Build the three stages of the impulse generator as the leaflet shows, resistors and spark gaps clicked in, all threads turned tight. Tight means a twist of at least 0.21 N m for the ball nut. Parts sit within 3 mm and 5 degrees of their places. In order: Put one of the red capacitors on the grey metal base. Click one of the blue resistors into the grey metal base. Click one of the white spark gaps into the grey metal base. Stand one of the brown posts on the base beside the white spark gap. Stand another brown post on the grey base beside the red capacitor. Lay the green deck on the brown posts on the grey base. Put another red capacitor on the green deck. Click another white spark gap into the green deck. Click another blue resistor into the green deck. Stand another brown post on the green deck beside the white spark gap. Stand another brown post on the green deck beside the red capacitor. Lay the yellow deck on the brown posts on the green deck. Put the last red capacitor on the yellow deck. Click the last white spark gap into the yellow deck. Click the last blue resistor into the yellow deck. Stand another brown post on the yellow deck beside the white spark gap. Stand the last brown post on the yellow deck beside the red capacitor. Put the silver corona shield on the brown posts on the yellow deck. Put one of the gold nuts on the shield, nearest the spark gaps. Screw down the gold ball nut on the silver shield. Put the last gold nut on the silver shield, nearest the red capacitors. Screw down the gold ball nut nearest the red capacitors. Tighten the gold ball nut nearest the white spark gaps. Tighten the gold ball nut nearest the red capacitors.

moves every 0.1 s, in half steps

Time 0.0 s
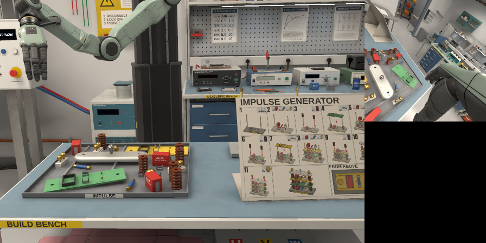C516 R383542549500600500535500406115t519487648i527625649m505626650r484626645e424526625

hold
Rm500498500
Ri497500500m500477498r500488501
Ri495500500m501448482r500451492
Ri493500499m502436455r502430465
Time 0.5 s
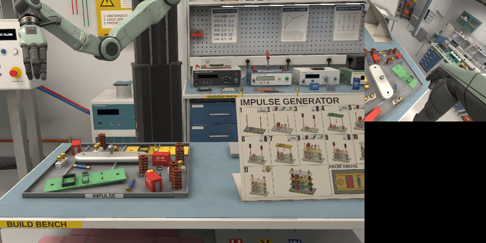C516 R383542549500600500535500406098t519487648i523624649m506585639r483591643e424526625

Rm502454450r503441438
Rm502481465r504473445
hold
Rm500498492r500500491
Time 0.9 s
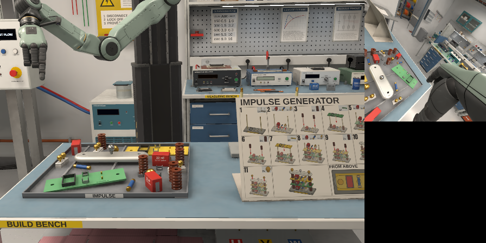C516 R383542550500600500535500406081t520487647i520621650m508553595r487548581e424527625

Ri500501500m500499494
R514500495503504500500t500503501i500497500m500500496
R536500482506508500500t500507501i500494500
R561502468507514502500t500510501i500491500
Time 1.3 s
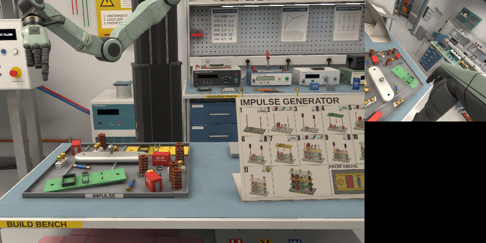C516 R388542547500600503530503405073t520492649i520615650m508552590r487548580e427528624

R583502459510520502500t500511500i500490500
R595502455513522499500t500510500i500490500
R597500453513522499500t500510500i500495500
R594502453513524499500t500506500i500495500
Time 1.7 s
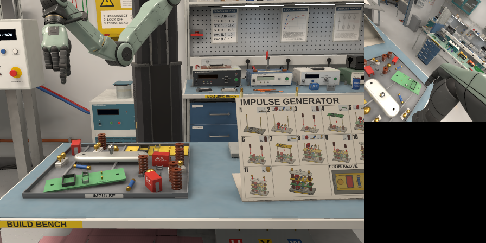C516 R407542539501599511516510402056t520504649i520605650m508552590r487548580e439532617

R594504453513524499500t500505500i500496500
R594504451513522499500t500504500
R596504449513522496500t500501500i500499500
R596504449513524496500t500506500i500494500m500500498r500500499
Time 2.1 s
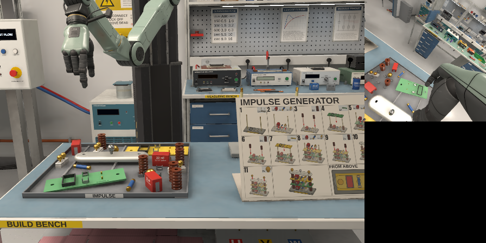C516 R431543527507597522496522403049t520509649i520602650m508553590r487548580e451531608

R594506451513524496500t500501500i500499500m500500499r499500500
R593504452511524495500t500503500i500497500r499500500
R594502453510524496500t500499500i500503500m500500501r500500501
R594502456510524496500
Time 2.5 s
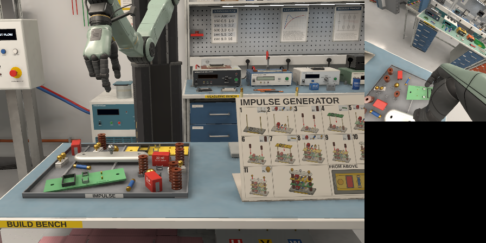C516 R452544516515594529478532408046t520511649i520600650m508552589r486548580e463527600

R595500458511524495500
R597498462513524493500
R598496463511524492500
R598494466510524493500
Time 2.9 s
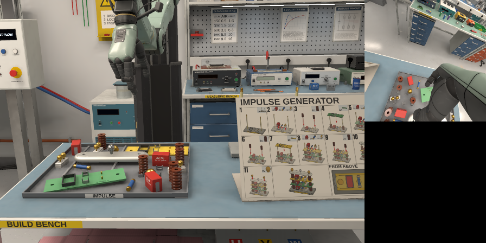C516 R474544508526590535464542417047t520511649i520601650m508553589r487548580e475519593

R598492472510524493500
R599490476510524490500
R599488479510524490500
R598486480510526490500
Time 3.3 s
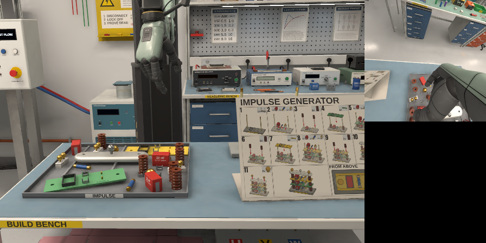C516 R497541503539585536452552429047t520511649i520601650m508553589r487548580e485510587

R601484483509526489500
R601482486509524489500
R599482490509524489500
R599480493509524489500
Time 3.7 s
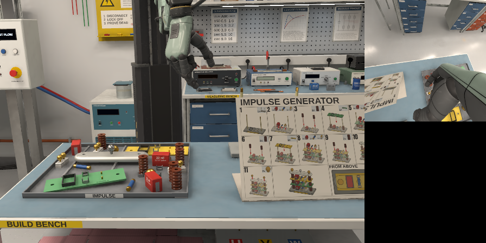C516 R520537500553578533445561444047t520511649i520601650m508553589r487548580e495500584

R601480495509524489500
R599478496507524487500
R593480496507524487500
R578484497504520490500
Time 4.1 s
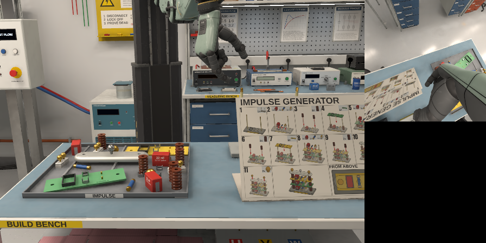C516 R543532499565571527441570458047t520511649i520601650m508553589r487548580e505490582

R555488499502514493500
R530492499501508496500
R513496499
R504498499500502497500
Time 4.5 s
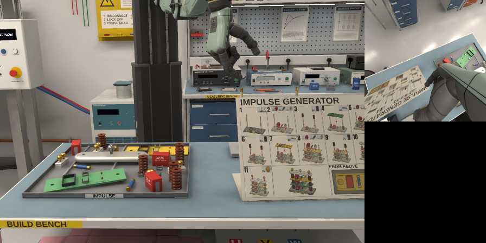C516 R549531498568569525441571462047t520511649i520601650m508553589r487548580e509487582

hold
R500500500500500500500
hold
hold
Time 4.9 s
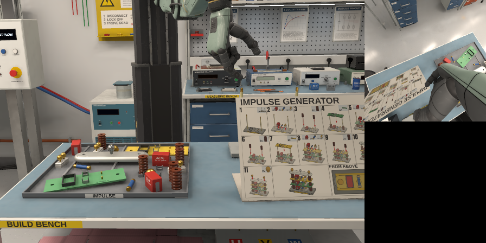C516 R549531498568569524441572463047t520511649i520601650m508553589r487548580e508487582

R497502500
R490510501500494503500
R480520503498486507500
R470530504496478510500
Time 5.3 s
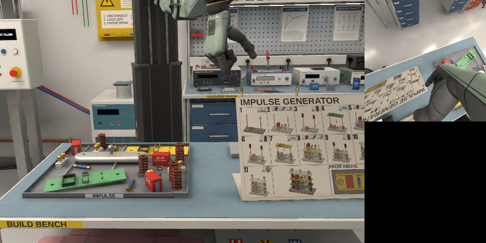C516 R546534499564571529442569457047t520511649i520601650m508553589r487548580e508487582

R463538505494472514500
R460542505493470515500
R460542505493470515500
R460544505493470515500
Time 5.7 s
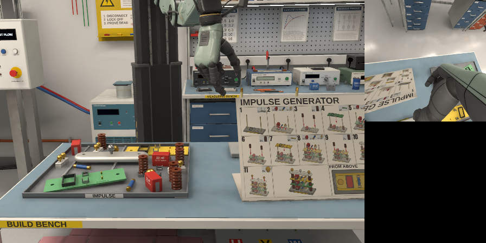C516 R536544500548579538446560441047t520511649i520601650m508553589r487548580e506493583

R460544502491470514500
R460546502491470514500
R460544499491470514500
R460544499491470514500
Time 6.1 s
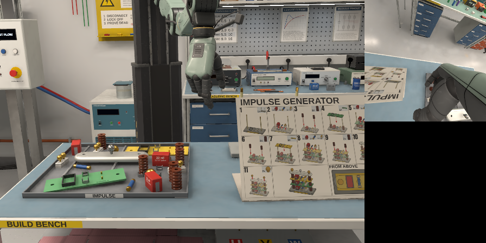C516 R526554501529586542456551426047t520511649i520601650m508553589r487548580e505501585

R460546497490470513500
R462544495490470513500
R462544492490470513500
R463546491489470511500
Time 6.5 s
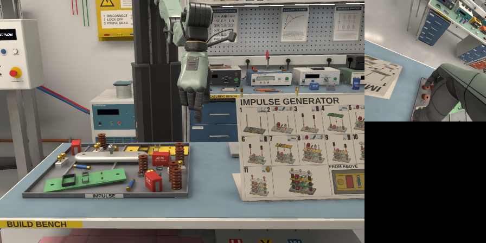C516 R517565499511591540471541413047t520511649i520601650m508553589r487548580e502509588

R462546489487470513500
R461546488486470511500
R461546488487470510500
R459546489487470510500
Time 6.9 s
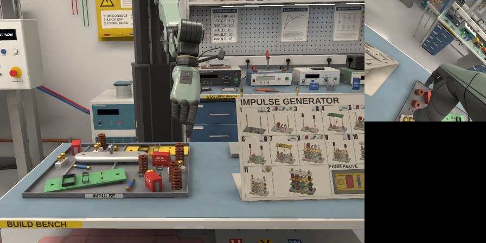C516 R507575496495595531490531405047t520511649i520601650m508553589r487548580e499518592

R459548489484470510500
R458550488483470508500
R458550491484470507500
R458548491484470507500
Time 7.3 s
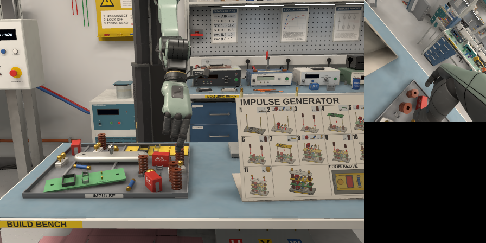C516 R499585493484597519509521403047t520511649i520601650m508553589r487548580e494527597

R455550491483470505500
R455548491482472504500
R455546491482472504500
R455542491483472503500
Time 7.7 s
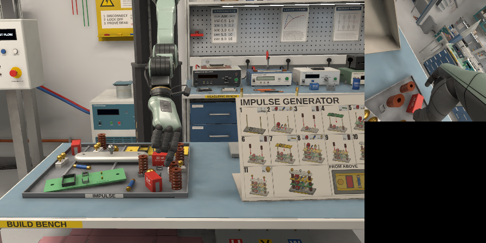C516 R487597490477597500533508406047t520511649i520601650m508553589r487548580e488534602

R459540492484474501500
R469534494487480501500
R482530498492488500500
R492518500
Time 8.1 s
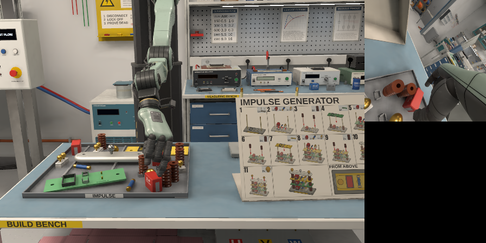C516 R481604488477597489545501411047t520511649i520601650m508553589r487548580e482537605

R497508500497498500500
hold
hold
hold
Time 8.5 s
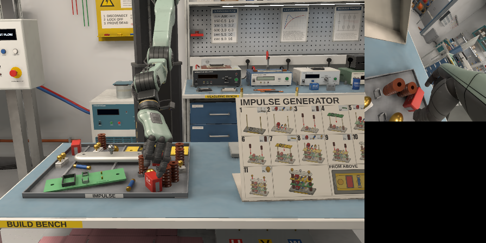C516 R481604488477597488546500411047t520511649i520601650m508553589r487548580e482537605

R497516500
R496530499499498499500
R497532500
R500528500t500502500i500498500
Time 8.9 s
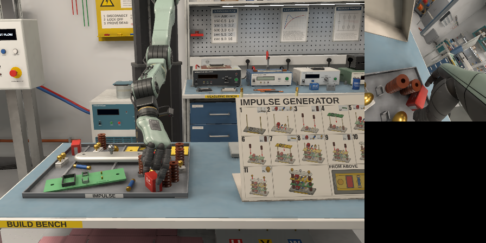C516 R480610488478597487547499412047t520511649i520601650m508553589r487548580e481536604

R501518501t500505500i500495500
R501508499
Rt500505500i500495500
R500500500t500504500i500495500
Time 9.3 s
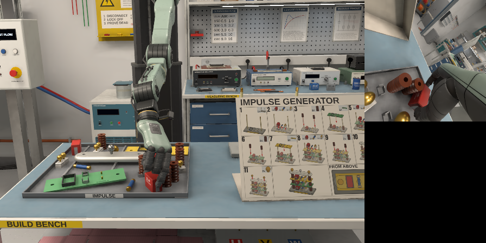C516 R480612488478597487547499412040t520515649i520596650m508553589r487548580e481534603

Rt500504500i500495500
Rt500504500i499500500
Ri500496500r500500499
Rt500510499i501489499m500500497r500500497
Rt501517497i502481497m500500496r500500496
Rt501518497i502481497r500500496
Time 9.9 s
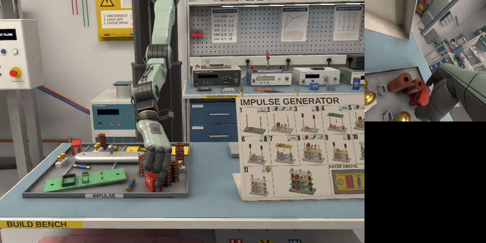C516 R480612488478597487547499412035t520519649i520593650m508553587r487548577e481535603

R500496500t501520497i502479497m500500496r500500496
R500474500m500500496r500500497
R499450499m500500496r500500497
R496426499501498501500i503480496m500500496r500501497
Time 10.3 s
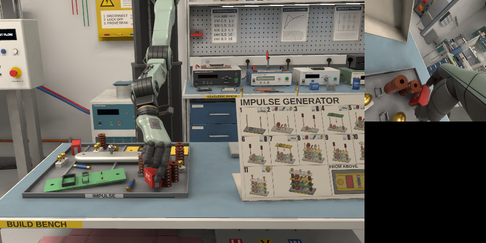C516 R480607488478597487547499412034t519519649i519592650m508553582r487548573e481536604

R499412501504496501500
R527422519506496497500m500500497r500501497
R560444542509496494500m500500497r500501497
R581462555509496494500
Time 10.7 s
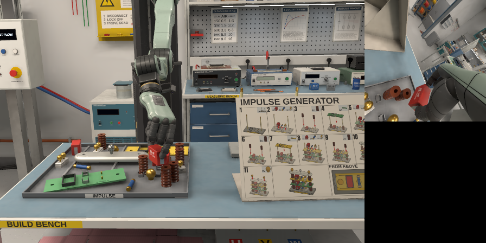C516 R486591492480597490549501413034t519519649i520591650m508553578r486550569e484540608

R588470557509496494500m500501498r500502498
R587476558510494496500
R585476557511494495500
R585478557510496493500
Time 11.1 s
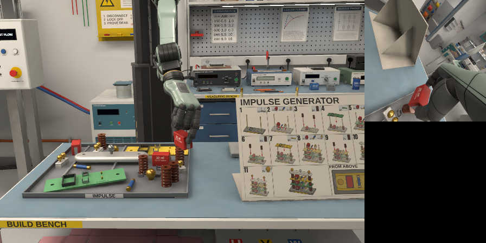C516 R503585504483598494552504415035t519519649i520591650m508554576r486552567e491547615

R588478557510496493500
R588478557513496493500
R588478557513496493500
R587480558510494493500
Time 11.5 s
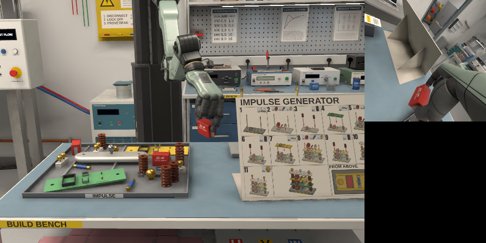C516 R525579518488599501555508417035t519519649i520591650m508554576r486552567e498550619

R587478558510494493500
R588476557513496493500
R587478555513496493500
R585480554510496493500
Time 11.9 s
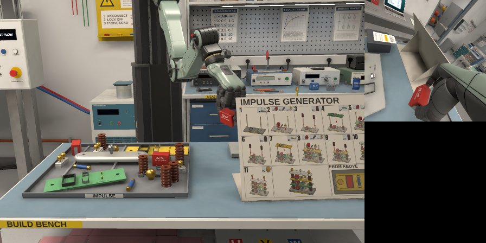C516 R544575531493599508559511420035t519518649i520591650m508554576r486552567e505551622

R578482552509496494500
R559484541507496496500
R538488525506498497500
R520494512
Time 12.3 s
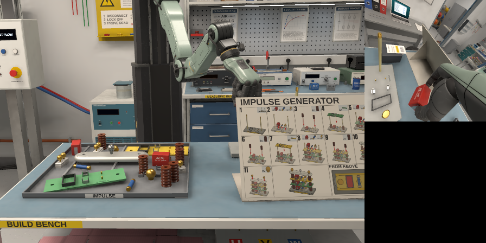C516 R557571540495599512561513422035t519518649i520591650m508554576r486552567e510551624

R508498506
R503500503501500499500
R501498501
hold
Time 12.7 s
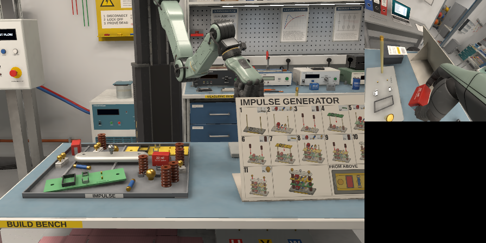C516 R559571541496599514561513422035t519518649i520591650m508554576r486552567e510551624

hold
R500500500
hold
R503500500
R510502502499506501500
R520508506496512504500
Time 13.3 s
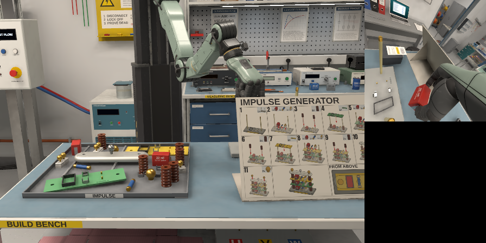C516 R560572541496599513558513420035t519519649i520591650m508554576r486552567e511551625

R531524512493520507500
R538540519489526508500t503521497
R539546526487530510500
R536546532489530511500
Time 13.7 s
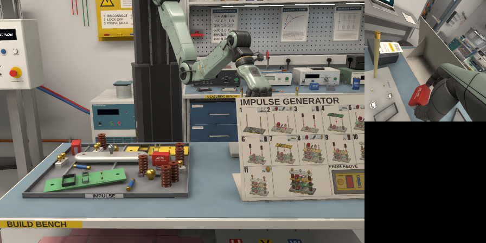C516 R567579545492599508542510410035t520518649i520591650m508554576r486552567e515555633

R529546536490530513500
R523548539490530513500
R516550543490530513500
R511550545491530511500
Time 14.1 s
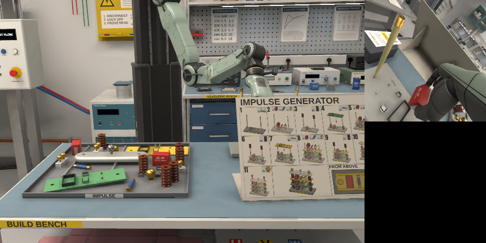C516 R572591554483598503516506401035t521518649i520591650m508554576r486552567e519558643

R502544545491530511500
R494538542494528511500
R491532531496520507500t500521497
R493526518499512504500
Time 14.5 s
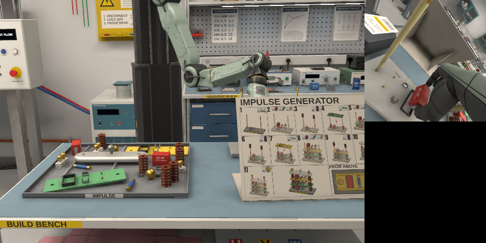C516 R571599562477597502499502400035t521518649i520591650m508554576r486552567e520560650

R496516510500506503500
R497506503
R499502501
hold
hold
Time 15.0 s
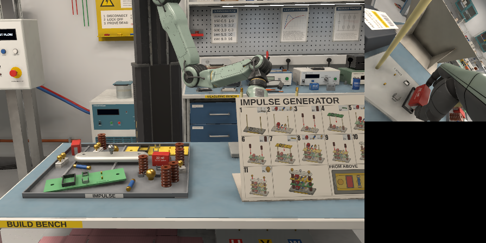C516 R570601563476597502496501400035t520518649i520591650m508554576r486552567e520561650

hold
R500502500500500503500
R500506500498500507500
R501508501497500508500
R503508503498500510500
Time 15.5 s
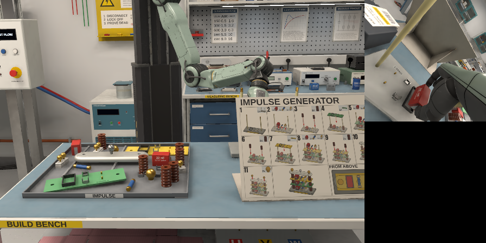C516 R570603563472596502496500400035t520518649i520591650m508554576r486552567e521560650

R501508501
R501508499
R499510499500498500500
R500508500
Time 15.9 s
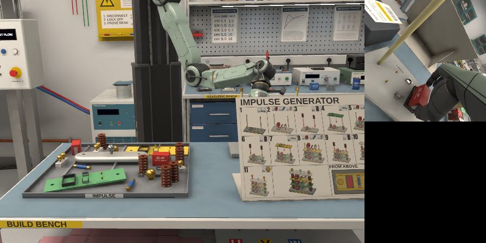C516 R570605563469595501496500400035t520518649i520591650m508554576r486552567e522560650

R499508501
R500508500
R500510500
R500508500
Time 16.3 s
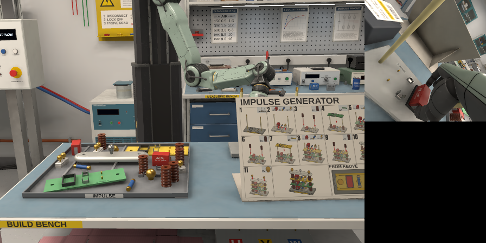C516 R570607563469595501497500400035t520518649i520591650m508554576r486552567e521560650

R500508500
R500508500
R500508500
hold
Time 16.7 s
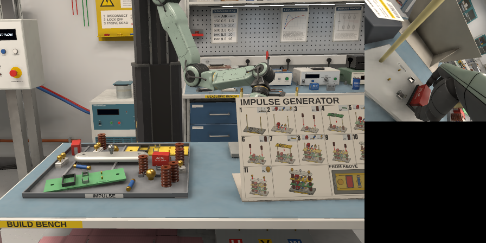C516 R570608563469595501497500400035t519518649i519591650m508554576r486552567e521560650

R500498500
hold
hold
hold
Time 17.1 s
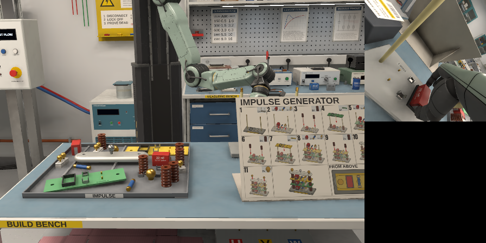C516 R570608563469595501497500400035t519518649i520591650m508554576r486552567e521560650

hold
hold
Rt501512499i501489499
Rt500501500i500499500
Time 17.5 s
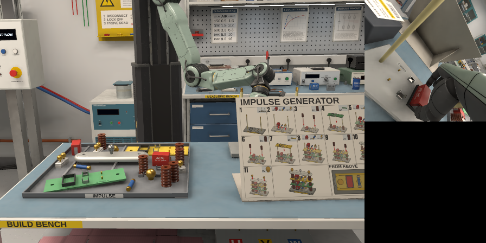C516 R570608563469595501497500400036t519518649i520592650m508554576r486552567e521560650

R500496500t500499500i500501500
R500492500
R500484500t500499500i500501500
R500478500
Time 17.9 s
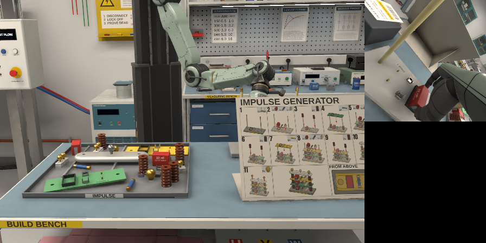C516 R570606563469595501497500400039t519516649i519593650m508554576r486552567e521560650

R500476500t500496500i500504500
R500480500t500495500i500506500m500499506r500498505
R500488500t500497500m500498509r500499506
R500494500m500498509r500499506
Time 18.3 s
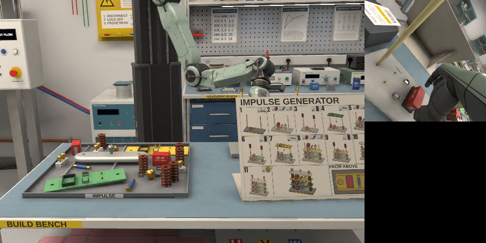C516 R570602563469595501497500400045t519512649i519599650m508552583r487550572e522560650

Rm500500507r500499507
hold
Rt500501500m500501503r500499505
hold
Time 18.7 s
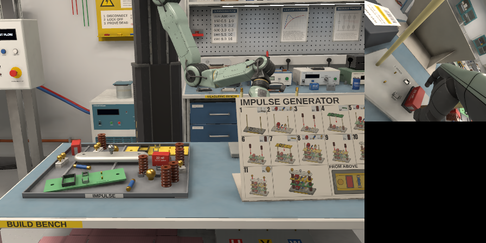C516 R570602563469595501497500400045t519512649i519600650m508552589r487549579e522560650

R500496497t500498500i500502500
R497484483501502501500t500497500i500503500
R492472463503504503500
R480466439506504503500
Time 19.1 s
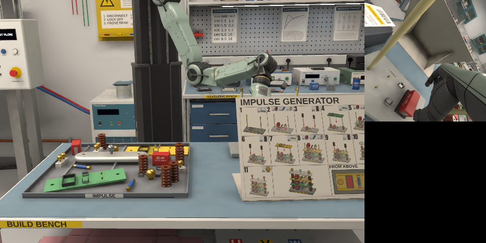C516 R570598559468595503495501400048t519510649i519602650m508552589r487549580e524558647

R469466419506504503500
R452472413504504501500
R439480417503504500500
R428490425500504497500
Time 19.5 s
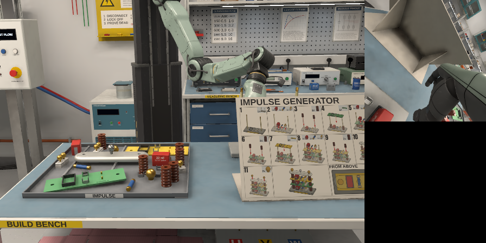C516 R558592539468594508491505401049t519510649i519602650m508552589r487549580e524552634

R419494434497504494500
R412500441496504493500
R408502445494504494500
R406506449494502494500
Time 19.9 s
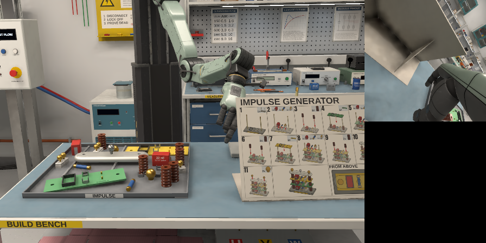C516 R540592527472596507489504401049t519510649i519602650m508552589r487549580e516551628

R406506452496502493500
R405506453494502491500
R405506453494502491500
R405508456494502491500
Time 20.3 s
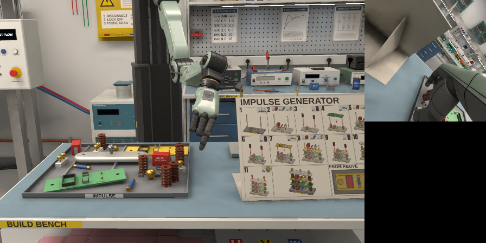C516 R519594516478597505488502401049t519510649i519602650m508552589r487549580e506552625

R405508456494502491500
R405510456496502490500
R403510457496500490500
R402514459496500490500
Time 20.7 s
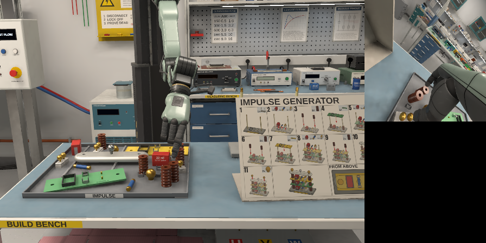C516 R495596505486599502487500401049t519510649i519602650m508552589r487549580e495550620

R402518459496500490500
R404522462497500489500
R406526463497500489500
R410532465496500490500
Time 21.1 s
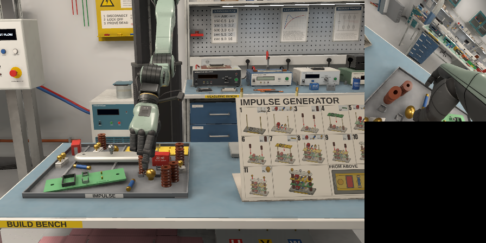C516 R474602496495600501487500401049t519510649i519602650m508552589r487549580e484545613

R417536469497500491500
R439534481499500493500
R466526488499500496500
R486516494
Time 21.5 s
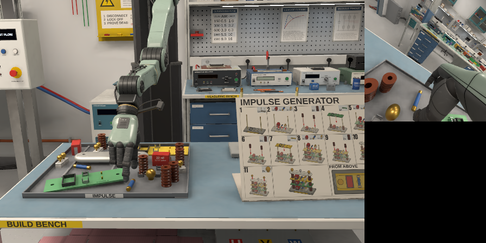C516 R463609492500600501487501401049t519510649i519602650m508552589r487549580e476538607

R496506499
hold
R500502500
hold
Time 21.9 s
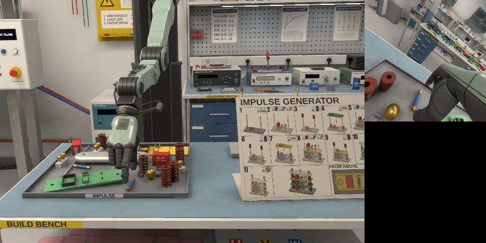C516 R462609492499600500487500401049t519510649i519602650m508552589r487549580e476537606

hold
hold
R500516500500500497500
R500534500
R500536497499498499500
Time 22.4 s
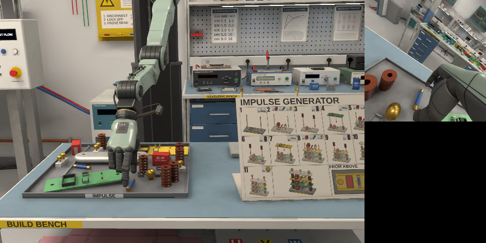C516 R462612492500600500487500401049t519510649i519602650m508552589r487549580e475536605

R500532497t500501500i500499500
R500520500t500505500i500495500
R501508501
Ri500495500
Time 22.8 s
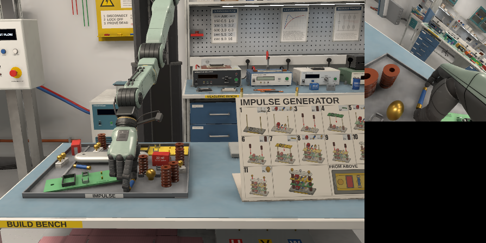C516 R462618491501600500488500401045t519512649i519600650m508552589r487549580e475533603

R499504501t500504500i500495500
Ri500495500
R500504500t500504500i500495500
Rt500500499i500499500
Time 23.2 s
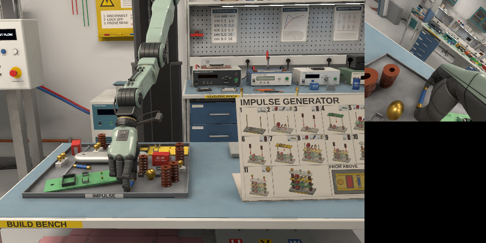C516 R462618491501600500488500401040t519514649i519595650m508552589r487549580e474533602

Rt501511499i502489499m500500499r500500498
Rt502523497i503478497m500500496r500500496
Rt502531495i504469494
R503500503m500500496r500500496
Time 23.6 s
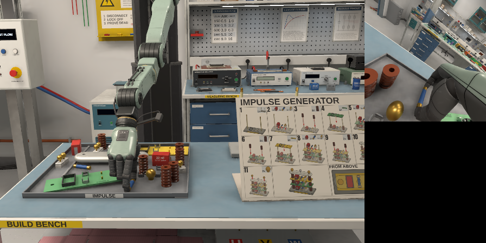C516 R462618491501600499488499401037t519517649i520594650m508553586r487549576e474533602

R504480504t502532494i504468493m500500496r500500497
R511456506m500500496r500500497
R527448513500502500500m500500496r500501497
R543452522
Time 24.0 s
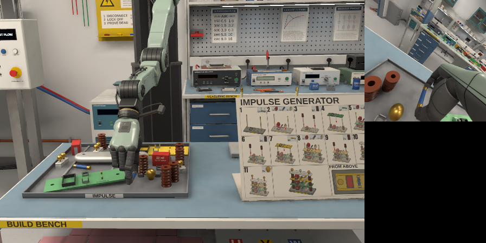C516 R465610493501600499487499401037t519516649i520593650m508553581r487549572e477540608

R556454526t504533493m500500496r500501497
R572454531500502500500
R589458537m500501497r500501497
R597464540501502501500
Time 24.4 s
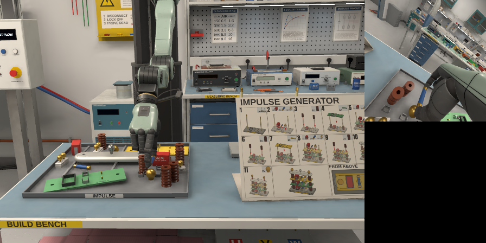C516 R481600500501600498486499401037t520517649i520593650m508553577r487550569e484549617

R600470540
R601478538503500500500
R601484538504500501500
R604488538504500501500
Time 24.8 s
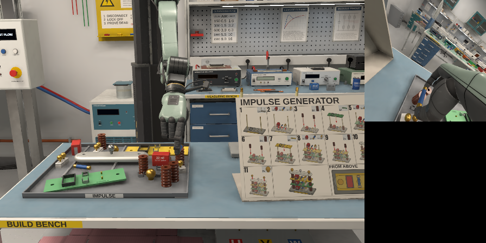C516 R502595509499600499485499401037t520517649i520593650m508554576r487551568e494553624

R605494540504498501500
R604496538504498501500
R604496538506498500500
R603498537506498500500
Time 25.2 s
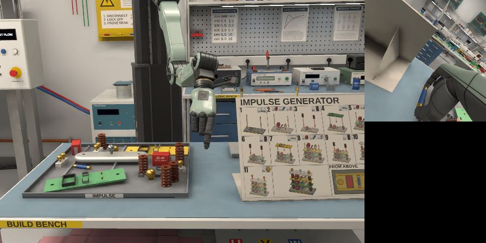C516 R526594518498600502486502401037t520517649i520593650m508554576r487551568e503555628

R601500538506498503500
R603500540506498503500
R601500541506496503500
R598500544
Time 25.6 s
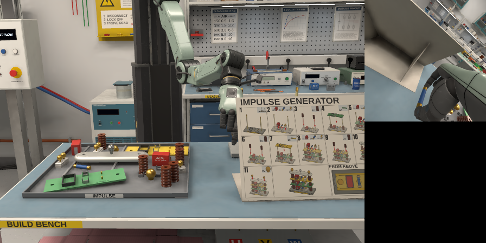C516 R548594527495600506487505401037t520517649i520593650m508554576r487551568e513553630

R597504548504496501500
R592508555504496501500
R588512562500496500500
R577518573497494497500
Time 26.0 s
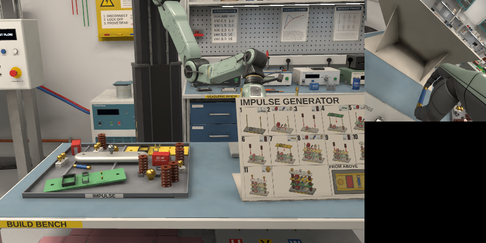C516 R569595539494600507490506401037t520517649i520593650m508554576r487551568e522553634

R565524582496494496500
R551530587494494491500
R537534581494496491500
R522532560494496494500
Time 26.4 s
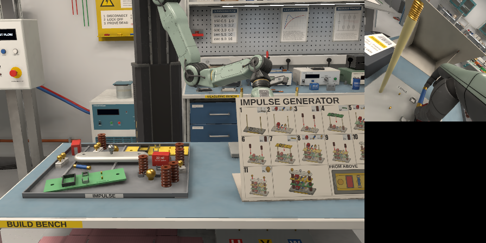C516 R580601556498600503494502400037t520517649i520593650m508554576r487551568e520559647

R511524537496498496500
R504516518
R500508506
hold
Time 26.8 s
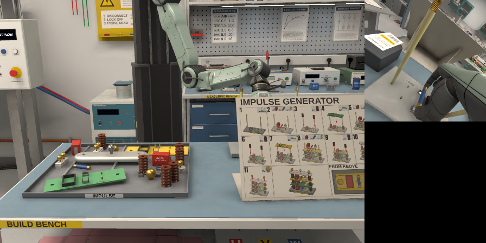C516 R583606563500600500495500400037t520517649i520593650m508554576r487551568e518562652

R500500500
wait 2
R500500500
R499504501499498499500
R496508501
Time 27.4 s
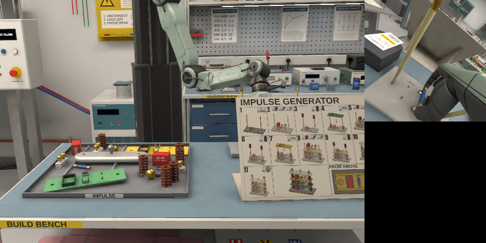C516 R583606563500600500496500400037t520517649i520593650m508554576r487551568e518562652

R496510501497500500500
R500510500
R500510500
R500508500
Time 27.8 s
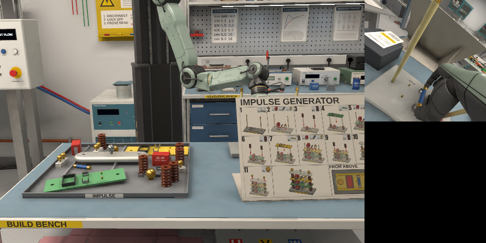C516 R583608563500600498496498400037t520517649i520593650m508554576r487551568e517562653

R499508501
R500508500
R500510500
R500508500
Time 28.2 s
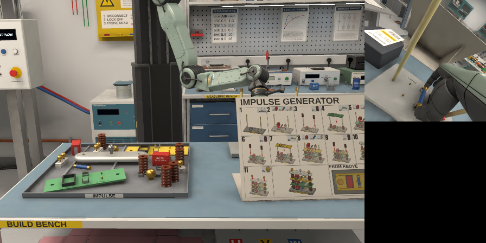C516 R582610563500600498496499400037t520517649i520593650m508554576r487551568e517562653

R500510500
R501512501
R500500500
hold
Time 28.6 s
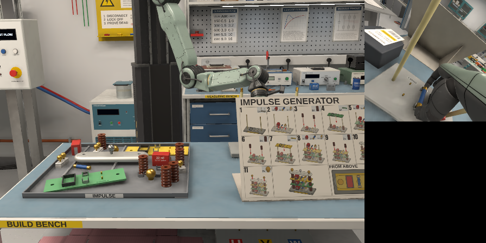C516 R582611563501600498496498400037t520517649i520594650m508554576r487551568e517562653

hold
hold
hold
hold
R501508501
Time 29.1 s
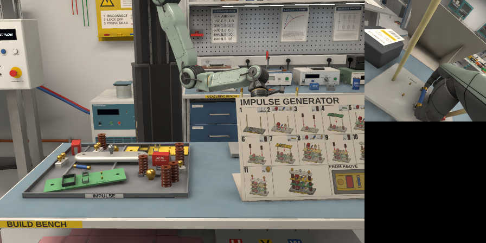C516 R582611563500600498496498400037t520517649i520593650m508554576r487551568e517562653

R501514501501502501500
R501522501
R501526501
R501522501t505532494r500501499
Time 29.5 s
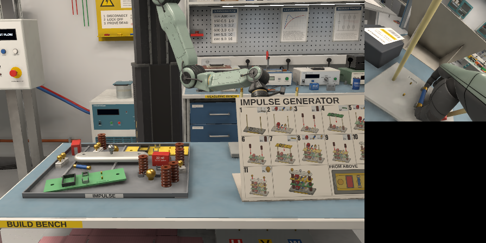C516 R583612563500600498495498400037t519517648i520593650m508554576r487551568e517562653

Rt503532494
R501516501
R501512501
R501506501
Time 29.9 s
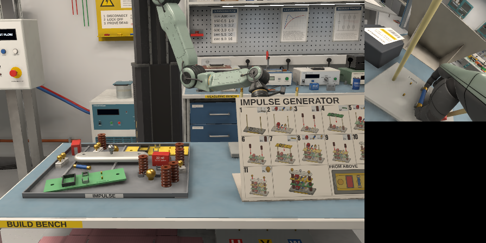C516 R583612563500600499495499400037t519517649i520593650m508554576r487552567e517562653

R499502501
hold
R501502501
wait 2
R501500501t501516498i501484498
Rt500501500i500499500
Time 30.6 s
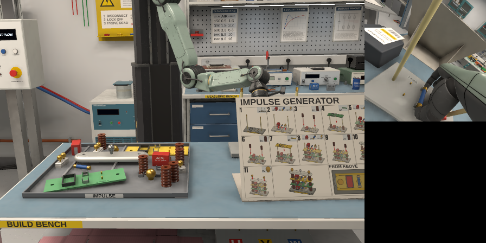C516 R583611563500600499495499400038t519517649i520594650m508554576r487552567e517562653

R501496501t500499500i500501500
R500492500
R500484500t500499500
R500476500t500499500i501500500
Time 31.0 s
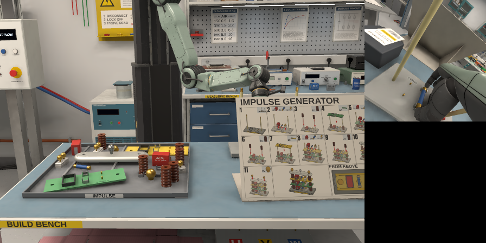C516 R583610563500600499495499400040t519515649i519596650m508554576r487552567e517562653

R500476500t500495500i500504500m500500501r500500501
R500480500t500495500i500506500m500499506r500498506
R499488499m500500507
R499494499t501499500m500500507r500499506
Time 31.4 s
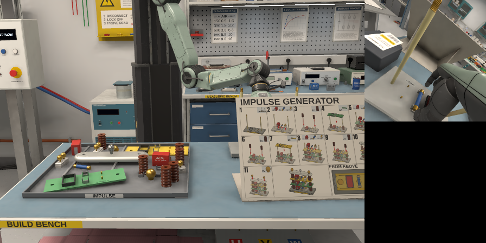C516 R583605563500600499495499400047t519511649i520601650m508553581r487550572e518562652

R500498500m500500507r500499506
Rm500499506r500499506
hold
hold
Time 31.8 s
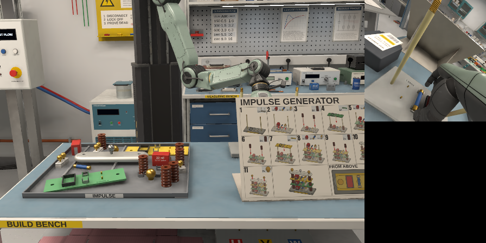C516 R583605563500600499495499400047t520511649i520601650m508552589r487549579e518562652

R493484487501506501500t500504500i500497500
R486466471501512501500t500506500i500496500
R477454450504522501500i500496500
R464454437506530503500t500505500i500495500
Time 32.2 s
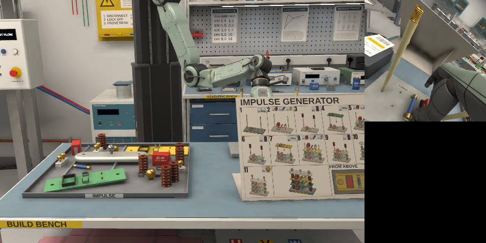C516 R580600559499600500488500401041t520515649i520598650m508552589r487549579e521559647

R454458433503532503500t499500500i500499500
R446468435503534503500t500507499i500493499m500500499r500500499
R436478440503534503500t500501500i500498500m500500501r500500501
R429484444501534501500t500502500i500497500m500500501
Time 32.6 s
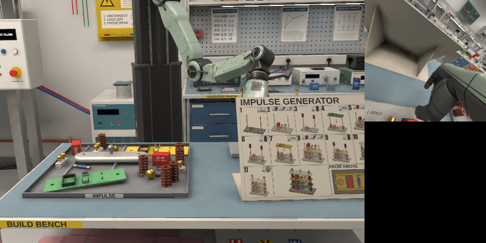C516 R568592543498600504460503408033t519520648i520592650m508552589r487549579e524553635

R420494449499534501500t500499500i500501500m500500501
R416502453499534501500
R410510462499534501500
R407512467497534500500
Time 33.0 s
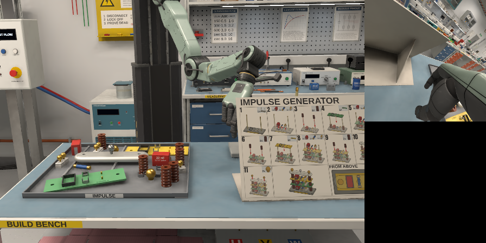C516 R549592532499600504437503422034t519519648i520593650m508552590r487549580e520550628

R406518474497534500500
R406520477497534500500
R406522480497532500500
R404524482497532500500
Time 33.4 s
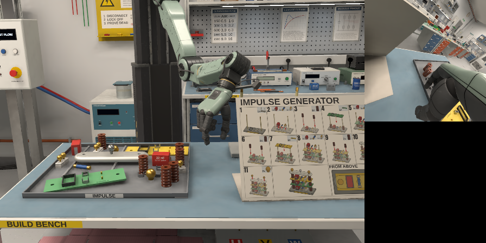C516 R530596527501600503421502439034t519519648i520593650m508552590r487549580e513550624

R403524480496534501500
R404520476496534501500
R413518473499532501500
R421516470500530503500
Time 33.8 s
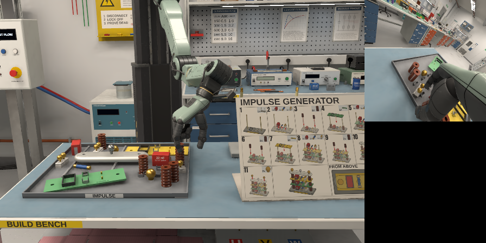C516 R506601522501600500407501464034t519519648i520593650m508552590r487549580e507547619

R445514475500522503500
R468514484499514501500
R483510491
R494504497500502500500
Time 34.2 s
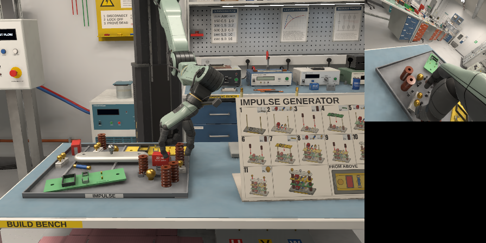C516 R497604517501600500403501475034t519519648i520593650m508552590r487549580e505543613

hold
R499500499
hold
hold
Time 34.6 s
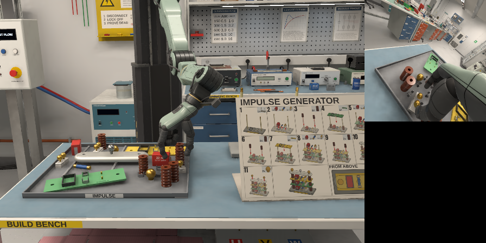C516 R497605517501600500403501476034t519519648i520593650m508552590r487549580e505542612

hold
R500514503499500501500
R500528503499502501500
R501532501
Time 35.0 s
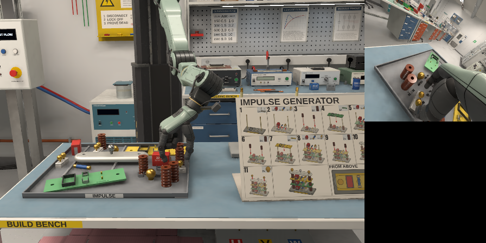C516 R497608518500600500403500476034t519519648i520593650m508552590r487549580e505542612

R500526500t500501500i500499500
R500518500t500504500i500496500
R500508500
Rt500504500i500496500
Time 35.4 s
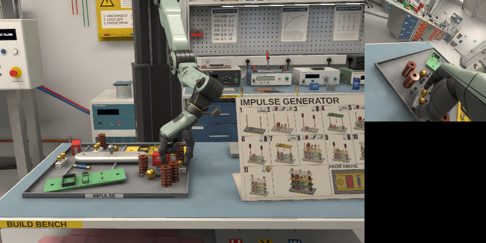C516 R497612518500600500403500477029t519523648i520590650m508552590r487549580e505542612

R500500500t500503500i500496500
Rt500503500i500496500
Rt500503500i500496500
Rt500499500i500496500
Rt500504499i500496499m500500499r500500499
Rt501516497i502485497m500500497r500500497
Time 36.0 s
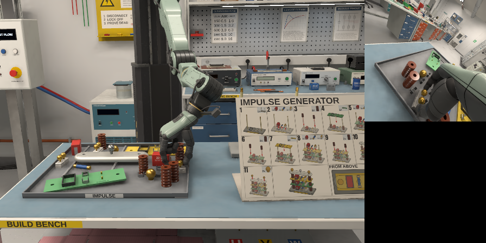C516 R497612517500600500403500477025t519524648i520585650m508552589r487549579e505542612

Rt502528493i503475493m500499496r500500496
R500496500t503530493i504473492m500500496
R504476501500498500500t503530492i505472491m500500496r500500497
R514454506500494500500t503530492i505471491m500500496r500500497
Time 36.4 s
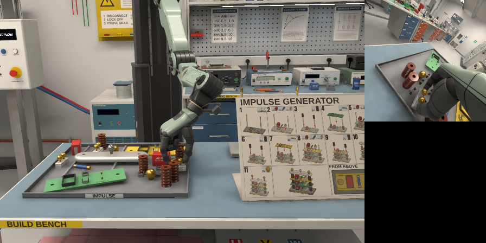C516 R497610517500600499403500476022t519527648i520584649m508552585r487549576e505543612

R544448519500482500500t503527493i504474493m500500496r500500497
R573452532500472500500t502522495i502479495m500500496r500501497
R591460534500466500500t503526493i503476493m500500496r500501497
R599468530501464499500t503529492i504473492m500500496r500501497
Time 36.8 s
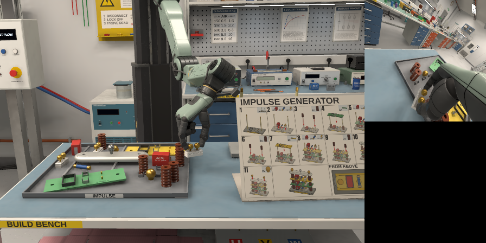C516 R514598524501600499411500455022t519527648i520584650m508552579r487550571e509549621

R603474526503464500500t503530491i505472491m500501497r500501497
R603476523503466500500r500501497
R604476521504466499500m500502499
R604478524503464497500r500501499
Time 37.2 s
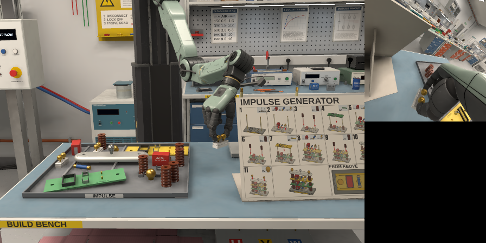C516 R538593529500600501426501432023t519527648i521584650m508554576r487551568e516550626

R604482530501464499500
R603486534501466499500
R600492540501466499500
R597496545501464499500
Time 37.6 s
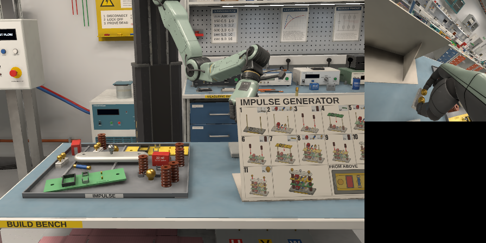C516 R560591538500600502447502415023t519527648i521584650m508554576r487552568e522551631

R595504552500464497500
R592510555500464497500
R588518559499464499500
R582526562499464499500
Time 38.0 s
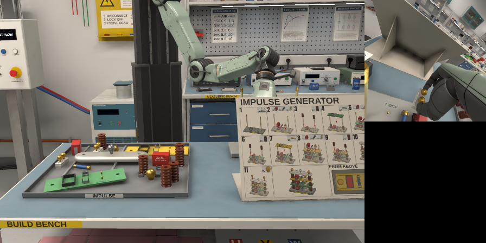C516 R581594550499600502473501404023t519527648i521584650m508554576r487552568e526553639

R577536562499466499500
R567540558497470497500
R546538545499478499500
R526528524499486499500
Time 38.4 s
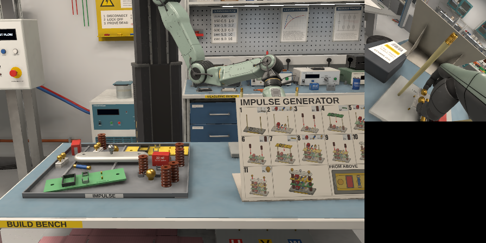C516 R594602561499600500493500400023t519527648i521584650m508554576r487552568e527557647

R514518512
R504508504t504530491
hold
R499500501501498499500
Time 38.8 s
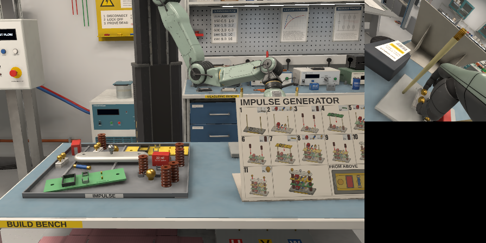C516 R595604562500600500495500400023t520527648i521584650m508554576r487552568e527557648

hold
hold
hold
R500502500503502500500
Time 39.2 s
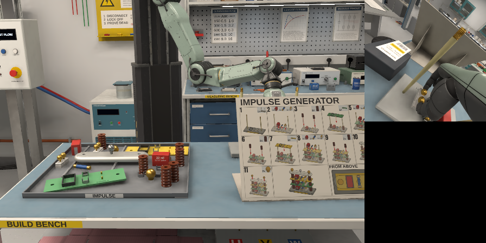C516 R595604563500600500496500400023t520527648i521584650m508554576r487552568e526557648

R499506499506504500500
R500506497506504500500
R499508499
R500510500
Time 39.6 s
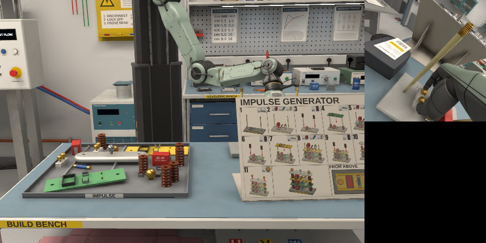C516 R595606562500600504493504400023t520527648i521584650m508554576r487552568e527556647

R500510500
R500508500
R499508501
R499508501
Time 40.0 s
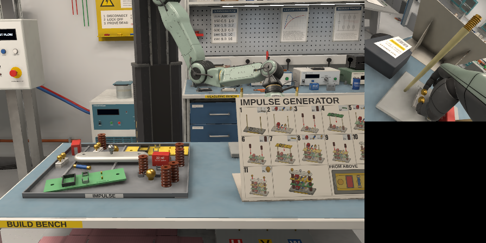C516 R595607562500600504493504400023t520527648i521584650m508554576r487552568e527556647

hold
hold
R499514501
R499524501501500499500
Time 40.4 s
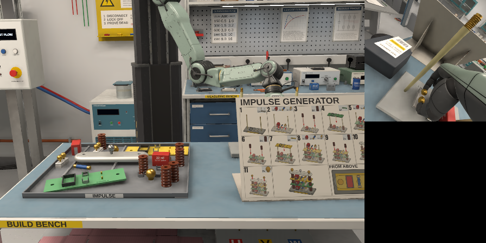C516 R595608562501600503493503400023t520527648i521583649m508554576r487552568e527556647

R499532501t505530492i503473492
R499538501
R499538501t503530492i504472492
R499534504
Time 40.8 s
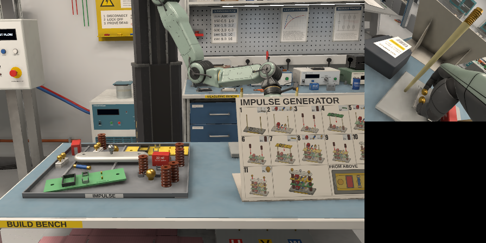C516 R595609562502600502493502400022t519526648i520581649m508554576r487552568e527556647

R499526504
R499516504
R500506503
R500500503
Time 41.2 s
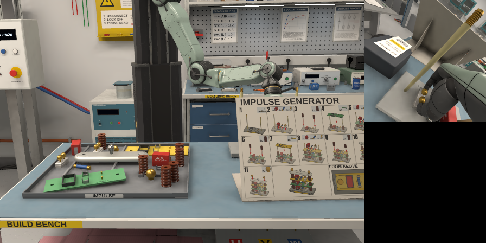C516 R595609562501600503493503400022t519527648i520582649m508554576r487552568e526557647

R500498503
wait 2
R499498501t501515497i502486497
R499496501t500499500i500499500
R499494501i500501500
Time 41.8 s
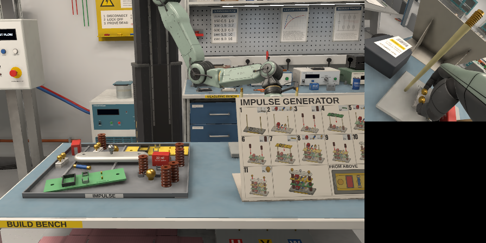C516 R595608562501600503493503400024t519526649i520583650m508554576r487552568e527557647

R499490501
R500482500t500499500
R501476501i500499500
R501476501t500495500i500503500m500500501r500500501
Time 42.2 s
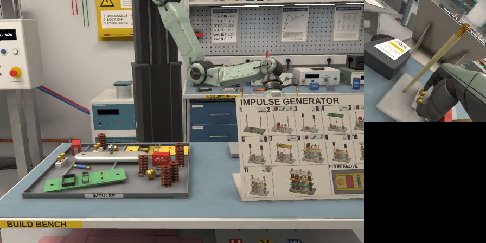C516 R595604563501600504493504400026t519525649i520585650m508554576r487552568e527556647

R500482500t501495500i500506500m500499506r500498505
R500488500m500498509r500497508
R500494500i500503500m500498509r500497508
Ri500502500m500500507r500499506
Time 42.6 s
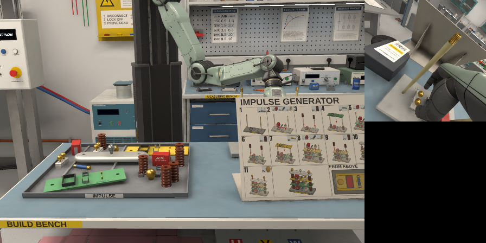C516 R595602563501600504493504400032t519520649i520591650m508552586r487548576e527556646

Rr500500504
Rm500500503
hold
R497498503t500502500i500499500m500500501r500500501
R487488515499496501500t500505500i500496500
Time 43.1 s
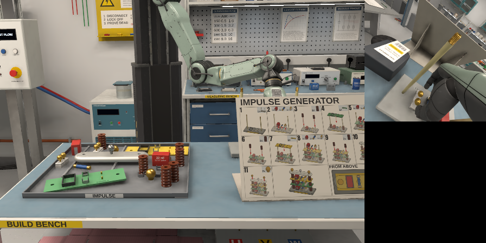C516 R594602563501600504493504400032t519520649i520592650m508552589r487549579e527556647

R473482532497490503500
R453482552496484501500i500498500
R437486564496480501500t500499500
R424492568496476501500t500502500i500498500
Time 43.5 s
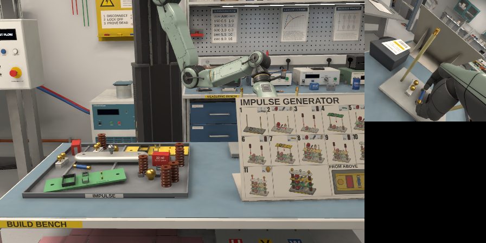C516 R587598571500600501503501400027t520525649i520588650m508552590r487549580e516564656

R417496564497474500500t501509499i501491499m500500497r500500497
R409498552499472501500t500501500i500499500m499500500r500499500
R402500537499472501500m500500501r500500501
R398504515500472500500i499504501
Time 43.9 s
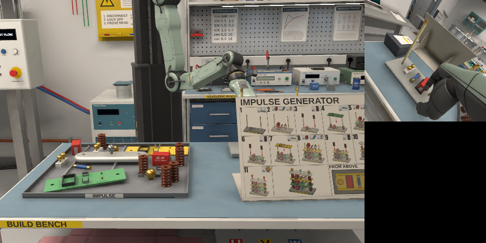C516 R565597585499600498526498403023t520527648i520586650m508552589r487548579e496570672

R398504496501470501500
R408504477501472501500
R417504466501474501500
R421504456501476501500
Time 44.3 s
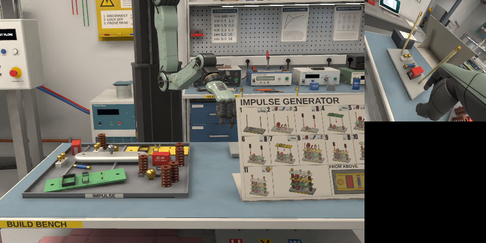C516 R544598581500600498546499411026t520525649i520588650m508552590r487548580e489571678

R422504448501476501500
R420504444501476501500
R419502436501474501500
R419502434501474501500
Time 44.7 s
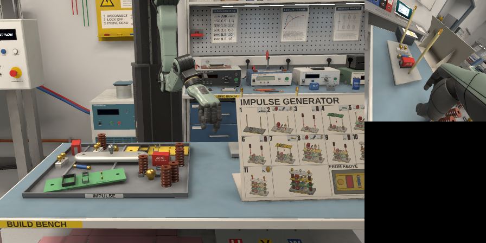C516 R526599568500600499563500422026t520525649i520587650m508552590r487548580e490570669

R418500432501474501500
R419498434501474501500
R422498437499474501500
R429500444499476501500
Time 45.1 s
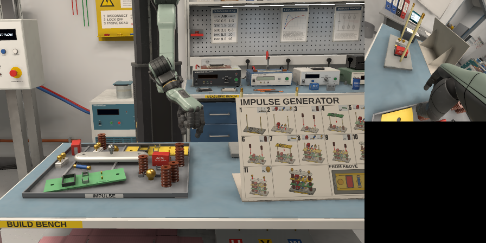C516 R508599553500600500578500437026t520525649i520587650m508552590r487548580e486566651

R450506460500482500500
R471508475500490500500
R486506488500496503500
R494504497
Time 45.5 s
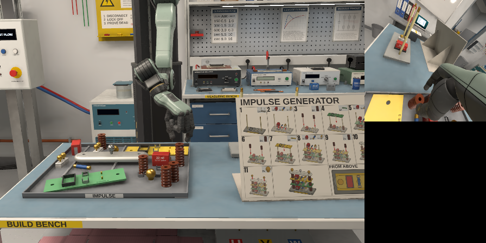C516 R500600547500600500583500445026t520525649i520587650m508552590r487548580e483563642

hold
R499500499
hold
hold
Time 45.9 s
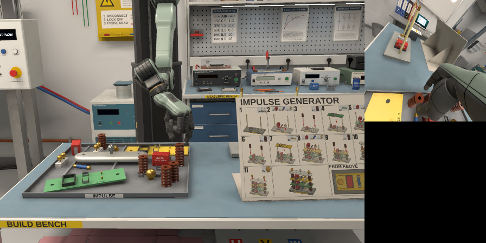C516 R500600547499600500583500445026t520525649i520587650m508552590r487548580e483563642

hold
R500504500500506500500
R500510500499512499500
R501518501499516499500
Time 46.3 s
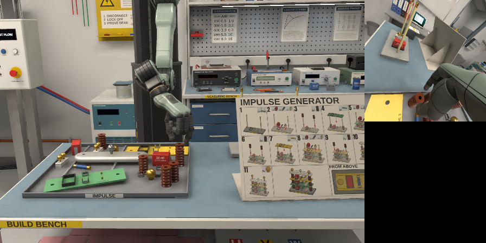C516 R500601547500600500581500441026t520525649i520587650m508552590r487548580e483564644

R501522501500518500500
R501526499500512500500
R501528499t500502500i500497500
R500520500500502500500t500506500i500494500
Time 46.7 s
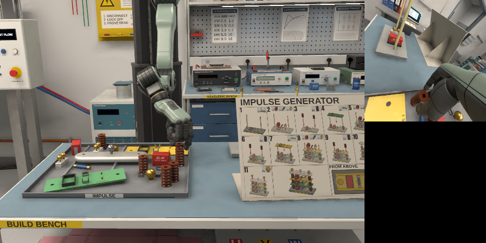C516 R500608546500600500575500434024t520526649i520586650m508552590r487548580e484565647

R499510501
Ri501494500
R500500500t500504500i501494500
Ri501494500
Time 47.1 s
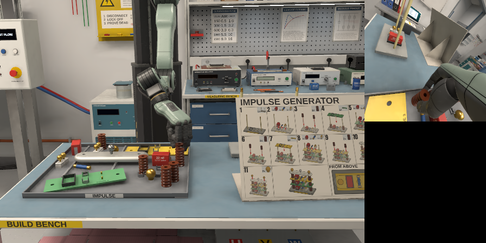C516 R500608547500600500575500433015t520532649i521579650m508552590r487548580e484565647

Rt500504500i501494500
Rt500504499i500494498m500500499r500500499
Rt500510497i501489496m500500496r500500496
Rt501515496i502485495
Ri502487496m500500496r500500496
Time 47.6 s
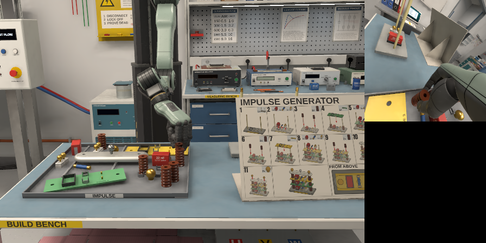C516 R500608547500600500575500434013t520532648i521576650m508552586r487549577e484565647

R501496501t501516496i502486496m500500496r500500497
R506476500m500500496r500500497
R516454502500502500500m500500496r500500497
R542442504500508500500t501515496m500500496r500501497
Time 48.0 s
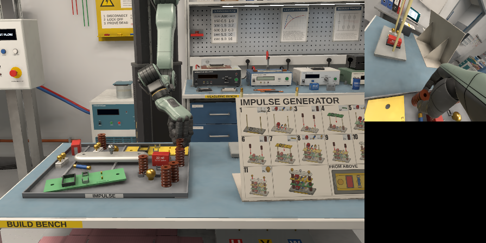C516 R502603547500600500574500433013t520533648i521576650m508553582r487549573e484565647

R571438504500516500500
R588438504500518500500m500500497r500501497
R592440503503518500500
R592440500501518499500m500501497r500501497
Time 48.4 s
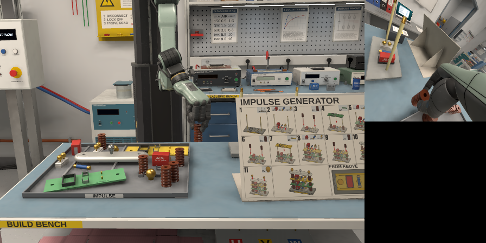C516 R519589548500600500565500424012t520533648i521577650m508553578r487550570e490565646

R591440499500518500500
R591442499500518500500
R592440497501518499500r500501499
R592440497501518499500
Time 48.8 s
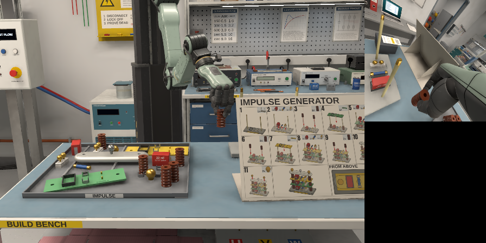C516 R540576547500600501553501415013t520533648i521577650m508554576r487551568e499562641

R591440499500518500500
R590438504500518500500
R589438508499520499500
R589438511499520499500
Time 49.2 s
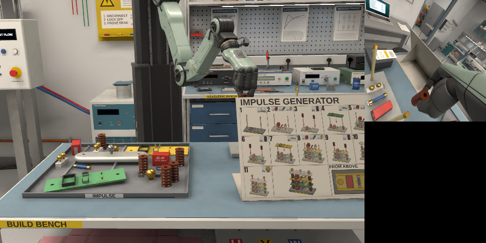C516 R560563548500600501539501408013t520533648i521577650m508554576r487551567e512556634

R590438516499520501500
R590442521499518501500
R590446524500518500500
R591450528500520500500
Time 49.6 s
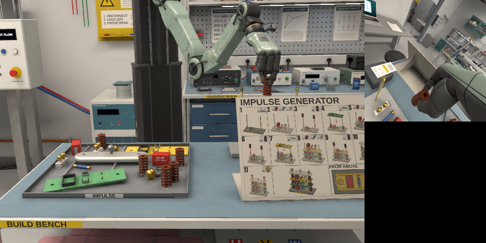C516 R580550552500600500525500403013t520533648i521577650m508554576r487551567e528548631

R594458531500520500500
R594468534500518500500
R589478534499516499500
R567492527499512499500
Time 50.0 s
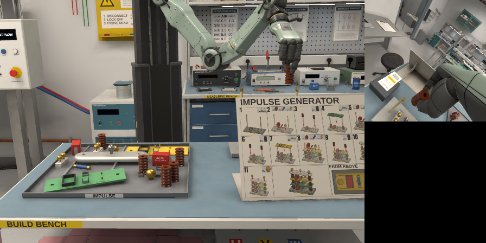C516 R599543558500600500512500401013t520533648i521577650m508554576r487551567e543540633

R541504516500508500500
R520506509
R508504503
hold
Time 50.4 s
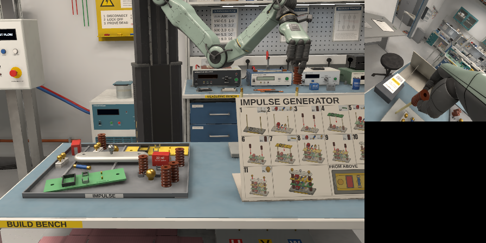C516 R607543562500600500507500400013t520533648i521577650m508554576r487551567e547538634

hold
hold
R500502500
R500506500
R500508500499502501500
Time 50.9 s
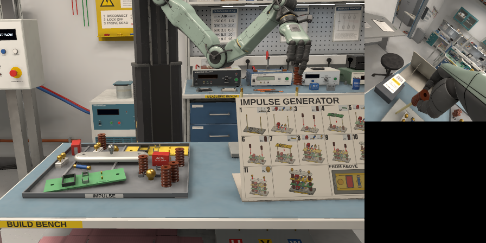C516 R608544562500600500507500400013t520533648i521577650m508554576r487551567e547538634

R500508500
R500510500500500500500
R500510500
R499506499
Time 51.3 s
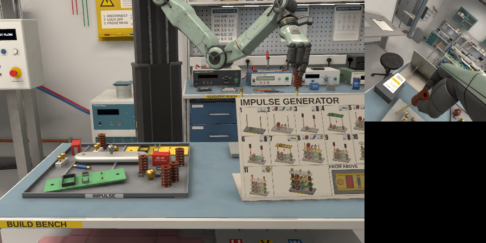C516 R608546562500600500506500400013t520533648i521577650m508554576r487551567e546539635

hold
R500500500
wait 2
R499500501
R499504501
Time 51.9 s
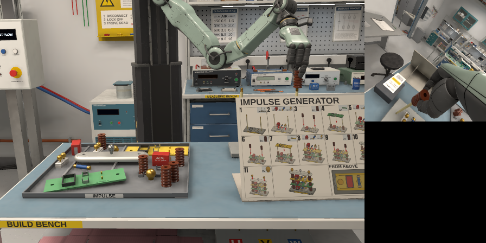C516 R608547562500600500506500400013t520533648i521577650m508554576r487551567e546539635

R499508501
R499508501
R500508500
R500508500
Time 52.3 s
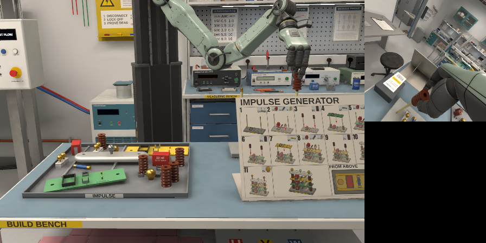C516 R608549562500600500506500400013t520533648i521577650m508554576r487551567e545540636

R500506500
hold
hold
hold
R497520500
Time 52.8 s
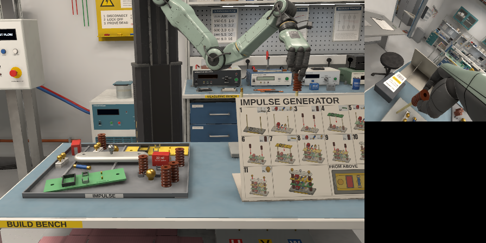C516 R608550562500600500506500400013t520533648i521577650m508554576r487551567e545540636

R497542500
R496554501502500490500
R496554499502500476500
R492548500502500467500
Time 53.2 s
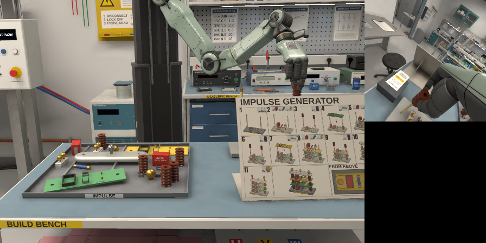C516 R607560562508600500506500400013t520533648i521577650m508554576r487551567e539547639

R490542501502500465500
R492540500502500465500
R493544501502500467500
R493552501502500473500
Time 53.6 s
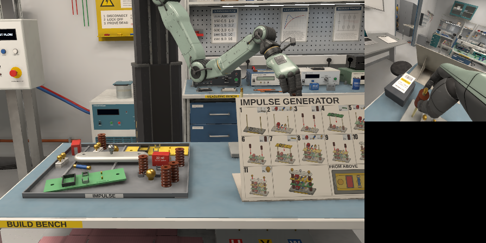C516 R607570562533594502506500400013t519533648i521577650m508554576r487551567e526556644

R494562500500500477500
R497572500500500486500
R499578501
R499582501
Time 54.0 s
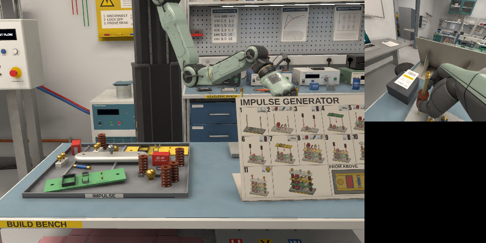C516 R606585562543590503507500400013t519533648i521577650m508554576r487551567e518561649

R500582500
R499576501
R497562500
R499546501
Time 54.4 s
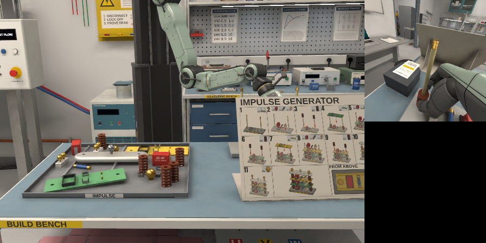C516 R606601562543590503506500400013t519533648i521577650m508554576r487551567e516562651

R499530501
R499514501
hold
hold
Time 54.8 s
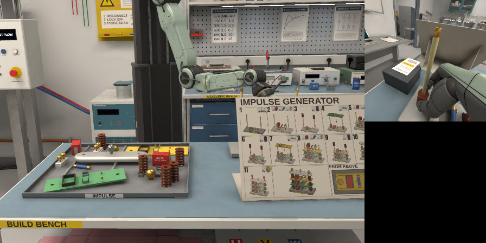C516 R606605562544590502506499400013t520533648i521577650m508554576r487551567e516562652

hold
Rt501507498i501493498
R499504501t500501500i500500501
R497502500t500499500i500501500
hold
R497498500t500499500i500500499
R497492500t500499500i500501500
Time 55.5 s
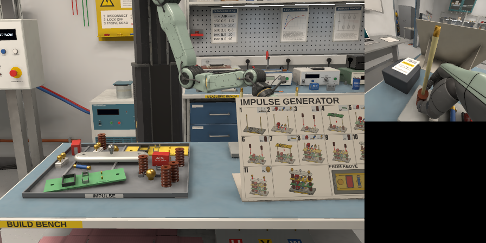C516 R606605562543590502506500400015t520532648i521579650m508554576r487551567e515563652

R494486500t500495500i499505500m500500501r500500501
R492482500t500493500i499509500m500499506r500498506
R490482498i499507500m500499507r500497508
R493482498t500498500m500500507r500497508
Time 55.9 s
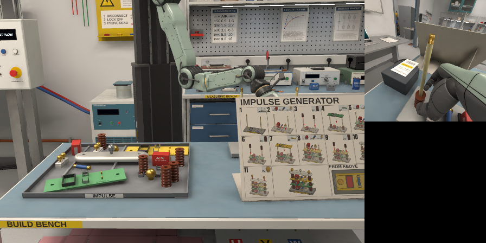C516 R604601562543590502506500400025t520526648i519587650m508553581r487549572e515563652

R494488500m499500507r500499506
R497494500m499500506r500500504
Rm500500503
Rm500500502
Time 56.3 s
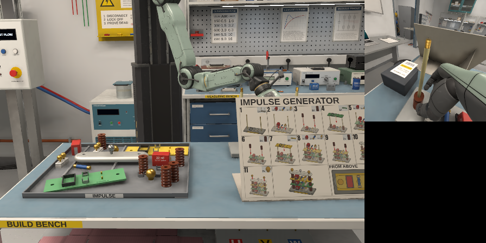C516 R603599562543590502506500400026t520525648i519588650m508552588r487548578e514563652

Ri500499500m500500502r500500501
hold
R499498499
R489484486503498503500
R476470470504494507500
R461466446505488511500
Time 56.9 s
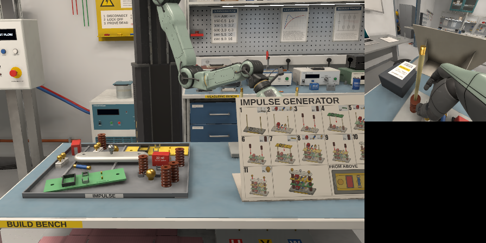C516 R601596558541591504508501400025t520525648i520587650m508552590r487548580e515562649

R447470428507484516500
R433476428507482516500
R420484438503480514500
R412490452500480511500
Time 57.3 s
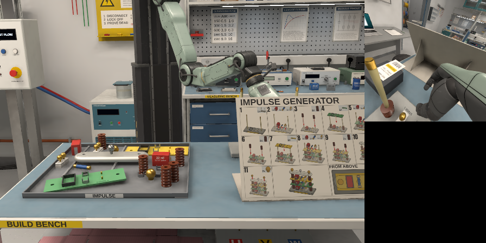C516 R586591544529595513522507403025t520525648i520587650m508552590r487548580e515557636

R403494463498482510500
R400502474496482507500
R397506483494482506500
R396510487494482503500
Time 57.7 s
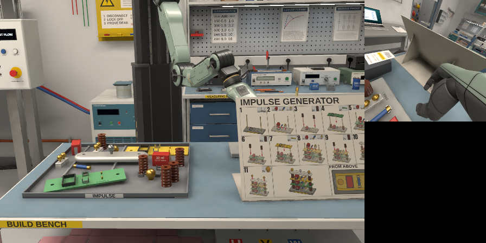C516 R563591537521597514535505407025t520526648i520587650m508552590r487548580e506557634

R398510490496482501500
R397514491497482503500
R397514491496482501500
R398516493496482501500
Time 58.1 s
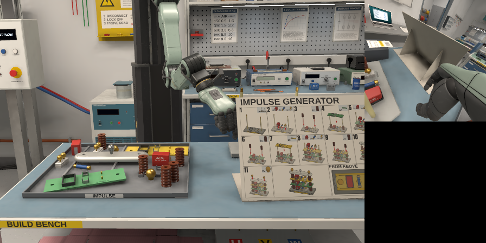C516 R540594535519597513548502412025t520526648i520587650m508552590r487548580e496559634

R397516494497484500500
R397514494499484501500
R397512494499482501500
R400510491499482501500
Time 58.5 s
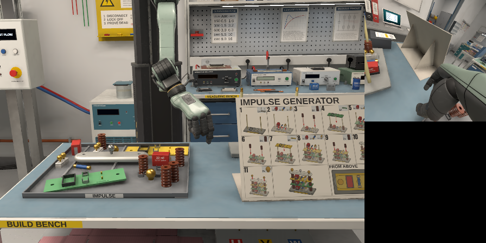C516 R517597534517598513560500420025t520526648i520587650m508552590r487548580e487559632

R405510491500484500500
R431512495500488500500
R458514496501492501500
R480510500
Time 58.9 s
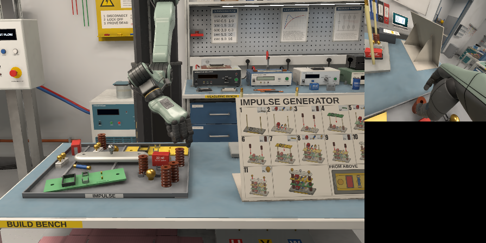C516 R501600533516598514567500426025t520526648i520587650m508552590r487548580e480556628

R493504498
R499502499499500501500
hold
hold
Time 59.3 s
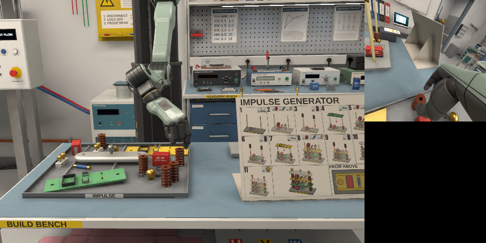C516 R500601533515598514568500426025t520526648i520587650m508552590r487548580e480556628

hold
R501506501500504500500
R500512503500510500500
R499518501500512500500
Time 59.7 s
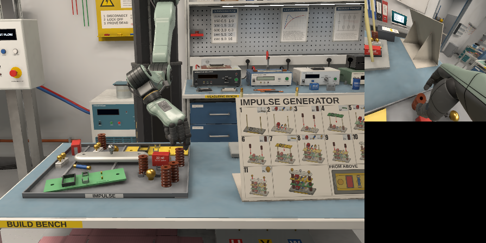C516 R500602533516598514565500424025t520526648i520587650m508552590r487548580e480556629

R499524501500512500500
R501526501
R500522500i500498500
R500516500t500504500i501494500
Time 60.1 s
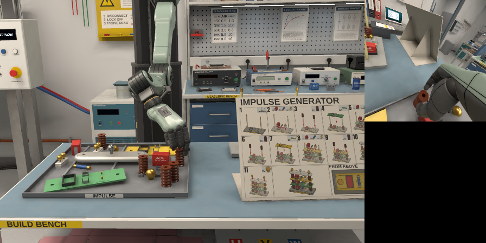C516 R500607533516598513561500421025t520526648i520587650m508552590r487548580e480558631

R500510500
Ri500494500
Rt500503500i500495500
Ri500495500
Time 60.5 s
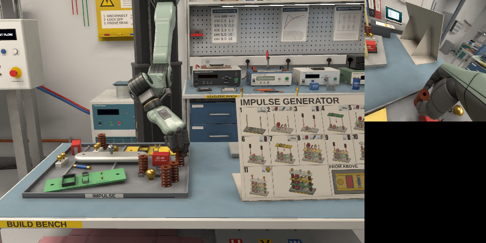C516 R500608533516598513561500421018t520529648i520581650m508552590r487548580e480558631

Rt500503501i501494500
Rt499499500i500498499
Rt500505499i501493498m500500499r500500499
Rt501512497i502489497m500499496r500500496
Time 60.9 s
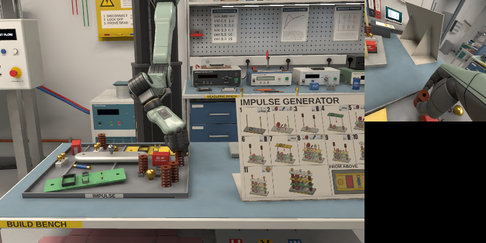C516 R500608533516598513561500421016t519529649i521577650m508552590r487548579e480558631

Rt502516496i502486496
R500496500m500500496r500500496
R501478501t502515496i502486496m500500496r500500497
R507458504m500500496r500500497
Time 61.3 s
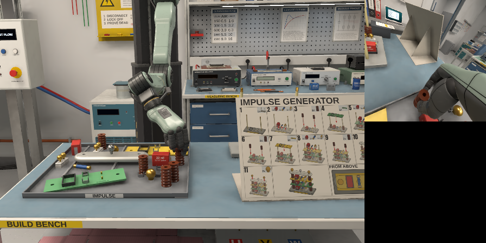C516 R500606533516598513561500421013t520532648i521577650m508552584r487548574e480558631

R525440512499502501500m500500496r500501497
R545430521500506500500m500500496r500501497
R558428528501506499500
R562428529501504499500t502514497m500500497r500501497
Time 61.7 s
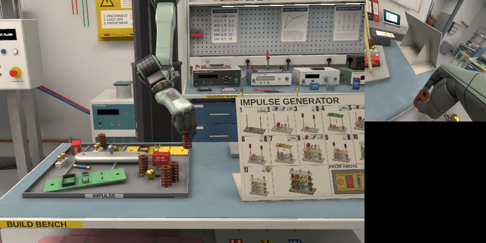C516 R507594536517598512558500419013t520532648i521577650m508552580r487549571e484560635

R562428529500506500500
R560428528500506500500m500501498r500501498
R559426529501506499500
R559424529500506497500m500502498r500502499
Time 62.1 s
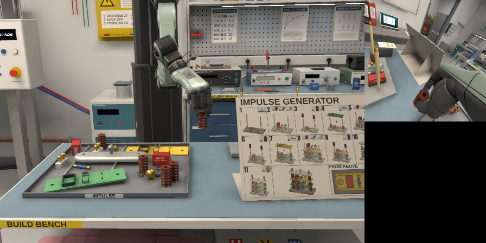C516 R522576544517598510554499416014t520532648i521577650m508553577r487551568e489561637

R559422526499504496500
R556422524499504496500
R555422522496506496500
R558424525496506496500
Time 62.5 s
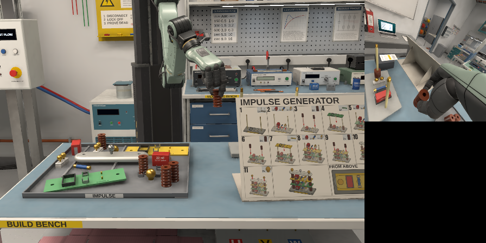C516 R535558549520598506550495413015t520532648i521577650m508554575r487552568e494559634

R562432532499504496500
R566438536501504499500
R569452542504502501500t503515497
R566468545507502504500
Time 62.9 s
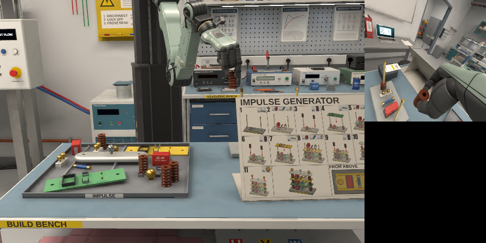C516 R548545556521598505547495412014t520532648i521577650m508554575r487552568e503557631

R549488536507502504500
R531502523506500503500
R514504512
R504502504
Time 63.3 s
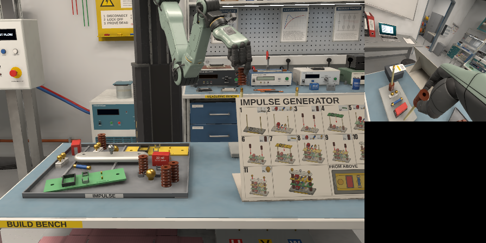C516 R557544563519598509546500411014t520532648i521577650m508554575r487552568e508556632

R501502501
R501500501
hold
hold
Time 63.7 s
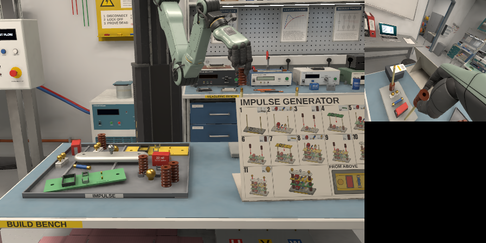C516 R558544564519598509546500411014t520532648i521577650m508554575r487552568e508556632

hold
hold
R500504500501500501500
R499508501503500503500
R499510501
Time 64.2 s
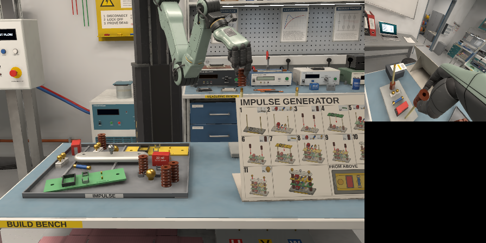C516 R557545564518598511546501411014t520532648i521577650m508554575r487552568e508556632

R500510500
hold
hold
hold
R500502500499500501500t504515496i501486496
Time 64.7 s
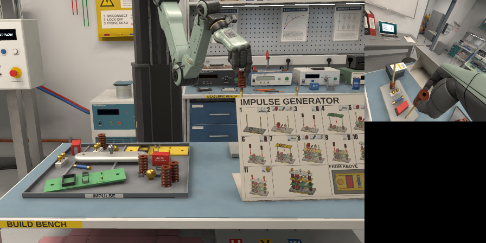C516 R557546564517598511546501411014t520532648i521577650m508554575r487552568e508556633

R500504500
R500506500
R500508500
R499508501
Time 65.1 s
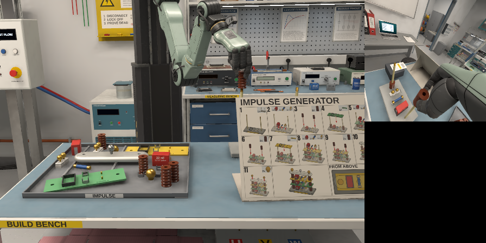C516 R557547564517598510546501411014t523532648i521577650m508554575r487552568e508557634

R500500500t500514496
hold
hold
hold
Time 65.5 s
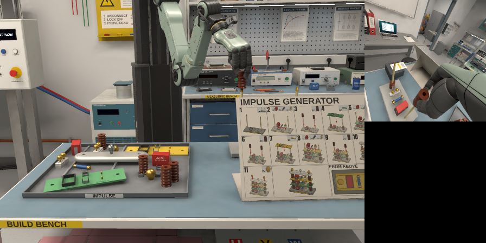C516 R557547564517598510546501411014t522532648i521577650m508554575r487552568e508557633

hold
hold
R499500499
hold
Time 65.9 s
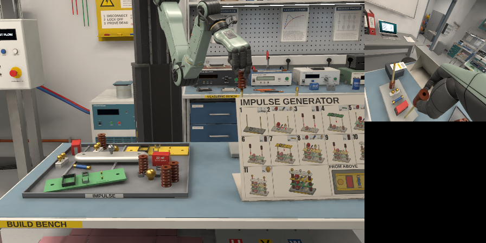C516 R557547564517598510546501411014t522532648i521577650m508554575r487552568e508557633

hold
hold
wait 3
R500502500499500501500
R499504501494500503500t500514497
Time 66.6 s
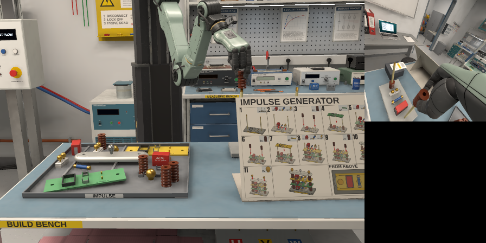C516 R557547563517598510546501411014t522532648i521577650m508554575r487552568e508557633

R499508501494500503500
R500510500
R501500499
hold
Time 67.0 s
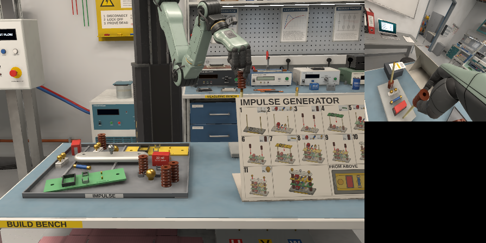C516 R557547564515599507546499411014t521532648i521577650m508554575r487552568e508557634

hold
hold
hold
hold
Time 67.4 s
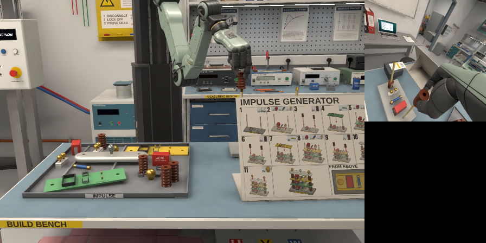C516 R557547564515599507546499411014t520532648i521577650m508554575r487552568e508557634

R500498500499500499500
R500496500
R500496500
hold
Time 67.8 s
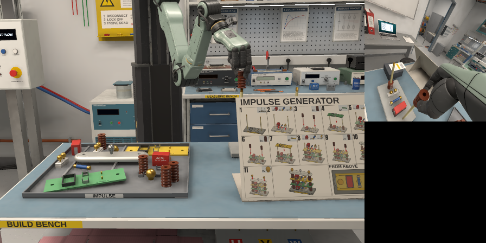C516 R557547563516598507546499411014t520532648i521577650m508554575r487552568e508557634

R500498500
R500498500499500499500
hold
hold
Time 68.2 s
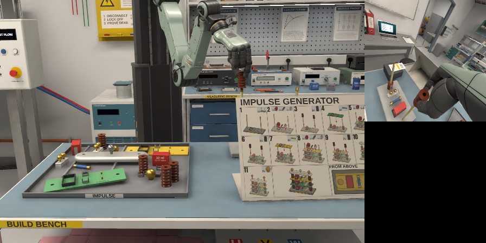C516 R557546563517598506546498411014t520532648i521577650m508554575r487552568e508558635

R500502500
R501504499504500499500
R501506499
R500508497503500500500
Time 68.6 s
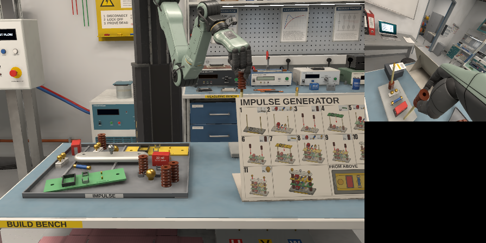C516 R557548563517598508546500411014t520532648i521577650m508554575r487552568e507557634

R500508500
R500506500
R500506500
hold
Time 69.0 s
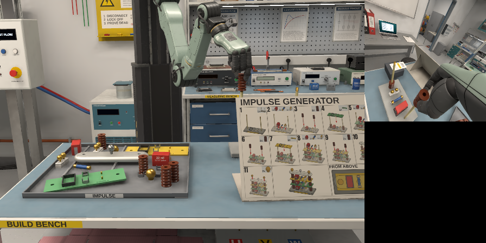C516 R557549563517598509546500411014t520532648i521577650m508554575r487552568e507558635

hold
hold
R500524500
R500548500500500497500
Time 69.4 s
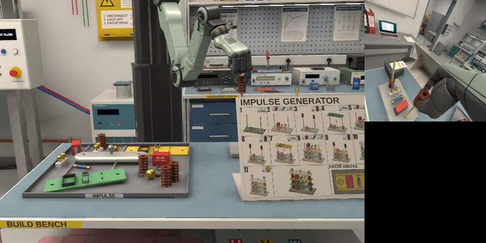C516 R557553563517598509546500411014t520532648i521577650m508554575r487552568e507559636

R497568500506502489500
R494580497512502478500
R493586496513500473500
R493586496512500472500
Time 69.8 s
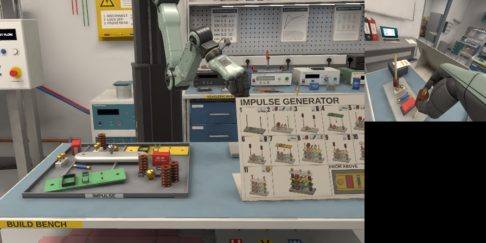C516 R557570563532593517546500411014t520532648i521576650m508554575r487552568e499564646

R496588499507500482500
R499588499
R501588499
R500586500
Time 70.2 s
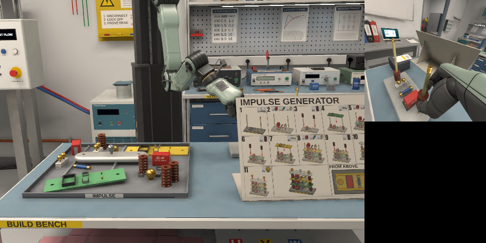C516 R557590563537591520547500411014t520532648i521576650m508554575r487552568e495567654

R500580500t502516496
R500570500
R500552500
R500530500
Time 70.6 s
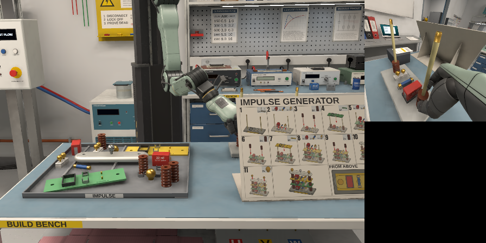C516 R557604563537591520546500411014t519532648i521576650m508554575r487552568e494568658

R500514500
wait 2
Rt501507498i501493498
R499500499t500499500i500499500
R499498499i500501500
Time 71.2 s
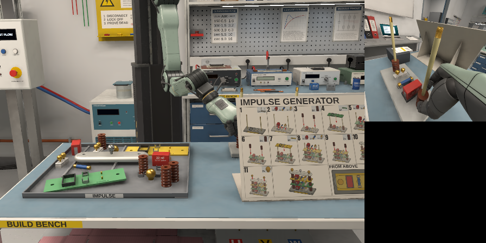C516 R557604563537591519546500411016t520530648i521576650m508554575r487552568e494568658

hold
R499496499t500499500i500501500
R496492499i500501500
R494486497t500495500i499505500m500500501r500500501
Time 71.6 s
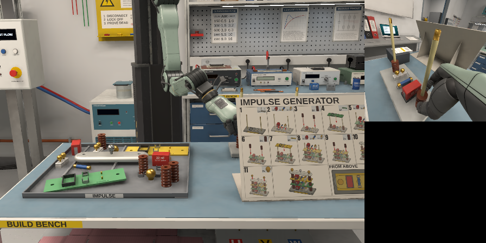C516 R556603563537591519546500411018t520529648i521578650m508554575r487552568e494568658

R493482496t500494500i499509500m500500502r500498505
R493480496t500496500m500498508r500499506
R493482496t500499500m500499510r500499506
R496488499m500498509r500499506
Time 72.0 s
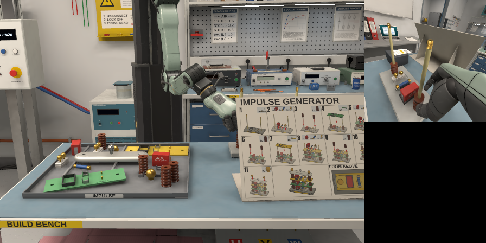C516 R555599562537591519546500411026t519525648i520587650m508552584r487551574e494568657

R497494500m500500506r500498505
R500498500r500498504
Rm500501502
hold
hold
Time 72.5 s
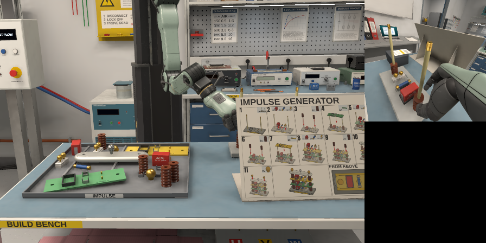C516 R555599562537591519546500411026t519525648i520587650m508553589r487548579e494568657

R479494490500502503500t500497500i500504500
R455488479497502506500t500493500i500507500
R431490469494504508500t500490500i500510500
R414496460493504513500t500489500i500511500
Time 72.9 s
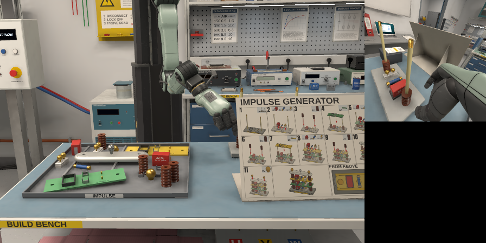C516 R543597556533593515544499410038t519517648i520596650m508553589r487548579e493567655

R407498456493504515500t500489500i500511500
R406498455493506515500t500491500i500509500
R405498456493506515500i500505500
R405498456493504515500
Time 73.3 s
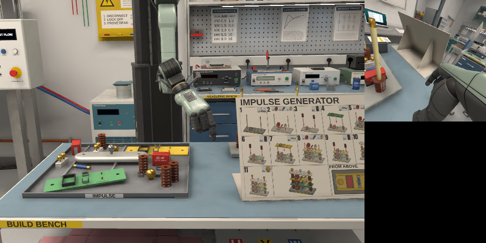C516 R521597546523597509541499409053t519507648i520606650m508553589r487548579e489566650

R405496456493504515500
R405496456493506515500
R406498455493506518500
R406500455493506518500
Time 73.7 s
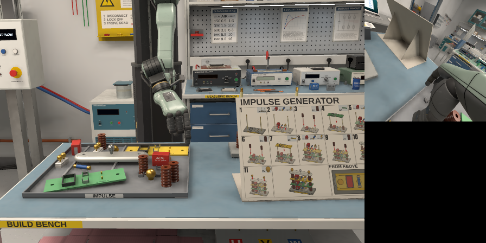C516 R499596536512599503537498407054t519506648i520606650m508553589r487548579e485564644

R405500456493506515500
R406502457493506515500
R406504455493506518500
R406506455493506518500
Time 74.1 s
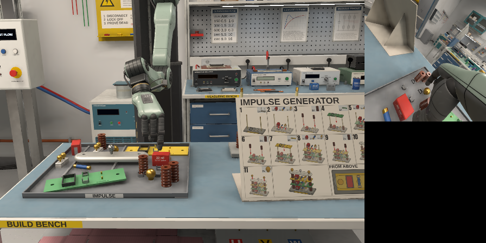C516 R477597525500600498533498406054t519506648i520606650m508553589r487548579e479560637

R407510456494506517500
R407512456493506515500
R405512456493506515500
R405514456494504517500
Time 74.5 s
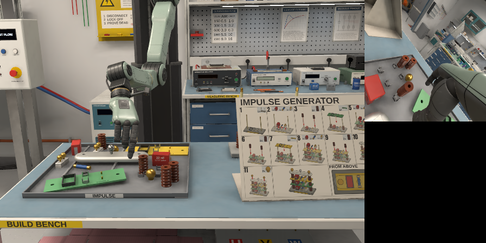C516 R455600515488599494530498405054t519506648i520606650m508553589r487548579e473555629

R407514456493504518500
R409516458494506517500
R410518459494506517500
R417520460494506517500
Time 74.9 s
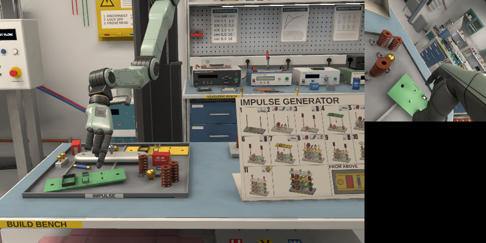C516 R434604506476597492526498404054t519506648i520606650m508553589r487548579e466548620

R440520469496504513500
R464518482
R483512491497500503500
R496504496497500503500
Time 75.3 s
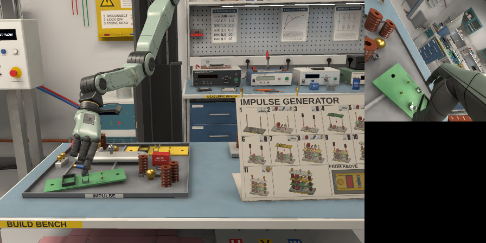C516 R426607502472595490525498403054t519506648i520606650m508553589r487548579e462542615

R500502500
R500502500
hold
hold
hold
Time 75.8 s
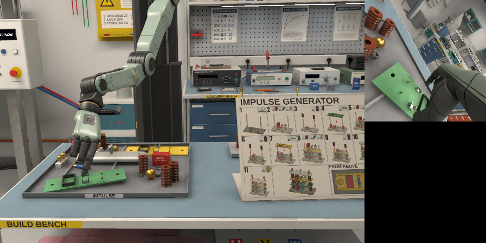C516 R426608502471595490525497403054t519506648i520606650m508553589r487548579e462543615

R503514500
R503530497
R503532497
R501526499t500504500i500499500
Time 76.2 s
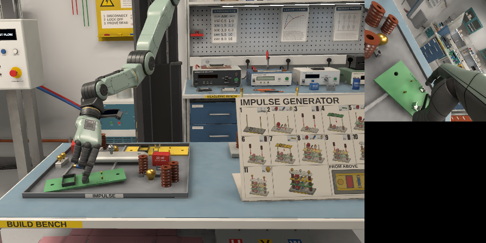C516 R426613502471595490525498403054t519506648i520606650m508553589r487548579e461541614

R500518500t500507500i500496500
R500508500
Rt500505500i500496500
R501502501t501500500i500496500
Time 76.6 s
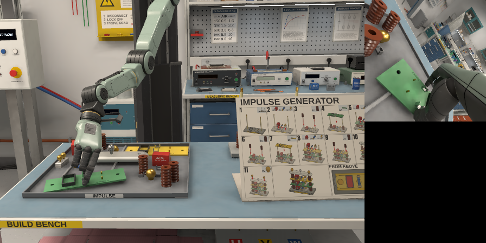C516 R426615502471595490525497403046t519512648i520602650m508553589r487548579e461541613

Ri500496500
Ri500496500
Rt500499500i500496500
Rt500504500i500498500
Rt501511500i501492500m500500498r500500498
Rt501517499i501485499m500500496r500500496
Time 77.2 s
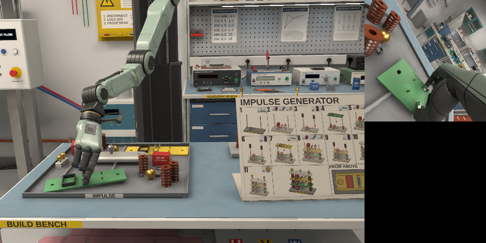C516 R427615502471595490525497403044t519512648i520598650m508553589r487548579e461541613

Rt501517499i501484498
Rt501518498i501482498m500500496r500500496
R500496500i502482498m500500496r500500497
R500478500m500500496r500500497
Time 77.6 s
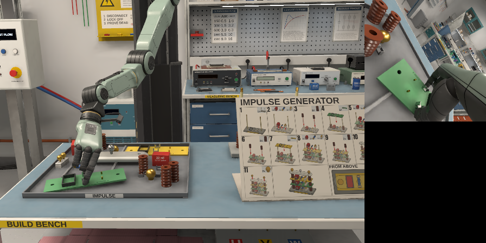C516 R427615502471595490525498403042t519514649i519598650m508553583r487548574e461541614

R503454500500502500500m500500496r500501497
R520436506
R541428513m500500497r500501497
R563432519500502500500m500500497r500501497
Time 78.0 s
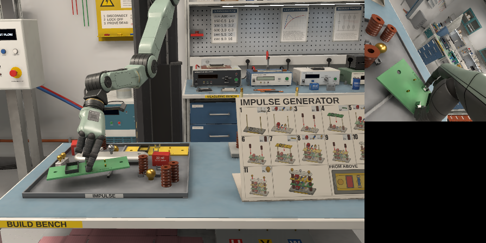C516 R431603503471595490525497403042t519514649i520598650m508553579r487549570e465546618

R580440525501504499500
R590448530m500501498r500501498
R593450530503502500500
R594454531501504501500
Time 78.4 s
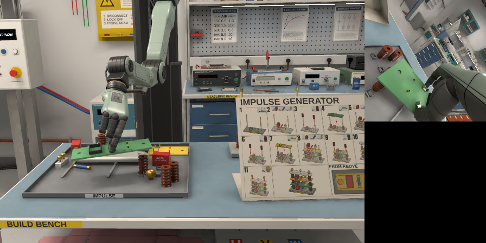C516 R450591509471595491523497403042t519514649i520598650m508554576r487551567e474553625

R596458533
R597460534500504500500
R597458534501504501500
R597460534501504501500
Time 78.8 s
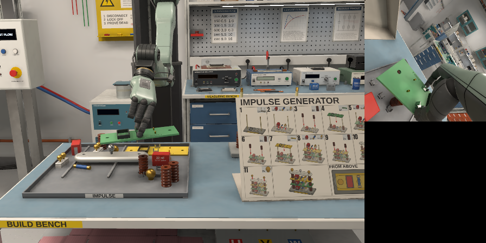C516 R468583516470595491520497402042t519514649i520598650m508554576r487551567e484558631

R598462533501504501500
R598464533501504501500
R598460533
R597460534501502501500
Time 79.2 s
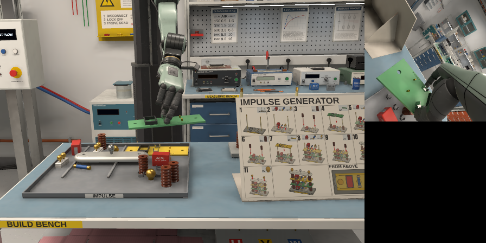C516 R492574524469595492517497402042t519514649i520598650m508554576r487551567e493559634

R597460534500504503500
R598460533499504501500
R600460531499504501500
R597460531500504503500
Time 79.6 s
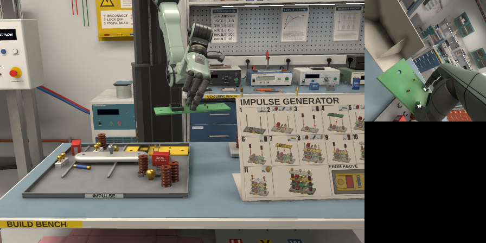C516 R514565532467594491514496401042t519514649i520598650m508554576r487551567e502558635

R597460531501504501500
R598462533500504500500
R597462534499504501500
R596464535499504501500
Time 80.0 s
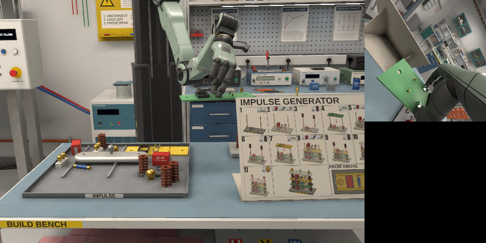C516 R535557539465593492511495401042t519514649i520598650m508554576r487551567e514555633

R597464537500506500500
R598470538501506501500
R597474540501506501500
R595480544501508499500
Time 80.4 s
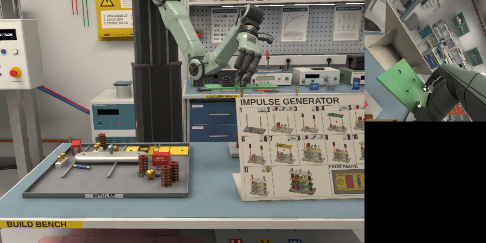C516 R554551547464593493507495400042t519514649i520598650m508554576r487551567e528550633

R595486547501510499500
R591494548501510499500
R586502548503510497500
R566510539504508499500
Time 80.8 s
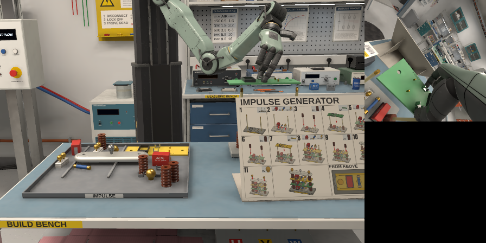C516 R578549559465594497498496400042t519514649i520598650m508554576r487551567e540544636

R541514525503504497500
R518510513503502497500
R506506506
hold
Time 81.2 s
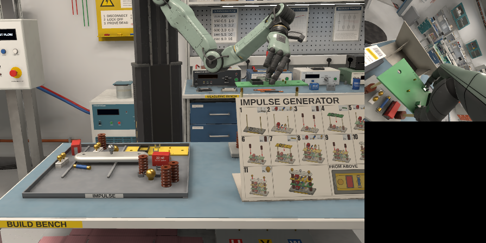C516 R584552562465594500495498400042t519514649i520598650m508554576r487551567e543543638

R501500501
hold
hold
hold
hold
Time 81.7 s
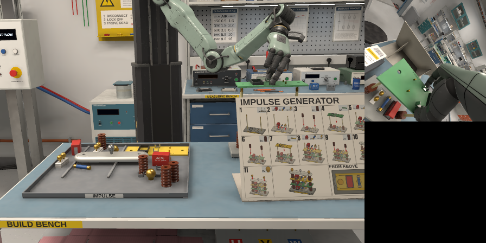C516 R584552563466594500496498400042t519514649i520598650m508554576r487551567e543543638

hold
hold
R499502501499500501500
R497506503
R497508503499500501500
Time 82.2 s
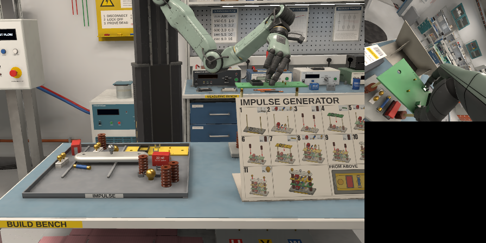C516 R584553563465594499496498400042t519514649i520598650m508554576r487551567e543544638

R497506503
R499502501499500501500
hold
hold
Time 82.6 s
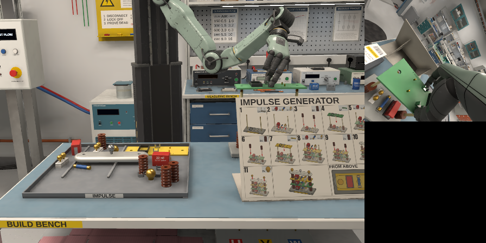C516 R583554563464593498496497400042t519514649i520598650m508554576r487551567e542544639

hold
R500502500499500501500
R500506500
R500508503
R499508501
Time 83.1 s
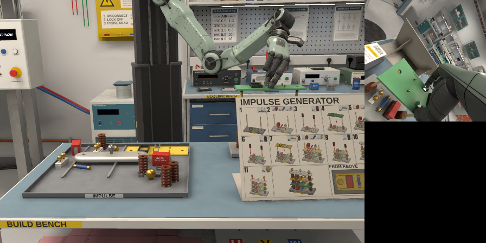C516 R583556563464593498496496400042t519514649i520598650m508554576r487551567e542545640

R500508500
R500506500
hold
hold
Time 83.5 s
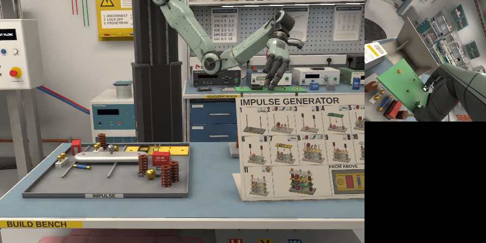C516 R583557563464593498496496400042t519514649i520598650m508554576r487551567e541545640

hold
hold
R499518501
R500540500
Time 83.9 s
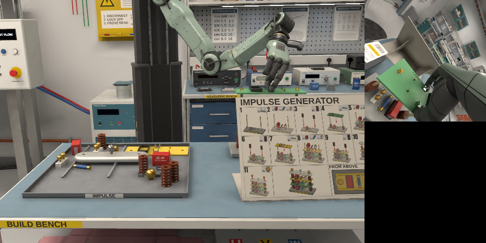C516 R583560563464593498496496400042t519514649i520598650m508554576r487551567e541546640

R500552500
R500554500
R499558501
R499558501
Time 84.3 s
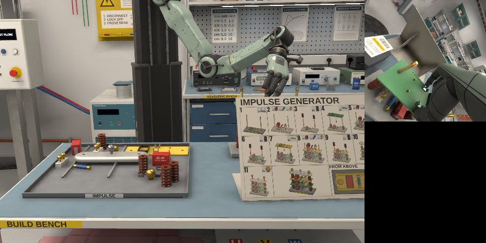C516 R583573563463593498496496400042t519514649i520598650m508554576r487551567e538549643

R499558501
R500558500
R500558500
R500556500
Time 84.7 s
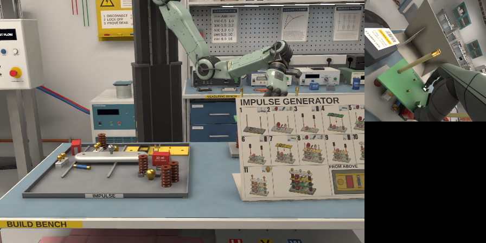C516 R583587563463593498496496400042t519514649i520598650m508554576r487551567e535552645

R500554500
R499550501
R499538501
R500524500
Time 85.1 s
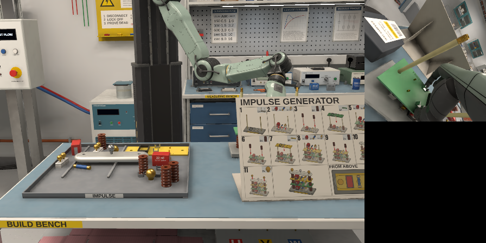C516 R583596563463593498495496400042t519514649i520598650m508554576r487551567e533553646

hold
R499504501t503517499r500501500
hold
hold
Rt501509499i500491499
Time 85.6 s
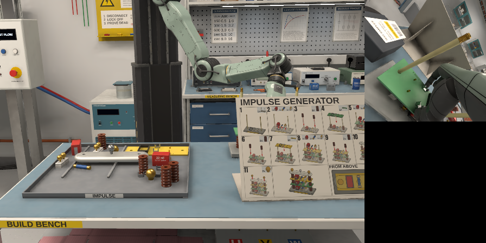C516 R583597563464593498496496400042t519514649i520598650m508554576r487552567e533553646

Rt500501500i500501500r500499500
R499502501t500499500
R499500501
R500496500t500499500i500501500
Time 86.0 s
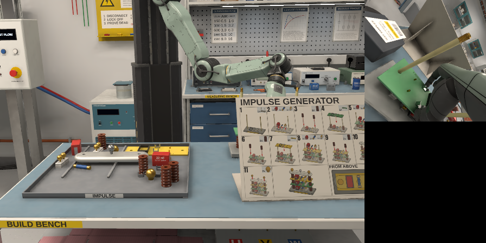C516 R583597563464593498496496400045t519513648i519600650m508554576r487551567e533553646

R500492500t500498500
R500486500t500494500i500505500m500500501r500500501
R500480500m500499506r500498506
R500478500t501496500m500498509
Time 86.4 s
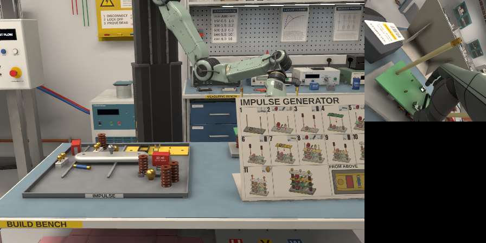C516 R583594563464593498496496400051t518508649i519604650m508553578r487550569e533553646

R500480500t501499500m500498509r500499507
R499488499m500500507r500500507
R499494499
Rm500501503
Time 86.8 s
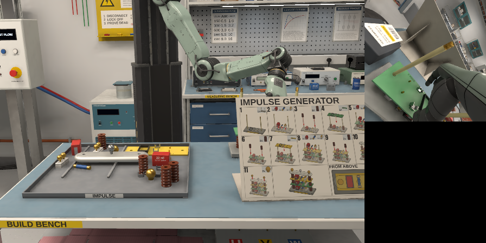C516 R583591563464593498496496400052t519507649i519605650m508552588r487549579e534553646

Rr500500501
hold
hold
R496478501500498500500t500504500i500498500r500500501
R487452501500494500500t500503500i500499500
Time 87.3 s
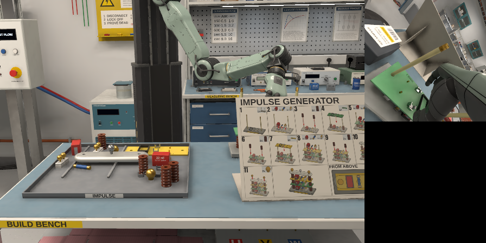C516 R582588563464593497497496400050t519509649i519604650m508553590r487549580e533553646

R470434501501486499500t500509500i500493500m500500498r500500499
R455424502504480499500t500501500i500498500m499500500r500499500
R439422500506474497500t500504500i500497500
R429432496506468497500t500497500i500501500m500500501r500500501
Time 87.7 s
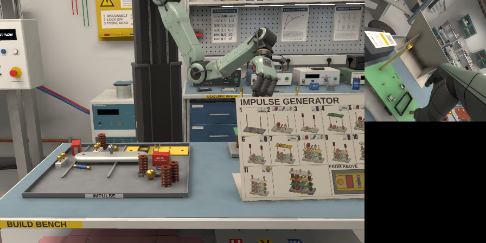C516 R572571563467594493515498401044t520514649i519600650m507553589r487548580e527557647

R422448492504466496500t500498500
R418462490504468496500
R415480487506468497500
R414496483504466499500
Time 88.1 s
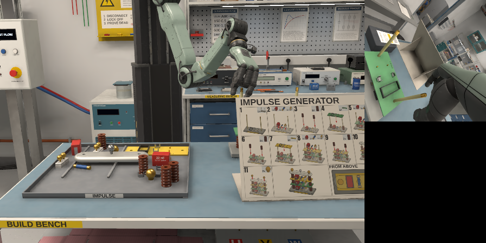C516 R554565560472595488540500409046t520511649i519601650m508553589r487548580e515561647

R411512477503466497500
R410524473503468494500
R410534473503468494500
R411542472504466496500
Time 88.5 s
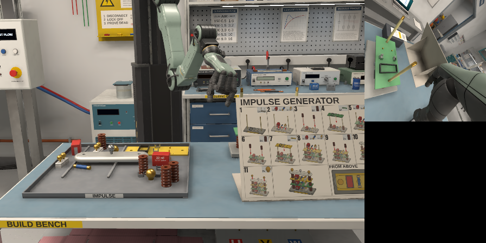C516 R534571555479596484563501422046t520511649i519601650m508553589r487548580e501565649

R413546470504466496500
R414548469504468496500
R418552470504468496500
R420552469504466496500
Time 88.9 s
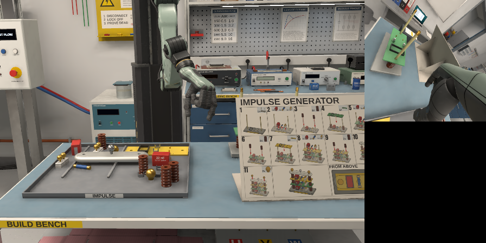C516 R515582548487598483581501442046t520511649i519601650m508553589r487548580e491565648

R420552469503466497500
R421552470504466499500
R423550469504466499500
R423548469504468499500
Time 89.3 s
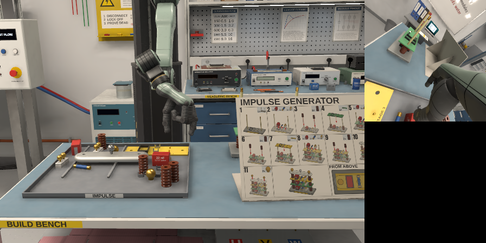C516 R500592542493598483593500462046t520511649i519601650m508553589r487548580e483562639

R424546471506468500500
R431544472506470500500
R451536481504478499500
R470526490503488500500
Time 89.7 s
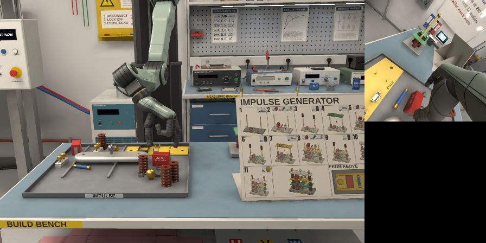C516 R485603536498599486599500485046t520511649i519601650m508553589r487548580e475555627

R487514496
R494506497499498501500
hold
hold
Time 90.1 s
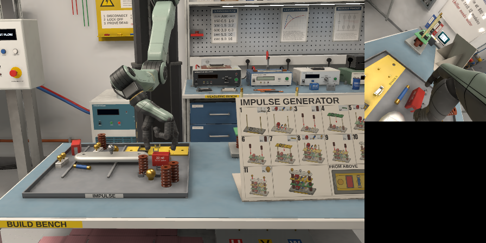C516 R484604535498599486599500486046t520511649i519601650m508553589r487548580e474553625

R500502500
hold
hold
hold
R500514500
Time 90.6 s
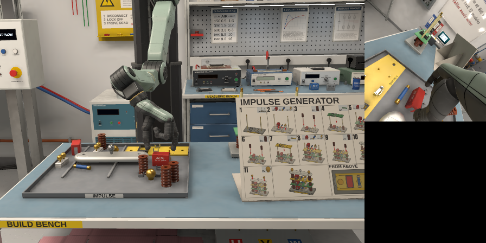C516 R484604535498599486599500486046t520511649i519601650m508553589r487548580e474553625

R501530499500498500500
R503534500
R501528499t500503500i500499500
R500518500t500506500i500496500
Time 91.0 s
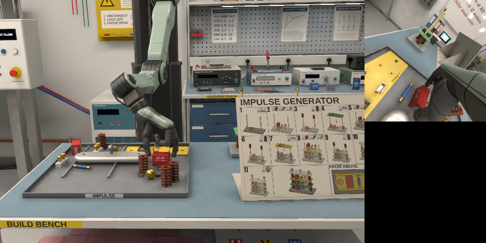C516 R484611535498599486599500487046t520512649i519601650m508553589r487548580e474553625

R500508500
Rt500505500i500496500
R500502500t500504500i500495500
Rt500504500i500495500
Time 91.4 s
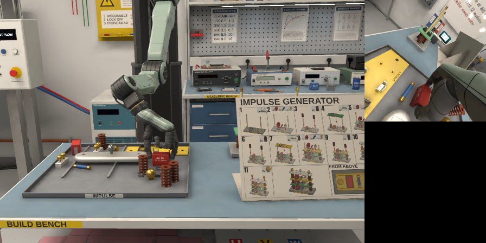C516 R484612535498599486599500487037t520518649i519595650m508553589r487548580e474553625

Rt500499500i500499500
Rt500506499i501493499m500500499r500500499
Rt501513498i502486498m500500496r500500496
Rt501520497i502481497
Rm500500496r500500496
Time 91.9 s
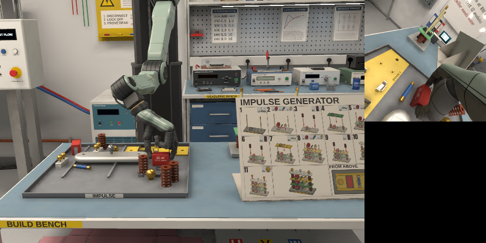C516 R484612535498599486599500487034t520519648i520593650m508553586r487549576e474553625

R501496501t501520497i502480497m500500496r500500497
R507478502500502500500m500500496r500500497
R520460500500508500500m500500496r500500497
R548460501501520501500i502481497m500500496r500501497
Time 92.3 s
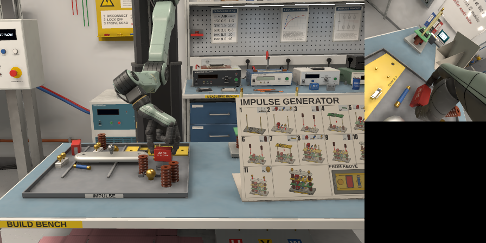C516 R487607535497599486598500482034t519519648i520593650m508553581r487549572e475554626

R575468503501530501500
R588474501500534500500t502520497m500500497r500501497
R591474499500536500500
R591476499500536500500m500501498r500501497
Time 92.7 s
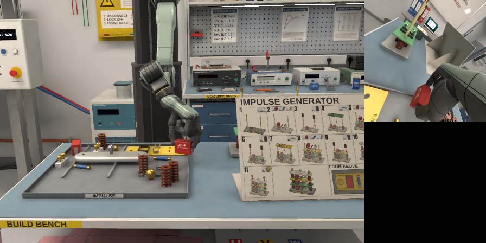C516 R507601535493599489590502456034t520519649i519593650m508553577r487550569e484559633

R588476499499536501500
R589476500499536501500
R590474501499536499500
R590474504499536499500
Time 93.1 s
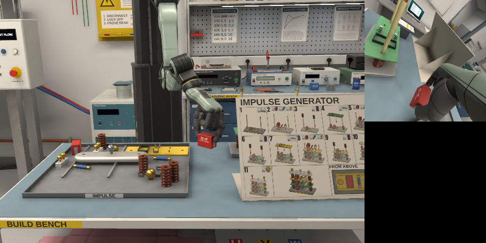C516 R526595535489599491574502433035t520519649i519593650m508554576r487551568e493561638

R590474504500536500500
R592474506500536500500
R593474510499536501500
R594474517499536501500
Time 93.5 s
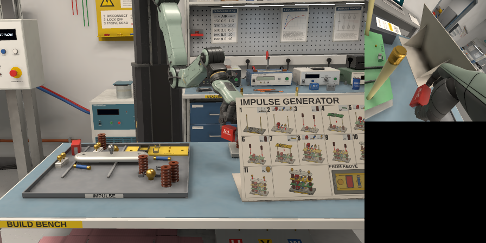C516 R547590537486599495552503415035t520519649i519593650m508554576r487551568e503560639

R596472524499536501500
R591474531499536501500
R583480540500536500500
R570482549500536500500
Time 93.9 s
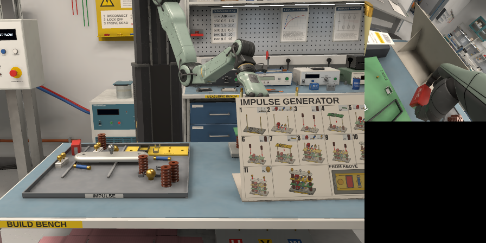C516 R566585545485599498526502403035t520519649i519593650m508554576r487551568e515558639

R554486559499536501500
R530494568497534500500
R509504572497532497500
R493514556500524497500
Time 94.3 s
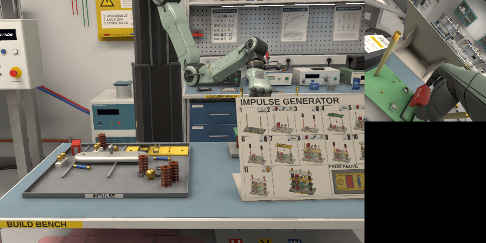C516 R572584560486599500501500400035t520519649i519593650m508554576r487551568e520559646

R488518537501514499500
R491514520501506501500
R497506508501502501500
R500502503
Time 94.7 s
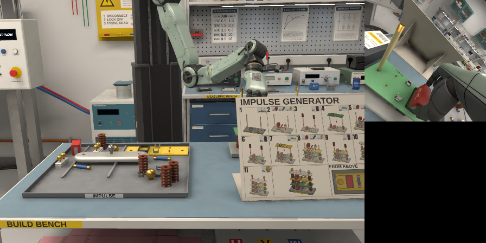C516 R571587564486599501496500400035t520519649i519593650m508554576r487551568e519561650

R499502501
hold
hold
hold
hold
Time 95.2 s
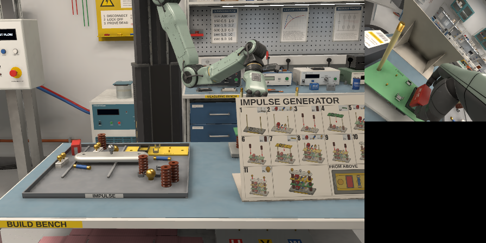C516 R570587564486599501496500400035t520519649i519593650m508554576r487551568e518561650

R500500500
R500504497500502500500
R499506496
R500508497
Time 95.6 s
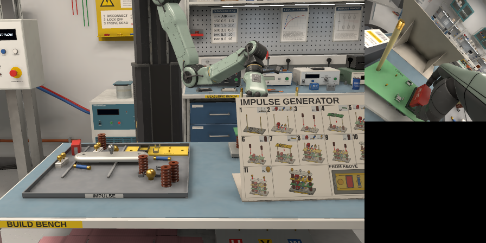C516 R570588563486599501495500400035t520519649i519593650m508554576r487551568e519561650

R500508500
R499508501
R500508500
R500508500
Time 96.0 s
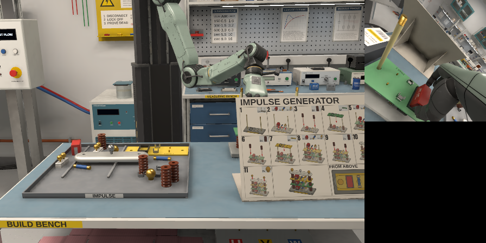C516 R570590563486599501495500400035t520519649i519593650m508554576r487551568e518561650

R500508500
R500508500
R500504500
hold
hold
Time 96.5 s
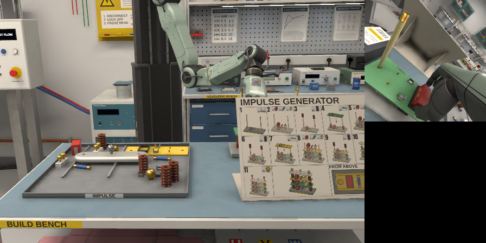C516 R570592563486599501495500400035t520519649i519593650m508554576r487551568e518561651

Rt500510499i501490499r500501500
R500500500t500501500i500500501r500499500
R500496500t500499500i500501500r500499500
R500494500r500499500
R500486500t500499500i500500499r500501500
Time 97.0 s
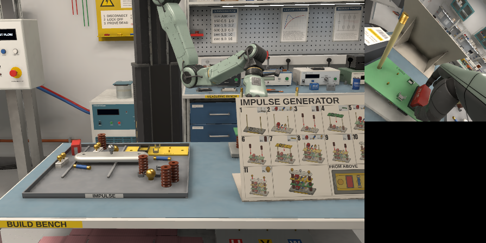C516 R570591563486599501495500400038t520517649i519595650m508554576r487550568e518561651

R500476500t500499500i500501500
R500474500t500495500i500505500m500500501r500500501
R500480500t500494500i500505500m500499506r500498506
R500488500t500496500m500500507r500497507
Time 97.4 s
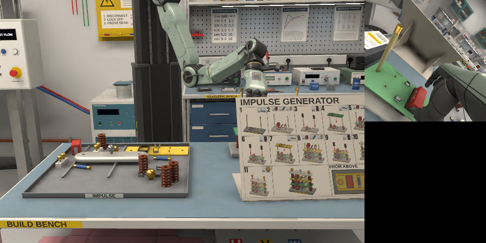C516 R570586563486599501495500400045t520512649i519599650m508553580r487549571e519561650

Rt500499500m500500507r500498507
R499498499m500500507r500500506
Rm500499506
Rr500501503
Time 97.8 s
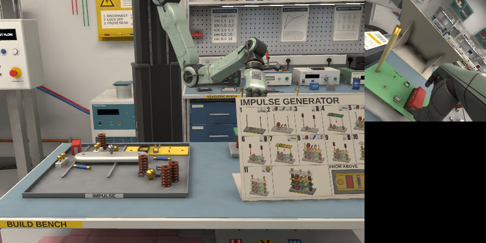C516 R570585563486599501495500400045t520512649i519600650m508553589r487548578e519560649

hold
R501496501t500502500i500498500r500500501
R504476501t500505500i500495500
R506450500501498501500t500505500i500495500
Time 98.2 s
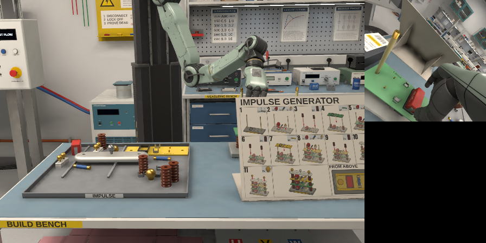C516 R571582563485599501495500400040t520515649i519597650m508552589r487549580e520560649

R504424499501498504500t500505500i500495500
R493412498503498506500t500504500i501496500
R458428499504496504500t499500500i501499500
R419454500t500501500i500498500
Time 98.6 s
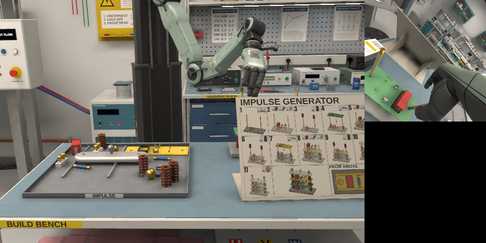C516 R565565563483598502498502400035t519519649i520593650m508552589r487549580e524557644

R398480501i499500500
R391498500
R390510498500502500500i500501500
R393514498500502497500
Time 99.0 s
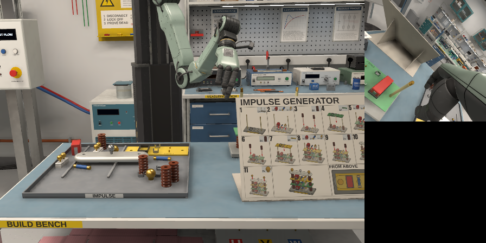C516 R541565563484599502497502400034t519519649i519593650m508552589r487549580e512562646

R394516497500502497500
R394518497499504499500
R394520494499504499500
R395520493500502497500
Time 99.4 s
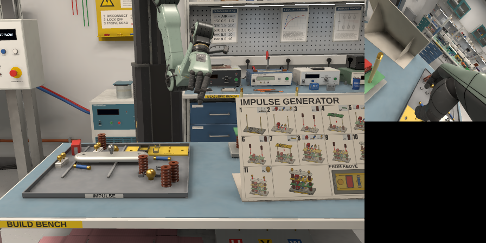C516 R517569562487599502496502400034t520519649i519593650m508552589r487549580e499566652

R397522491499502496500
R397524488
R396524487499502499500
R397526486499504499500
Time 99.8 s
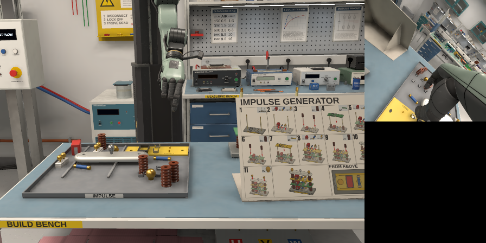C516 R494574559490599502494501400034t520519649i519593650m508552589r487549580e491568657

R398528484499504499500
R400528483499504499500
R398528481497504497500
R399528479
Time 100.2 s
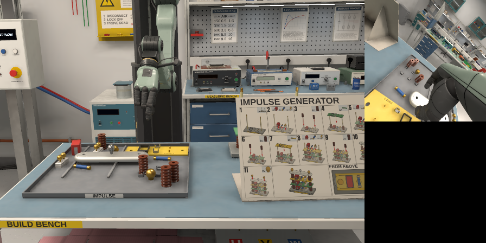C516 R474580556492600501492501400034t520519649i519593650m508552589r487549580e485568658

R399528479499504499500
R400528477499504499500
R400530477499504499500
R400530477499504499500
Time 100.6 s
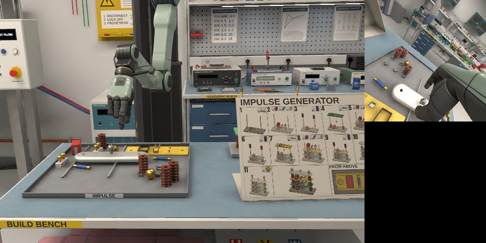C516 R451587551495600501490501401034t520519649i519593650m508552589r487549580e478567654

R401528476499504499500
R401528476
R400528477499504499500
R399528476
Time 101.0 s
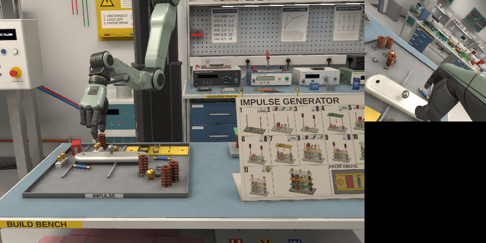C516 R426594545497600501487501401034t520519649i519593650m508552589r487549580e469563647

R400528477499504499500
R401528479497504497500
R403528480497504497500
R410528482
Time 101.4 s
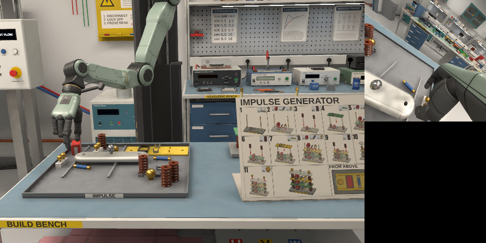C516 R406600541500600501485501401034t520519649i519593650m508552589r487549580e457557639

R434524483499502501500
R459520489499502501500
R482512495
R494504497
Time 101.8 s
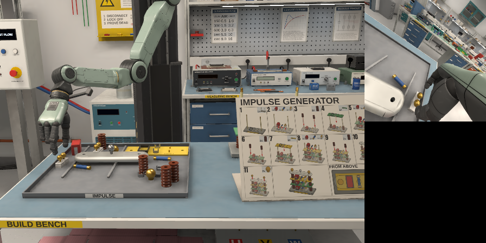C516 R396605539500600500483500401034t520519649i519593650m508552589r487549580e450552636

hold
hold
hold
R500514500500502500500
R500528500
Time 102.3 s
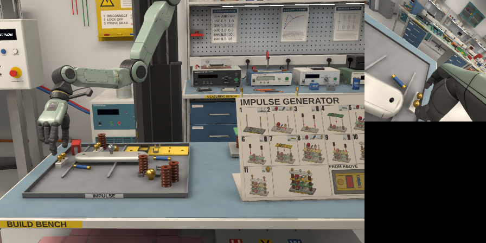C516 R395606539500600500483500401034t520519649i519593650m508552589r487549580e450552636

R501532499
R501526499t500502500i500499500
R500516500t500505500i500495500
R501508501
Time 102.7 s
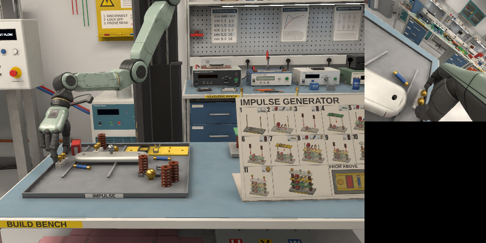C516 R395612539500600500483500402032t520521649i519592650m508552589r487549580e450552636

Rt500504500i500495500
R500502500t500499500i500495500
hold
Ri500495500
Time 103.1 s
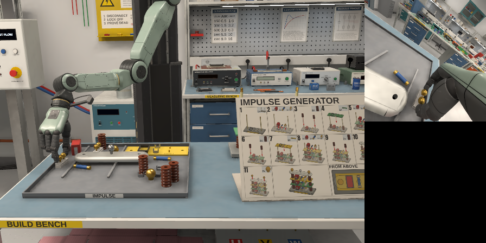C516 R395612539500600500483500402027t520523649i520586650m508552589r487549580e451552636

Ri500495500
hold
Rt501507499i501495499
Rt501519497i502485496m500500497r500500497
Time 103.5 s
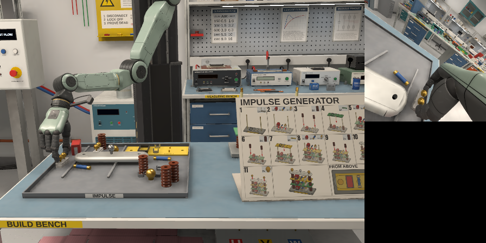C516 R395612539500600500483500402026t520523649i520582650m508552589r487549580e451552636

R500496500t502530493i504475492m500500496r500500496
R504476499t502531492i504472491
R514452500t503531492i505471491m500500496r500500497
R544442499m500500496r500500497
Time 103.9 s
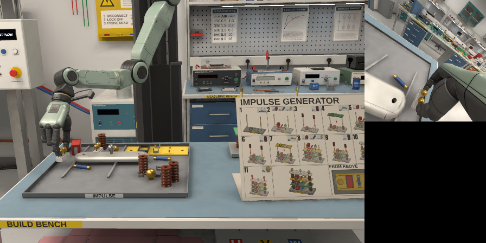C516 R398605539500600500482500402023t519525649i520581650m508553584r487549575e451553636

R575444497m500500496r500500497
R595452494i504472490m500500496r500501497
R602460493m500500496r500501497
R605466493501498499500
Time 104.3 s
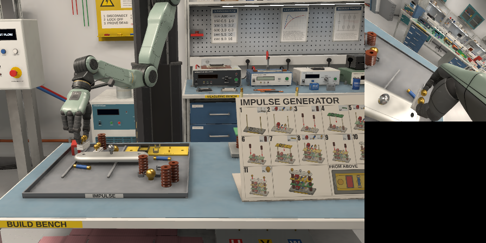C516 R418595537499600500482499402023t519524649i520581649m508553579r487550571e461558639

R606470495m500501497r500501497
R608474496501498499500
R608476499
R609478497t504532491i505473491m500501499r500501498
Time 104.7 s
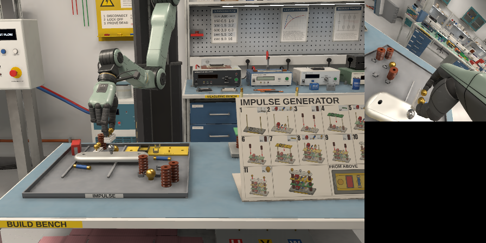C516 R442589537499600500483500401024t519524649i520580649m508554576r487551568e471562642

R608478499501498499500
R608480499
R608482499
R608482499501498499500
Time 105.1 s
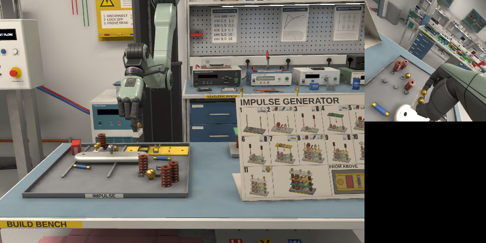C516 R463585536499600500484500401024t520525649i522581650m508554576r487551567e480563644

R607482502
R607484502
R607484502500498500500
R607484502501496499500
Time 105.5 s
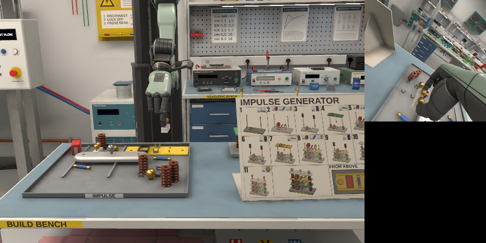C516 R491581537499600501485501401024t520525649i522581650m508554576r487551567e488564644

R607484502
R607484502
R607484505501498499500
R609484503
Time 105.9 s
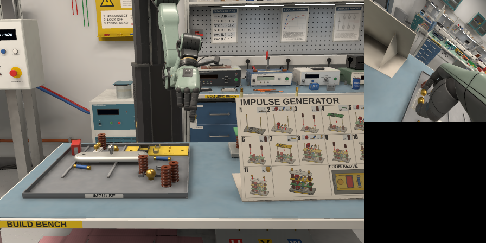C516 R515578538500600502487501401024t520525649i522581650m508554576r487551567e496562641

R607486505501498501500
R606488506
R607488507501498499500
R607490510503496497500
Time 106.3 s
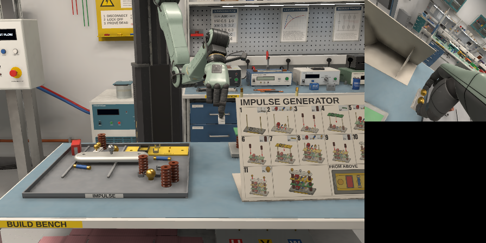C516 R539575539499600503488502401024t520525649i522581650m508554576r487551567e506559637

R609492514t505532491
R607494519
R604498521499496499500
R604502527
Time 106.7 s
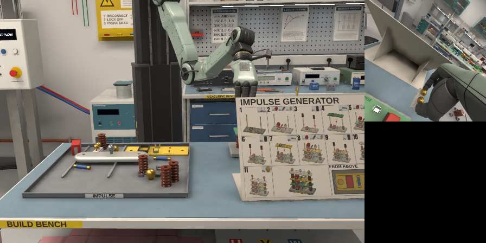C516 R563575544499600503490503401024t521525649i522581650m508554576r487551567e517555636

R603508534499496499500
R598516541499496499500
R593524547499496499500
R584530552497494497500
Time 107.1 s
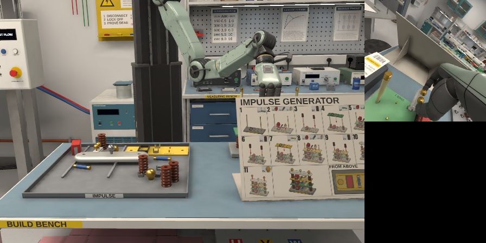C516 R585579553499600502493501400024t521525649i522581650m508554576r487551567e526553639

R573534552
R550534540499498499500
R528528526499498499500
R511518511
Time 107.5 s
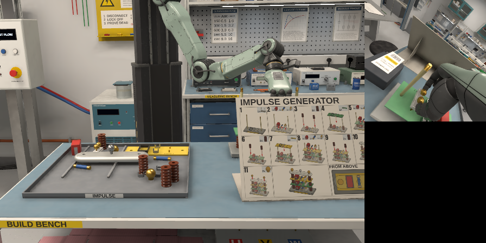C516 R594586561500600500495500400024t521525649i522581650m508554576r487551567e529554645

R504506504
R501502501
hold
hold
hold
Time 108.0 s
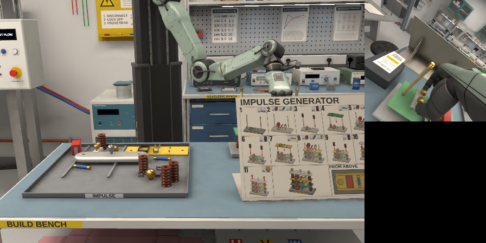C516 R595587561500600500495500400024t521525649i522581650m508554576r487551567e529555645

R497500500
R496504501503498500500
R497508503506498500500
R497510503506500503500
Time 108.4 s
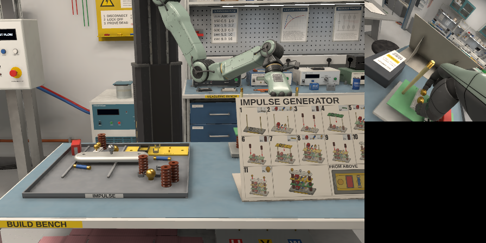C516 R595588562500600502496502400024t521525649i522581650m508554576r487551567e529555645

R499508501504500501500
R499508501
R499508501
R499510501
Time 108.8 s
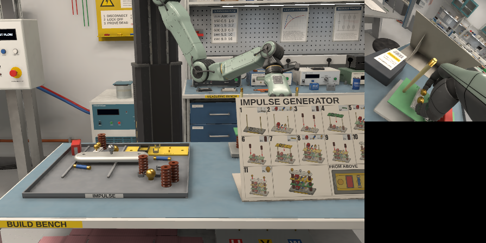C516 R594589562500600504496504400024t521525649i522581650m508554576r487551567e529555644

R500514500
R500512500
R500506500
R500500500
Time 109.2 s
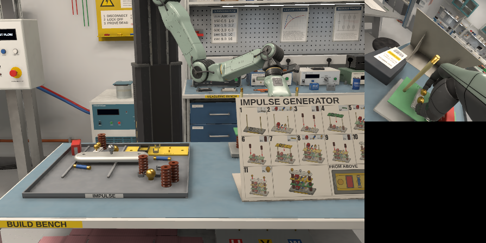C516 R594591562499600504496504400024t521525649i522581650m508554576r487551567e529555645

hold
hold
hold
hold
R500500500
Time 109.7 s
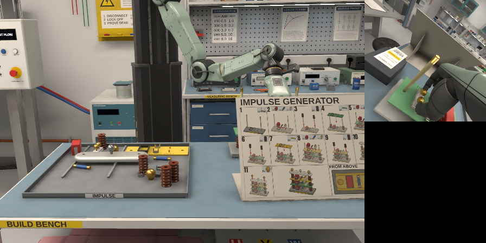C516 R594591562499600504496504400024t521525649i522581650m508554576r487551567e529555645

R500504500
R501514501501502501500
R501524501
R500534500
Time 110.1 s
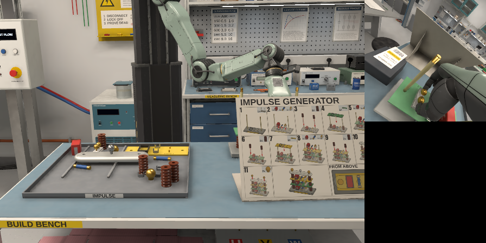C516 R594592562500600504495504400023t521525648i521581650m508554576r487551567e529554644

R500538500t501531492
hold
R501530504
R500522506
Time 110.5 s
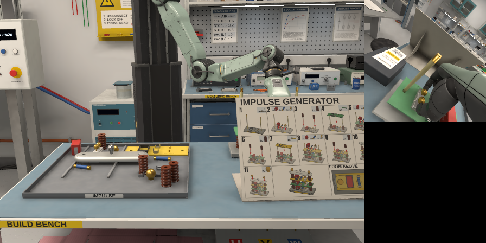C516 R594592561500600503495503400022t519525648i522579649m508554576r487551567e529555645

R500512506
R501504504
R501498504
hold
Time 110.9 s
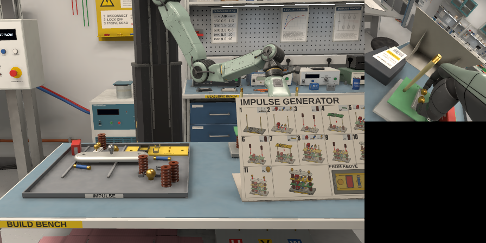C516 R594592561499600504495504400022t519526648i522580649m508554576r487551567e529555645

R501498504
Rt503529492i504472490
hold
Rt501517496i501482495
Rt500503499i500497499
R501496501t499500500i499500500
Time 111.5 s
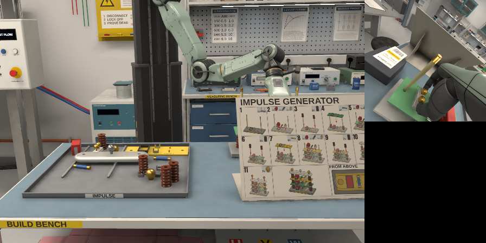C516 R594592562499600504495504400023t519526648i521582650m508554576r487551567e529555645

R500492503t500499500i501500500
R501488501i500499500
R500480500t501500500i500500499
R500474500t500497500i500503500
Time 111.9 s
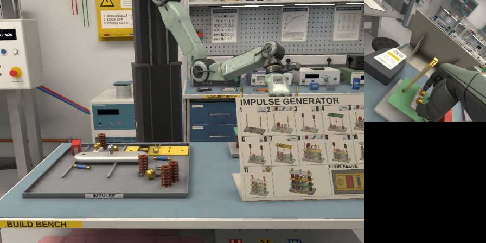C516 R594589562499600505495505400025t519524649i521583650m508554576r487551567e530554644

R500476500t500495500i499508500m500499506r500498505
R500484500t500496500m500499507r500497507
R500490500m500500507r500498509
Ri499501500m500500507r500499507
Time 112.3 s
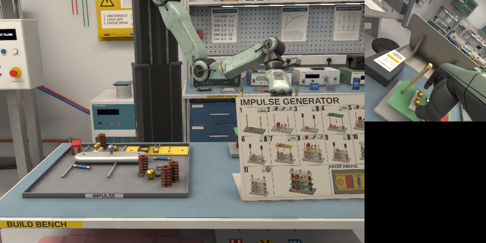C516 R594585562499600505495505400033t519520649i520591650m508554583r487548575e530554643

Rm500499506r500500505
Rm500499505r500500503
Rt500501500
hold
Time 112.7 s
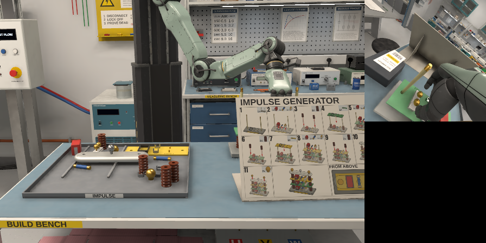C516 R594585562499600505495505400032t519520649i520591650m508552589r487548579e530553643

R497490500t500497500i500504500
R492470500500502500500t500496500
R480450503497506500500i500504500
R459436506494510500500
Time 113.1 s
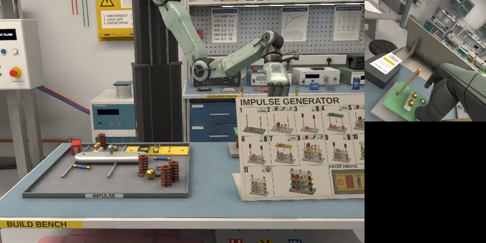C516 R591577562499600503492503400038t519517649i520595650m508552589r487548579e531553643

R439432509494516500500
R422436509494520500500
R409448507494522500500
R404462507492526500500
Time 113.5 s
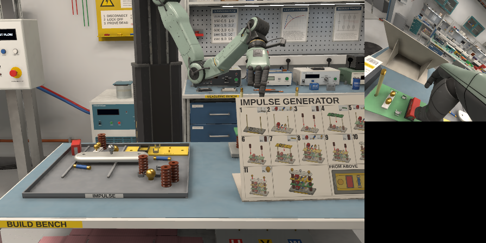C516 R573564564501600497477498403038t519517649i520596650m508552589r487548579e526556645

R401472504492528500500
R397482500493528501500
R395492498493528501500
R395502496493530501500
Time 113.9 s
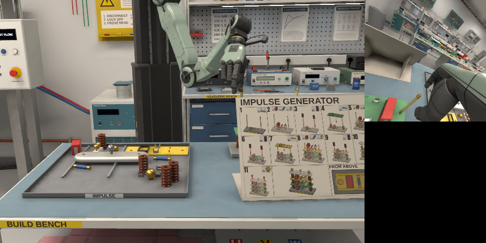C516 R554561564501600491459493409038t519517649i520596650m508552589r487548579e517561648

R395508490493530501500
R397514488493530501500
R398520487493532501500
R397526486494532500500
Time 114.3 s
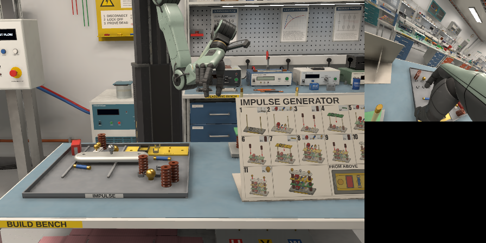C516 R528564561499599485437488424038t519517649i520596650m508552589r487548579e508564651

R398528484496530501500
R403530483494530503500
R404532482493530501500
R403534483493528501500
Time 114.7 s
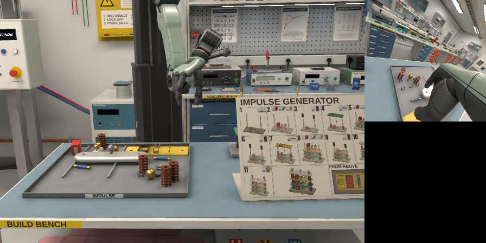C516 R506571557496598482421486440038t519517649i520596650m508552589r487548579e501566654

R403532480494528503500
R403532480494530503500
R404534479494530503500
R404534479494530503500
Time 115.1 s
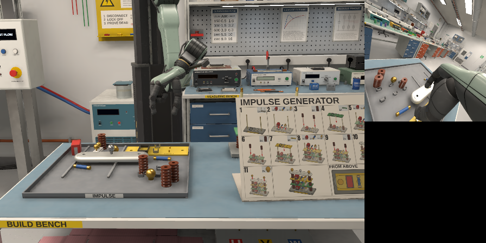C516 R487577553491598480411483457038t519517649i520596650m508552589r487548579e496567654

R404534479494530503500
R406534477494530503500
R406532477493530504500
R406532477493530504500
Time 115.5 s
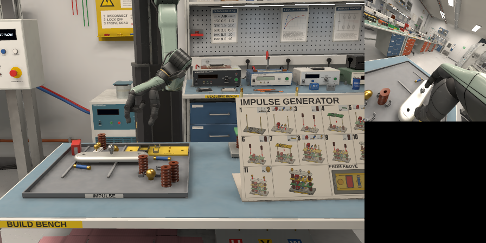C516 R463585547485596479404481482038t519517649i520596650m508552589r487548579e492566650

R406532477496530504500
R404532476496530504500
R406532474496530504500
R404532476496532504500
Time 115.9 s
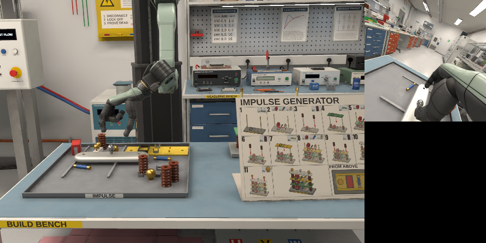C516 R444592543479596480402479502038t519517649i520596650m508552589r487548579e487563642

R404532476496532504500
R406532474496530504500
R410532476496528504500
R420530480496528504500
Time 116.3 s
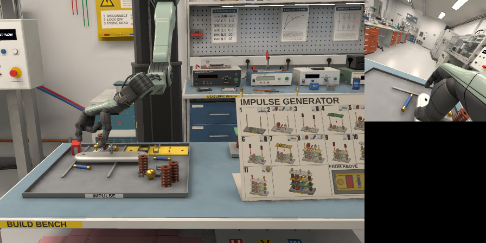C516 R423599537472595483406477525038t519517649i520596650m508552589r487548579e480556629

R430528482497524503500
R446526485497518503500
R465522490499512501500
R482514495499506501500
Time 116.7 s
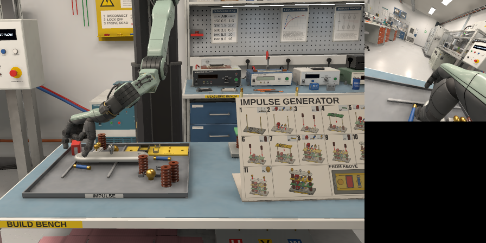C516 R410605534468594486411476540038t519517649i520596650m508552589r487548579e475548618

R492506497
hold
R500500500
hold
hold
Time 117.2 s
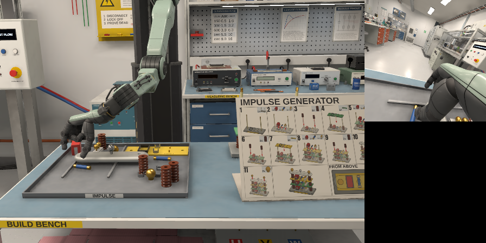C516 R409606534468594486412476540038t519517649i520596650m508552589r487548579e474547617

R500518503501502499500
R501532504
R500530503
R500522500
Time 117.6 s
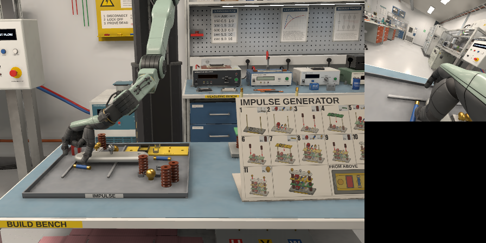C516 R409612535468594487412476541038t519517649i520596650m508552589r487548579e474546615

R503516500
R507512499
R514512497
R520510492
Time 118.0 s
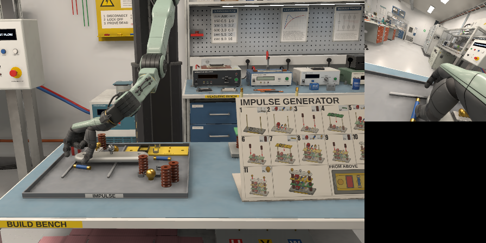C516 R411613534468594486412477541032t521522648i520596650m508552589r487548579e474545615

R523508492t499493501
R521508493t498491501
R514504497t498490501
R507498502t497488501
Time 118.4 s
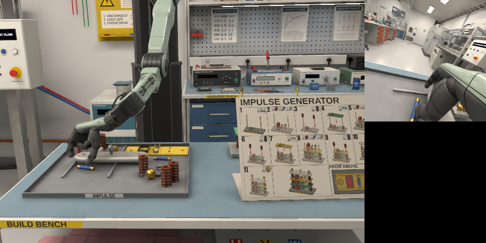C516 R415612533468594486412476541035t521519649i520596650m508552589r487548579e476544613

R501490501t497489500
R500480500t497492500
R500470500501500501500t499500500
R501468501t501505500
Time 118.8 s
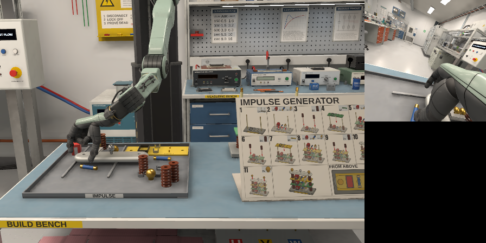C516 R415608533468594487412476541044t518511649i520596650m508552589r487548579e476546615

R500478500
R500490500t501504500
R499496499
hold
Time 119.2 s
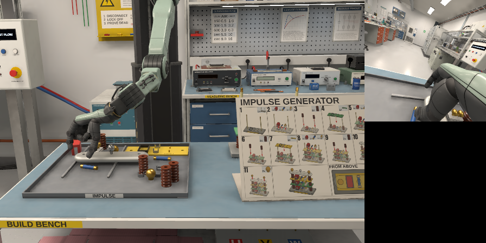C516 R415605533468594487412476541039t519516649i520596650m508552589r487548579e476546615

R500498500
hold
hold
hold
R503498497500498494500t500496500i500504500
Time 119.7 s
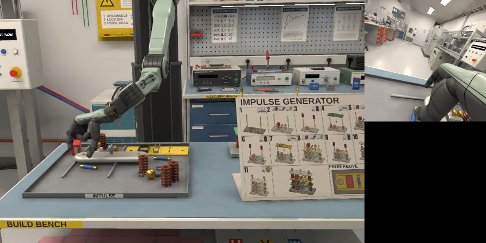C516 R415605533468594487412476541039t519516649i520596650m508552589r487548579e476546615

R507498496500498489500t500493500i500507500
R513506493500496483500
R519516490500494477500
R521514488500492475500
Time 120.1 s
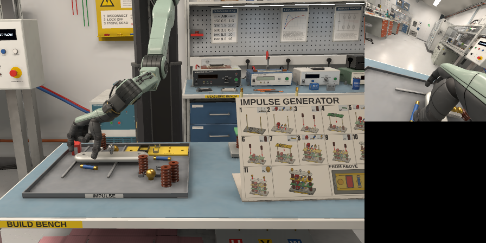C516 R418607531480597486408487538048t519510649i520602650m508552589r487548579e475546615

R519510488502492476500
R511510492503496483500
R507512496502498490500
R506508497500498494500
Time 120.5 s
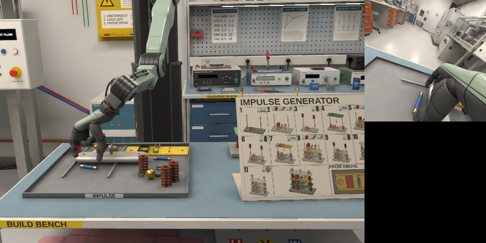C516 R422609529494599487406499534049t519509649i520602650m508552589r487548579e473544614

R503504500
hold
hold
hold
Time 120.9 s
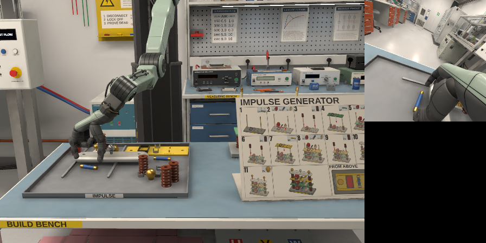C516 R422610529495599487406500534049t519509649i520602650m508552589r487548579e473544614

R500516500499500499500
R501532501
R501534501
R501528499t500502500i500497500
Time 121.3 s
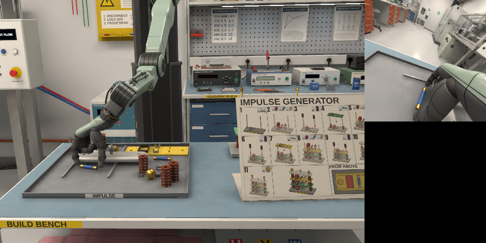C516 R422615529496599487406500534049t519509649i520602650m508552589r487548579e473544613

R500518500t500505500i500494500
R500508500
R500502500t500504500i500495500
Rt501504500i500495500
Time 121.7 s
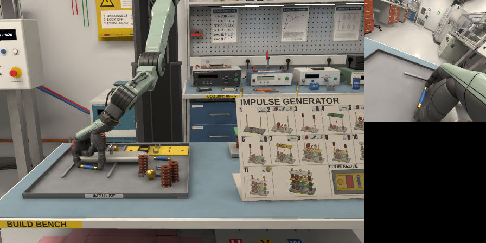C516 R422618529496599486406501534042t519513649i520596650m508552589r487548579e473543612

Rt500504500i500495500
Rt500504500i500500501
Rt501511499i501491499m500500499r500500499
Rt502522497i503479497m500499496r500500497
R500504500t502531494i504469493r500500496
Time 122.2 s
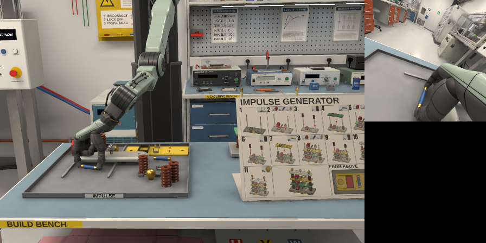C516 R422618529496599486406500534037t520516649i520593650m508552587r487548577e473543613

Rm500500496
R503500500t502532494i504468492m500500496r500500497
R508482500501496499500m500500496r500500497
R521462502501492499500i504467492m500500496r500500497
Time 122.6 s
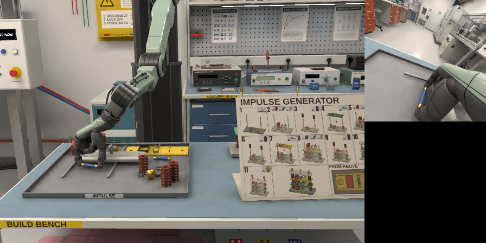C516 R423615529497599487405501532037t519517649i520593650m508552582r487548573e473544613

R552458502501482499500m500500496r500501497
R585466504503472500500
R602470504503468500500m500501497r500501497
R606472503503468500500
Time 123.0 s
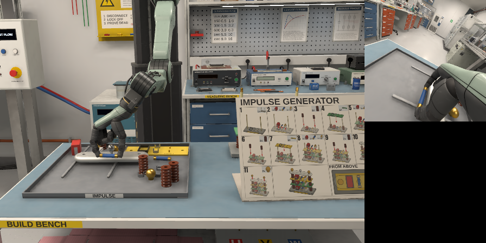C516 R442607530499599488401501511037t519516649i520593650m508553578r487550570e481552622

R606472503504466499500m500501498r500501497
R605472504504466499500
R605472504504468499500
R606472506503468500500t504532494m500501499r500501499
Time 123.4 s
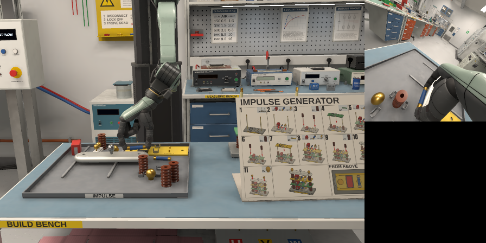C516 R463602531502600490401501489037t519516649i520593650m508553576r487550568e489557629

R606472506503466500500
R606472506504466499500
R605472507504468499500
R605472507503468500500
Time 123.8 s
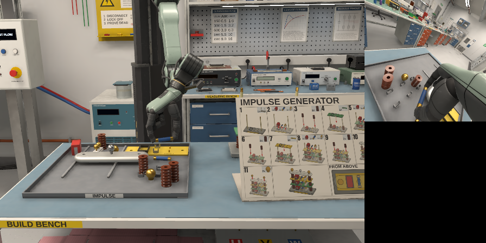C516 R489594533503600494408500462038t520516649i520593650m508554576r487551567e497559633

R605472507503468500500
R606472509503468500500
R606472509503468500500
R606472509503468500500
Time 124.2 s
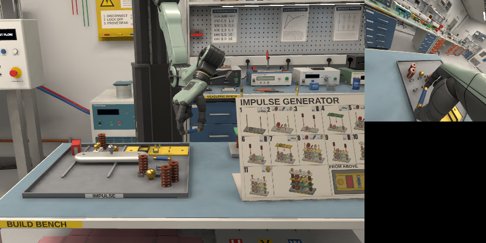C516 R513588535503600497420500440038t520516649i520593650m508554576r487551567e504559635

R605474510503468500500
R604476513504466501500
R604478516504466501500
R606478517503468500500
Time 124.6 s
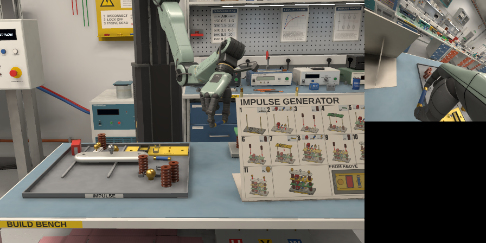C516 R537583538502600500438501422038t520516649i520593650m508554576r487551567e512557635

R604480521503466500500
R601484527501466501500
R603488534501466501500
R601494541501464501500
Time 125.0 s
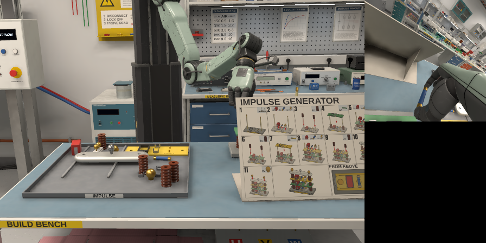C516 R560580545499600501461501408038t520516649i520593650m508554576r487551567e519555637

R593502550500462500500
R585510557500462497500
R577524562500466497500t502532494
R563534562500470497500
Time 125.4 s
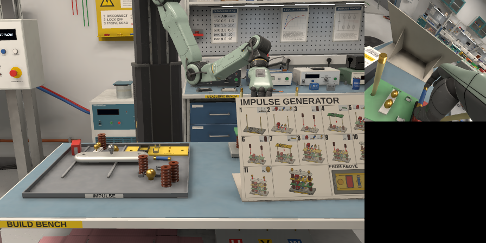C516 R577582556499600501484500401038t520516649i520593650m508554576r487551567e523557644

R540538544500478497500
R518536524500488497500
R507524510
hold
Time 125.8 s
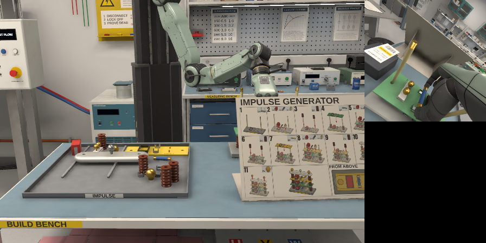C516 R583590563500600500495500400038t520516649i520593650m508554576r487551567e521560649

R500502500
hold
hold
R500500500
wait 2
R500500500500498500500
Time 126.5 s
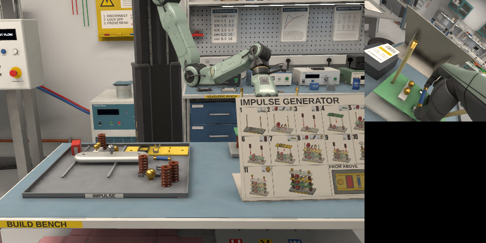C516 R583590563501600501495501400038t520516649i520593650m508554576r487551567e521560649

R499504499
R497506497
R497508497503500500500
R499508499
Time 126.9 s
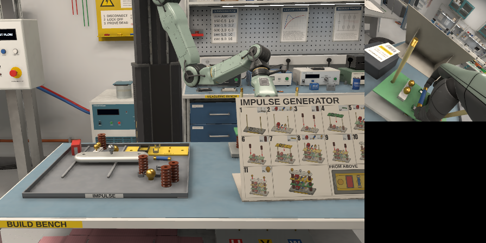C516 R583591563500600502496502400038t520516649i520593650m508554576r487551567e520560649

R500508500
R500508500
R500508500t501532493
R500508500
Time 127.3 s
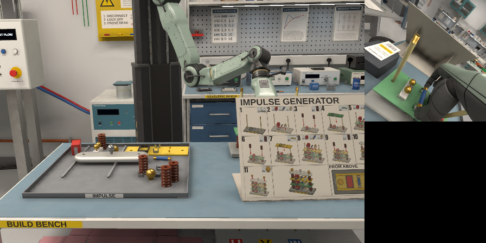C516 R583593563500600502496502400038t520516649i520593650m508554576r487551567e520560649

R500508500
R500510500
R499510501
R499512501
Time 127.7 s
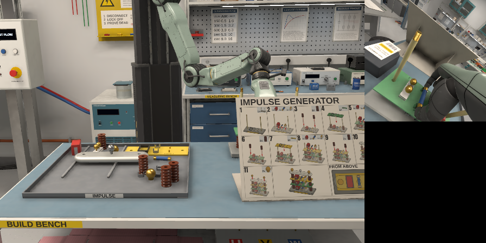C516 R583594563501600501496502400038t519517648i520593650m508554576r487551567e520560650

R500500500
hold
hold
hold
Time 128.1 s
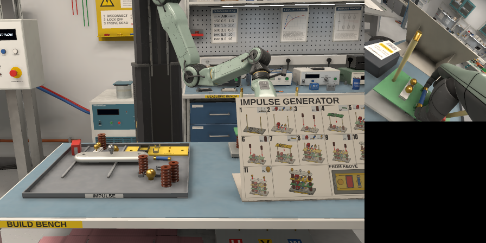C516 R583594563500600502496502400038t519516648i520593650m508554576r487551567e520560650

hold
hold
R499508501
R499516501499500499500
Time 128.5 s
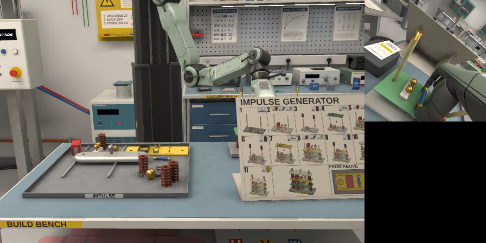C516 R583594563501600502496502400038t519516648i520593650m508554576r487551567e520560650

R499522501
R499526501
R499524501
hold
R499518501
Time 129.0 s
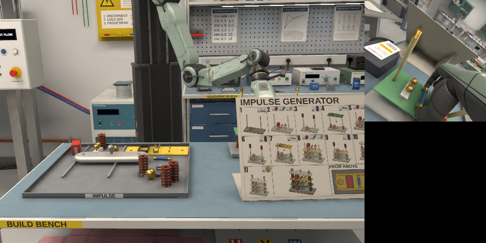C516 R583595563502600500496500400038t519516648i519592650m508554576r487551567e519561650

R499512501
R499508501
R499504501
R499502501
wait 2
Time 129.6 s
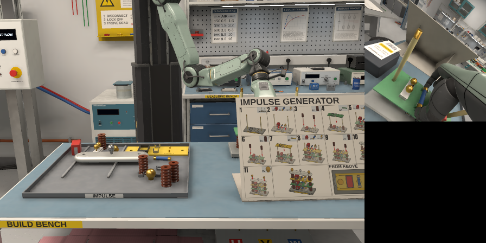C516 R583595563501600501496501400038t519516648i520593650m508554576r487551567e519561650

Rt501516498i502484498
R499500501t500499500i500499500
R499498501i500501500
R500494500
R500486500t500499500i500499500
R500476500i500500499
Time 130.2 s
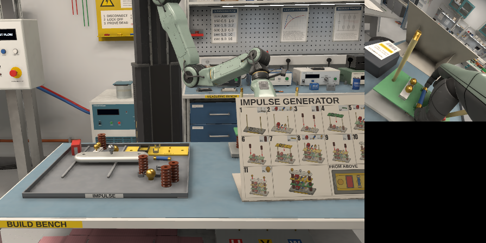C516 R583594563501600501496501400041t519514648i520595650m508554576r487551567e519561650

R500474500t500496500i500504500m500500501r500500501
R500478500t500496500i500507500m500499506r500498506
R501488499m500499507r500497508
R501494499t500499500m500500507r500497508
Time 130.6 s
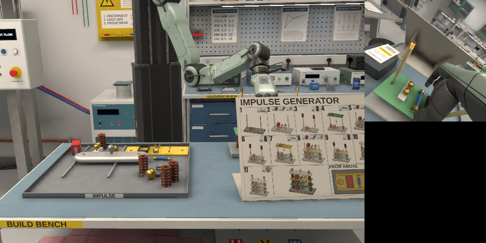C516 R583589563501600501496501400047t519511648i520600650m508553579r487550571e520560649

R500498500m500500507r500499506
Rm500499506r500500504
Rt500501500m500499505r500501503
hold
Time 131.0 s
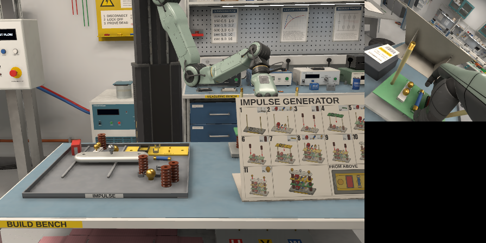C516 R583589563501600501496501400047t519510648i520601650m508552589r487548579e520560649

R499498499t500503500i500497500r500500501
R492484486500498500500t500506500i500494500
R482470470501494501500t500509500i500491500
R465468450501488501500t500511500i500490500
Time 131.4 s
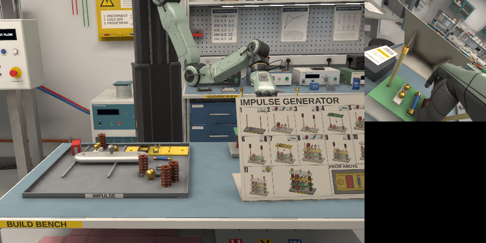C516 R581587561501600501497501400041t519515648i520597650m508552590r487548580e521559647

R449472433503486500500t500503500i500497500
R436482425503484500500t501511499i501489499m500500497r500500498
R428494428501482501500t500499500i500499500m499500500r500500501
R422504434500482500500t500502500i500498500r500500501
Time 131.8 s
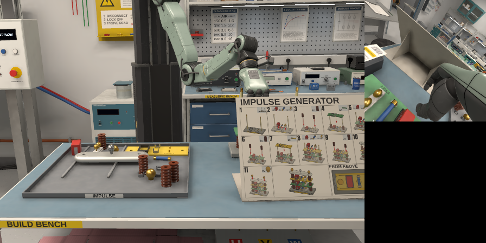C516 R567582544499600504511504401024t520526648i520586649m508552588r487548579e516557638

R417512441497482500500t500505499i500494499m500500501r500500499
R416518445497482500500t501517497i502483497m500500496r500500496
R416522448497482500500t500500501i499501501m500500501r500500501
R415524449497482500500m500500502r500500502
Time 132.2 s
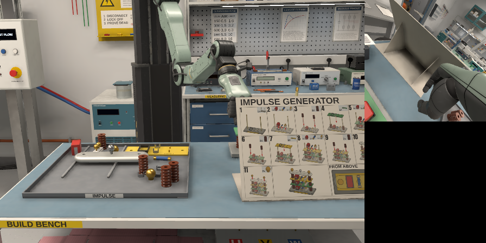C516 R551585533499600503523503403011t520534647i521577648m508552587r487548577e507557633

R413524451499482499500
R412522452499484499500
R412522452497484500500t500499500
R413522451497482500500
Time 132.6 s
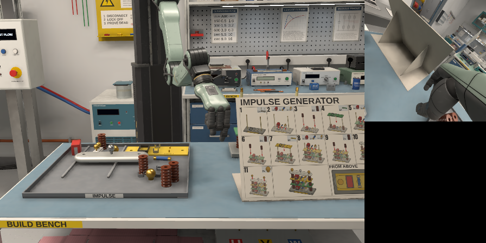C516 R529591520499600502538502408025t519525649i519587650m508552590r487548580e498555627

R414520452497482500500
R412518452499482499500
R410518453499482499500
R414518455497482500500
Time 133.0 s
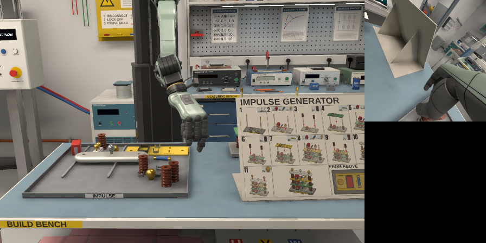C516 R512595510499600501550501413025t519525649i519587650m508552590r487548580e489549617

R421518459497484500500
R441516471497490500500
R464516482499494501500
R485512493
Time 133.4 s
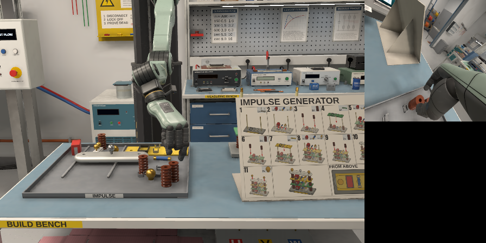C516 R496599502500600500559500419025t519525649i519587650m508552590r487548580e482541609

R496504496
hold
R500500500
hold
hold
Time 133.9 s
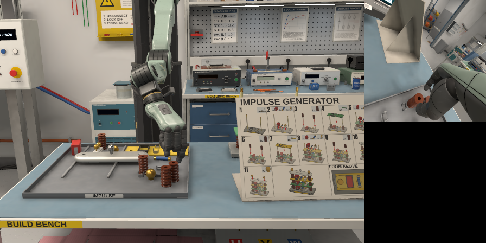C516 R495600502499600500559500420025t519525649i519587650m508552590r487548580e481541609

R500516500500496497500
R500532503500492497500
R499536501
R500530500500498500500t500503500i500496500
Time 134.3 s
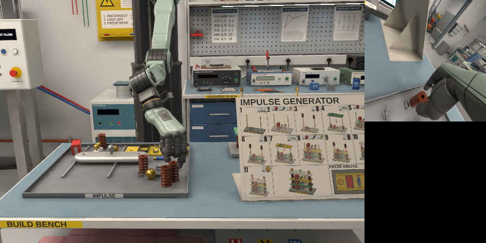C516 R495606502501600500562500422025t519525649i519587650m508552590r487548580e480540608

R500518500t500506500i501493500
R500508500t500506500i501493500
Rt500505500i501493500
Rt500505500i501493500
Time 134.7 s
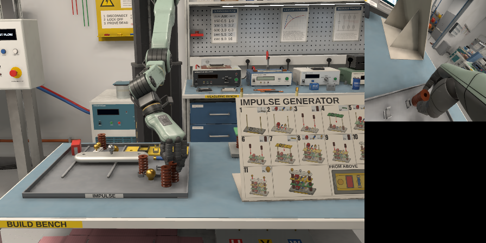C516 R495608502500600500563500422016t520531649i521580651m508552590r487548580e480539607

Rt500501499i500497499
Rt500506498i500493498m500500498r500500499
Rt501512497i502488496m500499496r500500496
R500500500t501517496i502485496
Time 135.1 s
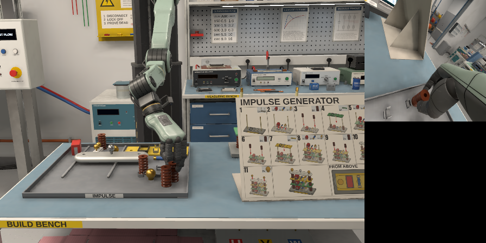C516 R495608502500600500562500422014t520532648i521577650m508552588r487549578e480539607

Rt501516496m500500496r500500496
Ri502485496m500500496r500500497
R500496500m500500496r500500497
R503478503m500500496r500500497
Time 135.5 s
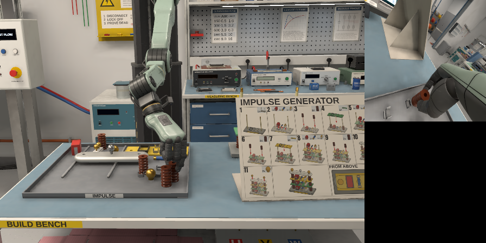C516 R495608502500600500562500422012t520533648i520577650m508552583r487549574e480539607

R508458506500502500500m500500496r500501497
R529448516500504500500
R552448528500508500500m500500497r500501497
R567450538501510501500
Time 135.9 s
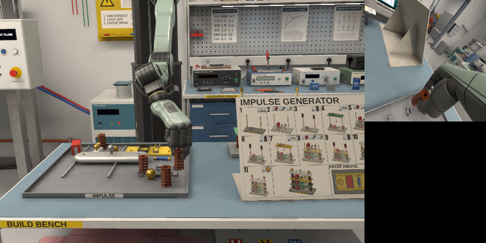C516 R501598505500600499560499420012t520533648i520577650m508552579r487550570e484545613

R577452542503510500500m500501498r500501497
R581454544501512499500
R581456544501512499500
R583456545503512500500m500501499r500501500
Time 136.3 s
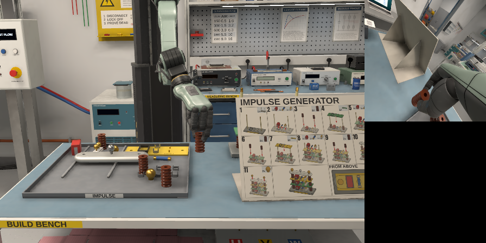C516 R519587515501600499552499415013t520533648i520577650m508553577r487551568e492552621

R584456544501512501500
R583454542500512500500
R583454542501512499500
R581452541503514500500
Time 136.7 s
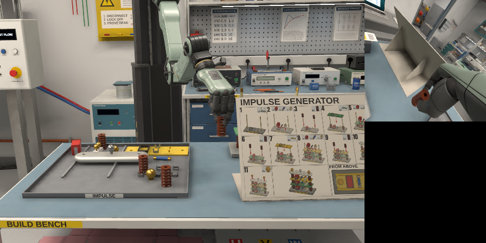C516 R537577524501600499543499410013t520533648i520577650m508554576r487551568e501554627

R580452542501514501500
R581452541500512500500
R581452541500512500500
R580450542500512500500
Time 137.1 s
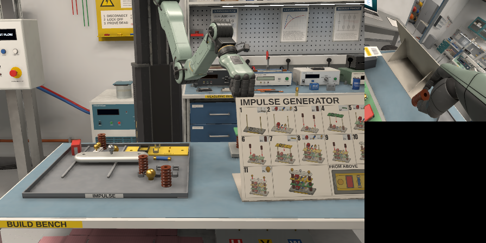C516 R555566534500600499533499406013t520533648i520577650m508554576r487551568e511553629

R580450542500512500500
R580452542503512500500
R583452542503512500500
R583454542500512500500
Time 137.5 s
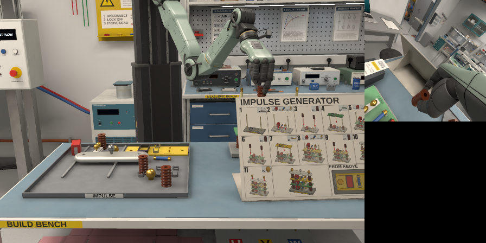C516 R573556543500600500524500403013t520533648i520577650m508554576r487551568e523549629

R581456544500512500500
R583458545501512501500
R584460544501512501500
R583466542500512500500
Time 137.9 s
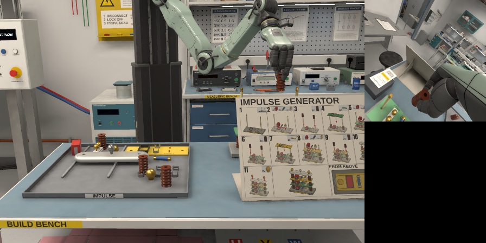C516 R592546553500600500514500401013t520533648i520577650m508554576r487551568e537543630

R580472542500512500500
R565486535501510499500
R541500522
R521506510500502500500
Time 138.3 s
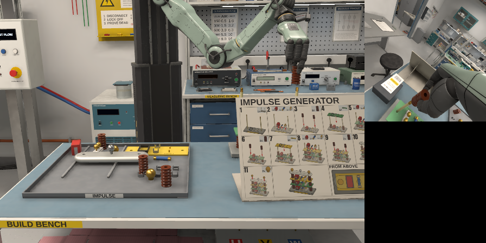C516 R606543560500600500507500400013t520533648i520577650m508554576r487551568e546538633

R510502504
hold
R501500501
hold
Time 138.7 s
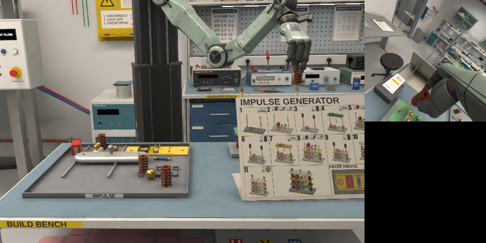C516 R608544561500600500506500400013t520533648i520577650m508554576r487551568e547537634

hold
hold
R499500499499502499500
R499504501t500514496i503484495
R499506504497500500500
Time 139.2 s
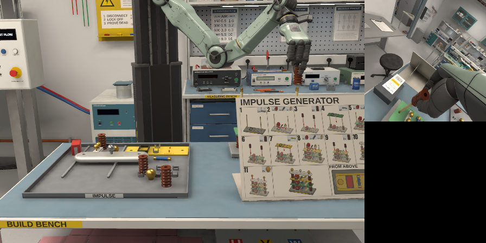C516 R608544562501600499506499400013t520533648i521577650m508554576r487551568e547538634

R499506504
R500508503
R500508500
R500506500
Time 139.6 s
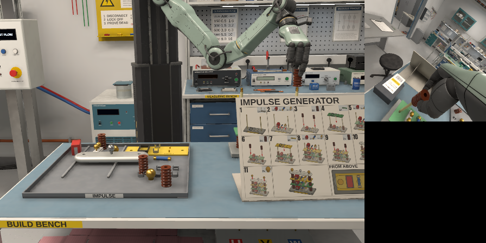C516 R608546562500600498506498400013t520533648i521577650m508554576r487551568e546539636

R500502500
hold
hold
R500500500
R500504500
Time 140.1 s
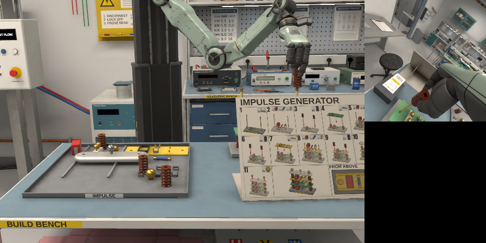C516 R608547562500600498506498400013t520533648i521577650m508554576r487551568e546540636

R500508500
R501508499
R499508499
R499510499
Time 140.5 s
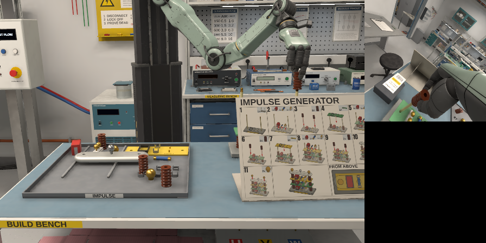C516 R608549562500600498506498400013t520533648i521577650m508554576r487551568e545540636

R500508500
hold
hold
R499522501
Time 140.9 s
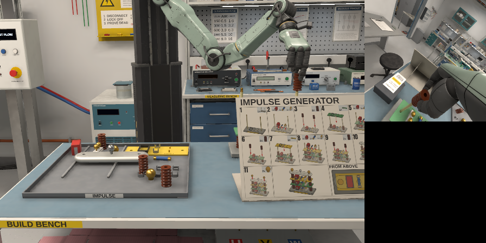C516 R608549562500600498506498400013t520533648i521577650m508554576r487551568e545541636

R499544501501500499500
R496554499502500487500
R493552498500500475500
R492550500500498469500
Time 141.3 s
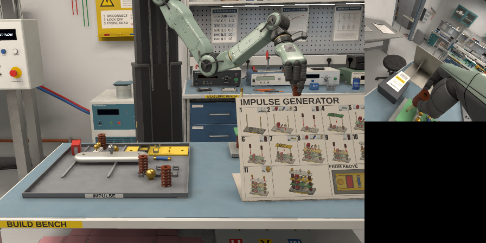C516 R607562562513599499506499400013t519533648i521577650m508554576r487551568e538547639

R492544500501498466500
R492542500502500465500
R492546500502500465500t502515497i502485496
R494556500502500470500
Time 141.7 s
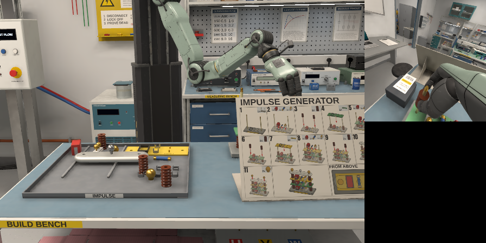C516 R607572562537593501506498400013t519533648i521577650m508554576r487551568e525557645

R496564501502500479500
R497568500
R500566500
R500548500
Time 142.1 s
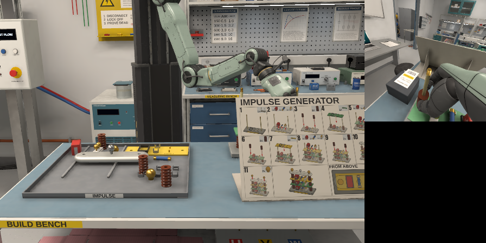C516 R607586562543590502506499400013t519533649i521577650m508554576r487551568e518561649

R499528501
R499512501
hold
hold
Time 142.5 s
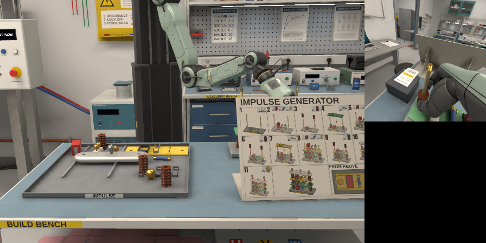C516 R607588562544590501506498400013t520533649i521577650m508554576r487551568e518561650

R500508500
Rt501511498i501489497
R499506501t500504499i500496499
R499504501t500499500i500501500
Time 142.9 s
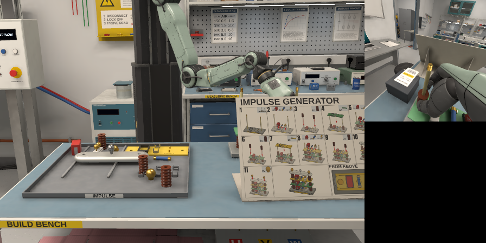C516 R607588562544590501506498400013t520533649i521577650m508554576r487551568e518561650

hold
R497502500t500499500
R497496500t500499500i500501500
R496492499t500497500i500503500
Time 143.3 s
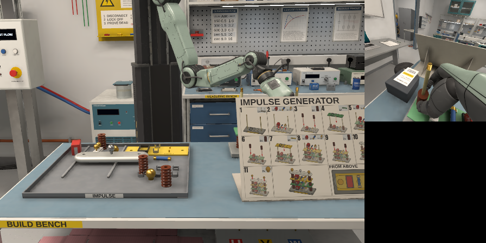C516 R606588562543590501506499400016t520531649i521579650m508554576r487551568e517561650

R494486500t500494500i499508500m500499504r500499503
R492482500t500494500m500499508r500498507
R492482500m500498509r500497508
R492482500m500500507r500498507
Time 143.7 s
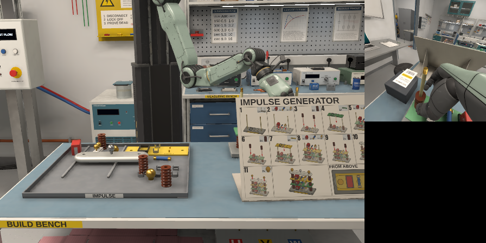C516 R604584562543590501506499400025t520525649i520587650m508552585r487549575e517561650

R494488500m500500505r500499505
R497494500m500501504r500500503
hold
hold
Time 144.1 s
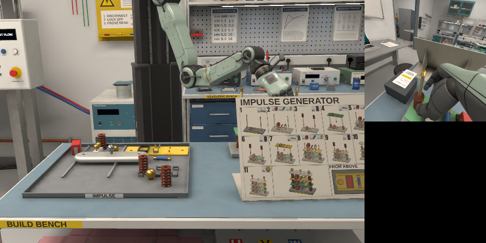C516 R604583562543590501506499400026t520525649i520587650m508552589r487548579e517561650

R489480500r500500501
R472458500
R450442501
R432434502501500501500
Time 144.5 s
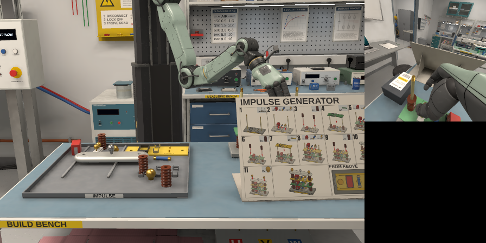C516 R596573562543590501506498400026t520525649i520587650m508553589r487548580e515562650

R419438503501500504500
R411446503501498504500
R405456503501498504500
R401462504501498504500
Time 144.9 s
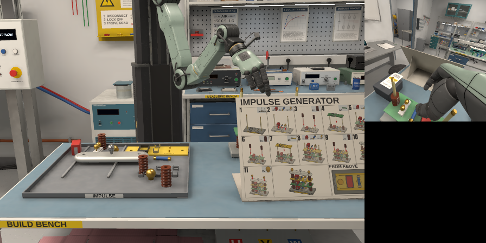C516 R576561563541591501507498400026t520525649i520587650m508553589r487548580e509563649

R399472505503496506500
R397480505503496506500
R395488507501496507500
R395496507501496507500
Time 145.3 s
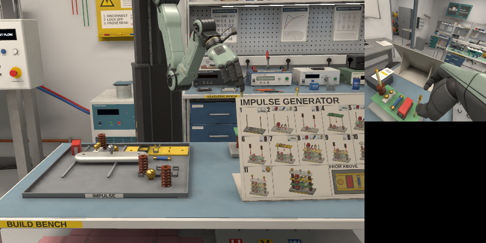C516 R552558564538593503509499400026t520525649i520587650m508553589r487548580e501565650

R395504507501494507500
R394510508503494506500
R397516508501494504500
R397522508500492506500
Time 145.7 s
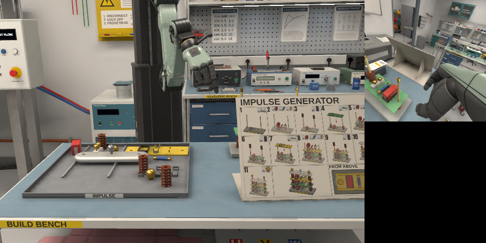C516 R529560566534594505514500401026t520525649i520587650m508553589r487548580e493567653

R398528510500492506500
R401530510500494506500
R401534510500494506500
R402536511500494506500
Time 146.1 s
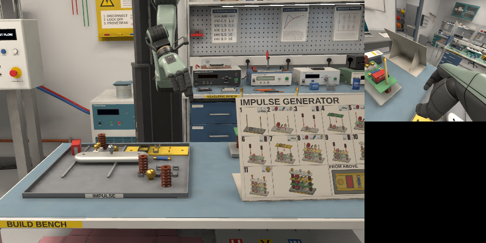C516 R506567568531595506519500402026t520525649i520587650m508553589r487548580e486568659

R404536513500494506500
R404536513500494506500
R402536514500494506500
R402536514500494506500
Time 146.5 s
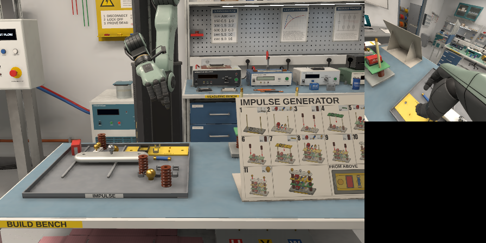C516 R487574571528596506524500403026t520525649i520587650m508553589r487548580e482569663

R402536514500494506500
R404536515500494506500
R404536515500496506500
R405536514500496506500
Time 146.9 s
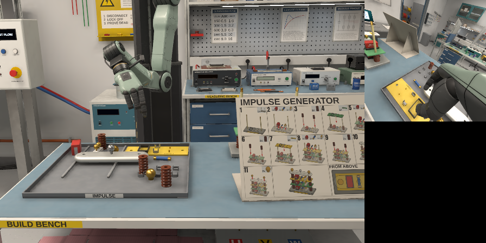C516 R462583575525597507528500404026t520525649i520587650m508553589r487548580e477569663

R404536513500496506500
R402536514500496506500
R404536515499496504500
R405536514499496504500
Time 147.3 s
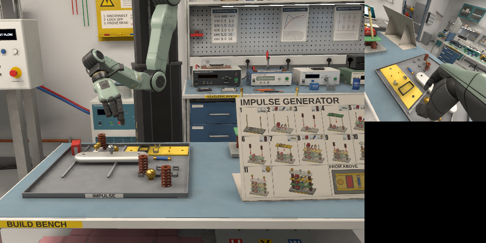C516 R440592578523597507531499405026t520525649i520587650m508553589r487548580e470567661

R408538514
R415536513501498504500
R438532507
R462524504
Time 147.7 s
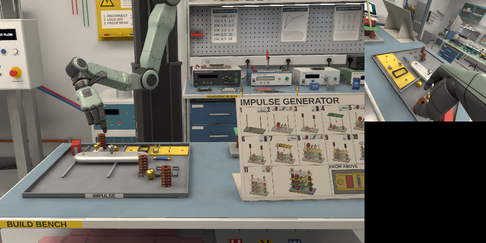C516 R424600580521597507533500406026t520525649i520587650m508553589r487548580e461564658

R483514503500500503500
R493506501
hold
hold
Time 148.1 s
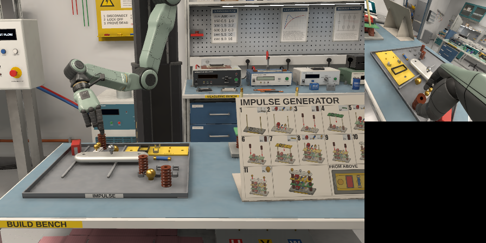C516 R422601581520598507533500406026t520525649i520587650m508553589r487548580e460564657

hold
R500516497500498503500
R500530497
R499532499499498501500
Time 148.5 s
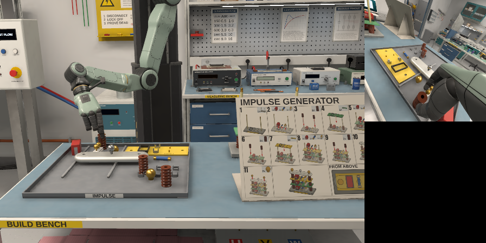C516 R422605580519598507534500406026t520525649i520587650m508553589r487548580e461564658

R500526500t500502500i500496500
R500518500t500505500i500493500
R500508500
R500504500t499505500i500493500
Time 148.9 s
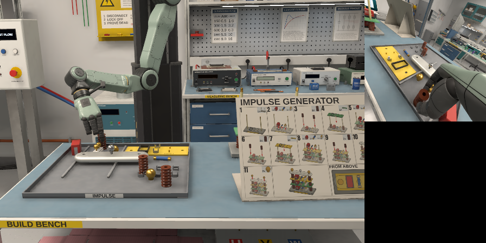C516 R422608580519598507534500406018t520529649i520581651m508553589r487548580e461564658

Rt500504500i501493500
Rt500504500i501493500
Rt500501500i500498499
Rt500505499i501493498m500500499r500500499
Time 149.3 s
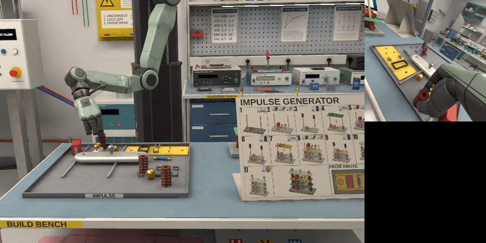C516 R422609580519598507534500406015t520531649i521577651m508553589r487548580e461564658

Rt501511497i502488496m500500496r500500496
Rt501516496i502484495
Rm500500496r500500496
R501496501m500500496r500500497
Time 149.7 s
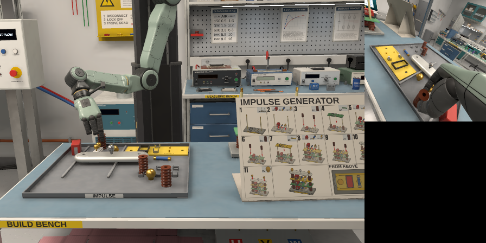C516 R422609580519598507534500406013t519532648i521575650m508553585r487548575e461564658

R507478499m500500496r500500497
R517456497m500500496r500500497
R547448491t502516496m500500496r500501497
R575448486500498500500
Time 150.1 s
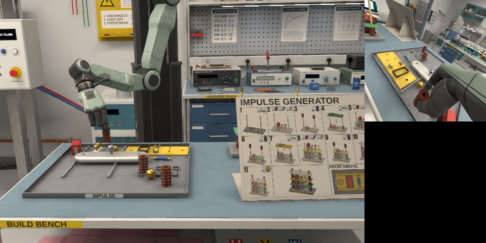C516 R429600579519598507535500406013t519532648i521575650m509553579r487549571e463565658

R592452483m500500497r500501497
R598454483501498499500
R596454485501498499500t502515496m500501497r500501498
R596454485501498499500
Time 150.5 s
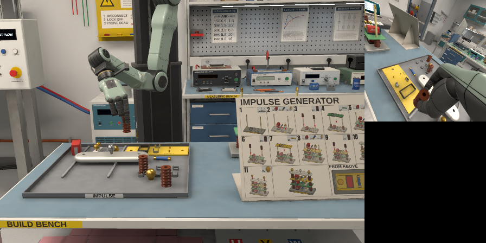C516 R451589575517598508536501407013t519532648i521575650m509554576r487550569e472567660

R596454485500496497500r500502499
R596454487
R596452487499498499500
R595452486499496499500
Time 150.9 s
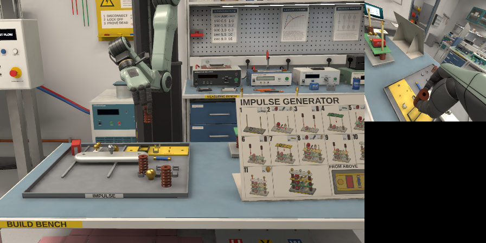C516 R470580573517598508538501407013t519532648i521575650m509554575r487552568e477568660

R596452485499496496500
R595452483
R594452485497498494500
R594452485496496496500
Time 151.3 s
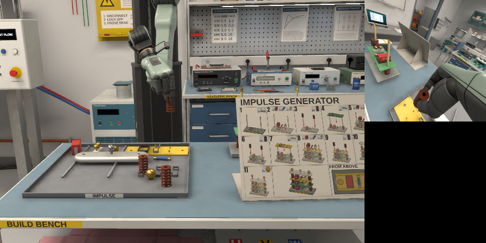C516 R494568569519598507540499408013t519532648i521575650m509554575r487552568e481567656

R594452485496496496500
R595450483494496494500
R595452483494496494500
R594454485
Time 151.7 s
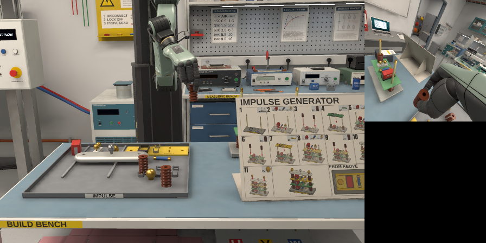C516 R513558566521598504542495410013t519532648i521575650m509554575r487552568e486566649

R595456486497498497500
R598456489497496497500
R599460493
R601464495503498500500
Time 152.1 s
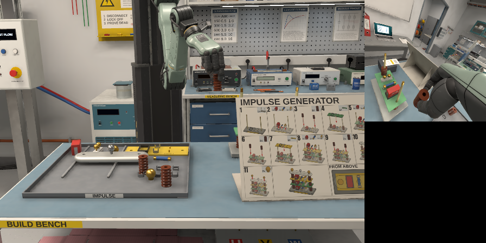C516 R537548563522598504544494410013t519532648i521575650m509554575r487552568e495562640

R600468497506498503500
R595474500506496503500
R572488503503498503500
R547498502503500503500
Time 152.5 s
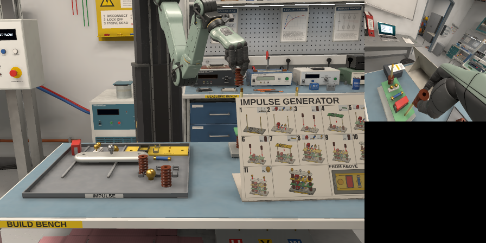C516 R556544563518598508546499411013t519532648i521575650m509554575r487552568e506557633

R524500502
R507500502
R500500500
R500500500
hold
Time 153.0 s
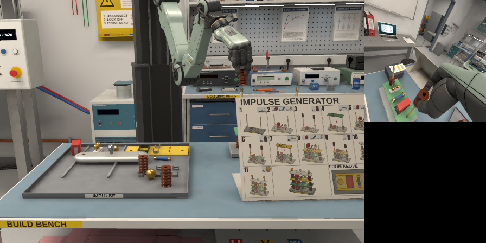C516 R558544563518598509546500411013t519532648i521575650m509554575r487552568e508556632

hold
R500502500
R499504501
R496508501501498499500
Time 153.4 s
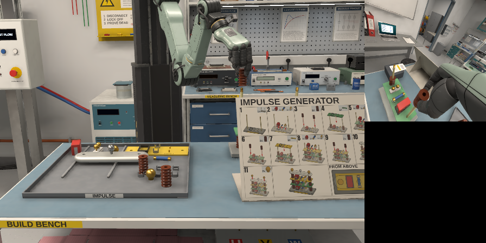C516 R558545563518598509546500411013t519532648i521575650m509554575r487552568e508556633

R496508501500498497500
R497506503
R499502501
hold
hold
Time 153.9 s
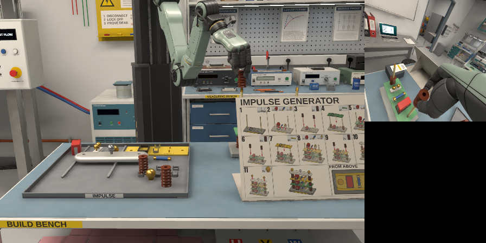C516 R557546564519598509546499411013t519532648i521575650m509554575r487552568e507557634

R500502500
R497504500
R497506500
R499508501
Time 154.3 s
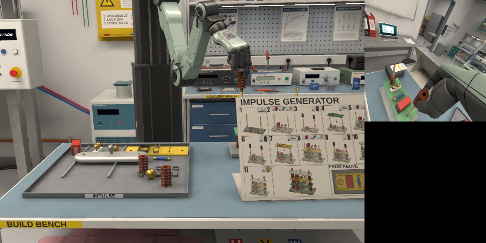C516 R557547564519598509546499411013t519532648i521575650m509554575r487552568e507558634

R501510501t503515496
R500510500
R499506501
hold
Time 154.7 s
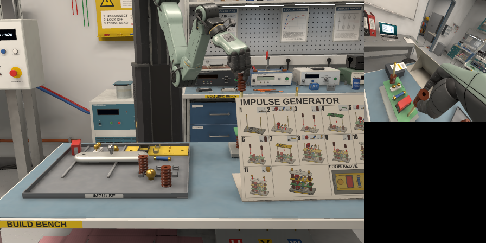C516 R557549564519598509546499411013t520532648i521575650m509554575r487552568e506558636

R500500500
hold
hold
R500518500
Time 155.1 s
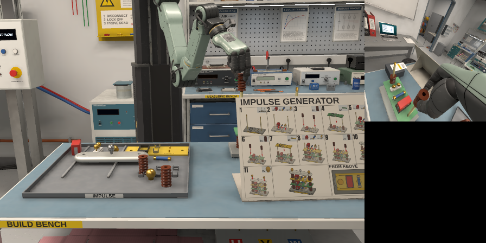C516 R557549564519598509546499411013t521532648i521575650m509554575r487552568e506559636

R499540501
R497558500506500492500
R496570499510502482500
R493574498513502476500
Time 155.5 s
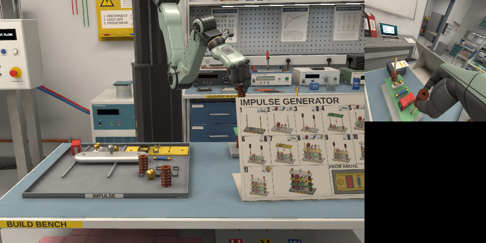C516 R557559563523597512546500411013t521533648i521576650m509554575r487552568e502562643

R492574500513500473500
R496576501510500479500
R499578501504500487500
R499572501
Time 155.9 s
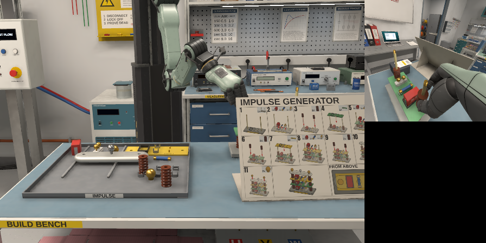C516 R557578563539590520547500411013t520533648i521576650m509554575r487552568e496566651

R497562503
R499542501
R500526503
R500512503t501514497
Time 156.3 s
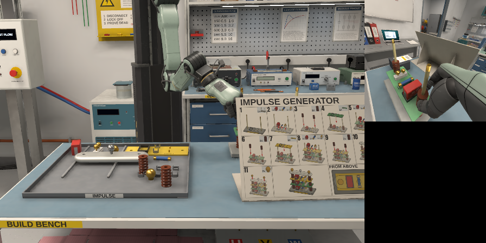C516 R557588563539590520546499411013t521533648i521576650m509554575r487552568e495567655

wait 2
Rt500507498i501492498
R499500501t500500499i500499500
Rt500499500i500501500
R497498500t500499500
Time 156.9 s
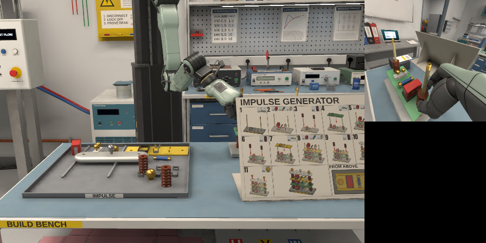C516 R556588563539590520546499411015t520532648i520578651m509554575r487552568e495567655

R497494500t500499500i500500499
R496490499t500499500
R494486497t500495500i499504499m500500501r500500501
R493482496t500492501i499510500m500499506r500498505
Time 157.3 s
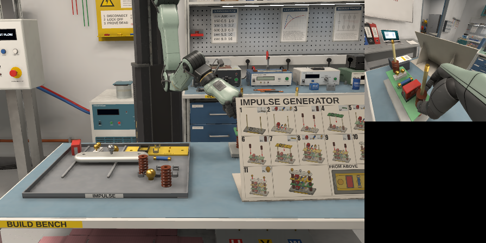C516 R556587563539590520546499411016t520531648i520579650m509554575r487552568e494567655

R493480496t499494500m500498509r500499506
R493482496t499498500i499504500m499498509r500499506
R494490497m499500507r500499506
R496496499i500499500m500501505r500498505
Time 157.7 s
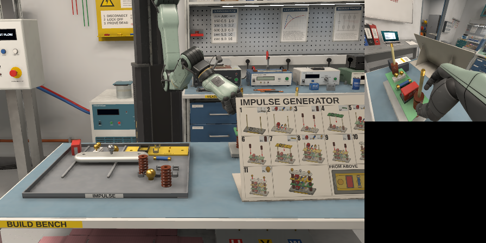C516 R554583562539590520546499411026t519525648i519588650m508552586r487550576e494567653

Rm500500503r500499504
R500498500m500500502
Rr500500501
hold
R497500500t500497500i500502500
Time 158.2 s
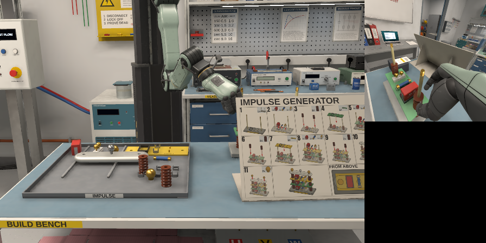C516 R554583562539590520546499411025t519525648i519588650m508552589r487549580e494566653

R477500497500504500500t500494500i500505500
R452502496500510500500t500491500i500508500
R428516500500514503500t500489500i500510500
R411528503499518504500t500489500i500511500
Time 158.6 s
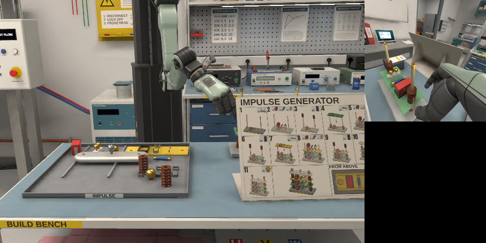C516 R544584562540590517540500408038t519517648i519596650m508552589r487549580e492568656

R401534507499520504500t500492500i500508500
R399536511499520504500
R401536513499520504500
R401536513500520506500t500499500
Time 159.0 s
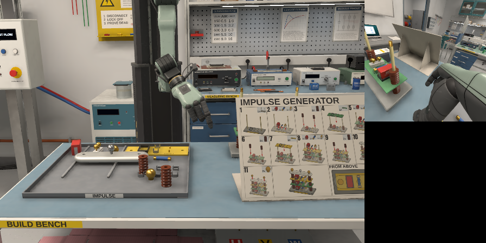C516 R522592563540591510525499403050t519509648i519604650m508552589r487549580e488570667

R399536511500520506500
R398538510500520506500
R399538511500520506500
R399536511498520507500
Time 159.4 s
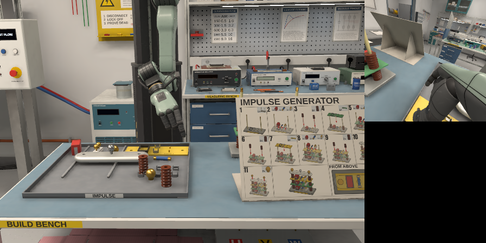C516 R499600566538592503510499401051t519508648i519604650m508552589r487549580e487570675

R402534514498520507500
R411530514498520507500
R433528512499516504500
R460524508499508504500
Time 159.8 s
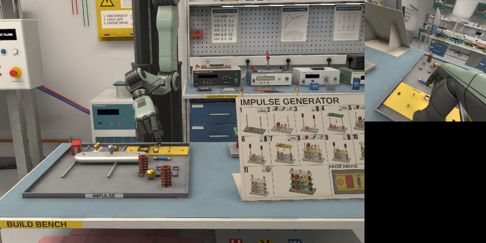C516 R480607568536593497496498400051t519508648i519604650m508552589r487549580e487571679

R482516504499504504500
R493508501
hold
hold
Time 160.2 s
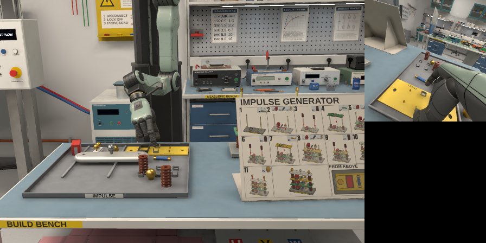C516 R477609569534594495494497400051t519508648i519604650m508552589r487549580e488571680

R500500500
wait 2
R499514499
R499528499
R500532500
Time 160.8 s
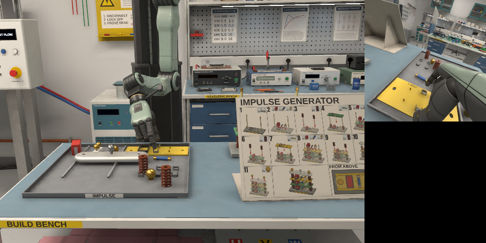C516 R477612569534594496494497400051t519508648i519604650m508552589r487549580e488571680

R500528500t500503500i500498500
R500518500t500507500i500495500
R500508500
R500504500t500506500i500495500
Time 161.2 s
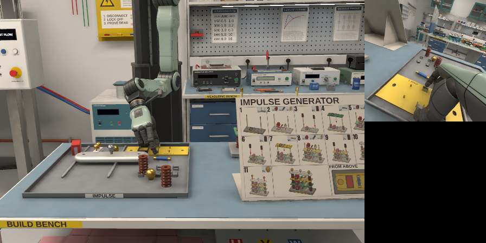C516 R477616568534594496494497400045t519512648i519601650m508552589r487549580e488571681

Rt500499500i500495500
Rt500503500i500497500
Rt500510500i501492500m500500498r500500498
Rt500517499i501486499m500500496r500500496
Rt501518499i502484499
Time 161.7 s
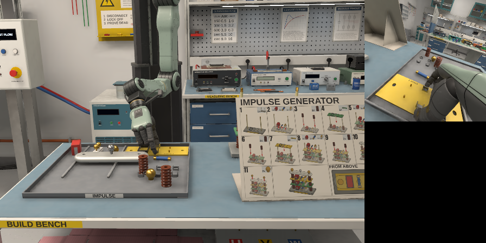C516 R477616568534594496494497400042t520514649i519598650m508552587r487549578e488571680

Rt501518498i502482498m500500496r500500496
Rm500500496r500500497
Rm500500496r500500497
Rm500500496r500501497
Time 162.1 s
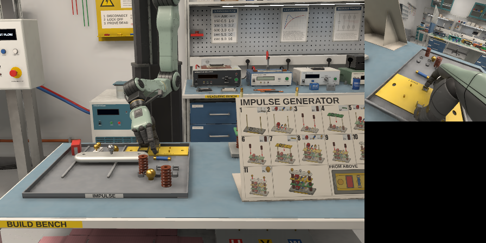C516 R477616569534594496494497400042t520514649i520599650m508552582r487549573e488571681

R500498500
R500478500m500500496r500501497
R504452499
R516428499t500517498m500501497r500501497
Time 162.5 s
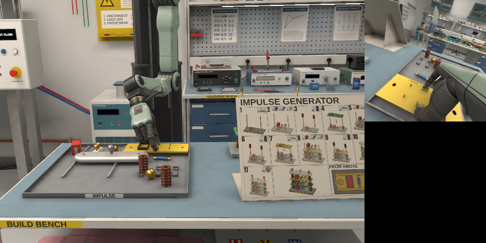C516 R477613569534594496494497400042t520514649i520599650m508552578r487550570e488571680

R530414499501498499500
R545410498
R558410497500496497500m500501499r500501499
R564410500501496496500
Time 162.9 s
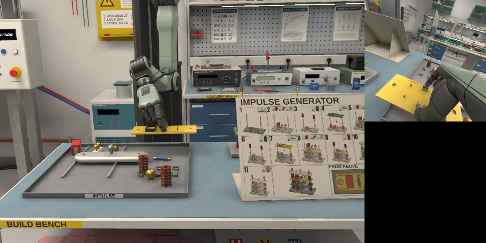C516 R487592568534594496495498400042t519515648i520598650m508553576r487551568e487571678

R564410500501496496500
R564412502500496494500
R564412502499496493500
R566414502
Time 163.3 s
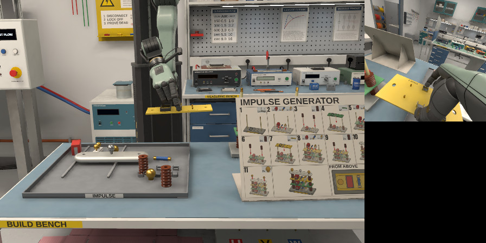C516 R499575569537593497497498400042t519515648i520598650m508554575r487552567e486570672

R571416501500498494500
R576424501500498494500t502517498
R583432500
R592442497
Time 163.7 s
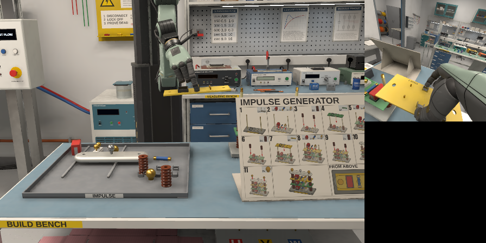C516 R518556569540592497498497400042t519515648i520598650m508554575r487552567e489569660

R598452494
R602464493499500501500
R605474493500500503500
R606482492500500503500
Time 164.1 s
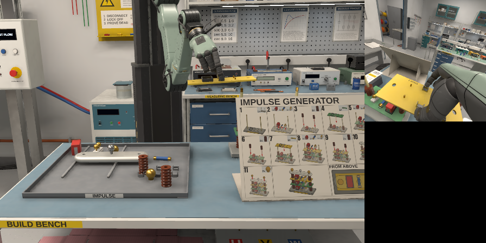C516 R541548568538592497498497400042t519515648i520598650m508554575r487552567e498565650

R606488489500502503500
R608496488500502503500
R608500488
R602506487499502501500t503517498i501483498
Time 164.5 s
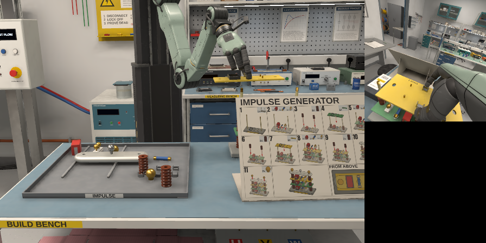C516 R565547565535593497497498400042t519515648i520598650m508554575r487552567e511561644

R594514487500502503500
R568518493
R540518495
R516512496
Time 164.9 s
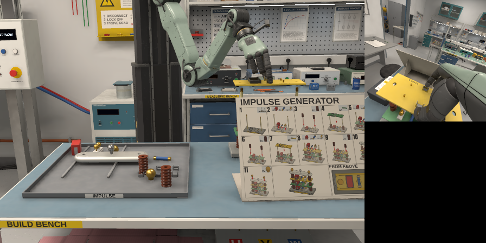C516 R581551563533594497496498400042t521515649i519598650m508554575r487552567e519558643

R504504499
hold
R501500501
hold
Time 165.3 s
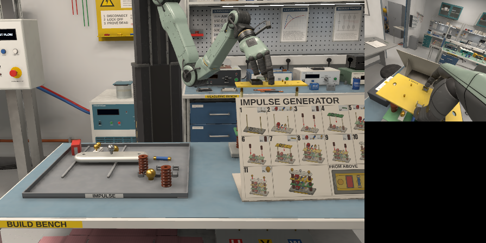C516 R582552563534594496496498400042t521515649i519598650m508554575r487552567e519559644

hold
Rt500518498
hold
hold
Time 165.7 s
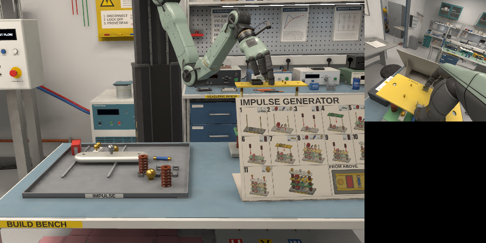C516 R582552563534594496496498400042t520515649i519598650m508554575r487552567e519559644

R499502501499500501500
R497506503497498503500
R497506503
R499506501
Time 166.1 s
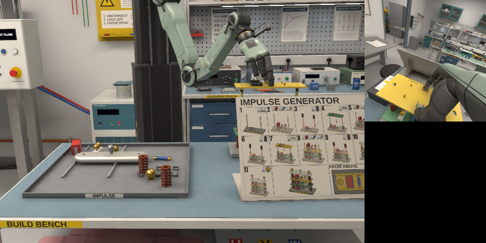C516 R582554563533594496497496400042t520515649i519598650m508554575r487552567e518559645

hold
hold
hold
R499500501
R500504503503502500500
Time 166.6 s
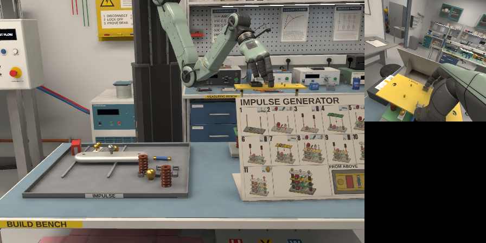C516 R582554563533594496497496400042t520515649i519598650m508554575r487552567e518560645

R501508501
R500508500500502500500
R499508501
R499508501
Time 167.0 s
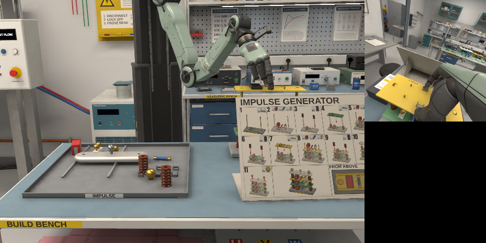C516 R582557564533594496495497400042t519515648i519598650m508554575r487552567e517560646

R500506500
hold
hold
hold
R499514501
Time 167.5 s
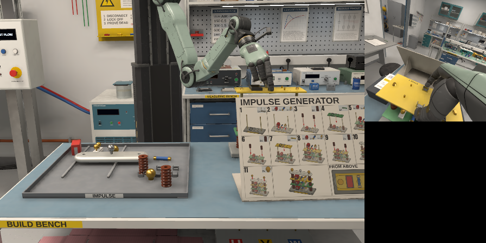C516 R582558563533594496495497400042t519515648i519598650m508554575r487552567e517560647

R499534501
R499546501
R500550500
R500552500
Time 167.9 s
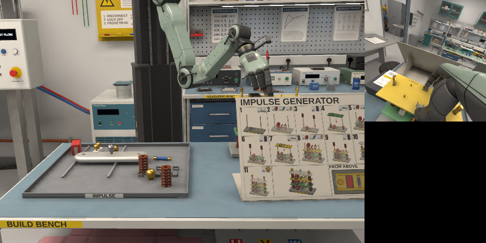C516 R582566563533594496495498400042t519515648i519598650m508554575r487552567e513563651

R499552501
R499548501
R499542501
R500530500
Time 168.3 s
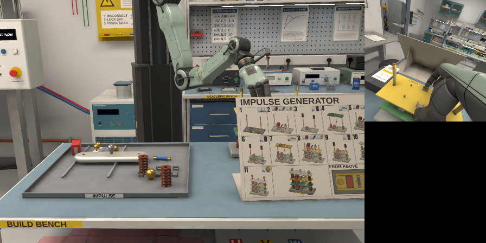C516 R582578563533594496495498400042t519515648i519598650m508554575r487552567e510565655

R500520500
hold
R499504501
hold
hold
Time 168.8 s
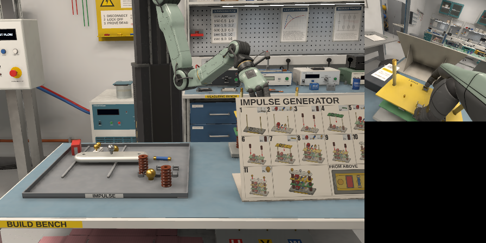C516 R582580563533594496495497400044t519514649i519599650m508554575r487552567e509565655

Rt500509500i501491500
Rt499500500i500500501
R500502500t500499500i500501500
hold
R500498500t500499500i500500499
R500492500t500499500i500501500
R500486500t500494500i500505500m500500501r500500501
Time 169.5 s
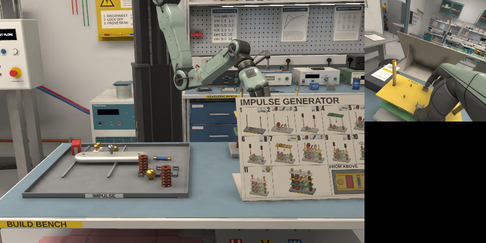C516 R582579563533594496495497400046t519512649i519601650m508554575r487552567e510565655

R500480500t500494500i500506500m500499506r500498506
R500478500i500503500m500499507r500497508
R500480500t500499500m500500507r500497508
R500488500m500500507r500499506
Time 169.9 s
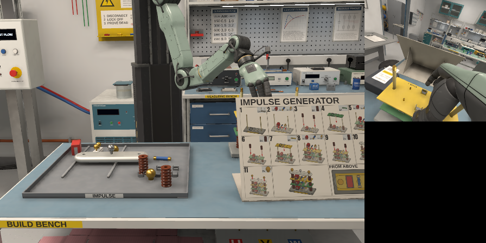C516 R582575563533594496495497400053t519507649i519605650m508553583r487548576e511564654

R500494500m500500506r500500504
Rm500499505
hold
Rr500500501
hold
R500496500t500502500i500498500
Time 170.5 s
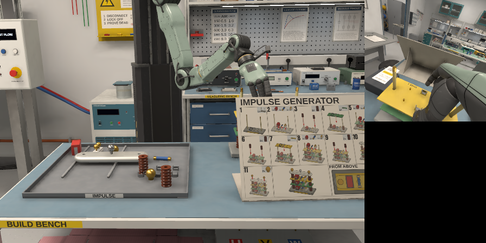C516 R582575563533594496495497400052t519508649i519605650m508552589r487548580e511564653

R493478498501498501500
R485458496501498504500t501508500i501493500m500500499r500500499
R461446491500496508500t500502500i500498500m500501500r499500500
R434446489501494513500t500506500i500494500m500500499r500500499
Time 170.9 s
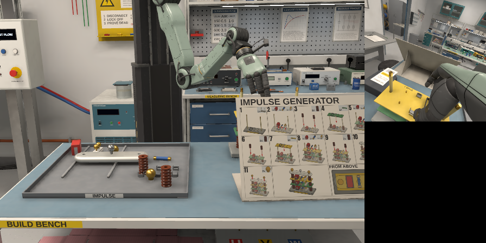C516 R579568563531595497497497400045t520512649i520600650m508552589r487548579e512563650

R414462492503492514500t500498500i500502500m500500501r500500501
R402480494503492514500t500498500
R398498498501494513500i500503500
R400510503501496510500
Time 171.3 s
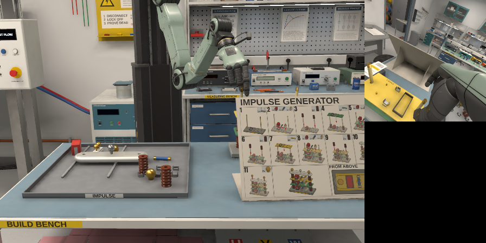C516 R556562561521598499503498400046t520511649i520601650m508552590r486548580e507563648

R401518507501496510500
R399520508501496510500
R399524508500498508500
R401528507500498506500
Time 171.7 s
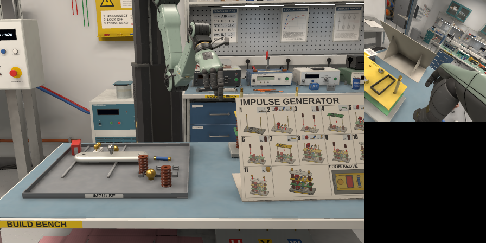C516 R534566563515599499505499400047t520511649i519601650m508552590r486548580e497567654

R402528508501498507500
R402528508501498507500
R402530508500498506500
R402530508498498507500
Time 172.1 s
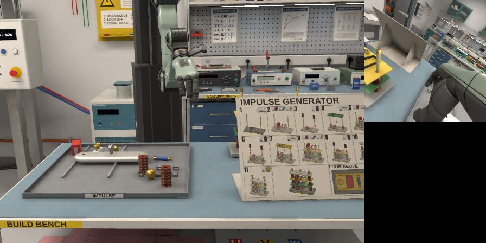C516 R511573565511599500508499400047t520511649i519601650m508552590r486548580e490569662

R401528507500498508500
R402528506500498508500
R402530506501498507500
R402530506501498507500
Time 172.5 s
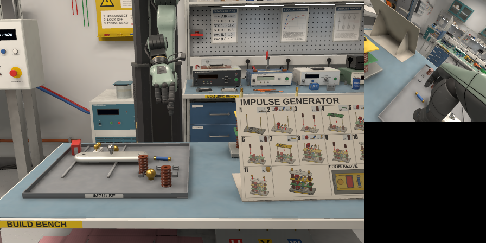C516 R489579566506600500510500400047t520511649i519601650m508552590r486548580e486570667

R401528504498498507500
R401528504498496507500
R402526506500496508500
R401526504500498508500
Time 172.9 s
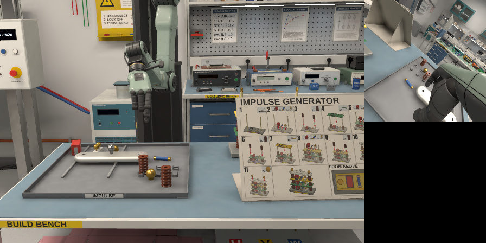C516 R469585567502600500513499401047t520511649i519601650m508552590r486548580e483570667

R402526503500498508500
R402526503500496508500
R401526504500496508500
R401526504498498507500
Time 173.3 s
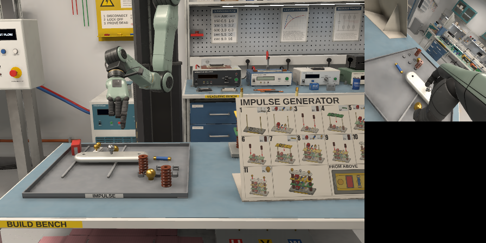C516 R444591568496600499516500401047t520511649i519601650m508552590r486548580e478569664

R402526503498498507500
R401526504500496508500
R401526504500496508500
R402524506498496507500
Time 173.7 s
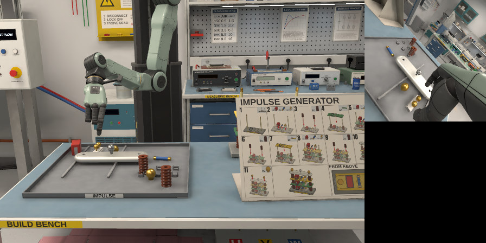C516 R424597569492600498518500402047t520511649i519601650m508552590r486548580e469567660

R407526504498498507500
R414526503498498507500
R436524503500498506500
R463518502500498506500
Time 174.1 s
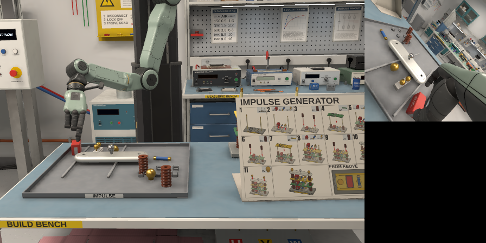C516 R404603569488599497521500402047t520511649i519601650m508552590r486548580e460564656

R482510501
R494504500
R500502500
R500502500
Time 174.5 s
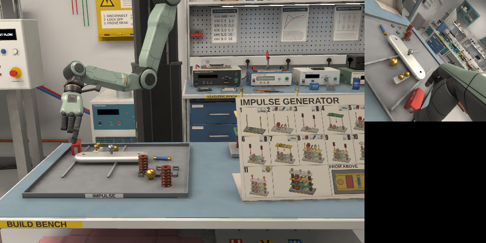C516 R400605570487599497521500402047t520511649i519601650m508552590r486548580e459563656

hold
hold
hold
R501514504500502500500
R501528504
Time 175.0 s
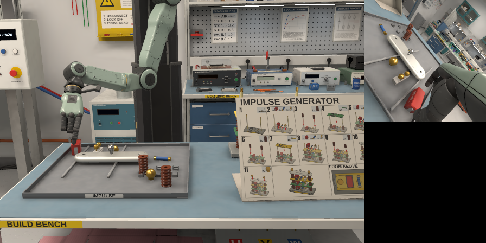C516 R400606570486599497521500402047t520511649i519601650m508552590r486548580e460564656

R500532503500502500500
R500526500t500503500i500498500
R500518500t500506500i500495500
R500508500i500495500
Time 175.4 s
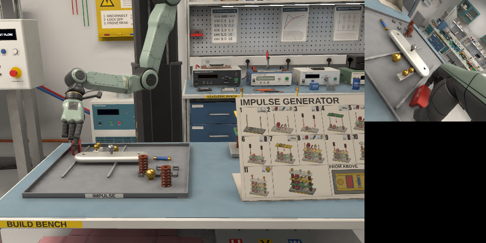C516 R400612570487599498520500402043t520514649i519599650m508552590r486548580e461564657

Rt500505500i500495500
Rt500504500i500495500
R500500500t500504500i500495500
Rt499500500i500499500
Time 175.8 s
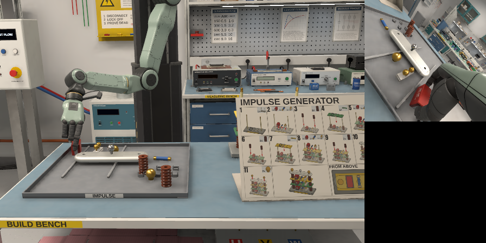C516 R400612570486599497520500402036t520518649i519594650m508552590r486548580e461564657

Rt500507499i501493499m500500498r500500498
Rt501515498i502486498m500499496r500500496
Rt501519497i502481497
Rm500500496r500500496
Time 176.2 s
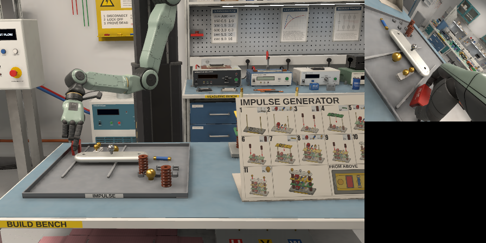C516 R400613570486599497520500402034t519519648i520593650m508552586r486548576e461564657

R503496500t502520497i502480497m500500496r500500497
R506478500m500500496r500500497
R514456500m500500496r500501497
R541446499
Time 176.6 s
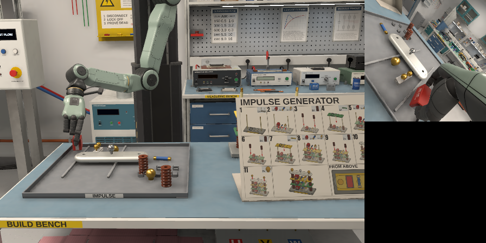C516 R402606570486599497520500402034t520519649i519592650m508552581r486549572e461564657

R569444500t501520497i502481497m500500496r500501497
R586448500500502500500
R592452497m500501497r500501497
R593456496
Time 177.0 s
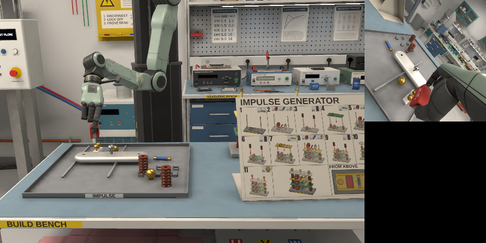C516 R419596570486599497519500402034t520519649i519592650m508552577r486550570e470567661

R593456496
R596460496500502497500m500501499r500501499
R598460494
R598460494
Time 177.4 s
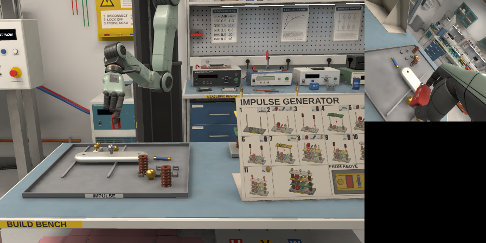C516 R443585569486599497518500402035t520519649i519592650m508554576r486551568e478569665

R596462496499502499500
R595464494
R596464493
R596464493500500497500
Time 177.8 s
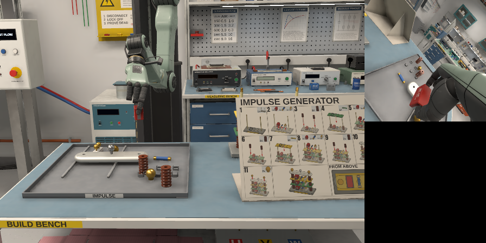C516 R465577568486599497516499401035t520519649i519592650m508554576r486551568e483569666

R598464494499502499500
R598464494499502499500
R596462493497502497500
R596462493
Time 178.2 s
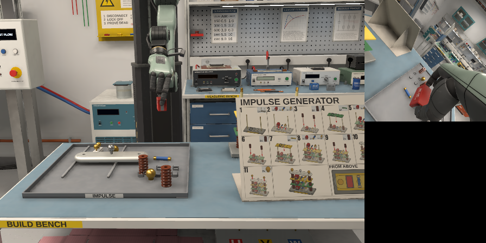C516 R487569566486599495514497401035t520519649i519592650m508554576r486551568e487569663

R596462493497502497500
R595462494497502497500
R596462496497500497500
R596462496497502497500
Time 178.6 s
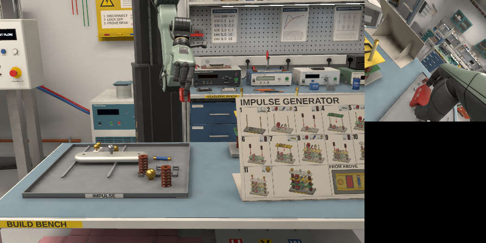C516 R506562565487599493513495401035t520519649i519592650m508554576r486551568e493568657

R595462494497502497500
R595462494497502497500
R596460496497502497500
R598462497497502497500
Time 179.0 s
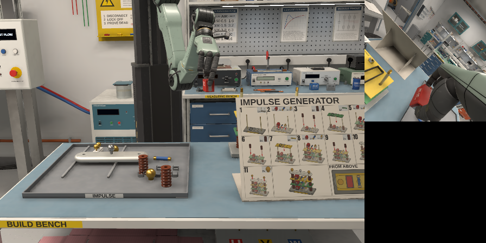C516 R530552564489599491510492401035t520519649i519592650m508554576r486551568e503564648

R598466497497504497500
R598468497496504499500
R598472497499504499500
R600484497500506497500
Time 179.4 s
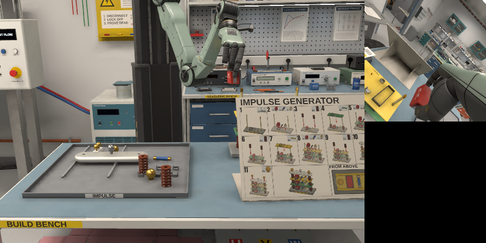C516 R552546563489599490506491401035t520519649i519592650m508554576r486551568e517559642

R599502499501508499500
R583534500507510502500
R565564501511512503500
R540584501510510502500
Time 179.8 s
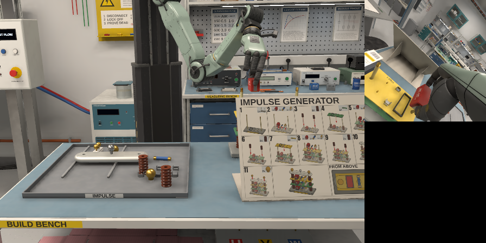C516 R570556563487599497498497400035t520519649i519592650m508554576r486551568e527554641

R517588500508506500500
R504570501
R499546501501502499500
R497526503
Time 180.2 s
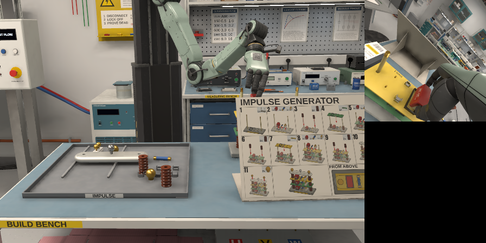C516 R571569564486599501495500400035t520519649i519592650m508554576r486551568e524557645

R497510500
R499502499
hold
hold
R499500501
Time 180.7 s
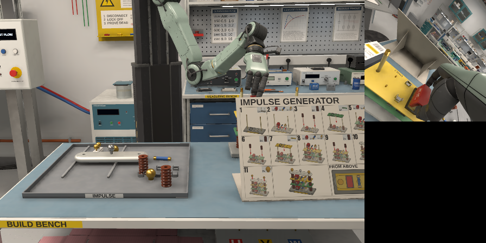C516 R571570564487599501495500400035t520519649i519592650m508554576r486551568e523558645

R500504503496498501500
R500508503494496503500
R499508501494496503500
R497508503494498500500
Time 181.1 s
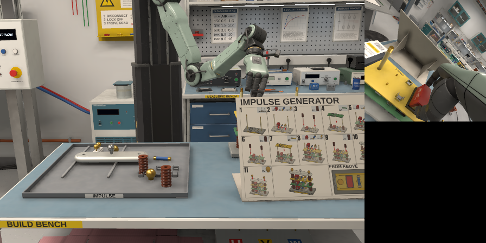C516 R570572564485599497498496400035t520519649i519592650m508554576r486551568e522559647

R499508501
R499510501t500520497i503481497
R500510500
R500510500
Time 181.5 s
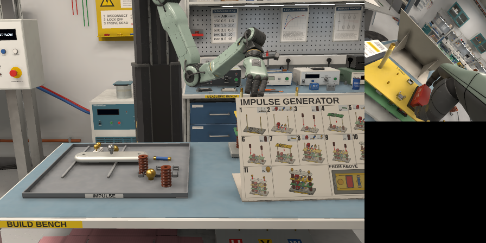C516 R570574564486599496498495400035t520519649i520592650m508554576r486551568e521560649

R500508500
R500508500499498501500
hold
R500500500500500500500
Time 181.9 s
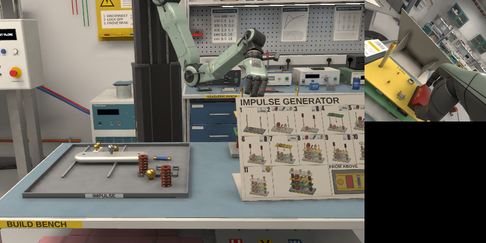C516 R570575564485599495498495400035t520519649i520592650m508554576r486551568e520560649

hold
hold
hold
hold
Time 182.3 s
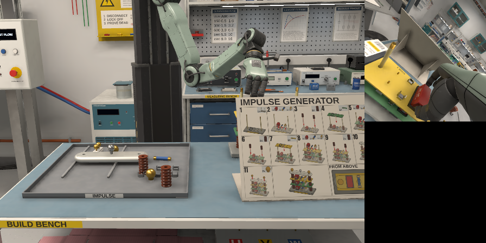C516 R570575564485599495498495400035t520519649i520592650m508554576r486551568e520560649

hold
Rt500519497i502482497
Rt500509499i501491499
R500498500t500499500i500500501
R500496500i500501500
R500492500t500499500
R500484500i500500499
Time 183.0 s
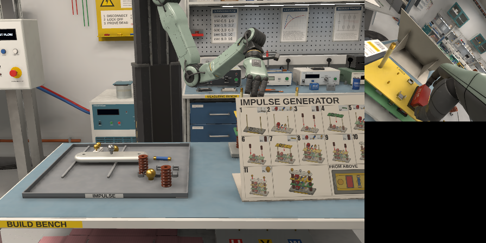C516 R570574564485599495498495400038t520517649i520595650m508554576r486551568e521560649

R500476500t500499500i500501500
R500476500t500495500i500505500m500500501r500499501
R500482500t500494500i500505500m500499506r500498506
R500488500t500496500m500498509r500497508
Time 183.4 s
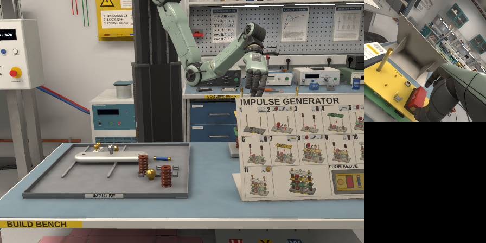C516 R570569564485599495498495400043t520513649i520599650m508553578r486550570e522559648

Rt500499500i500501500m500498509r500498508
R500498500m500500507r500499506
hold
Rm500501503
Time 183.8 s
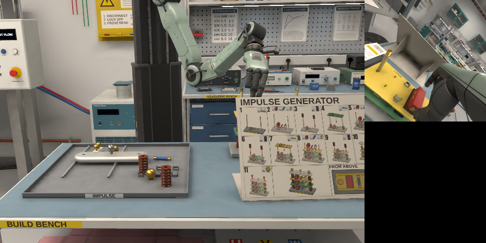C516 R570568564485599495498495400044t520512649i519600650m508552588r486548579e522559647

hold
R497496500t500502500i500498500r500500501
R483484500t500506500i500495500
R466472499i500495500
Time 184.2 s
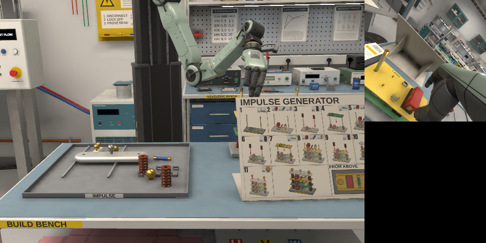C516 R568566564485599495498495400040t520516649i520596650m508553589r486548580e522559647

R438474499t500505500i500495500
R414482500501502499500t500504500i500495500m500500499r500501499
R400494500t499500500i500499500m500500501r500501500
R398504498501502499500t500502500i500497500m499500500
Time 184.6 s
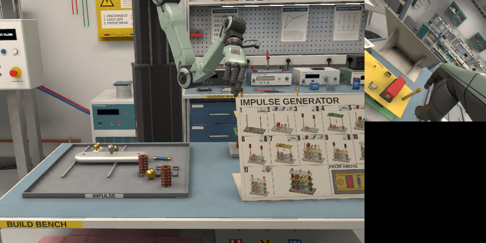C516 R552563564486599496497495400034t519520649i520592650m508552589r486549579e514562648

R400514500501502499500t500499500i500501500m500500501r500500501
R400518500501502499500
R400524500501502499500t500499500
R401528501501504499500
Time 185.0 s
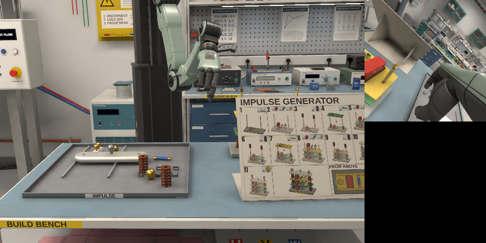C516 R526568564489599497496497400035t519519649i520593650m508552590r486549580e502566654

R401530501501504499500
R401530501500504497500
R404532501500502497500
R404532501500502497500
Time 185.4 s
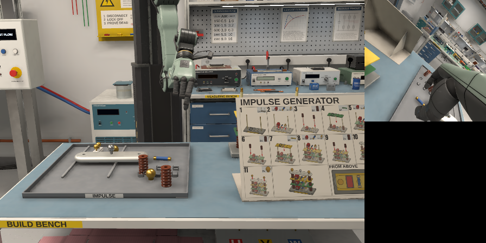C516 R507574564491600498494497400035t519519649i520593650m508552590r486549580e492569662

R404534501500504497500
R404534501501504499500
R404534501501504499500
R404532501
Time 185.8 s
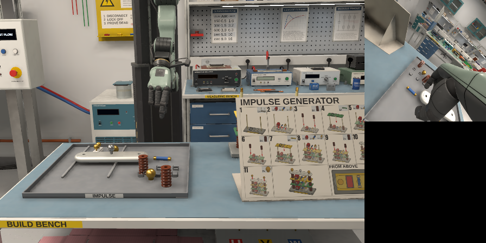C516 R483582564494600499491499400035t519519649i520593650m508552590r486549580e488570668

R402534503499502499500
R402532503500504497500
R404532501
R402532500499502499500
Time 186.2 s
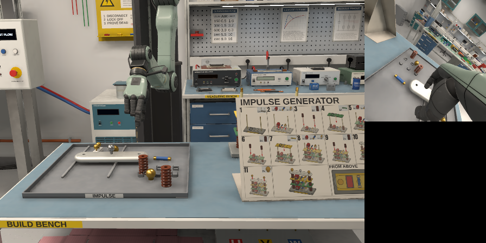C516 R461590565497600500490499401035t519519649i520593650m508552590r486549580e485570670

R404530501500502497500
R402530503501504499500
R402530503500504500500
R402528503500502500500
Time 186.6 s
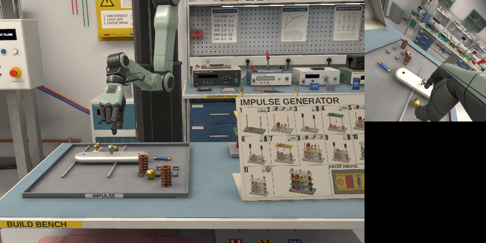C516 R439597565499600500488500401035t519519649i520593650m508552590r486549580e480569666

R407528504500502500500
R414528503500502500500
R438526502500502500500
R463520502
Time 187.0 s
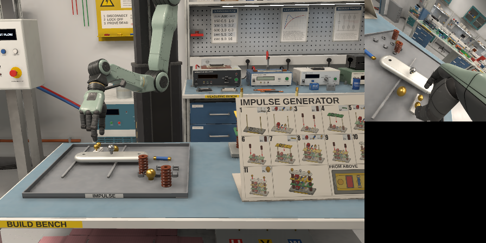C516 R422603566501600500487500401035t519519649i520593650m508552590r486549580e473568662

R484512501
R494504500
R497502500
hold
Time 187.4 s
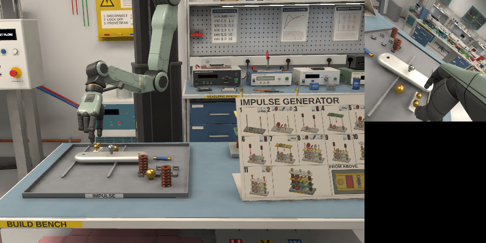C516 R421604566500600500487500401035t519519649i520593650m508552590r486549580e472568661

hold
hold
R503516500
R503532500
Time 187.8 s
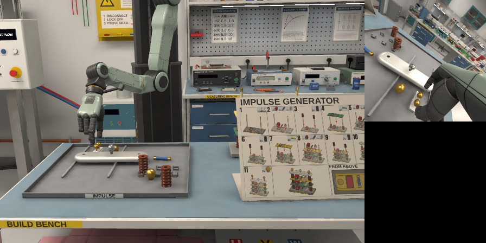C516 R421607566500600500487500401035t519519649i520593650m508552590r486549580e473568662

R501534501
R500528500t500502500i500499500
R500518500t500505500i500495500
R500508500t500505500
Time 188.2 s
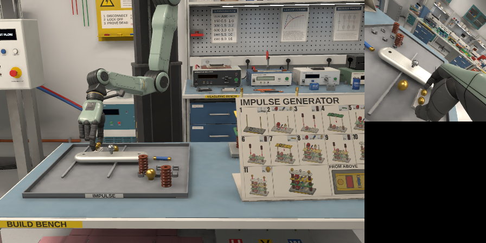C516 R421612566500600500487500401032t519521649i520592650m508552590r486549580e473568663

R500504500t500505500i500495500
Rt500504500i500495500
Rt500504500
Rt500499500i500495500
Rt500506499i500494499m500500499r500500499
Rt501517496i502484496m500500496r500500496
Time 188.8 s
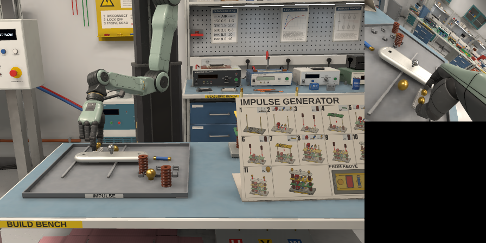C516 R421612566500600500487500401025t519524649i520585650m508552590r486549580e473568663

Rt502529492i504474492
Rt503531491i505473491m500500496r500500496
R500496500t503531491i505472491m500500496r500500497
R504478499m500500496r500500497
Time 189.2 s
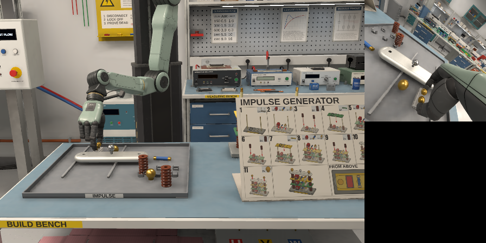C516 R421612566500600500487500401022t519527648i521583649m508553584r486549575e473568663

R513456499m500500496r500500497
R540446492m500500496r500501497
R568444487
R585448484m500500497r500501497
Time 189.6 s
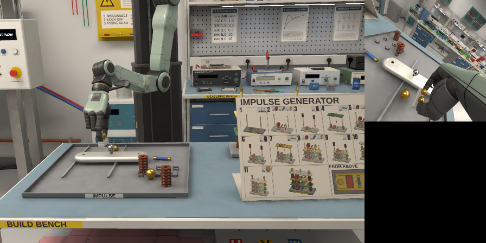C516 R429601564500600500486500401022t519527648i521583649m508553579r486550571e476568663

R592452483m500501497r500501497
R594456482
R595460483499498499500
R595464483t504530491m500501499r500501499
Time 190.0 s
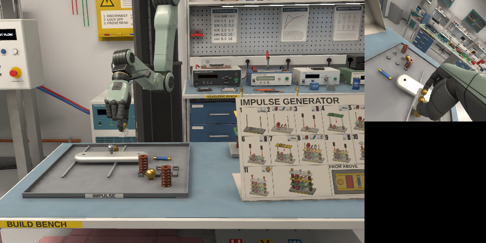C516 R450591561499600500487499401022t519527648i521583649m508554577r486551568e481569664

R595464483
R596462482
R596464482
R595466483
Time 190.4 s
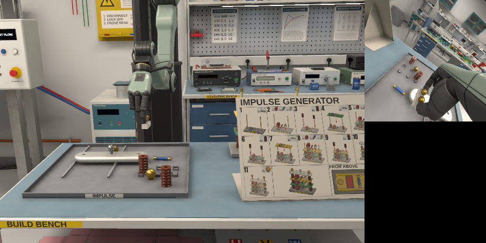C516 R469584557499600499487499401023t520527648i521583649m508554576r486551568e484569661

R596466485501498499500
R596464485
R596466485
R598466483500498497500
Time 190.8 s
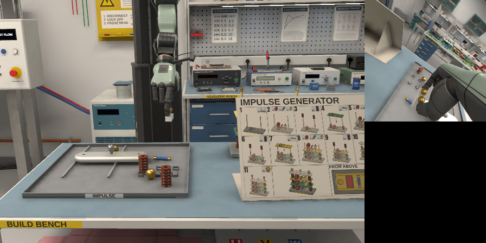C516 R493576553499600500487500401023t520527648i521583649m508554576r486551568e489567655

R598466483
R595466483501498499500
R596466485
R598466486501496499500
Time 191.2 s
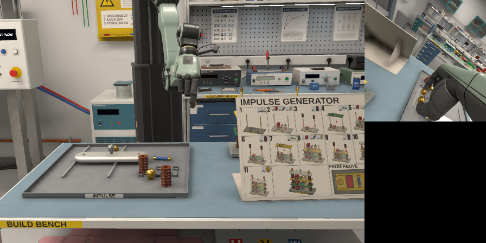C516 R513569550500600500488500401023t520527648i521583649m508554576r486551568e497564645

R596468487
R598468489
R598472492500498500500
R601476495501496499500
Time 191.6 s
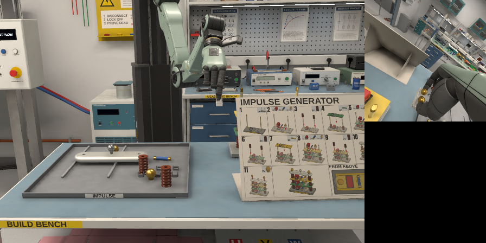C516 R537561547499600501490501400023t520527648i521583649m508554576r486551568e508559637

R602480499
R600486506500498500500
R602492513500496500500
R600500520
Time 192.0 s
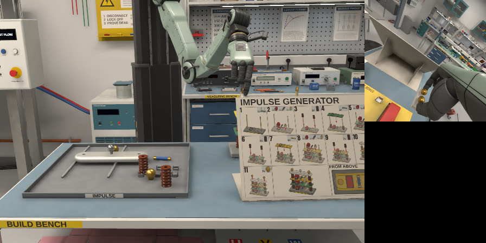C516 R560559548499600502493502400023t520527648i521583649m508554576r486551568e520553634

R599506527499498499500
R596516533499496499500
R591524537
R583534540499498499500
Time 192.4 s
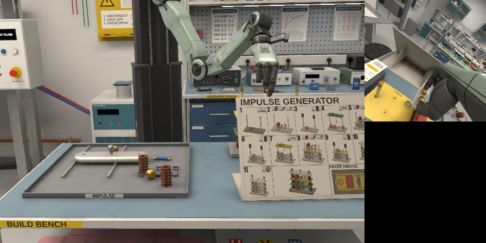C516 R579561554499600501494501400023t520527648i521583649m508554576r486551568e530551637

R573538538
R552534531499498499500t504531491
R528526517
R511518509
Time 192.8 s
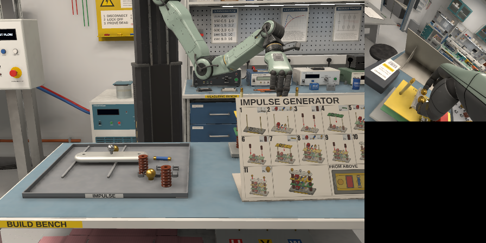C516 R594570562499600500495500400023t520527648i521583649m508554576r486551568e533551642

R503508503
R501502501
hold
hold
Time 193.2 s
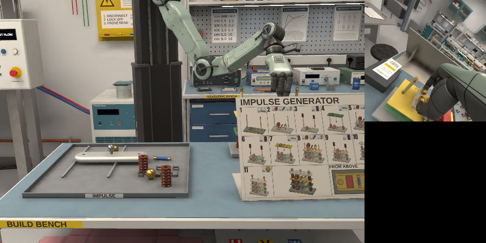C516 R595571562500600501495500400023t520527648i521583649m508554576r486551568e533552642

hold
hold
R499502499
R499506499503500500500
R499508501504502501500
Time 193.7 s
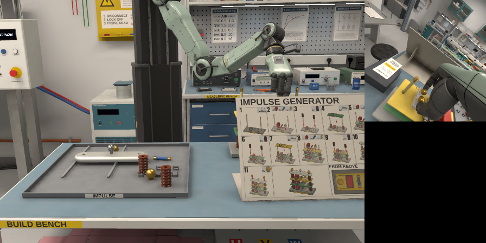C516 R595571562500600501495501400023t520527648i521583649m508554576r486551568e533552642

R500508500
R500508500
R499508501
R500512500
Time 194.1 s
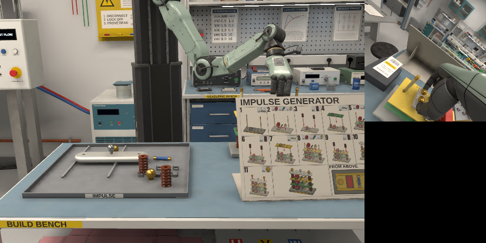C516 R595574563499600503495502400023t520527648i521583649m508554576r486551568e533552642

R500510497
R500506500
hold
hold
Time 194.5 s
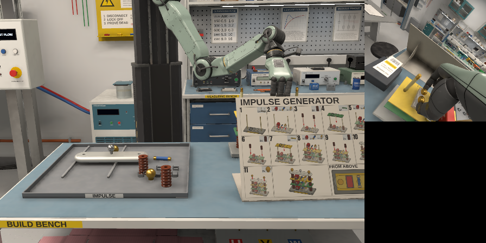C516 R595575562499600502495502400023t520527648i521583649m508554576r486551568e532552642

hold
R500514500
R500524500503498500500
R500534500
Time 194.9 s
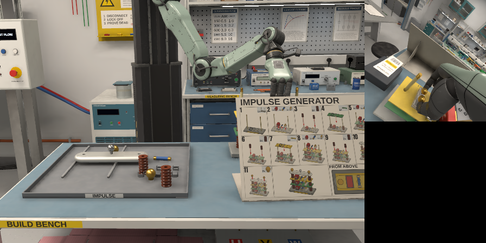C516 R594576562500600502495502400021t520528648i521582649m508554576r486551568e532552642

R500536500501500501500
R500538503t502529492
R503534503
R503526503
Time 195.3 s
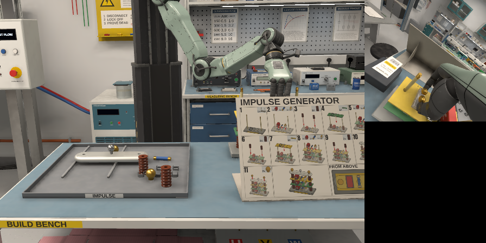C516 R594576562501600501495501400021t519528648i521582649m508554576r486551568e532552643

R500518503
R500508503
R501500501
R501500501
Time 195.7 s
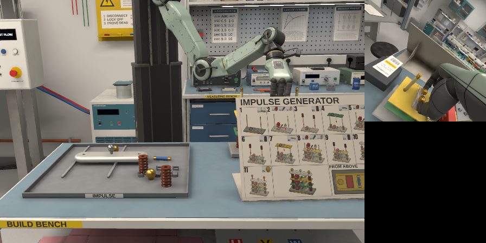C516 R594576562499600502495502400021t519528648i521582649m508554576r486551568e532552643

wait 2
R501500501t501515497i501486497
R501498501t500499500i500499500
R501496501i501500500
R501492501i501500500
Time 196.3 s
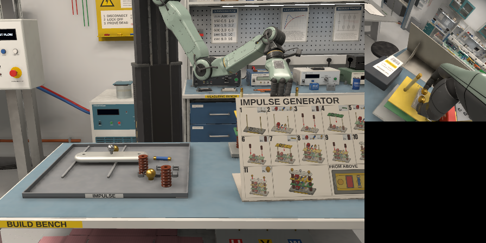C516 R595576562499600503495503400024t519526649i521584649m508554576r486551568e532552642

R500482500t500500499i501500500
R500474500i500500499
R500474500t501496500i500503500m500500501r500500501
R500482500t500494501i499506501m500499506r500498505
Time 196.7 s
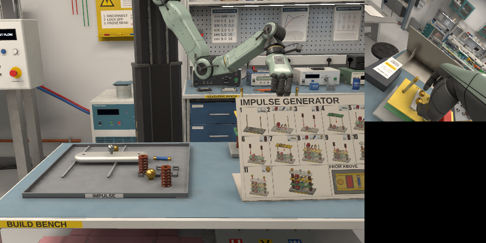C516 R595571562499600503495503400025t519525648i521585649m508554576r486551568e534551641

R500488500m500500507r500499506
Ri499503500m500500507r500499506
R500498500m500500506r500499506
Ri499501500m500499505r500499505
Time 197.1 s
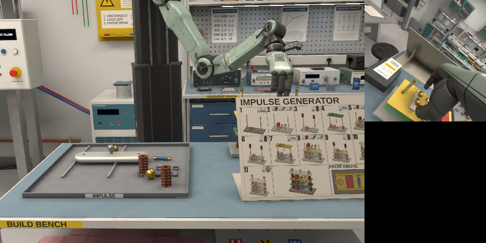C516 R595569562499600503495503400033t519520649i520591650m508554585r486550575e534550641

Rm500499504r500499504
Rm500499503
R496498499t501499500i500502500
R480488503t501497500i500504500
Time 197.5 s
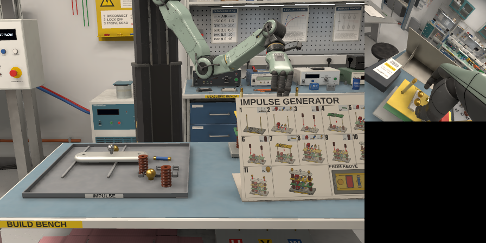C516 R594569562499600503495503400033t519520649i519592650m508552589r487549579e534550641

R459476506
R431472509499500501500
R406476510
R395482507499500501500
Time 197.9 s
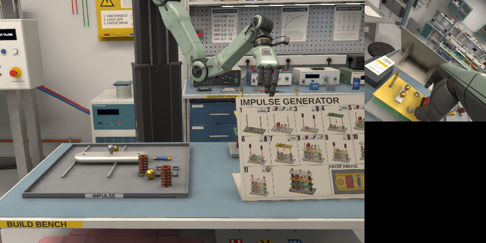C516 R580564564499600502495502400037t520517649i519595650m508552590r487549579e527555642

R394490503499502501500
R395504496497502503500
R395514490497502503500
R397524483497504503500
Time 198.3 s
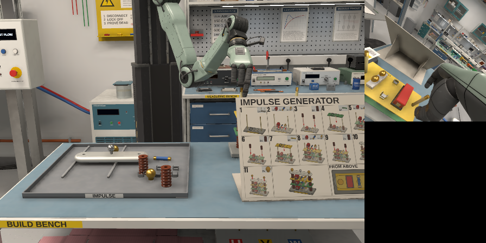C516 R556564563499600500494499400037t520517649i519595650m508552590r487549579e514561646

R401532479496504501500
R406540474493504501500
R409544472493504501500
R411548469493504501500
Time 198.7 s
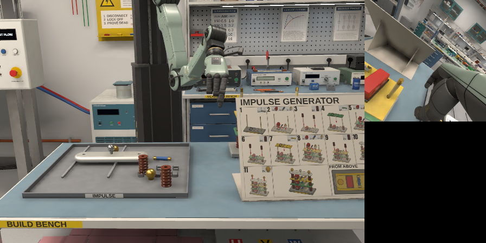C516 R535572557498600496491496400037t520517649i519595650m508552590r487549579e502566653

R413552467490504501500
R414554466490504501500
R414554466490504501500
R417556466489504500500
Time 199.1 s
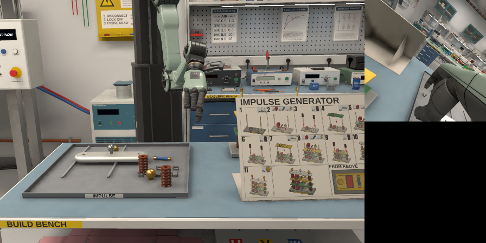C516 R515584549497599490489490401038t520517649i519595650m508552590r487549579e494568660

R419556465489504500500
R417554463489504503500
R417554463489504503500
R420552463487504501500
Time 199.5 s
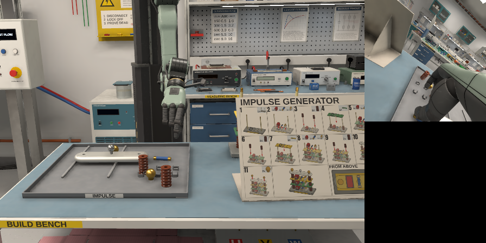C516 R497596541497598483486482403038t520517649i519595650m508552590r487549579e490569663

R423548466489504500500
R444540476493504501500
R468530484494502503500
R486516491
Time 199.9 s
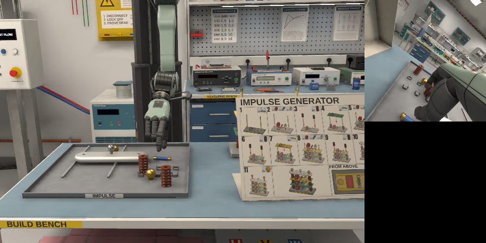C516 R485604536496597478484478404038t520517649i519595650m508552590r487549579e487569663

R496506496
R499502499
hold
hold
hold
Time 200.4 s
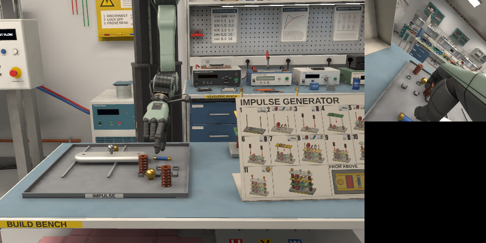C516 R483606535496597477484476404038t520517649i519595650m508552590r487549579e487569663

R503518500499502499500
R501534501
R500530500
R500520500
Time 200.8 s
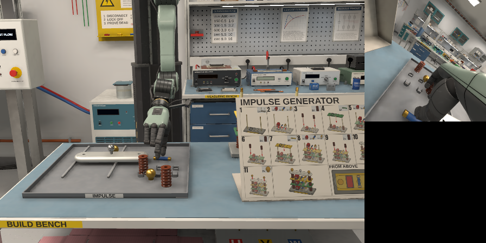C516 R483611535496597476483476404038t520517649i519595650m508552590r487549579e487569664

R501514501
R501510504
R501504507t500498500
R501502510
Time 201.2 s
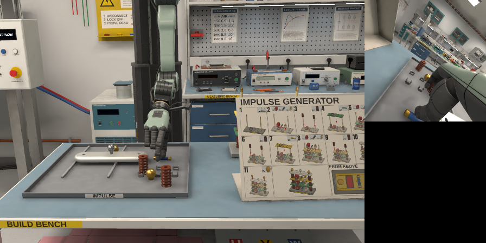C516 R484613535496597476483476404036t520518649i519595650m508552590r487549579e487569665

R503502511t499497500
R503502511
R503502511
R501502510t499496500
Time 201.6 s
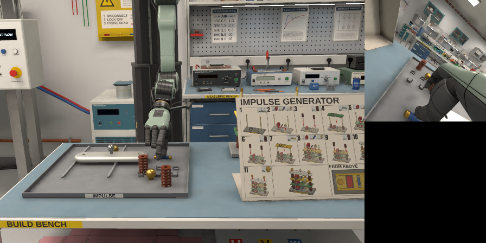C516 R484613538496597476483476404036t519518649i519595650m508552590r487549579e488570667

R500498506
R500494503t500496500
R500484500t500498500
R500476500t500501500
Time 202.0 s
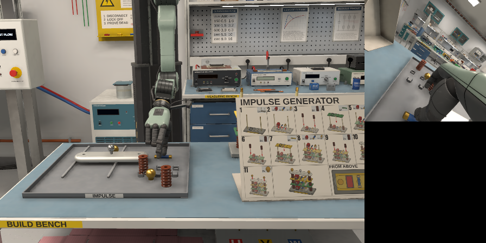C516 R484611539496597476483476404040t519514649i519595650m508552590r487549579e488570668

R500468500
R500468500t500502500
R500476500
R500490500
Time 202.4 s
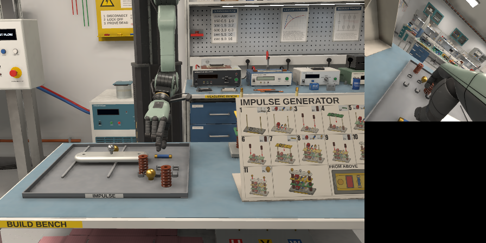C516 R484605539496597476483476404039t519516649i519595650m508552590r487549579e488570667

hold
R500498500
hold
hold
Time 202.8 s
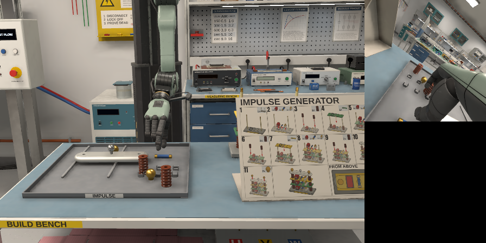C516 R484605539496597476483476404038t519516649i519595650m508552590r487549579e488570667

hold
R499492501501492501500t500497500i500504500
R500484503503484503500t500493500i500507500
R500486506503476503500
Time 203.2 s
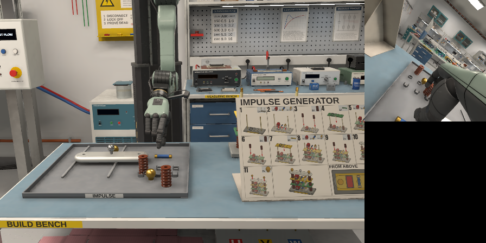C516 R484603539497597477492477403045t519512649i519600650m508552590r487549579e487570667

R501492507504468504500i500504500
R500496508506466506500
R500496508506466506500
R500498508506464506500
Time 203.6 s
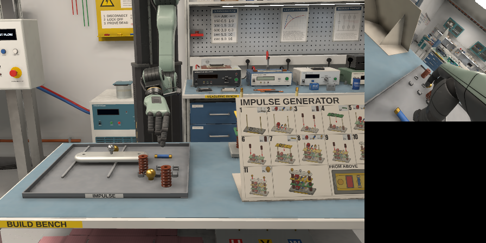C516 R484602541498598480515480403049t519509649i519603650m508552590r487549579e486569665

R500500508503464506500
R500500508503466506500
R500500508504466507500
R500502508504464507500
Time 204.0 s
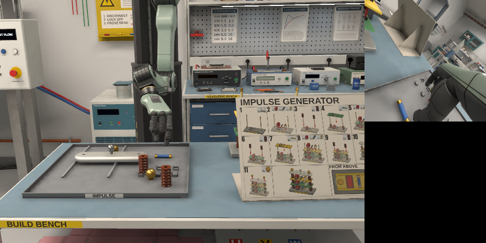C516 R484602543497598481545485412049t519509649i519603650m508552590r487549579e484569661

R501504510504464507500
R501502510501466507500
R501504510501466507500
R501506510501466507500
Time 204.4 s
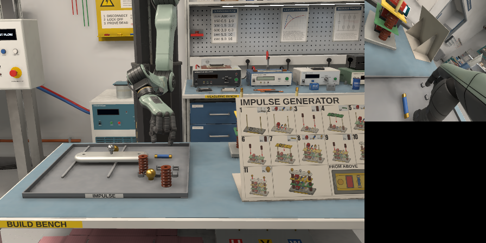C516 R485603546496598481568489428049t519509649i519603650m508552590r487549579e482568657

R500506508501466507500
R498508510501464507500
R500508508498464507500
R501508510498466507500
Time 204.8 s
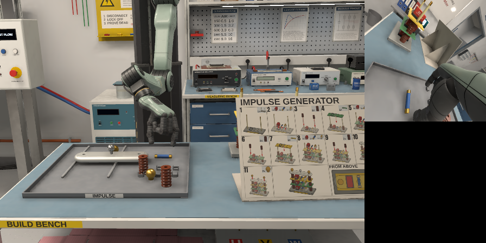C516 R485604548496598479586493449049t519509649i519603650m508552590r487549579e480566652

R500508511498466507500
R501508510498466507500
R501510510498466507500
R501512510497466506500
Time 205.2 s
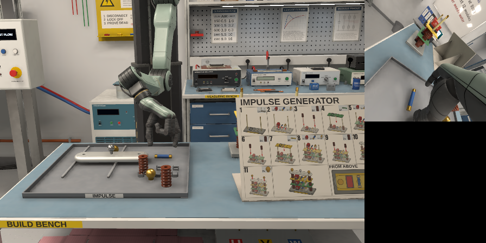C516 R485606550496597477596497471049t519509649i519603650m508552590r487549579e479565649

R500512508497468506500
R500514506499476504500
R500516503499486501500
R500510503499492501500
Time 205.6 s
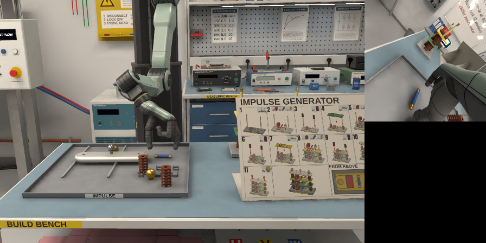C516 R485609551498597474599499489049t519509649i519603650m508552590r487549579e478564646

hold
R500500500
hold
hold
R503516500501500501500
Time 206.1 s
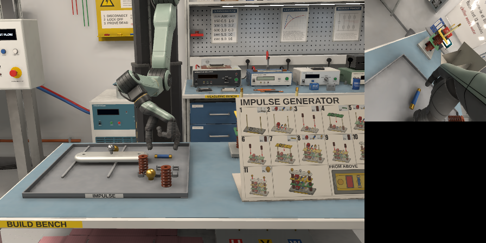C516 R485610551498596474600500491049t519509649i519603650m508552590r487549579e478564646

R503530500
R500534500
R500528500500500500500t500503500i500498500
R500518500t500506500i500495500
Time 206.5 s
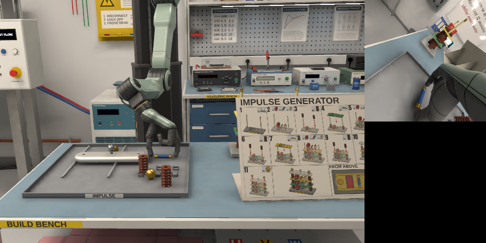C516 R485617551498597475600500491047t519511649i519602650m508552590r487549579e478564646

R500508500i500495500
Rt500505500i500495500
R499502501t500504500i500495500
Rt500504500i500495500
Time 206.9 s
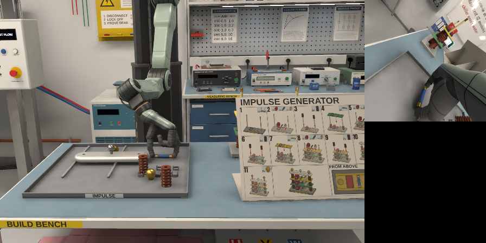C516 R485618551498597474600500491040t519516649i519597650m508552590r487549579e478564646

Rt501499500i501499500
Rt501510499i502489499m500500498r500500499
Rt502522497i503478497m500499496r500500496
Rt503531494i504469494
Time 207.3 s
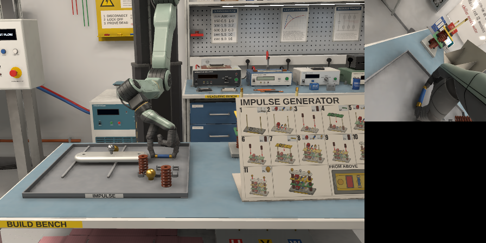C516 R485618551498597474600500491037t519518648i519596650m508552588r487549578e478564646

Rt502530494m500500496r500500496
R503500500t502531494i504468494m500500496r500500497
R506482500501502501500m500500496r500500497
R514460497501506501500m500500496r500501497
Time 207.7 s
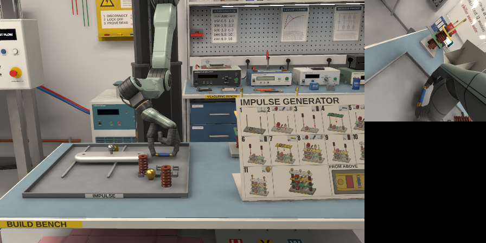C516 R485616551497597475600500490036t519518649i520595650m508552582r487549573e478564646

R541450491500516500500
R570450486501528499500t504532493m500500496r500501497
R581452483504534499500
R584452480504534499500m500501497r500501497
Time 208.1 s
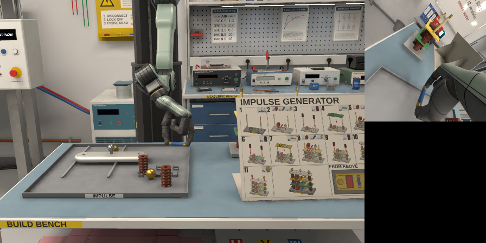C516 R501604548492597478595501468036t520518649i520595650m508552578r487550569e483565648

R584452480501534499500
R584452480501534499500
R584452480501534499500
R584450480501534499500
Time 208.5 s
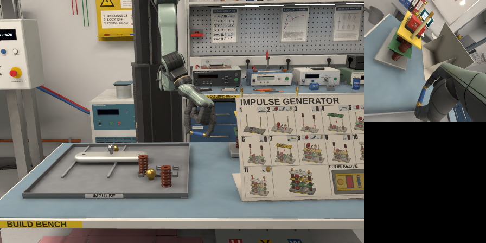C516 R519593543487598483583502444036t520518649i520595650m508553576r486551568e490565647

R585448482501534496500
R587450486501534496500
R586448489501534499500
R586448491501534499500
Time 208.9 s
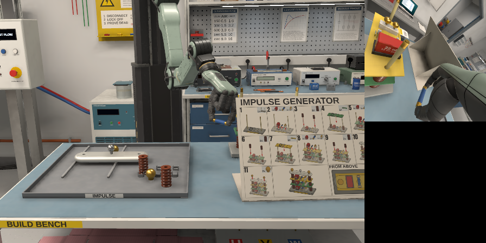C516 R538581540484598489565502424036t520518649i520595650m508553576r486551568e499562641

R586448497503534497500
R588448501503534497500
R588450507500536497500
R583456514500536497500
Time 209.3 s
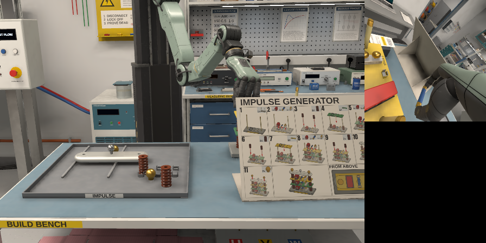C516 R558570542484599495542502409036t520518649i520595650m508553576r486551568e512557635

R580464522500534497500
R577472531500534497500
R569488545500534497500
R563500556500534497500
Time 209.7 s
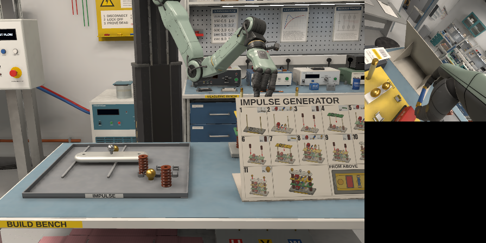C516 R574566550486599499516501401036t520518649i520595650m508553576r486551568e524552635

R554518565500532497500
R543530564499528499500
R526532550499520499500
R514528529500512500500
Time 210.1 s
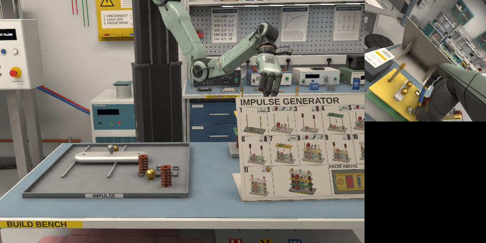C516 R583572563487599500497500400036t520518649i520595650m508553576r486551568e529554643

R505520511
R501510504
R500502503501500499500
hold
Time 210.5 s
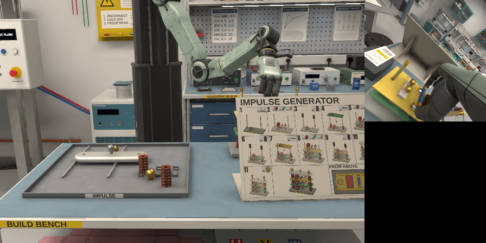C516 R583574564487599501495501400036t520518649i520595650m508553576r486551568e529554644

hold
hold
hold
R499502499
R497506500497500500500
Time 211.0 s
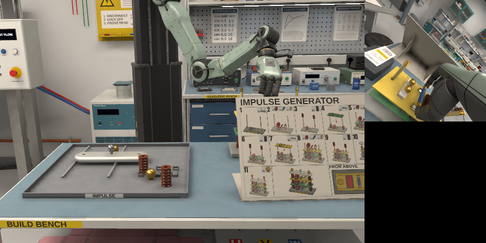C516 R583574563487599501496500400036t520518649i520595650m508553576r486551568e529554644

R496508501
R497508500
R499508499
R500510500
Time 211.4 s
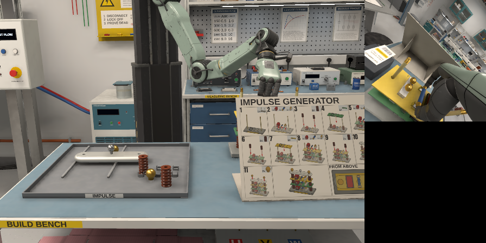C516 R582576563487599500496499400036t520518649i520595650m508553576r486551568e528555645

R500508500
R500508500
R500508500
R500510500
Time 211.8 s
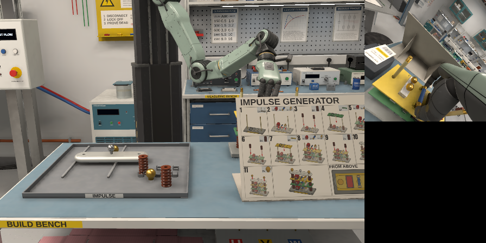C516 R582577563488599500496499400036t520519649i520595650m508553576r486551568e528556646

R500512500
R500500500
R500498500
hold
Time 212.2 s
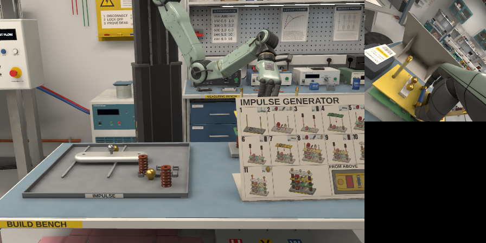C516 R582578563487599500496499400036t520518649i520595650m508553576r486551568e528556646

hold
hold
hold
R500506500
R499514501499502501500
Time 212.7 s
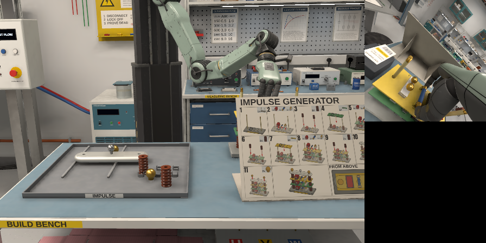C516 R582578563488599499495499400036t520519649i520595650m508553576r486551568e528556646

R499520501
R500526500
R500522500
hold
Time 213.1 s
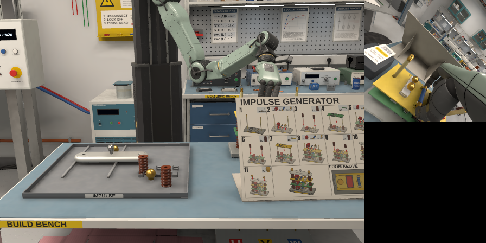C516 R583579564488599499495498400036t519519648i519595650m508553576r486551568e527556646

R499514499
R497510500
R499504501
R499500501
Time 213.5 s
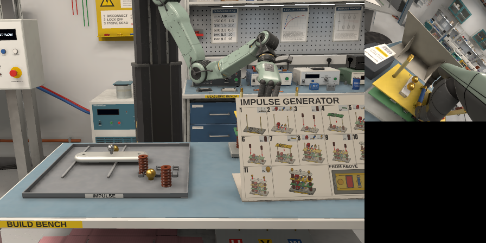C516 R582579564487599499495498400036t519519648i520595650m508553576r486551568e527556646

hold
R500500500
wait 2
R500498500t501516498i502484498
Rt500501500i500500501
R500496500t500499500i500501500
R500492500
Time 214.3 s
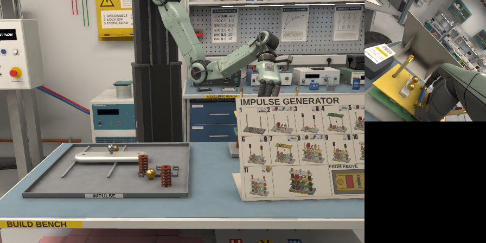C516 R582578563487599499495499400038t519517649i520597651m508553576r486551568e528556646

R500484500t500499500i500500499
R500476500
R500476500t500495500i500504500m500500501r500500501
R500480500t500494500i500505500m500499507r500498506
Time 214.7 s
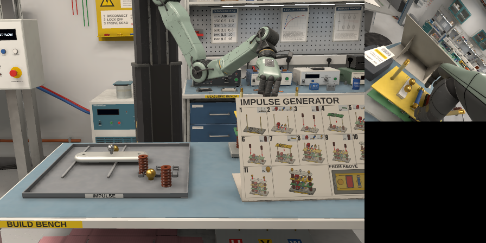C516 R582574564487599499495498400041t520515649i520598650m508553577r486551568e529555645

R499488499m500498509r500499506
R499494499t500498500i500501500m500499508r500499507
Rm500501506r500499506
Rm500501504r500499505
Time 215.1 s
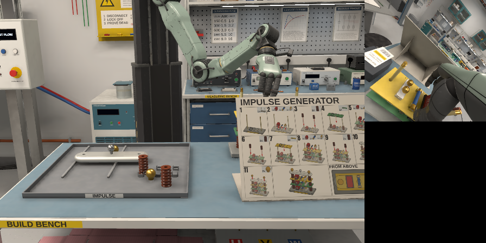C516 R582572563487599499495499400047t520511649i520601650m508552587r487549577e529554644

hold
hold
R492484489501498499500t500504500i499496500m500500501r500500501
R479468473t500508500i499493500
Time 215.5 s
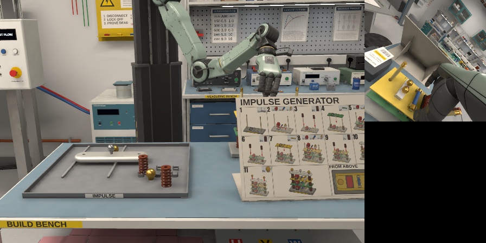C516 R582571563487599500495499400046t519511649i520600650m508552589r487548579e529554644

R458466451504496499500t500511500i500490500
R442474434506492497500t500511500i500490500
R429488427504492496500t500506499i501493499m500500499r500500499
R425500428501492496500t500498500i500499500m500501500r500501500
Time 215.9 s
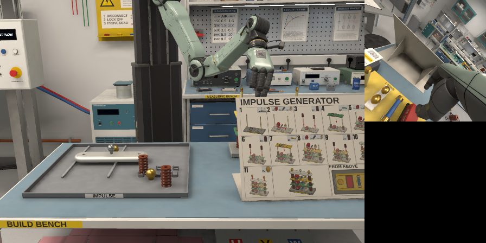C516 R570565549489599503500503400028t520524648i520589650m508552589r487548580e525552635

R423514435500490497500t500499500i500498500r500501500
R422524439499490499500t500501500r500500501
R419530442497490497500t501513498i502487498m500500498r500500498
R419534445496490496500t500501500i500499500m500499500r500499500
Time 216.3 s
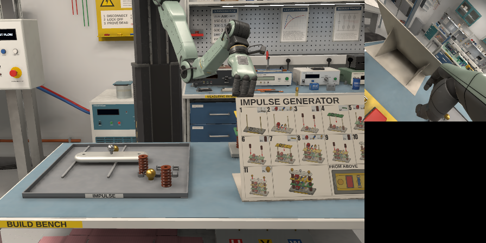C516 R555569537490600502507503400028t520523648i520587650m508553589r487549580e515553630

R419538445496490496500t500501500i500499500m500500501
R419540445499490496500t499496501i498506501r500500501
R419540448499490496500
R419538448497490497500
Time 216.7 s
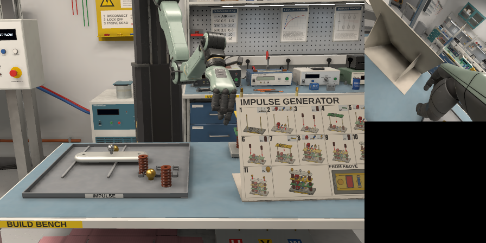C516 R534579523494600501516502401025t519525648i519586650m508553590r487548580e504554627

R420538446497488497500i500501500
R420538446499488496500
R419538448499490496500
R419538448499490496500
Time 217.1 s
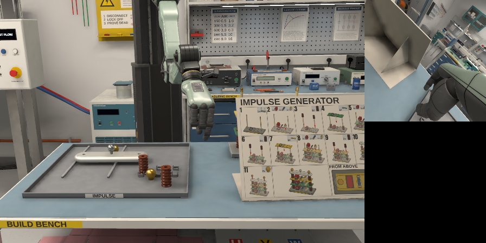C516 R516587511497600500525501403026t519525649i520587650m508553590r487549580e495551621

R419536448499490496500
R419534448499490496500
R423534449499490499500
R430534454499492499500
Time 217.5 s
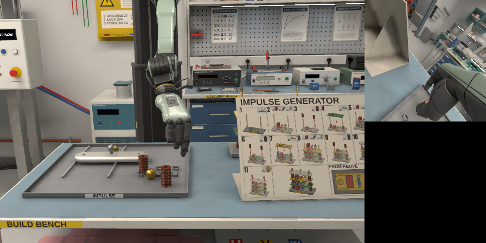C516 R498595499499600500533501406026t519525649i520587650m508553590r487549580e486544612

R448530467500494497500
R468524481499496499500
R485514490
R496506496
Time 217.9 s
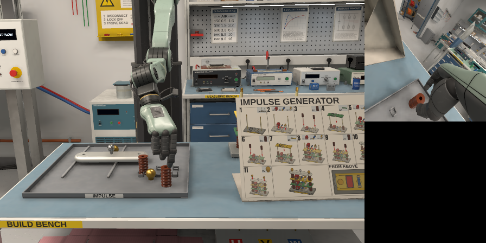C516 R490601494501600500536500407026t519525649i520587650m508553590r487549580e481538606

R501502499
hold
R500500500
hold
R500500500
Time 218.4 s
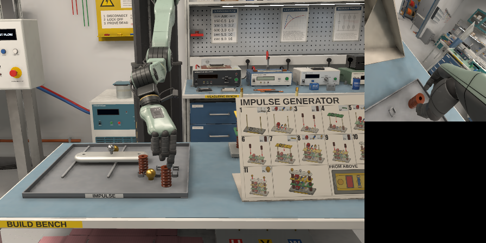C516 R490601493500600500536500407026t519525649i520587650m508553590r487549580e481538606

hold
R500502500
R499512499
R499526499501502501500
R499530501
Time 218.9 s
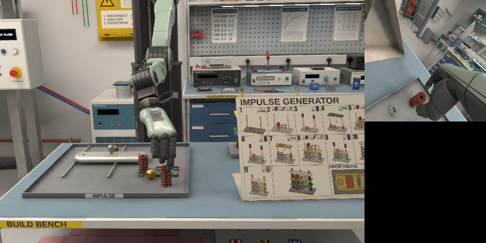C516 R490604493500600500535500407026t519525649i520587650m508553590r487549580e481537605

R500526500t500501500i500499500
R500518500t500505500i500495500
R500508500
Rt500504500i500495500
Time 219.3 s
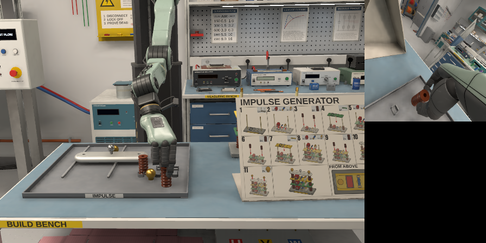C516 R490608493500600501535501406022t519528649i520585650m508553590r487549580e481536604

R500502500t500504500i501495500
Ri501495500
Rt500504500i501495500
Rt500499500i500495500
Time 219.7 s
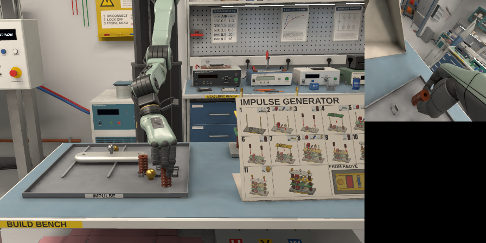C516 R489608493500600500535500406015t519532649i521579650m508553590r487549580e481536604

Rt500503499i500497499m500500499
Rt501509498i501492498m500500497r500500497
Rt502516496i502488496m500499496r500500496
R501496501t501516496i502487496m500500496
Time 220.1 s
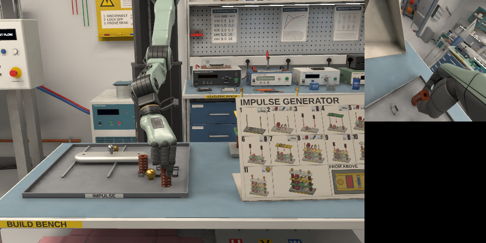C516 R489608493500600500535500406014t519532648i521577650m508553588r487549578e481536604

R506480503i502486496m500500496r500500497
R514460509500502500500m500500496r500500497
R535452522t502515497m500500496r500500497
R557456533500504500500m500500496r500501497
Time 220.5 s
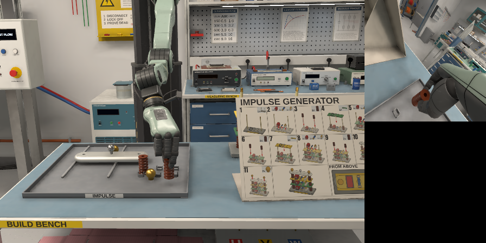C516 R492603495500600500534500406012t519533648i521577650m508553583r487549574e483541608

R574456542501504499500m500500496r500501497
R583456545503504500500
R586456548501506501500m500500497r500501497
R587454549501506499500
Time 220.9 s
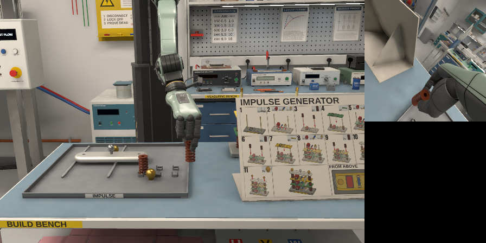C516 R511592506499600500530500405012t519534649i521577650m508553578r487550570e492549618

R586454548501506499500m500501498r500501498
R584452547503506500500
R586452548503506500500
R586450548500506500500
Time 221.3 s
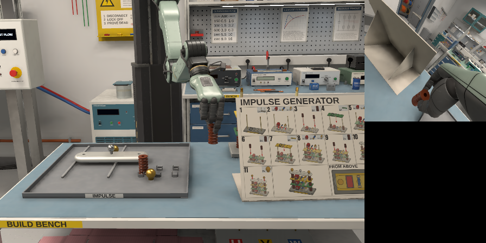C516 R529581516500600500526500403013t519534649i521577650m509554576r487551568e500552624

R586450548500506500500
R586450548503506500500
R586450548503506500500
R586450548503508500500
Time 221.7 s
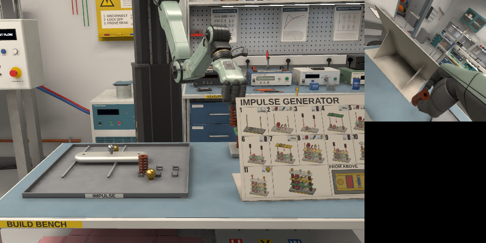C516 R548570527500600500521500402013t519534649i521577650m509554576r487551568e509553627

R584450547501508501500
R584450547500506500500
R586450548501506499500
R586452548501506501500
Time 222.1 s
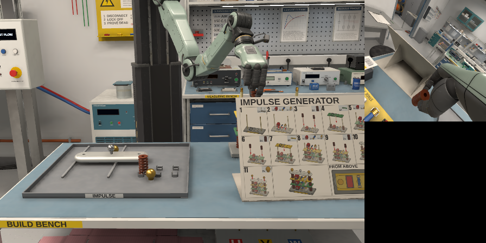C516 R567559538500600500515500401013t519534649i521577650m509554576r487551568e520550628

R584452547501506501500t503515496r500501499
R586454548500506500500
R586456548500506500500
R587458549501506499500
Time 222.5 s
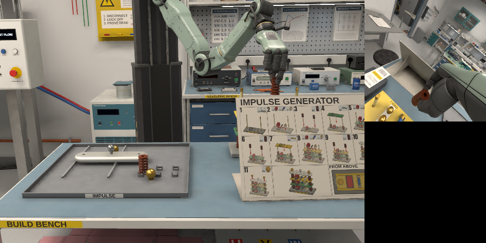C516 R584550547500600500510500401013t519534649i521577650m509554576r486552567e534544629

R587462549501504499500
R584470547501504501500
R569482539500504500500
R546498528
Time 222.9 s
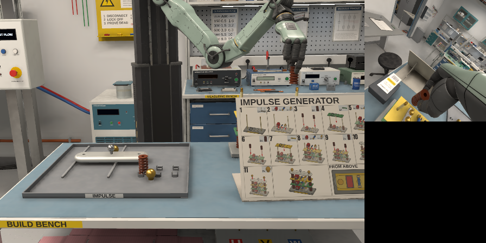C516 R604542559499600500506500400013t519534649i521577650m509554576r486552567e546537632

R525506515501500499500
R511502506
hold
hold
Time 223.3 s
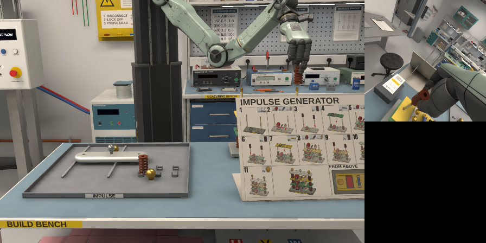C516 R608543561500600501506501400013t519534649i521577650m509554576r486552567e547537633

hold
R501500501
R500504503
R499506504
R499506504499500499500
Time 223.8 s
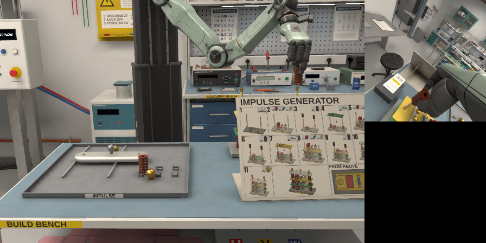C516 R608544561500600501506501400013t519534649i521577650m509554576r486552567e547537634

R500508503
R500508503
R499508501
hold
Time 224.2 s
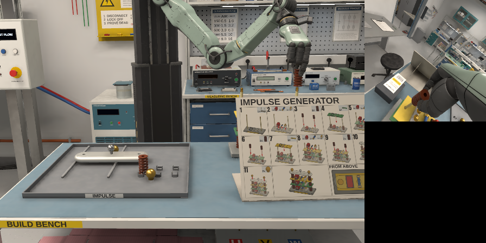C516 R608546562501600500506500400013t519534649i521577650m509554576r486552567e546539635

hold
hold
R500502500
R497506500
R497508500
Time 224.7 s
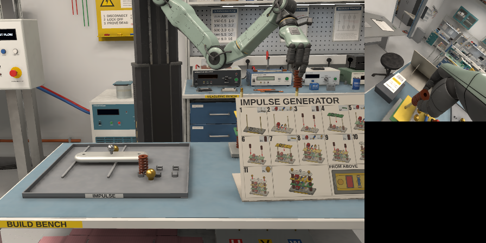C516 R608547562501600500506500400013t519534649i521577650m509554576r486552567e546539635

R499508499
R500508500
R500508500
R500506500
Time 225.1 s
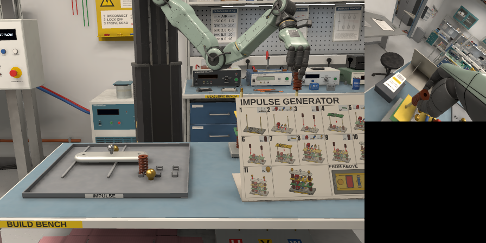C516 R608549562501600500506500400013t519534649i521577650m509554576r486552567e545540636

hold
hold
R500502500
R499518501
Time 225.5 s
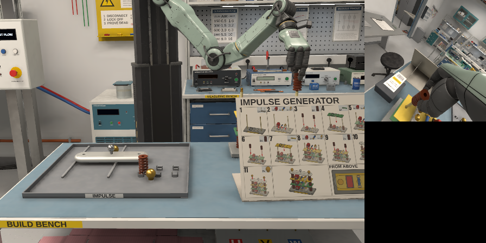C516 R608549562501600500506500400013t519534649i521577650m509554576r486552567e545540636

R499536501
R497550500502500493500
R497556500502500484500
R494556500500502477500
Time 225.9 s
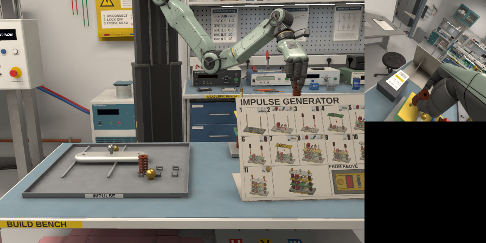C516 R607558562504600501506501400013t519534648i521577650m509554576r486552567e540546638

R492550500500502475500
R493542501502500476500
R496534501500500480500
R497526500
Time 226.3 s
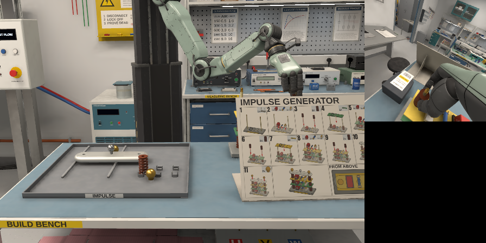C516 R607569562521598502506501400013t520534648i521577650m509554576r486552567e530553642

R499518499500500497500
R500508500
R499506501
hold
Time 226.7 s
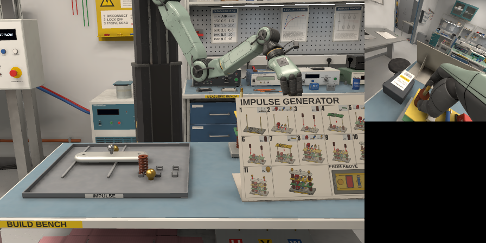C516 R607571562524597501506500400012t520534648i521577650m509554576r486552567e529554643

hold
Rt501507498i501493498
R500504500t499500500i500500501
R499502499t500499500i500501500
R497500500
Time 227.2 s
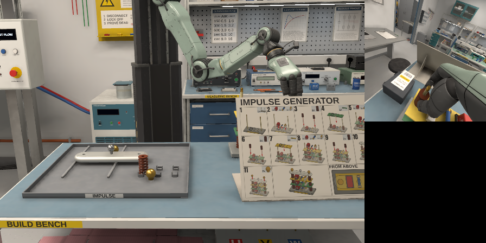C516 R607571562524597502506500400015t520533649i520579651m509554576r486552567e529554643

R497496500t500499500i500500499
R497492500t500499500i500501500
R497486500t500495500i499505500m500500501r500500501
R497480500t500493500i499508500m500499506r500498505
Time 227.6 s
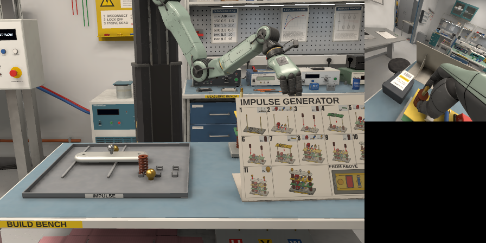C516 R606570562524597502506500400016t520531649i520580650m509554576r486552567e529554643

R494478500i499506500m500500507r500499506
R494482500t500497500m499500507r500499506
R497488500m499500507r500499506
Rm500500503r500499505
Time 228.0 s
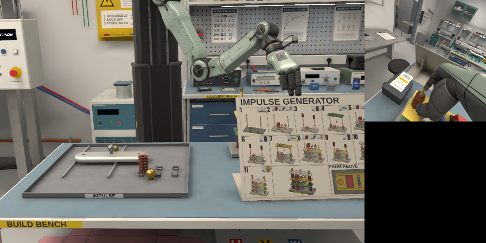C516 R605566562524597502506500400026t520525649i519587650m508553585r487550575e530553642

R500498500m500500503r500499504
Rm500500502r500499503
hold
Rm500500502
R496498499
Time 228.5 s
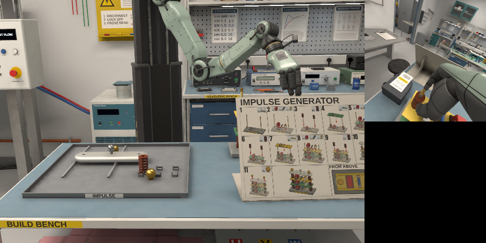C516 R605566562524597502506500400026t520525649i519587650m508553588r487548580e530553642

R480492491500498500500
R461484482501494499500
R435486471503490500500
R413492462503488500500
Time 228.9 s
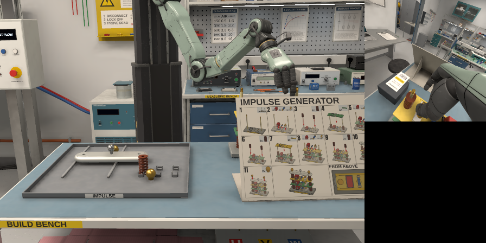C516 R597563558524597503510501400026t520525649i519587650m508553589r487548580e526554639

R404500459503486500500
R404506459501486501500
R406510460501486501500
R406514460500486500500
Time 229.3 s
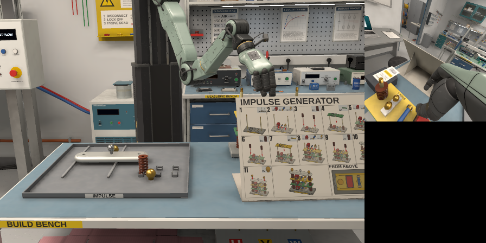C516 R576564549523597507521503402026t520525649i519587650m508553589r487548580e515556635

R404520462499486501500
R404522465499488501500
R404524465500488500500
R406526466500486500500
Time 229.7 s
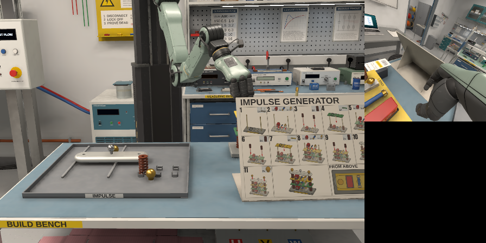C516 R554569541522597509531502405026t520525649i519587650m508553589r487548580e504557633

R406530469499486501500
R404530470499486501500
R404532470499486501500
R406532472499488501500
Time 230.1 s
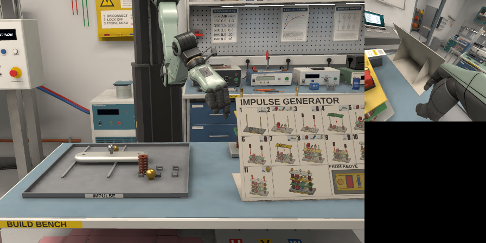C516 R535575535521597511540501409026t520525649i519587650m508553589r487548580e494557631

R406534472499488501500
R407534473499486501500
R406536474499486501500
R406536474499488501500
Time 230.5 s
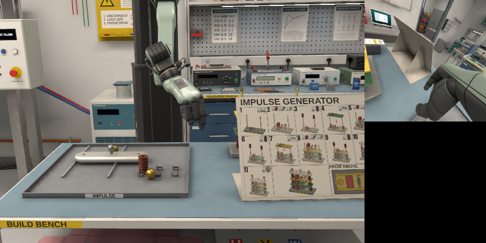C516 R514583529519597512550501414026t520525649i519587650m508553589r487548580e485555626

R406536474499488501500
R407536476499486501500
R406534474499486501500
R406532474499488501500
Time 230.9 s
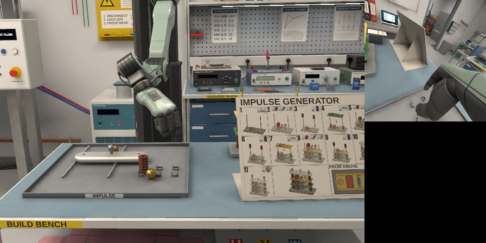C516 R490592522517598513560500420026t520525649i519587650m508553589r487548580e475549619

R410532476499488501500
R418530479499488501500
R439526483499492501500
R462522489499496501500
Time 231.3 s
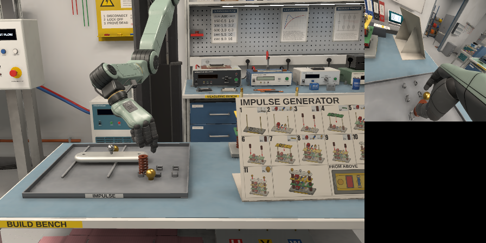C516 R474598518516598514567500425026t520525649i519587650m508553589r487548580e465539610

R482514495
R493506498
R497502500499500501500
R499500499
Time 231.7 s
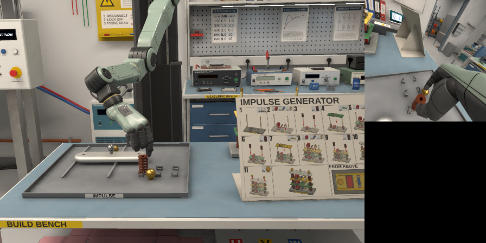C516 R470601517516598514568500426026t520525649i519587650m508553589r487548580e464537609

hold
hold
hold
R501514501500496500500
R501528501500492500500
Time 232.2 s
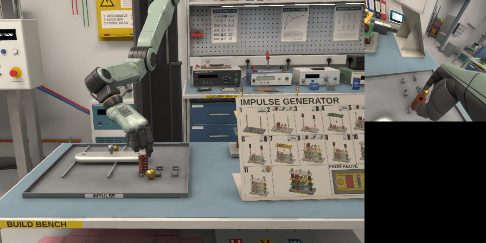C516 R470602517515598514569500427026t520525649i519587650m508553589r487548580e463537608

R500530500500494500500
R500528500t500502500i500497500
R500518500t500505500i501494500
R500508500
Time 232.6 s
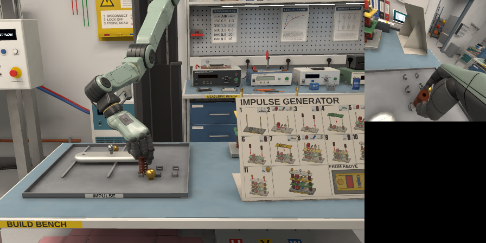C516 R470608517515598515571500429023t520527649i520585650m508553589r487548580e463534606

Rt500504500i501494500
Rt499504500i500494500
Ri500494500
Rt499504500i500494500
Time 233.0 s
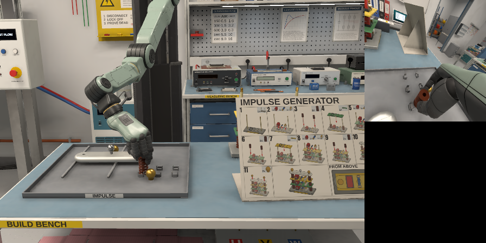C516 R470608517515598515570500429015t519531649i520578651m508553589r487548580e463534606

Rt501503500i501495499r500500499
Rt501509498i501491497m500500497r500500497
Rt501515496i502485495m500500496r500500496
R500502500
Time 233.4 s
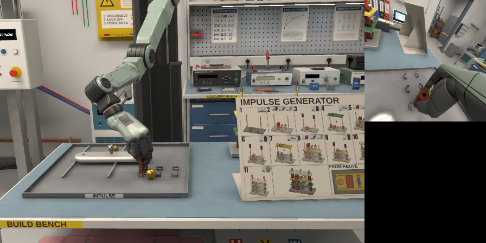C516 R470608517515598515570500429014t520532649i521576650m508553587r487548577e463534606

Rt501516496i502484496m500500496r500500497
R501496501m500500496r500500497
R503478503m500500496r500500497
R507458504m500500496r500501497
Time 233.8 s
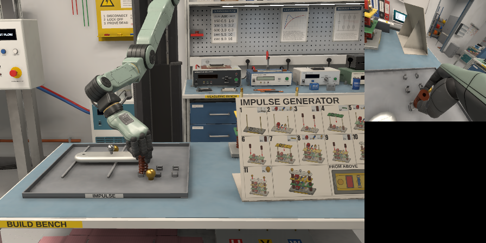C516 R470607517515598515570500429013t520532649i521576650m508553582r487548573e463535607

R522452509500502500500m500500496r500501497
R539454518
R548454523501504499500m500500497r500501497
R556452526501506499500
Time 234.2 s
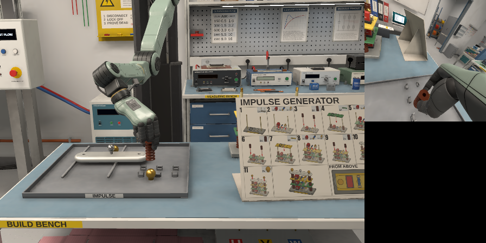C516 R477596521515598514569500427013t520532649i521576651m508553578r487550570e468543614

R563452531501506499500m500501498r500501498
R570450535501506499500
R576446538501506499500r500501499
R577442539501508499500
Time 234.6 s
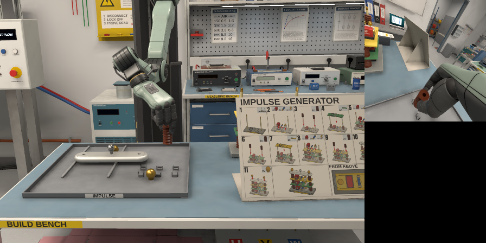C516 R490586527516598513565500424014t520532649i521576651m508554576r487551568e476551622

R577442539501508499500
R576442538501508499500
R576442538501508499500
R577442537500508497500
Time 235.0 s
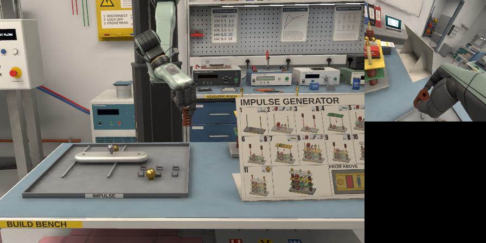C516 R509571537517598511559499420014t520532649i521576651m508554576r487551568e484556628

R576440535499508496500
R574440537499508496500
R573440535499508496500
R576440535499506496500
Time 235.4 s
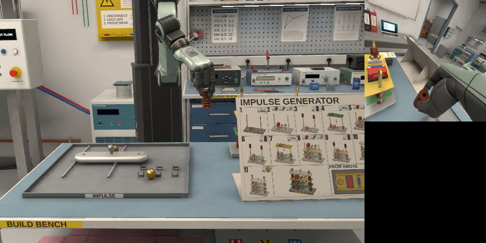C516 R526558545520598508554496416014t520532649i521576651m508554576r487551568e490557630

R576444538500506497500
R577450542500506500500
R578454547500506500500
R578462549503506500500
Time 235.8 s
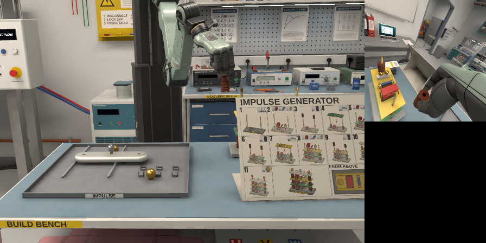C516 R543546554521598506549495413014t520532649i521576651m508554576r487551568e499557630

R573472549506504503500
R557486539506502503500
R536500526504502501500
R520504514
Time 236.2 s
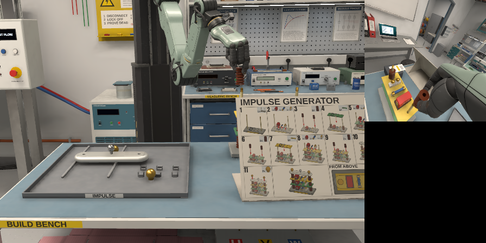C516 R556543563519598509546499411014t520532649i521576651m508554576r487551568e507556632

R508502506503500500500
R503500503
hold
hold
hold
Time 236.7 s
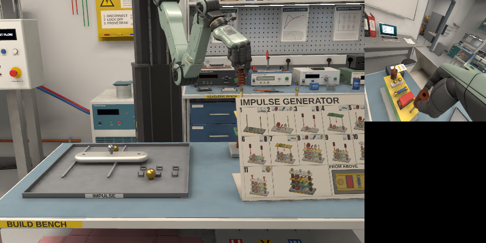C516 R557543564519598510546500411014t520532649i521576651m508554576r487551568e508556632

hold
R500502500499500499500
R500508500
R500510500499500499500
R500510500
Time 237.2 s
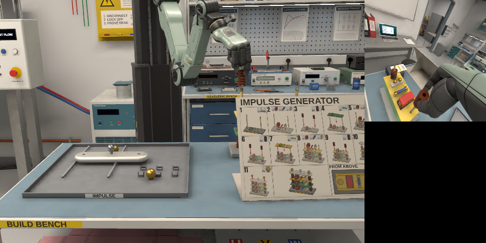C516 R557545564520598509546499411014t520532649i521576651m508554576r487551568e507557633

hold
hold
hold
R500500500
R501504499
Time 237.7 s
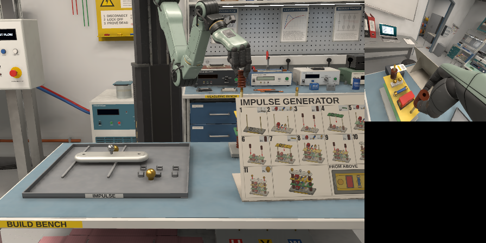C516 R557546564520598509546499411014t520532649i521576651m508554576r487551568e507557634

R501508499
R500508500
R500506500
R499506499
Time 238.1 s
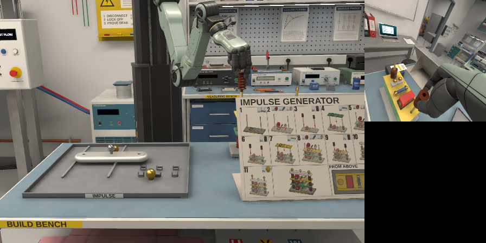C516 R558547564520598509546499411014t520532649i521576651m508554576r487551568e507558635

R499508501
R499508501
R500506500
hold
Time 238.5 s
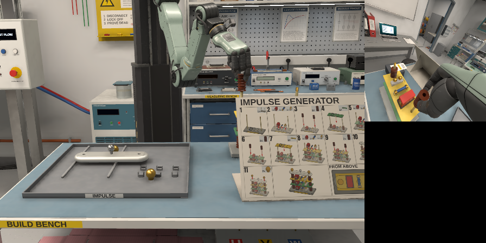C516 R557549564520598509546499411014t520532649i521576651m508554576r487551568e506559636

hold
R500520500
R500542500
R500560500500500497500
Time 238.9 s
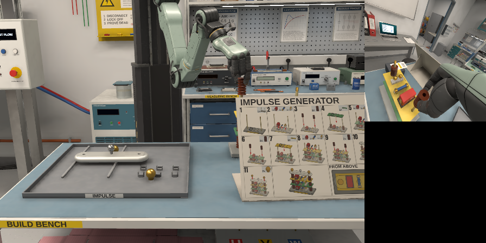C516 R557554563520598509546499411014t520532649i521576651m508554576r487551568e505560639

R500570500501500496500
R499570501501500496500
R497558500
R500540500500500497500
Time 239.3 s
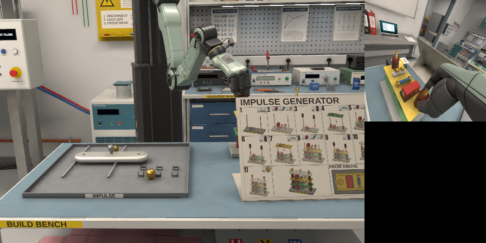C516 R557569563522597510547499412014t520532649i521576651m508554576r487551568e501564647

R500522500
R500510500
R500506500
R500506500
hold
Rt501512497i502488496
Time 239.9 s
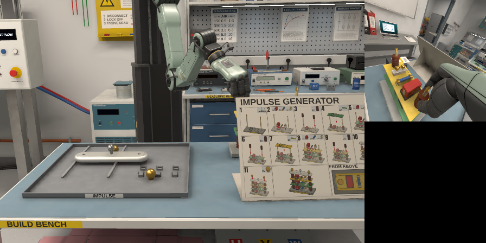C516 R557571563523597510547498412014t520532649i521576650m508554576r487551568e500565649

Rt500504499i500496499
R500504500t500499500i500501500
R500502500
R500500500t500499500
R497496500t500499500i500501500
R497492500t500497500i499503500
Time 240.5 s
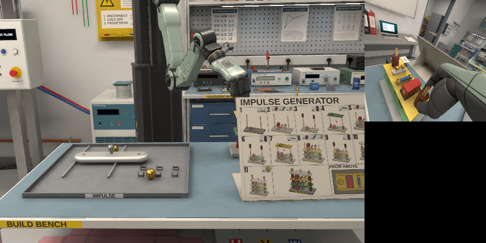C516 R557571563523597510547498412017t520530649i520579651m508554576r487551568e500565649

R496486499t500494500i499508499m500499503r500499503
R496482499t500493500i499509499m500498505r500498507
R496480499t500496500m500499509r500497508
R497480497t500499500i500502500m500499509r500498507
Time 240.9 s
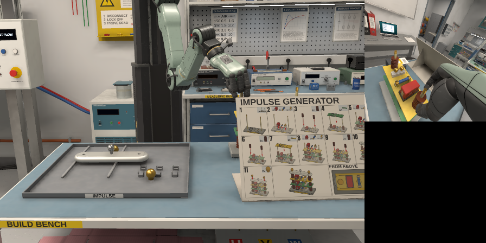C516 R556567563523597510546498411027t519524649i519588650m508552583r487548575e500564647

R497486497t500501500m500500507r500499505
Rm500500503
R500498500t500501500m500501502r500500502
hold
hold
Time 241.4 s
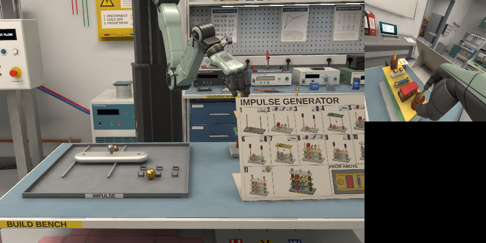C516 R556565563523597510547498411026t519525649i520587650m508553589r487548579e501564646

hold
R479496495t500503500i500497500
R456494489499498501500
R431504483499496504500t501508499i501493499m500500498r500501498
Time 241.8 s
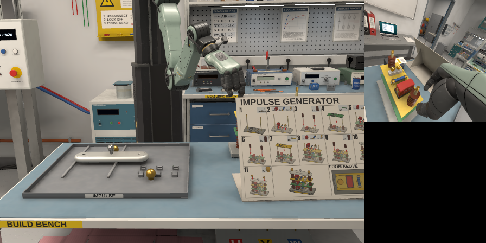C516 R551565562523597510547498412023t520527649i520585650m508553589r487548579e499564645

R414518480499496504500t500502500i500499500m499500501r500501500
R406526480497496506500t500503500i500497500m499500500
R404528482497494506500t499498501i499502501m500500502r500500501
R404528484497494506500m500500501
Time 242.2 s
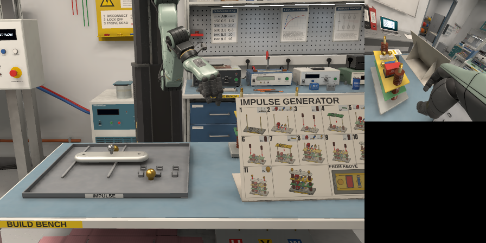C516 R528571557518598508551498414019t520530649i520583650m508552589r487549579e492564646

R404530487498494507500
R403530489498494507500t500499500
R403528489497494508500
R404530490497494508500
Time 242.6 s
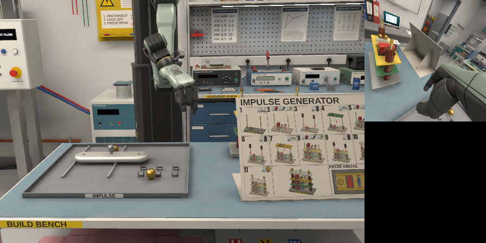C516 R506577554513599507555499417021t519528649i520584650m508552590r487549579e485565646

R405530489497494506500
R404530487497494506500
R404530487497494508500
R404532487497494508500
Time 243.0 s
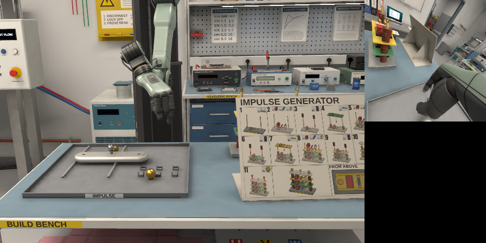C516 R484584551509599505560499420021t519528649i520584650m508552590r487549579e479564645

R405530489497494506500
R405530489497494506500
R404530487496494507500
R403528486496494507500
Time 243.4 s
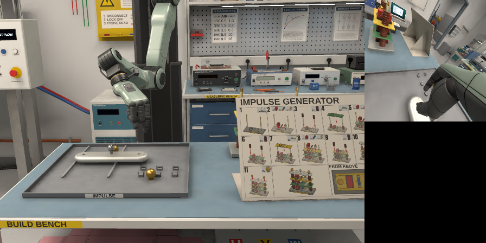C516 R465590549505600504563499422021t519528649i520584650m508552590r487549579e471561642

R403526486496494507500
R407524487497494506500
R415524490497496506500
R436522492497498506500
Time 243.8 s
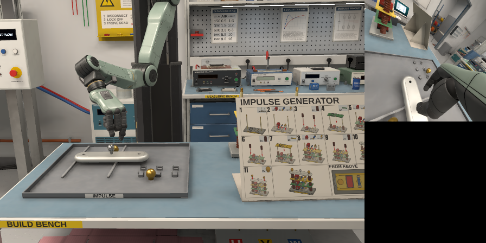C516 R442597546502600501567500425021t519528649i520584650m508552590r487549579e462557637

R462518495499498504500
R482510498
R494504500
R499502499
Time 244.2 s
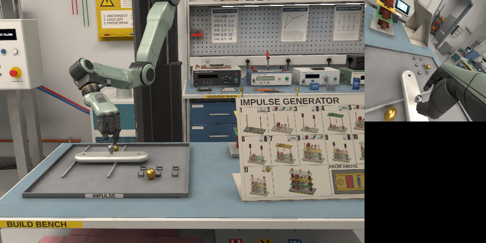C516 R438599545500600501567500426021t519528649i520584650m508552590r487549579e459556635

hold
hold
hold
R501516499
R501530496500498500500
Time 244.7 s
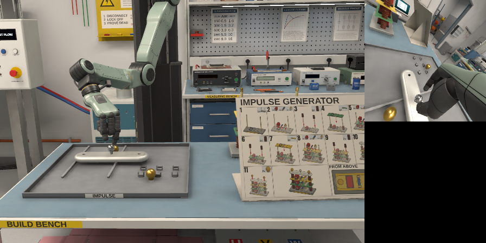C516 R438601545500600501567500426021t519528649i520584650m508552590r487549579e459556635

R500532497
R500528497500500500500t500503500i500497500
R500518500t500506500i501493500
R500508500t500506500
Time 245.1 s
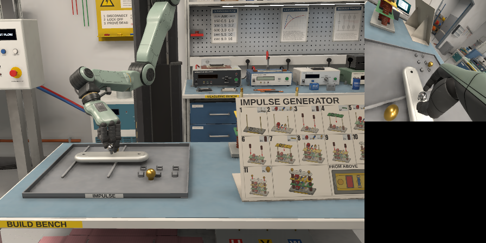C516 R438607544500600501568501426017t520531649i520582651m508552590r487549579e459555635

R500504500t500506500i501493500
Rt500505500i501493500
Rt500500499i501494500
Rt500505498i500494498
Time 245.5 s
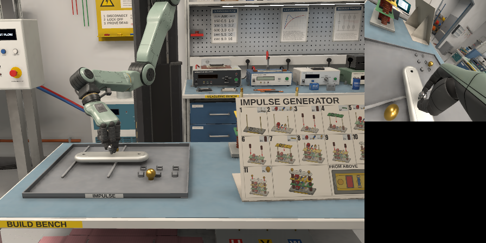C516 R438607544500600501568500426010t520534649i521575651m508553590r487549579e459555635

Rt501515496i502486495m500500497r500500498
Rt502525492i503478491m500499496r500500496
Rt503527491i505476490m500500496
Ri504476491m500500496r500500497
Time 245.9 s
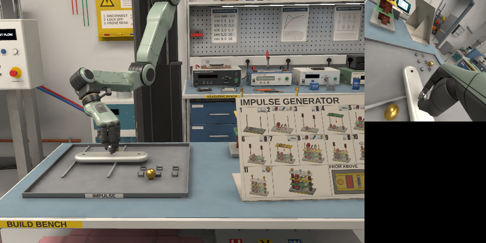C516 R438608544500600501568501426007t520536648i521574650m508552586r487549576e459556635

Rm500500496r500500497
Rm500500496r500500497
R500496500m500500496r500501497
R500494500m500500496r500501497
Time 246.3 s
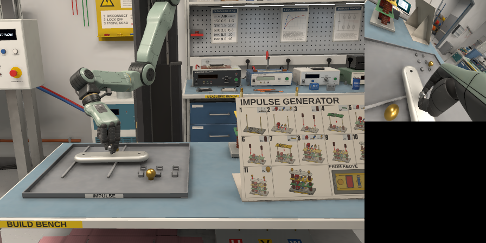C516 R438608544500600501568501426007t519537648i521574650m508553581r487549572e459556635

hold
Rt504525492m500500497r500501497
hold
Rm500501498r500501498
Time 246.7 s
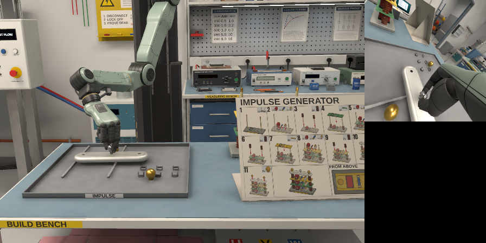C516 R438607544500600501568501426007t519537648i521574650m508553577r487551569e459556635

R501484501
R501462501
R521446502
R552438502
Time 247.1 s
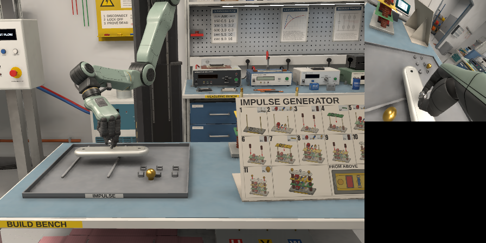C516 R440601544500600501568500426008t519537648i521574650m508554576r487551568e460556635

R579440504
R592446506
R598448506
R598448506
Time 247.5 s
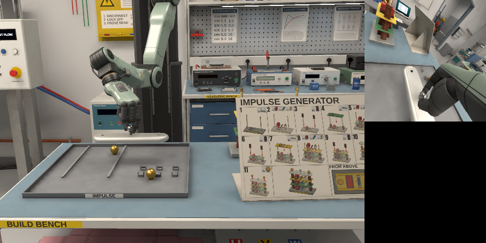C516 R460589545500600501568501426008t519537648i521574650m508554576r487551568e469559638

R596448504500502497500
R595448506
R596446504
R596448504
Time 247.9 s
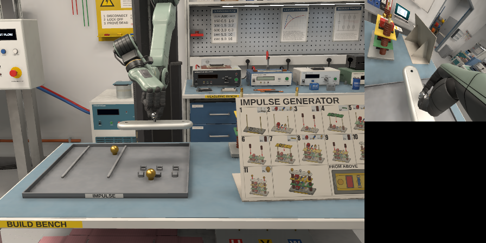C516 R481578546500600501567500426008t519537648i521574650m508554576r487551568e476561638

R596448504
R595446506
R595446506
R595446506500502500500
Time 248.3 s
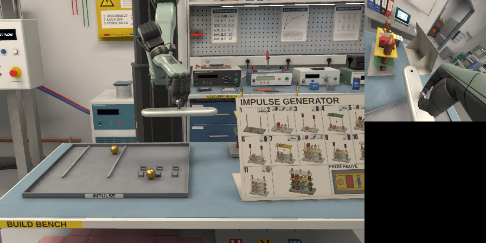C516 R503566547500600501567500426008t519537648i521574650m508554576r487551568e484560635

R598446506
R598448506
R596450507
R596452507
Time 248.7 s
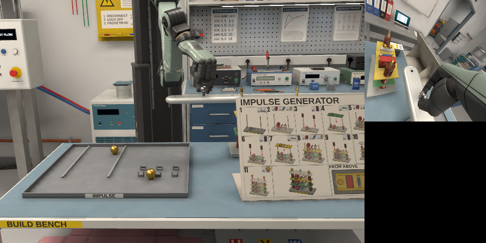C516 R522557548500600501566501425008t519537648i521574650m508554576r487551568e494557630

R597452509
R599454513
R600458517
R602462519
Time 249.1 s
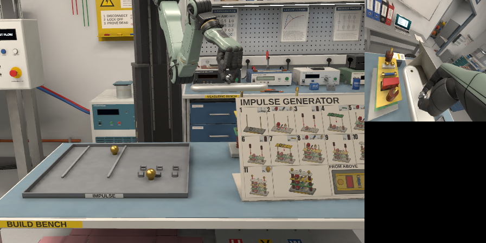C516 R547546551500600501566501425008t519537648i521574650m508554576r487551568e505552625

R601466521
R599474527499498499500
R597484534
R596492538499498499500
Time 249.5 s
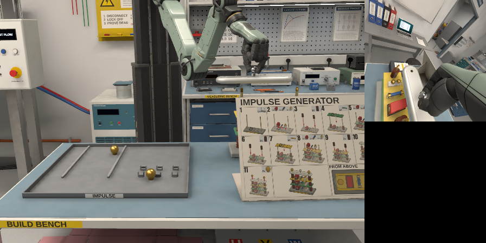C516 R569542557500600501567501425008t519537648i521574650m508554576r487551568e518549625

R579502535
R552510525499498499500
R527510516
R510504507
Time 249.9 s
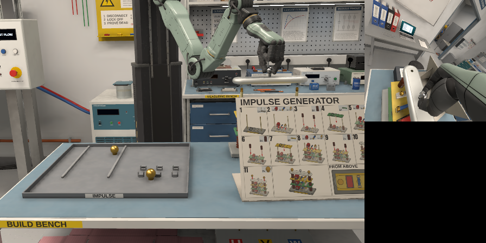C516 R583544563500600500568500426008t520537648i521574650m508554576r487551568e524549629

hold
R499496501
hold
R501496501
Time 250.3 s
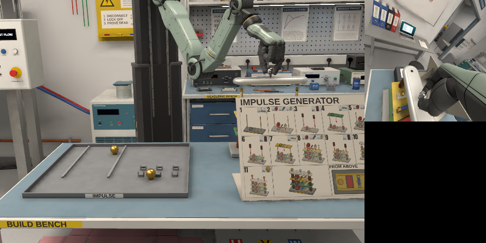C516 R583544563500600500568500426008t520537648i521574650m508554576r487551568e524549630

hold
hold
hold
hold
R499496501
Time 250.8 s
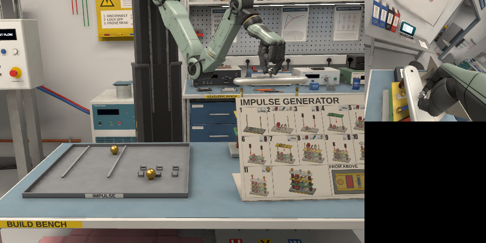C516 R583544563500600500568500426008t520537648i521574650m508554576r487551568e524549630

R497498503
hold
hold
hold
R499498499500500503500
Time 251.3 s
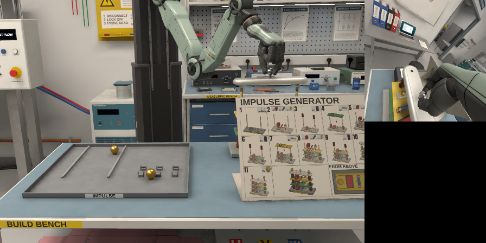C516 R583544563500600500568500426008t520537648i521574650m508554576r487551568e524550630

R500500497503502506500
R501504499506504506500
R500506500
R499504501
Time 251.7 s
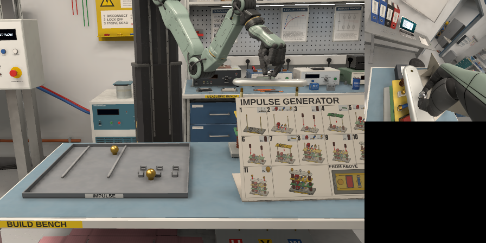C516 R583546563497600503566504425008t520537648i521574650m508554576r487551568e525549629

R499504501
R499502501
hold
hold
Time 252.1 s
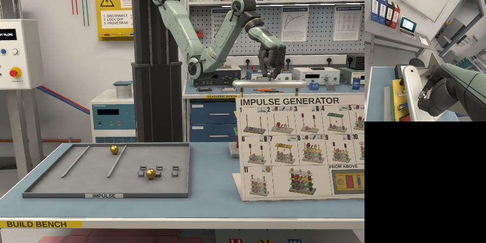C516 R583547563497600502566504425008t520537648i521574650m508554576r487551568e525549630

hold
R499498501
R499500501499500499500
R499504501
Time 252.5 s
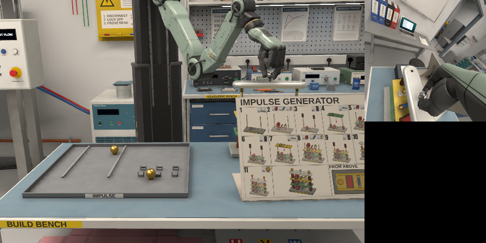C516 R583548563497600502566503425008t520537648i521574650m508554576r487551568e524550630

R499504501499500499500
R500504500
R500504500
R499502501
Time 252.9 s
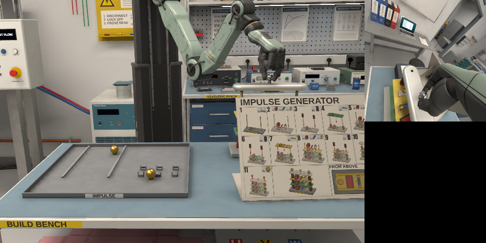C516 R583550563498600502566503425008t520537648i521574650m508554576r487551568e523551632

hold
hold
R500516500
R500534500
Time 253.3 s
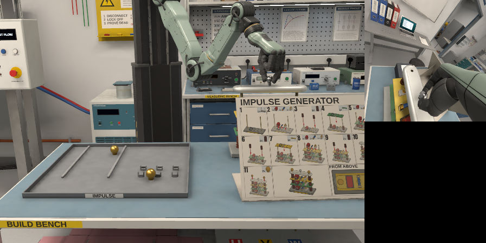C516 R583553563498600502566503425008t519536648i521574650m508554576r487551568e523551632

R499532501
R501520501
R500508503
hold
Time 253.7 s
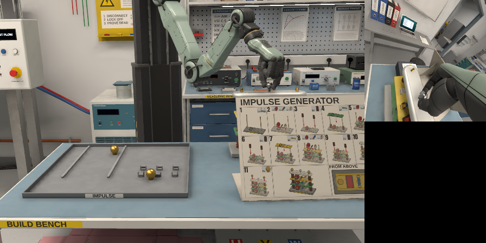C516 R583557563498600501566503425008t519537648i521574650m508554576r487551568e521554635

R499500501
hold
R499502501t503519494i503481493
Rt501506498i501493498
R499500501t500499500i500501500
R500498500
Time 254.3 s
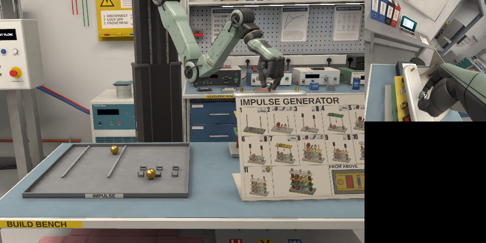C516 R583557563498600501566503425009t519536648i521575650m508554576r487551568e521554635

R500496500t500499500
R500494500t500499500i500500499
R500490500t500497500i499502500
R500484500t500493500i499506500m500500502r500499503
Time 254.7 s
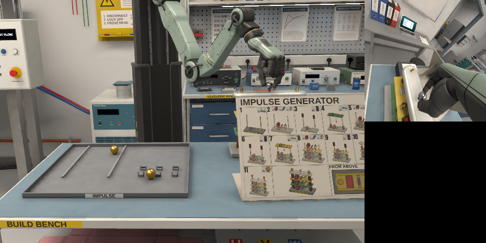C516 R583556563498600501566503425013t519533648i520578650m508554576r487551568e521553634

R499480501t500495500i499507500m500497505r500499506
R499480501t501498500i500504500m500499508r500499506
R500482500m500500505r500499507
R501486499i500499500m500500503r500499506
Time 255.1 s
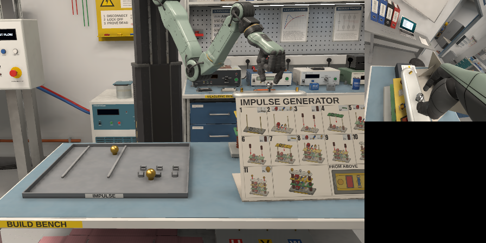C516 R583552563498600501566502425019t520529648i520583650m508552583r487550575e523552633

Rm500500503
R500498500r500499502
Rm500500503
Rm500500503
hold
Rm500501502
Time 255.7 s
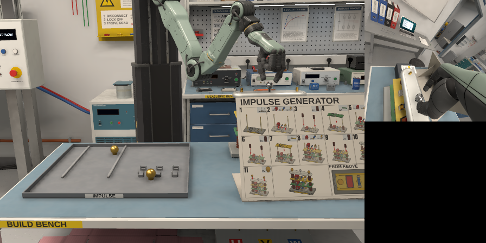C516 R583551563498600501566503425018t520530648i520583650m508552588r487548579e523551632

hold
hold
R500502500
hold
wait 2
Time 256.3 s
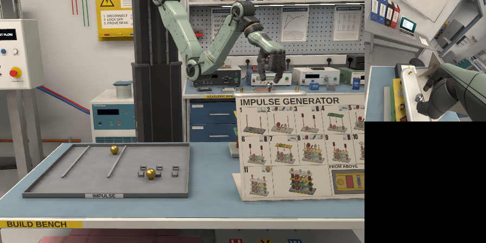C516 R583551563498600501566503425019t520530648i520583650m508552589r487548579e523551632

R482496487500502500500t500496500i500503500
R464494471500504500500i500504500
R444502457500508500500
R429516449500510500500i499502500
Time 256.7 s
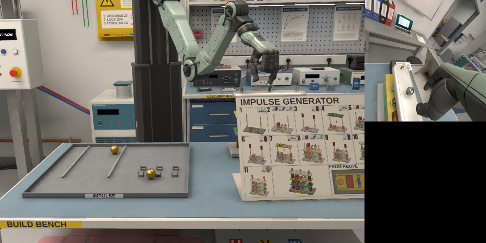C516 R573551556498600502563503422024t520526649i520586650m508552589r487548579e520551630

R420526446500512500500
R417530446500514500500
R419534451499514499500
R419538453499514499500
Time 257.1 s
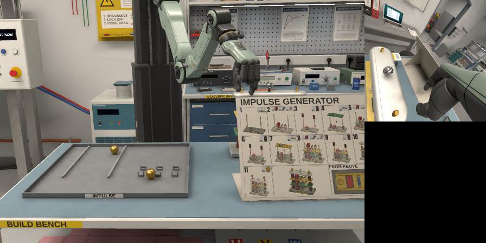C516 R555559544499600502555502416025t520526648i519587650m508552589r487548579e510553628

R419542456499514501500
R419544456499514501500
R420546458497514500500
R420548461497514500500
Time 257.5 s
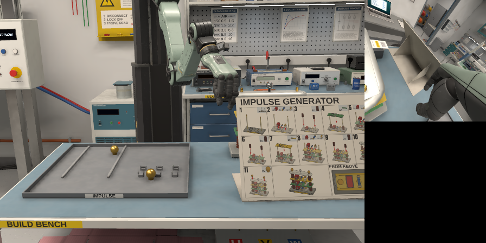C516 R539568535499600502546502411025t520526648i519587650m508552589r487548579e502555629

R420548461499514501500
R420550461499514501500
R421550462497514500500
R421550462497514500500
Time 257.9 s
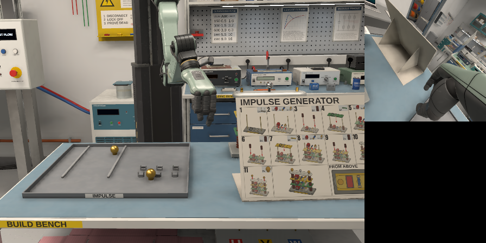C516 R519580525500600501535501407025t520526648i519587650m508552589r487548579e495557629

R420552461497514500500
R420552461497514500500
R421550462499514501500
R421548462499514501500
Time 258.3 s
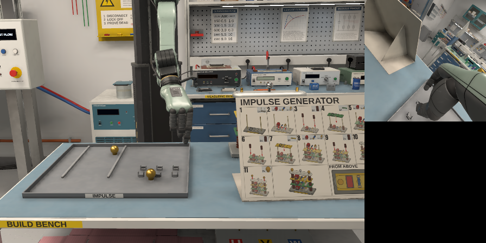C516 R501592517500600501525501403025t520526648i519587650m508552589r487548579e489556628

R421548459497514500500
R421546459497514500500
R423544461499514501500
R428542464499514501500
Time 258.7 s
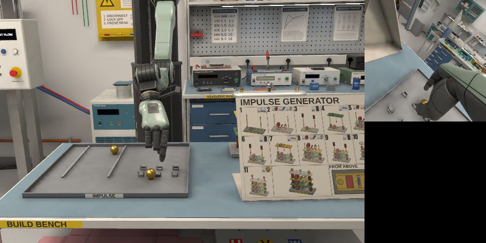C516 R483602508500600501515501401025t520526648i519587650m508552589r487548579e483552622

R449534474497510500500
R471524484
R487514493497502503500
R496506496
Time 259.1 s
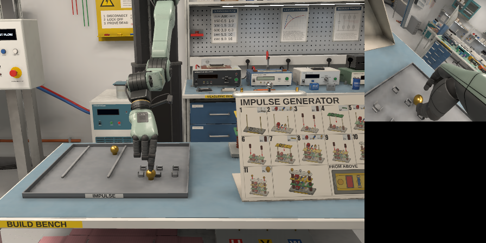C516 R477607505500600500511500401025t520526648i519587650m508552589r487548579e480550619

hold
hold
R500500500
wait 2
R500514503
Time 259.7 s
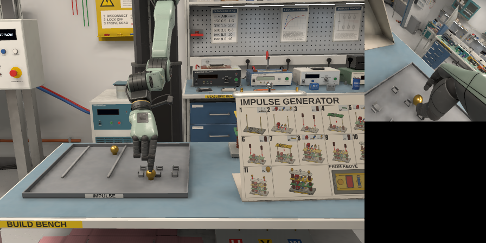C516 R477608504500600500511500401025t520526648i519587650m508552589r487548579e480550619

R499530504501502499500
R499534501
R500526500t500502500i500497500
R500518500t500505500i501494500
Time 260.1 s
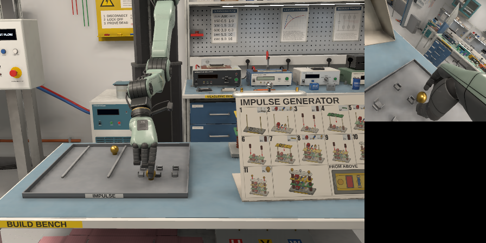C516 R477613505501600501510501401025t520526648i519587650m508552589r487548579e480550619

R501510501i501494500
R500502500t500504500i501494500
Rt500503500i501494500
Rt499503500i500494500
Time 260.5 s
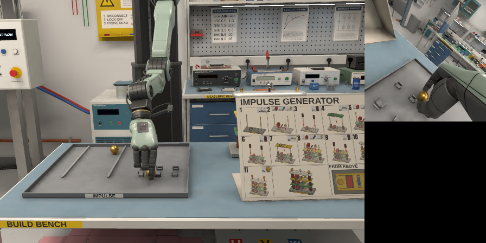C516 R477615505500600501510500401016t520531649i521580650m508552589r487548579e480550619

Rt500502500i500496499
Rt500509498i501490497m500500498r500501498
Rt502516496i503484495m500500496r500500496
Rt502519495i503483495
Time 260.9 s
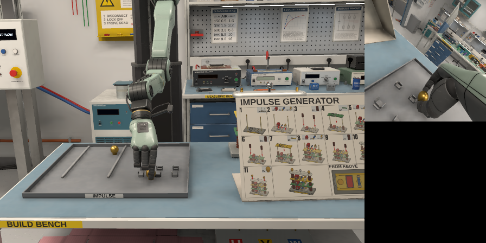C516 R477615505500600501510500401014t519532649i521577650m508553587r487549577e480550619

Rt502520495i503482495m500500496r500500497
R500496500m500500496r500500497
R504478501m500500496r500500497
R515458504i502482494m500500496r500501497
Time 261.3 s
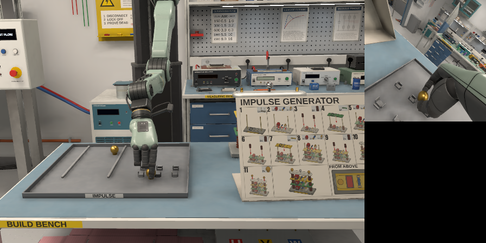C516 R477614505500600501510500401013t519533649i521576650m508553582r487548573e480550620

R542448512m500500496r500501497
R570446524
R584450530m500500497r500501497
R590454530500502500500
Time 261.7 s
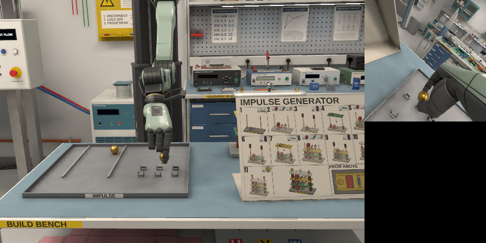C516 R490602510500600500510500401013t519532649i521576650m508553578r487550570e486554625

R591456531m500501498r500501498
R591456531
R589456531t503520494r500501499
R590456533503500500500
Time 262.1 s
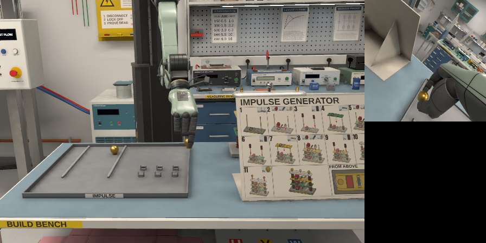C516 R510592517500600499509499400013t519532649i521576650m508554576r487551568e493557629

R591456534
R590454533
R589456531501502499500
R589454531
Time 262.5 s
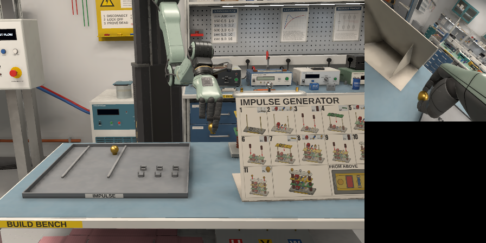C516 R530583524500600500508500400013t519533649i521576650m509554576r487551568e502557631

R590454533
R590454533
R589456531
R589454531
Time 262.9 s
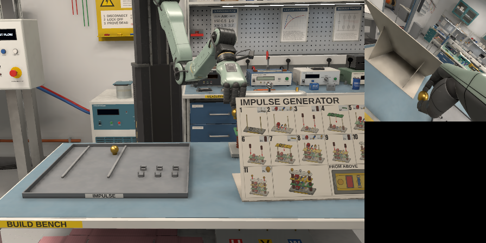C516 R550572531500600500508500400013t519533649i521576650m509554576r487551568e511554630

R589456531503502500500
R589456531
R589458534
R589458537500500500500
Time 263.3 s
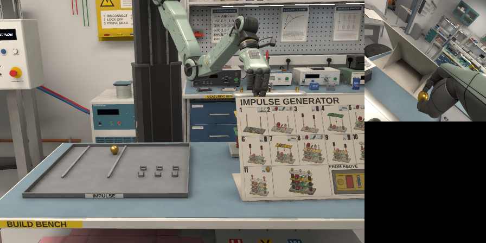C516 R570563539500600501507501400013t519533649i521576650m509554576r487551568e522550629

R587458541
R587462544
R586466548
R583468554
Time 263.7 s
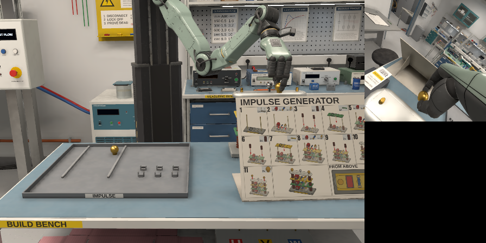C516 R590555548500600501506501400013t519533649i521576650m509554576r487551568e534544630

R580474556
R571480556
R550492543
R532500527
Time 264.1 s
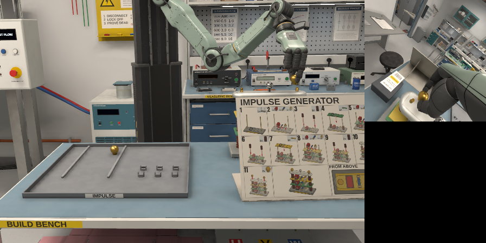C516 R604551559500600501507501400013t520533649i521576650m509554576r487551568e543541635

R515504513
R506502506
R501500501499500499500
hold
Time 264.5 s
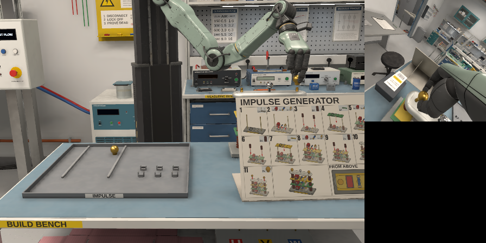C516 R608551562500600500506500400013t520533649i521576650m509554576r487551568e544541636

R500498503
hold
hold
hold
R499500499
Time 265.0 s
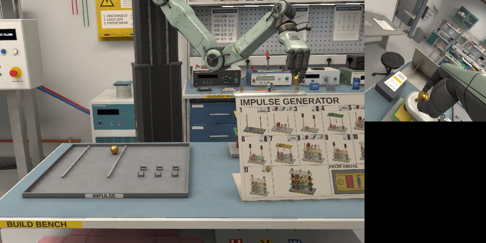C516 R608551562501600500507500400013t520533649i521576650m509554576r487551568e544541636

R501504499
R501506499
R500506500
hold
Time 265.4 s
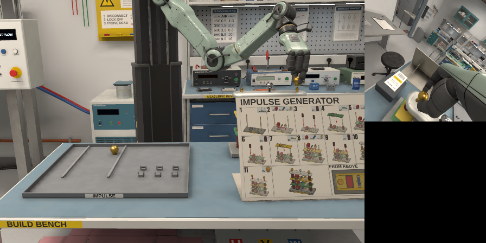C516 R608553562500600500506500400013t520533649i521576650m509554576r487551568e544542636

hold
hold
hold
R500500500
R500502500501500501500
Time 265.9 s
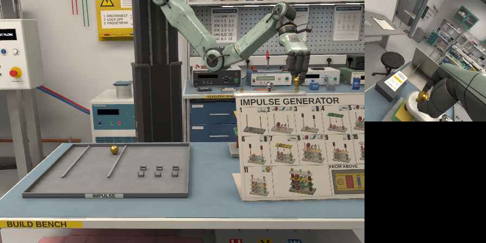C516 R608553562501600500507500400013t520533649i521576650m509554576r487551568e544542637

R500506500
R501506499
R500508500
R500506500
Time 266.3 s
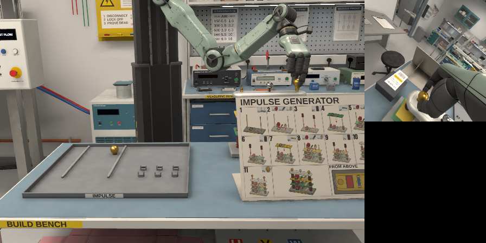C516 R608555562500600501507501400013t520533649i521576650m509554576r487551568e544542637

R500506500
R500506500
R500508500
hold
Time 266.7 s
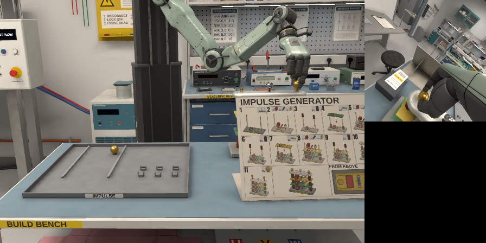C516 R608556562500600501506501400013t519533648i521577650m509554576r487551568e543542637

Rt505519495
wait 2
Rt500508498i501492498m500500501r500500501
Rt500496500i500504500m500500503r500499502
Rt498496500i502504500m500500504r500499503
Rt492498500i508502500r500499503
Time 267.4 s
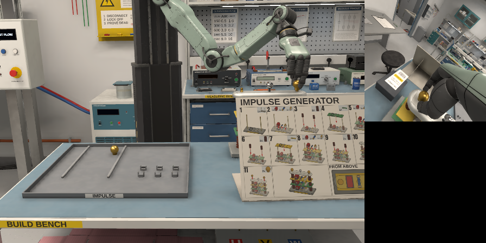C516 R608556562500600501507501400017t519530648i521580650m509554579r487550569e543542637

Rt485503500i514497500m500500503r500500503
Rt483508500i516492500
Rt489510500i511491500m500500502r500500502
Rt499511500i502490499
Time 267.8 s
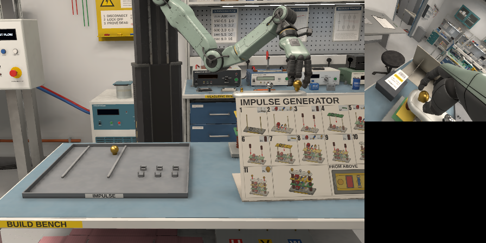C516 R608556562500600501507501400011t502534648i537575650m509554582r487550572e543542637

Rt508514499i494487497m500500501
Rt512515498i491485495m500500501r500500501
Rt514510499i493489496
Rt515509499i494490496m500500501
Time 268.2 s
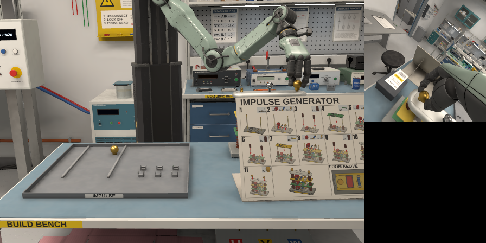C516 R608556562500600501507501400002t502540648i535569650m508554583r487550574e543542637

Rt515510499i494490496
Rt515511497i493489495
Rt515513497i493489495r500500501
R500500500t515514496i493488495
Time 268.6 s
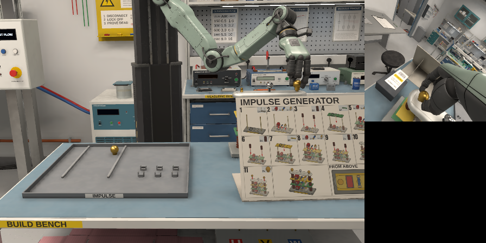C516 R608556562500600501507501400009t508536649i531573650m508554584r487550574e543542637

Rt515515495i494487495m500500501
Rt514516495i495486495
Ri497485495
Rt503500500i497502500
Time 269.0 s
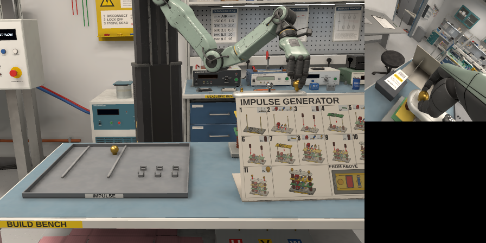C516 R608557562500600501507501400013t517533649i523576650m508554584r487550575e543543637

Rt501497499i499505500
Rt500496499i500505500
Rt495498499i505503499
Rt487502500i511498500
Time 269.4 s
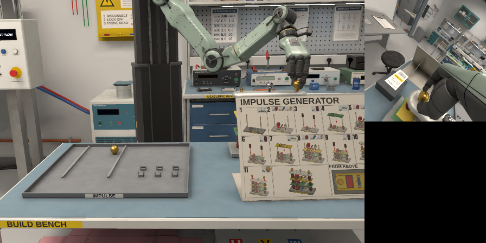C516 R608556562500600501507501400019t518529648i522581650m508554584r487550575e543542637

Rt483507500i516493500
Rt485510500i514491500
Rt495510500i506491499
Rt505513500i497488498
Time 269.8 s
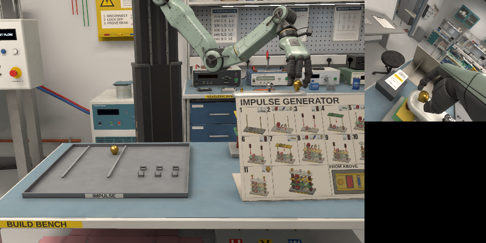C516 R608556562500600501507501400006t500538648i540572650m508554584r487550575e543542637

Rt512515499i492485496
Rt515510500i493489497
Rt514510499i493489496
Rt515510499i493490496
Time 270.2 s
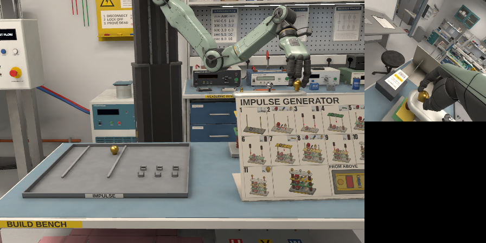C516 R608556562500600501507501400003t504539649i536569650m508554584r487550575e543542637

Rt514511497i492489495
Rt515512496
Rt515513496i493488495
Rt515515495i493487494
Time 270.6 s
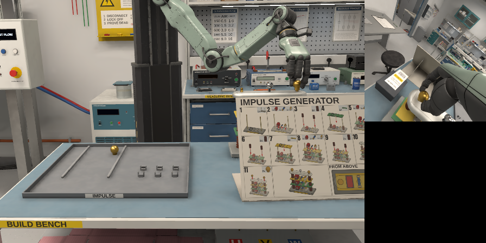C516 R608556562500600501507501400010t510535649i530573650m508554584r487550575e543542637

Rt514516495i494487495
Rt512517495i496486495
Rt504500499i496501500
Rt502498499i498504500
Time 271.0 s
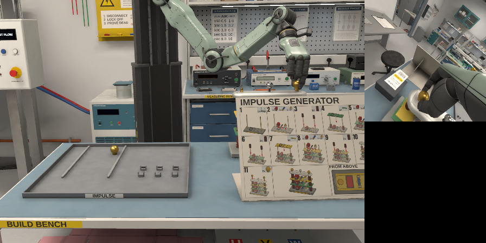C516 R608557562500600500507500400014t519532649i521576650m508554584r487550575e543543637

Rt500496500i499505500
Rt497498500i503503500
Rt490500500i509500500
Rt484505500i515495500
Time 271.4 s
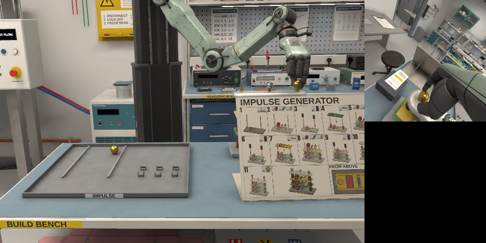C516 R608556562500600501507501400019t515529648i525581650m508554584r487550575e543542637

Rt484509500i516492500
Rt491510500i509491500
Rt501512499i500489498
Rt510515499i493486496
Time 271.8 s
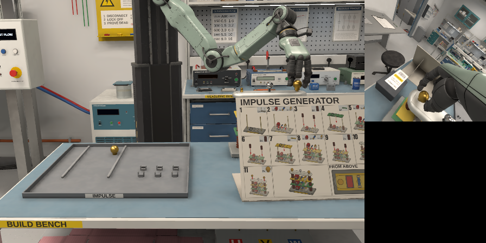C516 R608556562500600501507501400003t501539649i539570650m508554584r487550575e543542637

Rt513515498i492485495
Rt514510499i493489496
Rt514509499i493490496
Rt515510498i493490495
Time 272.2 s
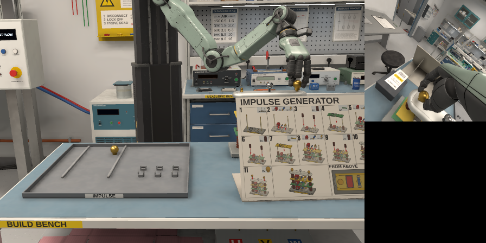C516 R608556562500600501507501400004t504539649i535570650m508554584r487550575e543542637

R500500500t515511497i493489495
Rt516513496i493489495
Rt515514496i492488495
Rt514515495i493487495
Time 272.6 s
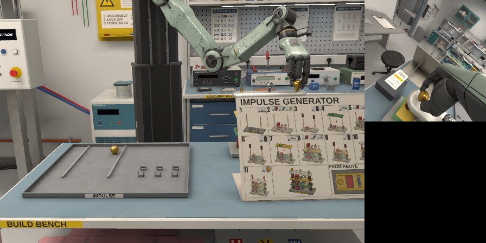C516 R608556562500600501507501400011t512534649i528575650m508554584r487550575e543543637

Rt512517495
Rt510518495i498485495
Rt503499499i498503500
Rt501496499i499505500
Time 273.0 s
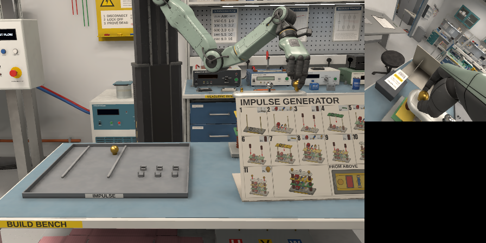C516 R608557562500600501507501400013t519533649i521576650m508554584r487550575e543543637

Rt499496499i501505500
Rt493499500i507502500
Rt486503500i513497500
Rt483508500i516492500
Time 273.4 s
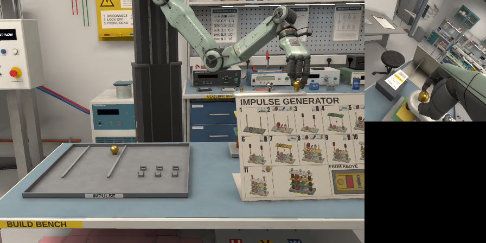C516 R608556562500600501507501400018t512530648i528580650m508554584r487550575e543542637

Rt487510500i512491500
Rt497511500i504490499
Rt507513499i495487497
Rt512515498i491485495
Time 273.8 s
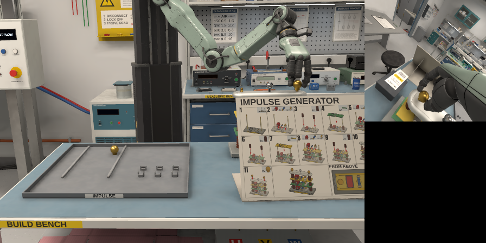C516 R608556562500600501507501400002t501540648i538569650m508554584r487550575e543542637

Rt515510500i493489497
hold
Rt515510499i494489496
Rt515511498i493489495
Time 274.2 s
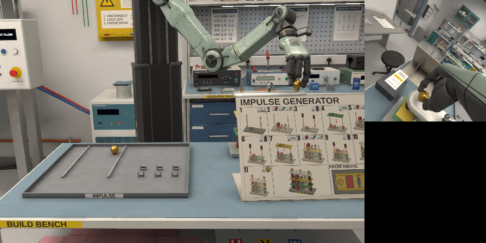C516 R608556562500600501507501400004t505538649i536570651m508554584r487550575e543542637

Rt515512496i492489494
Rt516513495i492488494
Rt515515495i492487494
Rt514516495i494486495
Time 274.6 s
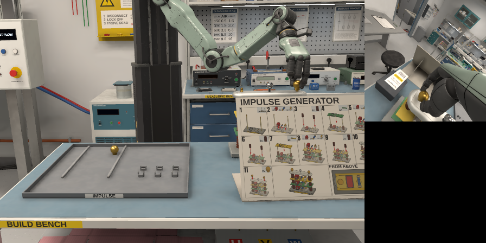C516 R608557562500600501507501400012t513534649i526575650m508554584r487550575e543543637

hold
Rt503500499i497501500
Rt502497499i499504500
Rt500496500i499505500
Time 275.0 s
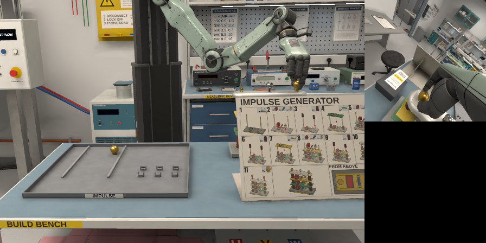C516 R608557562500600501507501400015t518532649i521577650m508554585r487550575e543543637

Rt496498500i504503500
Rt489501500i511499500
Rt484506500i516494500
Rt485510500i515491500
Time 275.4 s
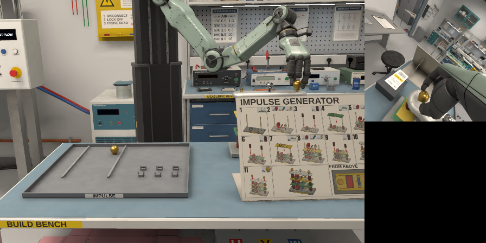C516 R608556562500600501507501400016t508531648i532579650m508554584r487550575e543542637

Rt492510500i507491499
Rt503512500i498489498
Rt511515499i492485496
Rt513515498i492485496
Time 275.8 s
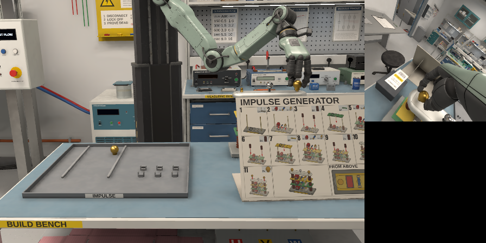C516 R608556562500600501507501400002t502541649i537569650m508554584r487550575e543542637

Rt514510499i493489496
Rt515509499
Rt515510498i492490495
Rt515512497i492489495
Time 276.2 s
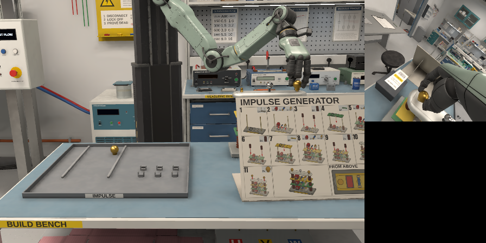C516 R608556562500600501507501400006t505537649i534571650m508554584r487550575e543542637

Rt515513496i492489495
Rt515514495i493487494
Rt514516495i494486495
Rt512517495i496485495
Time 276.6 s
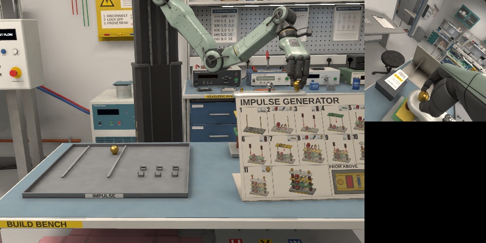C516 R608557562500600501507501400012t515533649i524576650m508554584r487550575e543543637

Rt510518495
Rt502499499i499503500
R501498501t500496499i500505500
Rt498496500i502505500
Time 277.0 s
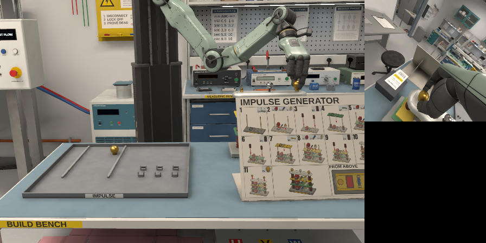C516 R608557562500600501507501400015t519531649i521578650m508554585r487550575e543543637

Rt492499500i508501500
Rt485504500i514496500
Rt483509500i516492500
Rt488510500i510491500
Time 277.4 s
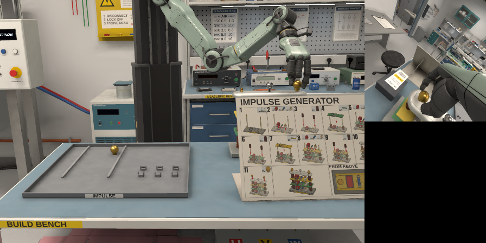C516 R608556562500600501507501400014t505533649i535577650m508554584r487550575e543542637

Rt499511500i502490499
Rt509514499i494486497
Rt513515498i492485495
Rt514510499i493489496
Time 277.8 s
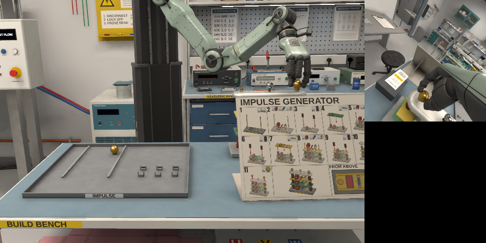C516 R608556562500600501507501400001t502541649i537569650m508554584r487550575e543542637

Rt514509499
Rt515509498i493490495
R500500500t515511497i492489495
Rt515512497i492489495
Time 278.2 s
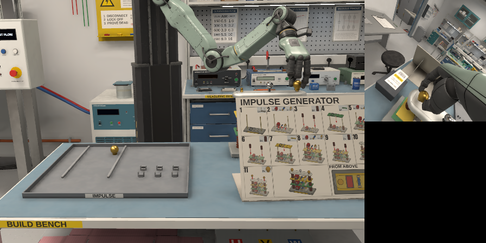C516 R608557562500600501507501400007t507537649i533572650m508554584r487550575e543543637

Rt515514496i493488495
Rt514515495i494487494
Rt513516495i495486495
Rt511517495
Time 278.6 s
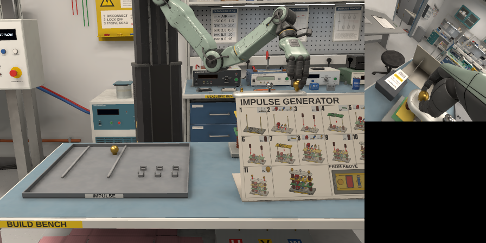C516 R608557562500600501507501400012t516533649i524576650m508554584r487550575e543543637

Rt503499499i497502500
Rt501496499i499505500
hold
Rt495498500i505502500
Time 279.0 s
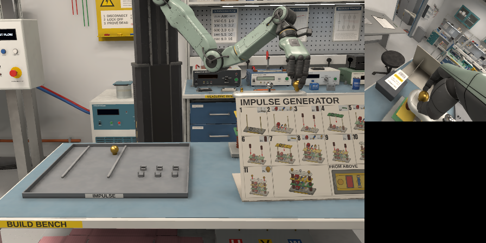C516 R608556562500600500507500400017t519530648i521580650m508554585r487550575e543543637

Rt488502500i512498500
Rt483507500i516493500
Rt485509500i514491500
Rt494510500i505491499
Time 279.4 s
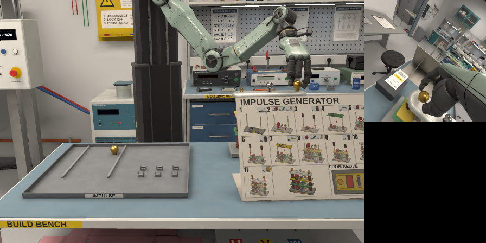C516 R608556562500600501507501400011t502535648i538575650m508554584r487550575e543542637

Rt505513500i497488498
Rt512515499i492485496
Rt515510500
Rt514510499i493489496
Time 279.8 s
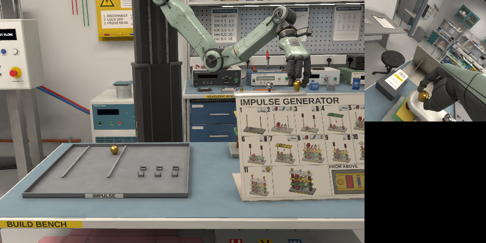C516 R608556562500600501507501400002t503540649i537569650m508554584r487550575e543542637

Rt515510498i493489495
Ri492489495
Rt515512497i492489495
Rt515513496i492488495
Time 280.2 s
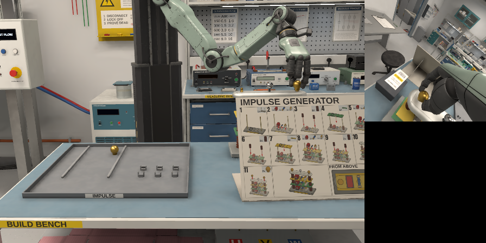C516 R608556562500600501507501400008t508536649i532573651m508554584r487550575e543542637

Rt515514495i493487494
R500500500t514516495i494486495
Rt512517495i496485495
Rt504500500i496501500
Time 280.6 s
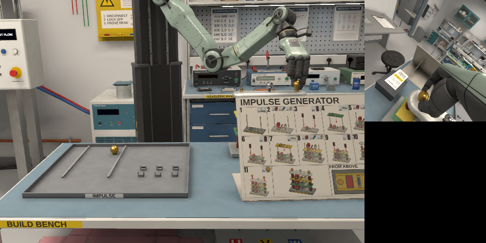C516 R608557562500600501507501400013t517533649i523576650m508554584r487550575e543543637

Rt502498500i499503500
Rt500496499i500505499
Rt497497499i503503499
Rt490500500i509500500
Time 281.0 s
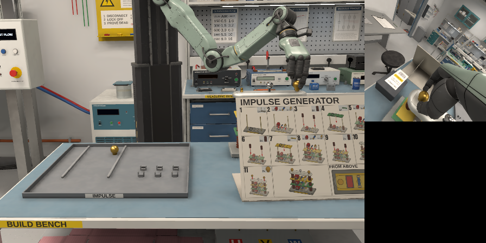C516 R608557562500600501507501400019t519529648i522581650m508554584r487550575e543543637

Rt484505500i515495500
Rt484509500i516491500
Rt491510500i509491500
Rt501512500i500489499
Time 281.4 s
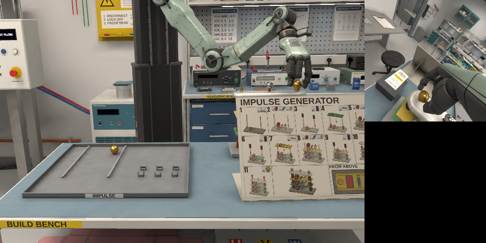C516 R608557562500600501507501400010t501535649i539574650m508554584r487550575e543542637

Rt510515499i493486497
Rt513515498i492485495
Rt514510499i493489496
Rt515509499i493490496
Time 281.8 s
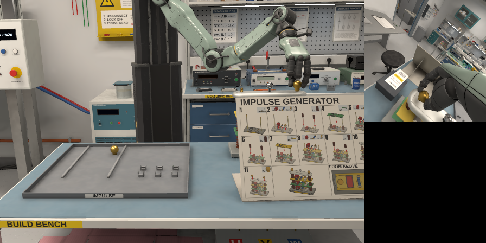C516 R608557562500600501507501400001t503541649i537569650m508554584r487550575e543543637

Rt515510498i492490495
Rt515511497i492489495
Rt515513496i492488495
Rt515514496i493488495
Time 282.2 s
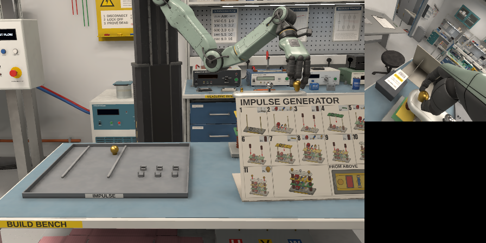C516 R608557562500600501507501400009t509535649i530573651m508554584r487550575e543543637

Rt514516495i494487495
Rt512517495i495486495
Rt510518495i498485495
Rt502499499i498502500
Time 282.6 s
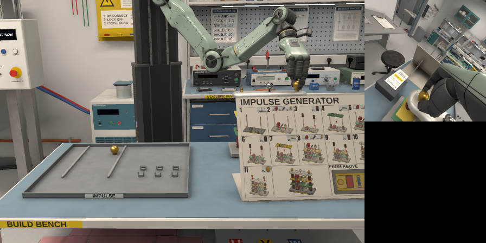C516 R608557562500600500507501400013t519533649i521576650m508554584r487550575e543543637

Rt500496499i500505500
Rt499496499i501505500
Rt493499500i506502500
Rt486503500i513497500
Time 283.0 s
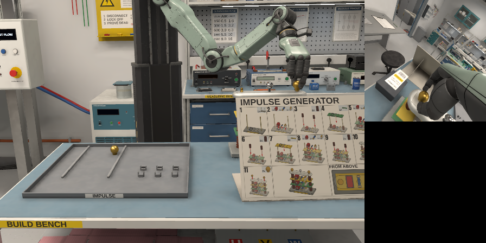C516 R608556562500600501507501400019t517529648i523581650m508554584r487550575e543542637

Rt483508500i516493500
Rt487510500i512491500
Rt497511500i504490499
Rt507513499i496487497
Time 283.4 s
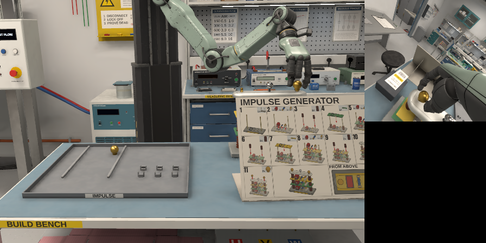C516 R608557562500600501507501400005t500539649i539572650m508554584r487550575e543542637

Rt513515498i492485495
R500500500t515510499i493489496
Ri493489496
Rt515510499i493489496
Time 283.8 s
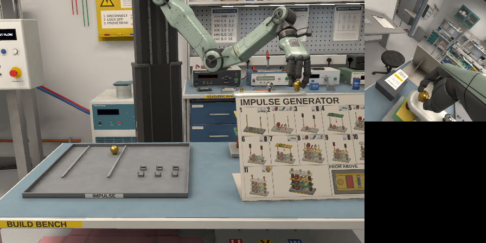C516 R608557562500600501507501400003t504539649i536570650m508554584r487550575e543543637

Rt514511497i492489495
Rt515512497i492489495
Rt515513496i492488495
Rt515515496i494487495
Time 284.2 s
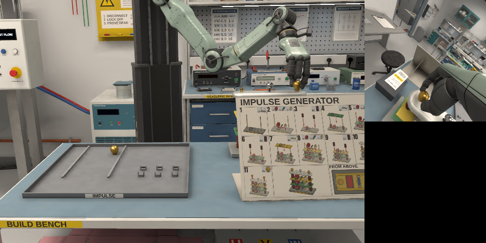C516 R608557562500600501507501400009t509535649i530574651m508554584r487550575e543543637

Rt513516495i495486495
Rt511517495i497485495
Rt504500499i497501499
Rt502497499i499504500
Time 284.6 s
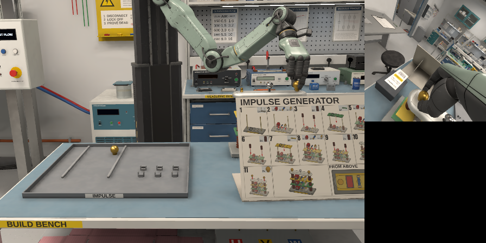C516 R608557562500600501507501400013t518533649i521576650m508554584r487550575e543543637

Rt501496499i500505500
Rt496498500i504503500
Rt489501500i511499500
Rt483506500i515494500
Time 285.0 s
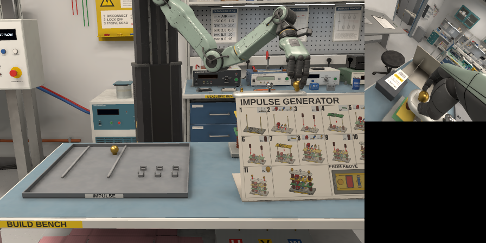C516 R608557562500600501507501400019t517529648i524581650m508554584r487550575e543543637

Rt484509500i514491500
Rt492510500i507491499
Rt503512500i498488498
Rt511515499i492485496
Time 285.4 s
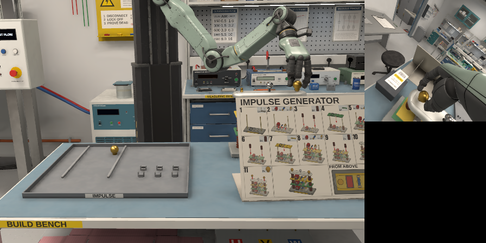C516 R608557562500600501507501400003t501540649i538570650m508554584r487550575e543543637

Rt513515498i492485495
Rt515510499i494489496
Ri493489496
Rt516510498i493489495
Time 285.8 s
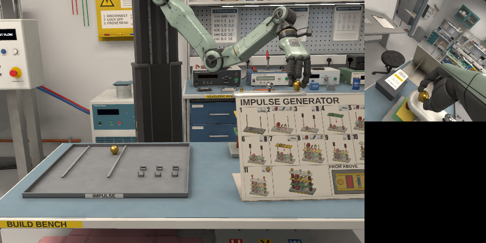C516 R608557562500600501507501400004t504539649i536570650m508554584r487550575e543543637

Rt515511497i492489495
Rt515513496i492488494
Rt515514496i492487495
Rt514516495i494486495
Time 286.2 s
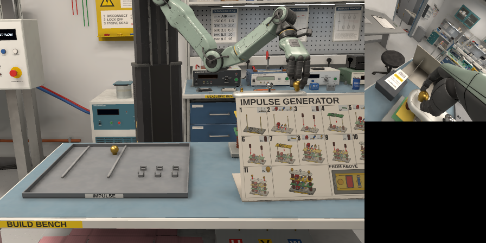C516 R608557562500600501507501400011t512534649i527575650m508554584r487550575e543543637

Rt512517495i496485495
Rt510518495
Rt502498499i499503500
R501498501t500496499i500505500
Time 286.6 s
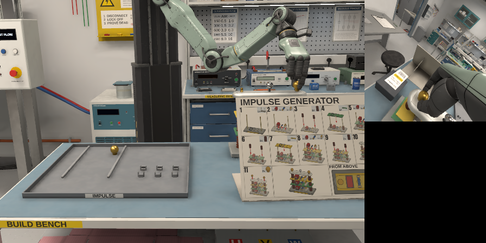C516 R608557562500600501507501400014t519532649i521577650m508554585r487550575e543543637

Rt498496499i502505500
R500500500t492499500i508501500
Rt485504500i514496500
Rt483509500i516492500
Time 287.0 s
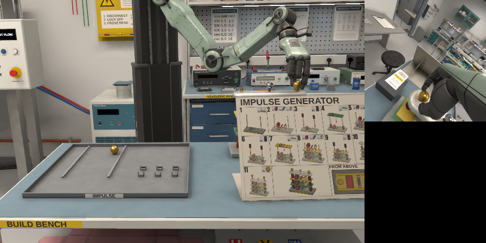C516 R608557562500600501507501400018t511530648i529580650m508554585r487550575e543543637

Rt489510500i511491500
Rt499511500i502490499
Rt509514499i494486496
Rt512515498i491484495
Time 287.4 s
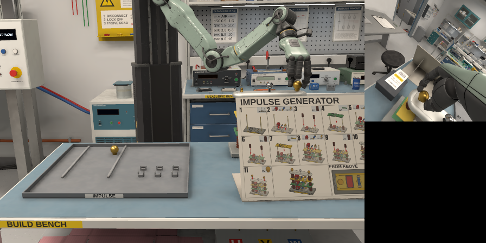C516 R608557562500600501507501400002t502540649i538569650m508554585r487550575e543543637

Rt514510499i493489496
Rt514509499
Rt515509499i493490496
Rt515511498i492489495
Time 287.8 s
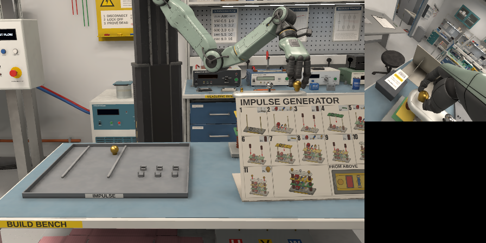C516 R608557562500600501507501400005t505538649i535570650m508554585r487550575e543543637

Rt515512496i492489494
Rt515514495i493488494
Rt514515495i494486495
Rt513516495i495486495
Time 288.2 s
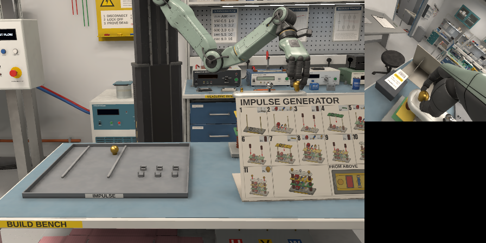C516 R608557562500600501507501400012t514534649i526575650m508554585r487550575e543543637

hold
Rt503499500i497502500
Rt501497499i499505500
Rt499496499i500505500
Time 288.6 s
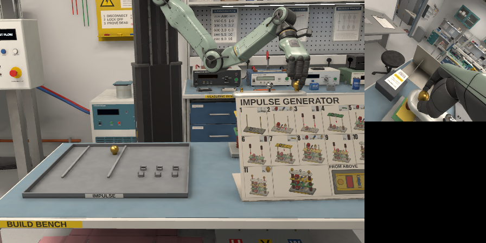C516 R608557562500600500507500400016t519531649i521579650m508554585r487550575e543543637

Rt494498500i505502500
Rt488502500i512498500
Rt483507500i516493500
Rt486510500i514491500
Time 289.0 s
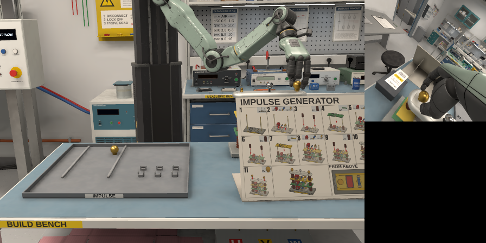C516 R608557562500600501507501400015t507532648i533578650m508554585r487550575e543543637

Rt494510500i505491499
Rt505513500i497488498
Rt512515499i492485496
Rt515510499
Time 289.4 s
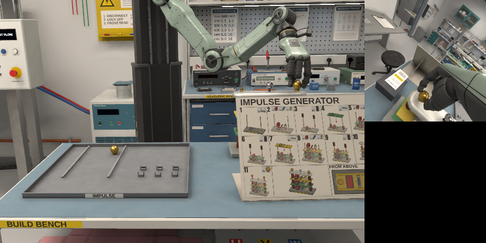C516 R608557562500600501507501400001t502541649i537569650m508554585r487550575e543543637

Ri493489496
Rt515509498
Rt514511498i492489495
Rt515512497i492489495
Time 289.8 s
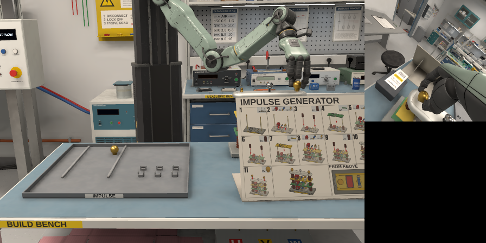C516 R608557562500600501507501400006t506537649i534571651m508554585r487550575e543543637

Rt515513496i492488494
Rt515515495i494487494
Rt514516495i495486495
Ri496485495
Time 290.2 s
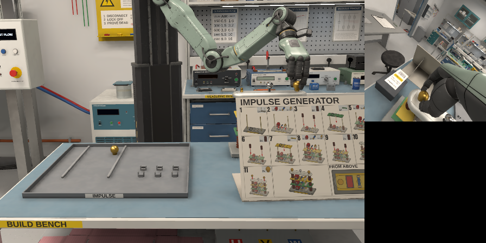C516 R608557562500600501507501400012t515533649i525575650m508554585r487550575e543543637

Rt504500499i495501500
Rt502498499i498504500
Rt501496500i500505500
Rt497497500i503503500
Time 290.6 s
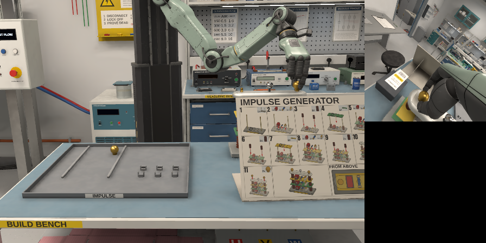C516 R608557562500600501507501400017t519530648i521580650m508554585r487550575e543543637

Rt490500500i509500500
Rt484505500i515495500
Rt484509500i516491500
Rt490510500i509491500
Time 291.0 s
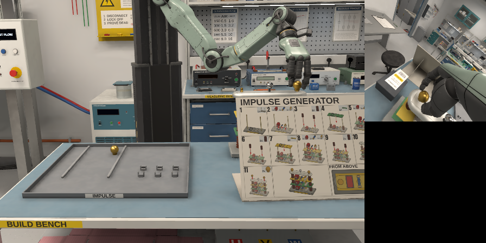C516 R608557562500600501507501400013t504533649i536576651m508554585r487550575e543543637

Rt501512499i500489498
Rt510515499i493486496
Rt513515498i492485495
Rt514509499i493489496
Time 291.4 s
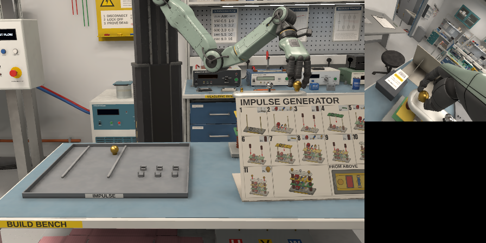C516 R608557562500600501507501400001t502541648i537569650m508554585r487550575e543543637

Rt515509499
Rt515509498i492490495
Rt515511497i492489495
Rt515513497i492489495
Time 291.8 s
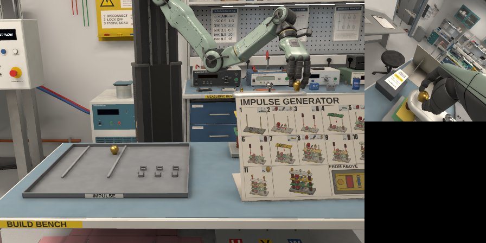C516 R608557562500600501507501400008t507536649i532573650m508554585r487550575e543543637

Rt515514496i494487495
Rt514516495i494486495
Rt513517495i495485495
Ri497485495
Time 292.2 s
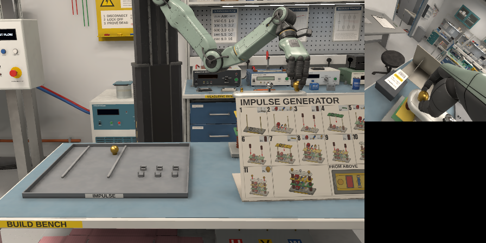C516 R608557562500600501507501400013t517533649i523576650m508554585r487550575e543543637

Rt503499499i498502499
Rt501496499i500505500
Rt499496499i501505500
R500500500t493499500i507502500
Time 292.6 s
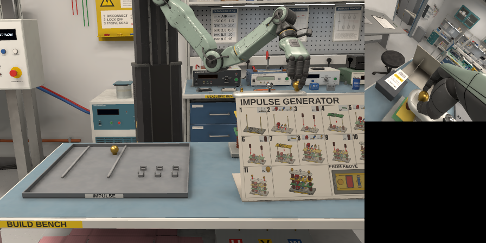C516 R608557562500600501507501400018t519530648i521580650m508554585r487550575e543543637

Rt486503500i513497500
Rt483508500i516492500
Rt487510500i512491500
Rt497511500i504490499
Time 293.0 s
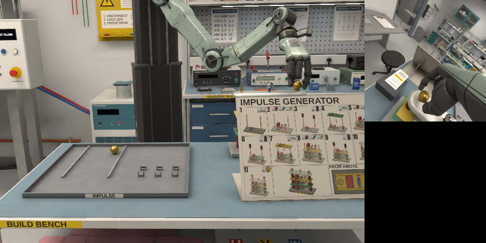C516 R608557562500600501507501400009t501535648i538574650m508554585r487550575e543543637

Rt507513499i496487497
Rt512515498i491485495
Rt514510499i492489496
Rt514509499
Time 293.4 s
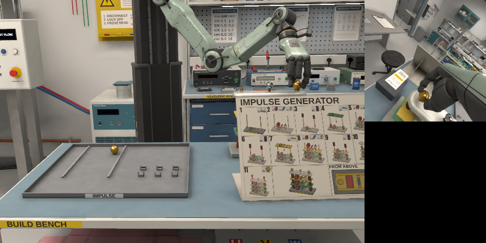C516 R608557562500600501507501400001t502541648i536569650m508554585r487550575e543543637

Rt515510499i494490496
Rt515511497i494489495
Rt515512497i493489495
Rt515513496i493488495
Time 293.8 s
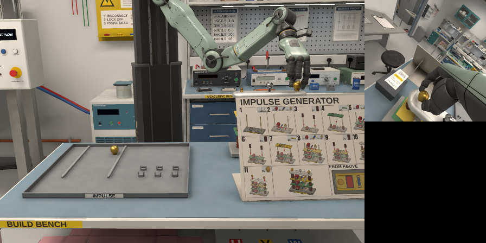C516 R608557562500600501507501400008t509536649i532573650m508554585r487550575e543543637

Rt514515496i493487495
Rt513516495i494486495
Rt512517495
Rt504500499i496502500
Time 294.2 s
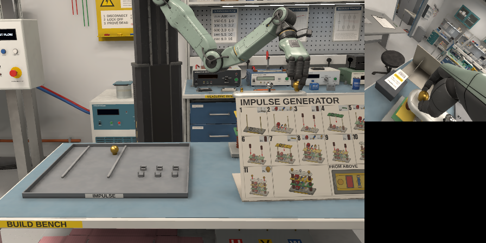C516 R608557562500600500507500400013t518533649i522576650m508554585r487550575e543543637

Rt502497499i499505500
Rt500496499i499505500
Rt496498500i504503500
Rt489501500i511499500
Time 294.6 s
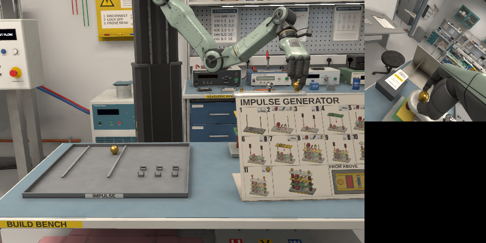C516 R608557562500600501507501400019t518529648i522581650m508554585r487550575e543543637

Rt484506500i516494500
Rt484510500i514491500
Rt492510500i507491499
Rt503512500i498489498
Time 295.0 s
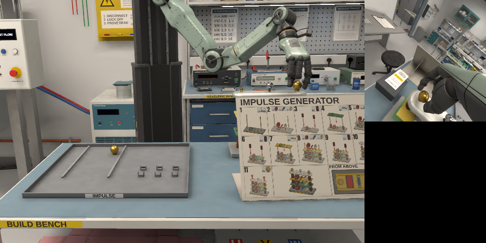C516 R608557562500600501507501400007t500537649i539572650m508554585r487550575e543543637

Rt511515499i492485496
Rt513515498i492485495
Rt515510499i494489496
Ri494490496
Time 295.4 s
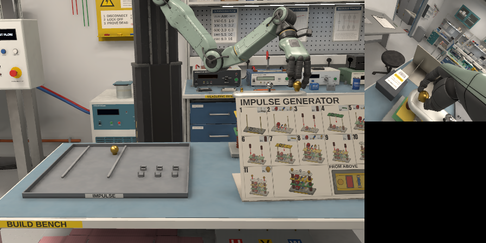C516 R608557562500600501507501400002t502541648i536569650m508554585r487550575e543543637

Rt516510498i493490495
Rt515511497i492489495
Rt515512496i492488495
Rt515514496i492487495
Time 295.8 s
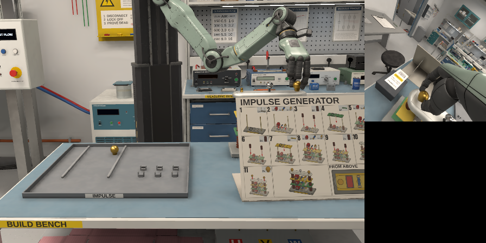C516 R608557562500600501507501400009t509535649i530573650m508554585r487550575e543543637

Rt514516495i494487495
Rt513517495i496486495
hold
Rt502498499i498503500
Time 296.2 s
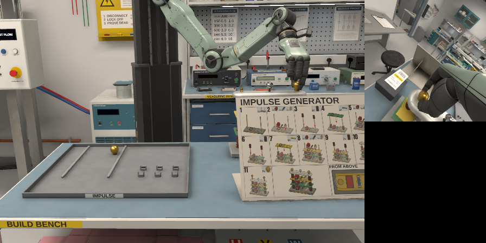C516 R608557562500600501507501400013t519533649i522576650m508554585r487550575e543543637

Rt500496499i499506500
Rt498496500i502505500
Rt492499500i508501500
Rt485504500i514496500
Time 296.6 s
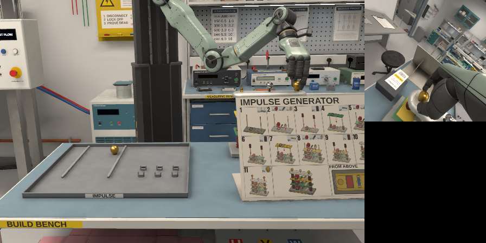C516 R608557562500600501507501400020t516529649i524581650m508554585r487550575e543543637

Rt483509500i515492500
Rt488510500i510491500
Rt499511500i502490499
Rt509514499i495486497
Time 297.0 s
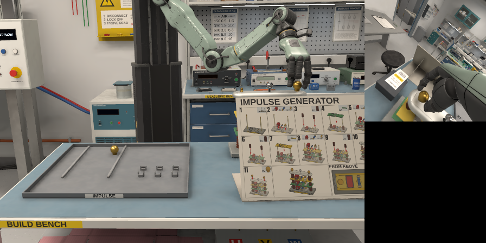C516 R608557562500600501507501400004t500539649i539571650m508554585r487550575e543543637

Rt513515498i492485495
R500500500t514510499i493489496
Rt514509499
Rt515509498i493490495
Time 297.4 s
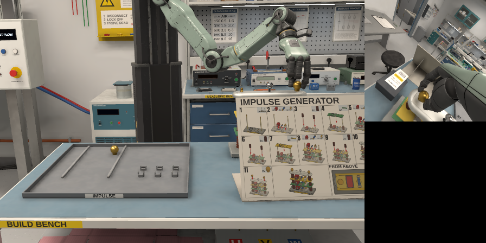C516 R608557562500600501507501400003t504539649i536570650m508554585r487550575e543543637

Rt515511498i492489495
Rt515512497i492489495
Rt515514496i493488495
Rt515515495i494487495
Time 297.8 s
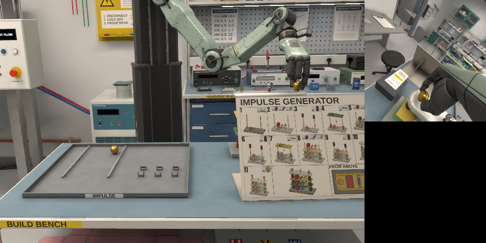C516 R608557562500600501507501400010t511535649i529574651m508554585r487550575e543543637

Ri495486495
Rt511517495
Rt503499499i497502499
Rt501497499i498505500
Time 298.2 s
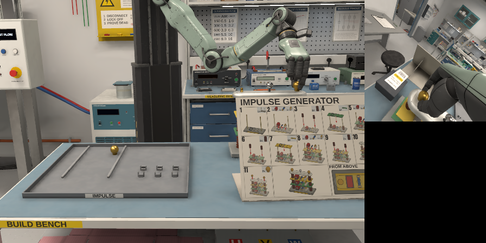C516 R608557562500600501507501400013t518533649i522576650m508554585r487550575e543543637

Rt500496499i499505500
Rt495498500i505502500
Rt488502500i512498500
Rt483507500i516493500
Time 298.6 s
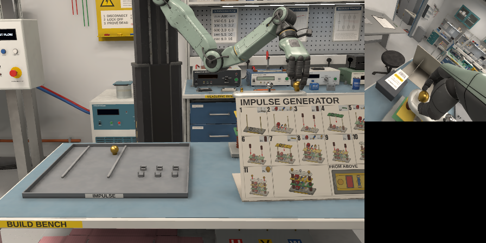C516 R608557562500600501507501400019t513529648i527580650m508554585r487550575e543543637

Rt485510500i514491500
Rt494510500i505491499
Rt506513500i497488498
Rt513515499i492485496
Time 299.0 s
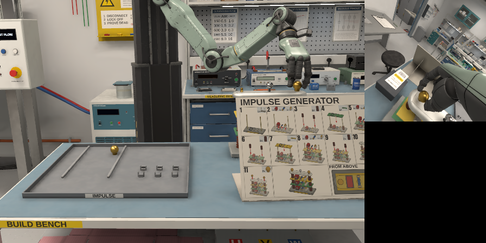C516 R608557562500600501507501400004t500539648i539571650m508554585r487550575e543543637

Rt515510499i493488496
Ri493489496
Rt515510499
Rt515511498i493489495
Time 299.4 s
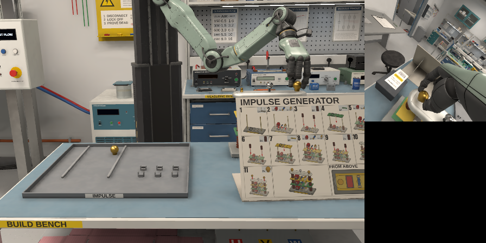C516 R608557562500600501507501400005t505538649i535570650m508554585r487550575e543543637

Rt515512497i492489495
Rt515513496i491488495
Rt515514495
Rt514516495i495486495
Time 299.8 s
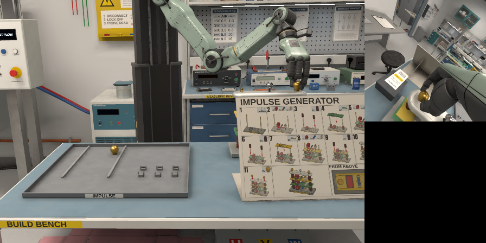C516 R608557562500600501507501400011t513534649i527575651m508554585r487550575e543543637

Ri497485495
Rt504500499i495502499
Rt502498499i498504499
Rt501496499i499505499
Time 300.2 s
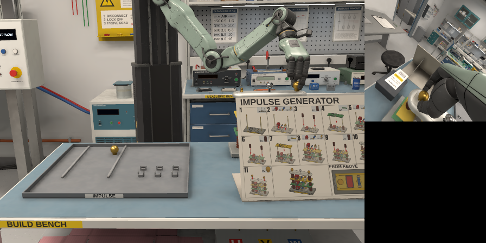C516 R608557562500600501507501400015t518532649i521578650m508554585r487550575e543543637

Rt498497500i503503500
Rt490500500i509500500
Rt484505500i515495500
Rt483509500i515491500
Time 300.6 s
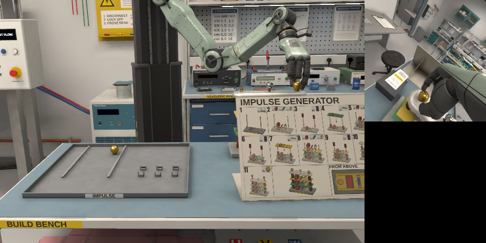C516 R608557562500600501507501400017t509530648i530580650m508554585r487550575e543543637

Rt490510500i509491500
Rt501512500i500489499
Rt510515499i493486497
Rt513515498i492485495
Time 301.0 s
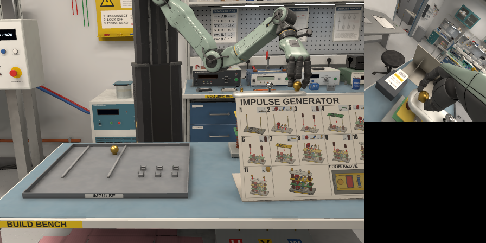C516 R608557562500600501507501400002t501540649i538569650m508554585r487550575e543543637

Rt514510499i493489496
Rt515509499
Rt516510498i493489495
Rt515511497i492489495
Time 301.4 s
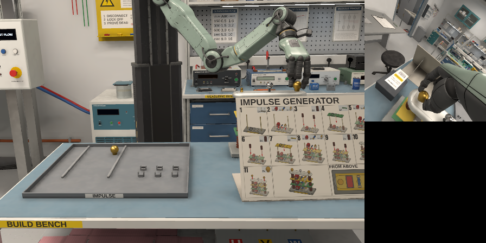C516 R608557562500600501507501400005t505538649i535571650m508554585r487550575e543543637

Rt515513496i492488494
Rt515514496i493487495
Rt514516495i494486495
Rt513517495i495485495
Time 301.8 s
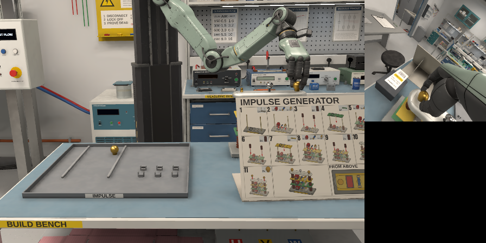C516 R608557562500600501507501400012t514533649i526575650m508554585r487550575e543543637

hold
Rt503499499i498502499
R501498501t501496499i500505500
Rt499496500i501505500
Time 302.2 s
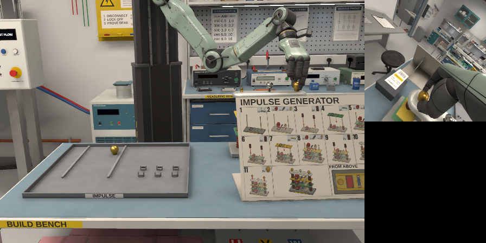C516 R608557562500600501507501400015t519532649i521578650m508554585r487550575e543543637

Rt493499500i507502500
Rt486503500i513497500
Rt483508500i516492500
Rt487510500i512491500
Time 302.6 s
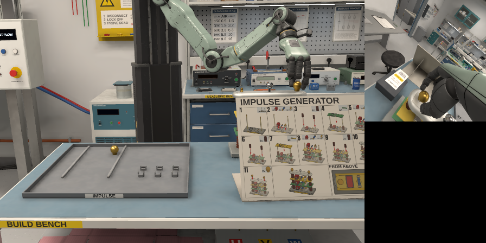C516 R608557562500600501507501400017t509531648i531579650m508554585r487550575e543543637

Rt497511500i504490499
Rt507513499i496487497
Rt512515498i491485495
Rt514510499i492489496
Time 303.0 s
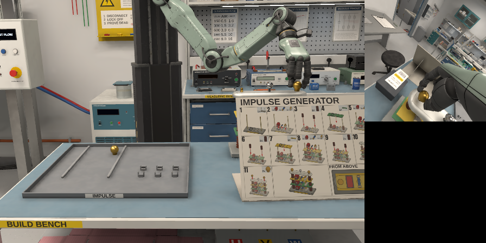C516 R608557562500600501507501400001t502540649i538568650m508554585r487550575e543543637

Rt514509499
R499500499t515510499i494489496
Rt515512497i494489495
Rt515513497i492489495
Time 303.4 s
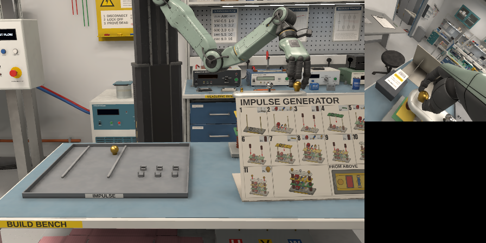C516 R608557562500600501507501400006t506537649i534571650m508554585r487550575e543543637

Rt515514496i492488495
Rt514515495i492487495
Rt513516495
Rt511517495i497485495
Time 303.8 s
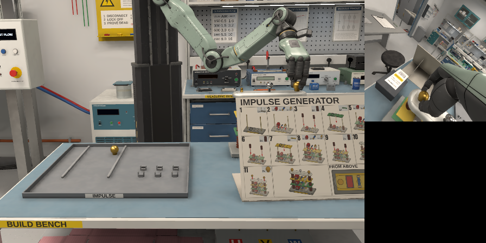C516 R608557562500600501507501400012t515533649i524576650m508554585r487550575e543543637

Rt503500499i497501500
Rt501497499i499504500
Rt500496499i500505500
Rt496498500i504503500
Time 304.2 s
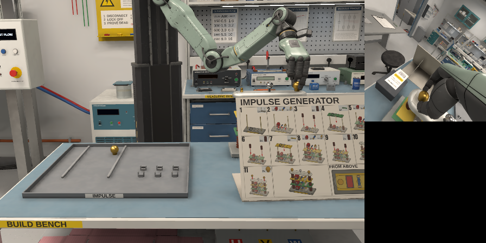C516 R608557562500600501507501400018t519530648i521580650m508554585r487550575e543543637

Rt489501500i511499500
Rt483506500i515494500
Rt484510500i514491500
Rt492510500i507491499
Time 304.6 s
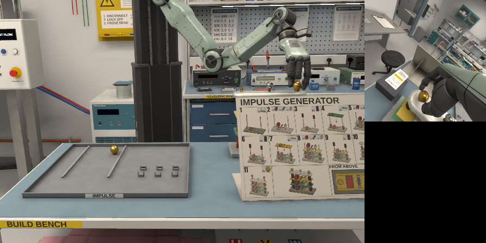C516 R608557562500600501507501400012t502534648i537576651m508554585r487550575e543543637

Rt503512500i498489498
Rt512515499i493485496
Rt513515498i492485495
Rt514509499i493489496
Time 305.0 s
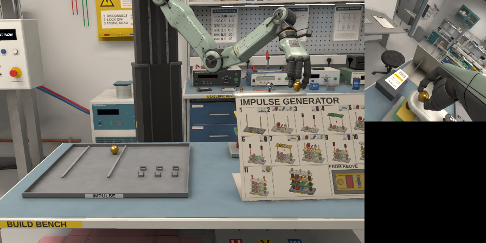C516 R608557562500600501507501400001t502541649i537569650m508554585r487550575e543543637

Rt515509499
Rt516510498i493489495
Rt515511497i492489495
Rt515513496i492488494
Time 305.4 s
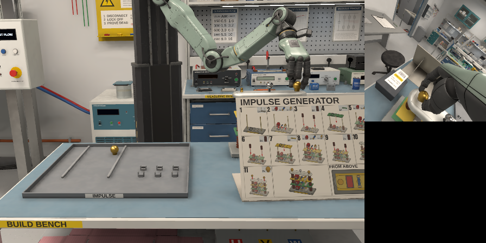C516 R608557562500600501507501400008t508536649i532573651m508554585r487550575e543543637

Rt515514495i493487494
Rt514516495i495486495
Ri496485495
Rt510518495
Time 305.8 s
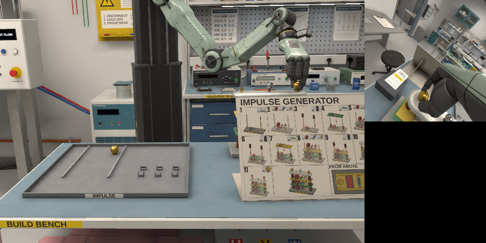C516 R608558562500600501507501400013t517533649i523576650m508554585r487550575e543543637

Rt502498499i497503500
Rt501496499i500505500
Rt498496500i502505500
Rt492499500i508501500
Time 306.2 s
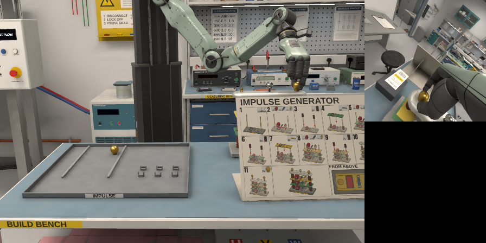C516 R608557562500600500507500400018t519530648i521580650m508554585r487550575e543543637

Rt485504500i514496500
Rt483509500i516492500
Rt489510500i511491500
Rt499511500i502490499
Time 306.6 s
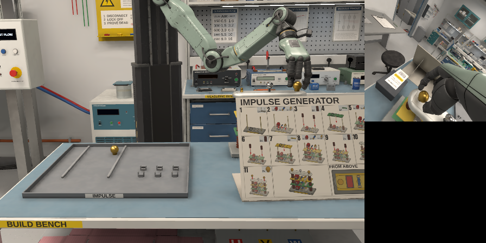C516 R608557562500600501507501400009t501536649i539574650m508554585r487550575e543543637

Rt509514499i494486497
Rt512515498i491485495
Rt514510499i493489496
Rt514509499i493489496
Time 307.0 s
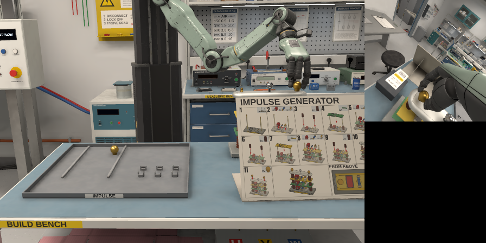C516 R608557562500600501507501400002t502540648i536569650m508554585r487550575e543543637

Rt515510498i493489495
R500500500t515511497i493489495
Rt515513496i492489494
Rt515514496i493488495
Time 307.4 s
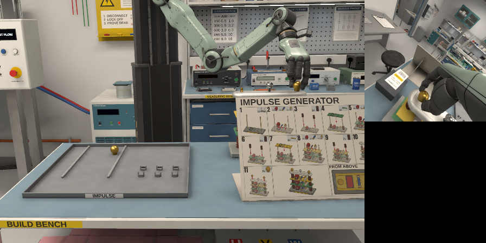C516 R608557562500600501507501400009t509535649i531573650m508554585r487550575e543543637

Rt514515496i493487495
Rt513516495i495485495
Ri497485495
Rt503499499i497502500
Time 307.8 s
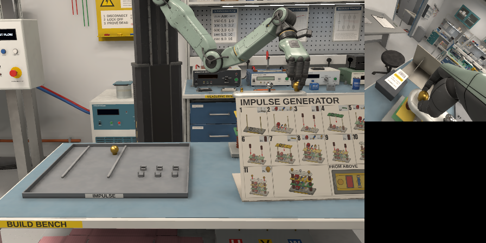C516 R608558562500600501507501400013t518533649i522576650m508554585r487550575e543543637

Rt500497499i499505500
Rt499496500i500505500
Rt494498500i505502500
Rt488502500i512498500
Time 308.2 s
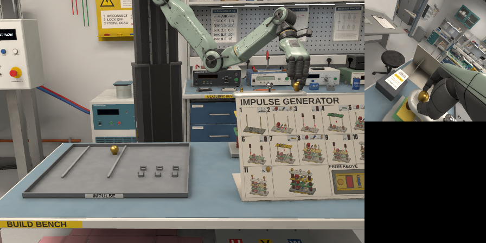C516 R608557562500600501507501400019t517529649i522581650m508554585r487550575e543543637

Rt483507500i516493500
Rt485510500i514491500
Rt495511500i506491499
Rt506513499i497488497
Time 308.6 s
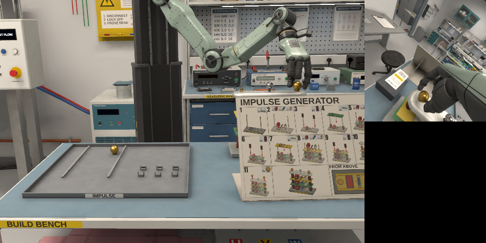C516 R608557562500600501507501400006t500538649i539572650m508554585r487550575e543543637

Rt513515498i492485495
Rt515510499i493488496
Ri493489496
Rt514509499i492489496
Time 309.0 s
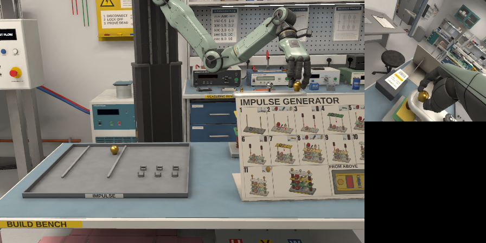C516 R608557562500600501507501400003t504539649i537570650m508554585r487550575e543543637

Rt514511498
Rt515512497i492489495
Rt516513496i493488495
Rt515515495i493487494
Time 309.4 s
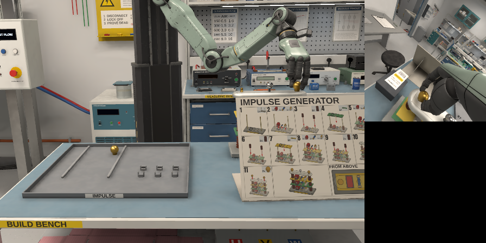C516 R608557562500600501507501400010t510535649i529574651m508554585r487550575e543543637

Rt514516495i495486495
Ri496485495
R501498501t505500500i496501500
Rt502498499i498504500
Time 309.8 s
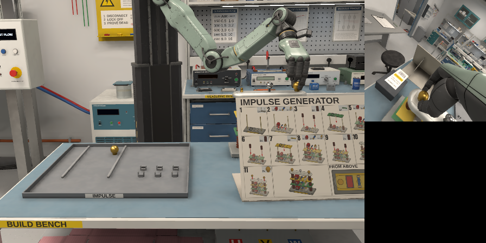C516 R608558562500600501507501400014t518532649i521577650m508554585r487550575e543543637

Rt501496499i500505500
Rt498497499i503503499
Rt490500500i509500500
Rt484505500i514495500
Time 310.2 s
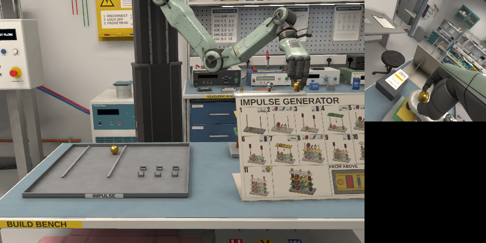C516 R608557562500600501507501400019t516529648i525581650m508554585r487550575e543543637

Rt483509500i515491500
Rt491510500i509491500
Rt501512500i500489499
Rt510515499i493486496
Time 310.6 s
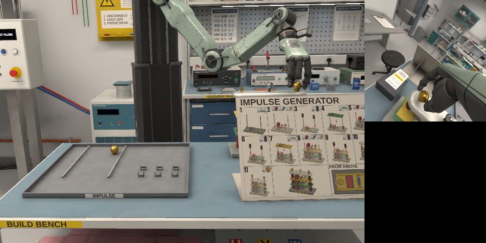C516 R608557562500600501507501400003t501539648i539570650m508554585r487550575e543543637

Rt513515498i492485495
Rt514510499i493489496
Rt515509499
Rt515510498i493489495
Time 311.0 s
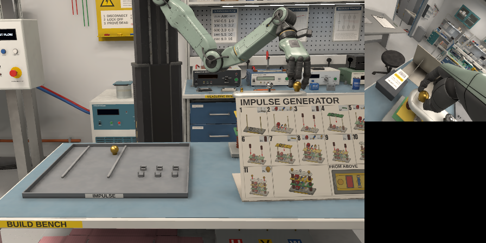C516 R608557562500600501507501400004t504539649i535570650m508554585r487550575e543543637

Rt515511497i493489495
Rt515513496i492488494
Rt515514496i492488495
Rt514515496i493486495
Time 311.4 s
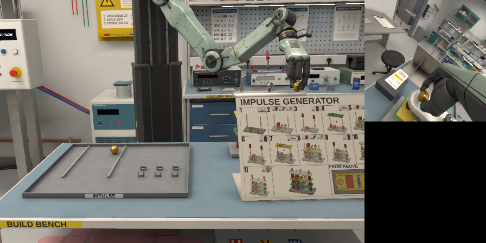C516 R608558562500600501507501400011t512534649i528575650m508554585r487550575e543543637

Rt513517495i496485495
Ri498485495
Rt502499499i498502500
Rt500496499i499505500
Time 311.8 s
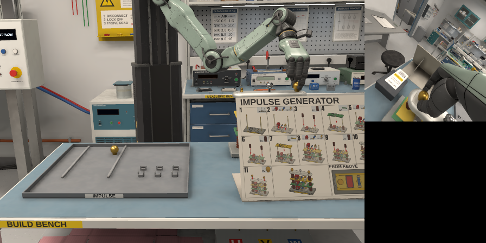C516 R608558562500600501507501400014t519532649i521577650m508554585r487550575e543543637

Ri501505500
R500500500t493499500i507502500
Rt486503500i513497500
Rt482508500i516492500
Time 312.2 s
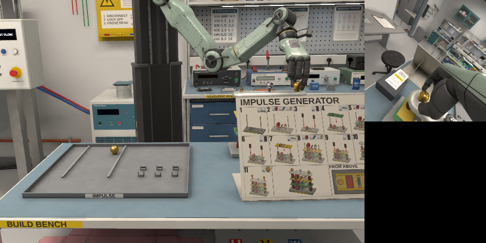C516 R608558562500600501507501400018t512530648i528580651m508554585r487550575e543543637

Rt487510500i512491500
Rt497511500i504490499
Rt507513499i495487497
Rt513515498i492485495
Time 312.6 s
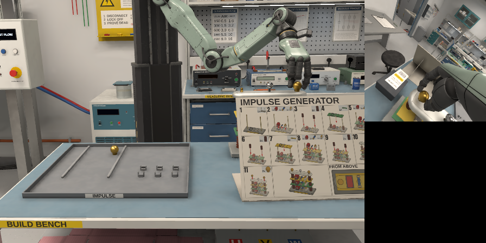C516 R608558562500600501507501400002t501541649i538569650m508554585r487550575e543543637

Rt515510499i493489496
hold
Rt515509499i493490496
Rt515511498i493489495
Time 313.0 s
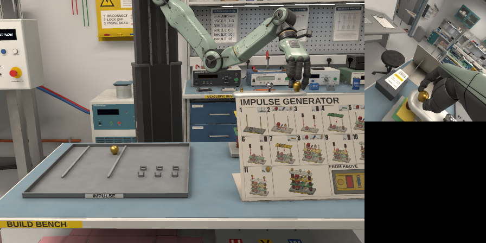C516 R608558562500600501507501400005t505538649i535570650m508554585r487550575e543543637

Rt515512497i492489495
Rt515513496i493488495
Rt514515495i493487495
Rt514516495i495486495
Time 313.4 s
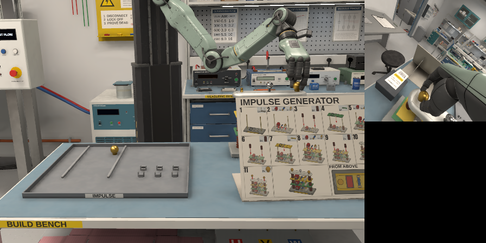C516 R608558562500600501507501400011t513534649i527575651m508554585r487550575e543543637

Ri497485495
Rt504500499i497502499
Rt502497499i498505499
Rt500496500i499505500
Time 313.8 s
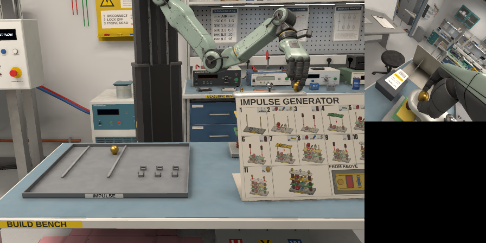C516 R608558562500600500507501400016t519531648i521578650m508554585r487550575e543543637

Rt496498500i504503500
Rt489501500i511499500
Rt484507500i516494500
Rt484510500i514491500
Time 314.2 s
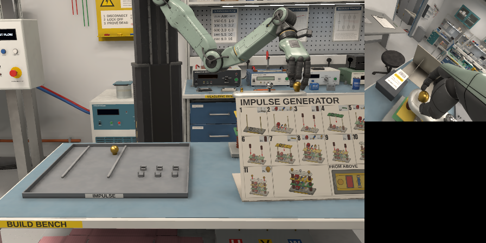C516 R608558562500600501507501400016t508531649i532579650m508554585r487550575e543543637

Rt492510500i507491500
Rt503512499i498489498
Rt512515498i493485496
Rt513515498i492485495
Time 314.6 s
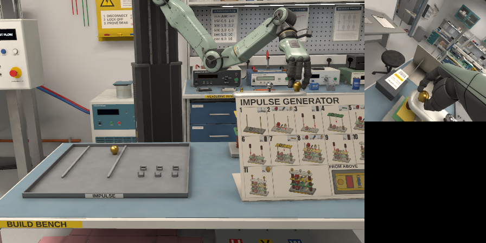C516 R608558562500600501507501400001t501541648i537569650m508554585r487550575e543543637

Rt514509499i493489496
Rt515509499
Rt516510498i493490495
Rt516511497i492489495
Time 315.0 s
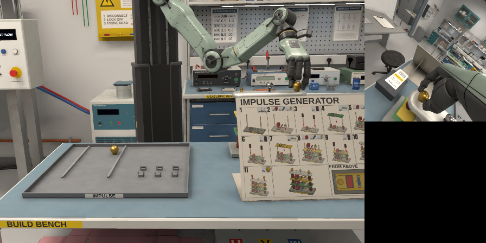C516 R608558562500600501507501400005t505538649i535571650m508554585r487550575e543543637

Rt516513496i492489495
Rt516514496i493488495
Rt515516495i494487495
Rt514517495
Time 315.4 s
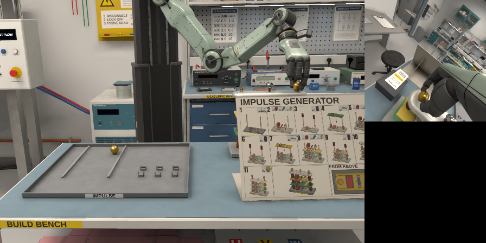C516 R608558562500600501507501400012t513534649i526575650m508554585r487550575e543543637

Ri498485495
Rt504498500i497503500
Rt503496500i498506500
Rt501496500i501505500
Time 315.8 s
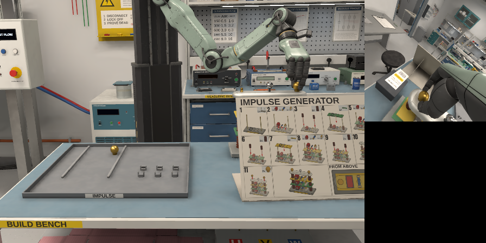C516 R608558562500600501507501400015t517531649i521578650m508554585r487550575e543543637

Rt493499500i508501500
Rt485504500i514496500
Rt483509500i516492500
Rt489510500i511491500
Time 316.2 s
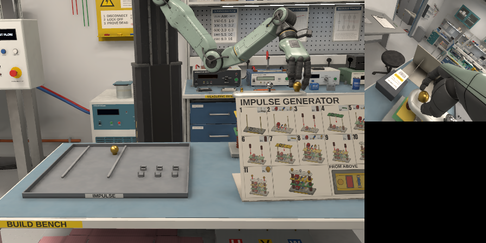C516 R608558562500600501507501400014t504533649i535577650m508554585r487550575e543543637

Rt499511499i502490499
Rt509514499i494486497
Rt513515498i491485495
R500500500t514510499i493489496
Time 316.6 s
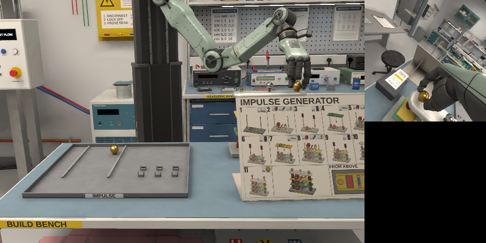C516 R608558562500600501507501400001t502541649i537569650m508554585r487550575e543543637

Rt514510499i493489496
Rt515510498i493489495
Rt516510498i492489495
Rt517511497i492489495
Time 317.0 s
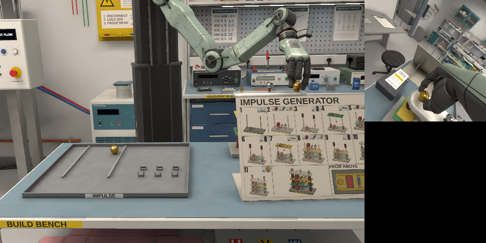C516 R608558562500600501507501400005t504538648i533571650m508554585r487550575e543543637

R500498500500502500500t517512497i492488495
Rt518514496i494487495
Ri495486495
Rt515516495
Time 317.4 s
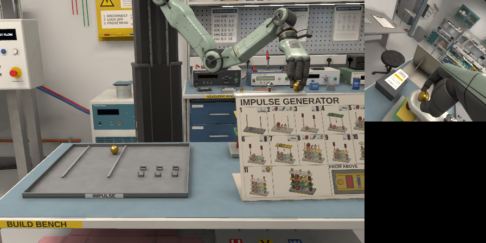C516 R608558562500600501506501400011t511534648i524575651m508554585r487550575e543543637

Rt508499500i497502500
Rt506496500i498505500
R499498501t504496500i500506500
Rt497498499i505503499
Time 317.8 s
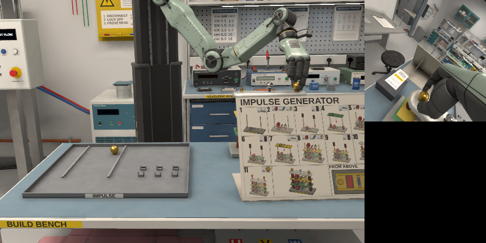C516 R608558562500600501506501400018t518530649i521580651m508554585r487550575e543543637

Rt488502500i512498500
Rt483507500i516493500
Rt485510500i514491500
Rt494511500i505490499
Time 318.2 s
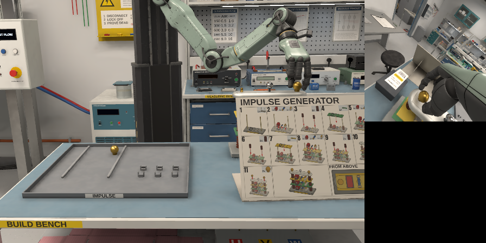C516 R608558562500600501506501400013t504533649i536577651m508554585r487550575e543543637

Rt505513499i496488497
Rt512515499i491485496
Rt515510499
Ri494489496
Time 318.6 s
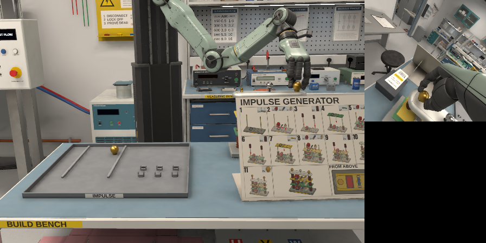C516 R608558562500600501506501400001t502541648i536569650m508554585r487550575e543543637

Rt515509499i494489496
Rt516510498i493490495
Rt517510498i492490495
Rt518511497i492489495
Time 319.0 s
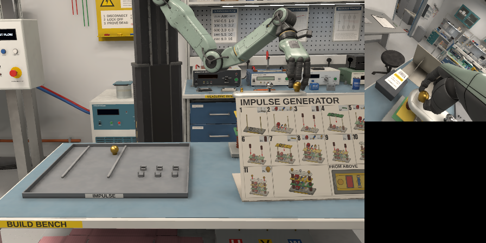C516 R608558562500600501506501400005t504539648i532572650m508554585r487550575e543543637

Rt519512497i493488495
Rt519513496i494487495
Rt518515496i495486495
Rt512514496
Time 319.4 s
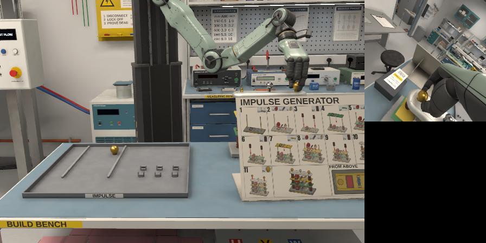C516 R607558561500600501506501400009t510536648i523575650m508554585r487550575e542543637

Rt510507498i500492497
Rt508497500i500503500
Rt509493501i500507500
Rt507495501
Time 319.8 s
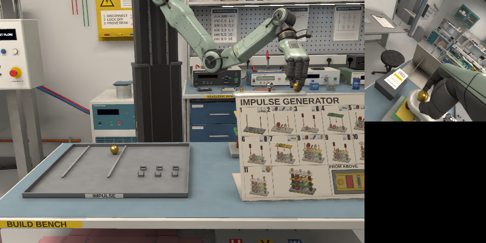C516 R608558562500600501506501400016t517531648i521579650m508554585r487550575e543543637

hold
hold
hold
hold
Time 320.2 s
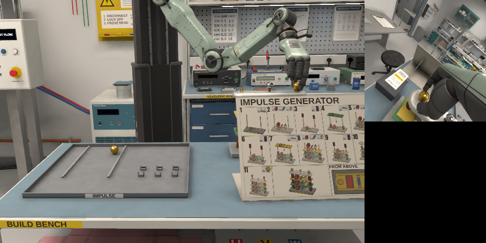C516 R608558562500600501506501400020t519529648i521582650m508554585r487550575e543543637

Rt500501500i499501500m500499504r500499503
Rm499499505r500498505
Rt501500500i499502500
Rt500498500i499503500
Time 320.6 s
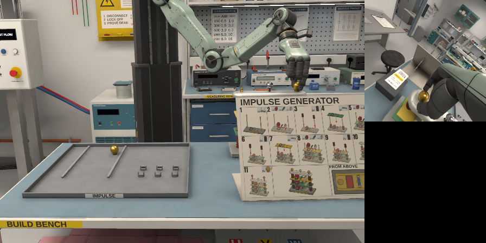C516 R608558562500600501506501400019t519529648i520583650m508552589r487548579e543543637

R500498500
R500496500t500498500
R500494500
R500488500
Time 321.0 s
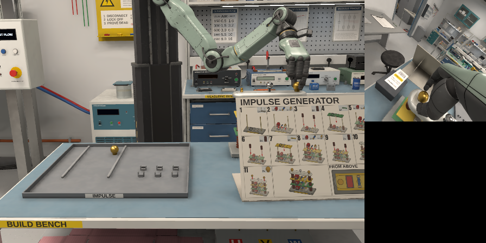C516 R608557562500600501506501400023t519527648i520585650m508553589r487548580e543543637

R500480500
R499476501
R499478501
R500484500
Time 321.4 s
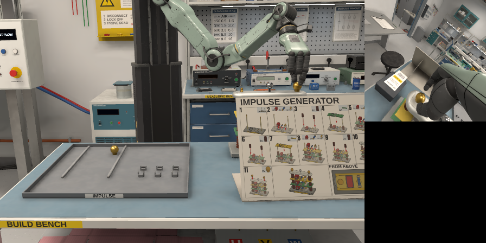C516 R608552562500600501506501400023t519527648i520585650m508553589r487548580e544541636

R501492499
R500498500
hold
hold
R479492501500498500500t500499500i500501500
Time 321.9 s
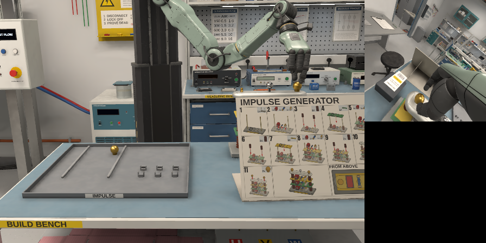C516 R608551562500600501506501400023t519527648i520585650m508553589r487548580e545541636

R455484502t500498500
R428488503500498500500
R408494503501496501500
R400502503501496501500
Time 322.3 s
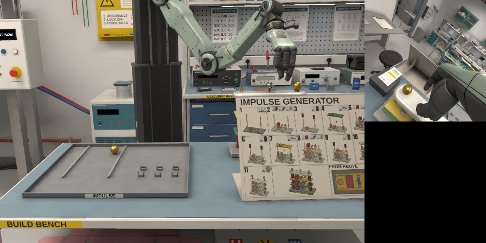C516 R593549562500600500508500400025t519525648i520586650m508553589r487548580e537546636

R398506504501496501500
R397512503501496501500
R398516501501496501500
R398518501501494501500
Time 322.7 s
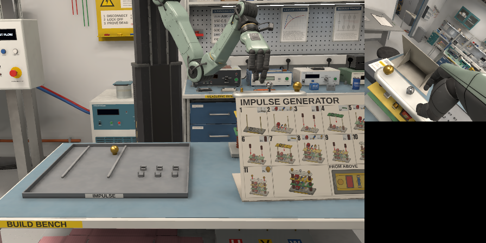C516 R570551563500600501512501401025t519525648i520586650m508553589r487548580e523555639

R397522500501494501500
R400526500500494500500
R401528501500494500500
R402530500500494503500
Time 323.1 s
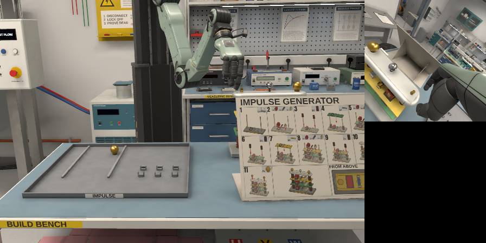C516 R548557563500600500517500401025t519525648i520586650m508553589r487548580e509561644

R402534500500494503500
R402536500500494500500
R402536500500494500500
R404538498500494500500
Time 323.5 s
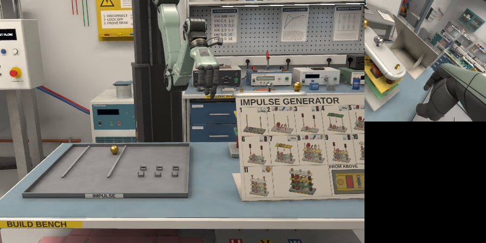C516 R526565563500600500522500402025t519525648i520586650m508553589r487548580e496566651

R405540500500496500500
R407540501500494503500
R407540501500494503500
R407542499500494500500
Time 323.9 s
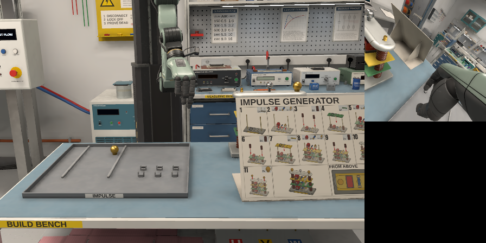C516 R505573563500600500527500404025t519525648i520586650m508553589r487548580e489568659

R405544500500494500500
R405542500499494501500
R408544500499494501500
R408544500
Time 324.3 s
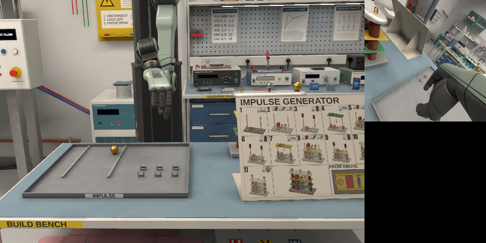C516 R483583563500600500532500405025t519525648i520586650m508553589r487548580e484569663

R408544500501496501500
R408544500501494501500
R407542499499494501500
R407544501499494501500
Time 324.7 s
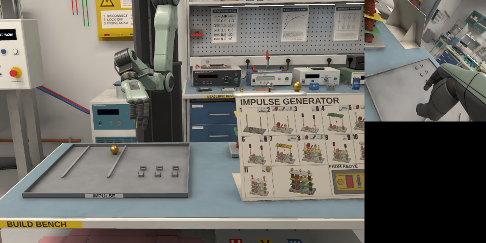C516 R463593563501600500536500407025t519525648i520586650m508553589r487548580e479569662

R408544500500494503500
R411542500500496503500
R419540500500496500500
R442534500
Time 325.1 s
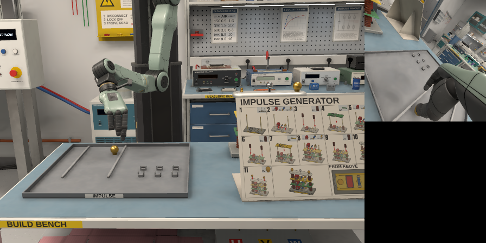C516 R443603563501600500540500408025t519525648i520586650m508553589r487548580e472567658

R465526501
R484516501500500503500
R494506500
hold
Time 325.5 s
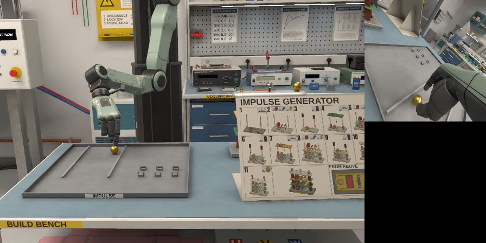C516 R438607563501600500540500408025t519525648i520586650m508553589r487548580e470566657

hold
hold
R500516503
R500532506501502501500
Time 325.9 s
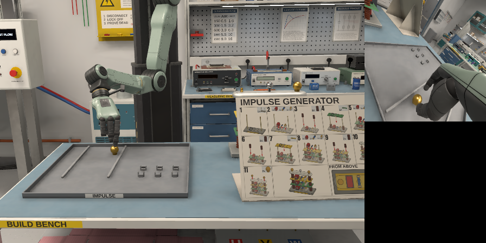C516 R437608563500600500540500408025t519525648i520586650m508553589r487548580e471566657

R500536503
R500530500t501502500i500499500
R500520500t500505500i500495500
hold
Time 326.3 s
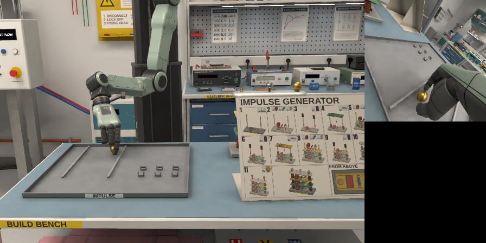C516 R437615564500600501539501408022t520527648i520585650m508553589r487548580e471567658

R500502500t500504500i500495500
R500502500t500503500i500495500
Rt500503500i500495500
Rt500503500i501495500
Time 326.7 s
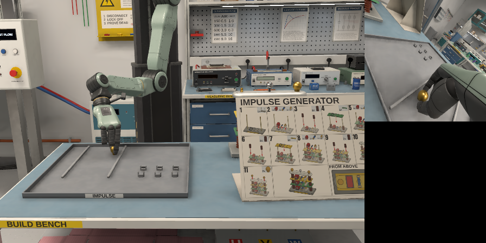C516 R437616564500600501539501408015t519531648i520579650m508553589r487548580e471567658

Rt500499500i500499500
Rt500506499i501492498m500500499r500500499
Rt501514497i502486496m500500496r500500496
Rt502519495i503481494
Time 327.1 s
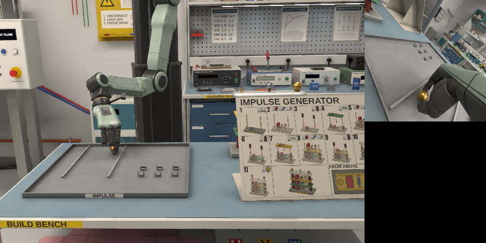C516 R437616564499600501539501408014t519532649i521577650m508553588r487548578e471567658

R500496500m500500496r500500496
R506478500t502520495i503482495m500500496r500500497
R517458500t502519495r500500497
R548448501500498500500m500500496r500500497
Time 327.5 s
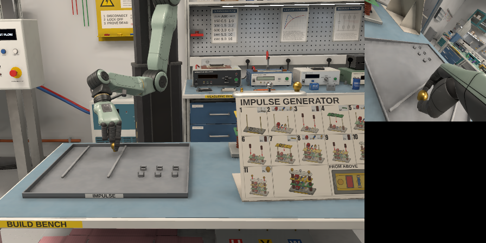C516 R439611564499600500539501408013t519533649i521577650m508553583r487548574e472567659

R578446500500496500500i502481494m500500496r500501497
R589450500500494500500
R592452500500494500500m500500497r500501497
R595450500500494497500m500501497r500501497
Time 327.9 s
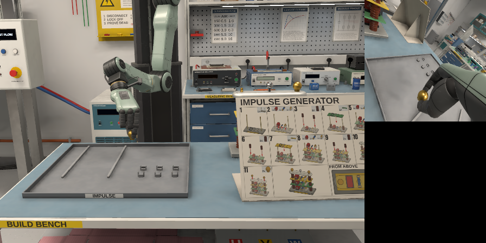C516 R458599564498600500542501409013t519533649i521577650m508553579r487549570e478568662

R595450500500494497500
R593450499500494497500
R593450501501492499500t503519495m500500499r500502499
R592450500500492500500
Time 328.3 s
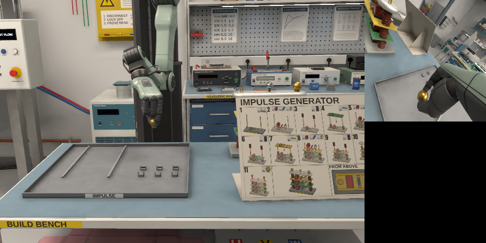C516 R479588564499600500547501412013t519533649i521577650m508554576r487551568e482569662

R591448499499492499500
R592448500500492497500
R592448500501494499500
R593446499501492499500
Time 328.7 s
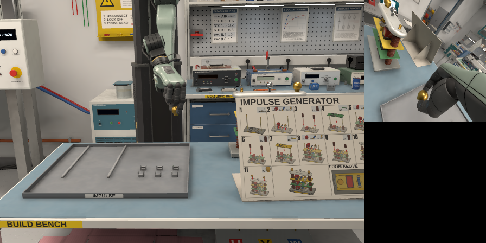C516 R497578564499600500551501414013t520533649i521577650m508554576r487552567e486568658

R592448500500492497500
R592448500500492497500
R592450500501492499500
R593448499500492500500
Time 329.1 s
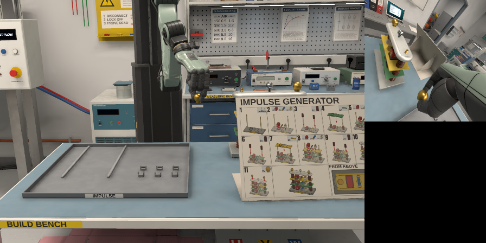C516 R520566564499600500556501417013t520533649i521577650m508554576r487552567e492566649

R593450499499494499500
R595452500500494497500
R595454500501492499500
R592458500
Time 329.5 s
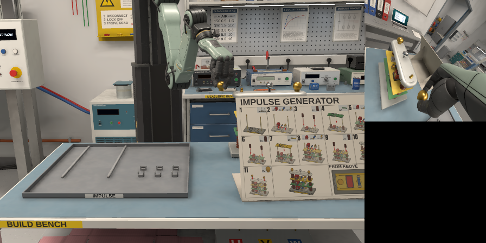C516 R541555564499600500561501421013t520533649i521577650m508554576r487552567e502561639

R588466499499494499500
R568480501
R544494502500498497500
R520500500
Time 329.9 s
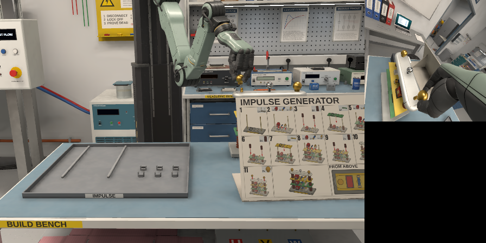C516 R557550564499600500563501422013t520533649i521577650m508554576r487552567e510557635

R507500499
hold
hold
R501498501
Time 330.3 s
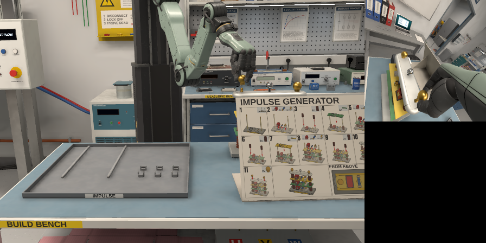C516 R558551564500600500563500422013t520533649i521577650m508554576r487552567e510557635

hold
hold
hold
R497502500
R497506503
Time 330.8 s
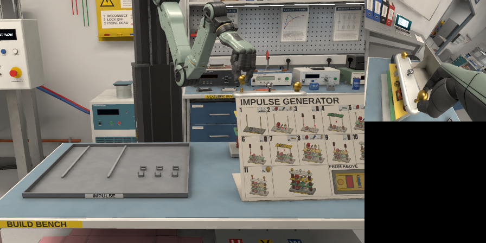C516 R558551564500600500563500422013t520533649i521577650m508554576r487552567e510557635

R497508503
R499508501
R500508500
hold
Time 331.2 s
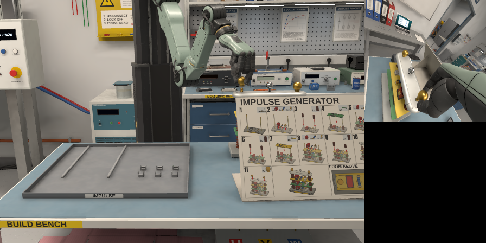C516 R558553564500600500563500422013t520533649i521577650m508554576r487552567e509558637

hold
hold
R499500501
R499504501499498501500
R499508499
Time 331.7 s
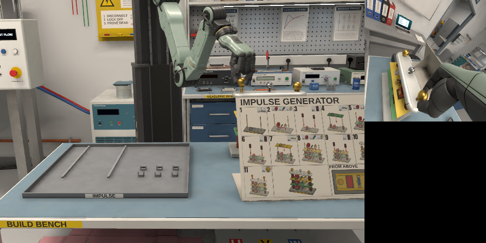C516 R557553564499600500563500423013t520533649i521577650m508554576r487552567e509559637

R500508500
R500508500
R500508500
R500508500
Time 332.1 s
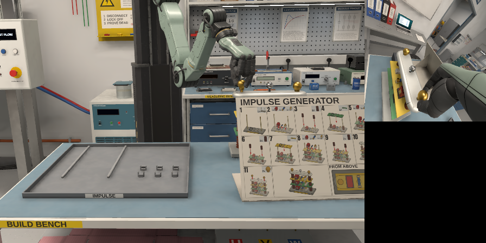C516 R558555564499600499564500423013t520533649i521577650m508554576r487552567e508559638

R500506500
R499506501
hold
hold
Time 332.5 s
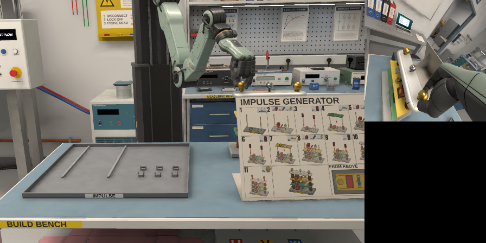C516 R557556564499600499564500423013t520534648i520577650m508554576r487552567e508559639

Rt501516496i502485496m500500501
Rt501502499i501498499m500500502r500499502
Rt500495500i500505500m500500503r500499503
Rt496496500i504504500m500500503r500499503
Rt489499500i511500500m500500503r500500502
Rt483505500i515494500r500500502
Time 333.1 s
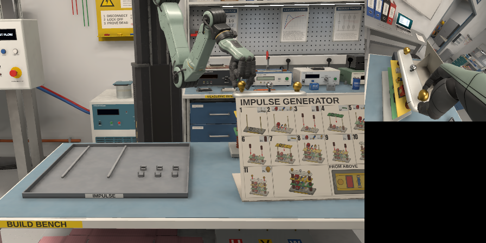C516 R557557564499600499564500423018t515530648i525581650m508554579r487551570e508560639

Rt484509500i515491500m500500502r500500502
Rt492510500i507491499m500500502
Rt503512500i498489498r500500501
Rt511515499i492485496r500500501
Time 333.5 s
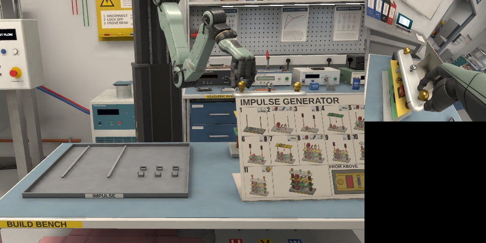C516 R557557564499600499564500423002t501541649i539572650m508554582r487551572e508560639

Rt512514498i491484495m500500501
Rt514508499i494488496
Ri493488496r500500501
Rt515509498i493488495m500500501
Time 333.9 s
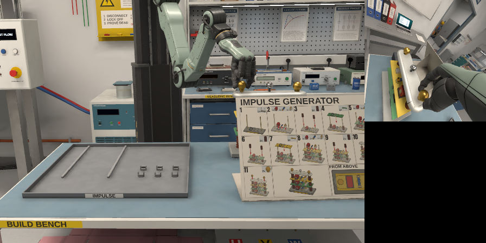C516 R558557564499600499564500423004t506540649i536572651m508554583r487551573e508560639

Rt514510497i492487495
Rt514512496i493486494
Rt513513495i493486494
Rt513515495i494485494
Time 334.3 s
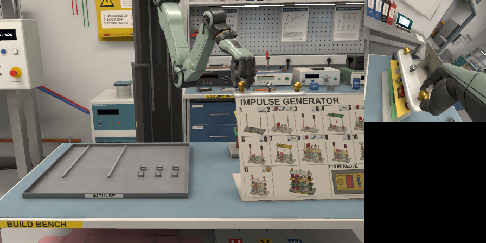C516 R557557564499600499564500423010t514536649i528576651m508554583r487551574e508560639

Ri495484495
hold
Rt501497500i498502500
R501498501t499494500i499504500
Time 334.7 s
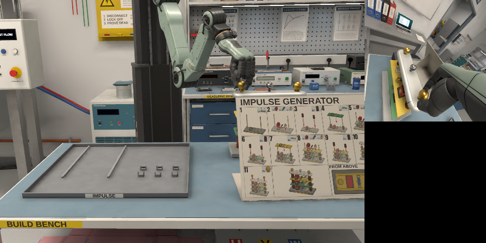C516 R557557564499600499564500423013t520534649i521578651m508554583r487551574e508560639

Rt497495500i502504500
Rt491498500i508501500
Rt485504500i514496500
Rt483509500i515492500
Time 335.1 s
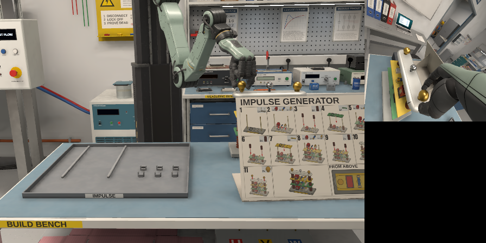C516 R558557564499600499564500423018t511530649i529581651m508554583r487551574e508560639

Rt489510499i511491499
Rt499511499i502490498
Rt508514499i494486497
Rt512515498i491484495
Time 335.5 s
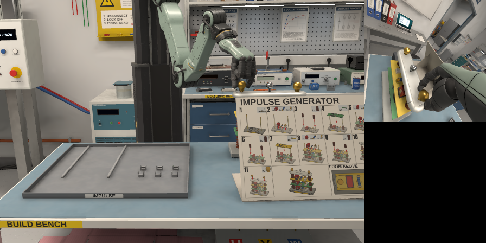C516 R558557564499600499564500423001t503542648i538570650m508554583r487551574e508560639

Rt514509500i493488497
Rt514508499i493488496
Rt514509498i493488495
Rt514510497i492488494
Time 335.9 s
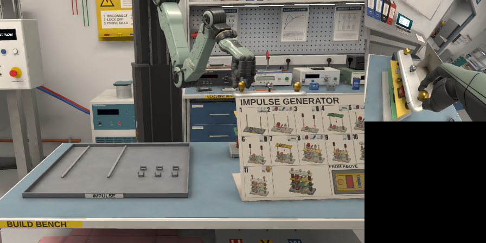C516 R558557564499600499564500423005t507539649i535572651m508554583r487551574e508560639

Rt514512496i492487494
Rt514513496i492487495
Rt514514496i494485495
Rt512516495i496484495
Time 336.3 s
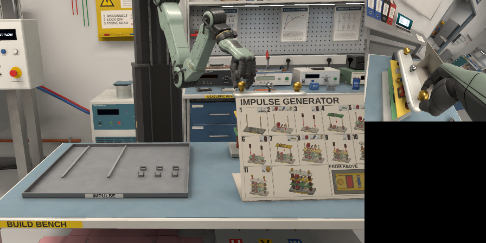C516 R558557564499600499564500423011t515535649i525577651m508554583r487551574e508560639

Rt510517495i498484495
Rt502499499i497501499
Rt500496499i499504499
Rt499495500i500504500
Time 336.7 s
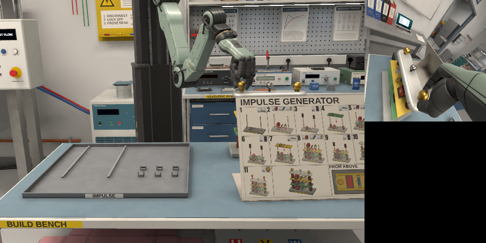C516 R558557564499600499564500423015t520532649i521579650m508554584r487551574e508560639

Rt494497500i505502500
R500500500t487502500i511498500
Rt483507500i516493500
Rt485509500i514491500
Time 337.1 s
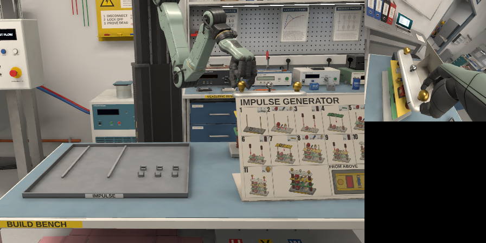C516 R558557564499600499564500423015t507532649i532579650m508554584r487551574e508560639

Rt495510500i506491500
Rt505513499i497488498
Rt512516498i492485495
Rt514510499i492488496
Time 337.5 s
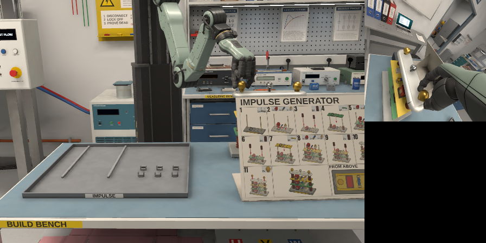C516 R558557564499600499564500423001t503542649i538570650m508554584r487551574e508560639

hold
Rt514509499i493488496
Rt514510498i493488495
Rt514511496i492488494
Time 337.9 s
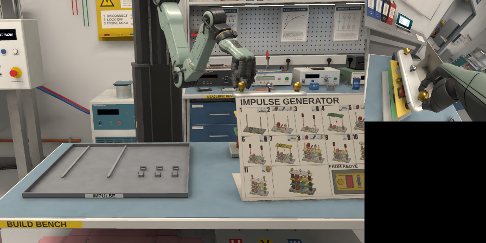C516 R558557564499600499564500423006t507538649i534573651m508554584r487551574e508560639

Rt514512496i492487494
Rt514514495i493486494
Rt512515495i494485495
Rt510516495
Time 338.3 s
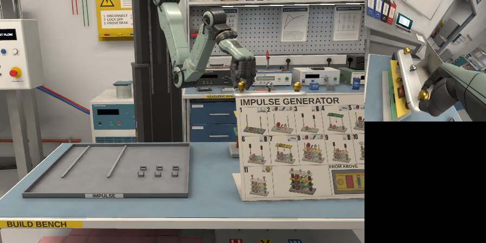C516 R558557564499600499564500423012t517534649i524577650m508554584r487551574e508560639

Rt503499500i497500500
Rt501497500i499503500
Rt500495500i500504500
Rt497497499i503503499
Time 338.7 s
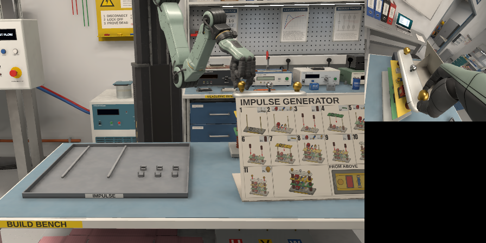C516 R558557564499600499564500423017t520531649i521580651m508554584r487551574e508560639

Rt490500500i509500500
Rt484505500i514495500
Rt483509500i515491500
Rt490510499i509491499
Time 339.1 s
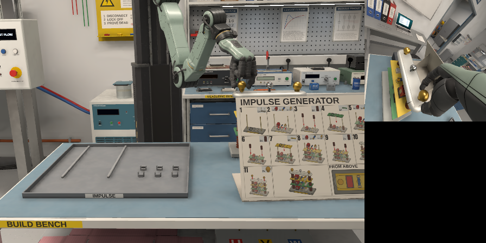C516 R558557564499600499564500423012t504534649i536577651m508554584r487551574e508560639

Rt501512499i500489498
Rt510514499i493486497
Rt513514499i492484496
Rt514509500i493488497
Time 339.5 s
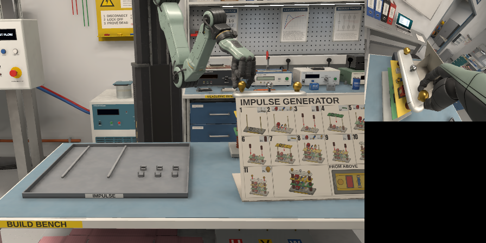C516 R558557564499600499564500423001t503542649i537570650m508554584r487551574e508560639

Rt514509499i493489496
Rt514509498i492489495
Rt514510497i492488494
Rt514512496i492487494
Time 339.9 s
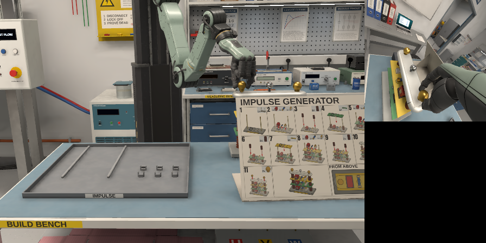C516 R558557564499600499564500423007t508538649i532574651m508554584r487551574e508560639

Rt515513495i493486494
Ri494485494
Rt512516495i495484495
Rt510517495i498484495
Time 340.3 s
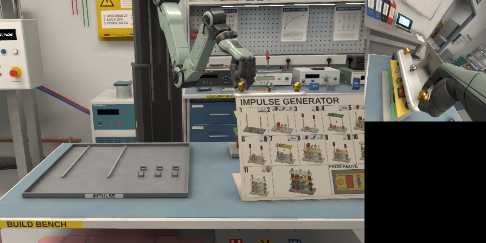C516 R558557564499600499564500423012t518534649i523577650m508554584r487551574e508560639

Rt502498500i498502500
Rt500495500i500504500
Rt498495500i501504500
R500500500t492498500i506501500
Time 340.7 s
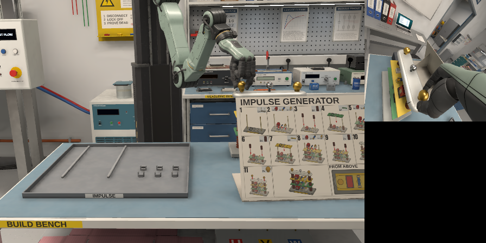C516 R558557564499600499564500423018t520530649i521581650m508554584r487551574e508560639

Rt486503500i513497500
Rt483508500i516493500
Rt487510500i512491500
Rt497511499i504490499
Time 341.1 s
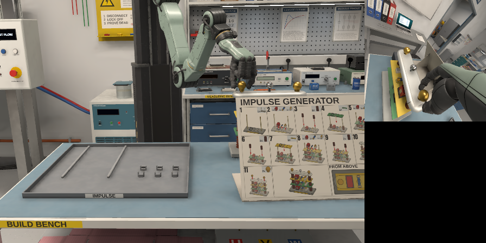C516 R557557564499600499564500423012t503534649i536577651m508554584r487551574e508560639

Rt507513499i496487497
Rt513515498i492484495
Rt513508499i492488496
Rt513508499
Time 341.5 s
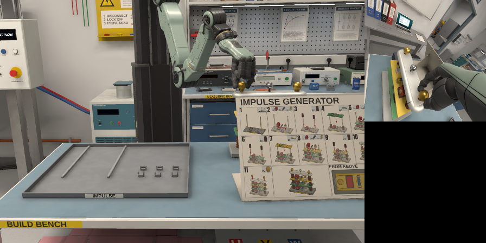C516 R558557564499600499564500423001t504542649i537570650m508554584r487551574e508560639

Rt514508498i492488495
Rt514510498i493488495
Rt514511497i492488495
Rt514513496i492487494
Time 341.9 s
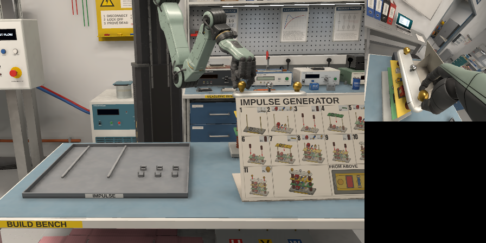C516 R558557564499600499564500423008t509537649i532574651m508554584r487551574e508560639

Rt514514495i493486494
Rt512515495i495484495
Rt510516495i497484495
Rt503499500i497500500
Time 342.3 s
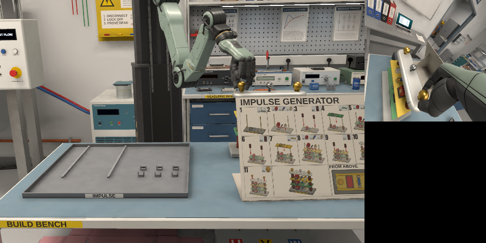C516 R557557564499600499564500423012t519534649i522577651m508554584r487551574e508560640

Rt501496500i499503500
Rt499495500i500504500
Rt496497499i504502499
Rt489501500i511499500
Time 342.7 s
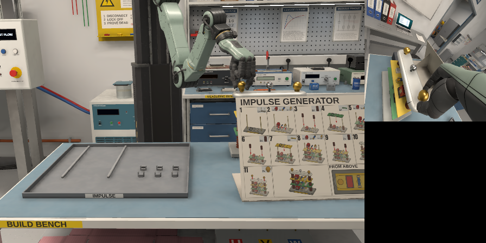C516 R558557564499600499564500423019t519529649i522581650m508554584r487551574e508560639

Rt483506500i515495500
Rt484509500i515492500
Rt492510499i507491499
Rt503512499i498488498
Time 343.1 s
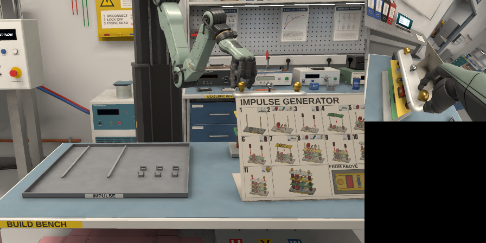C516 R558557564499600499564500423007t500537649i539573650m508554584r487551574e508560639

Rt511515499i492485496
Rt512514498i492484495
Rt513509499i493488496
Rt514508499
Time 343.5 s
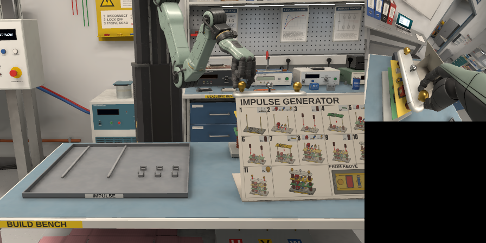C516 R558557564499600499564500423001t503542648i537570650m508554584r487551574e508560639

Rt515509498i492488495
Rt515510497i492488494
Rt515512496i492487494
Rt514513496i493486495
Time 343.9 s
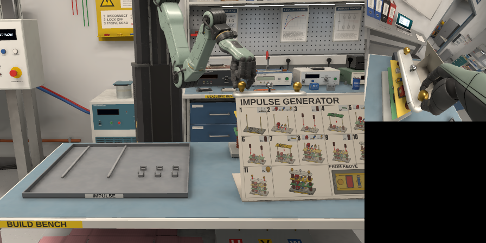C516 R558557564499600499564500423009t511536649i530575650m508554584r487551574e508560639

Rt513515495i494485495
Rt511516495
Rt509517495i498484495
Rt502498500i498502500
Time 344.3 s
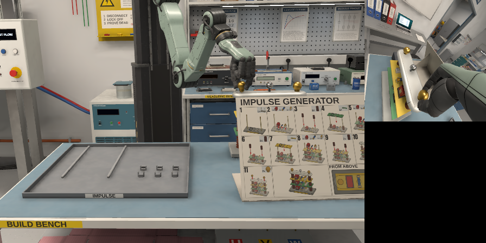C516 R557557564499600499564500423012t520534649i522577650m508554584r487551574e508560639

Rt500495500i499505500
Rt497496500i502504500
Rt491498500i508501500
Rt485504500i514496500
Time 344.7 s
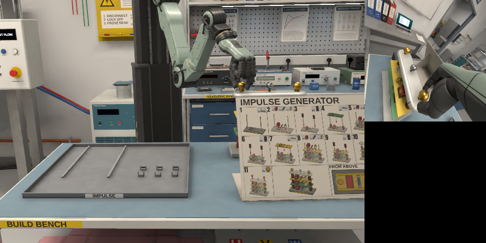C516 R557557564499600499564500423019t517530649i524581651m508554584r487551574e508560639

Rt483508500i515492500
Rt489510499i511491499
Rt499511499i502490498
Rt508514499i494487497
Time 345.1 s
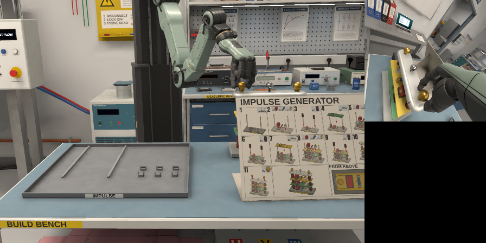C516 R558557564499600499564500423006t501538649i539573650m508554584r487551574e508560639

Rt512515499i491484496
Rt514509500i493488497
Rt514508499
Rt514509498i493488495
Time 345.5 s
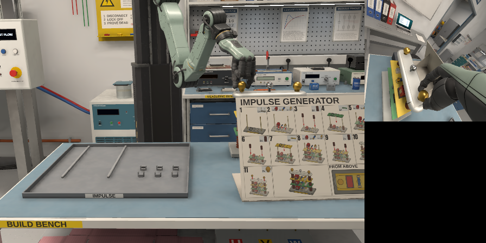C516 R558557564499600499564500423002t504541649i536571651m508554584r487551574e508560639

Rt514510497i492488494
Rt514511496i491488494
Rt514513495i492487494
R499500501t514514496i494486495
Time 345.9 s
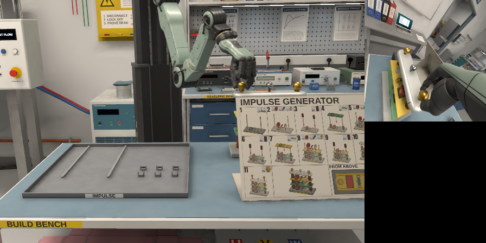C516 R558557564499600499564500423010t512536649i528576651m508554584r487551574e508560639

Rt512516495i495484495
Rt510517495i497484495
Rt502499500i497501500
Rt500496500i500504500
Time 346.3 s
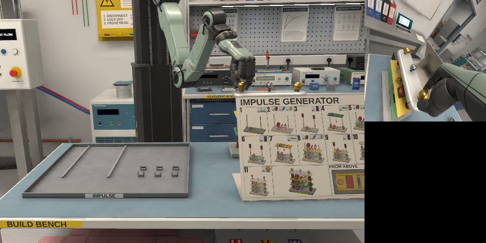C516 R557557564499600499564500423013t521534649i520578650m508554583r487551574e508560640

Rt499495500i501504500
Rt494497499i505502499
Rt487501500i512498500
Rt483507500i516493500
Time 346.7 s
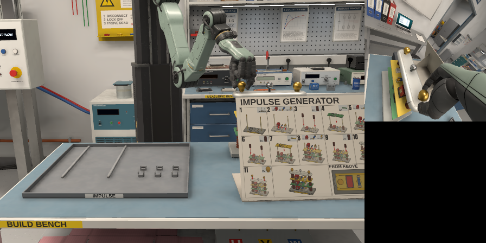C516 R557557564499600499564500423018t514530649i527581650m508554584r487551574e508560640

Rt485509500i514491500
Rt494511499i505490499
Rt505513499i497488498
Rt512515499i492485496
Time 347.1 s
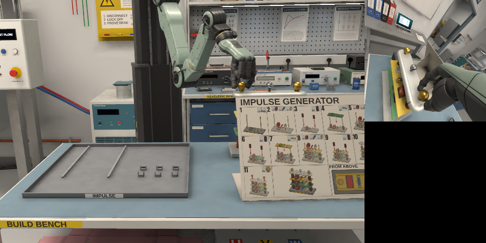C516 R558557564499600499564500423001t502542648i539571650m508554584r487551574e508560639

Rt514509500
Ri493488496
Rt514509498i493488495
Rt514509498i492488495
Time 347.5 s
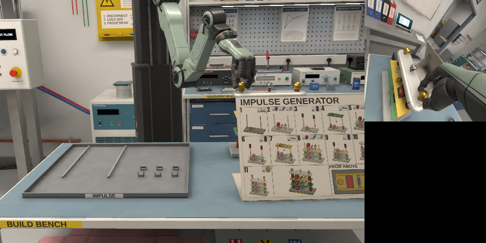C516 R558557564499600499564500423003t506540649i536571651m508554584r487551574e508560639

Rt514510496i491488494
Rt514512496i491487494
Rt514513495i492486494
Rt513515495i494485495
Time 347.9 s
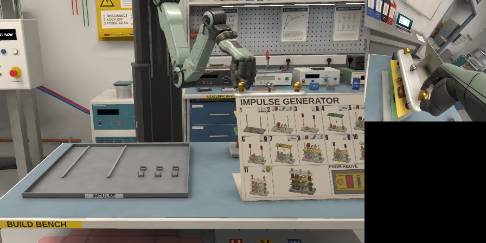C516 R558557564499600499564500423011t513535649i526576650m508554584r487551574e508560640

Rt512516495
Rt503499500i497500500
Rt501497500i499503500
Rt499495500i499504500
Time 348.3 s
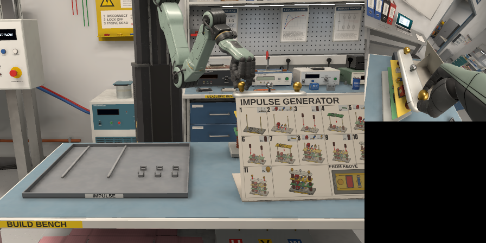C516 R557557564499600499564500423015t520532649i521579651m508554584r487551574e508560640

Rt497497500i503503500
R500500500t490500500i509500500
Rt484505500i515495500
Rt483509500i515491500
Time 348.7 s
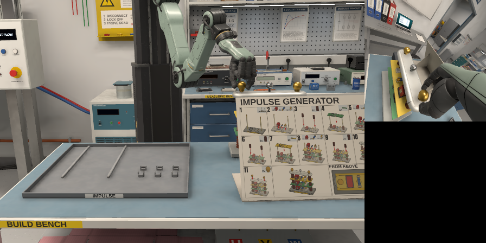C516 R557557564499600499564500423018t513530649i527581651m508554584r487551574e508560640

Rt490510499i509491499
Rt501512499i500489498
Rt510514498i493486496
Rt513514498i492484495
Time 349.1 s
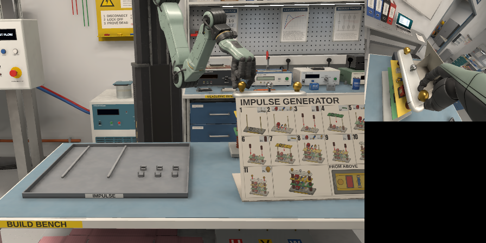C516 R558557564499600499564500423001t502542648i538571650m508554584r487551574e508560640

Rt514508500i493488497
Rt514508500i493488496
Rt514509498i492488495
Rt514510497i492487494
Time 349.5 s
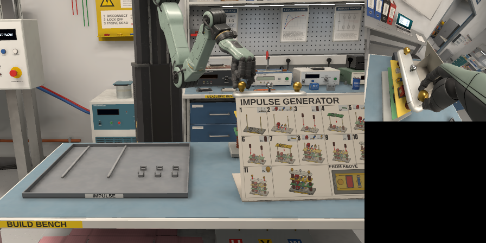C516 R558557564499600499564500423005t506539649i534573651m508554584r487551574e508560639

Rt514511496i492487494
Rt515513496i493486494
Rt514515495i494485494
Rt512516495i496484495
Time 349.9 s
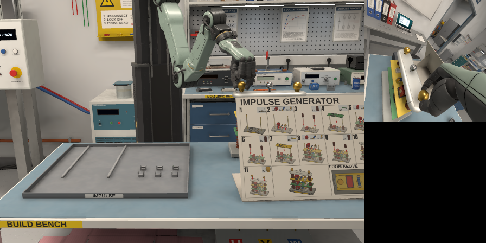C516 R558557564499600499564500423011t515535649i525577651m508554584r487551574e508560640

Ri498484495
Rt502498500i498501500
Rt500495500i499504500
Rt498495500i501504500
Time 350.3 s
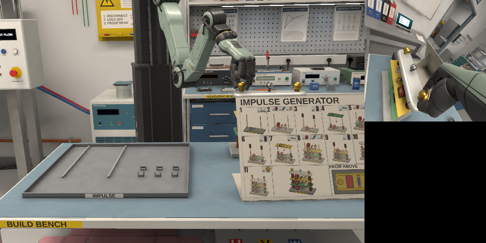C516 R558557564499600499564500423016t520532649i520580651m508554584r487551574e508560640

Rt493498500i507502500
Rt486503500i513497500
Rt483508500i516493500
Rt487510499i512491499
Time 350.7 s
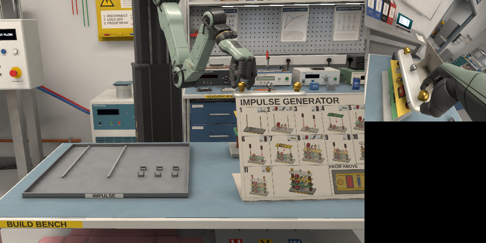C516 R558557564499600499564500423014t506532649i534578651m508554584r487551574e508560640

Rt497511499i504490499
Rt507513499i496487497
Rt512515499i492484496
Rt513509500i492488496
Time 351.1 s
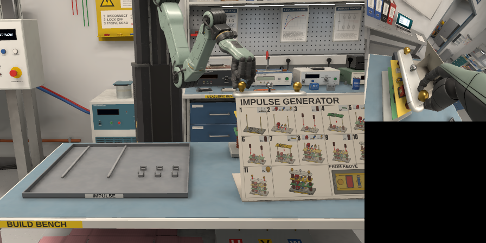C516 R558557564499600499564500423000t503542649i538570650m508554584r487551574e508560640

Rt513508499
Rt514509498i492488495
Rt514510498i492488495
Rt514511497i492488495
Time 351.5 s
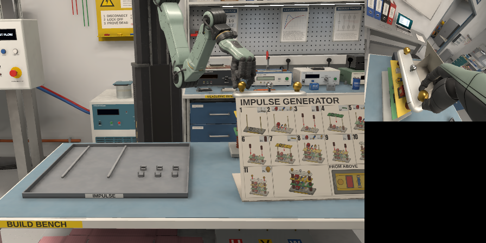C516 R558557564499600499564500423006t508538649i533573651m508554584r487551574e508560639

Rt514513496i493487495
Rt514514495i494485494
Rt513515495i495484495
hold
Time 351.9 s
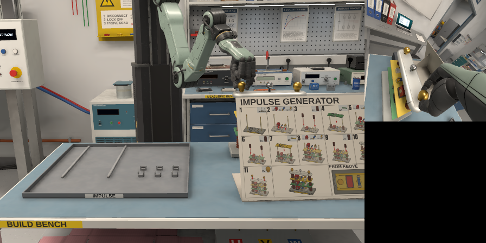C516 R558557564499600499564500423012t517534649i524577651m508554584r487551574e508560640

Rt503499499i497501499
Rt500496499i498503499
Rt499495499i499504499
R500500500t496497500i504502500
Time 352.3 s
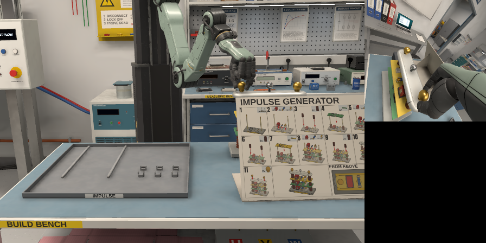C516 R558557564499600499564500423017t519531648i521580650m508554584r487551574e508560640

Rt489501500i511499500
Rt484506500i516494500
Rt484510500i514491500
Rt492510500i507491500
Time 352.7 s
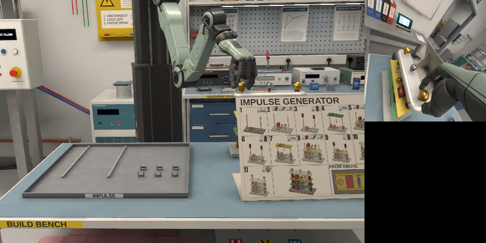C516 R558557564499600499564500423011t503534648i537576650m508554584r487551574e508560640

Rt503512500i498489498
Rt511515499i492485496
Rt512514498i491485495
Rt514509499i493488496
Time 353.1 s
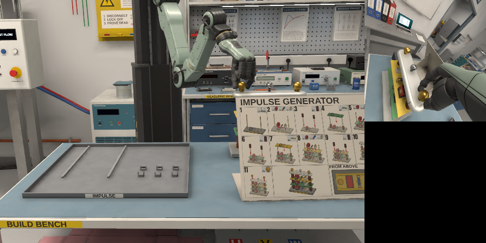C516 R558557564499600499564500423001t503542649i536570651m508554584r487551574e508560640

hold
Rt514509498i493488495
Rt514511497i492488495
Rt515512496i492487494
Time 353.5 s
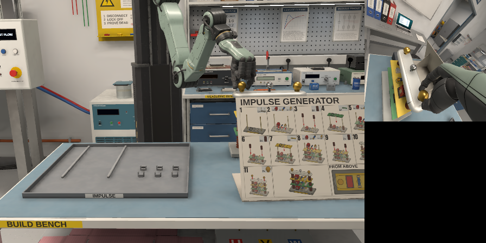C516 R558557564499600499564500423007t508538649i532574651m508554584r487551574e508560640

Rt514513495i493486494
Rt513515495i494485494
Rt511516495i495484495
Rt509517495i498484495
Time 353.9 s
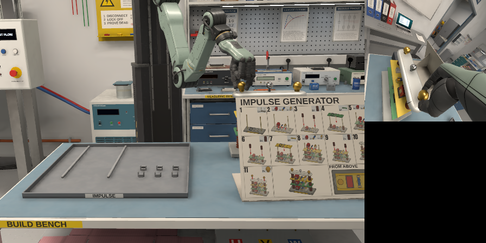C516 R558558564499600499564500423012t518534649i522577650m508554584r487551574e508560640

Rt501498500i498502500
Rt499495500i500505500
Rt497496500i502504500
Rt491499500i508501500
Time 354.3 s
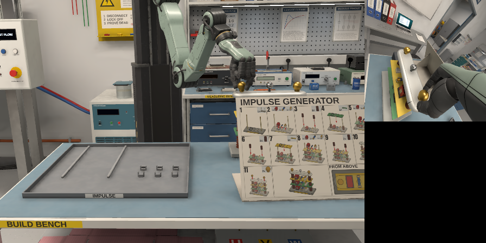C516 R558557564499600499564500423018t519530649i521581650m508554584r487551574e508560640

Rt485504500i514496500
Rt483508500i516492500
Rt489509499i511491499
Rt499511499i502490498
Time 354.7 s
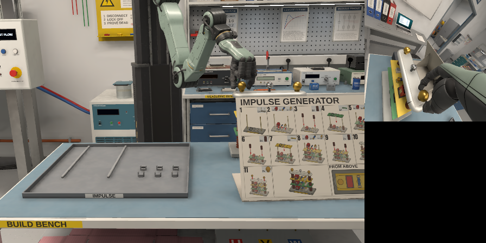C516 R558557564499600499564500423008t501536649i539574650m508554584r487551574e508560640

Rt509514499i494487497
Rt512515499i491484496
Rt514509500i493488497
Rt514509499i493488496
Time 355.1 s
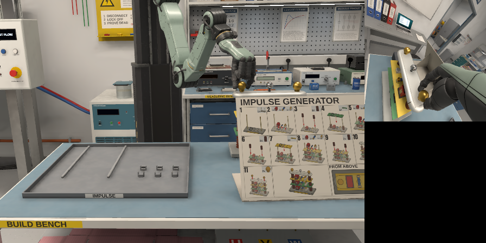C516 R558557564499600499564500423001t503542649i536570651m508554584r487551574e508560640

Rt514509498i493488495
Rt514510497i492488494
Rt514512496i492487494
Rt514513496i493487495
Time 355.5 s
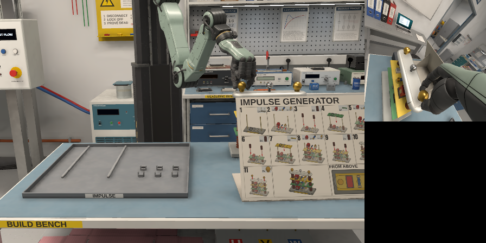C516 R558557564499600499564500423008t510537649i530575651m508554584r487551574e508560640

Rt514515495i494486495
Rt512516495i495485495
Rt510517495
Rt502499500i497501500
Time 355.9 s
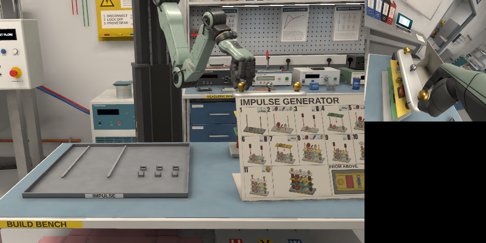C516 R558557564499600499564500423012t519534649i521577650m508554584r487551574e508560640

Rt500496500i499504500
Rt499495500i500504500
Rt495497499i506502499
Rt487502499i512498499
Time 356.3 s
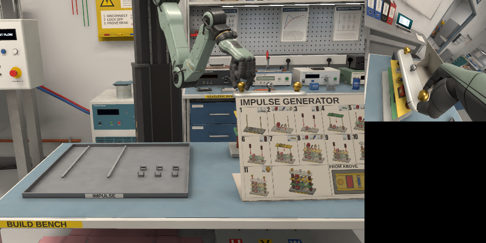C516 R558557564499600499564500423019t518529649i522581650m508554584r487551574e508560640

Rt483507500i516494500
Rt485509500i514492500
Rt495510500i506491500
Rt505513499i497488498
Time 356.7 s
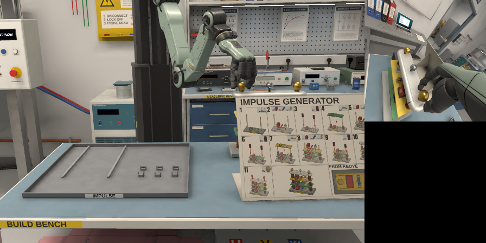C516 R558557564499600499564500423009t501536649i539574650m508554584r487551574e508560640

Rt512515498i492484496
Rt514509499i492487496
Ri493488496
Rt514509499i493489496
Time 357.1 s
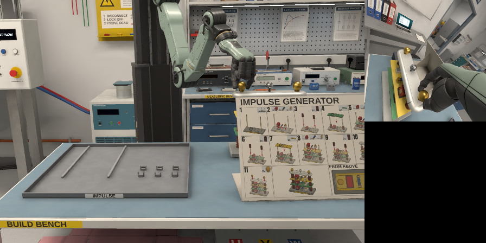C516 R558557564499600499564500423003t505540649i536571651m508554584r487551574e508560640

Rt513510498i492488495
Rt514511497i492488495
Rt514512496i492487494
Rt514514495i493486494
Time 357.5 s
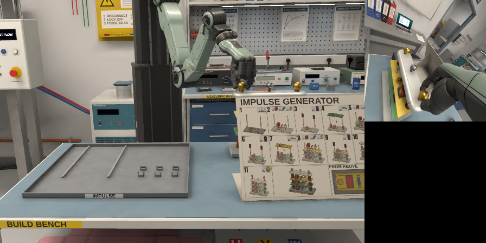C516 R558557564499600499564500423009t511536649i530575651m508554584r487551574e508560640

R499500501t513515495i494485494
Ri496484495
Rt503500500i497500500
Rt501497500i499503500
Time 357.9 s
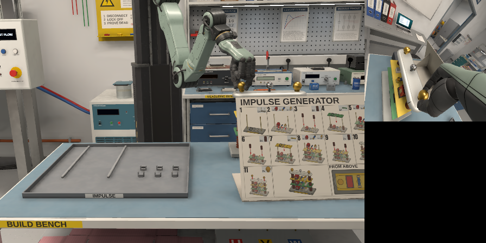C516 R558558564499600499564500423013t520534649i521577650m508554584r487551574e508560640

Rt500495500i500504500
Rt497497499i503503499
Rt490500500i509500500
Rt484505500i515495500
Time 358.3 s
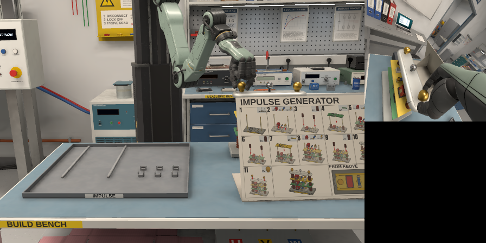C516 R557557564499600499564500423019t518530649i523581650m508554584r487551574e508560640

Rt483509500i515491500
Rt490510499i509491499
Rt501512499i500489498
Rt510514499i493486497
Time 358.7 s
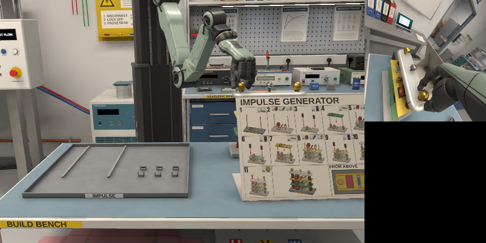C516 R558557564499600499564500423003t501541648i539571650m508554584r487551574e508560640

Rt513514498i492484495
Rt514508499i493488496
Ri493489496
Rt514509498i492489495
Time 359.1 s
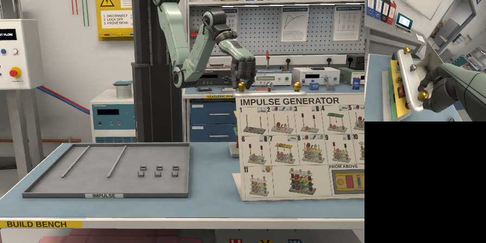C516 R558557564499600499564500423003t505540649i536571651m508554584r487551574e508560640

Rt514510498i492488495
Rt514512496i492487494
Rt514513496i492486495
Rt514514495
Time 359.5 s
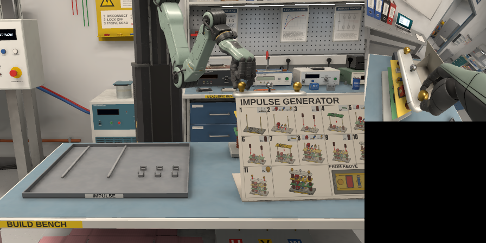C516 R558557564499600499564500423010t512536649i528576651m508554584r487551574e508560640

Rt512516495i496484495
Rt510517495i498484495
Rt502498500i497502500
Rt500495500i499505500
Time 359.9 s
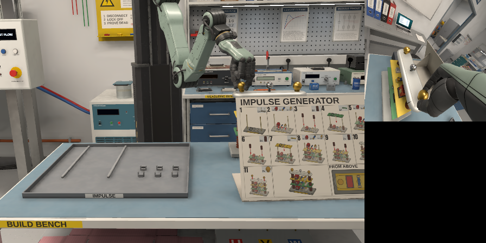C516 R557558564499600499564500423013t520533649i521578651m508554584r487551574e508560640

Rt498496500i501504500
R500500500t493498499i507501499
Rt486503500i513497500
Rt483507500i516493500
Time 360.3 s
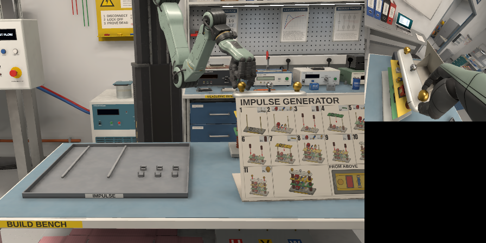C516 R557558564499600499564500423018t513530649i528580650m508554584r487551574e508560640

Rt487510500i512491500
Rt496511500i503490499
Rt506513499i495487497
Rt512515498i491485495
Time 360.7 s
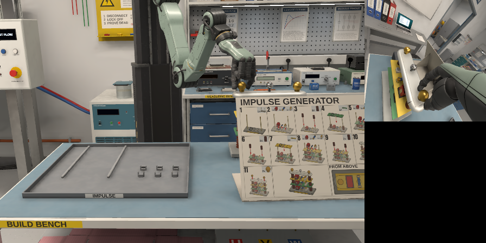C516 R558558564499600499564500423001t502542649i538570650m508554584r487551574e508560640

Rt514509499i493488496
Rt514508499
Rt514509499i493488496
Rt514510498i492488495
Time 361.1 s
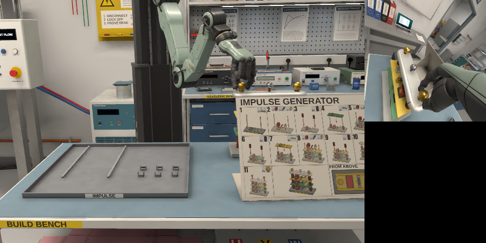C516 R558558564499600499564500423003t506540649i536571651m508554584r487551574e508560640

Rt514511496i492487494
Rt514513495i493486494
Rt514514495i494486494
Ri494485495
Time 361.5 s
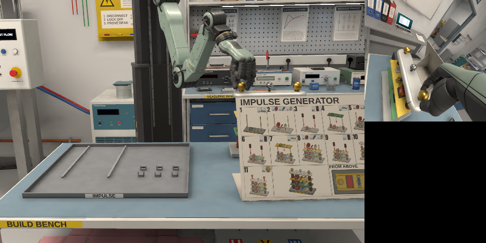C516 R558558564499600499564500423011t514535649i527576651m508554584r487551574e508560640

Rt511517495
Rt503499500i496501500
Rt501496500i499503500
Rt500495500i500504500
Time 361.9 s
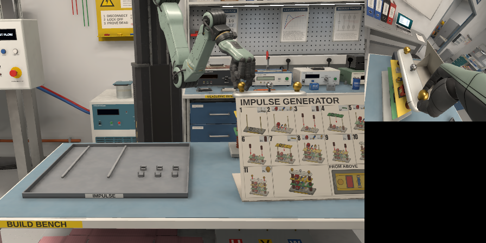C516 R557558564499600499564500423014t520533649i521579651m508554584r487551574e508560640

Rt496497499i504502499
Rt489501500i511499500
Rt483506500i515495500
Rt484509500i515492500
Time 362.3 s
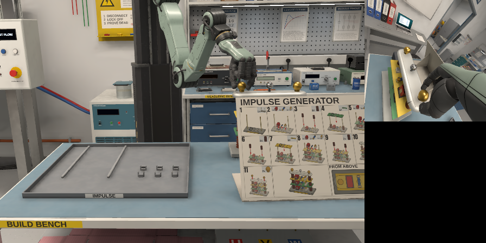C516 R557557564499600499564500423016t509531649i532579651m508554584r487551574e508560640

Rt492510499i507491499
Rt503512499i498488498
Rt511515498i492485496
Rt512514498i492484495
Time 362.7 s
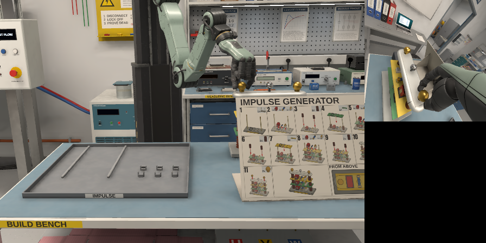C516 R558558564499600499564500423001t503542648i538570650m508554584r487551574e508560640

Rt513509499i493488496
Rt514508499
Rt515509498i492488495
Rt515510498i492488495
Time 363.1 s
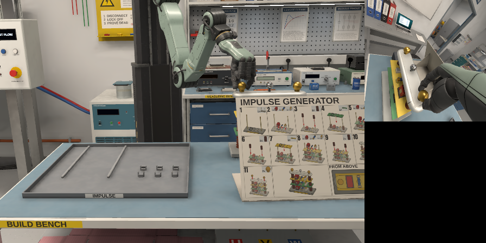C516 R558557564499600499564500423004t506540649i535572651m508554584r487551574e508560640

Rt515512496i492487494
Rt514513495i492486494
Rt513515495i493485494
Rt511516495i495484495
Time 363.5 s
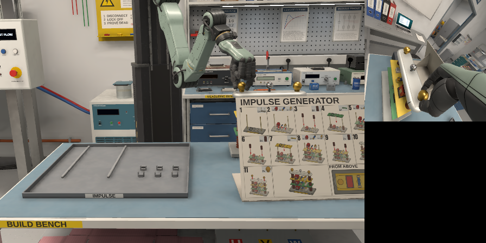C516 R558558564499600499564500423012t516534649i524577650m508554584r487551574e508560640

Rt509517495i499484495
Rt501498500i499502500
Rt499495500i500505500
Rt497496500i502504500
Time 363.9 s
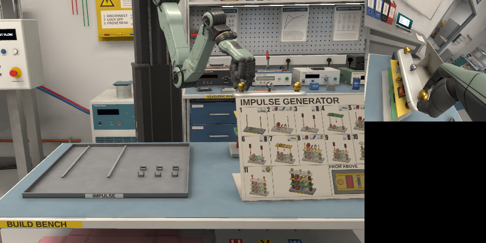C516 R557558564499600499564500423016t520532649i521580650m508554584r487551574e508560640

Rt491499500i508501500
R500500500t485504500i514496500
Rt483508500i516492500
Rt489509499i511491499
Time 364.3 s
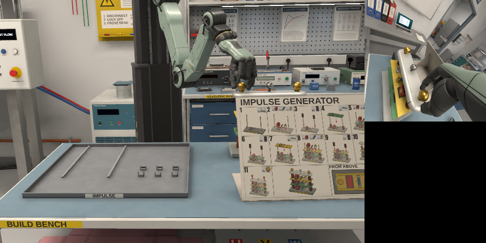C516 R557558564499600499564500423015t508532649i532579651m508554584r487551574e508560640

Rt499511499i502490498
Rt508514499i494486497
Rt512515499i491484496
Rt513509500i492488497
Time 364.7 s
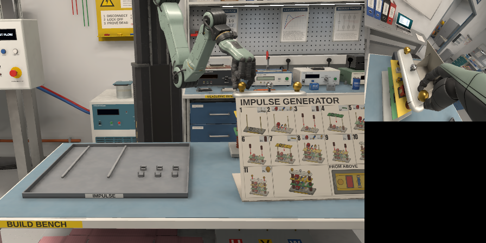C516 R558558564499600499564500423000t503542649i537570650m508554584r487551574e508560640

Rt514508499
Rt514509498i493488495
Rt514510497i493488494
Rt514512496i492487494
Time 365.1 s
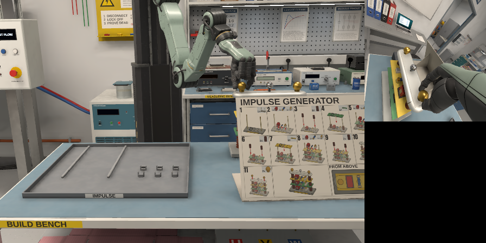C516 R558558564499600499564500423006t508538649i533573651m508554584r487551574e508560640

Rt514513496i492487495
Rt514514496
Rt512516495i495485495
Rt510517495
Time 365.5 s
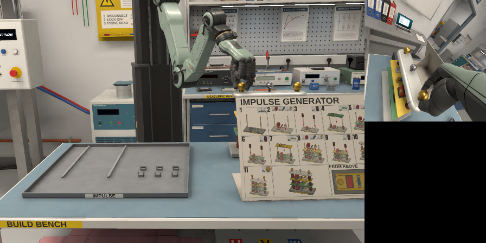C516 R558558564499600499564500423012t517534649i524577651m508554584r487551574e508560640

Rt503499499i497501499
Rt500496499i499504499
Rt499495500i500504500
Rt494498500i505502500
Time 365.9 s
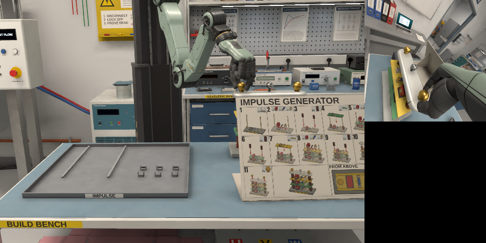C516 R557558564499600499564500423017t519530648i521581650m508554584r487551574e508560640

R500500500t488502500i512498500
Rt483507500i516493500
Rt485509500i513492500
Rt494510500i505491500
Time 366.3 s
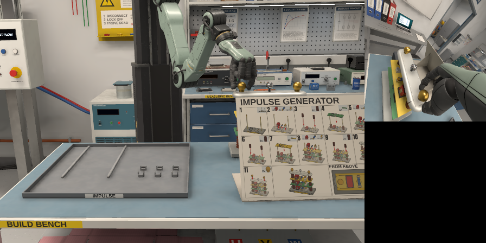C516 R558558564499600499564500423011t502535649i538575650m508554584r487551574e508560640

Rt505513499i497488498
Rt512515498i492484495
Rt514509499i492487496
Ri493488496
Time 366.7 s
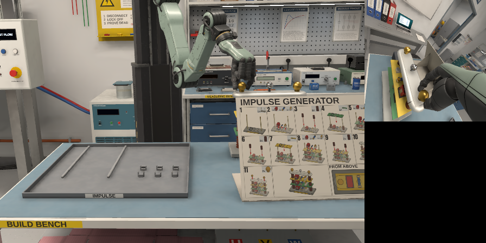C516 R558558564499600499564500423001t503542648i537571650m508554584r487551574e508560640

Rt514509499i493488496
Rt513510498i493488495
Rt514511496i492487494
Rt514512496i492487494
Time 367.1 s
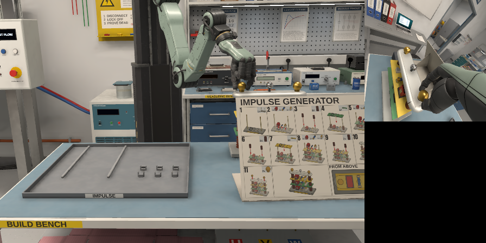C516 R558558564499600499564500423007t509537649i532574651m508554584r487551574e508560640

Rt514514495i493486494
Rt513515495i495485495
Ri497484495
Rt503499500i497500500
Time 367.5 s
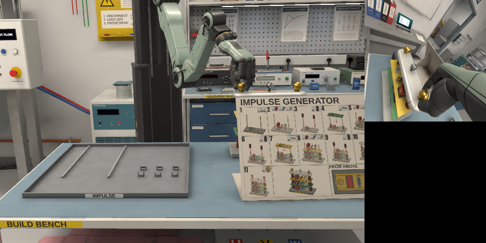C516 R557558564499600499564500423012t518534649i523577651m508554584r487551574e508560640

Rt501497500i498503500
Rt500495500i499504500
Rt497497499i503503499
Rt490500500i509500500
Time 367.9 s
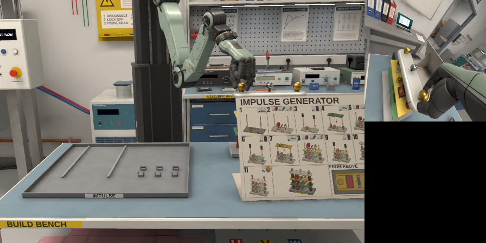C516 R558558564499600499564500423019t519530649i521581650m508554584r487551574e508560640

Rt484505500i515495500
Rt483509500i515491500
Rt491510499i509491499
Rt501512499i500489498
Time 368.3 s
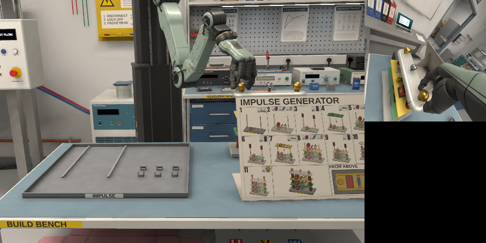C516 R558558564499600499564500423010t501535649i538575650m508554584r487551574e508560640

Rt510514499i493486497
Rt512514499i491484496
Rt514509500i493488496
Rt514509499
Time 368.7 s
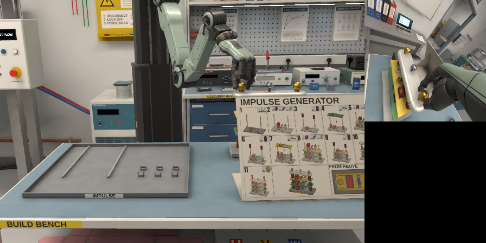C516 R558558564499600499564500423002t503541649i536571651m508554584r487551574e508560640

Rt514509498i493488495
Rt514510497i492488494
Rt514511496i491487494
Rt514513495i492486494
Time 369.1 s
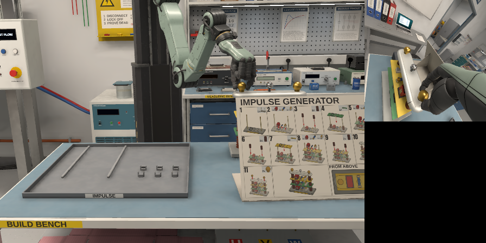C516 R558558564499600499564500423007t509537649i532574651m508554584r487551574e508560640

Rt514515496i494485495
Rt512516495i496484495
hold
Rt502498499i498502499
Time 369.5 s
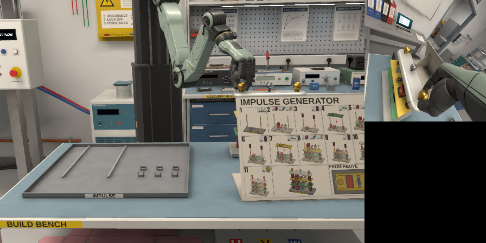C516 R557558564499600499564500423012t519534649i522577651m508554584r487551574e508560640

Rt500495500i500504500
Rt498496500i501504500
Rt492498500i506502500
R500500500t486503500i513497500
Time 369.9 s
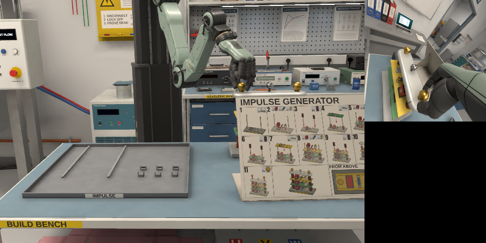C516 R557558564499600499564500423019t517530649i523581650m508554584r487551574e508560640

Rt483508500i516493500
Rt487510500i512491500
Rt497511500i504490499
Rt507513499i495487497
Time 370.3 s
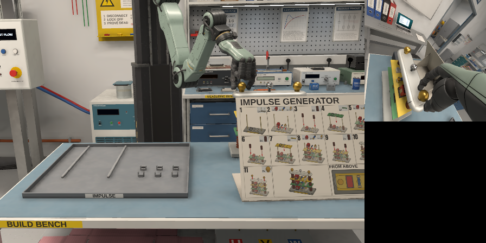C516 R558558564499600499564500423005t500539649i539572650m508554584r487551574e508560640

Rt513515498i492484495
Rt514509499i493488496
Ri493488496
Rt514509499i492489496
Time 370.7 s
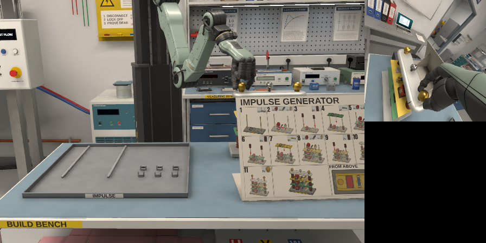C516 R558558564499600499564500423003t505541649i536571651m508554584r487551574e508560640

Rt514510497i492488495
Rt514511496i492488494
Rt514513495i492487494
Rt513514495
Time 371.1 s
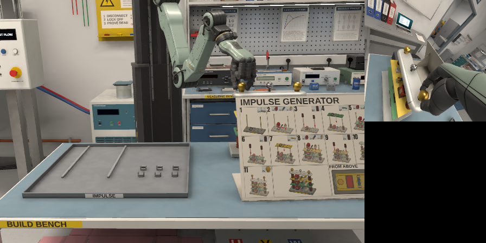C516 R558558564499600499564500423010t512536649i528575650m508554584r487551574e508560640

Rt512516495i495485495
Rt510517495i497484495
Rt503499500i496501500
Rt501496500i499504500
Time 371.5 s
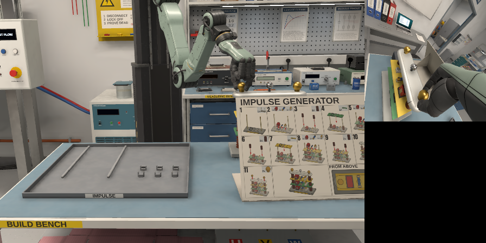C516 R558558564499600499564500423013t520534649i521577650m508554584r487551574e508560640

Rt499495500i500504500
Rt496497500i504502500
Rt489501500i511499500
Rt484506500i516494500
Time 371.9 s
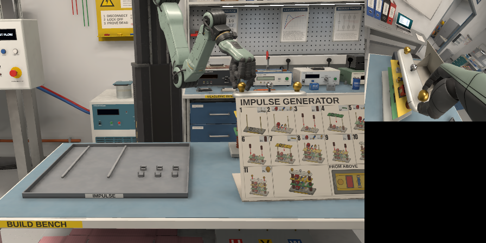C516 R558558564499600499564500423019t517529649i523581650m508554584r487551574e508560640

Rt484509500i515492500
Rt492510499i507491499
Rt503513499i498489498
Rt511515498i492485496
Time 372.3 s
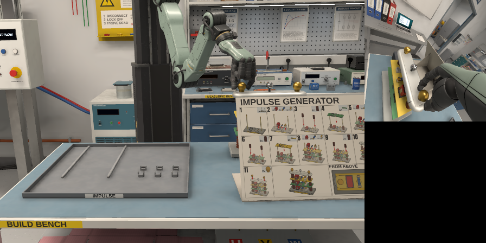C516 R558558564499600499564500423002t501541649i539571650m508554584r487551574e508560640

Rt512514498i491485495
Rt514508499i493488496
hold
Rt515509498i493488495
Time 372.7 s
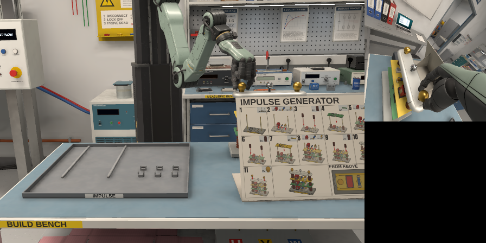C516 R558558564499600499564500423003t505540649i535571651m508554584r487551574e508560640

Rt514511497i492488495
Rt515512496i492487494
Rt514514495i493486494
R499500501t513515495i494485494
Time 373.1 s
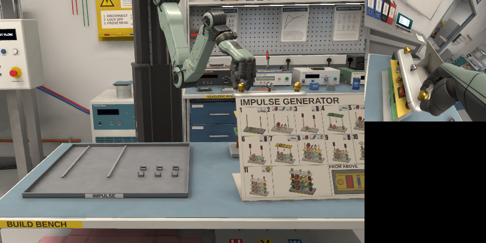C516 R558558564499600499564500423010t513535649i528576651m508554584r487551574e508560640

Rt512516495i496484495
Ri498484495
Rt501498500i498502500
Rt499495500i499505500
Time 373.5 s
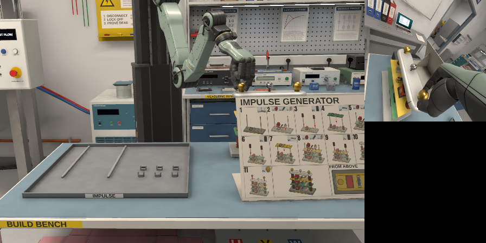C516 R557558564499600499564500423013t521534649i521578650m508554584r487551574e507560640

Rt497495500i502504500
Rt491498500i508501500
Rt485504500i514496500
Rt483509500i516492500
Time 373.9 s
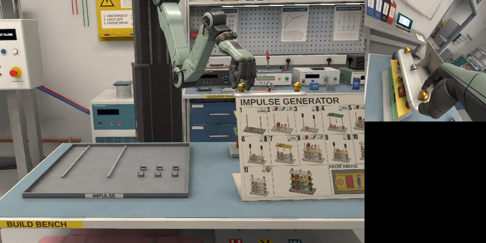C516 R557558564499600499564500423018t511530649i529580651m508554584r487551574e508560640

Rt489510499i511491499
Rt499511499i502490498
Rt508514499i494486497
Rt512515499i491484496
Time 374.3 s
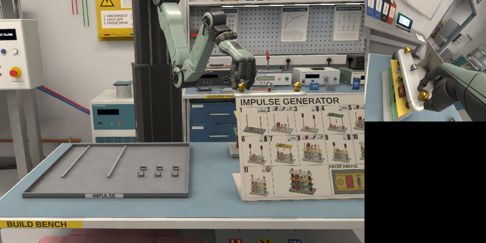C516 R558558564499600499564500423001t503542648i538570650m508554584r487551574e508560640

Rt514509500i493488497
Rt514508499i493488496
Rt515509498i493488495
Rt514510497i492488494
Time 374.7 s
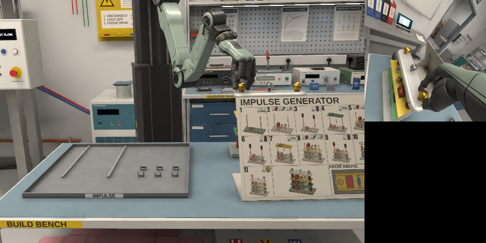C516 R558558564499600499564500423004t506540649i536572651m508554584r487551574e508560640

Rt514512496i492487494
Rt514513496i492487495
Rt513514496i493486495
Rt512516495
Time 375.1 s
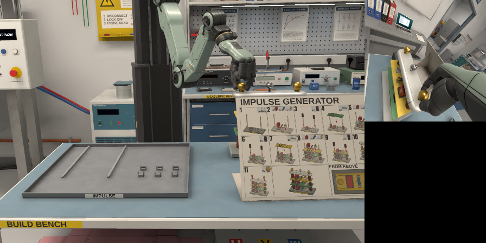C516 R558558564499600499564500423011t515535649i525576651m508554584r487551574e508560640

Rt510517495i497484495
Rt502499499i497501499
Rt501496499i499504499
Rt499495500i501504500
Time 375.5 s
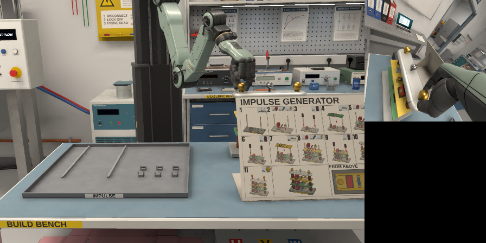C516 R557558564499600499564500423015t520532649i520579650m508554584r487551574e508560640

Rt494497500i505502500
R500500500t488502500i512498500
Rt483507500i516493500
Rt485509500i514491500
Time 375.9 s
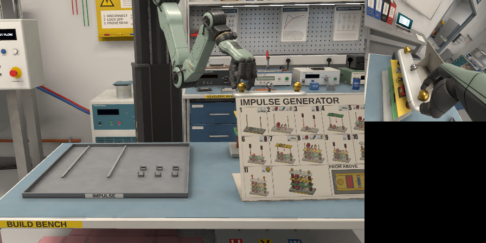C516 R557558564499600499564500423015t508532649i533579650m508554584r487551574e508560640

Rt494510500i505491500
Rt505513499i496488498
Rt513516498i492485496
Rt514509499i493487496
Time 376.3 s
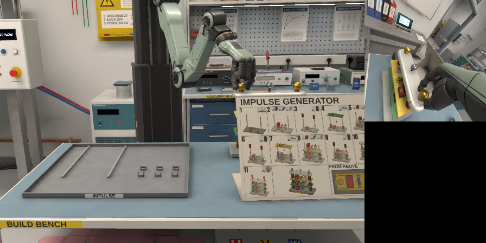C516 R558558564499600499564500423001t503542649i537570650m508554584r487551574e508560640

Ri493488496
Rt514509499i493488495
Rt513510498i492488495
Rt514511496i492487494
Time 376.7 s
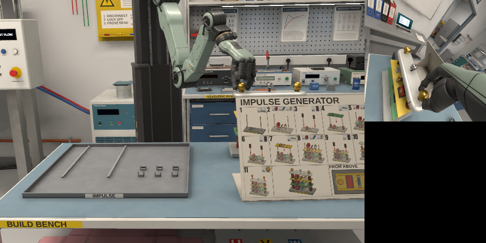C516 R558558564499600499564500423005t507539649i535572651m508554584r487551574e508560640

Rt514512496i492487494
Rt514513495i493486494
Rt513515495i495485495
Ri497484495
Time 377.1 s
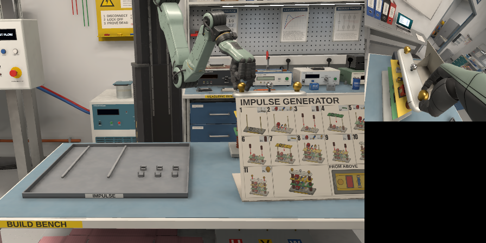C516 R558558564499600499564500423012t517534649i524577650m508554584r487551574e507560640

Rt503499500i496500500
Rt501497500i498503500
Rt500495500i499504500
Rt497497499i503503499
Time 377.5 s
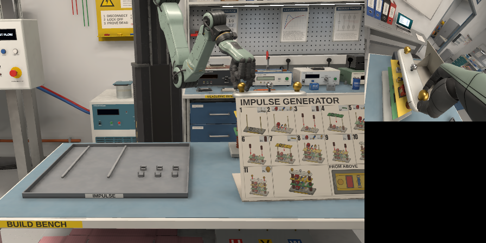C516 R558558564499600499564500423017t519531649i521580651m508554584r487551574e508560640

Rt490500500i509500500
Rt484505500i515495500
Rt484509500i516491500
Rt491510500i509491500
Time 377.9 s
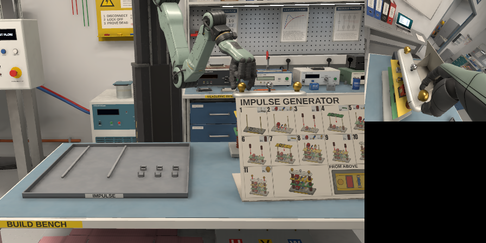C516 R557558564499600499564500423012t504534649i536577651m508554584r487551574e508560640

Rt501512499i500489498
Rt510514499i493486496
Rt512514498i491484495
Rt514508499i493488496
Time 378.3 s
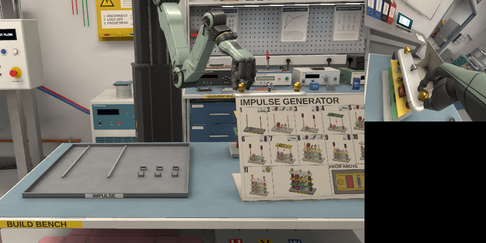C516 R558558564499600499564500423000t503542648i537570650m508554584r487551574e508560640

Ri493488496
Rt514509498i492488495
Rt514510497
Rt514512496i492487494
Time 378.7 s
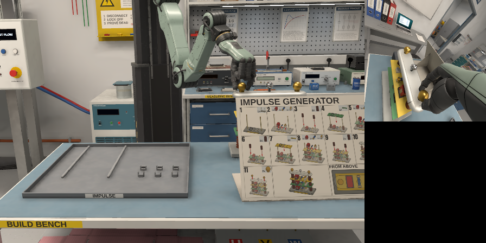C516 R558558564499600499564500423007t508538649i532574651m508554584r487551574e508560640

Rt514513496i493486494
Rt513515495i493485494
Rt512516495i495484495
Ri498484495
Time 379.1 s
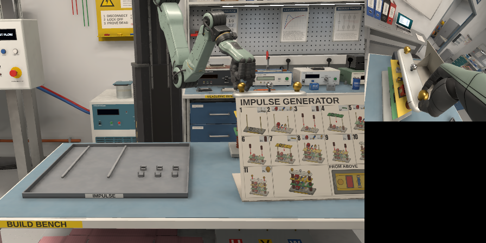C516 R558558564499600499564500423012t517534649i524577650m508554584r487551574e507560640

Rt501498500i498502500
Rt500495500i500504500
Rt498495500i501504500
Rt493498500i507501500
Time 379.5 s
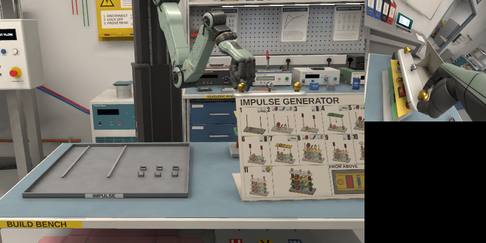C516 R557558564499600499564500423018t520530649i521581651m508554584r487551574e508560640

Rt486503500i513497500
Rt483508500i516493500
Rt487510499i512491499
Rt497511500i504490499
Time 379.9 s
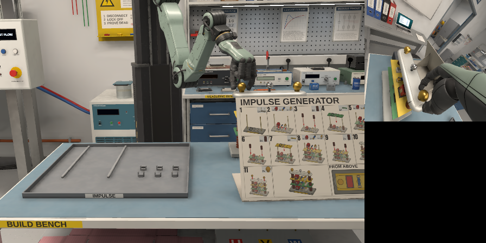C516 R557558564499600499564500423009t502536649i538575651m508554584r487551574e508560640

Rt507513499i496487497
Rt512515498i491485495
Rt514509499i492488496
hold
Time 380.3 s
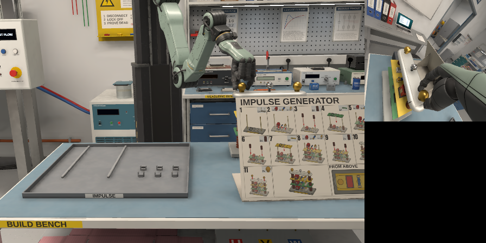C516 R558558564499600499564500423001t504542649i536570650m508554584r487551574e508560640

Rt514509499i493488496
Rt514510497i493488495
Rt515511496i492488494
Rt515512496i492487494
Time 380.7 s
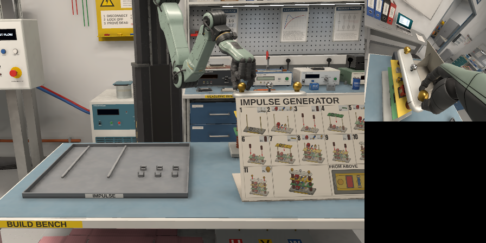C516 R558558564499600499564500423007t509537649i532574651m508554584r487551574e508560640

R499500501t514514496i492486495
Rt513515495i494485495
hold
Rt504499500i497501500
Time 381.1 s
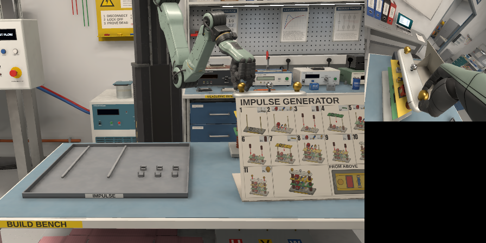C516 R558558564499600499564500423012t516534649i523577650m508554584r487551574e507560640

Rt502496500i498504500
Rt502495500i499505500
Rt497497500i504502500
Rt489501500i510499500
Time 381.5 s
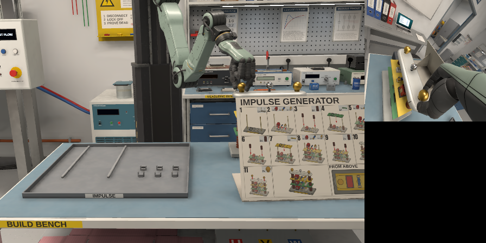C516 R557558564499600499564500423018t519530649i521581651m508554584r487551574e507560640

Rt483506500i515494500
Rt484509500i515491500
Rt493510499i508491499
Rt504512499i499488498
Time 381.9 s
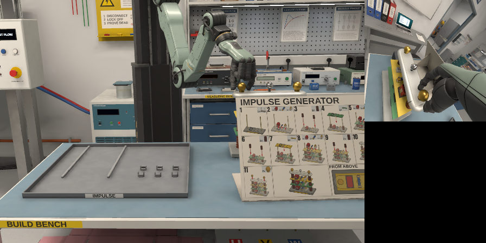C516 R557558564499600499564500423007t500537649i539573651m508554584r487551574e508560640

Rt511515499i492485496
Rt512514498i491484495
Rt513509500i492488496
Rt514509499i493488495
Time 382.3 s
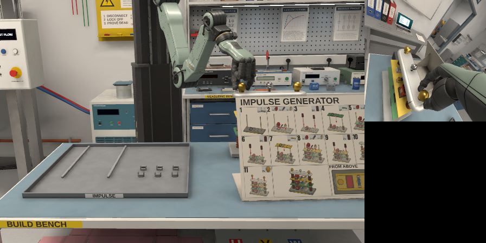C516 R558558564499600499564500423001t503542649i537571651m508554584r487551574e508560640

Rt515509498i493488495
Rt515510497i492487494
Rt516511496i492487494
Rt516512496i492486494
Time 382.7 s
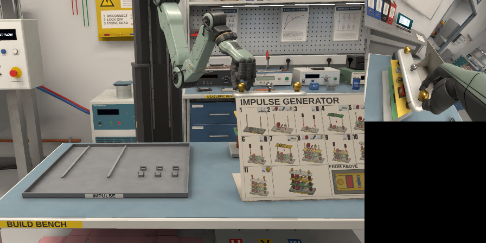C516 R558558564499600499564500423007t507538648i530575651m508554584r487551574e507560640

Rt516513496i493485495
R499498501500502500500t515515496
Ri498484495
Rt506497500i498502500
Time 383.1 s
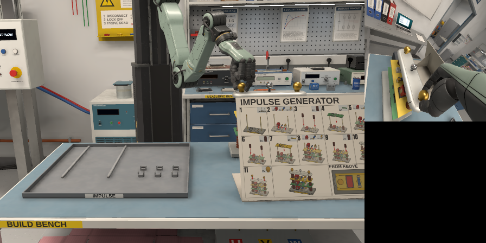C516 R558558564499600499564500423012t515535649i522577651m508554584r487551574e507560640

Rt505494500i499505500
Rt502495500i501504500
Rt493499500i508501500
Rt485504500i514496500
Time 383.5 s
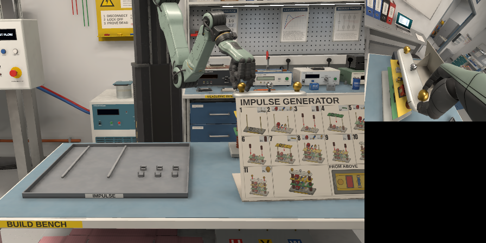C516 R557558564499600499563500423019t519530649i522581651m508554584r487551574e507560640

Rt483509500i516492500
Rt488510499i510491499
Rt499511499i502490498
Rt508513499i494486497
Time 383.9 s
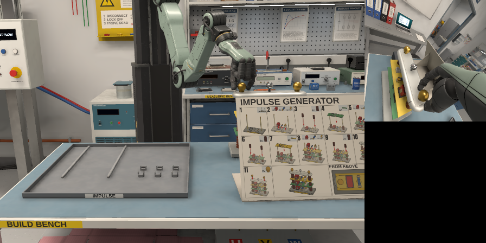C516 R557558564499600499563500423004t501540648i539572650m508554584r487551574e508560640

Rt512515499i491484496
Rt513509500i492488496
Rt514508499
Ri493488495
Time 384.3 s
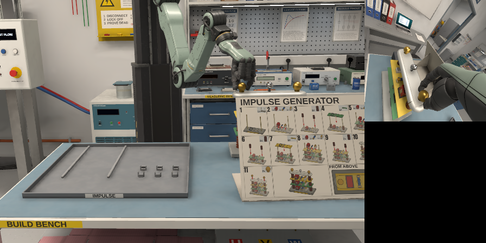C516 R558558564499600499563500423002t503542649i535571651m508554584r487551574e508560640

Rt516509498i493488495
R499500501t516510497i492488494
Rt517510496i492487494
Rt518511496i493486494
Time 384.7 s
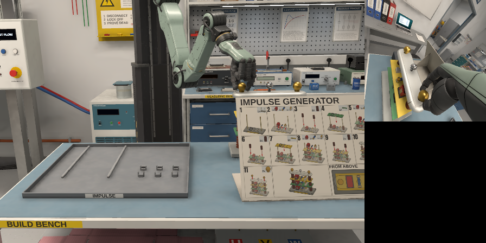C516 R557559563499600499563500423006t507540647i528575650m508554584r487551574e507560640

Rt517512496i495485495
Rt516513497
Rt510510498i499487496
Rt508500500i500497499
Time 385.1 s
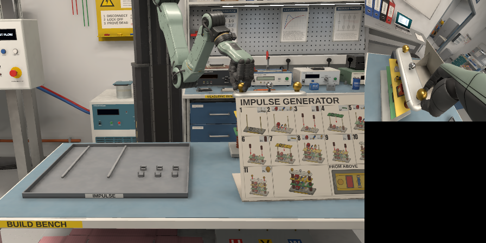C516 R556559563499600499563500422005t512540647i521575650m508554584r487551574e507560640

R508496511t507490501i499505500
Rt508490501i500506500
Rt505494501
R500500500
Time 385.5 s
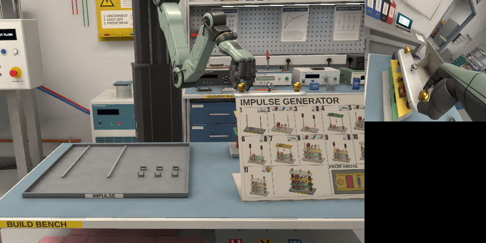C516 R558558564499600499563500423019t519530648i521582650m508554584r487551574e508560640

hold
hold
Rm500500502r500500501
Rt500501500i499501500m500498505r500498505
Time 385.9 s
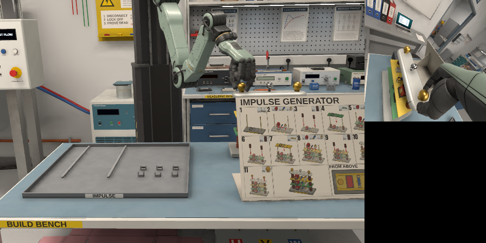C516 R557558564499600499563500423020t519529649i521582650m508554584r487551574e507560640

hold
Ri499501500m500499503
Rt500495501i500507501m500501505
Rt500482503i501517503m498508530
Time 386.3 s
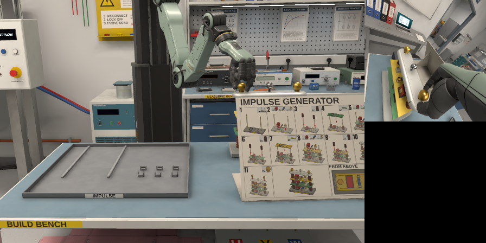C516 R557558564499600499563500423020t519529649i520585650m508552589r487549579e507560640

Rt500470501i504530501m497535553r500500501
Rt501468499i508530499m498559553
Rt501478498i507523497m498557530
Rt500486497i507512497m504535507
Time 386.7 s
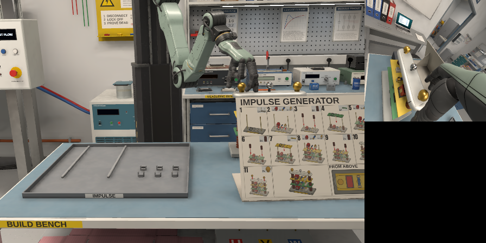C516 R557558564499600499563500423100t520494649i527620651m505606650r487549580e507560640

Rm503520499
Rm503511499
Rt500504501i501501500m501498500
R500500500500494500500t500509501i500499499m500495500
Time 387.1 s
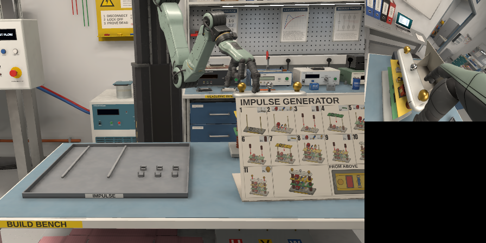C516 R557558564499600499563500423114t520488648i531620651m508623650r487549580e507560640

R500498500500486500500m500495500
R500498500500476500500t500505500i500498499m500495500
R501498501500470500500t500505500i500496500m500495500
R500496500501468499500t500505500i500495500m500495500
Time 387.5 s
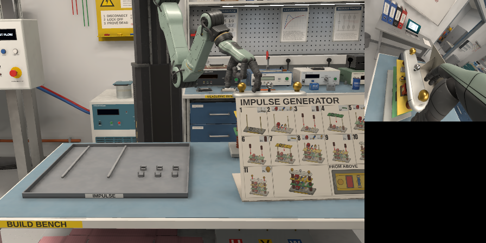C516 R558558564499600499575500434099t520498649i531617650m508615650r487549580e507559638

R500496500501466499500t500505500i500495500m500495500
R500498500501466499500t500505500i500496500m500495500
R501498499501468499500t500505500i500495500m500495500
R501498499500474500500t500505500i500495500m500495500
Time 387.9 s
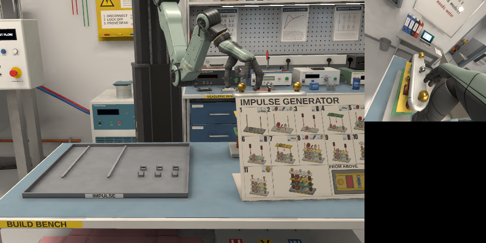C516 R558557564500600500590500456087t520504649i531611650m508609650r487549580e506557633

R500498500500482500500t500505500i500495500m500495500
R501500501500490500500t500505500i500495500m500495500
Rt500504500i500495500m500495500
Rt500504500i500495500m500495500
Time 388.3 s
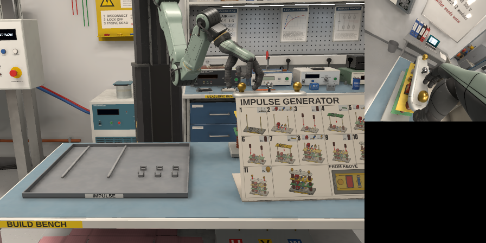C516 R558557564500600499594500465076t520509649i530605650m508604650r487549580e506556631

Rt500504500i500495500m500495500
Rt500504500i500495500m500495500
Rt500504500i500495500m500495500
Rt500504500i500495500m500495500
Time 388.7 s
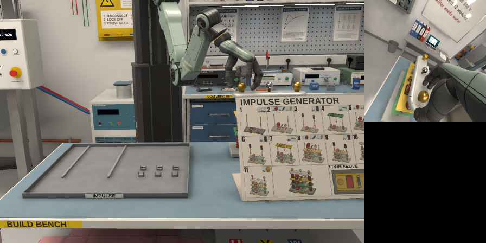C516 R558557564500600500593500464064t520514649i530598650m508597650r487549580e506556631

Rt500504500i500495500m500495500
Rt500504500i500495500m500495500
Rt500504500i500495500m500495500
Rt500504500i500495500m500495500
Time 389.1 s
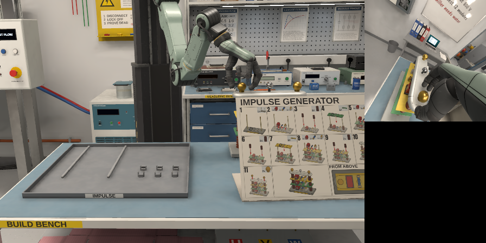C516 R558557564500600500593500464054t520519649i530592650m508591650r487549580e506556631

Rt500504500i500495500m500495500
Rt500504500i500495500m500495500
Rt500504500i500495500m500495500
Rt500504500i500495500m500495500
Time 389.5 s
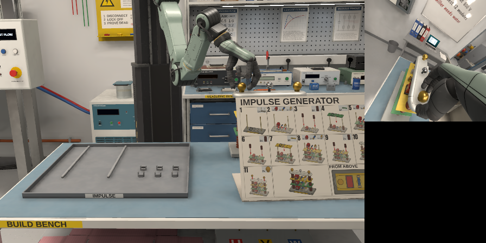C516 R558557564500600500593500464042t520524649i530585650m508584650r487549580e506556631

Rt499504500i500495500m500495500
Rt499504500i500495500m500495500
Rt500504500i500495500m500495500
Rt500505500i500495500m500495500
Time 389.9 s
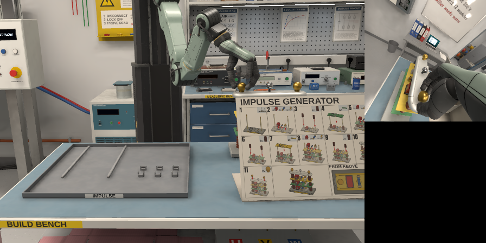C516 R558557564500600500593500464031t519529649i530579650m508578650r487549580e506556631

Rt500505500i500495500m500495500
Rt500505500i500494500m501500500
Rt501508498i500496499m500496498r500500499
Rt502519495i499491497m500491496r500500496
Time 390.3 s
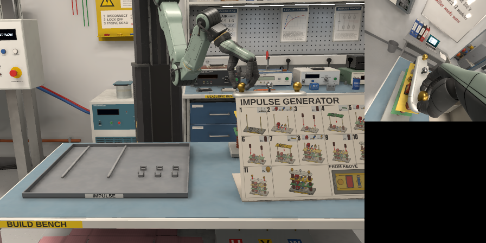C516 R558557564500600500593500464025t520532649i531576651m508576650r487549579e506556631

Rt502525492i498488495m499488494
Rt502520494i498490496m499490496r500500496
Rt502521494i498488496m499488496r500500497
Rr500500497
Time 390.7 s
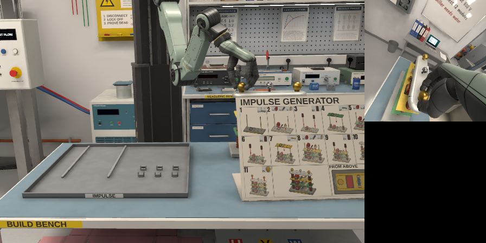C516 R558558564500600500593500464023t520533648i531575650m507575650r487549574e506556631

Rm500489496r500500497
Rr500501497
hold
Rt502522494r500501497
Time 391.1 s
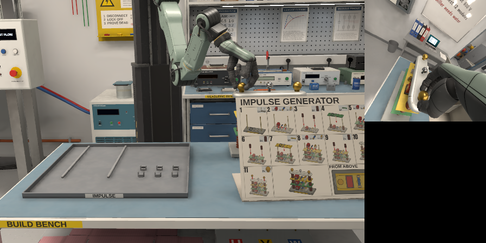C516 R558558564500600500593500464023t520533648i531575650m507574650r487550571e506556631

hold
Rt502524493i498487496m500489495r500501497
Rm500488495
Rt502525492r500501499
hold
Rt502526492i497486496
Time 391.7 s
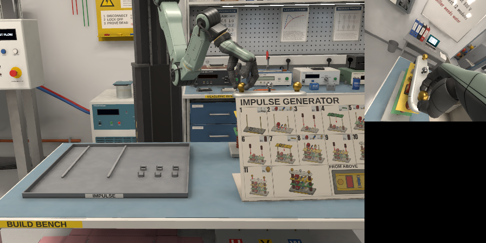C516 R558558564500600500593500464022t520533648i531575650m508574650r487551567e506556631

Rm500487495
Rt503527491
Ri498485495
hold
Rt503529491m499486494
Rt503529490i497484494
Rt503530490
hold
R500498503501502499500
R500498503501510499500
R500498503500516500500
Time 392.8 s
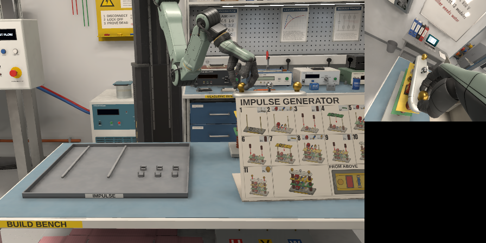C516 R558557564500600500592500461022t519533648i532574650m508574650r487551567e506557632

R499498501500518500500
R500498500500518500500
R500498500500518500500
R499498501499516499500
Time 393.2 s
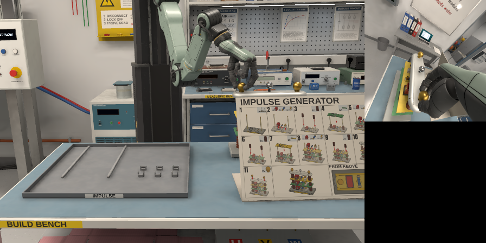C516 R558558564500600501586501449021t517534648i532574650m508575650r487551567e506558634

R499498501499512499500t508530490i496485495m500485493
R500498500500508500500
R499498499500506500500
R500498500500506500500
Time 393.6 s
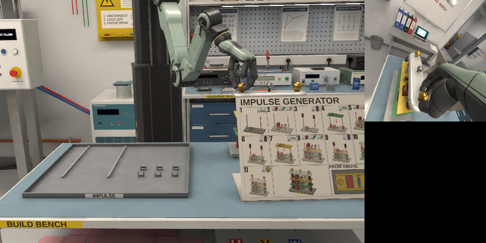C516 R558558564500600500582500443021t516534648i531574650m509575650r487551567e506558636

R500500500500498500500t510530490
hold
hold
hold
Rt511530490
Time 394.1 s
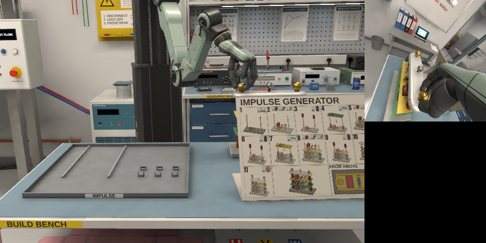C516 R558558564500600500583500444022t516534648i531574650m509575650r487551567e506558635

R499500501500504500500
R499500501500510500500
R499498501500516500500
R499498501500518500500
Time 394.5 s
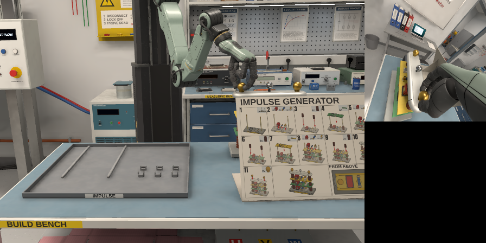C516 R558558564500600501578501438021t517534648i531574650m509575650r487551567e506559636

R499498501499518499500
R499498501499518499500t512530489m498483492
R499498501500516500500
R499498499500518500500
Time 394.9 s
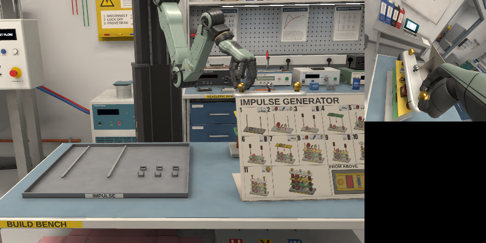C516 R558558564500600501570501429021t519535648i531574650m507575650r487551567e507559638

R499498499500518500500
R500498500500518500500
R500498500499518499500
R500498500497518500500
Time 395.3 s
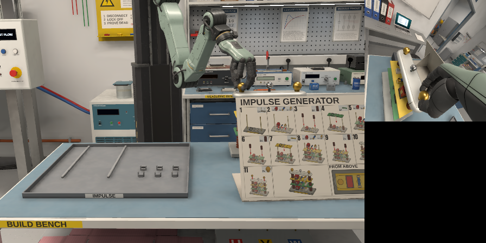C516 R558558564500600501561500421021t518535648i531574650m507575650r487551567e508560640

R499498499499518501500t512529490i497484494
R499498499500518500500
R500498500500516500500
hold
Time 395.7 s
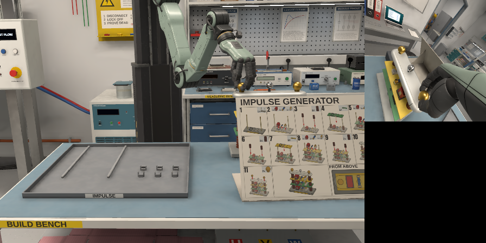C516 R558558564500600501552501415021t517535648i532574650m507575650r487551567e509560641

hold
Rt512525493i497486495m500486494
R497496500t505511498i498494498m500494498
R497494500t500499500i500501500m499500500
R497490500m499500500
R499480501m500500499
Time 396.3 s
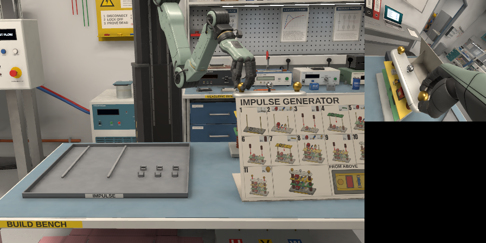C516 R558557564500600500552501414024t517533648i532576650m507576651r487551567e509560641

R499476501t500500499i500500499m500501500
R500478500t500498500i500502500m500503500
R500482500t501494500i500508500m500507500r500499503
R500488500t501492501i499510501m501509500r500497507
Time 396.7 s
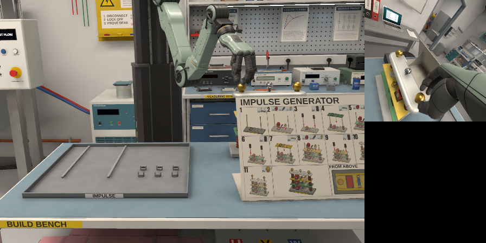C516 R558552564500600500551500414029t517531648i532578650m507579650r487551568e511558638

R500494500t502494501i499509500r500497508
Rm501504500r500498507
Rr500500505
Rr500500504
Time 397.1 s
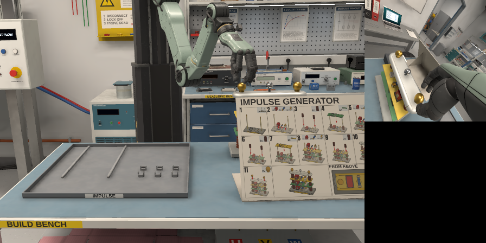C516 R558551564500600500551500414043t519525649i531587650m508586650r487548577e511558637

hold
Rr500500501
Rt500501500
R508494500t500502500i500499500m500499500
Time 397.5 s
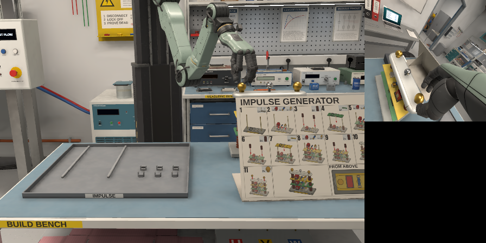C516 R558551564500600500551500414042t519525649i531587650m508587650r487548580e511558637

R525484498500498500500
R551480495500494500500
R576484493500492500500
R591490490500490500500
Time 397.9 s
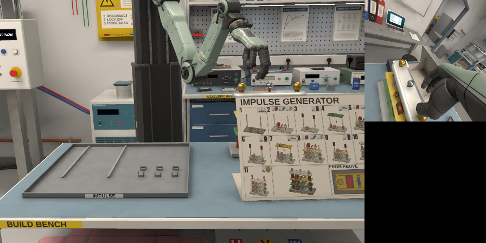C516 R571547563499600501555501417040t519527649i531586650m508586650r487548580e518554634

R598494489499488499500
R598496489497488497500
R596496490497488497500
R595500494497488497500
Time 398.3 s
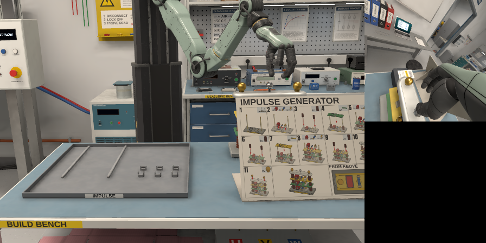C516 R593547561500600500563500422040t519527649i531586650m508586650r487548580e528548630

R593506501499488499500
R576514504499490499500
R548518504500494497500
R523516503
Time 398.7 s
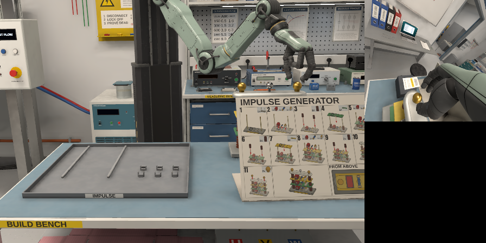C516 R607550561500600500567501426040t519527649i531586650m508586650r487548580e535543630

R508510503
hold
R501502499
hold
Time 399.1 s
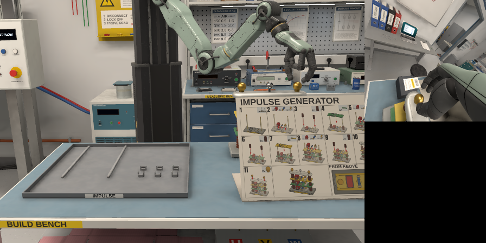C516 R608551562500600500567500426040t519527649i531586650m508586650r487548580e535544631

hold
R500498500
hold
hold
R500512500499498501500
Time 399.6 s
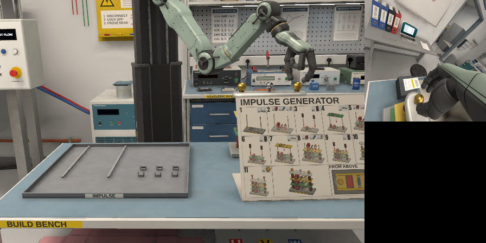C516 R608551562501600500567500426040t519527649i531586650m508586650r487548580e535544631

R500524500
R499528501
R499526501t500502500i500498500m500498500
R499518501t500506500i500495500m500494500
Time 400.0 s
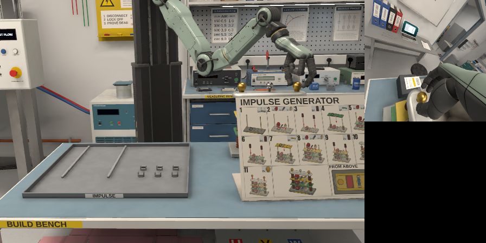C516 R608556562500600500568500427040t519527649i531586650m508586650r487548580e534546633

R500506500
Rt500505500i500495500m500494500
Rt500500499i500495500m500494500
Ri500495500m500494500
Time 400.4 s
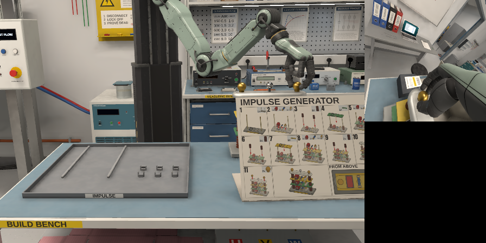C516 R608557562500600500568500427029t520531649i531580650m508579650r487548580e534546633

Ri500495500m500494500
Ri500495500m500499499
Rt500499500i500495500
Rt500505499i499498499m500495498
Rt501516497i498494498m500490497r500501497
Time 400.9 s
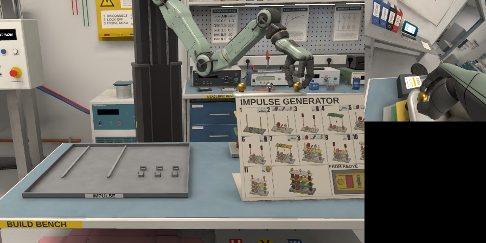C516 R608557562500600500568500427024t519531648i531575650m508574650r487548579e534546633

Rt502523494i498489496m499487495r500500496
Rt502520495i498490497m499489496
Rr500500497
Rr500500497
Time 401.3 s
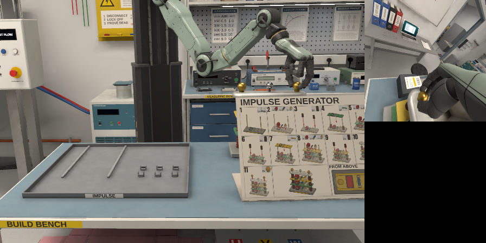C516 R608557562500600500568500427022t519533648i530574650m508573650r487548575e534546633

Rr500500497
Rt502522494i499489496m500488495r500501497
Rt502525492i499487495m500486494r500501497
Rt502523493i498488496m500487494r500501497
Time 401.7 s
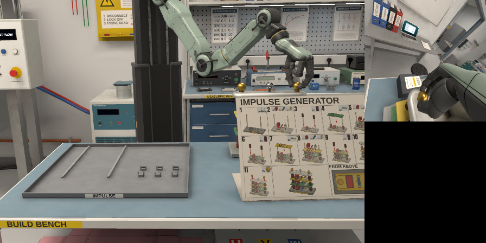C516 R608557562500600500568500427021t520533648i531573650m508573650r487549571e534546633

Rt501519495i498491497m499489495r500501497
Rt501520494i498490497m499488495
Rt501519495i499491497m499489495r500501498
Rr500502499
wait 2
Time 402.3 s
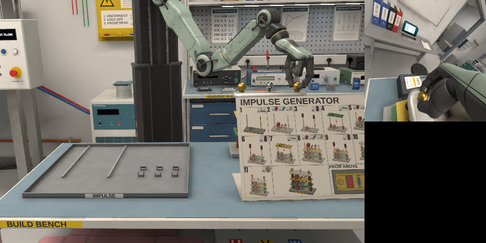C516 R608557562500600500568500427022t519533648i531574650m508573650r487552568e534546633

R499500501500508500500
R499500501500514500500
R500500500500516500500t502520494i498490497m500488495
R497500500500518500500t503523493i498489496m500486494
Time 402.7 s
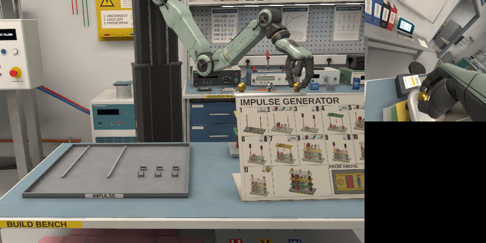C516 R608557562500600500562500421021t518533648i531573650m508573650r487552568e534546634

R497500500500514500500t504526492i497488496m499485493
R500500500500496500500t505528491m499484493
hold
hold
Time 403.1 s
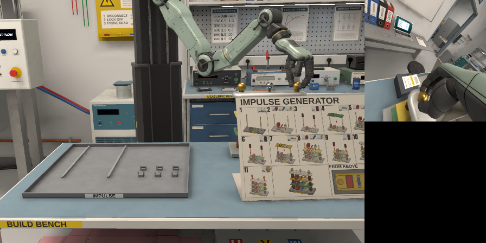C516 R608557562500600500560500420021t518533648i531573650m509573650r487552568e535546634

hold
hold
R500500500500508500500
R499500499500514500500
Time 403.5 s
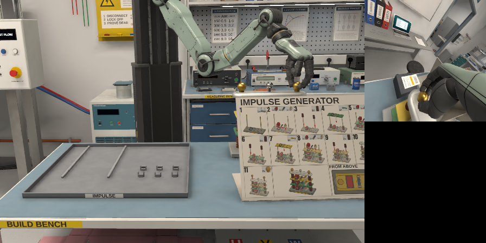C516 R608557562500600500557499418021t517533648i531573650m509573650r487552568e535546634

R499500499500516500500
R497500500500518500500t507528491m498483492
R497500500500518500500
R497500500500518500500
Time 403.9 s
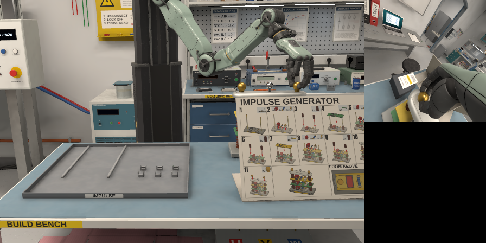C516 R608557562501600499547499412021t515533648i531572649m508574650r487552568e536546635

R497500500500518500500t510528491
R497500500501518501500
R496500499501518501500t513528491
R497500500500518500500
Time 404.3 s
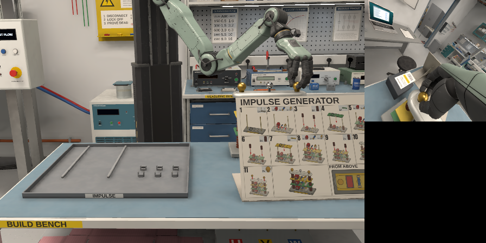C516 R608557561500600499536499407020t515533648i531573649m507572649r487552568e538546636

R497500500500518500500
R501502501500516500500t512529490m500488494
R503502503501516501500
R503502503501518501500
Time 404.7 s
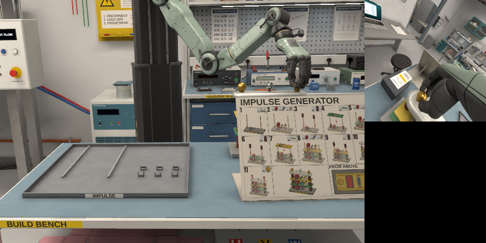C516 R607557561500600499524499403019t516533648i531573650m508570648r487552568e539545637

R504502501500518500500
R504502501500518500500
R504502501501518501500
R504502501503516500500t514528490i498487495
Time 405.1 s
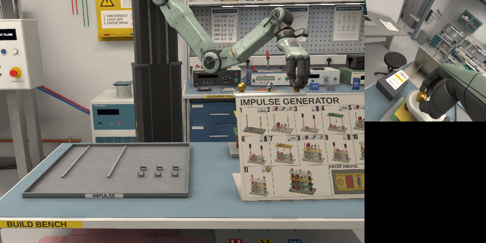C516 R607557561500600499512499401019t514534648i531573650m508570648r487552568e541544637

R506502503501510499500
Rt516528490
hold
R506500503501502501500
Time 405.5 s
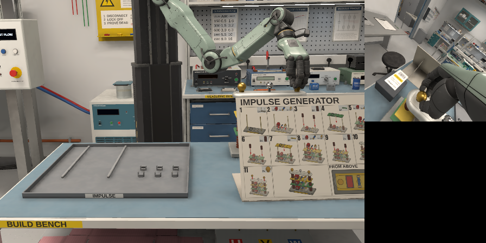C516 R607557561501600499509499400018t514534647i532573649m508570648r487552568e542544638

Rt517528490i496486495
hold
R501500501500500500500
Rt518528490
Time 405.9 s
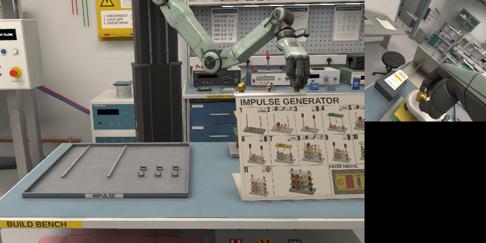C516 R607557561500600499510499401018t515534647i532574650m508570648r487552568e542544638

hold
R503500500
R500500500500500500500
Rt518528490
Ri496483495m499493497
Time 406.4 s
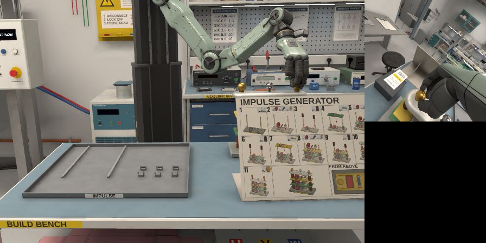C516 R606557561500600498510498401015t519534648i531575650m508563645r487552568e541544638

Ri497482494m500499501
Rm500502502
hold
R511502500t508516496i498489497
R514502500501504499500t501501500i499499500m500499500
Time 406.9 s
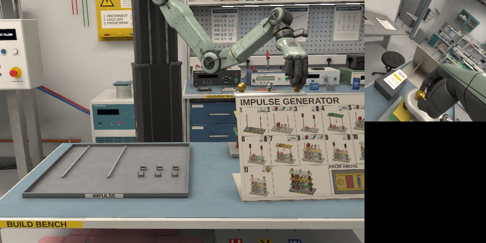C516 R606557561499600498510498401015t520535648i531576650m507562645r487552568e541544638

R516502502504504499500t500499500i500501500m500500499
Ri500501500
Rt502500500i500501500m500501500
Rt502500500i500501500m500502500
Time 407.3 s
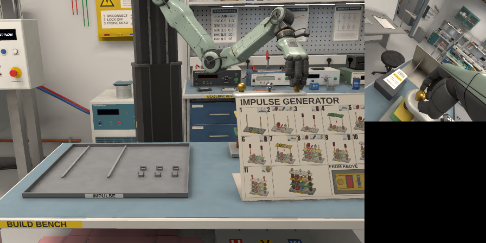C516 R606557561500600500508500400018t518532648i531578650m507562645r487552568e542543637

R513500502t502497500i500505500m500506501
Rt502493500i500508499m501516503r500498505
Rt501489500i500509499m501527504r500497508
Rt500494501i500505500m502529505r500497508
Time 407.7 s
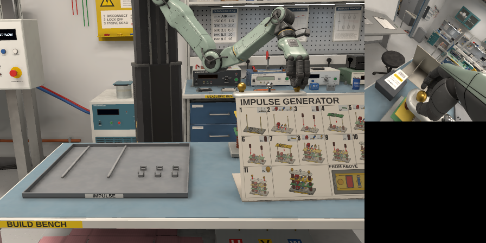C516 R607557562500600500508500400037t520525648i531585650m508577647r487550572e542543637

Rt499499500m501515502r500499506
Rt499503500m500501501r500499504
Ri500499500m500495501r500500503
hold
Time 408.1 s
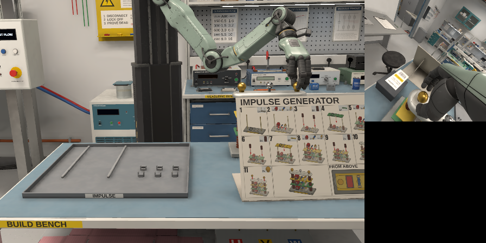C516 R608557562500600500508500400044t519525648i531587650m508589650r487548579e543543637

Rm500497500
R501498501
R500498500
hold
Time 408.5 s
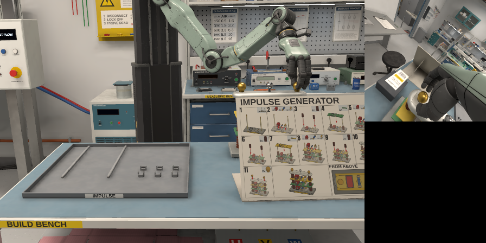C516 R608557562500600500508500400042t519525648i531587650m508587650r487549579e543543637

hold
hold
hold
hold
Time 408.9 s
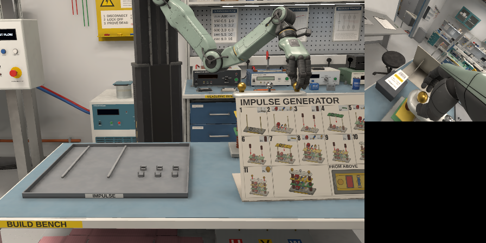C516 R608557562500600500508500400042t519525648i531587650m508587650r487549579e543543637

R497488500497500500500
R494476500
R494474500
R497476500
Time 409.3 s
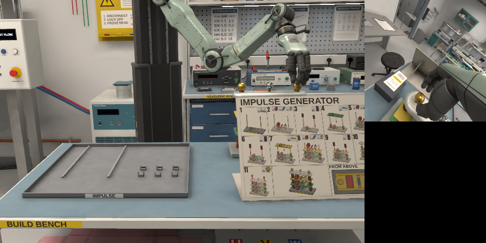C516 R607553561500600499508499400042t519525648i531587650m508586650r487549579e543542637

R500484500
R501490499
R500496500
hold
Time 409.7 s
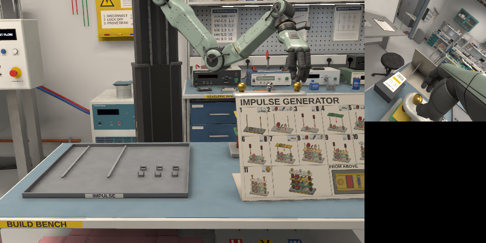C516 R607550561500600499508499400042t519525648i531587650m508586650r487549579e544541636

hold
hold
R500504500500490500500i500499500
R500506500500482500500t500503500i500497500m500498500r500500499
R500508500500474500500t500500501i500499500m500499500r500500501
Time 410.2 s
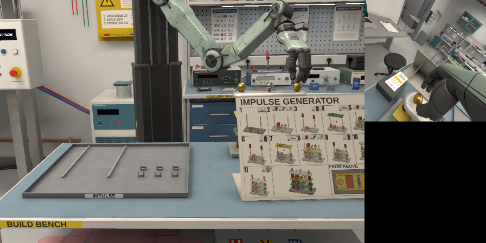C516 R607551561500600499515499401041t519526648i531586650m508586650r487549579e543542636

R501510501500468500500t500501500i500499500m500499500r500499500
R501512501500466500500i500501500r500500501
R501512499503464500500
R503512500503464500500
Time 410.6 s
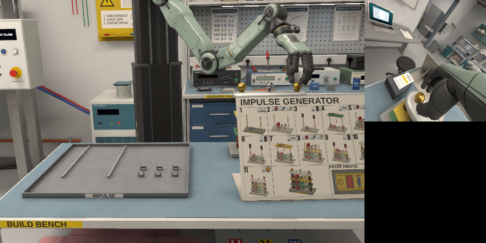C516 R607553562500600499541500409039t520527648i531585650m508585650r487548580e538545635

R501514501500464500500
R500512500500466500500
R500510500501468499500
R501508499501474499500
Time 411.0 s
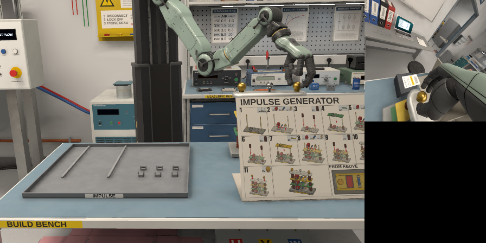C516 R608556562499600499561500421039t520527648i531586650m508585650r487549580e535546633

R500506500501484499500t500501500i500497500m500498500
R500504500501492499500t500504500i500494500m500495500
hold
Rt500504500i500494500m500495500
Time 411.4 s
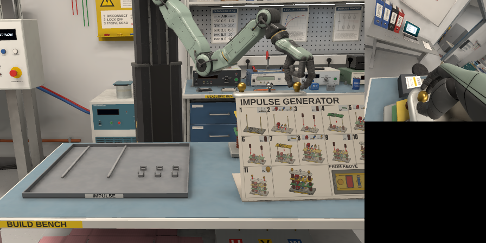C516 R608557562500600500570500428032t520530648i531581650m508581650r487549580e534546632

Rt500503500i500494500m500495500
Rt500503500i500494500m500495500
Rt500499500i500494500m500495500
Ri500499499m500495500
Rt501511498i499494498m500496498r500500498
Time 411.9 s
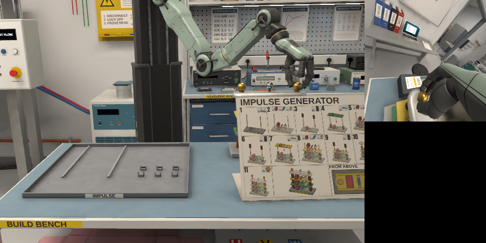C516 R608557562500600500569500428026t520530649i531575650m508575650r487549580e534546632

Rt502523494i498489496m499492496r500500496
Rt502527492i498487496m499490495
Rt502521494i498489496m499492496r500500496
R500500500t502521494i498487496m500491496r500500497
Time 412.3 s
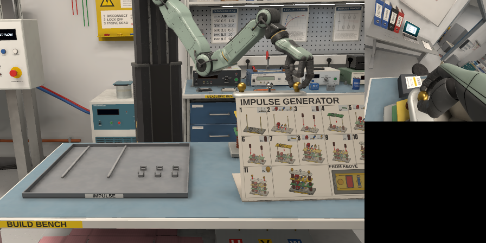C516 R608557562500600500569500428022t520533648i531575650m508574649r487549575e534546632

Rr500500497
Rm500492497r500500497
Rt502523493m499491496r500501497
Rt502526492i498485495m499490496r500501497
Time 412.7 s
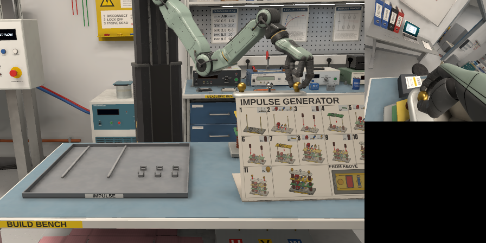C516 R608557562500600500569500428022t520533648i531575650m508574649r487549571e534546632

Rt503530490i497483495m499488495r500501497
R500500500500506500500m500488495r500501497
R500500500500514500500i497483494
R500500500499518501500r500502498
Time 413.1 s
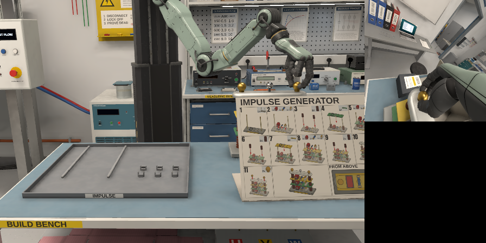C516 R608557562500600500564500423021t518534648i531574650m508574649r487551568e534546633

R500500500499518501500
R500500500500518500500t504527491i497486495m500489496
R499500501500518500500t505523493i497489496m500491497
R497500500500518500500t507526492i497487496m499489496
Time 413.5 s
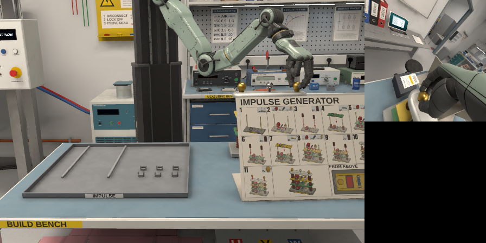C516 R608557562500600500553500415021t516534648i531573650m509575650r487552567e535546635

R499502499500520500500t508528491i497486495m499487495
R497502500500520500500t509530490i497485495m499486494
R497500500500518500500
R496502499501518501500t512529490
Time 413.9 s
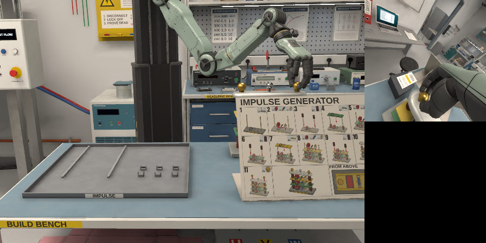C516 R608557562500600500541500409020t513534648i531572650m508575650r487552567e537546636

R496502499501520501500
R496502499500520500500
R496502499500520500500t515530490
R496502499501522501500
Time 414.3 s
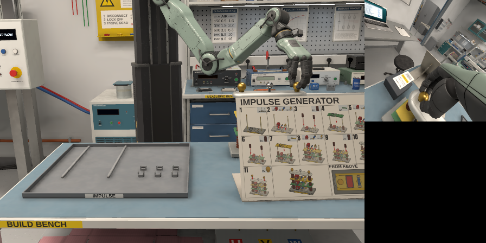C516 R608557562501600500528500404020t513534648i531572650m509576650r487552567e539545637

R496502499501522501500
R496502499500520503500t517530490m499484493
R496502499500520503500
R497502500500522500500
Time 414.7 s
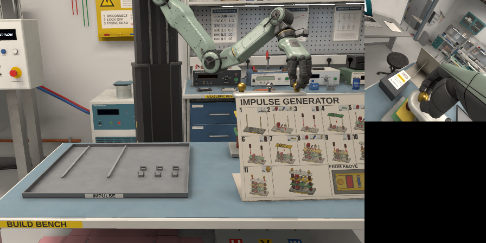C516 R608557562500600499515500401020t513534648i532572650m509575650r487552567e541544637

R497502500500522500500t519530489i496486494
R496502499501522501500
R499504501501520501500
R504504501500512500500t517531489i497482494m499491496
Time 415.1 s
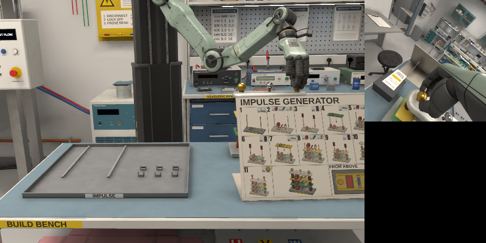C516 R607557562500600499501499400019t516534648i531574650m508571648r487552567e543543638

hold
R506504503
hold
R501502499500500500500
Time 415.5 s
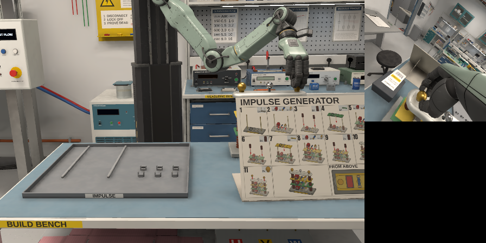C516 R607557562500600499501499400019t516535648i533574650m508571648r487552567e543543638

Rt518531489i495481493
hold
hold
R501500499500500500500
hold
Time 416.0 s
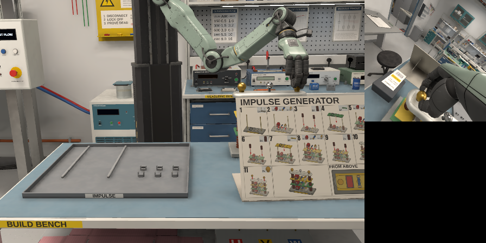C516 R607557562500600498502498400019t517534648i532574650m508570648r487552567e543543638

Rt518531488m500493497
hold
R500500500500500500500
hold
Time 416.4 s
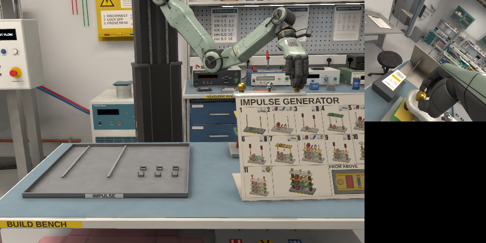C516 R607557562500600498503498400019t518535648i532575650m508570648r487552567e543544638

hold
Ri495479492m499494497
hold
Rt510517495i497488496m500497499
Rt501502500i501498500m501501501
Rt500499500i501500500
Rm500502500
Rt501500500i500501500m500502500
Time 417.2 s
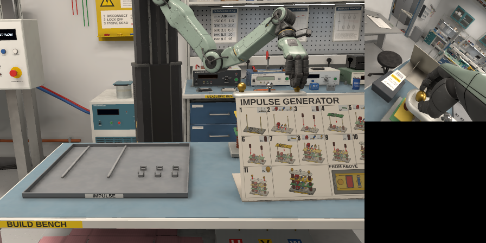C516 R606556561500600498503498400022t517532648i532576651m508570648r487552567e543543638

Rt501500500m500502500
Rt501496499i500505499m500505500
Rt502493500i499509499m500510501r500498505
Rt503492500i499509499m500512501r500496508
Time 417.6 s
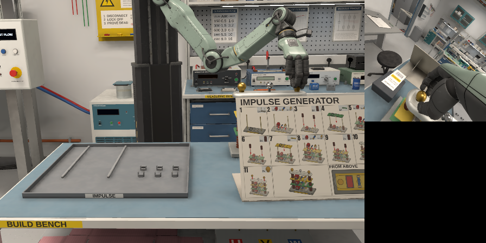C516 R607557562500600498502498400031t518528648i532581650m508576648r487551568e543543638

Rt502497501i499505500r500497509
Rt500501500m500504501r500499507
Rt500502500i500499500m500502501
Ri500499500r500500503
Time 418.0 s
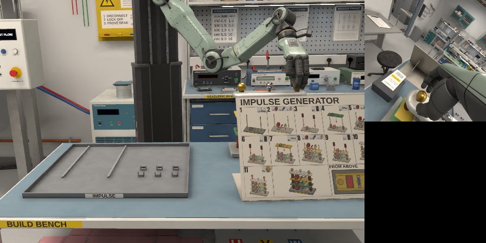C516 R607557562500600498502498400040t519526648i531586650m508585650r487549578e543543638

hold
hold
R503502500503494500500
R507504502503486500500
R506502500503480500500
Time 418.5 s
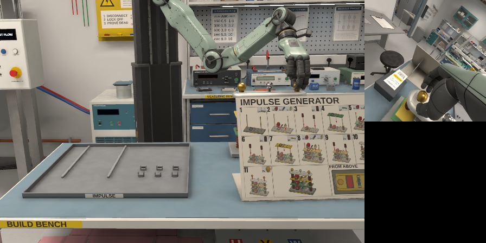C516 R607557562500600499506499400040t520526648i531585650m508585650r487548580e542543638

R500502500501478499500
R499500499500480500500
R500498500500484500500
R501498501500494500500
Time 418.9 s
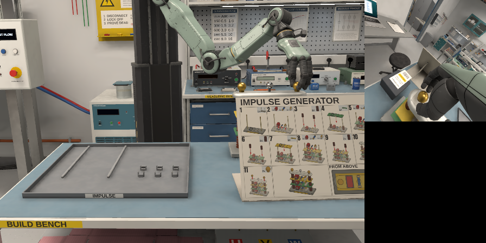C516 R608557562500600500523500403040t520526648i531585650m508585650r487548580e540545637

R500502500500504500500
R500500500500512500500
R500500500500516500500
R500500500500518500500
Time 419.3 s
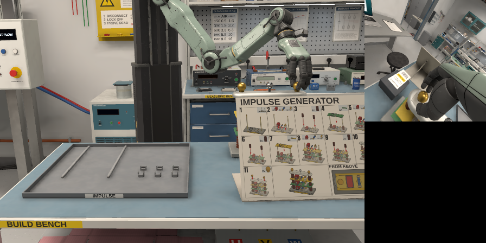C516 R608557562500600500517500401040t520526648i531585650m508585650r487548580e541544637

R500500500500518500500
R500498500500518500500
R499500501500518500500
hold
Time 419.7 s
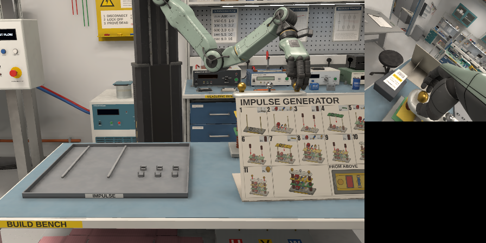C516 R608557562500600500501500400040t520526648i531585650m508585650r487548580e544542638

hold
hold
R500500500500492500500
R500500500500484500500
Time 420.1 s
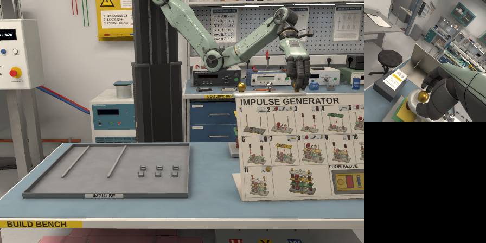C516 R608557562500600500503500400040t520526648i531585650m508585650r487548580e543543638

R500500500500478500500
R500500500500472500500
R499500499500468500500
R499500499500466500500
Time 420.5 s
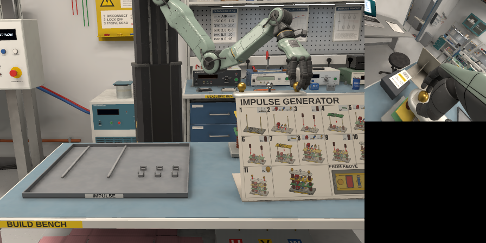C516 R608557562499600500523500403040t520526648i531585650m508585650r487548580e540545637

R500502500500466500500
R500502500501466499500
R500500500501466499500
R500500500499466499500
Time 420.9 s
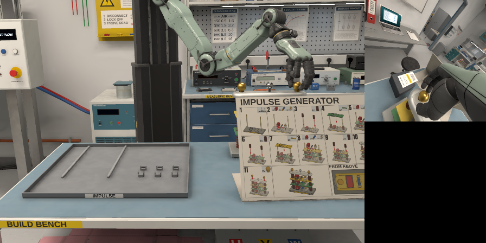C516 R608558562499600500549500413040t520526648i531585650m508585650r487548580e536546635

R500500500499468499500
R500500500501470499500
R500500500501478499500
R500500500500484500500
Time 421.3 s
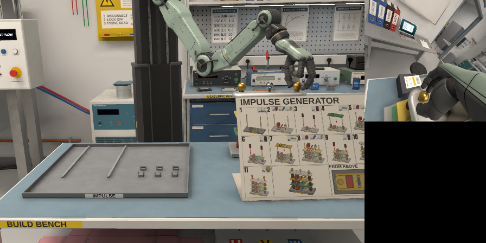C516 R608558562500600500567500425040t520526648i531585650m508585650r487548580e534546633

hold
hold
R500500500501500499500
Rt500503500i500496500m500496500
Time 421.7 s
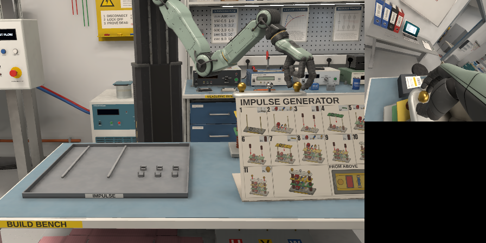C516 R608558562500600500569500428040t520526648i531585650m508585650r487548580e533546633

Rt500505500i500495500m500495500
R500502500i500495500m500495500
Rt500504500i500495500m500495500
R500500500t500499500i500495500m500495500
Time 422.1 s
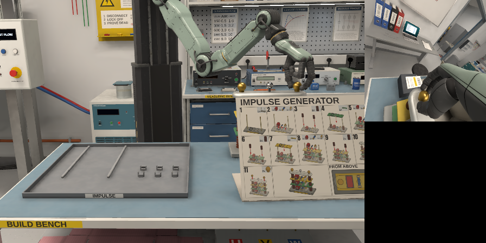C516 R608558562500600500569500428031t520530649i531580650m508580650r487548580e533546633

Ri500495500m500495500
Ri500495500m500495500
Ri500494500m500499500
Rt501511498i499495498m500495498r500500499
Rt502522494i498491496m500491495r500500496
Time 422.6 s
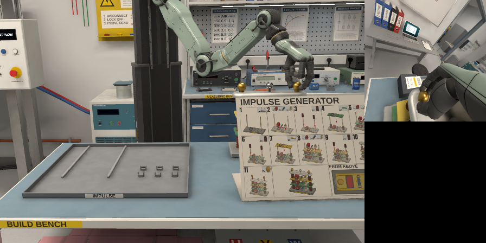C516 R608558562500600500569500428025t520530648i531574650m508575650r487548579e533546633

Rt503531490i497487494m499486493
Rt502522494i498489496m499490495r500500496
Rt501519495i498490497m500491496r500500497
Rr500500497
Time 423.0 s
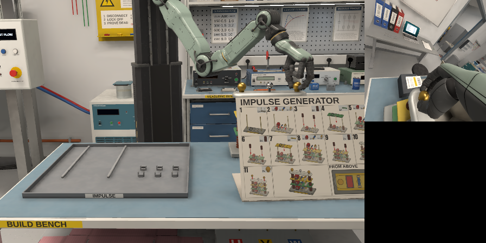C516 R608558562500600500569500428022t520533648i531574649m507574649r487548574e533547633

Rm500491497r500501497
Rt501520495r500501497
hold
Rt501521494i498489497m500490496r500501497
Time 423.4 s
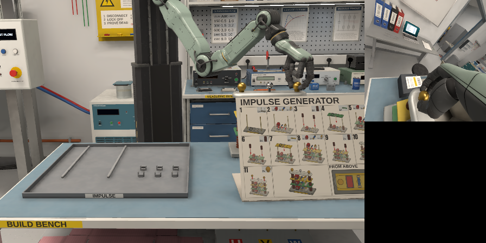C516 R608558562500600500569500428022t520533648i531574650m508574650r487549571e533547633

Ri498489496
Rt501522493i498488496r500501498
Rt501523493m499489495r500501498
Rr500502499
Rt501524493
R500498500i498488496m500489495
Rt502525492i498487496
Rm500488495
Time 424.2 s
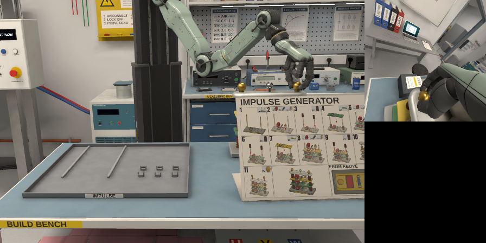C516 R608558562500600500569500428022t520533648i531574650m508574649r487552568e533547633

Rt502527491i498486495m500487494
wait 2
R500498500500508500500
R500498500500514500500
R500498500500516500500
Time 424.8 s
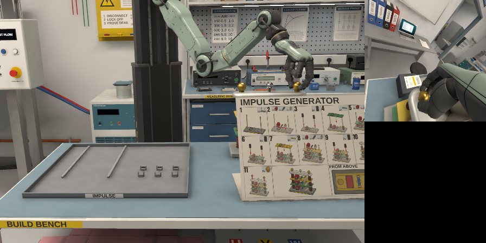C516 R608558562500600500564500423022t519533648i531573649m508574649r487552568e534547634

R500498500500518500500
R500498500499518501500
R499498499499518501500
R499498499500518500500
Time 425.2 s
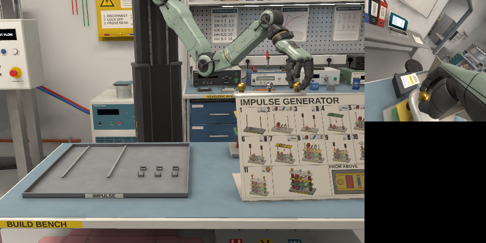C516 R608558562500600500553500415021t516533648i531572649m509574649r487552568e535547635

R499496499500520500500t507527491i498488496
R499496499501520501500
R499496499500518500500
R499496499500518500500
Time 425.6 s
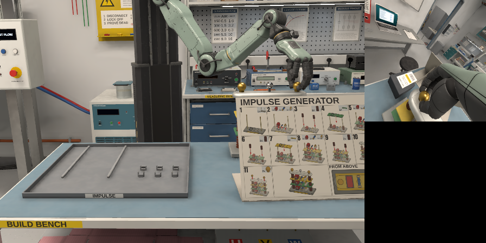C516 R608558562500600500540500409020t514534648i532572649m509574649r487552568e537546636

R497496500500518500500t510527491
R499496499499518501500
R500496500499520501500
R499496501500520500500t512527491
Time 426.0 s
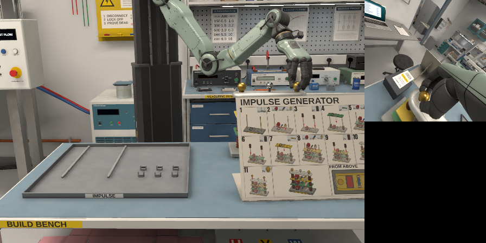C516 R608558562500600499529499404020t513534647i532572649m509574649r487552568e539546637

R497496500501520501500
R499496499501520501500t515527491m498485494
R500496500500520500500
R501496501500520500500t516527491m499488495
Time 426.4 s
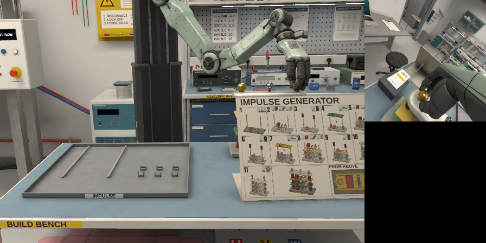C516 R607558561500600500515500401019t515534647i532573650m507571648r487552568e541545638

R504496501500518500500i496486495m500492496
R507496502500518500500
R508496503500518500500
Rt516527491
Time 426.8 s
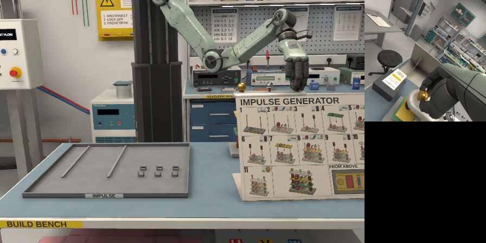C516 R607558561500600500501500400018t514535647i531574650m507570648r487552568e543543638

R508496503501504501500
Rt517527491i497484494
hold
Rt513521495i497488496m500495498
R507494502t505507499i499496499m500498499
Rt500499500i499500500m500501500
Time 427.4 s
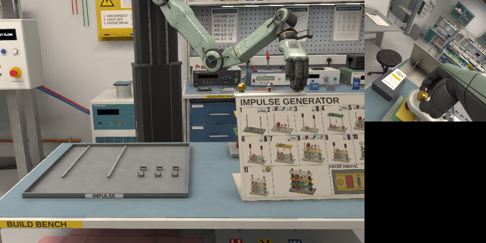C516 R607558561500600500500500400020t513534648i532574650m507571648r487552568e543543638

R507492502i500501500
R506488503t501500500i500501500
R504484504t502501499i500501499m500500499
R503480503t501499500i500503500m500501499
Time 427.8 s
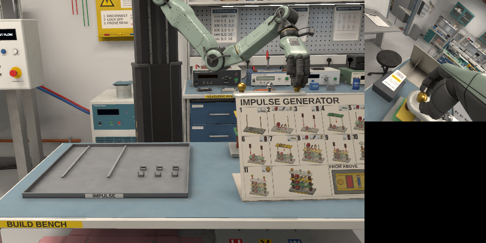C516 R608555562500600500500500400023t514532647i532576649m507573649r487552568e544542637

R501478501t502494500i500508500m500508500r500498503
R500480500t503492501i500510501m500514501r500497507
R499488501t504495501i499508500m501511501r500497508
R497494500t503498501r500498507
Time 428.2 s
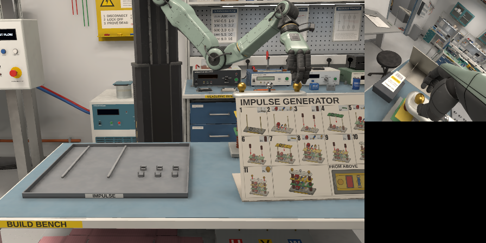C516 R608552562500600500500500400042t517525648i531586650m508586649r487549575e546540636

Rr500499505
Rt502500500m500501501
Rr500500502
hold
R500498500t500501500i500499500m500499500
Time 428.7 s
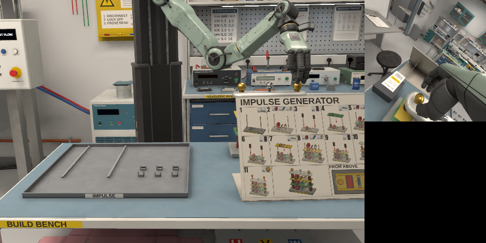C516 R608552562500600500500500400043t520525649i531587650m508587650r487548579e546540636

R489490500500494500500t500504500m500498499
R475482502499484499500t500501500m500499500
R459486504499476499500
R446492502500470500500
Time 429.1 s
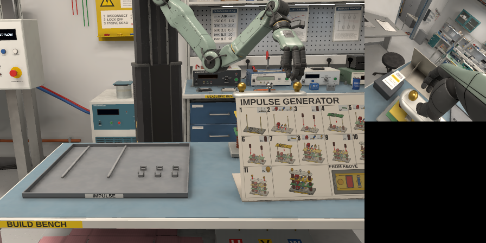C516 R601549562500600499514499401040t520527649i531586650m508586650r487548579e541543636

R443492502500466500500
R442492503500466500500
R442494503501466501500
R441494505501466501500
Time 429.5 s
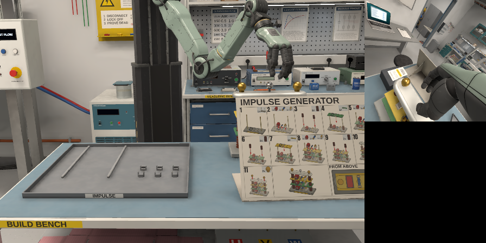C516 R588547563500600499540499408040t519526649i531586650m508586650r487548579e531549635

R439494506500466500500
R439496506499466499500
R441500505499466499500
R441502505500466500500
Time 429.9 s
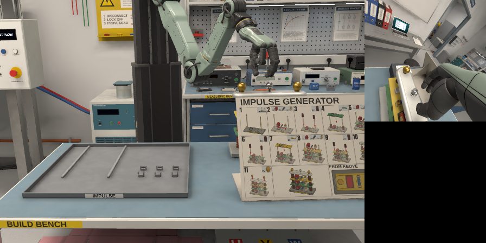C516 R575546564501600497563497422040t519526649i531586650m508586650r487548579e520553634

R442504503501466501500
R445506501501466501500
R448510498503466500500
R452512496504470501500
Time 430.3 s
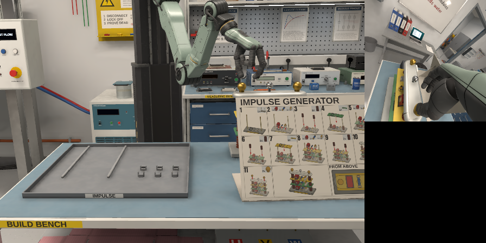C516 R563548564502600498581497442040t519526649i531586650m508586650r487548579e511555632

R466514497504478501500
R480516497504486501500
R490512498501492501500
R497506500
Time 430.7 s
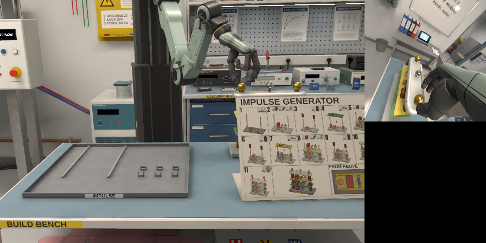C516 R558551564501600499587499450040t519526649i531586650m508586650r487548579e507555631

R500502500501500501500
hold
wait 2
R500500500
R500502500
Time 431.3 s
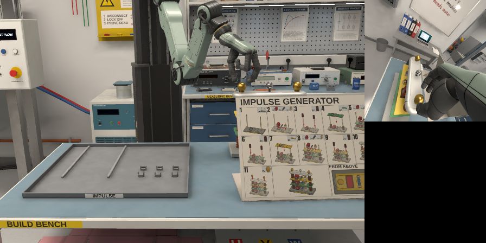C516 R558551564500600500587500450040t519526649i531586650m508586650r487548579e507555630

R499514501
R499526501
R499530501
R499528501
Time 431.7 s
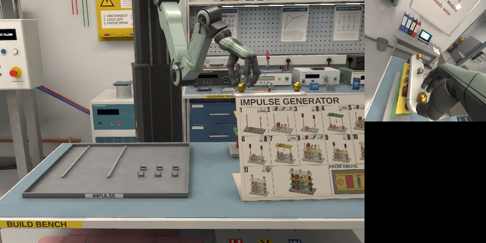C516 R558555564500600500587500450040t519526649i531586650m508586650r487548579e506557633

R500516500
hold
hold
Rt500501500i500499500m500498500
R500502500t500504500i500495500m500495500
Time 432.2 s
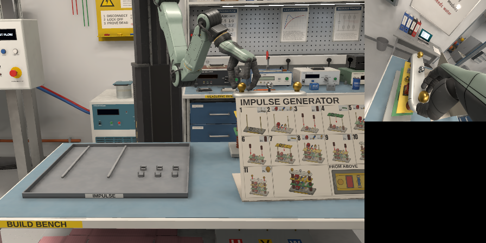C516 R558558564500600500587500450039t519527649i531585650m508585650r487548579e506558634

Rm500495500
Rt500504500i500495500m500494500
Rt500504500i500495500m500494500
Rt500504500i500495500m500494500
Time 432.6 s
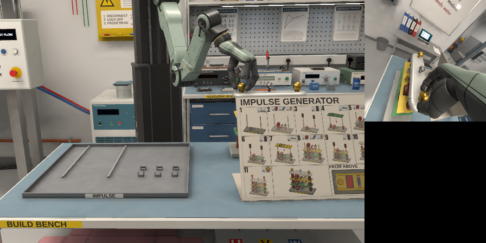C516 R558558564500600500587500450028t520531649i531578650m508577650r487548579e506558635

Rt500499500i500495500m500494500
Ri500495500m500499500
Ri500498500
Rt501513497i499496498m500494497r500500499
Rt502522495i499492497m499489496r500500496
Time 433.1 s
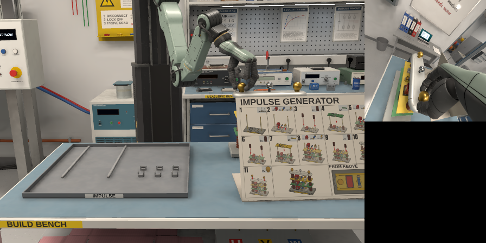C516 R558558564500600500587500450025t520531649i531574650m508575650r487548579e506558635

Rt502523494i499491497m499489495
Rm499489495r500500496
Rt502523493i498490497m500487495r500500497
Rt502526492i498488496m500486494r500500497
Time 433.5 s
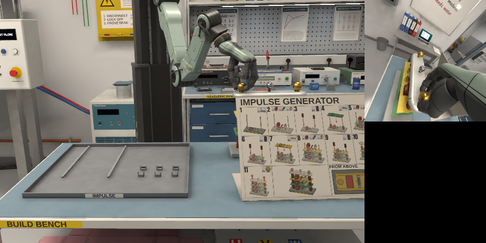C516 R558558564500600500587500450022t520533648i531573649m508574650r487548574e506558635

Rt503529490i498487495m499485493r500501497
Rr500501497
Rr500501497
Ri497488496r500501497
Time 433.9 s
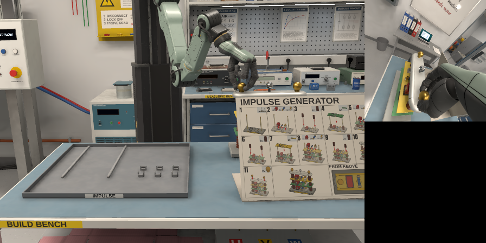C516 R558558564500600500587500450021t519533648i531573649m508574650r487549571e506558635

hold
hold
Rr500502499
hold
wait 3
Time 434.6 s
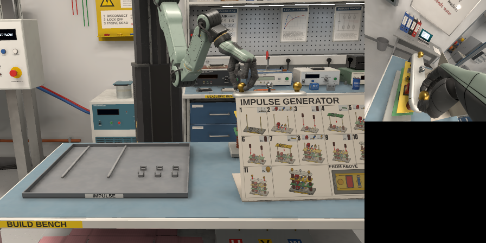C516 R558558564500600500587500450021t519533648i531573649m507574650r487552568e506558635

R499498499500508500500
R499498499500516500500
R500498500499518501500
R499498499499520501500
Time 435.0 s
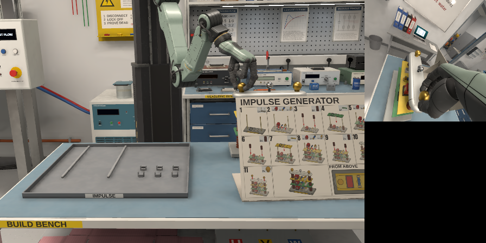C516 R558558565500600500581500441021t517534648i531573649m507575650r487552568e506559636

R500498497500520500500
R500498497500520500500
R497498497500520500500
R497498497500518500500
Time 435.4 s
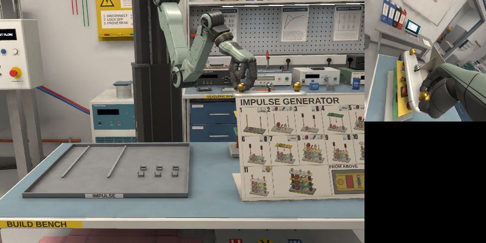C516 R558558564500600500572500430021t516534648i531573649m507575650r487552568e507560639

R499498499500518500500t508529491
R497498497499520501500
R497498497499520501500
R500498500500518500500
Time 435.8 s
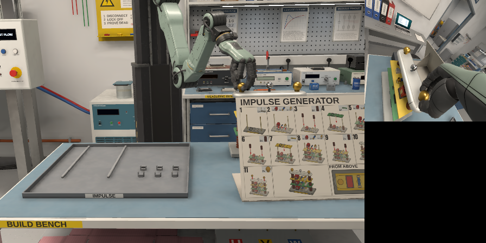C516 R558558564500600500561499421020t516534648i531573649m507574649r487552568e507560641

R500498500500518500500
R499498499500520500500
R500498500500520500500t511529490i497487495
R500498500500518500500
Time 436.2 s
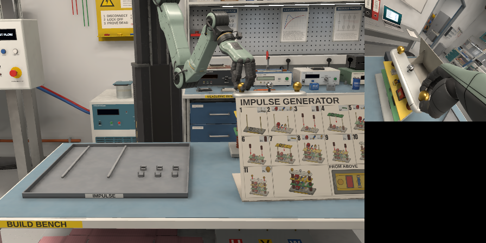C516 R558558564501600500550499413020t514534648i531573649m507574649r487552568e508561642

R500498500500518503500
R500496500500520503500
R500496500500520500500t513529490m500486494
R500498500500520500500
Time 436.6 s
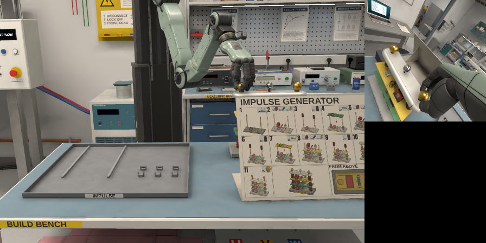C516 R558558564500600500539500408020t514534648i531574649m507572649r487552568e510561643

R501496501500520500500
R504496501500518500500t513529490i498484495m499490496
R506496503
R507496504500504500500
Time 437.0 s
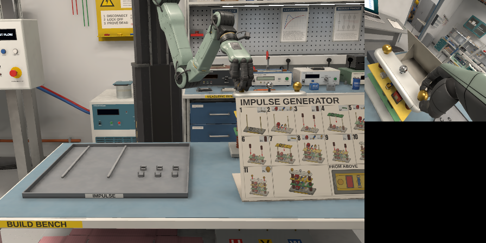C516 R557558564500600499528499404018t515535648i532574650m507570649r487552568e511561644

Rt515529490i496484494
hold
hold
R508498503501508501500
R506498503501516501500
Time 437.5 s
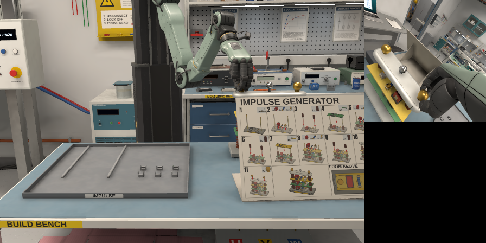C516 R557558564500600500525500403018t515535648i530575650m507570649r487552568e511561644

R506496503500518500500
R508496503500518500500t517529490i498483494
R508498503500520500500
R508496503500520500500
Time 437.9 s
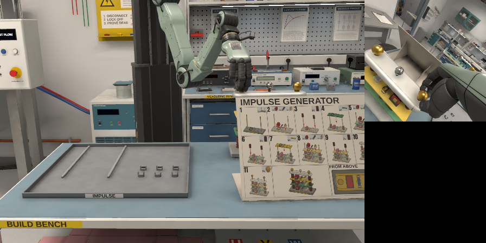C516 R557558564500600499514499401017t514535648i531575650m507569648r487552568e513561645

R508496503501520501500t518529489i496482493m500494497
R510498502501518501500
R513496502500510500500t518528490i497481493m500497499
hold
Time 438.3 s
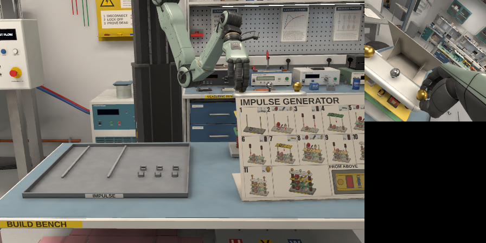C516 R556558564500600500500500400015t515537647i530576650m507566647r487552568e515560645

hold
Rt519528490
R504500501
Rt519528489i496480492m500498499
R508500500
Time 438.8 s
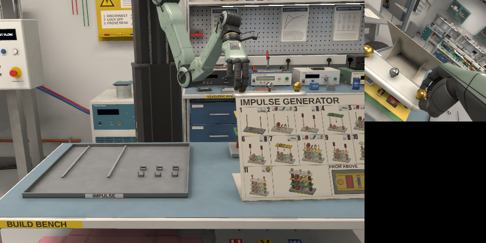C516 R555559564500600499500499400014t518537648i531576650m507565647r487552568e514560645

Rt517527490m500496497
Rt513523492i498482494m500496498
Rt506510498i499492498m500499500
Rt500499500i501500500m500503502
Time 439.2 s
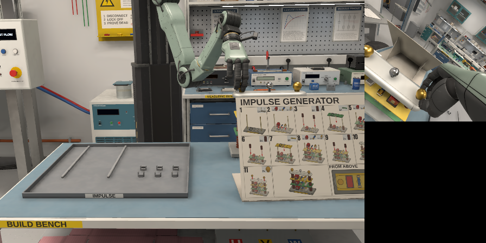C516 R555559564500600499500499400013t518537648i530577650m507562645r487552568e514560645

Ri500501500
Rt501500500m500504501
Rt502500500i499501500m500504501
Rt502499500i500502500m500505501
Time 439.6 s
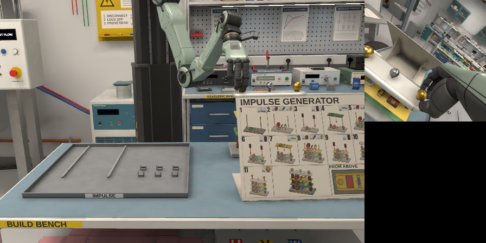C516 R556558564500600499500499400018t516534648i530578650m507565646r487552568e514560645

Rt503495500i500506500m500511502r500499502
Rt504491500i500509500m501518502r500498506
Rt504490500m501521502r500499506
Rt502495501i500503500m501512502r500499507
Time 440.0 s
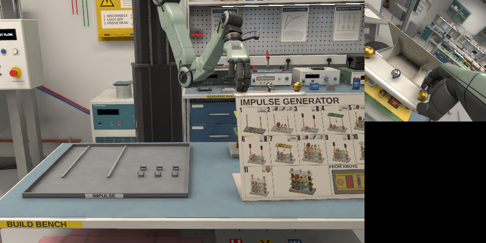C516 R557559564500600500500500400040t519526648i530587650m507584649r487550573e515560645

Rt500499501m501503501r500499506
R497500500t499502500r500498505
hold
R501500501
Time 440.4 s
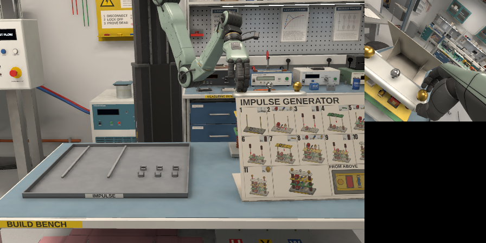C516 R556559564500600500500500400043t519525648i530587650m508587650r487548579e514560645

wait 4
R499500499
hold
R499500499
hold
hold
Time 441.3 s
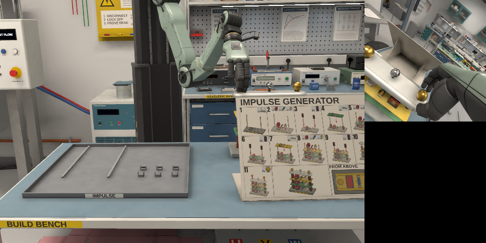C516 R556559564500600500500500400042t519526648i530587650m508587650r487548579e514560644

R506498500500490500500
R511496500500482500500
R507498502500478500500
R503500500500478500500
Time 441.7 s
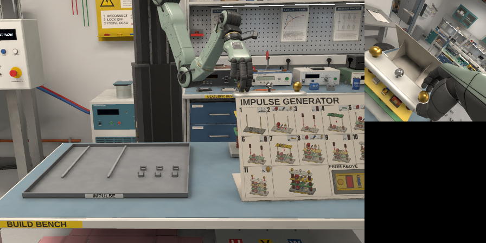C516 R558558564500600500509500400042t519526648i530587650m508587650r487548579e514560644

R500500500500480500500
R499500501500484500500
hold
R500500500500504500500
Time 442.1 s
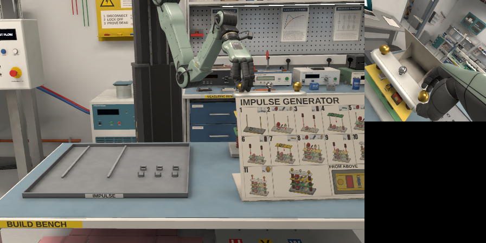C516 R558558564500600500523500403042t519526648i530587650m508587650r487548579e512561644

R500500500500512500500
R500500500500518500500
R500500500500518500500
R500498500500518500500
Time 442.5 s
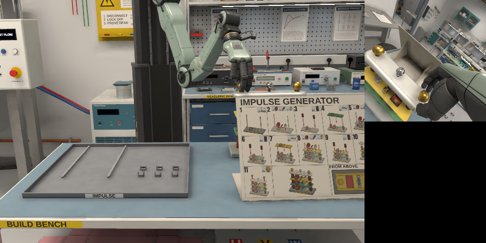C516 R558558564500600500513500401042t519526648i530587650m508587650r487548579e514560644

R500498500500518500500
R500500500500516500500
R500500500500510500500
hold
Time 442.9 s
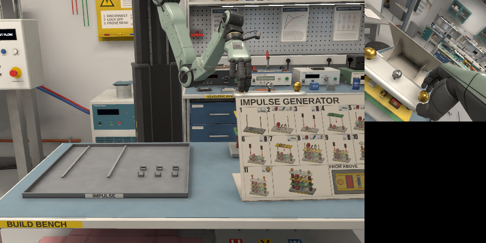C516 R558558564500600500500500400042t519526648i530587650m508587650r487548579e515560644

R500500500
hold
R500498500
R500482500
R499464501t500498500i501502499m500502500
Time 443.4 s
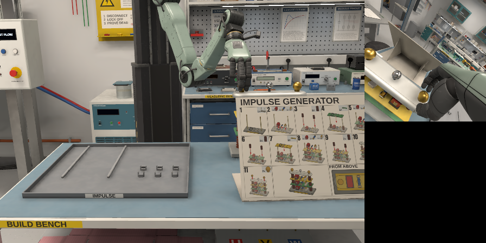C516 R558557564500600500500500400042t519526648i530587650m508587650r487548579e516559643

R496452507494500500500t500494500i501505499m500506500
R494446514486500500500t500491500i500508500m500509500
R491448522480500500500t500489500i500510500m500510500
R488454528479500501500t500489500i500511500m500511500
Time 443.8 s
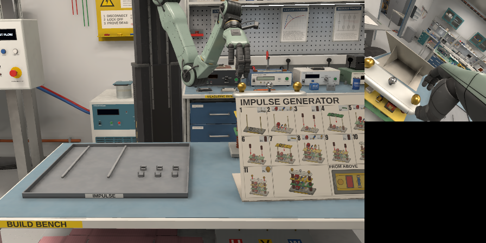C516 R556545566500599490500490401059t519517648i531595650m509596650r487548579e518559643

R490466521482500501500t500489500i500511500m500511500
R493480513487500501500t500491500i500509500m500509500
R497490506494500500500
hold
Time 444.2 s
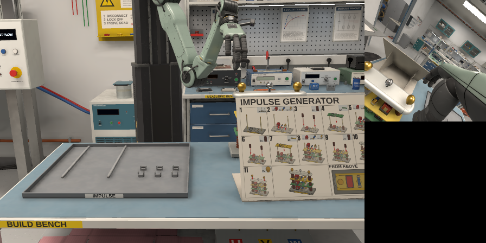C516 R555540569500598480500480402081t519506648i531607650m509607650r487548579e517560647

R500498500
hold
hold
hold
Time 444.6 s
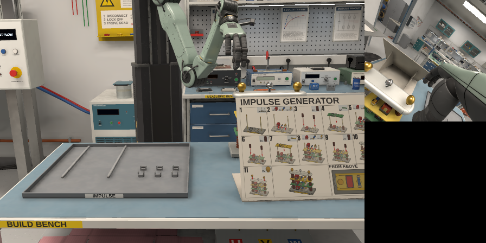C516 R555539569500598480500480402084t519505648i531608650m509608650r487548579e518560647

hold
hold
hold
hold
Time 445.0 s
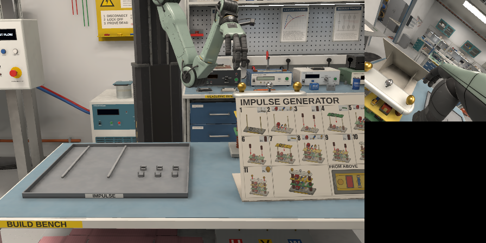C516 R555539569500598480500480402084t519505648i531608650m509608650r487548579e518560647

done
